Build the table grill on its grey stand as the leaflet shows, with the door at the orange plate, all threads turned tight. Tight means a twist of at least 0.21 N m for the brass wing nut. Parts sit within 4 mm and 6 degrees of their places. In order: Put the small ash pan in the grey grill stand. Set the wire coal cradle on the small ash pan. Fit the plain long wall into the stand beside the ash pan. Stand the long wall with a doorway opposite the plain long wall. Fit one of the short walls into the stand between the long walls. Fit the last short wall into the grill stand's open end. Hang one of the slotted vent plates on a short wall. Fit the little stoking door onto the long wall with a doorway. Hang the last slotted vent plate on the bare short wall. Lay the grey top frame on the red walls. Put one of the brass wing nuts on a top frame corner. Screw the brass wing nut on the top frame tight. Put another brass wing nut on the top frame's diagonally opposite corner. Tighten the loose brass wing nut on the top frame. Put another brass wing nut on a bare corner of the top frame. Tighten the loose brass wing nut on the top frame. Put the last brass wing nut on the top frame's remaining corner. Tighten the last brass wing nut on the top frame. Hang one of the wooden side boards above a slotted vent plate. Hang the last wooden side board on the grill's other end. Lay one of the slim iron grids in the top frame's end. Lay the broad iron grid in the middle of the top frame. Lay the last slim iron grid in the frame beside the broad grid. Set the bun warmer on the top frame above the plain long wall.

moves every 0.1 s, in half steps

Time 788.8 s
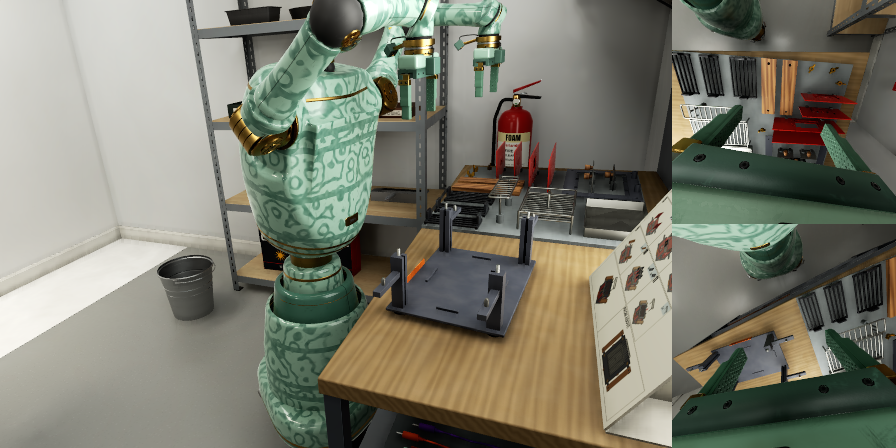C521 R545544527500600500560500580110e500492470 L611547616499600500559500580110e553490660

L498500501500500500460
R496504484504500500500 L510510511506504495460e507514510
R491512460513500500500 L527524527514510484460e515528520
R486524429523498502500 L548538541524518472460e516538526
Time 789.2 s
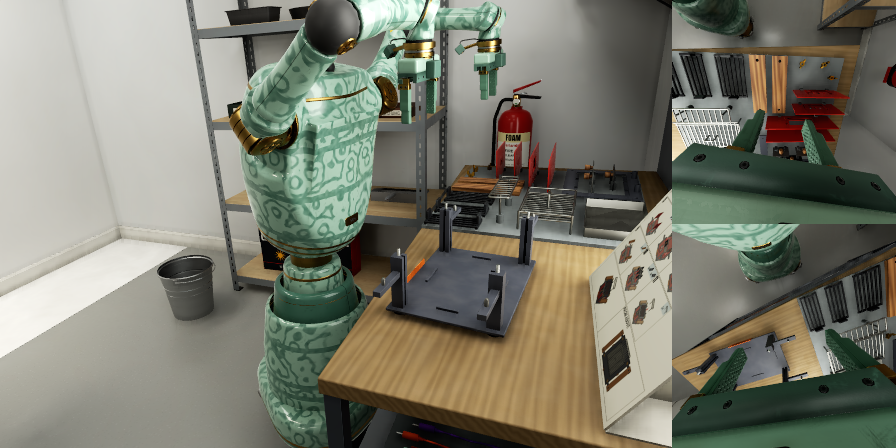C521 R544546521500600506560495580110e498495465 L615550620507600507563490577039e555493662

R480536405530496502500 L568548548531526459461e518550531
R471548396530498502500 L578544538532534452500e520562535
R464558399530500501500 L582532523527538452500
R454568407528502501500 L581518505522542451500
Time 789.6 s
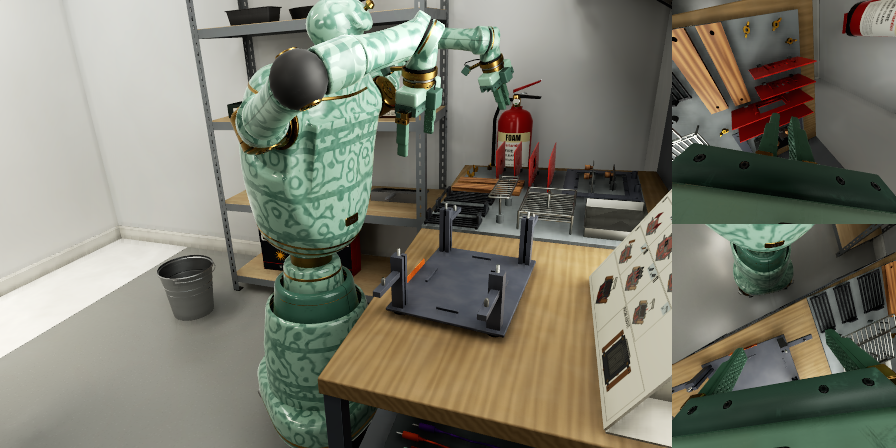C521 R538557500499596529559477578110e484514443 L631559627542589520570454554014e559505669

R447574415523502502500 L578506485516546449500
R441580425521504502500 L572494465512548449500
R435586435520504503500 L564482449507550452500
R428588443517504502500 L556472435505552453500
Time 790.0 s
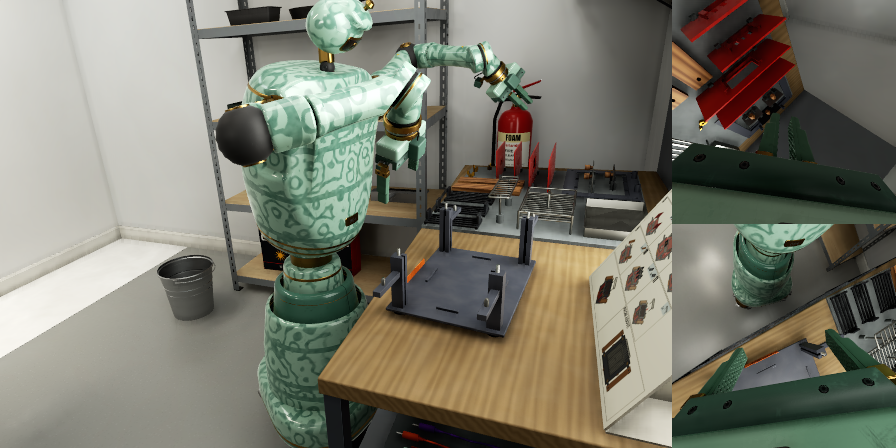C521 R527572486499590543561467572110e462533433 L645558620571570508565430530014e561518673

R422590448515504503500 L549464425502552452500
R415590458512504505500 L537456415499552451500
R412590469510502506500 L528450409499552451500
R408588478508502507500 L517444406500552453500
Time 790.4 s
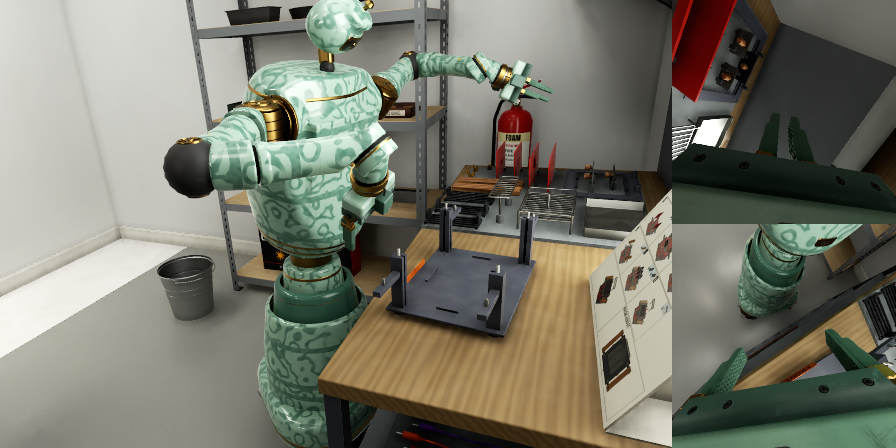C521 R507594476497585553564461566110e440544433 L654548600589538474540409506014e563525674

R404586484506500508500 L508440406500552453500
R401584490505498511500 L498436404500552453500
R399584496505498511500 L489436404500552453500
R395582502504496512500 L481436406502552452500
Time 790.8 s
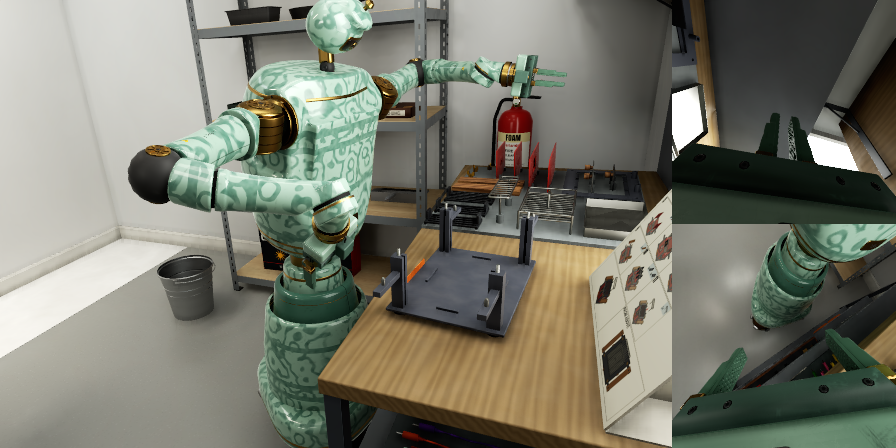C521 R486613474491582557566462565110e423547439 L654535580581509442508400496014e568531673

R394580507502494513500 L472438411504550451500
R391578511501490515500 L464440413507550449500
R392578513501486515500 L461446415509548448500
R395576514500486513500 L458456418513546451500
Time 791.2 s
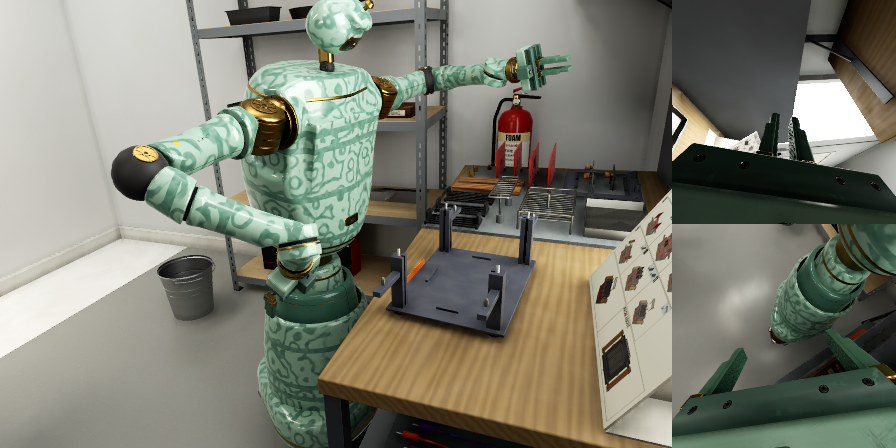C521 R463630477478579557564468570110e414547443 L646524562555488417470405494014e575538669

R400574515498484514500 L457464425514542452500
R402574519498482514500 L457472434516540453500
R399578523498480514500 L455482435520540451500
R400580524498478514500 L456496437524538451500
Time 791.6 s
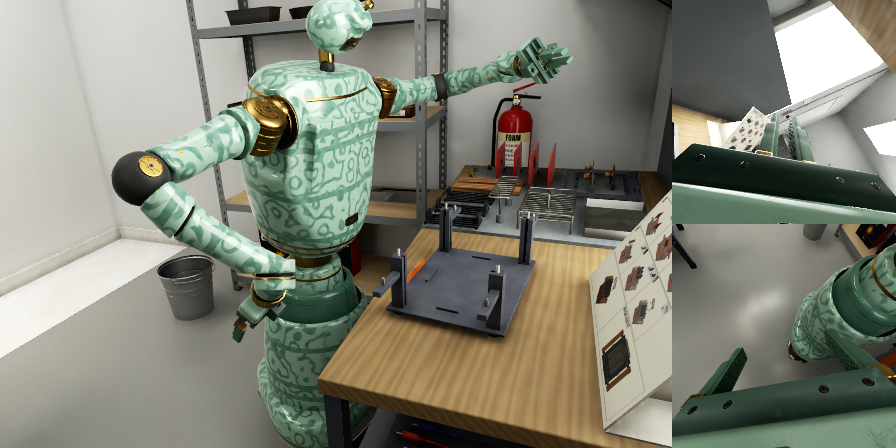C521 R442646481463577553557474578110e414549444 L637519547523487404437422496014e584543661

R402584528497474513500 L459510442531536450500
R408586531497474511500 L465522450533534451500
R409588538497474511500e539560493 L470536459537534454500e536492452
R415588539496474506500e544568498 L477548469541530457500
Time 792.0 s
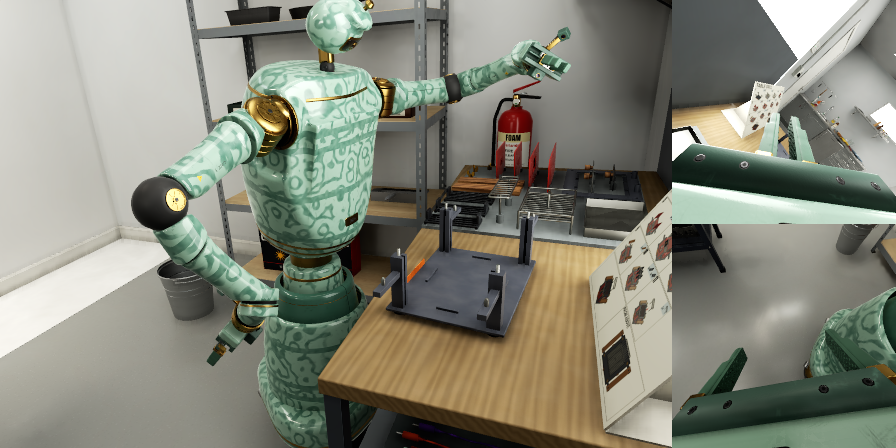C521 R424663487449574544545479587110e420561443 L631524537499505400416446498014e593544650

R421588543495472503500e539576507 L485558479543528457500
R421590552493472504500 L493572490546528458500
R428588557491474500500 L502580504550526461500
R434586563489476497500 L508586516553524464500
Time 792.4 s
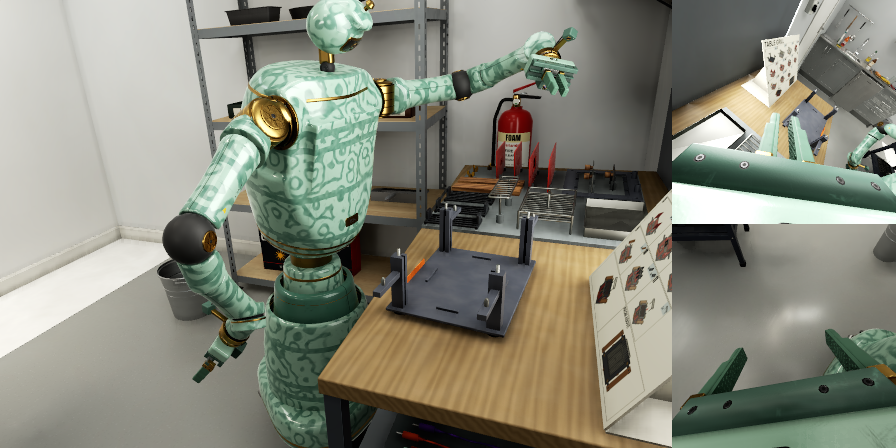C521 R406685500439574528525484595110e428579447 L630541535486545412403478504014e598541641

R437584570488476495500 L513592529555522467500
R443580577486476491500 L518598545559520470500
R448576583484480486500 L524600560561518473500
R452570590482482482500 L528600571561516475500
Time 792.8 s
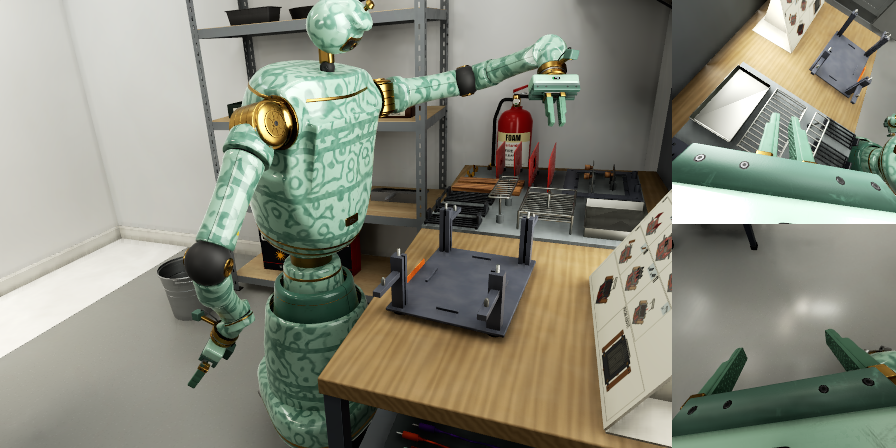C521 R393702517441580511510493599110e430599463 L634562545488580441401495513014e600537636

R454562598480486479500 L530600584562516477500
R456548602478488475500 L528596594564516480500e502480490
R455532604477492473500 L526590599563516483500
R459518595479496473500e466520621 L522576595558514486500
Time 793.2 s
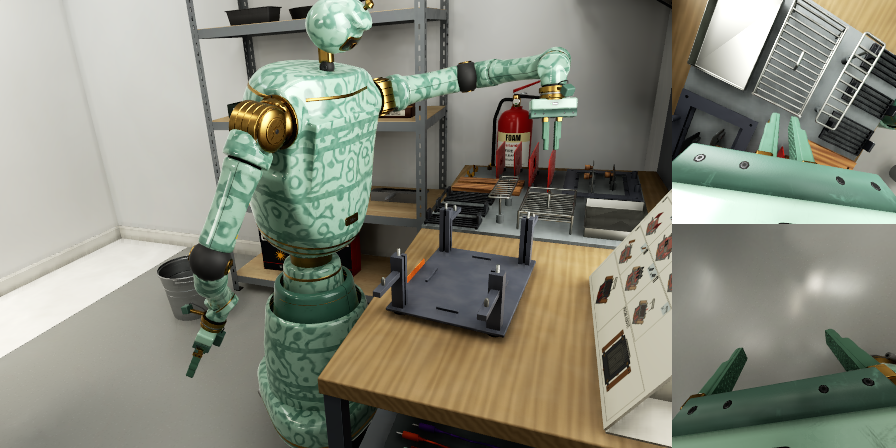C521 R383711538456589494502508600110e422610489 L640581565496598482403501525014e600534634

R467504571485500476500 L516556575545510491500
R480498544492500484500 L510534549529506494500
R489498519496500493500 L503516523514502497500
L499504507
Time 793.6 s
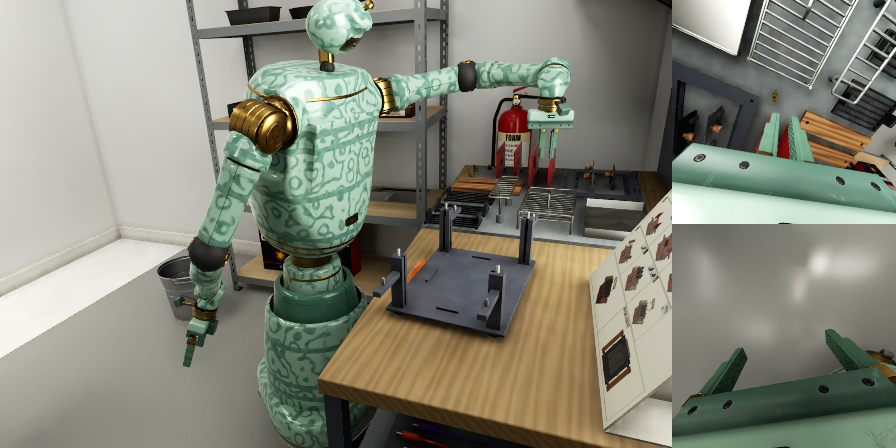C521 R379711546465593489504513599110e418610503 L642588574499600500404499528014e601533634

hold
hold
hold
hold
B504498494
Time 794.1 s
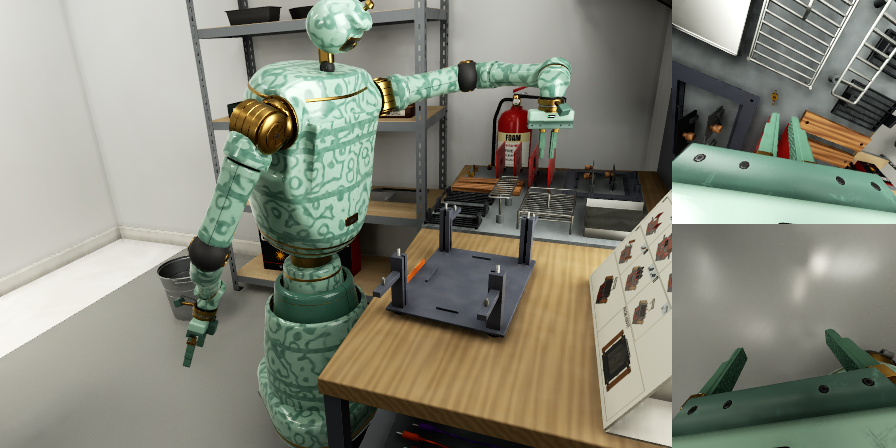C521 R379711546465593489504513599110e418610503 L642588574499600500404499528014e601533634

B511493484
B518488473
B523484464
B526482459
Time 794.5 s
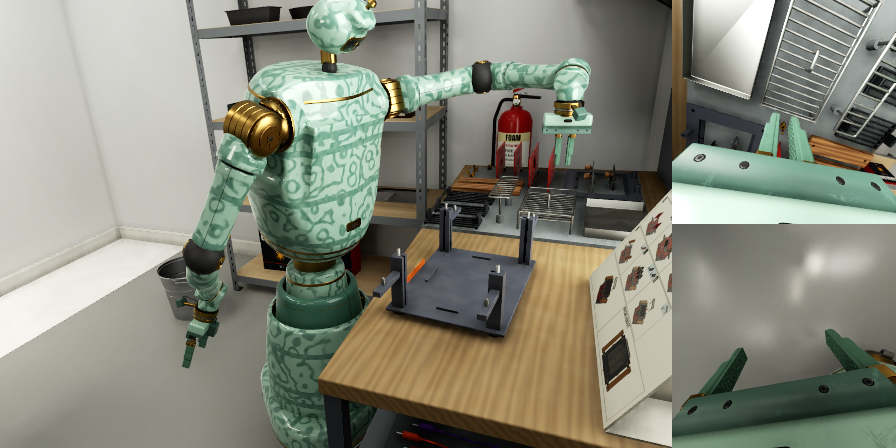C521 R380711545464593492512513598110e416611500 L644588550499600500407499536014e607533617

B527482458
B525484462
B520487469
B512492481
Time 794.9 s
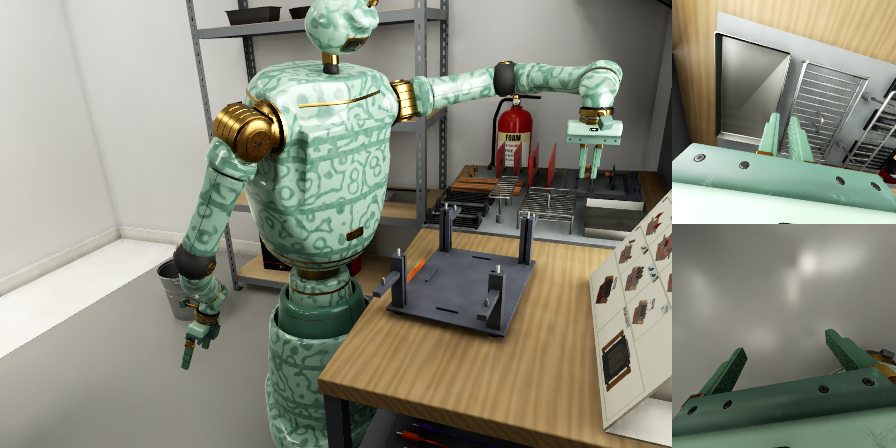C521 R382711544463593496522513597110e412611495 L645588521499600501411499546014e615533590

hold
hold
hold
hold
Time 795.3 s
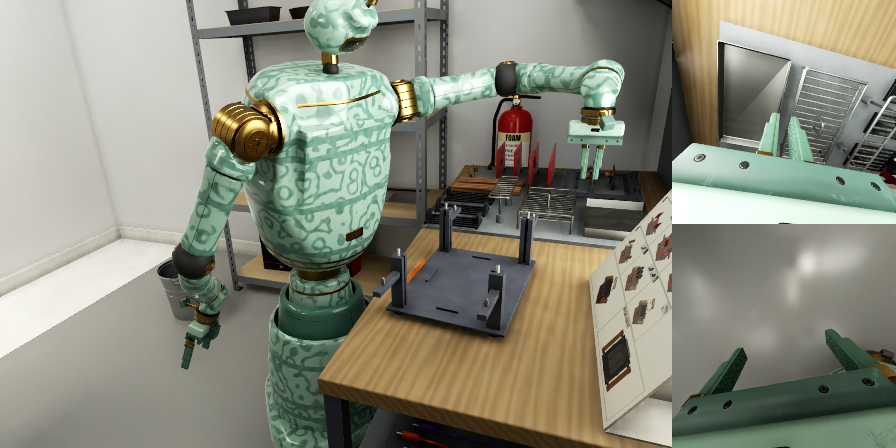C521 R382711544463593496523513596110e411610494 L645588520499600500411499546014e616533587

hold
hold
hold
L497520499
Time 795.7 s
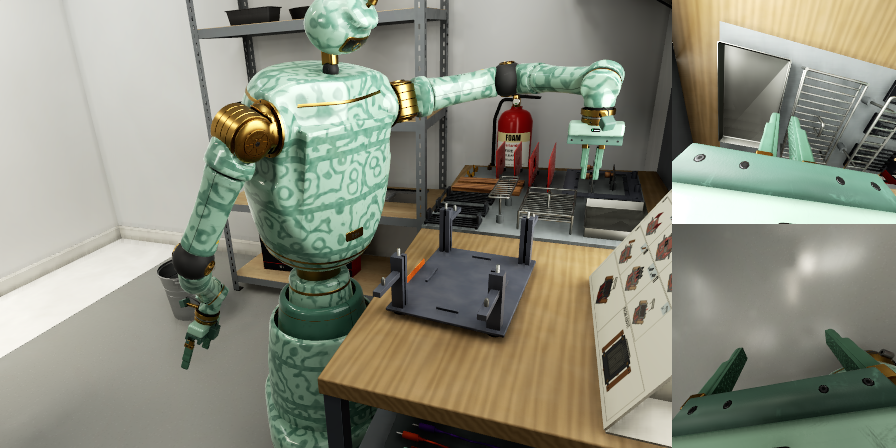C521 R382711544463593496523513596110e411610494 L645588520499600500411499546014e616533587

L497542499
L497564499
L496570497
L496562497
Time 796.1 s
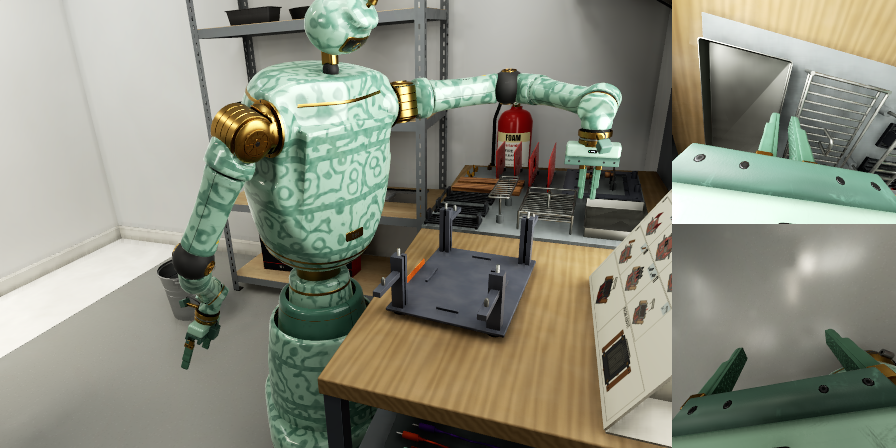C521 R382711544463593496523513596110e411610494 L644602519499600501411499546014e616538586

L497546499
L500522500
L500506500
hold
hold
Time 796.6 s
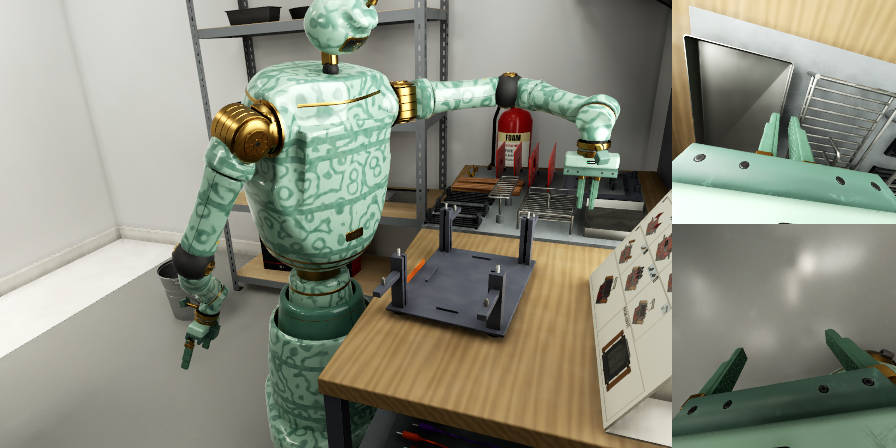C521 R382711544463593496523513596110e411610494 L644606519499600500411499546014e616541586

hold
L511510517
L524520533499500498500
L526528538
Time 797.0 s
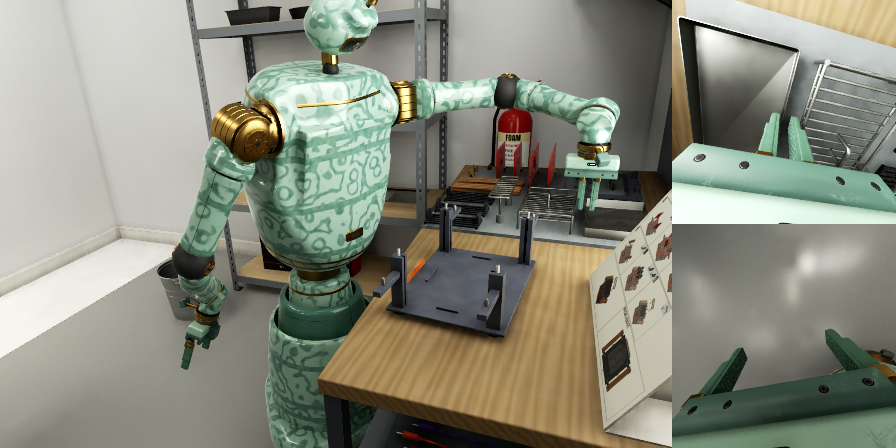C521 R382711544463593496523513597110e411610494 L646608522500600500411500546014e616542588

L524532533
L515536520
L506534508
L501522502
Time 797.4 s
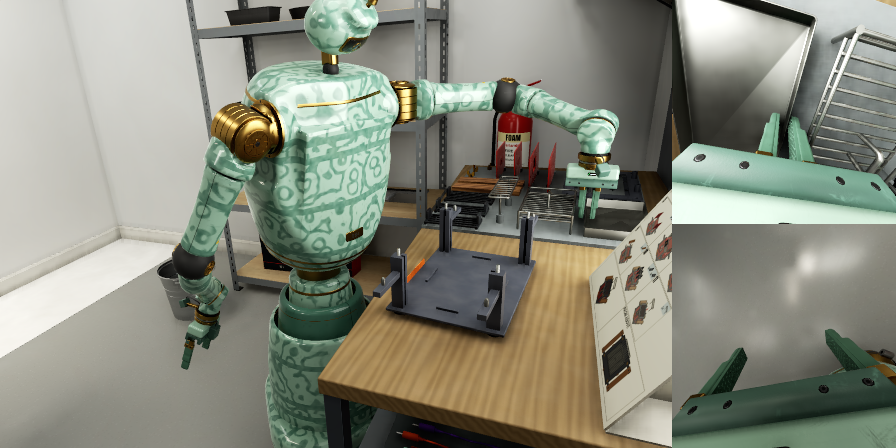C521 R382711544463593496523513596110e411610494 L650616527500600500411500546014e616544590

hold
hold
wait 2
L500498500500500500486
hold
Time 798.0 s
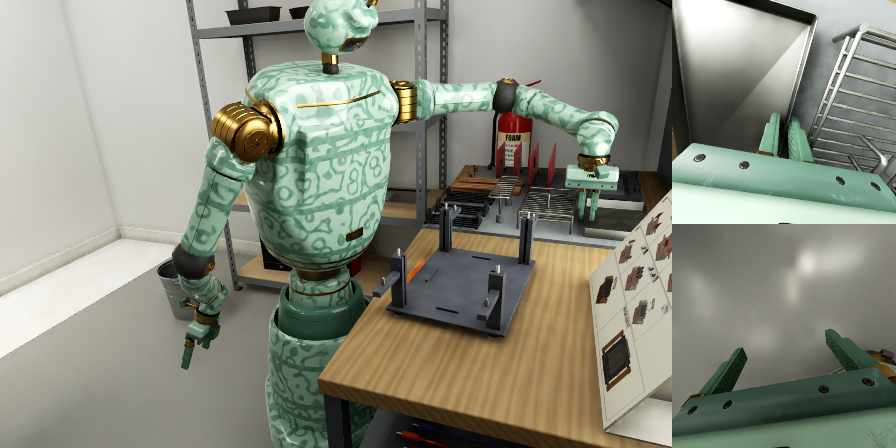C521 R382711544463593496523513596110e411610494 L649616527500600500411500546014e616545590

hold
hold
L500494500
L500468500
L496434497
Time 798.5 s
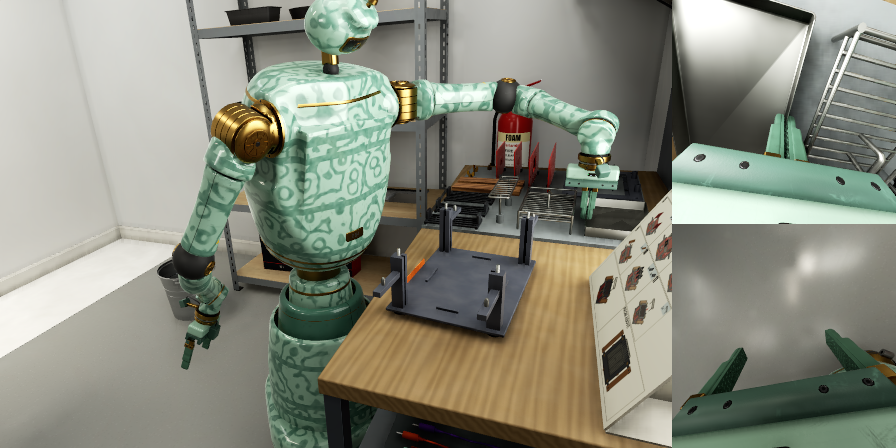C521 R382711544463593496523513597110e411611494 L650614527499600500411499546003e616544590

L485400488
L468384474
L445398450
L420424428499502498500
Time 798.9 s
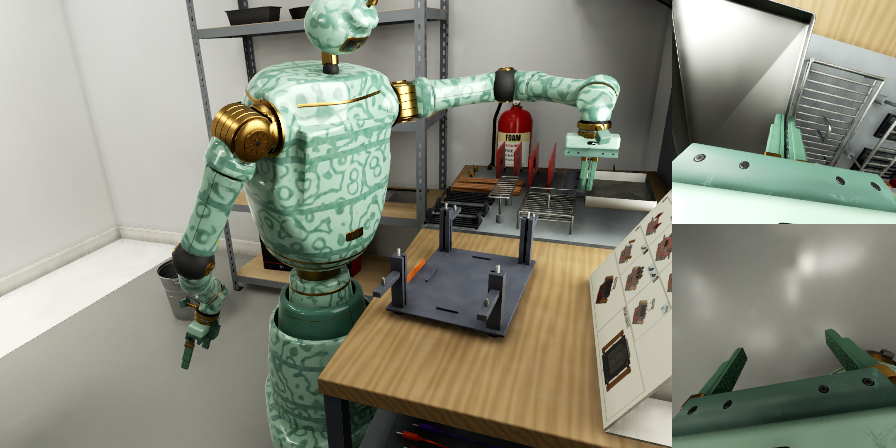C521 R382711544463593496523513596110e411610494 L643594522500600500411500546003e616536589

L404452414499504498500
L398472411
L397484414
L393486415500502500500
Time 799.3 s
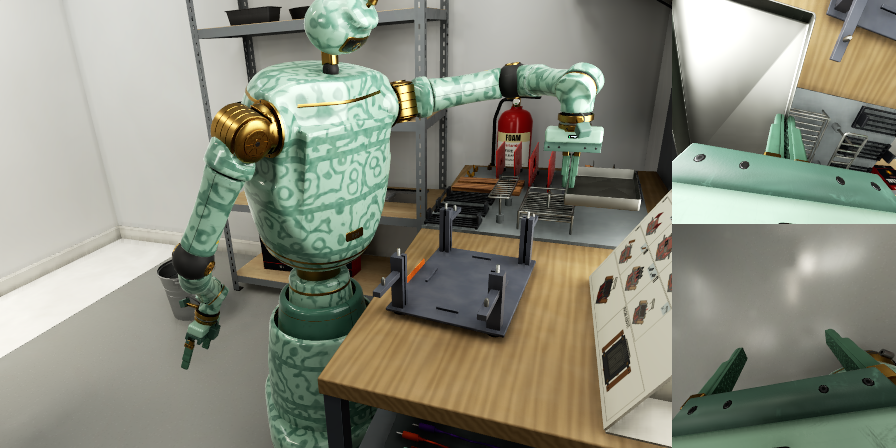C521 R382711544463593496523513597110e411610494 L623587503500600501412500547003e617534576

L388484418
L385484422497504499500
L383484430
L381484435
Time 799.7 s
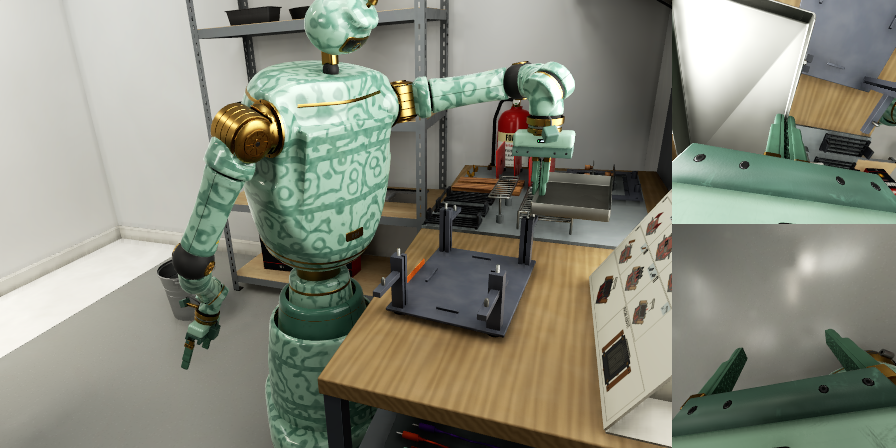C521 R382711544463593496523513597110e411610494 L598584487500600501413500549003e615532558

L379484441499502498500
L375484445
L373484450497504499500
L371484454
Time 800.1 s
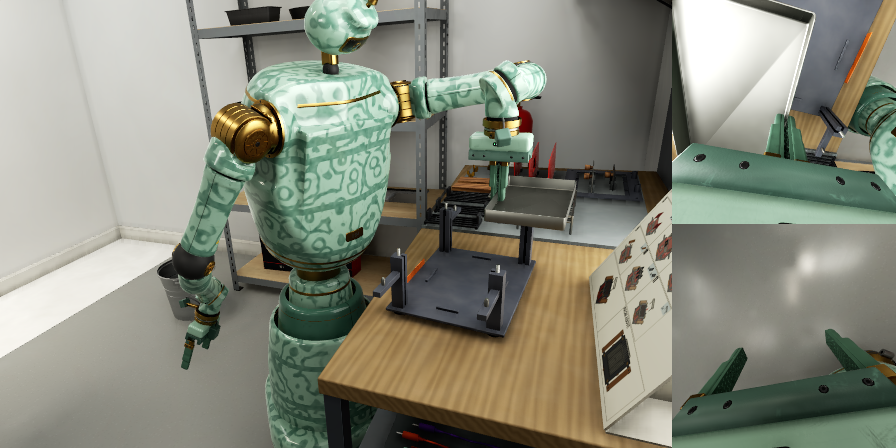C521 R382711544463593496523513597110e411610494 L576582476500600501413500549003e607531538

L372488456
L375500459
L397538465498502501500
L423578472
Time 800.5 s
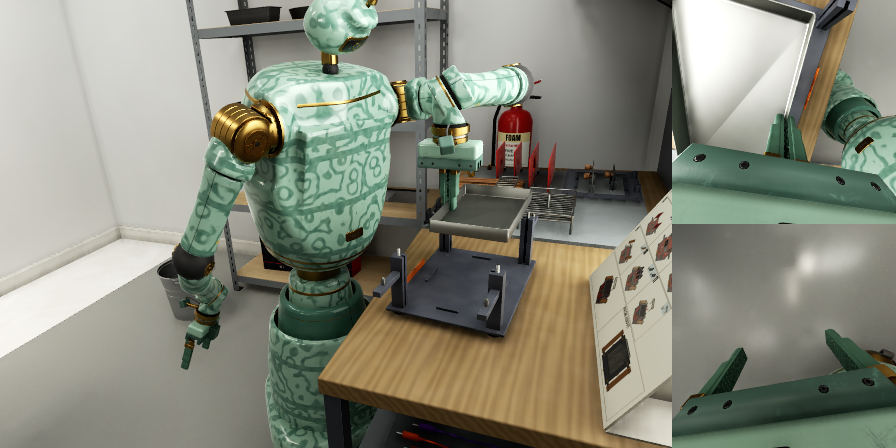C521 R382711544463593496523513597110e411610494 L549582467500600500414500551003e595532521

L459610485
L487618496
L501602502
L503572501
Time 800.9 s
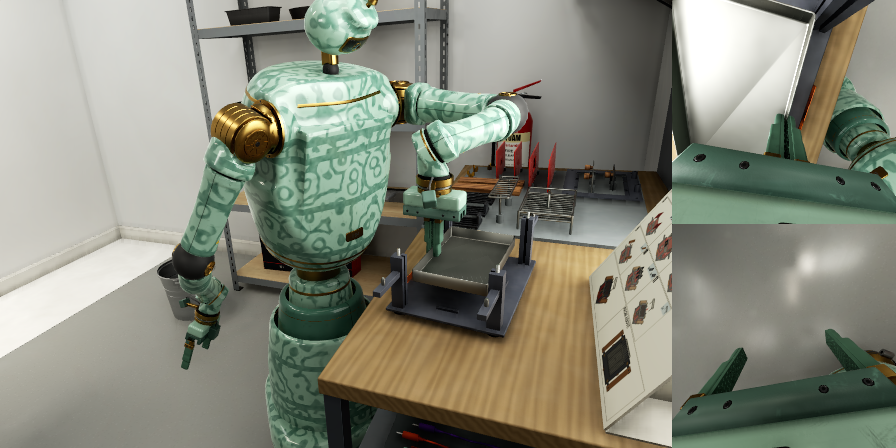C521 R382711544463593496523513597110e411611494 L541606465499600500414499551003e592547517

L503536501498500496500
hold
hold
hold
hold
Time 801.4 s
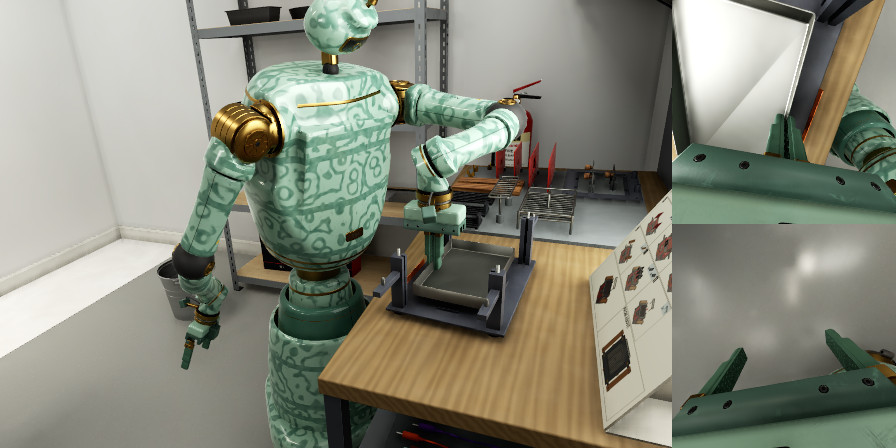C521 R382711544463593496523513596110e411610494 L541611465500600500414500551003e592549517

hold
L499498503503500501500
L497500504506500504500
L497504504
L499506503
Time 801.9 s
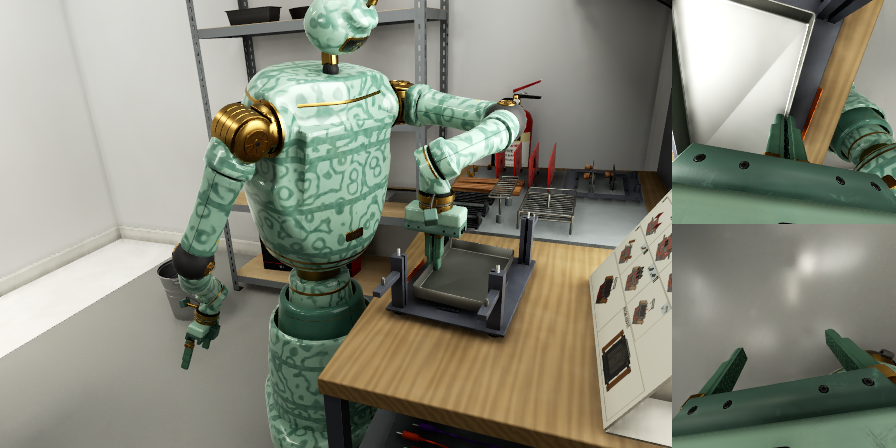C521 R382711544463593496523513597110e411610494 L541612465498600503414496551003e591550517

L501504502
L500502500
L501500497
L502498495
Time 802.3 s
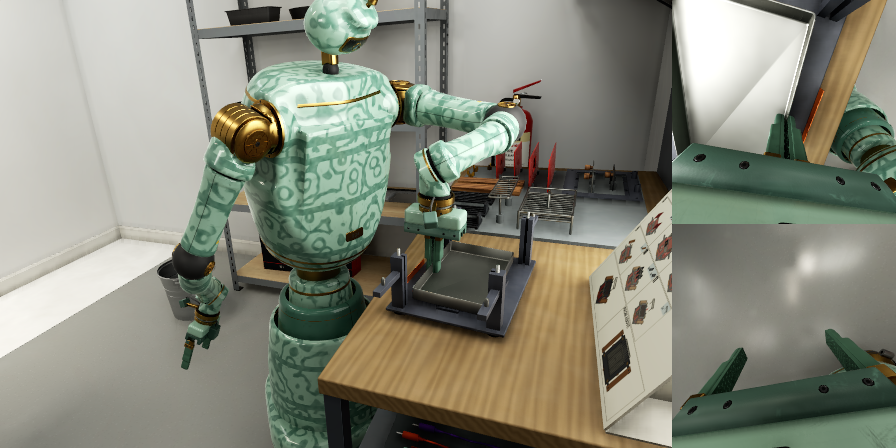C521 R382711544463593496523513597110e411610494 L541613465498600503414497551003e591551517

hold
L500498496
L501500497
L500504500496500497500
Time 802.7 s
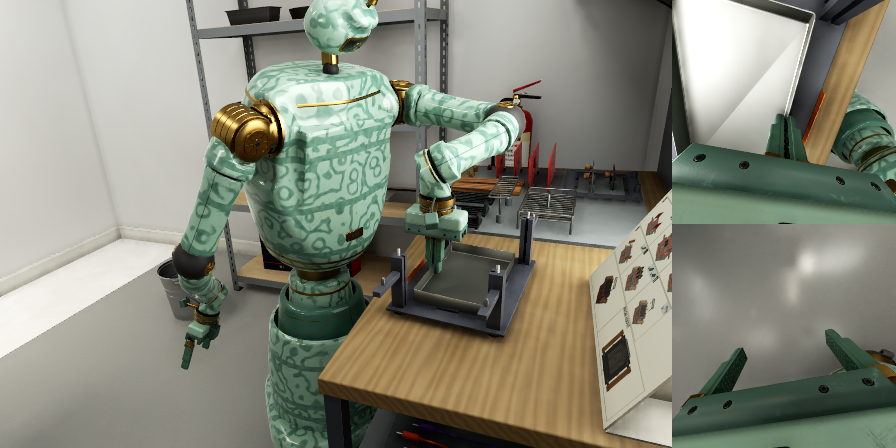C521 R382711544463593496523513596110e411610494 L541613464498600503414497551003e591551517

L501506502
L499506503496500497500
L499504503
hold
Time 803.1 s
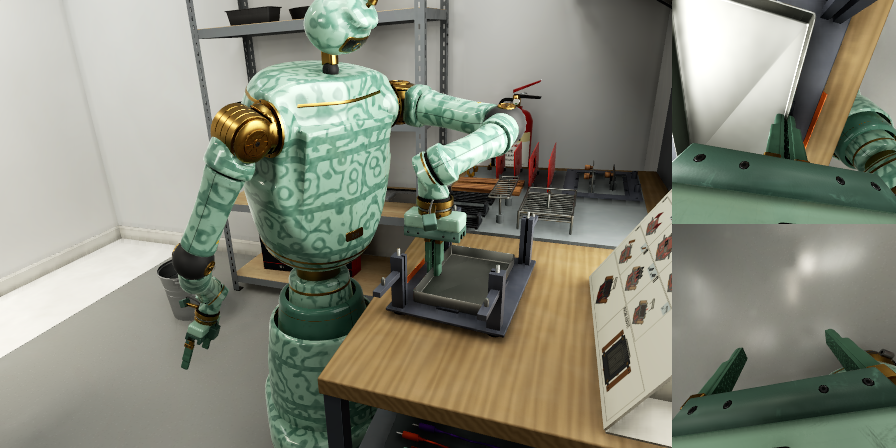C521 R382711544463593496523513596110e411610494 L541615464499600500414499551003e591551517

L500498500500500500500
hold
L500500500501500502525
hold
hold
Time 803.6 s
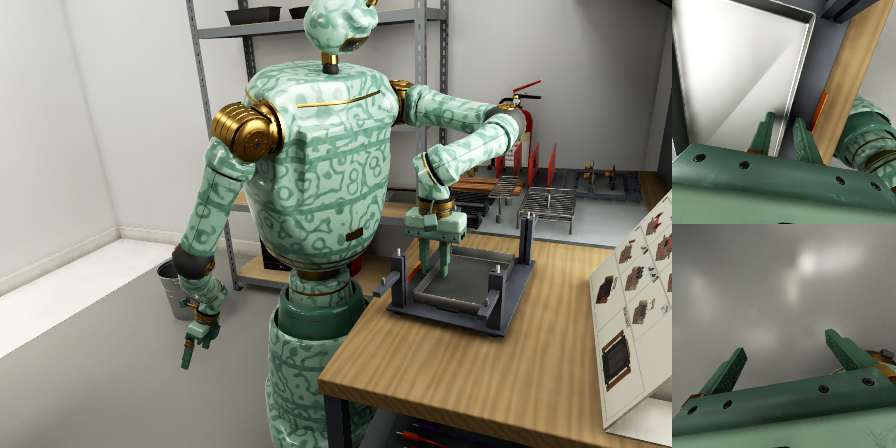C521 R382711544463593496523513597110e411610494 L541615464499600500414499551028e591552517

hold
L499496503
L499474503
L502448504
L512436510
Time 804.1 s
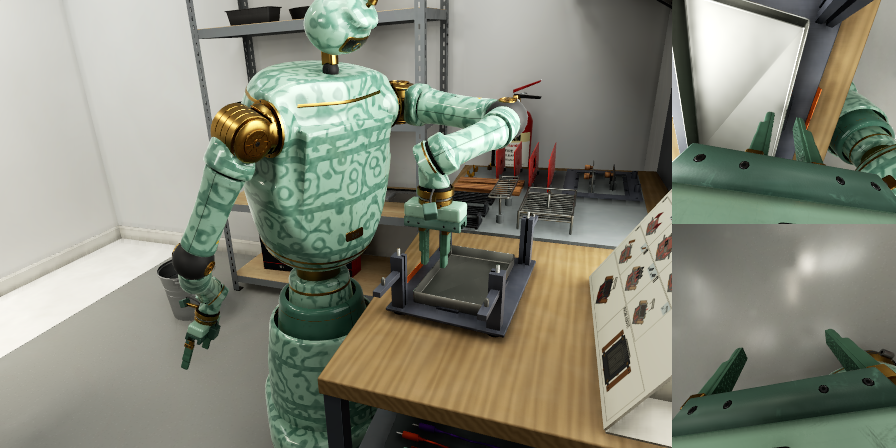C521 R382711544463593496523513596110e411610494 L541608465499600500414499551028e592548517

L526436520
L547452539
L566470554500498500500e554486562
L585484569e563494582
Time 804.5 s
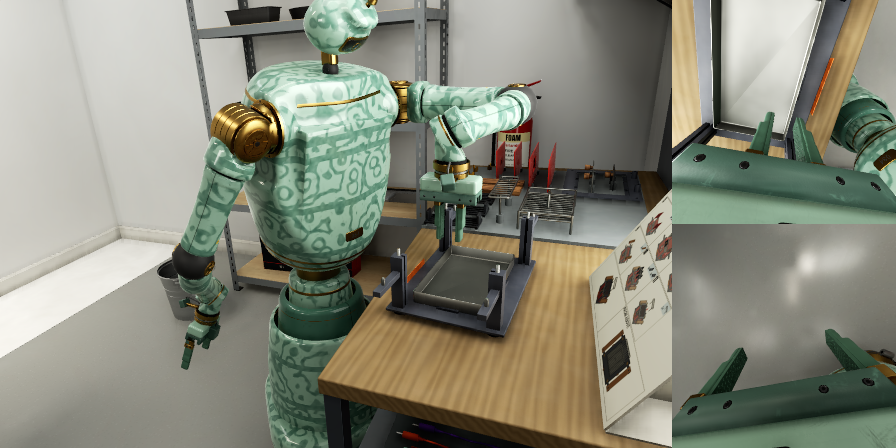C521 R382711544463593496523513596110e411610494 L553599474499600500414499551028e600542526

L597488578502498499500e565490599
L598490582e558488608
L602490585502498499500
L602492585
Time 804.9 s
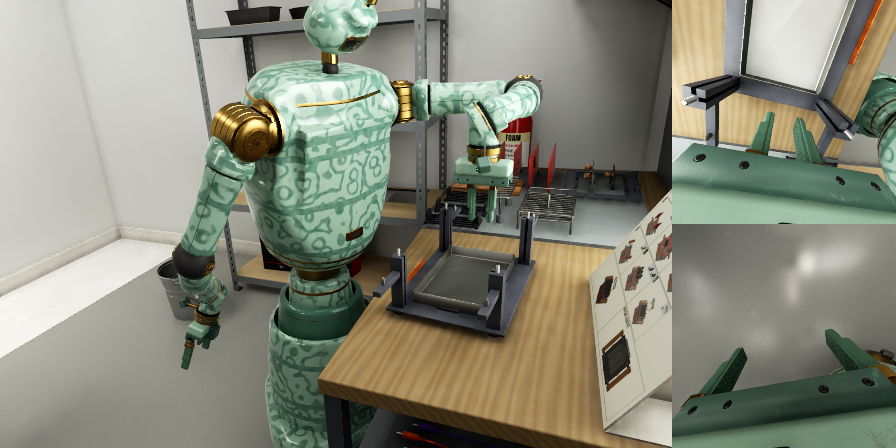C521 R382711544463593496523513596110e411610494 L574597491499600500413499549028e613540549

L601492583502498499500
L601490583502498499500
L602490585
L601492583502498499500
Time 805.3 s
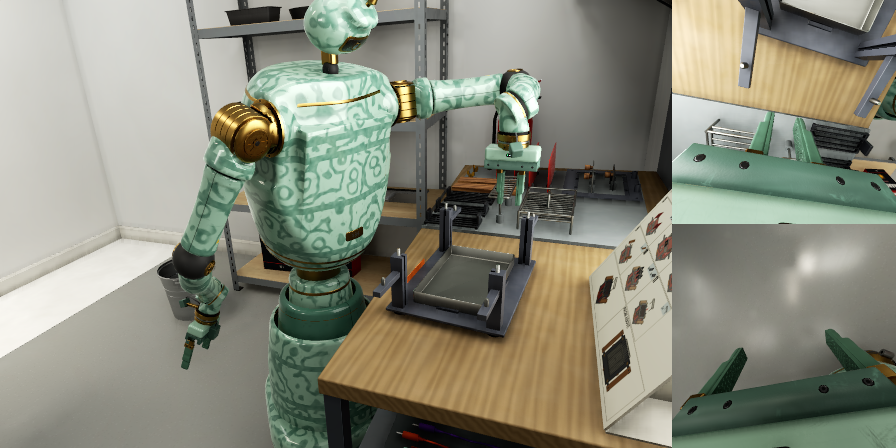C521 R382711544463593496523513596110e411610494 L593595507499600500413499549028e617538576

L601490583
L601490583502498499500
L603492582501498497500
L600494581501498497500
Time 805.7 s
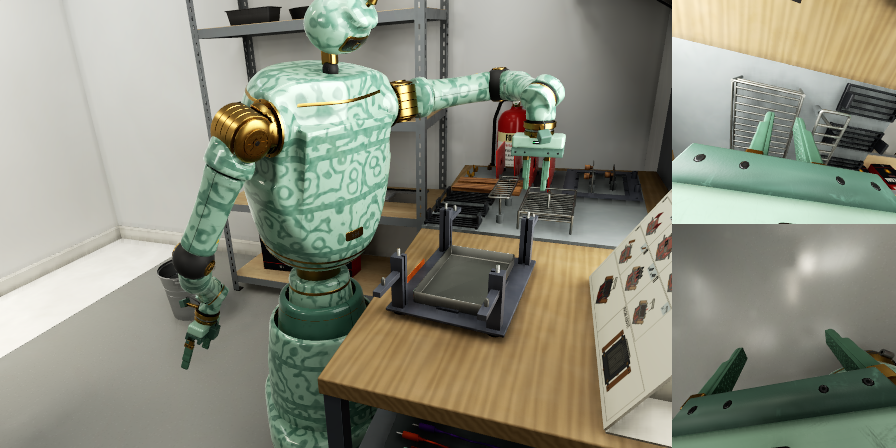C521 R382711544463593496523513596110e411610494 L617593526500600500412500547028e614537597

L593498576502498499500
L566516554502498499500
L537532528
L515526512
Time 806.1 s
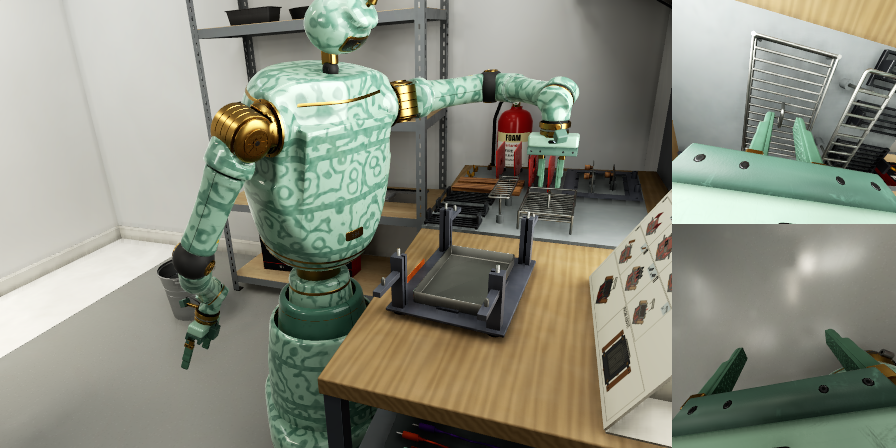C521 R382711544463593496523513596110e411610494 L629597536500600500411500546028e611539606

hold
hold
hold
L501518497
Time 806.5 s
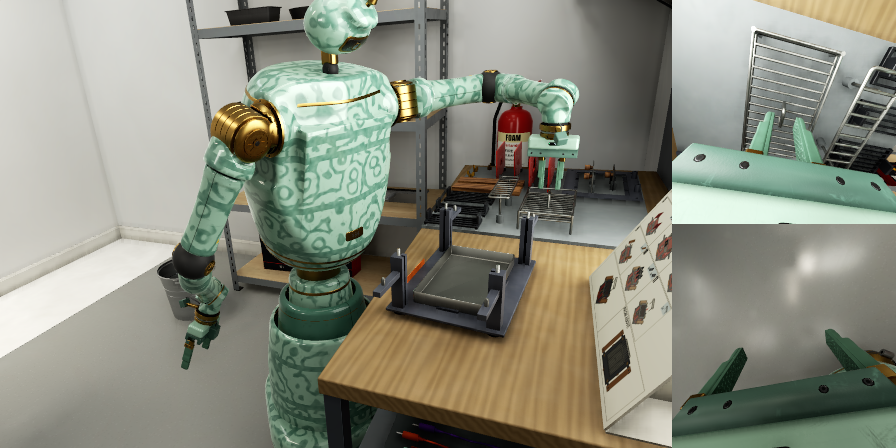C521 R382711544463593496523513596110e411610494 L629598536500600500411500546028e610539607

L504534498
L502540499
L500536500
L498522501
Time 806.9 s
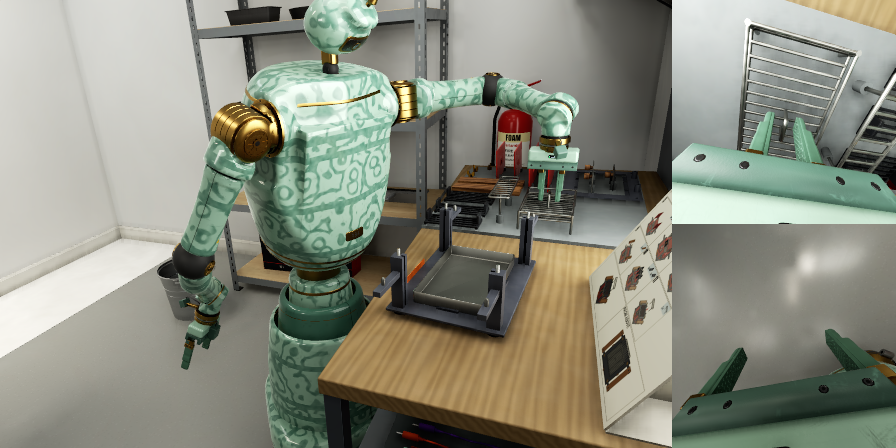C521 R382711544463593496523513596110e411610494 L629606536500600501411500546028e611541606

hold
hold
hold
hold
L500498500500500500472
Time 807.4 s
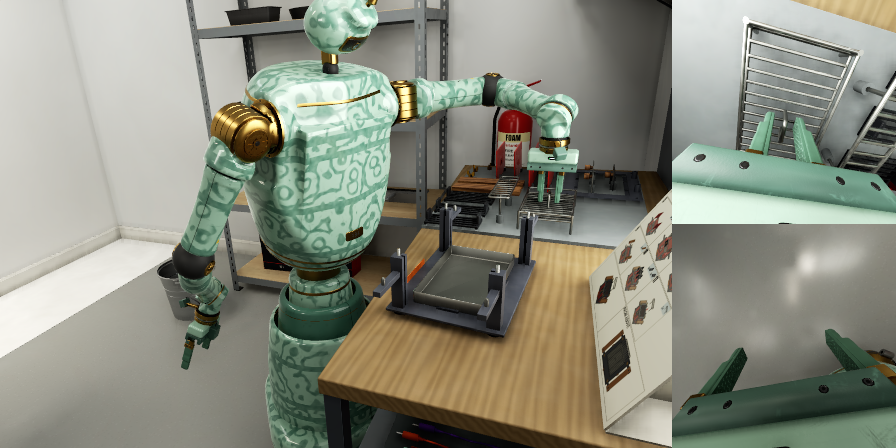C521 R382711544463593496523513596110e411610494 L629606536500600501411500546026e611542606

hold
hold
L500500500
L500484500
L500454500
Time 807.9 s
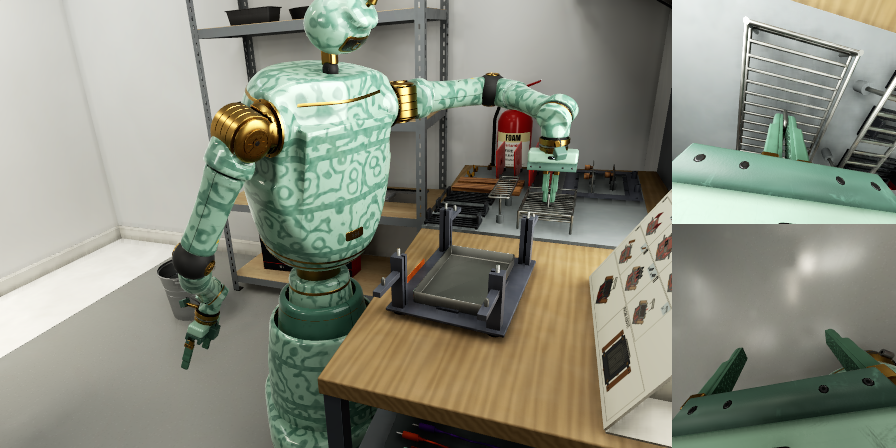C521 R382711544463593496523513596110e411610494 L629605536500600501411500546006e611541606

L494420492
L481392481
L460394458
L438418433500502500500e518464443
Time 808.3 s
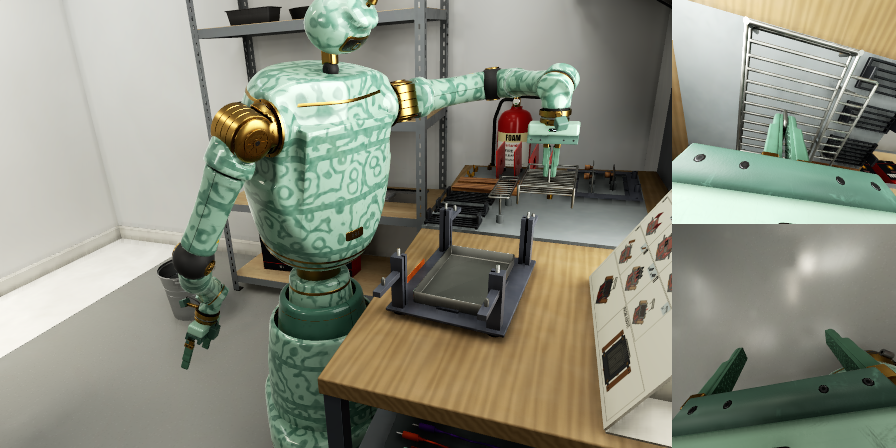C521 R382711544463593496523513596110e411610494 L625586532500600500411500546006e612537603

L422452414e521468426
L413476405500502500500e520480409
L409492403500504500500e517486397
L406498400e510490389
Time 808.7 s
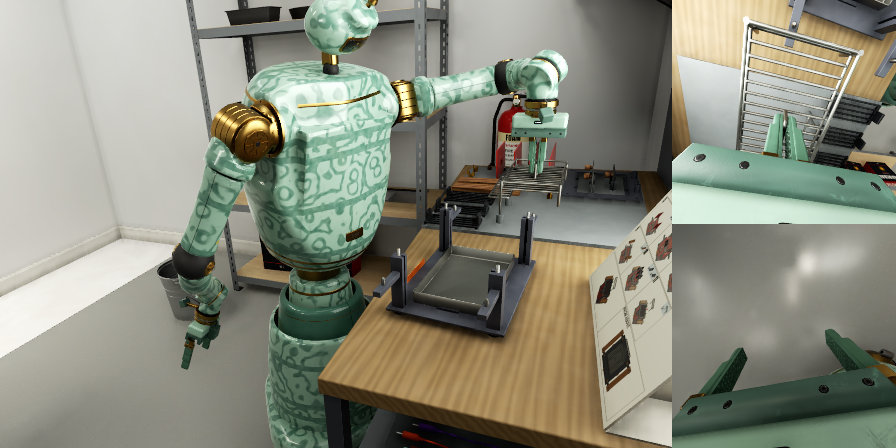C521 R382711544463593496523513597110e411611494 L608580512500600501412500548006e616531584

L409498401e501492385
L407498402498502501500
L409498403
L407498402498504501500
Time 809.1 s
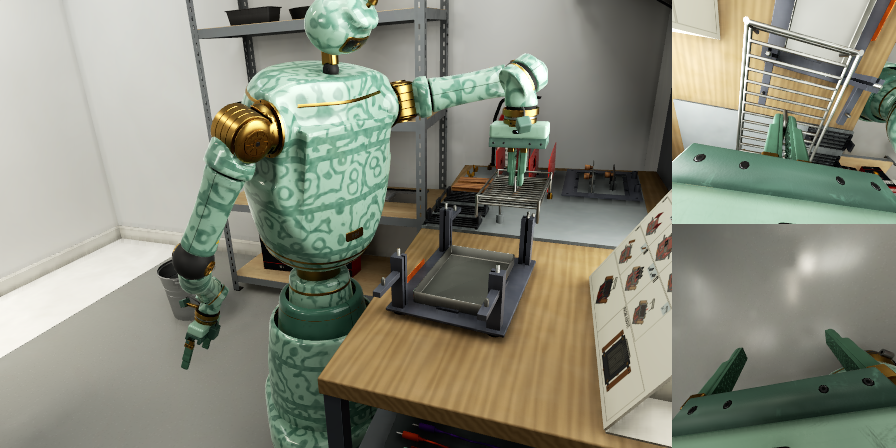C521 R382711544463593496523513597110e411611494 L589580492500600501413500549006e615530559

L407498402
L406498400
L409500401497502499500
L409504401497504499500
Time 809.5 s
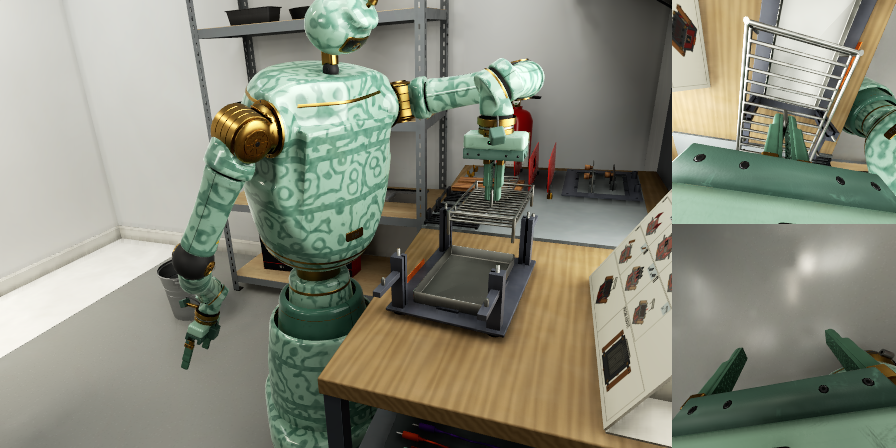C521 R382711544463593496523513597110e411611494 L570580471500600501413500550006e605530534

L416524411
L431556427
L456574453
L479570477
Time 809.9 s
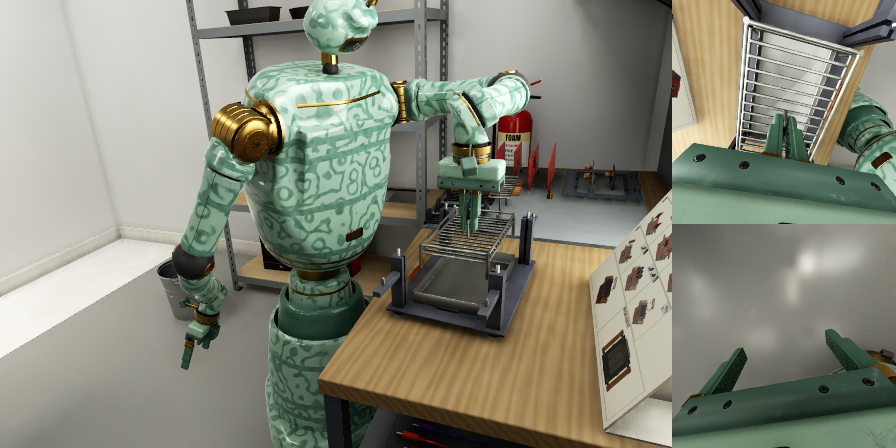C521 R382711544463593496523513597110e411611494 L555590455501600500414501551006e593535518

L492548493
L498522501
hold
hold
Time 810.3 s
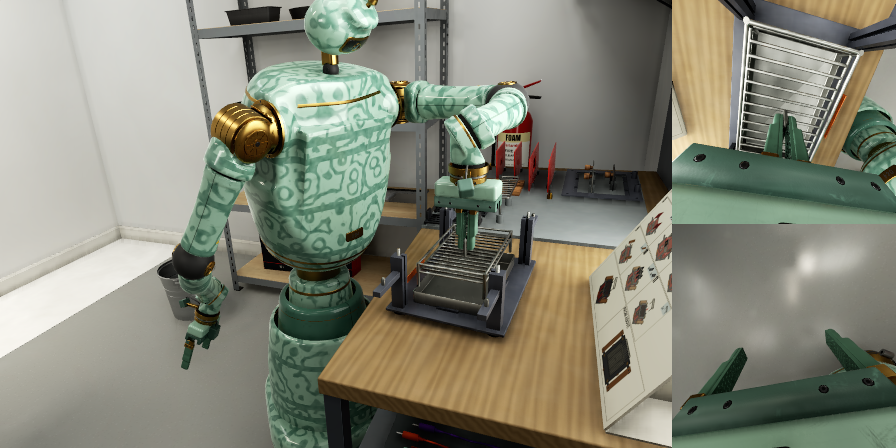C521 R382711544463593496523513597110e411611494 L554597455500600500414501551006e592539517

L500496500
L500498500
L501504502501500502500
L499508503
L501508502
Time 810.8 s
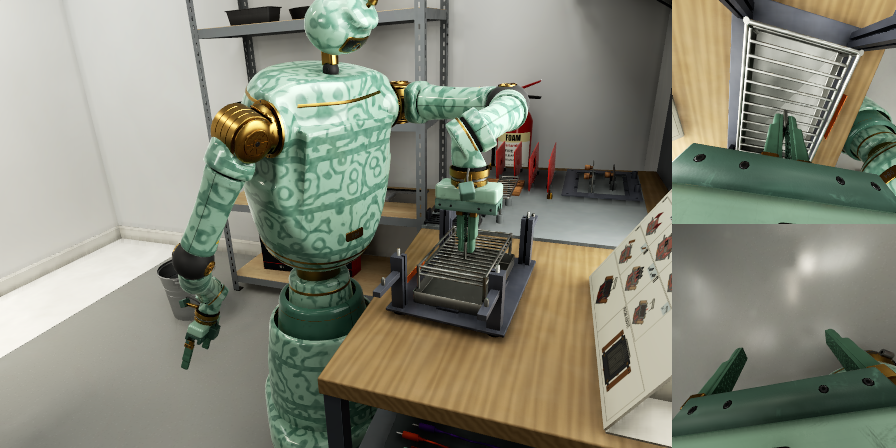C521 R382711544463593496523513597110e411611494 L554599455500600500414500551006e592540517

L500506500
L500506500
L498508501e499514498
L499508503
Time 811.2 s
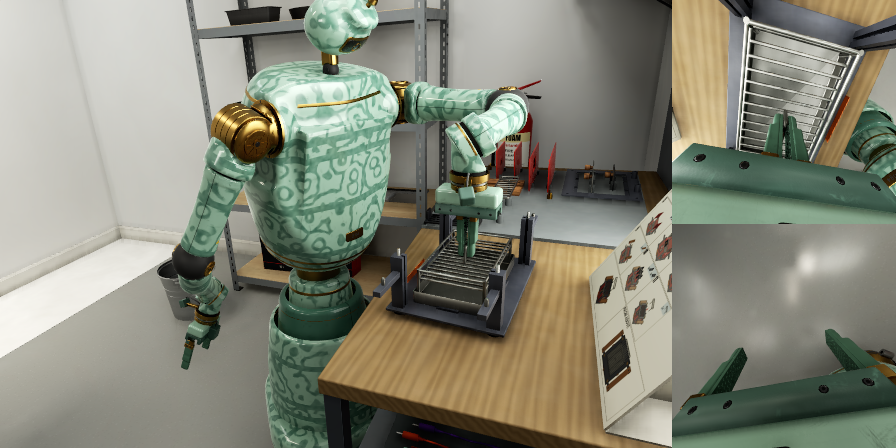C521 R382711544463593496523513597110e411611494 L554601455500600500414500551006e592542517

L499508503
L500508500
L500508500
L500508500
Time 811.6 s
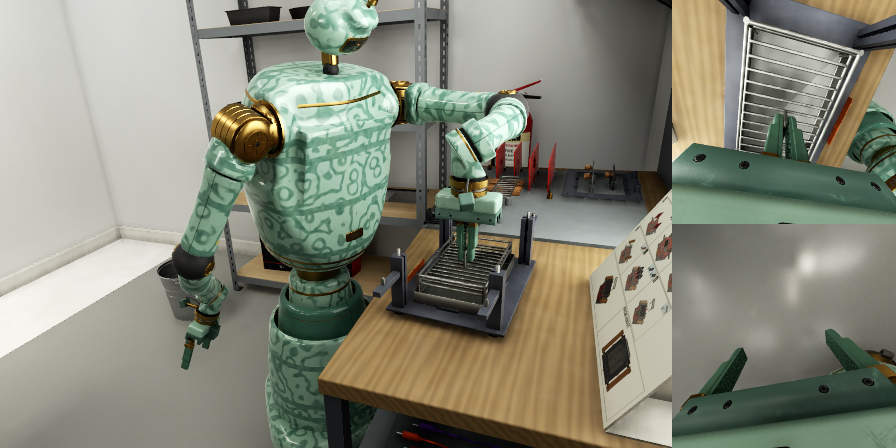C521 R382711544463593496523513597110e411611494 L554603455500600500414500551006e592544517

L501506502
hold
hold
L500496500
hold
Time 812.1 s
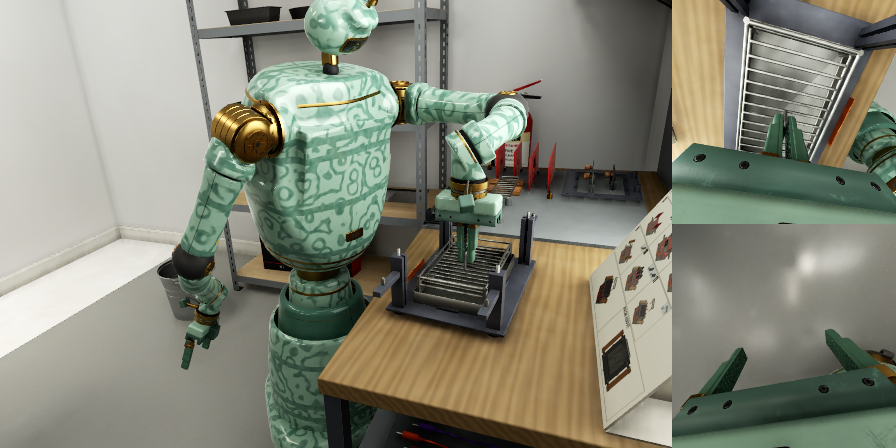C521 R382711544463593496523513597110e411611494 L555604455500600500414500551006e592545517

hold
hold
L498500501500500500522
hold
hold
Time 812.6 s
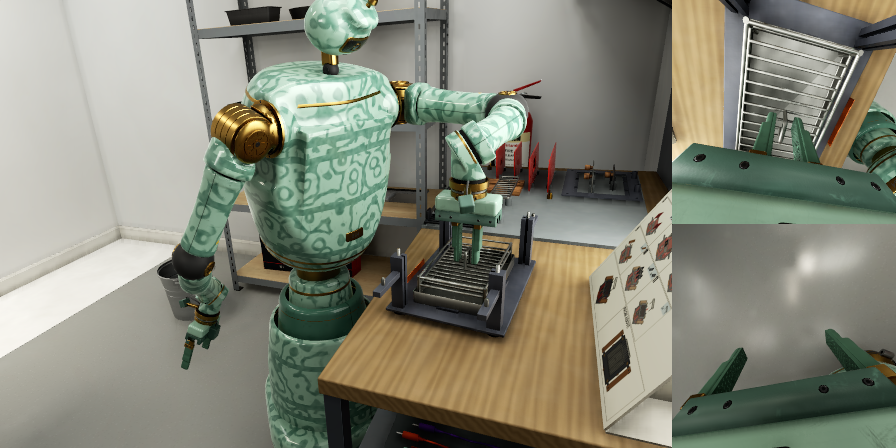C521 R382711544463593496523513596110e411611494 L554604455500600500414500551028e592545517

hold
L501498502
L501480502
L498456501
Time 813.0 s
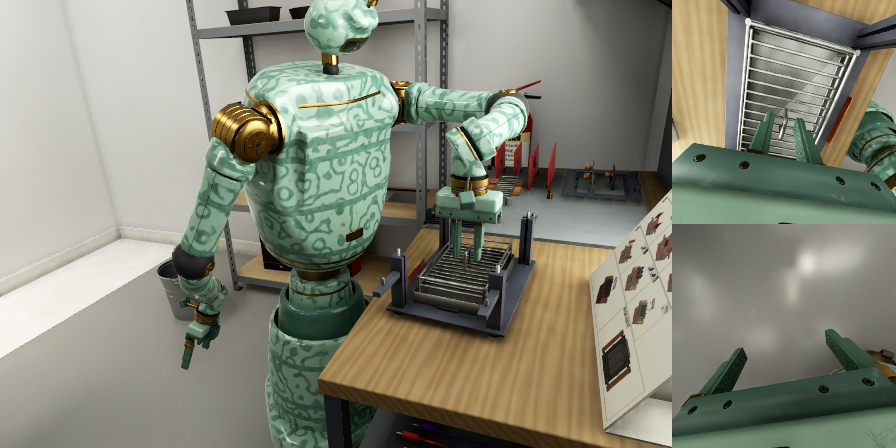C521 R382711544463593496523513597110e411611494 L555601455500600500414500551028e592544517

L504440507
L512432519
L525446535500486500500
L533466546500468500500
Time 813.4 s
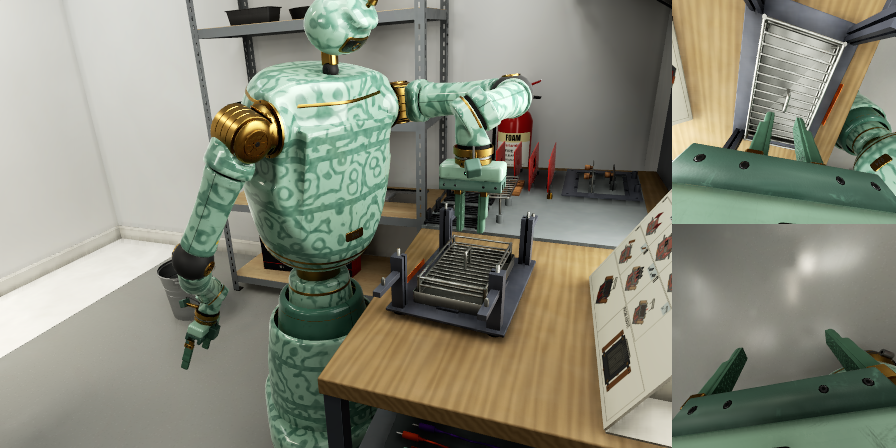C521 R382711544463593496523513596110e411611494 L558589460500600500411500545028e596536521

L549482569502452499500
L565490590502442499500
L575496606500438500500
L577498611500438500500e562520616
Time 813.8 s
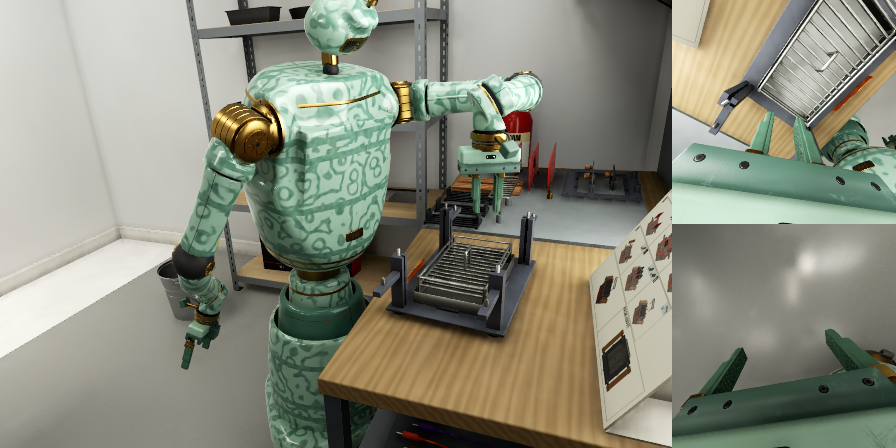C521 R382711544463593496523513596110e411611494 L570587476500600499401500510028e608536538

L577498611502436499500
L576498612503436501500
L576496612502436499500
L575496610502438499500
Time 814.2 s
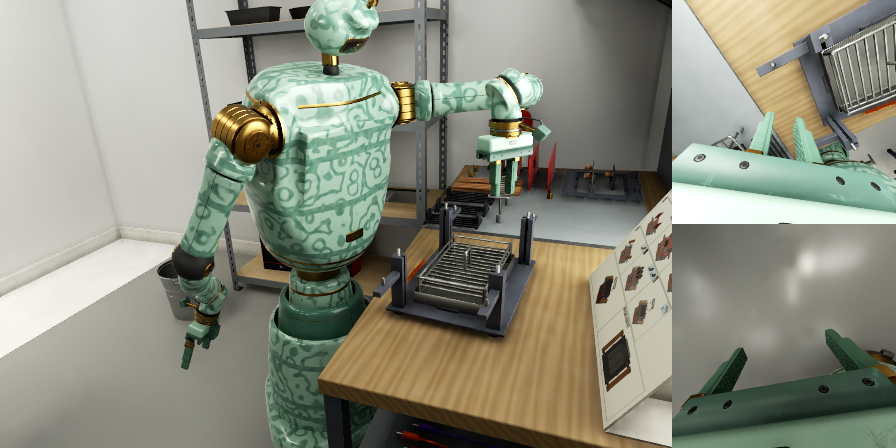C521 R382711544463593496523513596110e411611494 L586587499500600499406500465028e617540565

L576496609502436499500
L576498609503436501500
L576498609503438501500
L577496611502438499500
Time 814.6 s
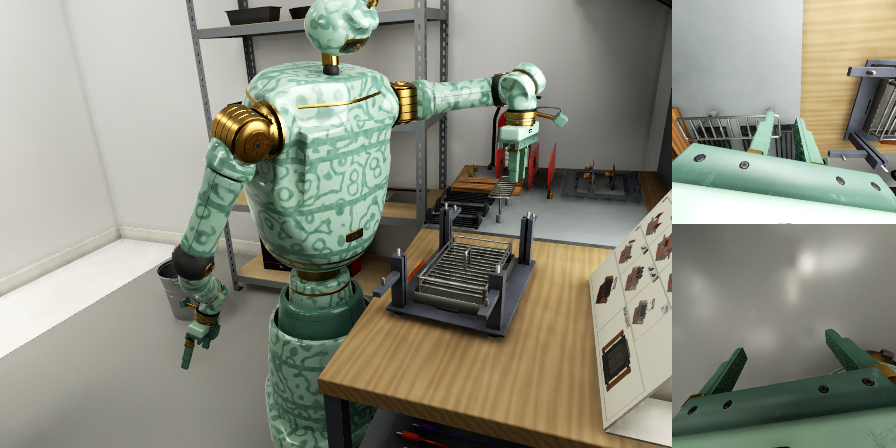C521 R382711544463593496523513596110e411611494 L604586525500600500436500423028e615541593

L577496611502436499500
L575496610502436499500
L577498611503436501500
L576498609502436499500
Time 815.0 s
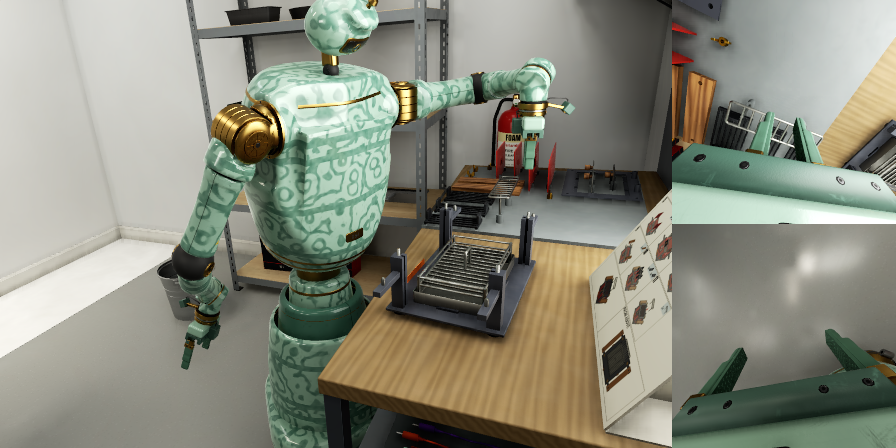C521 R382711544463593496523513596110e411611494 L620585548500600500478500402028e605541616

L577496611502436499500
L576496609502438499500
L577496611502436499500
L576496609502436499500
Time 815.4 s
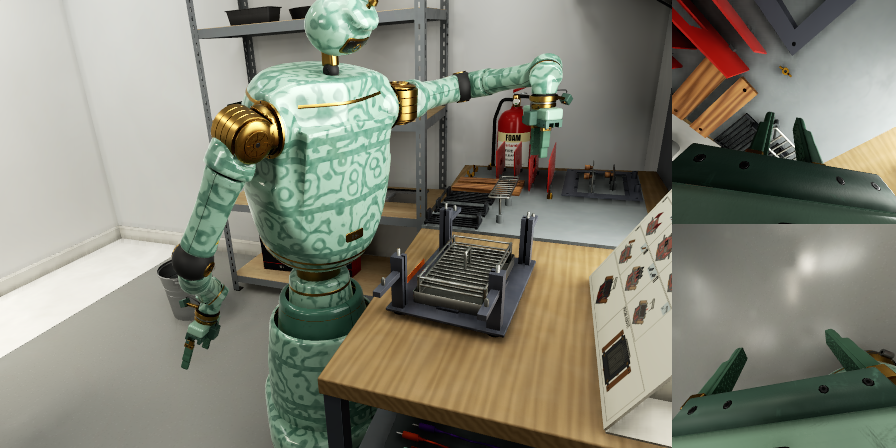C521 R382711544463593496523513596110e411611494 L634584569500600500519500402028e595541629

L576496609502438499500
L578498608502438499500
L579498610502436499500e495506507
L577496611502436499500
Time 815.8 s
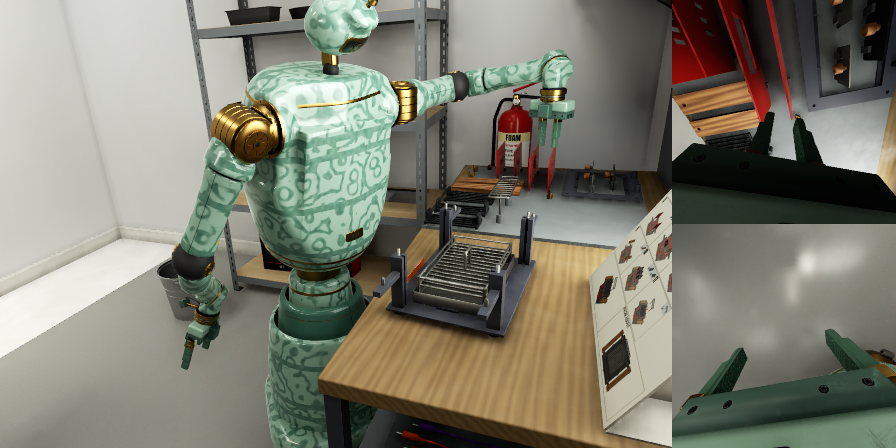C521 R382711544463593496523513596110e411611494 L652584595499600500565501424028e592540633

L574498604502436499500
L566502594502438499500
L552514570502454499500
L532532544
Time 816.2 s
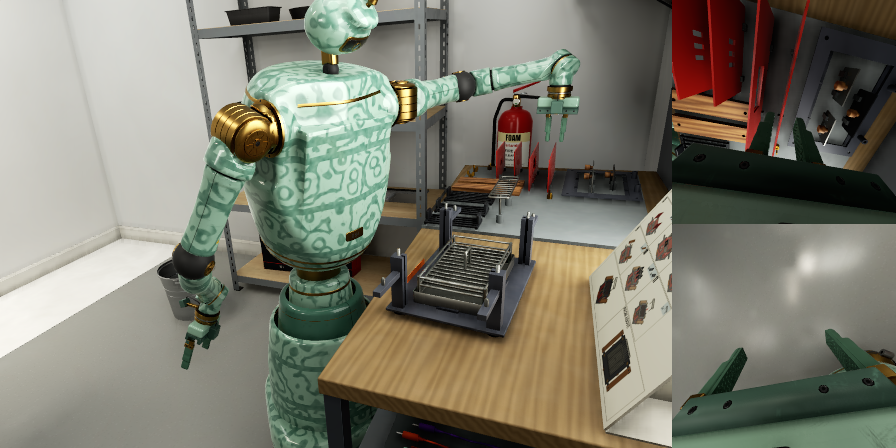C521 R382711544463593496523513596110e411610494 L664586612499600500588501453028e595540630

L515530521
L505514506
L500502500501500497500
L500500500
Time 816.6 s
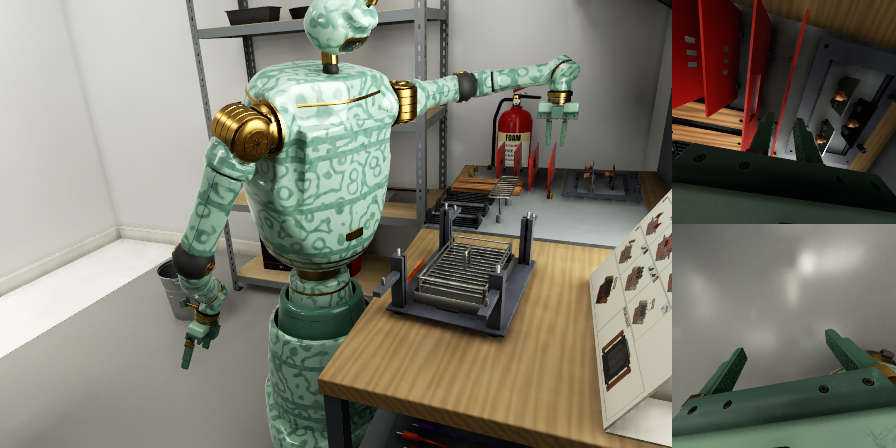C521 R382711544463593496523513596110e411610494 L665589613500600501589501453028e595541629

hold
hold
L500512500
L498530501
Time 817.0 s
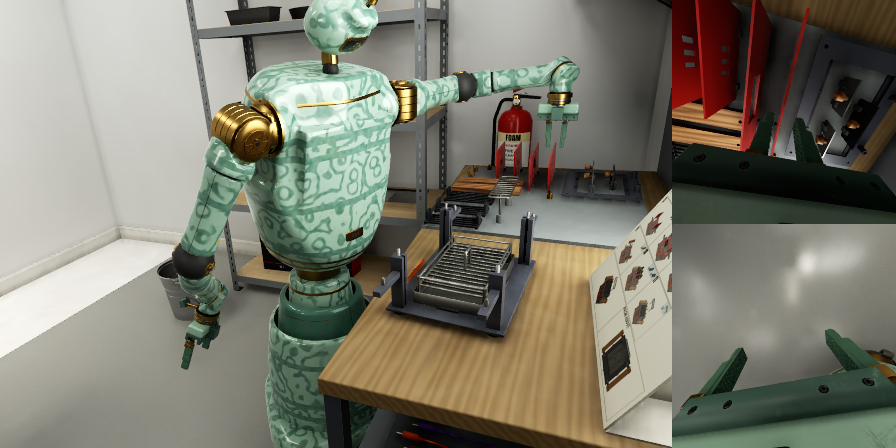C521 R382711544463593496523513596110e411610494 L665591613500600501588500453028e595541629

L498542501
L500540500
L500528500
hold
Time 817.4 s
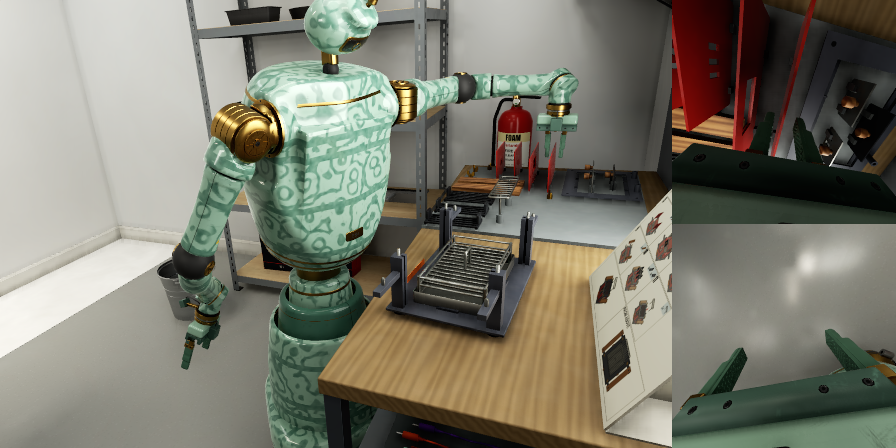C521 R382711544463593496523513596110e411610494 L665598614500600501589500453028e595541630

hold
hold
hold
L500500500500500500472
hold
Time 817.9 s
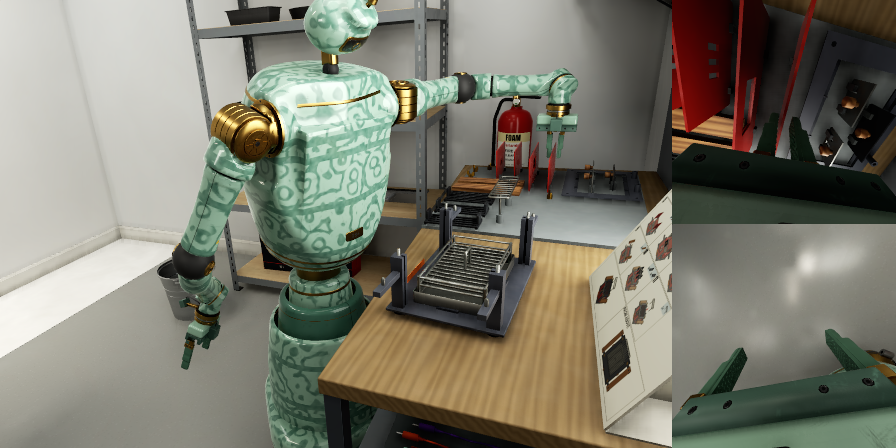C521 R382711544463593496523513596110e411610494 L665598614500600501589500453004e595541630

hold
hold
L500498500
L500478500
L499450498
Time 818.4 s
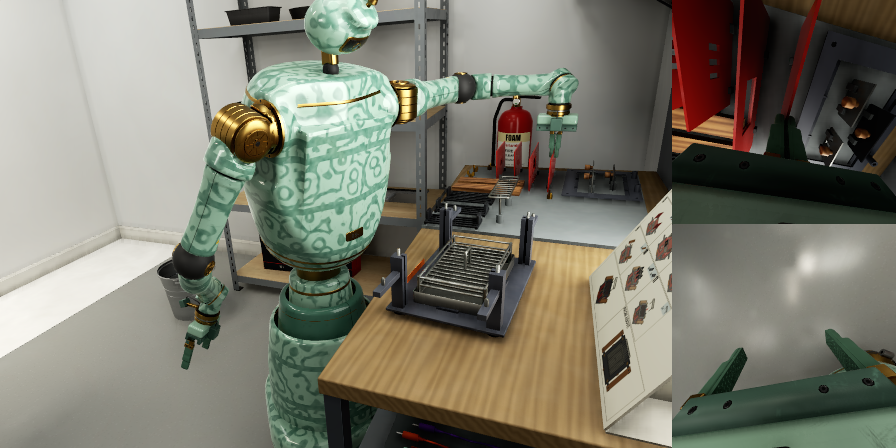C521 R382711544463593496523513596110e411610494 L666597614500600501589501453003e595541630

L491420482
L483400462
L475416439497522499500
L470448419497550499500
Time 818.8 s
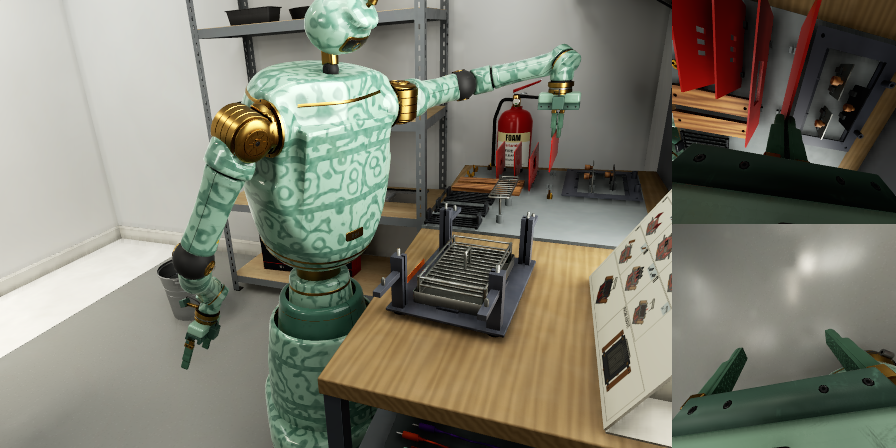C521 R382711544463593496523513596110e411610494 L663580606500600500586500448003e595539629

L462472400498564501500e511504490
L457482385501566502500e518508482
L453484378500564500500
L451484379498562501500
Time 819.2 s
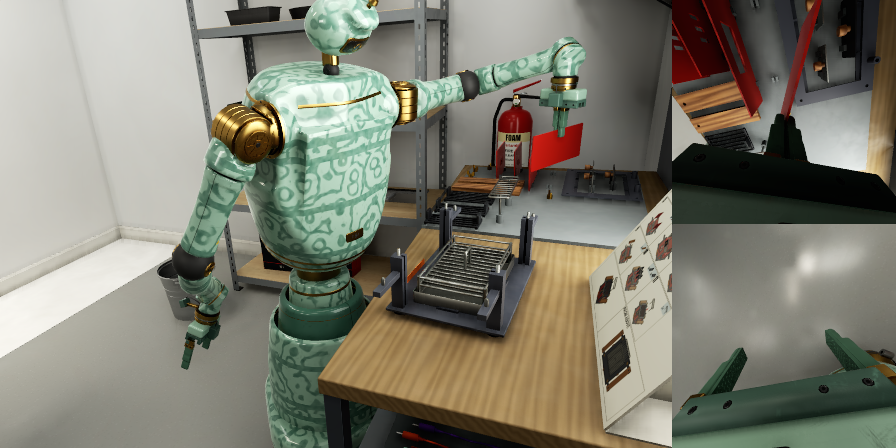C521 R382711544463593496523513596110e411611494 L654576584500600501553500415003e598540626

L449486380499560503500
L451486379499560503500
L449486380498562501500
L448486381498562501500e538496438
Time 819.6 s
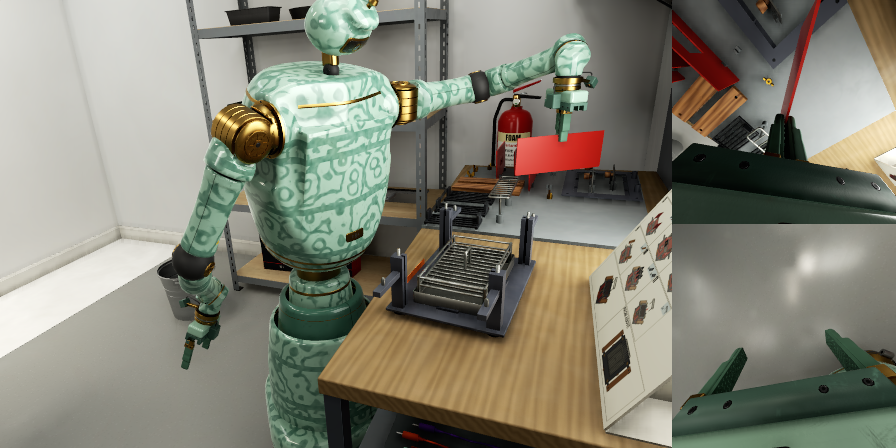C521 R382711544463593496523513597110e411611494 L644573558499600501511501401003e606540616

L445486380498562501500e538490426
L443484381500562500500
L442484383500562500500
L441484384500562500500
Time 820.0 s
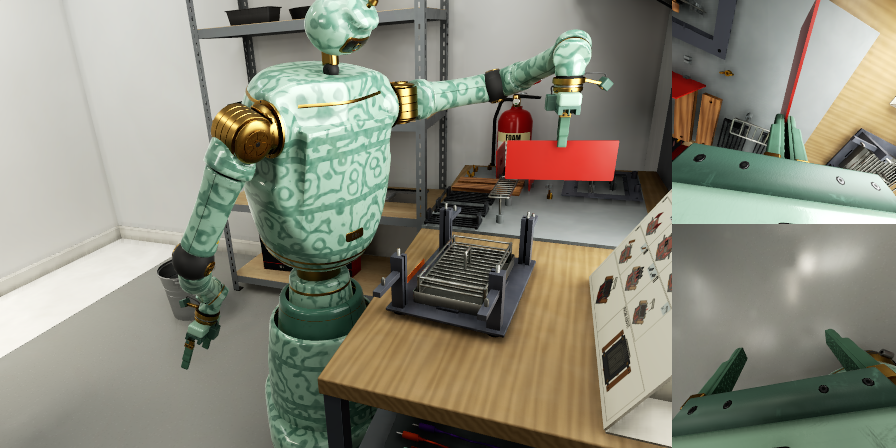C521 R382711544463593496523513597110e411611494 L633571533499600501466501406003e613539599

L437484386498562501500
L436484389499560503500
L432484389501560502500
L432486389500560500500
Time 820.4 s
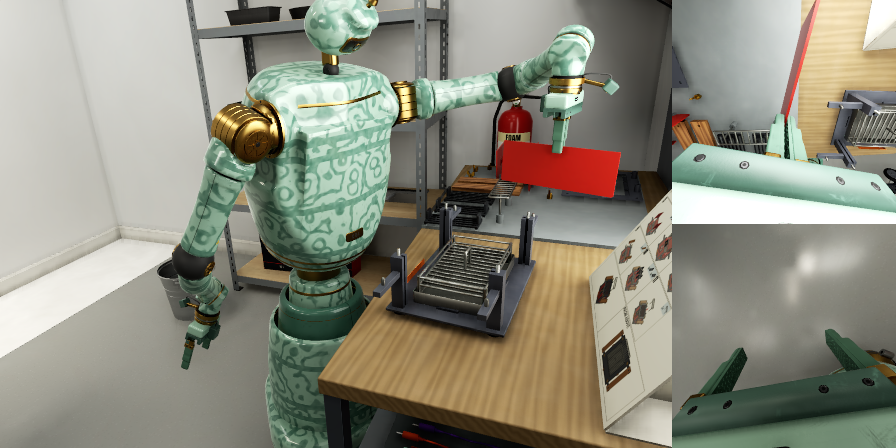C521 R382711544463593496523513597110e411611494 L619568510499600502429501430003e617535578

L427486389500562500500
L428484391500562500500
L425484393500562500500
L423484394498562501500
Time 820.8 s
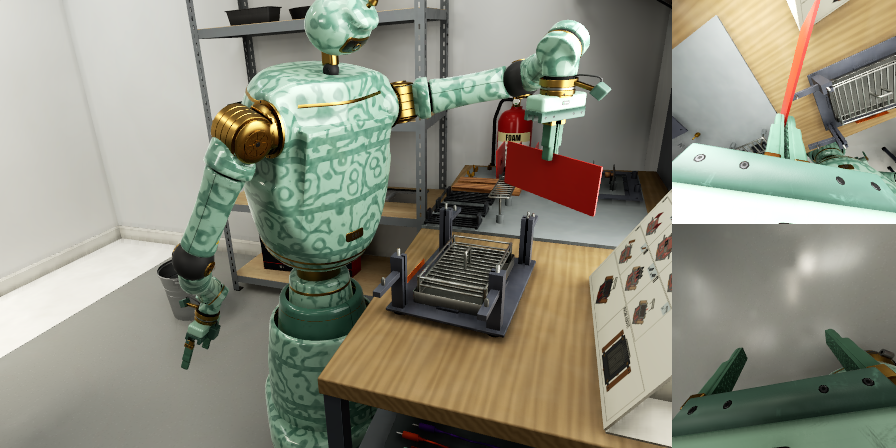C521 R382711544463593496523513597110e411611494 L604566487500600504405501468003e614530554

L424486395498562501500e456482392
L425486397500560500500
L422486396500560500500
L421484394497560499500
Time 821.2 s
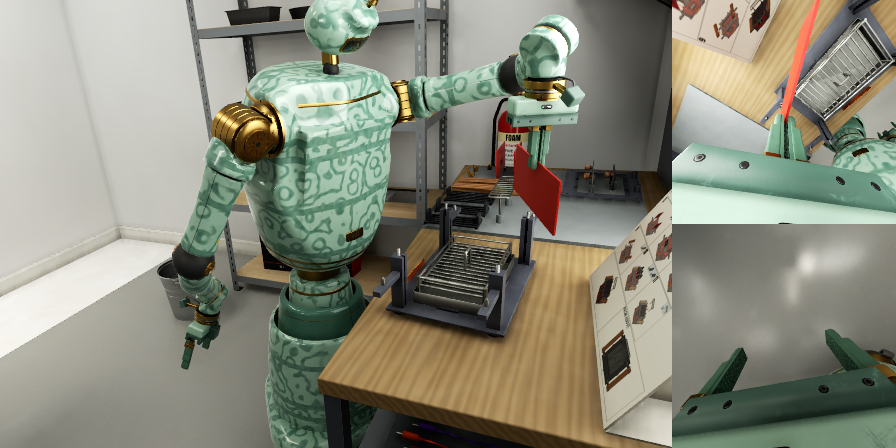C521 R382711544463593496523513597110e411611494 L588564465500600504401500513003e602525532

L429486402497560499500
L437490413499558498500
L455506438500540500500
L472526463500518500500
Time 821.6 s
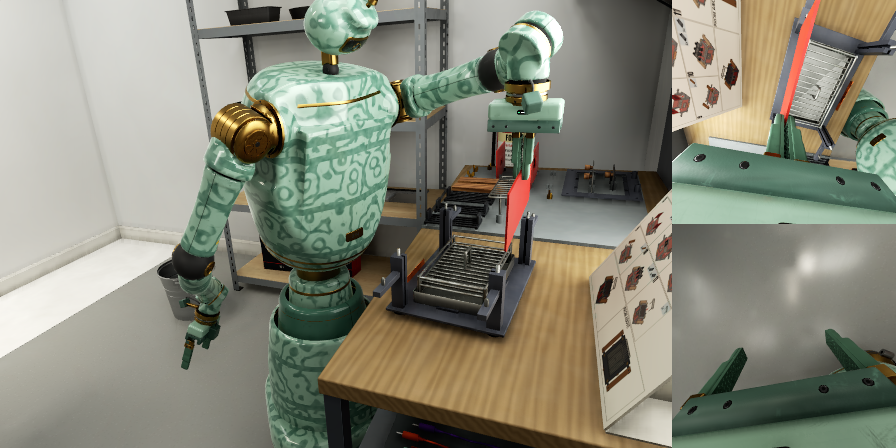C521 R382711544463593496523513597110e411611494 L575563447502600504413500550003e586522515

L489526483
hold
hold
hold
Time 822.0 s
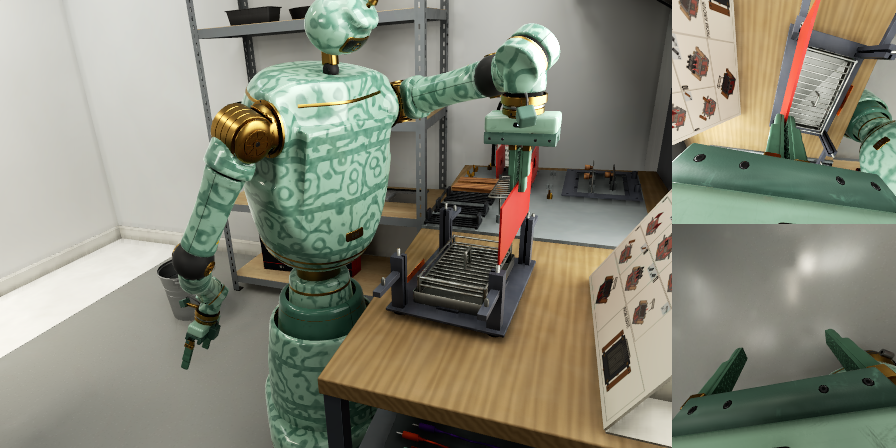C521 R382711544463593496523513597110e411611494 L573567444502600504414500551003e584524513

L500498500
L500498500498500501500
L501500502
L502504504496500502500
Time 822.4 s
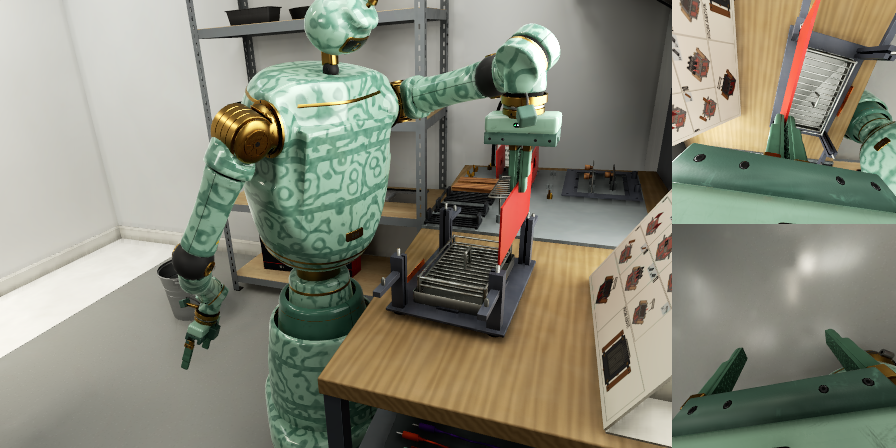C521 R382711544463593496523513597110e411611494 L573567444502600503414500551003e585524513

L499506503
L499506503
L501506502
L500508500
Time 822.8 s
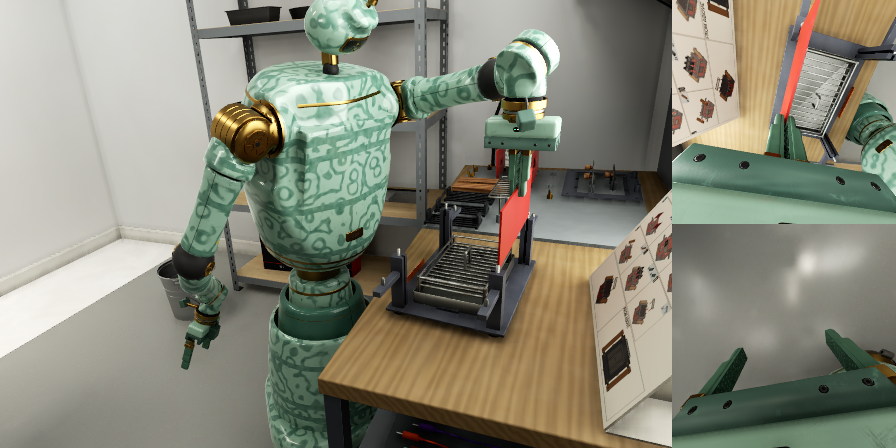C521 R382711544463593496523513597110e411611494 L573569445501600502414500551003e586526514

L497506499
L497504499
L498504501498500501500e505514502
L501506502496500502500
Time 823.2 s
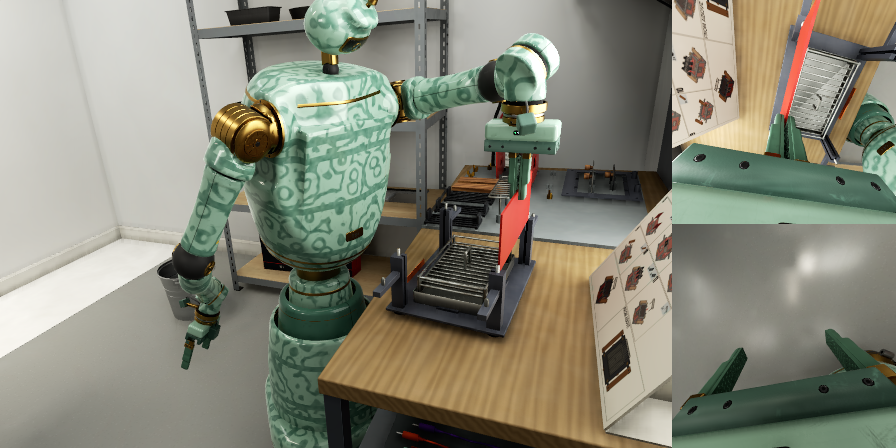C521 R382711544463593496523513596110e411610494 L573571444501600501414500551003e587528514

L501508502496500502500
L501508502
L498506501500500500500
hold
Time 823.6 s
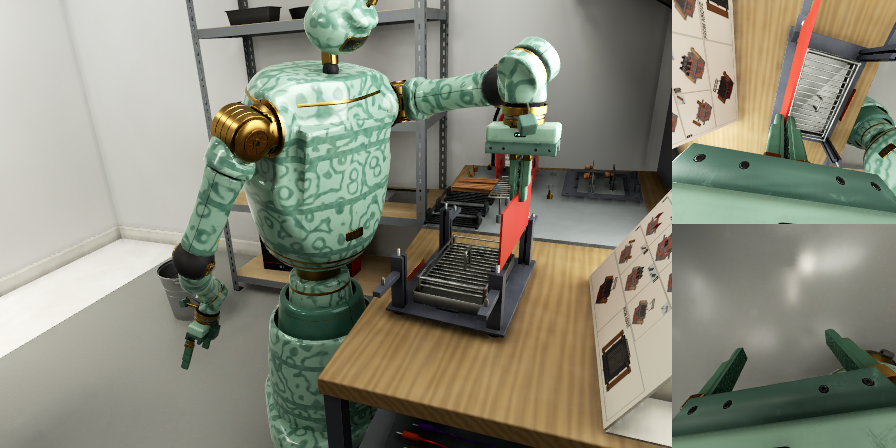C521 R382711544463593496523513596110e411610494 L574572445499600499414500551003e589530516

hold
L496494497
L495488496504500495500
L495482496504500495500
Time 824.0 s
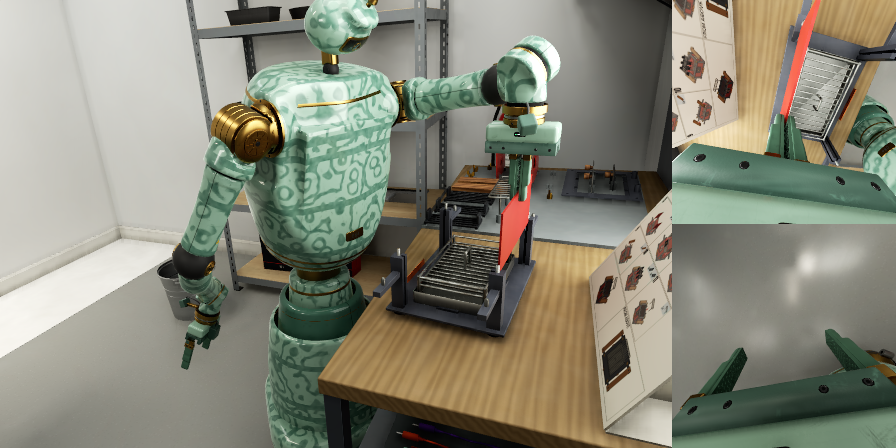C521 R382711544463593496523513596110e411610494 L574571445501600500414500551003e588528515

L494480496503500496500
L497486499
hold
hold
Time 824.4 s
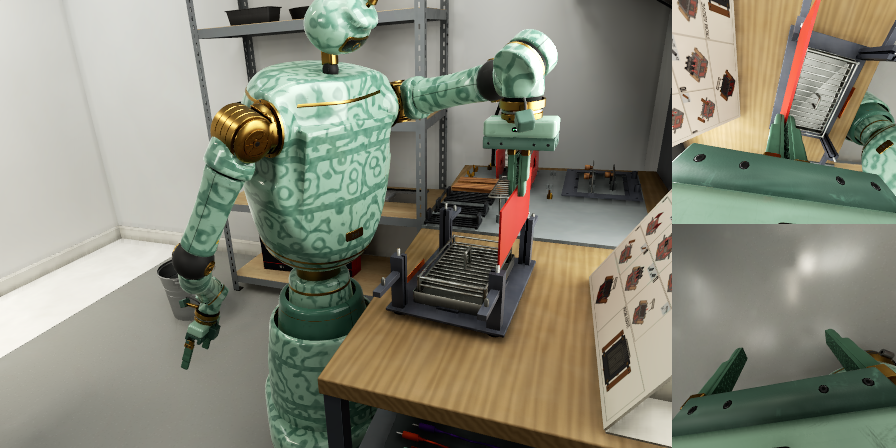C521 R382711544463593496523513596110e411610494 L573569444502600502414501551003e586526514

hold
L501496502
L502496504499500503500
L502500504
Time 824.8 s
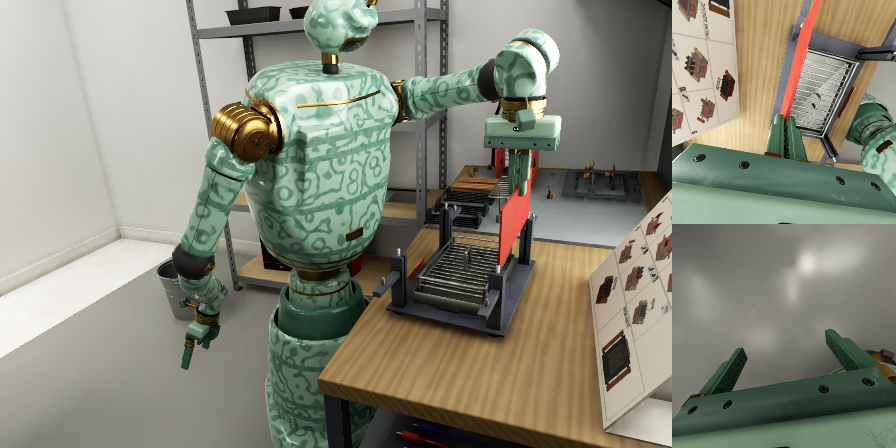C521 R382711544463593496523513597110e411610494 L573569444501600502414500551003e586527514

L499506503500500500500
L497506499
L496504497
L497504499498500501500
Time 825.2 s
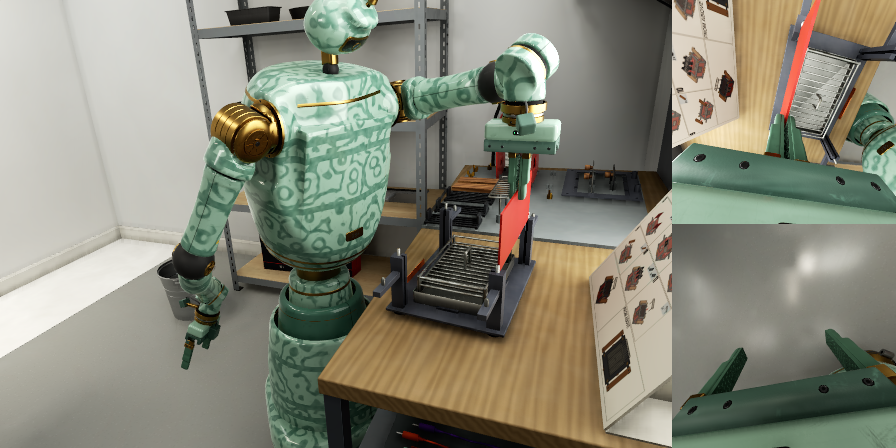C521 R382711544463593496523513596110e411610494 L573570445501600501414500551003e587527514

L499506503496500502500
L501508502496500502500
L501506502496500502500
L499504503
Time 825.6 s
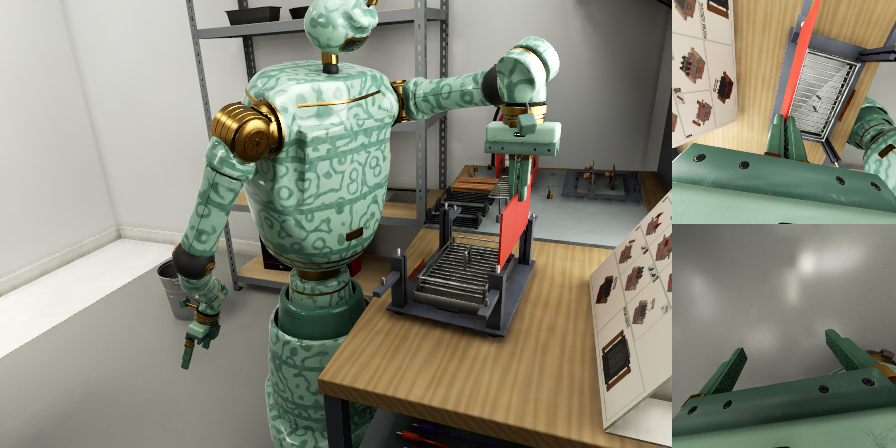C521 R382711544463593496523513597110e411610494 L574572445499600498414500551003e589530516

hold
hold
hold
L499494498504502498500
L498486496505502497500
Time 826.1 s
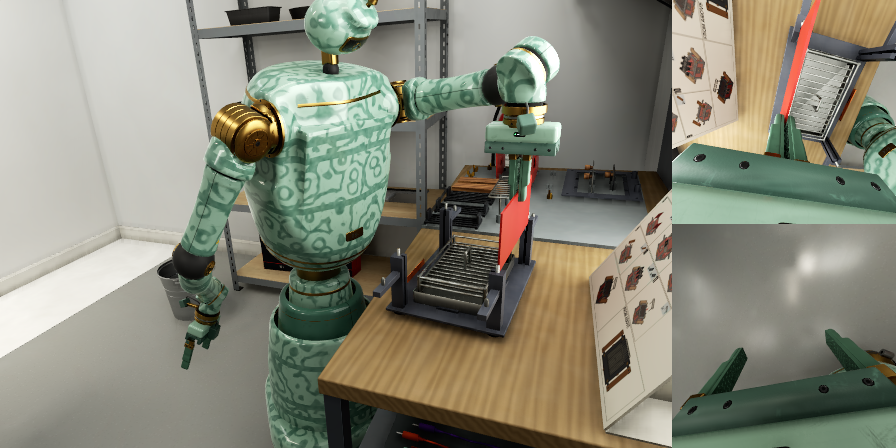C521 R382711544463593496523513596110e411610494 L574571445500600499414500552003e589529516

L496480497505500497500
L497478499504500498500
L500484500
hold
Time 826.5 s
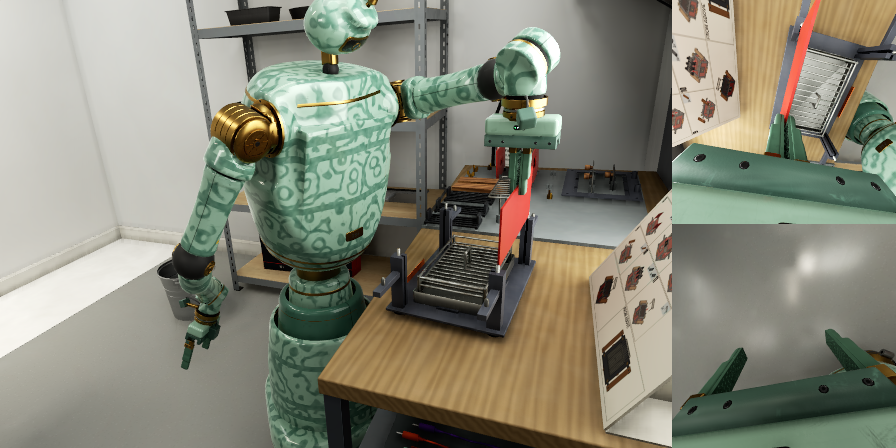C521 R382711544463593496523513596110e411610494 L573568444501600502414500552003e586526514

hold
L499498503
L499500503502498499500
L499504503
L498508501
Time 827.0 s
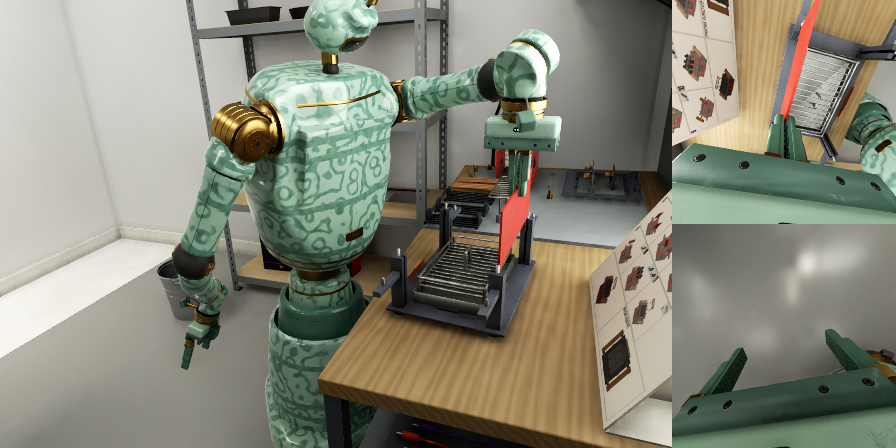C521 R382711544463593496523513597110e411610494 L573570445502600503414500551003e586526514

L497508499
L499504498
L500502500497500499500
L499502503494500501500
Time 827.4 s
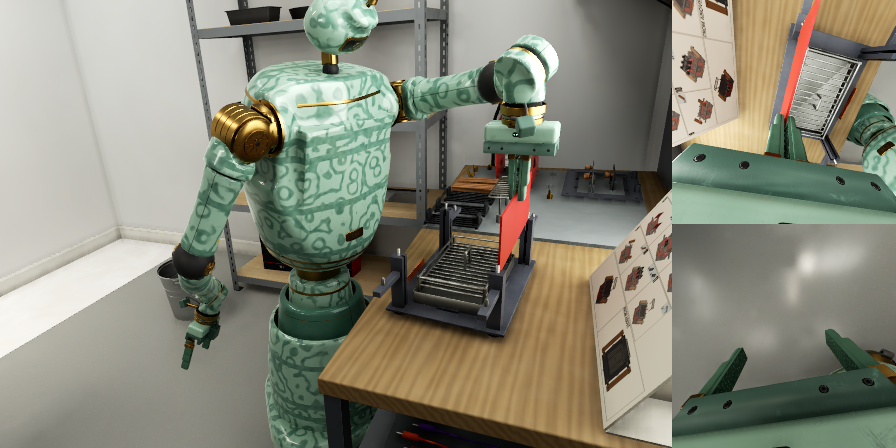C521 R382711544463593496523513597110e411610494 L573571445502600501414501551003e586527514

L500504504495500503500
L502504504497500504500
hold
L501498502498500501500
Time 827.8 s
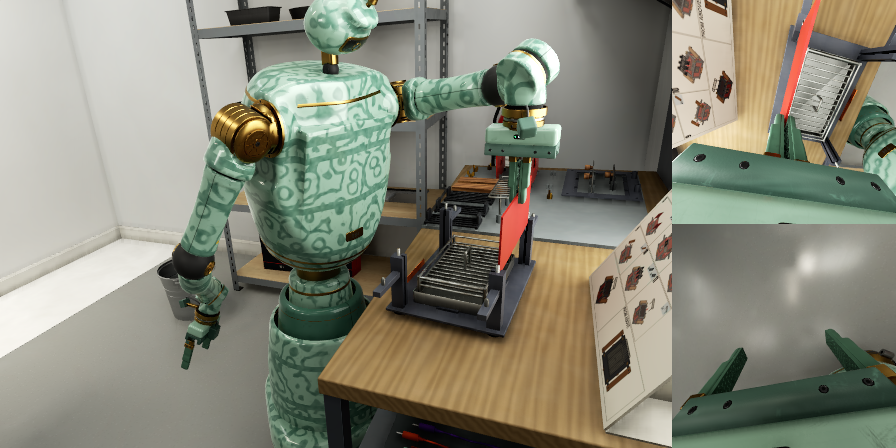C521 R382711544463593496523513596110e411610494 L574572445500600500414500551003e589529516

hold
L498496501
hold
hold
L498496501
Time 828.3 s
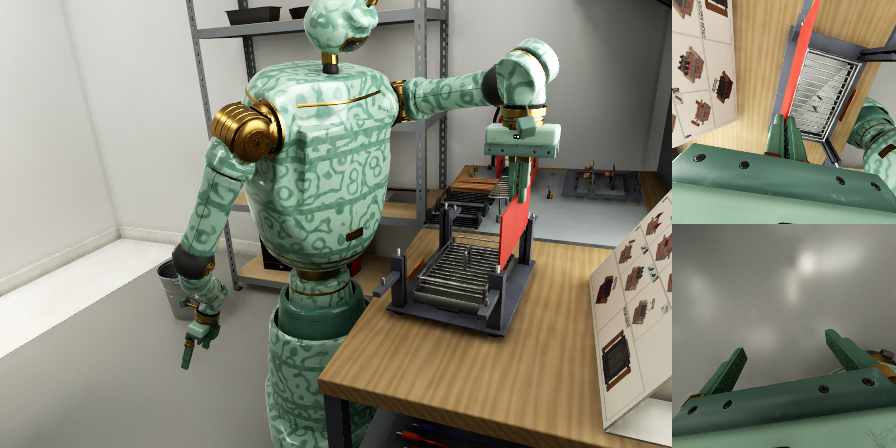C521 R382711544463593496523513597110e411610494 L574572445500600499414500551003e589529516

L498494501
hold
L498496501
hold
hold
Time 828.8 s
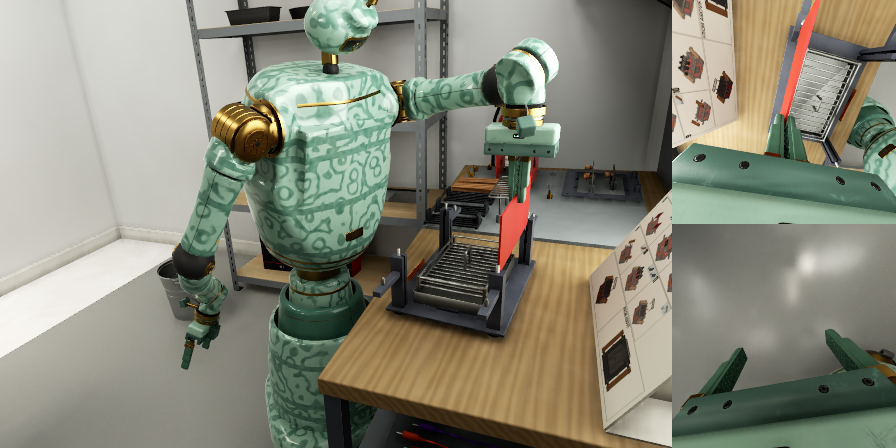C521 R382711544463593496523513597110e411610494 L573572445500600499414500551003e589529516

L498516501
L498538501
L498552501
L500552500
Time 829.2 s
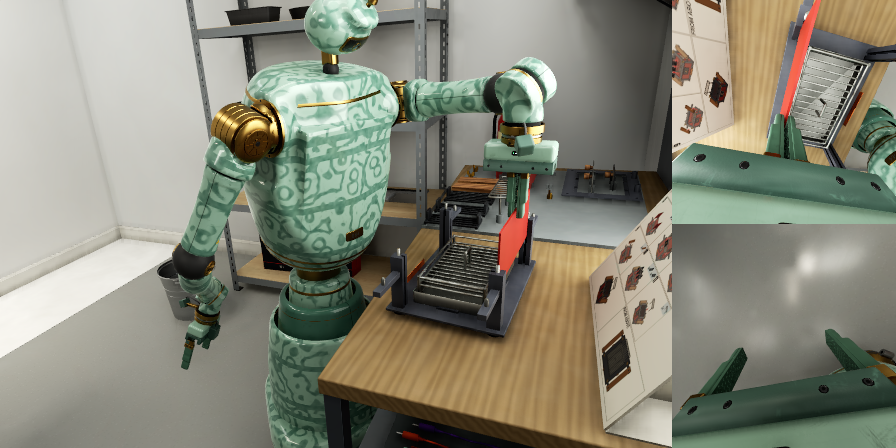C521 R382711544463593496523513597110e411610494 L573579445500600499414500551003e590534516

L498550501
L499550503
L501548502
L501542502e502534499
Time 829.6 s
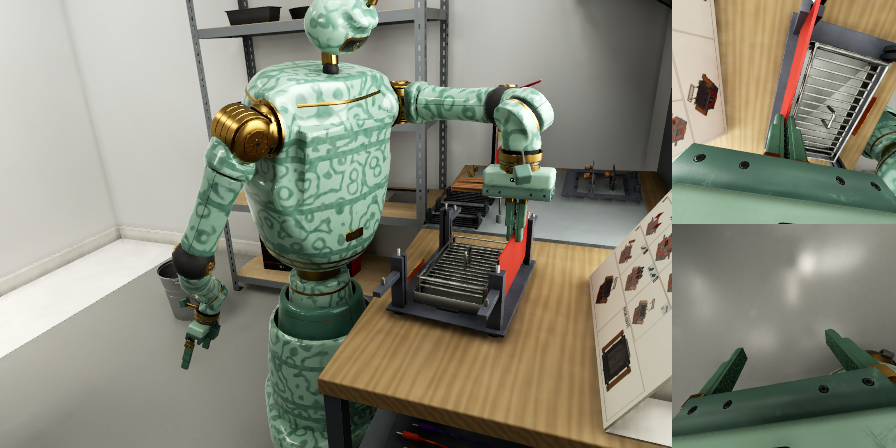C521 R382711544463593496523513597110e411610494 L573592445500600499414500551003e591541516

L498530501
L498518501
hold
hold
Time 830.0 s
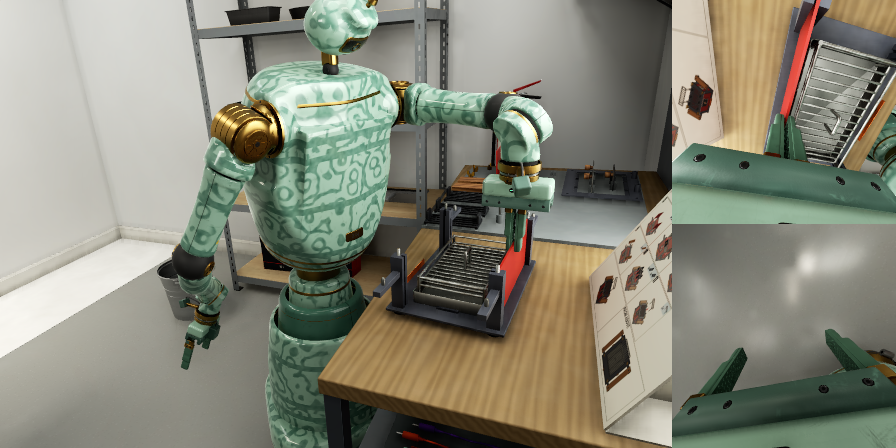C521 R382711544463593496523513596110e411611494 L573595445500600499414500551003e591545516

L500502500500500500525
hold
hold
hold
L499494503
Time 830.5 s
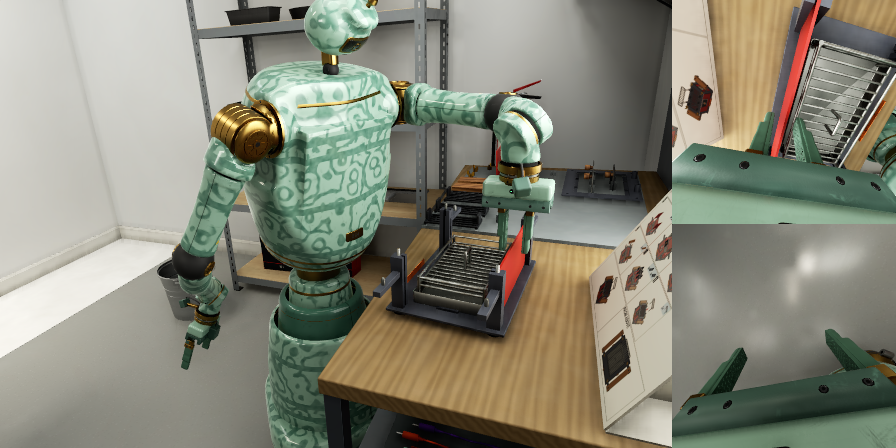C521 R382711544463593496523513597110e411611494 L573596445500600499414500551028e591545516

L499472503
L502446504
L506434517
L516438535
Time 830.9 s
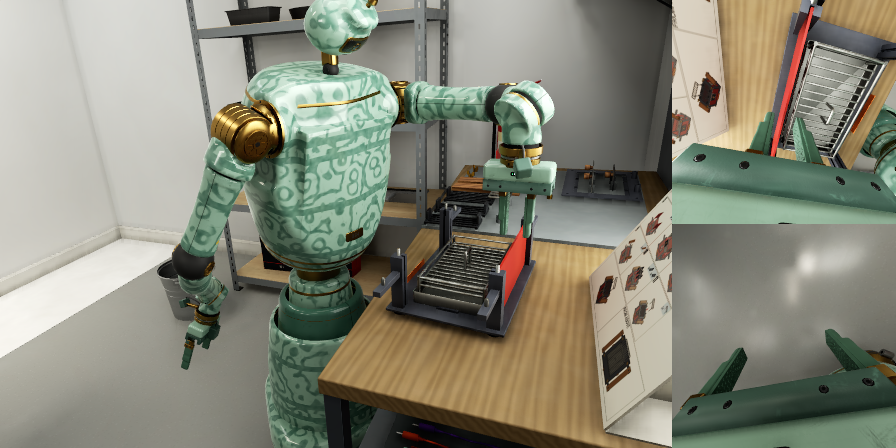C521 R382711544463593496523513597110e411611494 L574587447500600499414500551028e593539517

L529458561
L539480585
L548496606
L552500619503498501500e568514611
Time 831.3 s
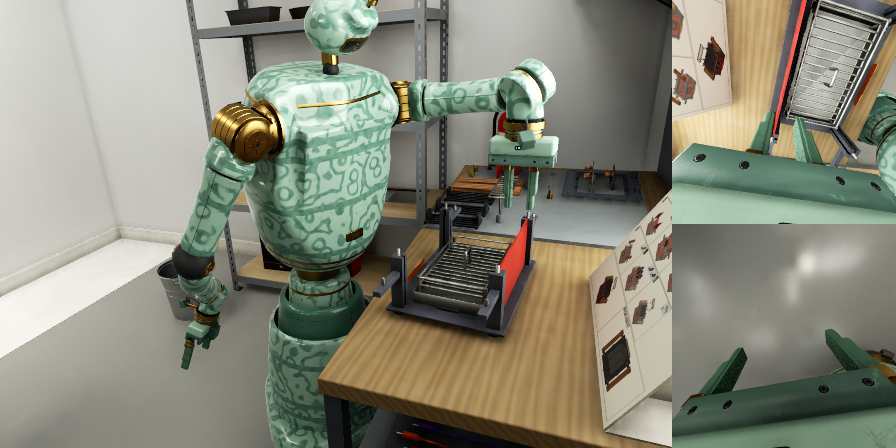C521 R382711544463593496523513597110e411611494 L582581463500600498414501551028e605536533

L555502625
L559502627
L557504628
L556504626502498499500
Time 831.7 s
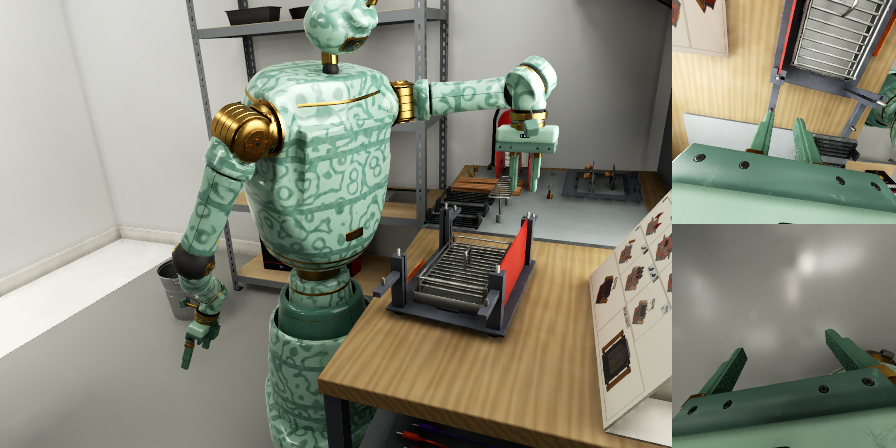C521 R382711544463593496523513596110e411610494 L592581486500600499414501550028e616538559

L556504626
L556502626503498501500
L558502625
L559502627
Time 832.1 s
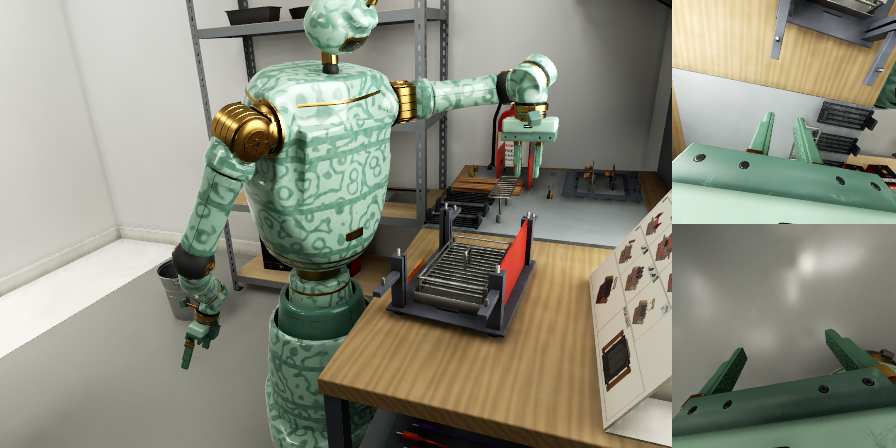C521 R382711544463593496523513596110e411610494 L606582516500600499413501549028e616538588

L556502626
L555502625
L558502625503498501500
L558502625
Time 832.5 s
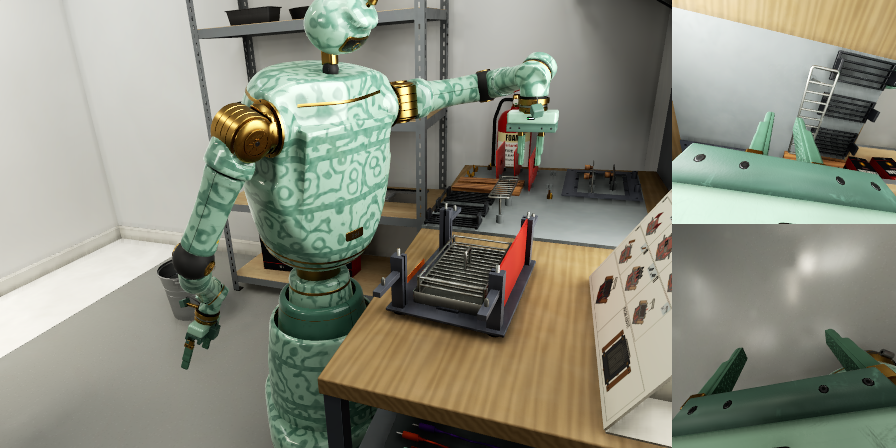C521 R382711544463593496523513596110e411610494 L616582539500600499413500549028e607540614

L557502624502498499500
L557502624
L558502625
L558504625
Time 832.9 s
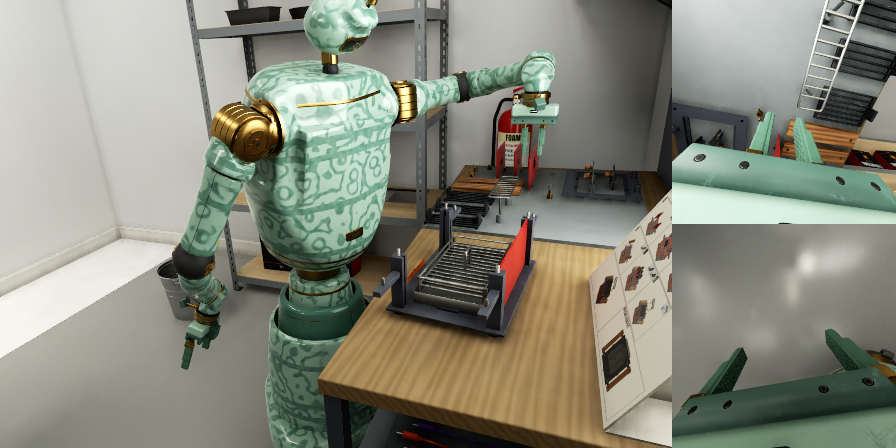C521 R382711544463593496523513596110e411610494 L630582569500600499412500548028e593541631

L559504627502498499500e452506543
L559502627
L558502625
L559502627
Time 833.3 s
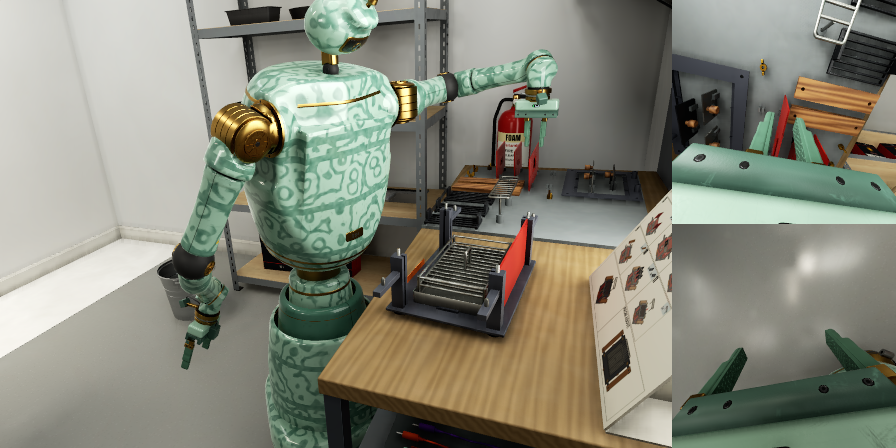C521 R382711544463593496523513596110e411611494 L642583595500600499412500547028e584541638

L557502624504498498500e488494508
L553506617e498498501
L538524582
L521536545
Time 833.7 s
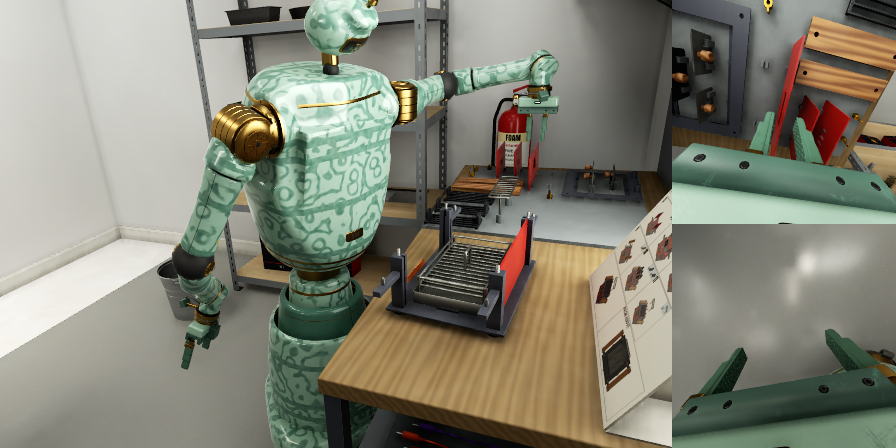C521 R382711544463593496523513596110e411611494 L652585617500600500412500547028e583540639

L508528520
hold
L501500502
hold
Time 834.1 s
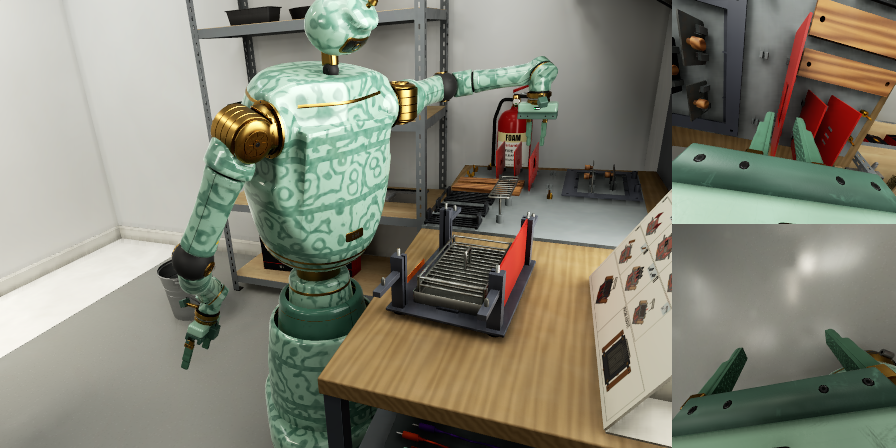C521 R382711544463593496523513596110e411611494 L653589620500600501412500547028e583540639

L501502502
L500518500
L500534500
L500542500
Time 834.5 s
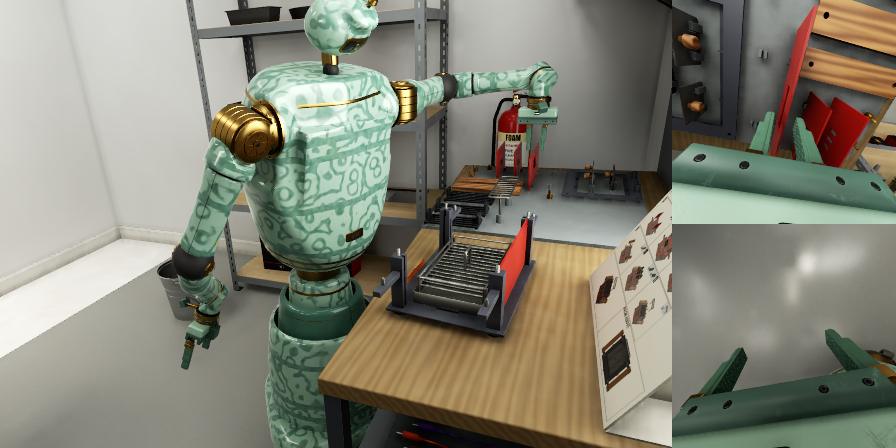C521 R382711544463593496523513596110e411611494 L653594620500600501412500547028e583541639

L500538500
L500522500
hold
hold
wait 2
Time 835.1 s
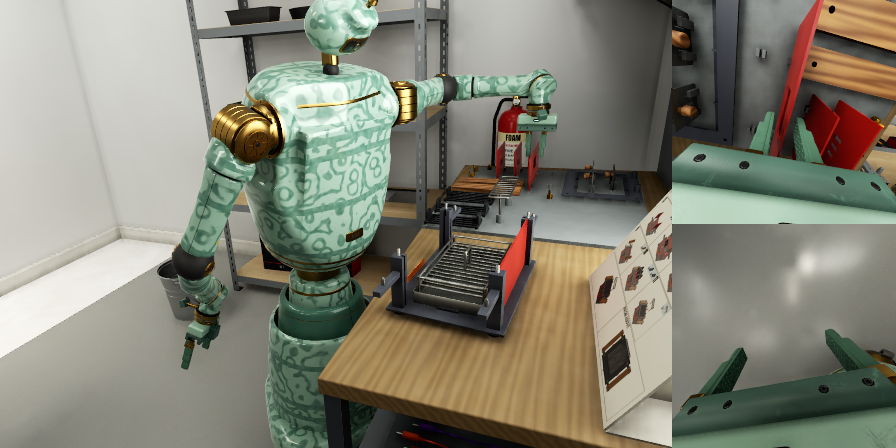C521 R382711544463593496523513596110e411611494 L653598620500600501412500547028e583542639

hold
hold
hold
L500500500500500500472
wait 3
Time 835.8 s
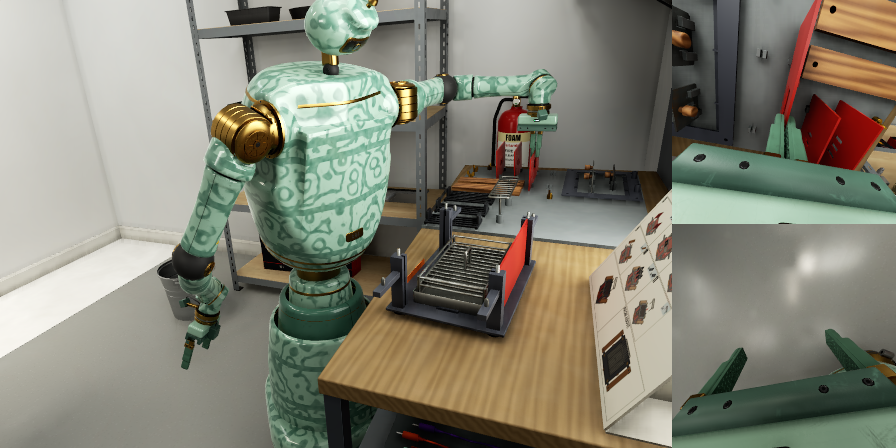C521 R382711544463593496523513596110e411611494 L654598620501600501412500547003e583542639

L498482501
L498452501e504494498
L491422487e505488497
L480400461e503482496
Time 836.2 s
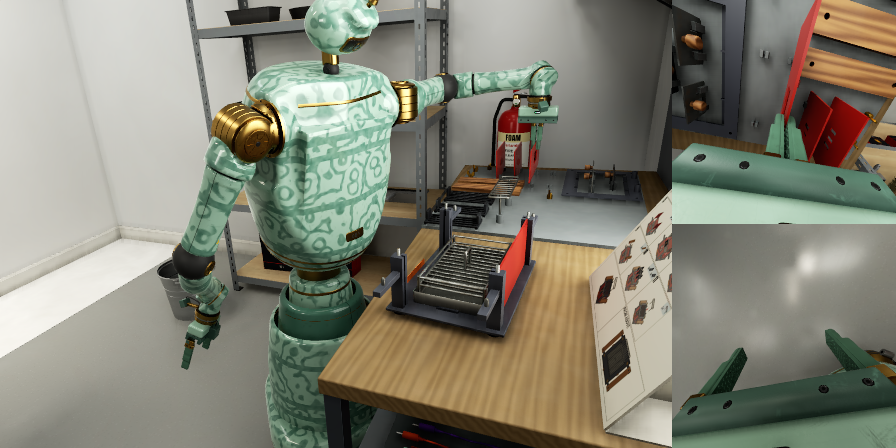C521 R382711544463593496523513596110e411610494 L653589619500600501411500546003e583541639

L469412426e506484495
L458444396500502500500e512494492
L451470379e517502489
L447480374e527502479
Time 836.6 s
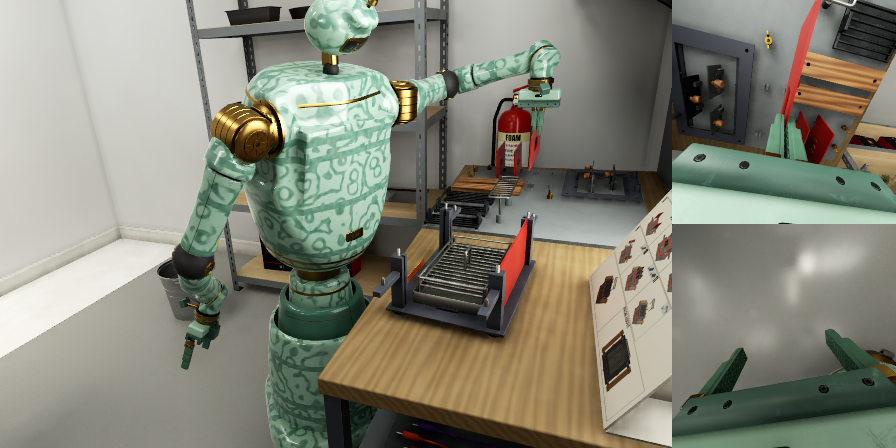C521 R382711544463593496523513596110e411610494 L645577600501600501412500547003e585539638

L447482374500502500500e534504474
L445486371
L445484371
L443484376
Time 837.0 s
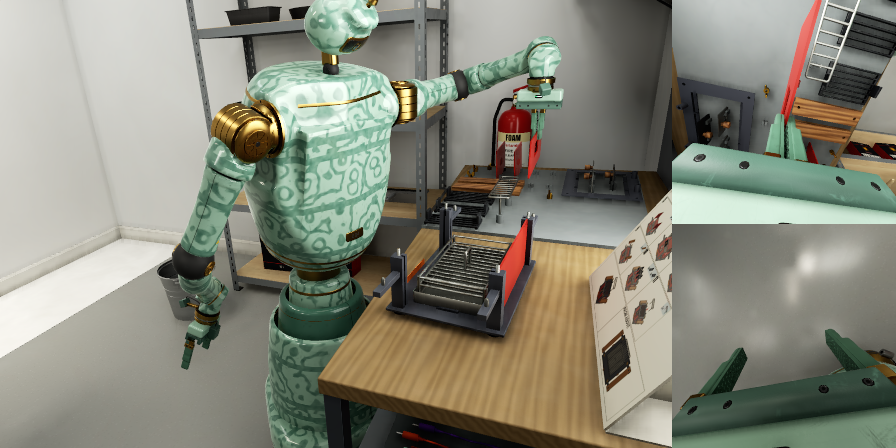C521 R382711544463593496523513596110e411611494 L634574573501600502412500547003e594540630

L439484376500502500500
L435486378
L430486381500502500500
L426484383
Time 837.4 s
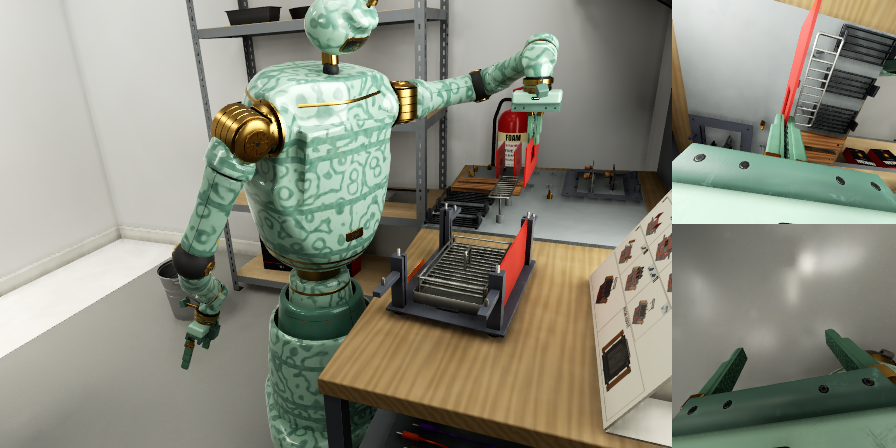C521 R382711544463593496523513596110e411611494 L621571547501600502412500548003e607540614

L423484389500502500500e548494397
L416484390e542492389
L414484394500502500500e533490380
L409486394e523486374
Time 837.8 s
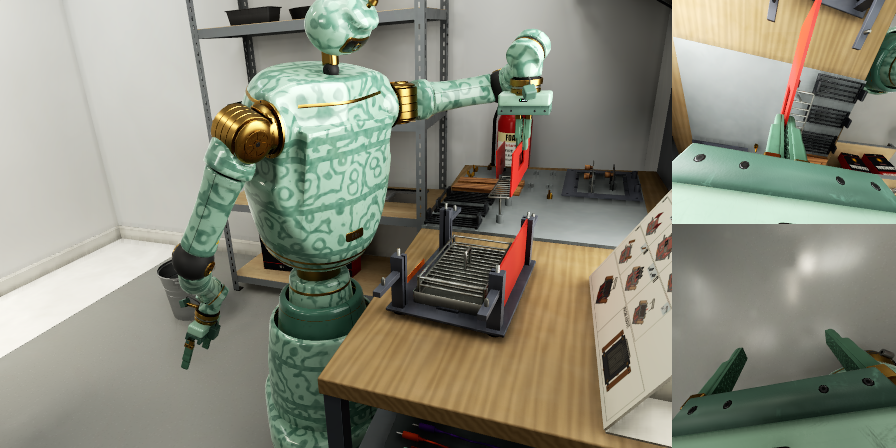C521 R382711544463593496523513596110e411611494 L604569524501600502413500549003e616538590

L406486400500502500500e511482373
L400484403e499480368
L399484408500502500500e488478371
L394486413500504500500e475484369
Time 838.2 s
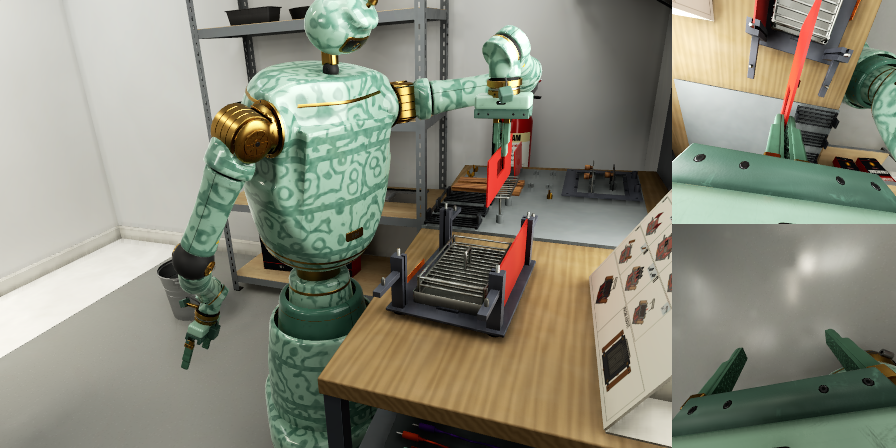C521 R382711544463593496523513597110e411611494 L584566504502600503413500549003e616534563

L392486412
L391486415
L392486416
L389484415
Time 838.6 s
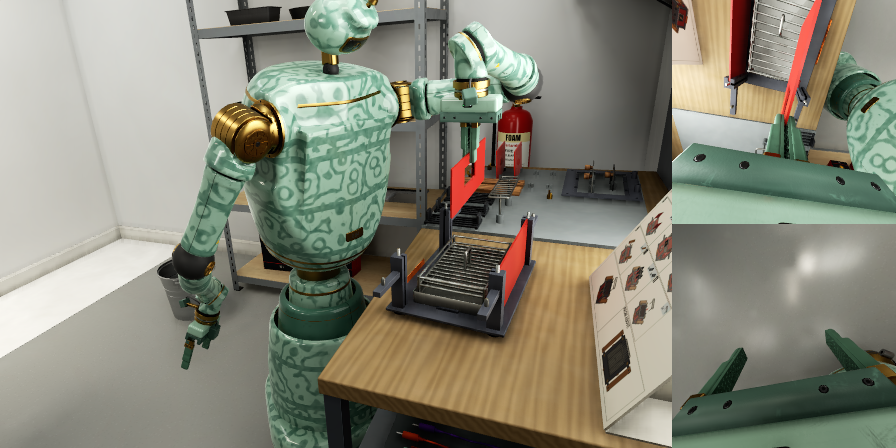C521 R382711544463593496523513597110e411611494 L564564488502600503414500550003e606531536

L393486418499502498500
L394488420
L412500433
L442522458498502501500
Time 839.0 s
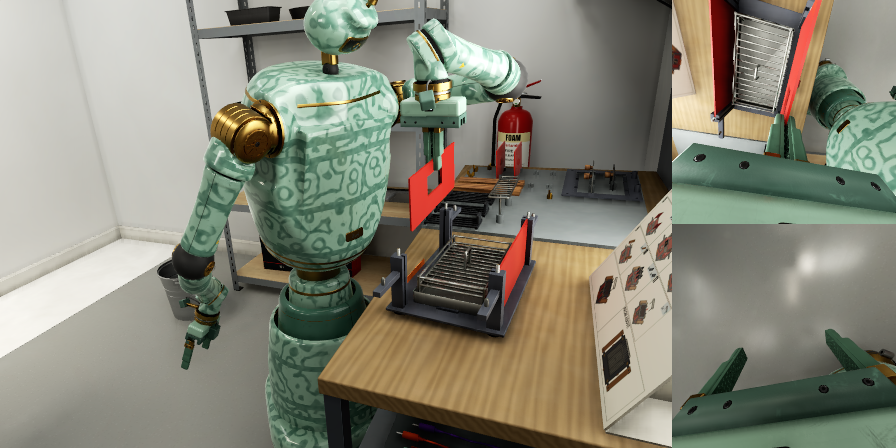C521 R382711544463593496523513597110e411611494 L540562469503600504414501551003e589527516

L472530481
L492516493
hold
hold
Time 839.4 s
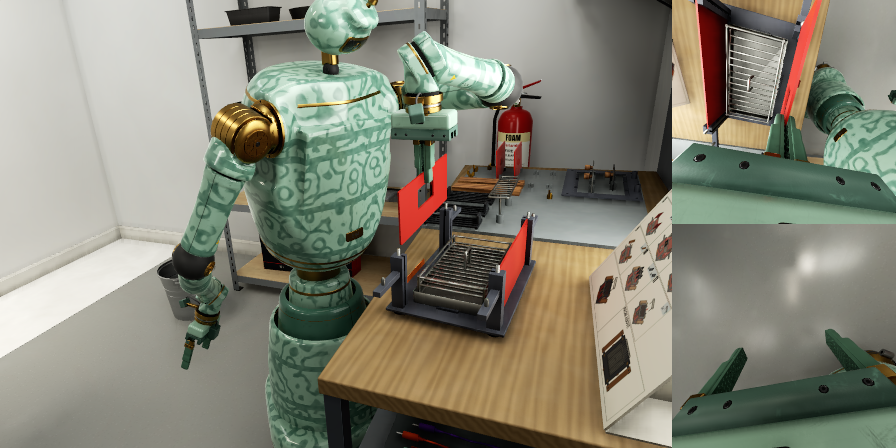C521 R382711544463593496523513597110e411611494 L537567467502600503414500551003e587530514

hold
L498504501
L498510501
L498512501
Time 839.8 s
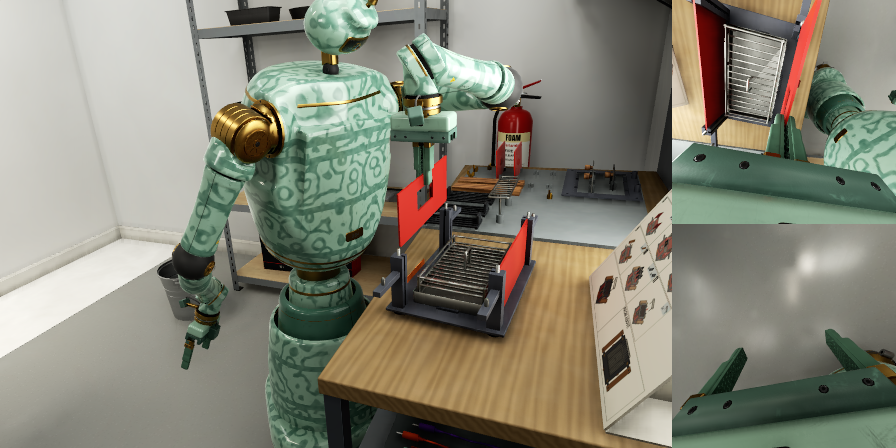C521 R382711544463593496523513597110e411611494 L537568467502600503414500552003e587531513

L500512500
L500512500
L498510501
L498508501
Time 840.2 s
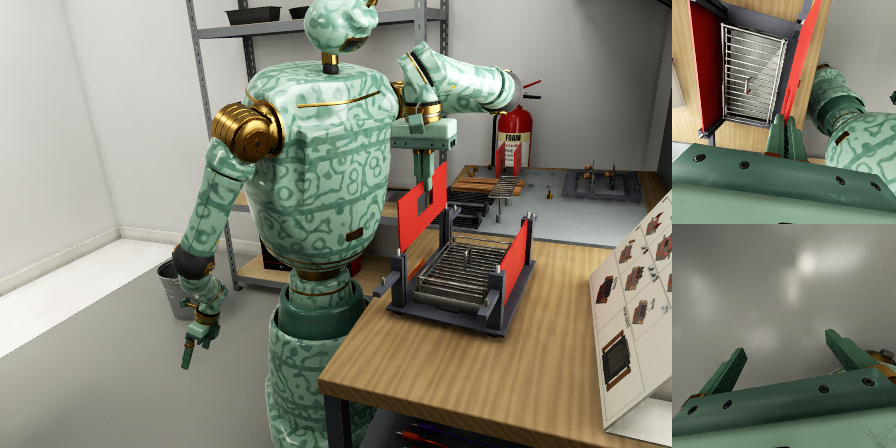C521 R382711544463593496523513597110e411611494 L537571466502600503414500551003e587533513

L497504499
L500504500
L501504502498500501500
L502504504496500502500
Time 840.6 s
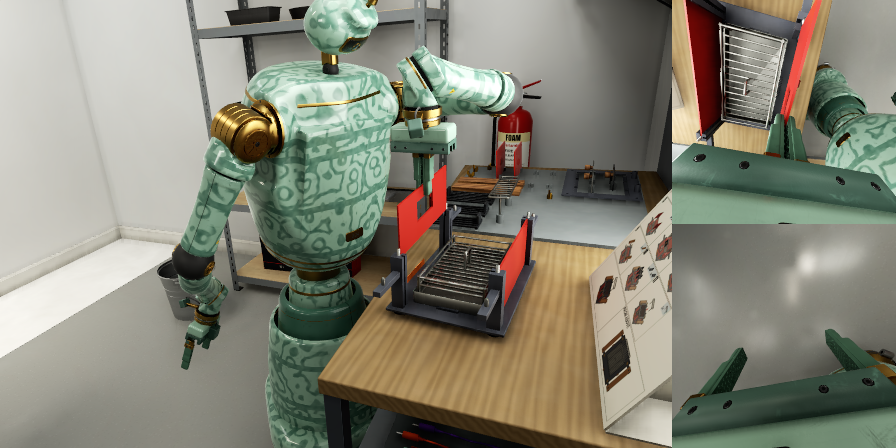C521 R382711544463593496523513597110e411611494 L537573466502600502414501552003e587535513

L503502505496500505500
hold
L501498502
L498498501
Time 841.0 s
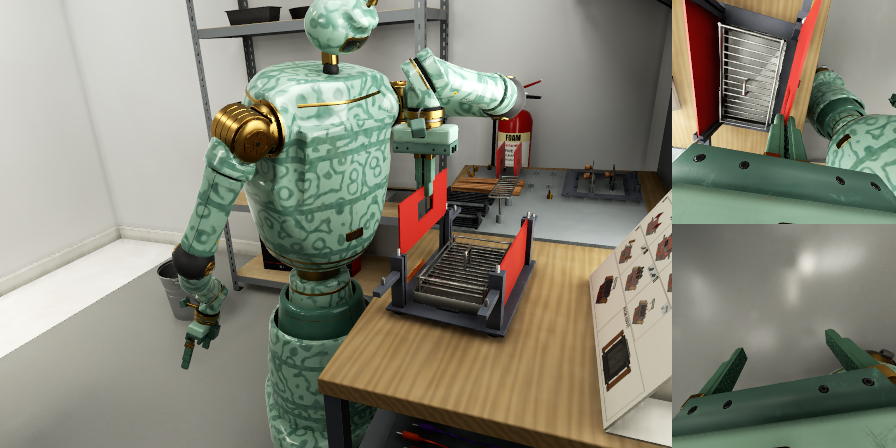C521 R382711544463593496523513597110e411611494 L537573467500600501414500552003e589536514

hold
hold
hold
L500516500
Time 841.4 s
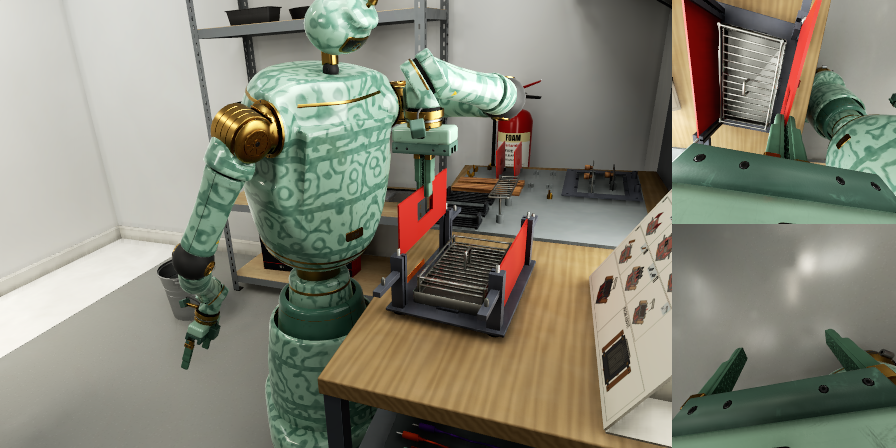C521 R382711544463593496523513597110e411611494 L537574467500600500414500552003e589536514

L500538500
L501550502
L499550503
L498552501
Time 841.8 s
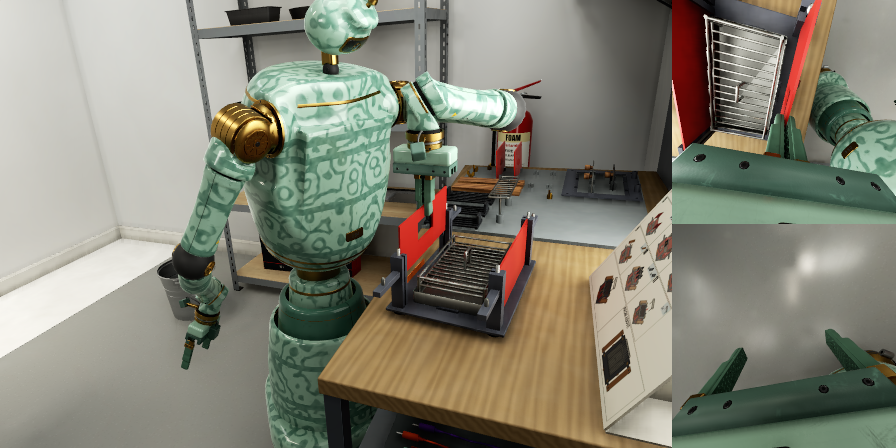C521 R382711544463593496523513597110e411611494 L537585467500600500414500552003e590543515

L498552501
L501546502
L501542502e499536503
L500530500
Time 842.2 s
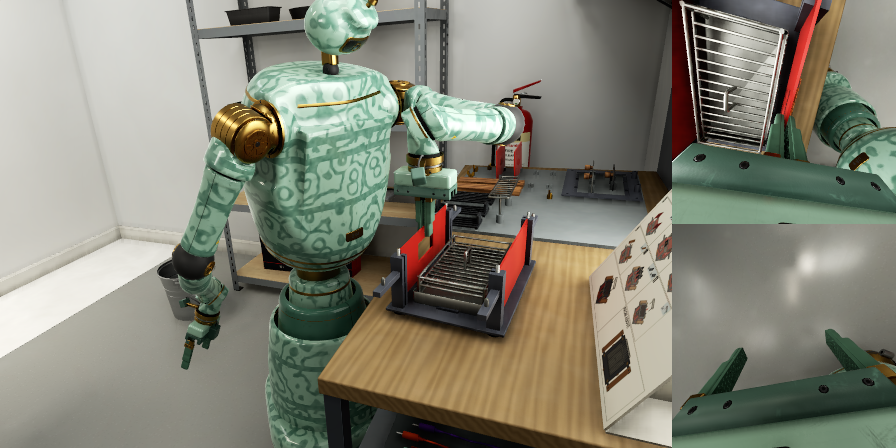C521 R382711544463593496523513597110e411611494 L537594467500600500414500552003e590551516

L498518501
hold
hold
hold
L500500500500500500525
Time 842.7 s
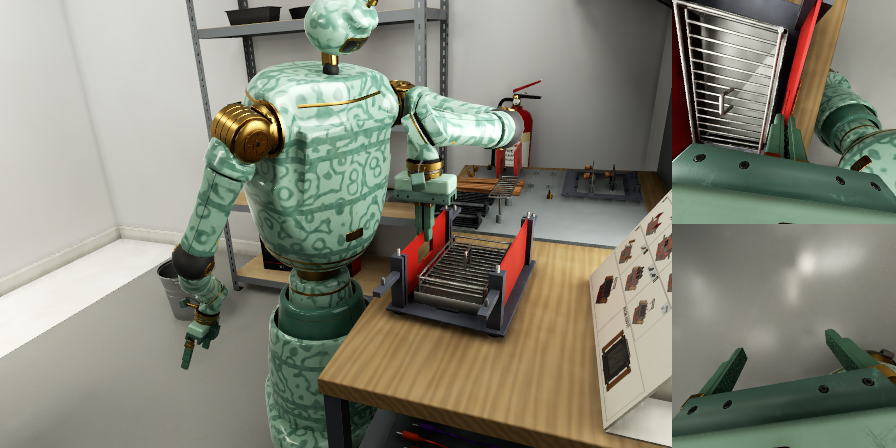C521 R382711544463593496523513596110e411611494 L537597467500600500414500552003e590553516

hold
hold
hold
L500496500
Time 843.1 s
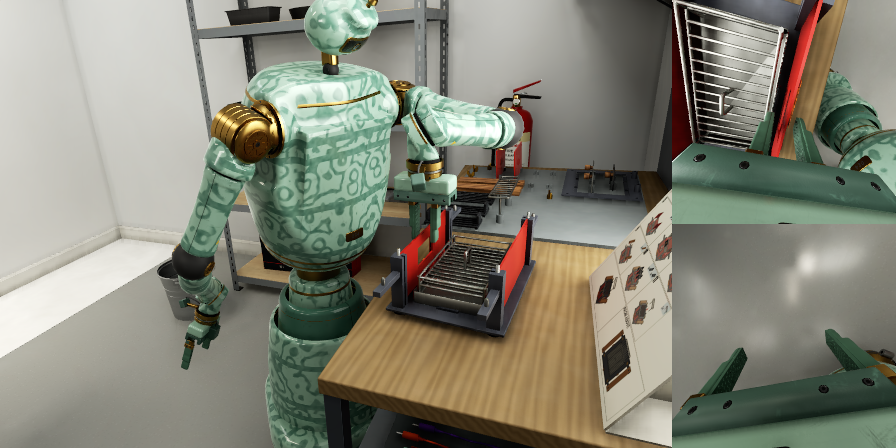C521 R382711544463593496523513597110e411611494 L537597467500600500414500552028e590553516

L501472502
L502448504
L509434509
L521434519500496500500
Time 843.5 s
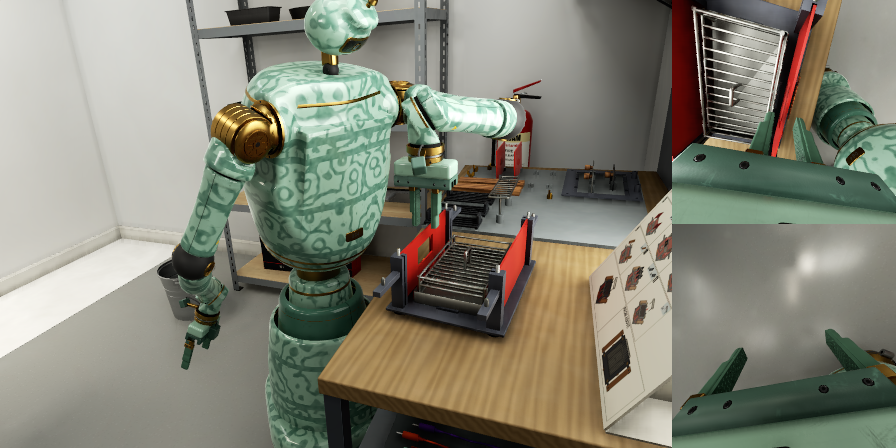C521 R382711544463593496523513596110e411611494 L538588468500600500414500552028e591547516

L541454535500480500500
L561474552502460499500
L582490568502448499500
L596498577500444500500
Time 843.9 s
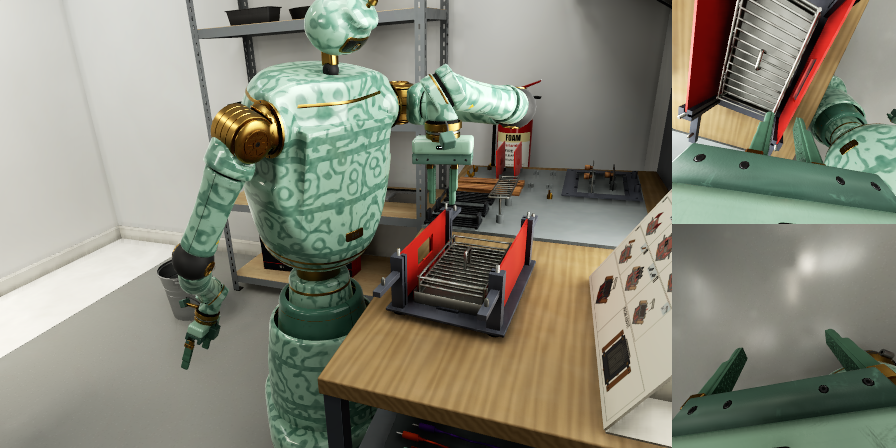C521 R382711544463593496523513596110e411611494 L547581476500600500406500534028e601544526

L604500584500444500500
L606502587502442499500
L604502588502442499500
L603502586502442499500
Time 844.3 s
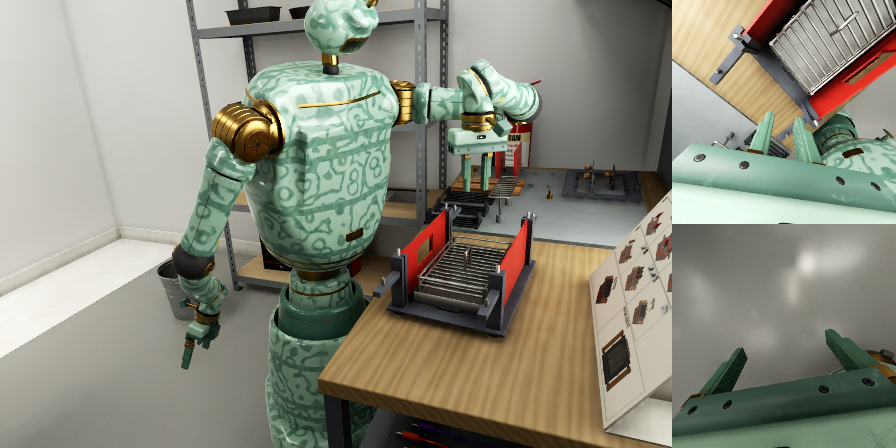C521 R382711544463593496523513596110e411611494 L572581495500600500401500488028e614546551

L604502588502442499500
L601502592502442499500
L597502596502440499500
L591502599502440499500
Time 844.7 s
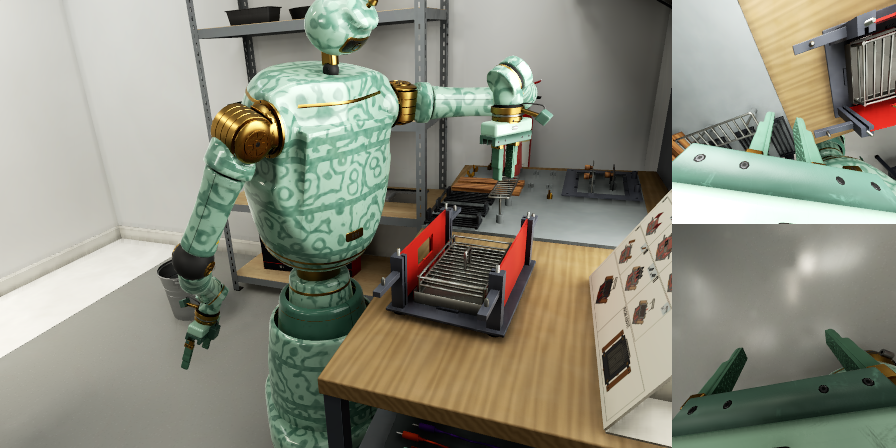C521 R382711544463593496523513596110e411611494 L593581514500600500415499448028e617547580

L584502603502440499500
L580502607500440500500
L575502615500438500500
L570502619502438499500
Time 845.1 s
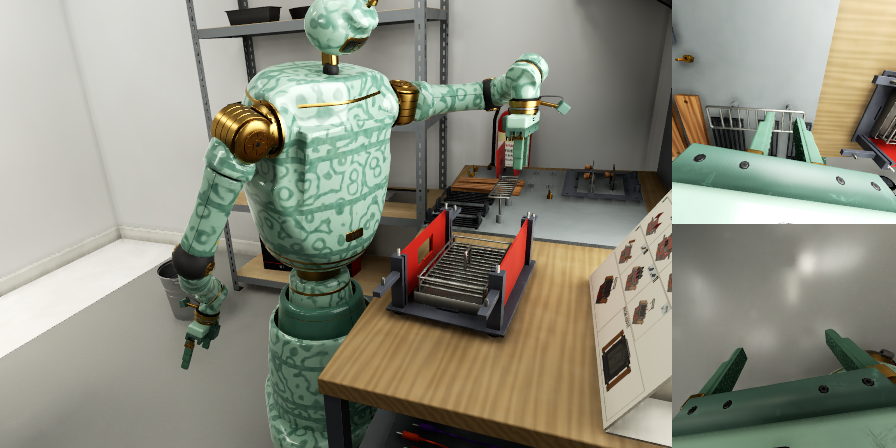C521 R382711544463593496523513596110e411611494 L610582537499600499445499416028e610544608

L561500619502440499500
L553500621502440499500
L547502626502440499500
L541502627502442499500
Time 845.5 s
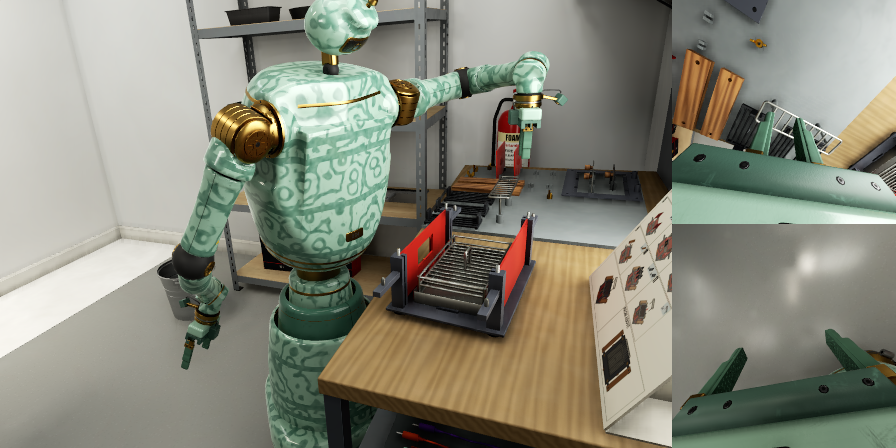C521 R382711544463593496523513596110e411611494 L622582563499600499487499401028e594536630

L534500627502442499500
L527500628502442499500
L522500630500442500500
L520500631500444500500
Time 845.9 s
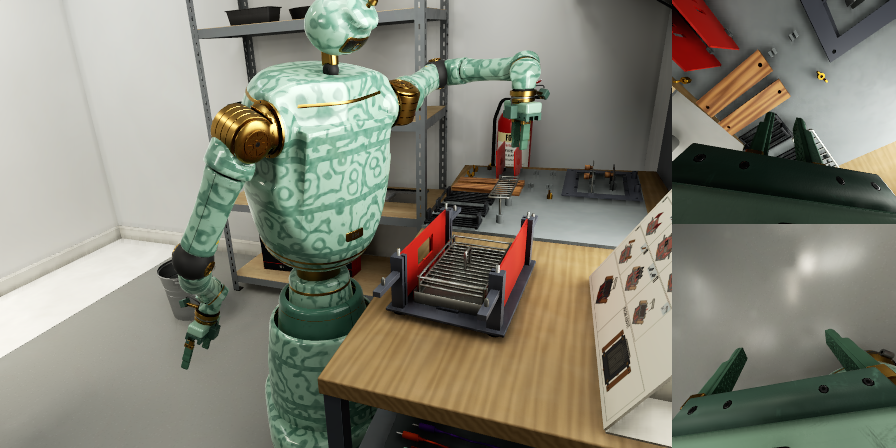C521 R382711544463593496523513596110e411611494 L628583591499600499530499405028e576530642

L518502630502446499500
L517502633502444499500e447496523
L519500632502444499500e457502517
L518502630502442499500e470500511
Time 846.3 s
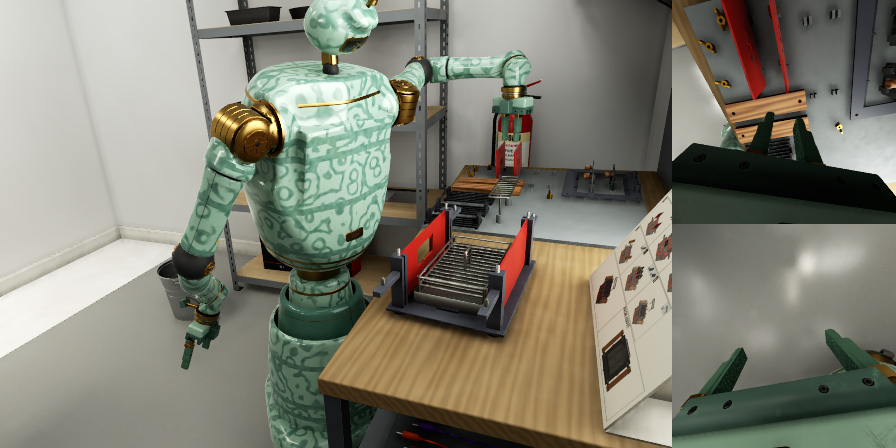C521 R382711544463593496523513596110e411611494 L632583619500600499566499425028e565528647

L516504622503442501500e485502506
L516506609502446499500
L511522578502466499500
L506536542
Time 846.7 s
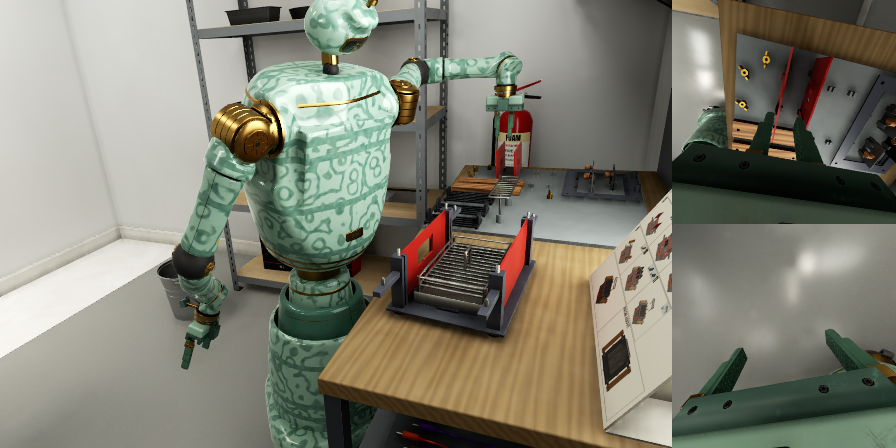C521 R382711544463593496523513596110e411611494 L635586642500600499588499453028e562530648

L505526513
hold
hold
L500498500500500500500
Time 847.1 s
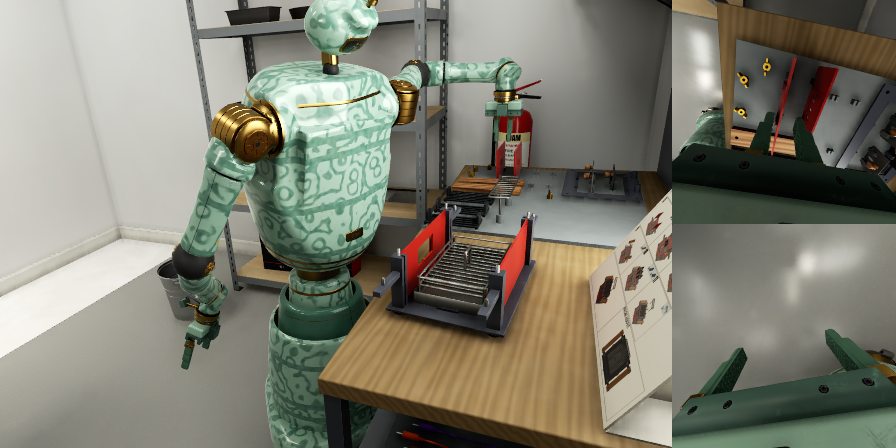C521 R382711544463593496523513596110e411611494 L635589644500600500588500453028e562531648

L500500500
L502504499
L501518497
L501534497
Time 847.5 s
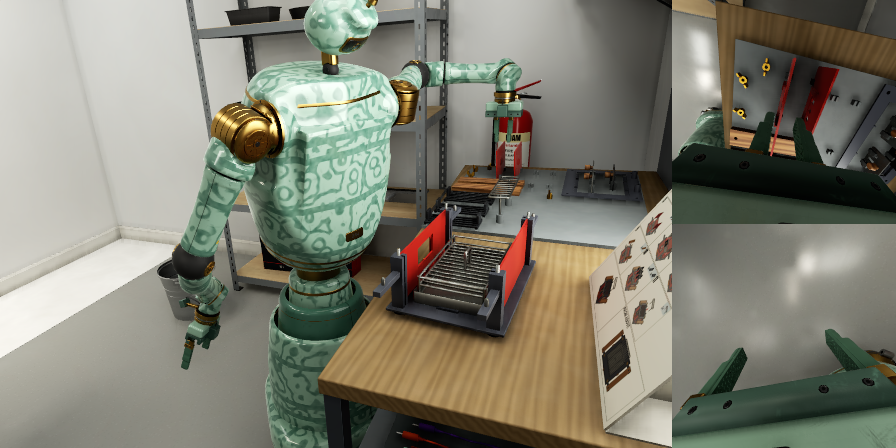C521 R382711544463593496523513596110e411611494 L635590644500600500589500454028e563531648

L501542497
L500538500
L500522500
L500506500
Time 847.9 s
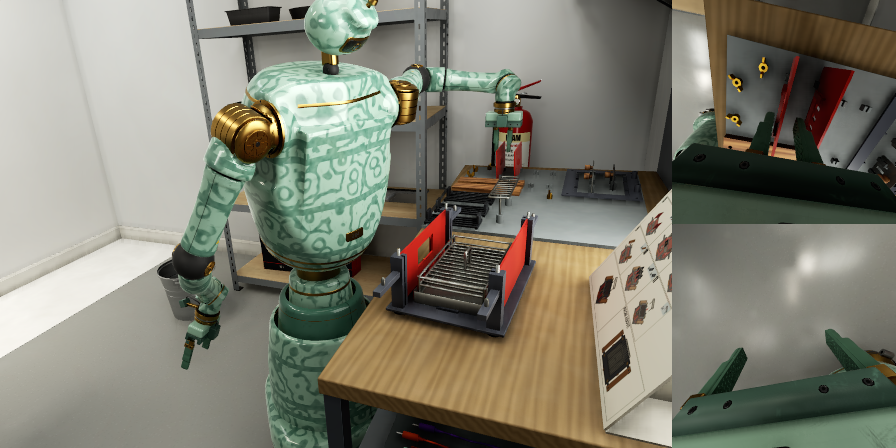C521 R382711544463593496523513596110e411611494 L636598644500600500588500453028e563534649

hold
hold
L500500500500500500472
hold
hold
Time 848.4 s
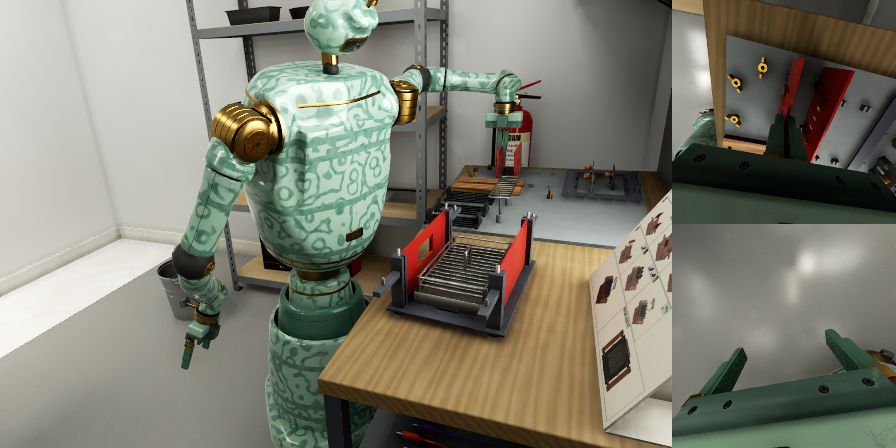C521 R382711544463593496523513596110e411611494 L636598644500600500589500453003e563534649

L499498498
L499484498
L500456500e496488500
L498424496e496474497
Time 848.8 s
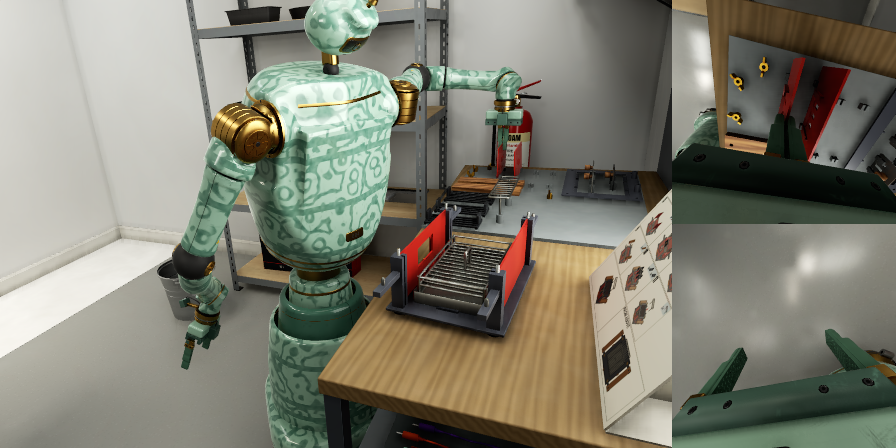C521 R382711544463593496523513596110e411611494 L635596644500600500588500453003e563533649

L497394490e497456495
L496388466500504500500e500452491
L494398436500512500500
L491428404500524500500
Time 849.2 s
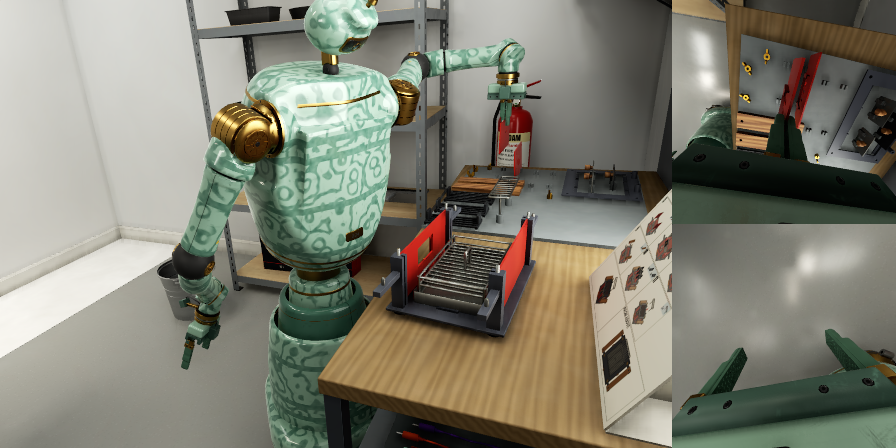C521 R382711544463593496523513596110e411611494 L635573636500600500587500450003e563524647

L490460384498534501500
L490480375498538501500
L489490373498536501500e542510485
L488494371498534501500
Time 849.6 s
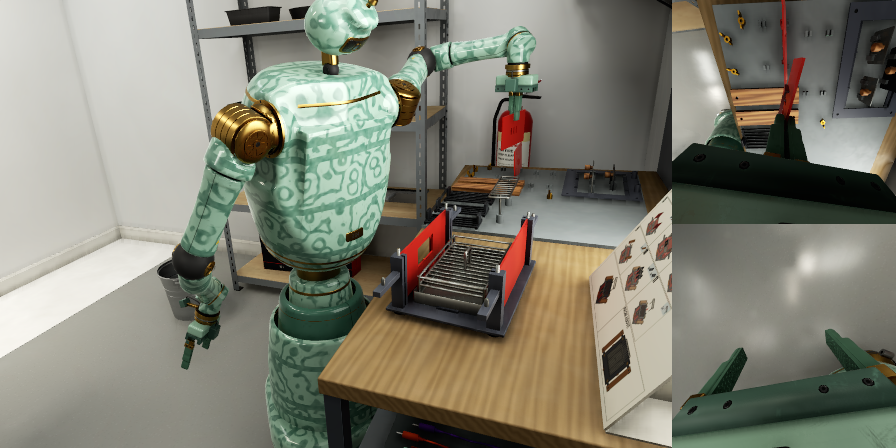C521 R382711544463593496523513597110e411611494 L633567611500600500571500430003e569522644

L487494370498534501500
L482494370496536502500
L479494371496536502500
L474494371499534503500e583536451
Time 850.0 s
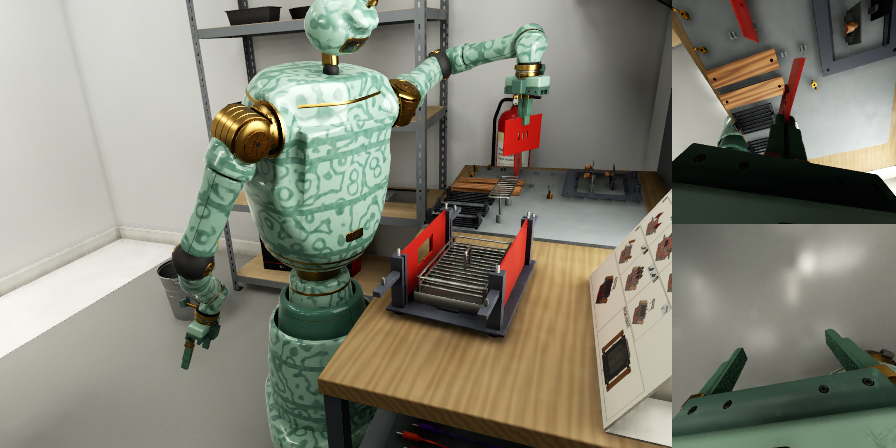C521 R382711544463593496523513596110e411611494 L629566584499600499551500414003e582525638

L470494372499534503500e591552437
L466494378498536501500e591568424
L462496387498534501500e593594405
L457496390496530502500e581580391
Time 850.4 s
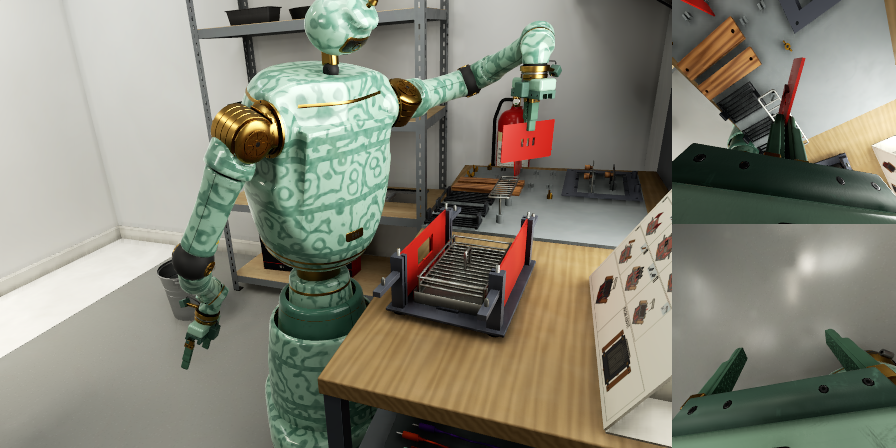C521 R382711544463593496523513597110e411611494 L622565559498600500528501404003e602539621

L449492383497532504500e567540389
L443490385499534503500e552504395
L438492388500534500500e541488396
L433492393500534500500e531478394
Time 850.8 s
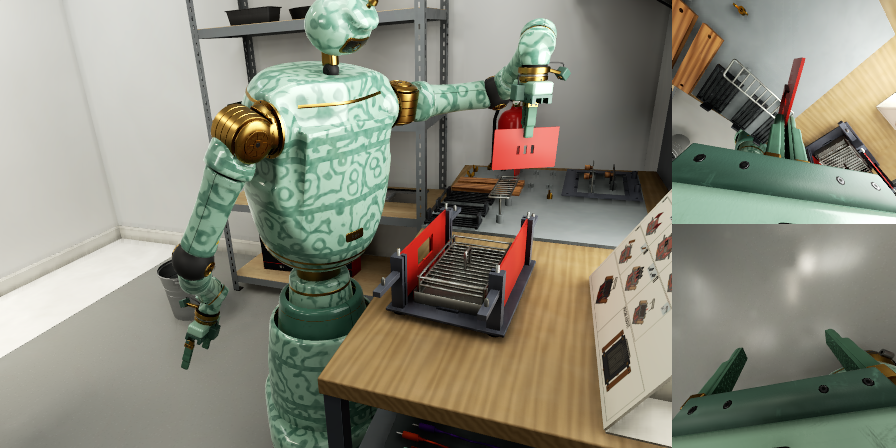C521 R382711544463593496523513597110e411611494 L611564534497600500503500400003e614543598

L428492395499534503500e523478396
L425494397499534503500e514472396
L421496399499532503500e505468392
L421494399499532503500e496464392
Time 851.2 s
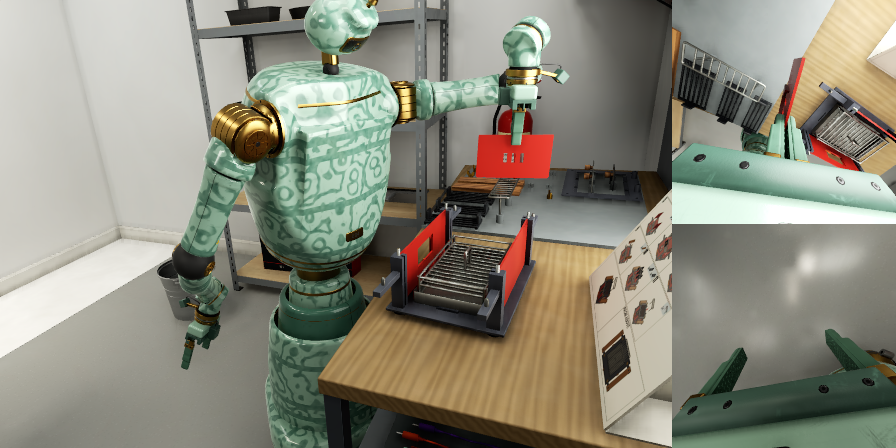C521 R382711544463593496523513597110e411611494 L595563512496600501478501402003e617537574

L421494399499532503500
L422494401499534503500
L426498403499534503500
L436506420499528503500
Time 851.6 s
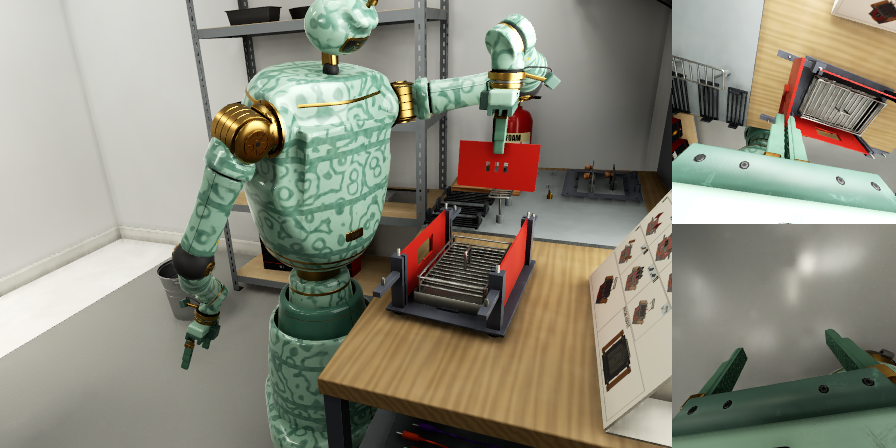C521 R382711544463593496523513597110e411611494 L579562491496600503455501411003e613531550

L458524449499516503500
L482532478
L496522493
L499506498
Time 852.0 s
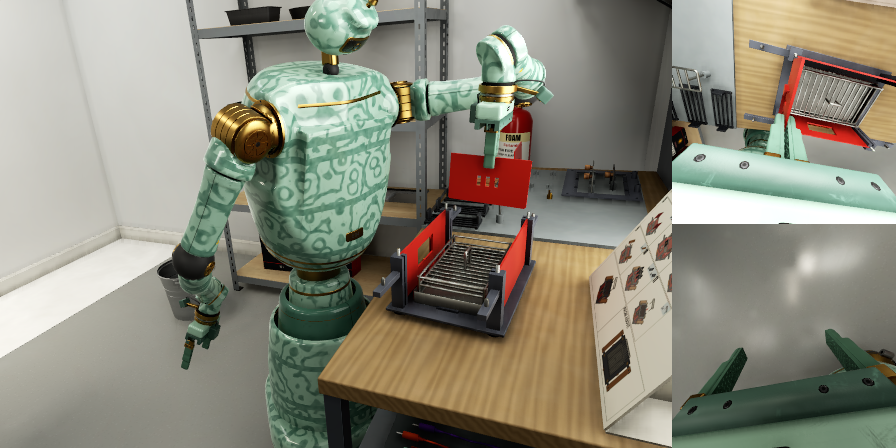C521 R382711544463593496523513597110e411611494 L573567483496600503448500414003e610534542

hold
hold
L500504500
L500510500
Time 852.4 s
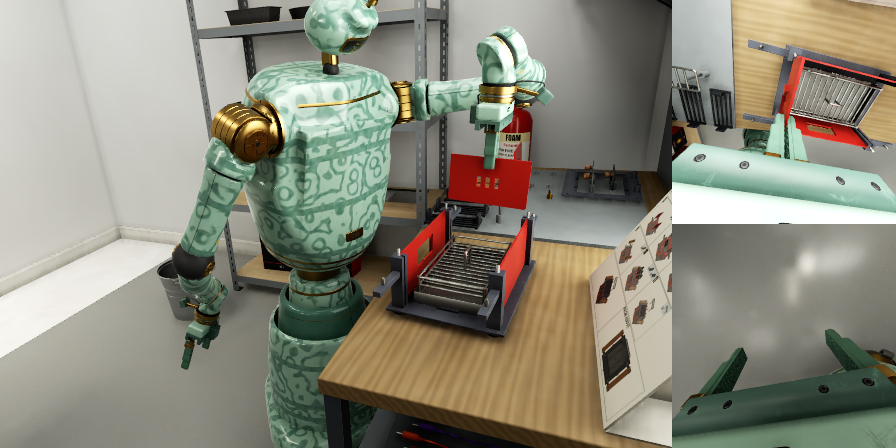C521 R382711544463593496523513596110e411611494 L573567483495600503449500414003e610535542

L500512500
L499512503
L499512503
L500510500
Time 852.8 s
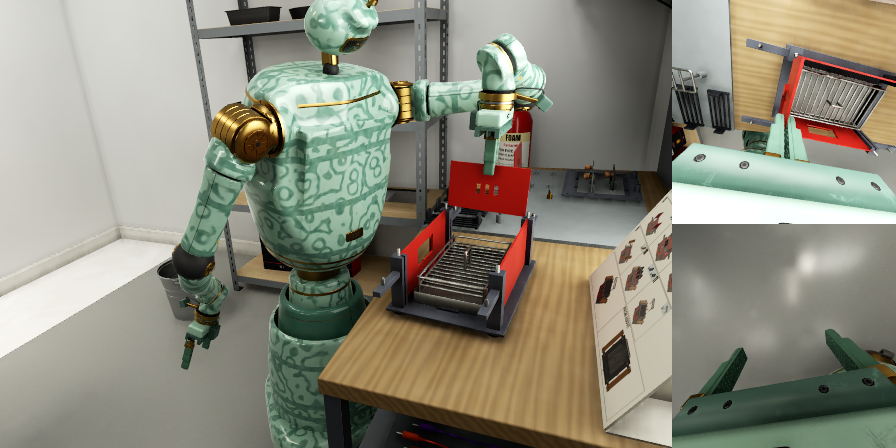C521 R382711544463593496523513597110e411611494 L573570483495600503449500414003e610537542

L502508499
L502506499
L500506500499500498500
L496504502497500495500
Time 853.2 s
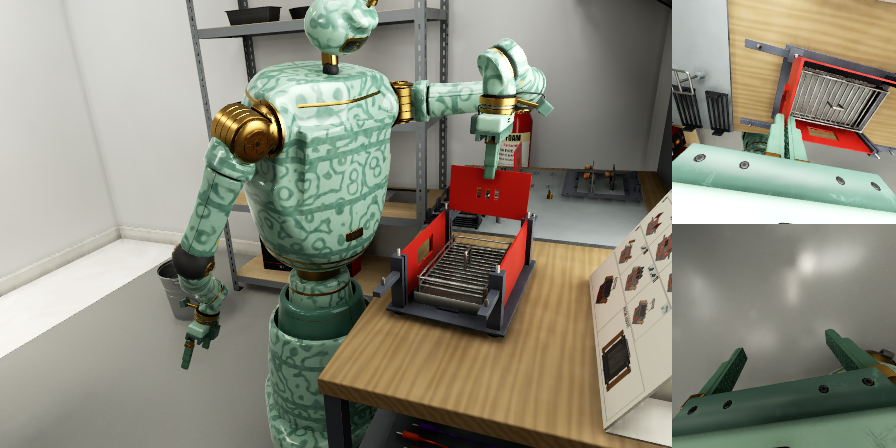C521 R382711544463593496523513596110e411611494 L573572483495600503449500414003e610538542

L495504503495500494500
L495504503495500494500
hold
hold
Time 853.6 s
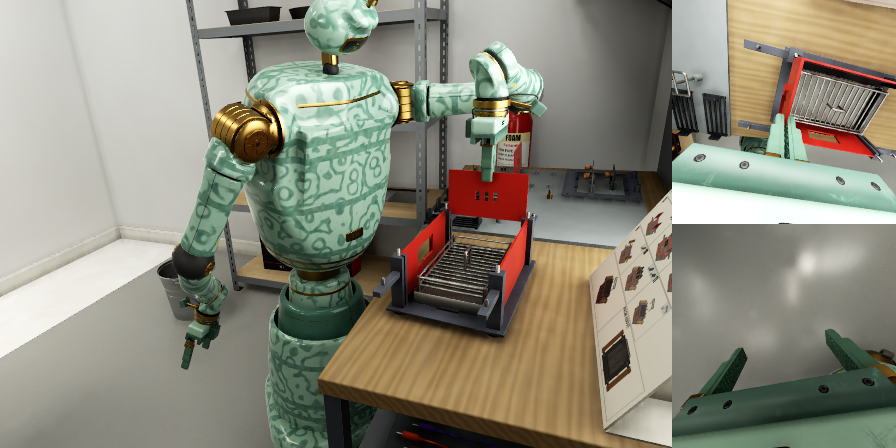C521 R382711544463593496523513596110e411611494 L572573484499600500449499414003e610539543

hold
L499518503
L499538503
L500552500
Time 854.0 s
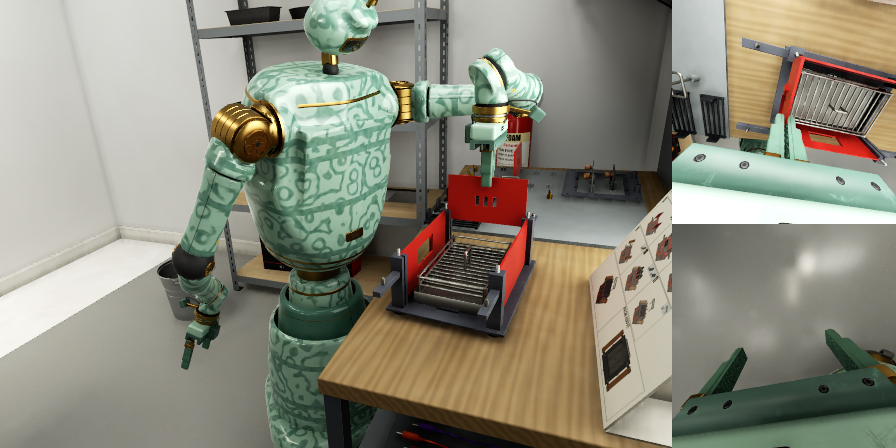C521 R382711544463593496523513596110e411611494 L572578484499600500449499414003e611541543

L500552500
L498552501
L498550501
L501548502
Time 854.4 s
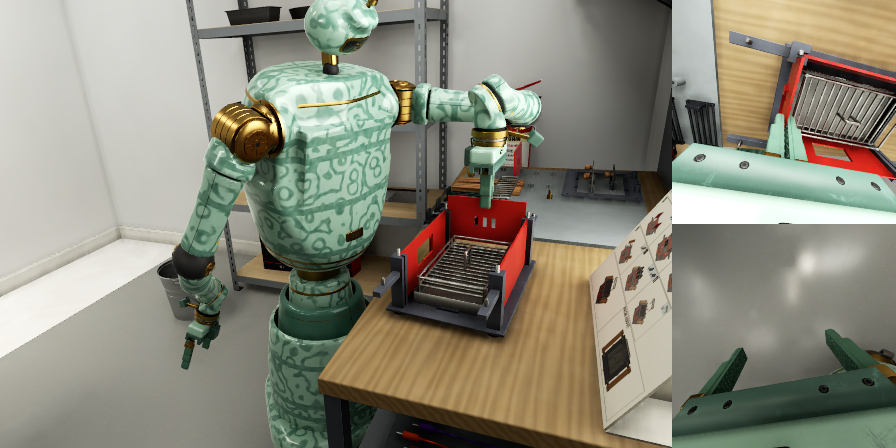C521 R382711544463593496523513597110e411611494 L572589484499600500449499414003e611549544

L501542502
L500530500e496526502
L498518501
hold
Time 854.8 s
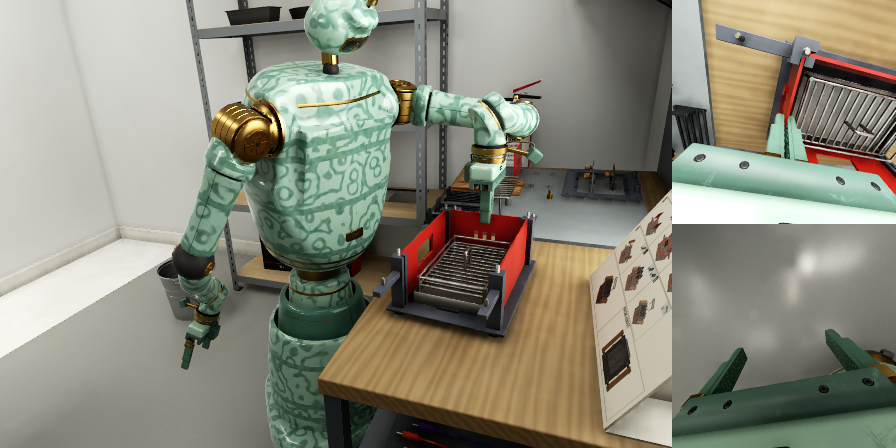C521 R382711544463593496523513596110e411611494 L572596484499600500449499414003e610554545

L498504501
hold
hold
L500498500
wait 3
L500500500500500500525
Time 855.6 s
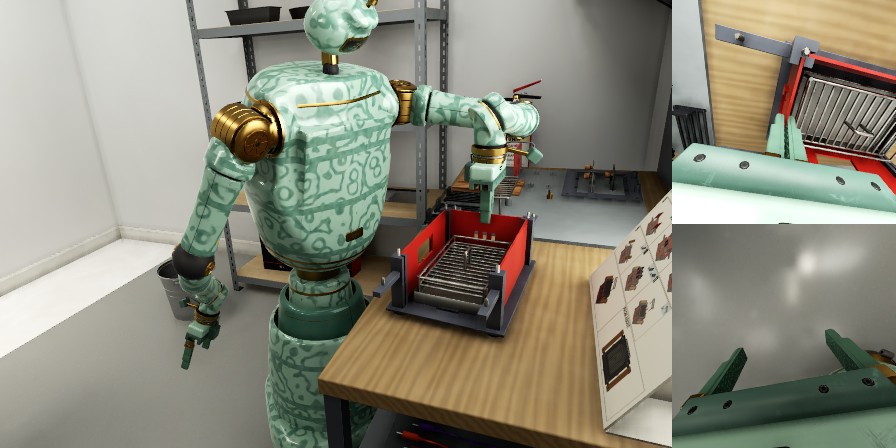C521 R382711544463593496523513596110e411611494 L572596484499600500449499414003e610554545

hold
hold
hold
L499490503
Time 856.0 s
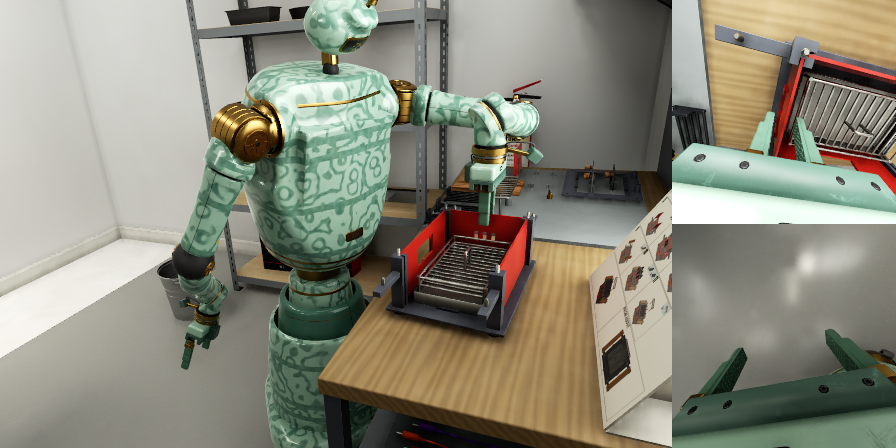C521 R382711544463593496523513596110e411611494 L572596483499600500449499414028e610554545

L499468503
L501446506
L507436514
L521440532500494500500
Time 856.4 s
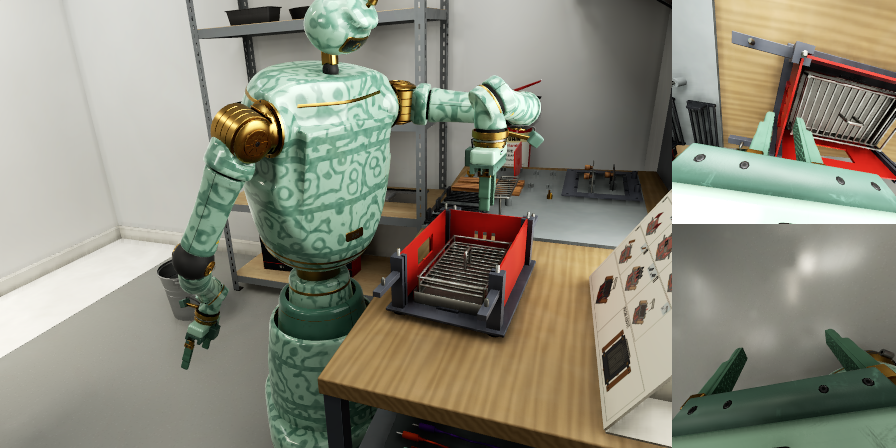C521 R382711544463593496523513597110e411611494 L573587485499600500449499414028e611548545

L539460559500480500500
L556480582500468500500
L566494599502464499500
L574500608502464499500
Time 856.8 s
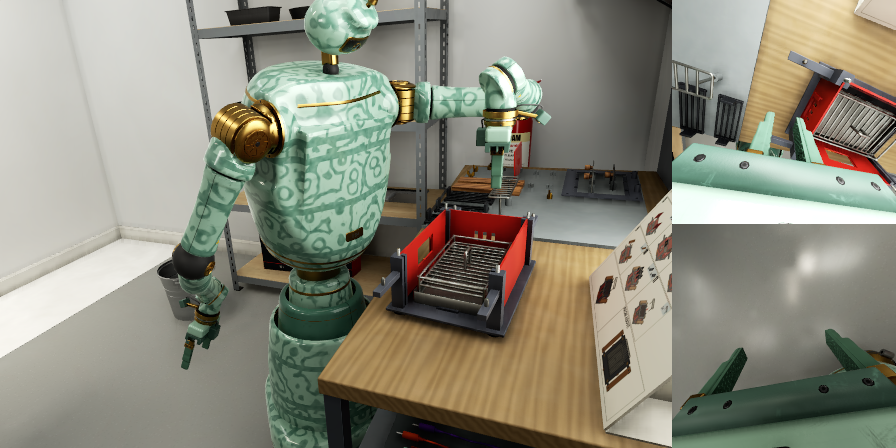C521 R382711544463593496523513596110e411611494 L584581501500600499466499406028e616545563

L576502612502464499500
L576502612500464500500
L573504611501464502500
L571504612502464499500
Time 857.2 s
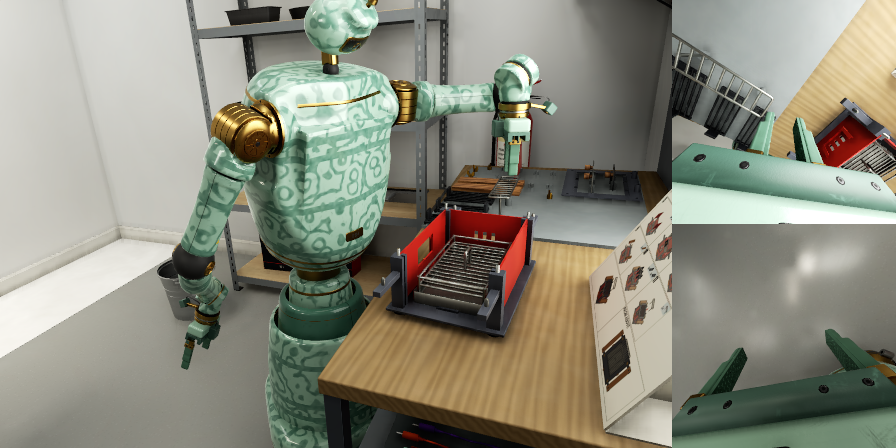C521 R382711544463593496523513596110e411611494 L600581524499600499492499400028e615545594

L570502615502464499500
L568502618502462499500
L565502617502464499500
L561502619502464499500
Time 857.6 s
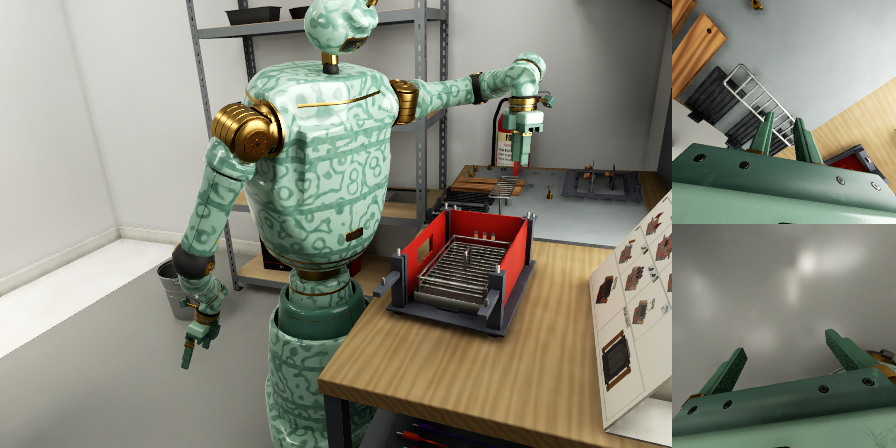C521 R382711544463593496523513596110e411611494 L614582548500600499519499402028e603541620

L560502622502464499500
L557502624502462499500
L552502622500464500500
L550502623500464500500
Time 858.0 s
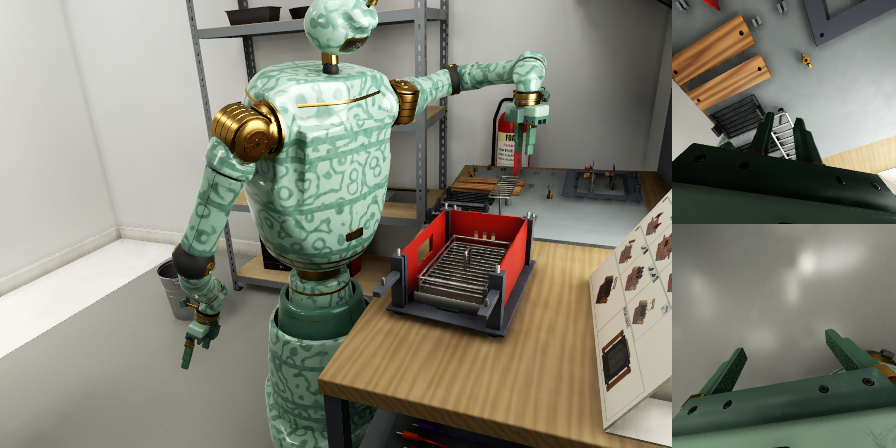C521 R382711544463593496523513596110e411611494 L626583574500600499545499410028e587535636

L546502625502464499500e443488538
L544502626502464499500
L544502626502464499500
L542502625502464499500
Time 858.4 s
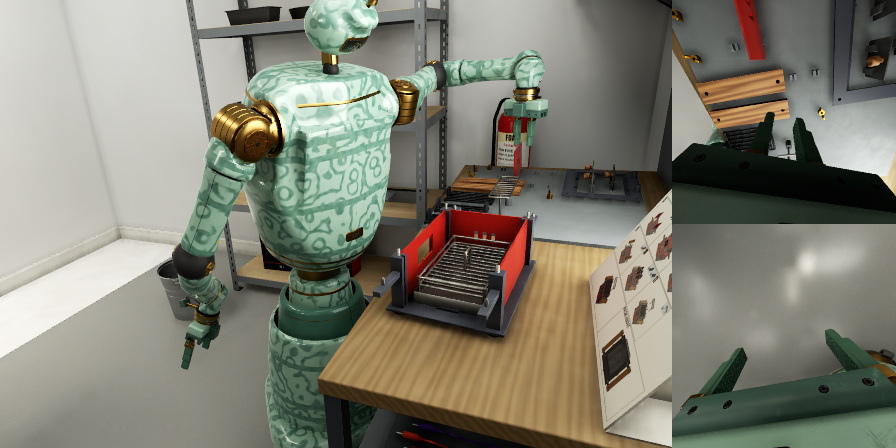C521 R382711544463593496523513596110e411611494 L636583601500600499567499425028e576532643

L541502627502464499500e479496511
L540502626502464499500e489502505
L540504621502460499500e502502499
L534512602502466499500e507504496
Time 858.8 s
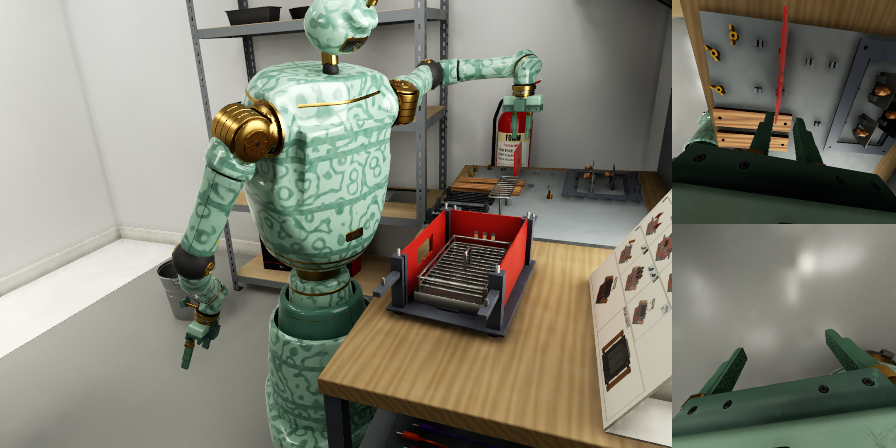C521 R382711544463593496523513596110e411611494 L644584628500600499584499447028e573531644

L523528567502482499500
L512536532
L505522511
L503506501
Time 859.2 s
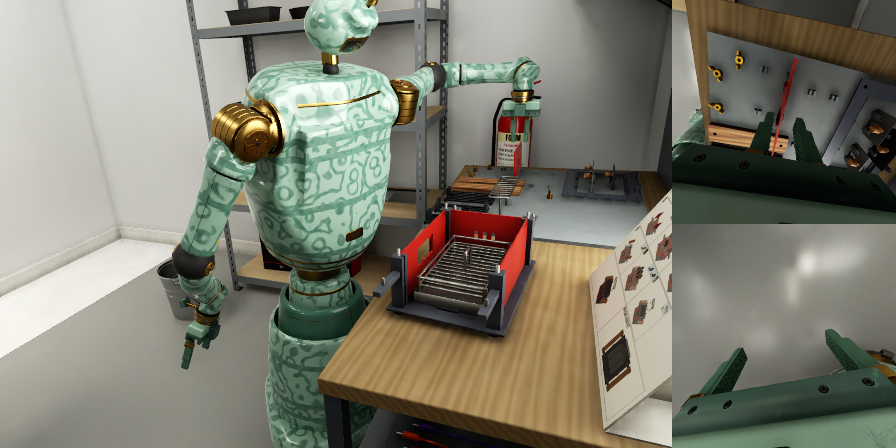C521 R382711544463593496523513596110e411611494 L647589638500600500589500453028e574533644

hold
hold
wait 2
L501500497
hold
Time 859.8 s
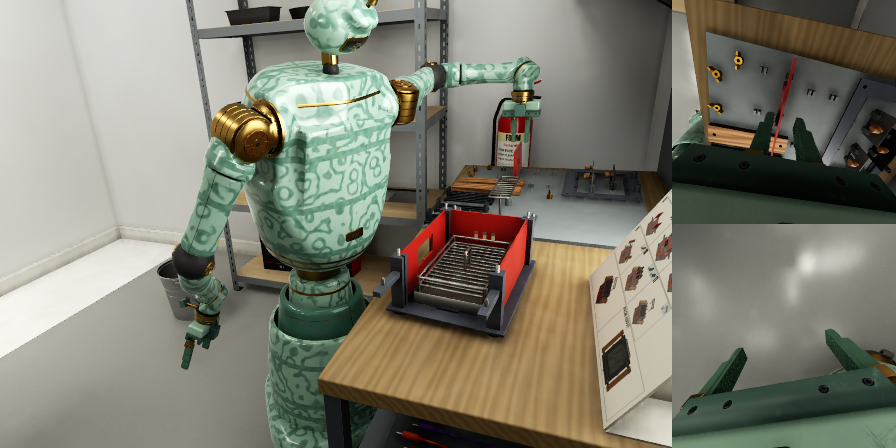C521 R382711544463593496523513596110e411611494 L647589638501600500588499453028e574533644

hold
hold
L499518498
L499536498
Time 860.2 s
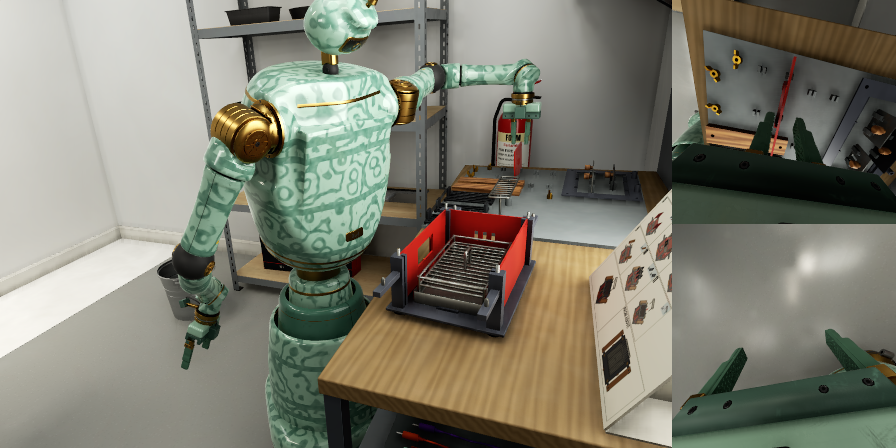C521 R382711544463593496523513596110e411611494 L647592637501600500588500453028e575533644

L500540500
L500536500
L500520500
hold
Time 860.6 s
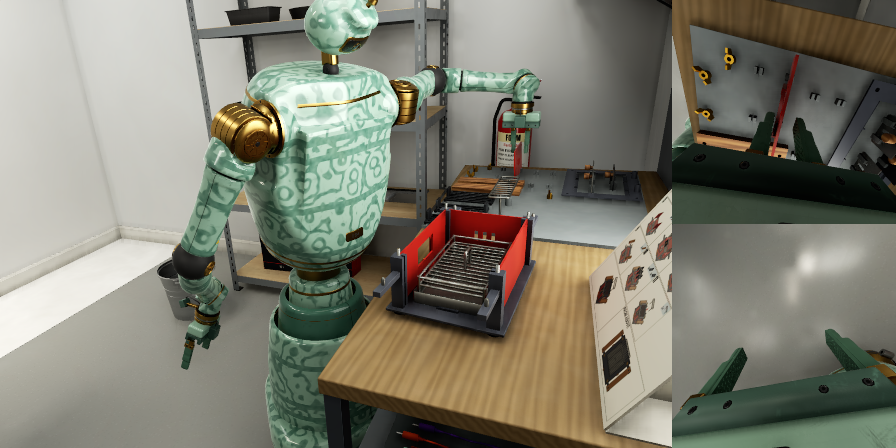C521 R382711544463593496523513596110e411611494 L648598637501600500588499453028e575536644

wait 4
L498500501
hold
hold
L500498500
hold
L500498500500500500472
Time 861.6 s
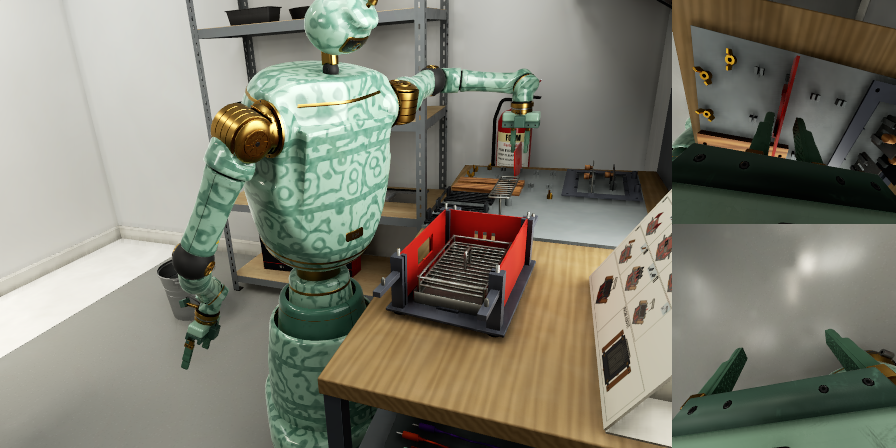C521 R382711544463593496523513596110e411611494 L647598637501600500588499453028e575536644

hold
hold
L498500501
L498486501
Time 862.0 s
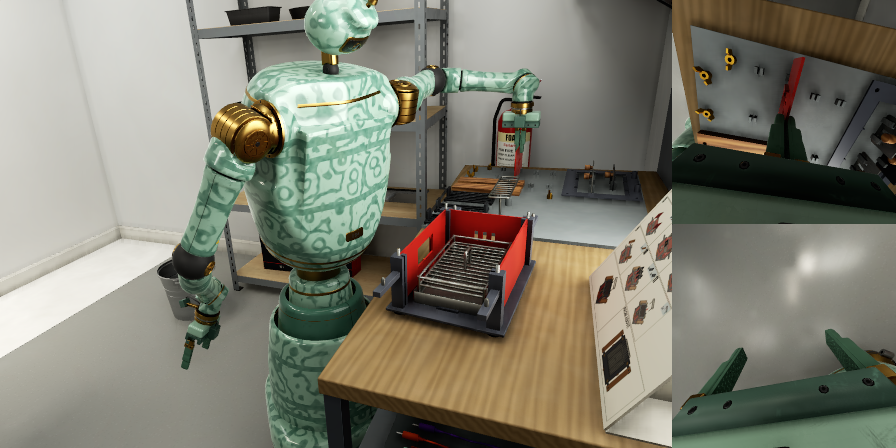C521 R382711544463593496523513596110e411611494 L647598637501600500588499453003e575536644

L498462501
L497440490e502486499
L494432476
L493442465500510500500
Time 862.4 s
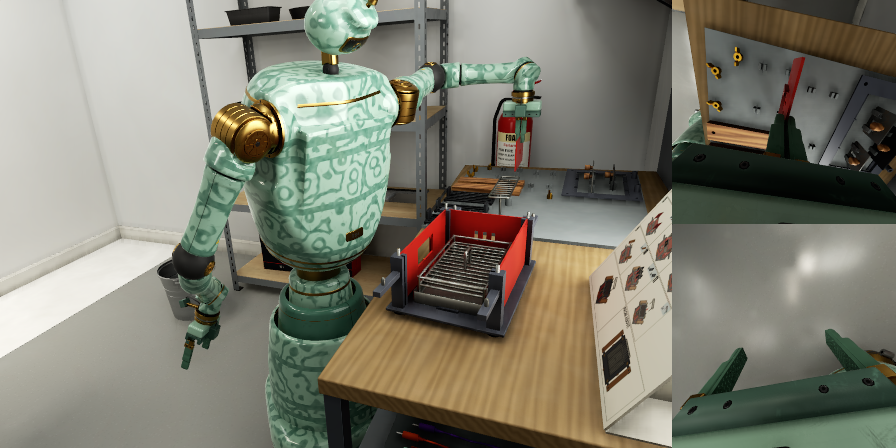C521 R382711544463593496523513596110e411611494 L647588635501600500588500453003e574533644

L492462462500528500500
L488476446500550500500
L483482423498566501500
L477482404499574503500e512498494
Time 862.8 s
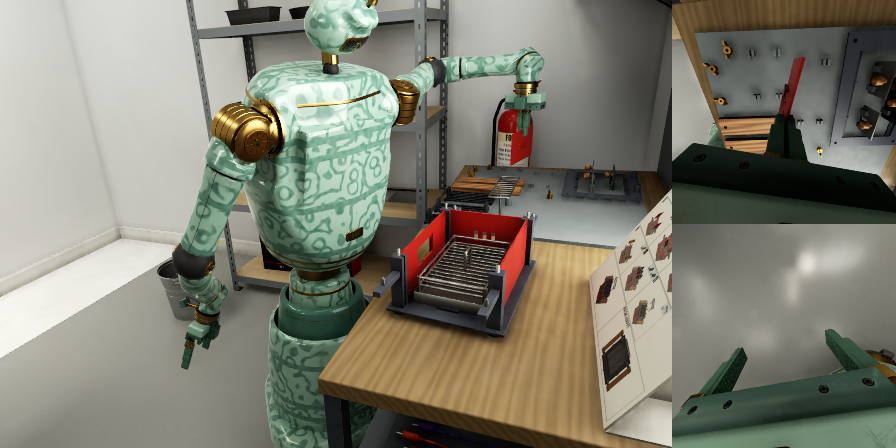C521 R382711544463593496523513596110e411611494 L644582624500600500569500427003e574529643

L475482394499578503500
L475482391498578501500
L475482391498576501500
L475482391498576501500
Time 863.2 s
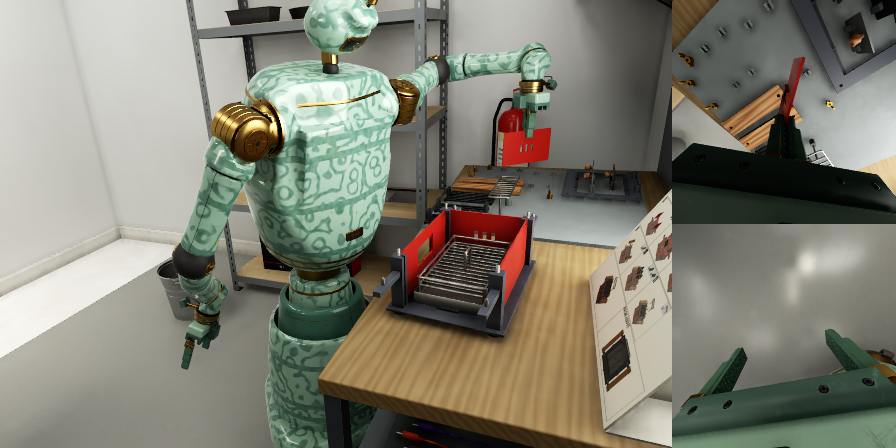C521 R382711544463593496523513596110e411610494 L639578601499600500519500402003e579528641

L475482391499576503500
L475482391499578503500e553516464
L475482391500578500500e560526455
L475482391500576500500e562532450
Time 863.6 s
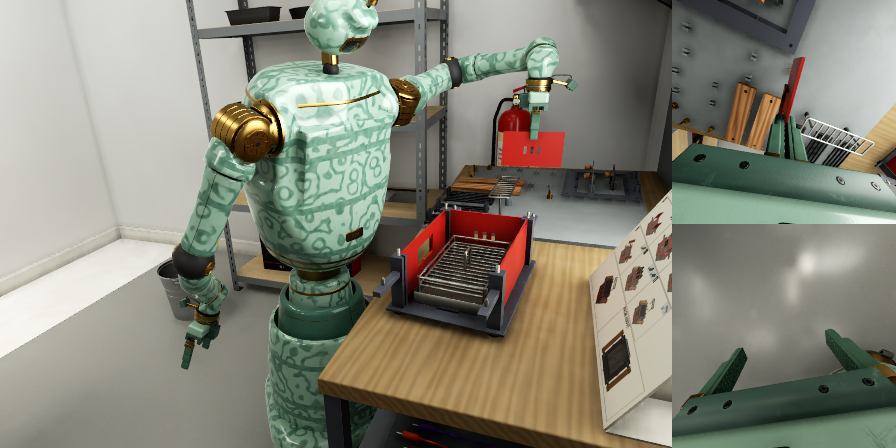C521 R382711544463593496523513596110e411611494 L634575578498600501462501408003e590531633

L476482393499576503500e570546435
L476484393499576503500
L476484393498576501500e570562408
L474484392498576501500e559534404
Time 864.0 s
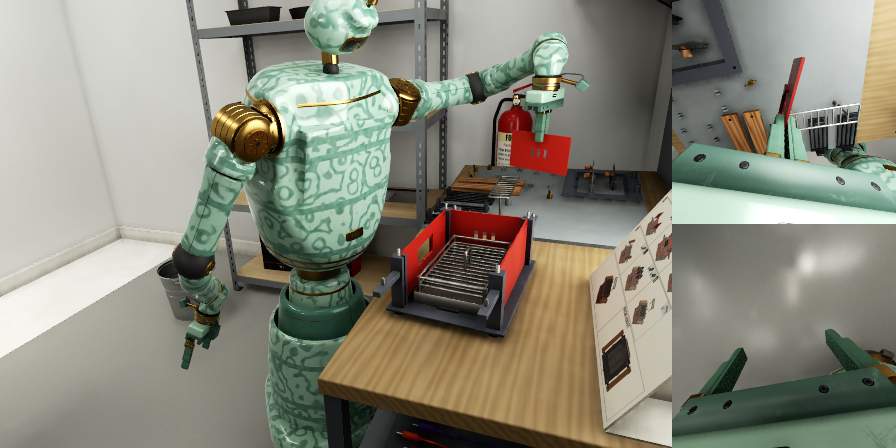C521 R382711544463593496523513597110e411610494 L629572555498600502418500442003e605543617

L475480391500576500500e550500405
L475480391503578501500e541474405
L475480391502578499500e531462412
L477480395500576500500e521454415
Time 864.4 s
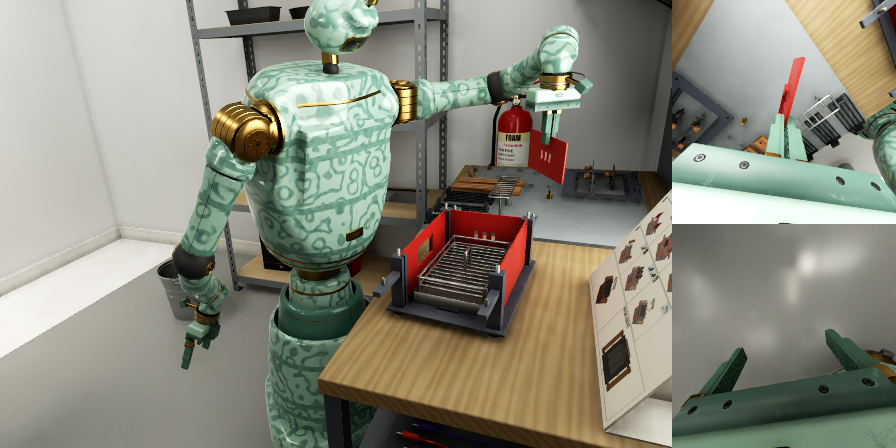C521 R382711544463593496523513596110e411610494 L625568534500600505401500489003e614539596

L475482394498576501500e515452411
L475482391498578501500
L476482393500576500500
L476482393500576500500
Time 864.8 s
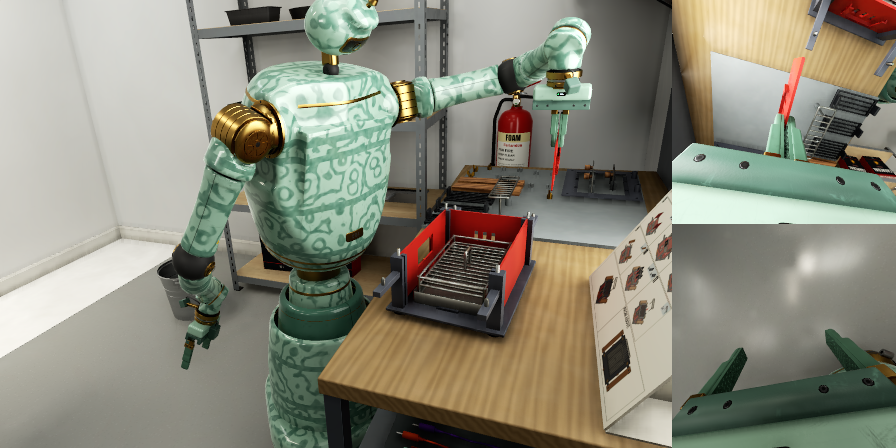C521 R382711544463593496523513597110e411611494 L619564509503600505413500550003e616530576

L476482393500576500500
L476484393498576501500
L476484393498578501500
L478486401498574501500
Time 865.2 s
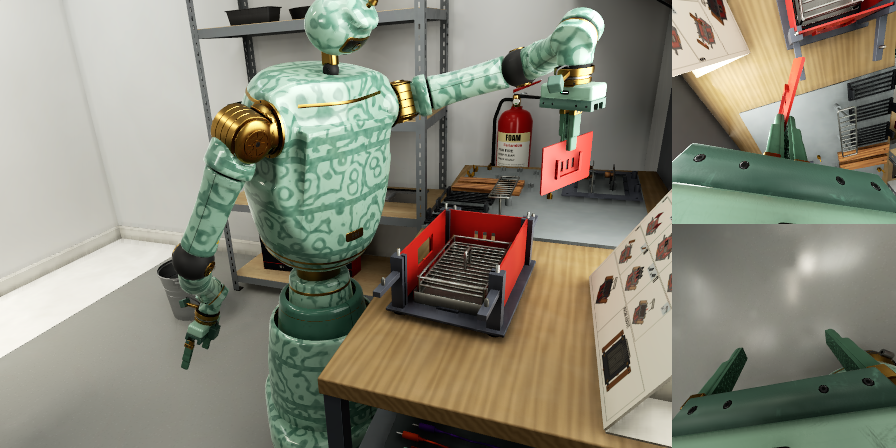C521 R382711544463593496523513597110e411611494 L614561486505600504455499589003e612523555

L481488415498570501500
L486502433498556501500
L491524457
L495530478498506501500e499528480
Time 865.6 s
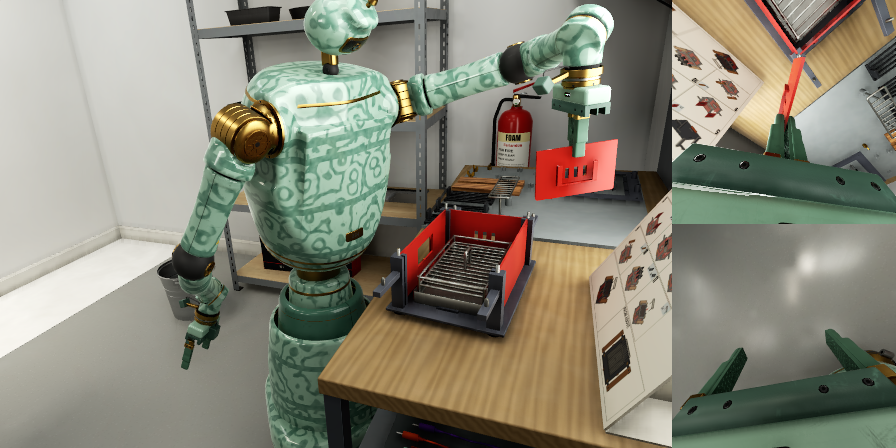C521 R382711544463593496523513597110e411611494 L611562471506600502491499600003e607521542

L498516492e502520490
Le501506502
hold
L501500502
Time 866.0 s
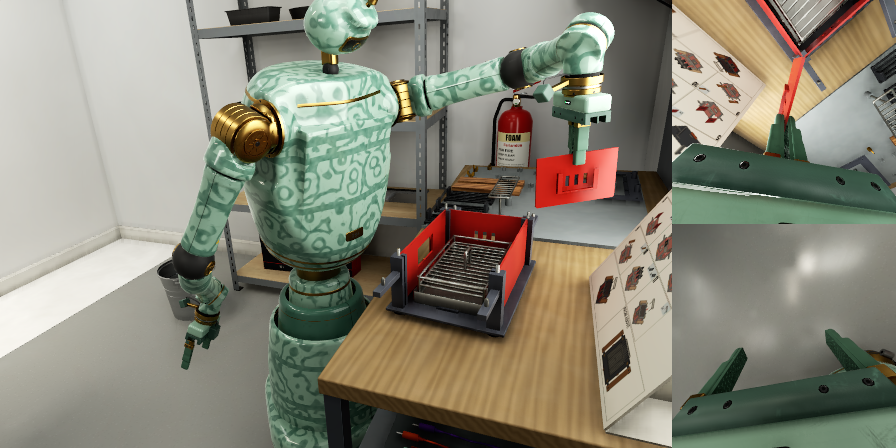C521 R382711544463593496523513596110e411610494 L611564470506600501491500600003e607524541

B499500497
B497501488
B495503475
B492505461
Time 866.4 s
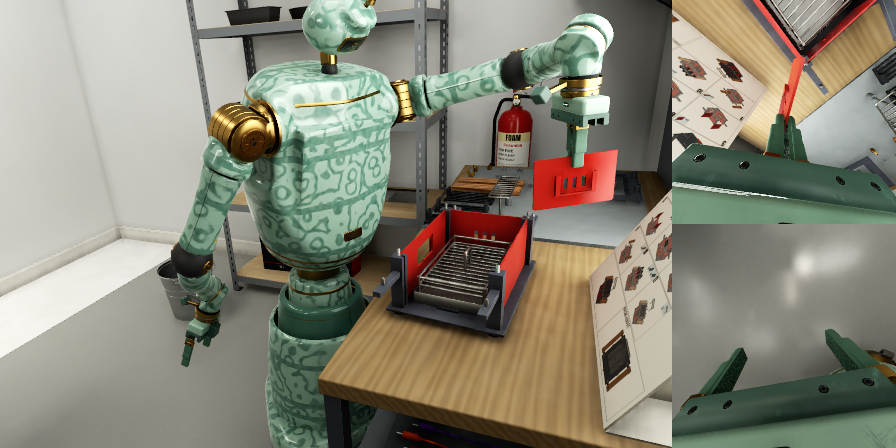C521 R381711549463593498526513596110e409610498 L608565466506600501494500600003e607524537

L498496501 B489506450
B487507440
B485508431
B485509427
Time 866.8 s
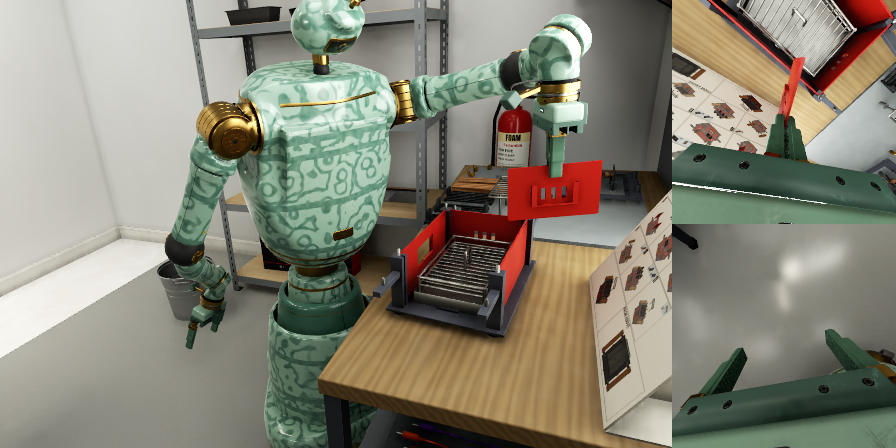C521 R381711571463593504542513590110e399610516 L590564451506600500512500599003e601524522

B484510424
B484510422
B484509425
B485508430
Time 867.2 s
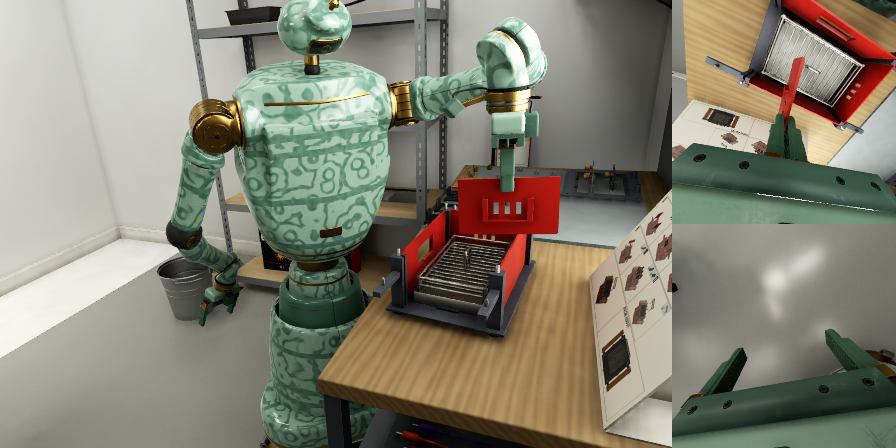C521 R386711600465593512561513578110e392610542 L563564437506600499534499594003e590524502

B487507437
B488507445
B491505457
B493503469
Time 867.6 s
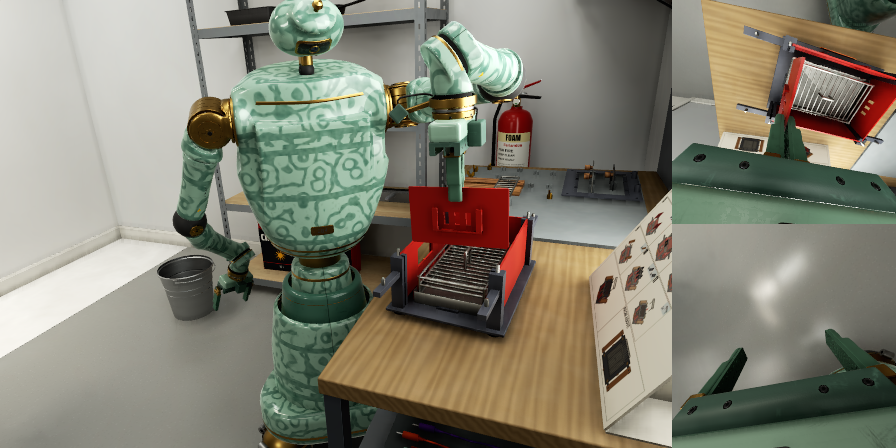C521 R394711620467593517573513567110e391610562 L542564430505600498549500587003e579524490

B496502482
hold
hold
hold
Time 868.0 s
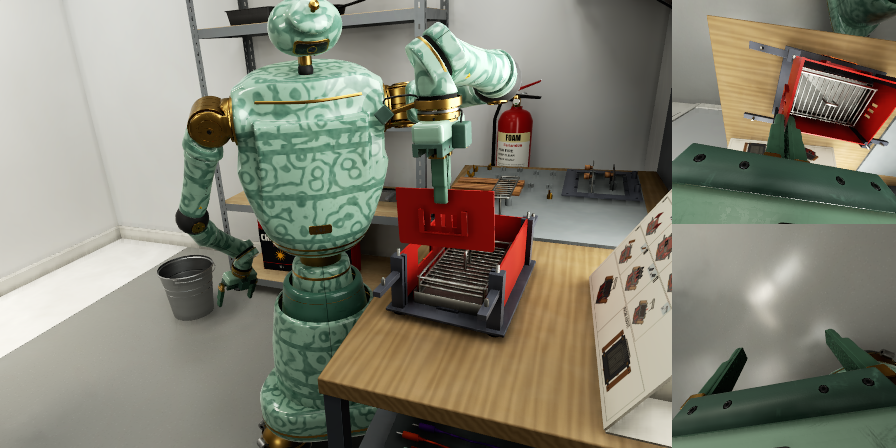C521 R396711624468593519575513564110e391610566 L537564429505600497551500586003e577524488

hold
hold
hold
L502508499
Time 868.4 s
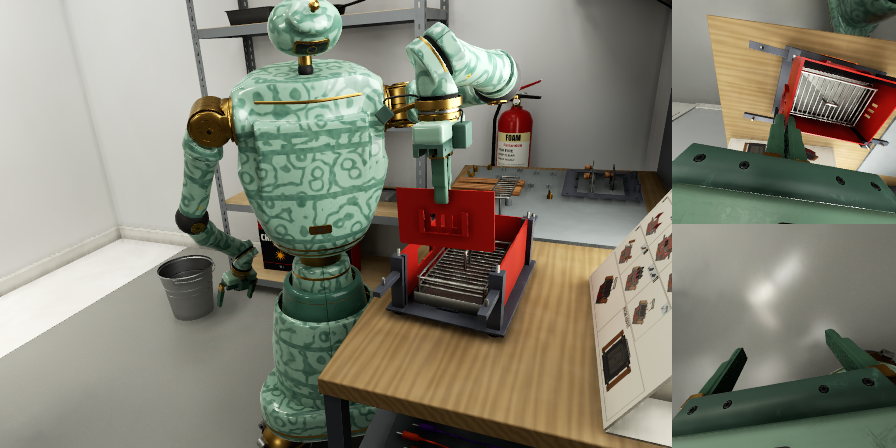C521 R396711624468593519575513565110e391610566 L538565429505600497551500586003e577524488

L502518499498500501500
L503524501
L501524502
L500518500
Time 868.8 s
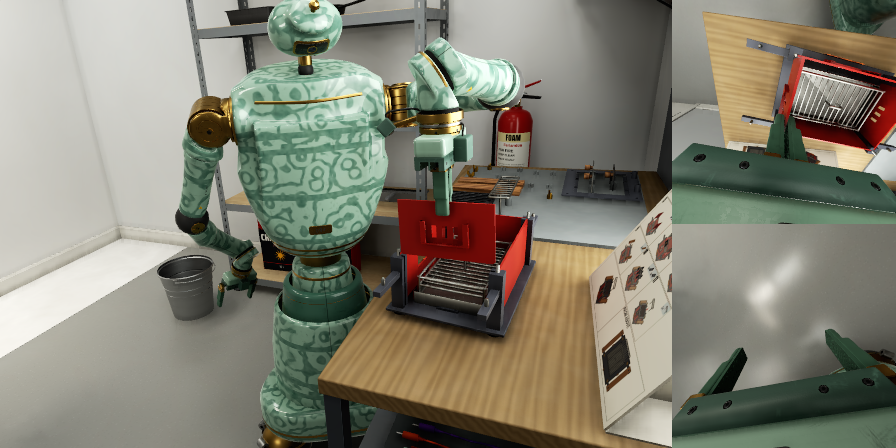C521 R396711624468593519575513565110e391610566 L538570429505600497551500586003e578527488

L500512500
L499508503
L497504504
L499504503501500502500
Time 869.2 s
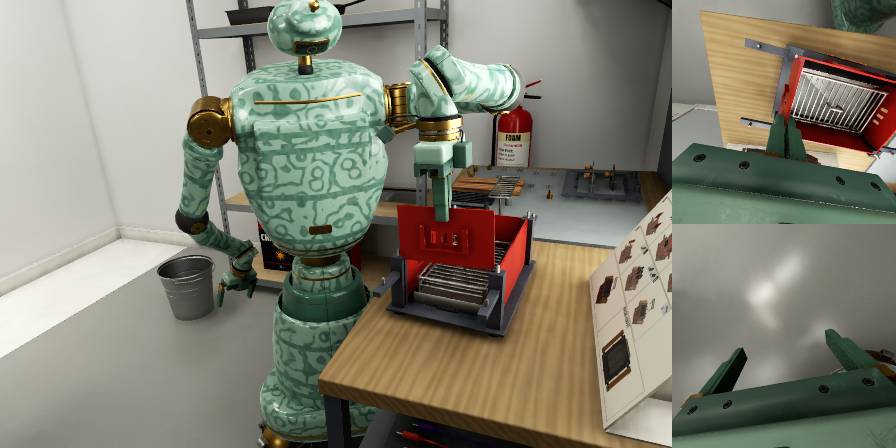C521 R396711624468593519575513565110e391610566 L538572429505600497551500586003e578529488

L502504499503500505500
L504504498504500507500
L505504497503500505500
hold
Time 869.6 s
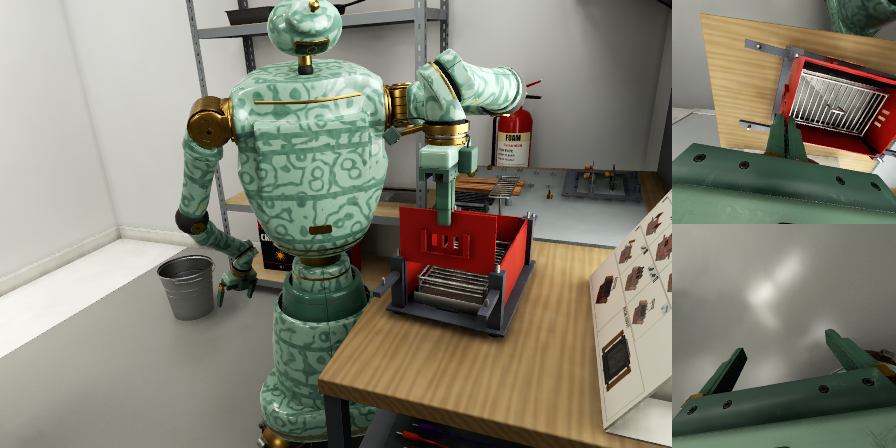C521 R396711624468593519575513565110e391610566 L539574428501600499551501586003e579530488

L501498502501500502500
hold
hold
L500518500
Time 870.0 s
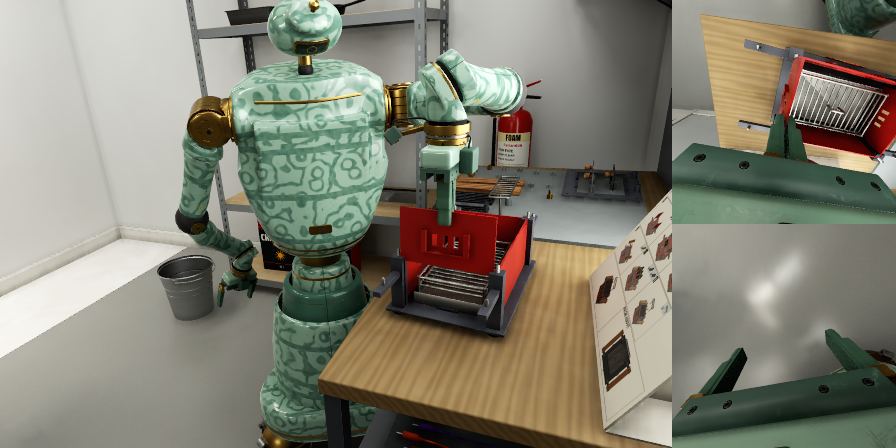C521 R396711624468593519575513565110e391610566 L539574428500600499551501586003e579530488

L500538500
L500550500
L500550500
L499552503
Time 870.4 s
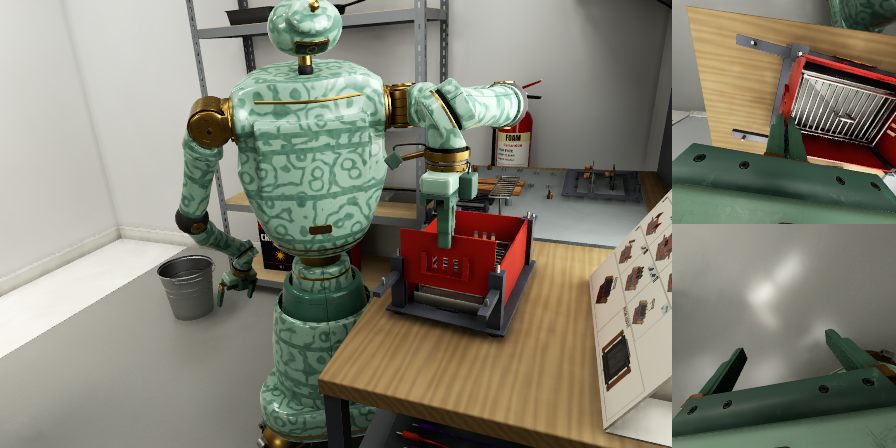C521 R396711624468593519575513564110e391610566 L538585428500600499551501586003e580536488

L501552502
L501548502
L500542500
L500528500
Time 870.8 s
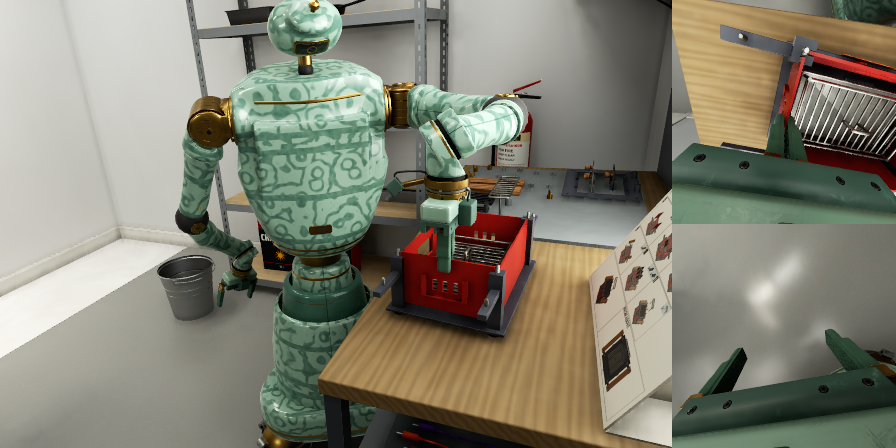C521 R396711624468593519575513564110e391610566 L538595428500600499551501586003e581542488

L500516500
L501506502
hold
hold
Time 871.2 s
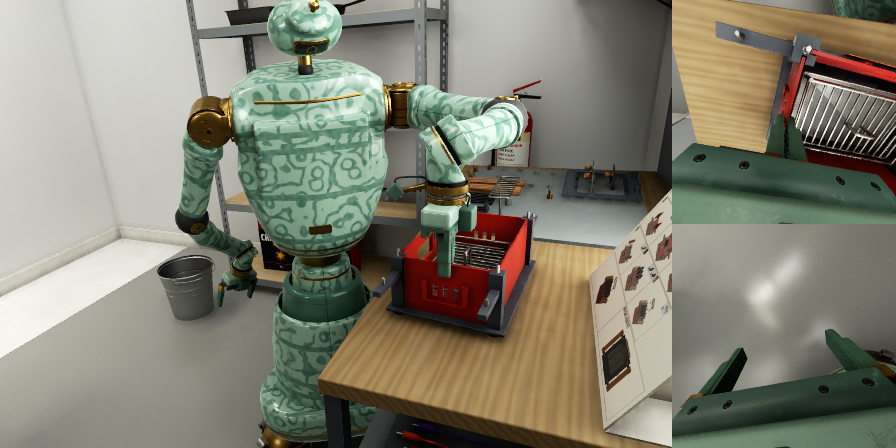C521 R396711624468593519575513565110e391610566 L539597428500600499551501586003e581544488

L500500500502502499500
hold
hold
L499500503500500500529
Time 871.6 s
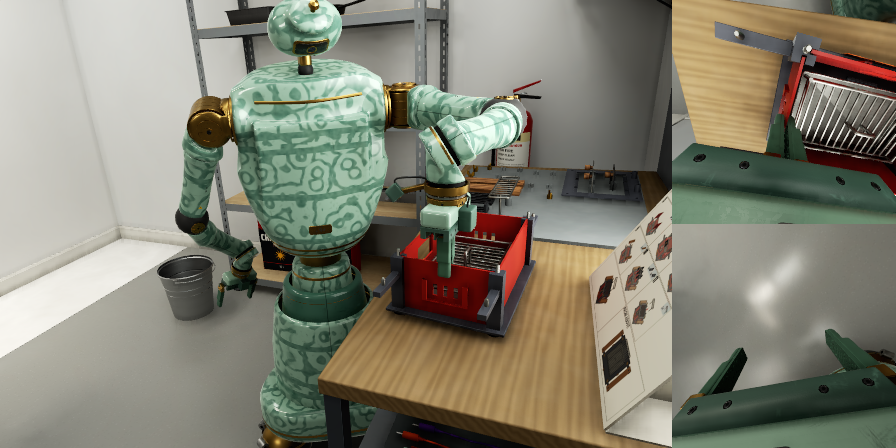C521 R396711624468593519575513565110e391610566 L539597428500600500552500586003e580543488

hold
L500500500
hold
L500494500
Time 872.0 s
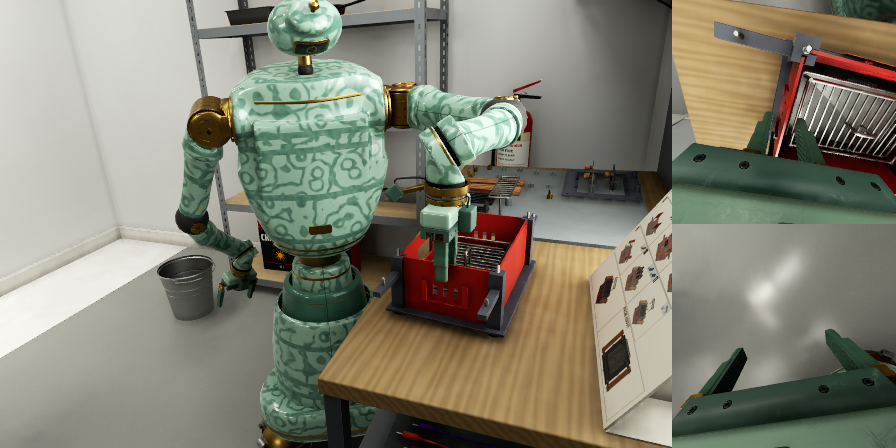C521 R396711624468593519575513564110e391610566 L539597428500600500552500586032e580543488

L500472500e500492500
L501448502
L508436512
L515434521500496500500
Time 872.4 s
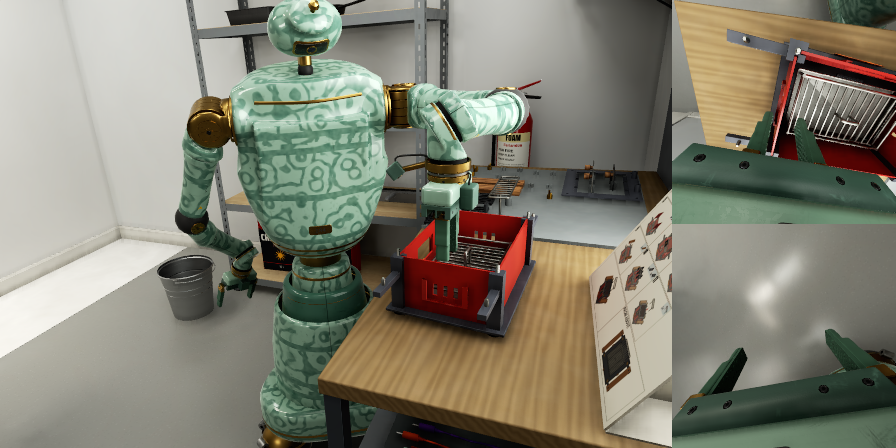C521 R396711624468593519575513564110e391611566 L540586430500600500551500586032e581539488

L524454528500478500500
L529476535500456500500
L543494548500434500500
L557500563500416500500
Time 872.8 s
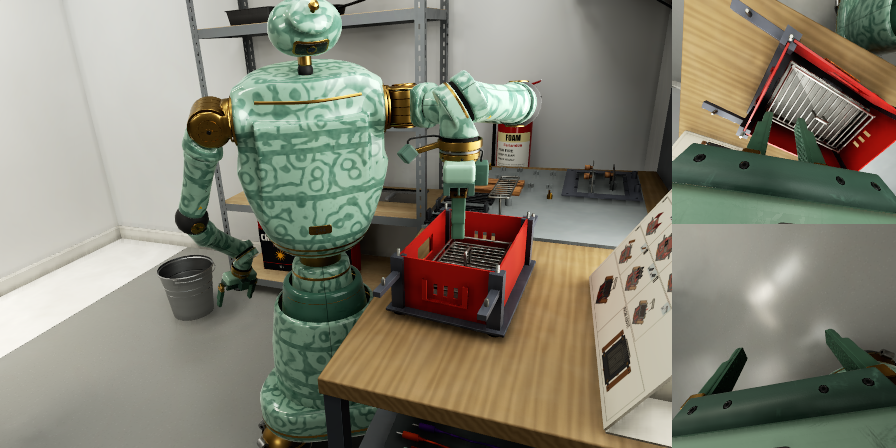C521 R396711624468593519575513565110e391611566 L547582438500600499517501599032e589537494

L567504573500408500500e570528563
L571506581502406499500e571530572
L571508581502406499500
L571508581502406499500
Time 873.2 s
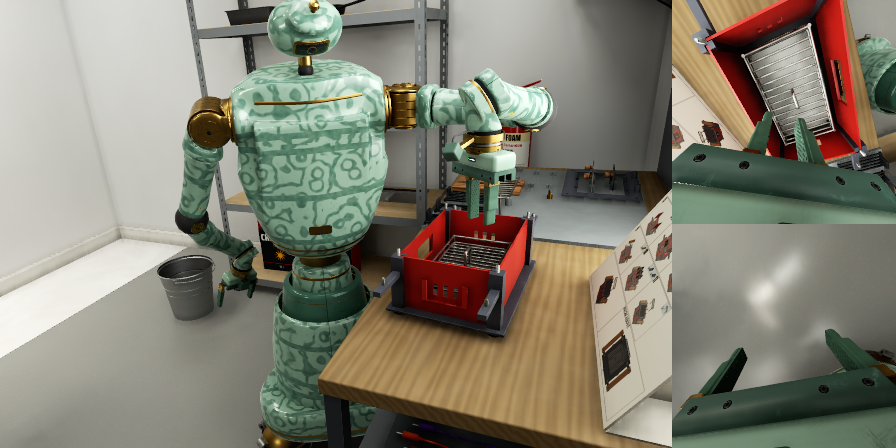C521 R396711624468593519575513565110e391611566 L562583455501600499450501587032e604543509

L572506582502406499500
L573506584500406500500
L572508582501408502500
L573508581503408501500
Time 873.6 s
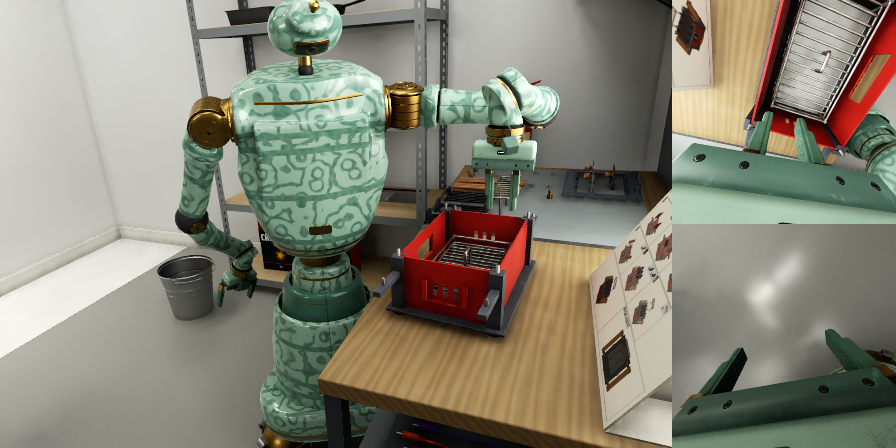C521 R396711624468593519575513564110e390611566 L577585472500600499406500535032e615545530

L573506581503406501500
L572506582502408499500
L572506582502408499500
L572506582502406499500
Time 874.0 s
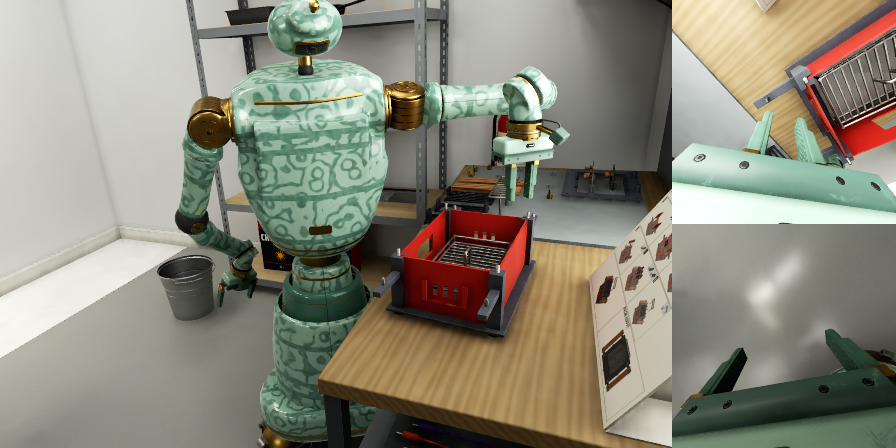C521 R396711624468593519575513565110e390611566 L593586489500600500405500468032e619542554

L571506581500406500500
L572506582500406500500
L572506582501406502500
L570506579501408502500
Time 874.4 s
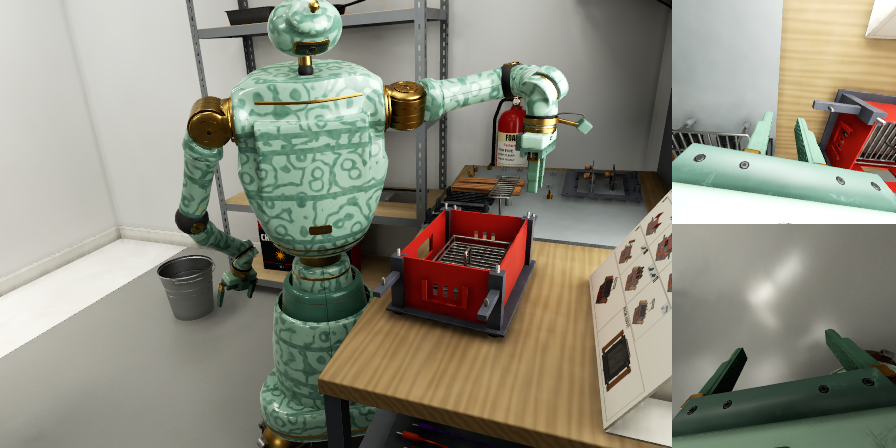C521 R396711624468593519575513564110e391611566 L608588507499600500447499415032e616533577

L572506580502408499500e469486584
L572506582502406499500e466494578
L571506581500408500500e466498569
L571508581500408500500e466500560
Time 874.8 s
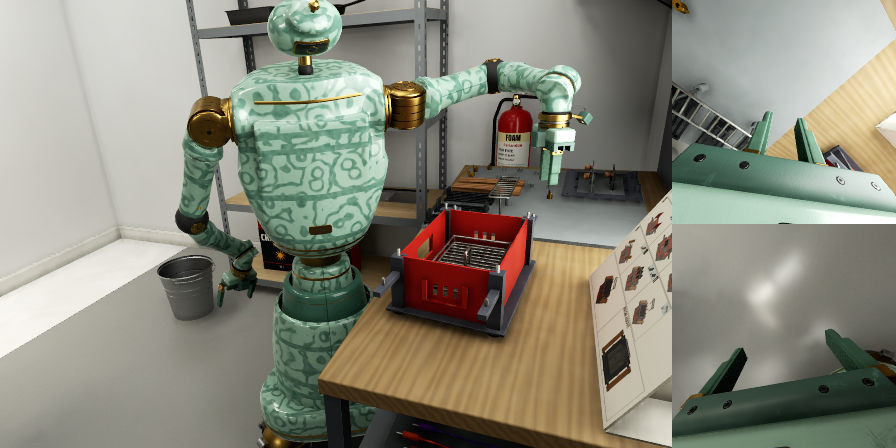C521 R396711624468593519575513564110e391611566 L623589524499600499514499401032e609531594

L572508582500406500500e468506552
L571506581502408499500e471506544
L570506579502408499500e475508535
L572506580500408500500e479510529
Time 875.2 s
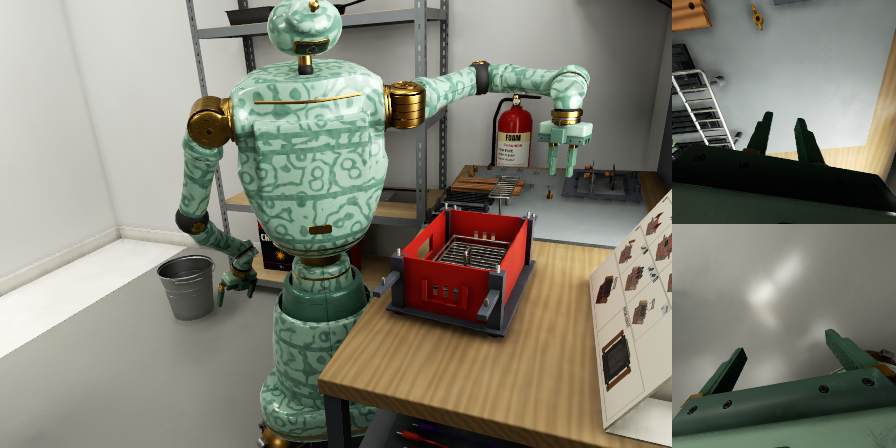C521 R396711624468593519575513565110e391610566 L638591541499600498574500432032e602533604

L572506580500408500500e482512523
L572506582500406500500e487514518
L571506581502408499500e492514511
L571506581502408499500e499514503
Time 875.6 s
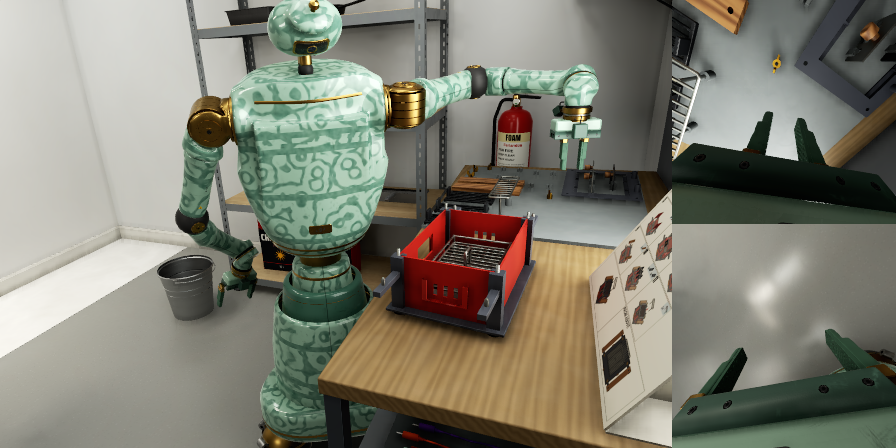C521 R396711624468593519575513564110e391610566 L652592557500600498599500486032e599536608

L572506578500408500500e502514499
L572506578500408500500e509514491
L572506580502408499500e516514483
L571506576502408499500
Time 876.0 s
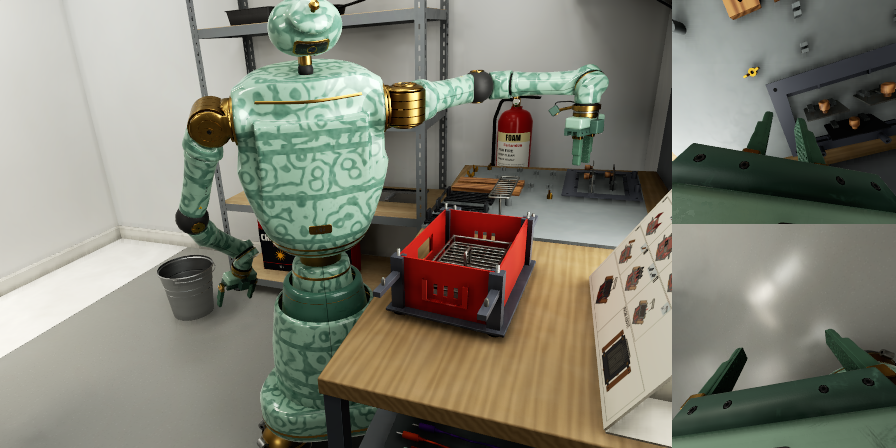C521 R396711624468593519575513565110e391611566 L669594576501600498581501559032e601539606

L562506565501414497500
L551510555501424497500
L534524536502454499500
L522534520502484499500
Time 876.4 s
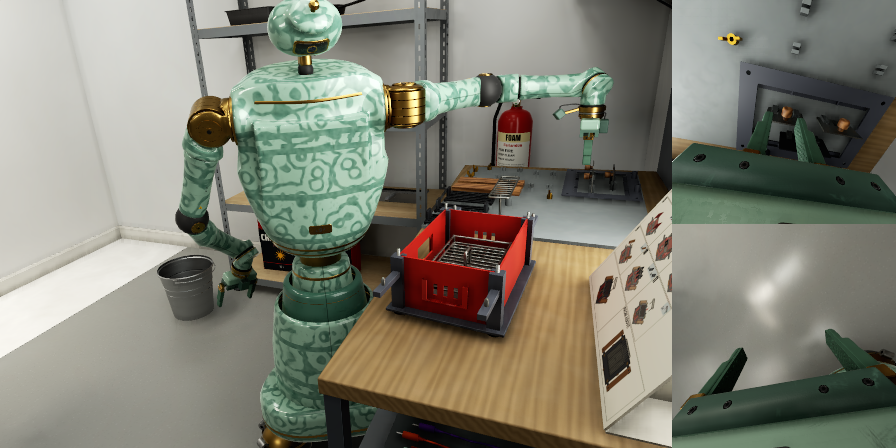C521 R396711624468593519575513564110e391610566 L678598587502600499546500589032e605541601

L513526507
hold
hold
L500498500
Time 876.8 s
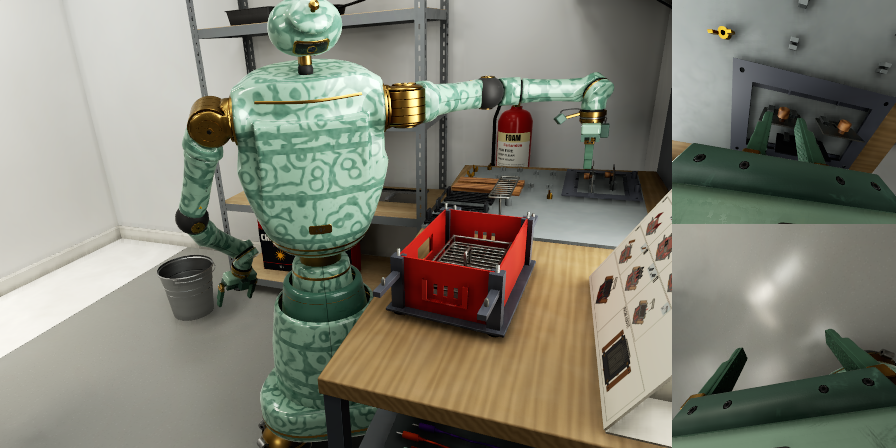C521 R396711624468593519575513564110e391610566 L679600588502600499547499588032e606543599

L500502500
L500518500
L500536500
L500544500
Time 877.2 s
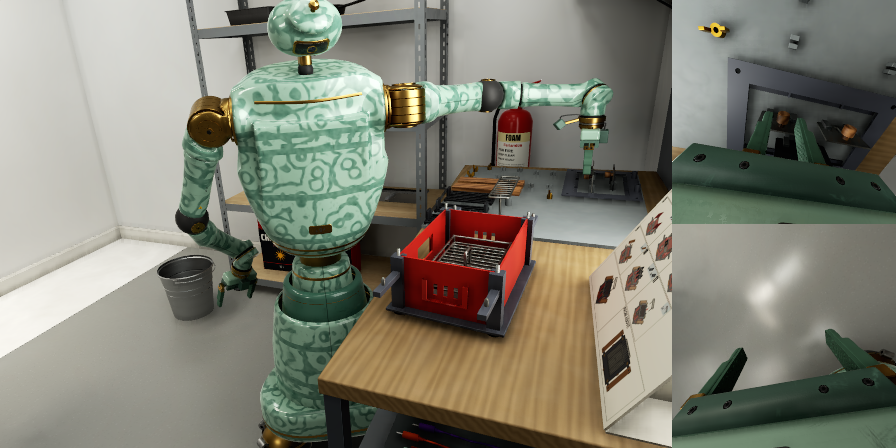C521 R396711624468593519575513565110e391610566 L679604588502600499547499588032e606545599

L499540498
L499524498e499522498
Le497514499
hold
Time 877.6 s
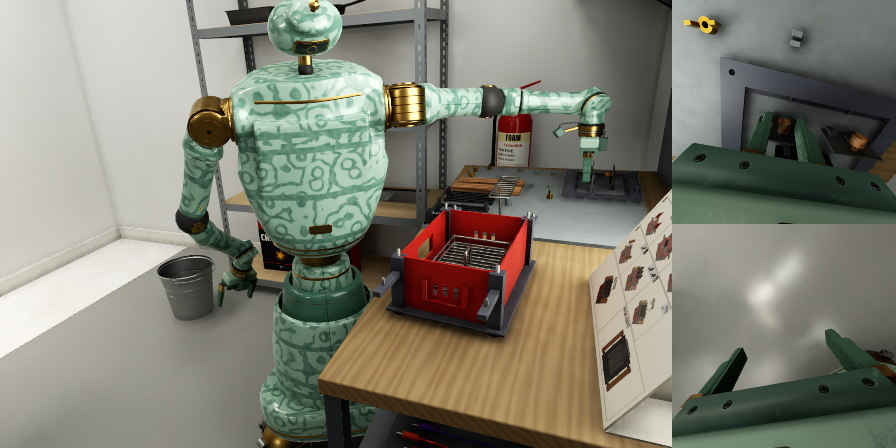C521 R396711624468593519575513565110e391610566 L679610588503600499547499588032e606549599

hold
hold
hold
L498500501500500500468
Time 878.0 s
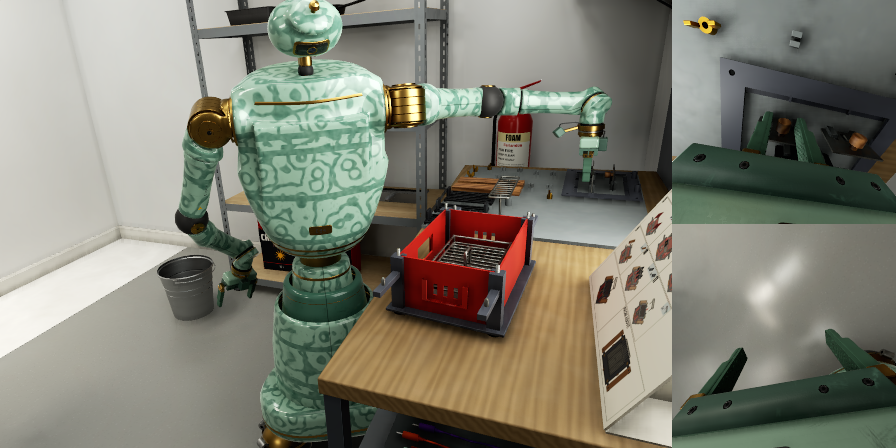C521 R396711624468593519575513564110e390611566 L679609588503600499547499588030e606549599

hold
hold
hold
L500482500
L500454500
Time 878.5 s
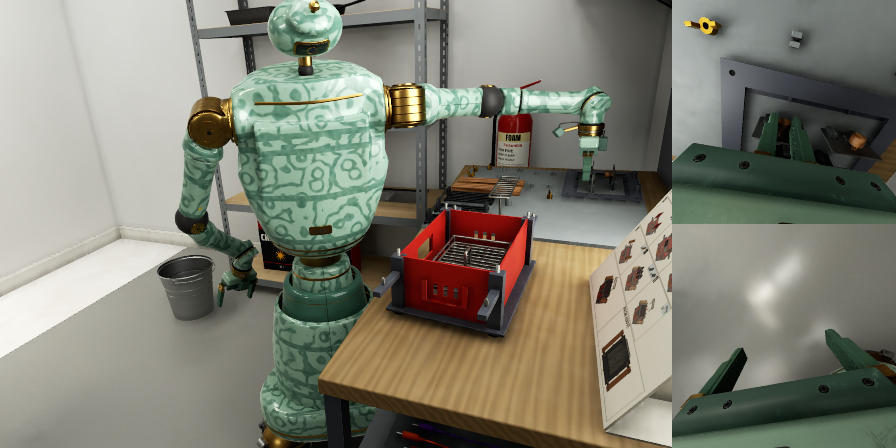C521 R396711624468593519575513564110e390611566 L679608588503600499547499588017e606548599

L491422491
L477398478
L467406463500514500500
L461438455500540500500
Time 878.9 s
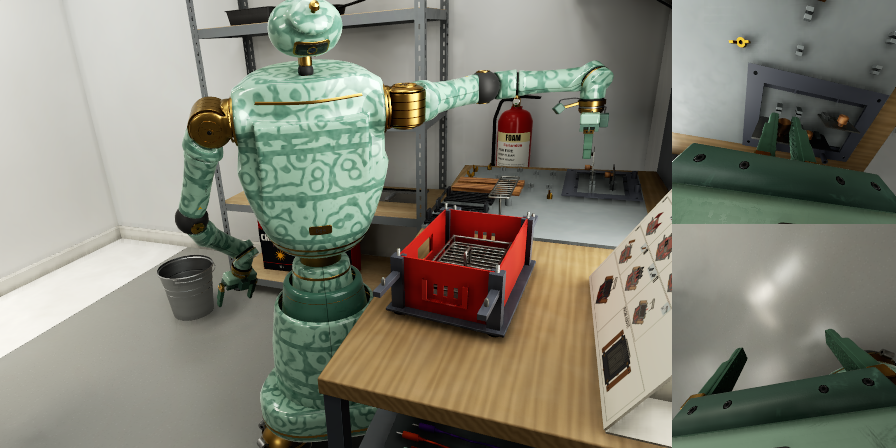C521 R396711624468593519575513565110e390611566 L675590583503600500550499587017e603538603

L450470442498564501500e481484523
L435486426498576501500e482494525
L419490409501582502500e483494520
L414490403501582502500
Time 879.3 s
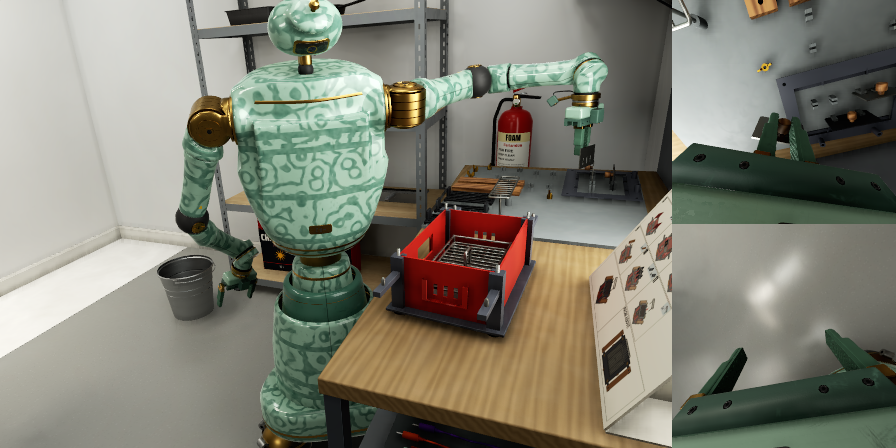C521 R396711624468593519575513564110e391610566 L665586571502600499582499557017e599535608

L414490403499582503500
L414492403499582503500
L414492403498582501500
L413490401500582500500e519498477
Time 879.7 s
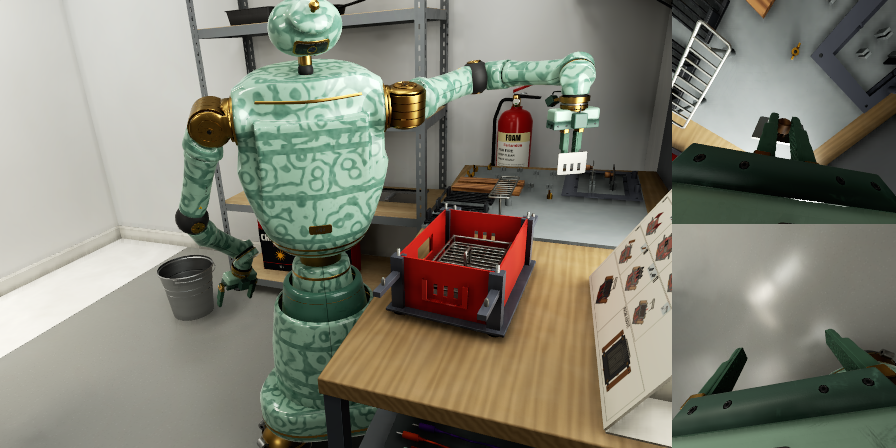C521 R396711624468593519575513564110e391610566 L644584548501600498600499493017e600532607

L414490403500582500500
L412490399499584503500
L413490401499582503500
L413490401500582500500e543506431
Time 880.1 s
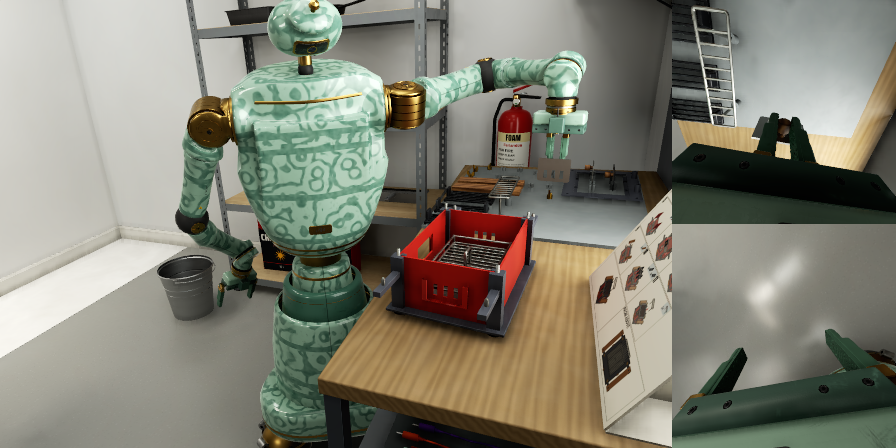C521 R396711624468593519575513564110e391610566 L628582530500600499583500444017e606531598

L413490401500582500500
L416490402498582501500
L416490402498582501500
L416490402498580501500
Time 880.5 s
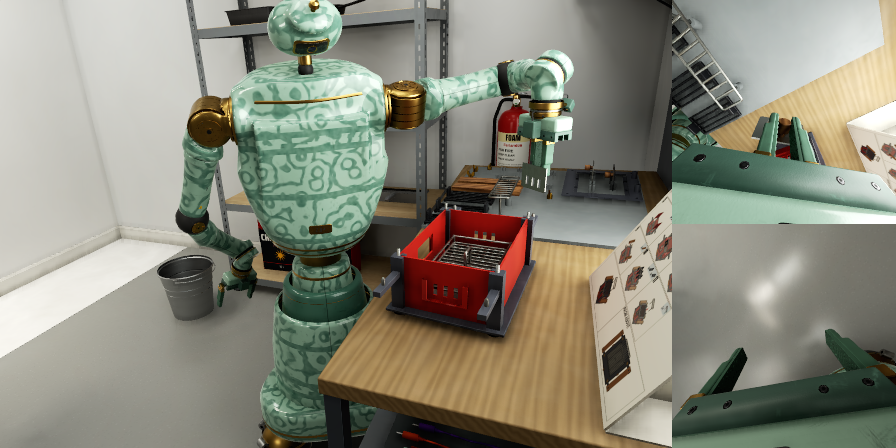C521 R396711624468593519575513565110e391610566 L608580506500600500530500405017e616533578

L413490401500580500500
L414490403500582500500
L417490403500580500500
L417490403498580501500e484536360
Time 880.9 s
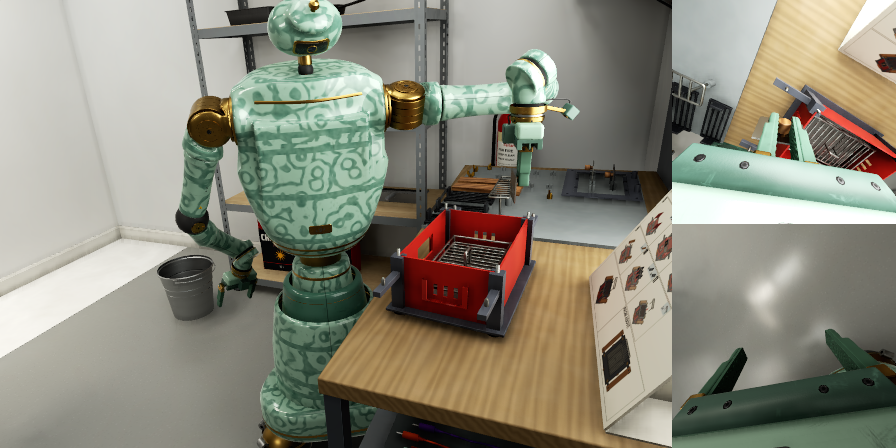C521 R396711624468593519575513565110e391610566 L590578485500600501471500404017e619543549

L413490401498582501500
L414488403498580501500e463494375
L414490403500580500500e453482382
L416488402497582499500
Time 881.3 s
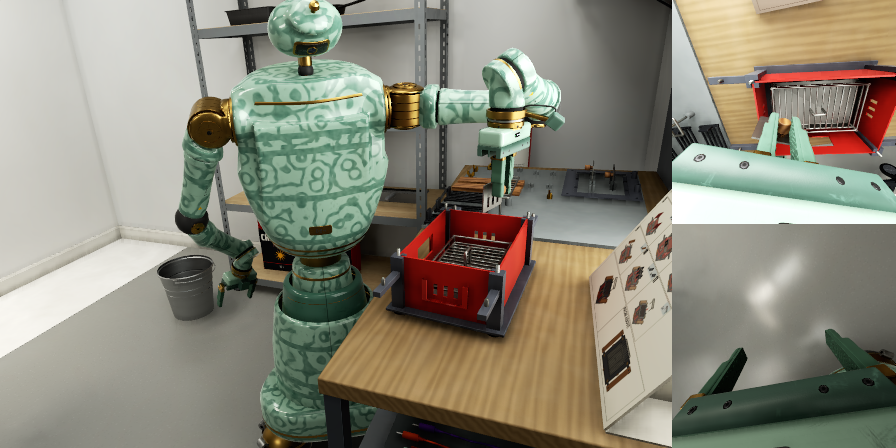C521 R396711624468593519575513564110e390611566 L572576465500600501422501437017e611543521

L416488402497582499500
L417490403498582501500
L416490402498580501500
L416490402498582501500
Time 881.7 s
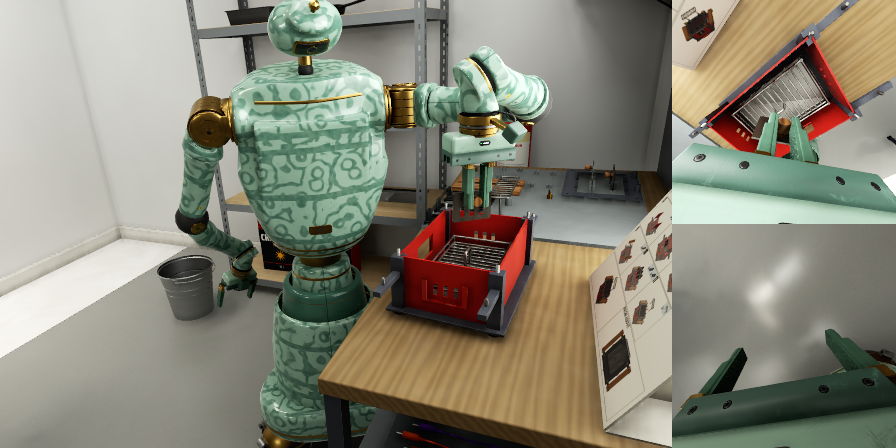C521 R396711624468593519575513564110e391611566 L554574444501600501400501492017e595537500

L427492416498582501500
L447498437496584502500
L457520448496568502500
L456552444498536501500
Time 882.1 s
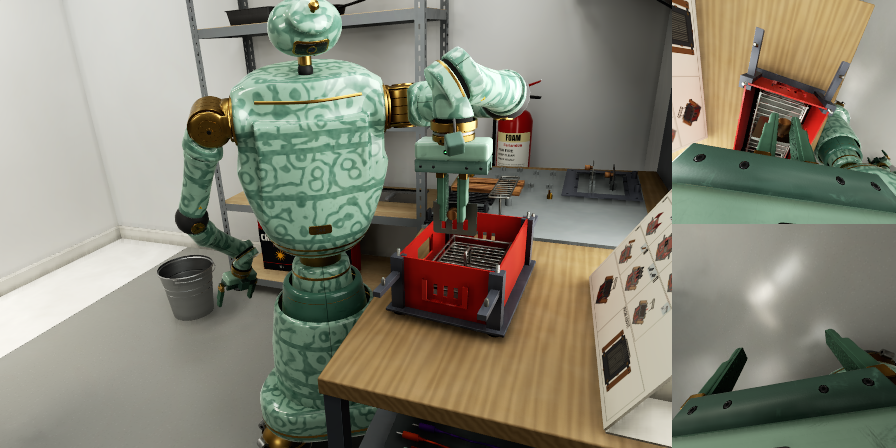C521 R396711624468593519575513565110e391611566 L542573430501600500410501543017e580532488

L461572450
L479572473498502501500
L498550492
L504524500
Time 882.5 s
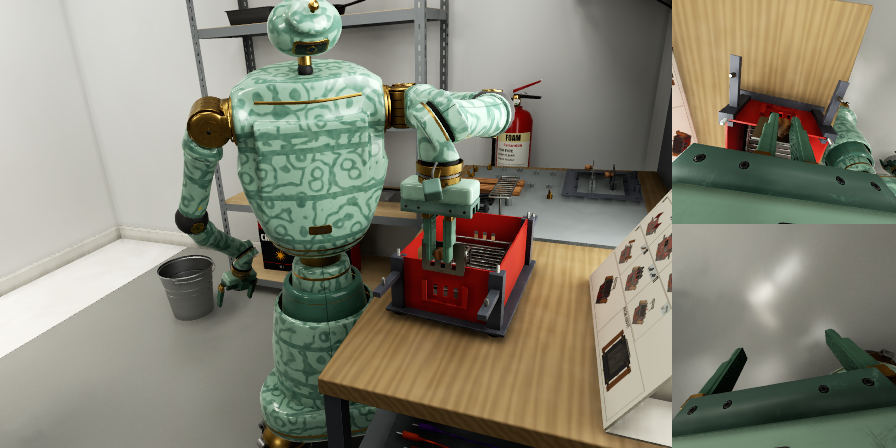C521 R396711624468593519575513565110e391611566 L535588423501600500415501552017e573540484

hold
hold
hold
L504500503
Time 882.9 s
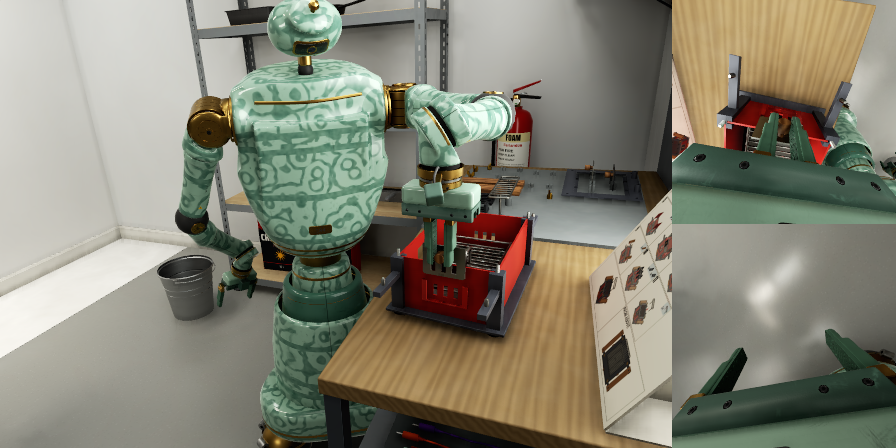C521 R396711624468593519575513564110e391611566 L535588422501600500414501552017e573540484

L503502505
L504504507
L506506508
L505508506e506514504
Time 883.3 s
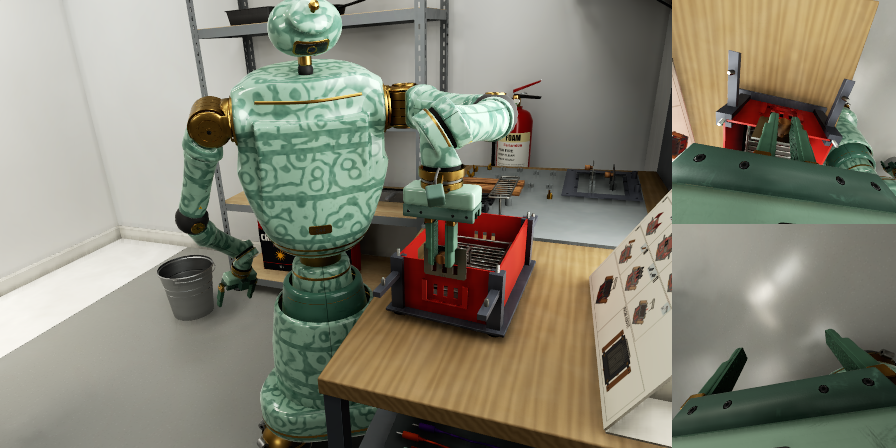C521 R396711624468593519575513564110e391611566 L536589423501600499414501552017e575541485

L502508504
L498508501
L498510501
L500508500
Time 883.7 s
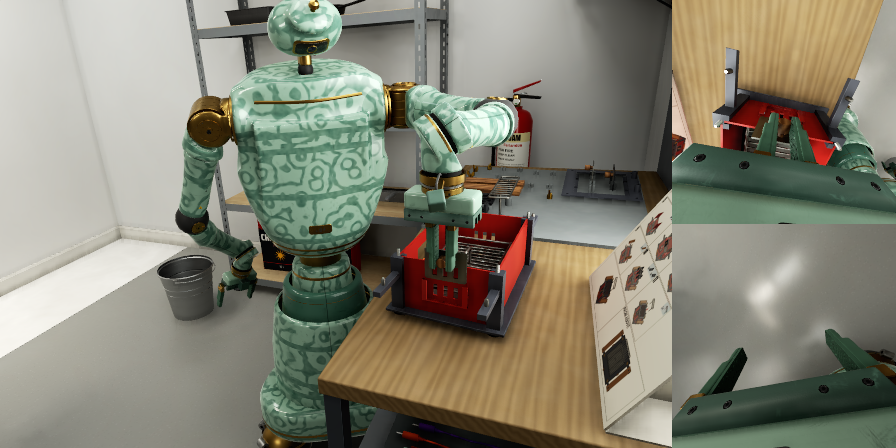C521 R396711624468593519575513565110e391610566 L536592424501600500414501552017e575543485

hold
hold
hold
L499516503
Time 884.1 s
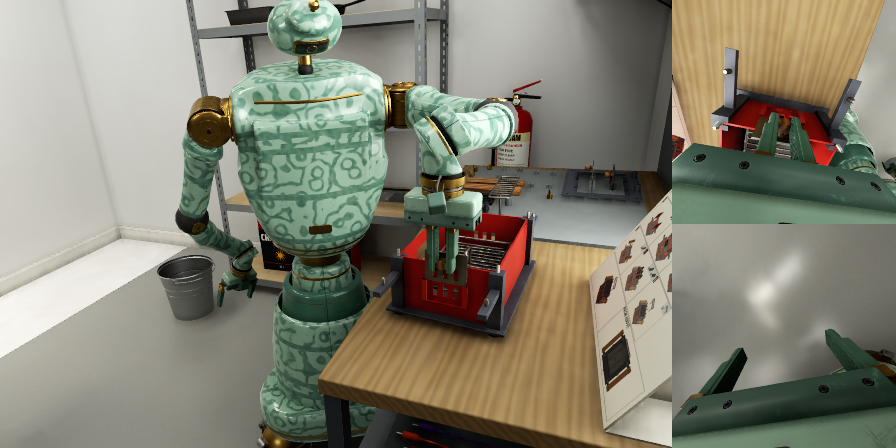C521 R396711624468593519575513565110e391610566 L536592424500600499414501552017e575544485

L501532502
L500538500
L500532500
L498524501
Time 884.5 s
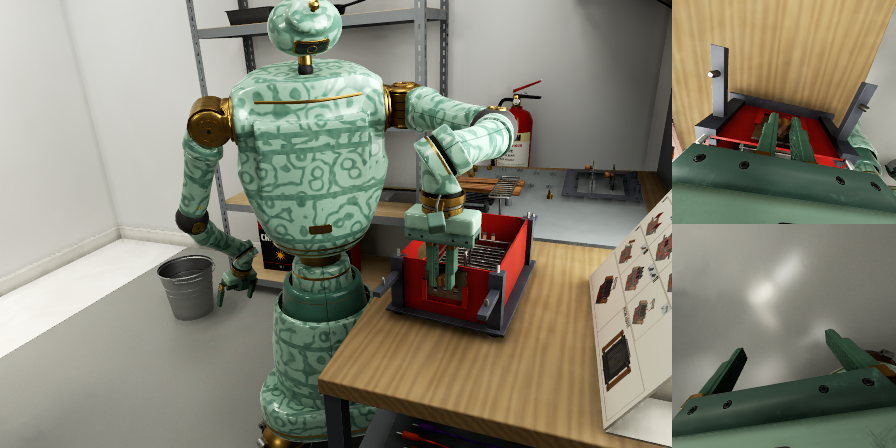C521 R396711624468593519575513565110e391610566 L536599424500600500414501552017e575548486

L501514502
L500506500
hold
hold
hold
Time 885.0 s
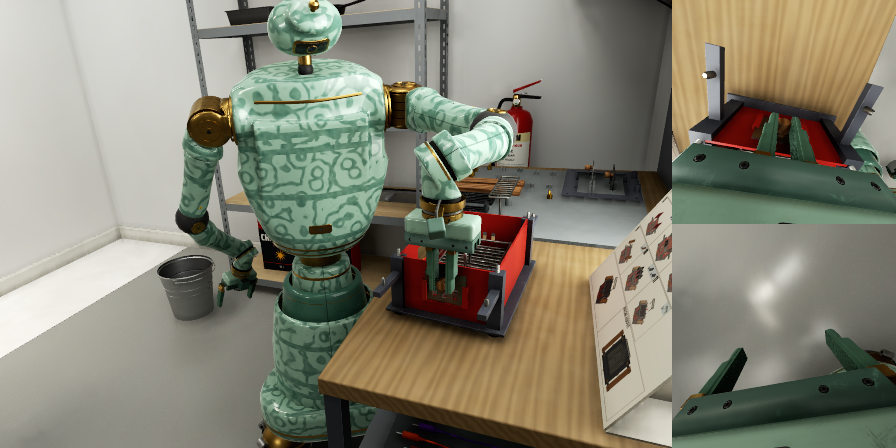C521 R396711624468593519575513565110e391610566 L536602424500600500414501552017e575549486

L501500502500500500515
hold
hold
hold
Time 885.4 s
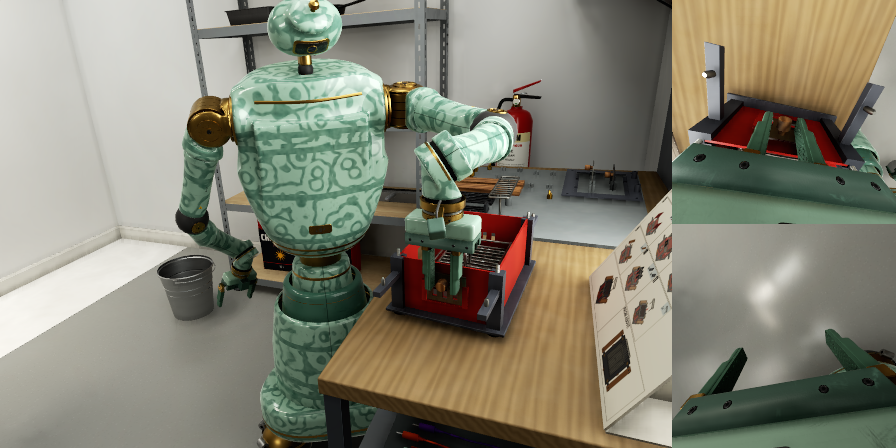C521 R396711624468593519575513565110e391610566 L536602424500600500414500552032e575549486

L500484500
L500458500
L505436504
L514430511
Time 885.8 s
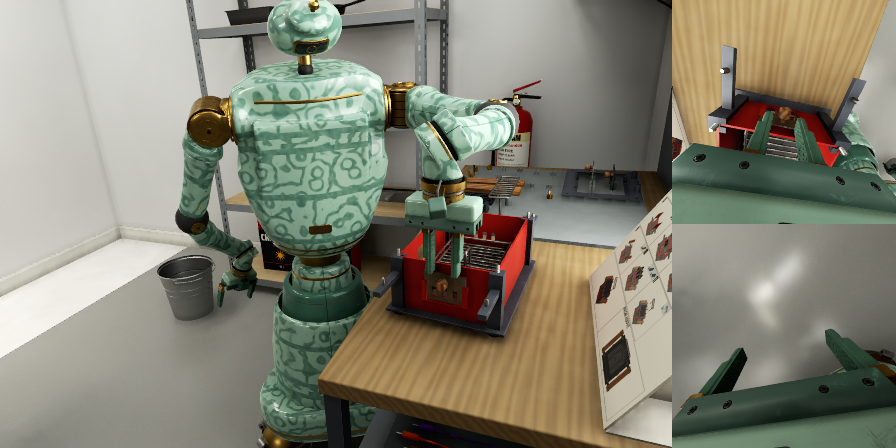C521 R396711624468593519575513565110e391610566 L537592424500600500414501552032e576544486

L538442521500494500500
L568464532500480500500
L594484546500472500500
L610498556501468502500
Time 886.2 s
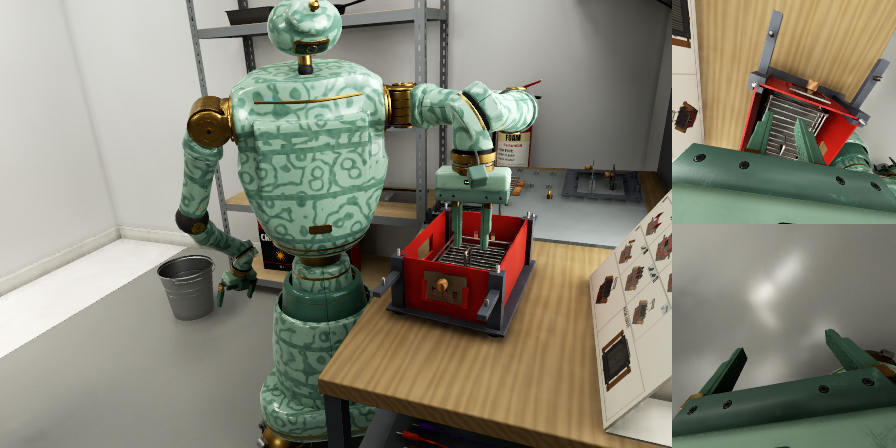C521 R396711624468593519575513565110e391610566 L552586432500600499408501539032e587540493

L619504560501468502500e585514573
L624504562502468499500e580514580
L622504563502468499500
L621506564502468499500
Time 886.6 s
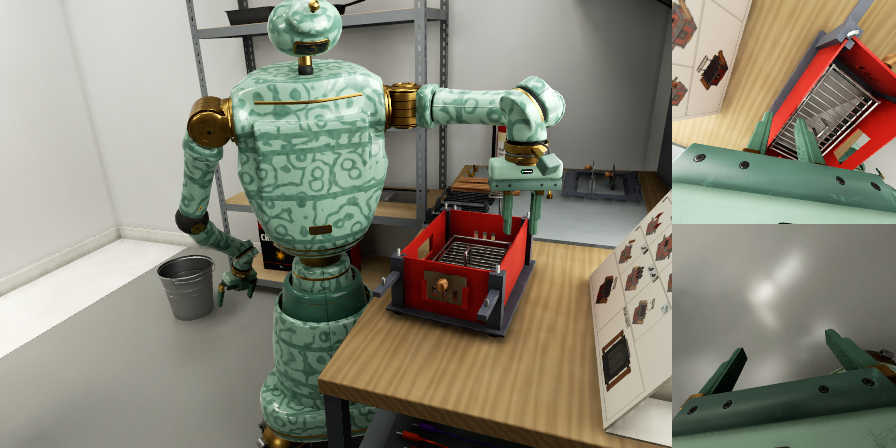C521 R396711624468593519575513564110e391611566 L578587445500600499401500516032e604542510

L621504564500468500500
L618504568500468500500
L617506570500468500500
L614506574502468499500
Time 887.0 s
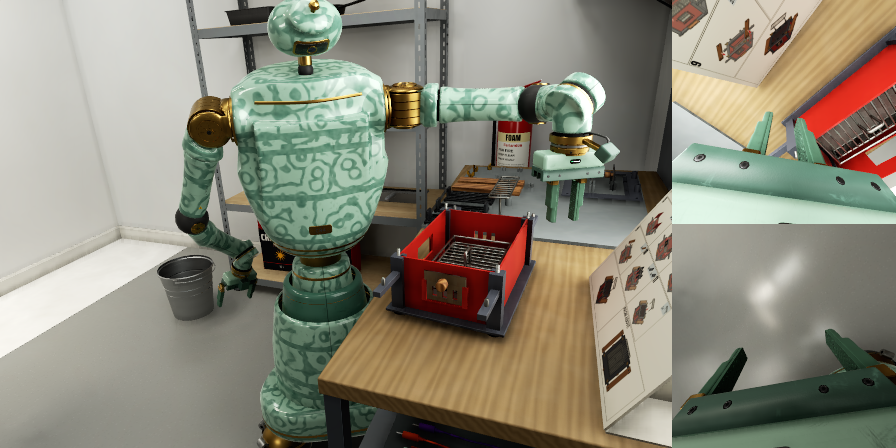C521 R396711624468593519575513564110e391611566 L603588460500600499400500492032e615543529

L613504575502468499500
L609504577500468500500
L609504581500468500500
L608504584502468499500
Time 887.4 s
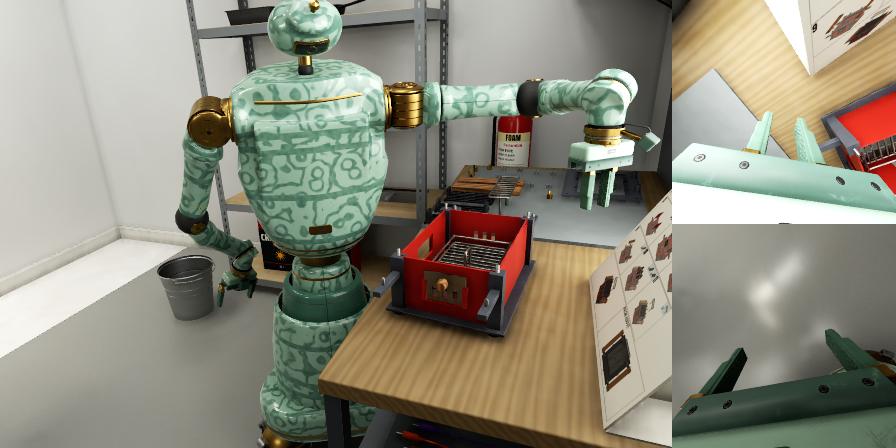C521 R396711624468593519575513565110e391611566 L624589474500600499404499472032e619542547

L605504586501468497500
L600506586499470498500
L600504590500470500500
L599504591502468499500
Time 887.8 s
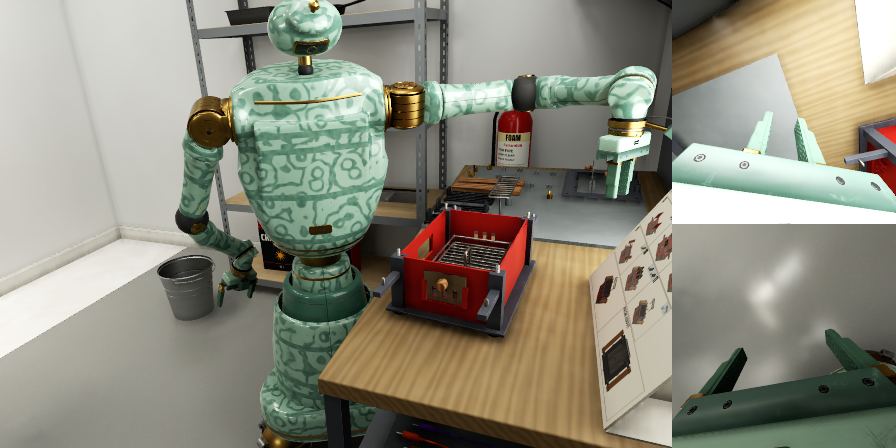C521 R396711624468593519575513564110e391611566 L649590495500600499415500448032e619541561

L601504592501468497500
L599504591500468500500
L599506591500468500500
L594506587501466497500
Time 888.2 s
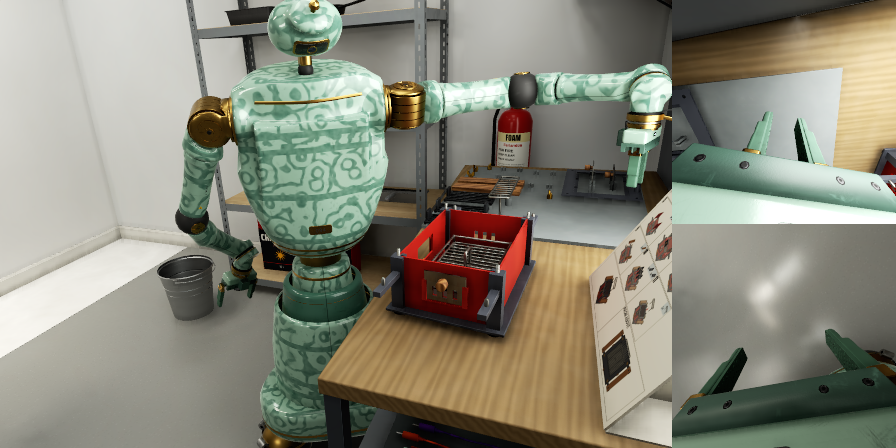C521 R396711624468593519575513564110e391611566 L670591515500600499429500429032e619539567

L578516572501472497500
L548532545
L522534520
L506518504
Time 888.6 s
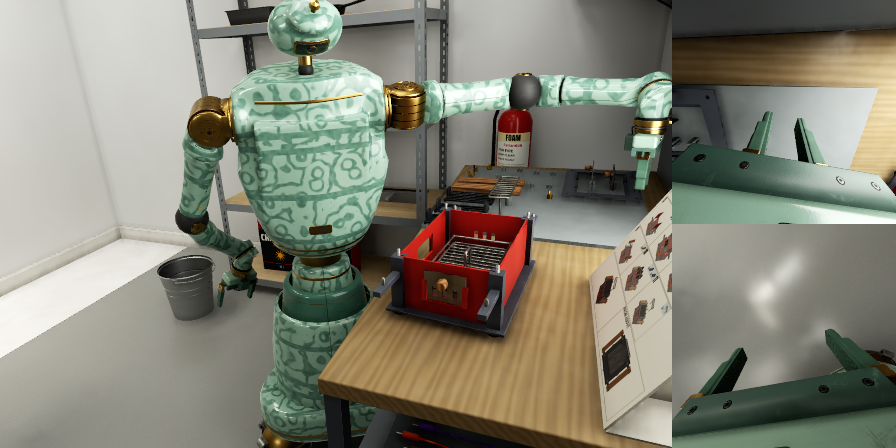C521 R396711624468593519575513564110e391611566 L679597524501600500436500423032e619540566

hold
L499500498
hold
hold
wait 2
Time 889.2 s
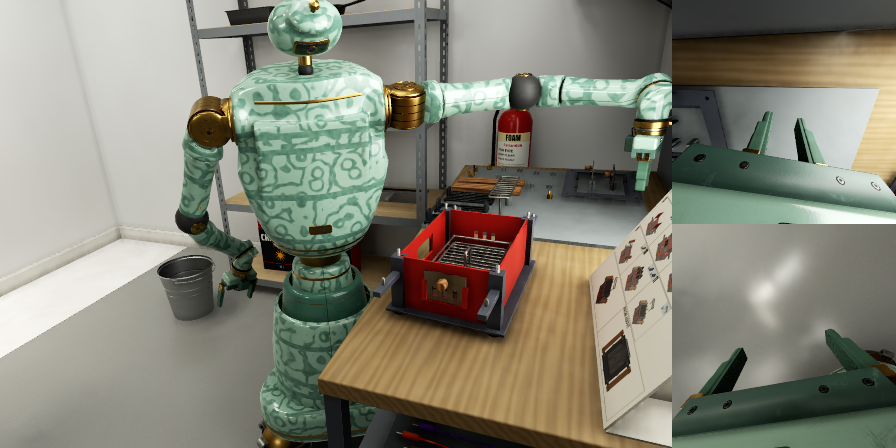C521 R396711624468593519575513565110e391611566 L679597523501600500436501423032e619540566

L499498498
hold
hold
hold
B498501502
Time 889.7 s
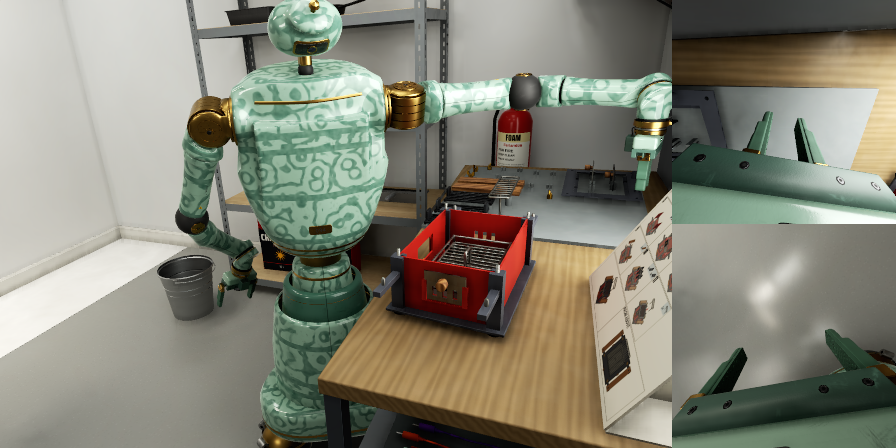C521 R396711624468593519575513565110e391611566 L679597523501600500436501423032e619540565

B492506509
B484512519
B476517529
B470520536
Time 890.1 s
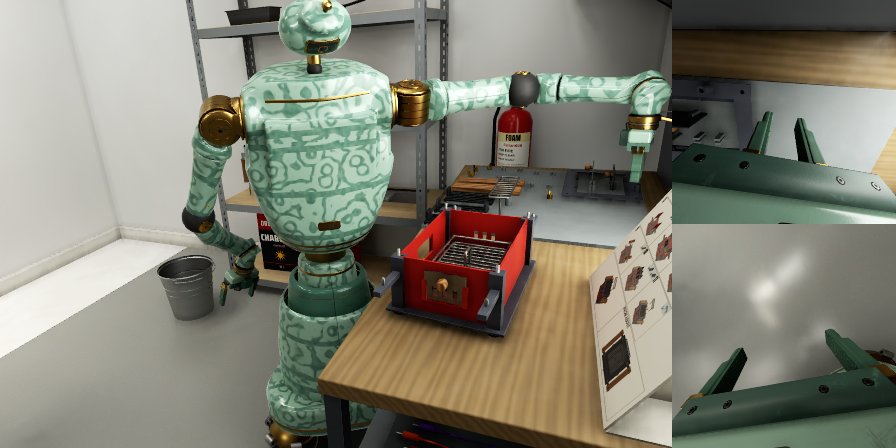C521 R398711627467593517571513569110e395611568 L686597544501600500441501419032e623540579

B467522539
B467523539
B469522536
L500500500 B475517530
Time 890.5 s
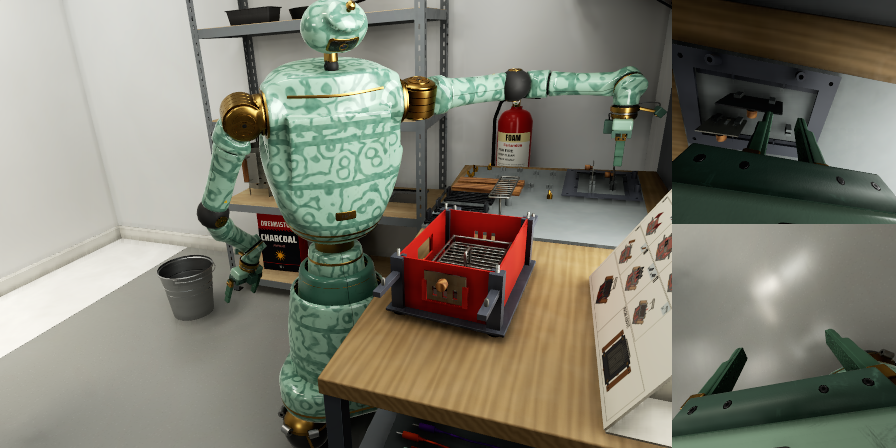C521 R400711631465593513564513576110e404611573 L695597578501600500449500414032e629540610

B482512522
B491507512
hold
hold
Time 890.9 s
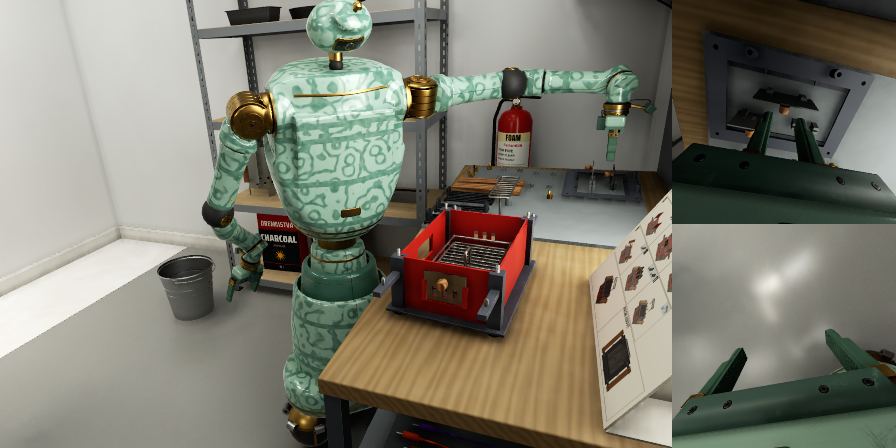C521 R400711633465593512561513579110e407611576 L698597592501600500453500412032e630540622

hold
hold
hold
hold
hold
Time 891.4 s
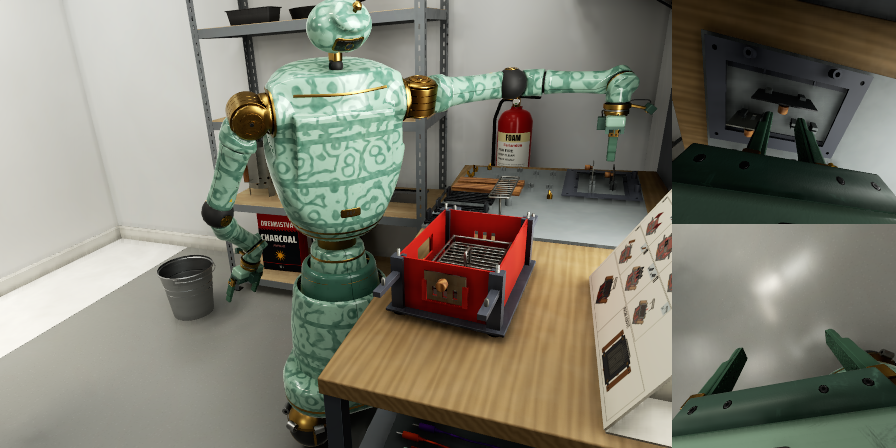C521 R400711633465593512561513578110e407611575 L698597592501600500453501412032e630540621

hold
L497516504
L496534505500498500500
L497540504
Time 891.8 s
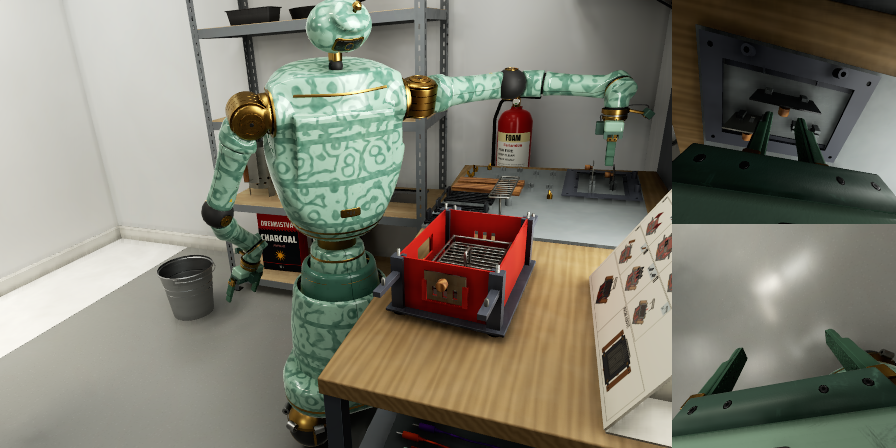C521 R400711633465593512561513578110e407611575 L697602593501600500454501411032e630540622

L499540503
L498540501
L500536500
L500520500
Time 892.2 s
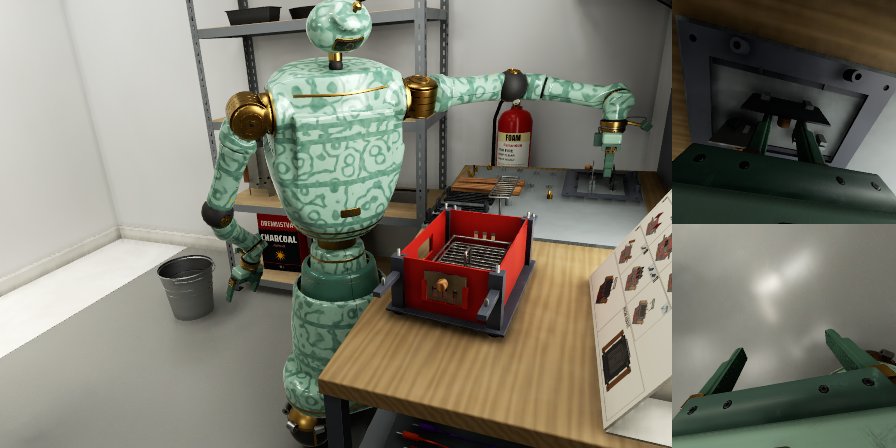C521 R400711633465593512561513578110e407611575 L697610593501600500454501411032e630541621

hold
hold
hold
L500500500500500500468
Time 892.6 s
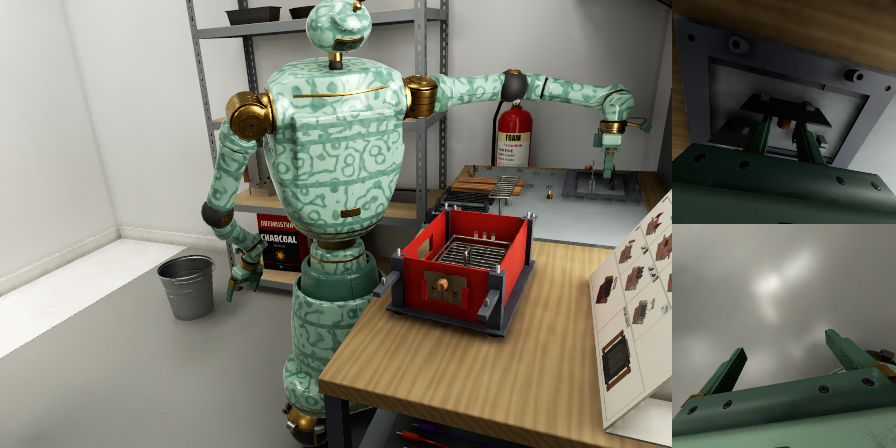C521 R400711633465593512561513578110e407611575 L697610593501600500454501411032e630541621

hold
hold
hold
L500494500
L500472500
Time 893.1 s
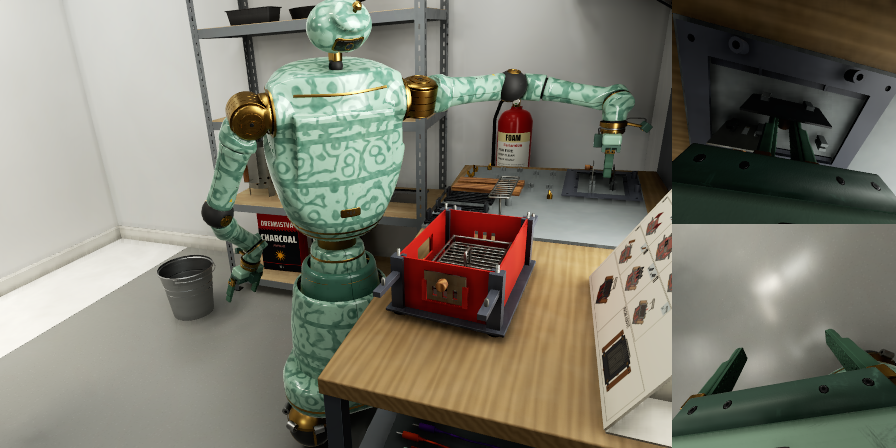C521 R400711633465593512561513578110e407611575 L697610593501600500454500411017e630541621

L498446501
L491430496
L480428488
L461442473
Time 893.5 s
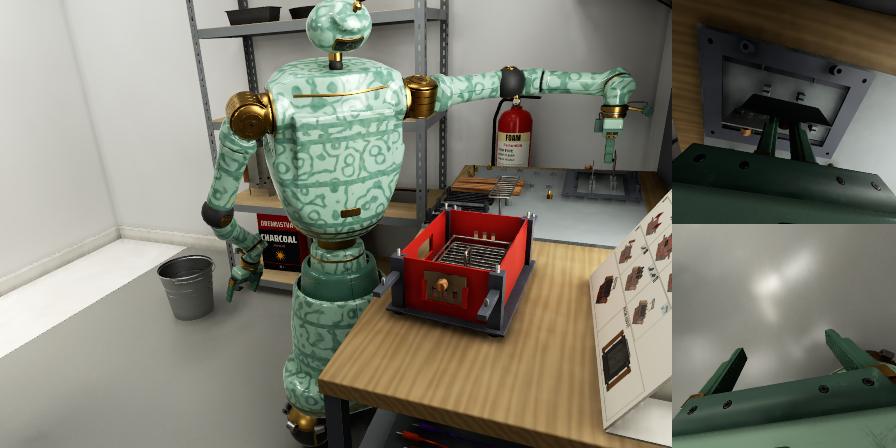C521 R400711633465593512561513578110e407611575 L696599592501600500454501411017e629539624

L442460458
L421476442e485496532
L403484429499502503500e489504526
L389486420
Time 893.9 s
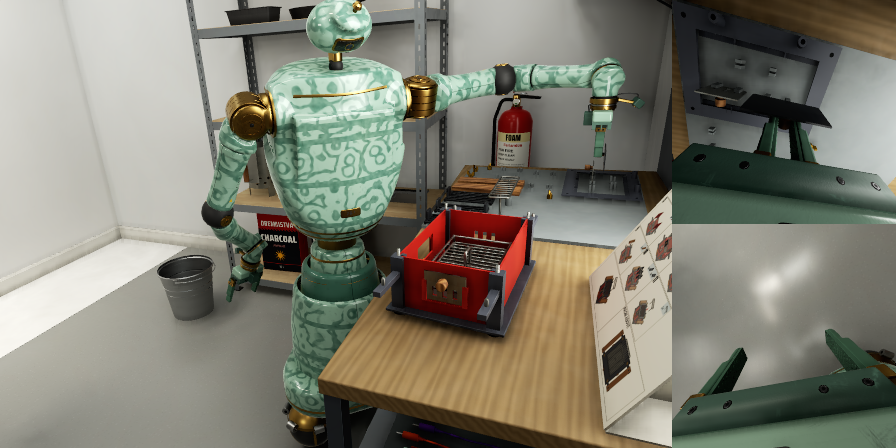C521 R400711633465593512561513578110e407611575 L682591582502600500454501411017e626537630

L390486422
L389486420
L391488419499502503500
L388486418
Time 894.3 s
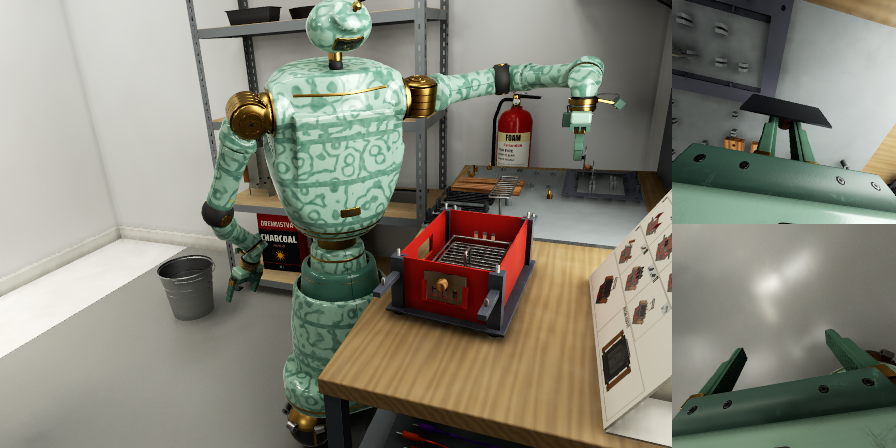C521 R400711633465593512561513578110e407610575 L659588565502600500453500412017e627537630

L389486420
L389486420501502502500
L389488420
L389488420
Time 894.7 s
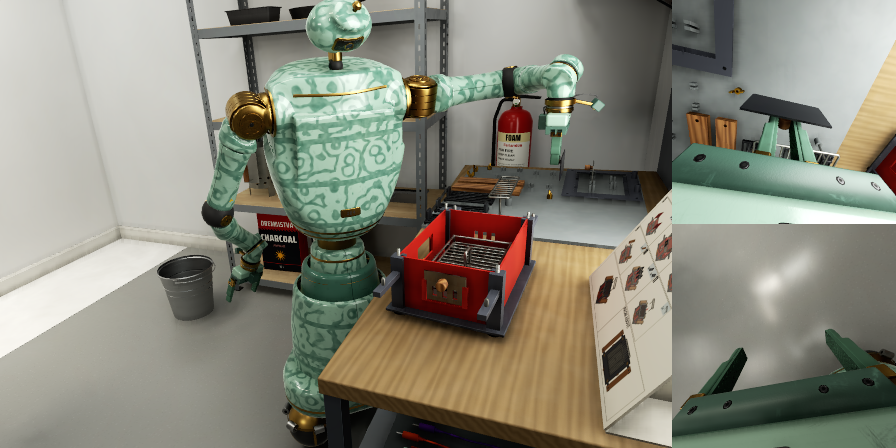C521 R400711633465593512561513578110e407610575 L633585546501600500452501412017e631539618

L388486418499502503500
L390486417e515512389
L388486418
L389484420
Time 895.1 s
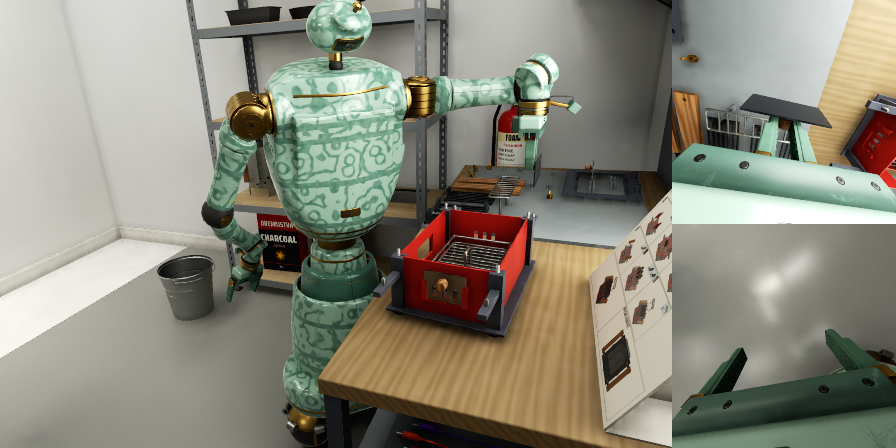C521 R400711633465593512561513578110e407611575 L610582529501600500451500413017e634542596

L389484420499502503500
L389484420
L389486420
L392486421500502500500
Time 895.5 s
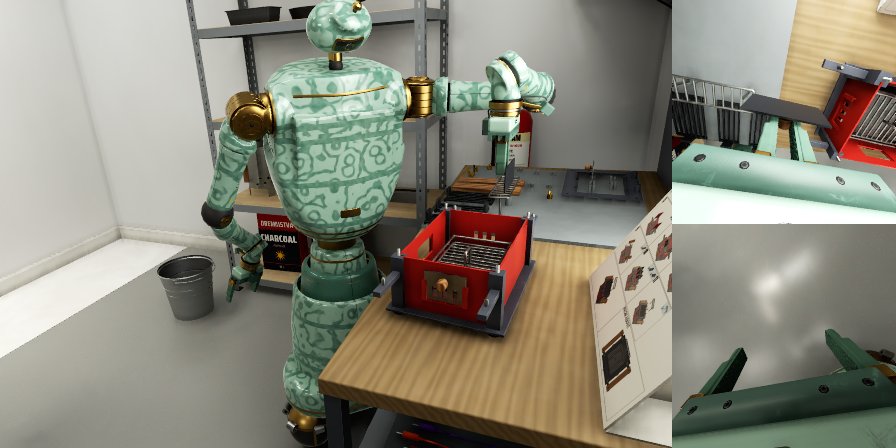C521 R400711633465593512561513578110e407611575 L587579512500600500450500413017e629543568

L389486420
L389486420
L389486420
L392486421498502501500
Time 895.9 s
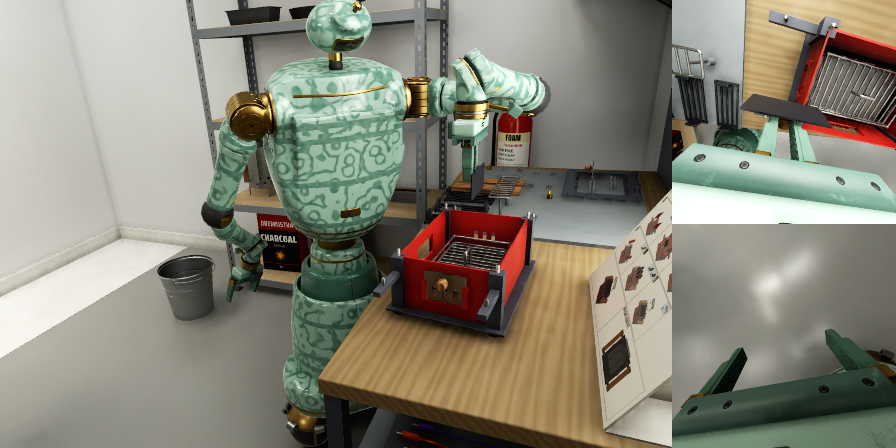C521 R400711633465593512561513578110e407611575 L564576495501600501450501413017e614540543

L392486421
L392488421499502503500
L394496422
L408528430
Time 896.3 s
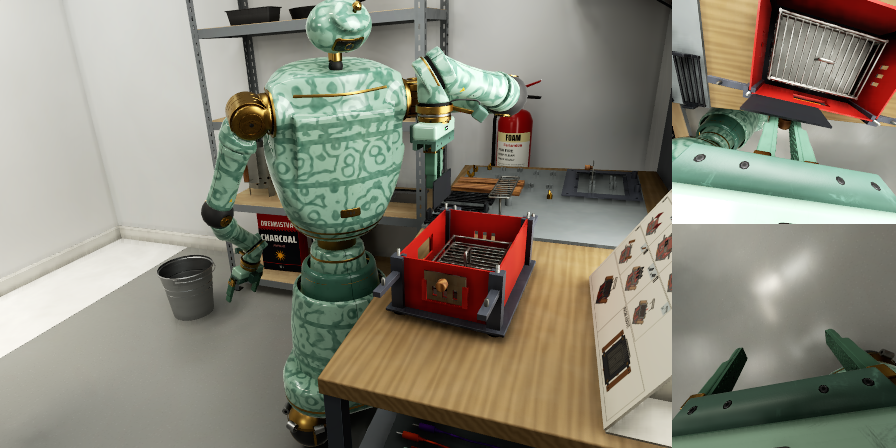C521 R400711633465593512561513578110e407611575 L541574479500600501449501414017e593537527

L427562445
L458572467
L484562486e484548495
L498536496
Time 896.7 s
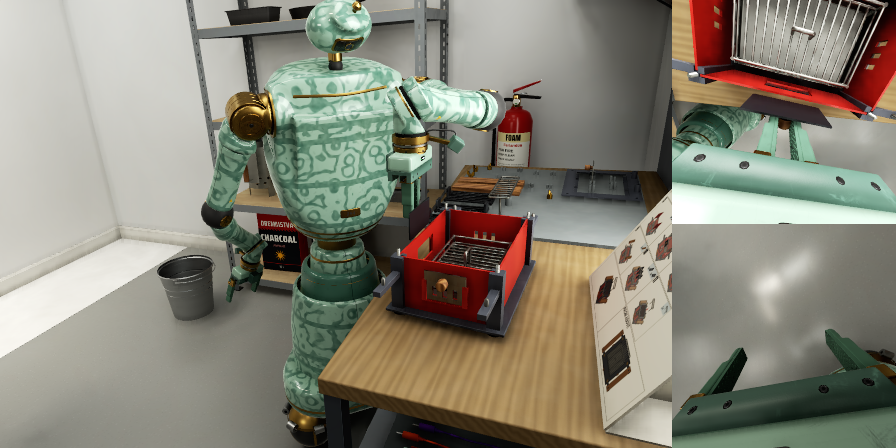C521 R400711633465593512561513578110e407611575 L531586471500600500449500414017e581545522

hold
hold
hold
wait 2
L504500503
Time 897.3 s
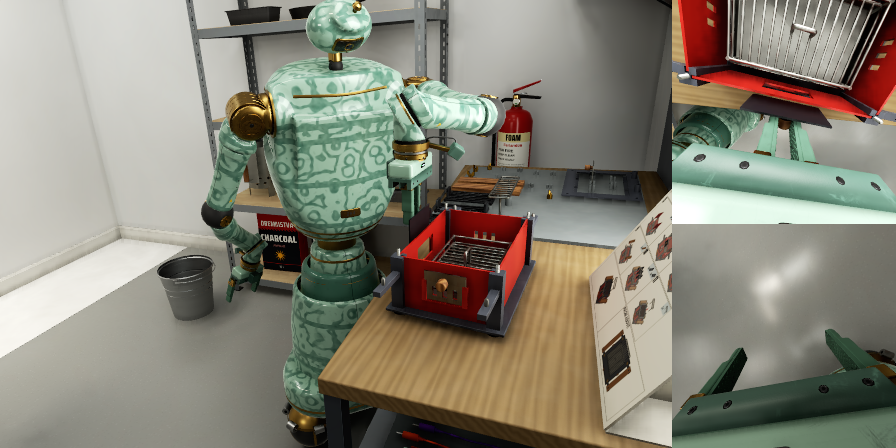C521 R400711633465593512561513578110e407611575 L531588471499600500449500414017e581546522

hold
hold
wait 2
L501500497
L504502495499502498500
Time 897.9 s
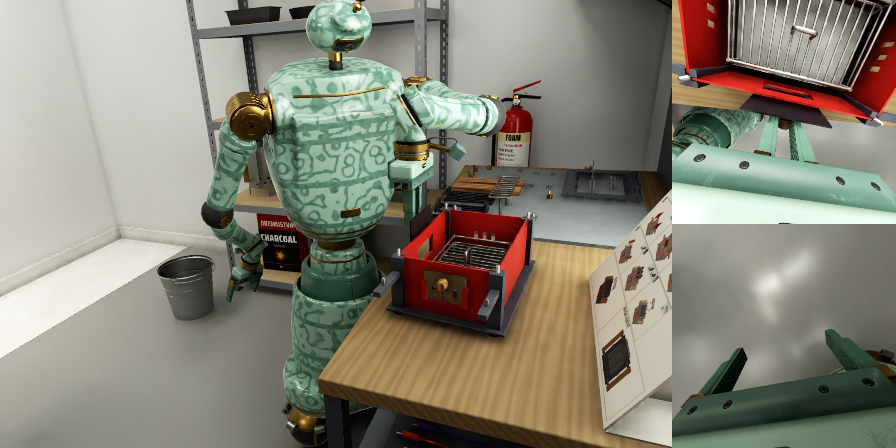C521 R400711633465593512561513578110e407611575 L531589471499600500449500414017e582546522

L506506495
L505506497
L504508498
L502508499
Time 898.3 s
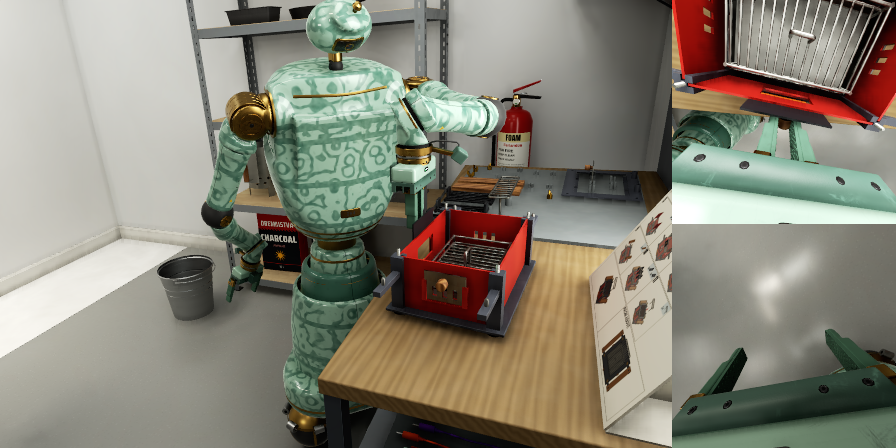C521 R400711633465593512561513578110e407611575 L532590470500600500448500415017e582547522

L500510500
L499510503
hold
L500500500
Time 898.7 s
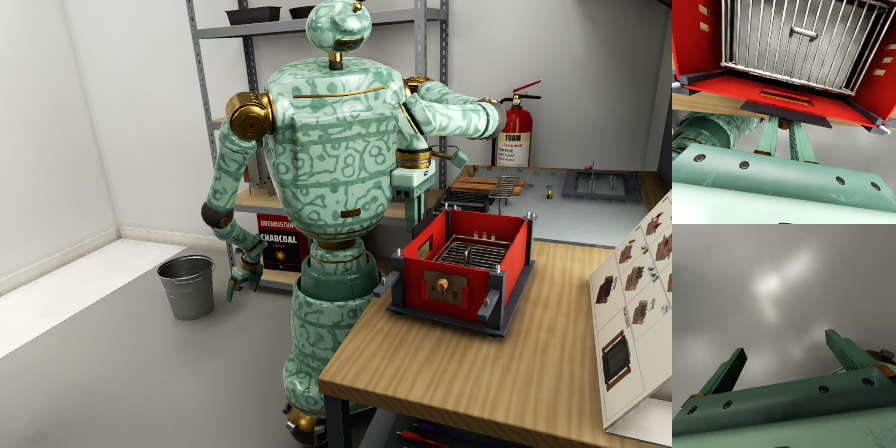C521 R400711633465593512561513578110e407611575 L532592470500600500448500415017e582548522

hold
hold
L501516502
L501532502
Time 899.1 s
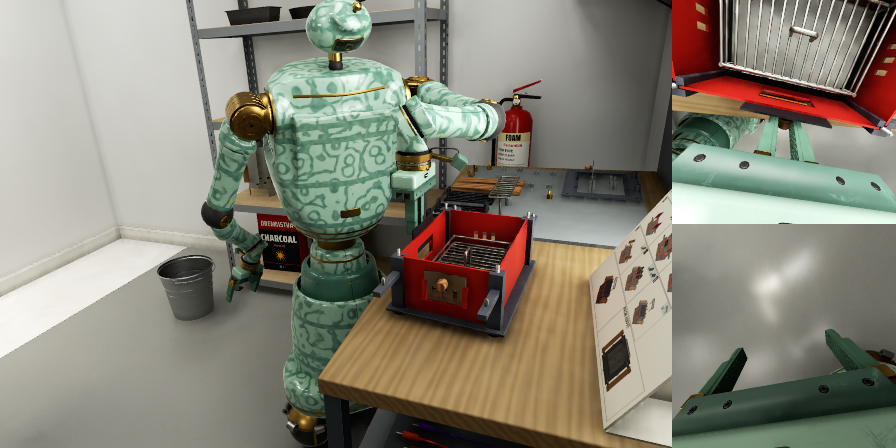C521 R400711633465593512561513578110e407611575 L532595470500600500448500415017e582549522

L500538500500498500500
L500534500
L500524500
L501514502
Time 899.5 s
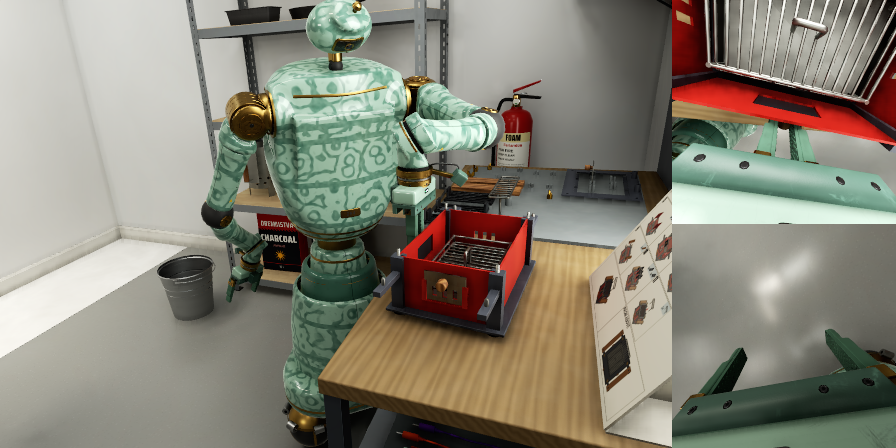C521 R400711633465593512561513578110e407611575 L532601470500600500449500414017e582554523

hold
L500500500
hold
hold
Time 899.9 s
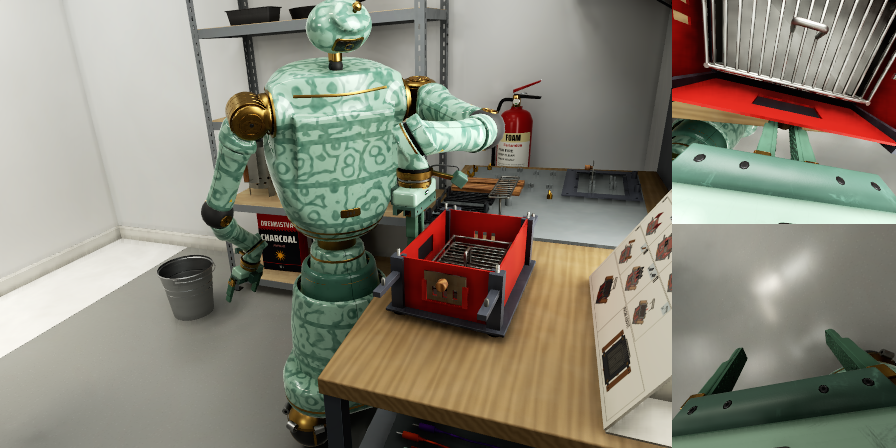C521 R400711633465593512561513578110e407611575 L532602470500600500449500414017e582554523

L499500503500500500515
hold
hold
hold
L500494500
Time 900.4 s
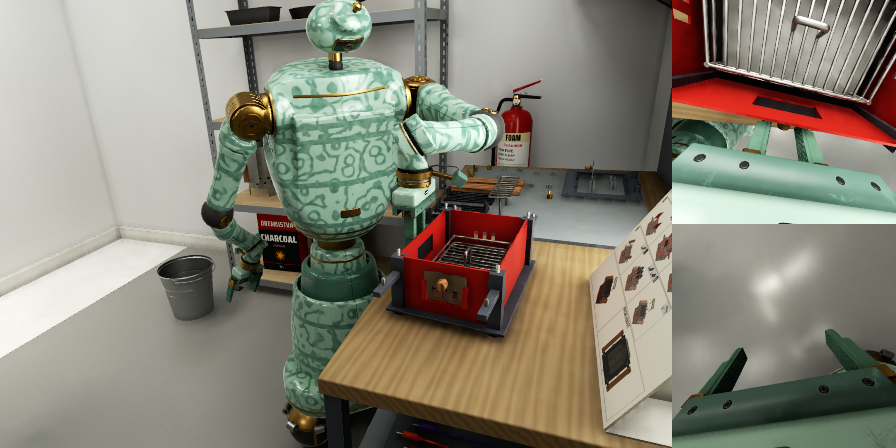C521 R400711633465593512561513578110e407611575 L532602470500600500449500414032e582554523

L500472500
L501448502
L508432507
L522432516
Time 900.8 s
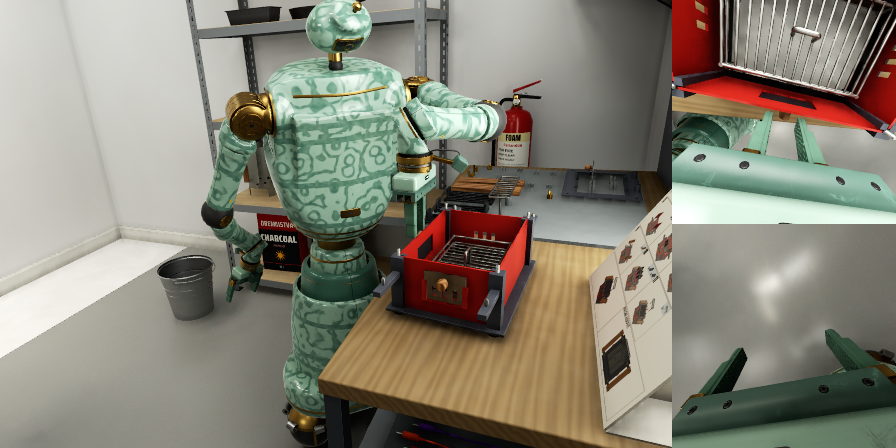C521 R400711633465593512561513578110e407611575 L533592470500600500449500414032e583548523

L545452531
L569474546
L587492561
L602502571500498500500
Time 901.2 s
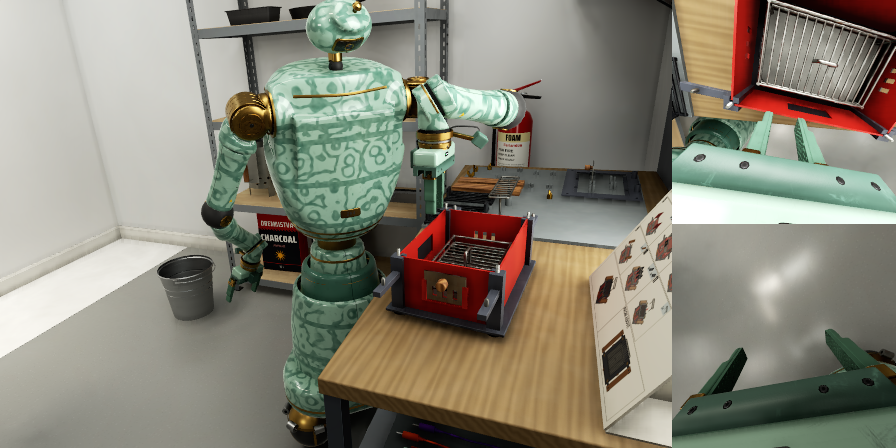C521 R400711633465593512561513578110e407611575 L546586479500600499449499414032e598545530

L609506577
L609506577
L609506577
L607506577502498499500
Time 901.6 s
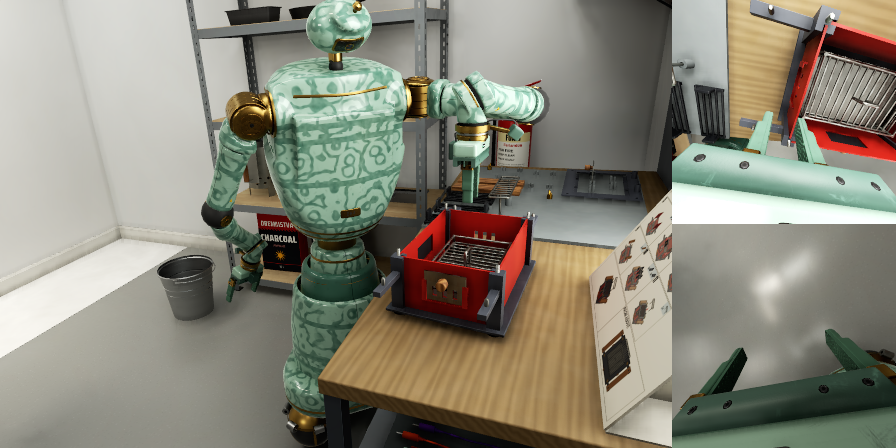C521 R400711633465593512561513578110e407611575 L569587495500600499449499414032e618546548

L611506580
L611506580
L607508582
L606508583
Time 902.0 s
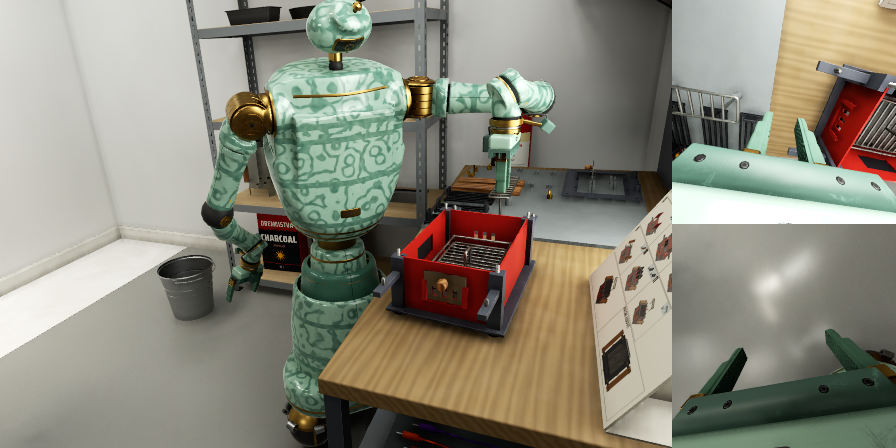C521 R400711633465593512561513578110e407611575 L589588510500600499450499413032e631546573

L607506585501498497500
L605506586
L600506586
L601506587
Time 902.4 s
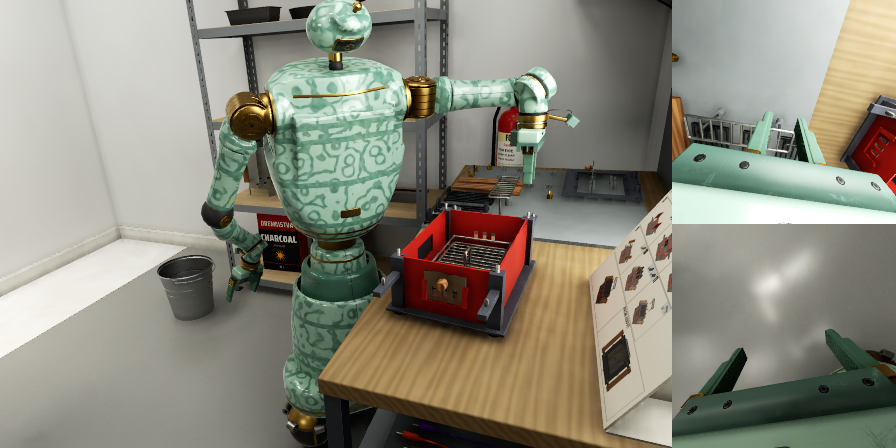C521 R400711633465593512561513578110e407611575 L614590530501600499451499413032e634543600

L600504590
L597506592502498499500
L595506593
L596506595
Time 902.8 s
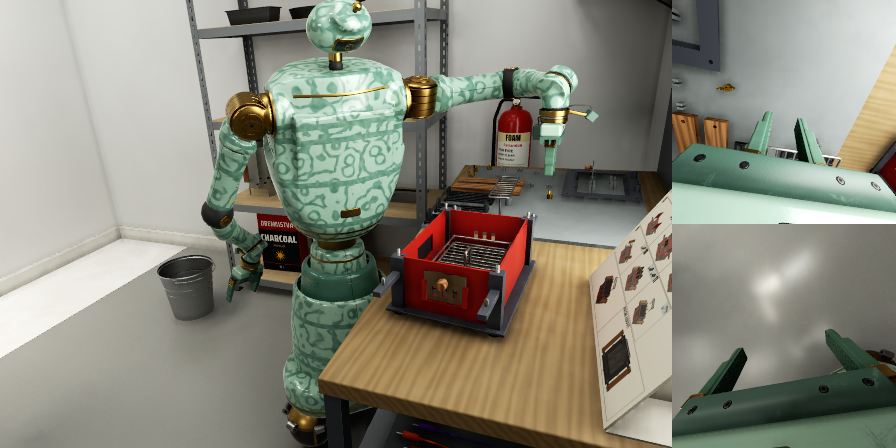C521 R400711633465593512561513578110e407611575 L635591549501600499451500413032e630539622

L593504594499498498500
L590504596
L591506597e469486554
L589506598e475494542
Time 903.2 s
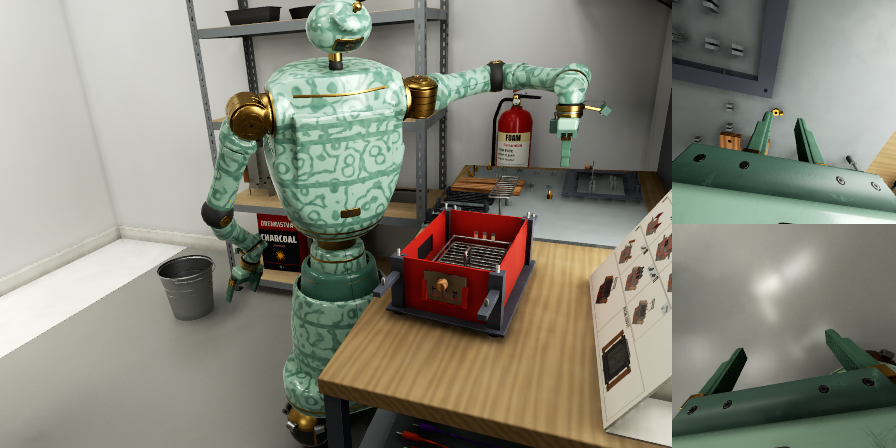C521 R400711633465593512561513578110e407611575 L655592570501600499452499412032e623535636

L589506598e480494531
L586506597502498499500e484494522
L588506596e490498512
L588506596499498498500
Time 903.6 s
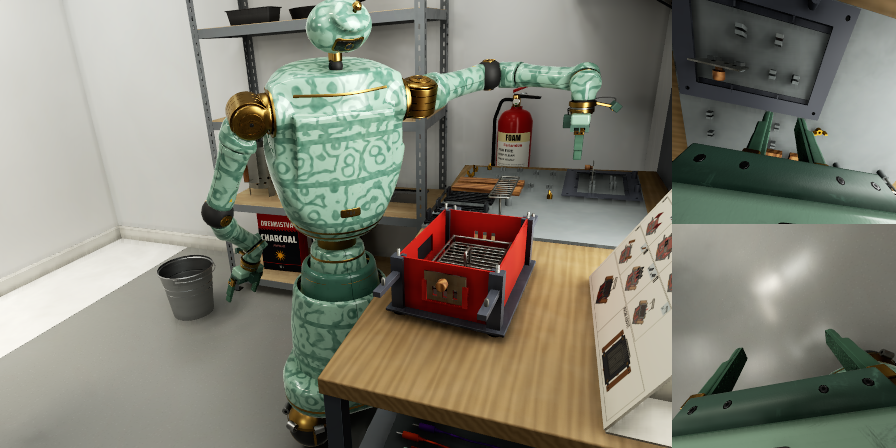C521 R400711633465593512561513578110e407611575 L674593591501600499453500412032e620534641

L588508596
L579510588
L555524559
L532536531
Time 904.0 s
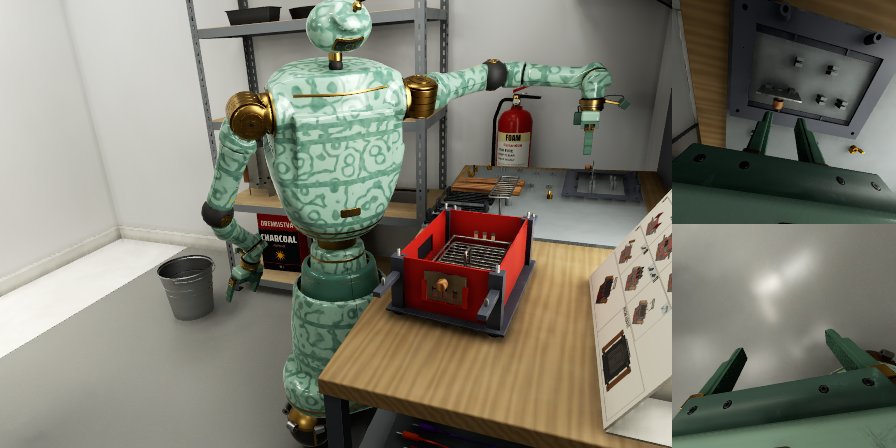C521 R400711633465593512561513578110e407611575 L689596610501600498454499411032e622534638

L514528509
L503510501
hold
hold
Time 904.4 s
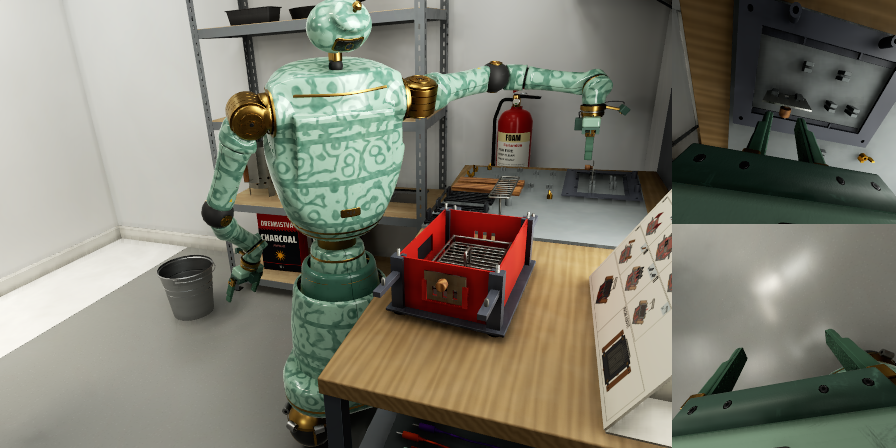C521 R400711633465593512561513578110e407611575 L691600611502600499453500412032e622536637

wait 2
L499500498
hold
L499500498
hold
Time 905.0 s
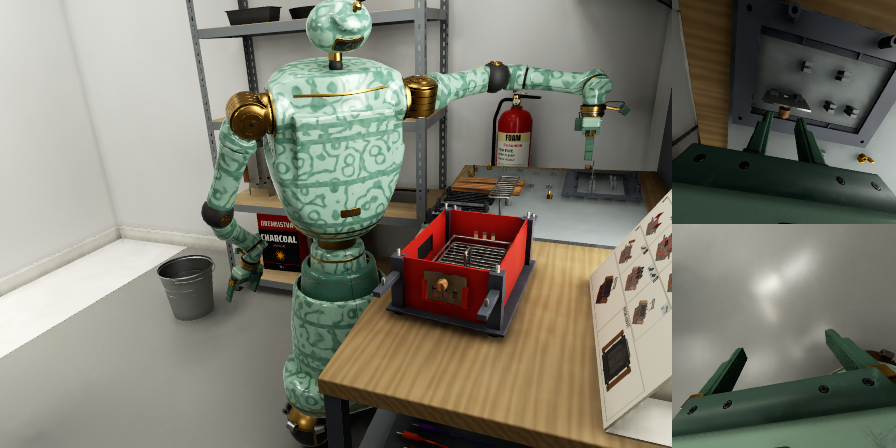C521 R400711633465593512561513578110e407611575 L691600611502600499453500412032e622536637

hold
hold
L500520500
L497538499
L499546498
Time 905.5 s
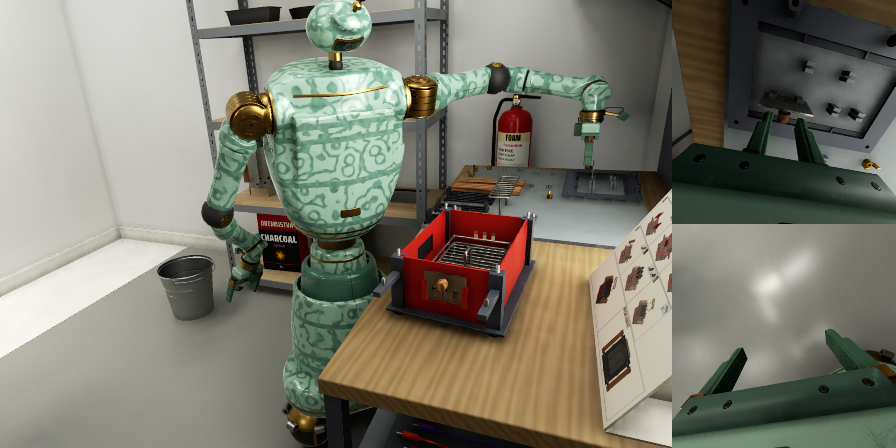C521 R400711633465593512561513578110e407611575 L691604610502600499453500412032e623537637

L500540500e501516497
L498524501e502512499
Le499506503
hold
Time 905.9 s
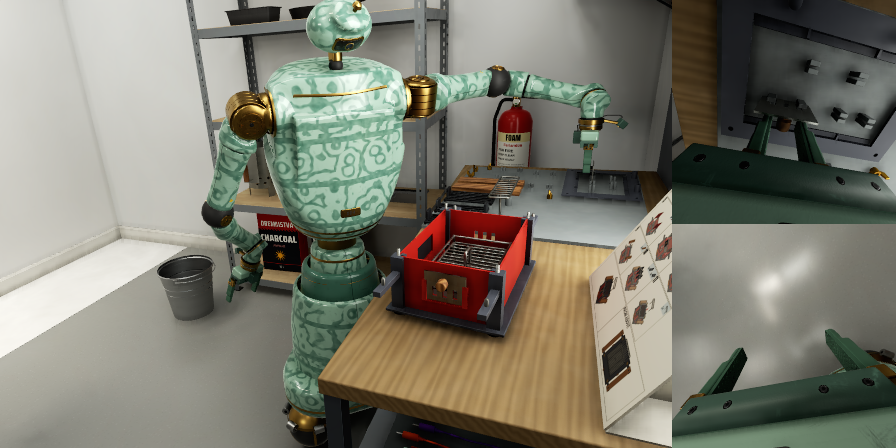C521 R400711633465593512561513578110e407610575 L691610610502600499453500412032e623539636

hold
hold
hold
L500500500500500500468
hold
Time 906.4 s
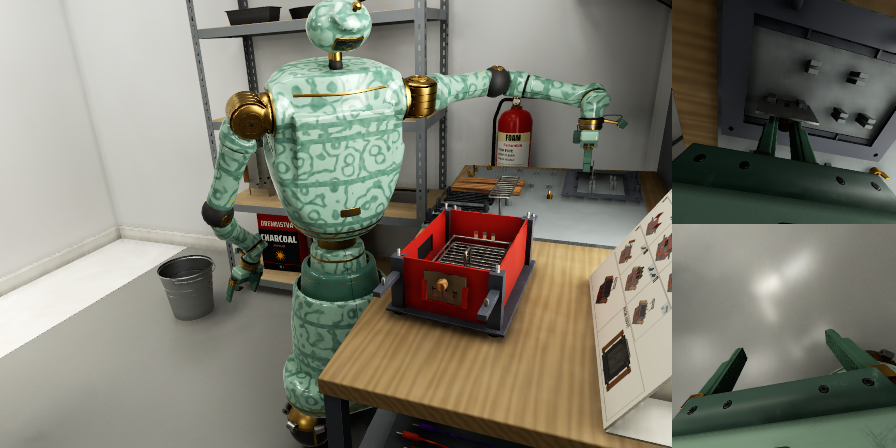C521 R400711633465593512561513578110e407610576 L691610610502600499453500412017e623539636

hold
hold
L500486500
L500460500
L496438497
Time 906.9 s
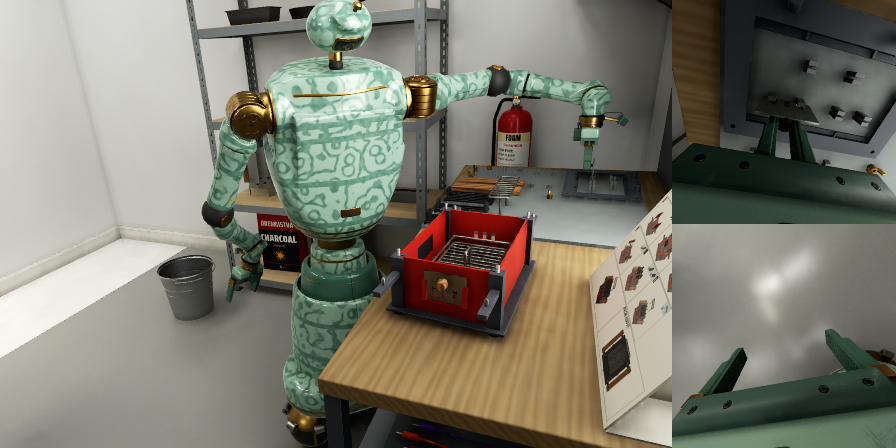C521 R400711633465593512561513578110e407610576 L691606610502600499453500412017e623538637

L491428491
L476436476500506500500
L461454459500516500500
L441472438500526500500e487492518
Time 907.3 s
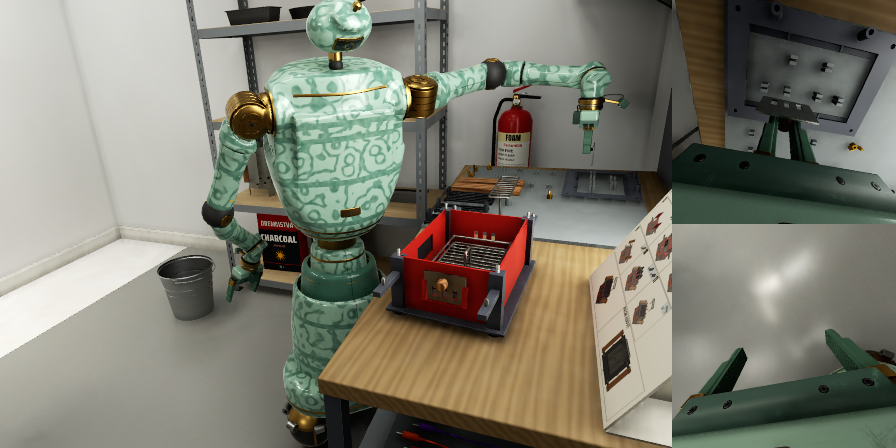C521 R400711633465593512561513578110e407610576 L686594605502600499449500414017e620533640

L423484420501532502500e488498515
L412490408501536502500e493498508
L406492404501538502500e500498500
L405492403499538503500e508502489
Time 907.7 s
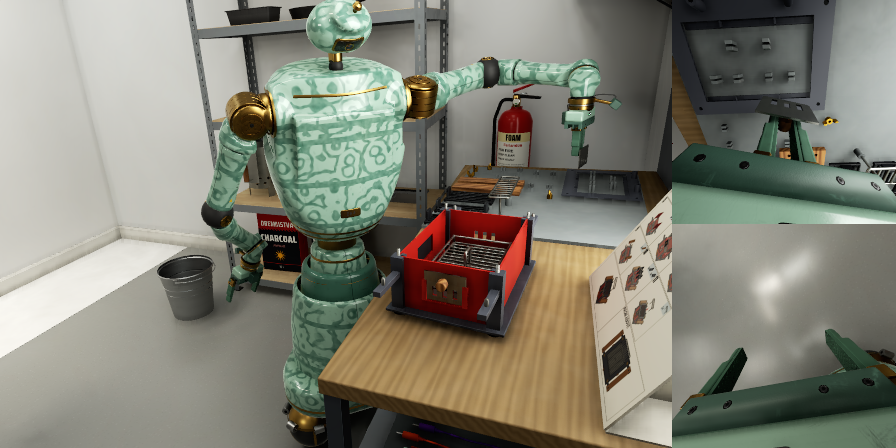C521 R400711633465593512561513578110e407611575 L671591590502600499431501427017e619532642

L407492402499538503500e516504478
L408494404499538503500e522508468
L407492402499538503500e528514459
L408492404499538503500
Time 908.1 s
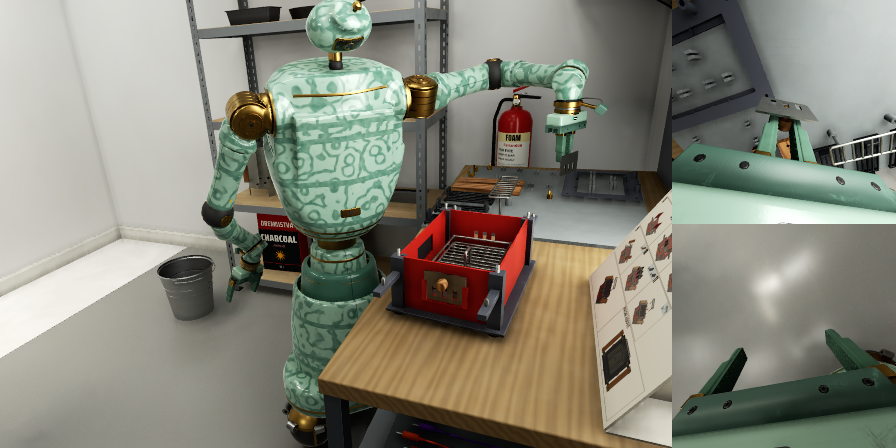C521 R400711633465593512561513578110e407610575 L649589567501600499412500452017e623534636

L407492402500538500500
L408492404500536500500
L407492402501538502500
L409492405499538503500
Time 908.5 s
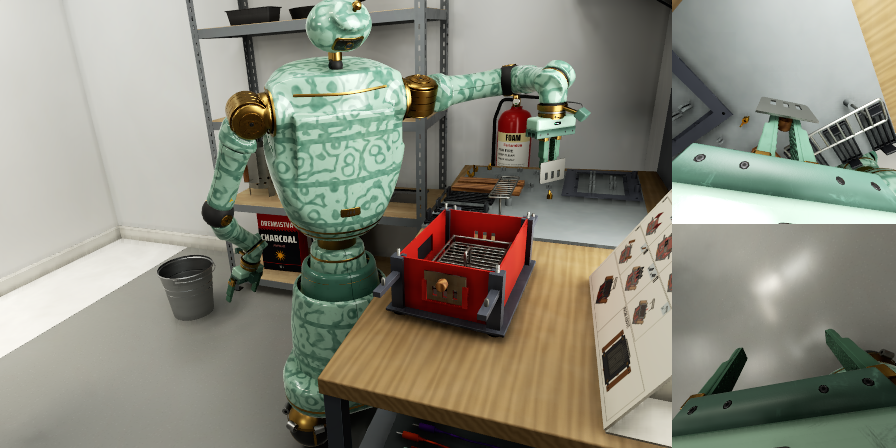C521 R400711633465593512561513578110e407610576 L632588549501600499403501474017e631538619

L408492404499538503500
L409490405500536500500
L409490405500536500500
L408492404500538500500
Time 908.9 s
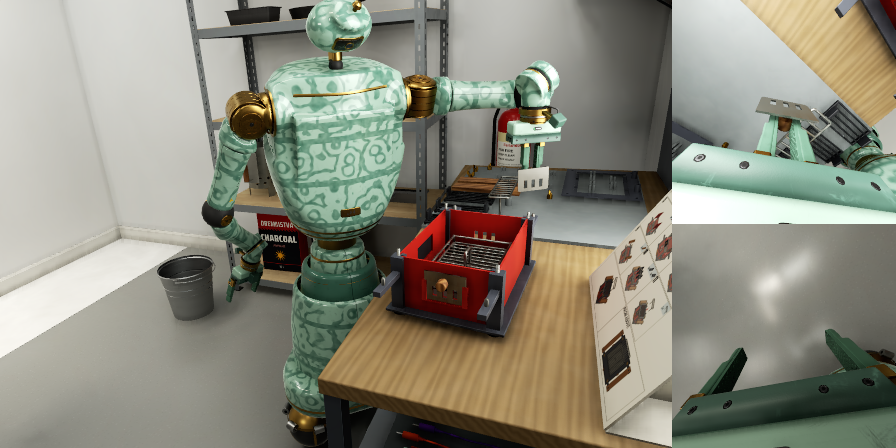C521 R400711633465593512561513578110e407610576 L610586526500600500400500505017e634546593

L408492404500538500500e480506369
L409490405500536500500
L409490405498536501500
L412492408498538501500
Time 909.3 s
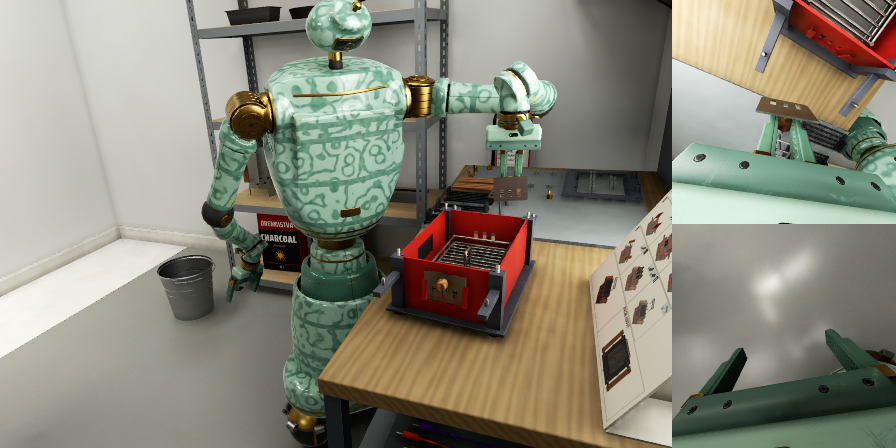C521 R400711633465593512561513578110e407610576 L593584508500600501404500529017e628546565

L417494412498540501500
L433506431498530501500
L457526457498514501500
L483532480
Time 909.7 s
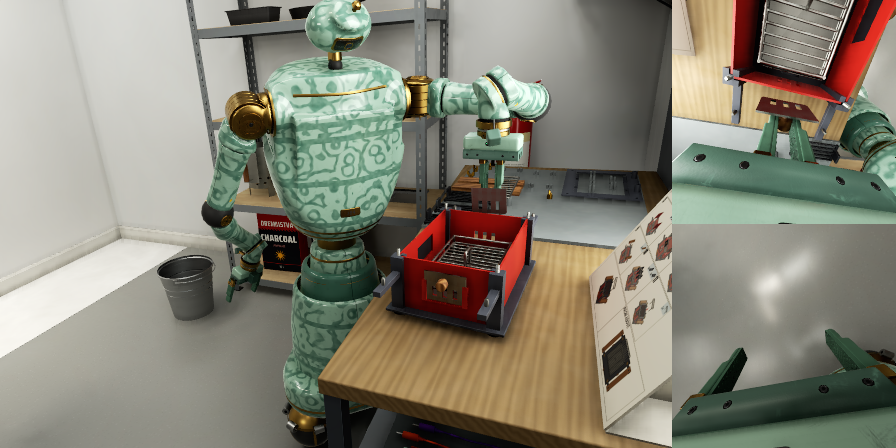C521 R400711633465593512561513578110e407610576 L576586491501600500414500551017e618546548

L497520495
L500504500500500500500
hold
hold
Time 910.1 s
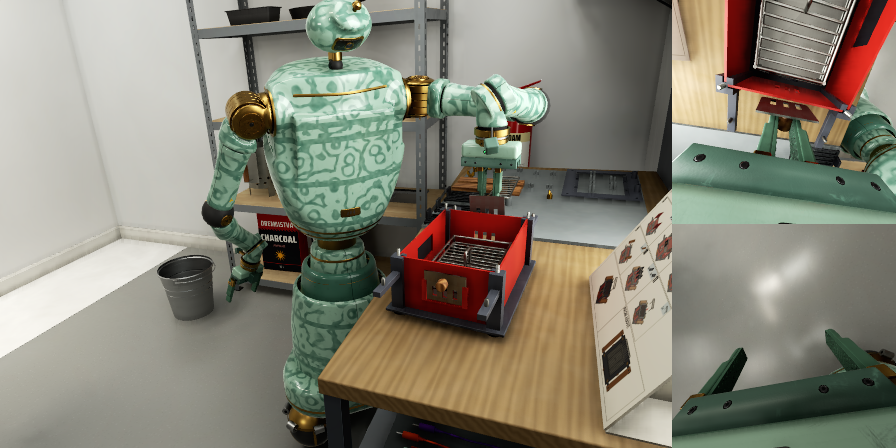C521 R400711633465593512561513578110e407610576 L575588490500600500414500551017e617547548

hold
hold
L502498504
hold
hold
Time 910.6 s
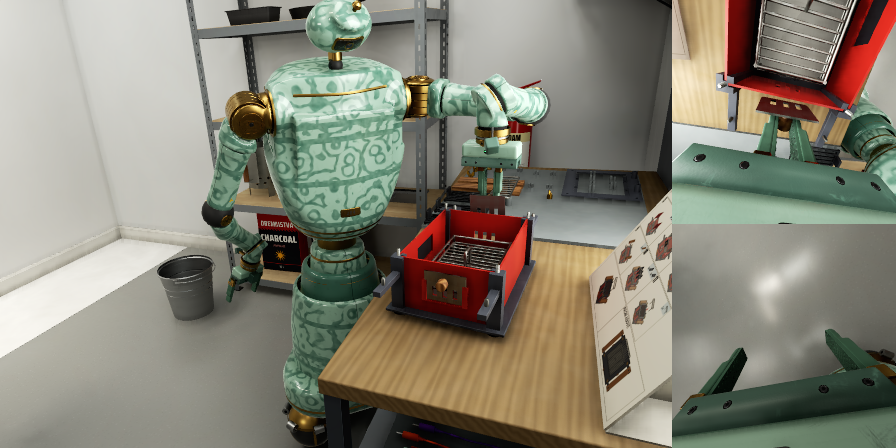C521 R400711633465593512561513578110e407610576 L576588490500600500414500551017e618547548

hold
L499500498
L498502496498500505500
L496504493498500510500
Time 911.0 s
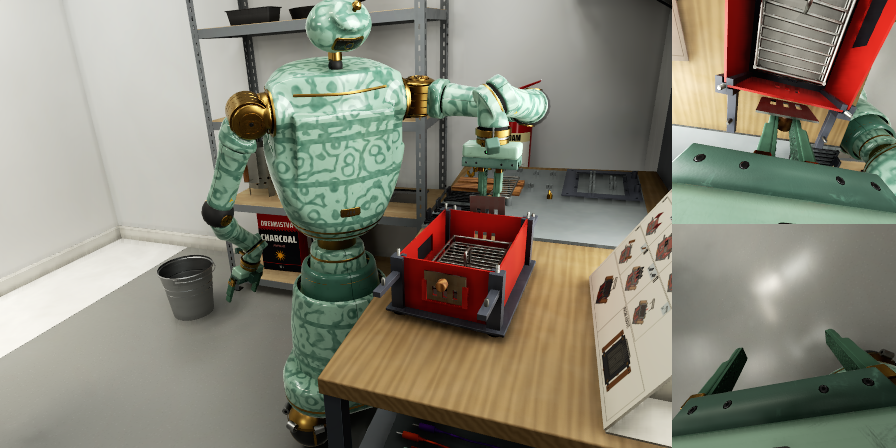C521 R400711633465593512561513578110e407610576 L575589490498600500414498551017e618547548

L495504491498500510500
L494506492497500508500
L496508497
L500510500
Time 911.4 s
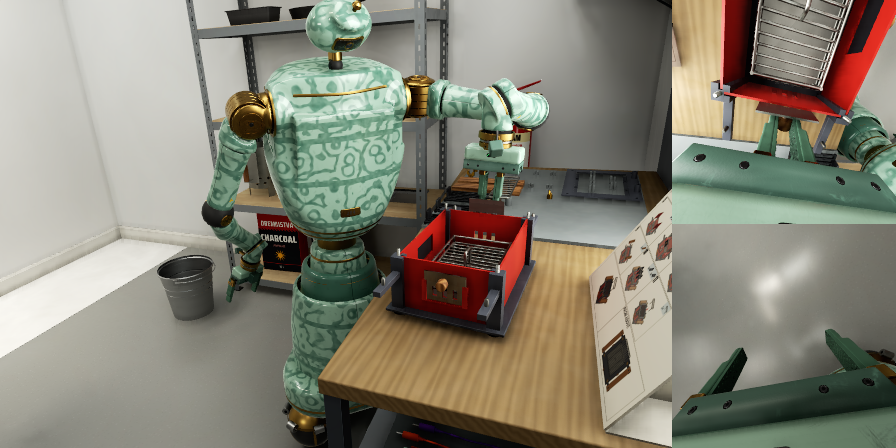C521 R400711633465593512561513578110e407610576 L575591488493600499414495551017e618550549

L500510500
L498508501
L498506501
hold
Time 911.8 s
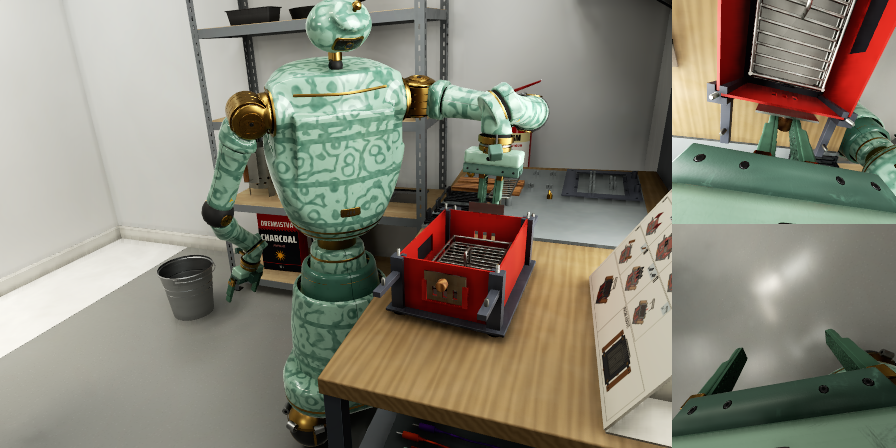C521 R400711633465593512561513578110e407610576 L575592488493600499414495551017e618551549

hold
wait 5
L498514501
L498532501
L500538500
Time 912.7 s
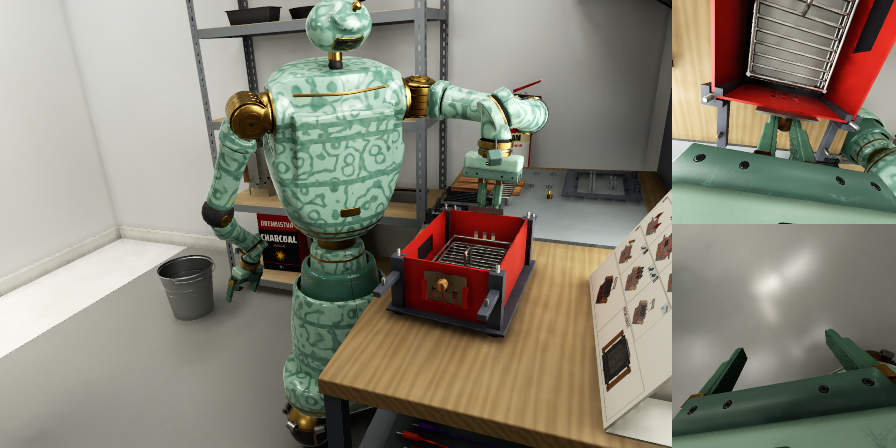C521 R400711633465593512561513578110e407610576 L574596488493600499414495551017e618553549

L500532500
L500522500
L500514500
L500506500
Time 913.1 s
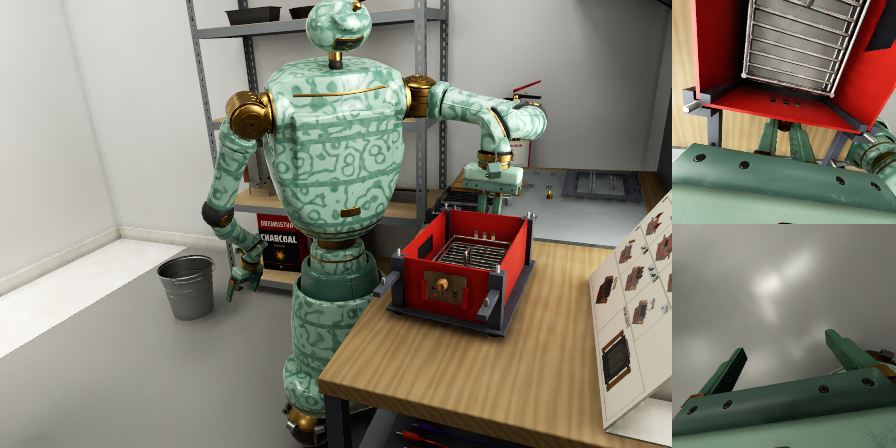C521 R400711633465593512561513578110e407610576 L574601488493600499414495551017e617556550

hold
hold
L500500500500500500540
L500500500500500500540
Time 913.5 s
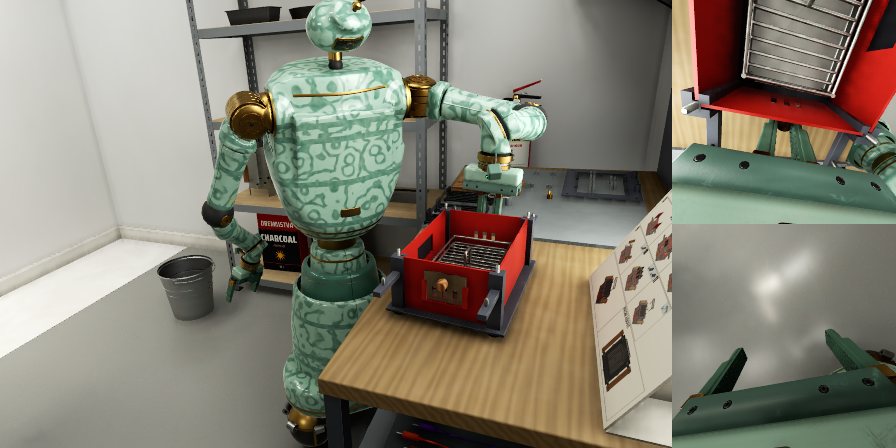C521 R400711633465593512561513578110e407610576 L574602488493600499414495551034e617556550

L500500500500500500540
L498498501500500500540
L498498501500500500534
hold
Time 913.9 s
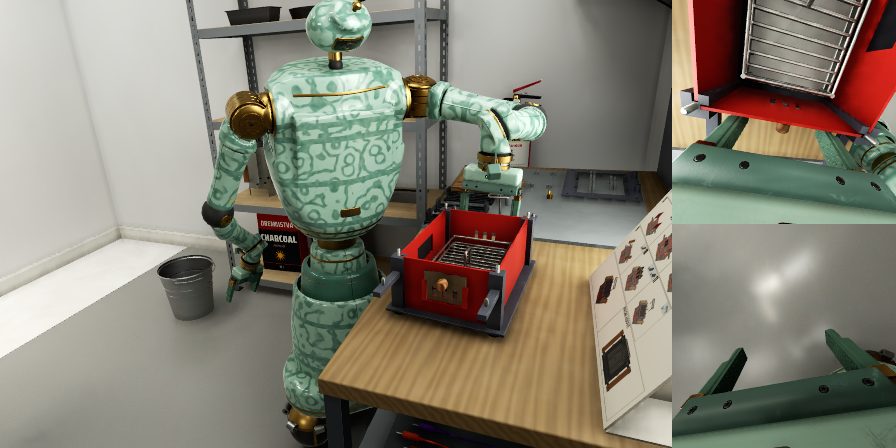C521 R400711633465593512561513578110e407610576 L574601488493600499414495551092e617556550

L501496502
L501472502
L501446502e502476495
L509432509
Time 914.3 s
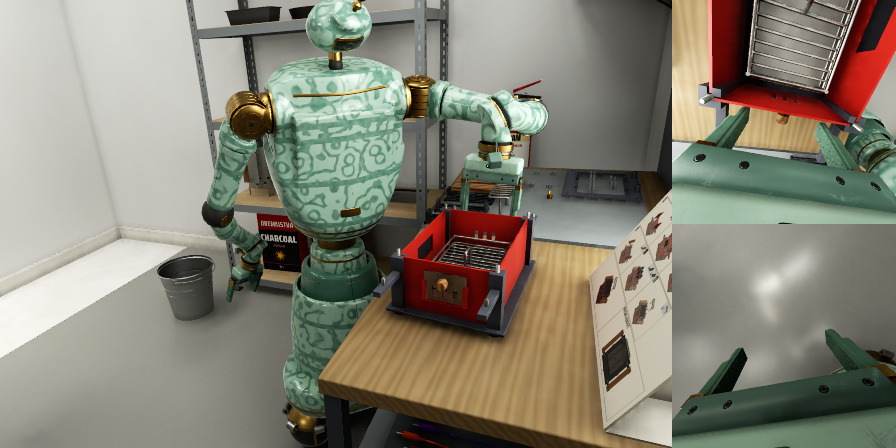C521 R400711633465593512561513578110e407610576 L575594489493600499414495551092e618554549

L521434519
L544454538
L565482556502500499500
L583502574502498499500
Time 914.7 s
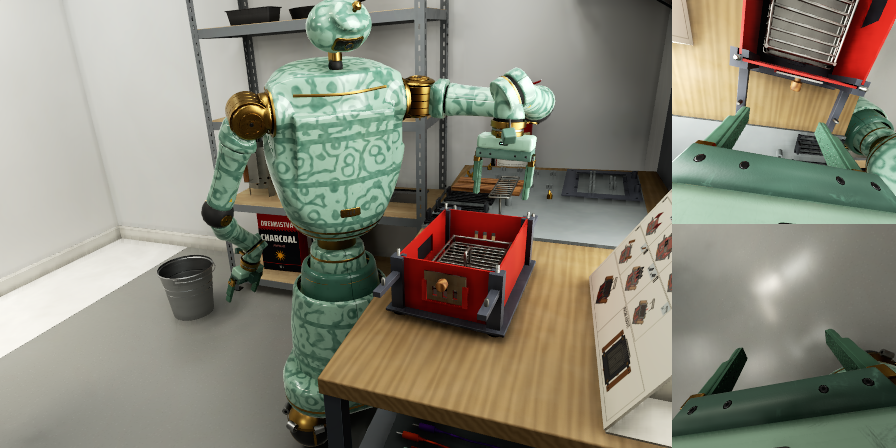C521 R400711633465593512561513578110e407610575 L585587498494600499414495551092e624548557

L593512585
L600516590501498497500
L603516591
L600516590
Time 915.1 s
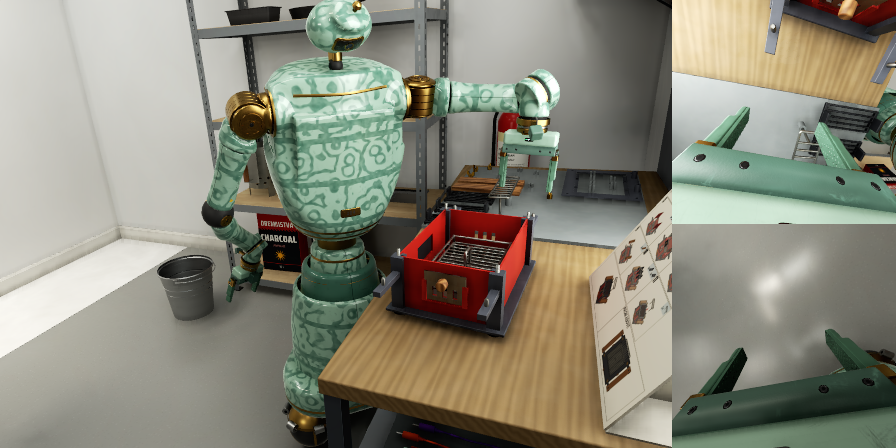C521 R400711633465593512561513578110e407610576 L607590517495600499414496550092e633547582

L600514590502498499500
L600514590501498497500
L600516590
L600516590503498496500
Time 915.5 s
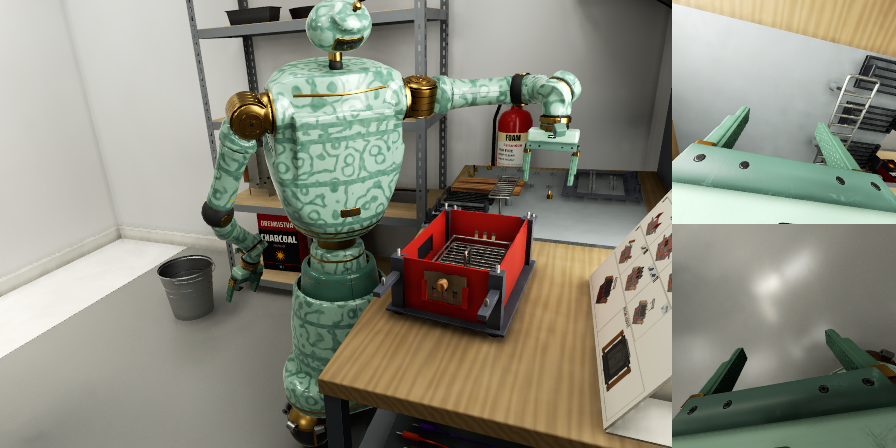C521 R400711633465593512561513578110e407610576 L628593536496600499413497549092e634543607

L599514588
L601514587
L602514589501498497500
L599516588
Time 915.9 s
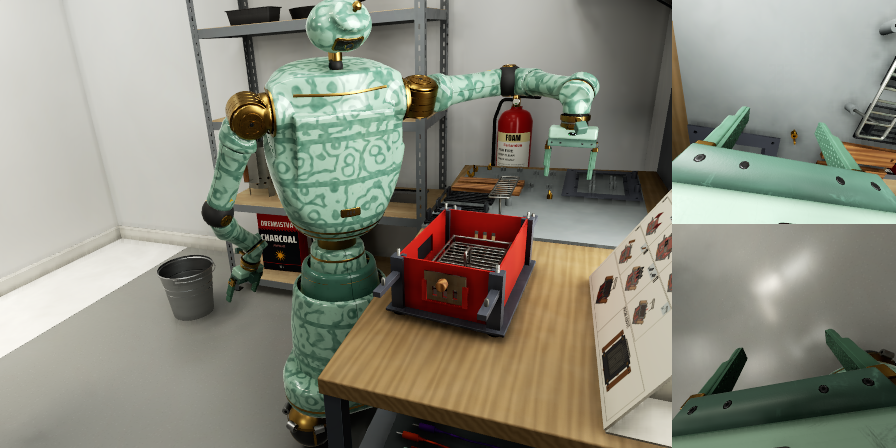C521 R400711633465593512561513578110e407610576 L650597555497600500412498548092e630538623

L599516588501498497500
L602516589e485492532
L600516590501498497500e490498521
L602514589e494498510
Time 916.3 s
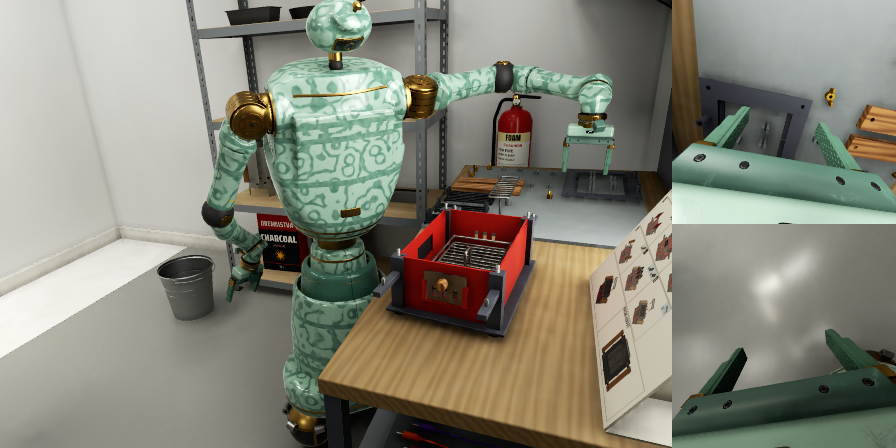C521 R400711633465593512561513578110e407611575 L669600572498600500412498547092e627535630

L601514587501498497500e499500498
L598516585501498497500e508510485
L590522579
L565532556501500497500
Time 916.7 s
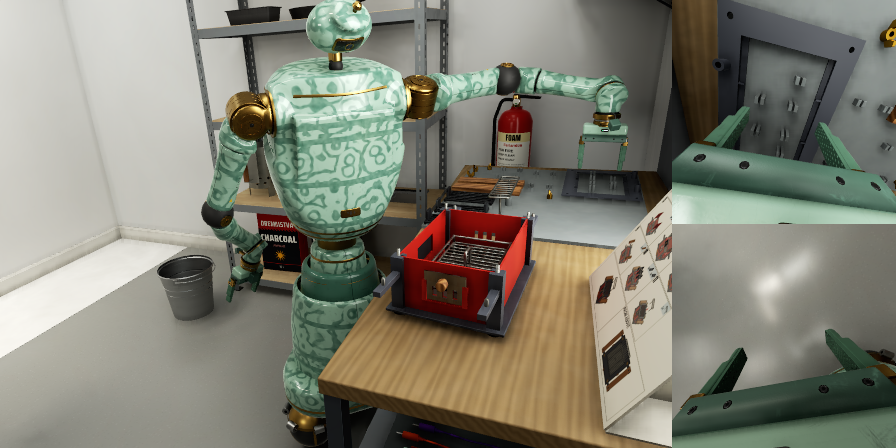C521 R400711633465593512561513578110e407611575 L691604592499600500411499546092e628537627

L534540527
L513528507501500497500
hold
hold
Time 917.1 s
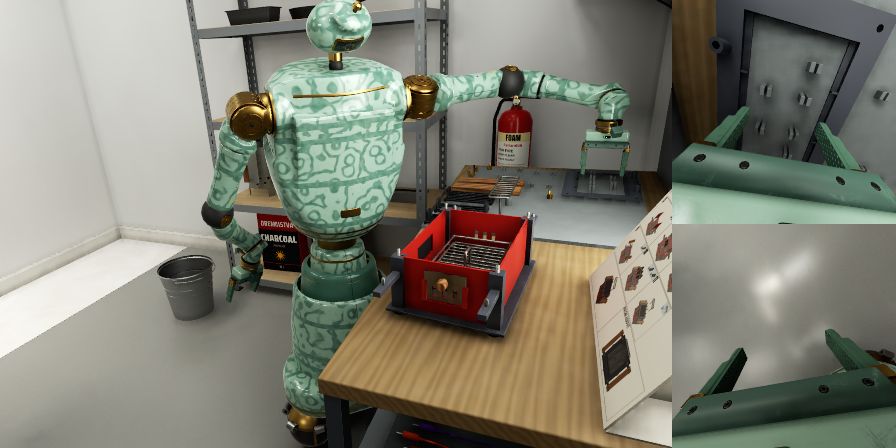C521 R400711633465593512561513578110e407611575 L694609594500600500411500546092e629539624

hold
L499500498
hold
L499500498
L498502496
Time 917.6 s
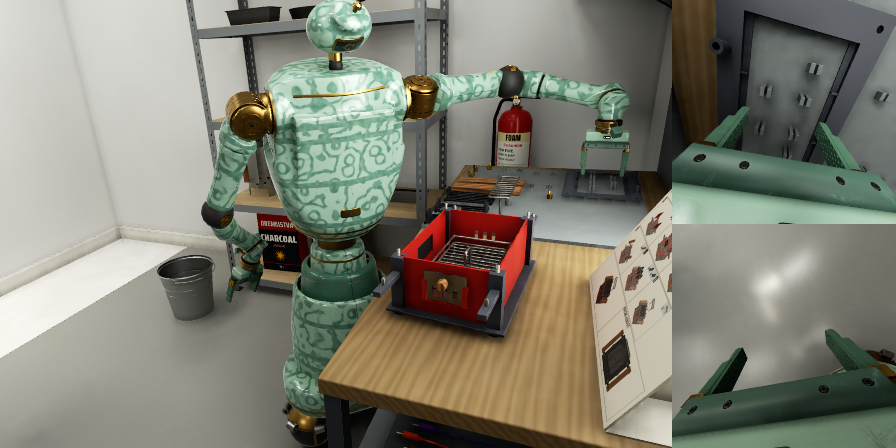C521 R400711633465593512561513578110e407611575 L694609594500600500411500546092e629539624

hold
hold
hold
L499514498
L498532496
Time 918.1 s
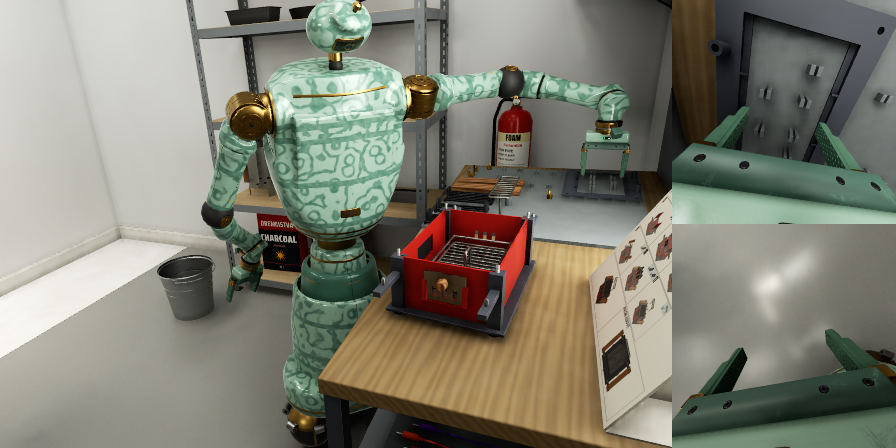C521 R400711633465593512561513578110e407611575 L693611593500600500411500546092e629539624

L499536498
L500528500
L498518501
L500512500
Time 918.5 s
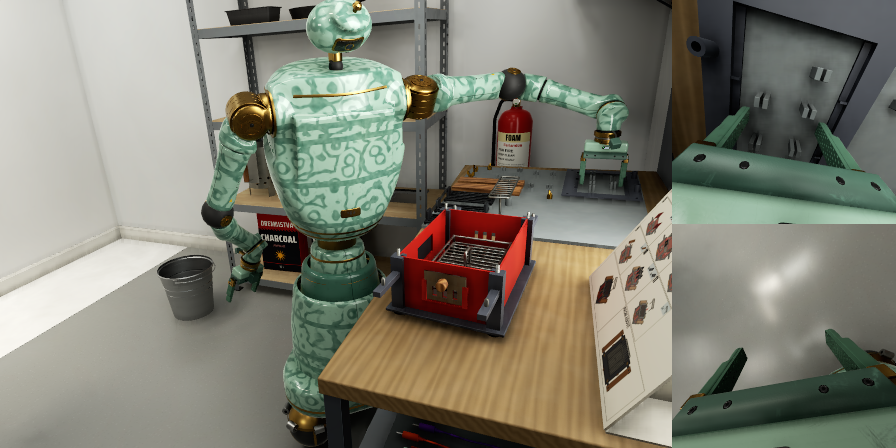C521 R400711633465593512561513578110e407611575 L693617593500600500411500546092e630541622

L500506500
hold
hold
L499500498500500500518
hold
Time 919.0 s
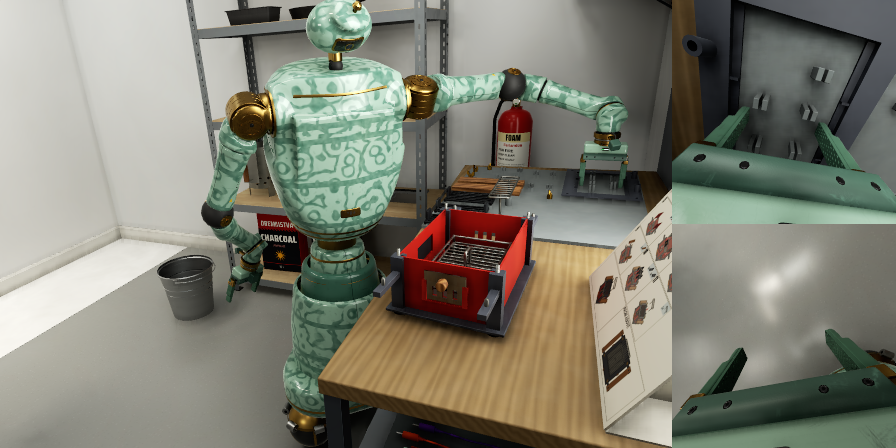C521 R400711633465593512561513578110e407611575 L693618593500600500411500546092e630541622

hold
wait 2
L498496501
L498470501
L497436499
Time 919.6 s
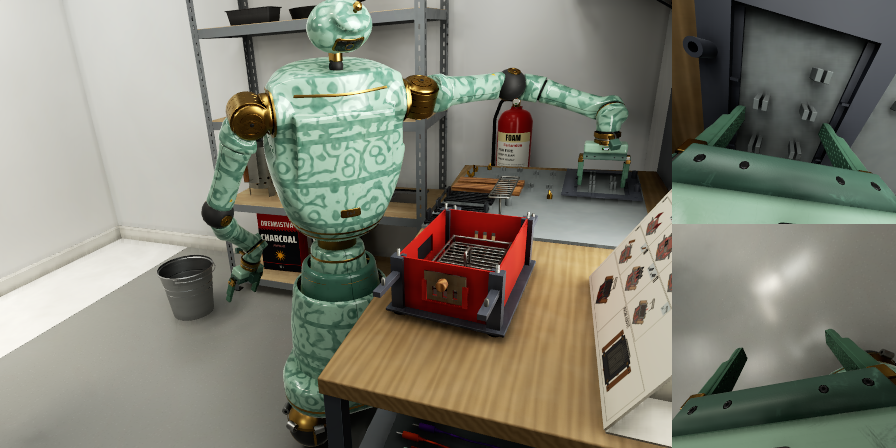C521 R400711633465593512561513578110e407611575 L693616593500600500411500547103e630540622

L484404486
L467394470
L440416441e489482526
L418452419e490496521
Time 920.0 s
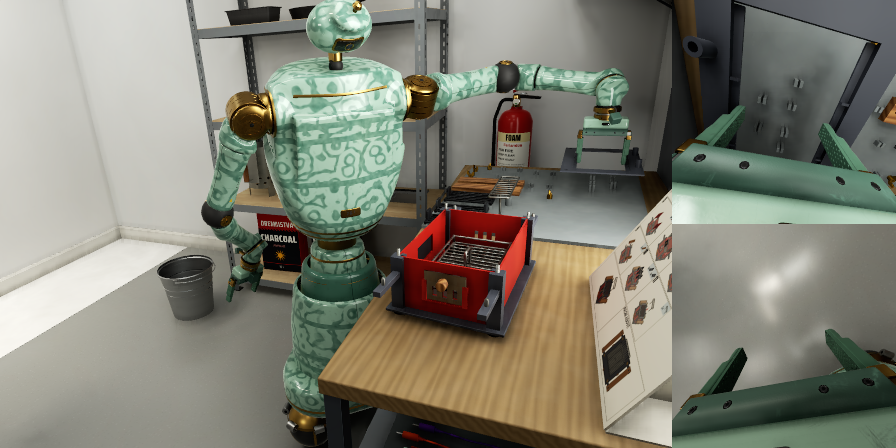C521 R400711633465593512561513578110e407611575 L689599589500600501411500546103e627535628

L406476404500502500500
L403484404
L400488403
L400490403
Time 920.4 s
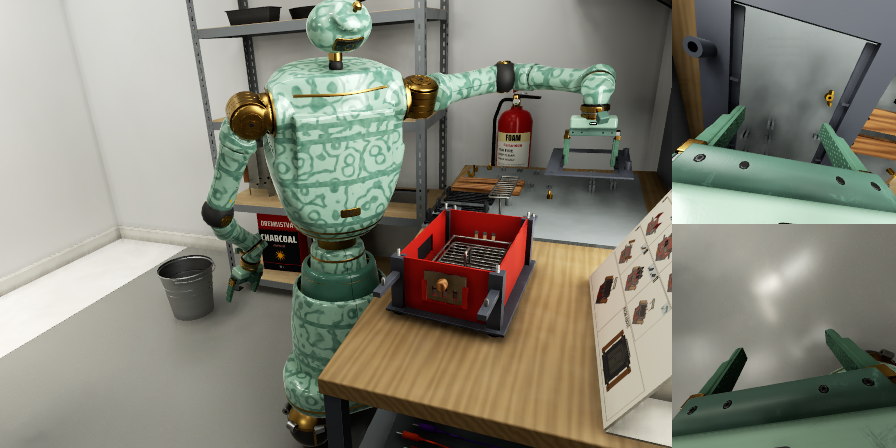C521 R400711633465593512561513578110e407611575 L669594569501600501412501547103e627535628

L400490401499502503500
L400488403
L399488404498504501500
L401490405
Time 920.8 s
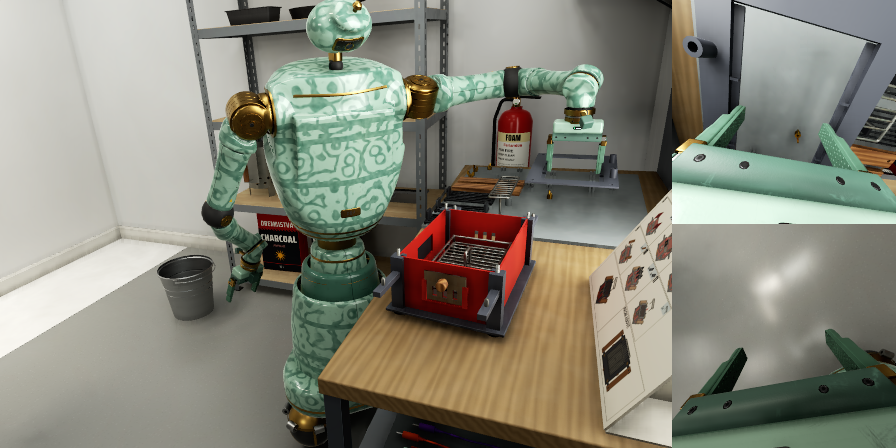C521 R400711633465593512561513578110e407611575 L646591546501600501412500547103e632539617

L401490405
L400488403e513526403
L403488404e505522392
L403486404498504501500
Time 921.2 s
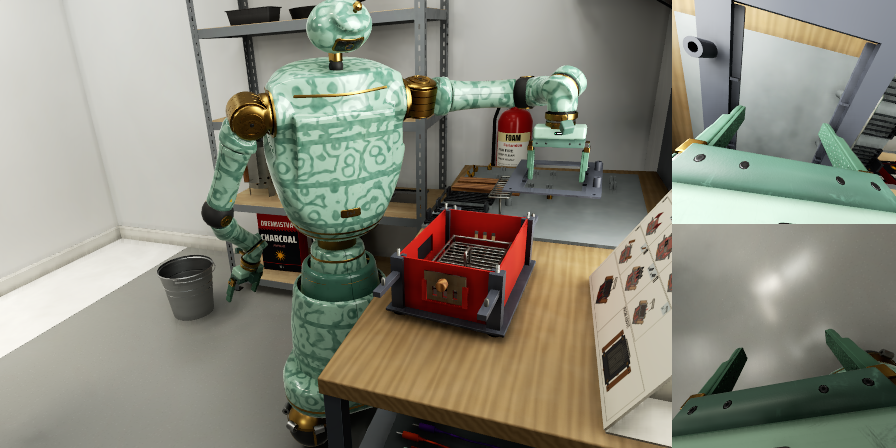C521 R400711633465593512561513578110e407611575 L625589525501600500412501548103e634545596

L401488405
L401488405
L401488405
L405488407500502500500
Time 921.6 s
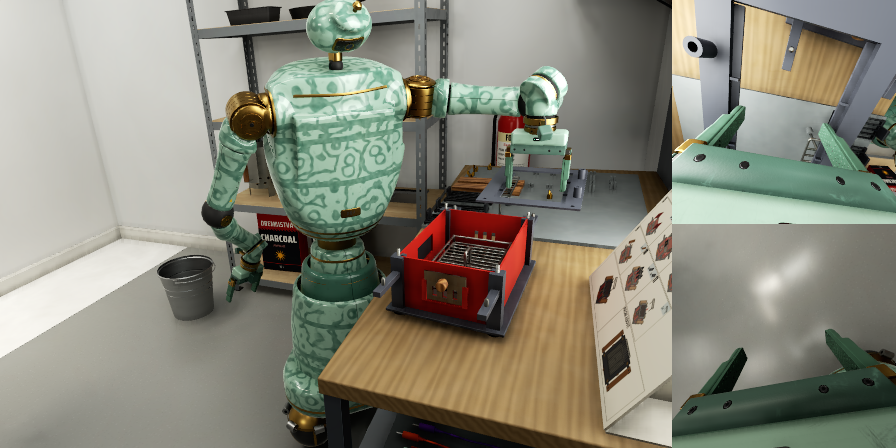C521 R400711633465593512561513578110e407611575 L605587505500600500413500549103e630548571

L402488406
L405488407498504501500e441484393
L404488405
L404488405
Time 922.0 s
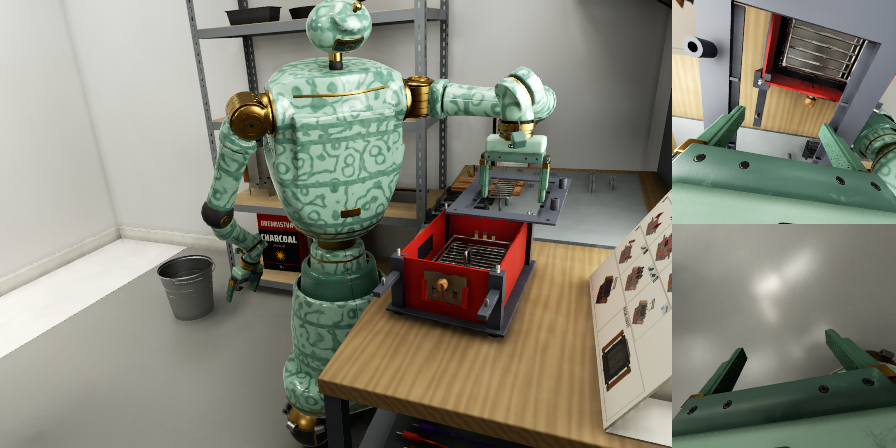C521 R400711633465593512561513578110e407611575 L587586487500600501413500550103e617546547

L404488405
L404488405e397472414
L407488406498502501500
L415492413
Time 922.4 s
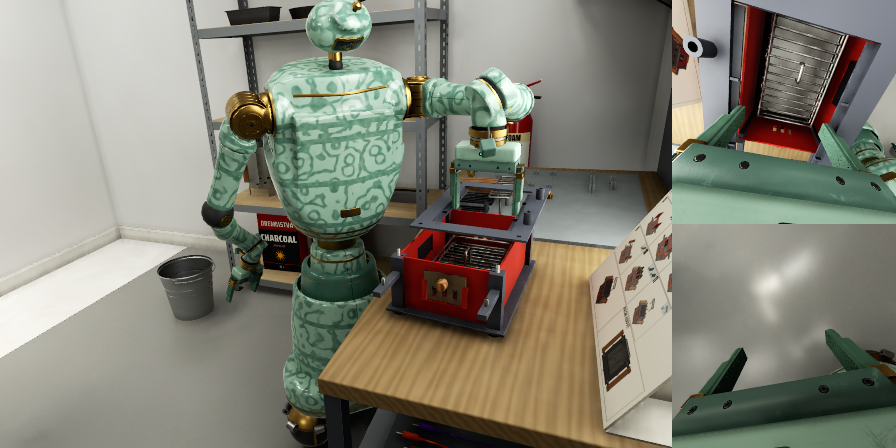C521 R400711633465593512561513578110e407610575 L564583464500600501414500550103e595541528

L438514437497502499500
L467530466
L491526487
hold
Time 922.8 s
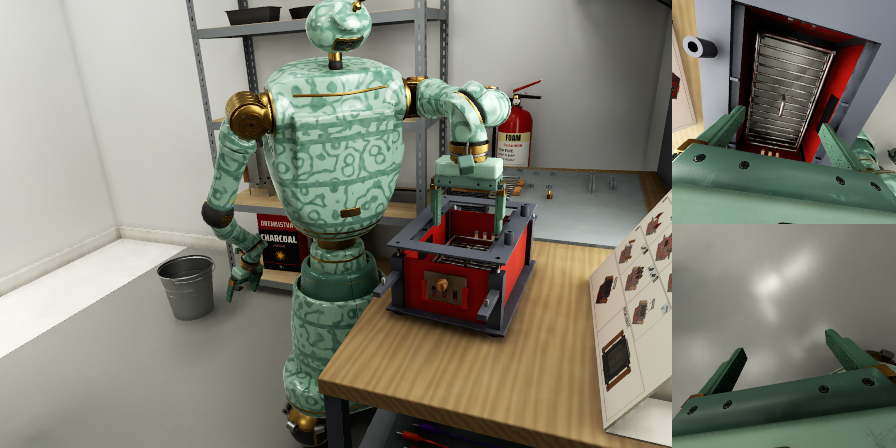C521 R400711633465593512561513578110e407610576 L554588455501600500414500551103e582542522

hold
L501498502
hold
hold
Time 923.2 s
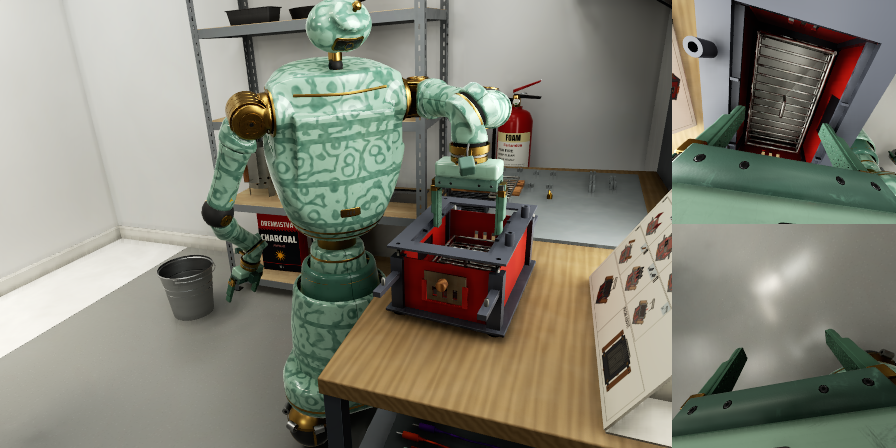C521 R400711633465593512561513578110e407610576 L555588455500600500414500551103e582542522

hold
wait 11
L500500500
L499504498
L497506499
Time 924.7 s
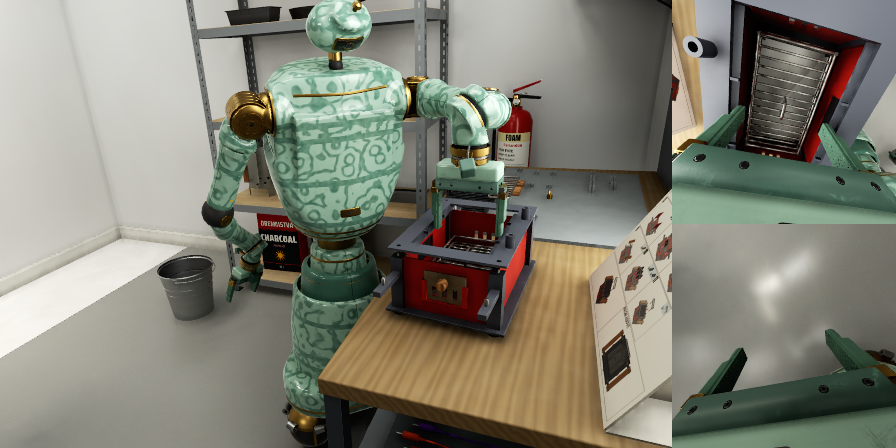C521 R400711633465593512561513578110e407610576 L555589455500600500414500551103e582542522

L498506501
L499506503
L501508502
L500508500
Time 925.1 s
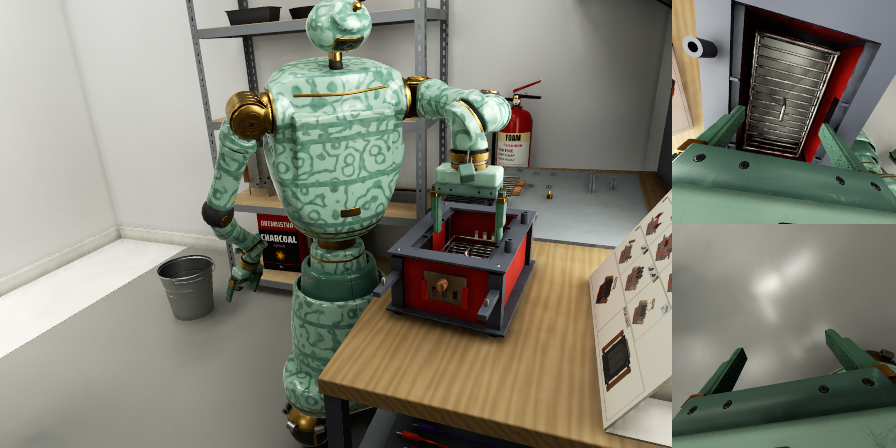C521 R400711633465593512561513578110e407610576 L555591455500600500414500551103e582544522

L500506500
L500506500
L500506500
hold
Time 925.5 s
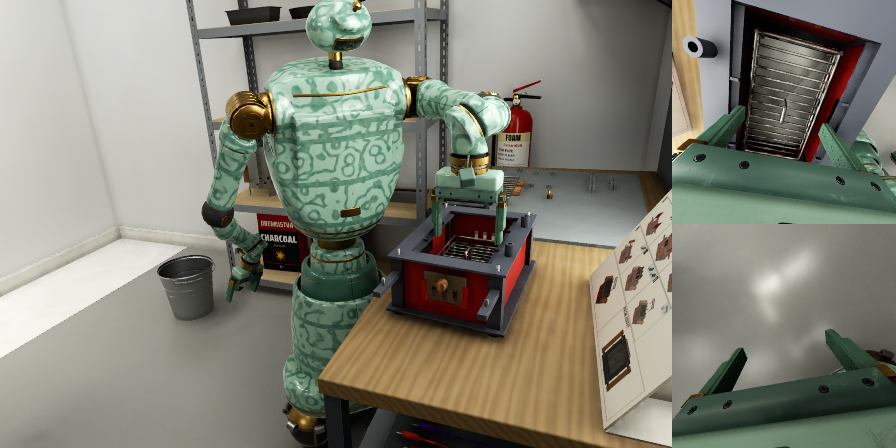C521 R400711633465593512561513578110e407610576 L555593455500600500414500551103e582545522

hold
hold
hold
L499498503
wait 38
L501498502500500500490
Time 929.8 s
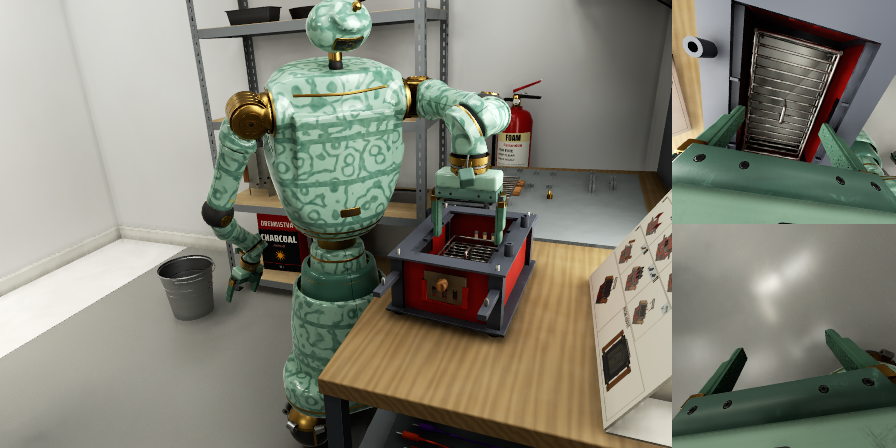C521 R400711633465593512561513578110e407610576 L555593455500600500414500551103e582545522

L501498502500500500490
L501498502500500500490
L498498501500500500460
L498500501500500500460
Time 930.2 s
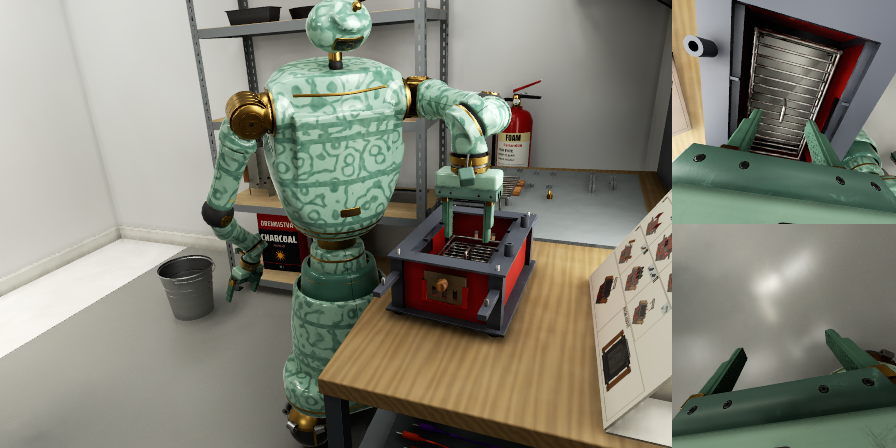C521 R400711633465593512561513578110e407610576 L555593455500600500414500551061e582545522

L500500500500500500483
L501500502
hold
L501490502
L501466502
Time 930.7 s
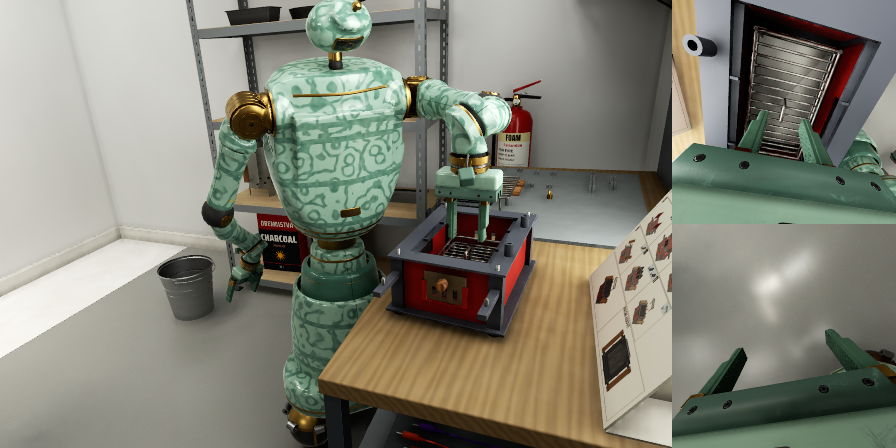C521 R400711633465593512561513578110e407610576 L555593456500600500414500551044e583544522

L506446508
L516444523
L532458540500492500500
L546482559500472500500
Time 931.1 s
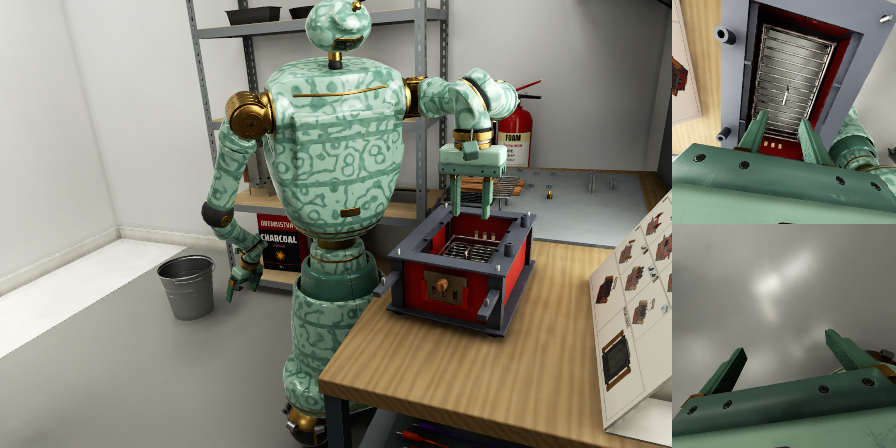C521 R400711633465593512561513578110e407610576 L558582460501600499413501550044e589539525

L559500575501456502500e594526551
L570514588501452502500e598530564
L576520596502454499500e598522578
L577520602502456499500
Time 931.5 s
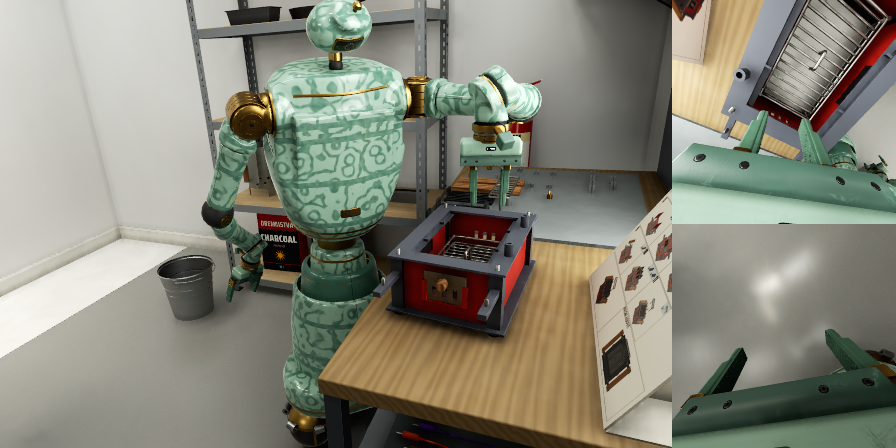C521 R400711633465593512561513578110e407611575 L572584477500600499402501520044e609543539

L578520604503454501500
L578520599503456501500
L579520601503456501500
L577520602503454501500
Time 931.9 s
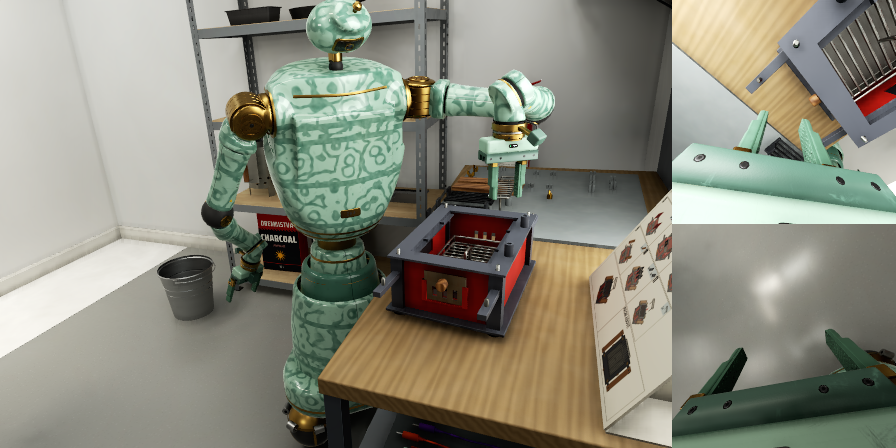C521 R400711633465593512561513578110e407611575 L586588496500600499400500491044e625548560

L577520602502454499500
L579520601502454499500
L579520601502456499500
L579520601500454500500
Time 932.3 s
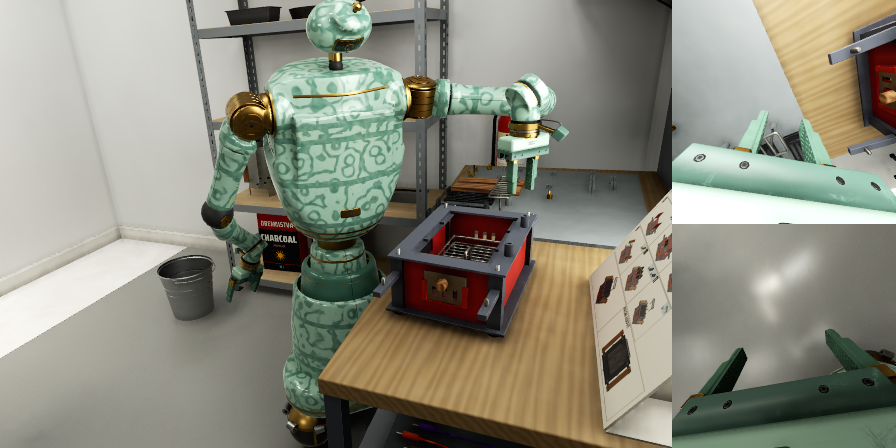C521 R400711633465593512561513578110e407611575 L603592517500600499409500459044e633550586

L576520600501456502500
L575518598503456501500
L575518598502456499500
L578518599502456499500
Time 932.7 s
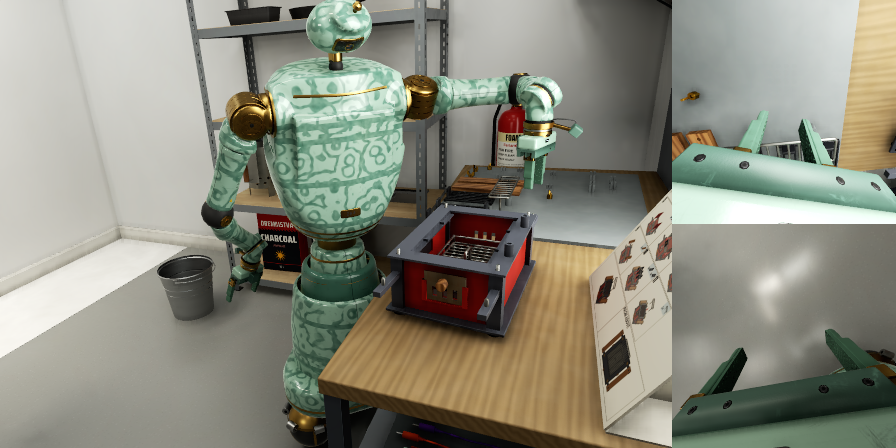C521 R400711633465593512561513578110e407611575 L621597541499600500430499429044e633542613

L579518601500456500500
L575518598500456500500
L574518597500456500500
L573522593502456499500
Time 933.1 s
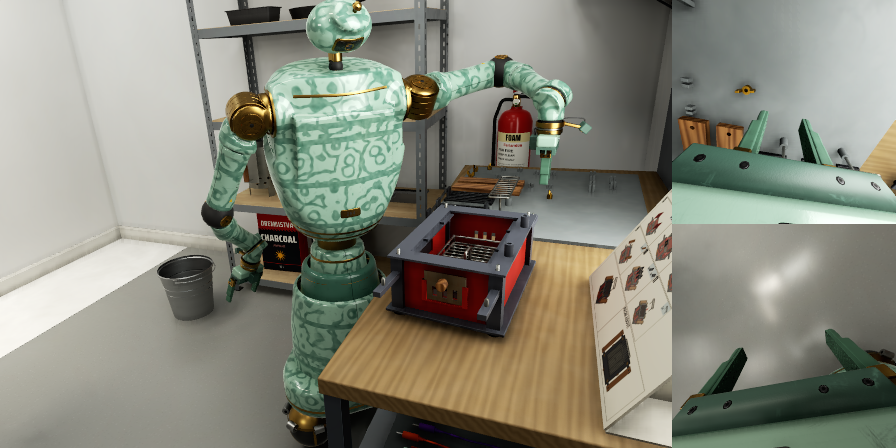C521 R400711633465593512561513578110e407611575 L638601562499600499457499410044e624530632

L560526577502462499500
L536536549502478499500
L518536522
L505522506
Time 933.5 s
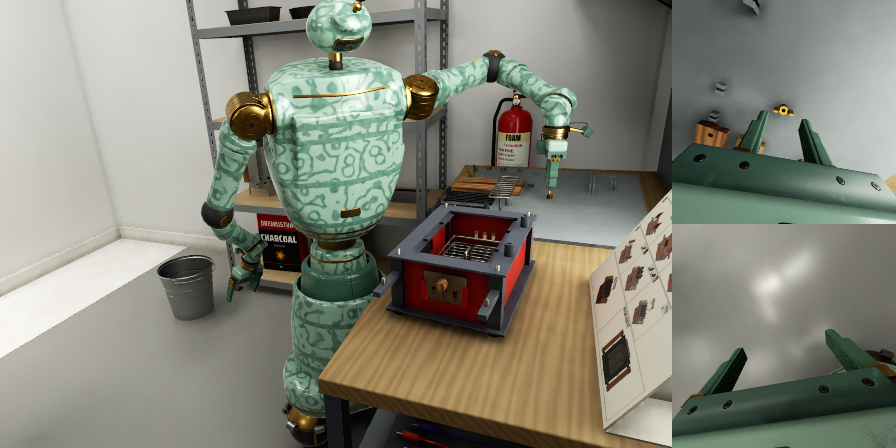C521 R400711633465593512561513578110e407611575 L647608574499600500474500404044e621528637

hold
hold
hold
L500514500500498500500
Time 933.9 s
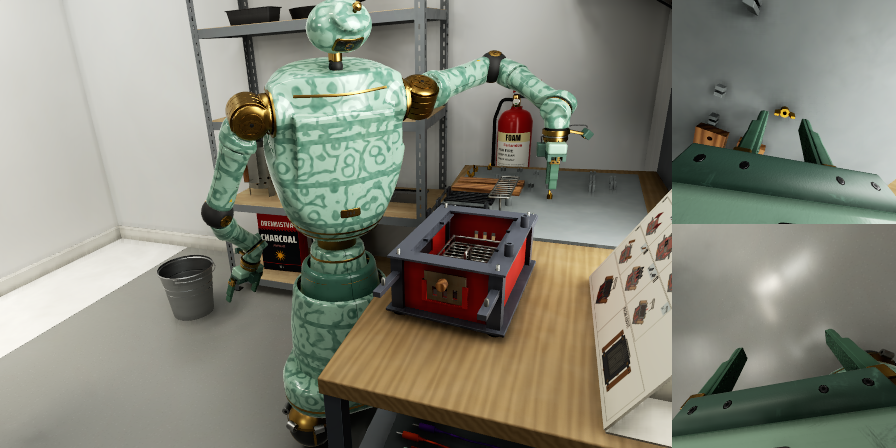C521 R400711633465593512561513578110e407611575 L647609574500600500473500404044e621528637

L500528500500494500500
L500532500
L499530498
L499516498
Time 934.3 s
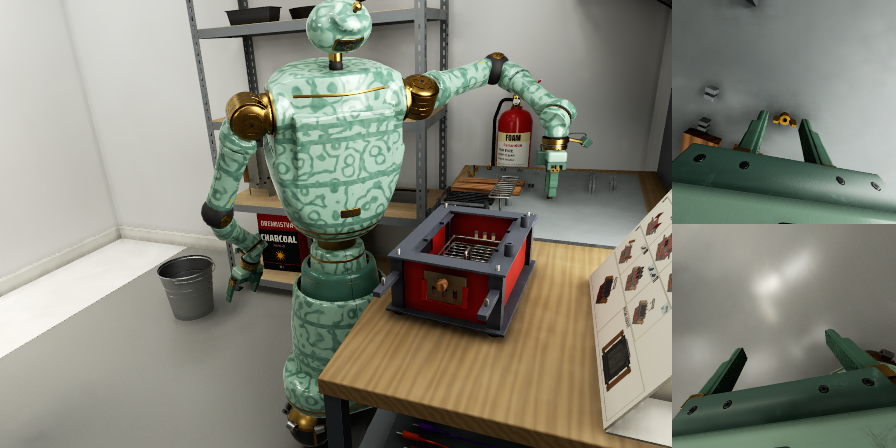C521 R400711633465593512561513578110e407611575 L647615574500600500476500403044e623530635

L500504500
hold
hold
L500500500498500501460
L500500500498500501460
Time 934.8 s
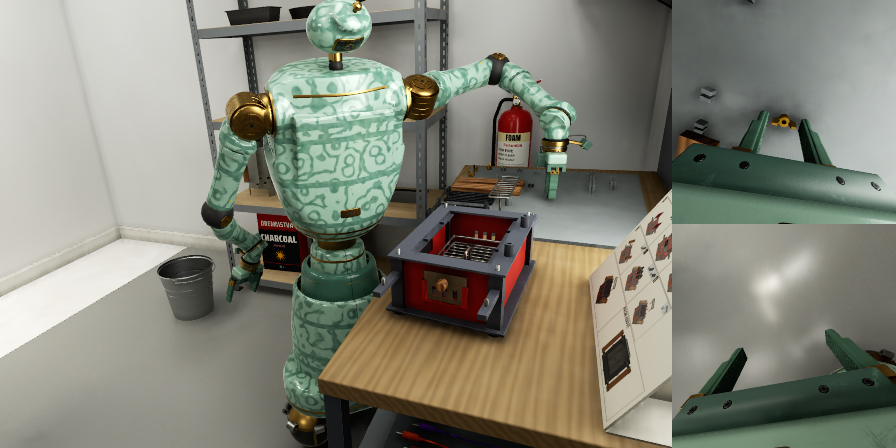C521 R400711633465593512561513578110e407611575 L647616574499600500476500403031e623530635

L500498500500500500469
hold
L500496500
L499474498
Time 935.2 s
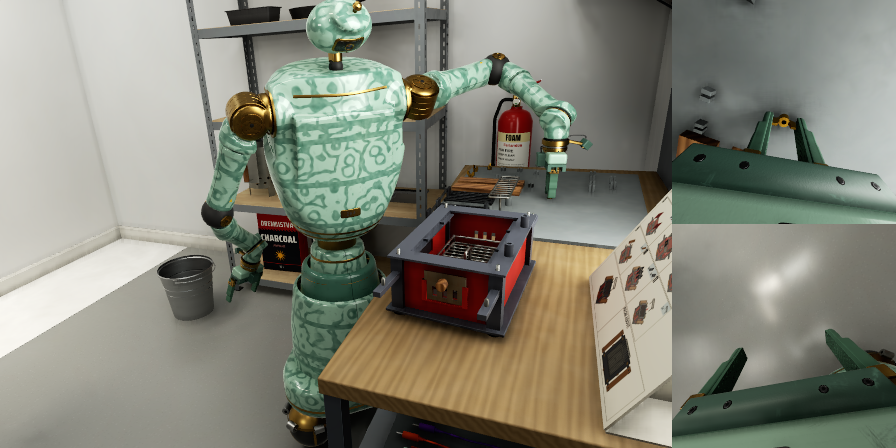C521 R400711633465593512561513578110e407611575 L647615573499600500476500403031e623530635

L499450494
L497436481
L497436463
L497438438500498500500
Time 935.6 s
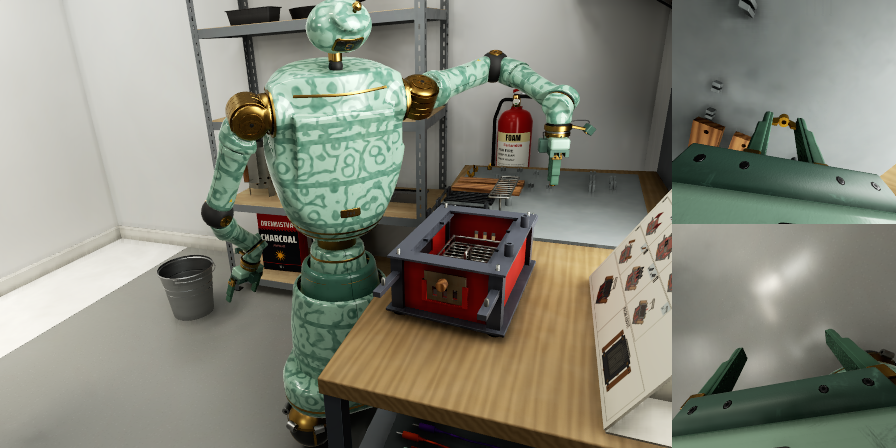C521 R400711633465593512561513578110e407611575 L646603569500600500476500403031e622528635

L497438416
L496436401500498500500
L495432390500498500500
L497434389500496500500
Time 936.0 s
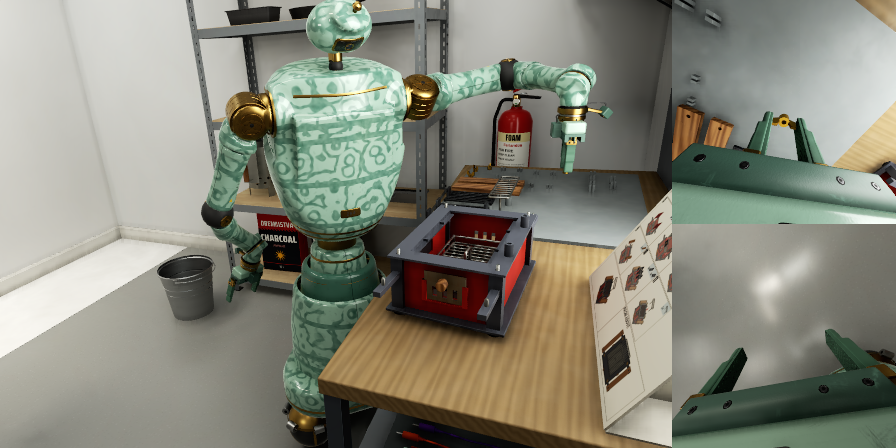C521 R400711633465593512561513578110e407611575 L646589549499600500477500403031e630535620

L498436391e529570377
L496436392500496500500e516546370
L493438395e506508380
L495474424e500492417
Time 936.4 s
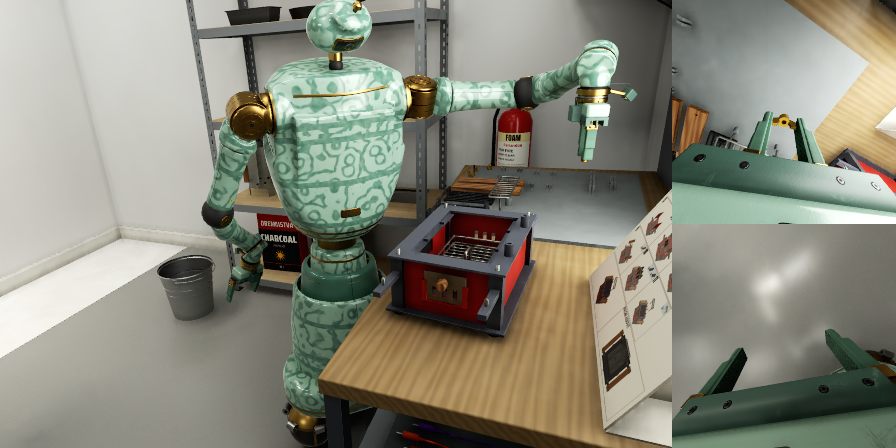C521 R400711633465593512561513578110e407611575 L645576527499600500480500402031e634545595

L499506454e498494461
L502518481
hold
hold
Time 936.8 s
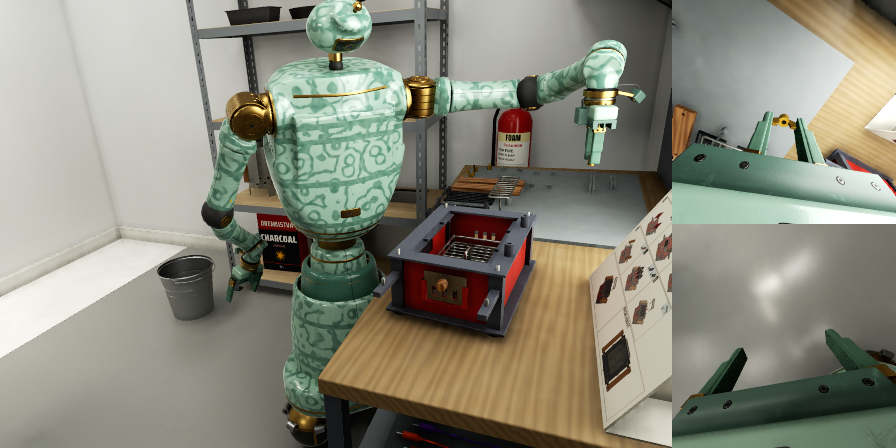C521 R400711633465593512561513578110e407611575 L645578521500600500480500402031e634544589

hold
B501499500
B504495498
B508489496
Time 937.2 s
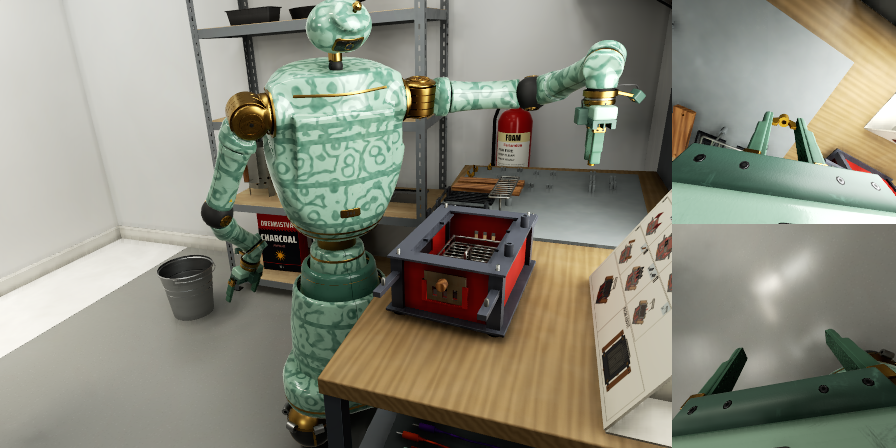C521 R400711633465593512561513578110e406611575 L645578520500600500479500402031e634544588

L496498497 B513482493
B517477491
B521471490
B525466488
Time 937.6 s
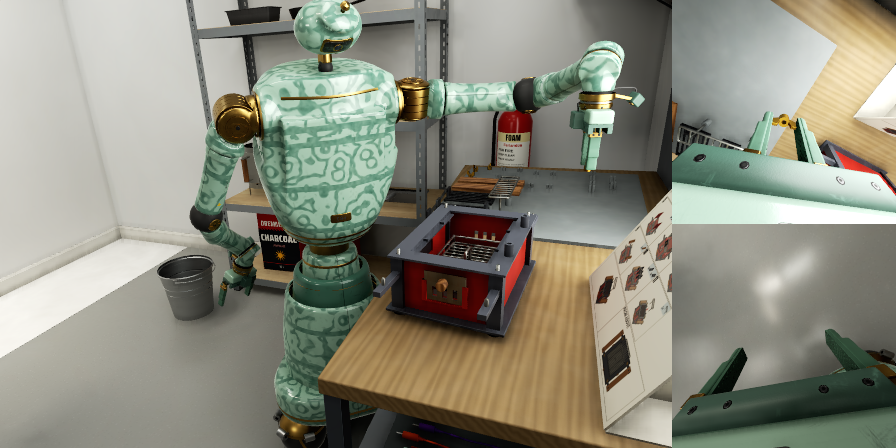C521 R394711625465593513563513577110e399611568 L635578507500600500477500403031e626544576

B528462486
B530459485
B532456484
B534453483
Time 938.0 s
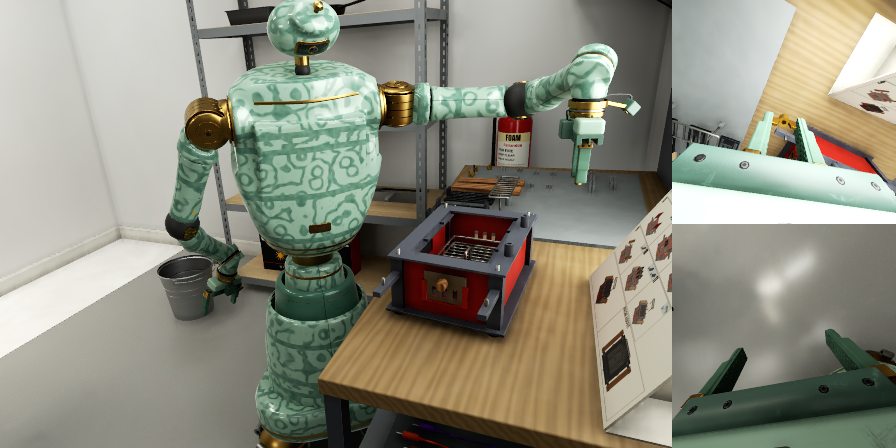C521 R382711612466593514566513574110e384611554 L618578483500600500473500404031e612544552

B535452482
B536451482
B536450482
B535451482
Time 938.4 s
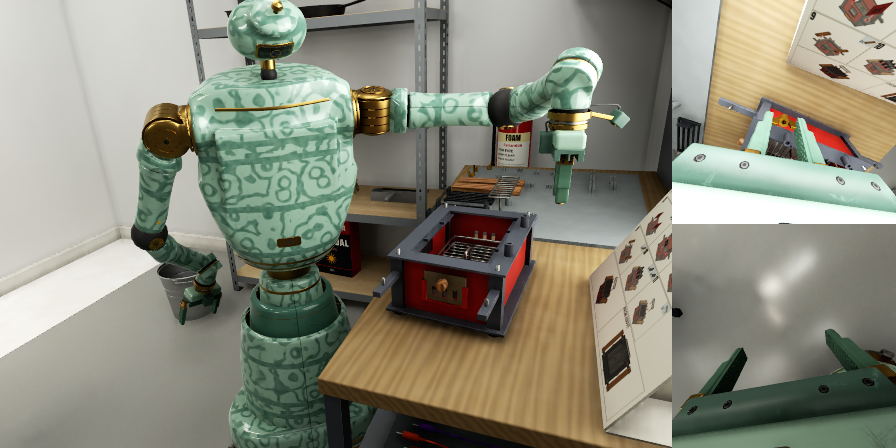C521 R369711600466593516569513571110e367611540 L599578460500600500468500405031e594544526

B533454483
B531457484
B529460485
B527463487
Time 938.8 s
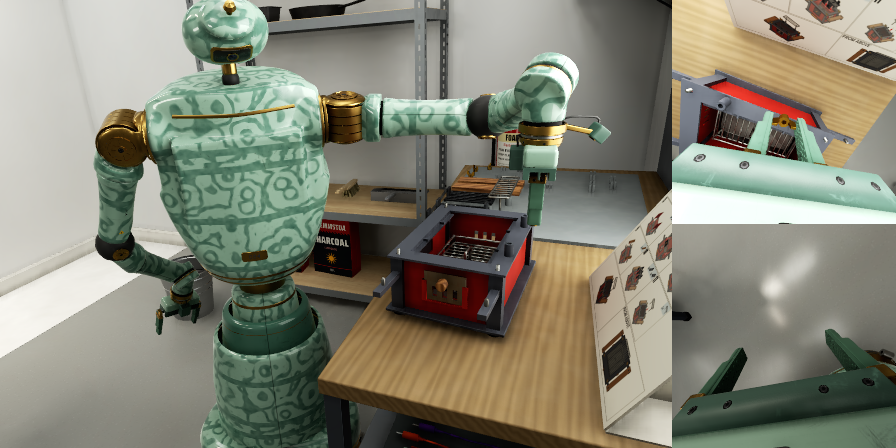C521 R353711585467593518573513567110e350611527 L575578433500600500463500407031e576544502

B524467488
B520473490
B516478492
B512484494
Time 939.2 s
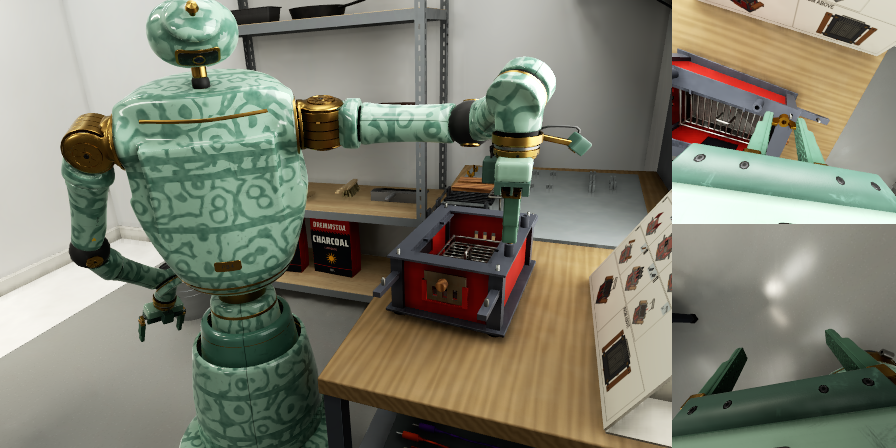C521 R345711578468593519575513565110e339611520 L562578419500600500461500408031e564544488

B508490496
hold
hold
hold
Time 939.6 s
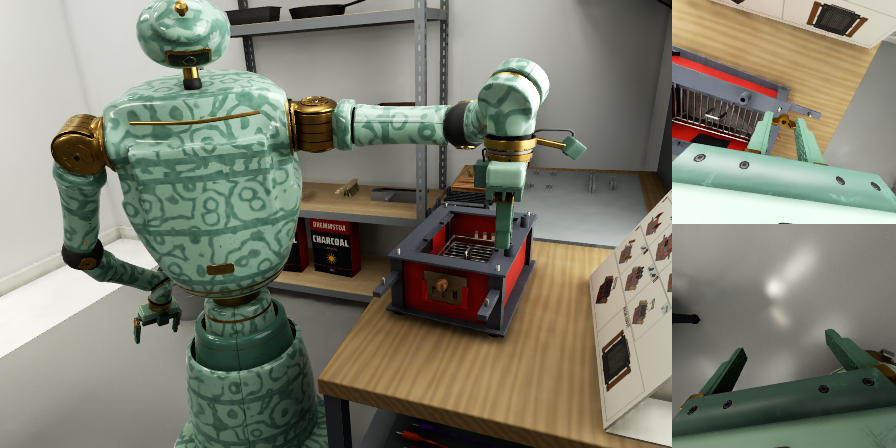C521 R342711576468593519576513564110e336611518 L558578415500600500460500408031e562544484

hold
hold
L497512504
L496526509e504504512
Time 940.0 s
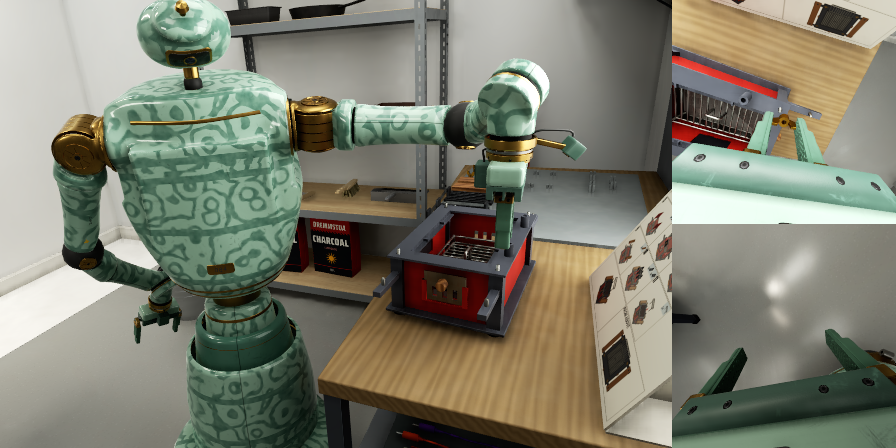C521 R342711576468593519576513564110e336611518 L558579415500600500460500408031e562545485

L496530509500498500500e505504518
L495526507
L497514504
hold
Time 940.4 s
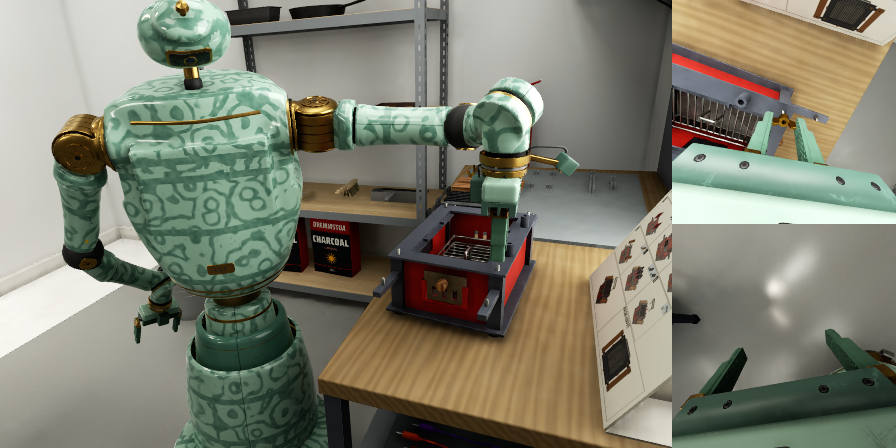C521 R342711576468593519576513564110e336611518 L557584417500600500460500408031e563545487

hold
hold
L501502502
L501506502
L501508502
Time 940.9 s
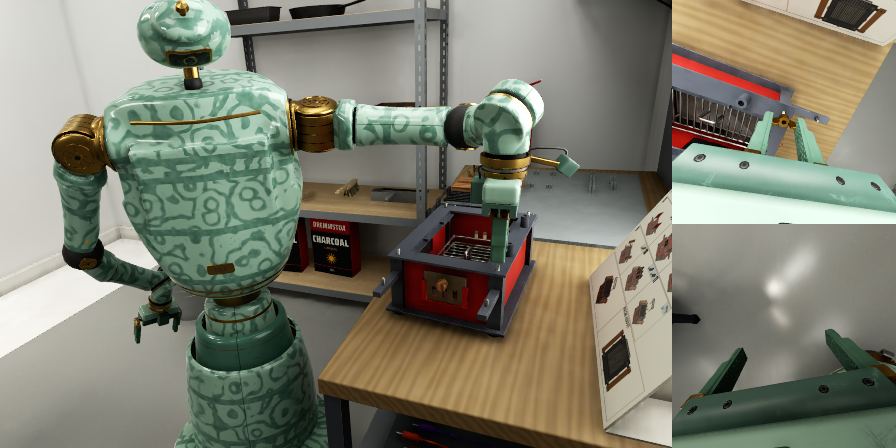C521 R342711576468593519576513564110e336611518 L557584417500600500461500408031e563546488

L501508502
L500508500
L500508500
L498508501
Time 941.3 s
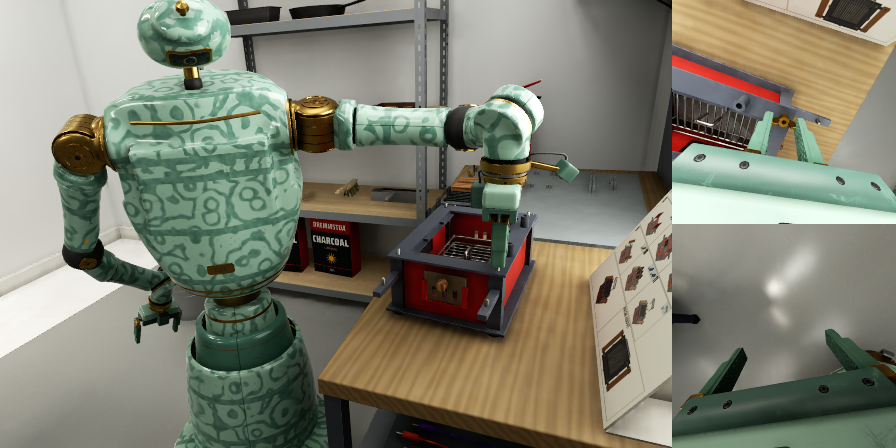C521 R342711576468593519576513564110e336611518 L557587417500600500460500408031e563546488

L500508500
L500506500
hold
L500500500
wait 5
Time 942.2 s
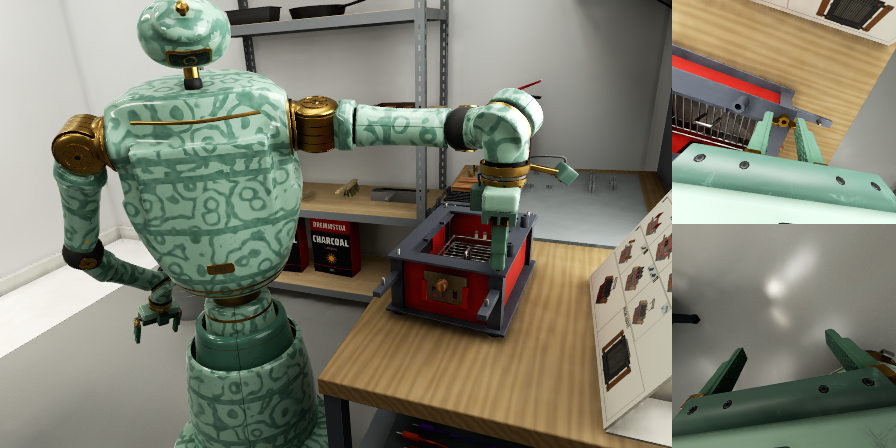C521 R342711576468593519576513564110e336611518 L557587417500600500461500408031e563547488

L500500500499544498500
L500500500497588499500
L500500500498608501500
L500500500500600500500
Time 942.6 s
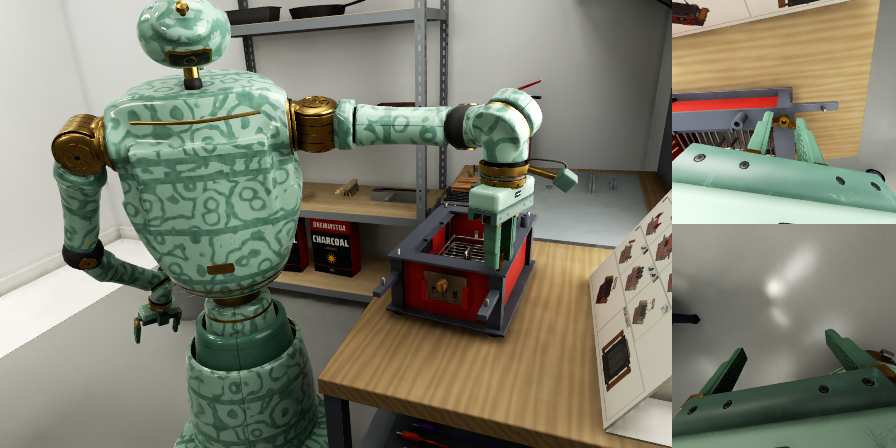C521 R342711576468593519576513564110e336611518 L557587417500600500420500440031e563546489

L500500500500564500500
hold
hold
L500500500500500500500
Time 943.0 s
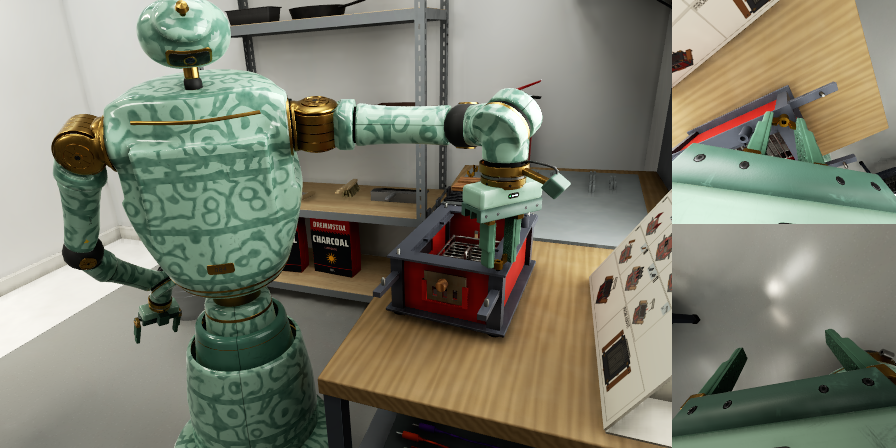C521 R342711576468593519576513564110e336611518 L557587417500600500407500464031e563545489

L500500500500500500513
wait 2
L500500500
hold
L500498500
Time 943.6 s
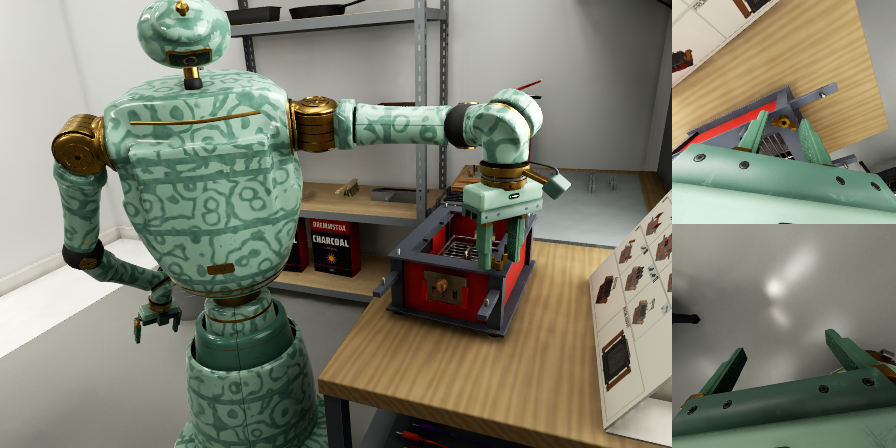C521 R342711576468593519576513564110e336611518 L557588417500600500407500464044e563545488

L499494498
L501490484500498500500
L499490471500494500500
L487494466500492500500
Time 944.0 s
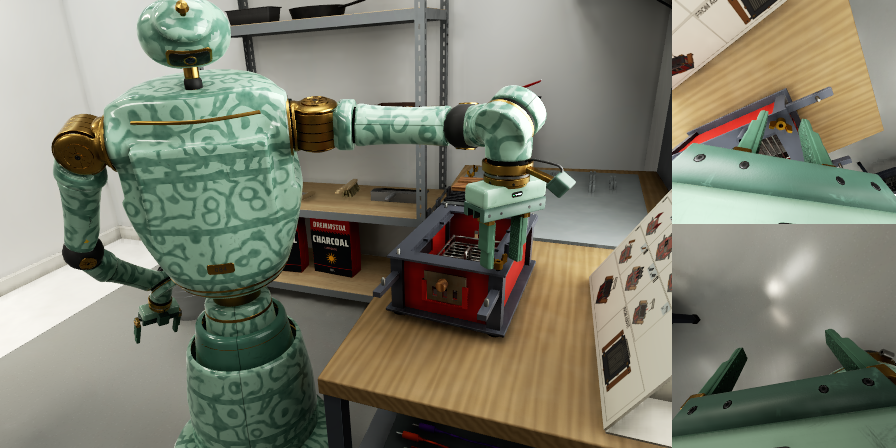C521 R342711576468593519576513564110e336611518 L557586414500600500407500462044e562545485

L471496470500492500500
L460498484500492500500
L459500499500492500500
L466500517500492500500
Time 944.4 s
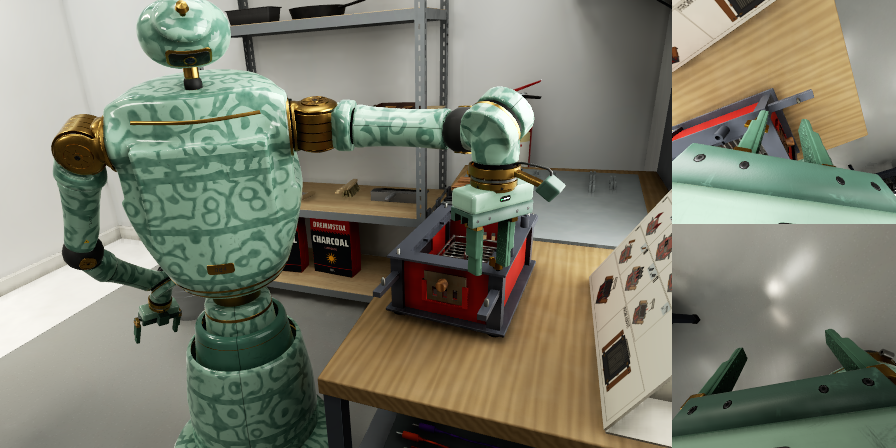C521 R342711576468593519576513564110e336611518 L550586410500600500410500457044e560546480

L478500532500492500500
L493500539500492500500
L509498540500492500500
L528500524500494500500
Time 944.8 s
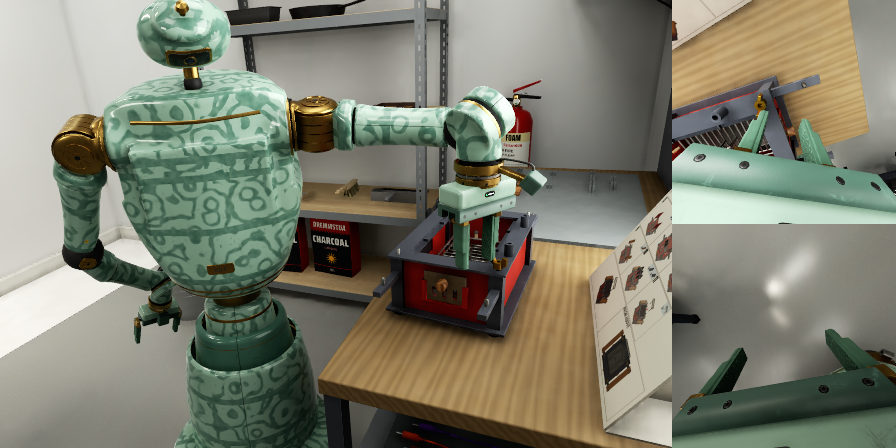C521 R342711576468593519576513564110e336611518 L548586417501600499412500452043e562546487

L539500507501492502500
L541500488500492500500
L532500470500492500500
L512500458500492500500
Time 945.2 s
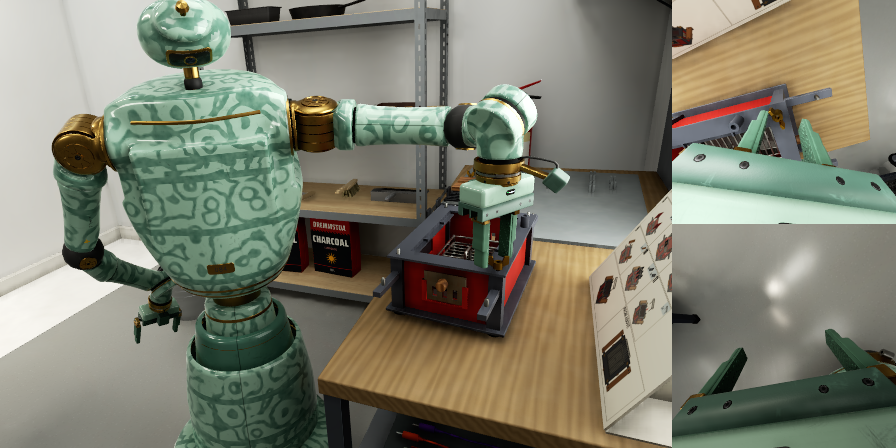C521 R342711576468593519576513564110e336611518 L555586415500600500415499447044e562546486

L494500458500492500500
L475500470499494498500
L464500487499494498500
L461498507500492500500
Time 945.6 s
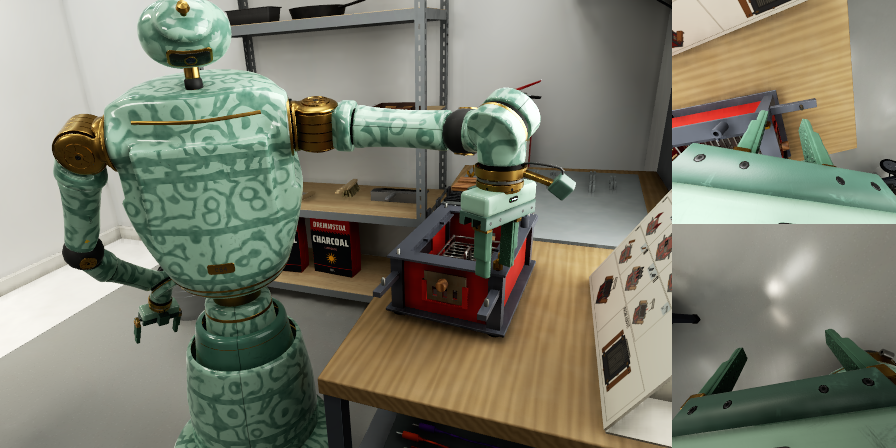C521 R342711576468593519576513564110e336611518 L552586409500600500418500443045e560546480

L470498525500492500500
L485500537500492500500
L501500542500492500500
L521500532501492502500
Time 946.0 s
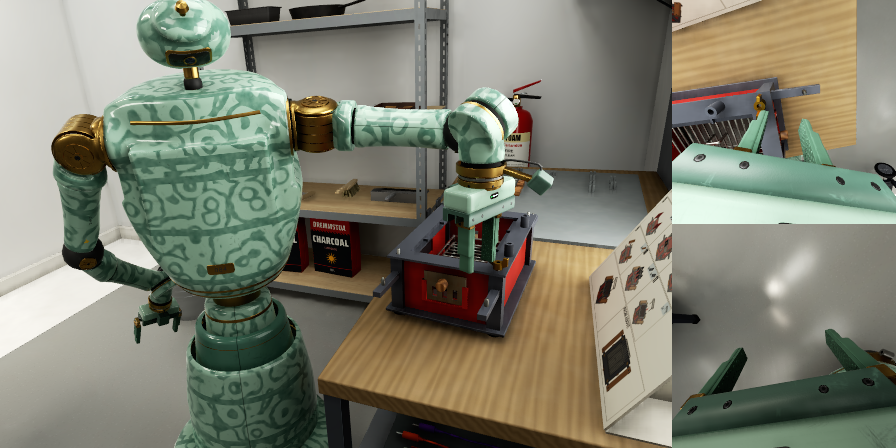C521 R342711576468593519576513564110e336611518 L548586414501600500421500439044e562546485

L537500515501492502500
L542500494500492500500
L535500475500492500500
L523500461500492500500
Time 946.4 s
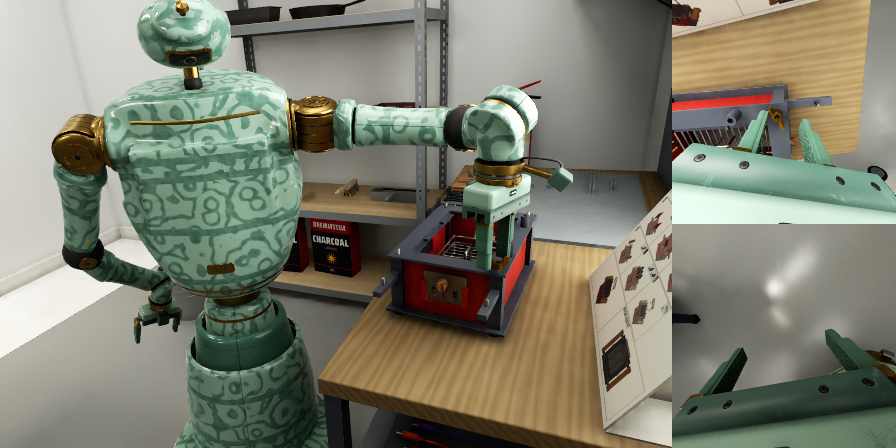C521 R342711576468593519576513564110e336611518 L556586415499600500425499433044e562546486

L505500457499494498500
L483498466499494498500
L465498480499492498500
L460498500500492500500
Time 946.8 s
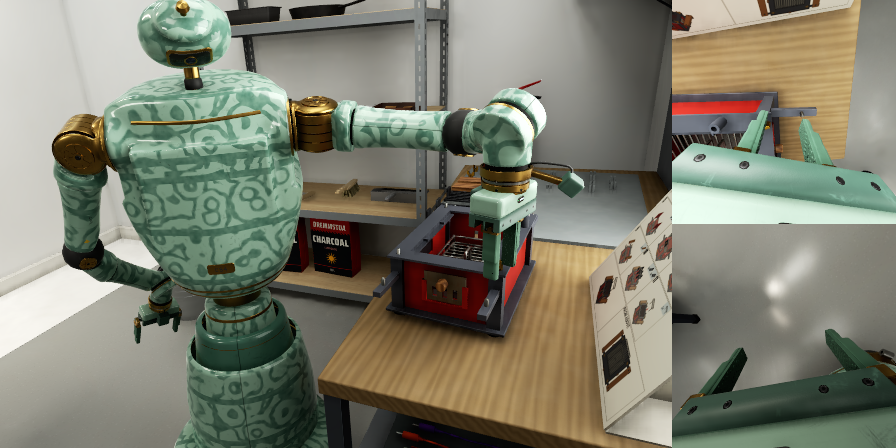C521 R342711576468593519576513564110e336611518 L554587408500600500429500430044e560547479

L465498520500492500500
L480498535498492501500
L492500540500492500500
L515500533501492502500
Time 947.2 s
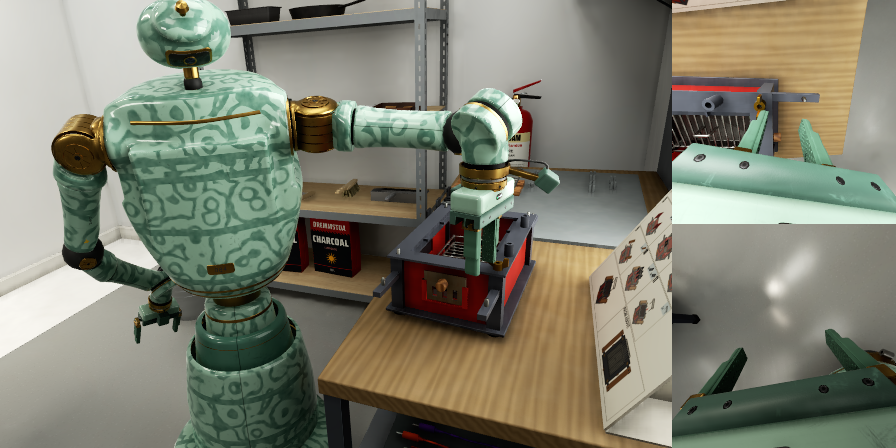C521 R342711576468593519576513564110e336611518 L549586413501600499433500426043e561547484

L534500523501492502500
L541500506503492501500
L540500486502492499500
L527500466499492498500
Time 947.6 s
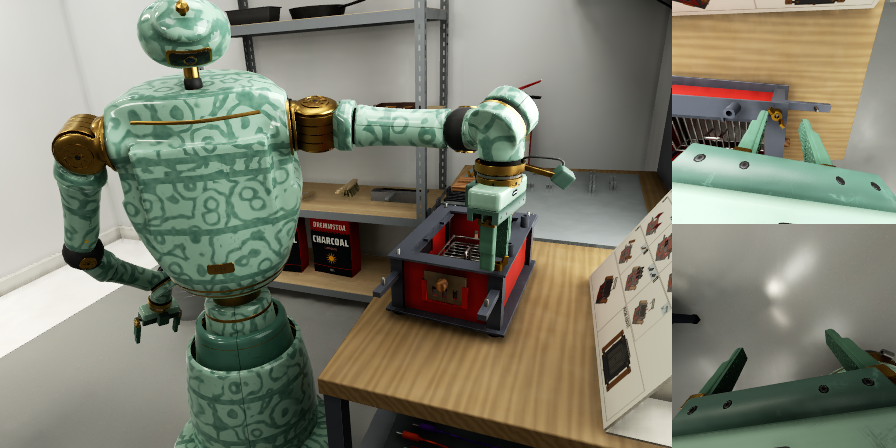C521 R342711576468593519576513564110e336611518 L556587415499600500437500422044e562547486

L515500459499492498500
L490500463500492500500
L470500473500494500500
L462500492499494498500
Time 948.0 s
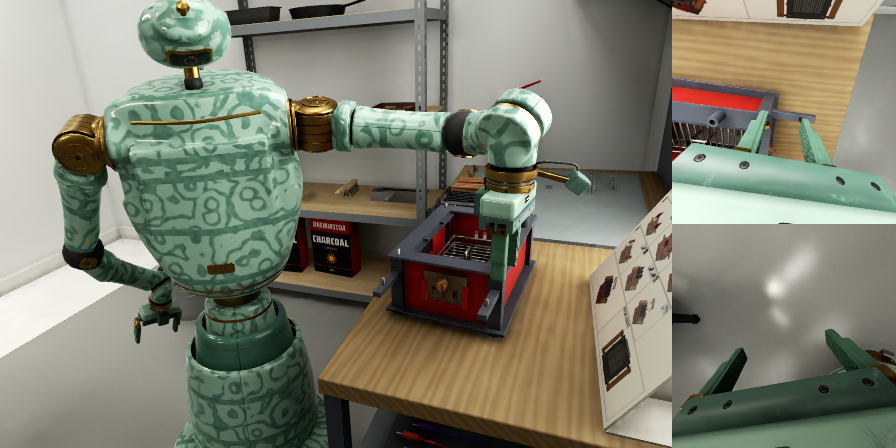C521 R342711576468593519576513564110e336611518 L555587408500600500442500419045e559547478

L463498512499492498500
L473498530498492501500
L482498539499492503500
L508500537501492502500
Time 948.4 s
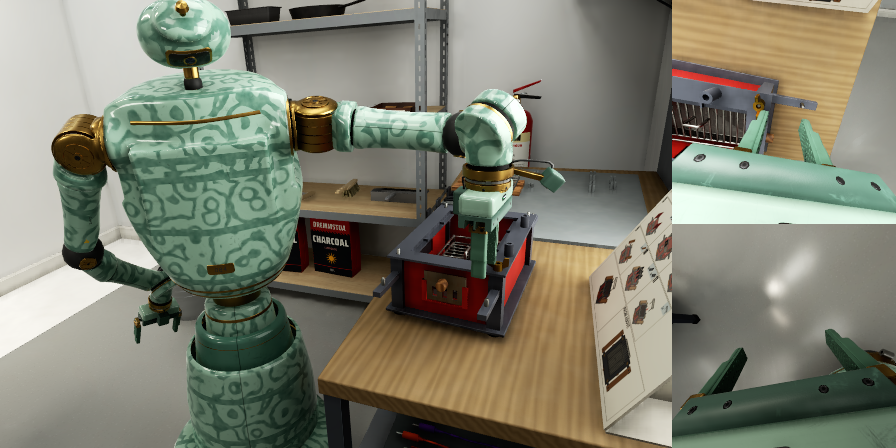C521 R342711576468593519576513564110e336611518 L549587412500600499446499416044e561548482

L530500527500492500500
L540502513502492499500
L541500492502492499500
L535500473
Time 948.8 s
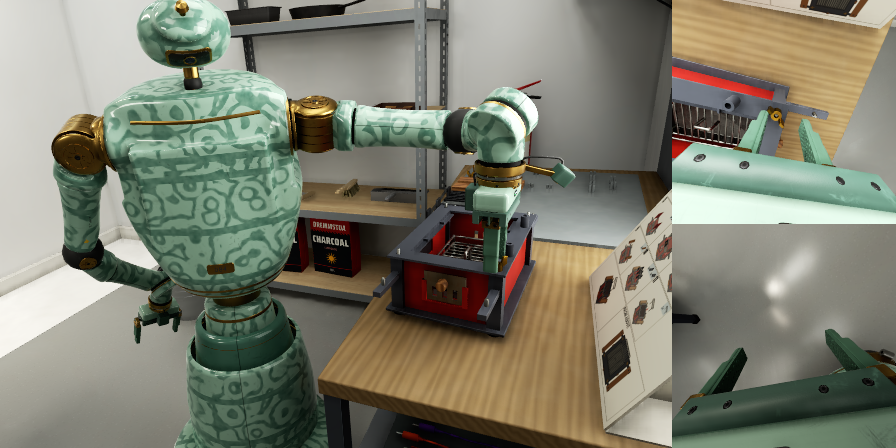C521 R342711576468593519576513564110e336611518 L556587414500600500451500413044e562547485

L524500468
L511502495
L500506527
L494508537
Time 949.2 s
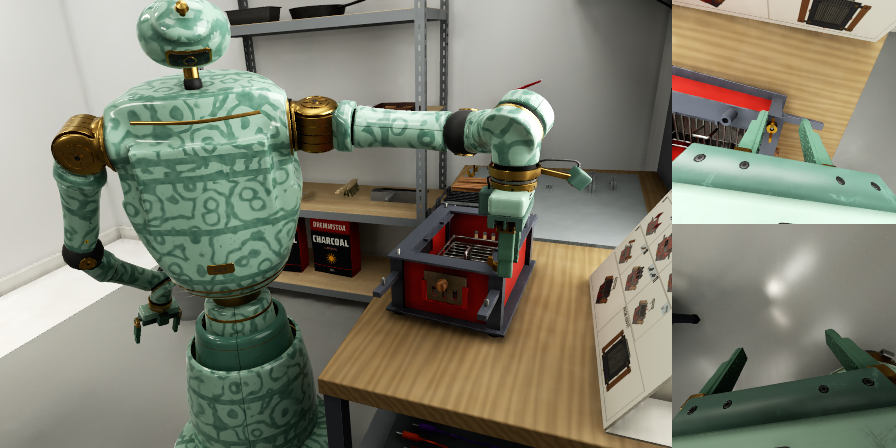C521 R342711576468593519576513564110e336611518 L559588413500600500452500412044e562547485

L490508528
L489506514
hold
hold
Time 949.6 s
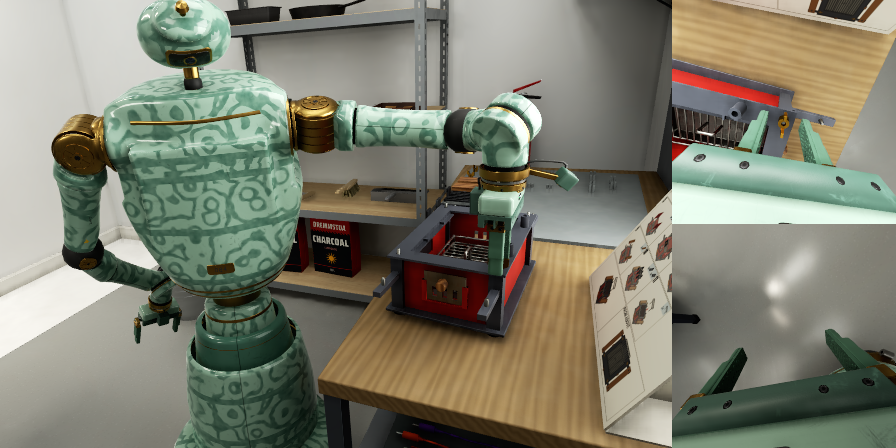C521 R342711576468593519576513564110e336611518 L557589417500600500452500412044e563548488

hold
L500500500500500500460
L500500500500500500460
L500500500500500500476
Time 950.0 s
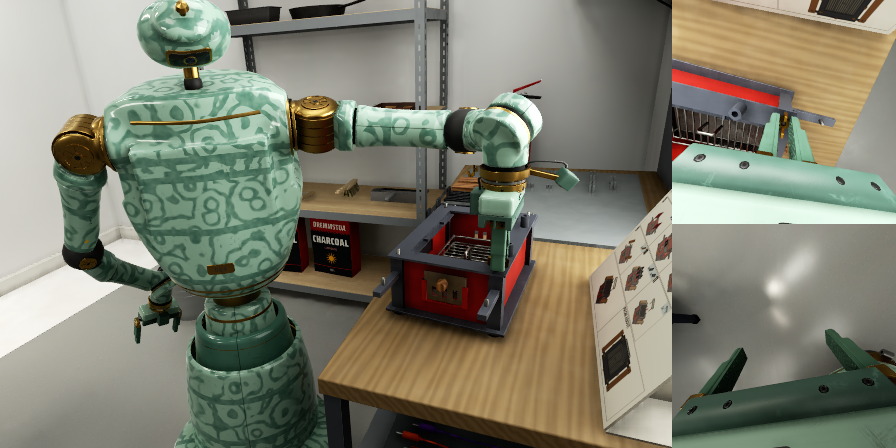C521 R342711576468593519576513564110e336611518 L557589417500600500452500412014e563548488

hold
L500500500500524500500
L500500500500564500500
L501500502500594500500
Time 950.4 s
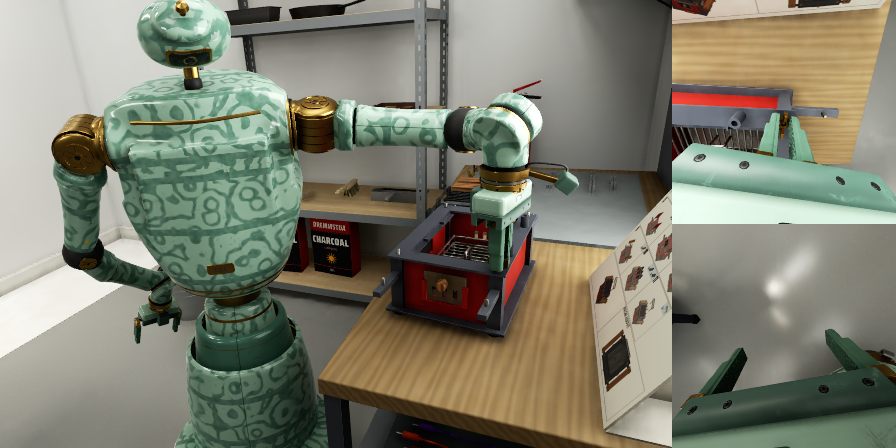C521 R342711576468593519576513564110e336611518 L557589417500600500434500425014e563547488

L501500502500604500500
L501500502500606500500
L501500502500606500500
L501500502500606500500
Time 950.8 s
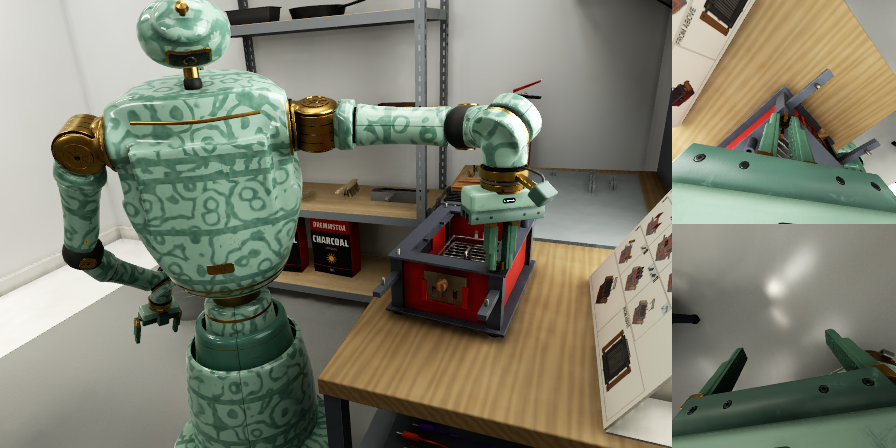C521 R342711576468593519576513564110e336611518 L557589417500600500400500492014e563546489

L501500502500606500500
L503500501500606500500
L504500503500606500500
L503500501500592500500
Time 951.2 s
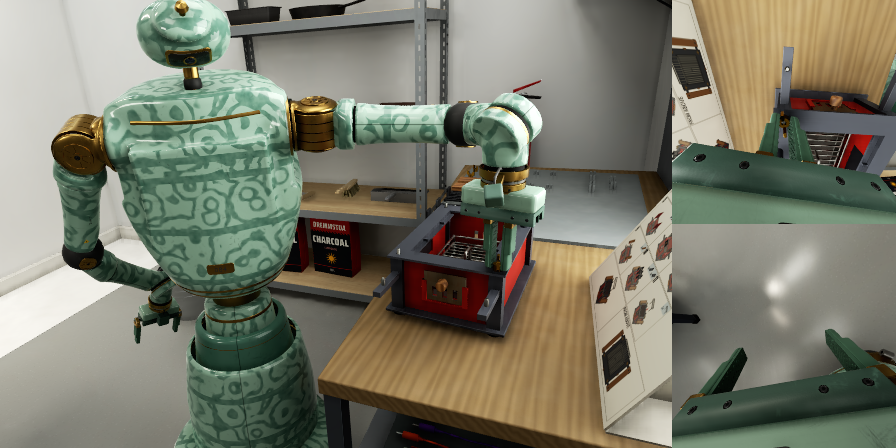C521 R342711576468593519576513564110e336611518 L557589417500600500429500571014e563545489

L503500501500570500500
L502500499500554500500
L500500500500500500500
hold
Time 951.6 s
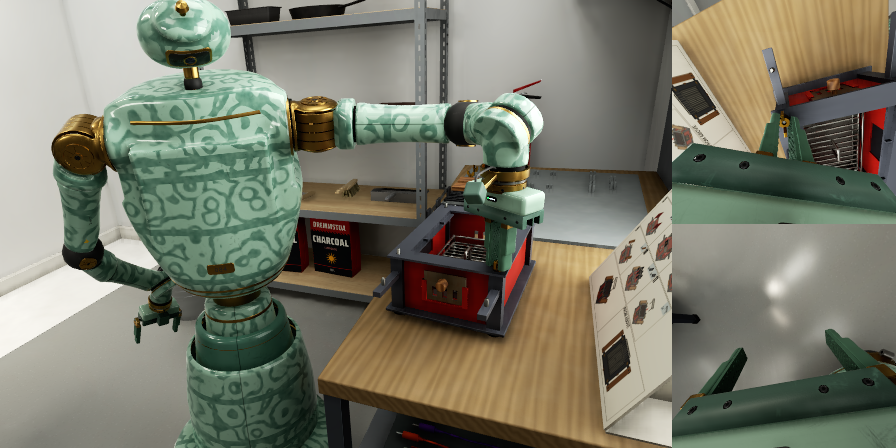C521 R342711576468593519576513564110e336611518 L557589417499600500444500583014e563544489

hold
hold
hold
L500500500500504500500
L500500500500528500500
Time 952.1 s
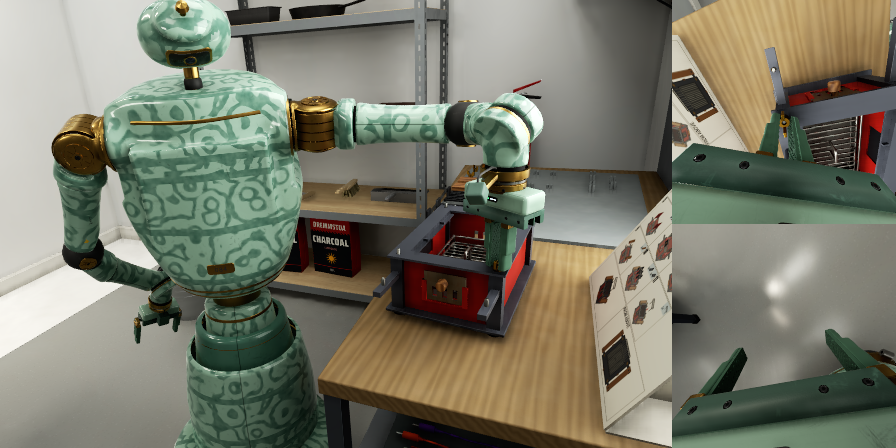C521 R342711576468593519576513564110e336611518 L557589417499600500444500583013e563544489

L500500500500550500500
L500500500500540500500
hold
hold
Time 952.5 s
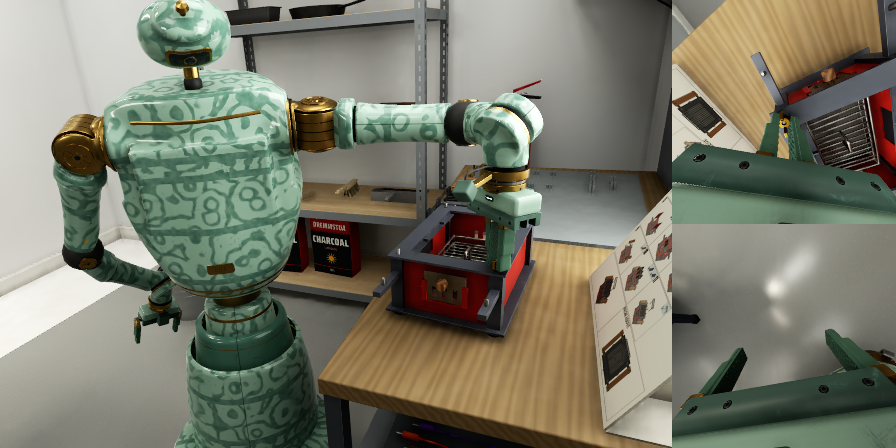C521 R342711576468593519576513564110e336611518 L557589417499600500465500594013e563544489

hold
L500500500500502500531
hold
hold
hold
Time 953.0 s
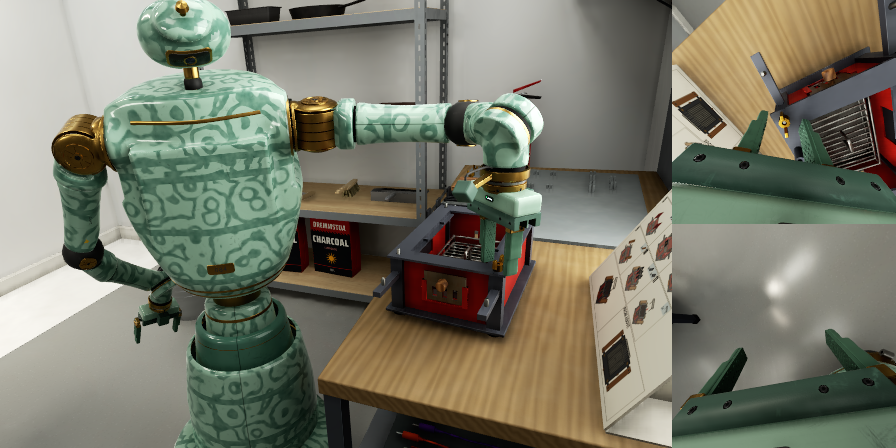C521 R342711576468593519576513564110e336611518 L557589417499600500466500594044e563544489

L500484500
L501458502
L510444506500498500500
L523444515500494500500
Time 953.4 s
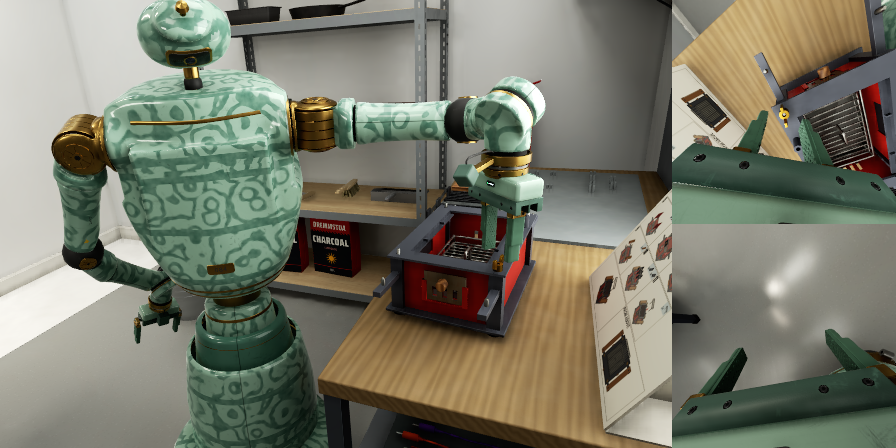C521 R342711576468593519576513564110e336611518 L558582417499600500466500594044e563542489

L550466526500476500500
L576498539500454500500
L597522553500440500500
L607532560500436500500
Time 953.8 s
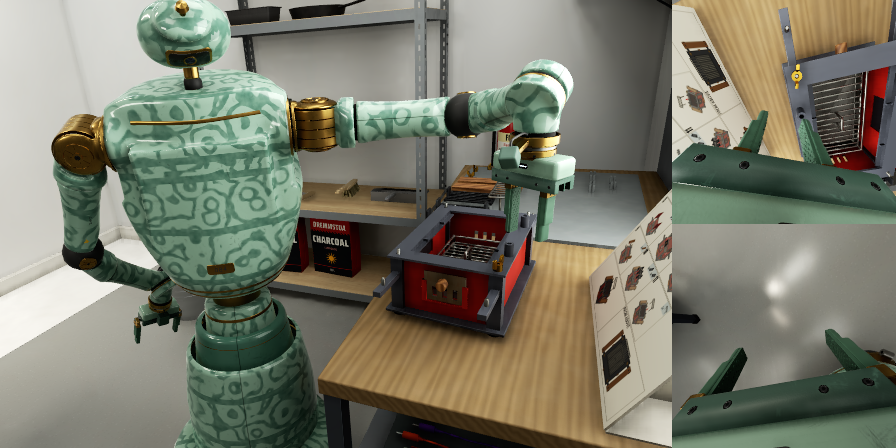C521 R342711576468593519576513564110e336611518 L573580425499600500440500580044e564541496

L606536567499436498500
L602538576501436497500
L592538583502436499500
L585538591500436500500
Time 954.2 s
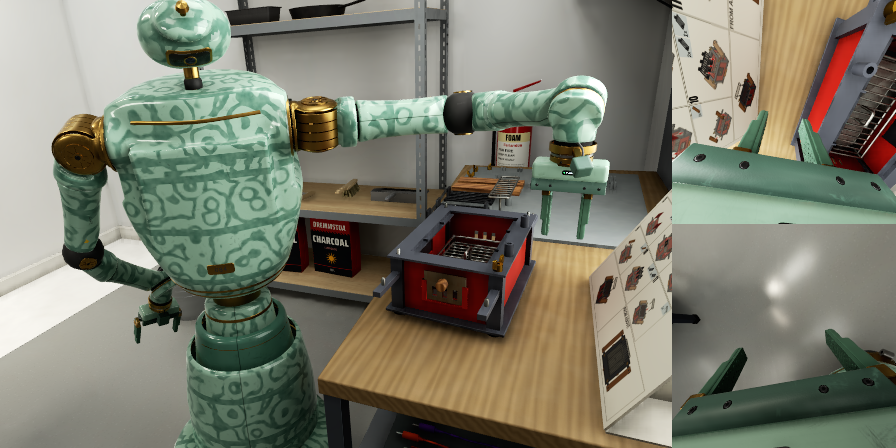C521 R342711576468593519576513564110e336611518 L592587439500600500413500549044e565541507

L575538598499436498500
L569538608501436497500
L561536606502438499500
L557536601500436500500e493502548
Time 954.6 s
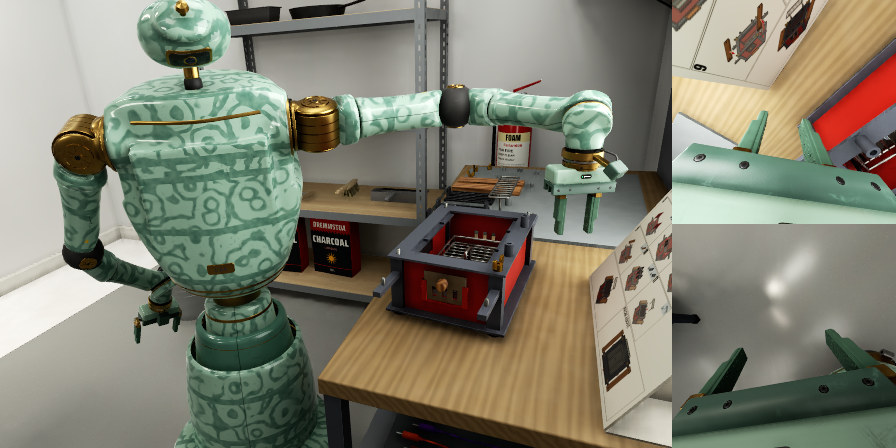C521 R342711576468593519576513564110e336611518 L608596460500600500400500503044e564539520

L542540577500452500500
L525546548500476500500
L511538521
hold
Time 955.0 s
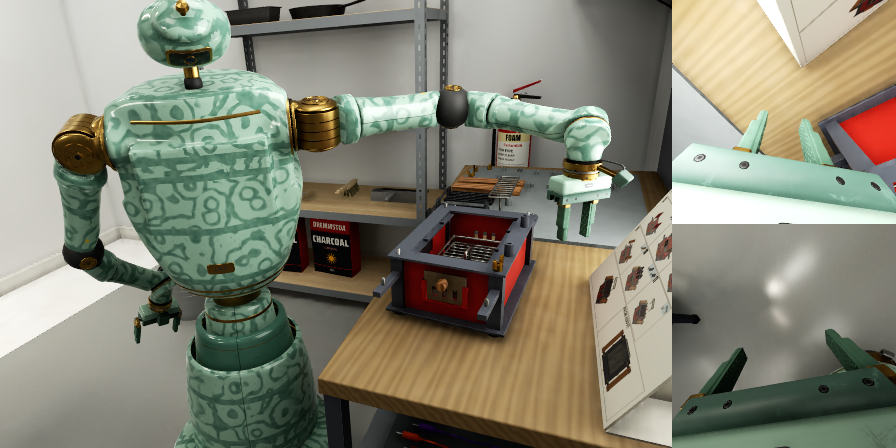C521 R342711576468593519576513564110e336611518 L616605475500600500403499475044e563540524

L500502500
hold
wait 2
B500500501
B500502506
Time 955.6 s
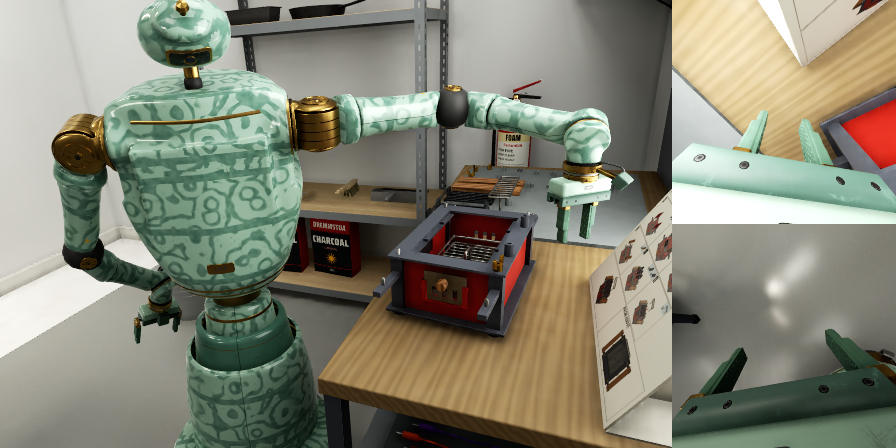C521 R342711576468593519575513564110e336611518 L616606475500600500403500475044e563540524

B500507515
B499512526
B499516537
B498520548
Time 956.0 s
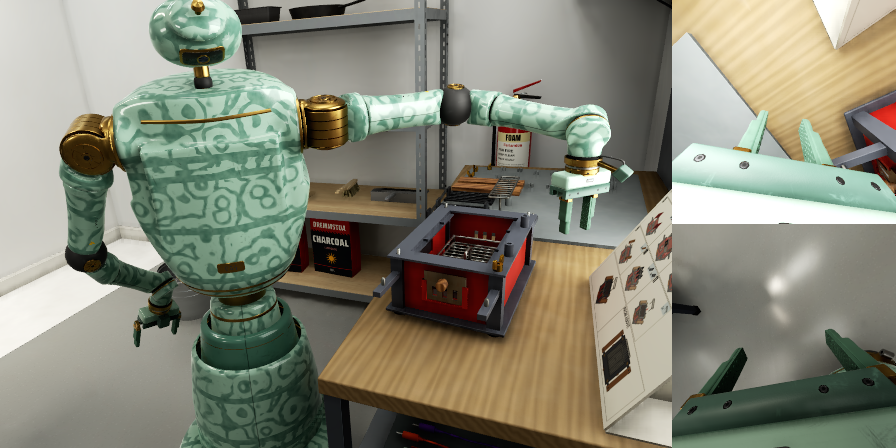C521 R343711571467593516571513569110e342611513 L623606489500600500405500468044e567540535

B498524557
B497527564
B497530570
B497532576
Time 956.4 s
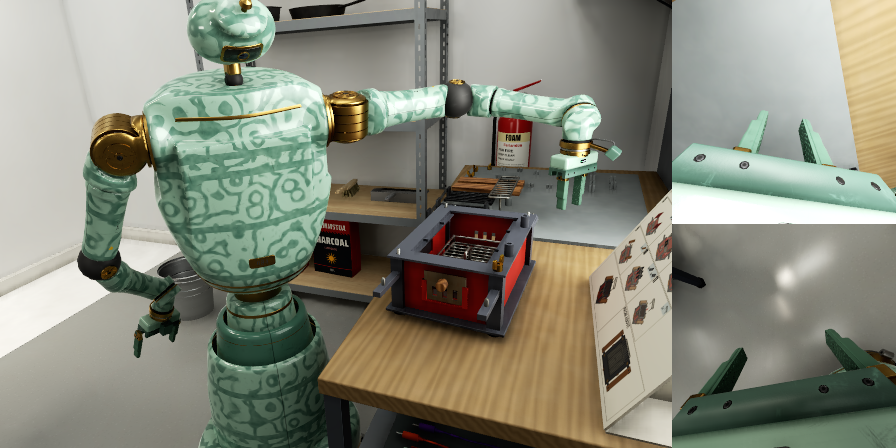C521 R347711557464593510557513581110e357611500 L638606529500600500413500451044e574540564

B497533578
L498500501 B496534580
B496534580
B496533579
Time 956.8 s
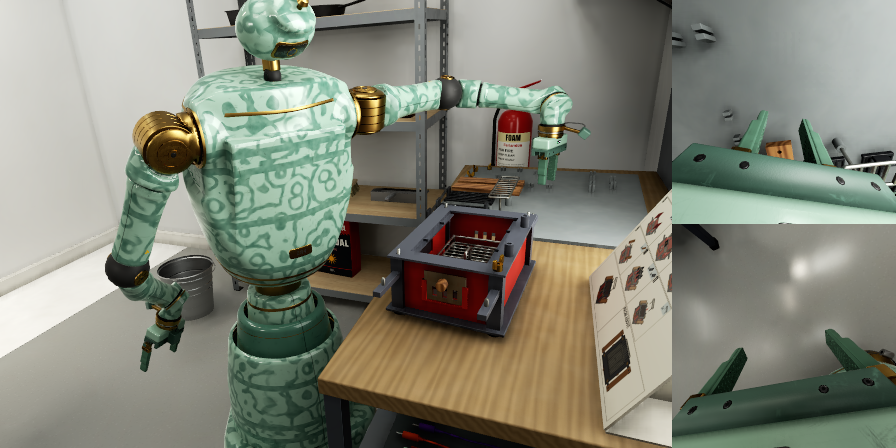C521 R356711542463593501536513592110e378611488 L645606583500600500426500432044e575540601

B497532576
B497530572
B497527564
B498525557
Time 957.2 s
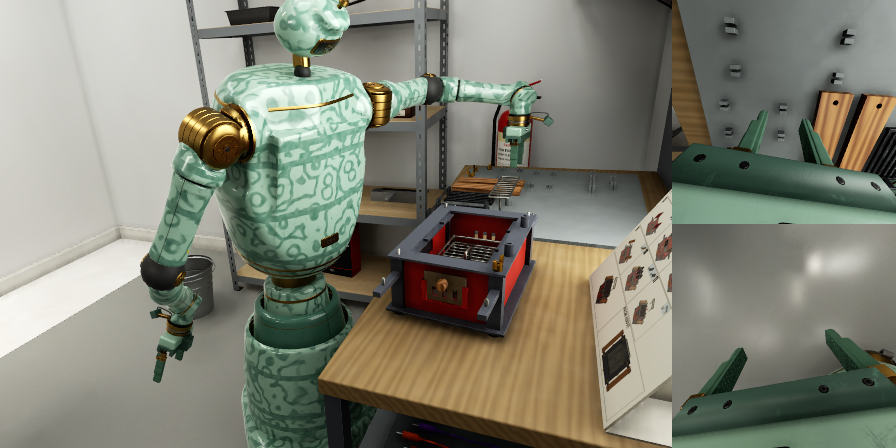C521 R367711530463593493516513598110e400611483 L640606632500600500443500418044e568540635

B498520547
B499516539
B499512528
L499496498502500499500 B500507516
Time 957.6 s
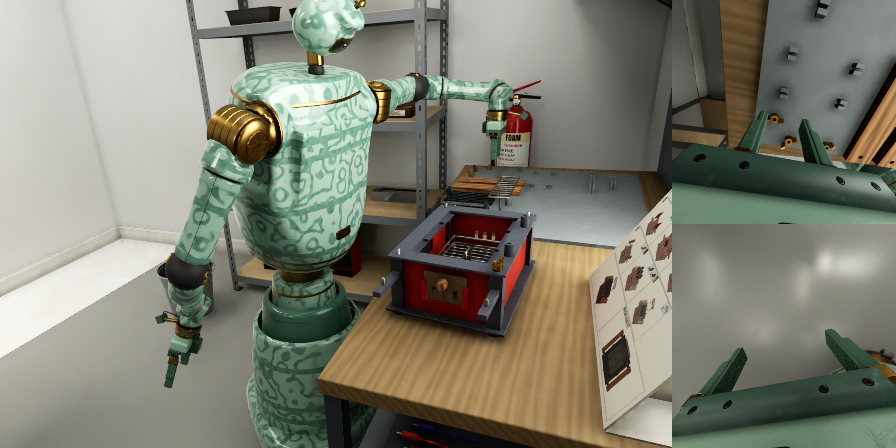C521 R374711525464593489504513599110e412611481 L633606658500600500453500412044e561540653

hold
hold
hold
hold
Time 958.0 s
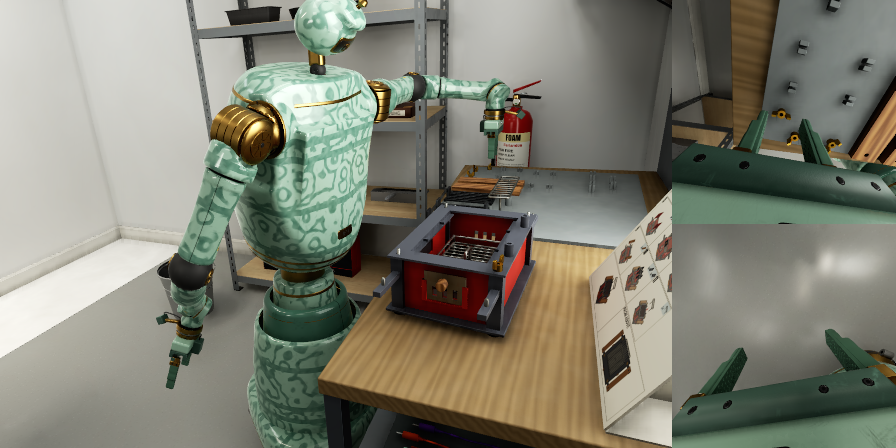C521 R374711524465593489503513599110e413611481 L633606660500600500453500411044e561540654

L493510508500498500500
L488522511
L488530508500498500500
L495534503
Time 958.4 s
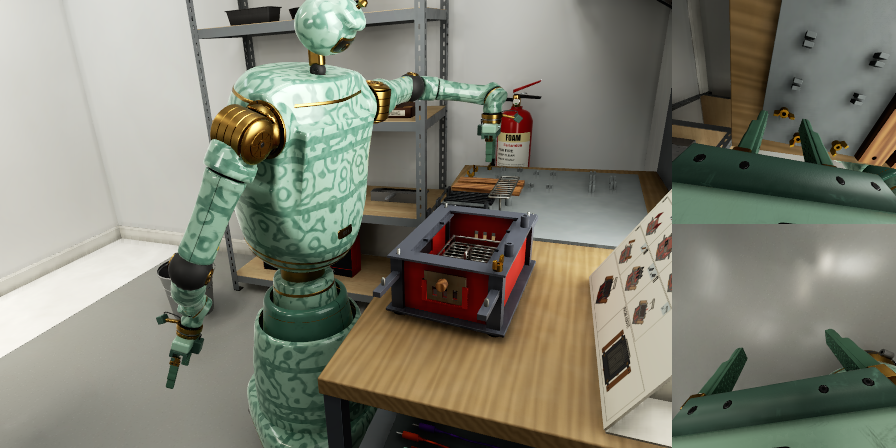C521 R374711524465593489503513599110e413611481 L631609661500600500454500411044e560541654

L500534500
L500530500
L500516500
hold
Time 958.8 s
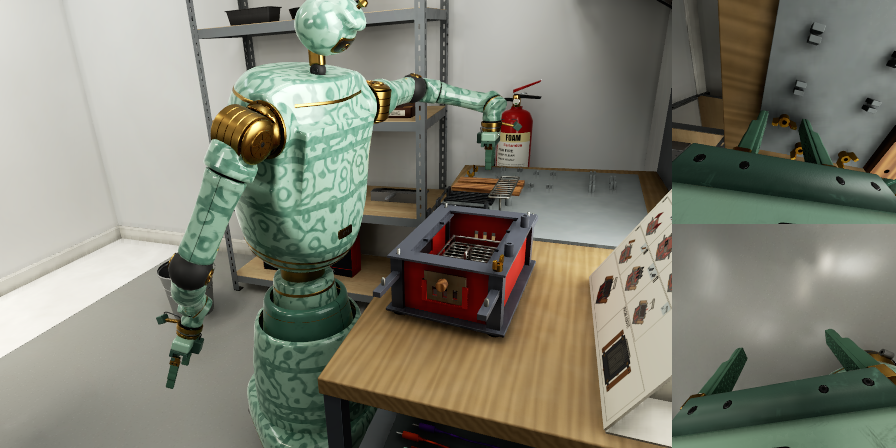C521 R374711524465593489503513599110e413611481 L631616661500600500455500411044e561542654

hold
L498500501500500500460
L500500500500500500460
L500500500500500500469
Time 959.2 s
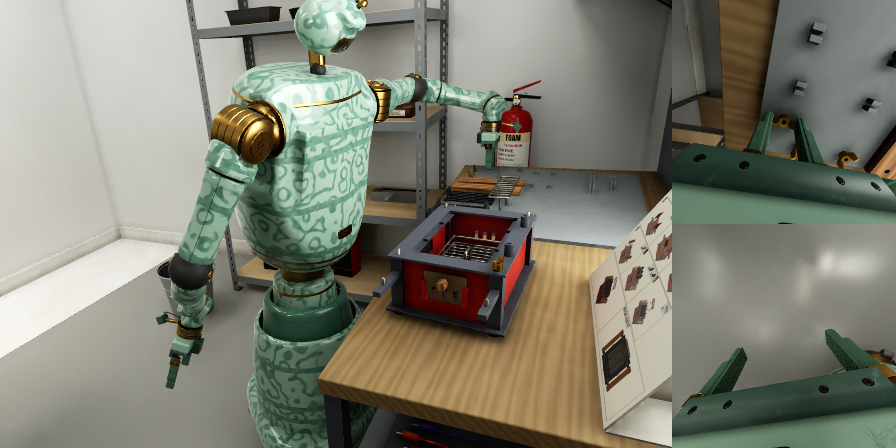C521 R374711524465593489503513599110e413611481 L631616662500600500455500411031e561542654

hold
L499496498
L498474496
L495452491
L491444473
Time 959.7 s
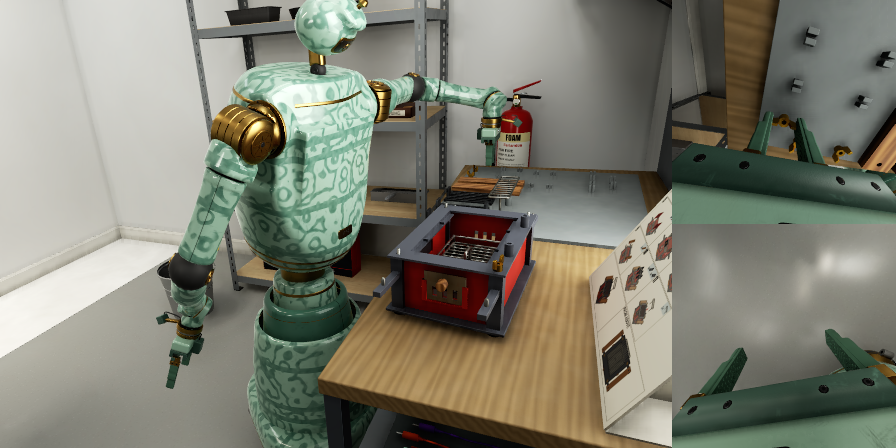C521 R374711524465593489503513599110e413611481 L631611661501600500455501411031e559540655

L484450452500502500500
L476462422498504501500e477496512
L468474398499506503500e482502509
L464480381499508503500
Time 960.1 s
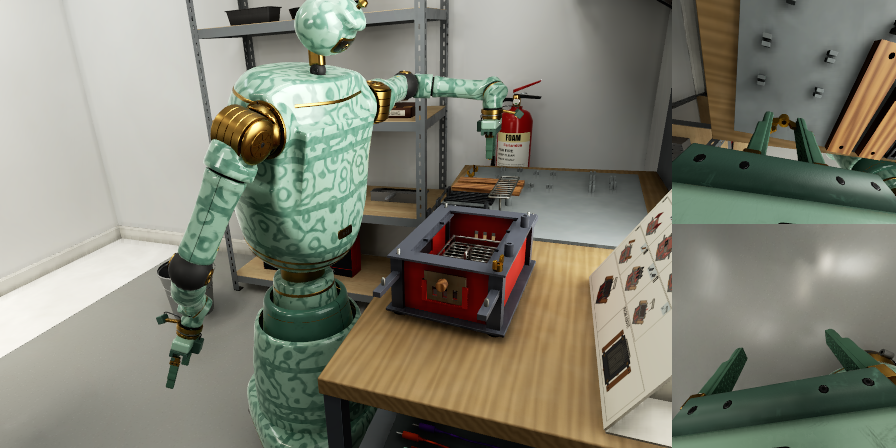C521 R374711524465593489503513599110e413611481 L626603645500600500452501412031e555539657

L462480378500508500500
L462482378498508501500
L462482378498506501500
L461484376498506501500e530508484
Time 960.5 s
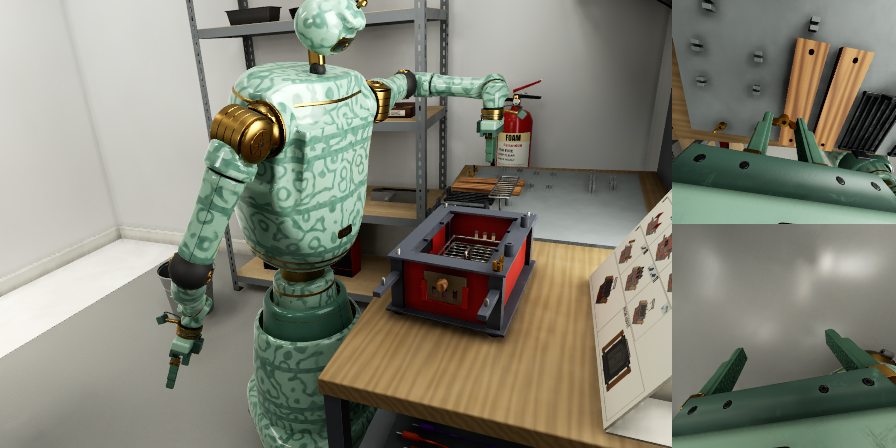C521 R374711524465593489503513599110e413610482 L618599620501600501448501415031e555538657

L458482375498508501500e537514481
L457482376498508501500
L455482377498508501500
L453482378499506503500
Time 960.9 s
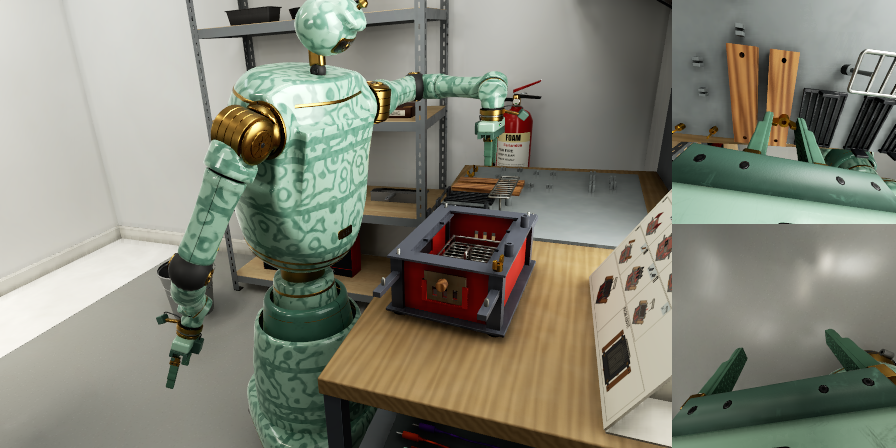C521 R374711524465593489503513599110e413611481 L609595594501600500443501418031e565540652

L451482379499506503500
L447482379498508501500
L445482384498508501500
L442482383498508501500e574502417
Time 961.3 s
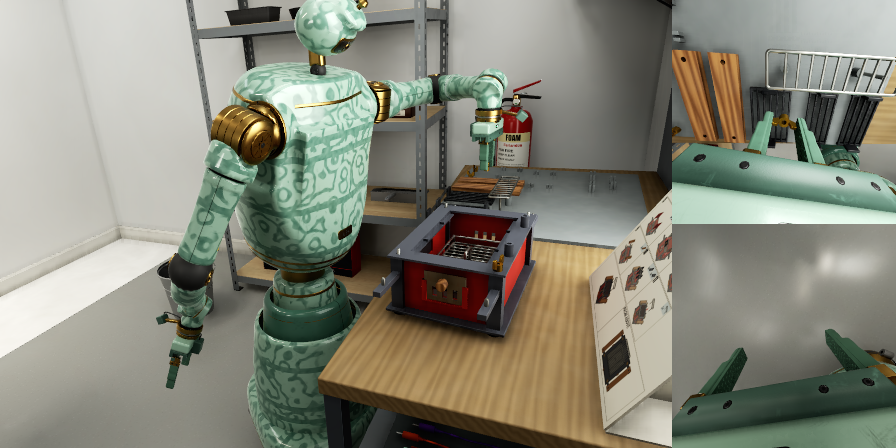C521 R374711524465593489503513599110e413611481 L599591569501600500439501421031e580542639

L441482382498508501500
L439480385498508501500
L435482387499506503500
L434482390499506503500
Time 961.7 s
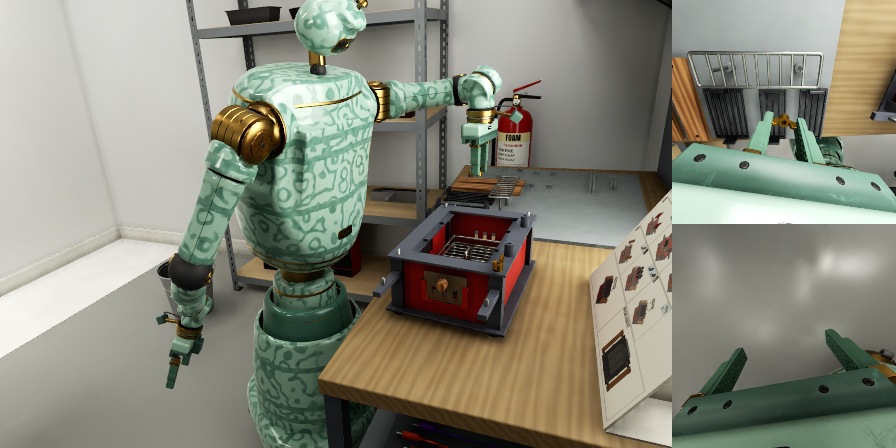C521 R374711524465593489503513599110e413611481 L587588548501600500435500424031e594542616

L433482388498508501500
L432480389498508501500
L430482390500506500500
L430482390500506500500
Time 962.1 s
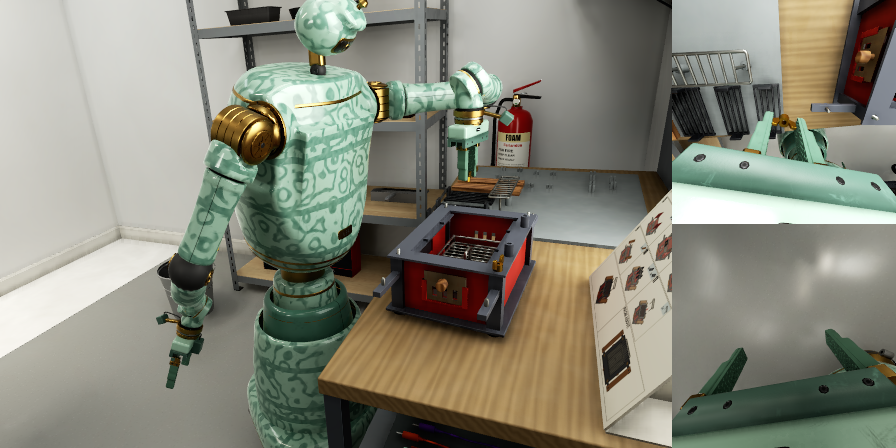C521 R374711524465593489503513599110e413611481 L572583522500600500431500427031e601541587

L430482390498508501500
L432484393498508501500
L437490404498508501500
L455510431
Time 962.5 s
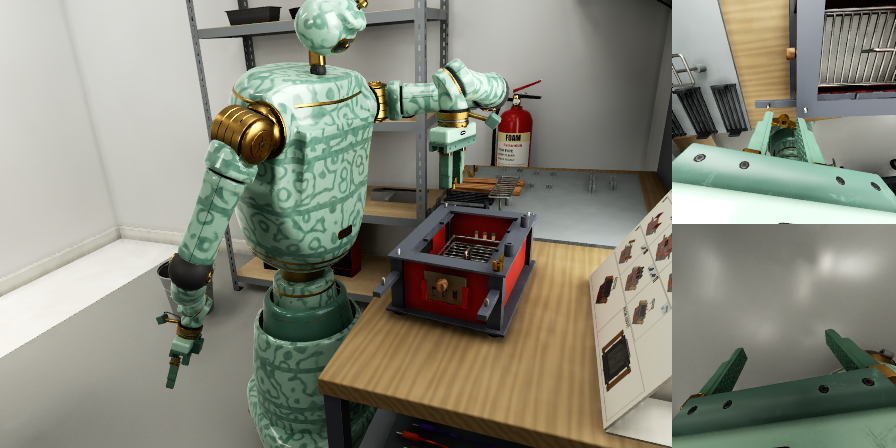C521 R374711524465593489503513599110e413611481 L557580500500600500427500431031e596538560

L476528463
L491526487
L498510496
hold
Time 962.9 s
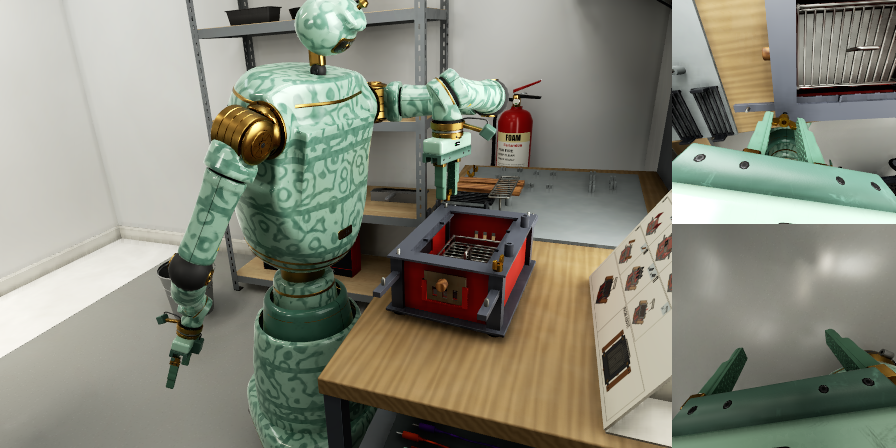C521 R374711524465593489503513599110e413611481 L554584495500600500427500432031e594541555

hold
L500500500
L500502500
L498506501
L498508501
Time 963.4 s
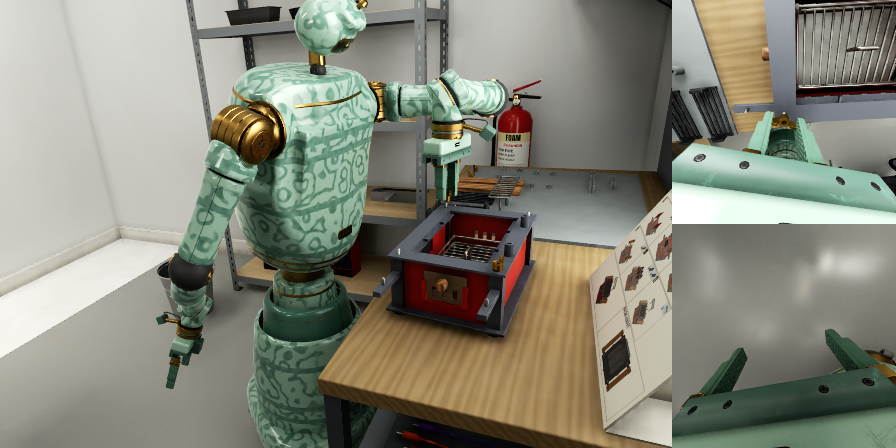C521 R374711524465593489503513599110e413611481 L554585495500600500427500432031e594541555

L498508501
L500508500
L500510500
L500510500
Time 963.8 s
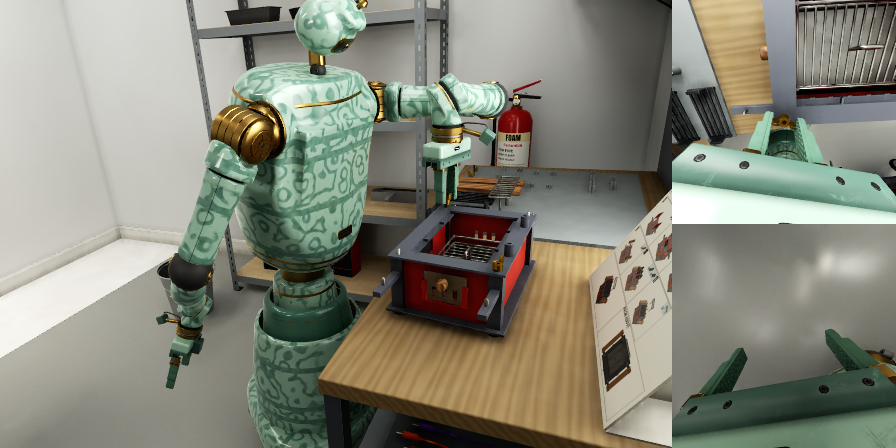C521 R374711524465593489503513599110e413611481 L554587495500600500427500432031e594543555

L500508500
L500500500
hold
hold
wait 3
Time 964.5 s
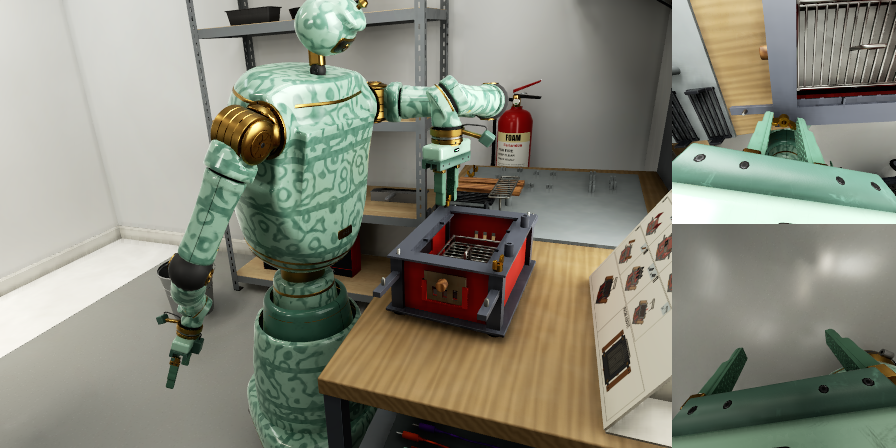C521 R374711524465593489503513599110e413611481 L554588495500600500427500432031e594543555

L500500500500544500500
L500500500500588500500
L500500500500608500500
L500500500500608500500
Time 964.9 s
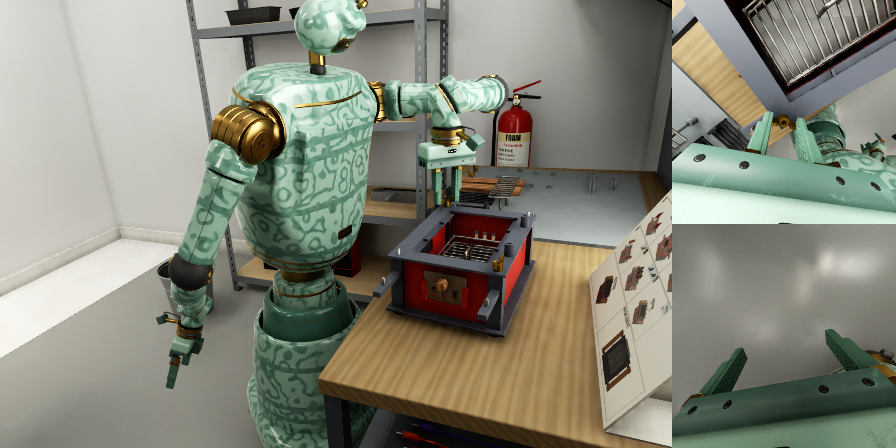C521 R374711524465593489503513599110e413611481 L554588495500600500401500486031e594539555

L500500500500610500500
L500500500500602500500e498480501
L500500500500564500500
hold
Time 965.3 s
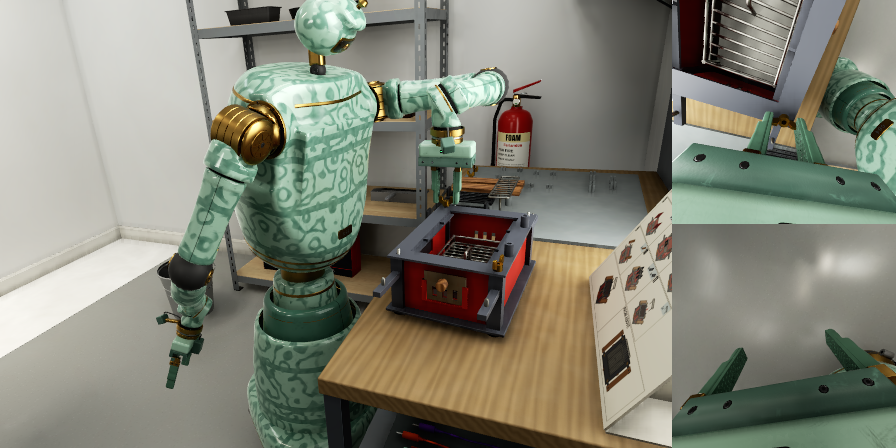C521 R374711524465593489503513599110e413611481 L554588495500600500409500542031e594534556

L500500500500504500500
hold
hold
L500500500500500500513
hold
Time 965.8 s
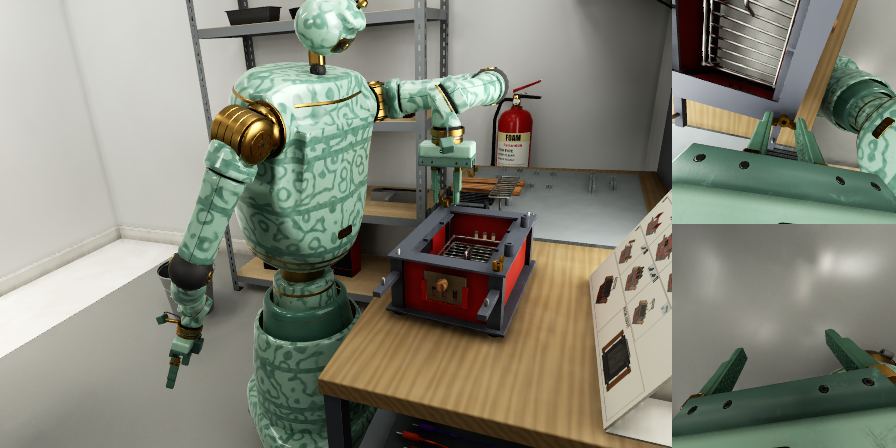C521 R374711524465593489503513599110e413611481 L554588495500600500410500544035e594534556

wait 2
L498498501
hold
L497494499
L487492489500494500500
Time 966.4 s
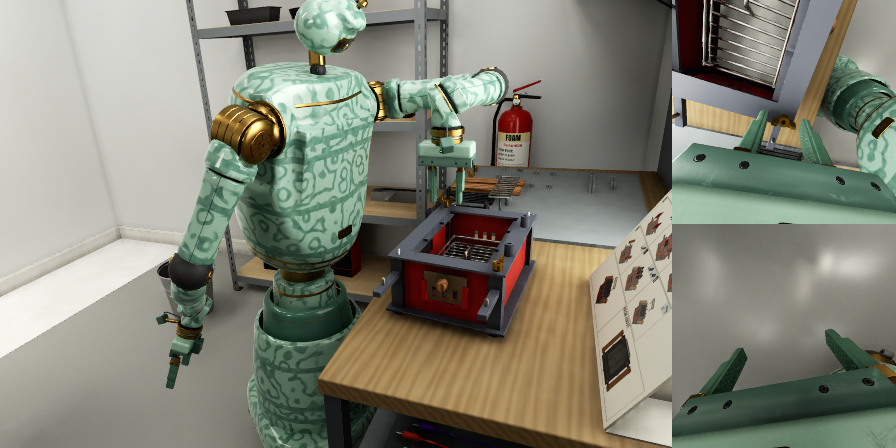C521 R374711524465593489503513599110e413611481 L554587495500600500410500544044e594534556

L476490479500490500500
L463492485501488497500
L457496500501488497500
L461498516500488500500
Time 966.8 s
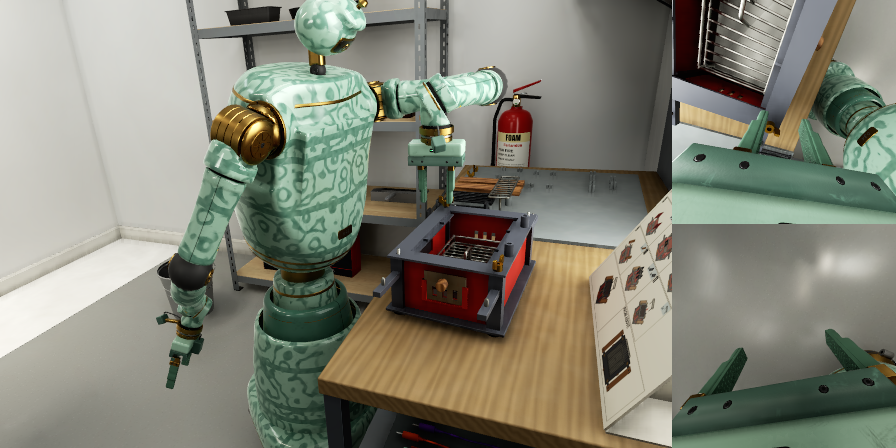C521 R374711524465593489503513599110e413611481 L547586492501600500407501536044e591533550

L470500529498488501500
L487500536498488501500
L505500536501488502500
L521500532503488501500
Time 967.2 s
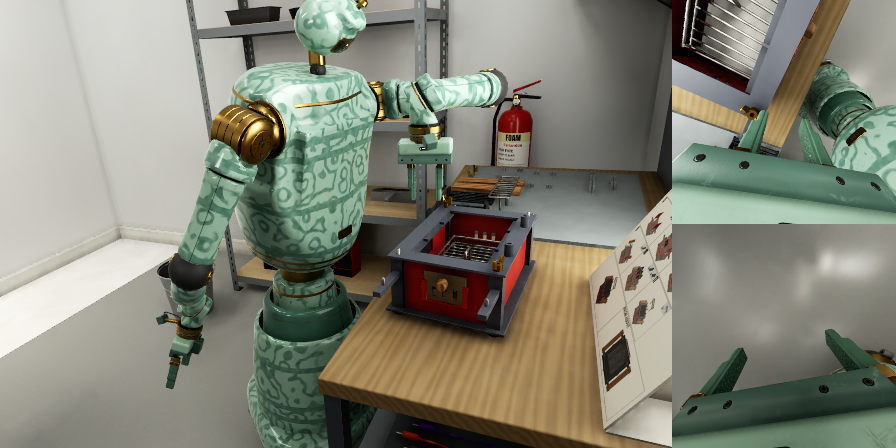C521 R374711524465593489503513599110e413611481 L543586497500600499404501529044e593535552

L533500521500488500500
L537500497500488500500
L533500476502488499500
L519500463502488499500
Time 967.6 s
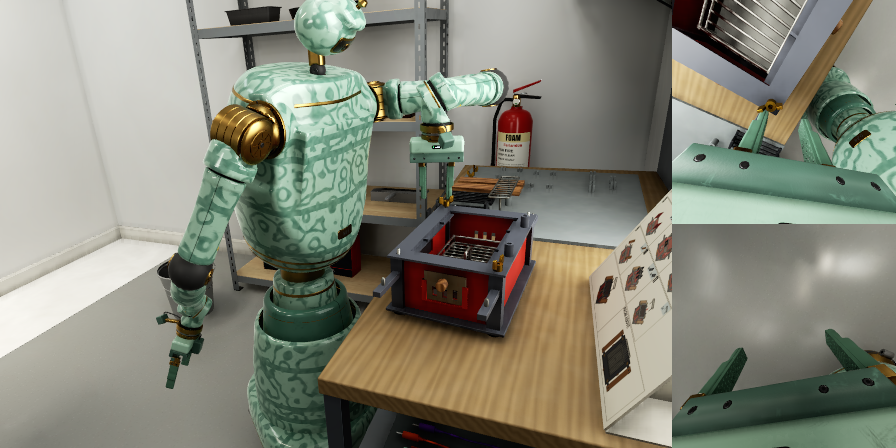C521 R374711524465593489503513599110e413611481 L550586499500600500402500519044e595535557

L500500457499488498500
L481500458497488499500
L468500469499488498500
L464498491500488500500
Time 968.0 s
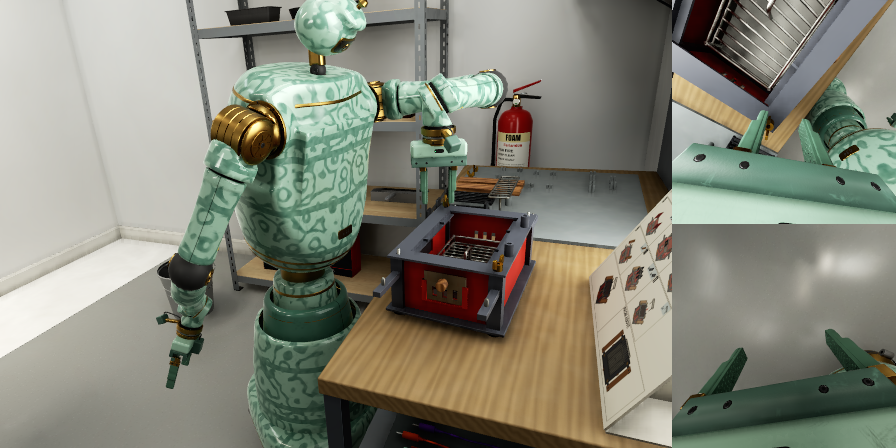C521 R374711524465593489503513599110e413611481 L548586491500600500401500510045e591535549

L463498515500490500500
L475500531498490501500e505516506
L492500538498488501500
L512500537501488502500
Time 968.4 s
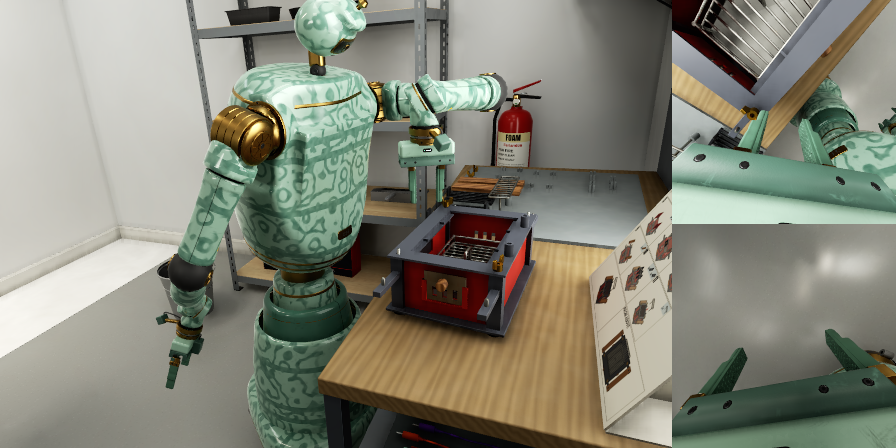C521 R374711524465593489503513599110e413611481 L543586495500600500400500503044e592537550

L525500530502488499500
L534500509500486500500
L538500487500488500500
L529500469500488500500
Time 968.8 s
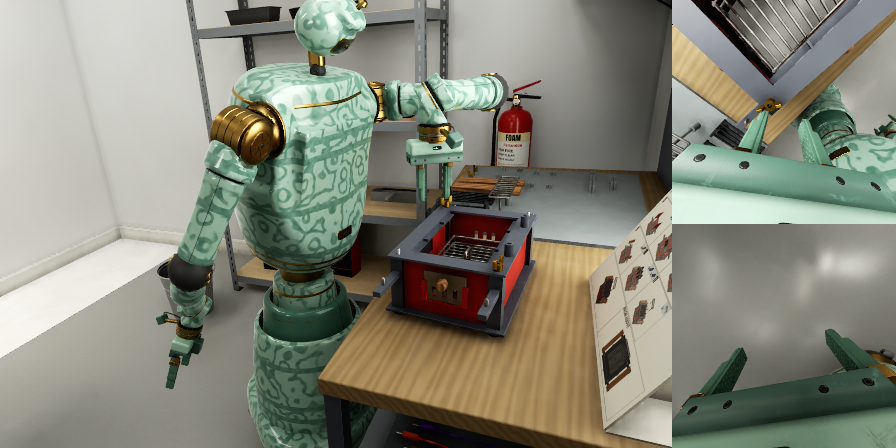C521 R374711524465593489503513599110e413611481 L549586498500600500400500493044e594537555

L515500459502488499500
L495500455499488498500
L480500461499488498500
L466498482500488500500
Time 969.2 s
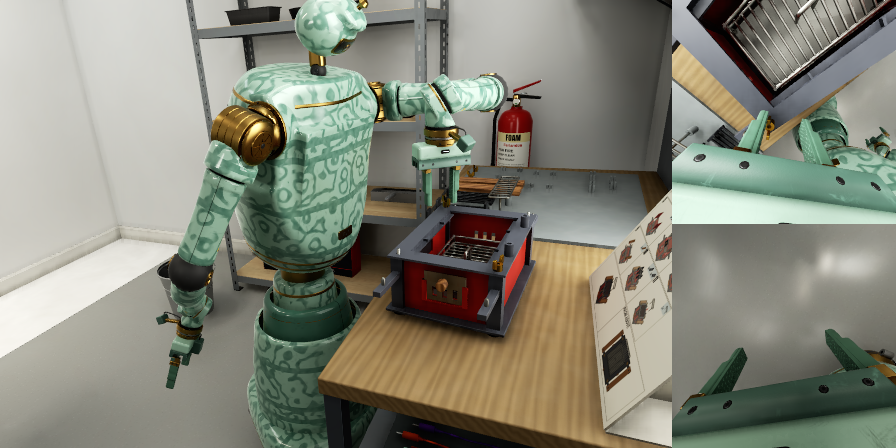C521 R374711524465593489503513599110e413611481 L549587490500600500401500484045e591537549

L461498502498488501500
L466500522498488501500
L482500534500488500500
L500500540500488500500
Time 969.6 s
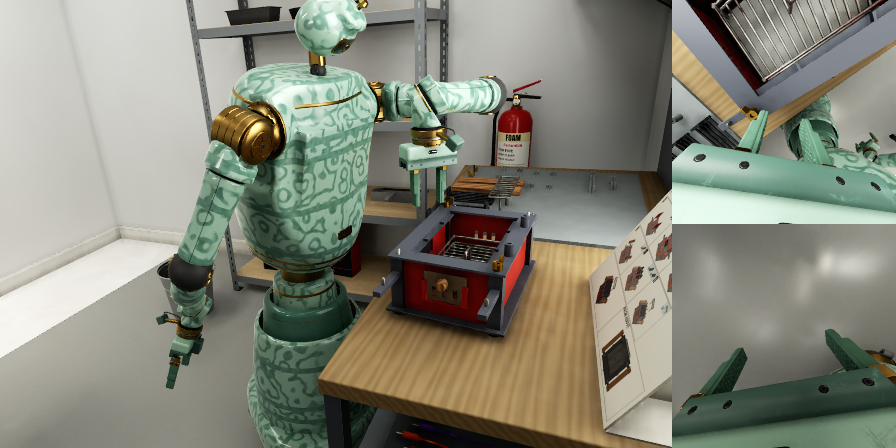C521 R374711524465593489503513599110e413611481 L543587492500600500403500476044e591538547

L517500536500488500500
L532500518501488502500
L538500500501488502500
L535500480502488499500
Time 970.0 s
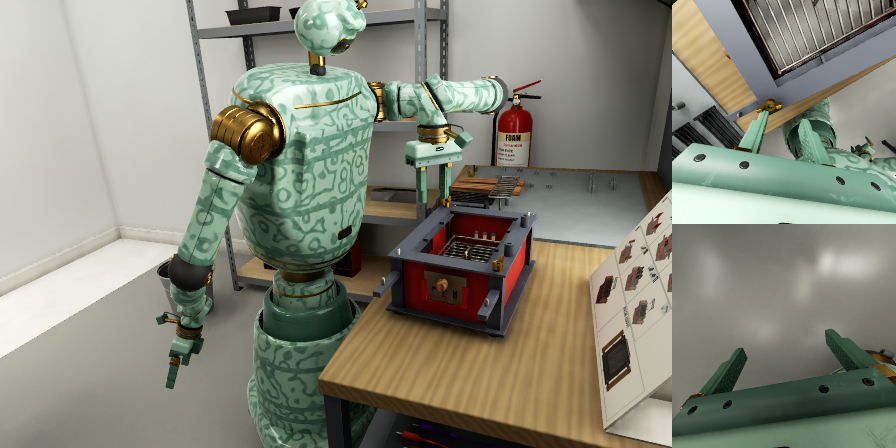C521 R374711524465593489503513599110e413611481 L548587497499600500406499467044e594539554

L525500465501488497500
L506500454499488498500e485504472
L491500455498488501500e482508464
L475498473500490500500e484508468
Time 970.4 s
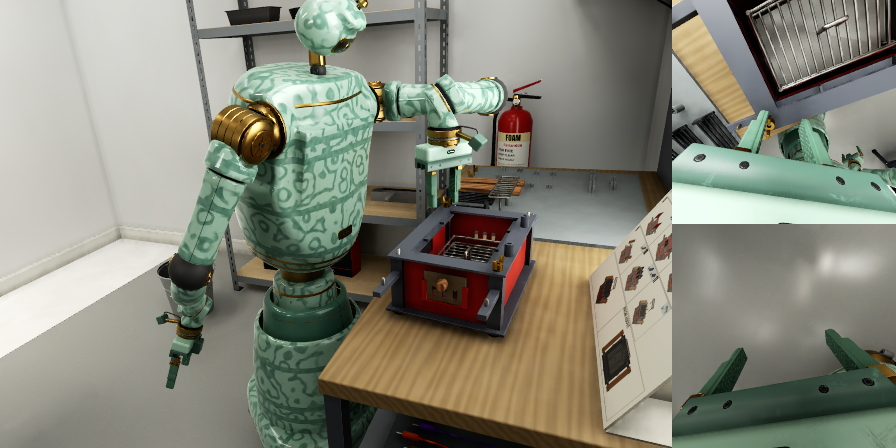C521 R374711524465593489503513599110e413611481 L551587489500600500409500458045e591539549

L463498490499490498500e484506474
L463498510498488501500
L472500528498488501500
L489502539500488500500
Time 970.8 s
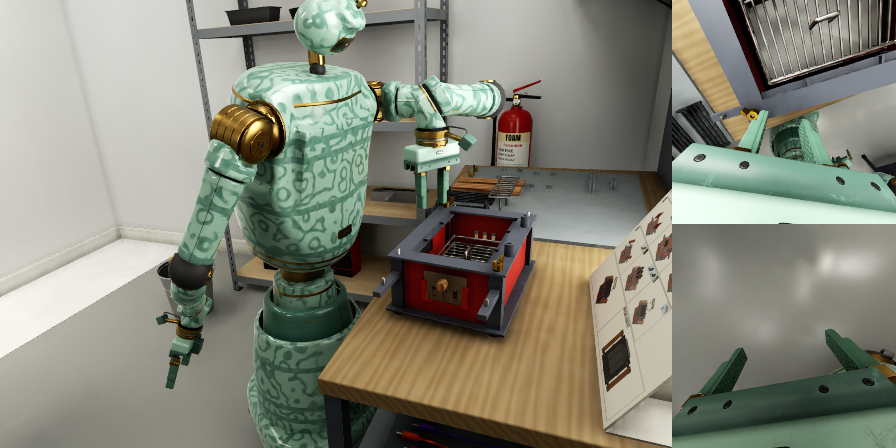C521 R374711524465593489503513599110e413610481 L544587490500600499413500451044e590541546

L503500541500488500500
L524498528501488502500
L538500512501488502500
L541500492502488499500
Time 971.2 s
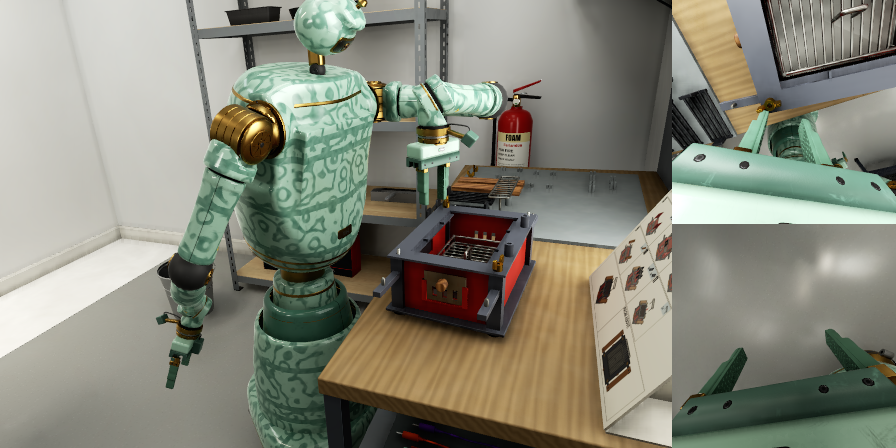C521 R374711524465593489503513599110e413611481 L548587495500600499417499444044e593542552

L534500474502488499500
L519500459
L507500461
L506502490
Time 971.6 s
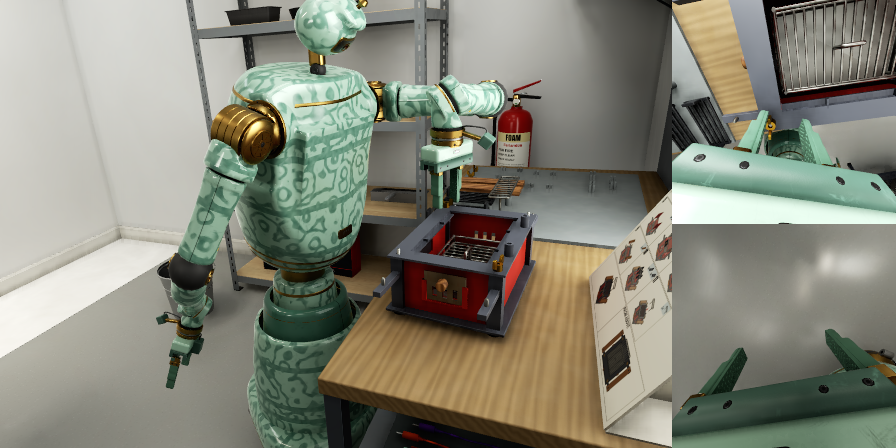C521 R374711524465593489503513599110e413611481 L553587489500600501421500439044e592541549

L510504524
L508508537
L500510531
L498506517
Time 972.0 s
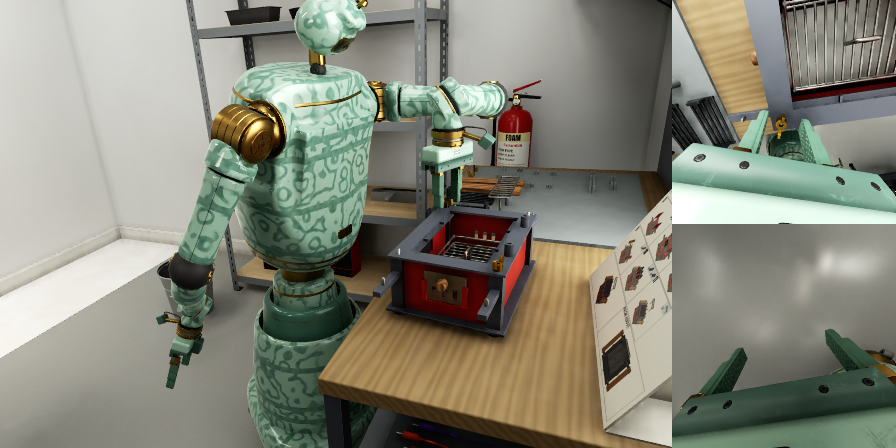C521 R374711524465593489503513599110e413611481 L554589494500600500420500439044e594542554

hold
hold
hold
L498500501500500500460
L498500501500500500460
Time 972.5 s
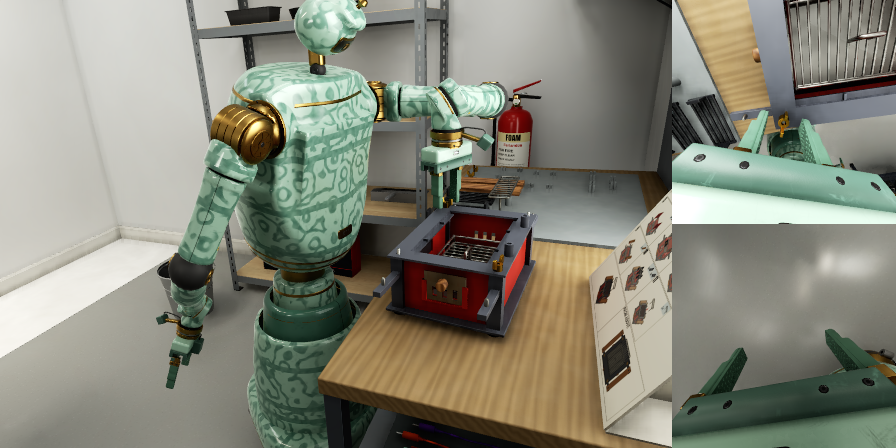C521 R374711524465593489503513599110e413611481 L554589495500600500420500439037e594542555

L500500500500500500464
hold
hold
hold
L499500498500522500500
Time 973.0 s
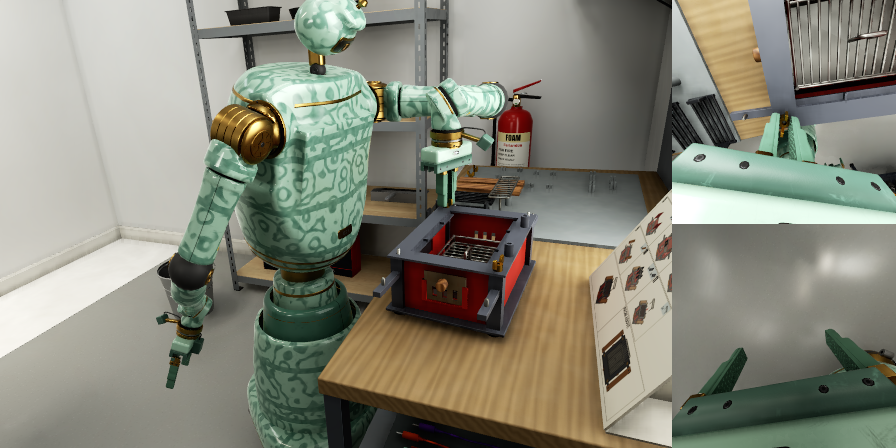C521 R374711524465593489503513599110e413611481 L554589495500600500420500439014e594542555

L499500498500564500500
L499500498500596500500
L499500498500606500500e501478502
L499500498500608500500
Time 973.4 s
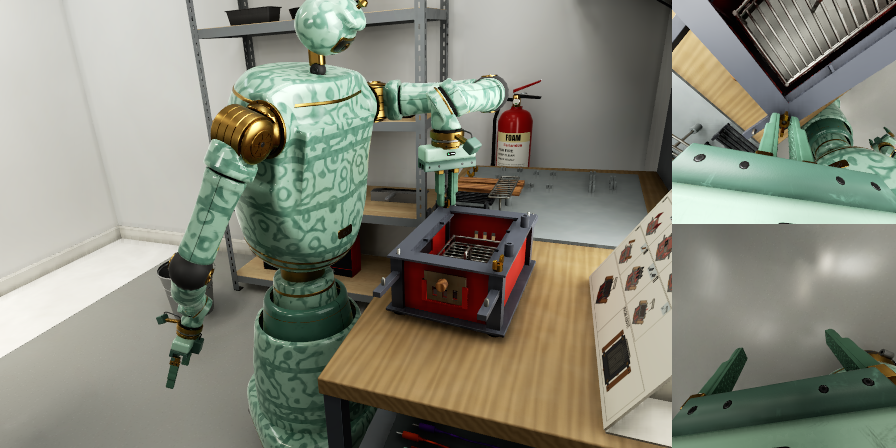C521 R374711524465593489503513599110e413611481 L554589495500600500400500494014e594538555

L499498498500608500500
L499498498498608501500
L497498499498606501500
L497498499500606500500
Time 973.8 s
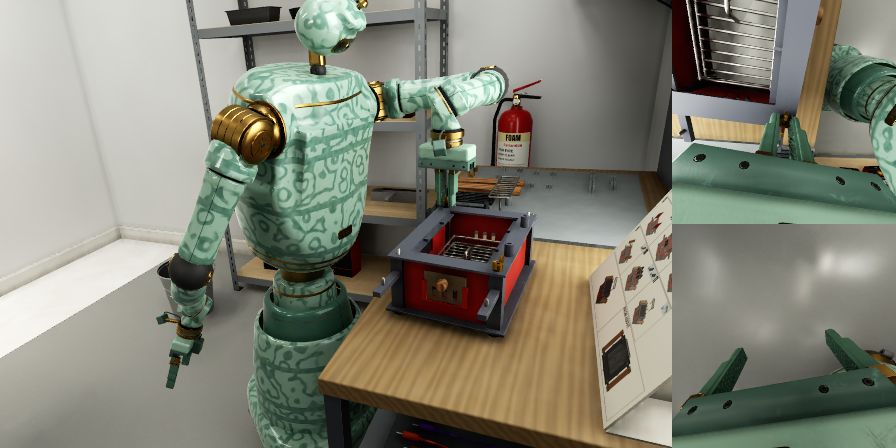C521 R374711524465593489503513599110e413611481 L554589495500600500424500566014e594533556

L498498501500608500500
L500498500500586500500
L500498500500550500500
L500498500500526500500e500502500
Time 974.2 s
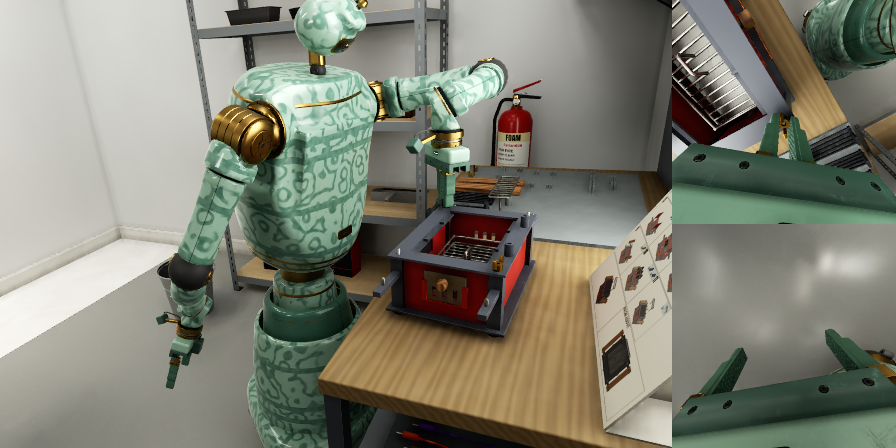C521 R374711524465593489503513599110e413611481 L554589495500600500475500597013e593529556

L500500500500492500500
hold
hold
hold
hold
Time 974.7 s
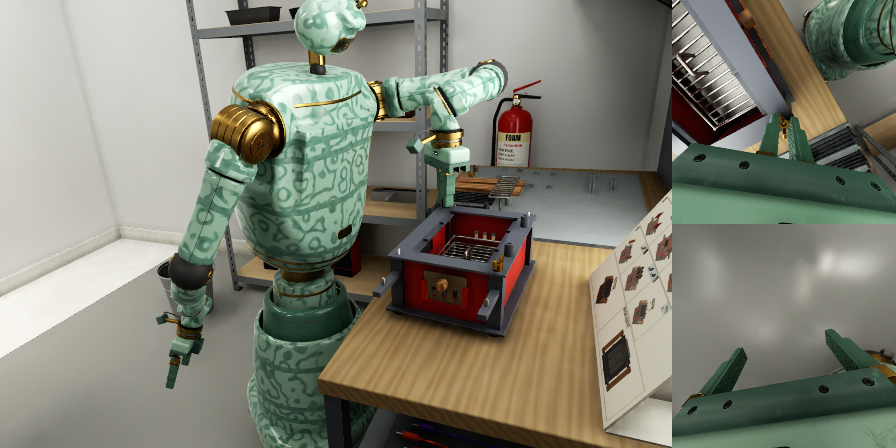C521 R374711524465593489503513599110e413611481 L553589495500600500472500596013e593530556

L500500500500528500500
L500500500500552500500
L500500500500542500500
hold
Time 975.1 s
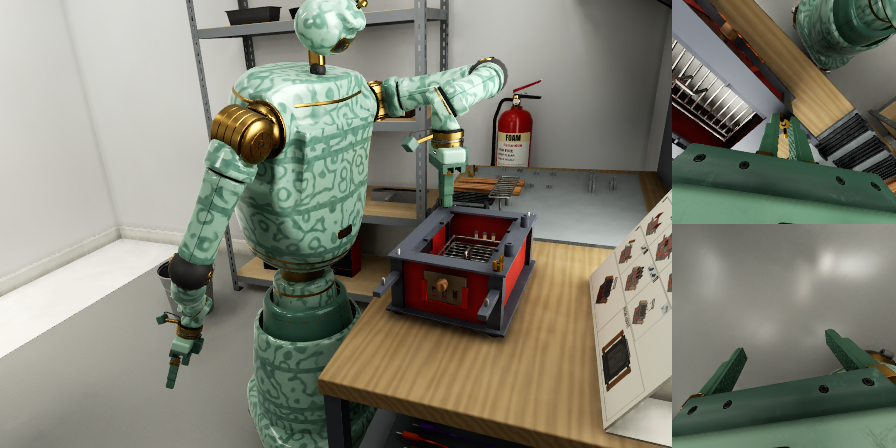C521 R374711524465593489503513599110e413611481 L554589495500600500493500600014e593528556

L500500500499506498500
hold
L500500500500504500530
L500500500500502500500
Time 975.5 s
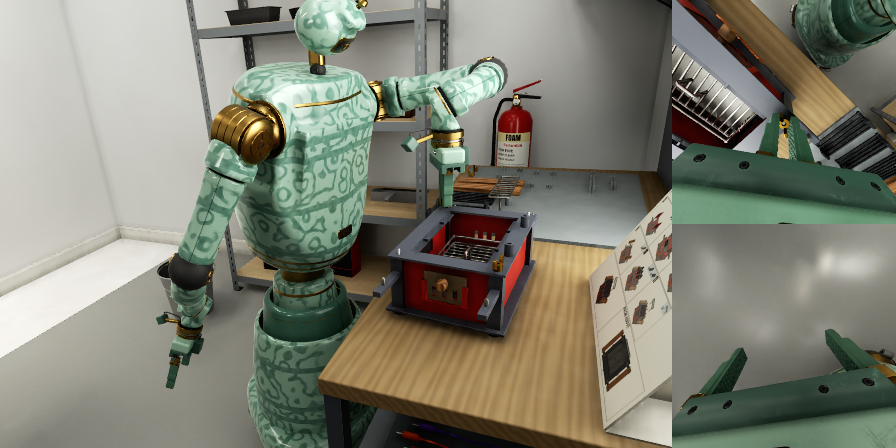C521 R374711524465593489503513599110e413611481 L554589495500600500496500600014e593528556

hold
hold
L500494500
L500472500
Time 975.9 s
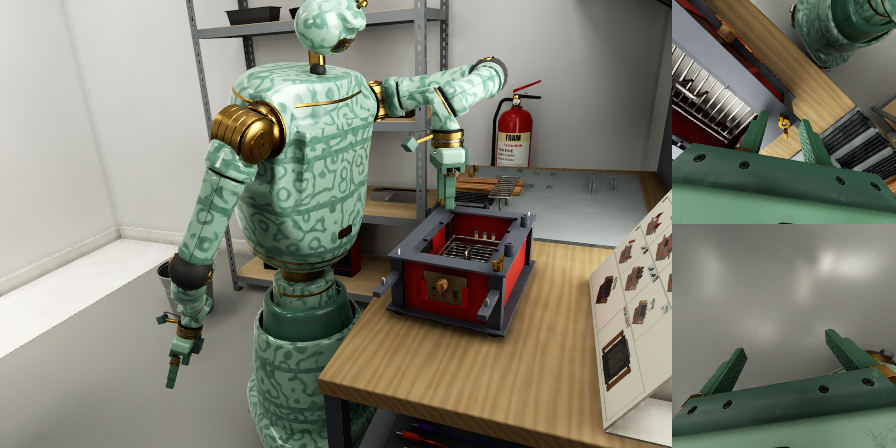C521 R374711524465593489503513599110e413611481 L554589495500600500497500600044e593528556

L502450504
L511440517
L523446531500494500500
L535468547500468500500
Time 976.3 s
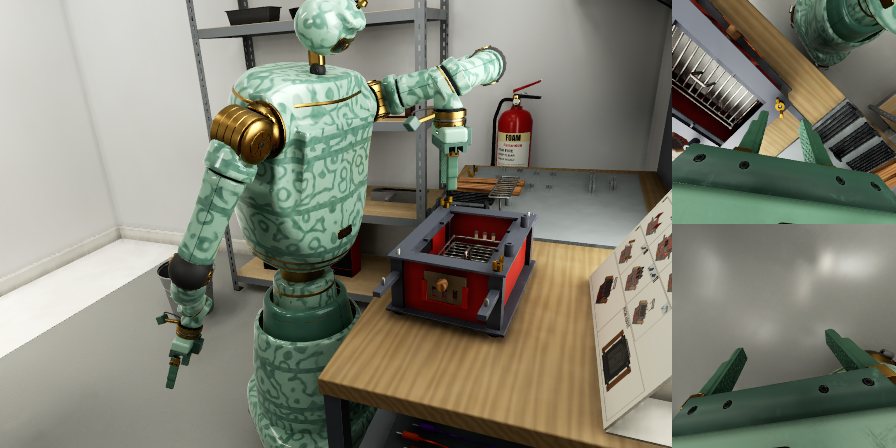C521 R374711524465593489503513599110e413611481 L555579497500600500496500600044e593521561

L547494561500438500500
L561512579500422500500
L574518595500416500500
L579520601500418500500
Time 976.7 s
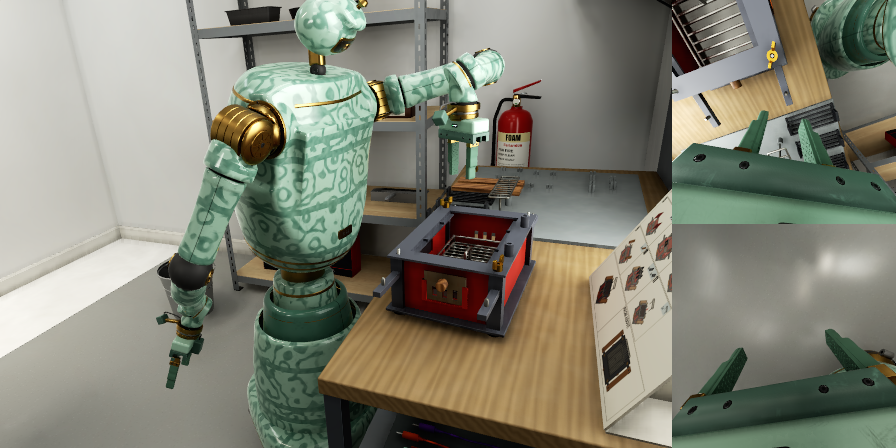C521 R374711524465593489503513599110e413611481 L569579514500600499446501584044e598525581

L579522601500418500500
L577524602500418500500
L574524604503418501500
L569522608503416501500
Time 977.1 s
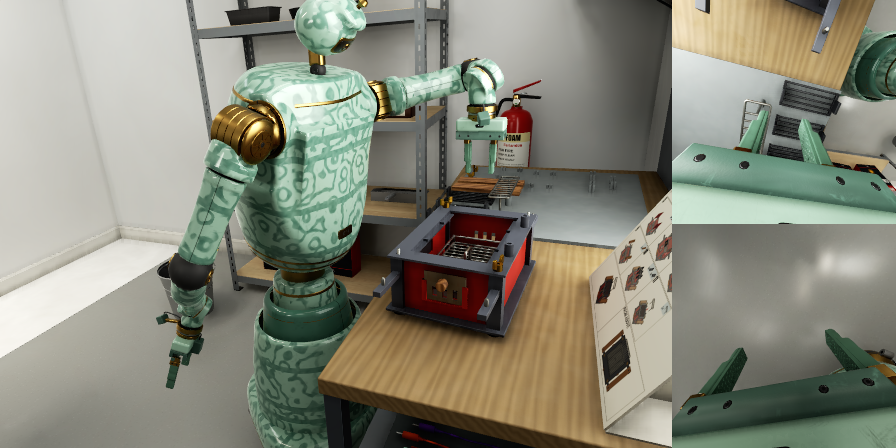C521 R374711524465593489503513599110e413611481 L583583533500600498411500545044e596531608

L566522610502416499500
L559524614502414499500
L551524617502414499500
L545522618502416499500
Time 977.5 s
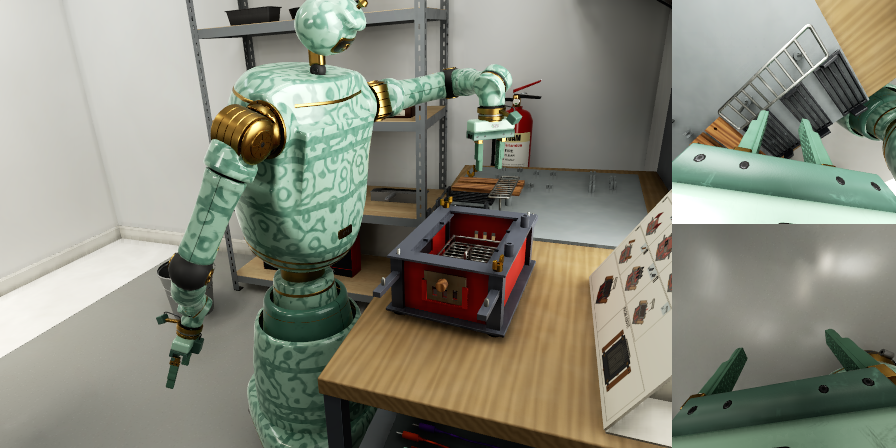C521 R374711524465593489503513599110e413611481 L598589560500600499403499477044e585538632

L541522623502414499500
L535524624502416499500
L528524625502416499500
L522524630502414499500e413526563
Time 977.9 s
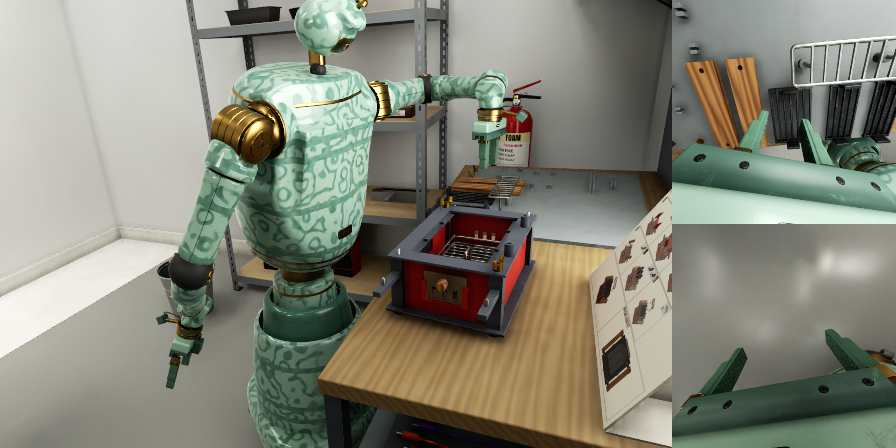C521 R374711524465593489503513599110e413611481 L605594586500600499435499424044e568543649

L515522630500416500500e415528553
L510522630500418500500e415528544
L509522630501418502500
L506524630503418501500
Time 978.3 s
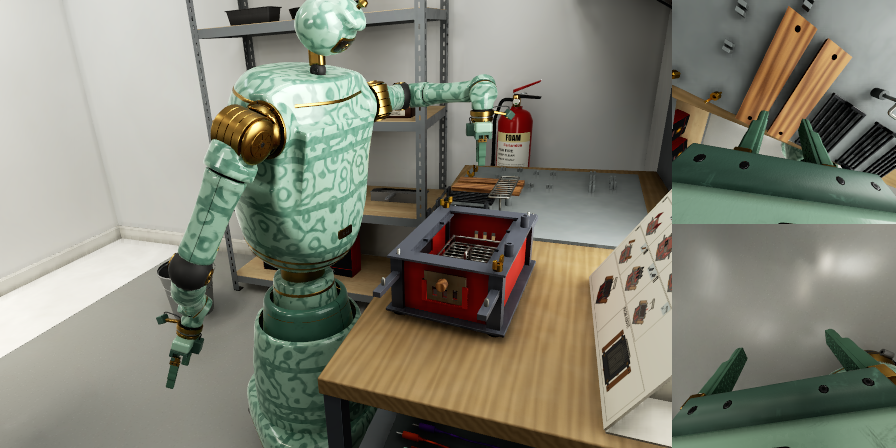C521 R374711524465593489503513599110e413611481 L607598613500600498491498400044e550548659

L509522626503420501500e442518519
L507520614502422499500e452522511
L506524598502430499500e465520507
L504534565503456501500
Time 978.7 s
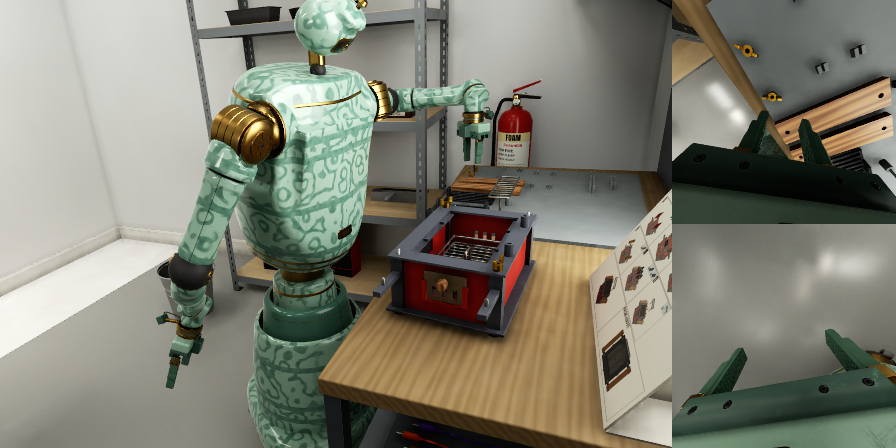C521 R374711525465593489503513599110e413611481 L608603638500600499546499411044e539552662

L503540537
L503528514
hold
hold
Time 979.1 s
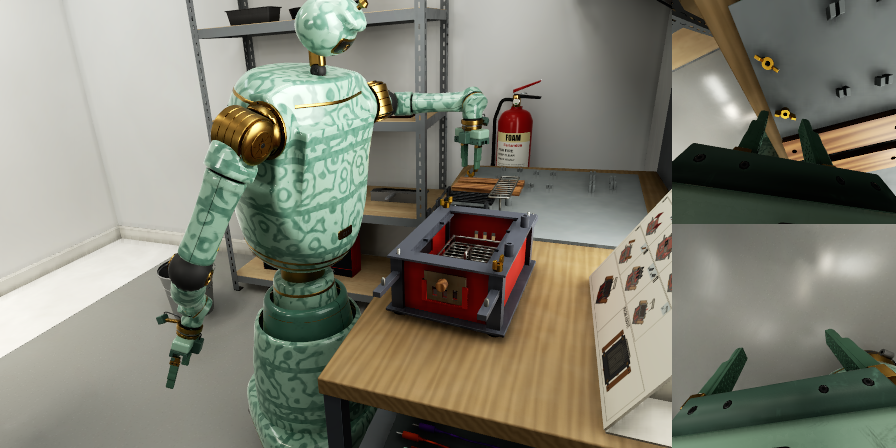C521 R374711524465593489503513599110e413611481 L609609642500600500552500415044e538553661

L500498500
L500502500
L502512499500496500500
L502524499500492500500
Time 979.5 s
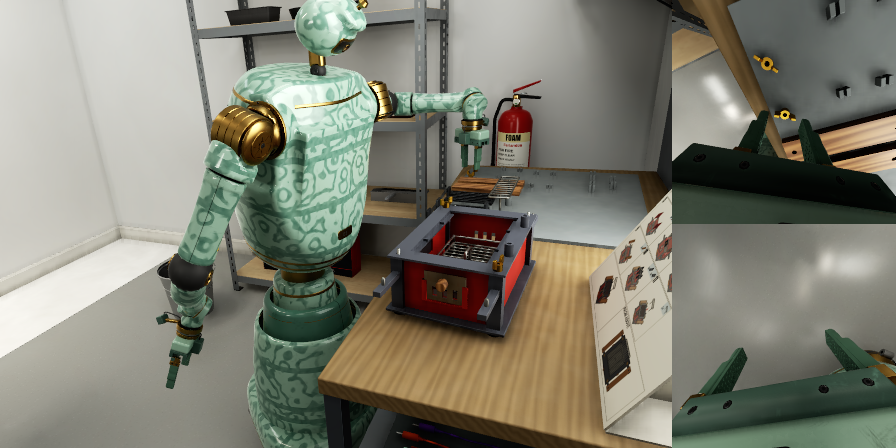C521 R374711524465593489503513599110e413611481 L609610642500600500553500415044e539554661

L502528499
L499526498
L499514498
hold
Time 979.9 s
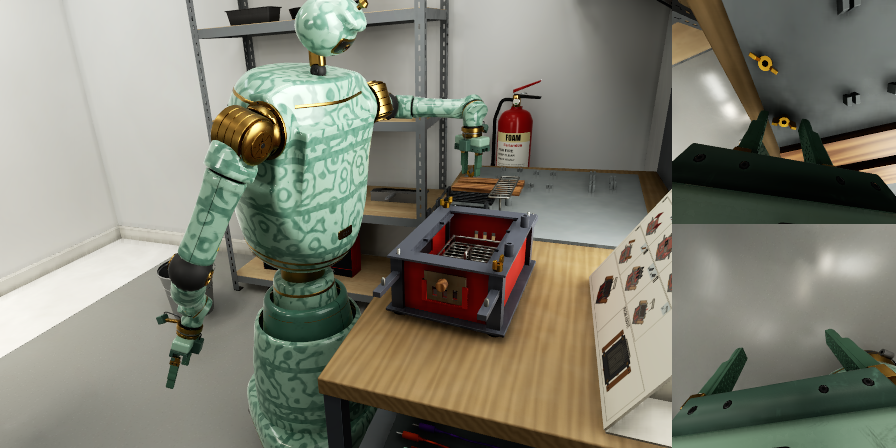C521 R374711524465593489503513599110e413611481 L609615642500600500555500417044e539555661

L500500500
hold
L500500500499500498460
L500498500499500498460
L500498500500500500469
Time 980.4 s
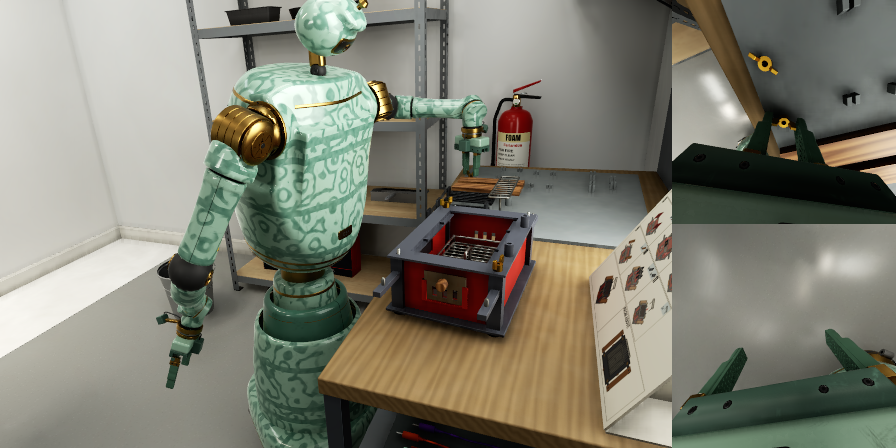C521 R374711524465593489503513599110e413611481 L609615642501600500555499417031e538555661

hold
L500496500
L498474496e498498501
L499452489e501492502
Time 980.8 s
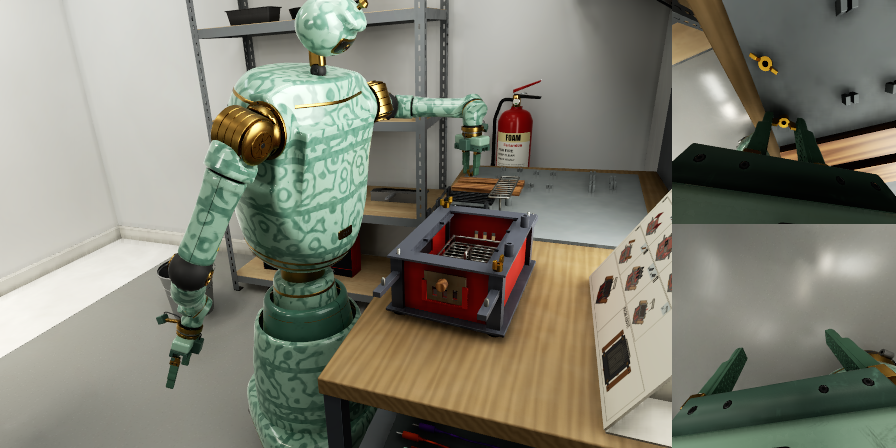C521 R374711524465593489503513599110e413611481 L609613642501600500555499417031e539555661

L497444472e506488504
L493450452500504500500
L490462424500516500500
L487474401501526502500
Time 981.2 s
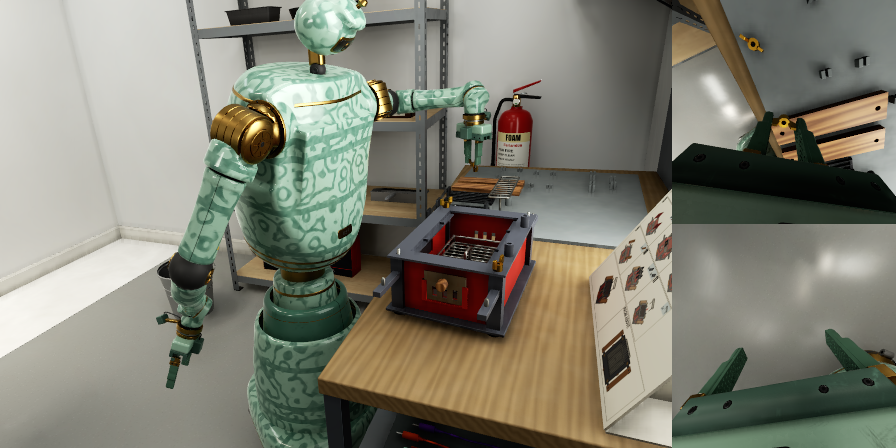C521 R374711524465593489503513599110e413610482 L608603632501600500551499414031e541552661

L488480385501528502500e550490488
L486480377498526501500e559496479
L485480370498526501500e571490472
L486480372498526501500e581480465
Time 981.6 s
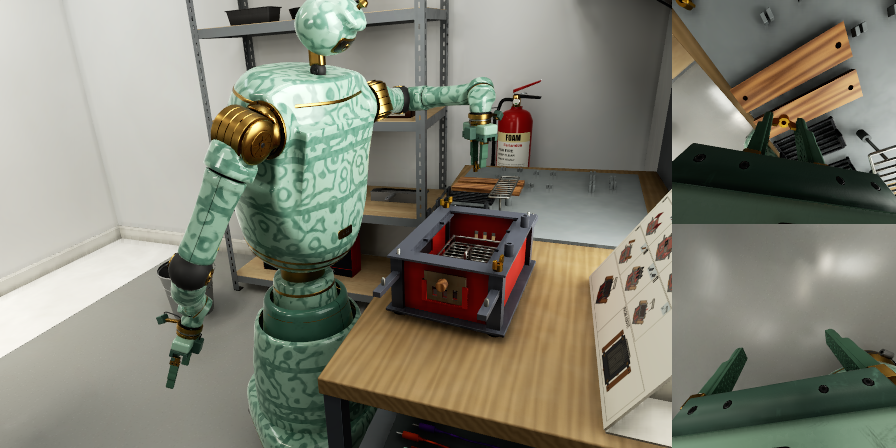C521 R374711524465593489503513599110e413611481 L605599606500600501533500406031e553550657

L485480370498528501500
L485480370498528501500
L487478370497526499500
L486480372497526499500
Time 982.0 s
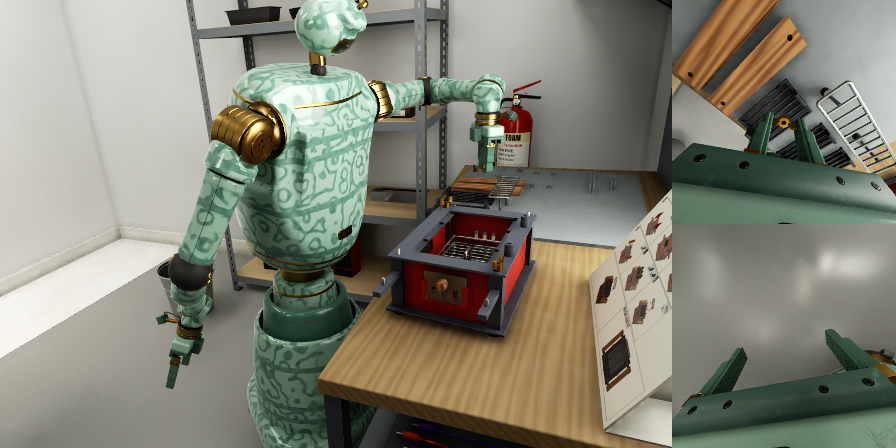C521 R374711524465593489503513599110e413611481 L602595579500600500514500401031e573543646

L486480372498526501500e587450410
L486480372500526500500e579450396
L488478371500526500500
L487480370498526501500
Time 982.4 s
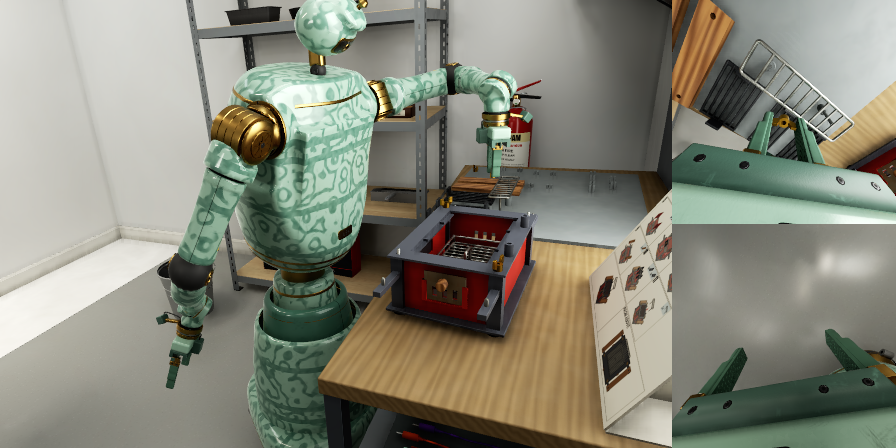C521 R374711524465593489503513599110e413611481 L599591556500600501497501400031e590533624

L487478370497526499500
L486478372497524499500
L486478372498526501500
L488480371498526501500
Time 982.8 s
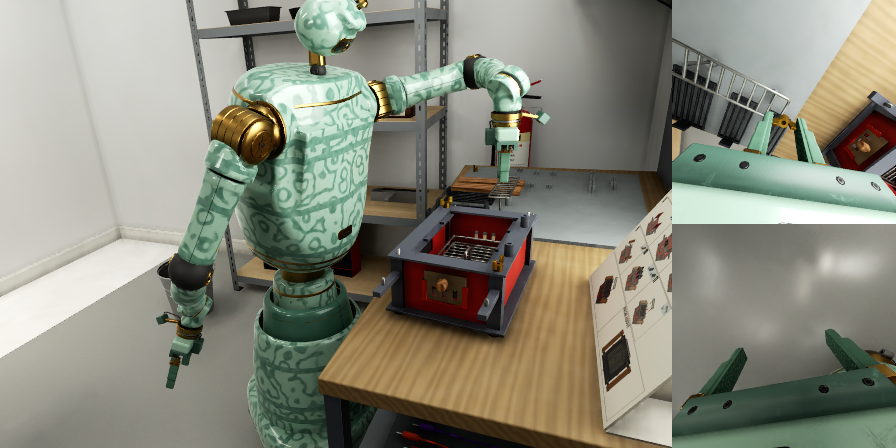C521 R374711524465593489503513599110e413611481 L596587525500600501476501403031e598527597

L487480370497526499500
L486478368497526499500
L488478371497526499500
L489480373497526499500
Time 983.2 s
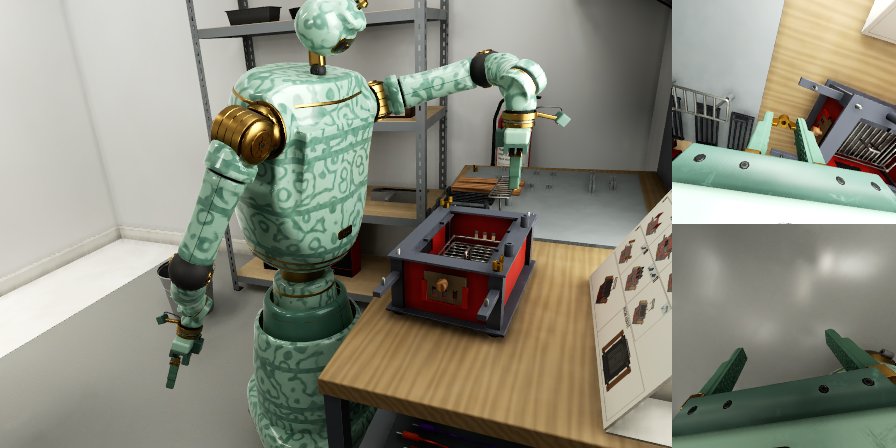C521 R374711524465593489503513599110e413611481 L593583498500600501457501410031e597524570

L488482376497526499500
L489486382497526499500
L493508416497518499500
L499526454
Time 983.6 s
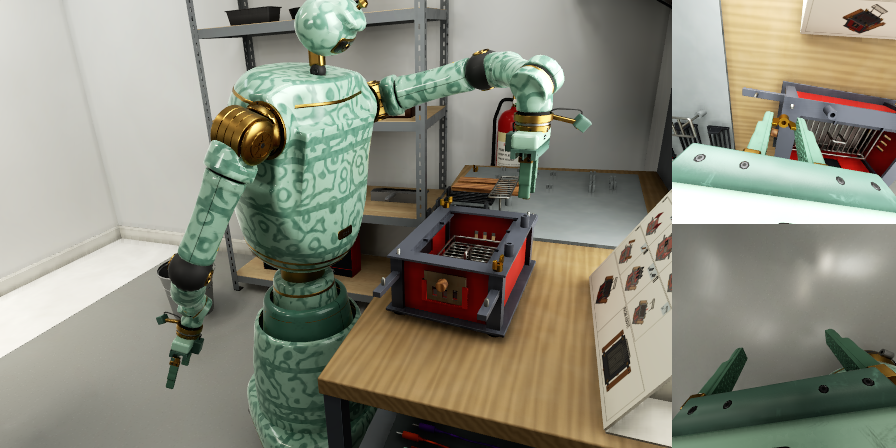C521 R374711524465593489503513599110e413611481 L590581475500600501443501418031e588524548

L503524485
L503508496
hold
hold
hold
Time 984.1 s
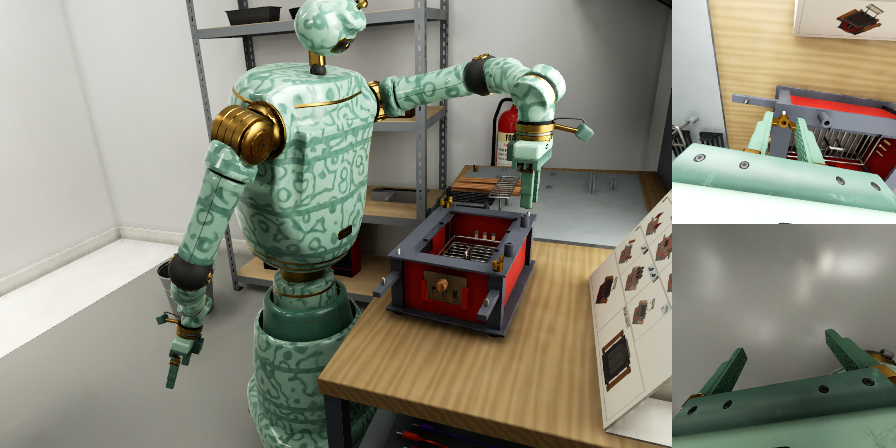C521 R374711524465593489503513599110e413611481 L590584473500600500442500418031e588526546

L502502499
L502506499
L502510499
L500510500
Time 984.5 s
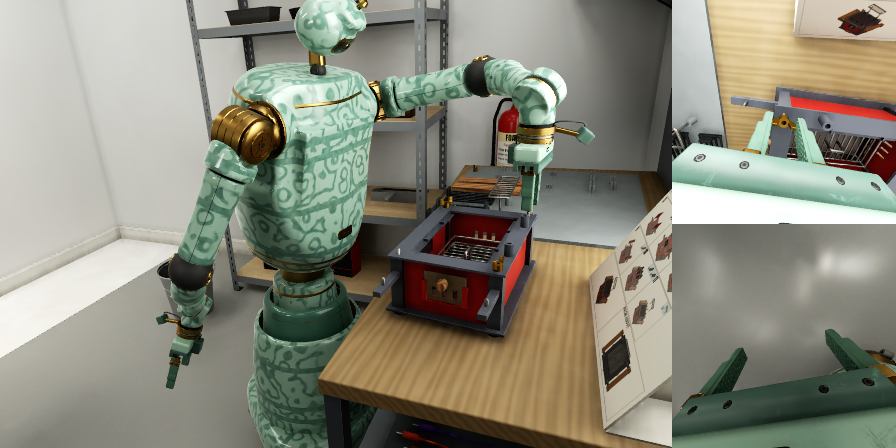C521 R374711524465593489503513599110e413611481 L591586473500600500442500418031e588527546

L500508500
L500506500
L501508502
L501508502
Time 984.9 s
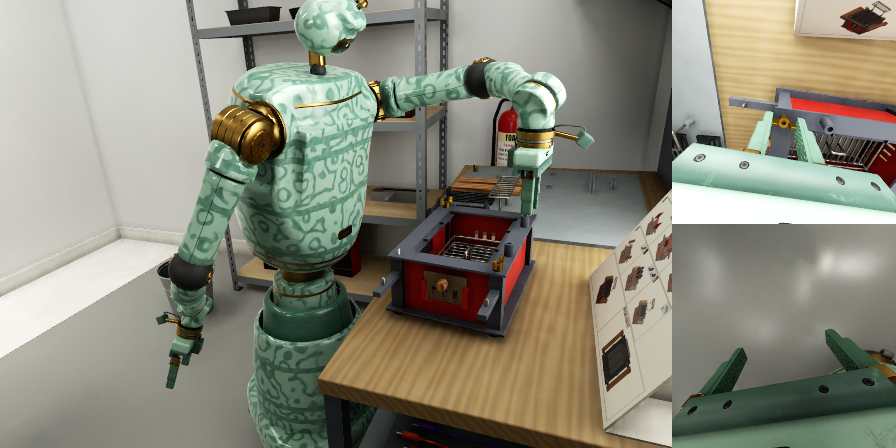C521 R374711524465593489503513599110e413611481 L591588473500600500442500418031e588528546

L500504500
L500500500
hold
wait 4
L500500500500544500500
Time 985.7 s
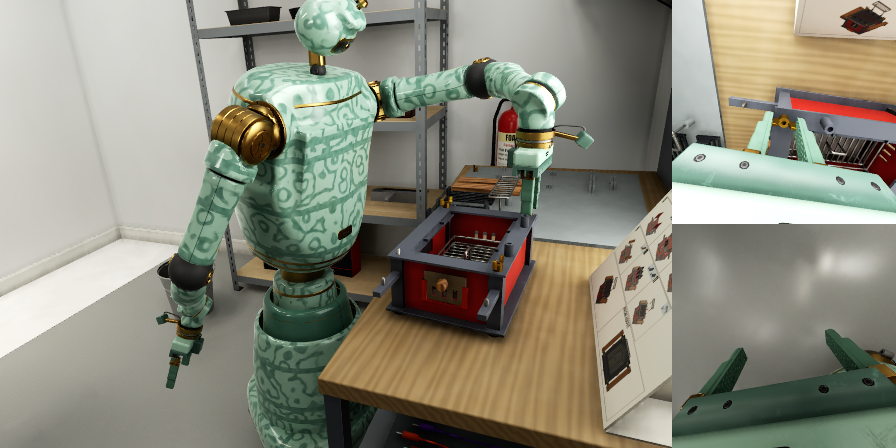C521 R374711524465593489503513599110e413611481 L591588473500600500442500418031e588528546

L500500500500588500500
L500500500500606500500
L500500500500608500500
L501500502500610500500
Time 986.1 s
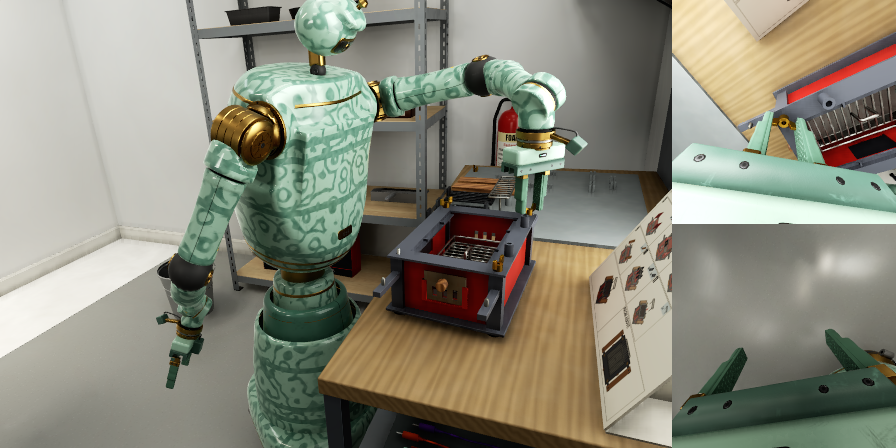C521 R374711524465593489503513599110e413611481 L591588473500600500403500476031e587526545

L501500502500602500500
L501500502502564499500
L501500502502526499500
L501500502500504500500
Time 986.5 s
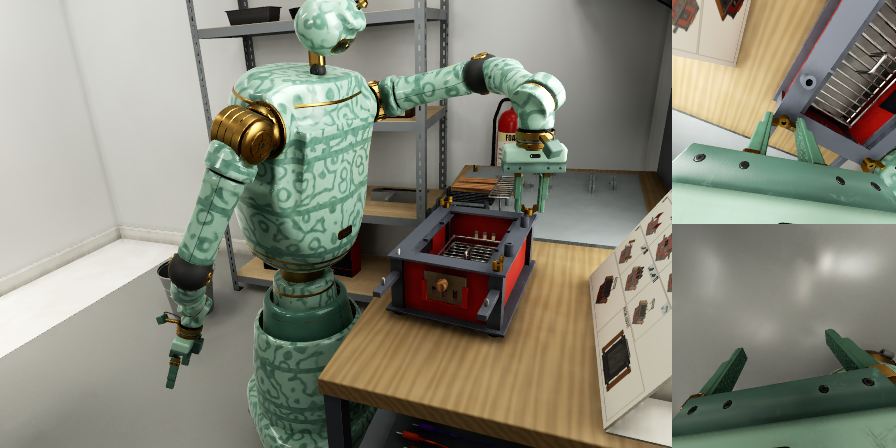C521 R374711524465593489503513599110e413611481 L590588473500600500403500524031e587525545

hold
L501500502500500500513
hold
hold
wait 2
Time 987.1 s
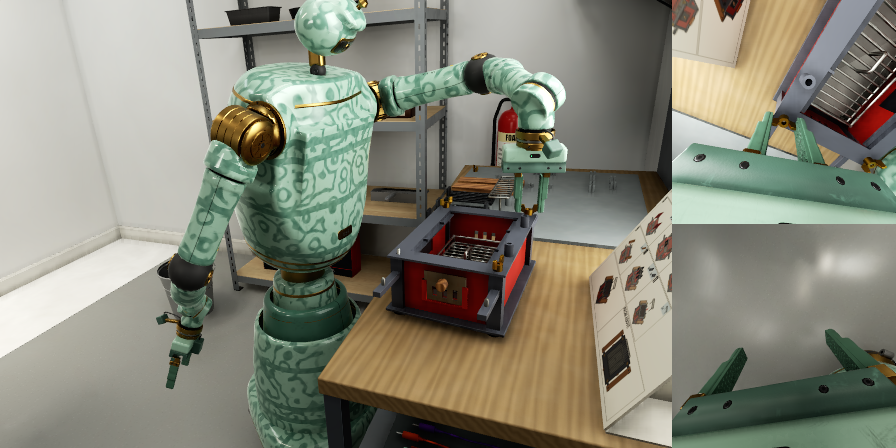C521 R374711524465593489503513599110e413611481 L590588473500600500403500525035e587525545

hold
hold
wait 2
L500496500
L501494502500498500500
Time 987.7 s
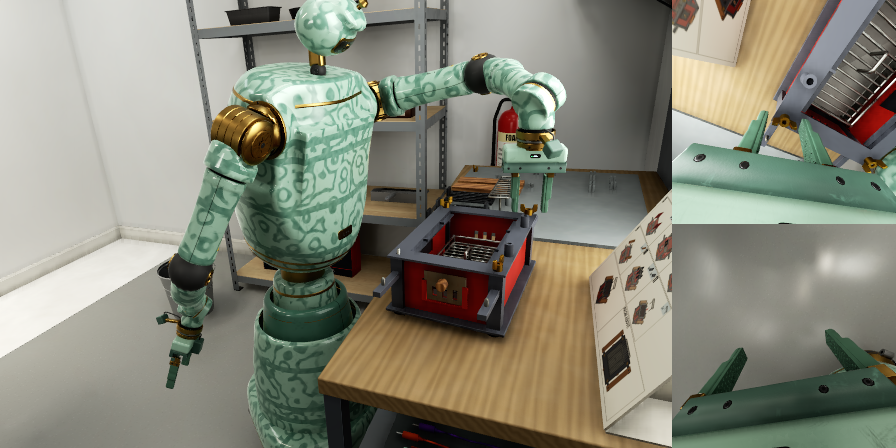C521 R374711524465593489503513599110e413611481 L591588473500600500403500524044e587525545

L507492514500494500500
L517490525500490500500
L532492524500488500500
L541496510500488500500
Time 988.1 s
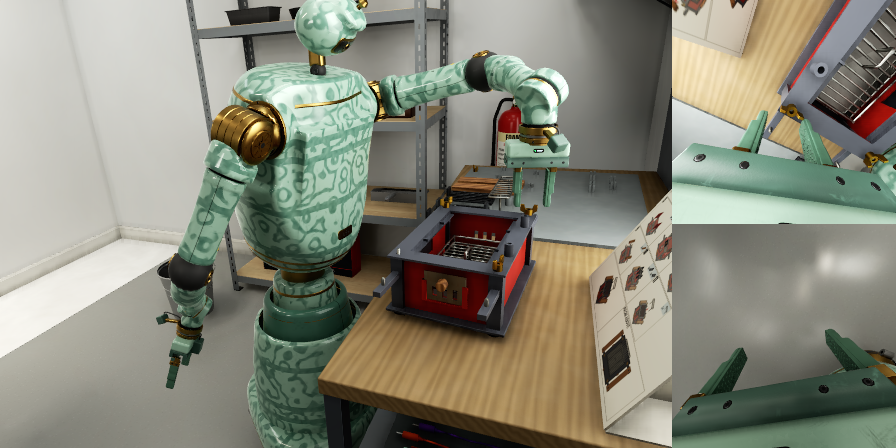C521 R374711524465593489503513599110e413611481 L594586477500600500402500518044e589524549

L544498493500488500500
L534500478500488500500
L516500469499488498500
L500500464499488498500
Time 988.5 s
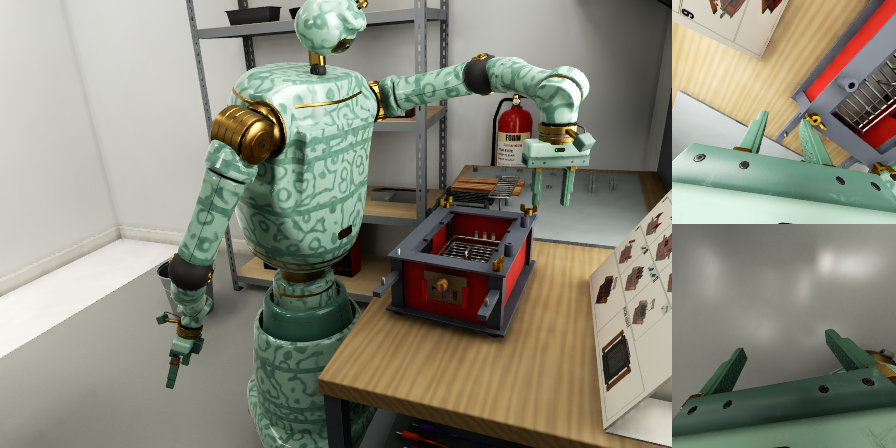C521 R374711524465593489503513599110e413611481 L601586473500600500400500510044e587526544

L485500467499488498500
L471500474500488500500
L461500495500488500500
L462498517500488500500
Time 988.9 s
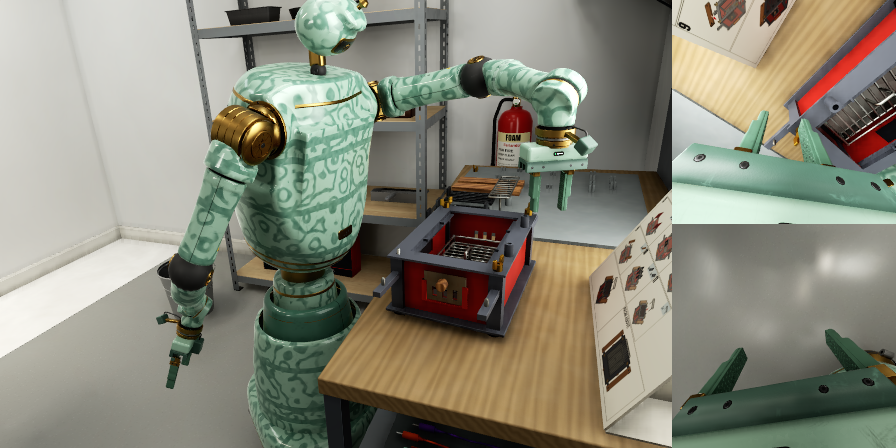C521 R374711524465593489503513599110e413611481 L597586469501600500400501501043e584526540

L473498534500488500500
L490498541498488501500
L509500545498488501500
L524500537501488502500
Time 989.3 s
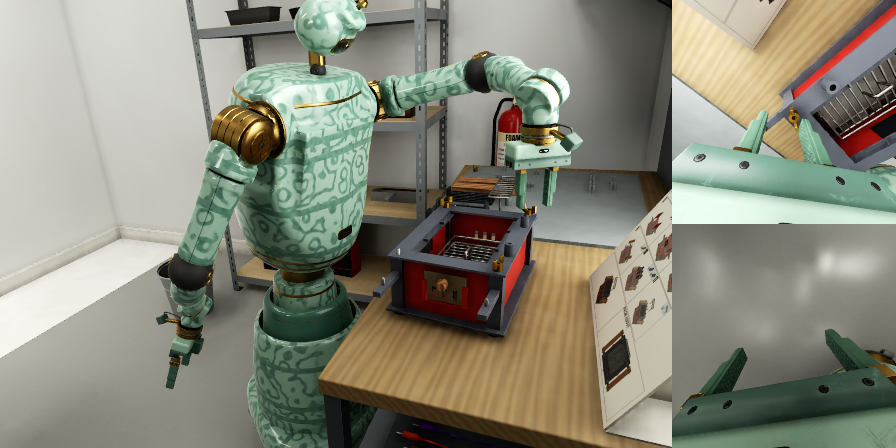C521 R374711524465593489503513599110e413611481 L594586476501600499400501492044e589525549

L535500516503488501500
L540500495502488499500
L531500477500488500500
L515500468500488500500
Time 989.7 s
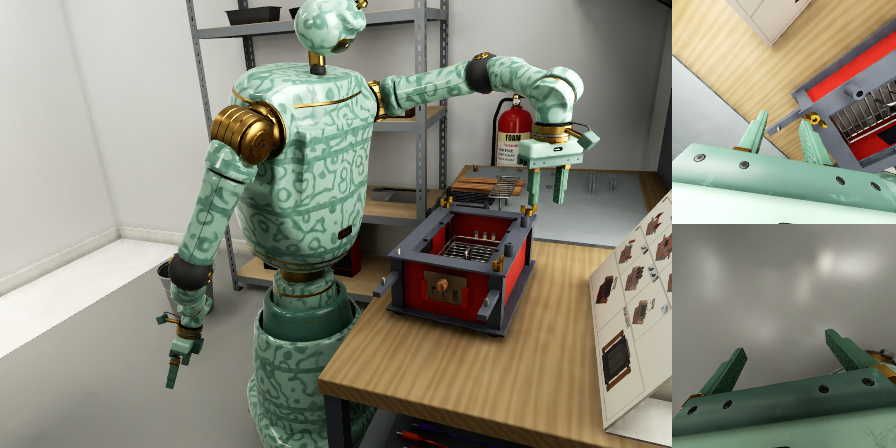C521 R374711524465593489503513599110e413611481 L601586476500600500401500483044e589526548

L497498463499488498500
L480500465499488498500
L466500486499488498500
L458500506500488500500
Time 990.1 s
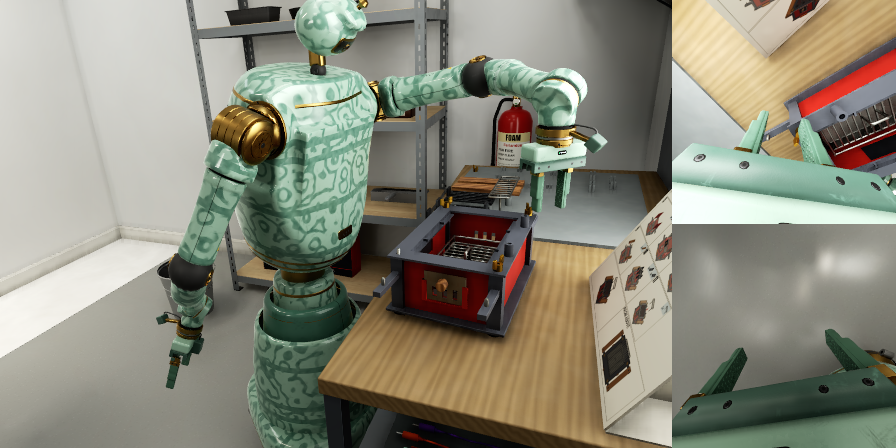C521 R374711524465593489503513599110e413611481 L598586470501600500403501474043e585526542

L465500525500488500500
L478498536500488500500
L496498545498488501500
L511498544499488503500
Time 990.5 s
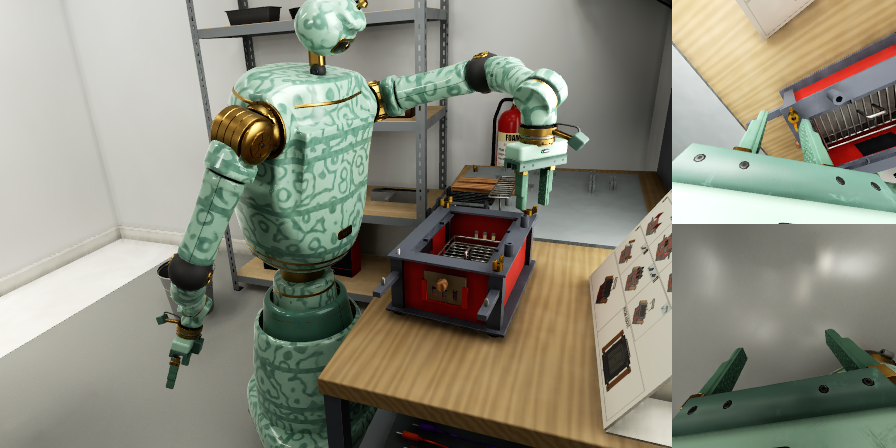C521 R374711524465593489503513599110e413611481 L593586475501600500406501467044e590525549

L530500527501488502500
L539500507502488499500
L537500488502488499500
L522500473500488500500
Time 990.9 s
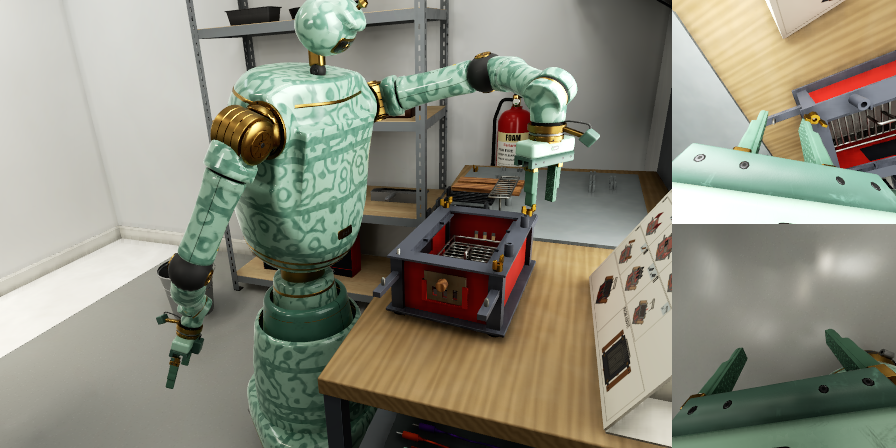C521 R374711524465593489503513599110e413611481 L600586479500600500409500458044e590525551

L508500462500488500500
L492500462499488498500
L471500474499488498500
L461500493500488500500
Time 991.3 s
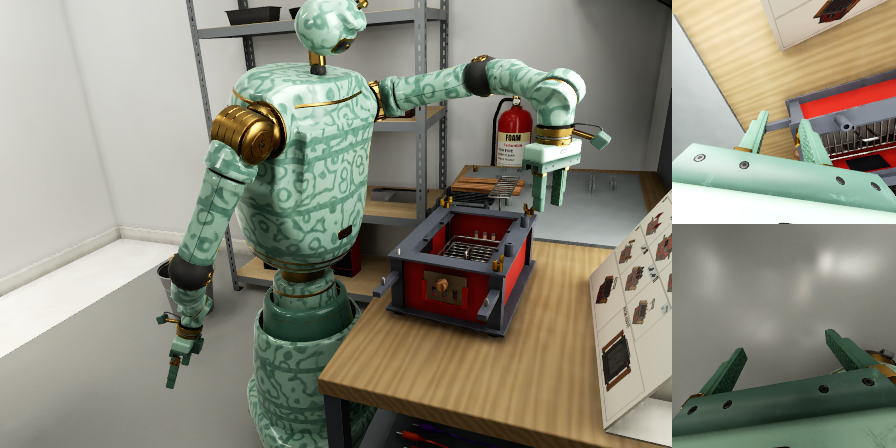C521 R374711524465593489503513599110e413611481 L599587472501600500413501450043e587526544

L459500512500488500500
L468500530500488500500
L482498543498490501500
L499498546498490501500
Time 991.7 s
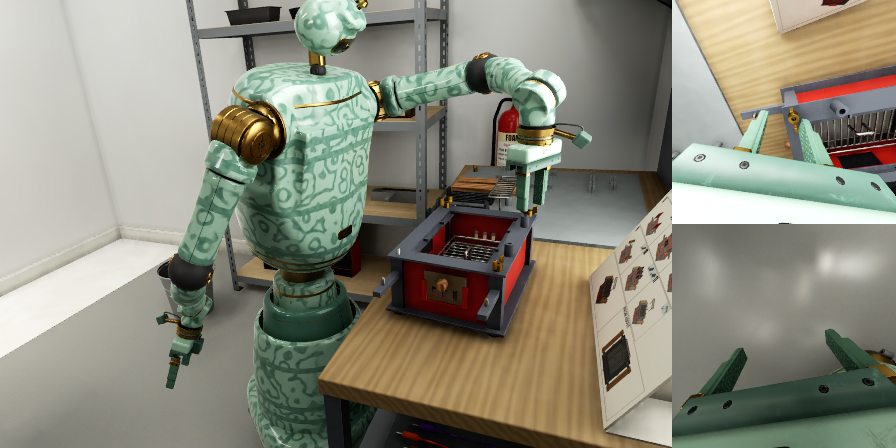C521 R374711524465593489503513599110e413611481 L592587477501600500418500443044e590525550

L519500533501488502500
L534500518503488501500
L539500498502488499500
L533500481500488500500
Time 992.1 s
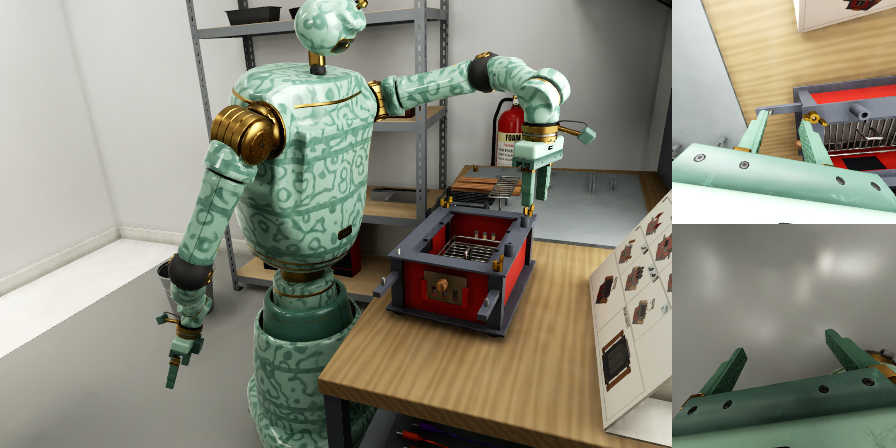C521 R374711524465593489503513599110e413611481 L597587481500600500423500436045e592525553

L518500466500488500500
L504500460499488498500
L482500469499488498500
L464500483500488500500
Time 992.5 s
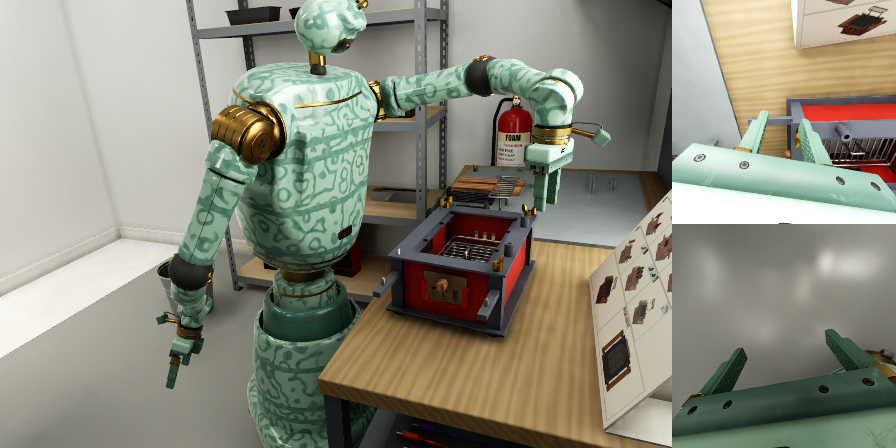C521 R374711524465593489503513599110e413611481 L599587475500600500428500430043e588527546

L456500502500488500500
L460500518500488500500
L471498535
L483498538
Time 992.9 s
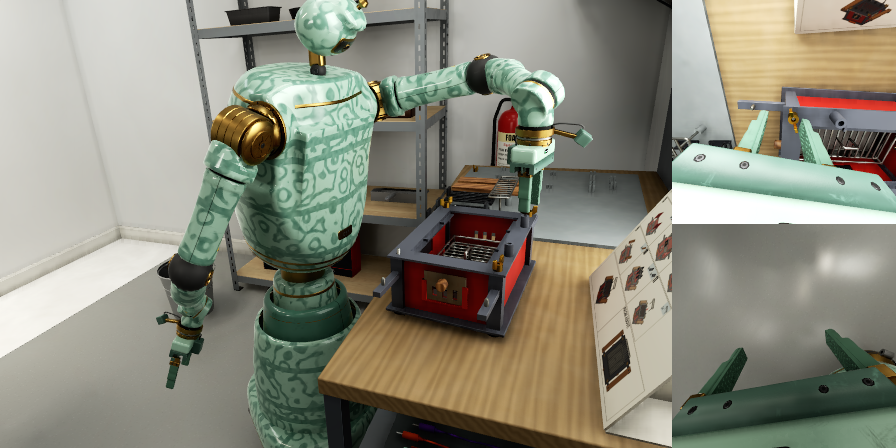C521 R374711524465593489503513599110e413611481 L591587477501600500435501424044e590526550

L490502507
L492506475
L498510465500500500500
L506510472
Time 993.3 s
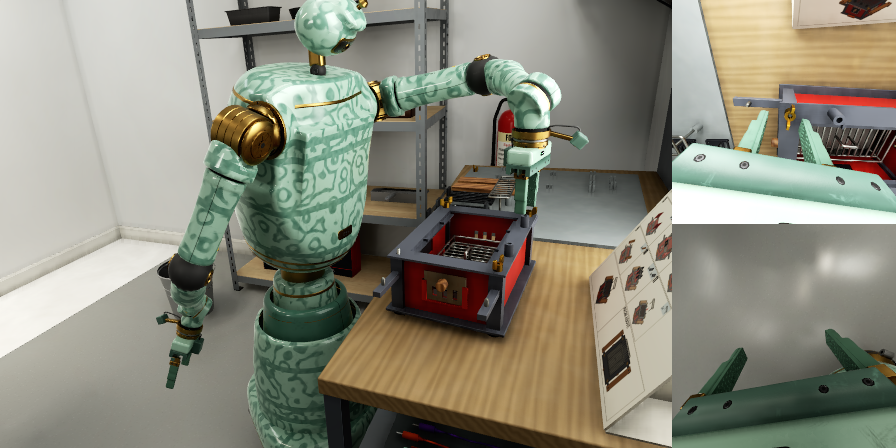C521 R374711524465593489503513599110e413611481 L590588476500600500435500424044e589527547

L506506486
hold
hold
hold
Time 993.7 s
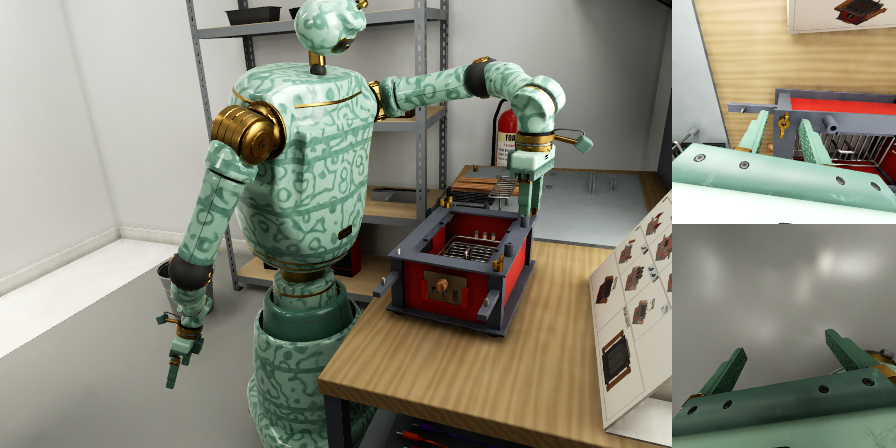C521 R374711524465593489503513599110e413611481 L591589473500600500435500424044e588528545

L501498502500500500460
L501498502500500500460
L500498500500500500460
hold
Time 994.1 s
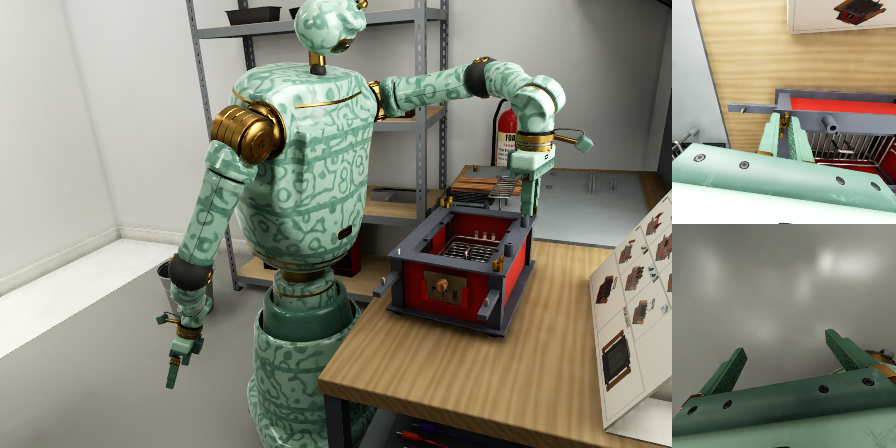C521 R374711524465593489503513599110e413611481 L591589473500600500435500424014e588528545

L501500502500506500500
L501500502500542500500
L501500502500582500500
L501498502500602500500
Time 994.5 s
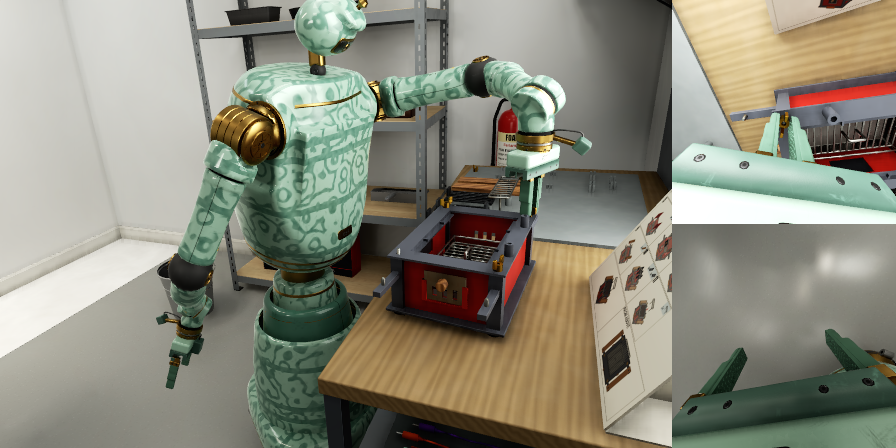C521 R374711524465593489503513599110e413611481 L591589473500600500421500439014e588527545

L501498502500606500500
L501498502500608500500
L501498502500608500500
L501498502500608500500
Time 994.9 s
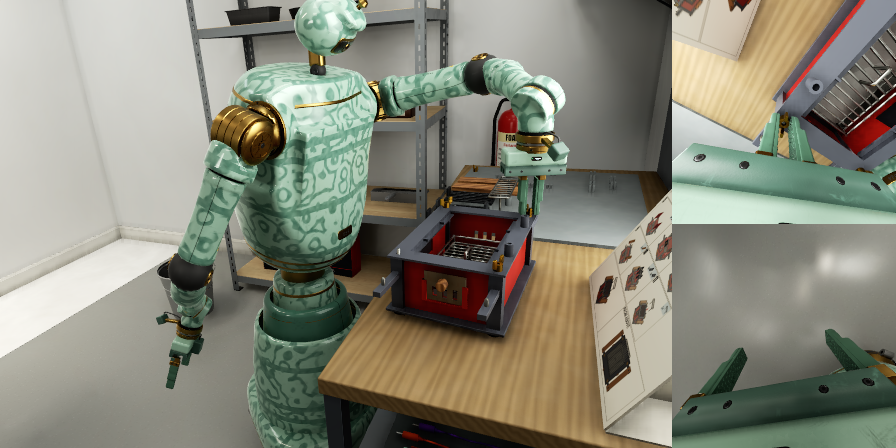C521 R374711524465593489503513599110e413611481 L590589473500600500402500521014e587525545

L501498502500608500500
L501498502500606500500
L503498501500604500500
L503498501500584500500
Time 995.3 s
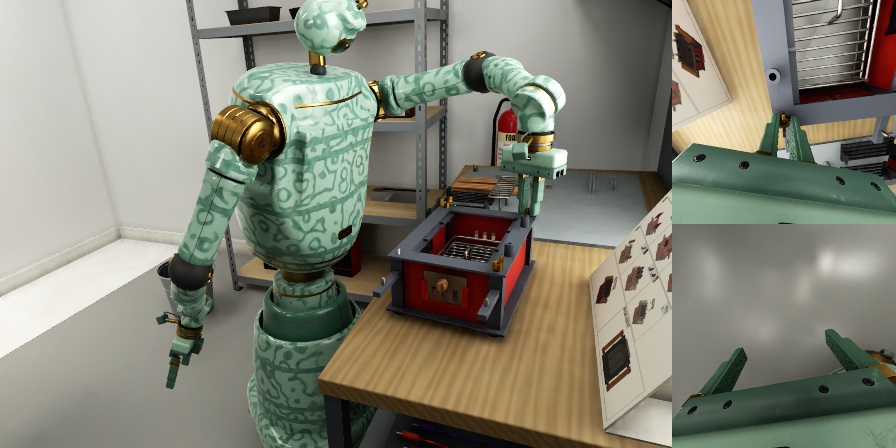C521 R374711524465593489503513599110e413611481 L591589473500600500445500584014e587524545

L500498500499560498500
L500498500499550498500
L500500500500500500500
hold
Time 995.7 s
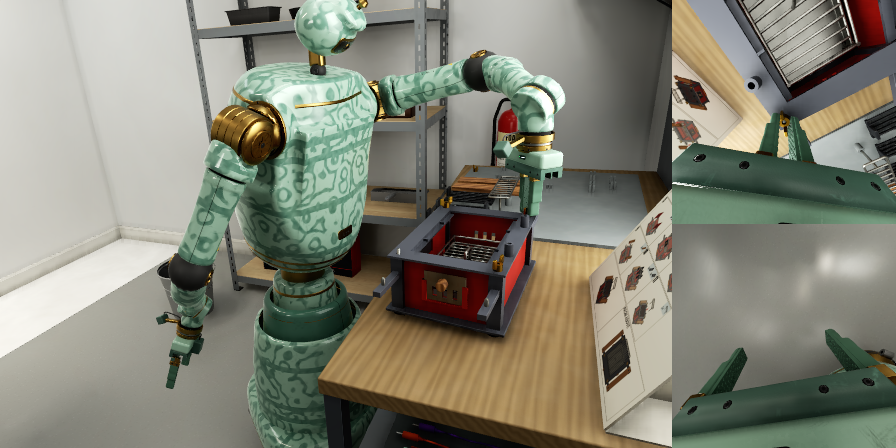C521 R374711524465593489503513599110e413611481 L591589473500600500470500595014e587524545

hold
hold
hold
L498500501500504500500
L498500501500528500500
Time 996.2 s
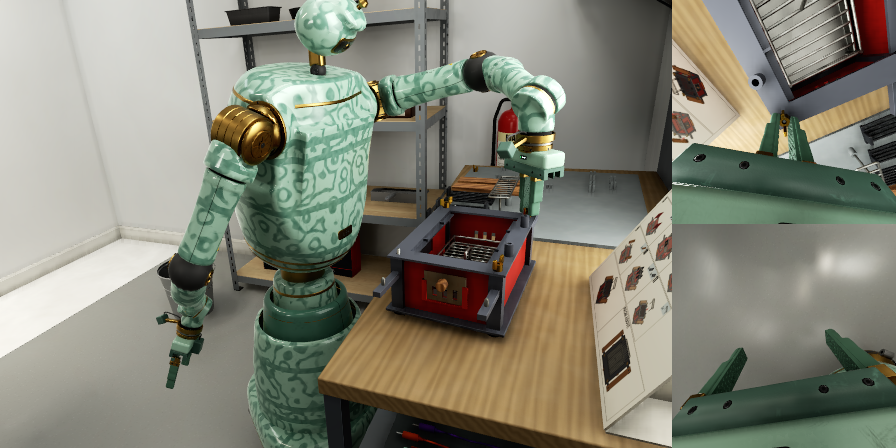C521 R374711524465593489503513599110e413611481 L591589473500600500466500594013e587524545

L498500501500550500500
L498500501500540500500
L500500500500518500500
hold
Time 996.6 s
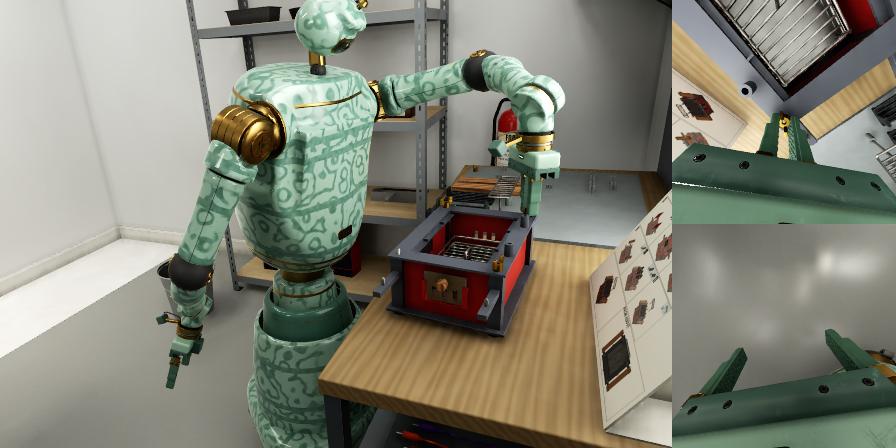C521 R374711524465593489503513599110e413611481 L591589473501600499489501599014e587524545

hold
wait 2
L500500500500502500530
hold
hold
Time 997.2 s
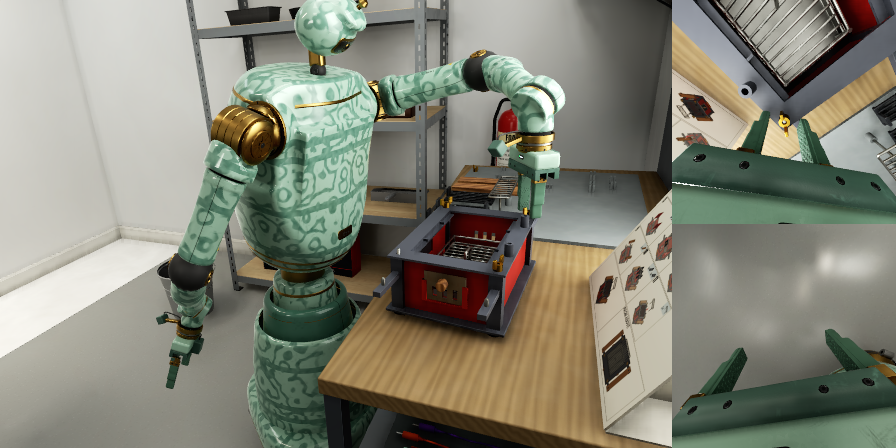C521 R374711524465593489503513599110e413611481 L591589473501600499490501599040e587524545

L498498501
L499484503
L499460503
L501444511
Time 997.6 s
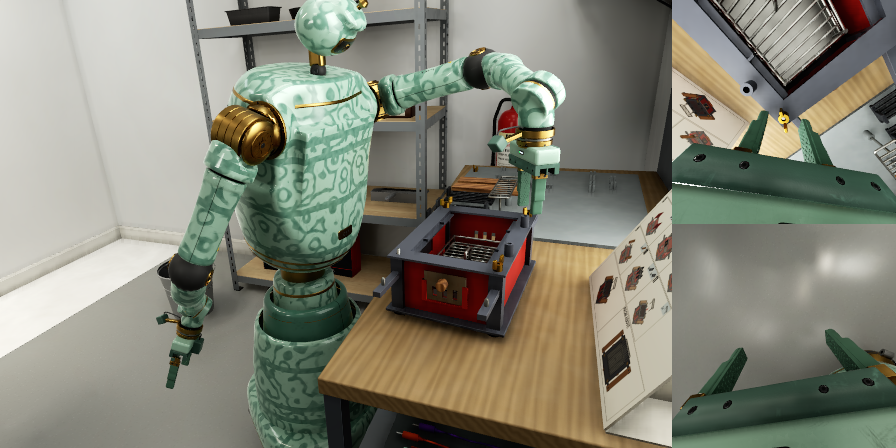C521 R374711524465593489503513599110e413611481 L591586473501600499490501600044e586521546

L502440526
L507454544501488502500
L509476561501466502500
L513498581500446500500
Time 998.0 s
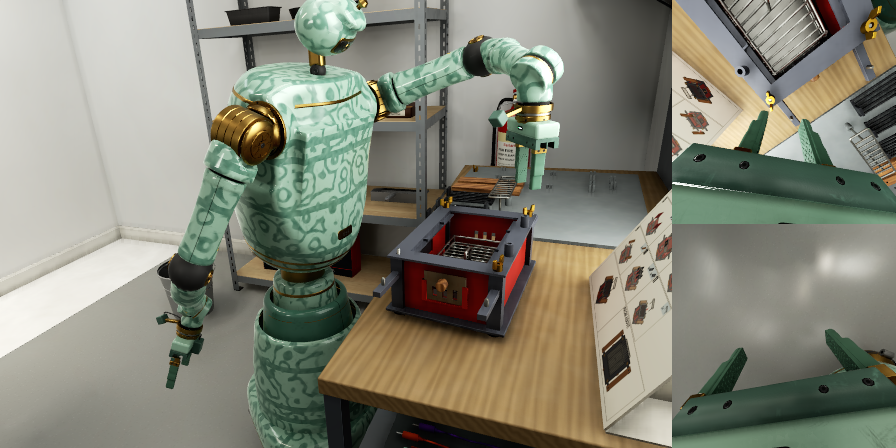C521 R374711524465593489503513599110e413611481 L592576481500600500480500598044e589515554

L515512607500438500500
L518518621500436500500
L518520626501436502500
L519520625503436501500
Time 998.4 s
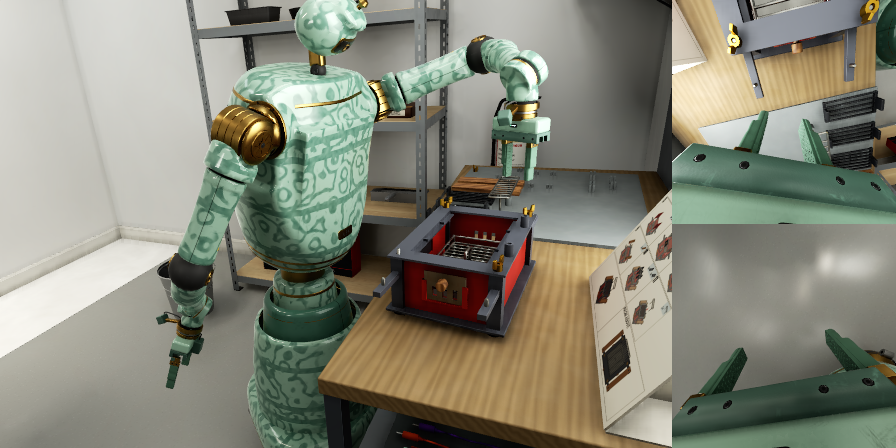C521 R374711524465593489503513599110e413611481 L595579505500600499438501579044e596516578

L519520629503436501500
L518518628502436499500
L518520626500436500500
L518520628501436502500
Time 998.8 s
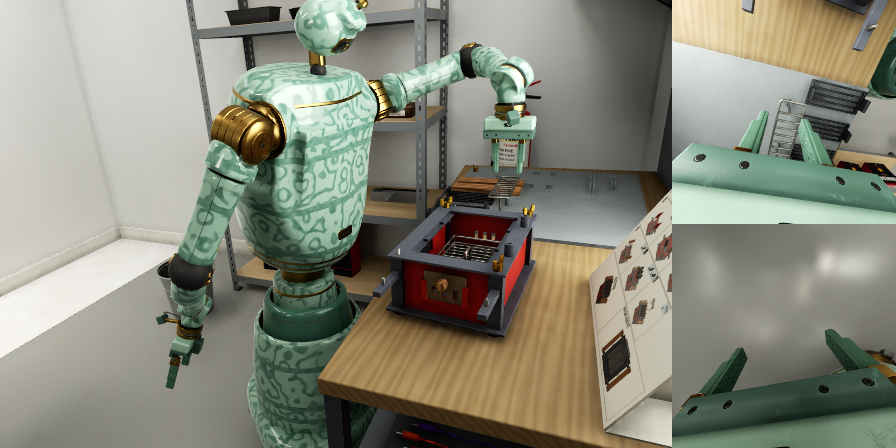C521 R374711524465593489503513599110e413611481 L599583532501600499409501541044e595521606

L520520627503436501500
L518520628503436501500
L518520626503436501500
L518520626503436501500
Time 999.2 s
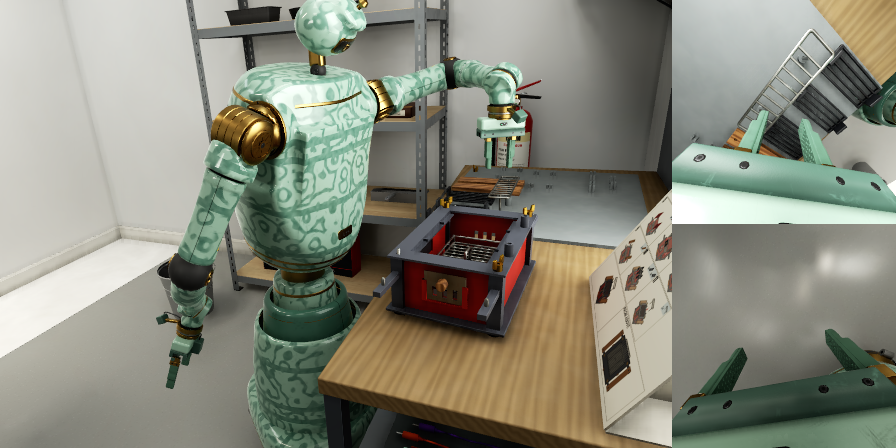C521 R374711524465593489503513599110e413611481 L603587559500600499400500496044e586531630

L520520627503436501500
L520520627502436499500
L518520628502436499500
L518520628503436501500e424566553
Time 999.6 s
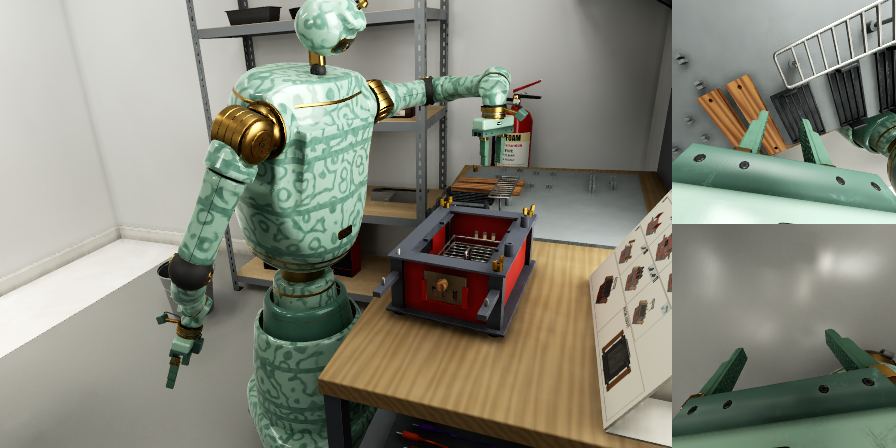C521 R374711524465593489503513599110e413611481 L607592586501600499413500451044e570545648

L519520629503434501500e425560543
L519520629503434501500e432546533
L519520629503436501500e438526528
L519520629503436501500e441510526
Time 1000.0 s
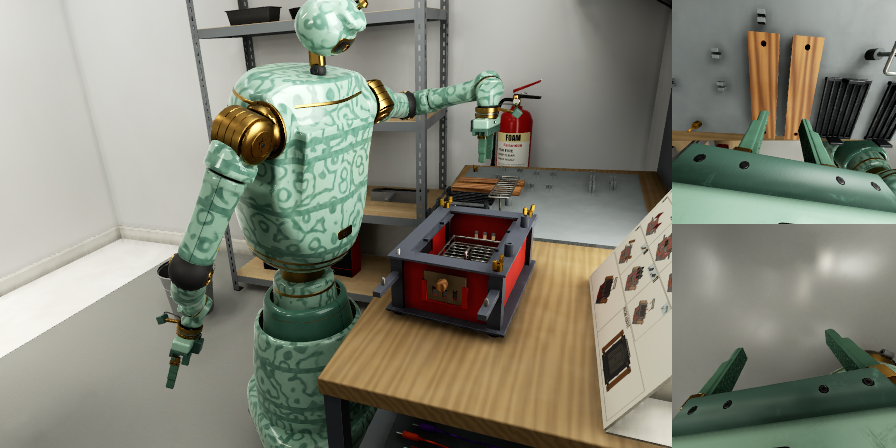C521 R374711524465593489503513599110e413611481 L611596613500600499445499417044e554556656

L519518629504436500500e452498520
L519518629504436500500e461496516
L520520631502436499500e468494512
L518520623502436499500
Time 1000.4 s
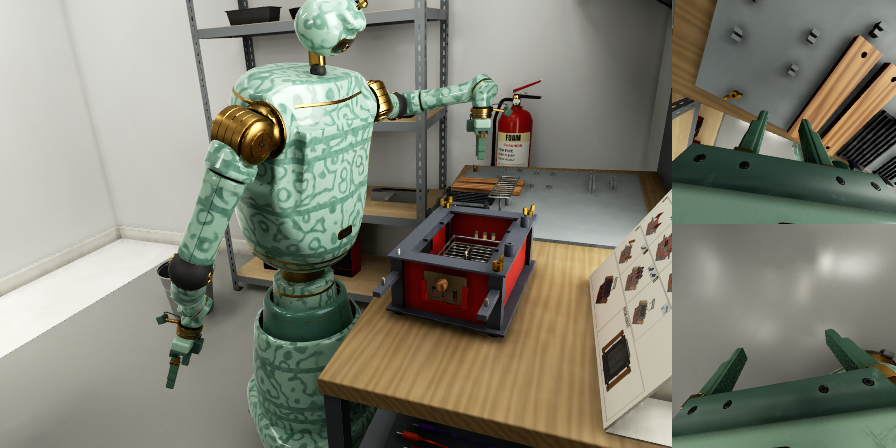C521 R374711524465593489503513599110e413611481 L615600639500600499488499401044e546555659

L516520613503438501500
L512526588503452501500
L509538556502476499500e500502500
L505536527
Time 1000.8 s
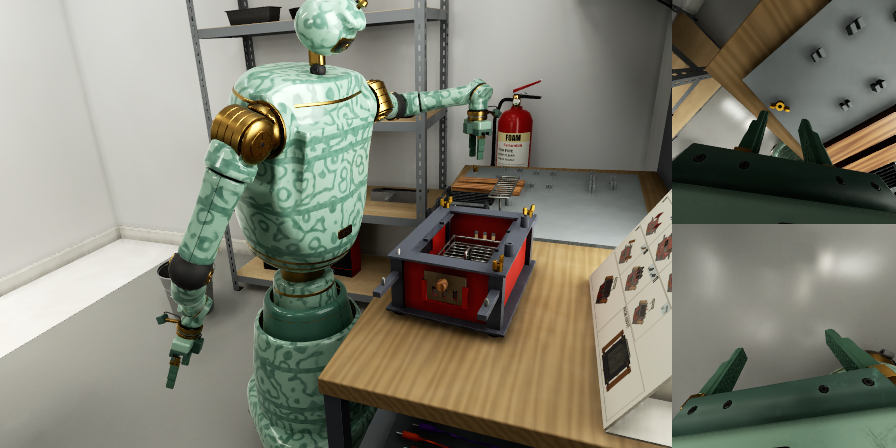C521 R374711524465593489503513599110e413611481 L618606658500600500521500402044e545556659

L503518510
L501502502502500499500
hold
hold
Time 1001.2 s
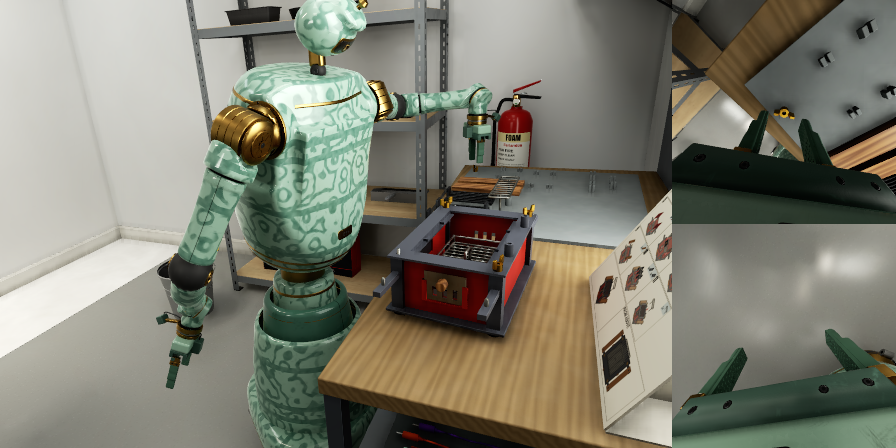C521 R374711524465593489503513599110e413611481 L618608659500600500522500402044e545556659

L500514500500498500500
L500530500500496500500
L500534500500496500500
L500530500
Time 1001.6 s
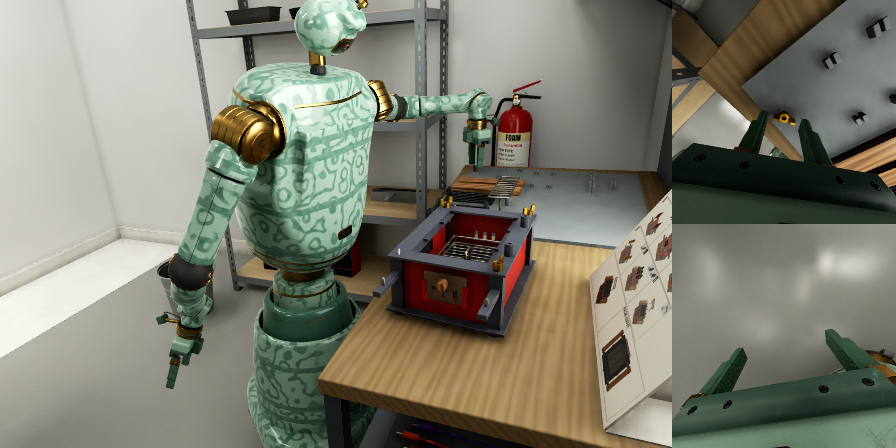C521 R374711524465593489503513599110e413611481 L618613659500600500524500403044e545557659

L498516501
hold
L500500500
hold
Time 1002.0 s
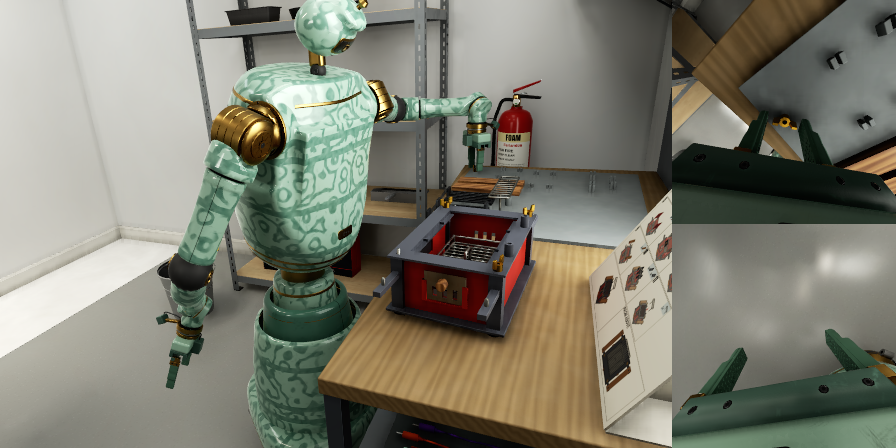C521 R374711524465593489503513599110e413611481 L618615659500600500524500403044e545558659

L500500500500500500460
L499498498500500500460
L499498498500500500464
hold
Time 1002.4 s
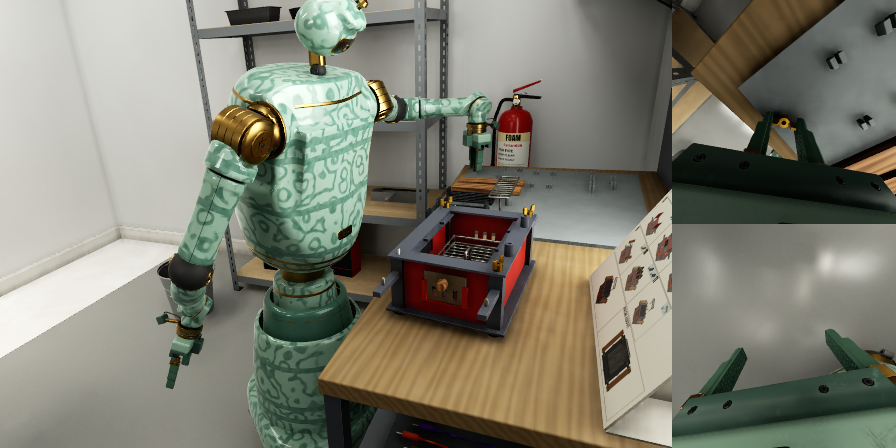C521 R374711524465593489503513599110e413611481 L618615659500600500524500403031e545558659

L500496500
L501474497
L499452489
L494444471500502500500
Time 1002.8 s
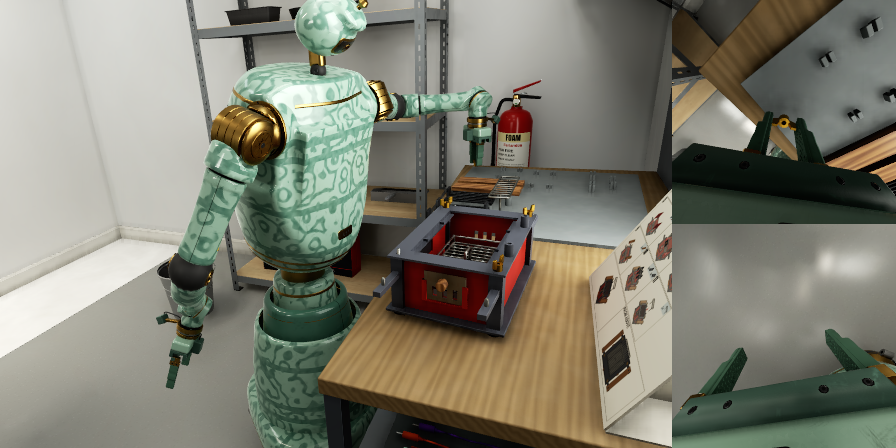C521 R374711524465593489503513599110e413611481 L618609657501600500524500403031e545556660

L492448450500506500500e501490502
L489460422501512502500e506496499
L487472396499518503500e510498497
L485478379498520501500e520496494
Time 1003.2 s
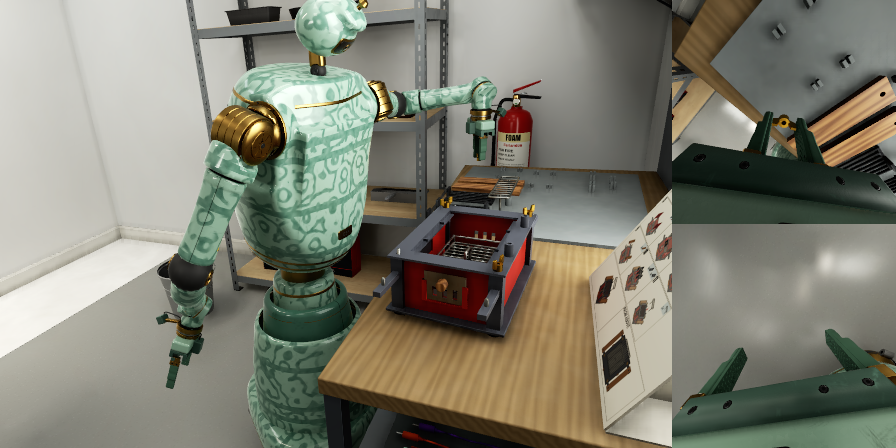C521 R374711524465593489503513599110e413611481 L615601639500600501514501401031e545554660

L483480376498520501500e529492492
L482480374498520501500e537490488
L482480372498520501500e547488482
L482480374498518501500e557486475
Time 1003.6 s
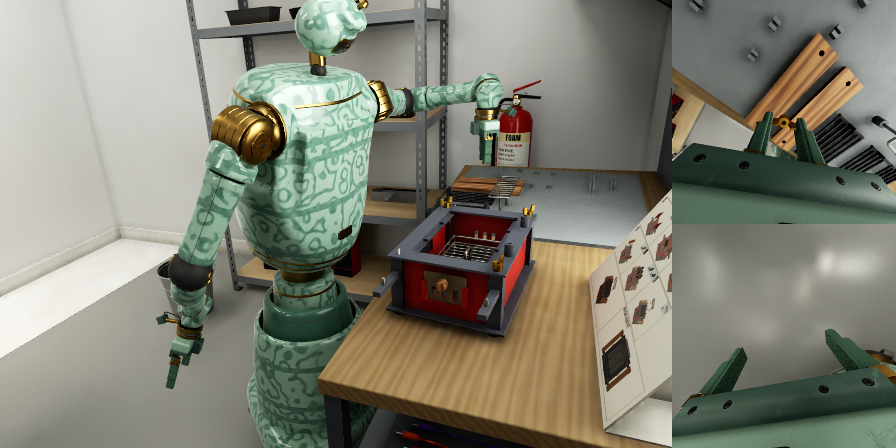C521 R374711524465593489503513599110e413611481 L612597612501600501500501400031e553552657

L482480372498520501500e567480468
L479480371498520501500
L475480373498520501500
L473478374498520501500
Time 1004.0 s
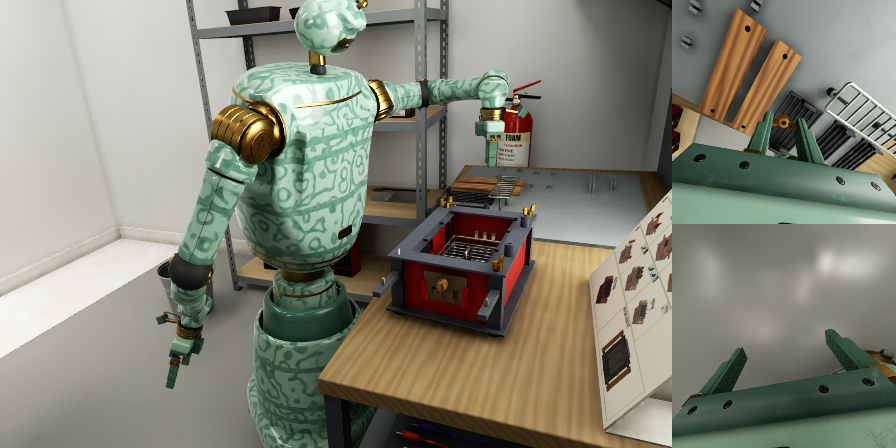C521 R374711524465593489503513599110e413611481 L607593586500600501485501401031e568546649

L472478375498518501500
L469480374498518501500
L467480375498520501500
L464480377498520501500e567448403
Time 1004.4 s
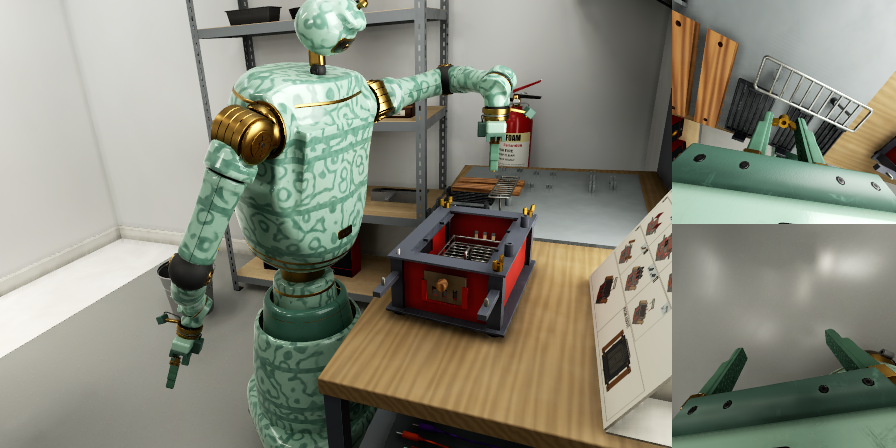C521 R374711524465593489503513599110e413611481 L601589560500600501471501404031e584535633

L461478376497520499500e556450395
L459478377497520499500e548456388
L456480379498518501500
L453478378498518501500
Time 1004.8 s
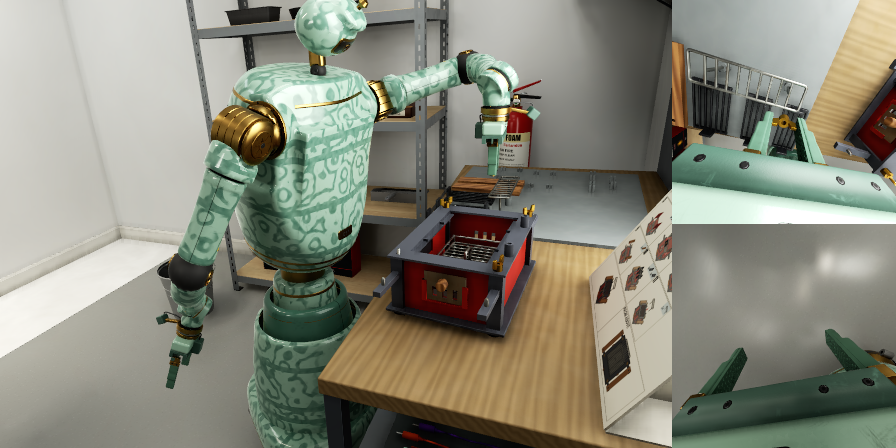C521 R374711524465593489503513599110e413611481 L592584534500600501458501409031e595525609

L453478378498520501500
L452480381498520501500
L448480378498520501500
L449478380498518501500
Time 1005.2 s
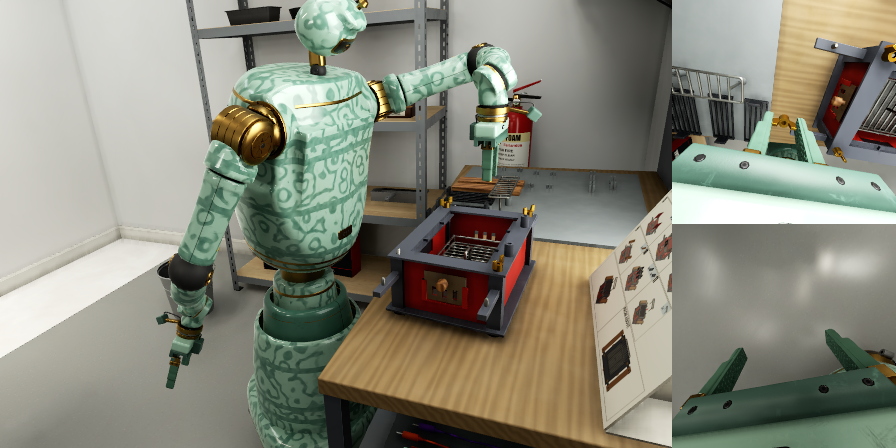C521 R374711524465593489503513599110e413611481 L581580509500600501446501416031e598521583

L449478380498518501500
L451482383496520500500
L455488391496520500500
L469508422498514501500
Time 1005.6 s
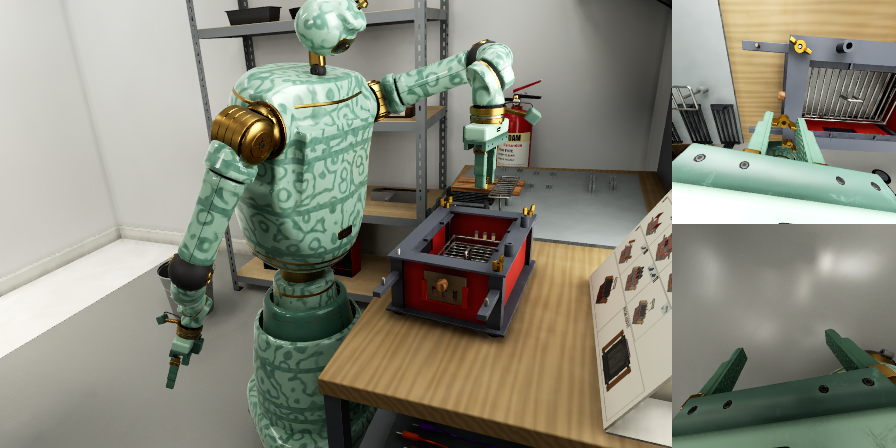C521 R374711524465593489503513599110e413611481 L572577488500600501436500423031e592518558

L483526457
L495524482
hold
hold
hold
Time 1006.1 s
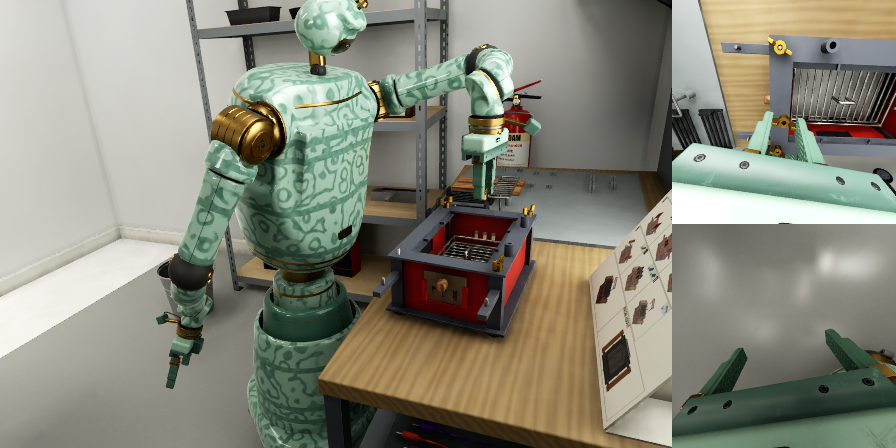C521 R374711524465593489503513599110e413611481 L570581482500600500434500425031e590521552

B500498498
B498490494
B496480487
B493470480
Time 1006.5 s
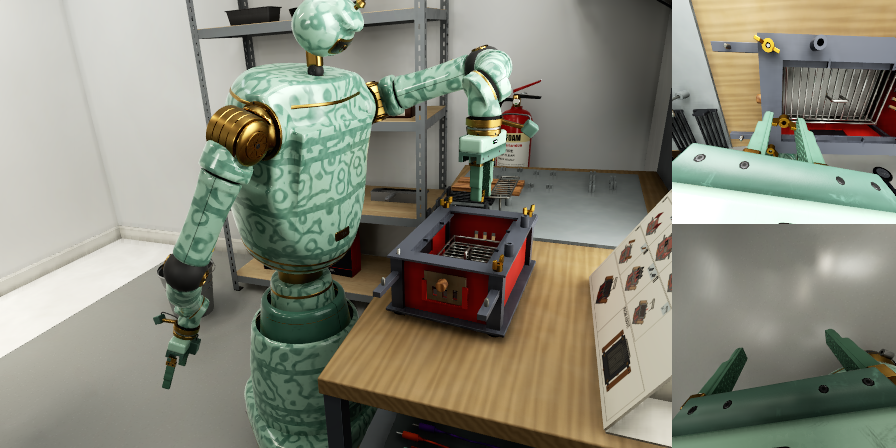C521 R371711523464593489505513599110e409611479 L566581478499600500432499426031e587521547

B491463474
B490457470
B490454468
B490454468
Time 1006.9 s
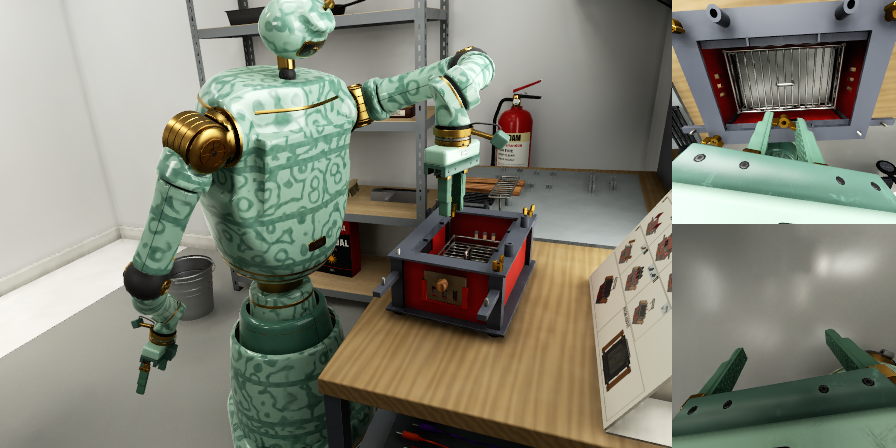C521 R357711520464593492512513598110e389611473 L549581461500600500427500431031e572521526

B490456469
B491461473
B493468478
B495478484
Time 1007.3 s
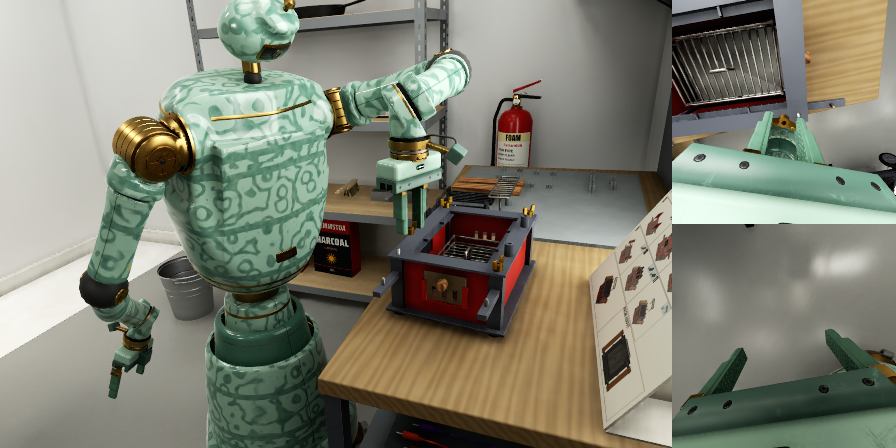C521 R339712518463593496521513597110e370611468 L524581441500600500421500438031e557521506

B498489492
hold
hold
hold
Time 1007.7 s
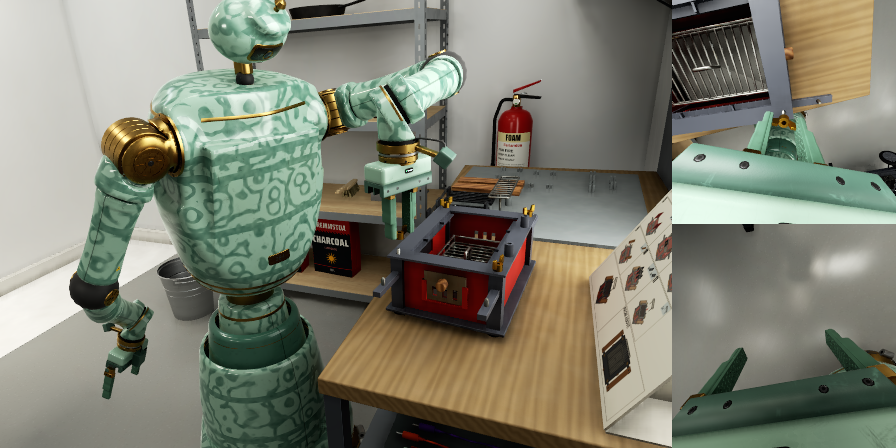C521 R337711518463593496522513597110e367611468 L521581438500600500420500440031e554521503

hold
hold
hold
hold
L497502504
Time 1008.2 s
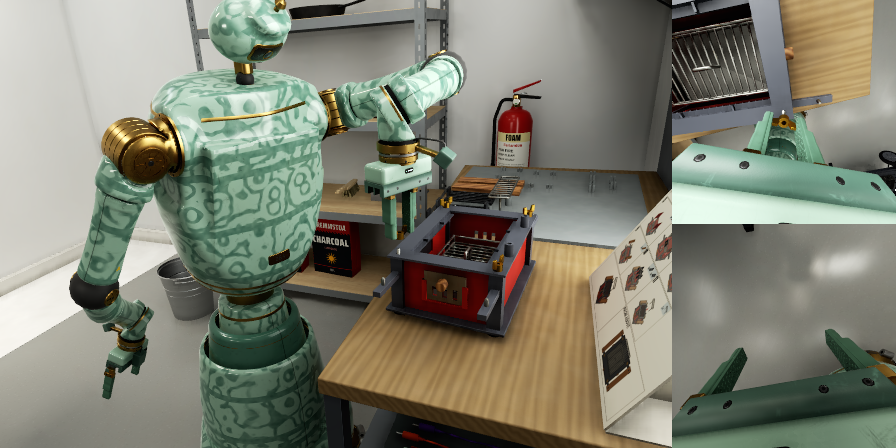C521 R337711518463593496522513597110e367611468 L521581438500600500420500440031e554521503

L498508505499500498500
L497510504
L499510503
L498510501
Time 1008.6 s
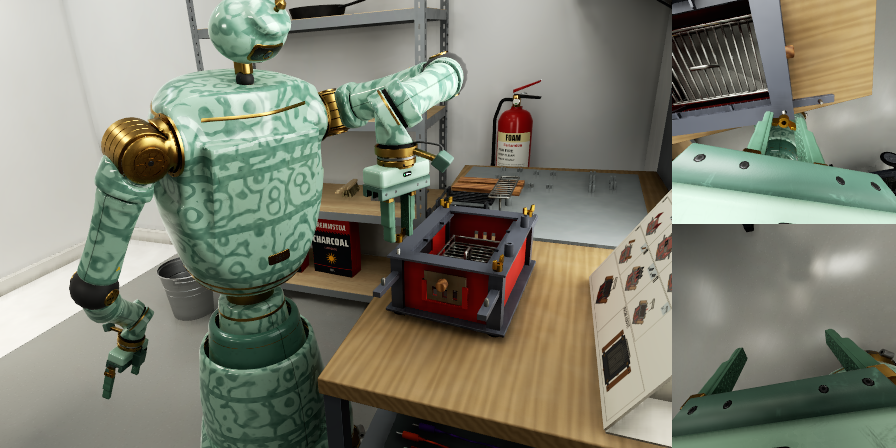C521 R337711518463593496522513597110e367611468 L521583439500600500420500440031e554522503

L500512500
L500512500
L501510502
L501510502
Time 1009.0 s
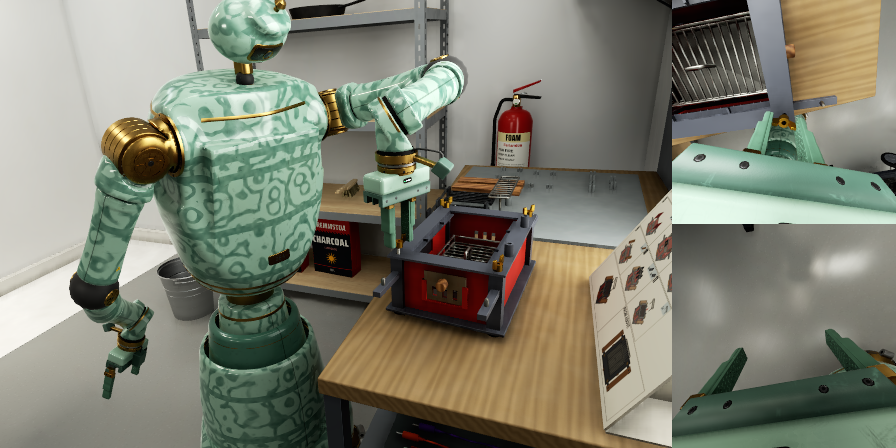C521 R337711518463593496522513597110e367611468 L521586439500600500420500440031e555523503

L500510500
L500510500
L500512500
hold
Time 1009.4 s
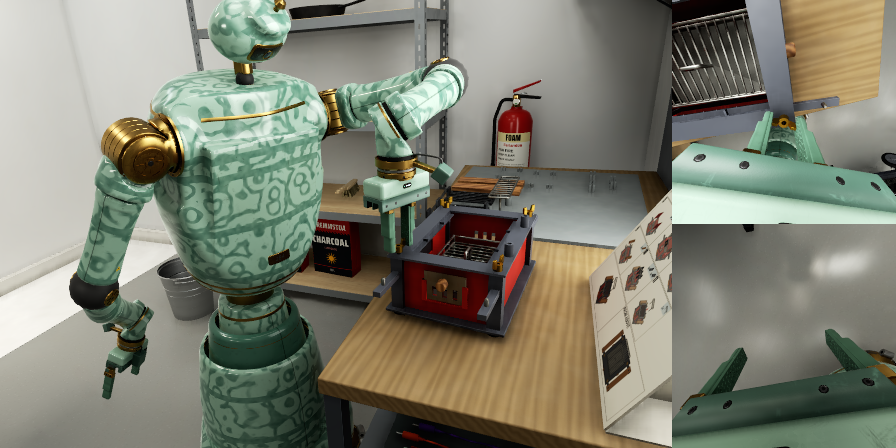C521 R337711518463593496522513597110e367611468 L521588439500600500420500440031e555524503

L500500500
hold
hold
hold
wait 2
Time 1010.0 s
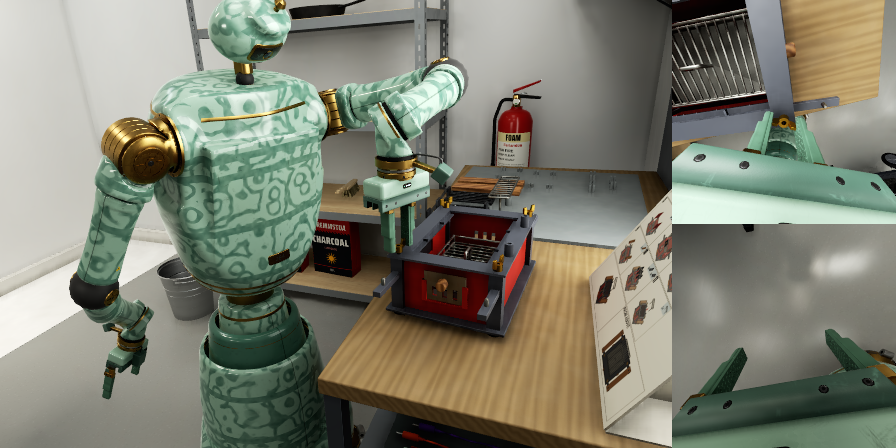C521 R337711518463593496522513597110e367611468 L521588439500600500420500440031e555524503

L500500500500544500500
L500500500500588500500
L500500500500608500500
L500500500500610500500
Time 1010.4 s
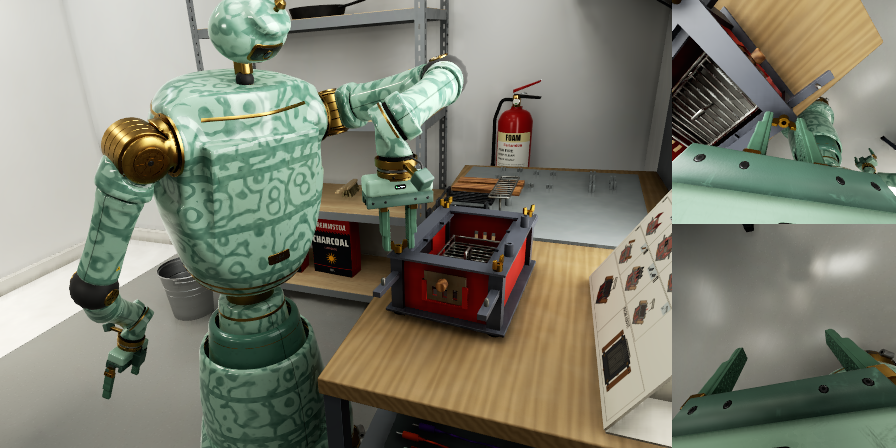C521 R337711518463593496522513597110e367611468 L521588439500600500400500496031e554523503

L501500502502608499500
L501500502502602499500
L501500502502566499500
hold
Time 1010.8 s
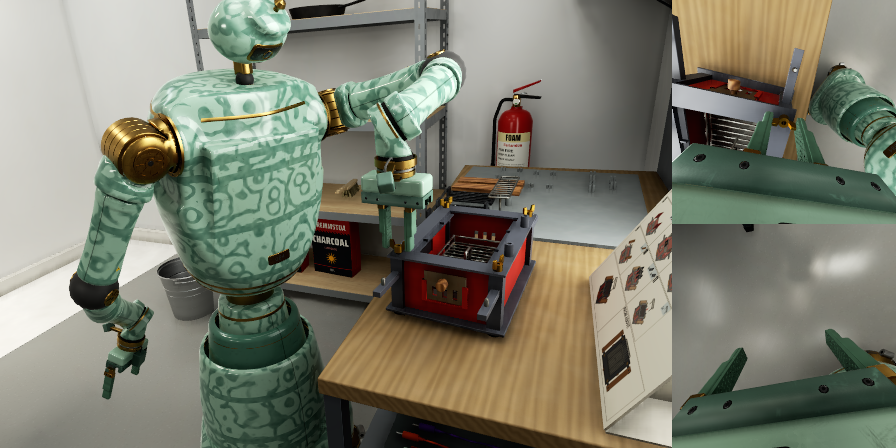C521 R337711518463593496522513597110e367611468 L520588439501600500415500552031e554521503

L500500500500504500500
hold
L501500502500500500513
hold
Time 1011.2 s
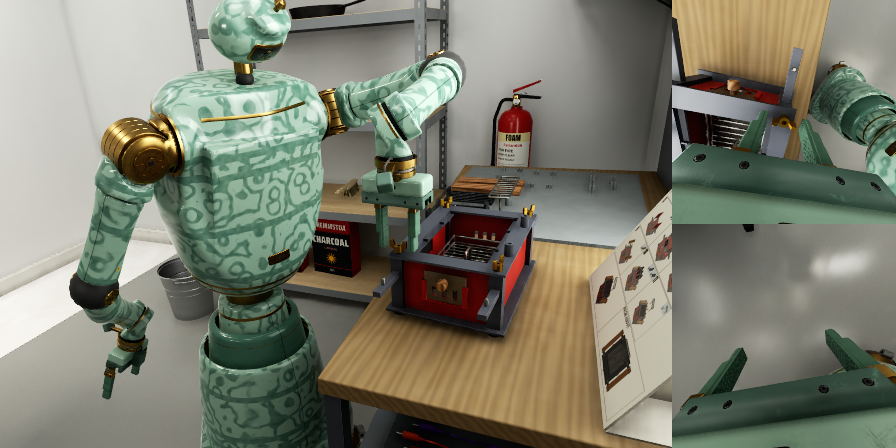C521 R337711518463593496522513597110e367611468 L521588439501600500415500553044e554521503

L500500500
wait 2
L500496500
L497494499
L486490491500494500500
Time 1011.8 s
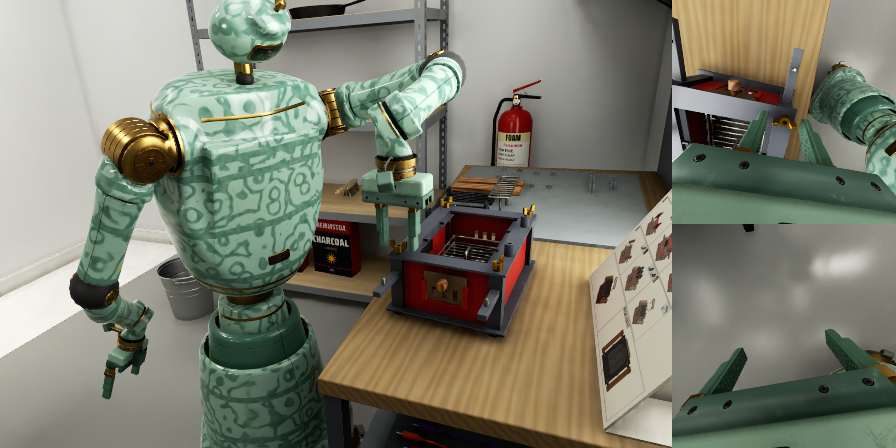C521 R337711518463593496522513597110e367611468 L521587439500600500415500553044e554520503

L474490484500490500500
L463492490500488500500
L457498504500488500500
L464500521500488500500
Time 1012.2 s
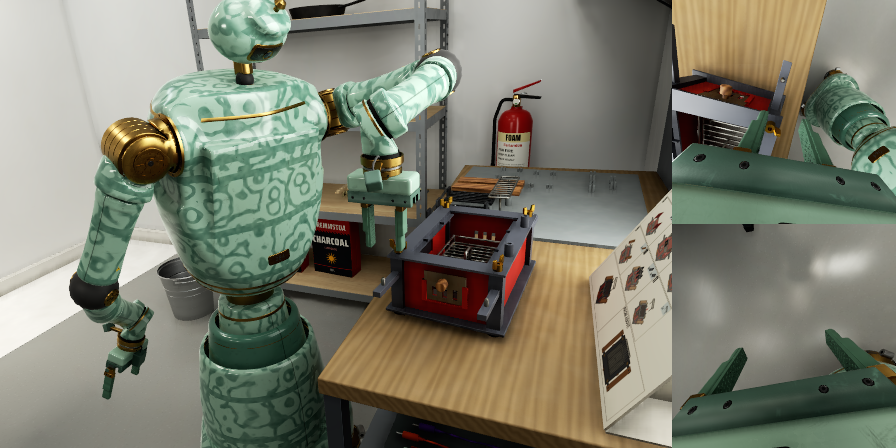C521 R337711518463593496522513597110e367611468 L514586437500600500411500546044e550520499

L472500533500488500500
L491498536500488500500
L509498536500488500500
L525500530501488502500
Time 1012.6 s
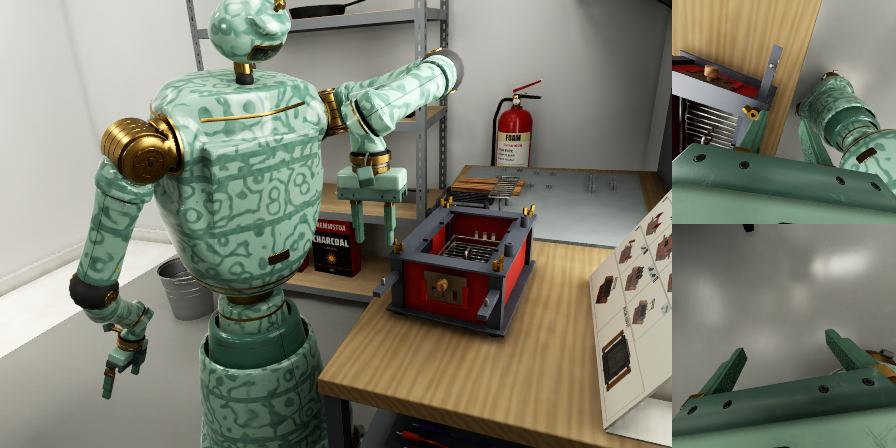C521 R337711518463593496522513597110e367611468 L511586444501600500407501538044e553519502

L536500517501488502500
L537500492500488500500
L531500473502488499500
L514500461502488499500
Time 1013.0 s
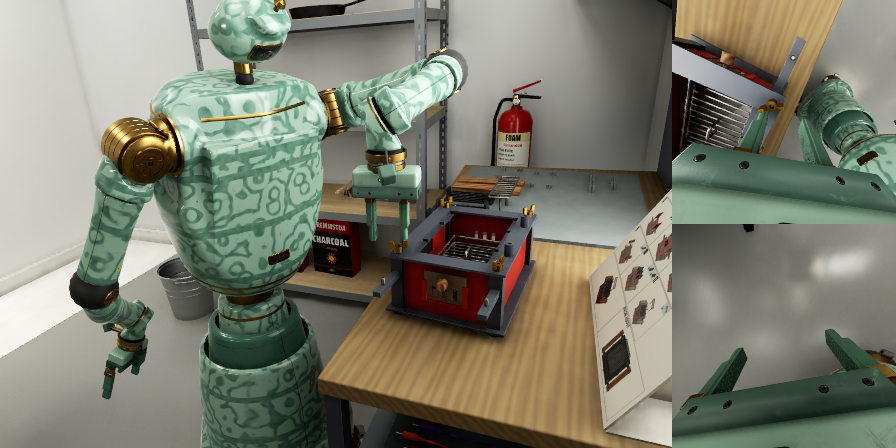C521 R337711518463593496522513597110e367611468 L518586443500600500404500529044e555520505

L494500458500488500500
L478500462497488499500
L466500473497488499500
L462500497499488498500
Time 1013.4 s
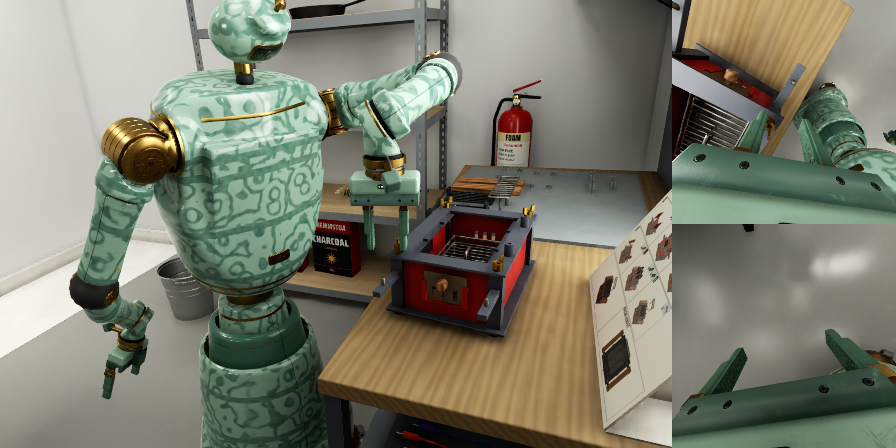C521 R337711518463593496522513597110e367611468 L514586436500600500402500520045e550521499

L464498518500488500500
L476498532500488500500
L497498538500488500500
L517500536501488502500
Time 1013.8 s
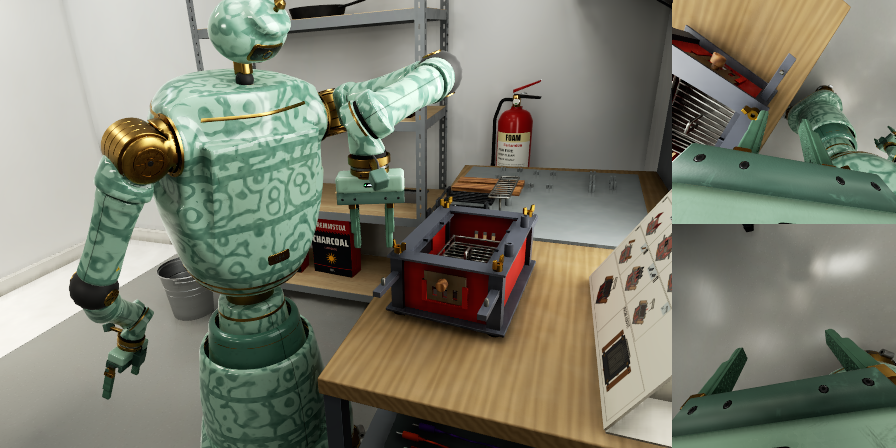C521 R337711518463593496522513597110e367611468 L510586441501600500401501512044e551520500

L528500528501488502500
L535500507500488500500
L536500483500488500500
L527500466500488500500
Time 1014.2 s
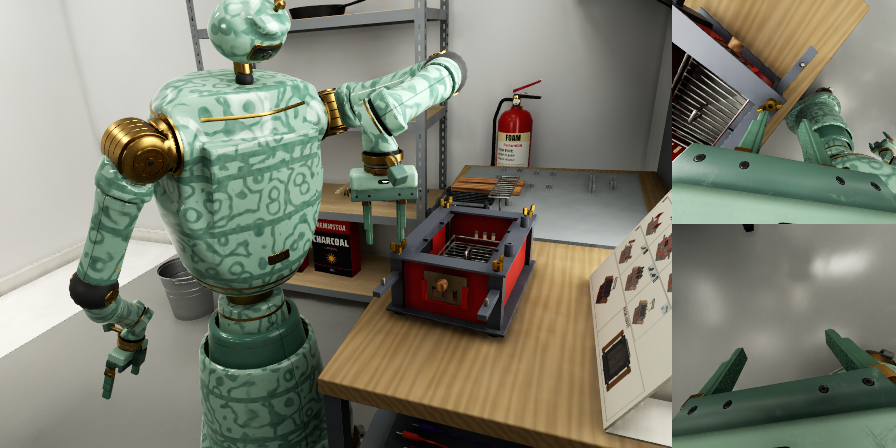C521 R337711518463593496522513597110e367611468 L516586443500600500400500503044e555521504

L510500459502488499500
L490500458499488498500
L473500465499488498500
L465500484499488498500
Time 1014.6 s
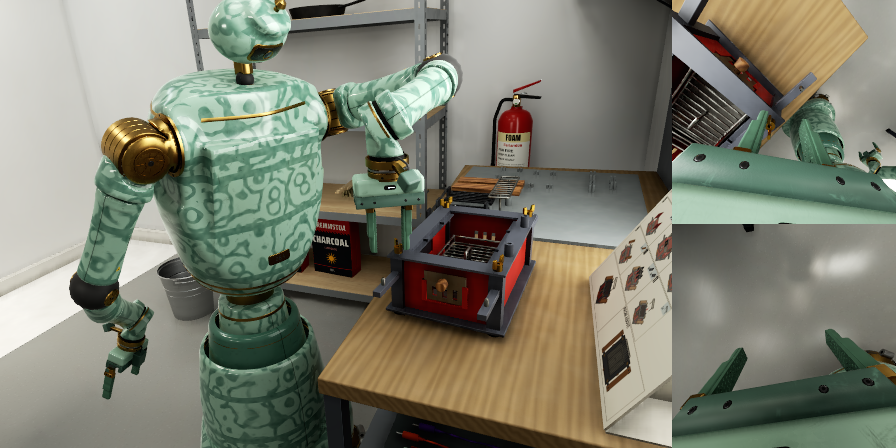C521 R337711518463593496522513597110e367611468 L516587435500600501400500494045e550522498

L462500506500490500500
L468500525498490501500
L484498535498488501500
L503498541501488502500
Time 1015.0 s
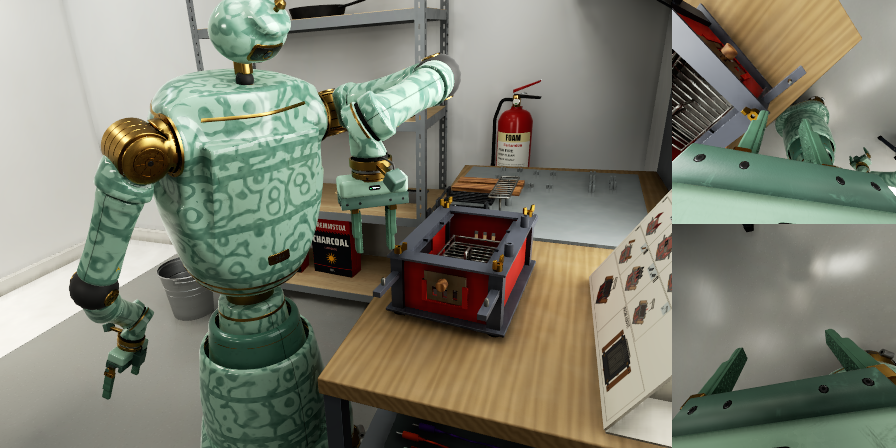C521 R337711518463593496522513597110e367611468 L510587438500600500401500486044e550522498

L518500536501488502500
L533500517500488500500
L540500495502486499500
L535500475502486499500
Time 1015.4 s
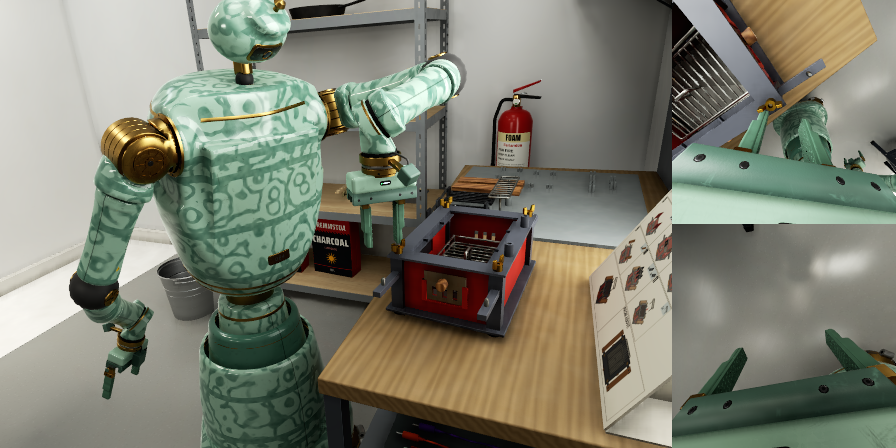C521 R337711518463593496522513597110e367611468 L515587442500600500403500477044e554522503

L521500462500488500500
L502500456499490498500
L488500459499488498500
L471500474500488500500
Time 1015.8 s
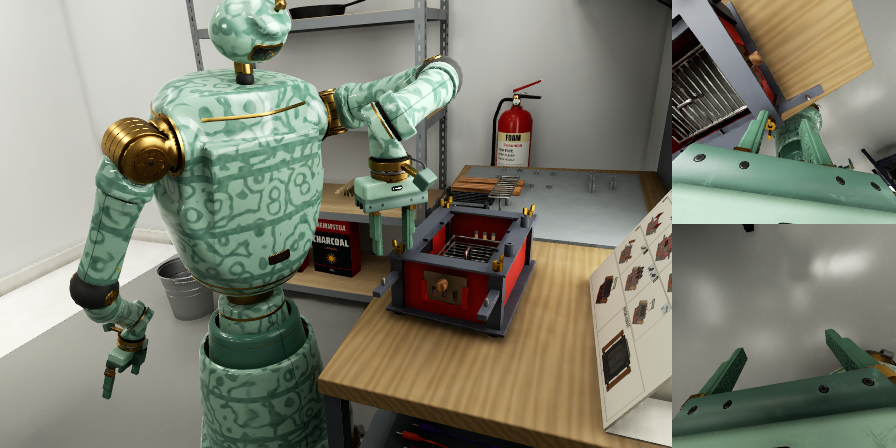C521 R337711518463593496522513597110e367611468 L517587434500600501405501468044e550523498

L461498495498488501500
L463498515498490501500
L475498531500488500500
L493500539500488500500
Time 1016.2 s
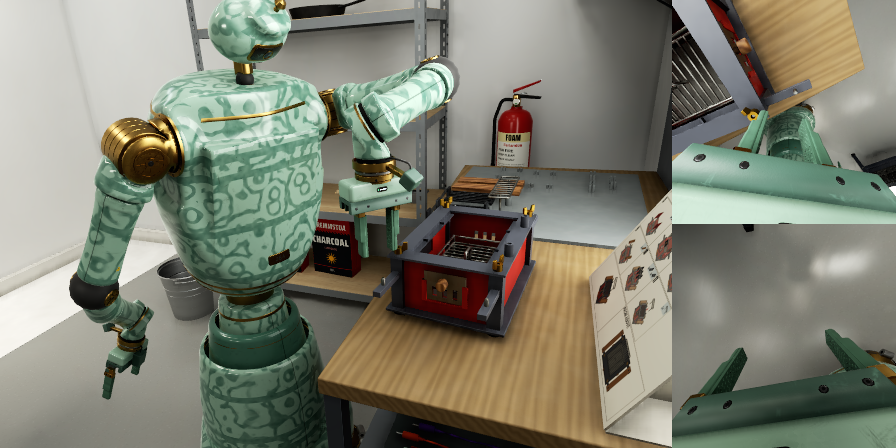C521 R337711518463593496522513597110e367611468 L511587434500600500408500461044e549523496

L507500539500488500500
L526498525500488500500
L540498508501488502500
L539500489501488502500
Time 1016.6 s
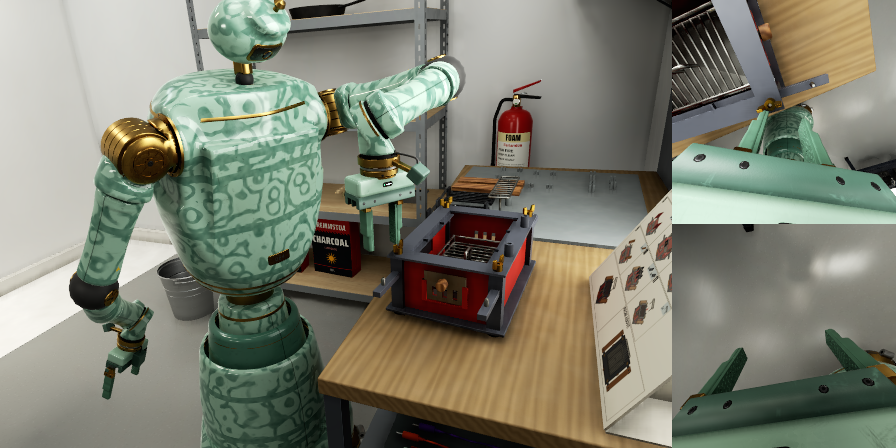C521 R337711518463593496522513597110e367611468 L515587440500600500412500453044e554523502

L530500471502488499500
L515500459501492497500
L504500460
L506504490
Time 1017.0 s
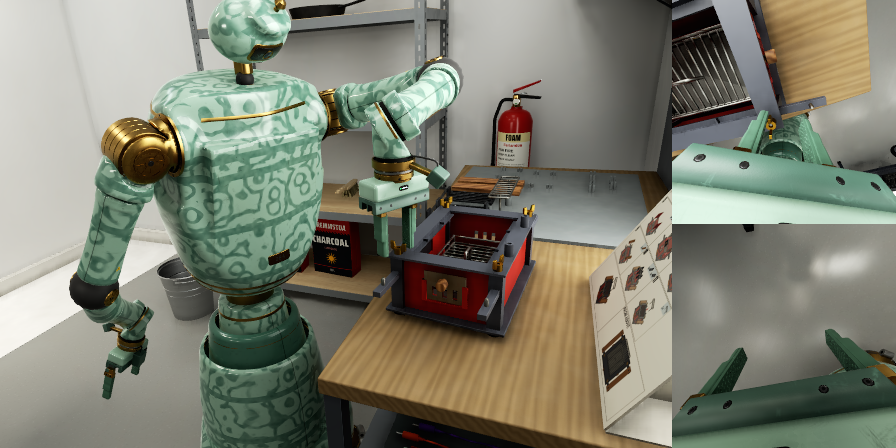C521 R337711518463593496522513597110e367611468 L519587433500600501415501447044e551523498

L514506522
L511508535
L504508529
L498506517
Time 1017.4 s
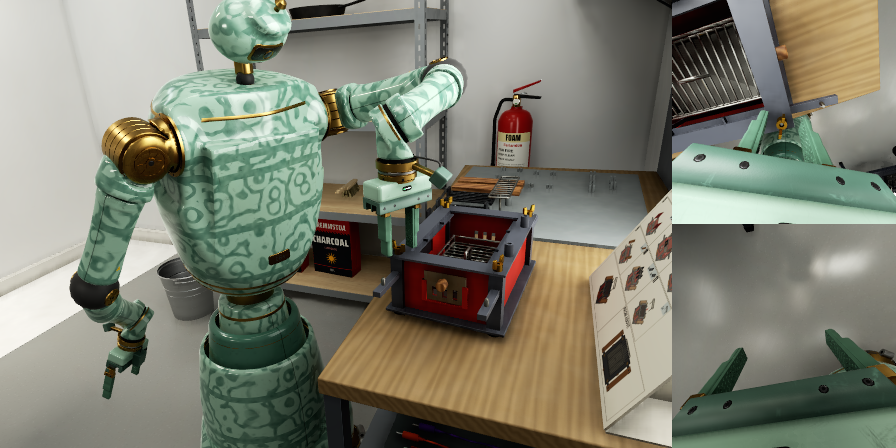C521 R337711518463593496522513597110e367611468 L521589438500600500415500447044e554524502

hold
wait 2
L500500500500500500460
L501500502500500500460
L501500502500500500460
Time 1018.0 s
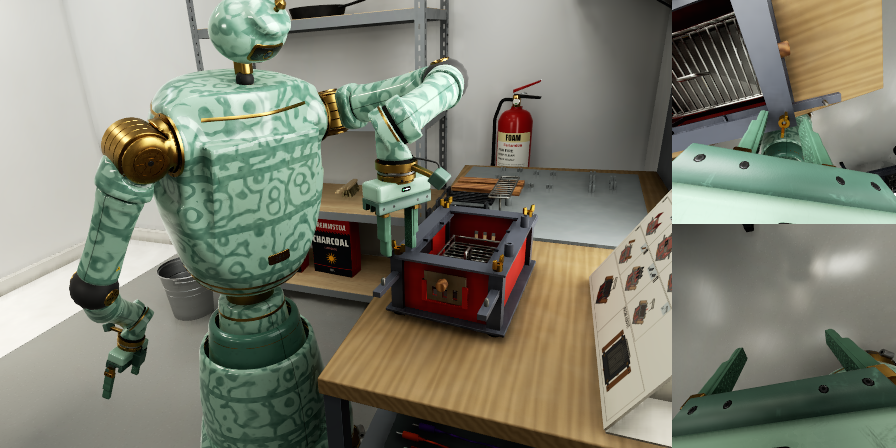C521 R337711518463593496522513597110e367611468 L521589439500600500415500447044e555524503

hold
hold
hold
L500498500500500500460
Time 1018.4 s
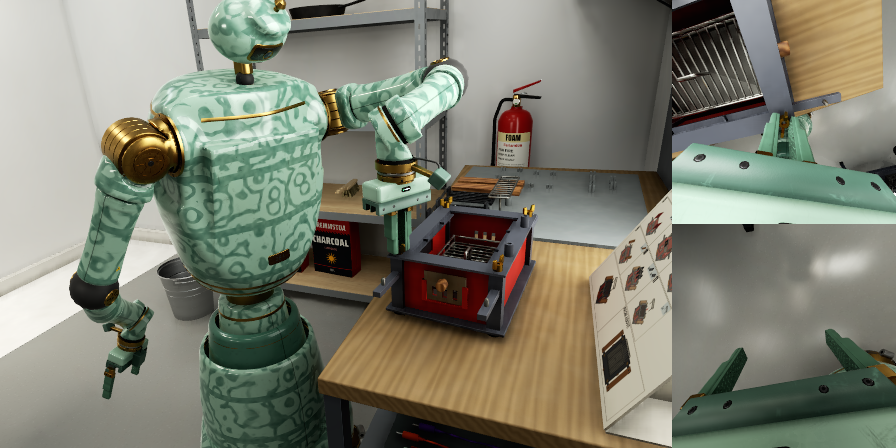C521 R337711518463593496522513597110e367611468 L520589439500600500415500448014e555524503

hold
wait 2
L500498500500524500500
L500498500500564500500
L500498500500594500500
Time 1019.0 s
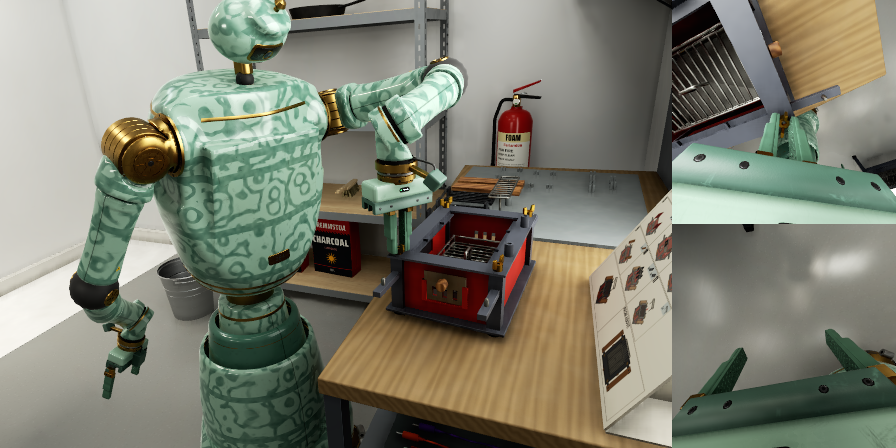C521 R337711518463593496522513597110e367611468 L520589439500600500406500467014e554524502

L500498500500604500500
L500498500500608500500
L500498500500608500500
L500498500501606502500
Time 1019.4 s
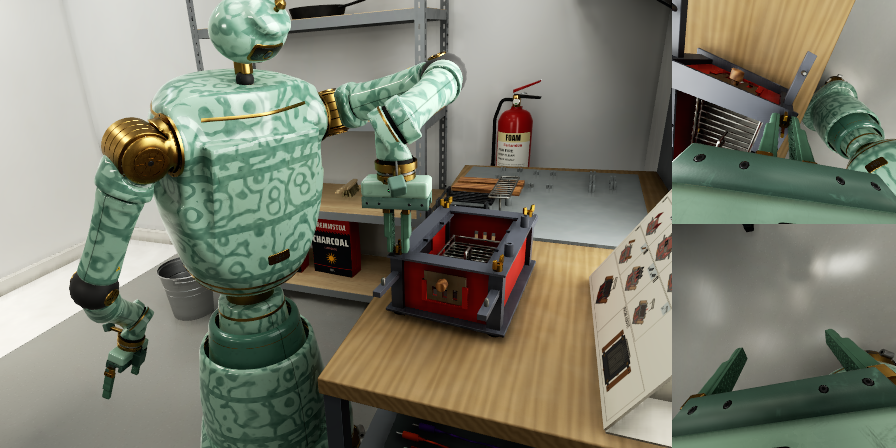C521 R337711518463593496522513597110e367611468 L520589439500600500409500542014e554521502

L500498500501608502500
L500498500500606500500
L500498500498606501500
L500498500500594500500
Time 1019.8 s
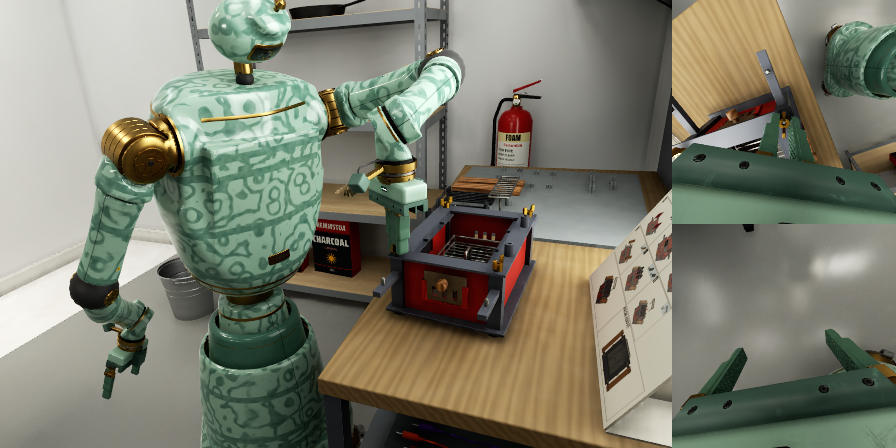C521 R337711518463593496522513597110e367611468 L520589439500600500456500590014e553520503

L501498502500570500500
L500498500500554500500
L500498500500548500500
L500500500500484500500
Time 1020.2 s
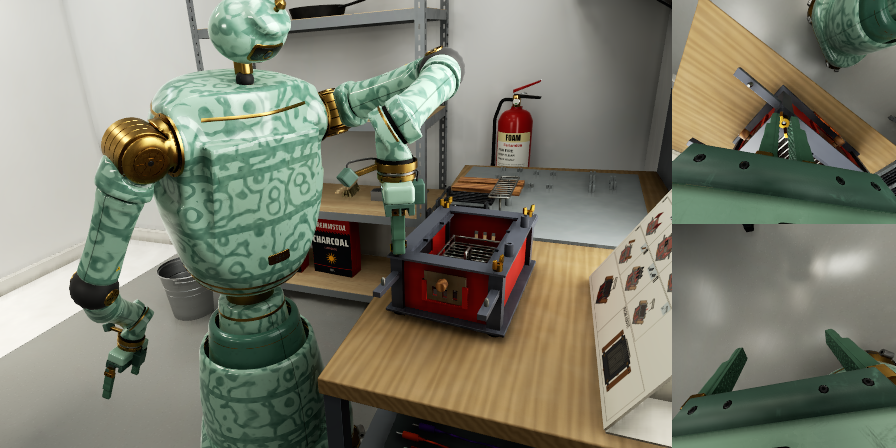C521 R337711518463593496522513597110e367611468 L521589439500600500508500600013e553519503

L500500500500466500500
hold
hold
hold
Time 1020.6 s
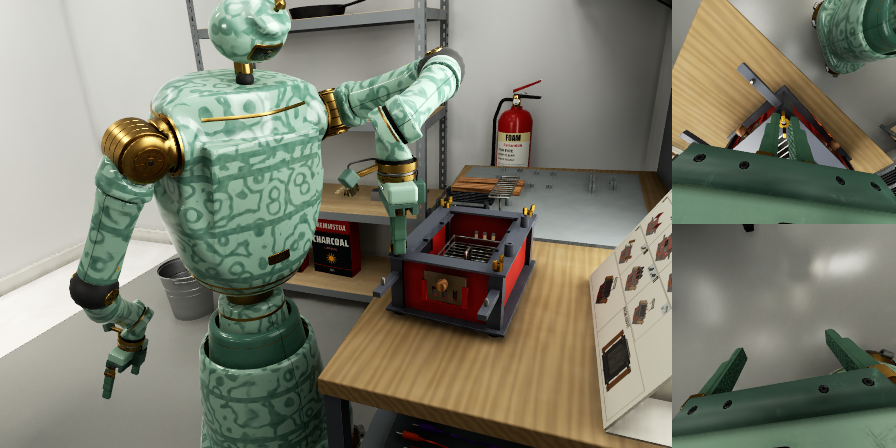C521 R337711518463593496522513597110e367611468 L521589439500600500494500600013e553519503

L500500500500528500500
L500500500500552500500
L498500501500542500500
hold
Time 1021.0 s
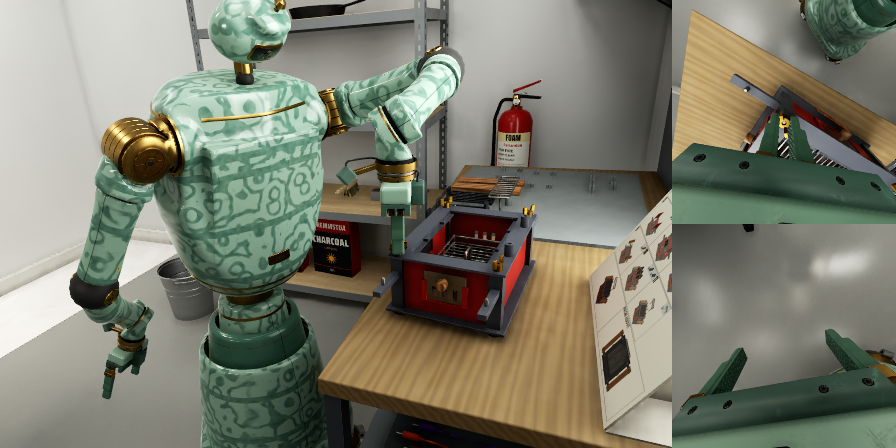C521 R337711518463593496522513597110e367611468 L521589439500600500518500598014e553519503

hold
hold
L498498501500504500540
L498498501500502500540
L498498501500502500540
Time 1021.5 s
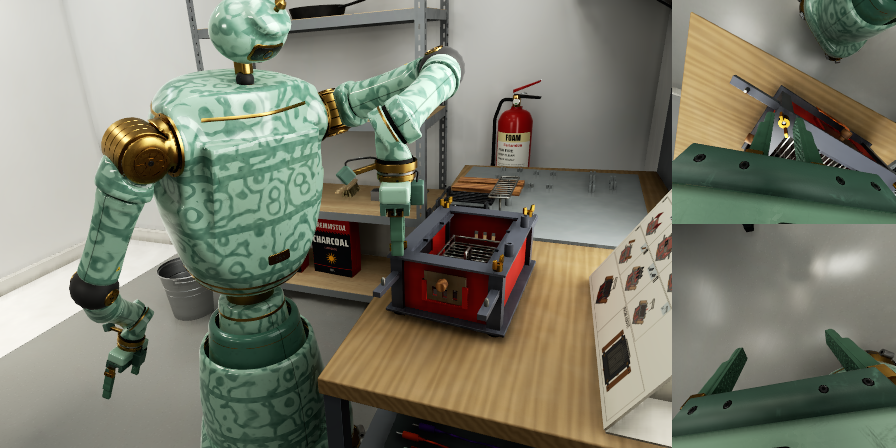C521 R337711518463593496522513597110e367611468 L520589439500600500519500598027e553518503

L500500500500502500520
hold
hold
L501484502
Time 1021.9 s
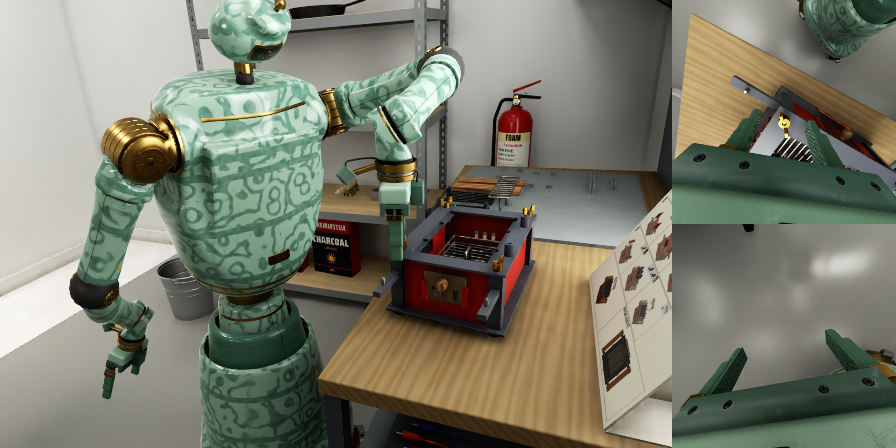C521 R337711518463593496522513597110e367611468 L520589439500600500520500598063e553519502

L501454502
L509430513500496500500
L524416537500492500500
L542434564500476500500
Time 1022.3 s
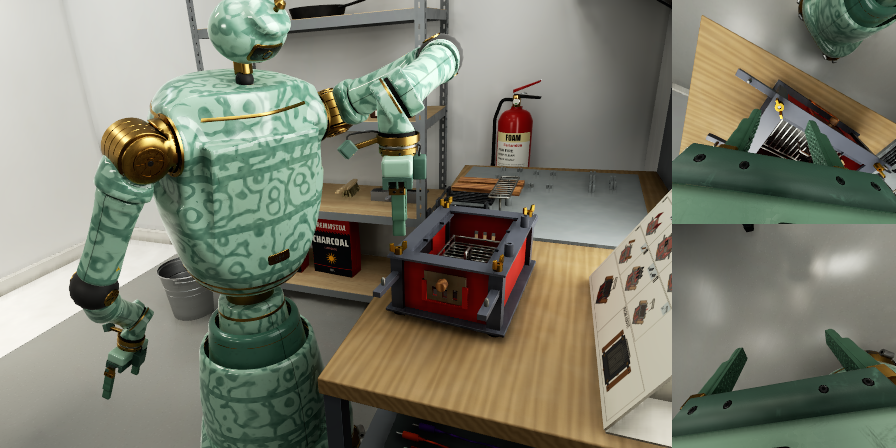C521 R337711518463593496522513597110e367611468 L523576442500600500517500599063e554511508

L559474584500452500500
L568508598501436502500
L572520605503436501500
L574524608502440499500
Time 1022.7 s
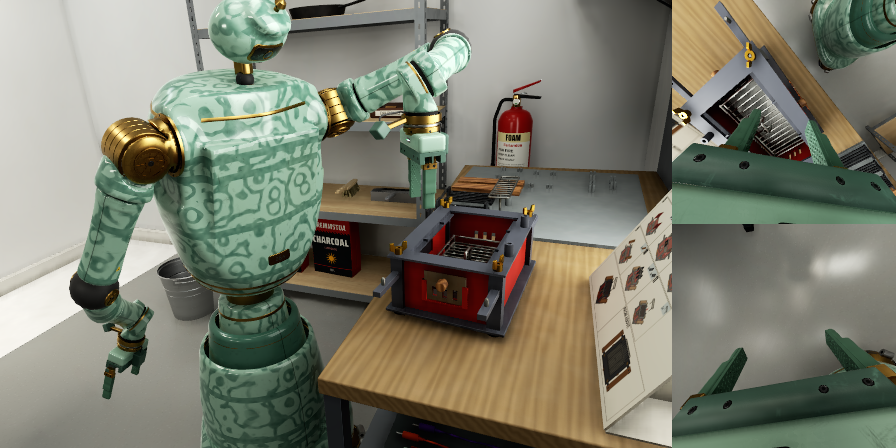C521 R337711518463593496522513597110e367611468 L536575462500600499477500597063e564511529

L574526608502442499500
L575526610502442499500
L575526610502442499500
L573526611502440499500
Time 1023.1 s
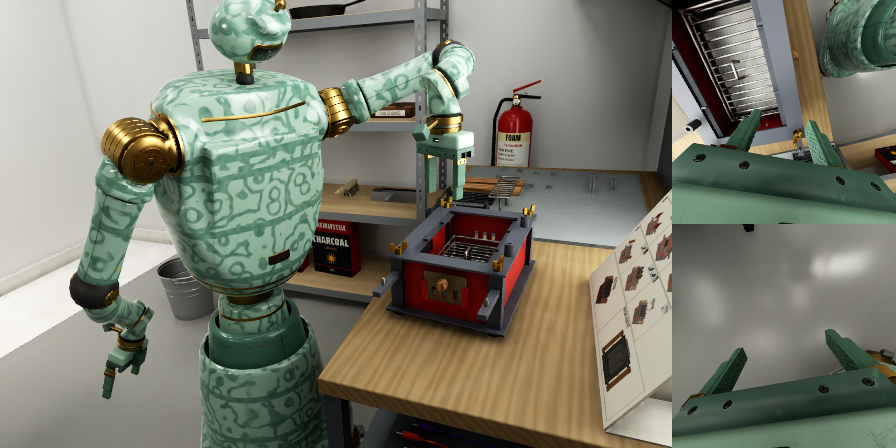C521 R337711518463593496522513597110e367611468 L552580484500600500440500580063e569518555

L569526613502440499500
L566526615502442499500
L564526616502442499500
L563526614502442499500
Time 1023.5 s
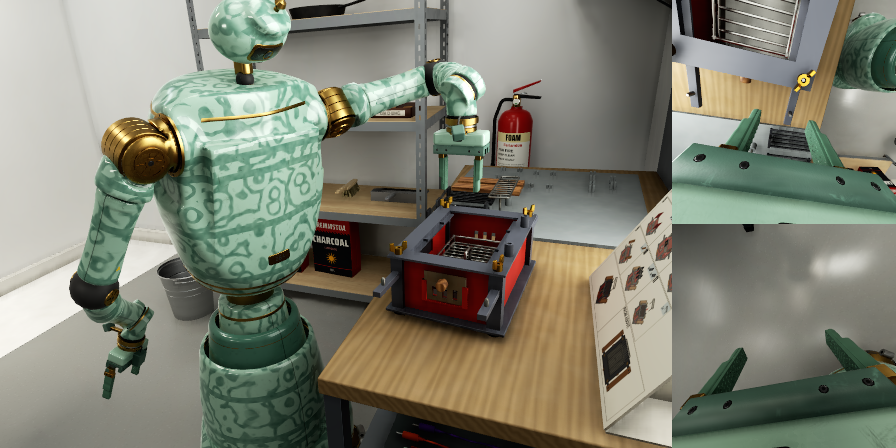C521 R337711518463593496522513597110e367611468 L566585508500600499412501548063e565530581

L561526615502442499500
L559526618502440499500
L554526618502442499500
L553526621502442499500
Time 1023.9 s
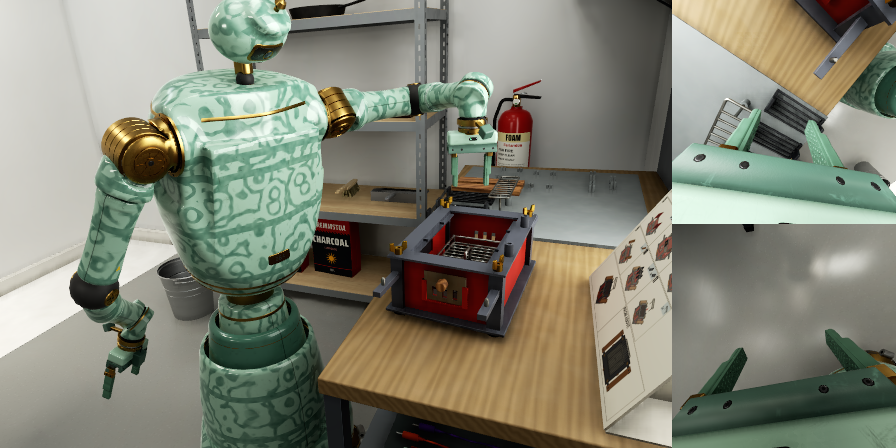C521 R337711518463593496522513597110e367611468 L579590532501600499400501507063e553546601

L550526623503442501500
L549526626503440501500e441546546
L546526625504440500500e446530539
L546526625504442498500e450512535
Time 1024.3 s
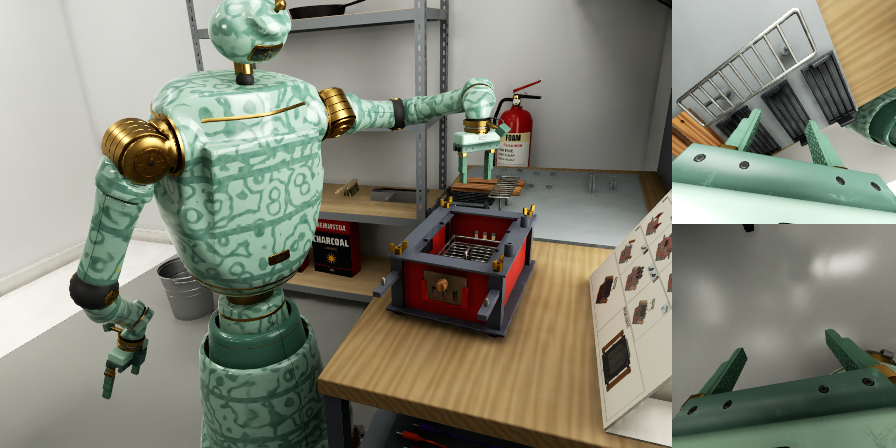C521 R337711518463593496522513597110e367611468 L588595555500600499404500471063e540556611

L544524626504442498500e458502528
L543524627502442499500e466500522
L543526624502442499500e475492517
L543526622502442499500e487496509
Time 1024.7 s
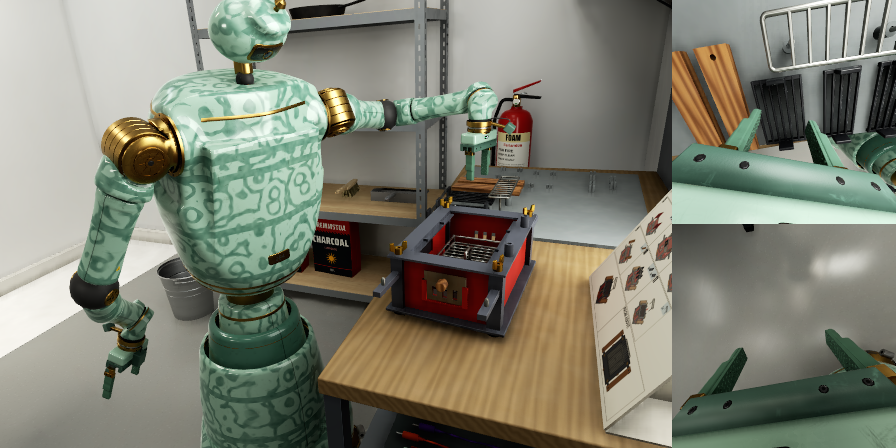C521 R337711518463593496522513597110e367611468 L598601584500600499428499430063e533555616

L541526614502442499500
L530530588504454498500
L520540557504476498500e502500499
L510538529
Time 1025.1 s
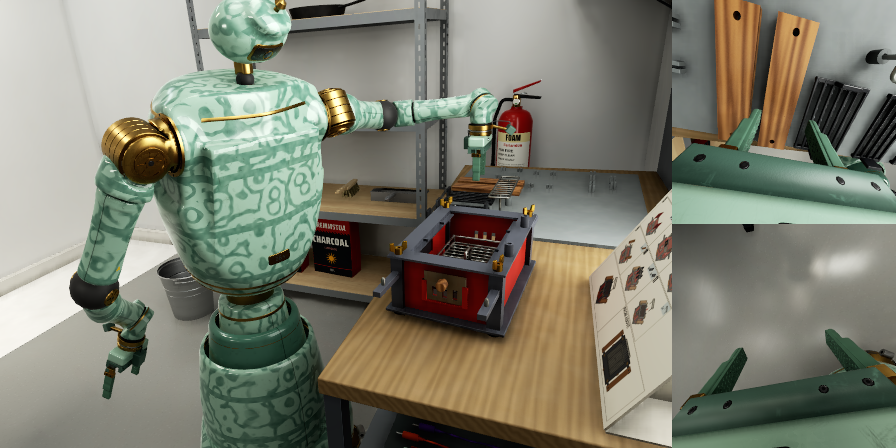C521 R337711518463593496522513597110e367611468 L604607602500600500453500412063e533556616

hold
hold
hold
hold
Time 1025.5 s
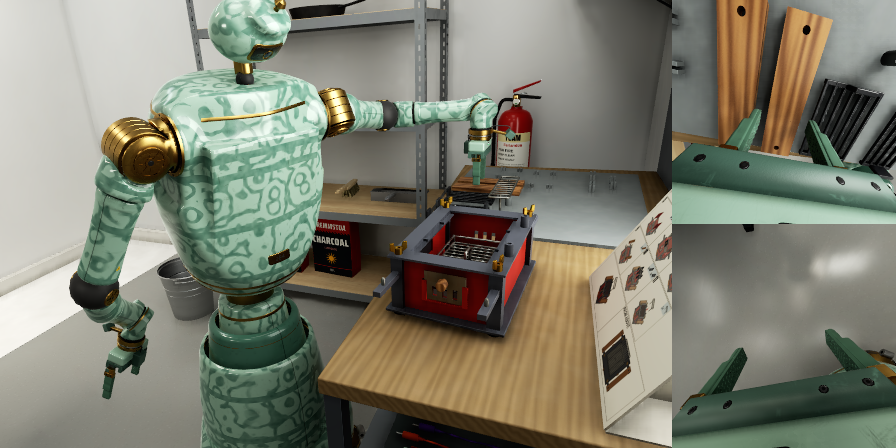C521 R337711518463593496522513597110e367611468 L605610604501600500453501412063e533556616

L498514501
L498526501
L498530501
L499526498
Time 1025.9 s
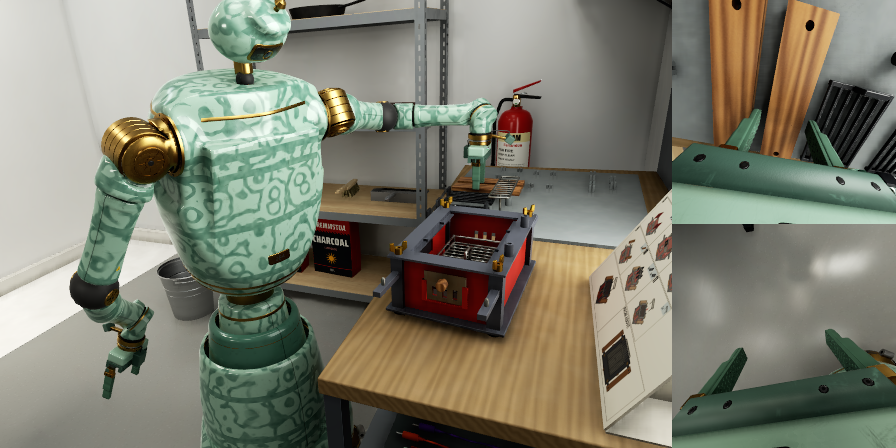C521 R337711518463593496522513597110e367611468 L605613604501600501453501412063e532557616

L499514498
L498504501
hold
hold
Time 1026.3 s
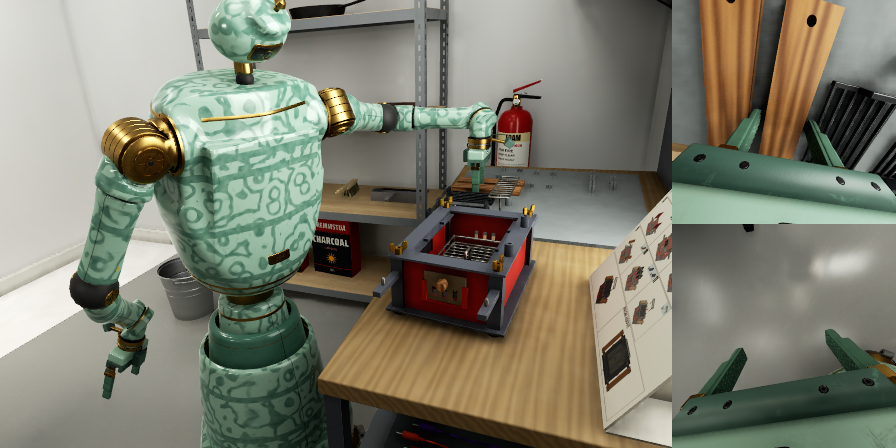C521 R337711518463593496522513597110e367611468 L604616604501600501453501412063e532558616

L500500500500500500460
L500500500500500500460
L500498500500500500460
L500498500500500500490
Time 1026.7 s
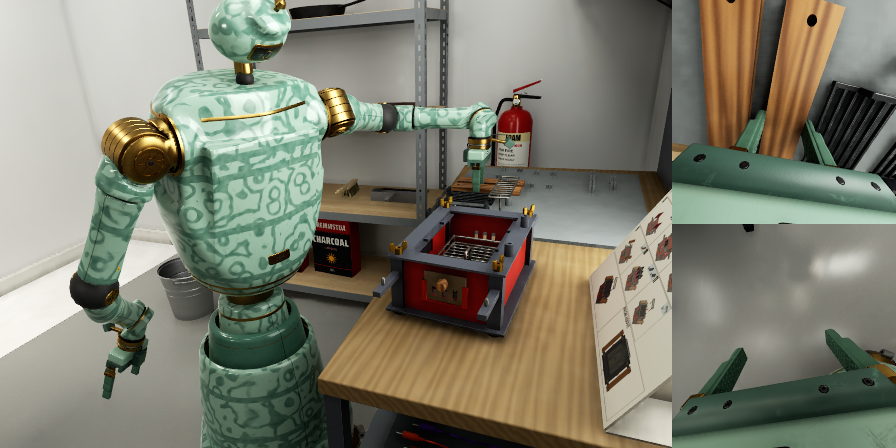C521 R337711518463593496522513597110e367611468 L604616604501600501453501412049e532558616

L500494500500500500490
L500468500500500500490
L498436496e502482504
L493406481e505472504
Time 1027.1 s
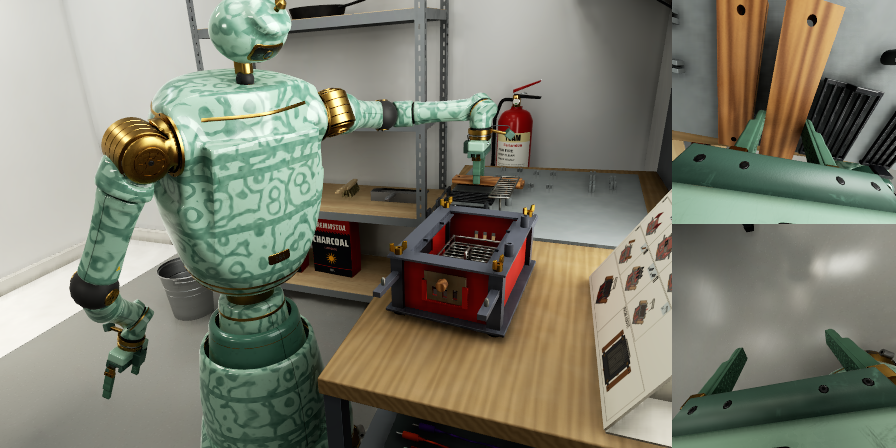C521 R337711518463593496522513597110e367611468 L604607603501600500453501412049e532556616

L489392461e506466504
L480406427e512472501
L471432396501502502500e517484494
L465464376
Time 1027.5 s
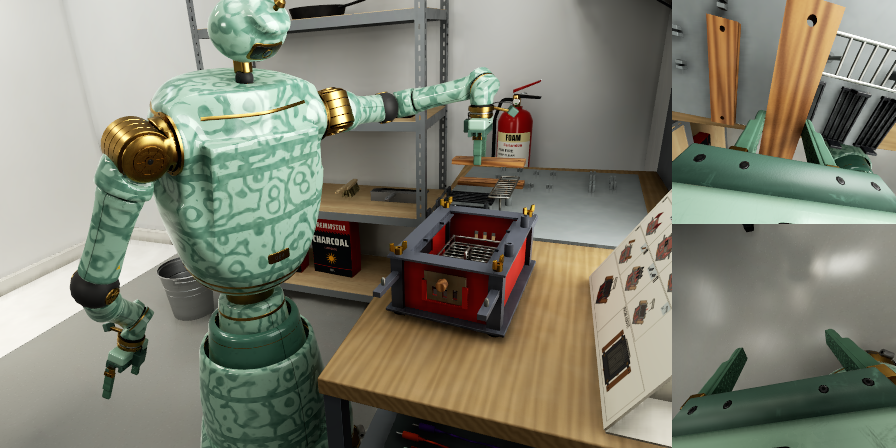C521 R337711518463593496522513597110e367610468 L600590586501600501453502412049e534550616

L464482368498504501500
L461492367
L461494367e543496469
L461494367498502501500e552496457
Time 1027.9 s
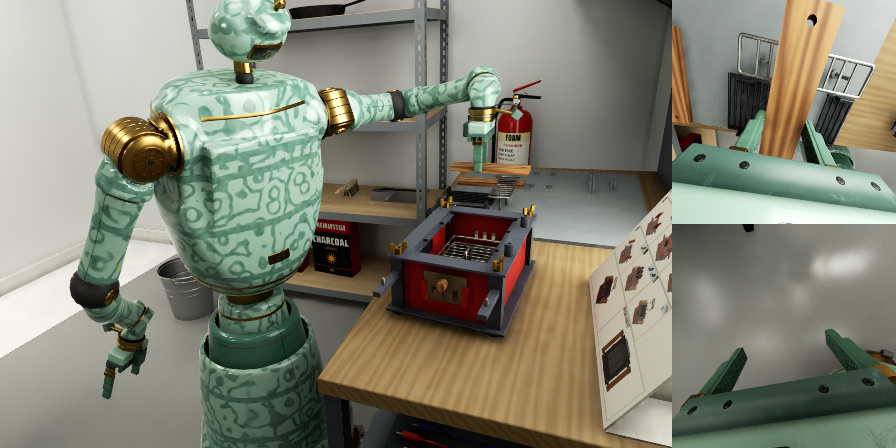C521 R337711518463593496522513597110e367611468 L592589559501600501452501413049e541549611

L463494366
L461492367498502501500
L460492365498502501500
L461492367498502501500
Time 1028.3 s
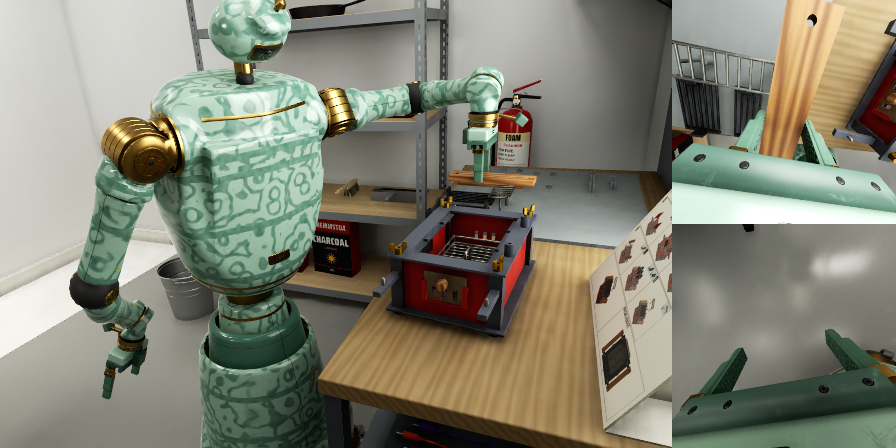C521 R337711518463593496522513597110e367611468 L584587531501600501450501413049e555543599

L462494369498502501500
L462496369498502501500
L465500379498502501500
L473518413
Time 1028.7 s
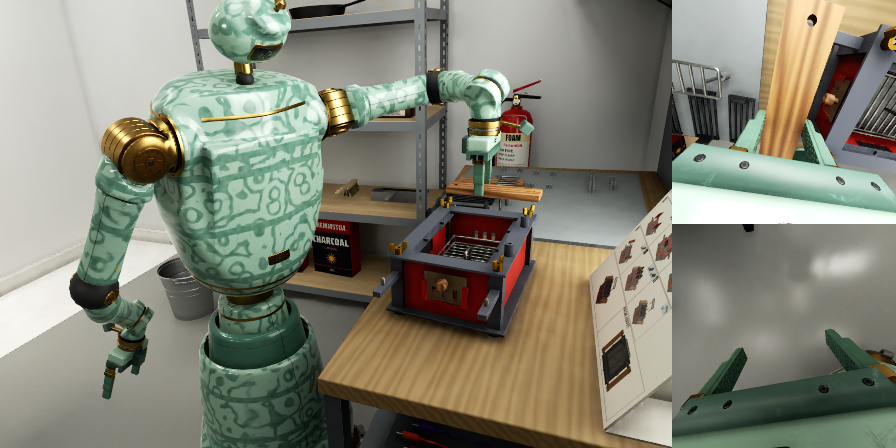C521 R337711518463593496522513597110e367611468 L577587505500600501449501414049e566534579

L484532452497502499500
L494526480
hold
L499500498
hold
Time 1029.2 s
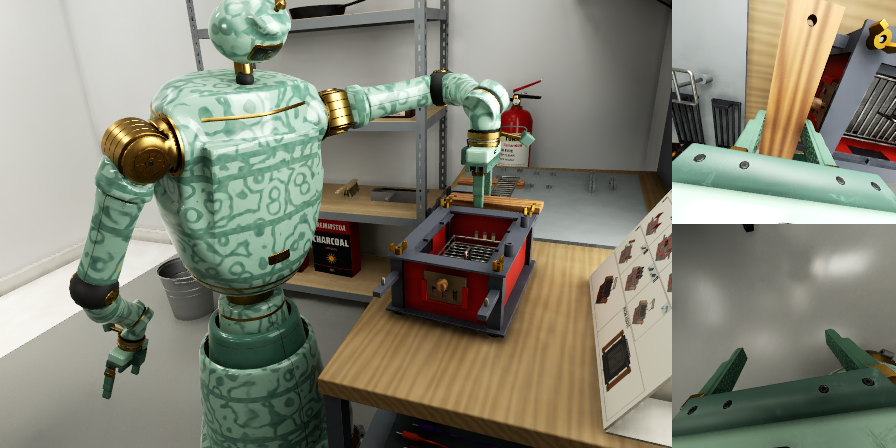C521 R337711518463593496522513597110e367611468 L576592501500600500448500414049e568534573

L498500501
L500504500
L500506500
L500508500
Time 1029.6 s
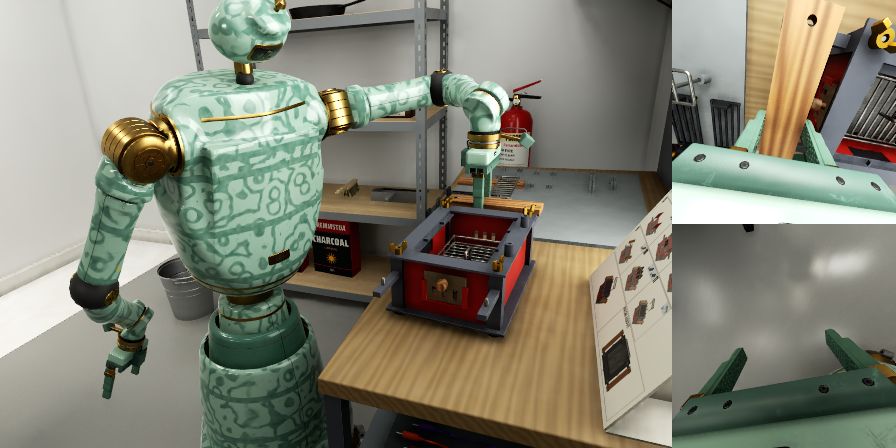C521 R337711518463593496522513597110e367611468 L576593501500600500448500414049e568535573

L498510501
L498510501
L501508502
L501508502
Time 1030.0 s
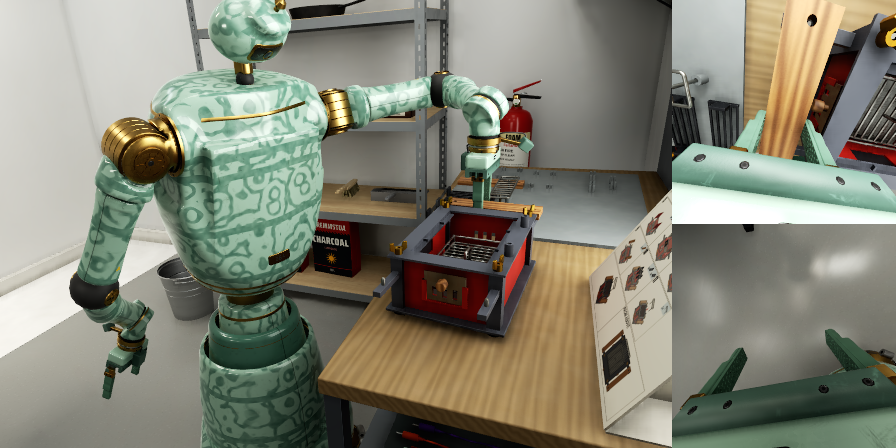C521 R337711518463593496522513597110e367611468 L576595501500600500448500414049e568535573

L500508500
L500510500
L500508500
hold
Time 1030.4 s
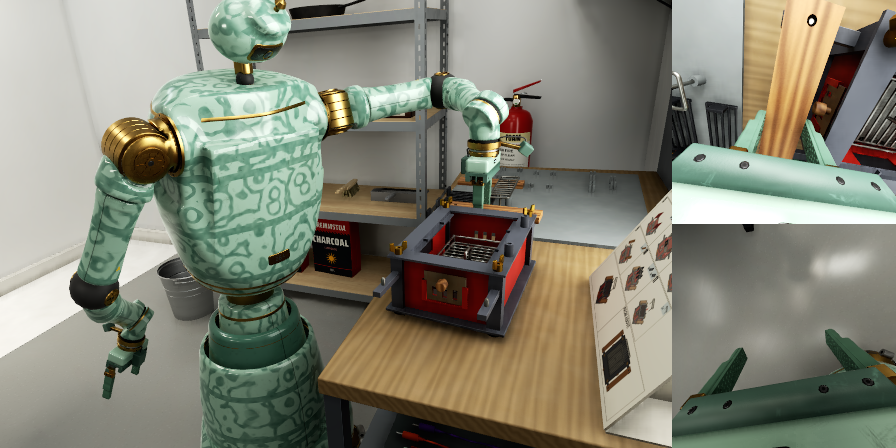C521 R337711518463593496522513597110e367611468 L576597501500600500448500414049e569536573

L498500501
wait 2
L500502500500500500513
Le500494500
hold
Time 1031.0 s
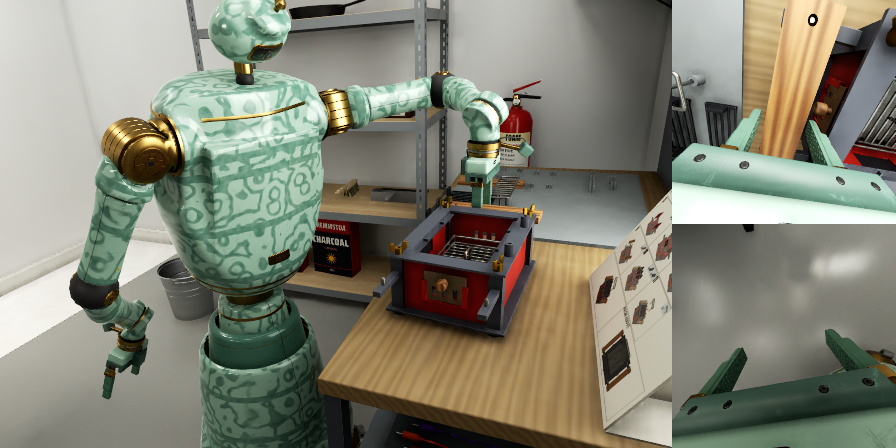C521 R337711518463593496522513597110e367611468 L576597501500600500448500414062e569536573

hold
L498484501
L499460503
L504446512
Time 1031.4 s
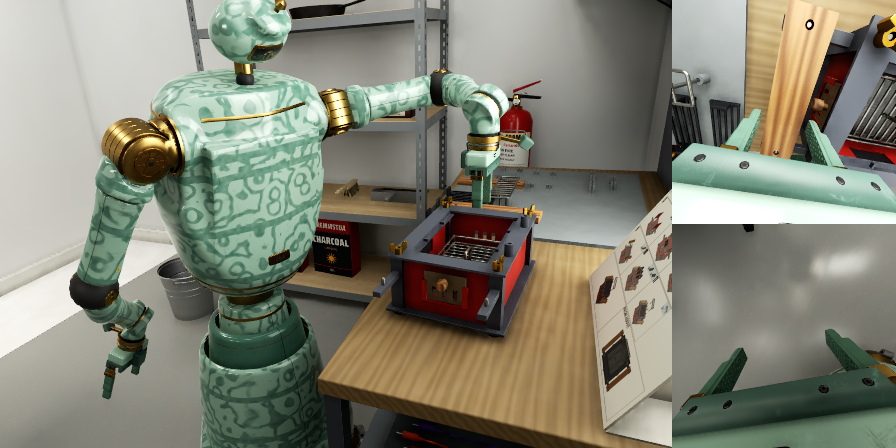C521 R337711518463593496522513597110e367611468 L576592501501600500448500414062e568534574

L508446529
L517462554
L526488581500498500500
L532508601
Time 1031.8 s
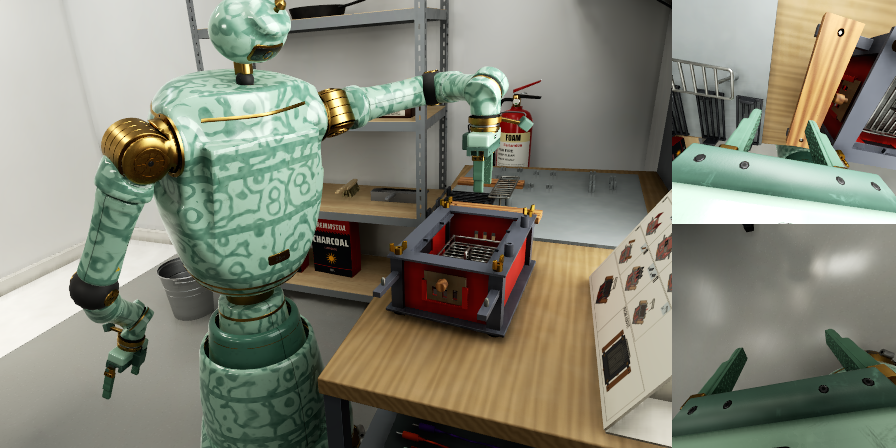C521 R337711518463593496522513597110e367611468 L580586515501600499449500414062e564535584

L536518614
L536520619502498499500
L536522619
L538522618503498501500
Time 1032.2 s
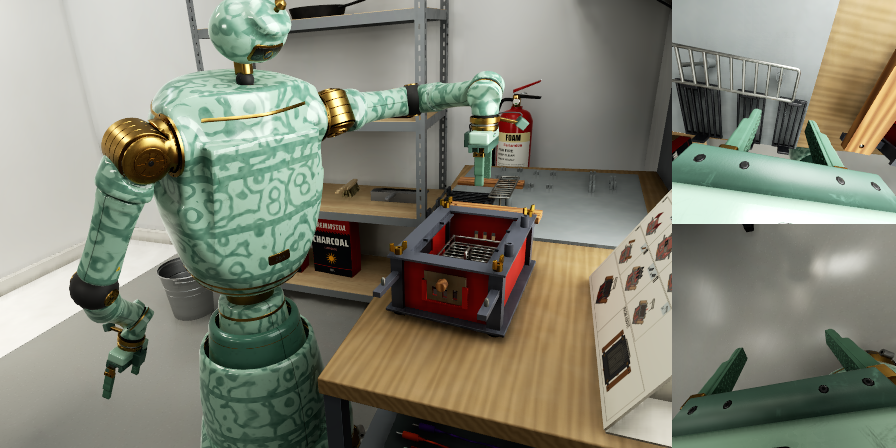C521 R337711518463593496522513597110e367611468 L588591540501600500450500414062e553544601

L539522619e445538551
L537520620502498499500
L537520620
L538522622502498499500
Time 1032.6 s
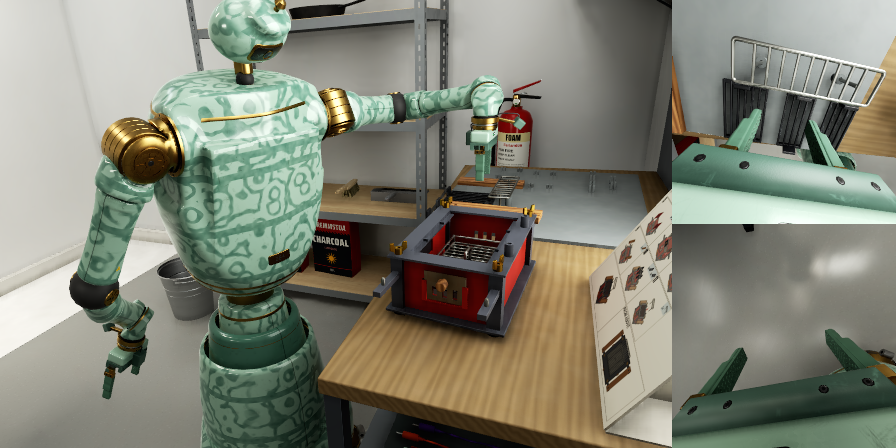C521 R337711518463593496522513597110e367611468 L596595565500600500451500413062e542551611

L540522621e465506525
L540522621502498499500e476510515
L540520621502498499500
L539520619502498499500
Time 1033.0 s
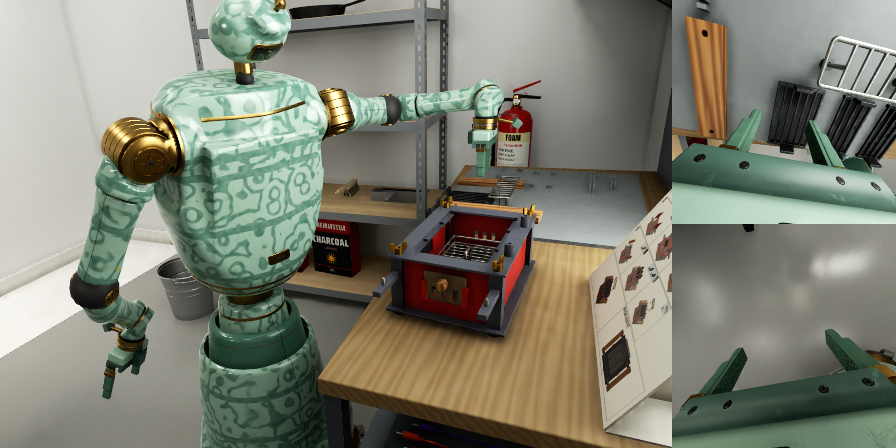C521 R337711518463593496522513597110e367611468 L604600590500600500452500412062e536552615

L540522621
L538522618502498499500e512496492
L539524615e521500485
L531530590
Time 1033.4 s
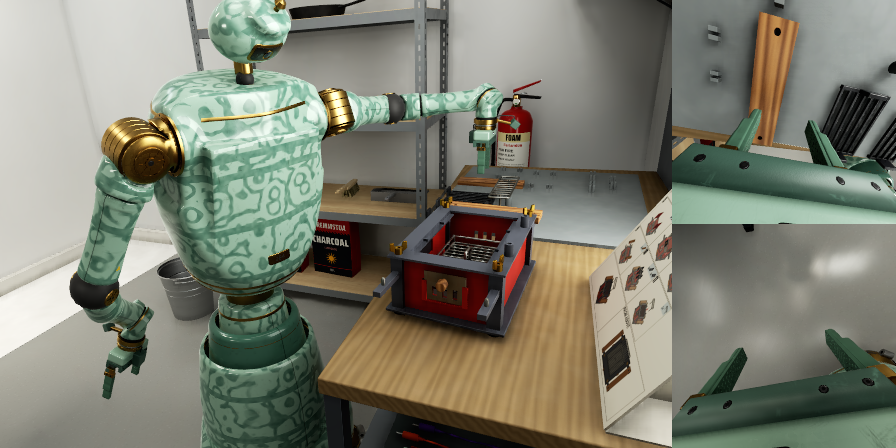C521 R337711518463593496522513597110e367611468 L611605614499600500453499412062e538551613

L519538555
L510532524
L505516509
hold
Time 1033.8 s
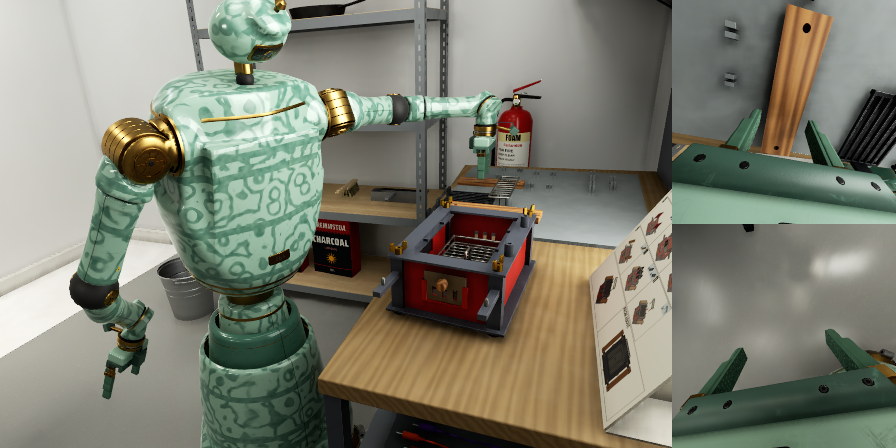C521 R337711518463593496522513597110e367611468 L613610619500600500453500412062e541552611

hold
L500512500
L500524500502498499500
L502526499
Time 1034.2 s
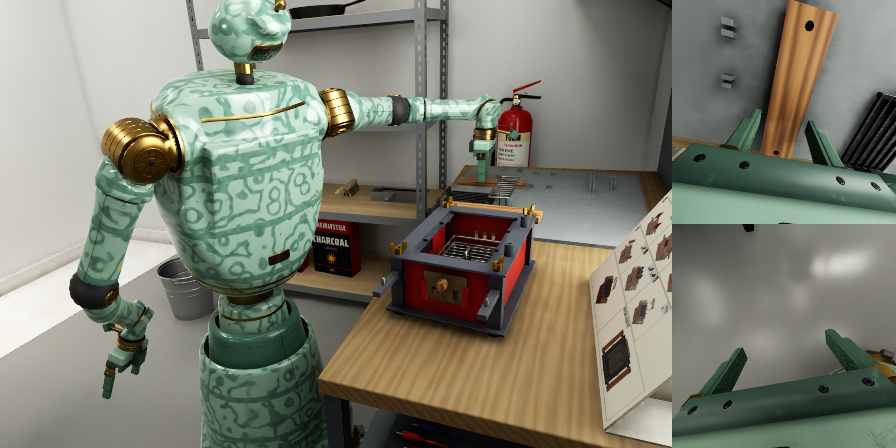C521 R337711518463593496522513597110e367611468 L613614619500600501454501411062e541552611

L500522500
L500514500
hold
hold
hold
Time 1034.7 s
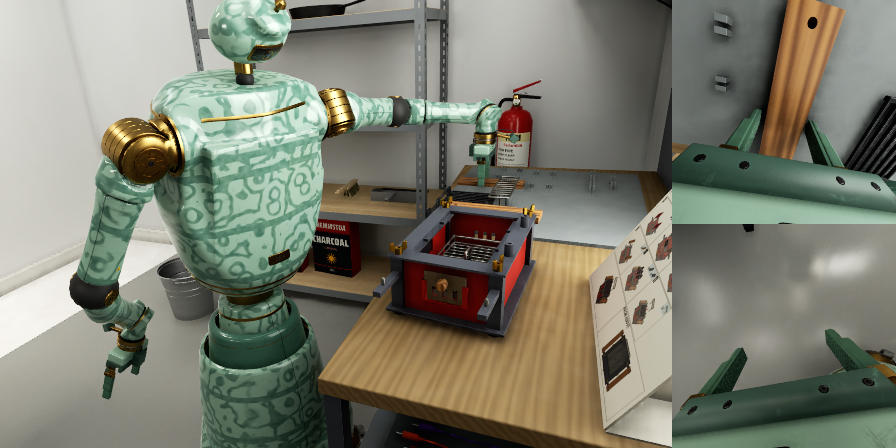C521 R337711518463593496522513597110e367611468 L613616619500600501454501411062e541553611

L500498500500500500460
L500498500500500500460
L500500500500500500460
L500500500500500500490
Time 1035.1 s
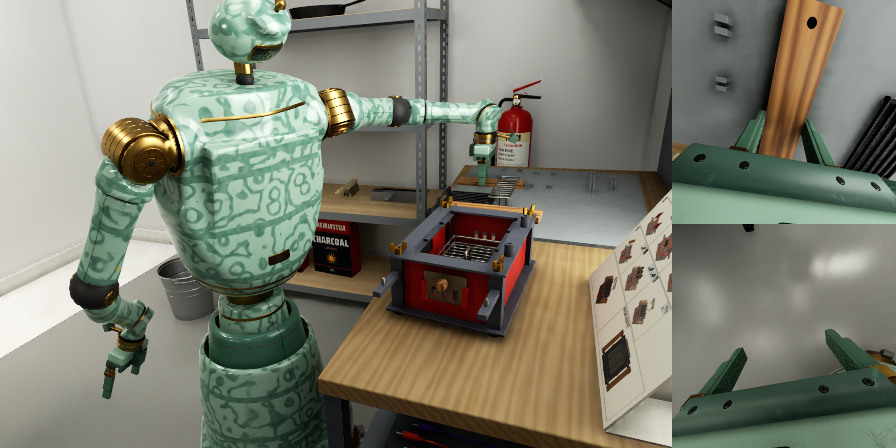C521 R337711518463593496522513597110e367611468 L613616619501600501454501411049e541553611

L499484498500500500490
L497454499500500500490
L492424484e486486512
L483402462e481484516
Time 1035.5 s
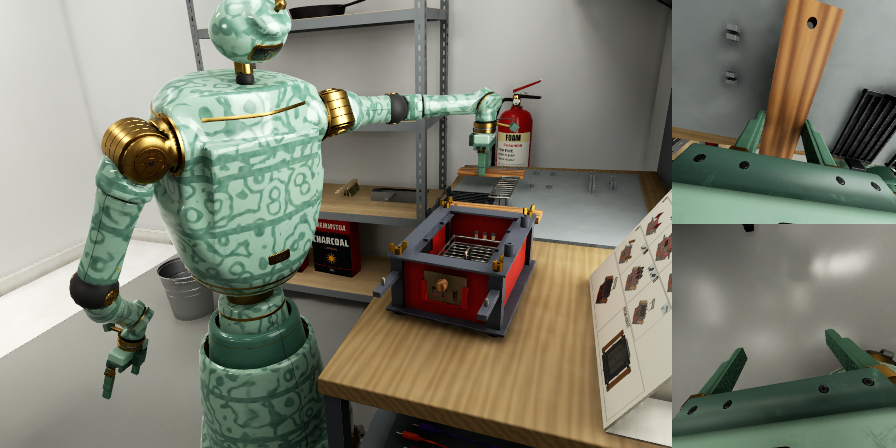C521 R337711518463593496522513597110e367611468 L612605617501600501454502411049e539551612

Re501498502 L471408434e478484518
L459432407e477492516
L450458389498502501500e480502513
L446474377e486508507
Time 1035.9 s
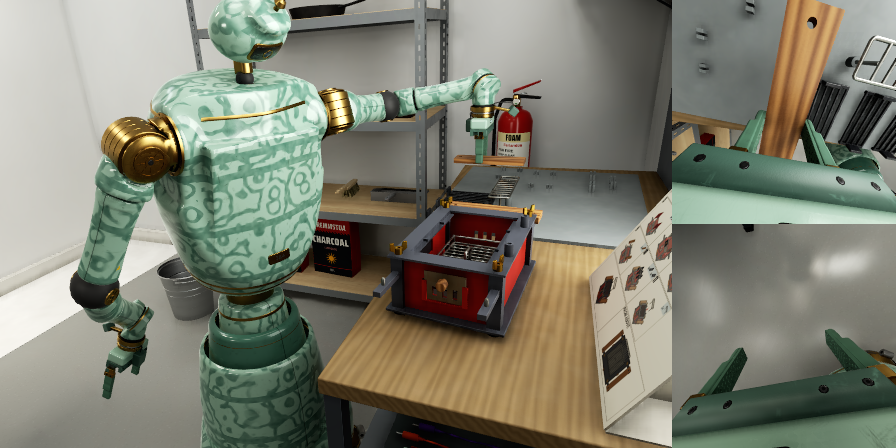C521 R337711518463593496522513597110e367611468 L603592597501600501453502412049e534549616

L443482376e498506501
L445482375e511504495
L446482377499502503500e522500486
L446484377e531500477
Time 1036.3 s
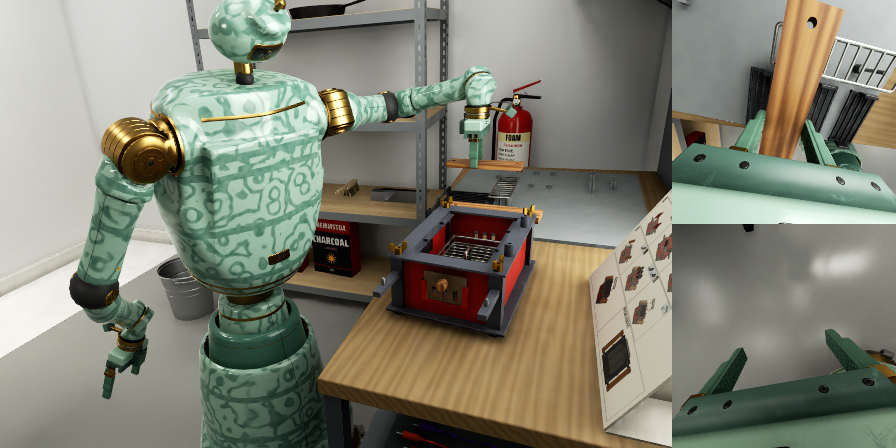C521 R337711518463593496522513597110e367611468 L592589571501600502452502412049e536550615

L445484375e540498473
L445482375e546490467
L445482375498502501500e554486456
L446482377
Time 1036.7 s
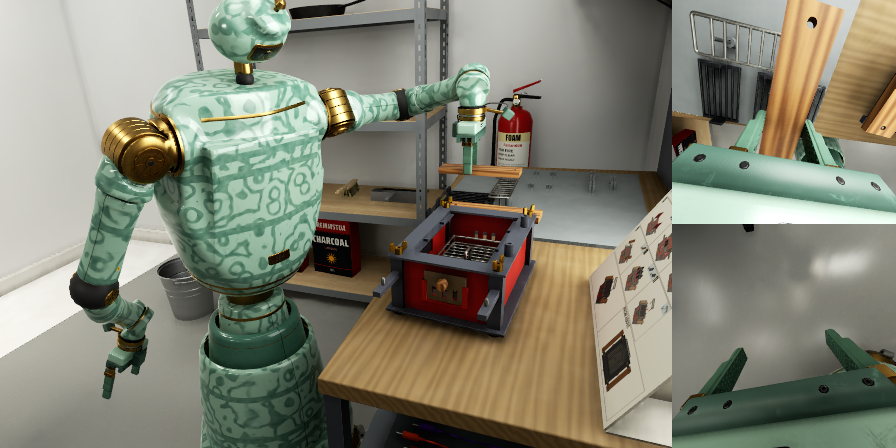C521 R337711518463593496522513597110e367611468 L581585545501600501452502412049e545548608

L446482377
L446482377
L445480375498502501500
L445482375
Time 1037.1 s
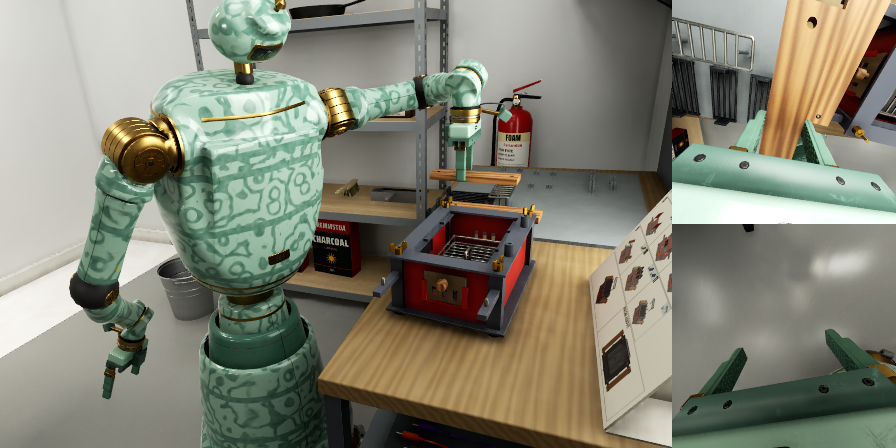C521 R337711518463593496522513597110e367611468 L570581519501600501451502413049e559538593

L443482376
L443482376
L445482375e535456376
L446482377498502501500e522460376
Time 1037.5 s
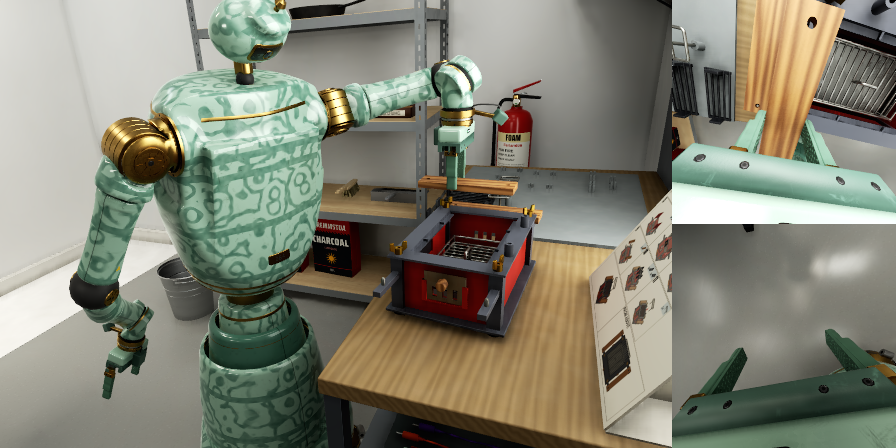C521 R337711518463593496522513597110e367611468 L558578493500600501451501413049e569529568

L446480377
L445482375
L444482374
L444482374
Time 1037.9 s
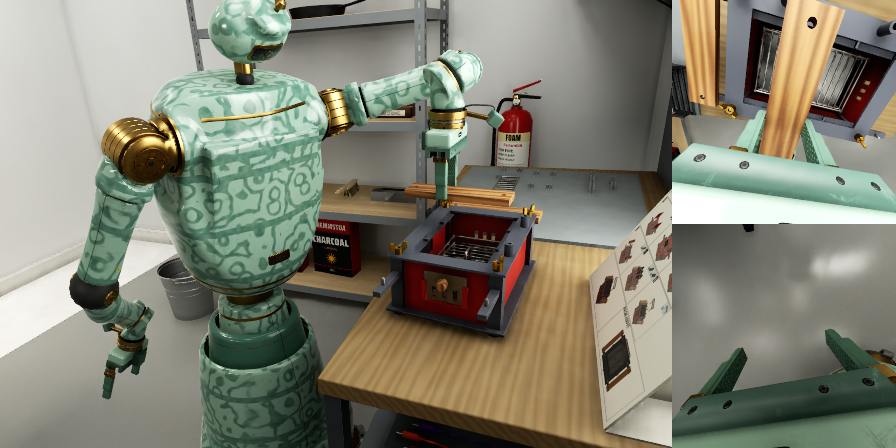C521 R337711518463593496522513597110e367611468 L549575471500600501450501413049e570523540

L445482375498502501500
L446482377
L446482377
L445482375
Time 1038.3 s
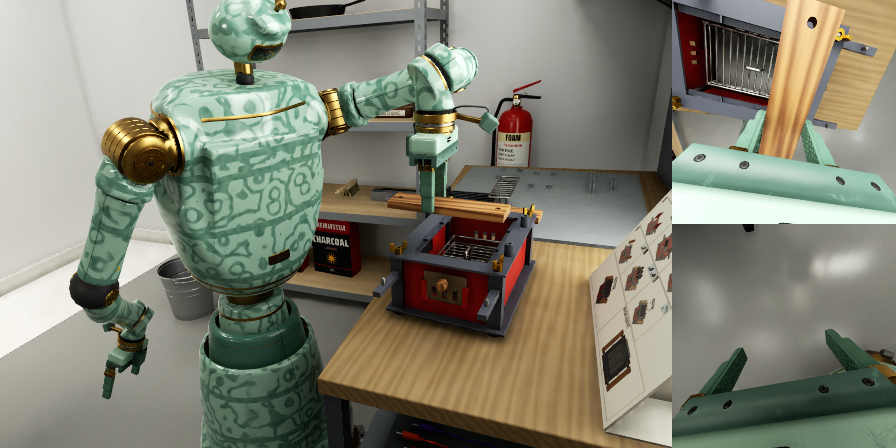C521 R337711518463593496522513597110e367611468 L536571441499600502449501414049e560520513

L447492379497502499500
L449510383
L458544405
L473584439
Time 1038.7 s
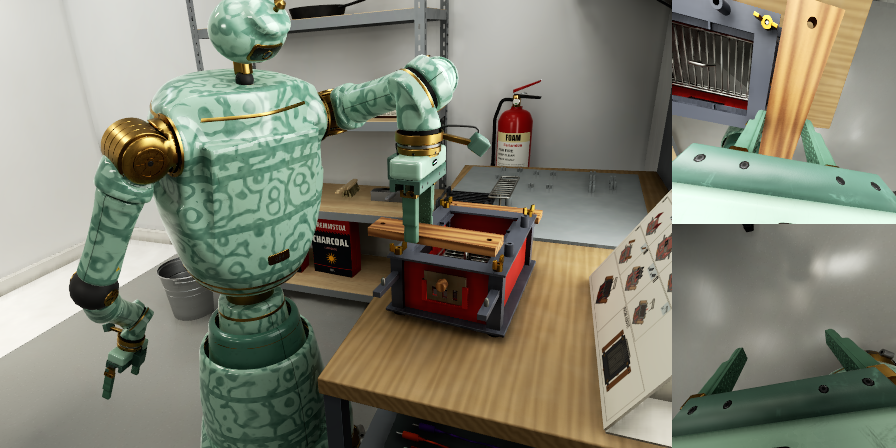C521 R337711518463593496522513597110e367611468 L526577419500600501448501414049e543522491

L490596471
L499580489
L501550497
L498522501
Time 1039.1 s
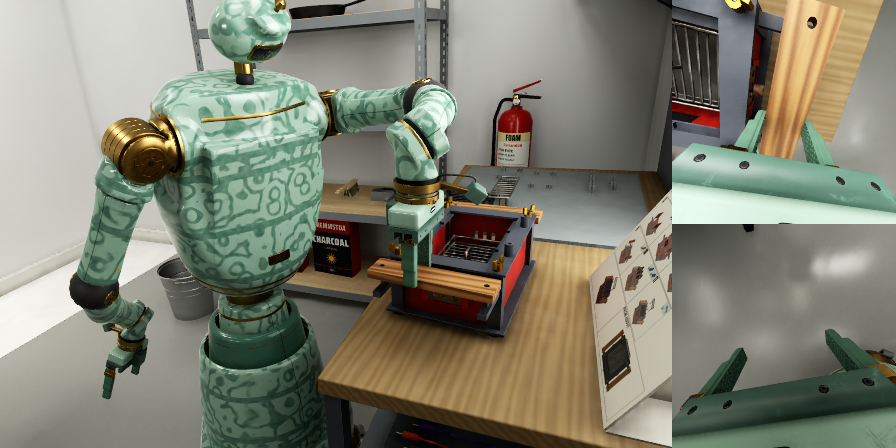C521 R337711518463593496522513597110e367611468 L525592417500600500448500414049e542532488

hold
L501498502
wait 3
L500502500
L500506500
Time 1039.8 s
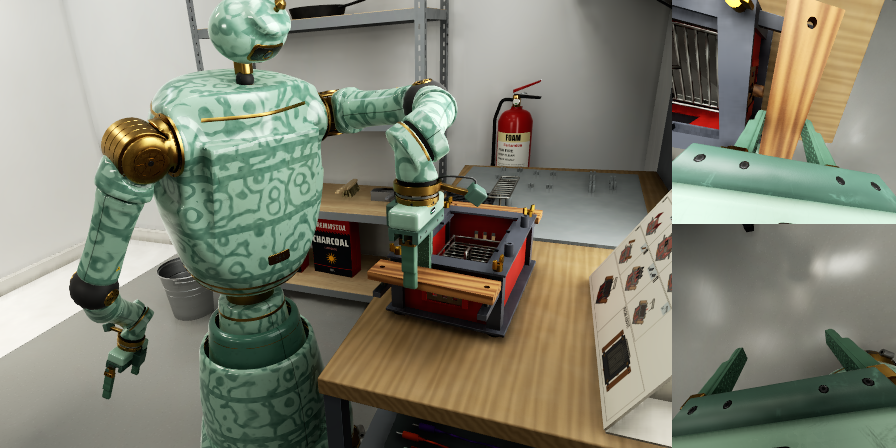C521 R337711518463593496522513597110e367611468 L525592417500600500449500414049e542533488

L500508500
L501508502
L501508502497500499500
L500508500
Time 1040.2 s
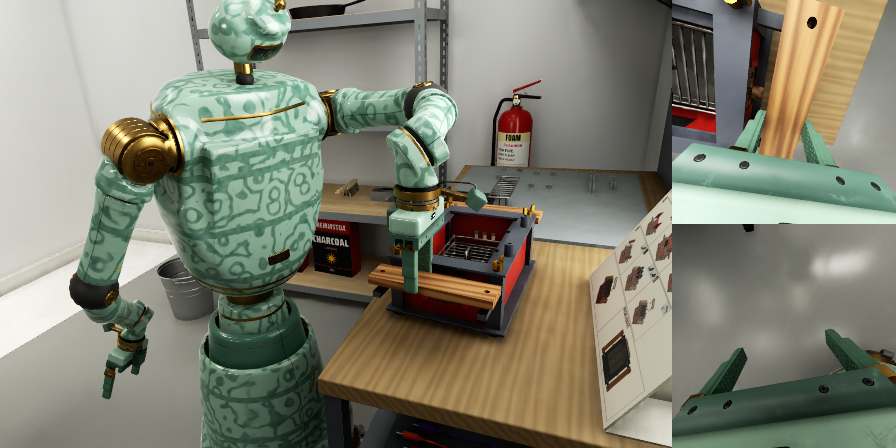C521 R337711518463593496522513597110e367611468 L525594417500600500449500414049e543534488

L500508500
L500508500
L500508500
L498508501
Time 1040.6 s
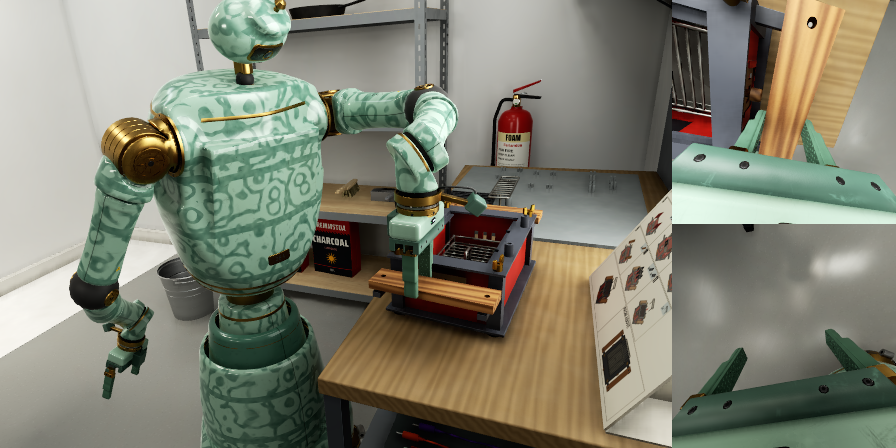C521 R337711518463593496522513597110e367611468 L525596417500600499449499414049e543535488

hold
hold
hold
L500502500500500500513
hold
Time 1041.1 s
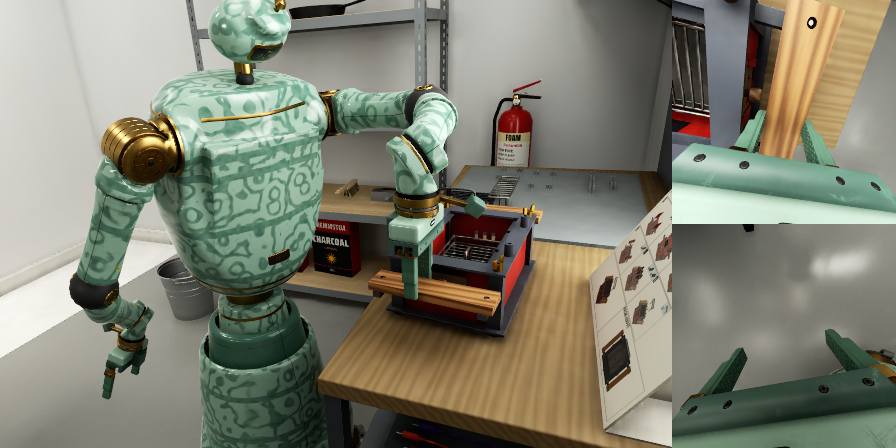C521 R337711518463593496522513597110e367611468 L525597417500600500449500414051e543536488

hold
hold
L501494502
L501470502
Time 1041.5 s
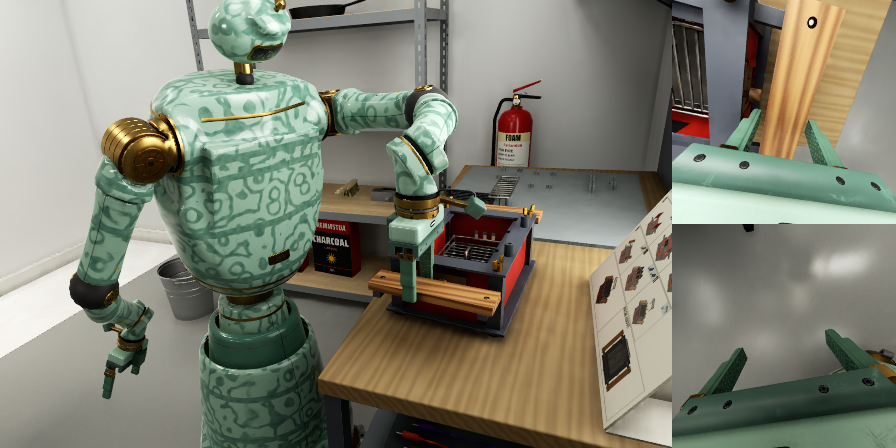C521 R337711518463593496522513597110e367611468 L525597417500600500449500414062e543536488

L502440504
L514414518
L532404535500496500500
L556430561500480500500
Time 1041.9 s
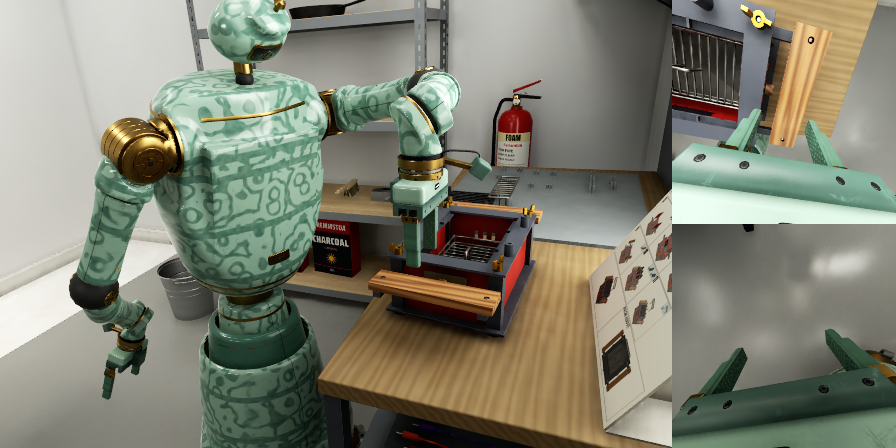C521 R337711518463593496522513597110e367611468 L529581421500600499450500414062e546526492

L578464581500462500500
L589494594501458502500
L589510594503462501500
L588516596503464501500
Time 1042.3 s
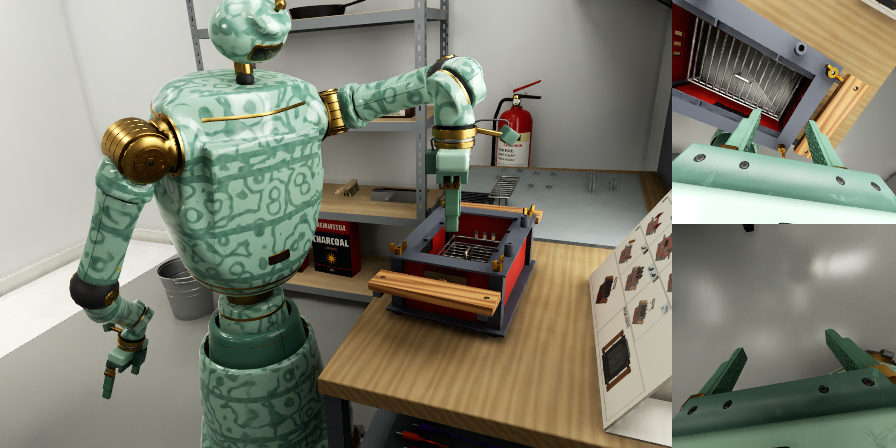C521 R337711518463593496522513597110e367611468 L546577439500600499475499403062e560524511

L588518596502464499500
L584518598502464499500
L580518603500464500500
L572518609500464500500
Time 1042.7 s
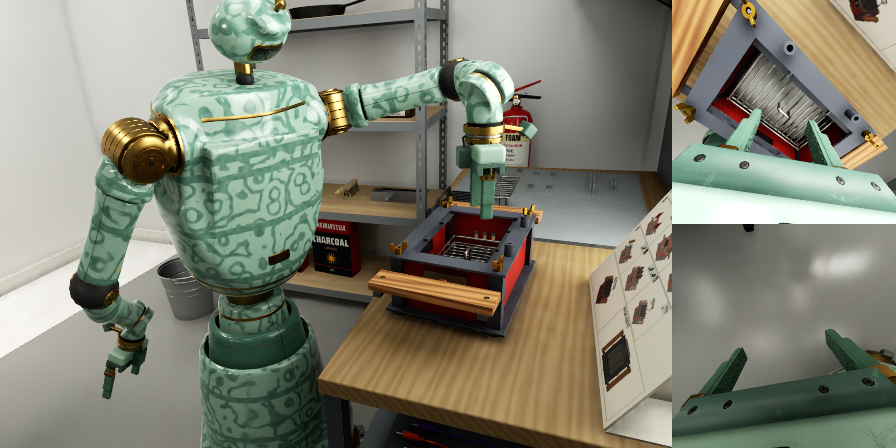C521 R337711518463593496522513597110e367611468 L564581460500600499501499400062e569527533

L563518614503462501500
L554518618503462501500
L544518621502462499500
L531518626502460499500
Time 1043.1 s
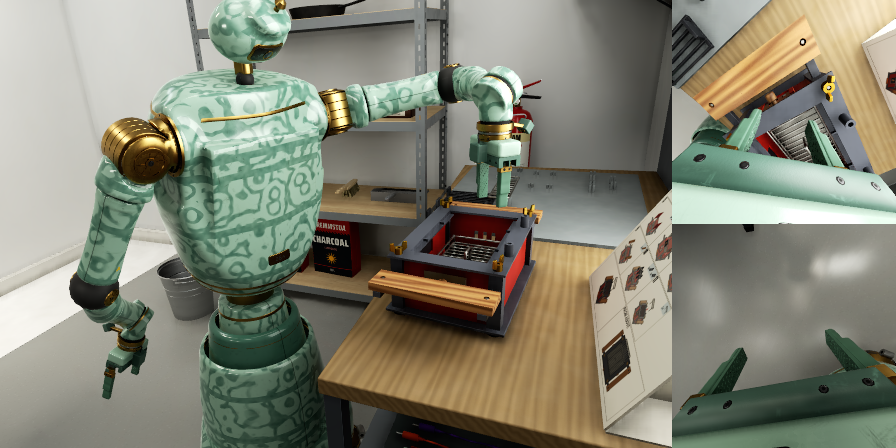C521 R337711518463593496522513597110e367611468 L576585484500600499528499404062e571531558

L520518627502460499500
L510518630500462500500
L500518631501464502500
L488518630503464501500
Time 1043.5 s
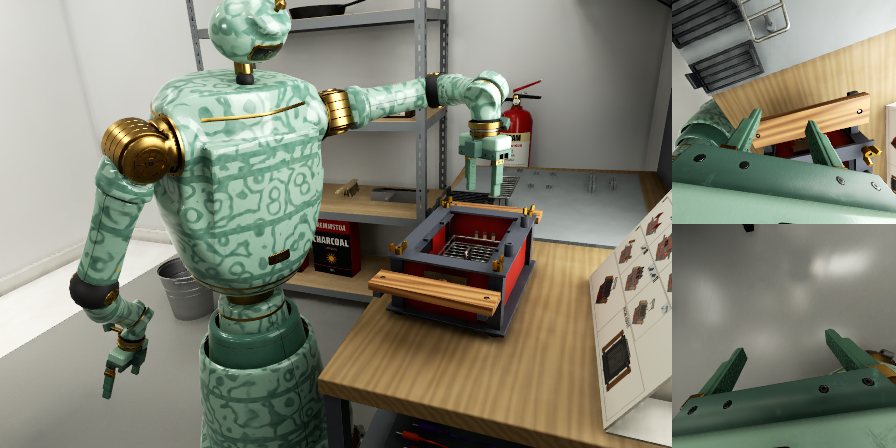C521 R337711518463593496522513597110e367611468 L578588512500600499553499416062e564537584

L481516629503464501500
L476516629503464501500
L475516630503464501500
L475518630502464499500e397540593
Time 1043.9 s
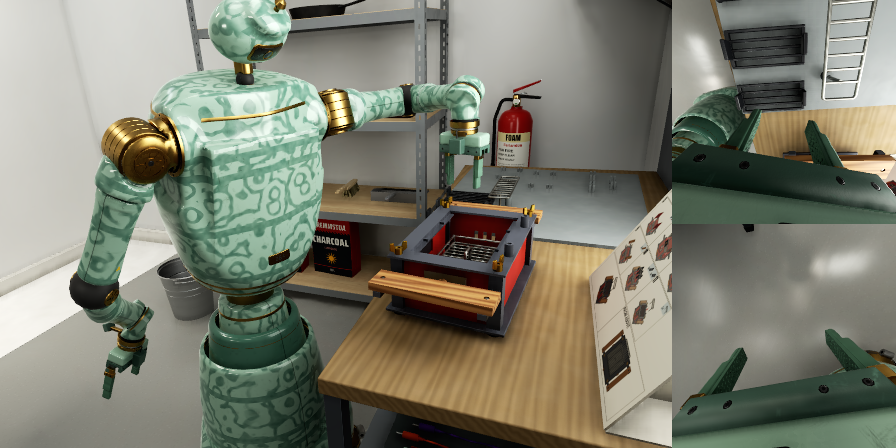C521 R337711518463593496522513597110e367611468 L574591535500600499571499430062e547545607

L475520626502466499500e390540579
L476534616501468502500e392534562
L480548600501472502500e402526546
L488554565503482501500e435522527
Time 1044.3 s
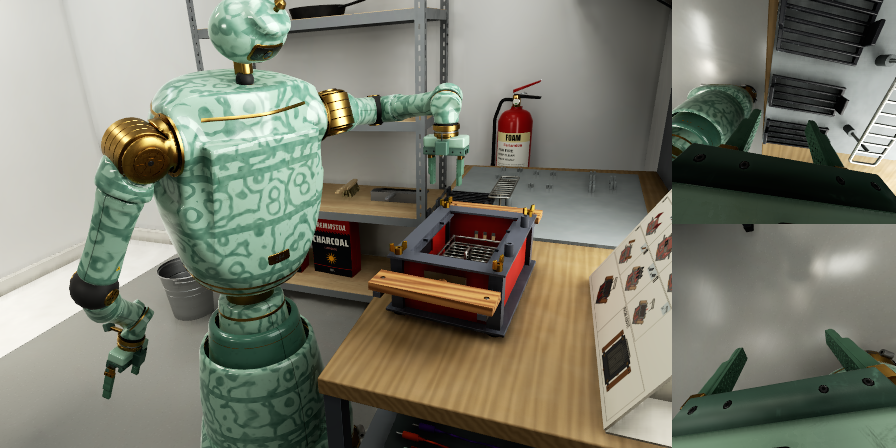C521 R337711518463593496522513597110e367611468 L569599563500600499587499451062e524553620

L495552530e470512511
L499532507e494506501
L498512501
hold
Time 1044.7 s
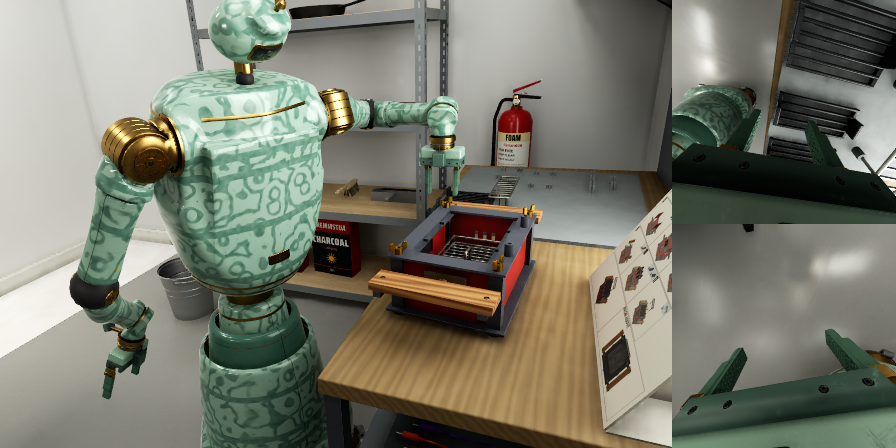C521 R337711518463593496522513597110e367611468 L568606566500600500589500454062e520555622

hold
L493514504500500500460
L487532505
L488540504
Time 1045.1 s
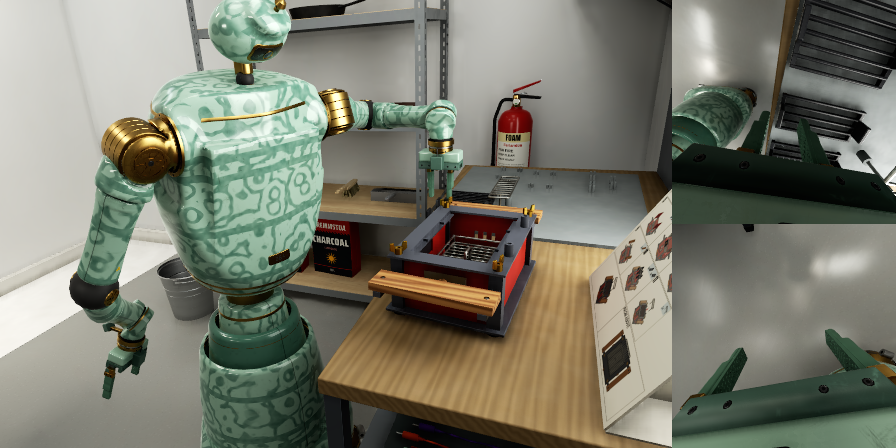C521 R337711518463593496522513597110e367611468 L567608567500600500589500454039e519556622

L496538500
L500524500
hold
hold
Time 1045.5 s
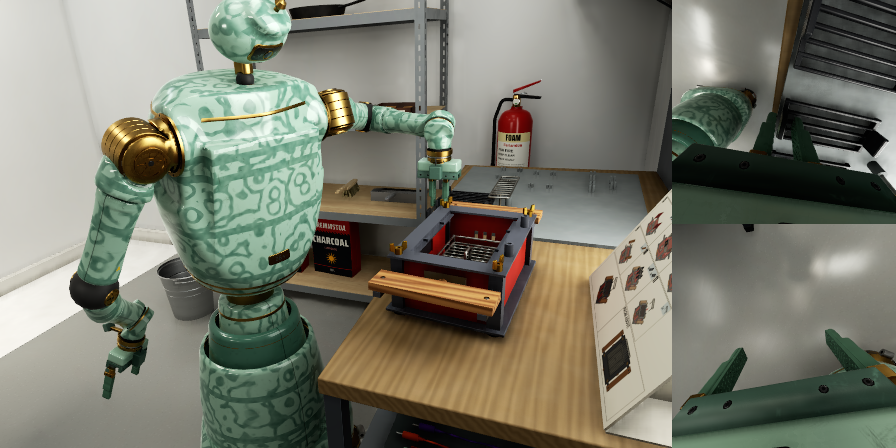C521 R337711518463593496522513597110e367611468 L566615567500600500589500454022e518557622

hold
L500500500500502500478
hold
L500500500500500500500
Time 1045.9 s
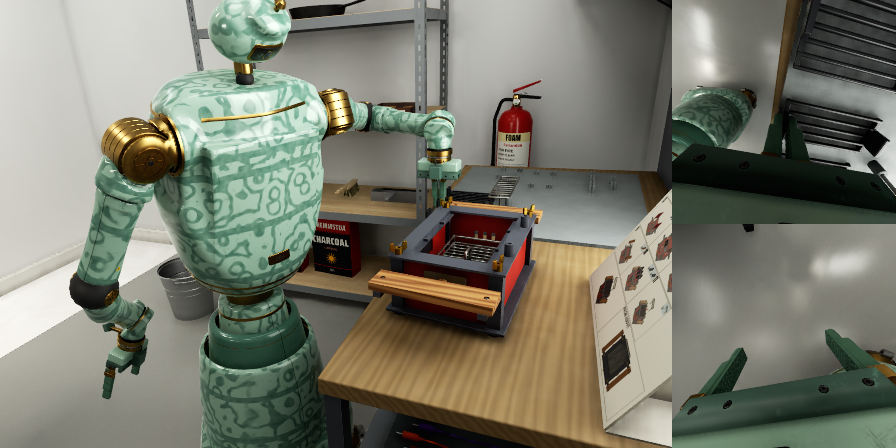C521 R337711518463593496522513597110e367611468 L566615567500600500588500453007e518557622

hold
L500484500
L500458500e500494500
L500424496e504484500
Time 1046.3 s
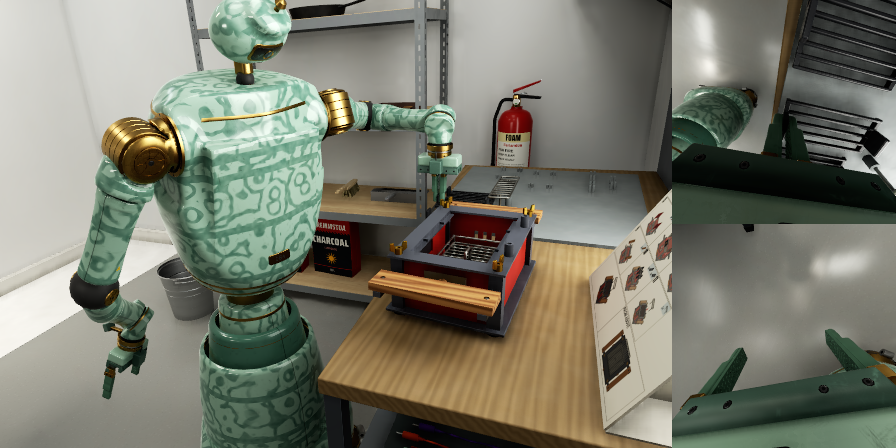C521 R337711518463593496522513597110e367611468 L566609567500600500589500453007e519556622

L500394491e515472499
L502384474e537464492
L506392445e567468477
L511416416500502500500e593474459
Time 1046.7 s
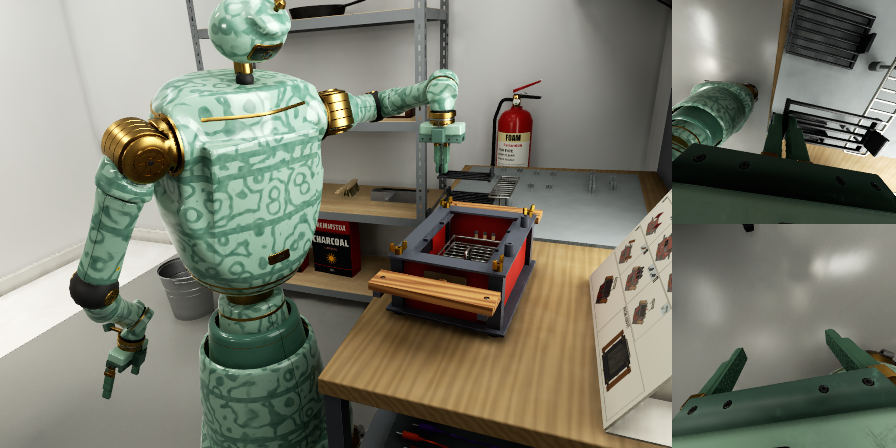C521 R337711518463593496522513597110e367611468 L567587559500600500588500453007e527550620

L514444392
L512466379499502498500
L506478376
L499482375496502497500
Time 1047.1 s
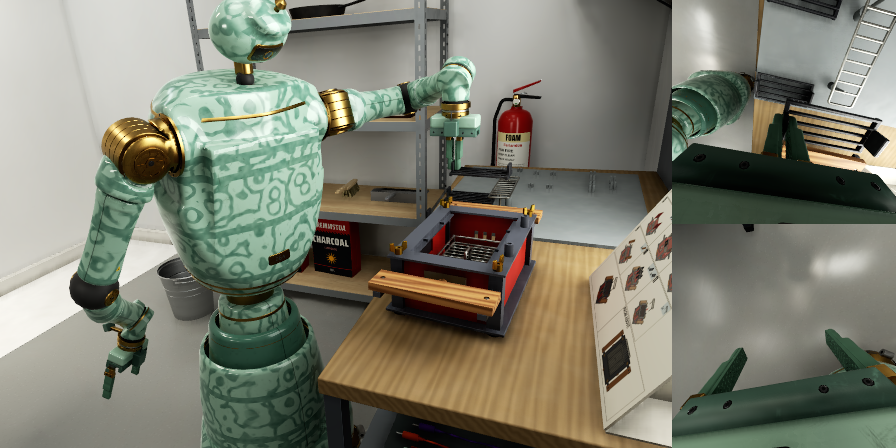C521 R337711518463593496522513597110e367611468 L569580534500600501588500452007e550543605

L490484372496504497500
L479486376
L468486377497502499500
L458486380497502499500e548468388
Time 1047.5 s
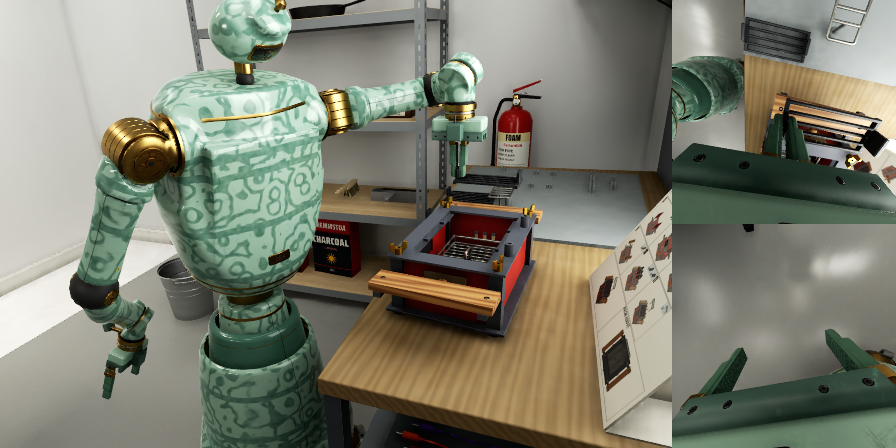C521 R337711518463593496522513597110e367611468 L564578507500600500587500450007e565536582

L451484383e537470384
L450494389496502497500e526480385
L451514397e518496390
L462534421497502499500e511512416
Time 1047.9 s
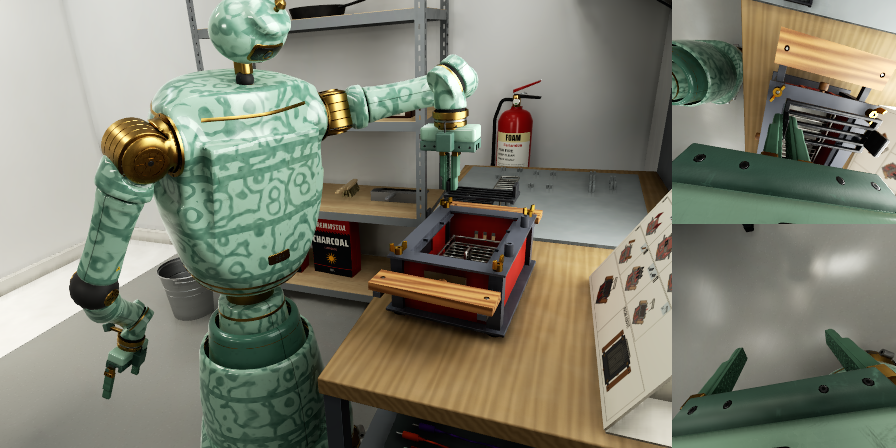C521 R337711518463593496522513597110e367611468 L553579485501600500586499449007e572532557

L481544458e505522457
L494538488e502520486
L500518500e500508500
L500504500
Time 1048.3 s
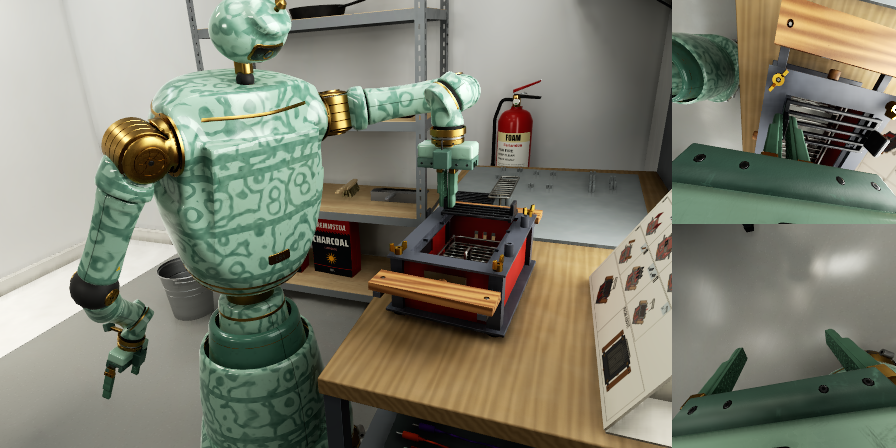C521 R337711518463593496522513597110e367611468 L552585482501600499586499449007e572535551

hold
hold
L501498502500500500500
L499496503503500505500
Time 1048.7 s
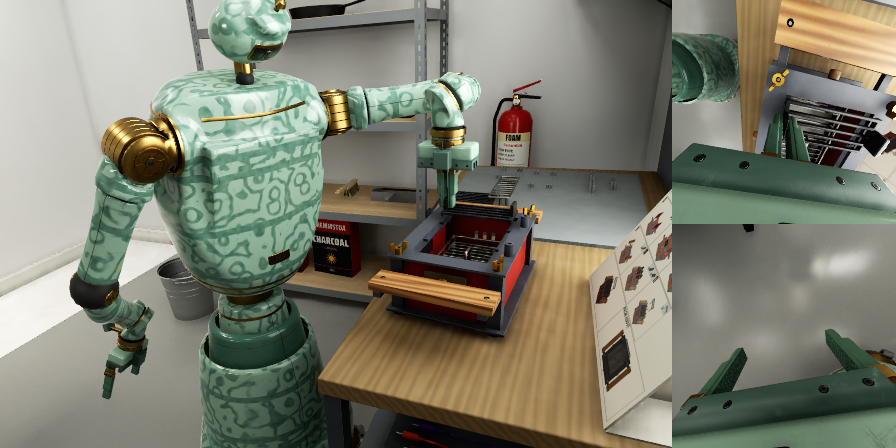C521 R337711518463593496522513597110e367611468 L552585482500600500586500449007e572535551

L498498501504500507500
L498500501503500505500
L498502501
L498506501
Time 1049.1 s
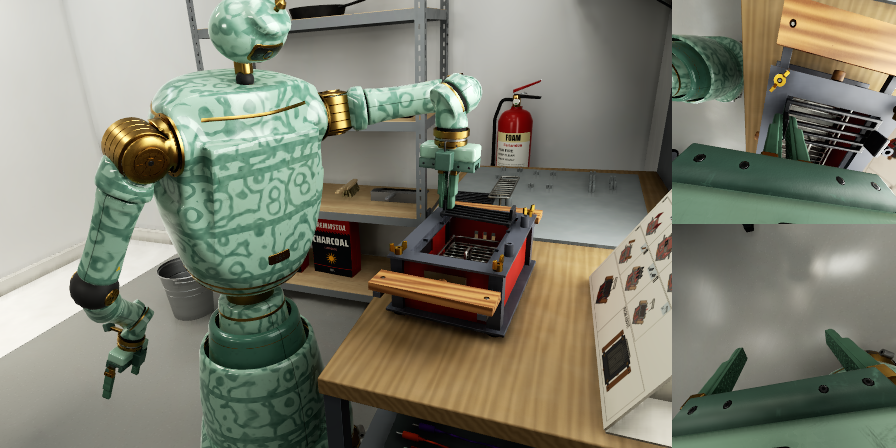C521 R337711518463593496522513597110e367611468 L551586482496600502586504449007e572536551

L500508500
L502504499
L504500498
hold
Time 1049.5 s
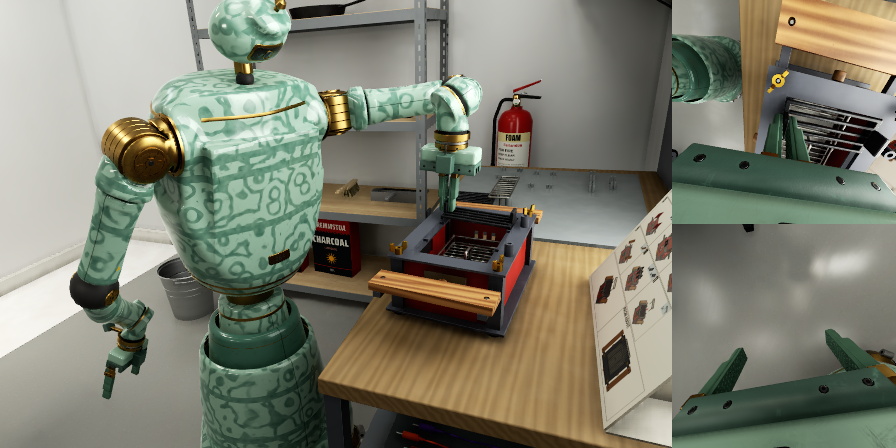C521 R337711518463593496522513597110e367611468 L552587482496600502586504449007e572537551

L502500499
L500504500498500496500
L500508500496500493500
L498508501496500493500
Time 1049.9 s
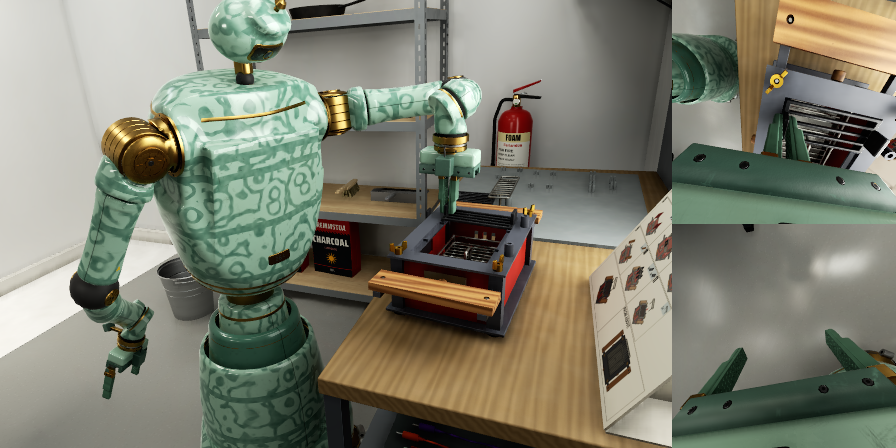C521 R337711518463593496522513597110e367611468 L552589481499600500586501449007e572537551

L498506501497500495500
hold
hold
L501498502500500500515
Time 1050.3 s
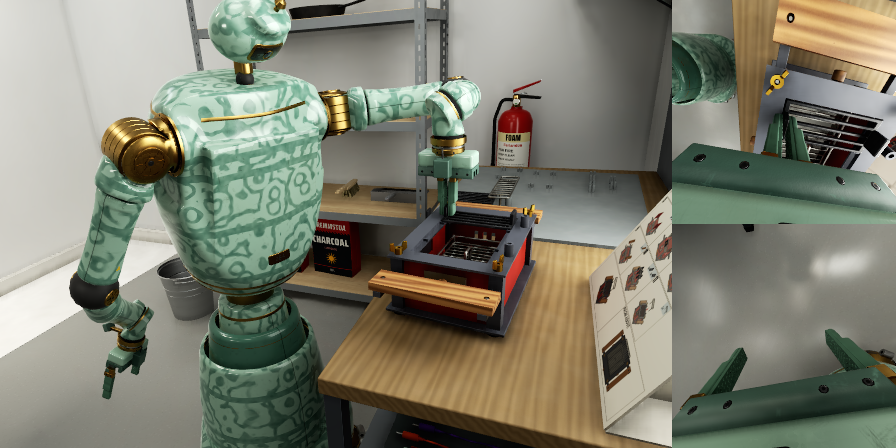C521 R337711518463593496522513597110e367611468 L552590481500600500586500449011e572538551

L501500502
L498500501
L498484501
L500456500
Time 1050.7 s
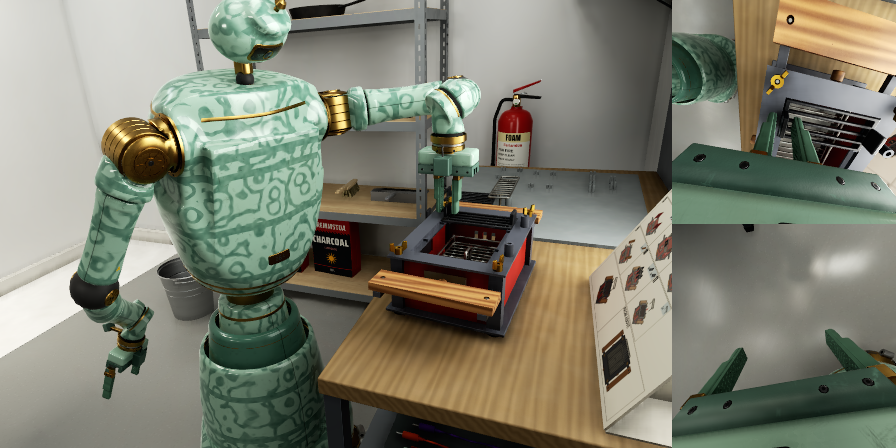C521 R337711518463593496522513597110e367611468 L552587482500600500586500449022e572537552

L505438509
L510434524
L524456551
L538488577500498500500
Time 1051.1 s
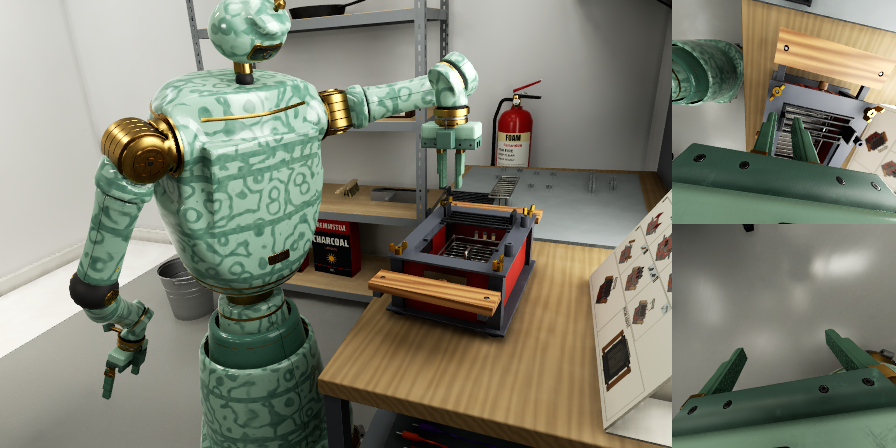C521 R337711518463593496522513597110e367611468 L556576489500600499586499449022e572532557

L549514599
L554524614
L554528618502498499500
L552530619
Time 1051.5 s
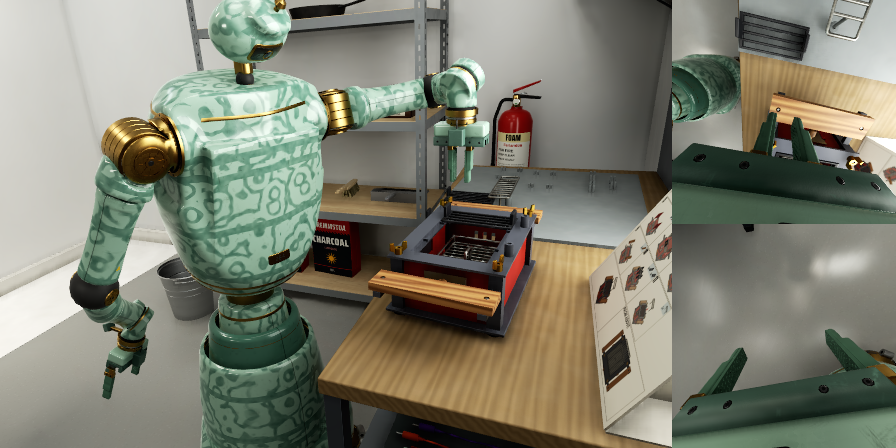C521 R337711518463593496522513597110e367611468 L567581513500600499587499450022e565537582

L547532622503498501500
L542532625
L535532624502498499500
L527530628e418530585
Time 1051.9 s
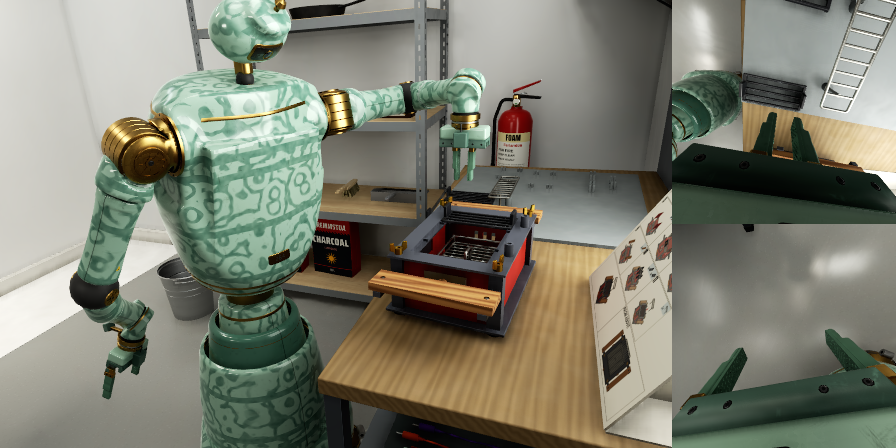C521 R337711518463593496522513597110e367611468 L575588539500600500587500451022e550543604

L522530630502498499500e411528575
L515532630e410522565
L510532630502498499500
L506530630
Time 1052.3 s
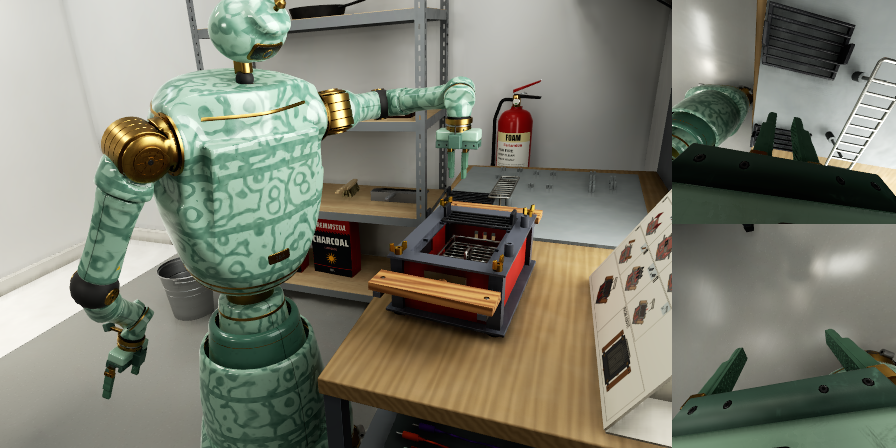C521 R337711518463593496522513597110e367611468 L578594563500600499588500452022e530548618

L503530629502498499500
L502532627e423504529
L501536598e446510517
L502544557e468518508
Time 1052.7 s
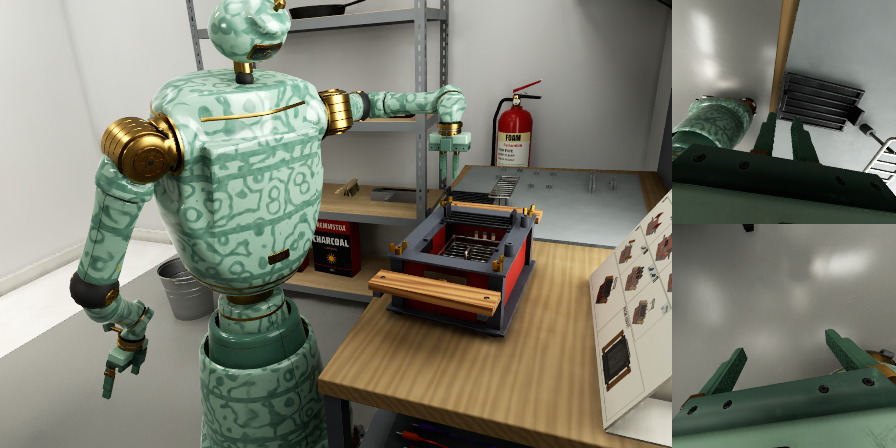C521 R337711518463593496522513597110e367611468 L578602590500600500588500453022e515549624

L503536523e487514502
L502518508e494506501
Le498500501
hold
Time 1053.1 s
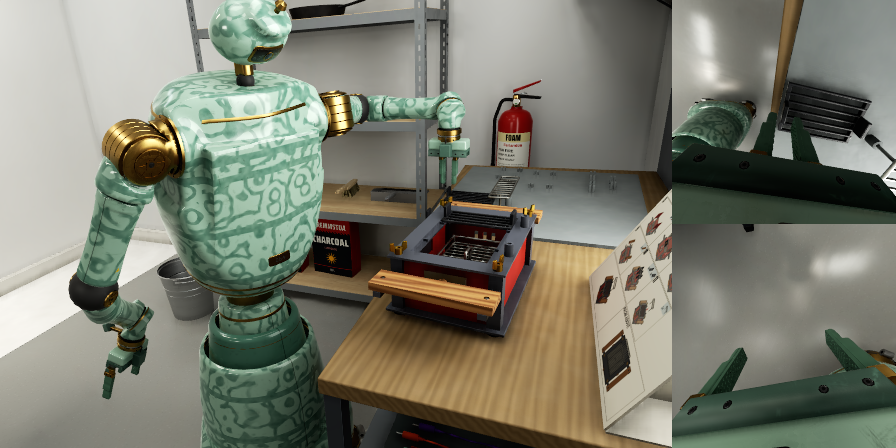C521 R337711518463593496522513597110e367611467 L578606591500600500588500453022e513551624

L500500500
L501512502
L504528503500498500500
L504538503
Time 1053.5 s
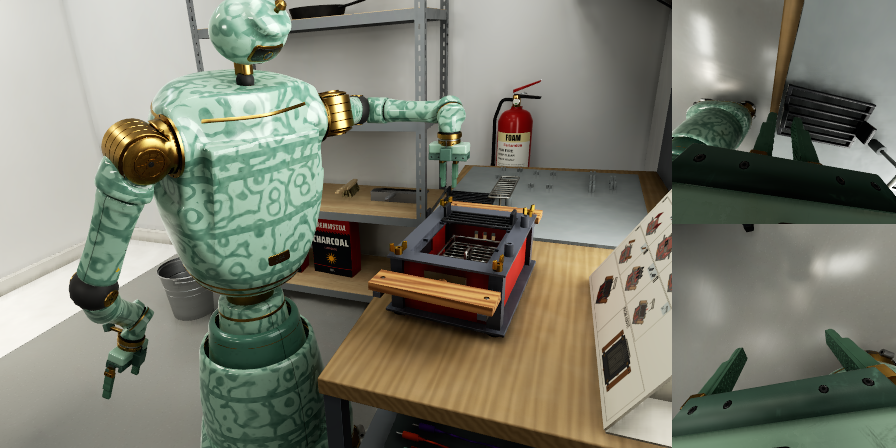C521 R337711518463593496522513597110e367611468 L579609592500600500589500454022e513552624

L503538501
L500526500
L498512501
hold
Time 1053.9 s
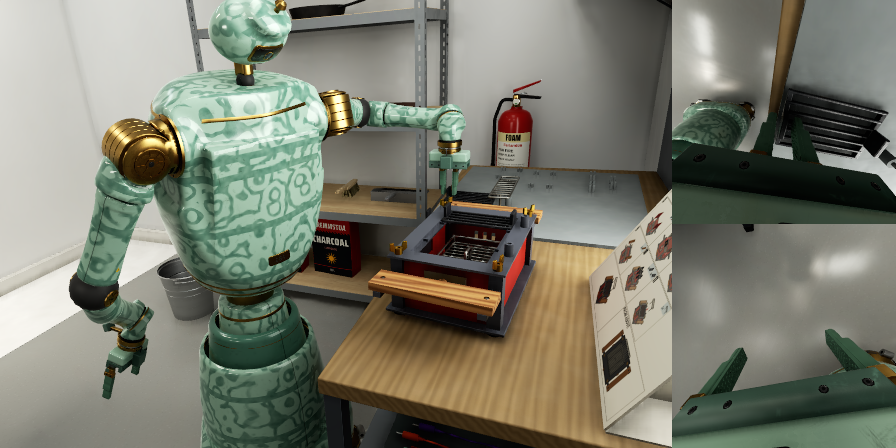C521 R337711518463593496522513597110e367611468 L579615592500600500589500454022e514554624

hold
L499498498500500500478
hold
hold
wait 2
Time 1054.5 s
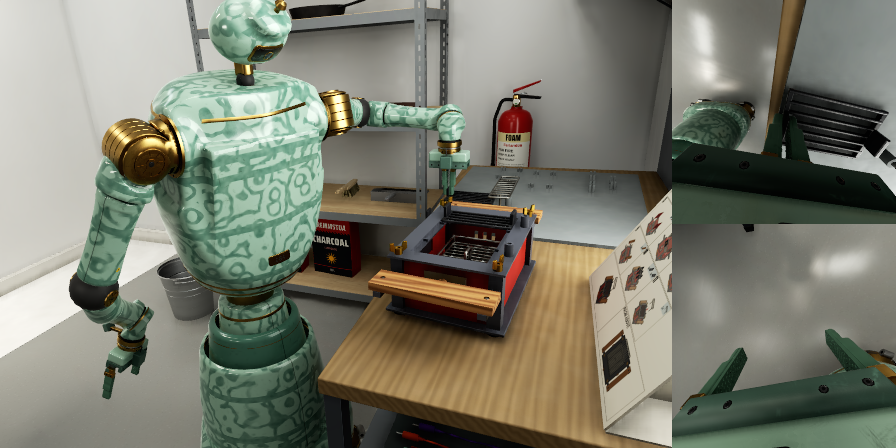C521 R337711518463593496522513597110e367611468 L579615592500600500589500454007e514554624

L500480500
L500452500
L500418491e504472503
L497390477e509470500
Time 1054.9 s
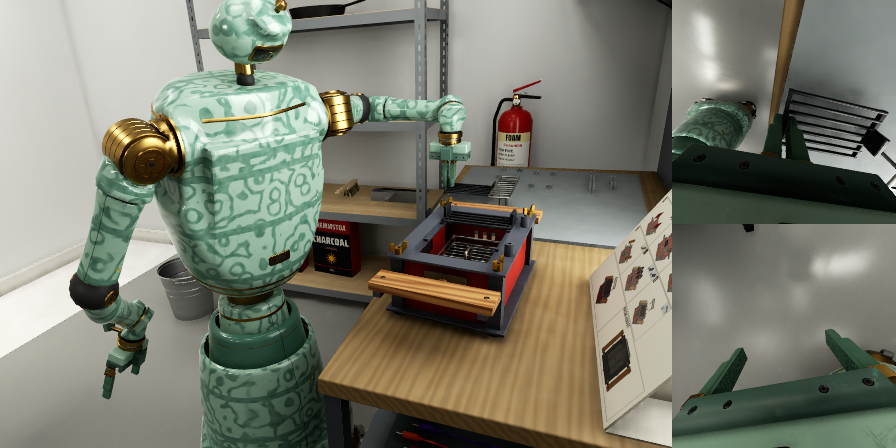C521 R337711518463593496522513597110e367611468 L579606591500600501589501454007e514550624

L496388448e521468498
L494406418499496498500
L493430394499494498500
L490454379497494499500
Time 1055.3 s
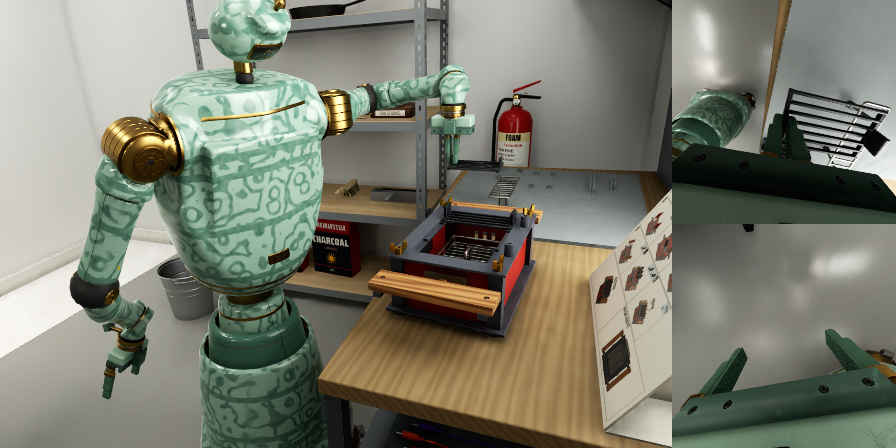C521 R337711518463593496522513597110e367611468 L578586576501600501590500456007e523544622

L490466372497494499500
L489470369497494499500e595504444
L490470370499496498500
L490470372499496498500
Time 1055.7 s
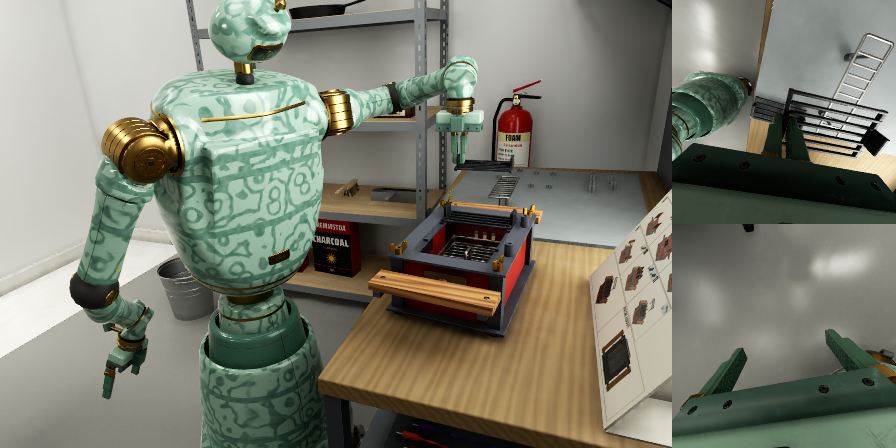C521 R337711518463593496522513597110e367611468 L575580549500600501592500460007e542543611

L490472370496494497500
L490472370496494497500
L490470372496494497500
L490470370499494498500
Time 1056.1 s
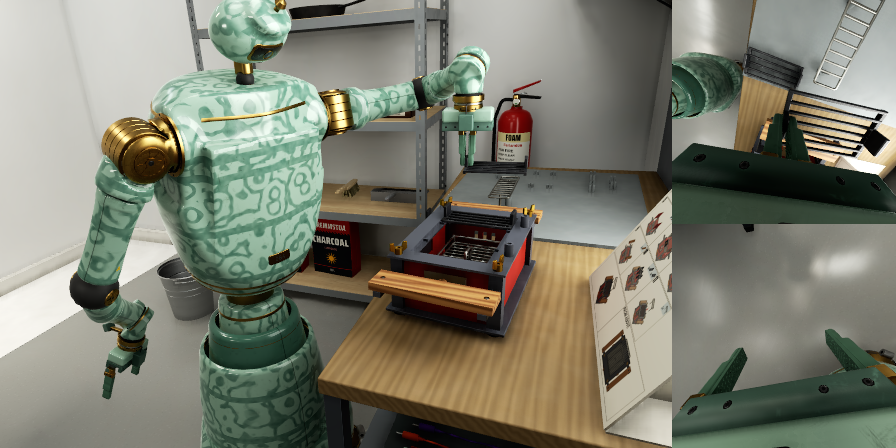C521 R337711518463593496522513597110e367611468 L573575521501600500593499464007e561539590

L490472372499494498500
L491474374498494496500e542474381
L493492403496496497500
L494518440
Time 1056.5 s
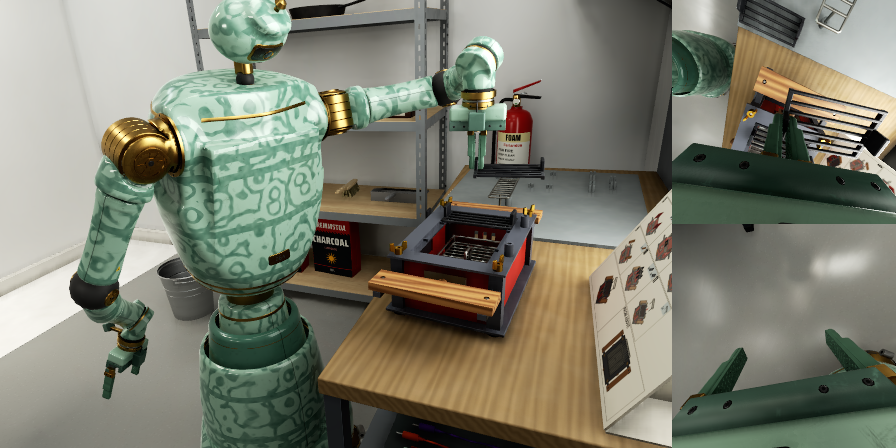C521 R337711518463593496522513597110e367611468 L571571496501600501595499468007e570534567

L499526471
hold
hold
hold
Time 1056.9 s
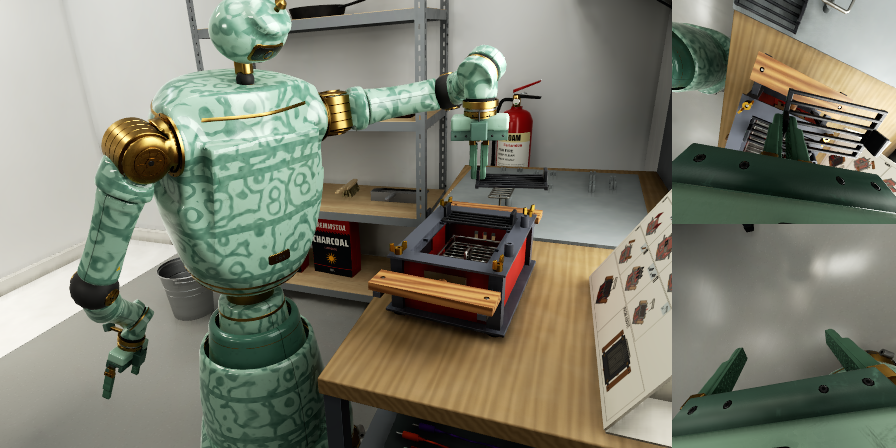C521 R337711518463593496522513597110e367611468 L571575493501600500595499468007e571536564

hold
hold
B499499498
B496494488
B489485471
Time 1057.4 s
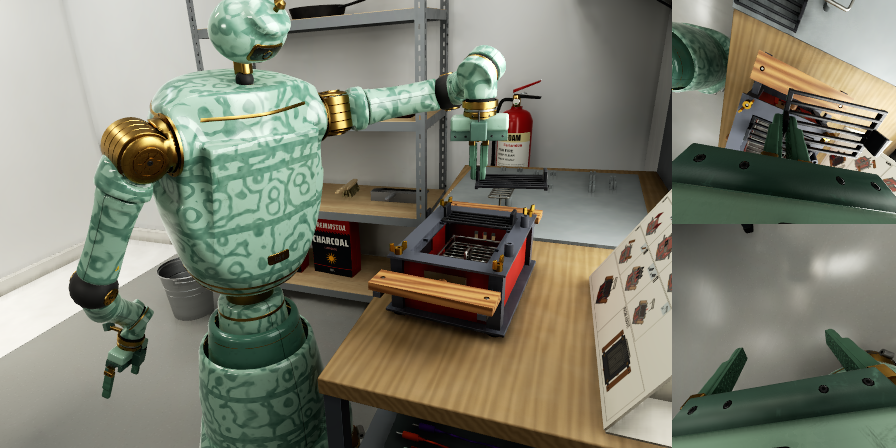C521 R336711519463593496524513596110e365611469 L570575491501600500594499467007e570536562

B483477454
L492494497500500496500 B479472445
B479473445
B483478456
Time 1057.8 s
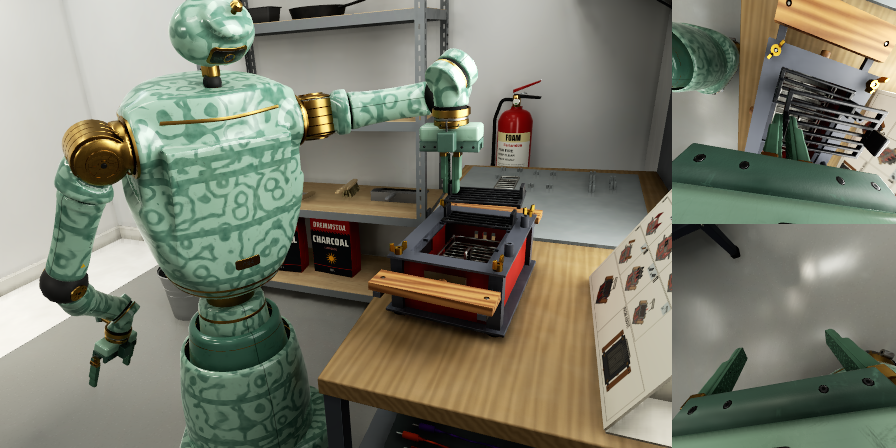C521 R324711531463593501536513592110e344611478 L552575472502600500589498455007e561536540

B490486473
L504498503
hold
hold
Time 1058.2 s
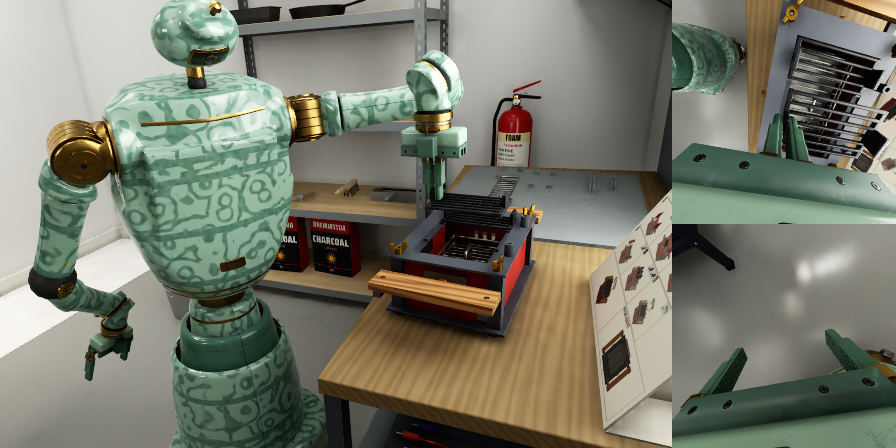C521 R319711537463593504542513590110e337611482 L542575464502600499586498449007e557536534

hold
hold
hold
hold
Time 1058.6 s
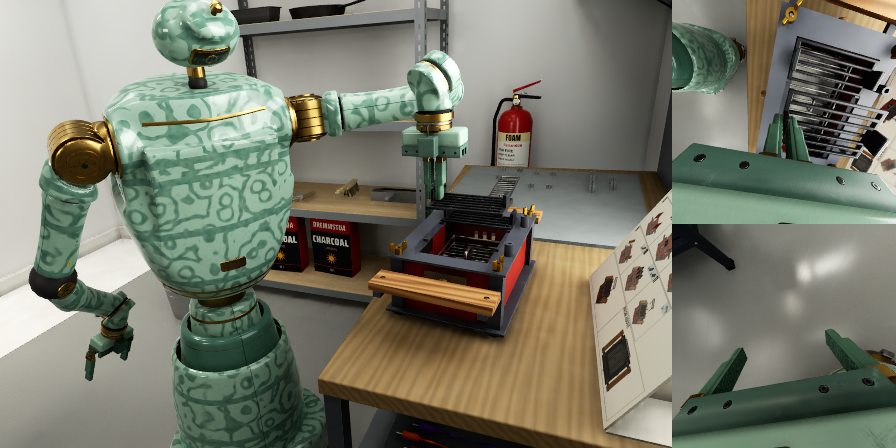C521 R319711537463593504542513590110e338611482 L542575464502600499586498449007e557536534

L498520501
L497540499
L498548501
L500540500
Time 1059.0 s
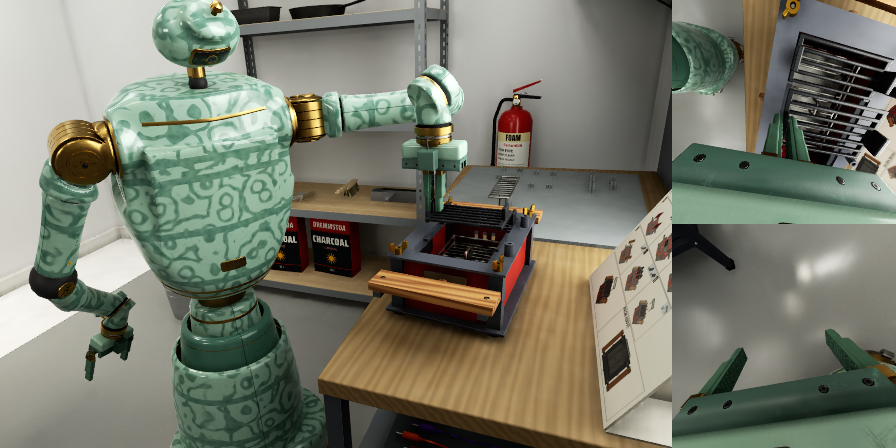C521 R319711537463593504542513590110e337611482 L542581464502600499586498449007e557539535

L498522501
hold
hold
L500496500
hold
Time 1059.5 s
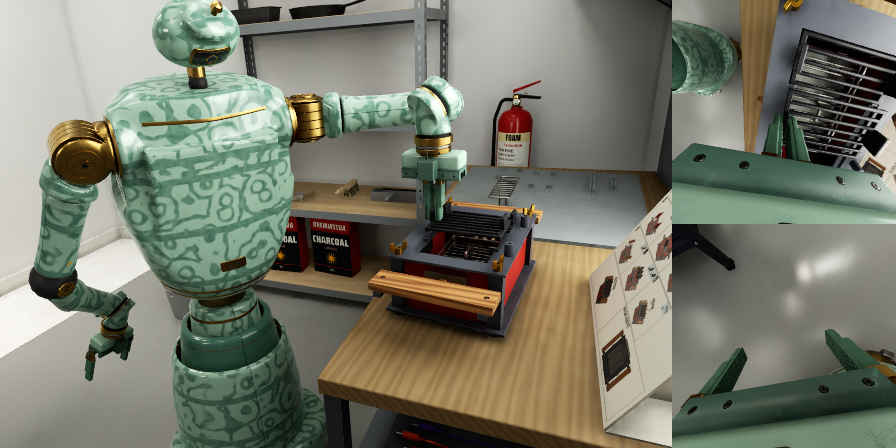C521 R319711537463593504542513590110e337611482 L542585464502600499586498449007e557541535

L497498499499502503500
L496498500502502508500
L497498499504500507500
L500500500502500504500
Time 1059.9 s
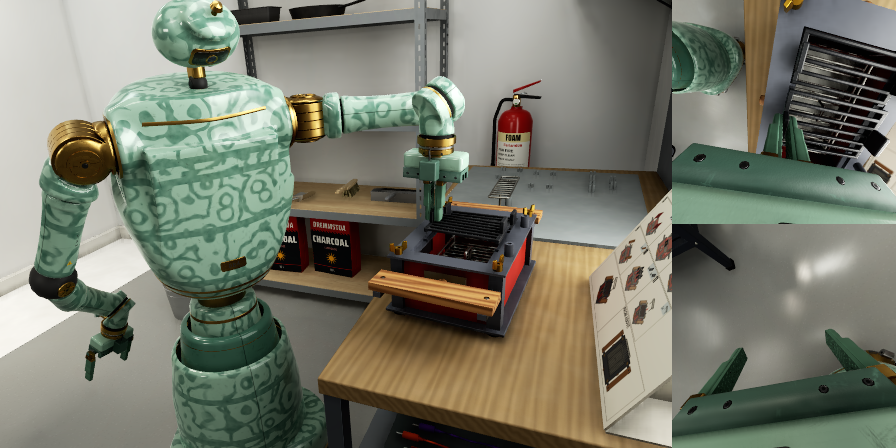C521 R319711537463593504542513590110e337611482 L541585464497600501586503449007e557541534

L500504500
L501506502500500500500
L500504500
L502502499
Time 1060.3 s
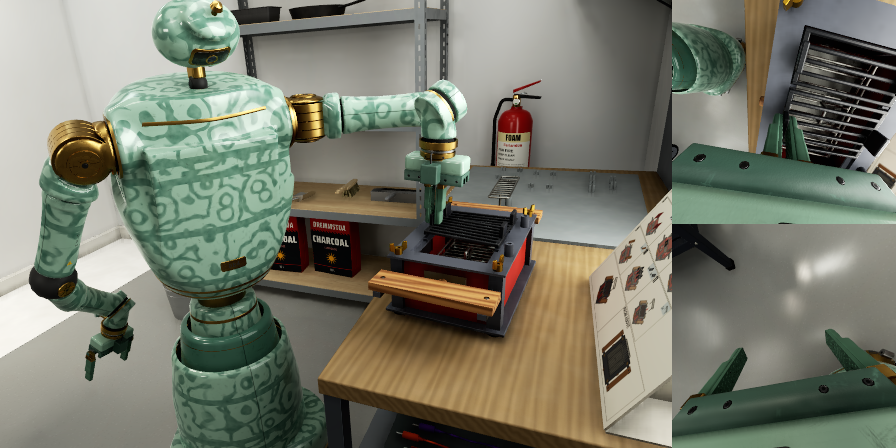C521 R319711537463593504542513590110e337611482 L541587464496600502586505448007e557542534

hold
L502498499498500496500
L502500499
L500506500497500495500
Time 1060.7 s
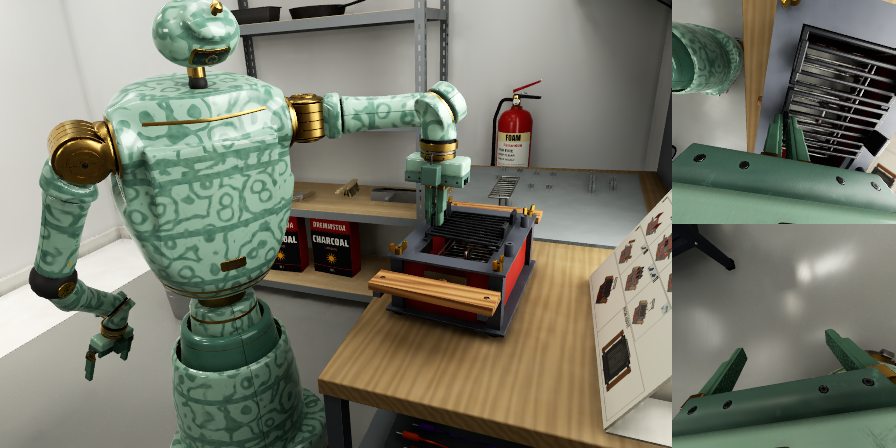C521 R319711537463593504542513590110e337611482 L542587464496600502586504448007e557542534

L500508500496500493500
L498508501496500493500
hold
hold
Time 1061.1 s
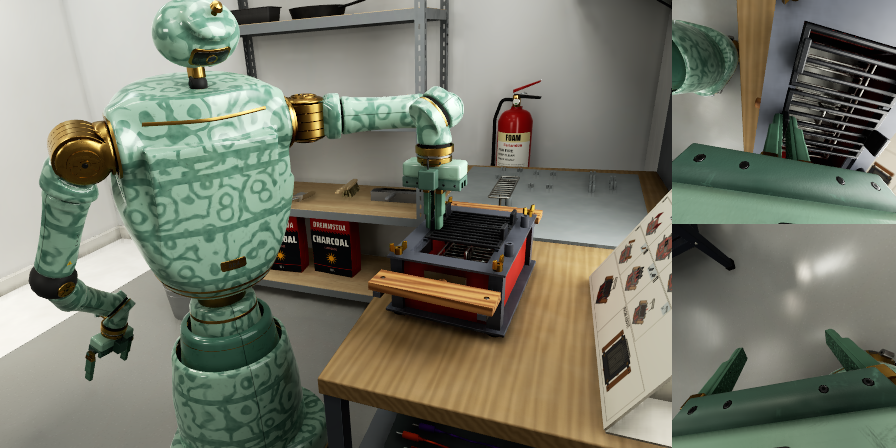C521 R319711537463593504542513590110e337611482 L542590464500600500586500449007e557543535

hold
L500500500500500500515
hold
hold
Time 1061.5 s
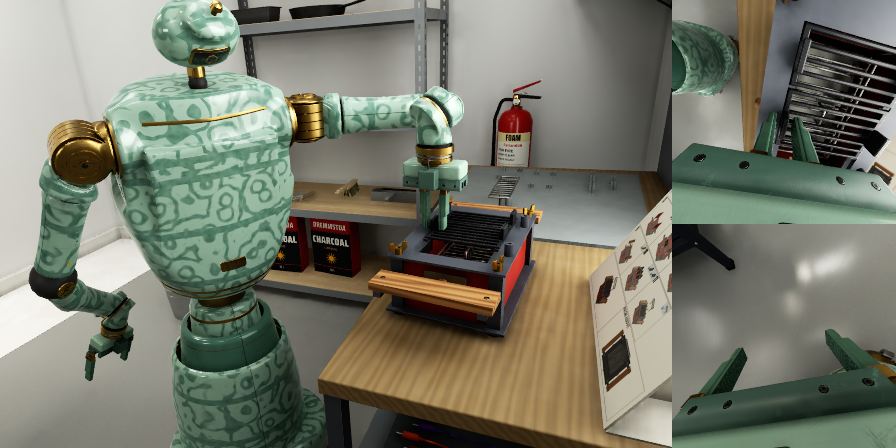C521 R319711537463593504542513590110e338611482 L542590464500600499586500449022e557543535

hold
L498492501
L498470501
L502448504
L506438512
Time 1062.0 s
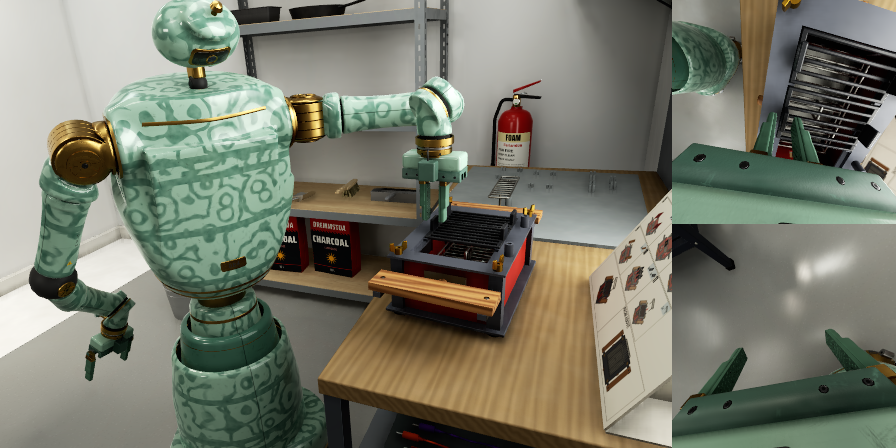C521 R319711537463593504542513590110e338611482 L542584464500600499586499448022e557541535

L512442528
L527464556
L539490584500498500500
L548510601
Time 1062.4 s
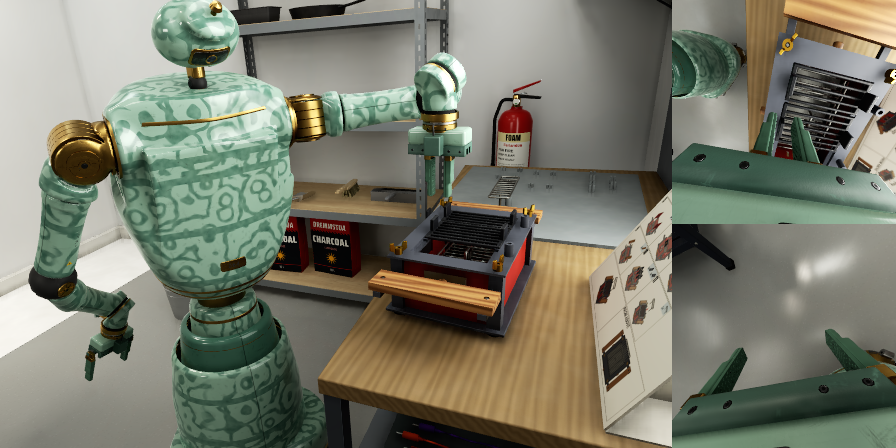C521 R319711537463593504542513590110e338611482 L547576475500600499586499449022e556538546

L550518611500496500500
L544522617
L534522619
L524524620502498499500
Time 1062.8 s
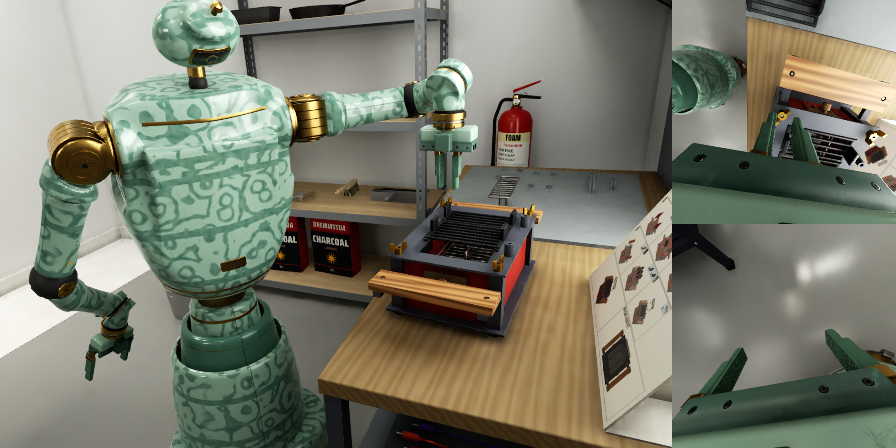C521 R319711537463593504542513590110e338611482 L556580496500600499587499450022e548541571

L514524623e431512607
L503522624500498500500e420516602
L493524623501496502500e409514599
L487530619e404510585
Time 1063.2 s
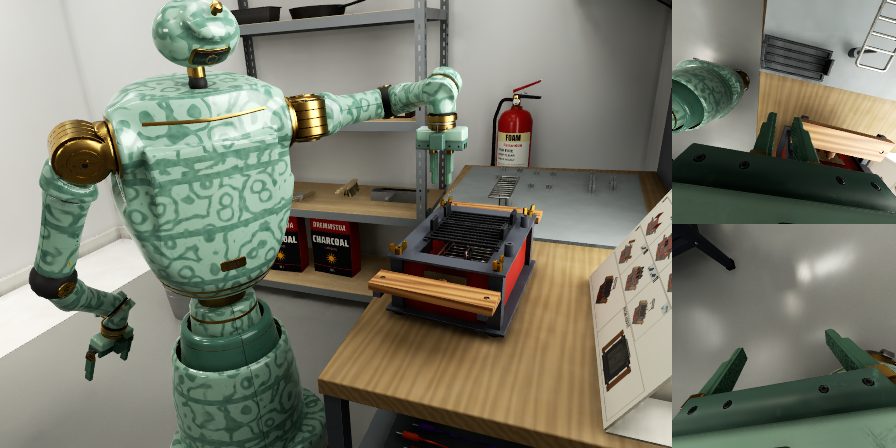C521 R319711537463593504542513590110e337611482 L558586526500600498588499452022e531544594

L485540611502498499500e401510574
L488564590502498499500e414516556
L491582565e437518535
L495576534e467520515
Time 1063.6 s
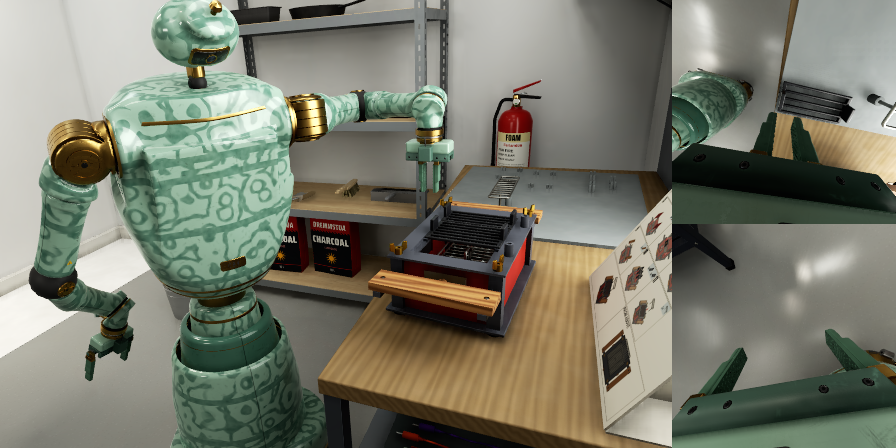C521 R319711537463593504542513590110e338611482 L555599546500600499588499453022e513547606

L499554512
L501528502
L500508500
hold
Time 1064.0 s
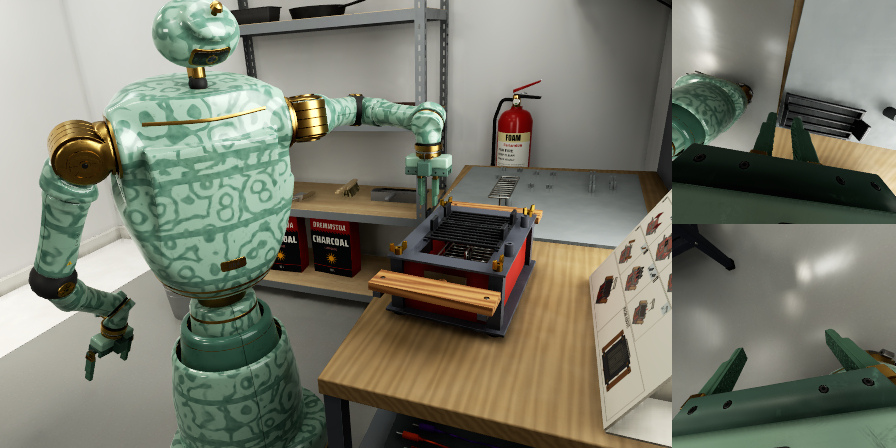C521 R319711537463593504542513590110e337611482 L555606547500600499589499454022e512549606

hold
L501516497
L500534496
L501540497
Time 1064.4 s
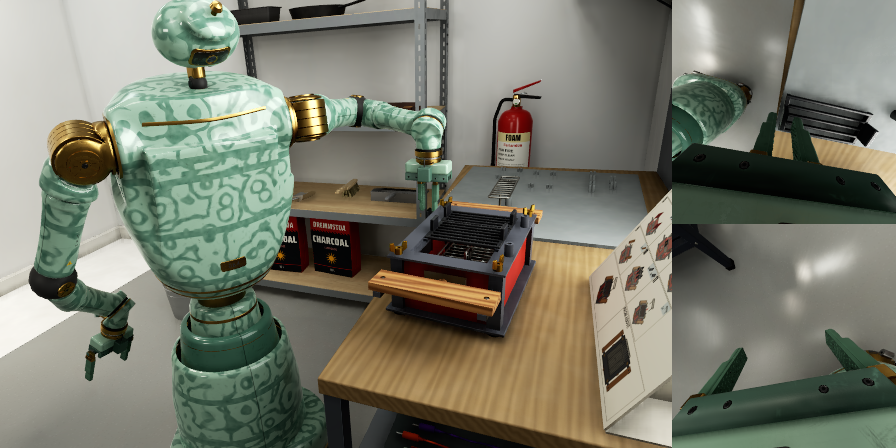C521 R319711537463593504542513590110e337611482 L555611547500600500589500453022e512550606

L502534499
L500520500
hold
hold
hold
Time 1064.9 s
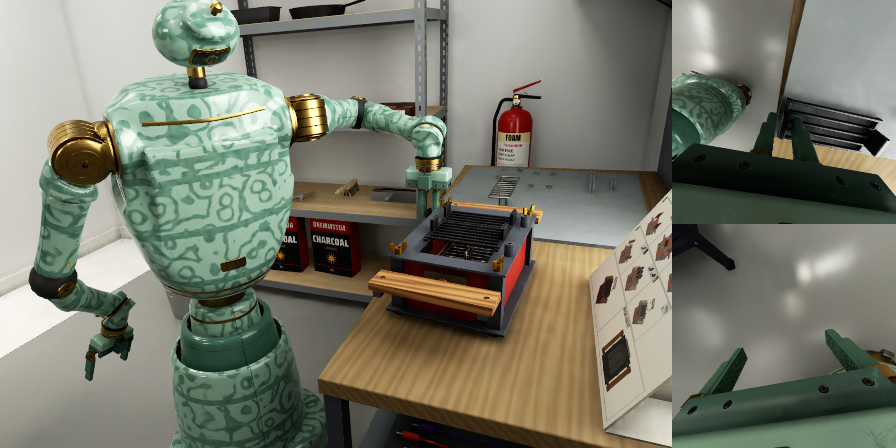C521 R319711537463593504542513590110e337611482 L555615547500600500589499454022e512551605

L500500500500500500478
hold
hold
hold
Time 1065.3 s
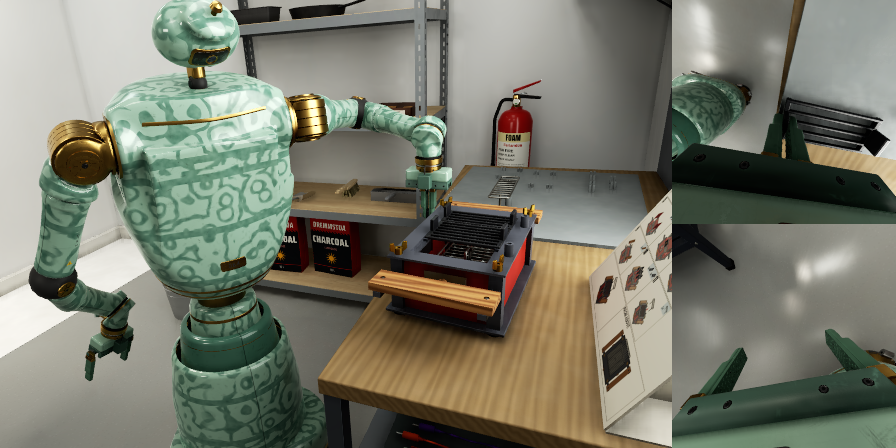C521 R319711537463593504542513590110e337611482 L555615547500600500589500454007e512551605

L500484500
L500456500e498494501
L499420498e497482504
L499388498e503468501
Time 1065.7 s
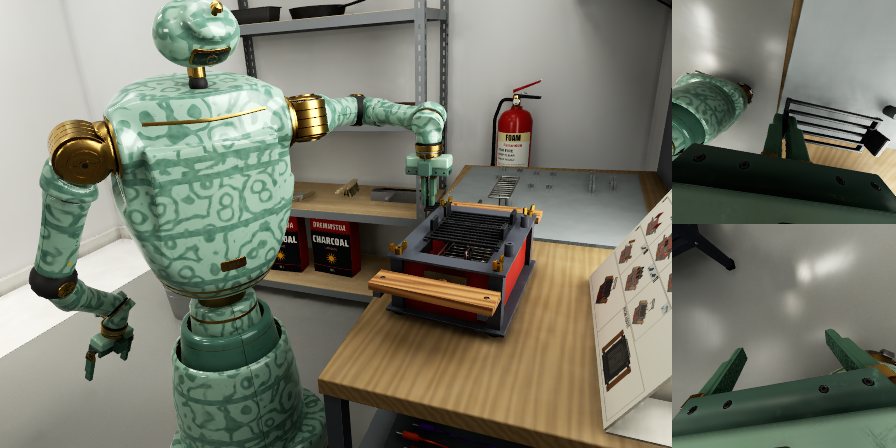C521 R319711537463593504542513590110e337611482 L555603546500600500589500454007e512549606

L501374484e518462495
L500380457e546466476
L502402425
L500436394500502500500
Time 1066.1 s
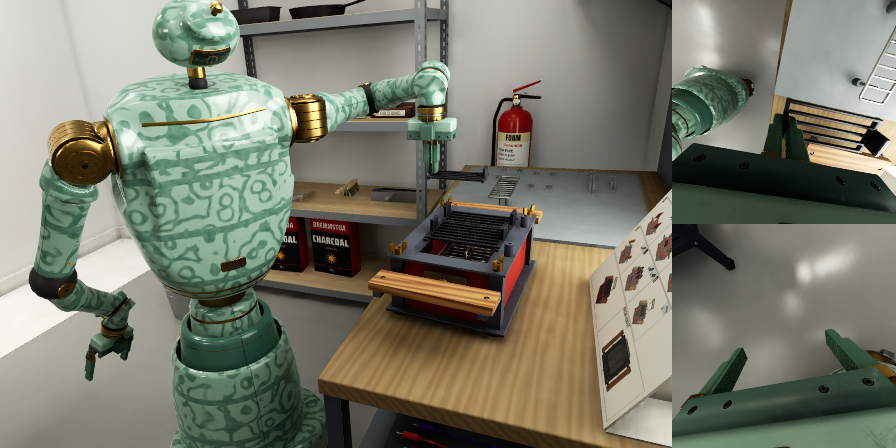C521 R319711537463593504542513590110e337611482 L555582538500600500589500454007e521542601

L499464377
L498482370497502499500
L494490370
L489492369496502497500
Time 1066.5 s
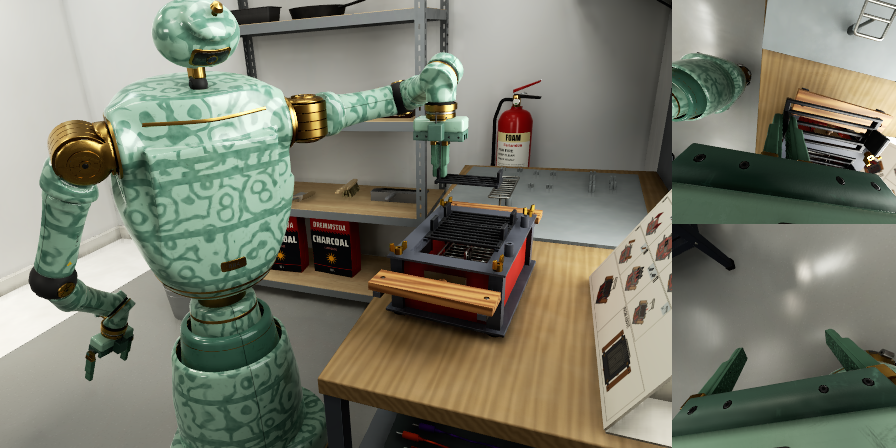C521 R319711537463593504542513590110e337611482 L554577508500600500588500452007e543540581

L480492369498504496500
L471492369
L464492373e541494375
L456492374497502499500
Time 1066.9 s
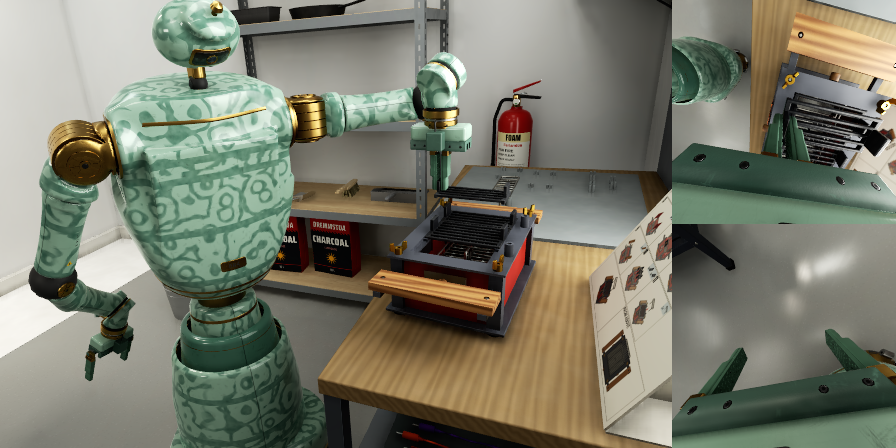C521 R319711537463593504542513590110e337611482 L547576480500600500587500451007e555540554

L448490376
L443494381496502497500
L441502384496502497500
L446518395
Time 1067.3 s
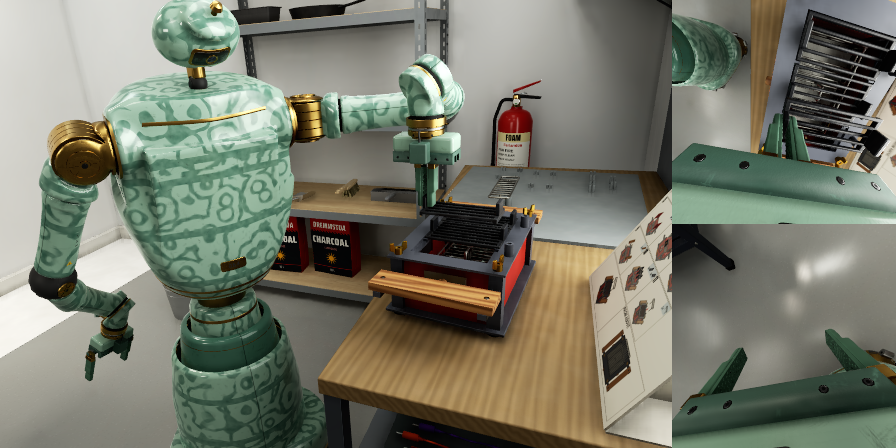C521 R319711537463593504542513590110e337611482 L537576458501600500586499450007e557539526

L459536420497502499500
L479548455
L494540485
L501520497
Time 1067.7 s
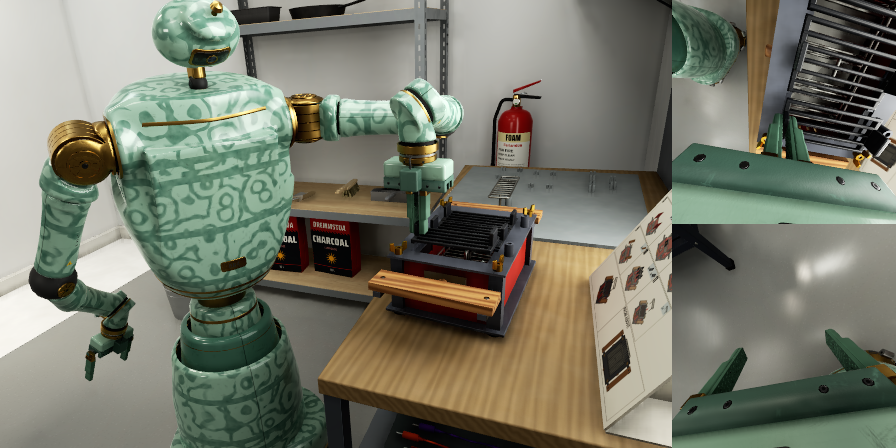C521 R319711537463593504542513590110e337611482 L531585447500600499586499449007e554544515

hold
hold
hold
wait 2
L498498501501500502500
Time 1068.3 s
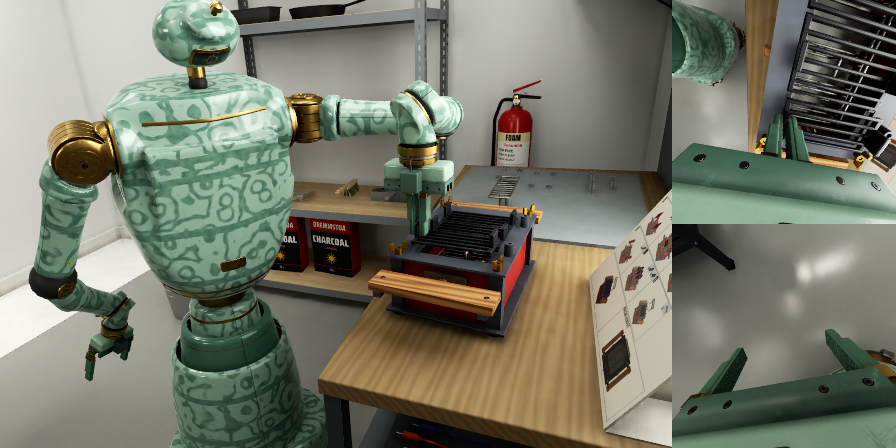C521 R319711537463593504542513590110e337611482 L531585447500600499586499449007e554544515

L498498501503500505500
L498498501504500507500
L499500503
L499504503501500502500
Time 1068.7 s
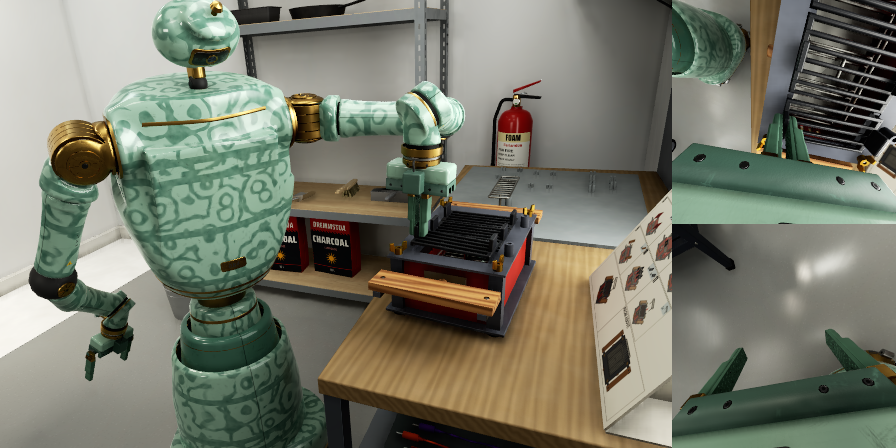C521 R319711537463593504542513590110e337611482 L531586447496600501586504449007e554545515

L498508501
L500506500
L502502499
L504500498
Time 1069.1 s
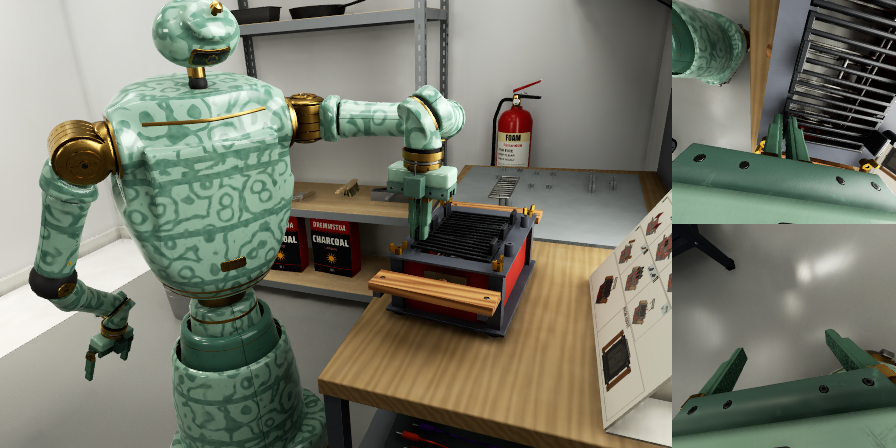C521 R319711537463593504542513590110e337611482 L531587447495600502586505449007e554546515

L504500498499500498500
L502502499498500496500
L498504501496500493500
L498508501496500493500
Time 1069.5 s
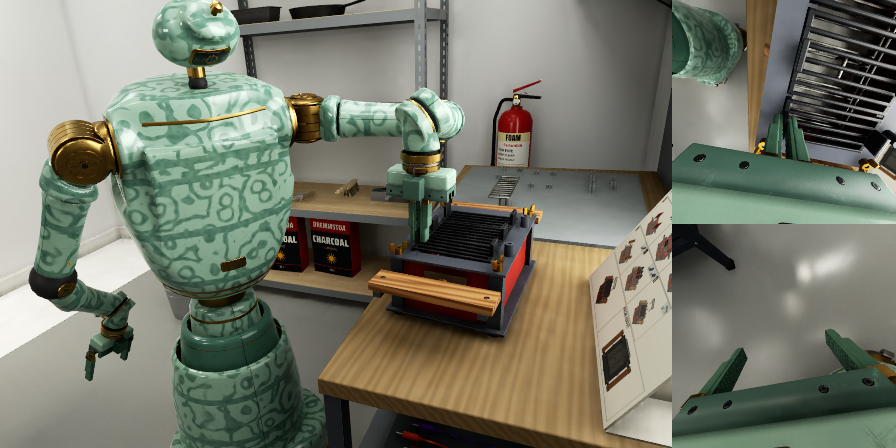C521 R319711537463593504542513590110e337611482 L531588447498600500586502449007e554546515

L498508501496500493500
hold
hold
L500496500500500500540
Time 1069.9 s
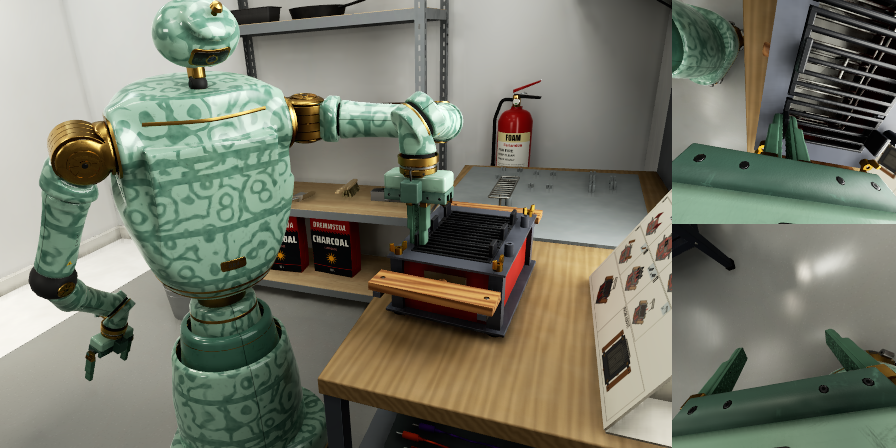C521 R319711537463593504542513590110e337611482 L531589447500600499586500449007e554547515

L500498500500500500540
L500498500500500500540
L501500502500500500525
hold
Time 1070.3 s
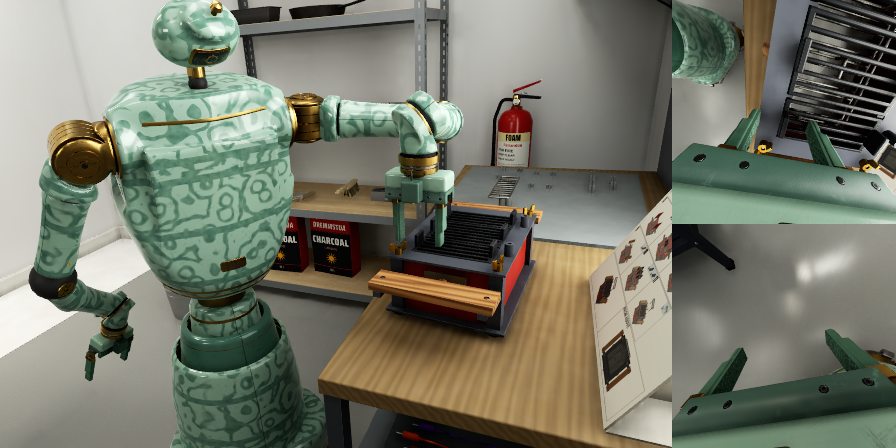C521 R319711537463593504542513590110e337611482 L531589447500600499586500449064e554547515

hold
hold
L500484500
L500458500
L504438507
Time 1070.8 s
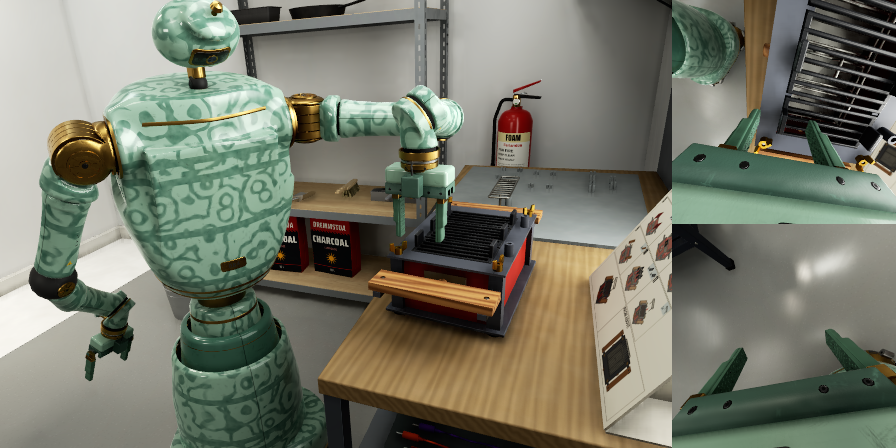C521 R319711537463593504542513590110e337611482 L531585447500600499586500449064e554545515

L510434520
L527450540
L545474562
L561498583500498500500
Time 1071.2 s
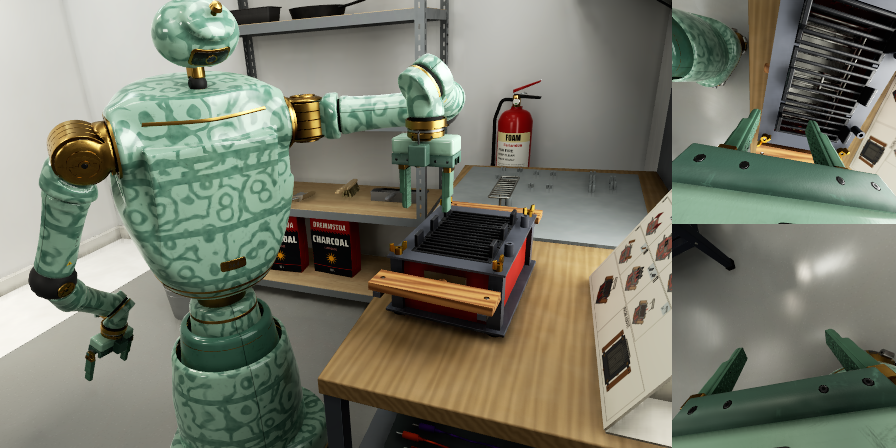C521 R319711537463593504542513590110e337611482 L537575455500600499586500449064e556539523

L571510598499498498500
L575514606
L575514607
L576516605502498499500
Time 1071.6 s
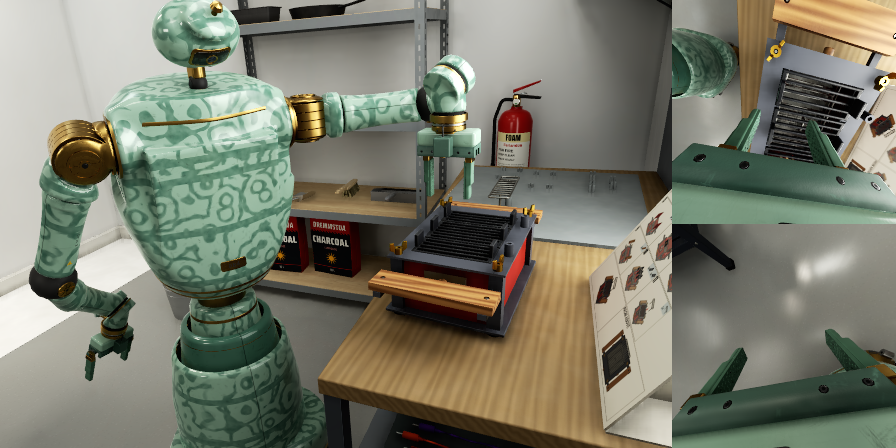C521 R319711537463593504542513590110e337611482 L552578476501600498586498450064e556540548

L578516608
L577516606
L576516605499498498500
L576516605
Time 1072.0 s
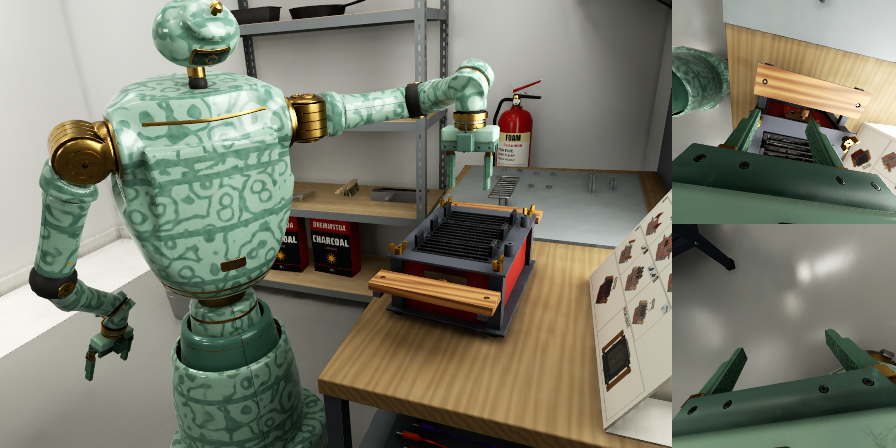C521 R319711537463593504542513590110e337611482 L567581496501600498587498450064e550541569

L577514606501498497500
L577514606
L576516605501498497500e473504543
L578516604
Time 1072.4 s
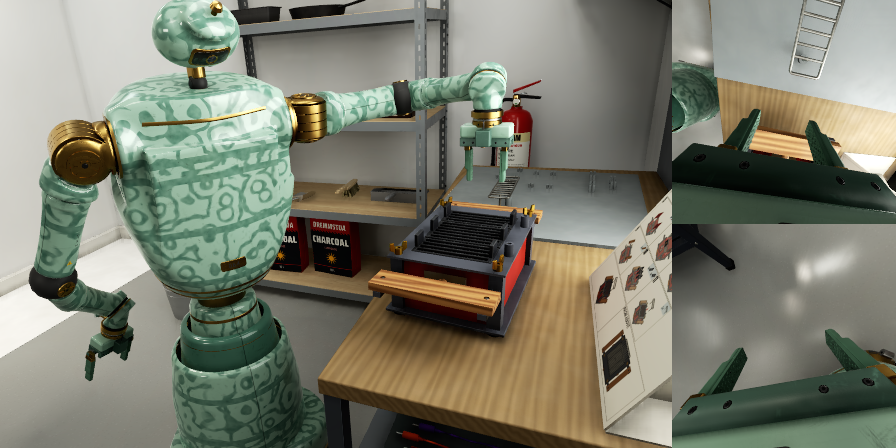C521 R319711537463593504542513590110e338611482 L585585522502600498588497452064e542540581

L579516606499498498500
L575516603502496499500
L575516603
L560526577501498497500
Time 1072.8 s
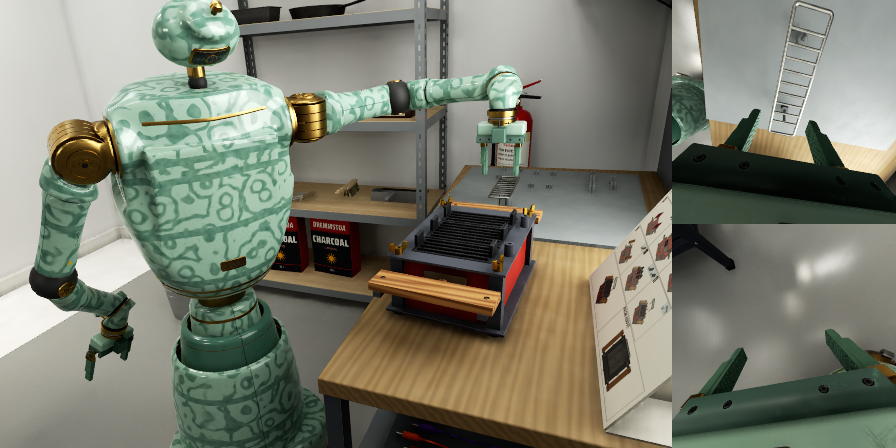C521 R319711537463593504542513590110e338611482 L601588544502600498588498453064e540540585

L536538544
L515534517
hold
hold
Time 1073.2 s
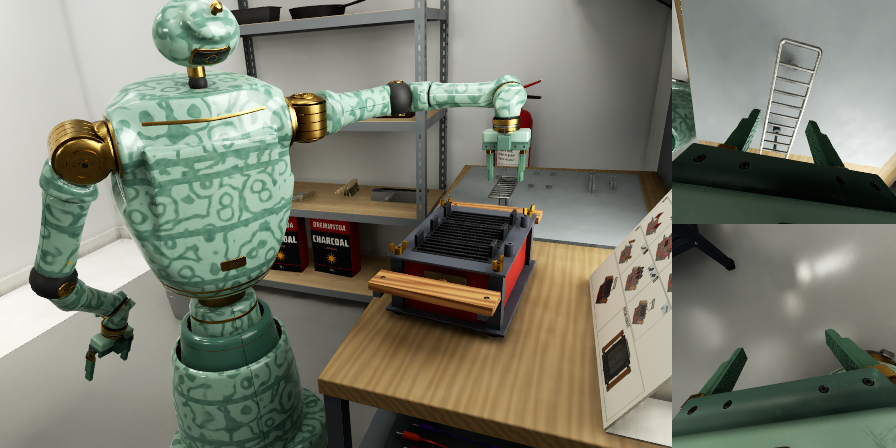C521 R319711537463593504542513590110e338611482 L606595550503600498589497454064e540540585

hold
L500500500
hold
L500504500
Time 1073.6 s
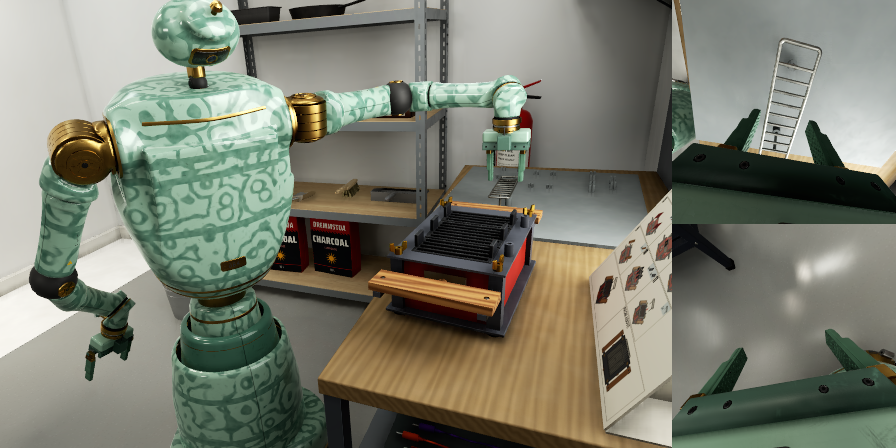C521 R319711537463593504542513590110e338611482 L606595550503600498589497454064e540540585

L500516500e500510500
L499530498
L499534498
L498530501
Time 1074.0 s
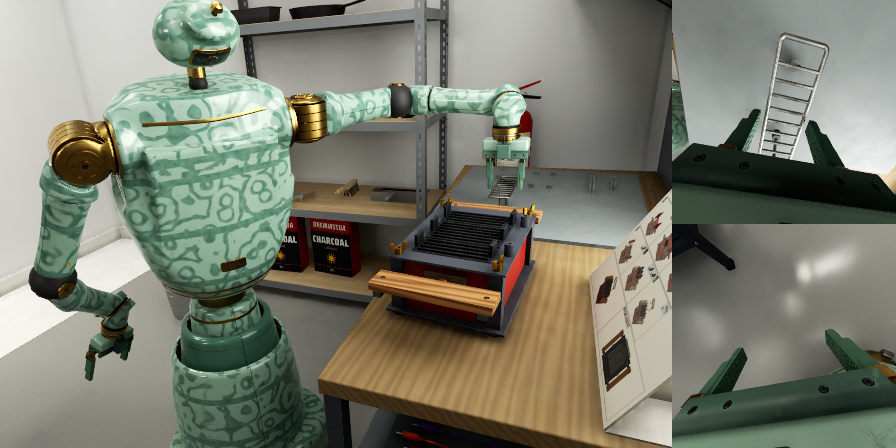C521 R319711537463593504542513590110e337611482 L606601550503600499589497454064e540542584

L500516500
L500504500
hold
hold
L500498500500500500460
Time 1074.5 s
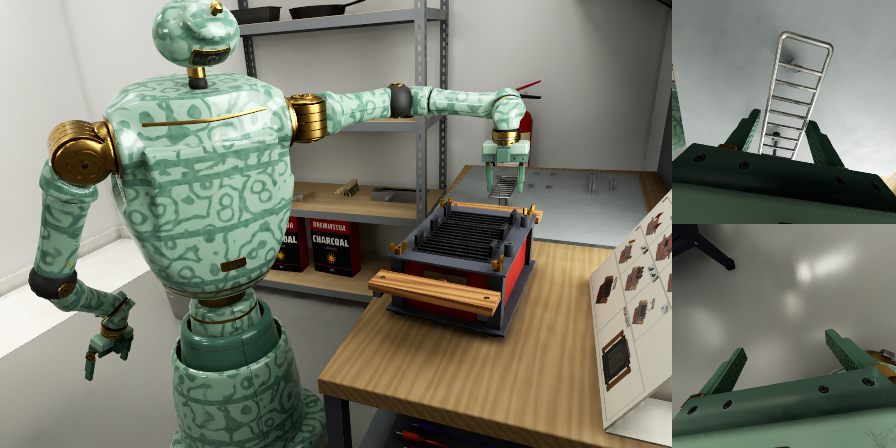C521 R319711537463593504542513590110e337611482 L606602550503600498589497454064e540542584

L500500500500500500460
L500500500500500500460
L500500500500500500490
L500494500500500500490
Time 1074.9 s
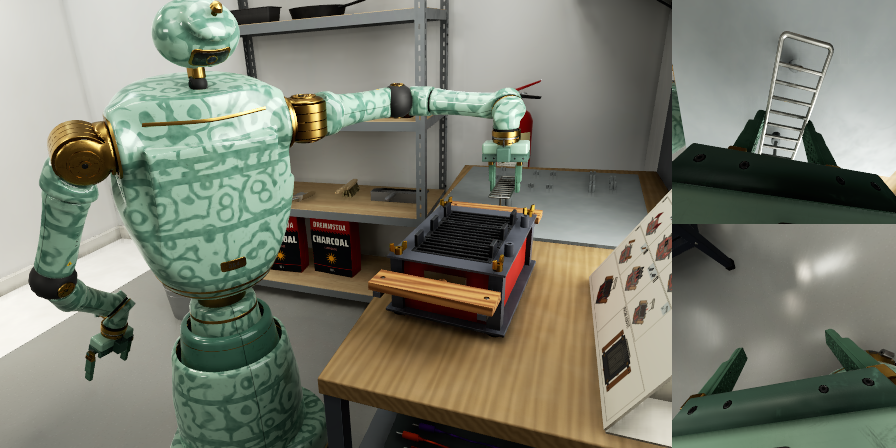C521 R319711537463593504542513590110e337611482 L606602550503600498589497454051e540542584

L498468501500500500490
L498438496
L494408483
L487396462
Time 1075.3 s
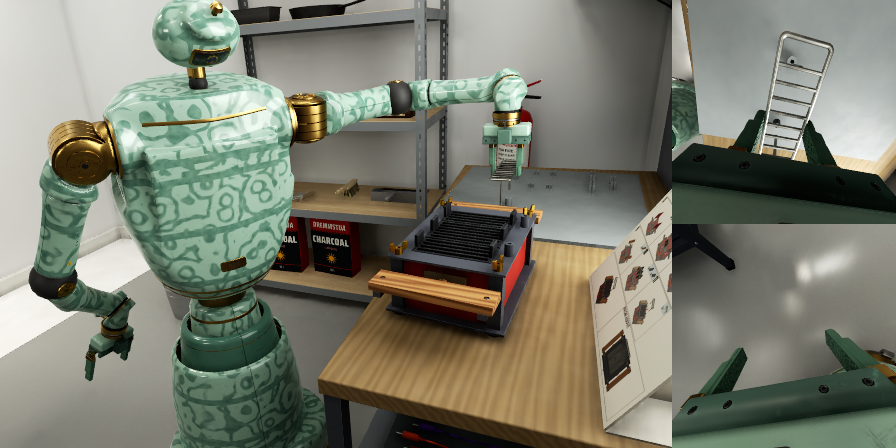C521 R319711537463593504542513590110e337611482 L605587548503600498589496454051e540540584

L477414429501502502500
L470438398
L466458382501502502500
L463468380
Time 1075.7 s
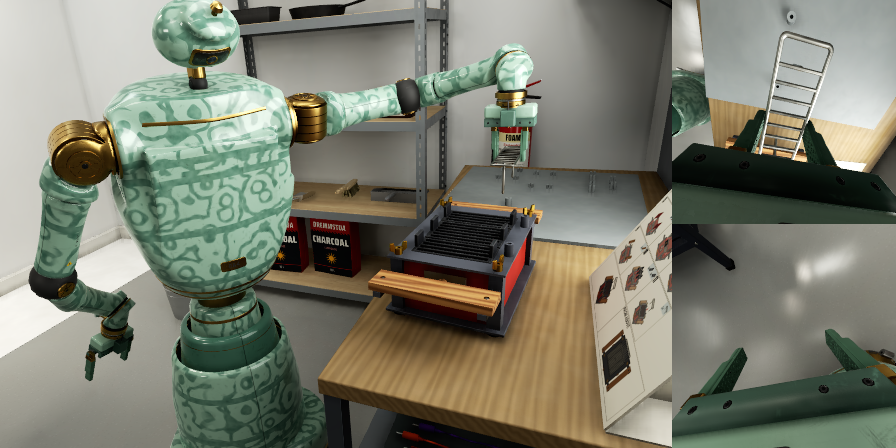C521 R319711537463593504542513590110e337611482 L599575526502600499588497453051e545539576

L463472380498502501500
L462472378498504501500
L464472377e536502416
L464472377501502502500e529488413
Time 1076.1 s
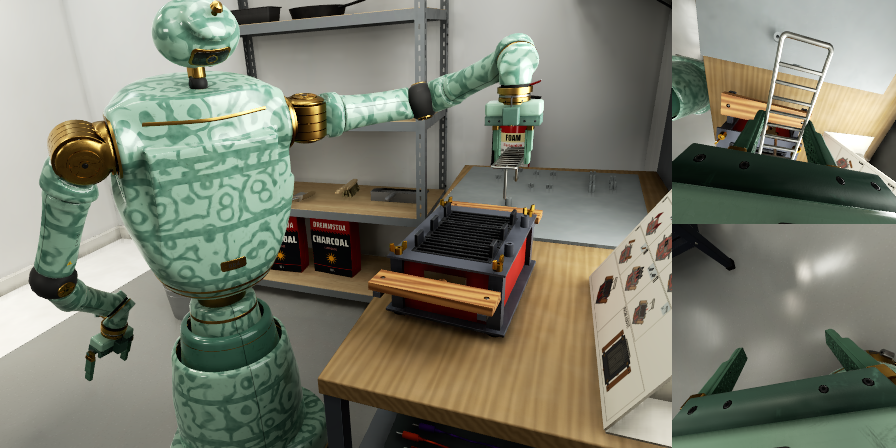C521 R319711537463593504542513590110e337611482 L592570500502600499587498451051e553541561

L462470378e523476409
L463470380500502500500e516468409
L464470381e509458408
L464470381500502500500e501456401
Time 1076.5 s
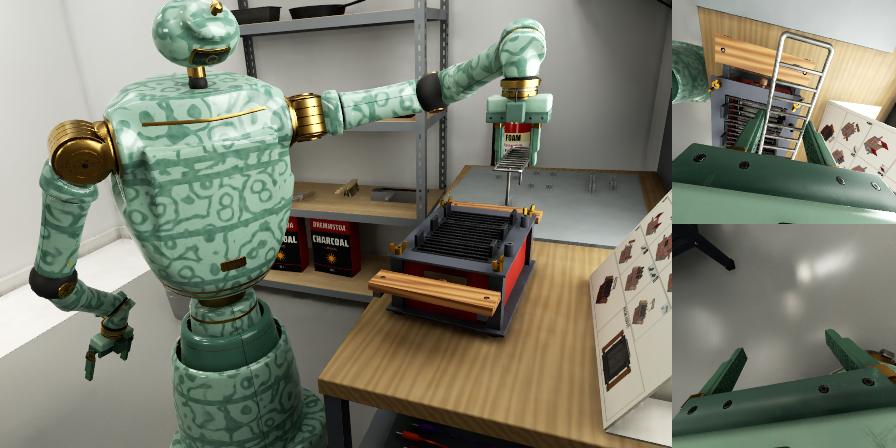C521 R319711537463593504542513590110e338611482 L584564475501600500587499451051e557534541

L464472381498502501500e493458400
L463476380498502501500e484464396
L466492387500502500500
L471510400
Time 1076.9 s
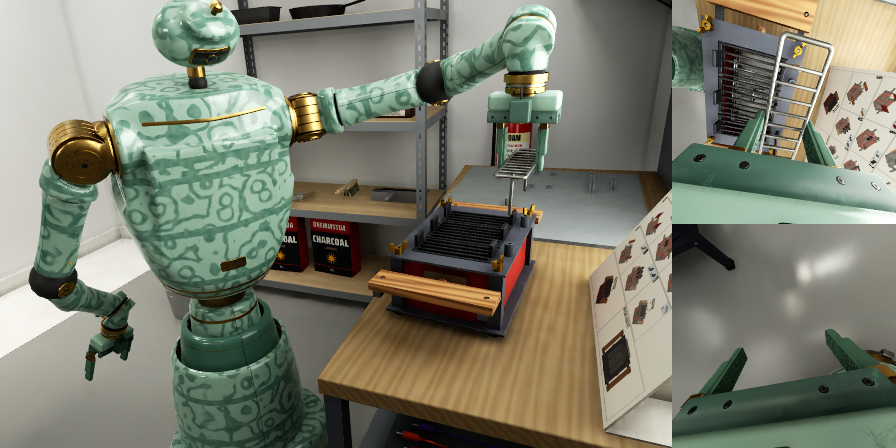C521 R319711537463593504542513590110e338611482 L576560450501600501586499449051e554526518

L481534438498502501500
L493544474
L501532497
hold
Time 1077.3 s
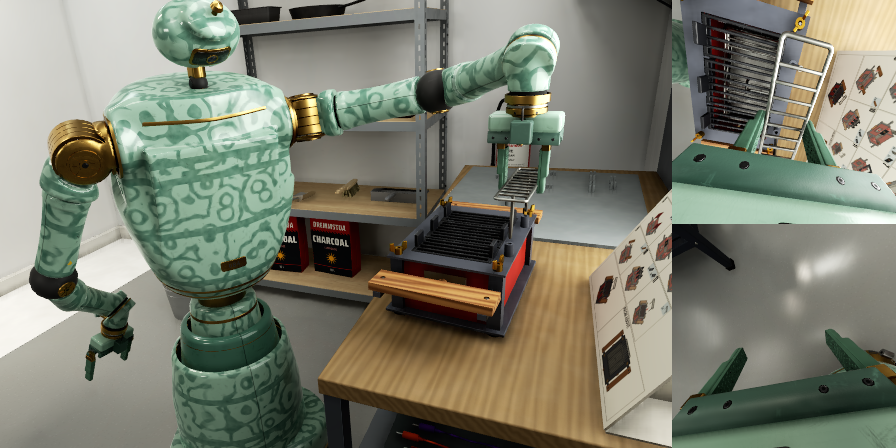C521 R319711537463593504542513590110e338611482 L575567444501600500586499449051e552530512

L498500501
hold
hold
L499502503
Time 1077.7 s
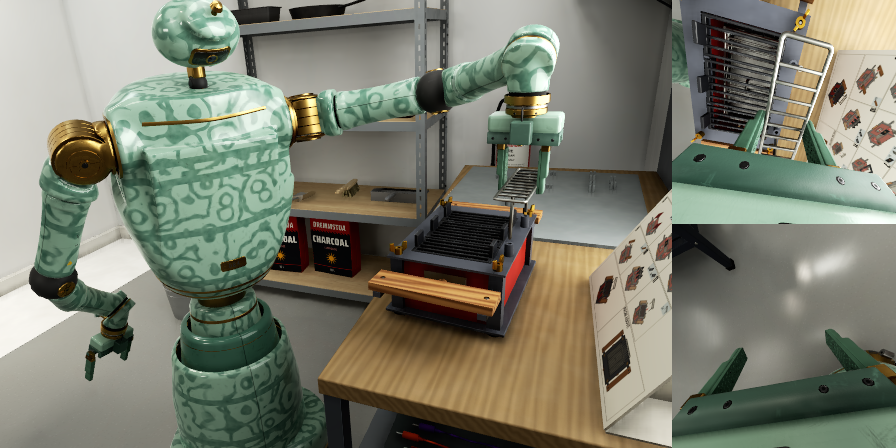C521 R319711537463593504542513590110e338611482 L575567444501600499586499449051e553530512

L498506501497500499500
L498510501
L500510500
L500510500
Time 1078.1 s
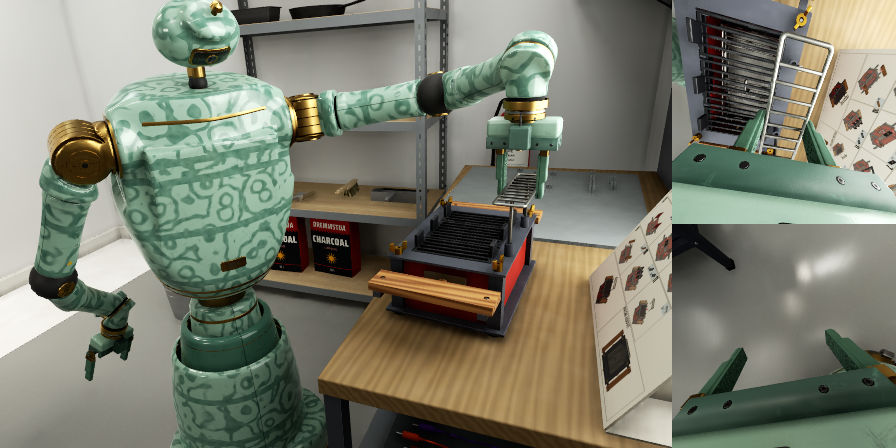C521 R319711537463593504542513590110e338611482 L575570444501600498586498449051e553532513

L498510501
L498510501
L501510502
L500508500
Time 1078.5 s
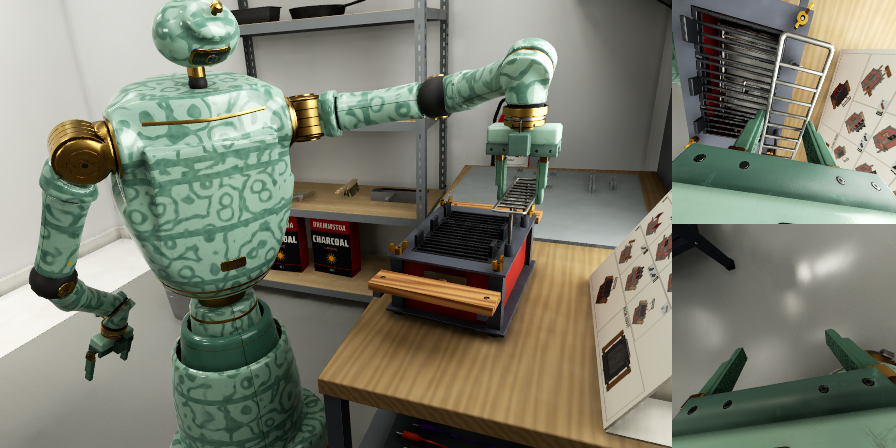C521 R319711537463593504542513590110e338611482 L575572444501600498586498449051e553533513

L498508501
L498510501
L500510500
L500506500500498500500
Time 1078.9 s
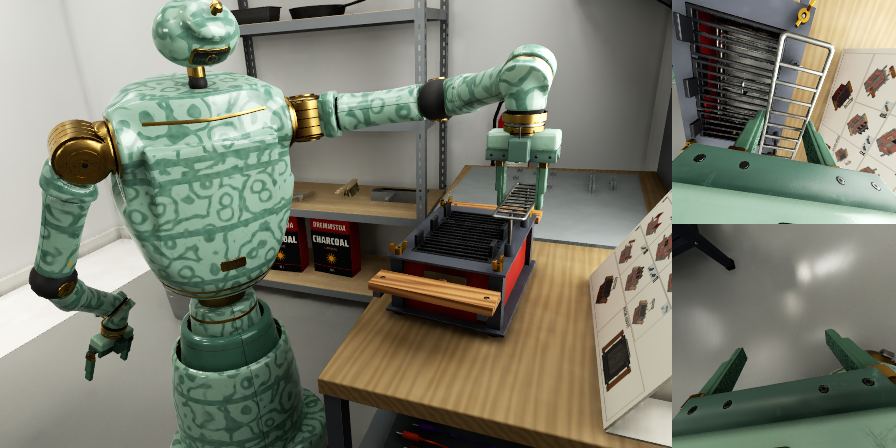C521 R319711537463593504542513590110e338611482 L575575444501600498586499449051e554535514

L500502500500494500500
L498498501500494500500
hold
hold
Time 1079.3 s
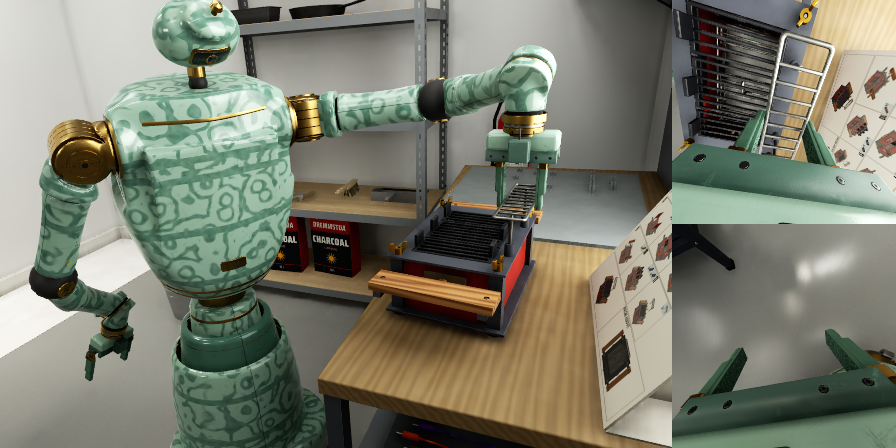C521 R319711537463593504542513590110e338611482 L575575444501600498587498450051e554535514

L500500500500496500523
hold
hold
hold
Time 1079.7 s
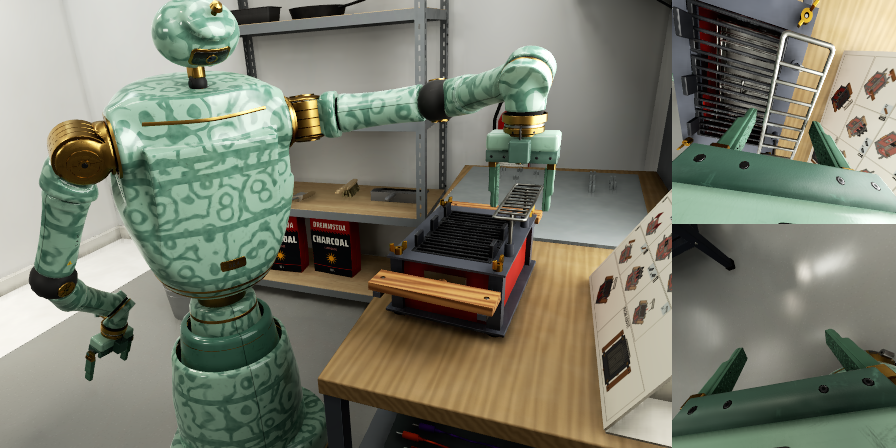C521 R319711537463593504542513590110e338611482 L575575444501600498587498451074e554535514

L498494501
L498474501
L498452501
L496436502
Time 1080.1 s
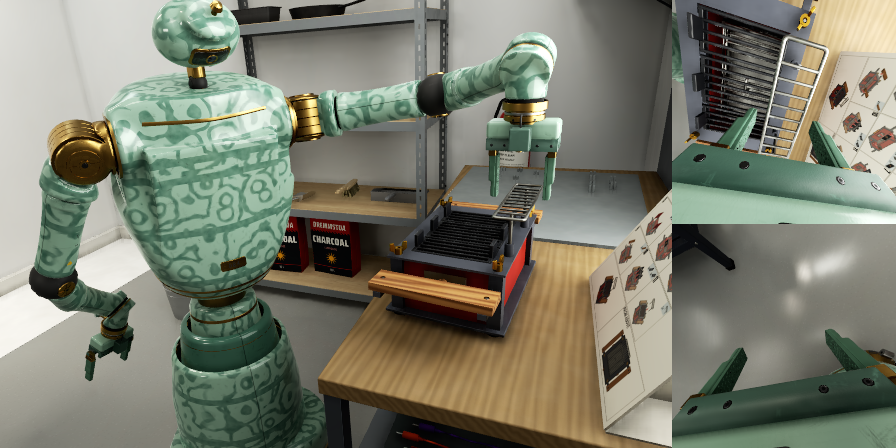C521 R319711537463593504542513590110e338611482 L575568444501600498588498452074e553532513

L492432502
L476440506500504500500
L454450508500508500500
L428470512503514501500
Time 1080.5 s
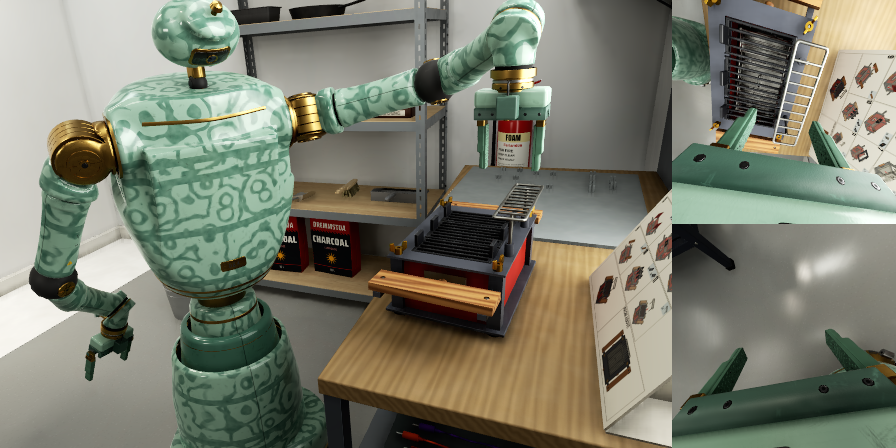C521 R319711537463593504542513590110e338611482 L568556446501600498586498448074e552525514

L402490515503522501500
L387500517500526500500
L381504518501526502500
L378504520501524502500
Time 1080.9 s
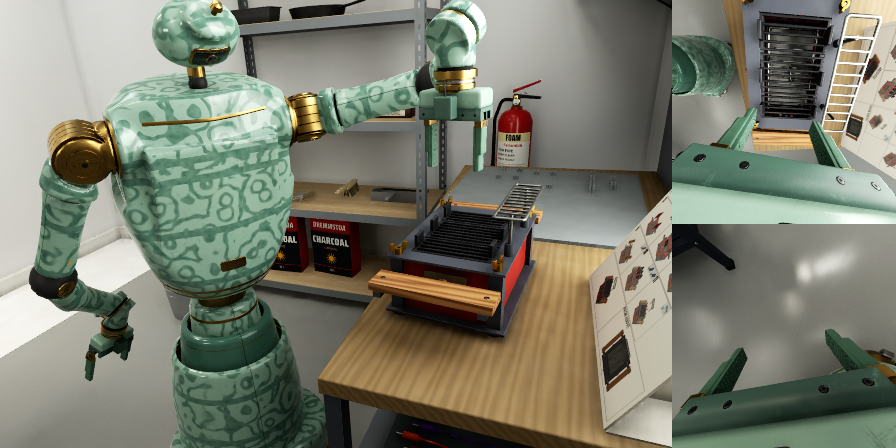C521 R319711537463593504542513590110e338611482 L544556449501600499575498434074e553526517

L377506518501524502500
L379504519501524502500
L379506519501526502500
L386508518501526502500
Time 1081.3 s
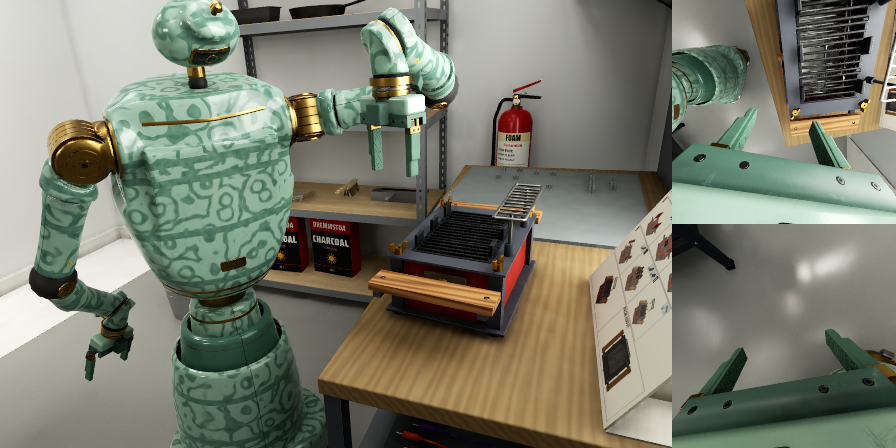C521 R319711537463593504542513590110e338611482 L518558453501600499562498421074e553528513

L394512516502524504500
L427524511502516504500
L462534506501506502500
L486526503
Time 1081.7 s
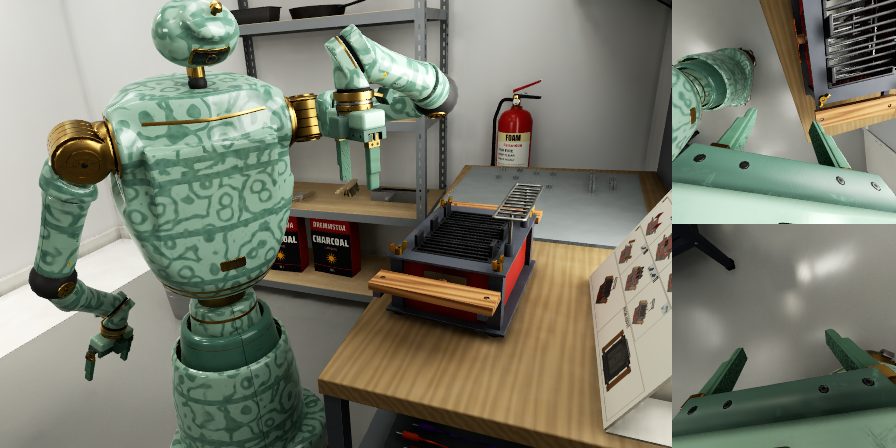C521 R319711537463593504542513590110e338611482 L505563455501600499554499416074e551531507

L496510500
hold
hold
hold
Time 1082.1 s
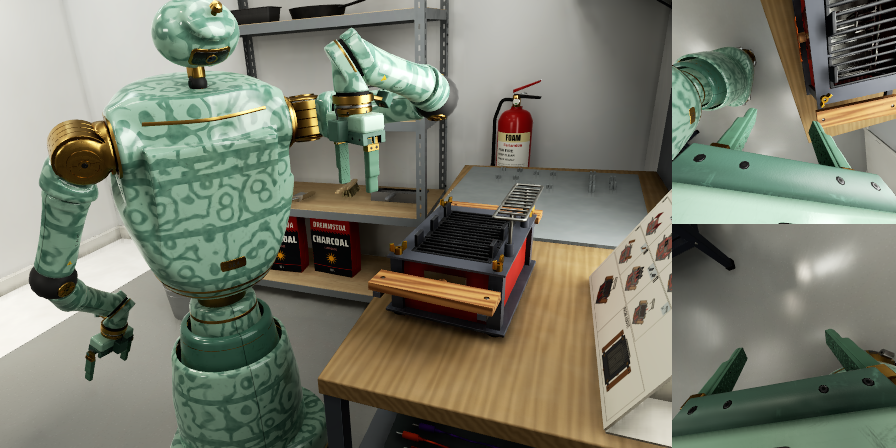C521 R319711537463593504542513590110e338611482 L505563455500600499554499416074e551532506

hold
hold
hold
hold
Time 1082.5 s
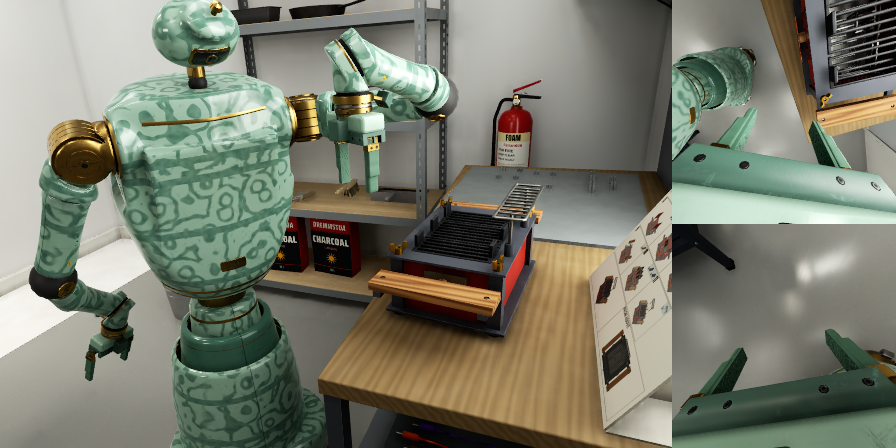C521 R319711537463593504542513590110e338611482 L505563455500600499554499416074e551532506

done
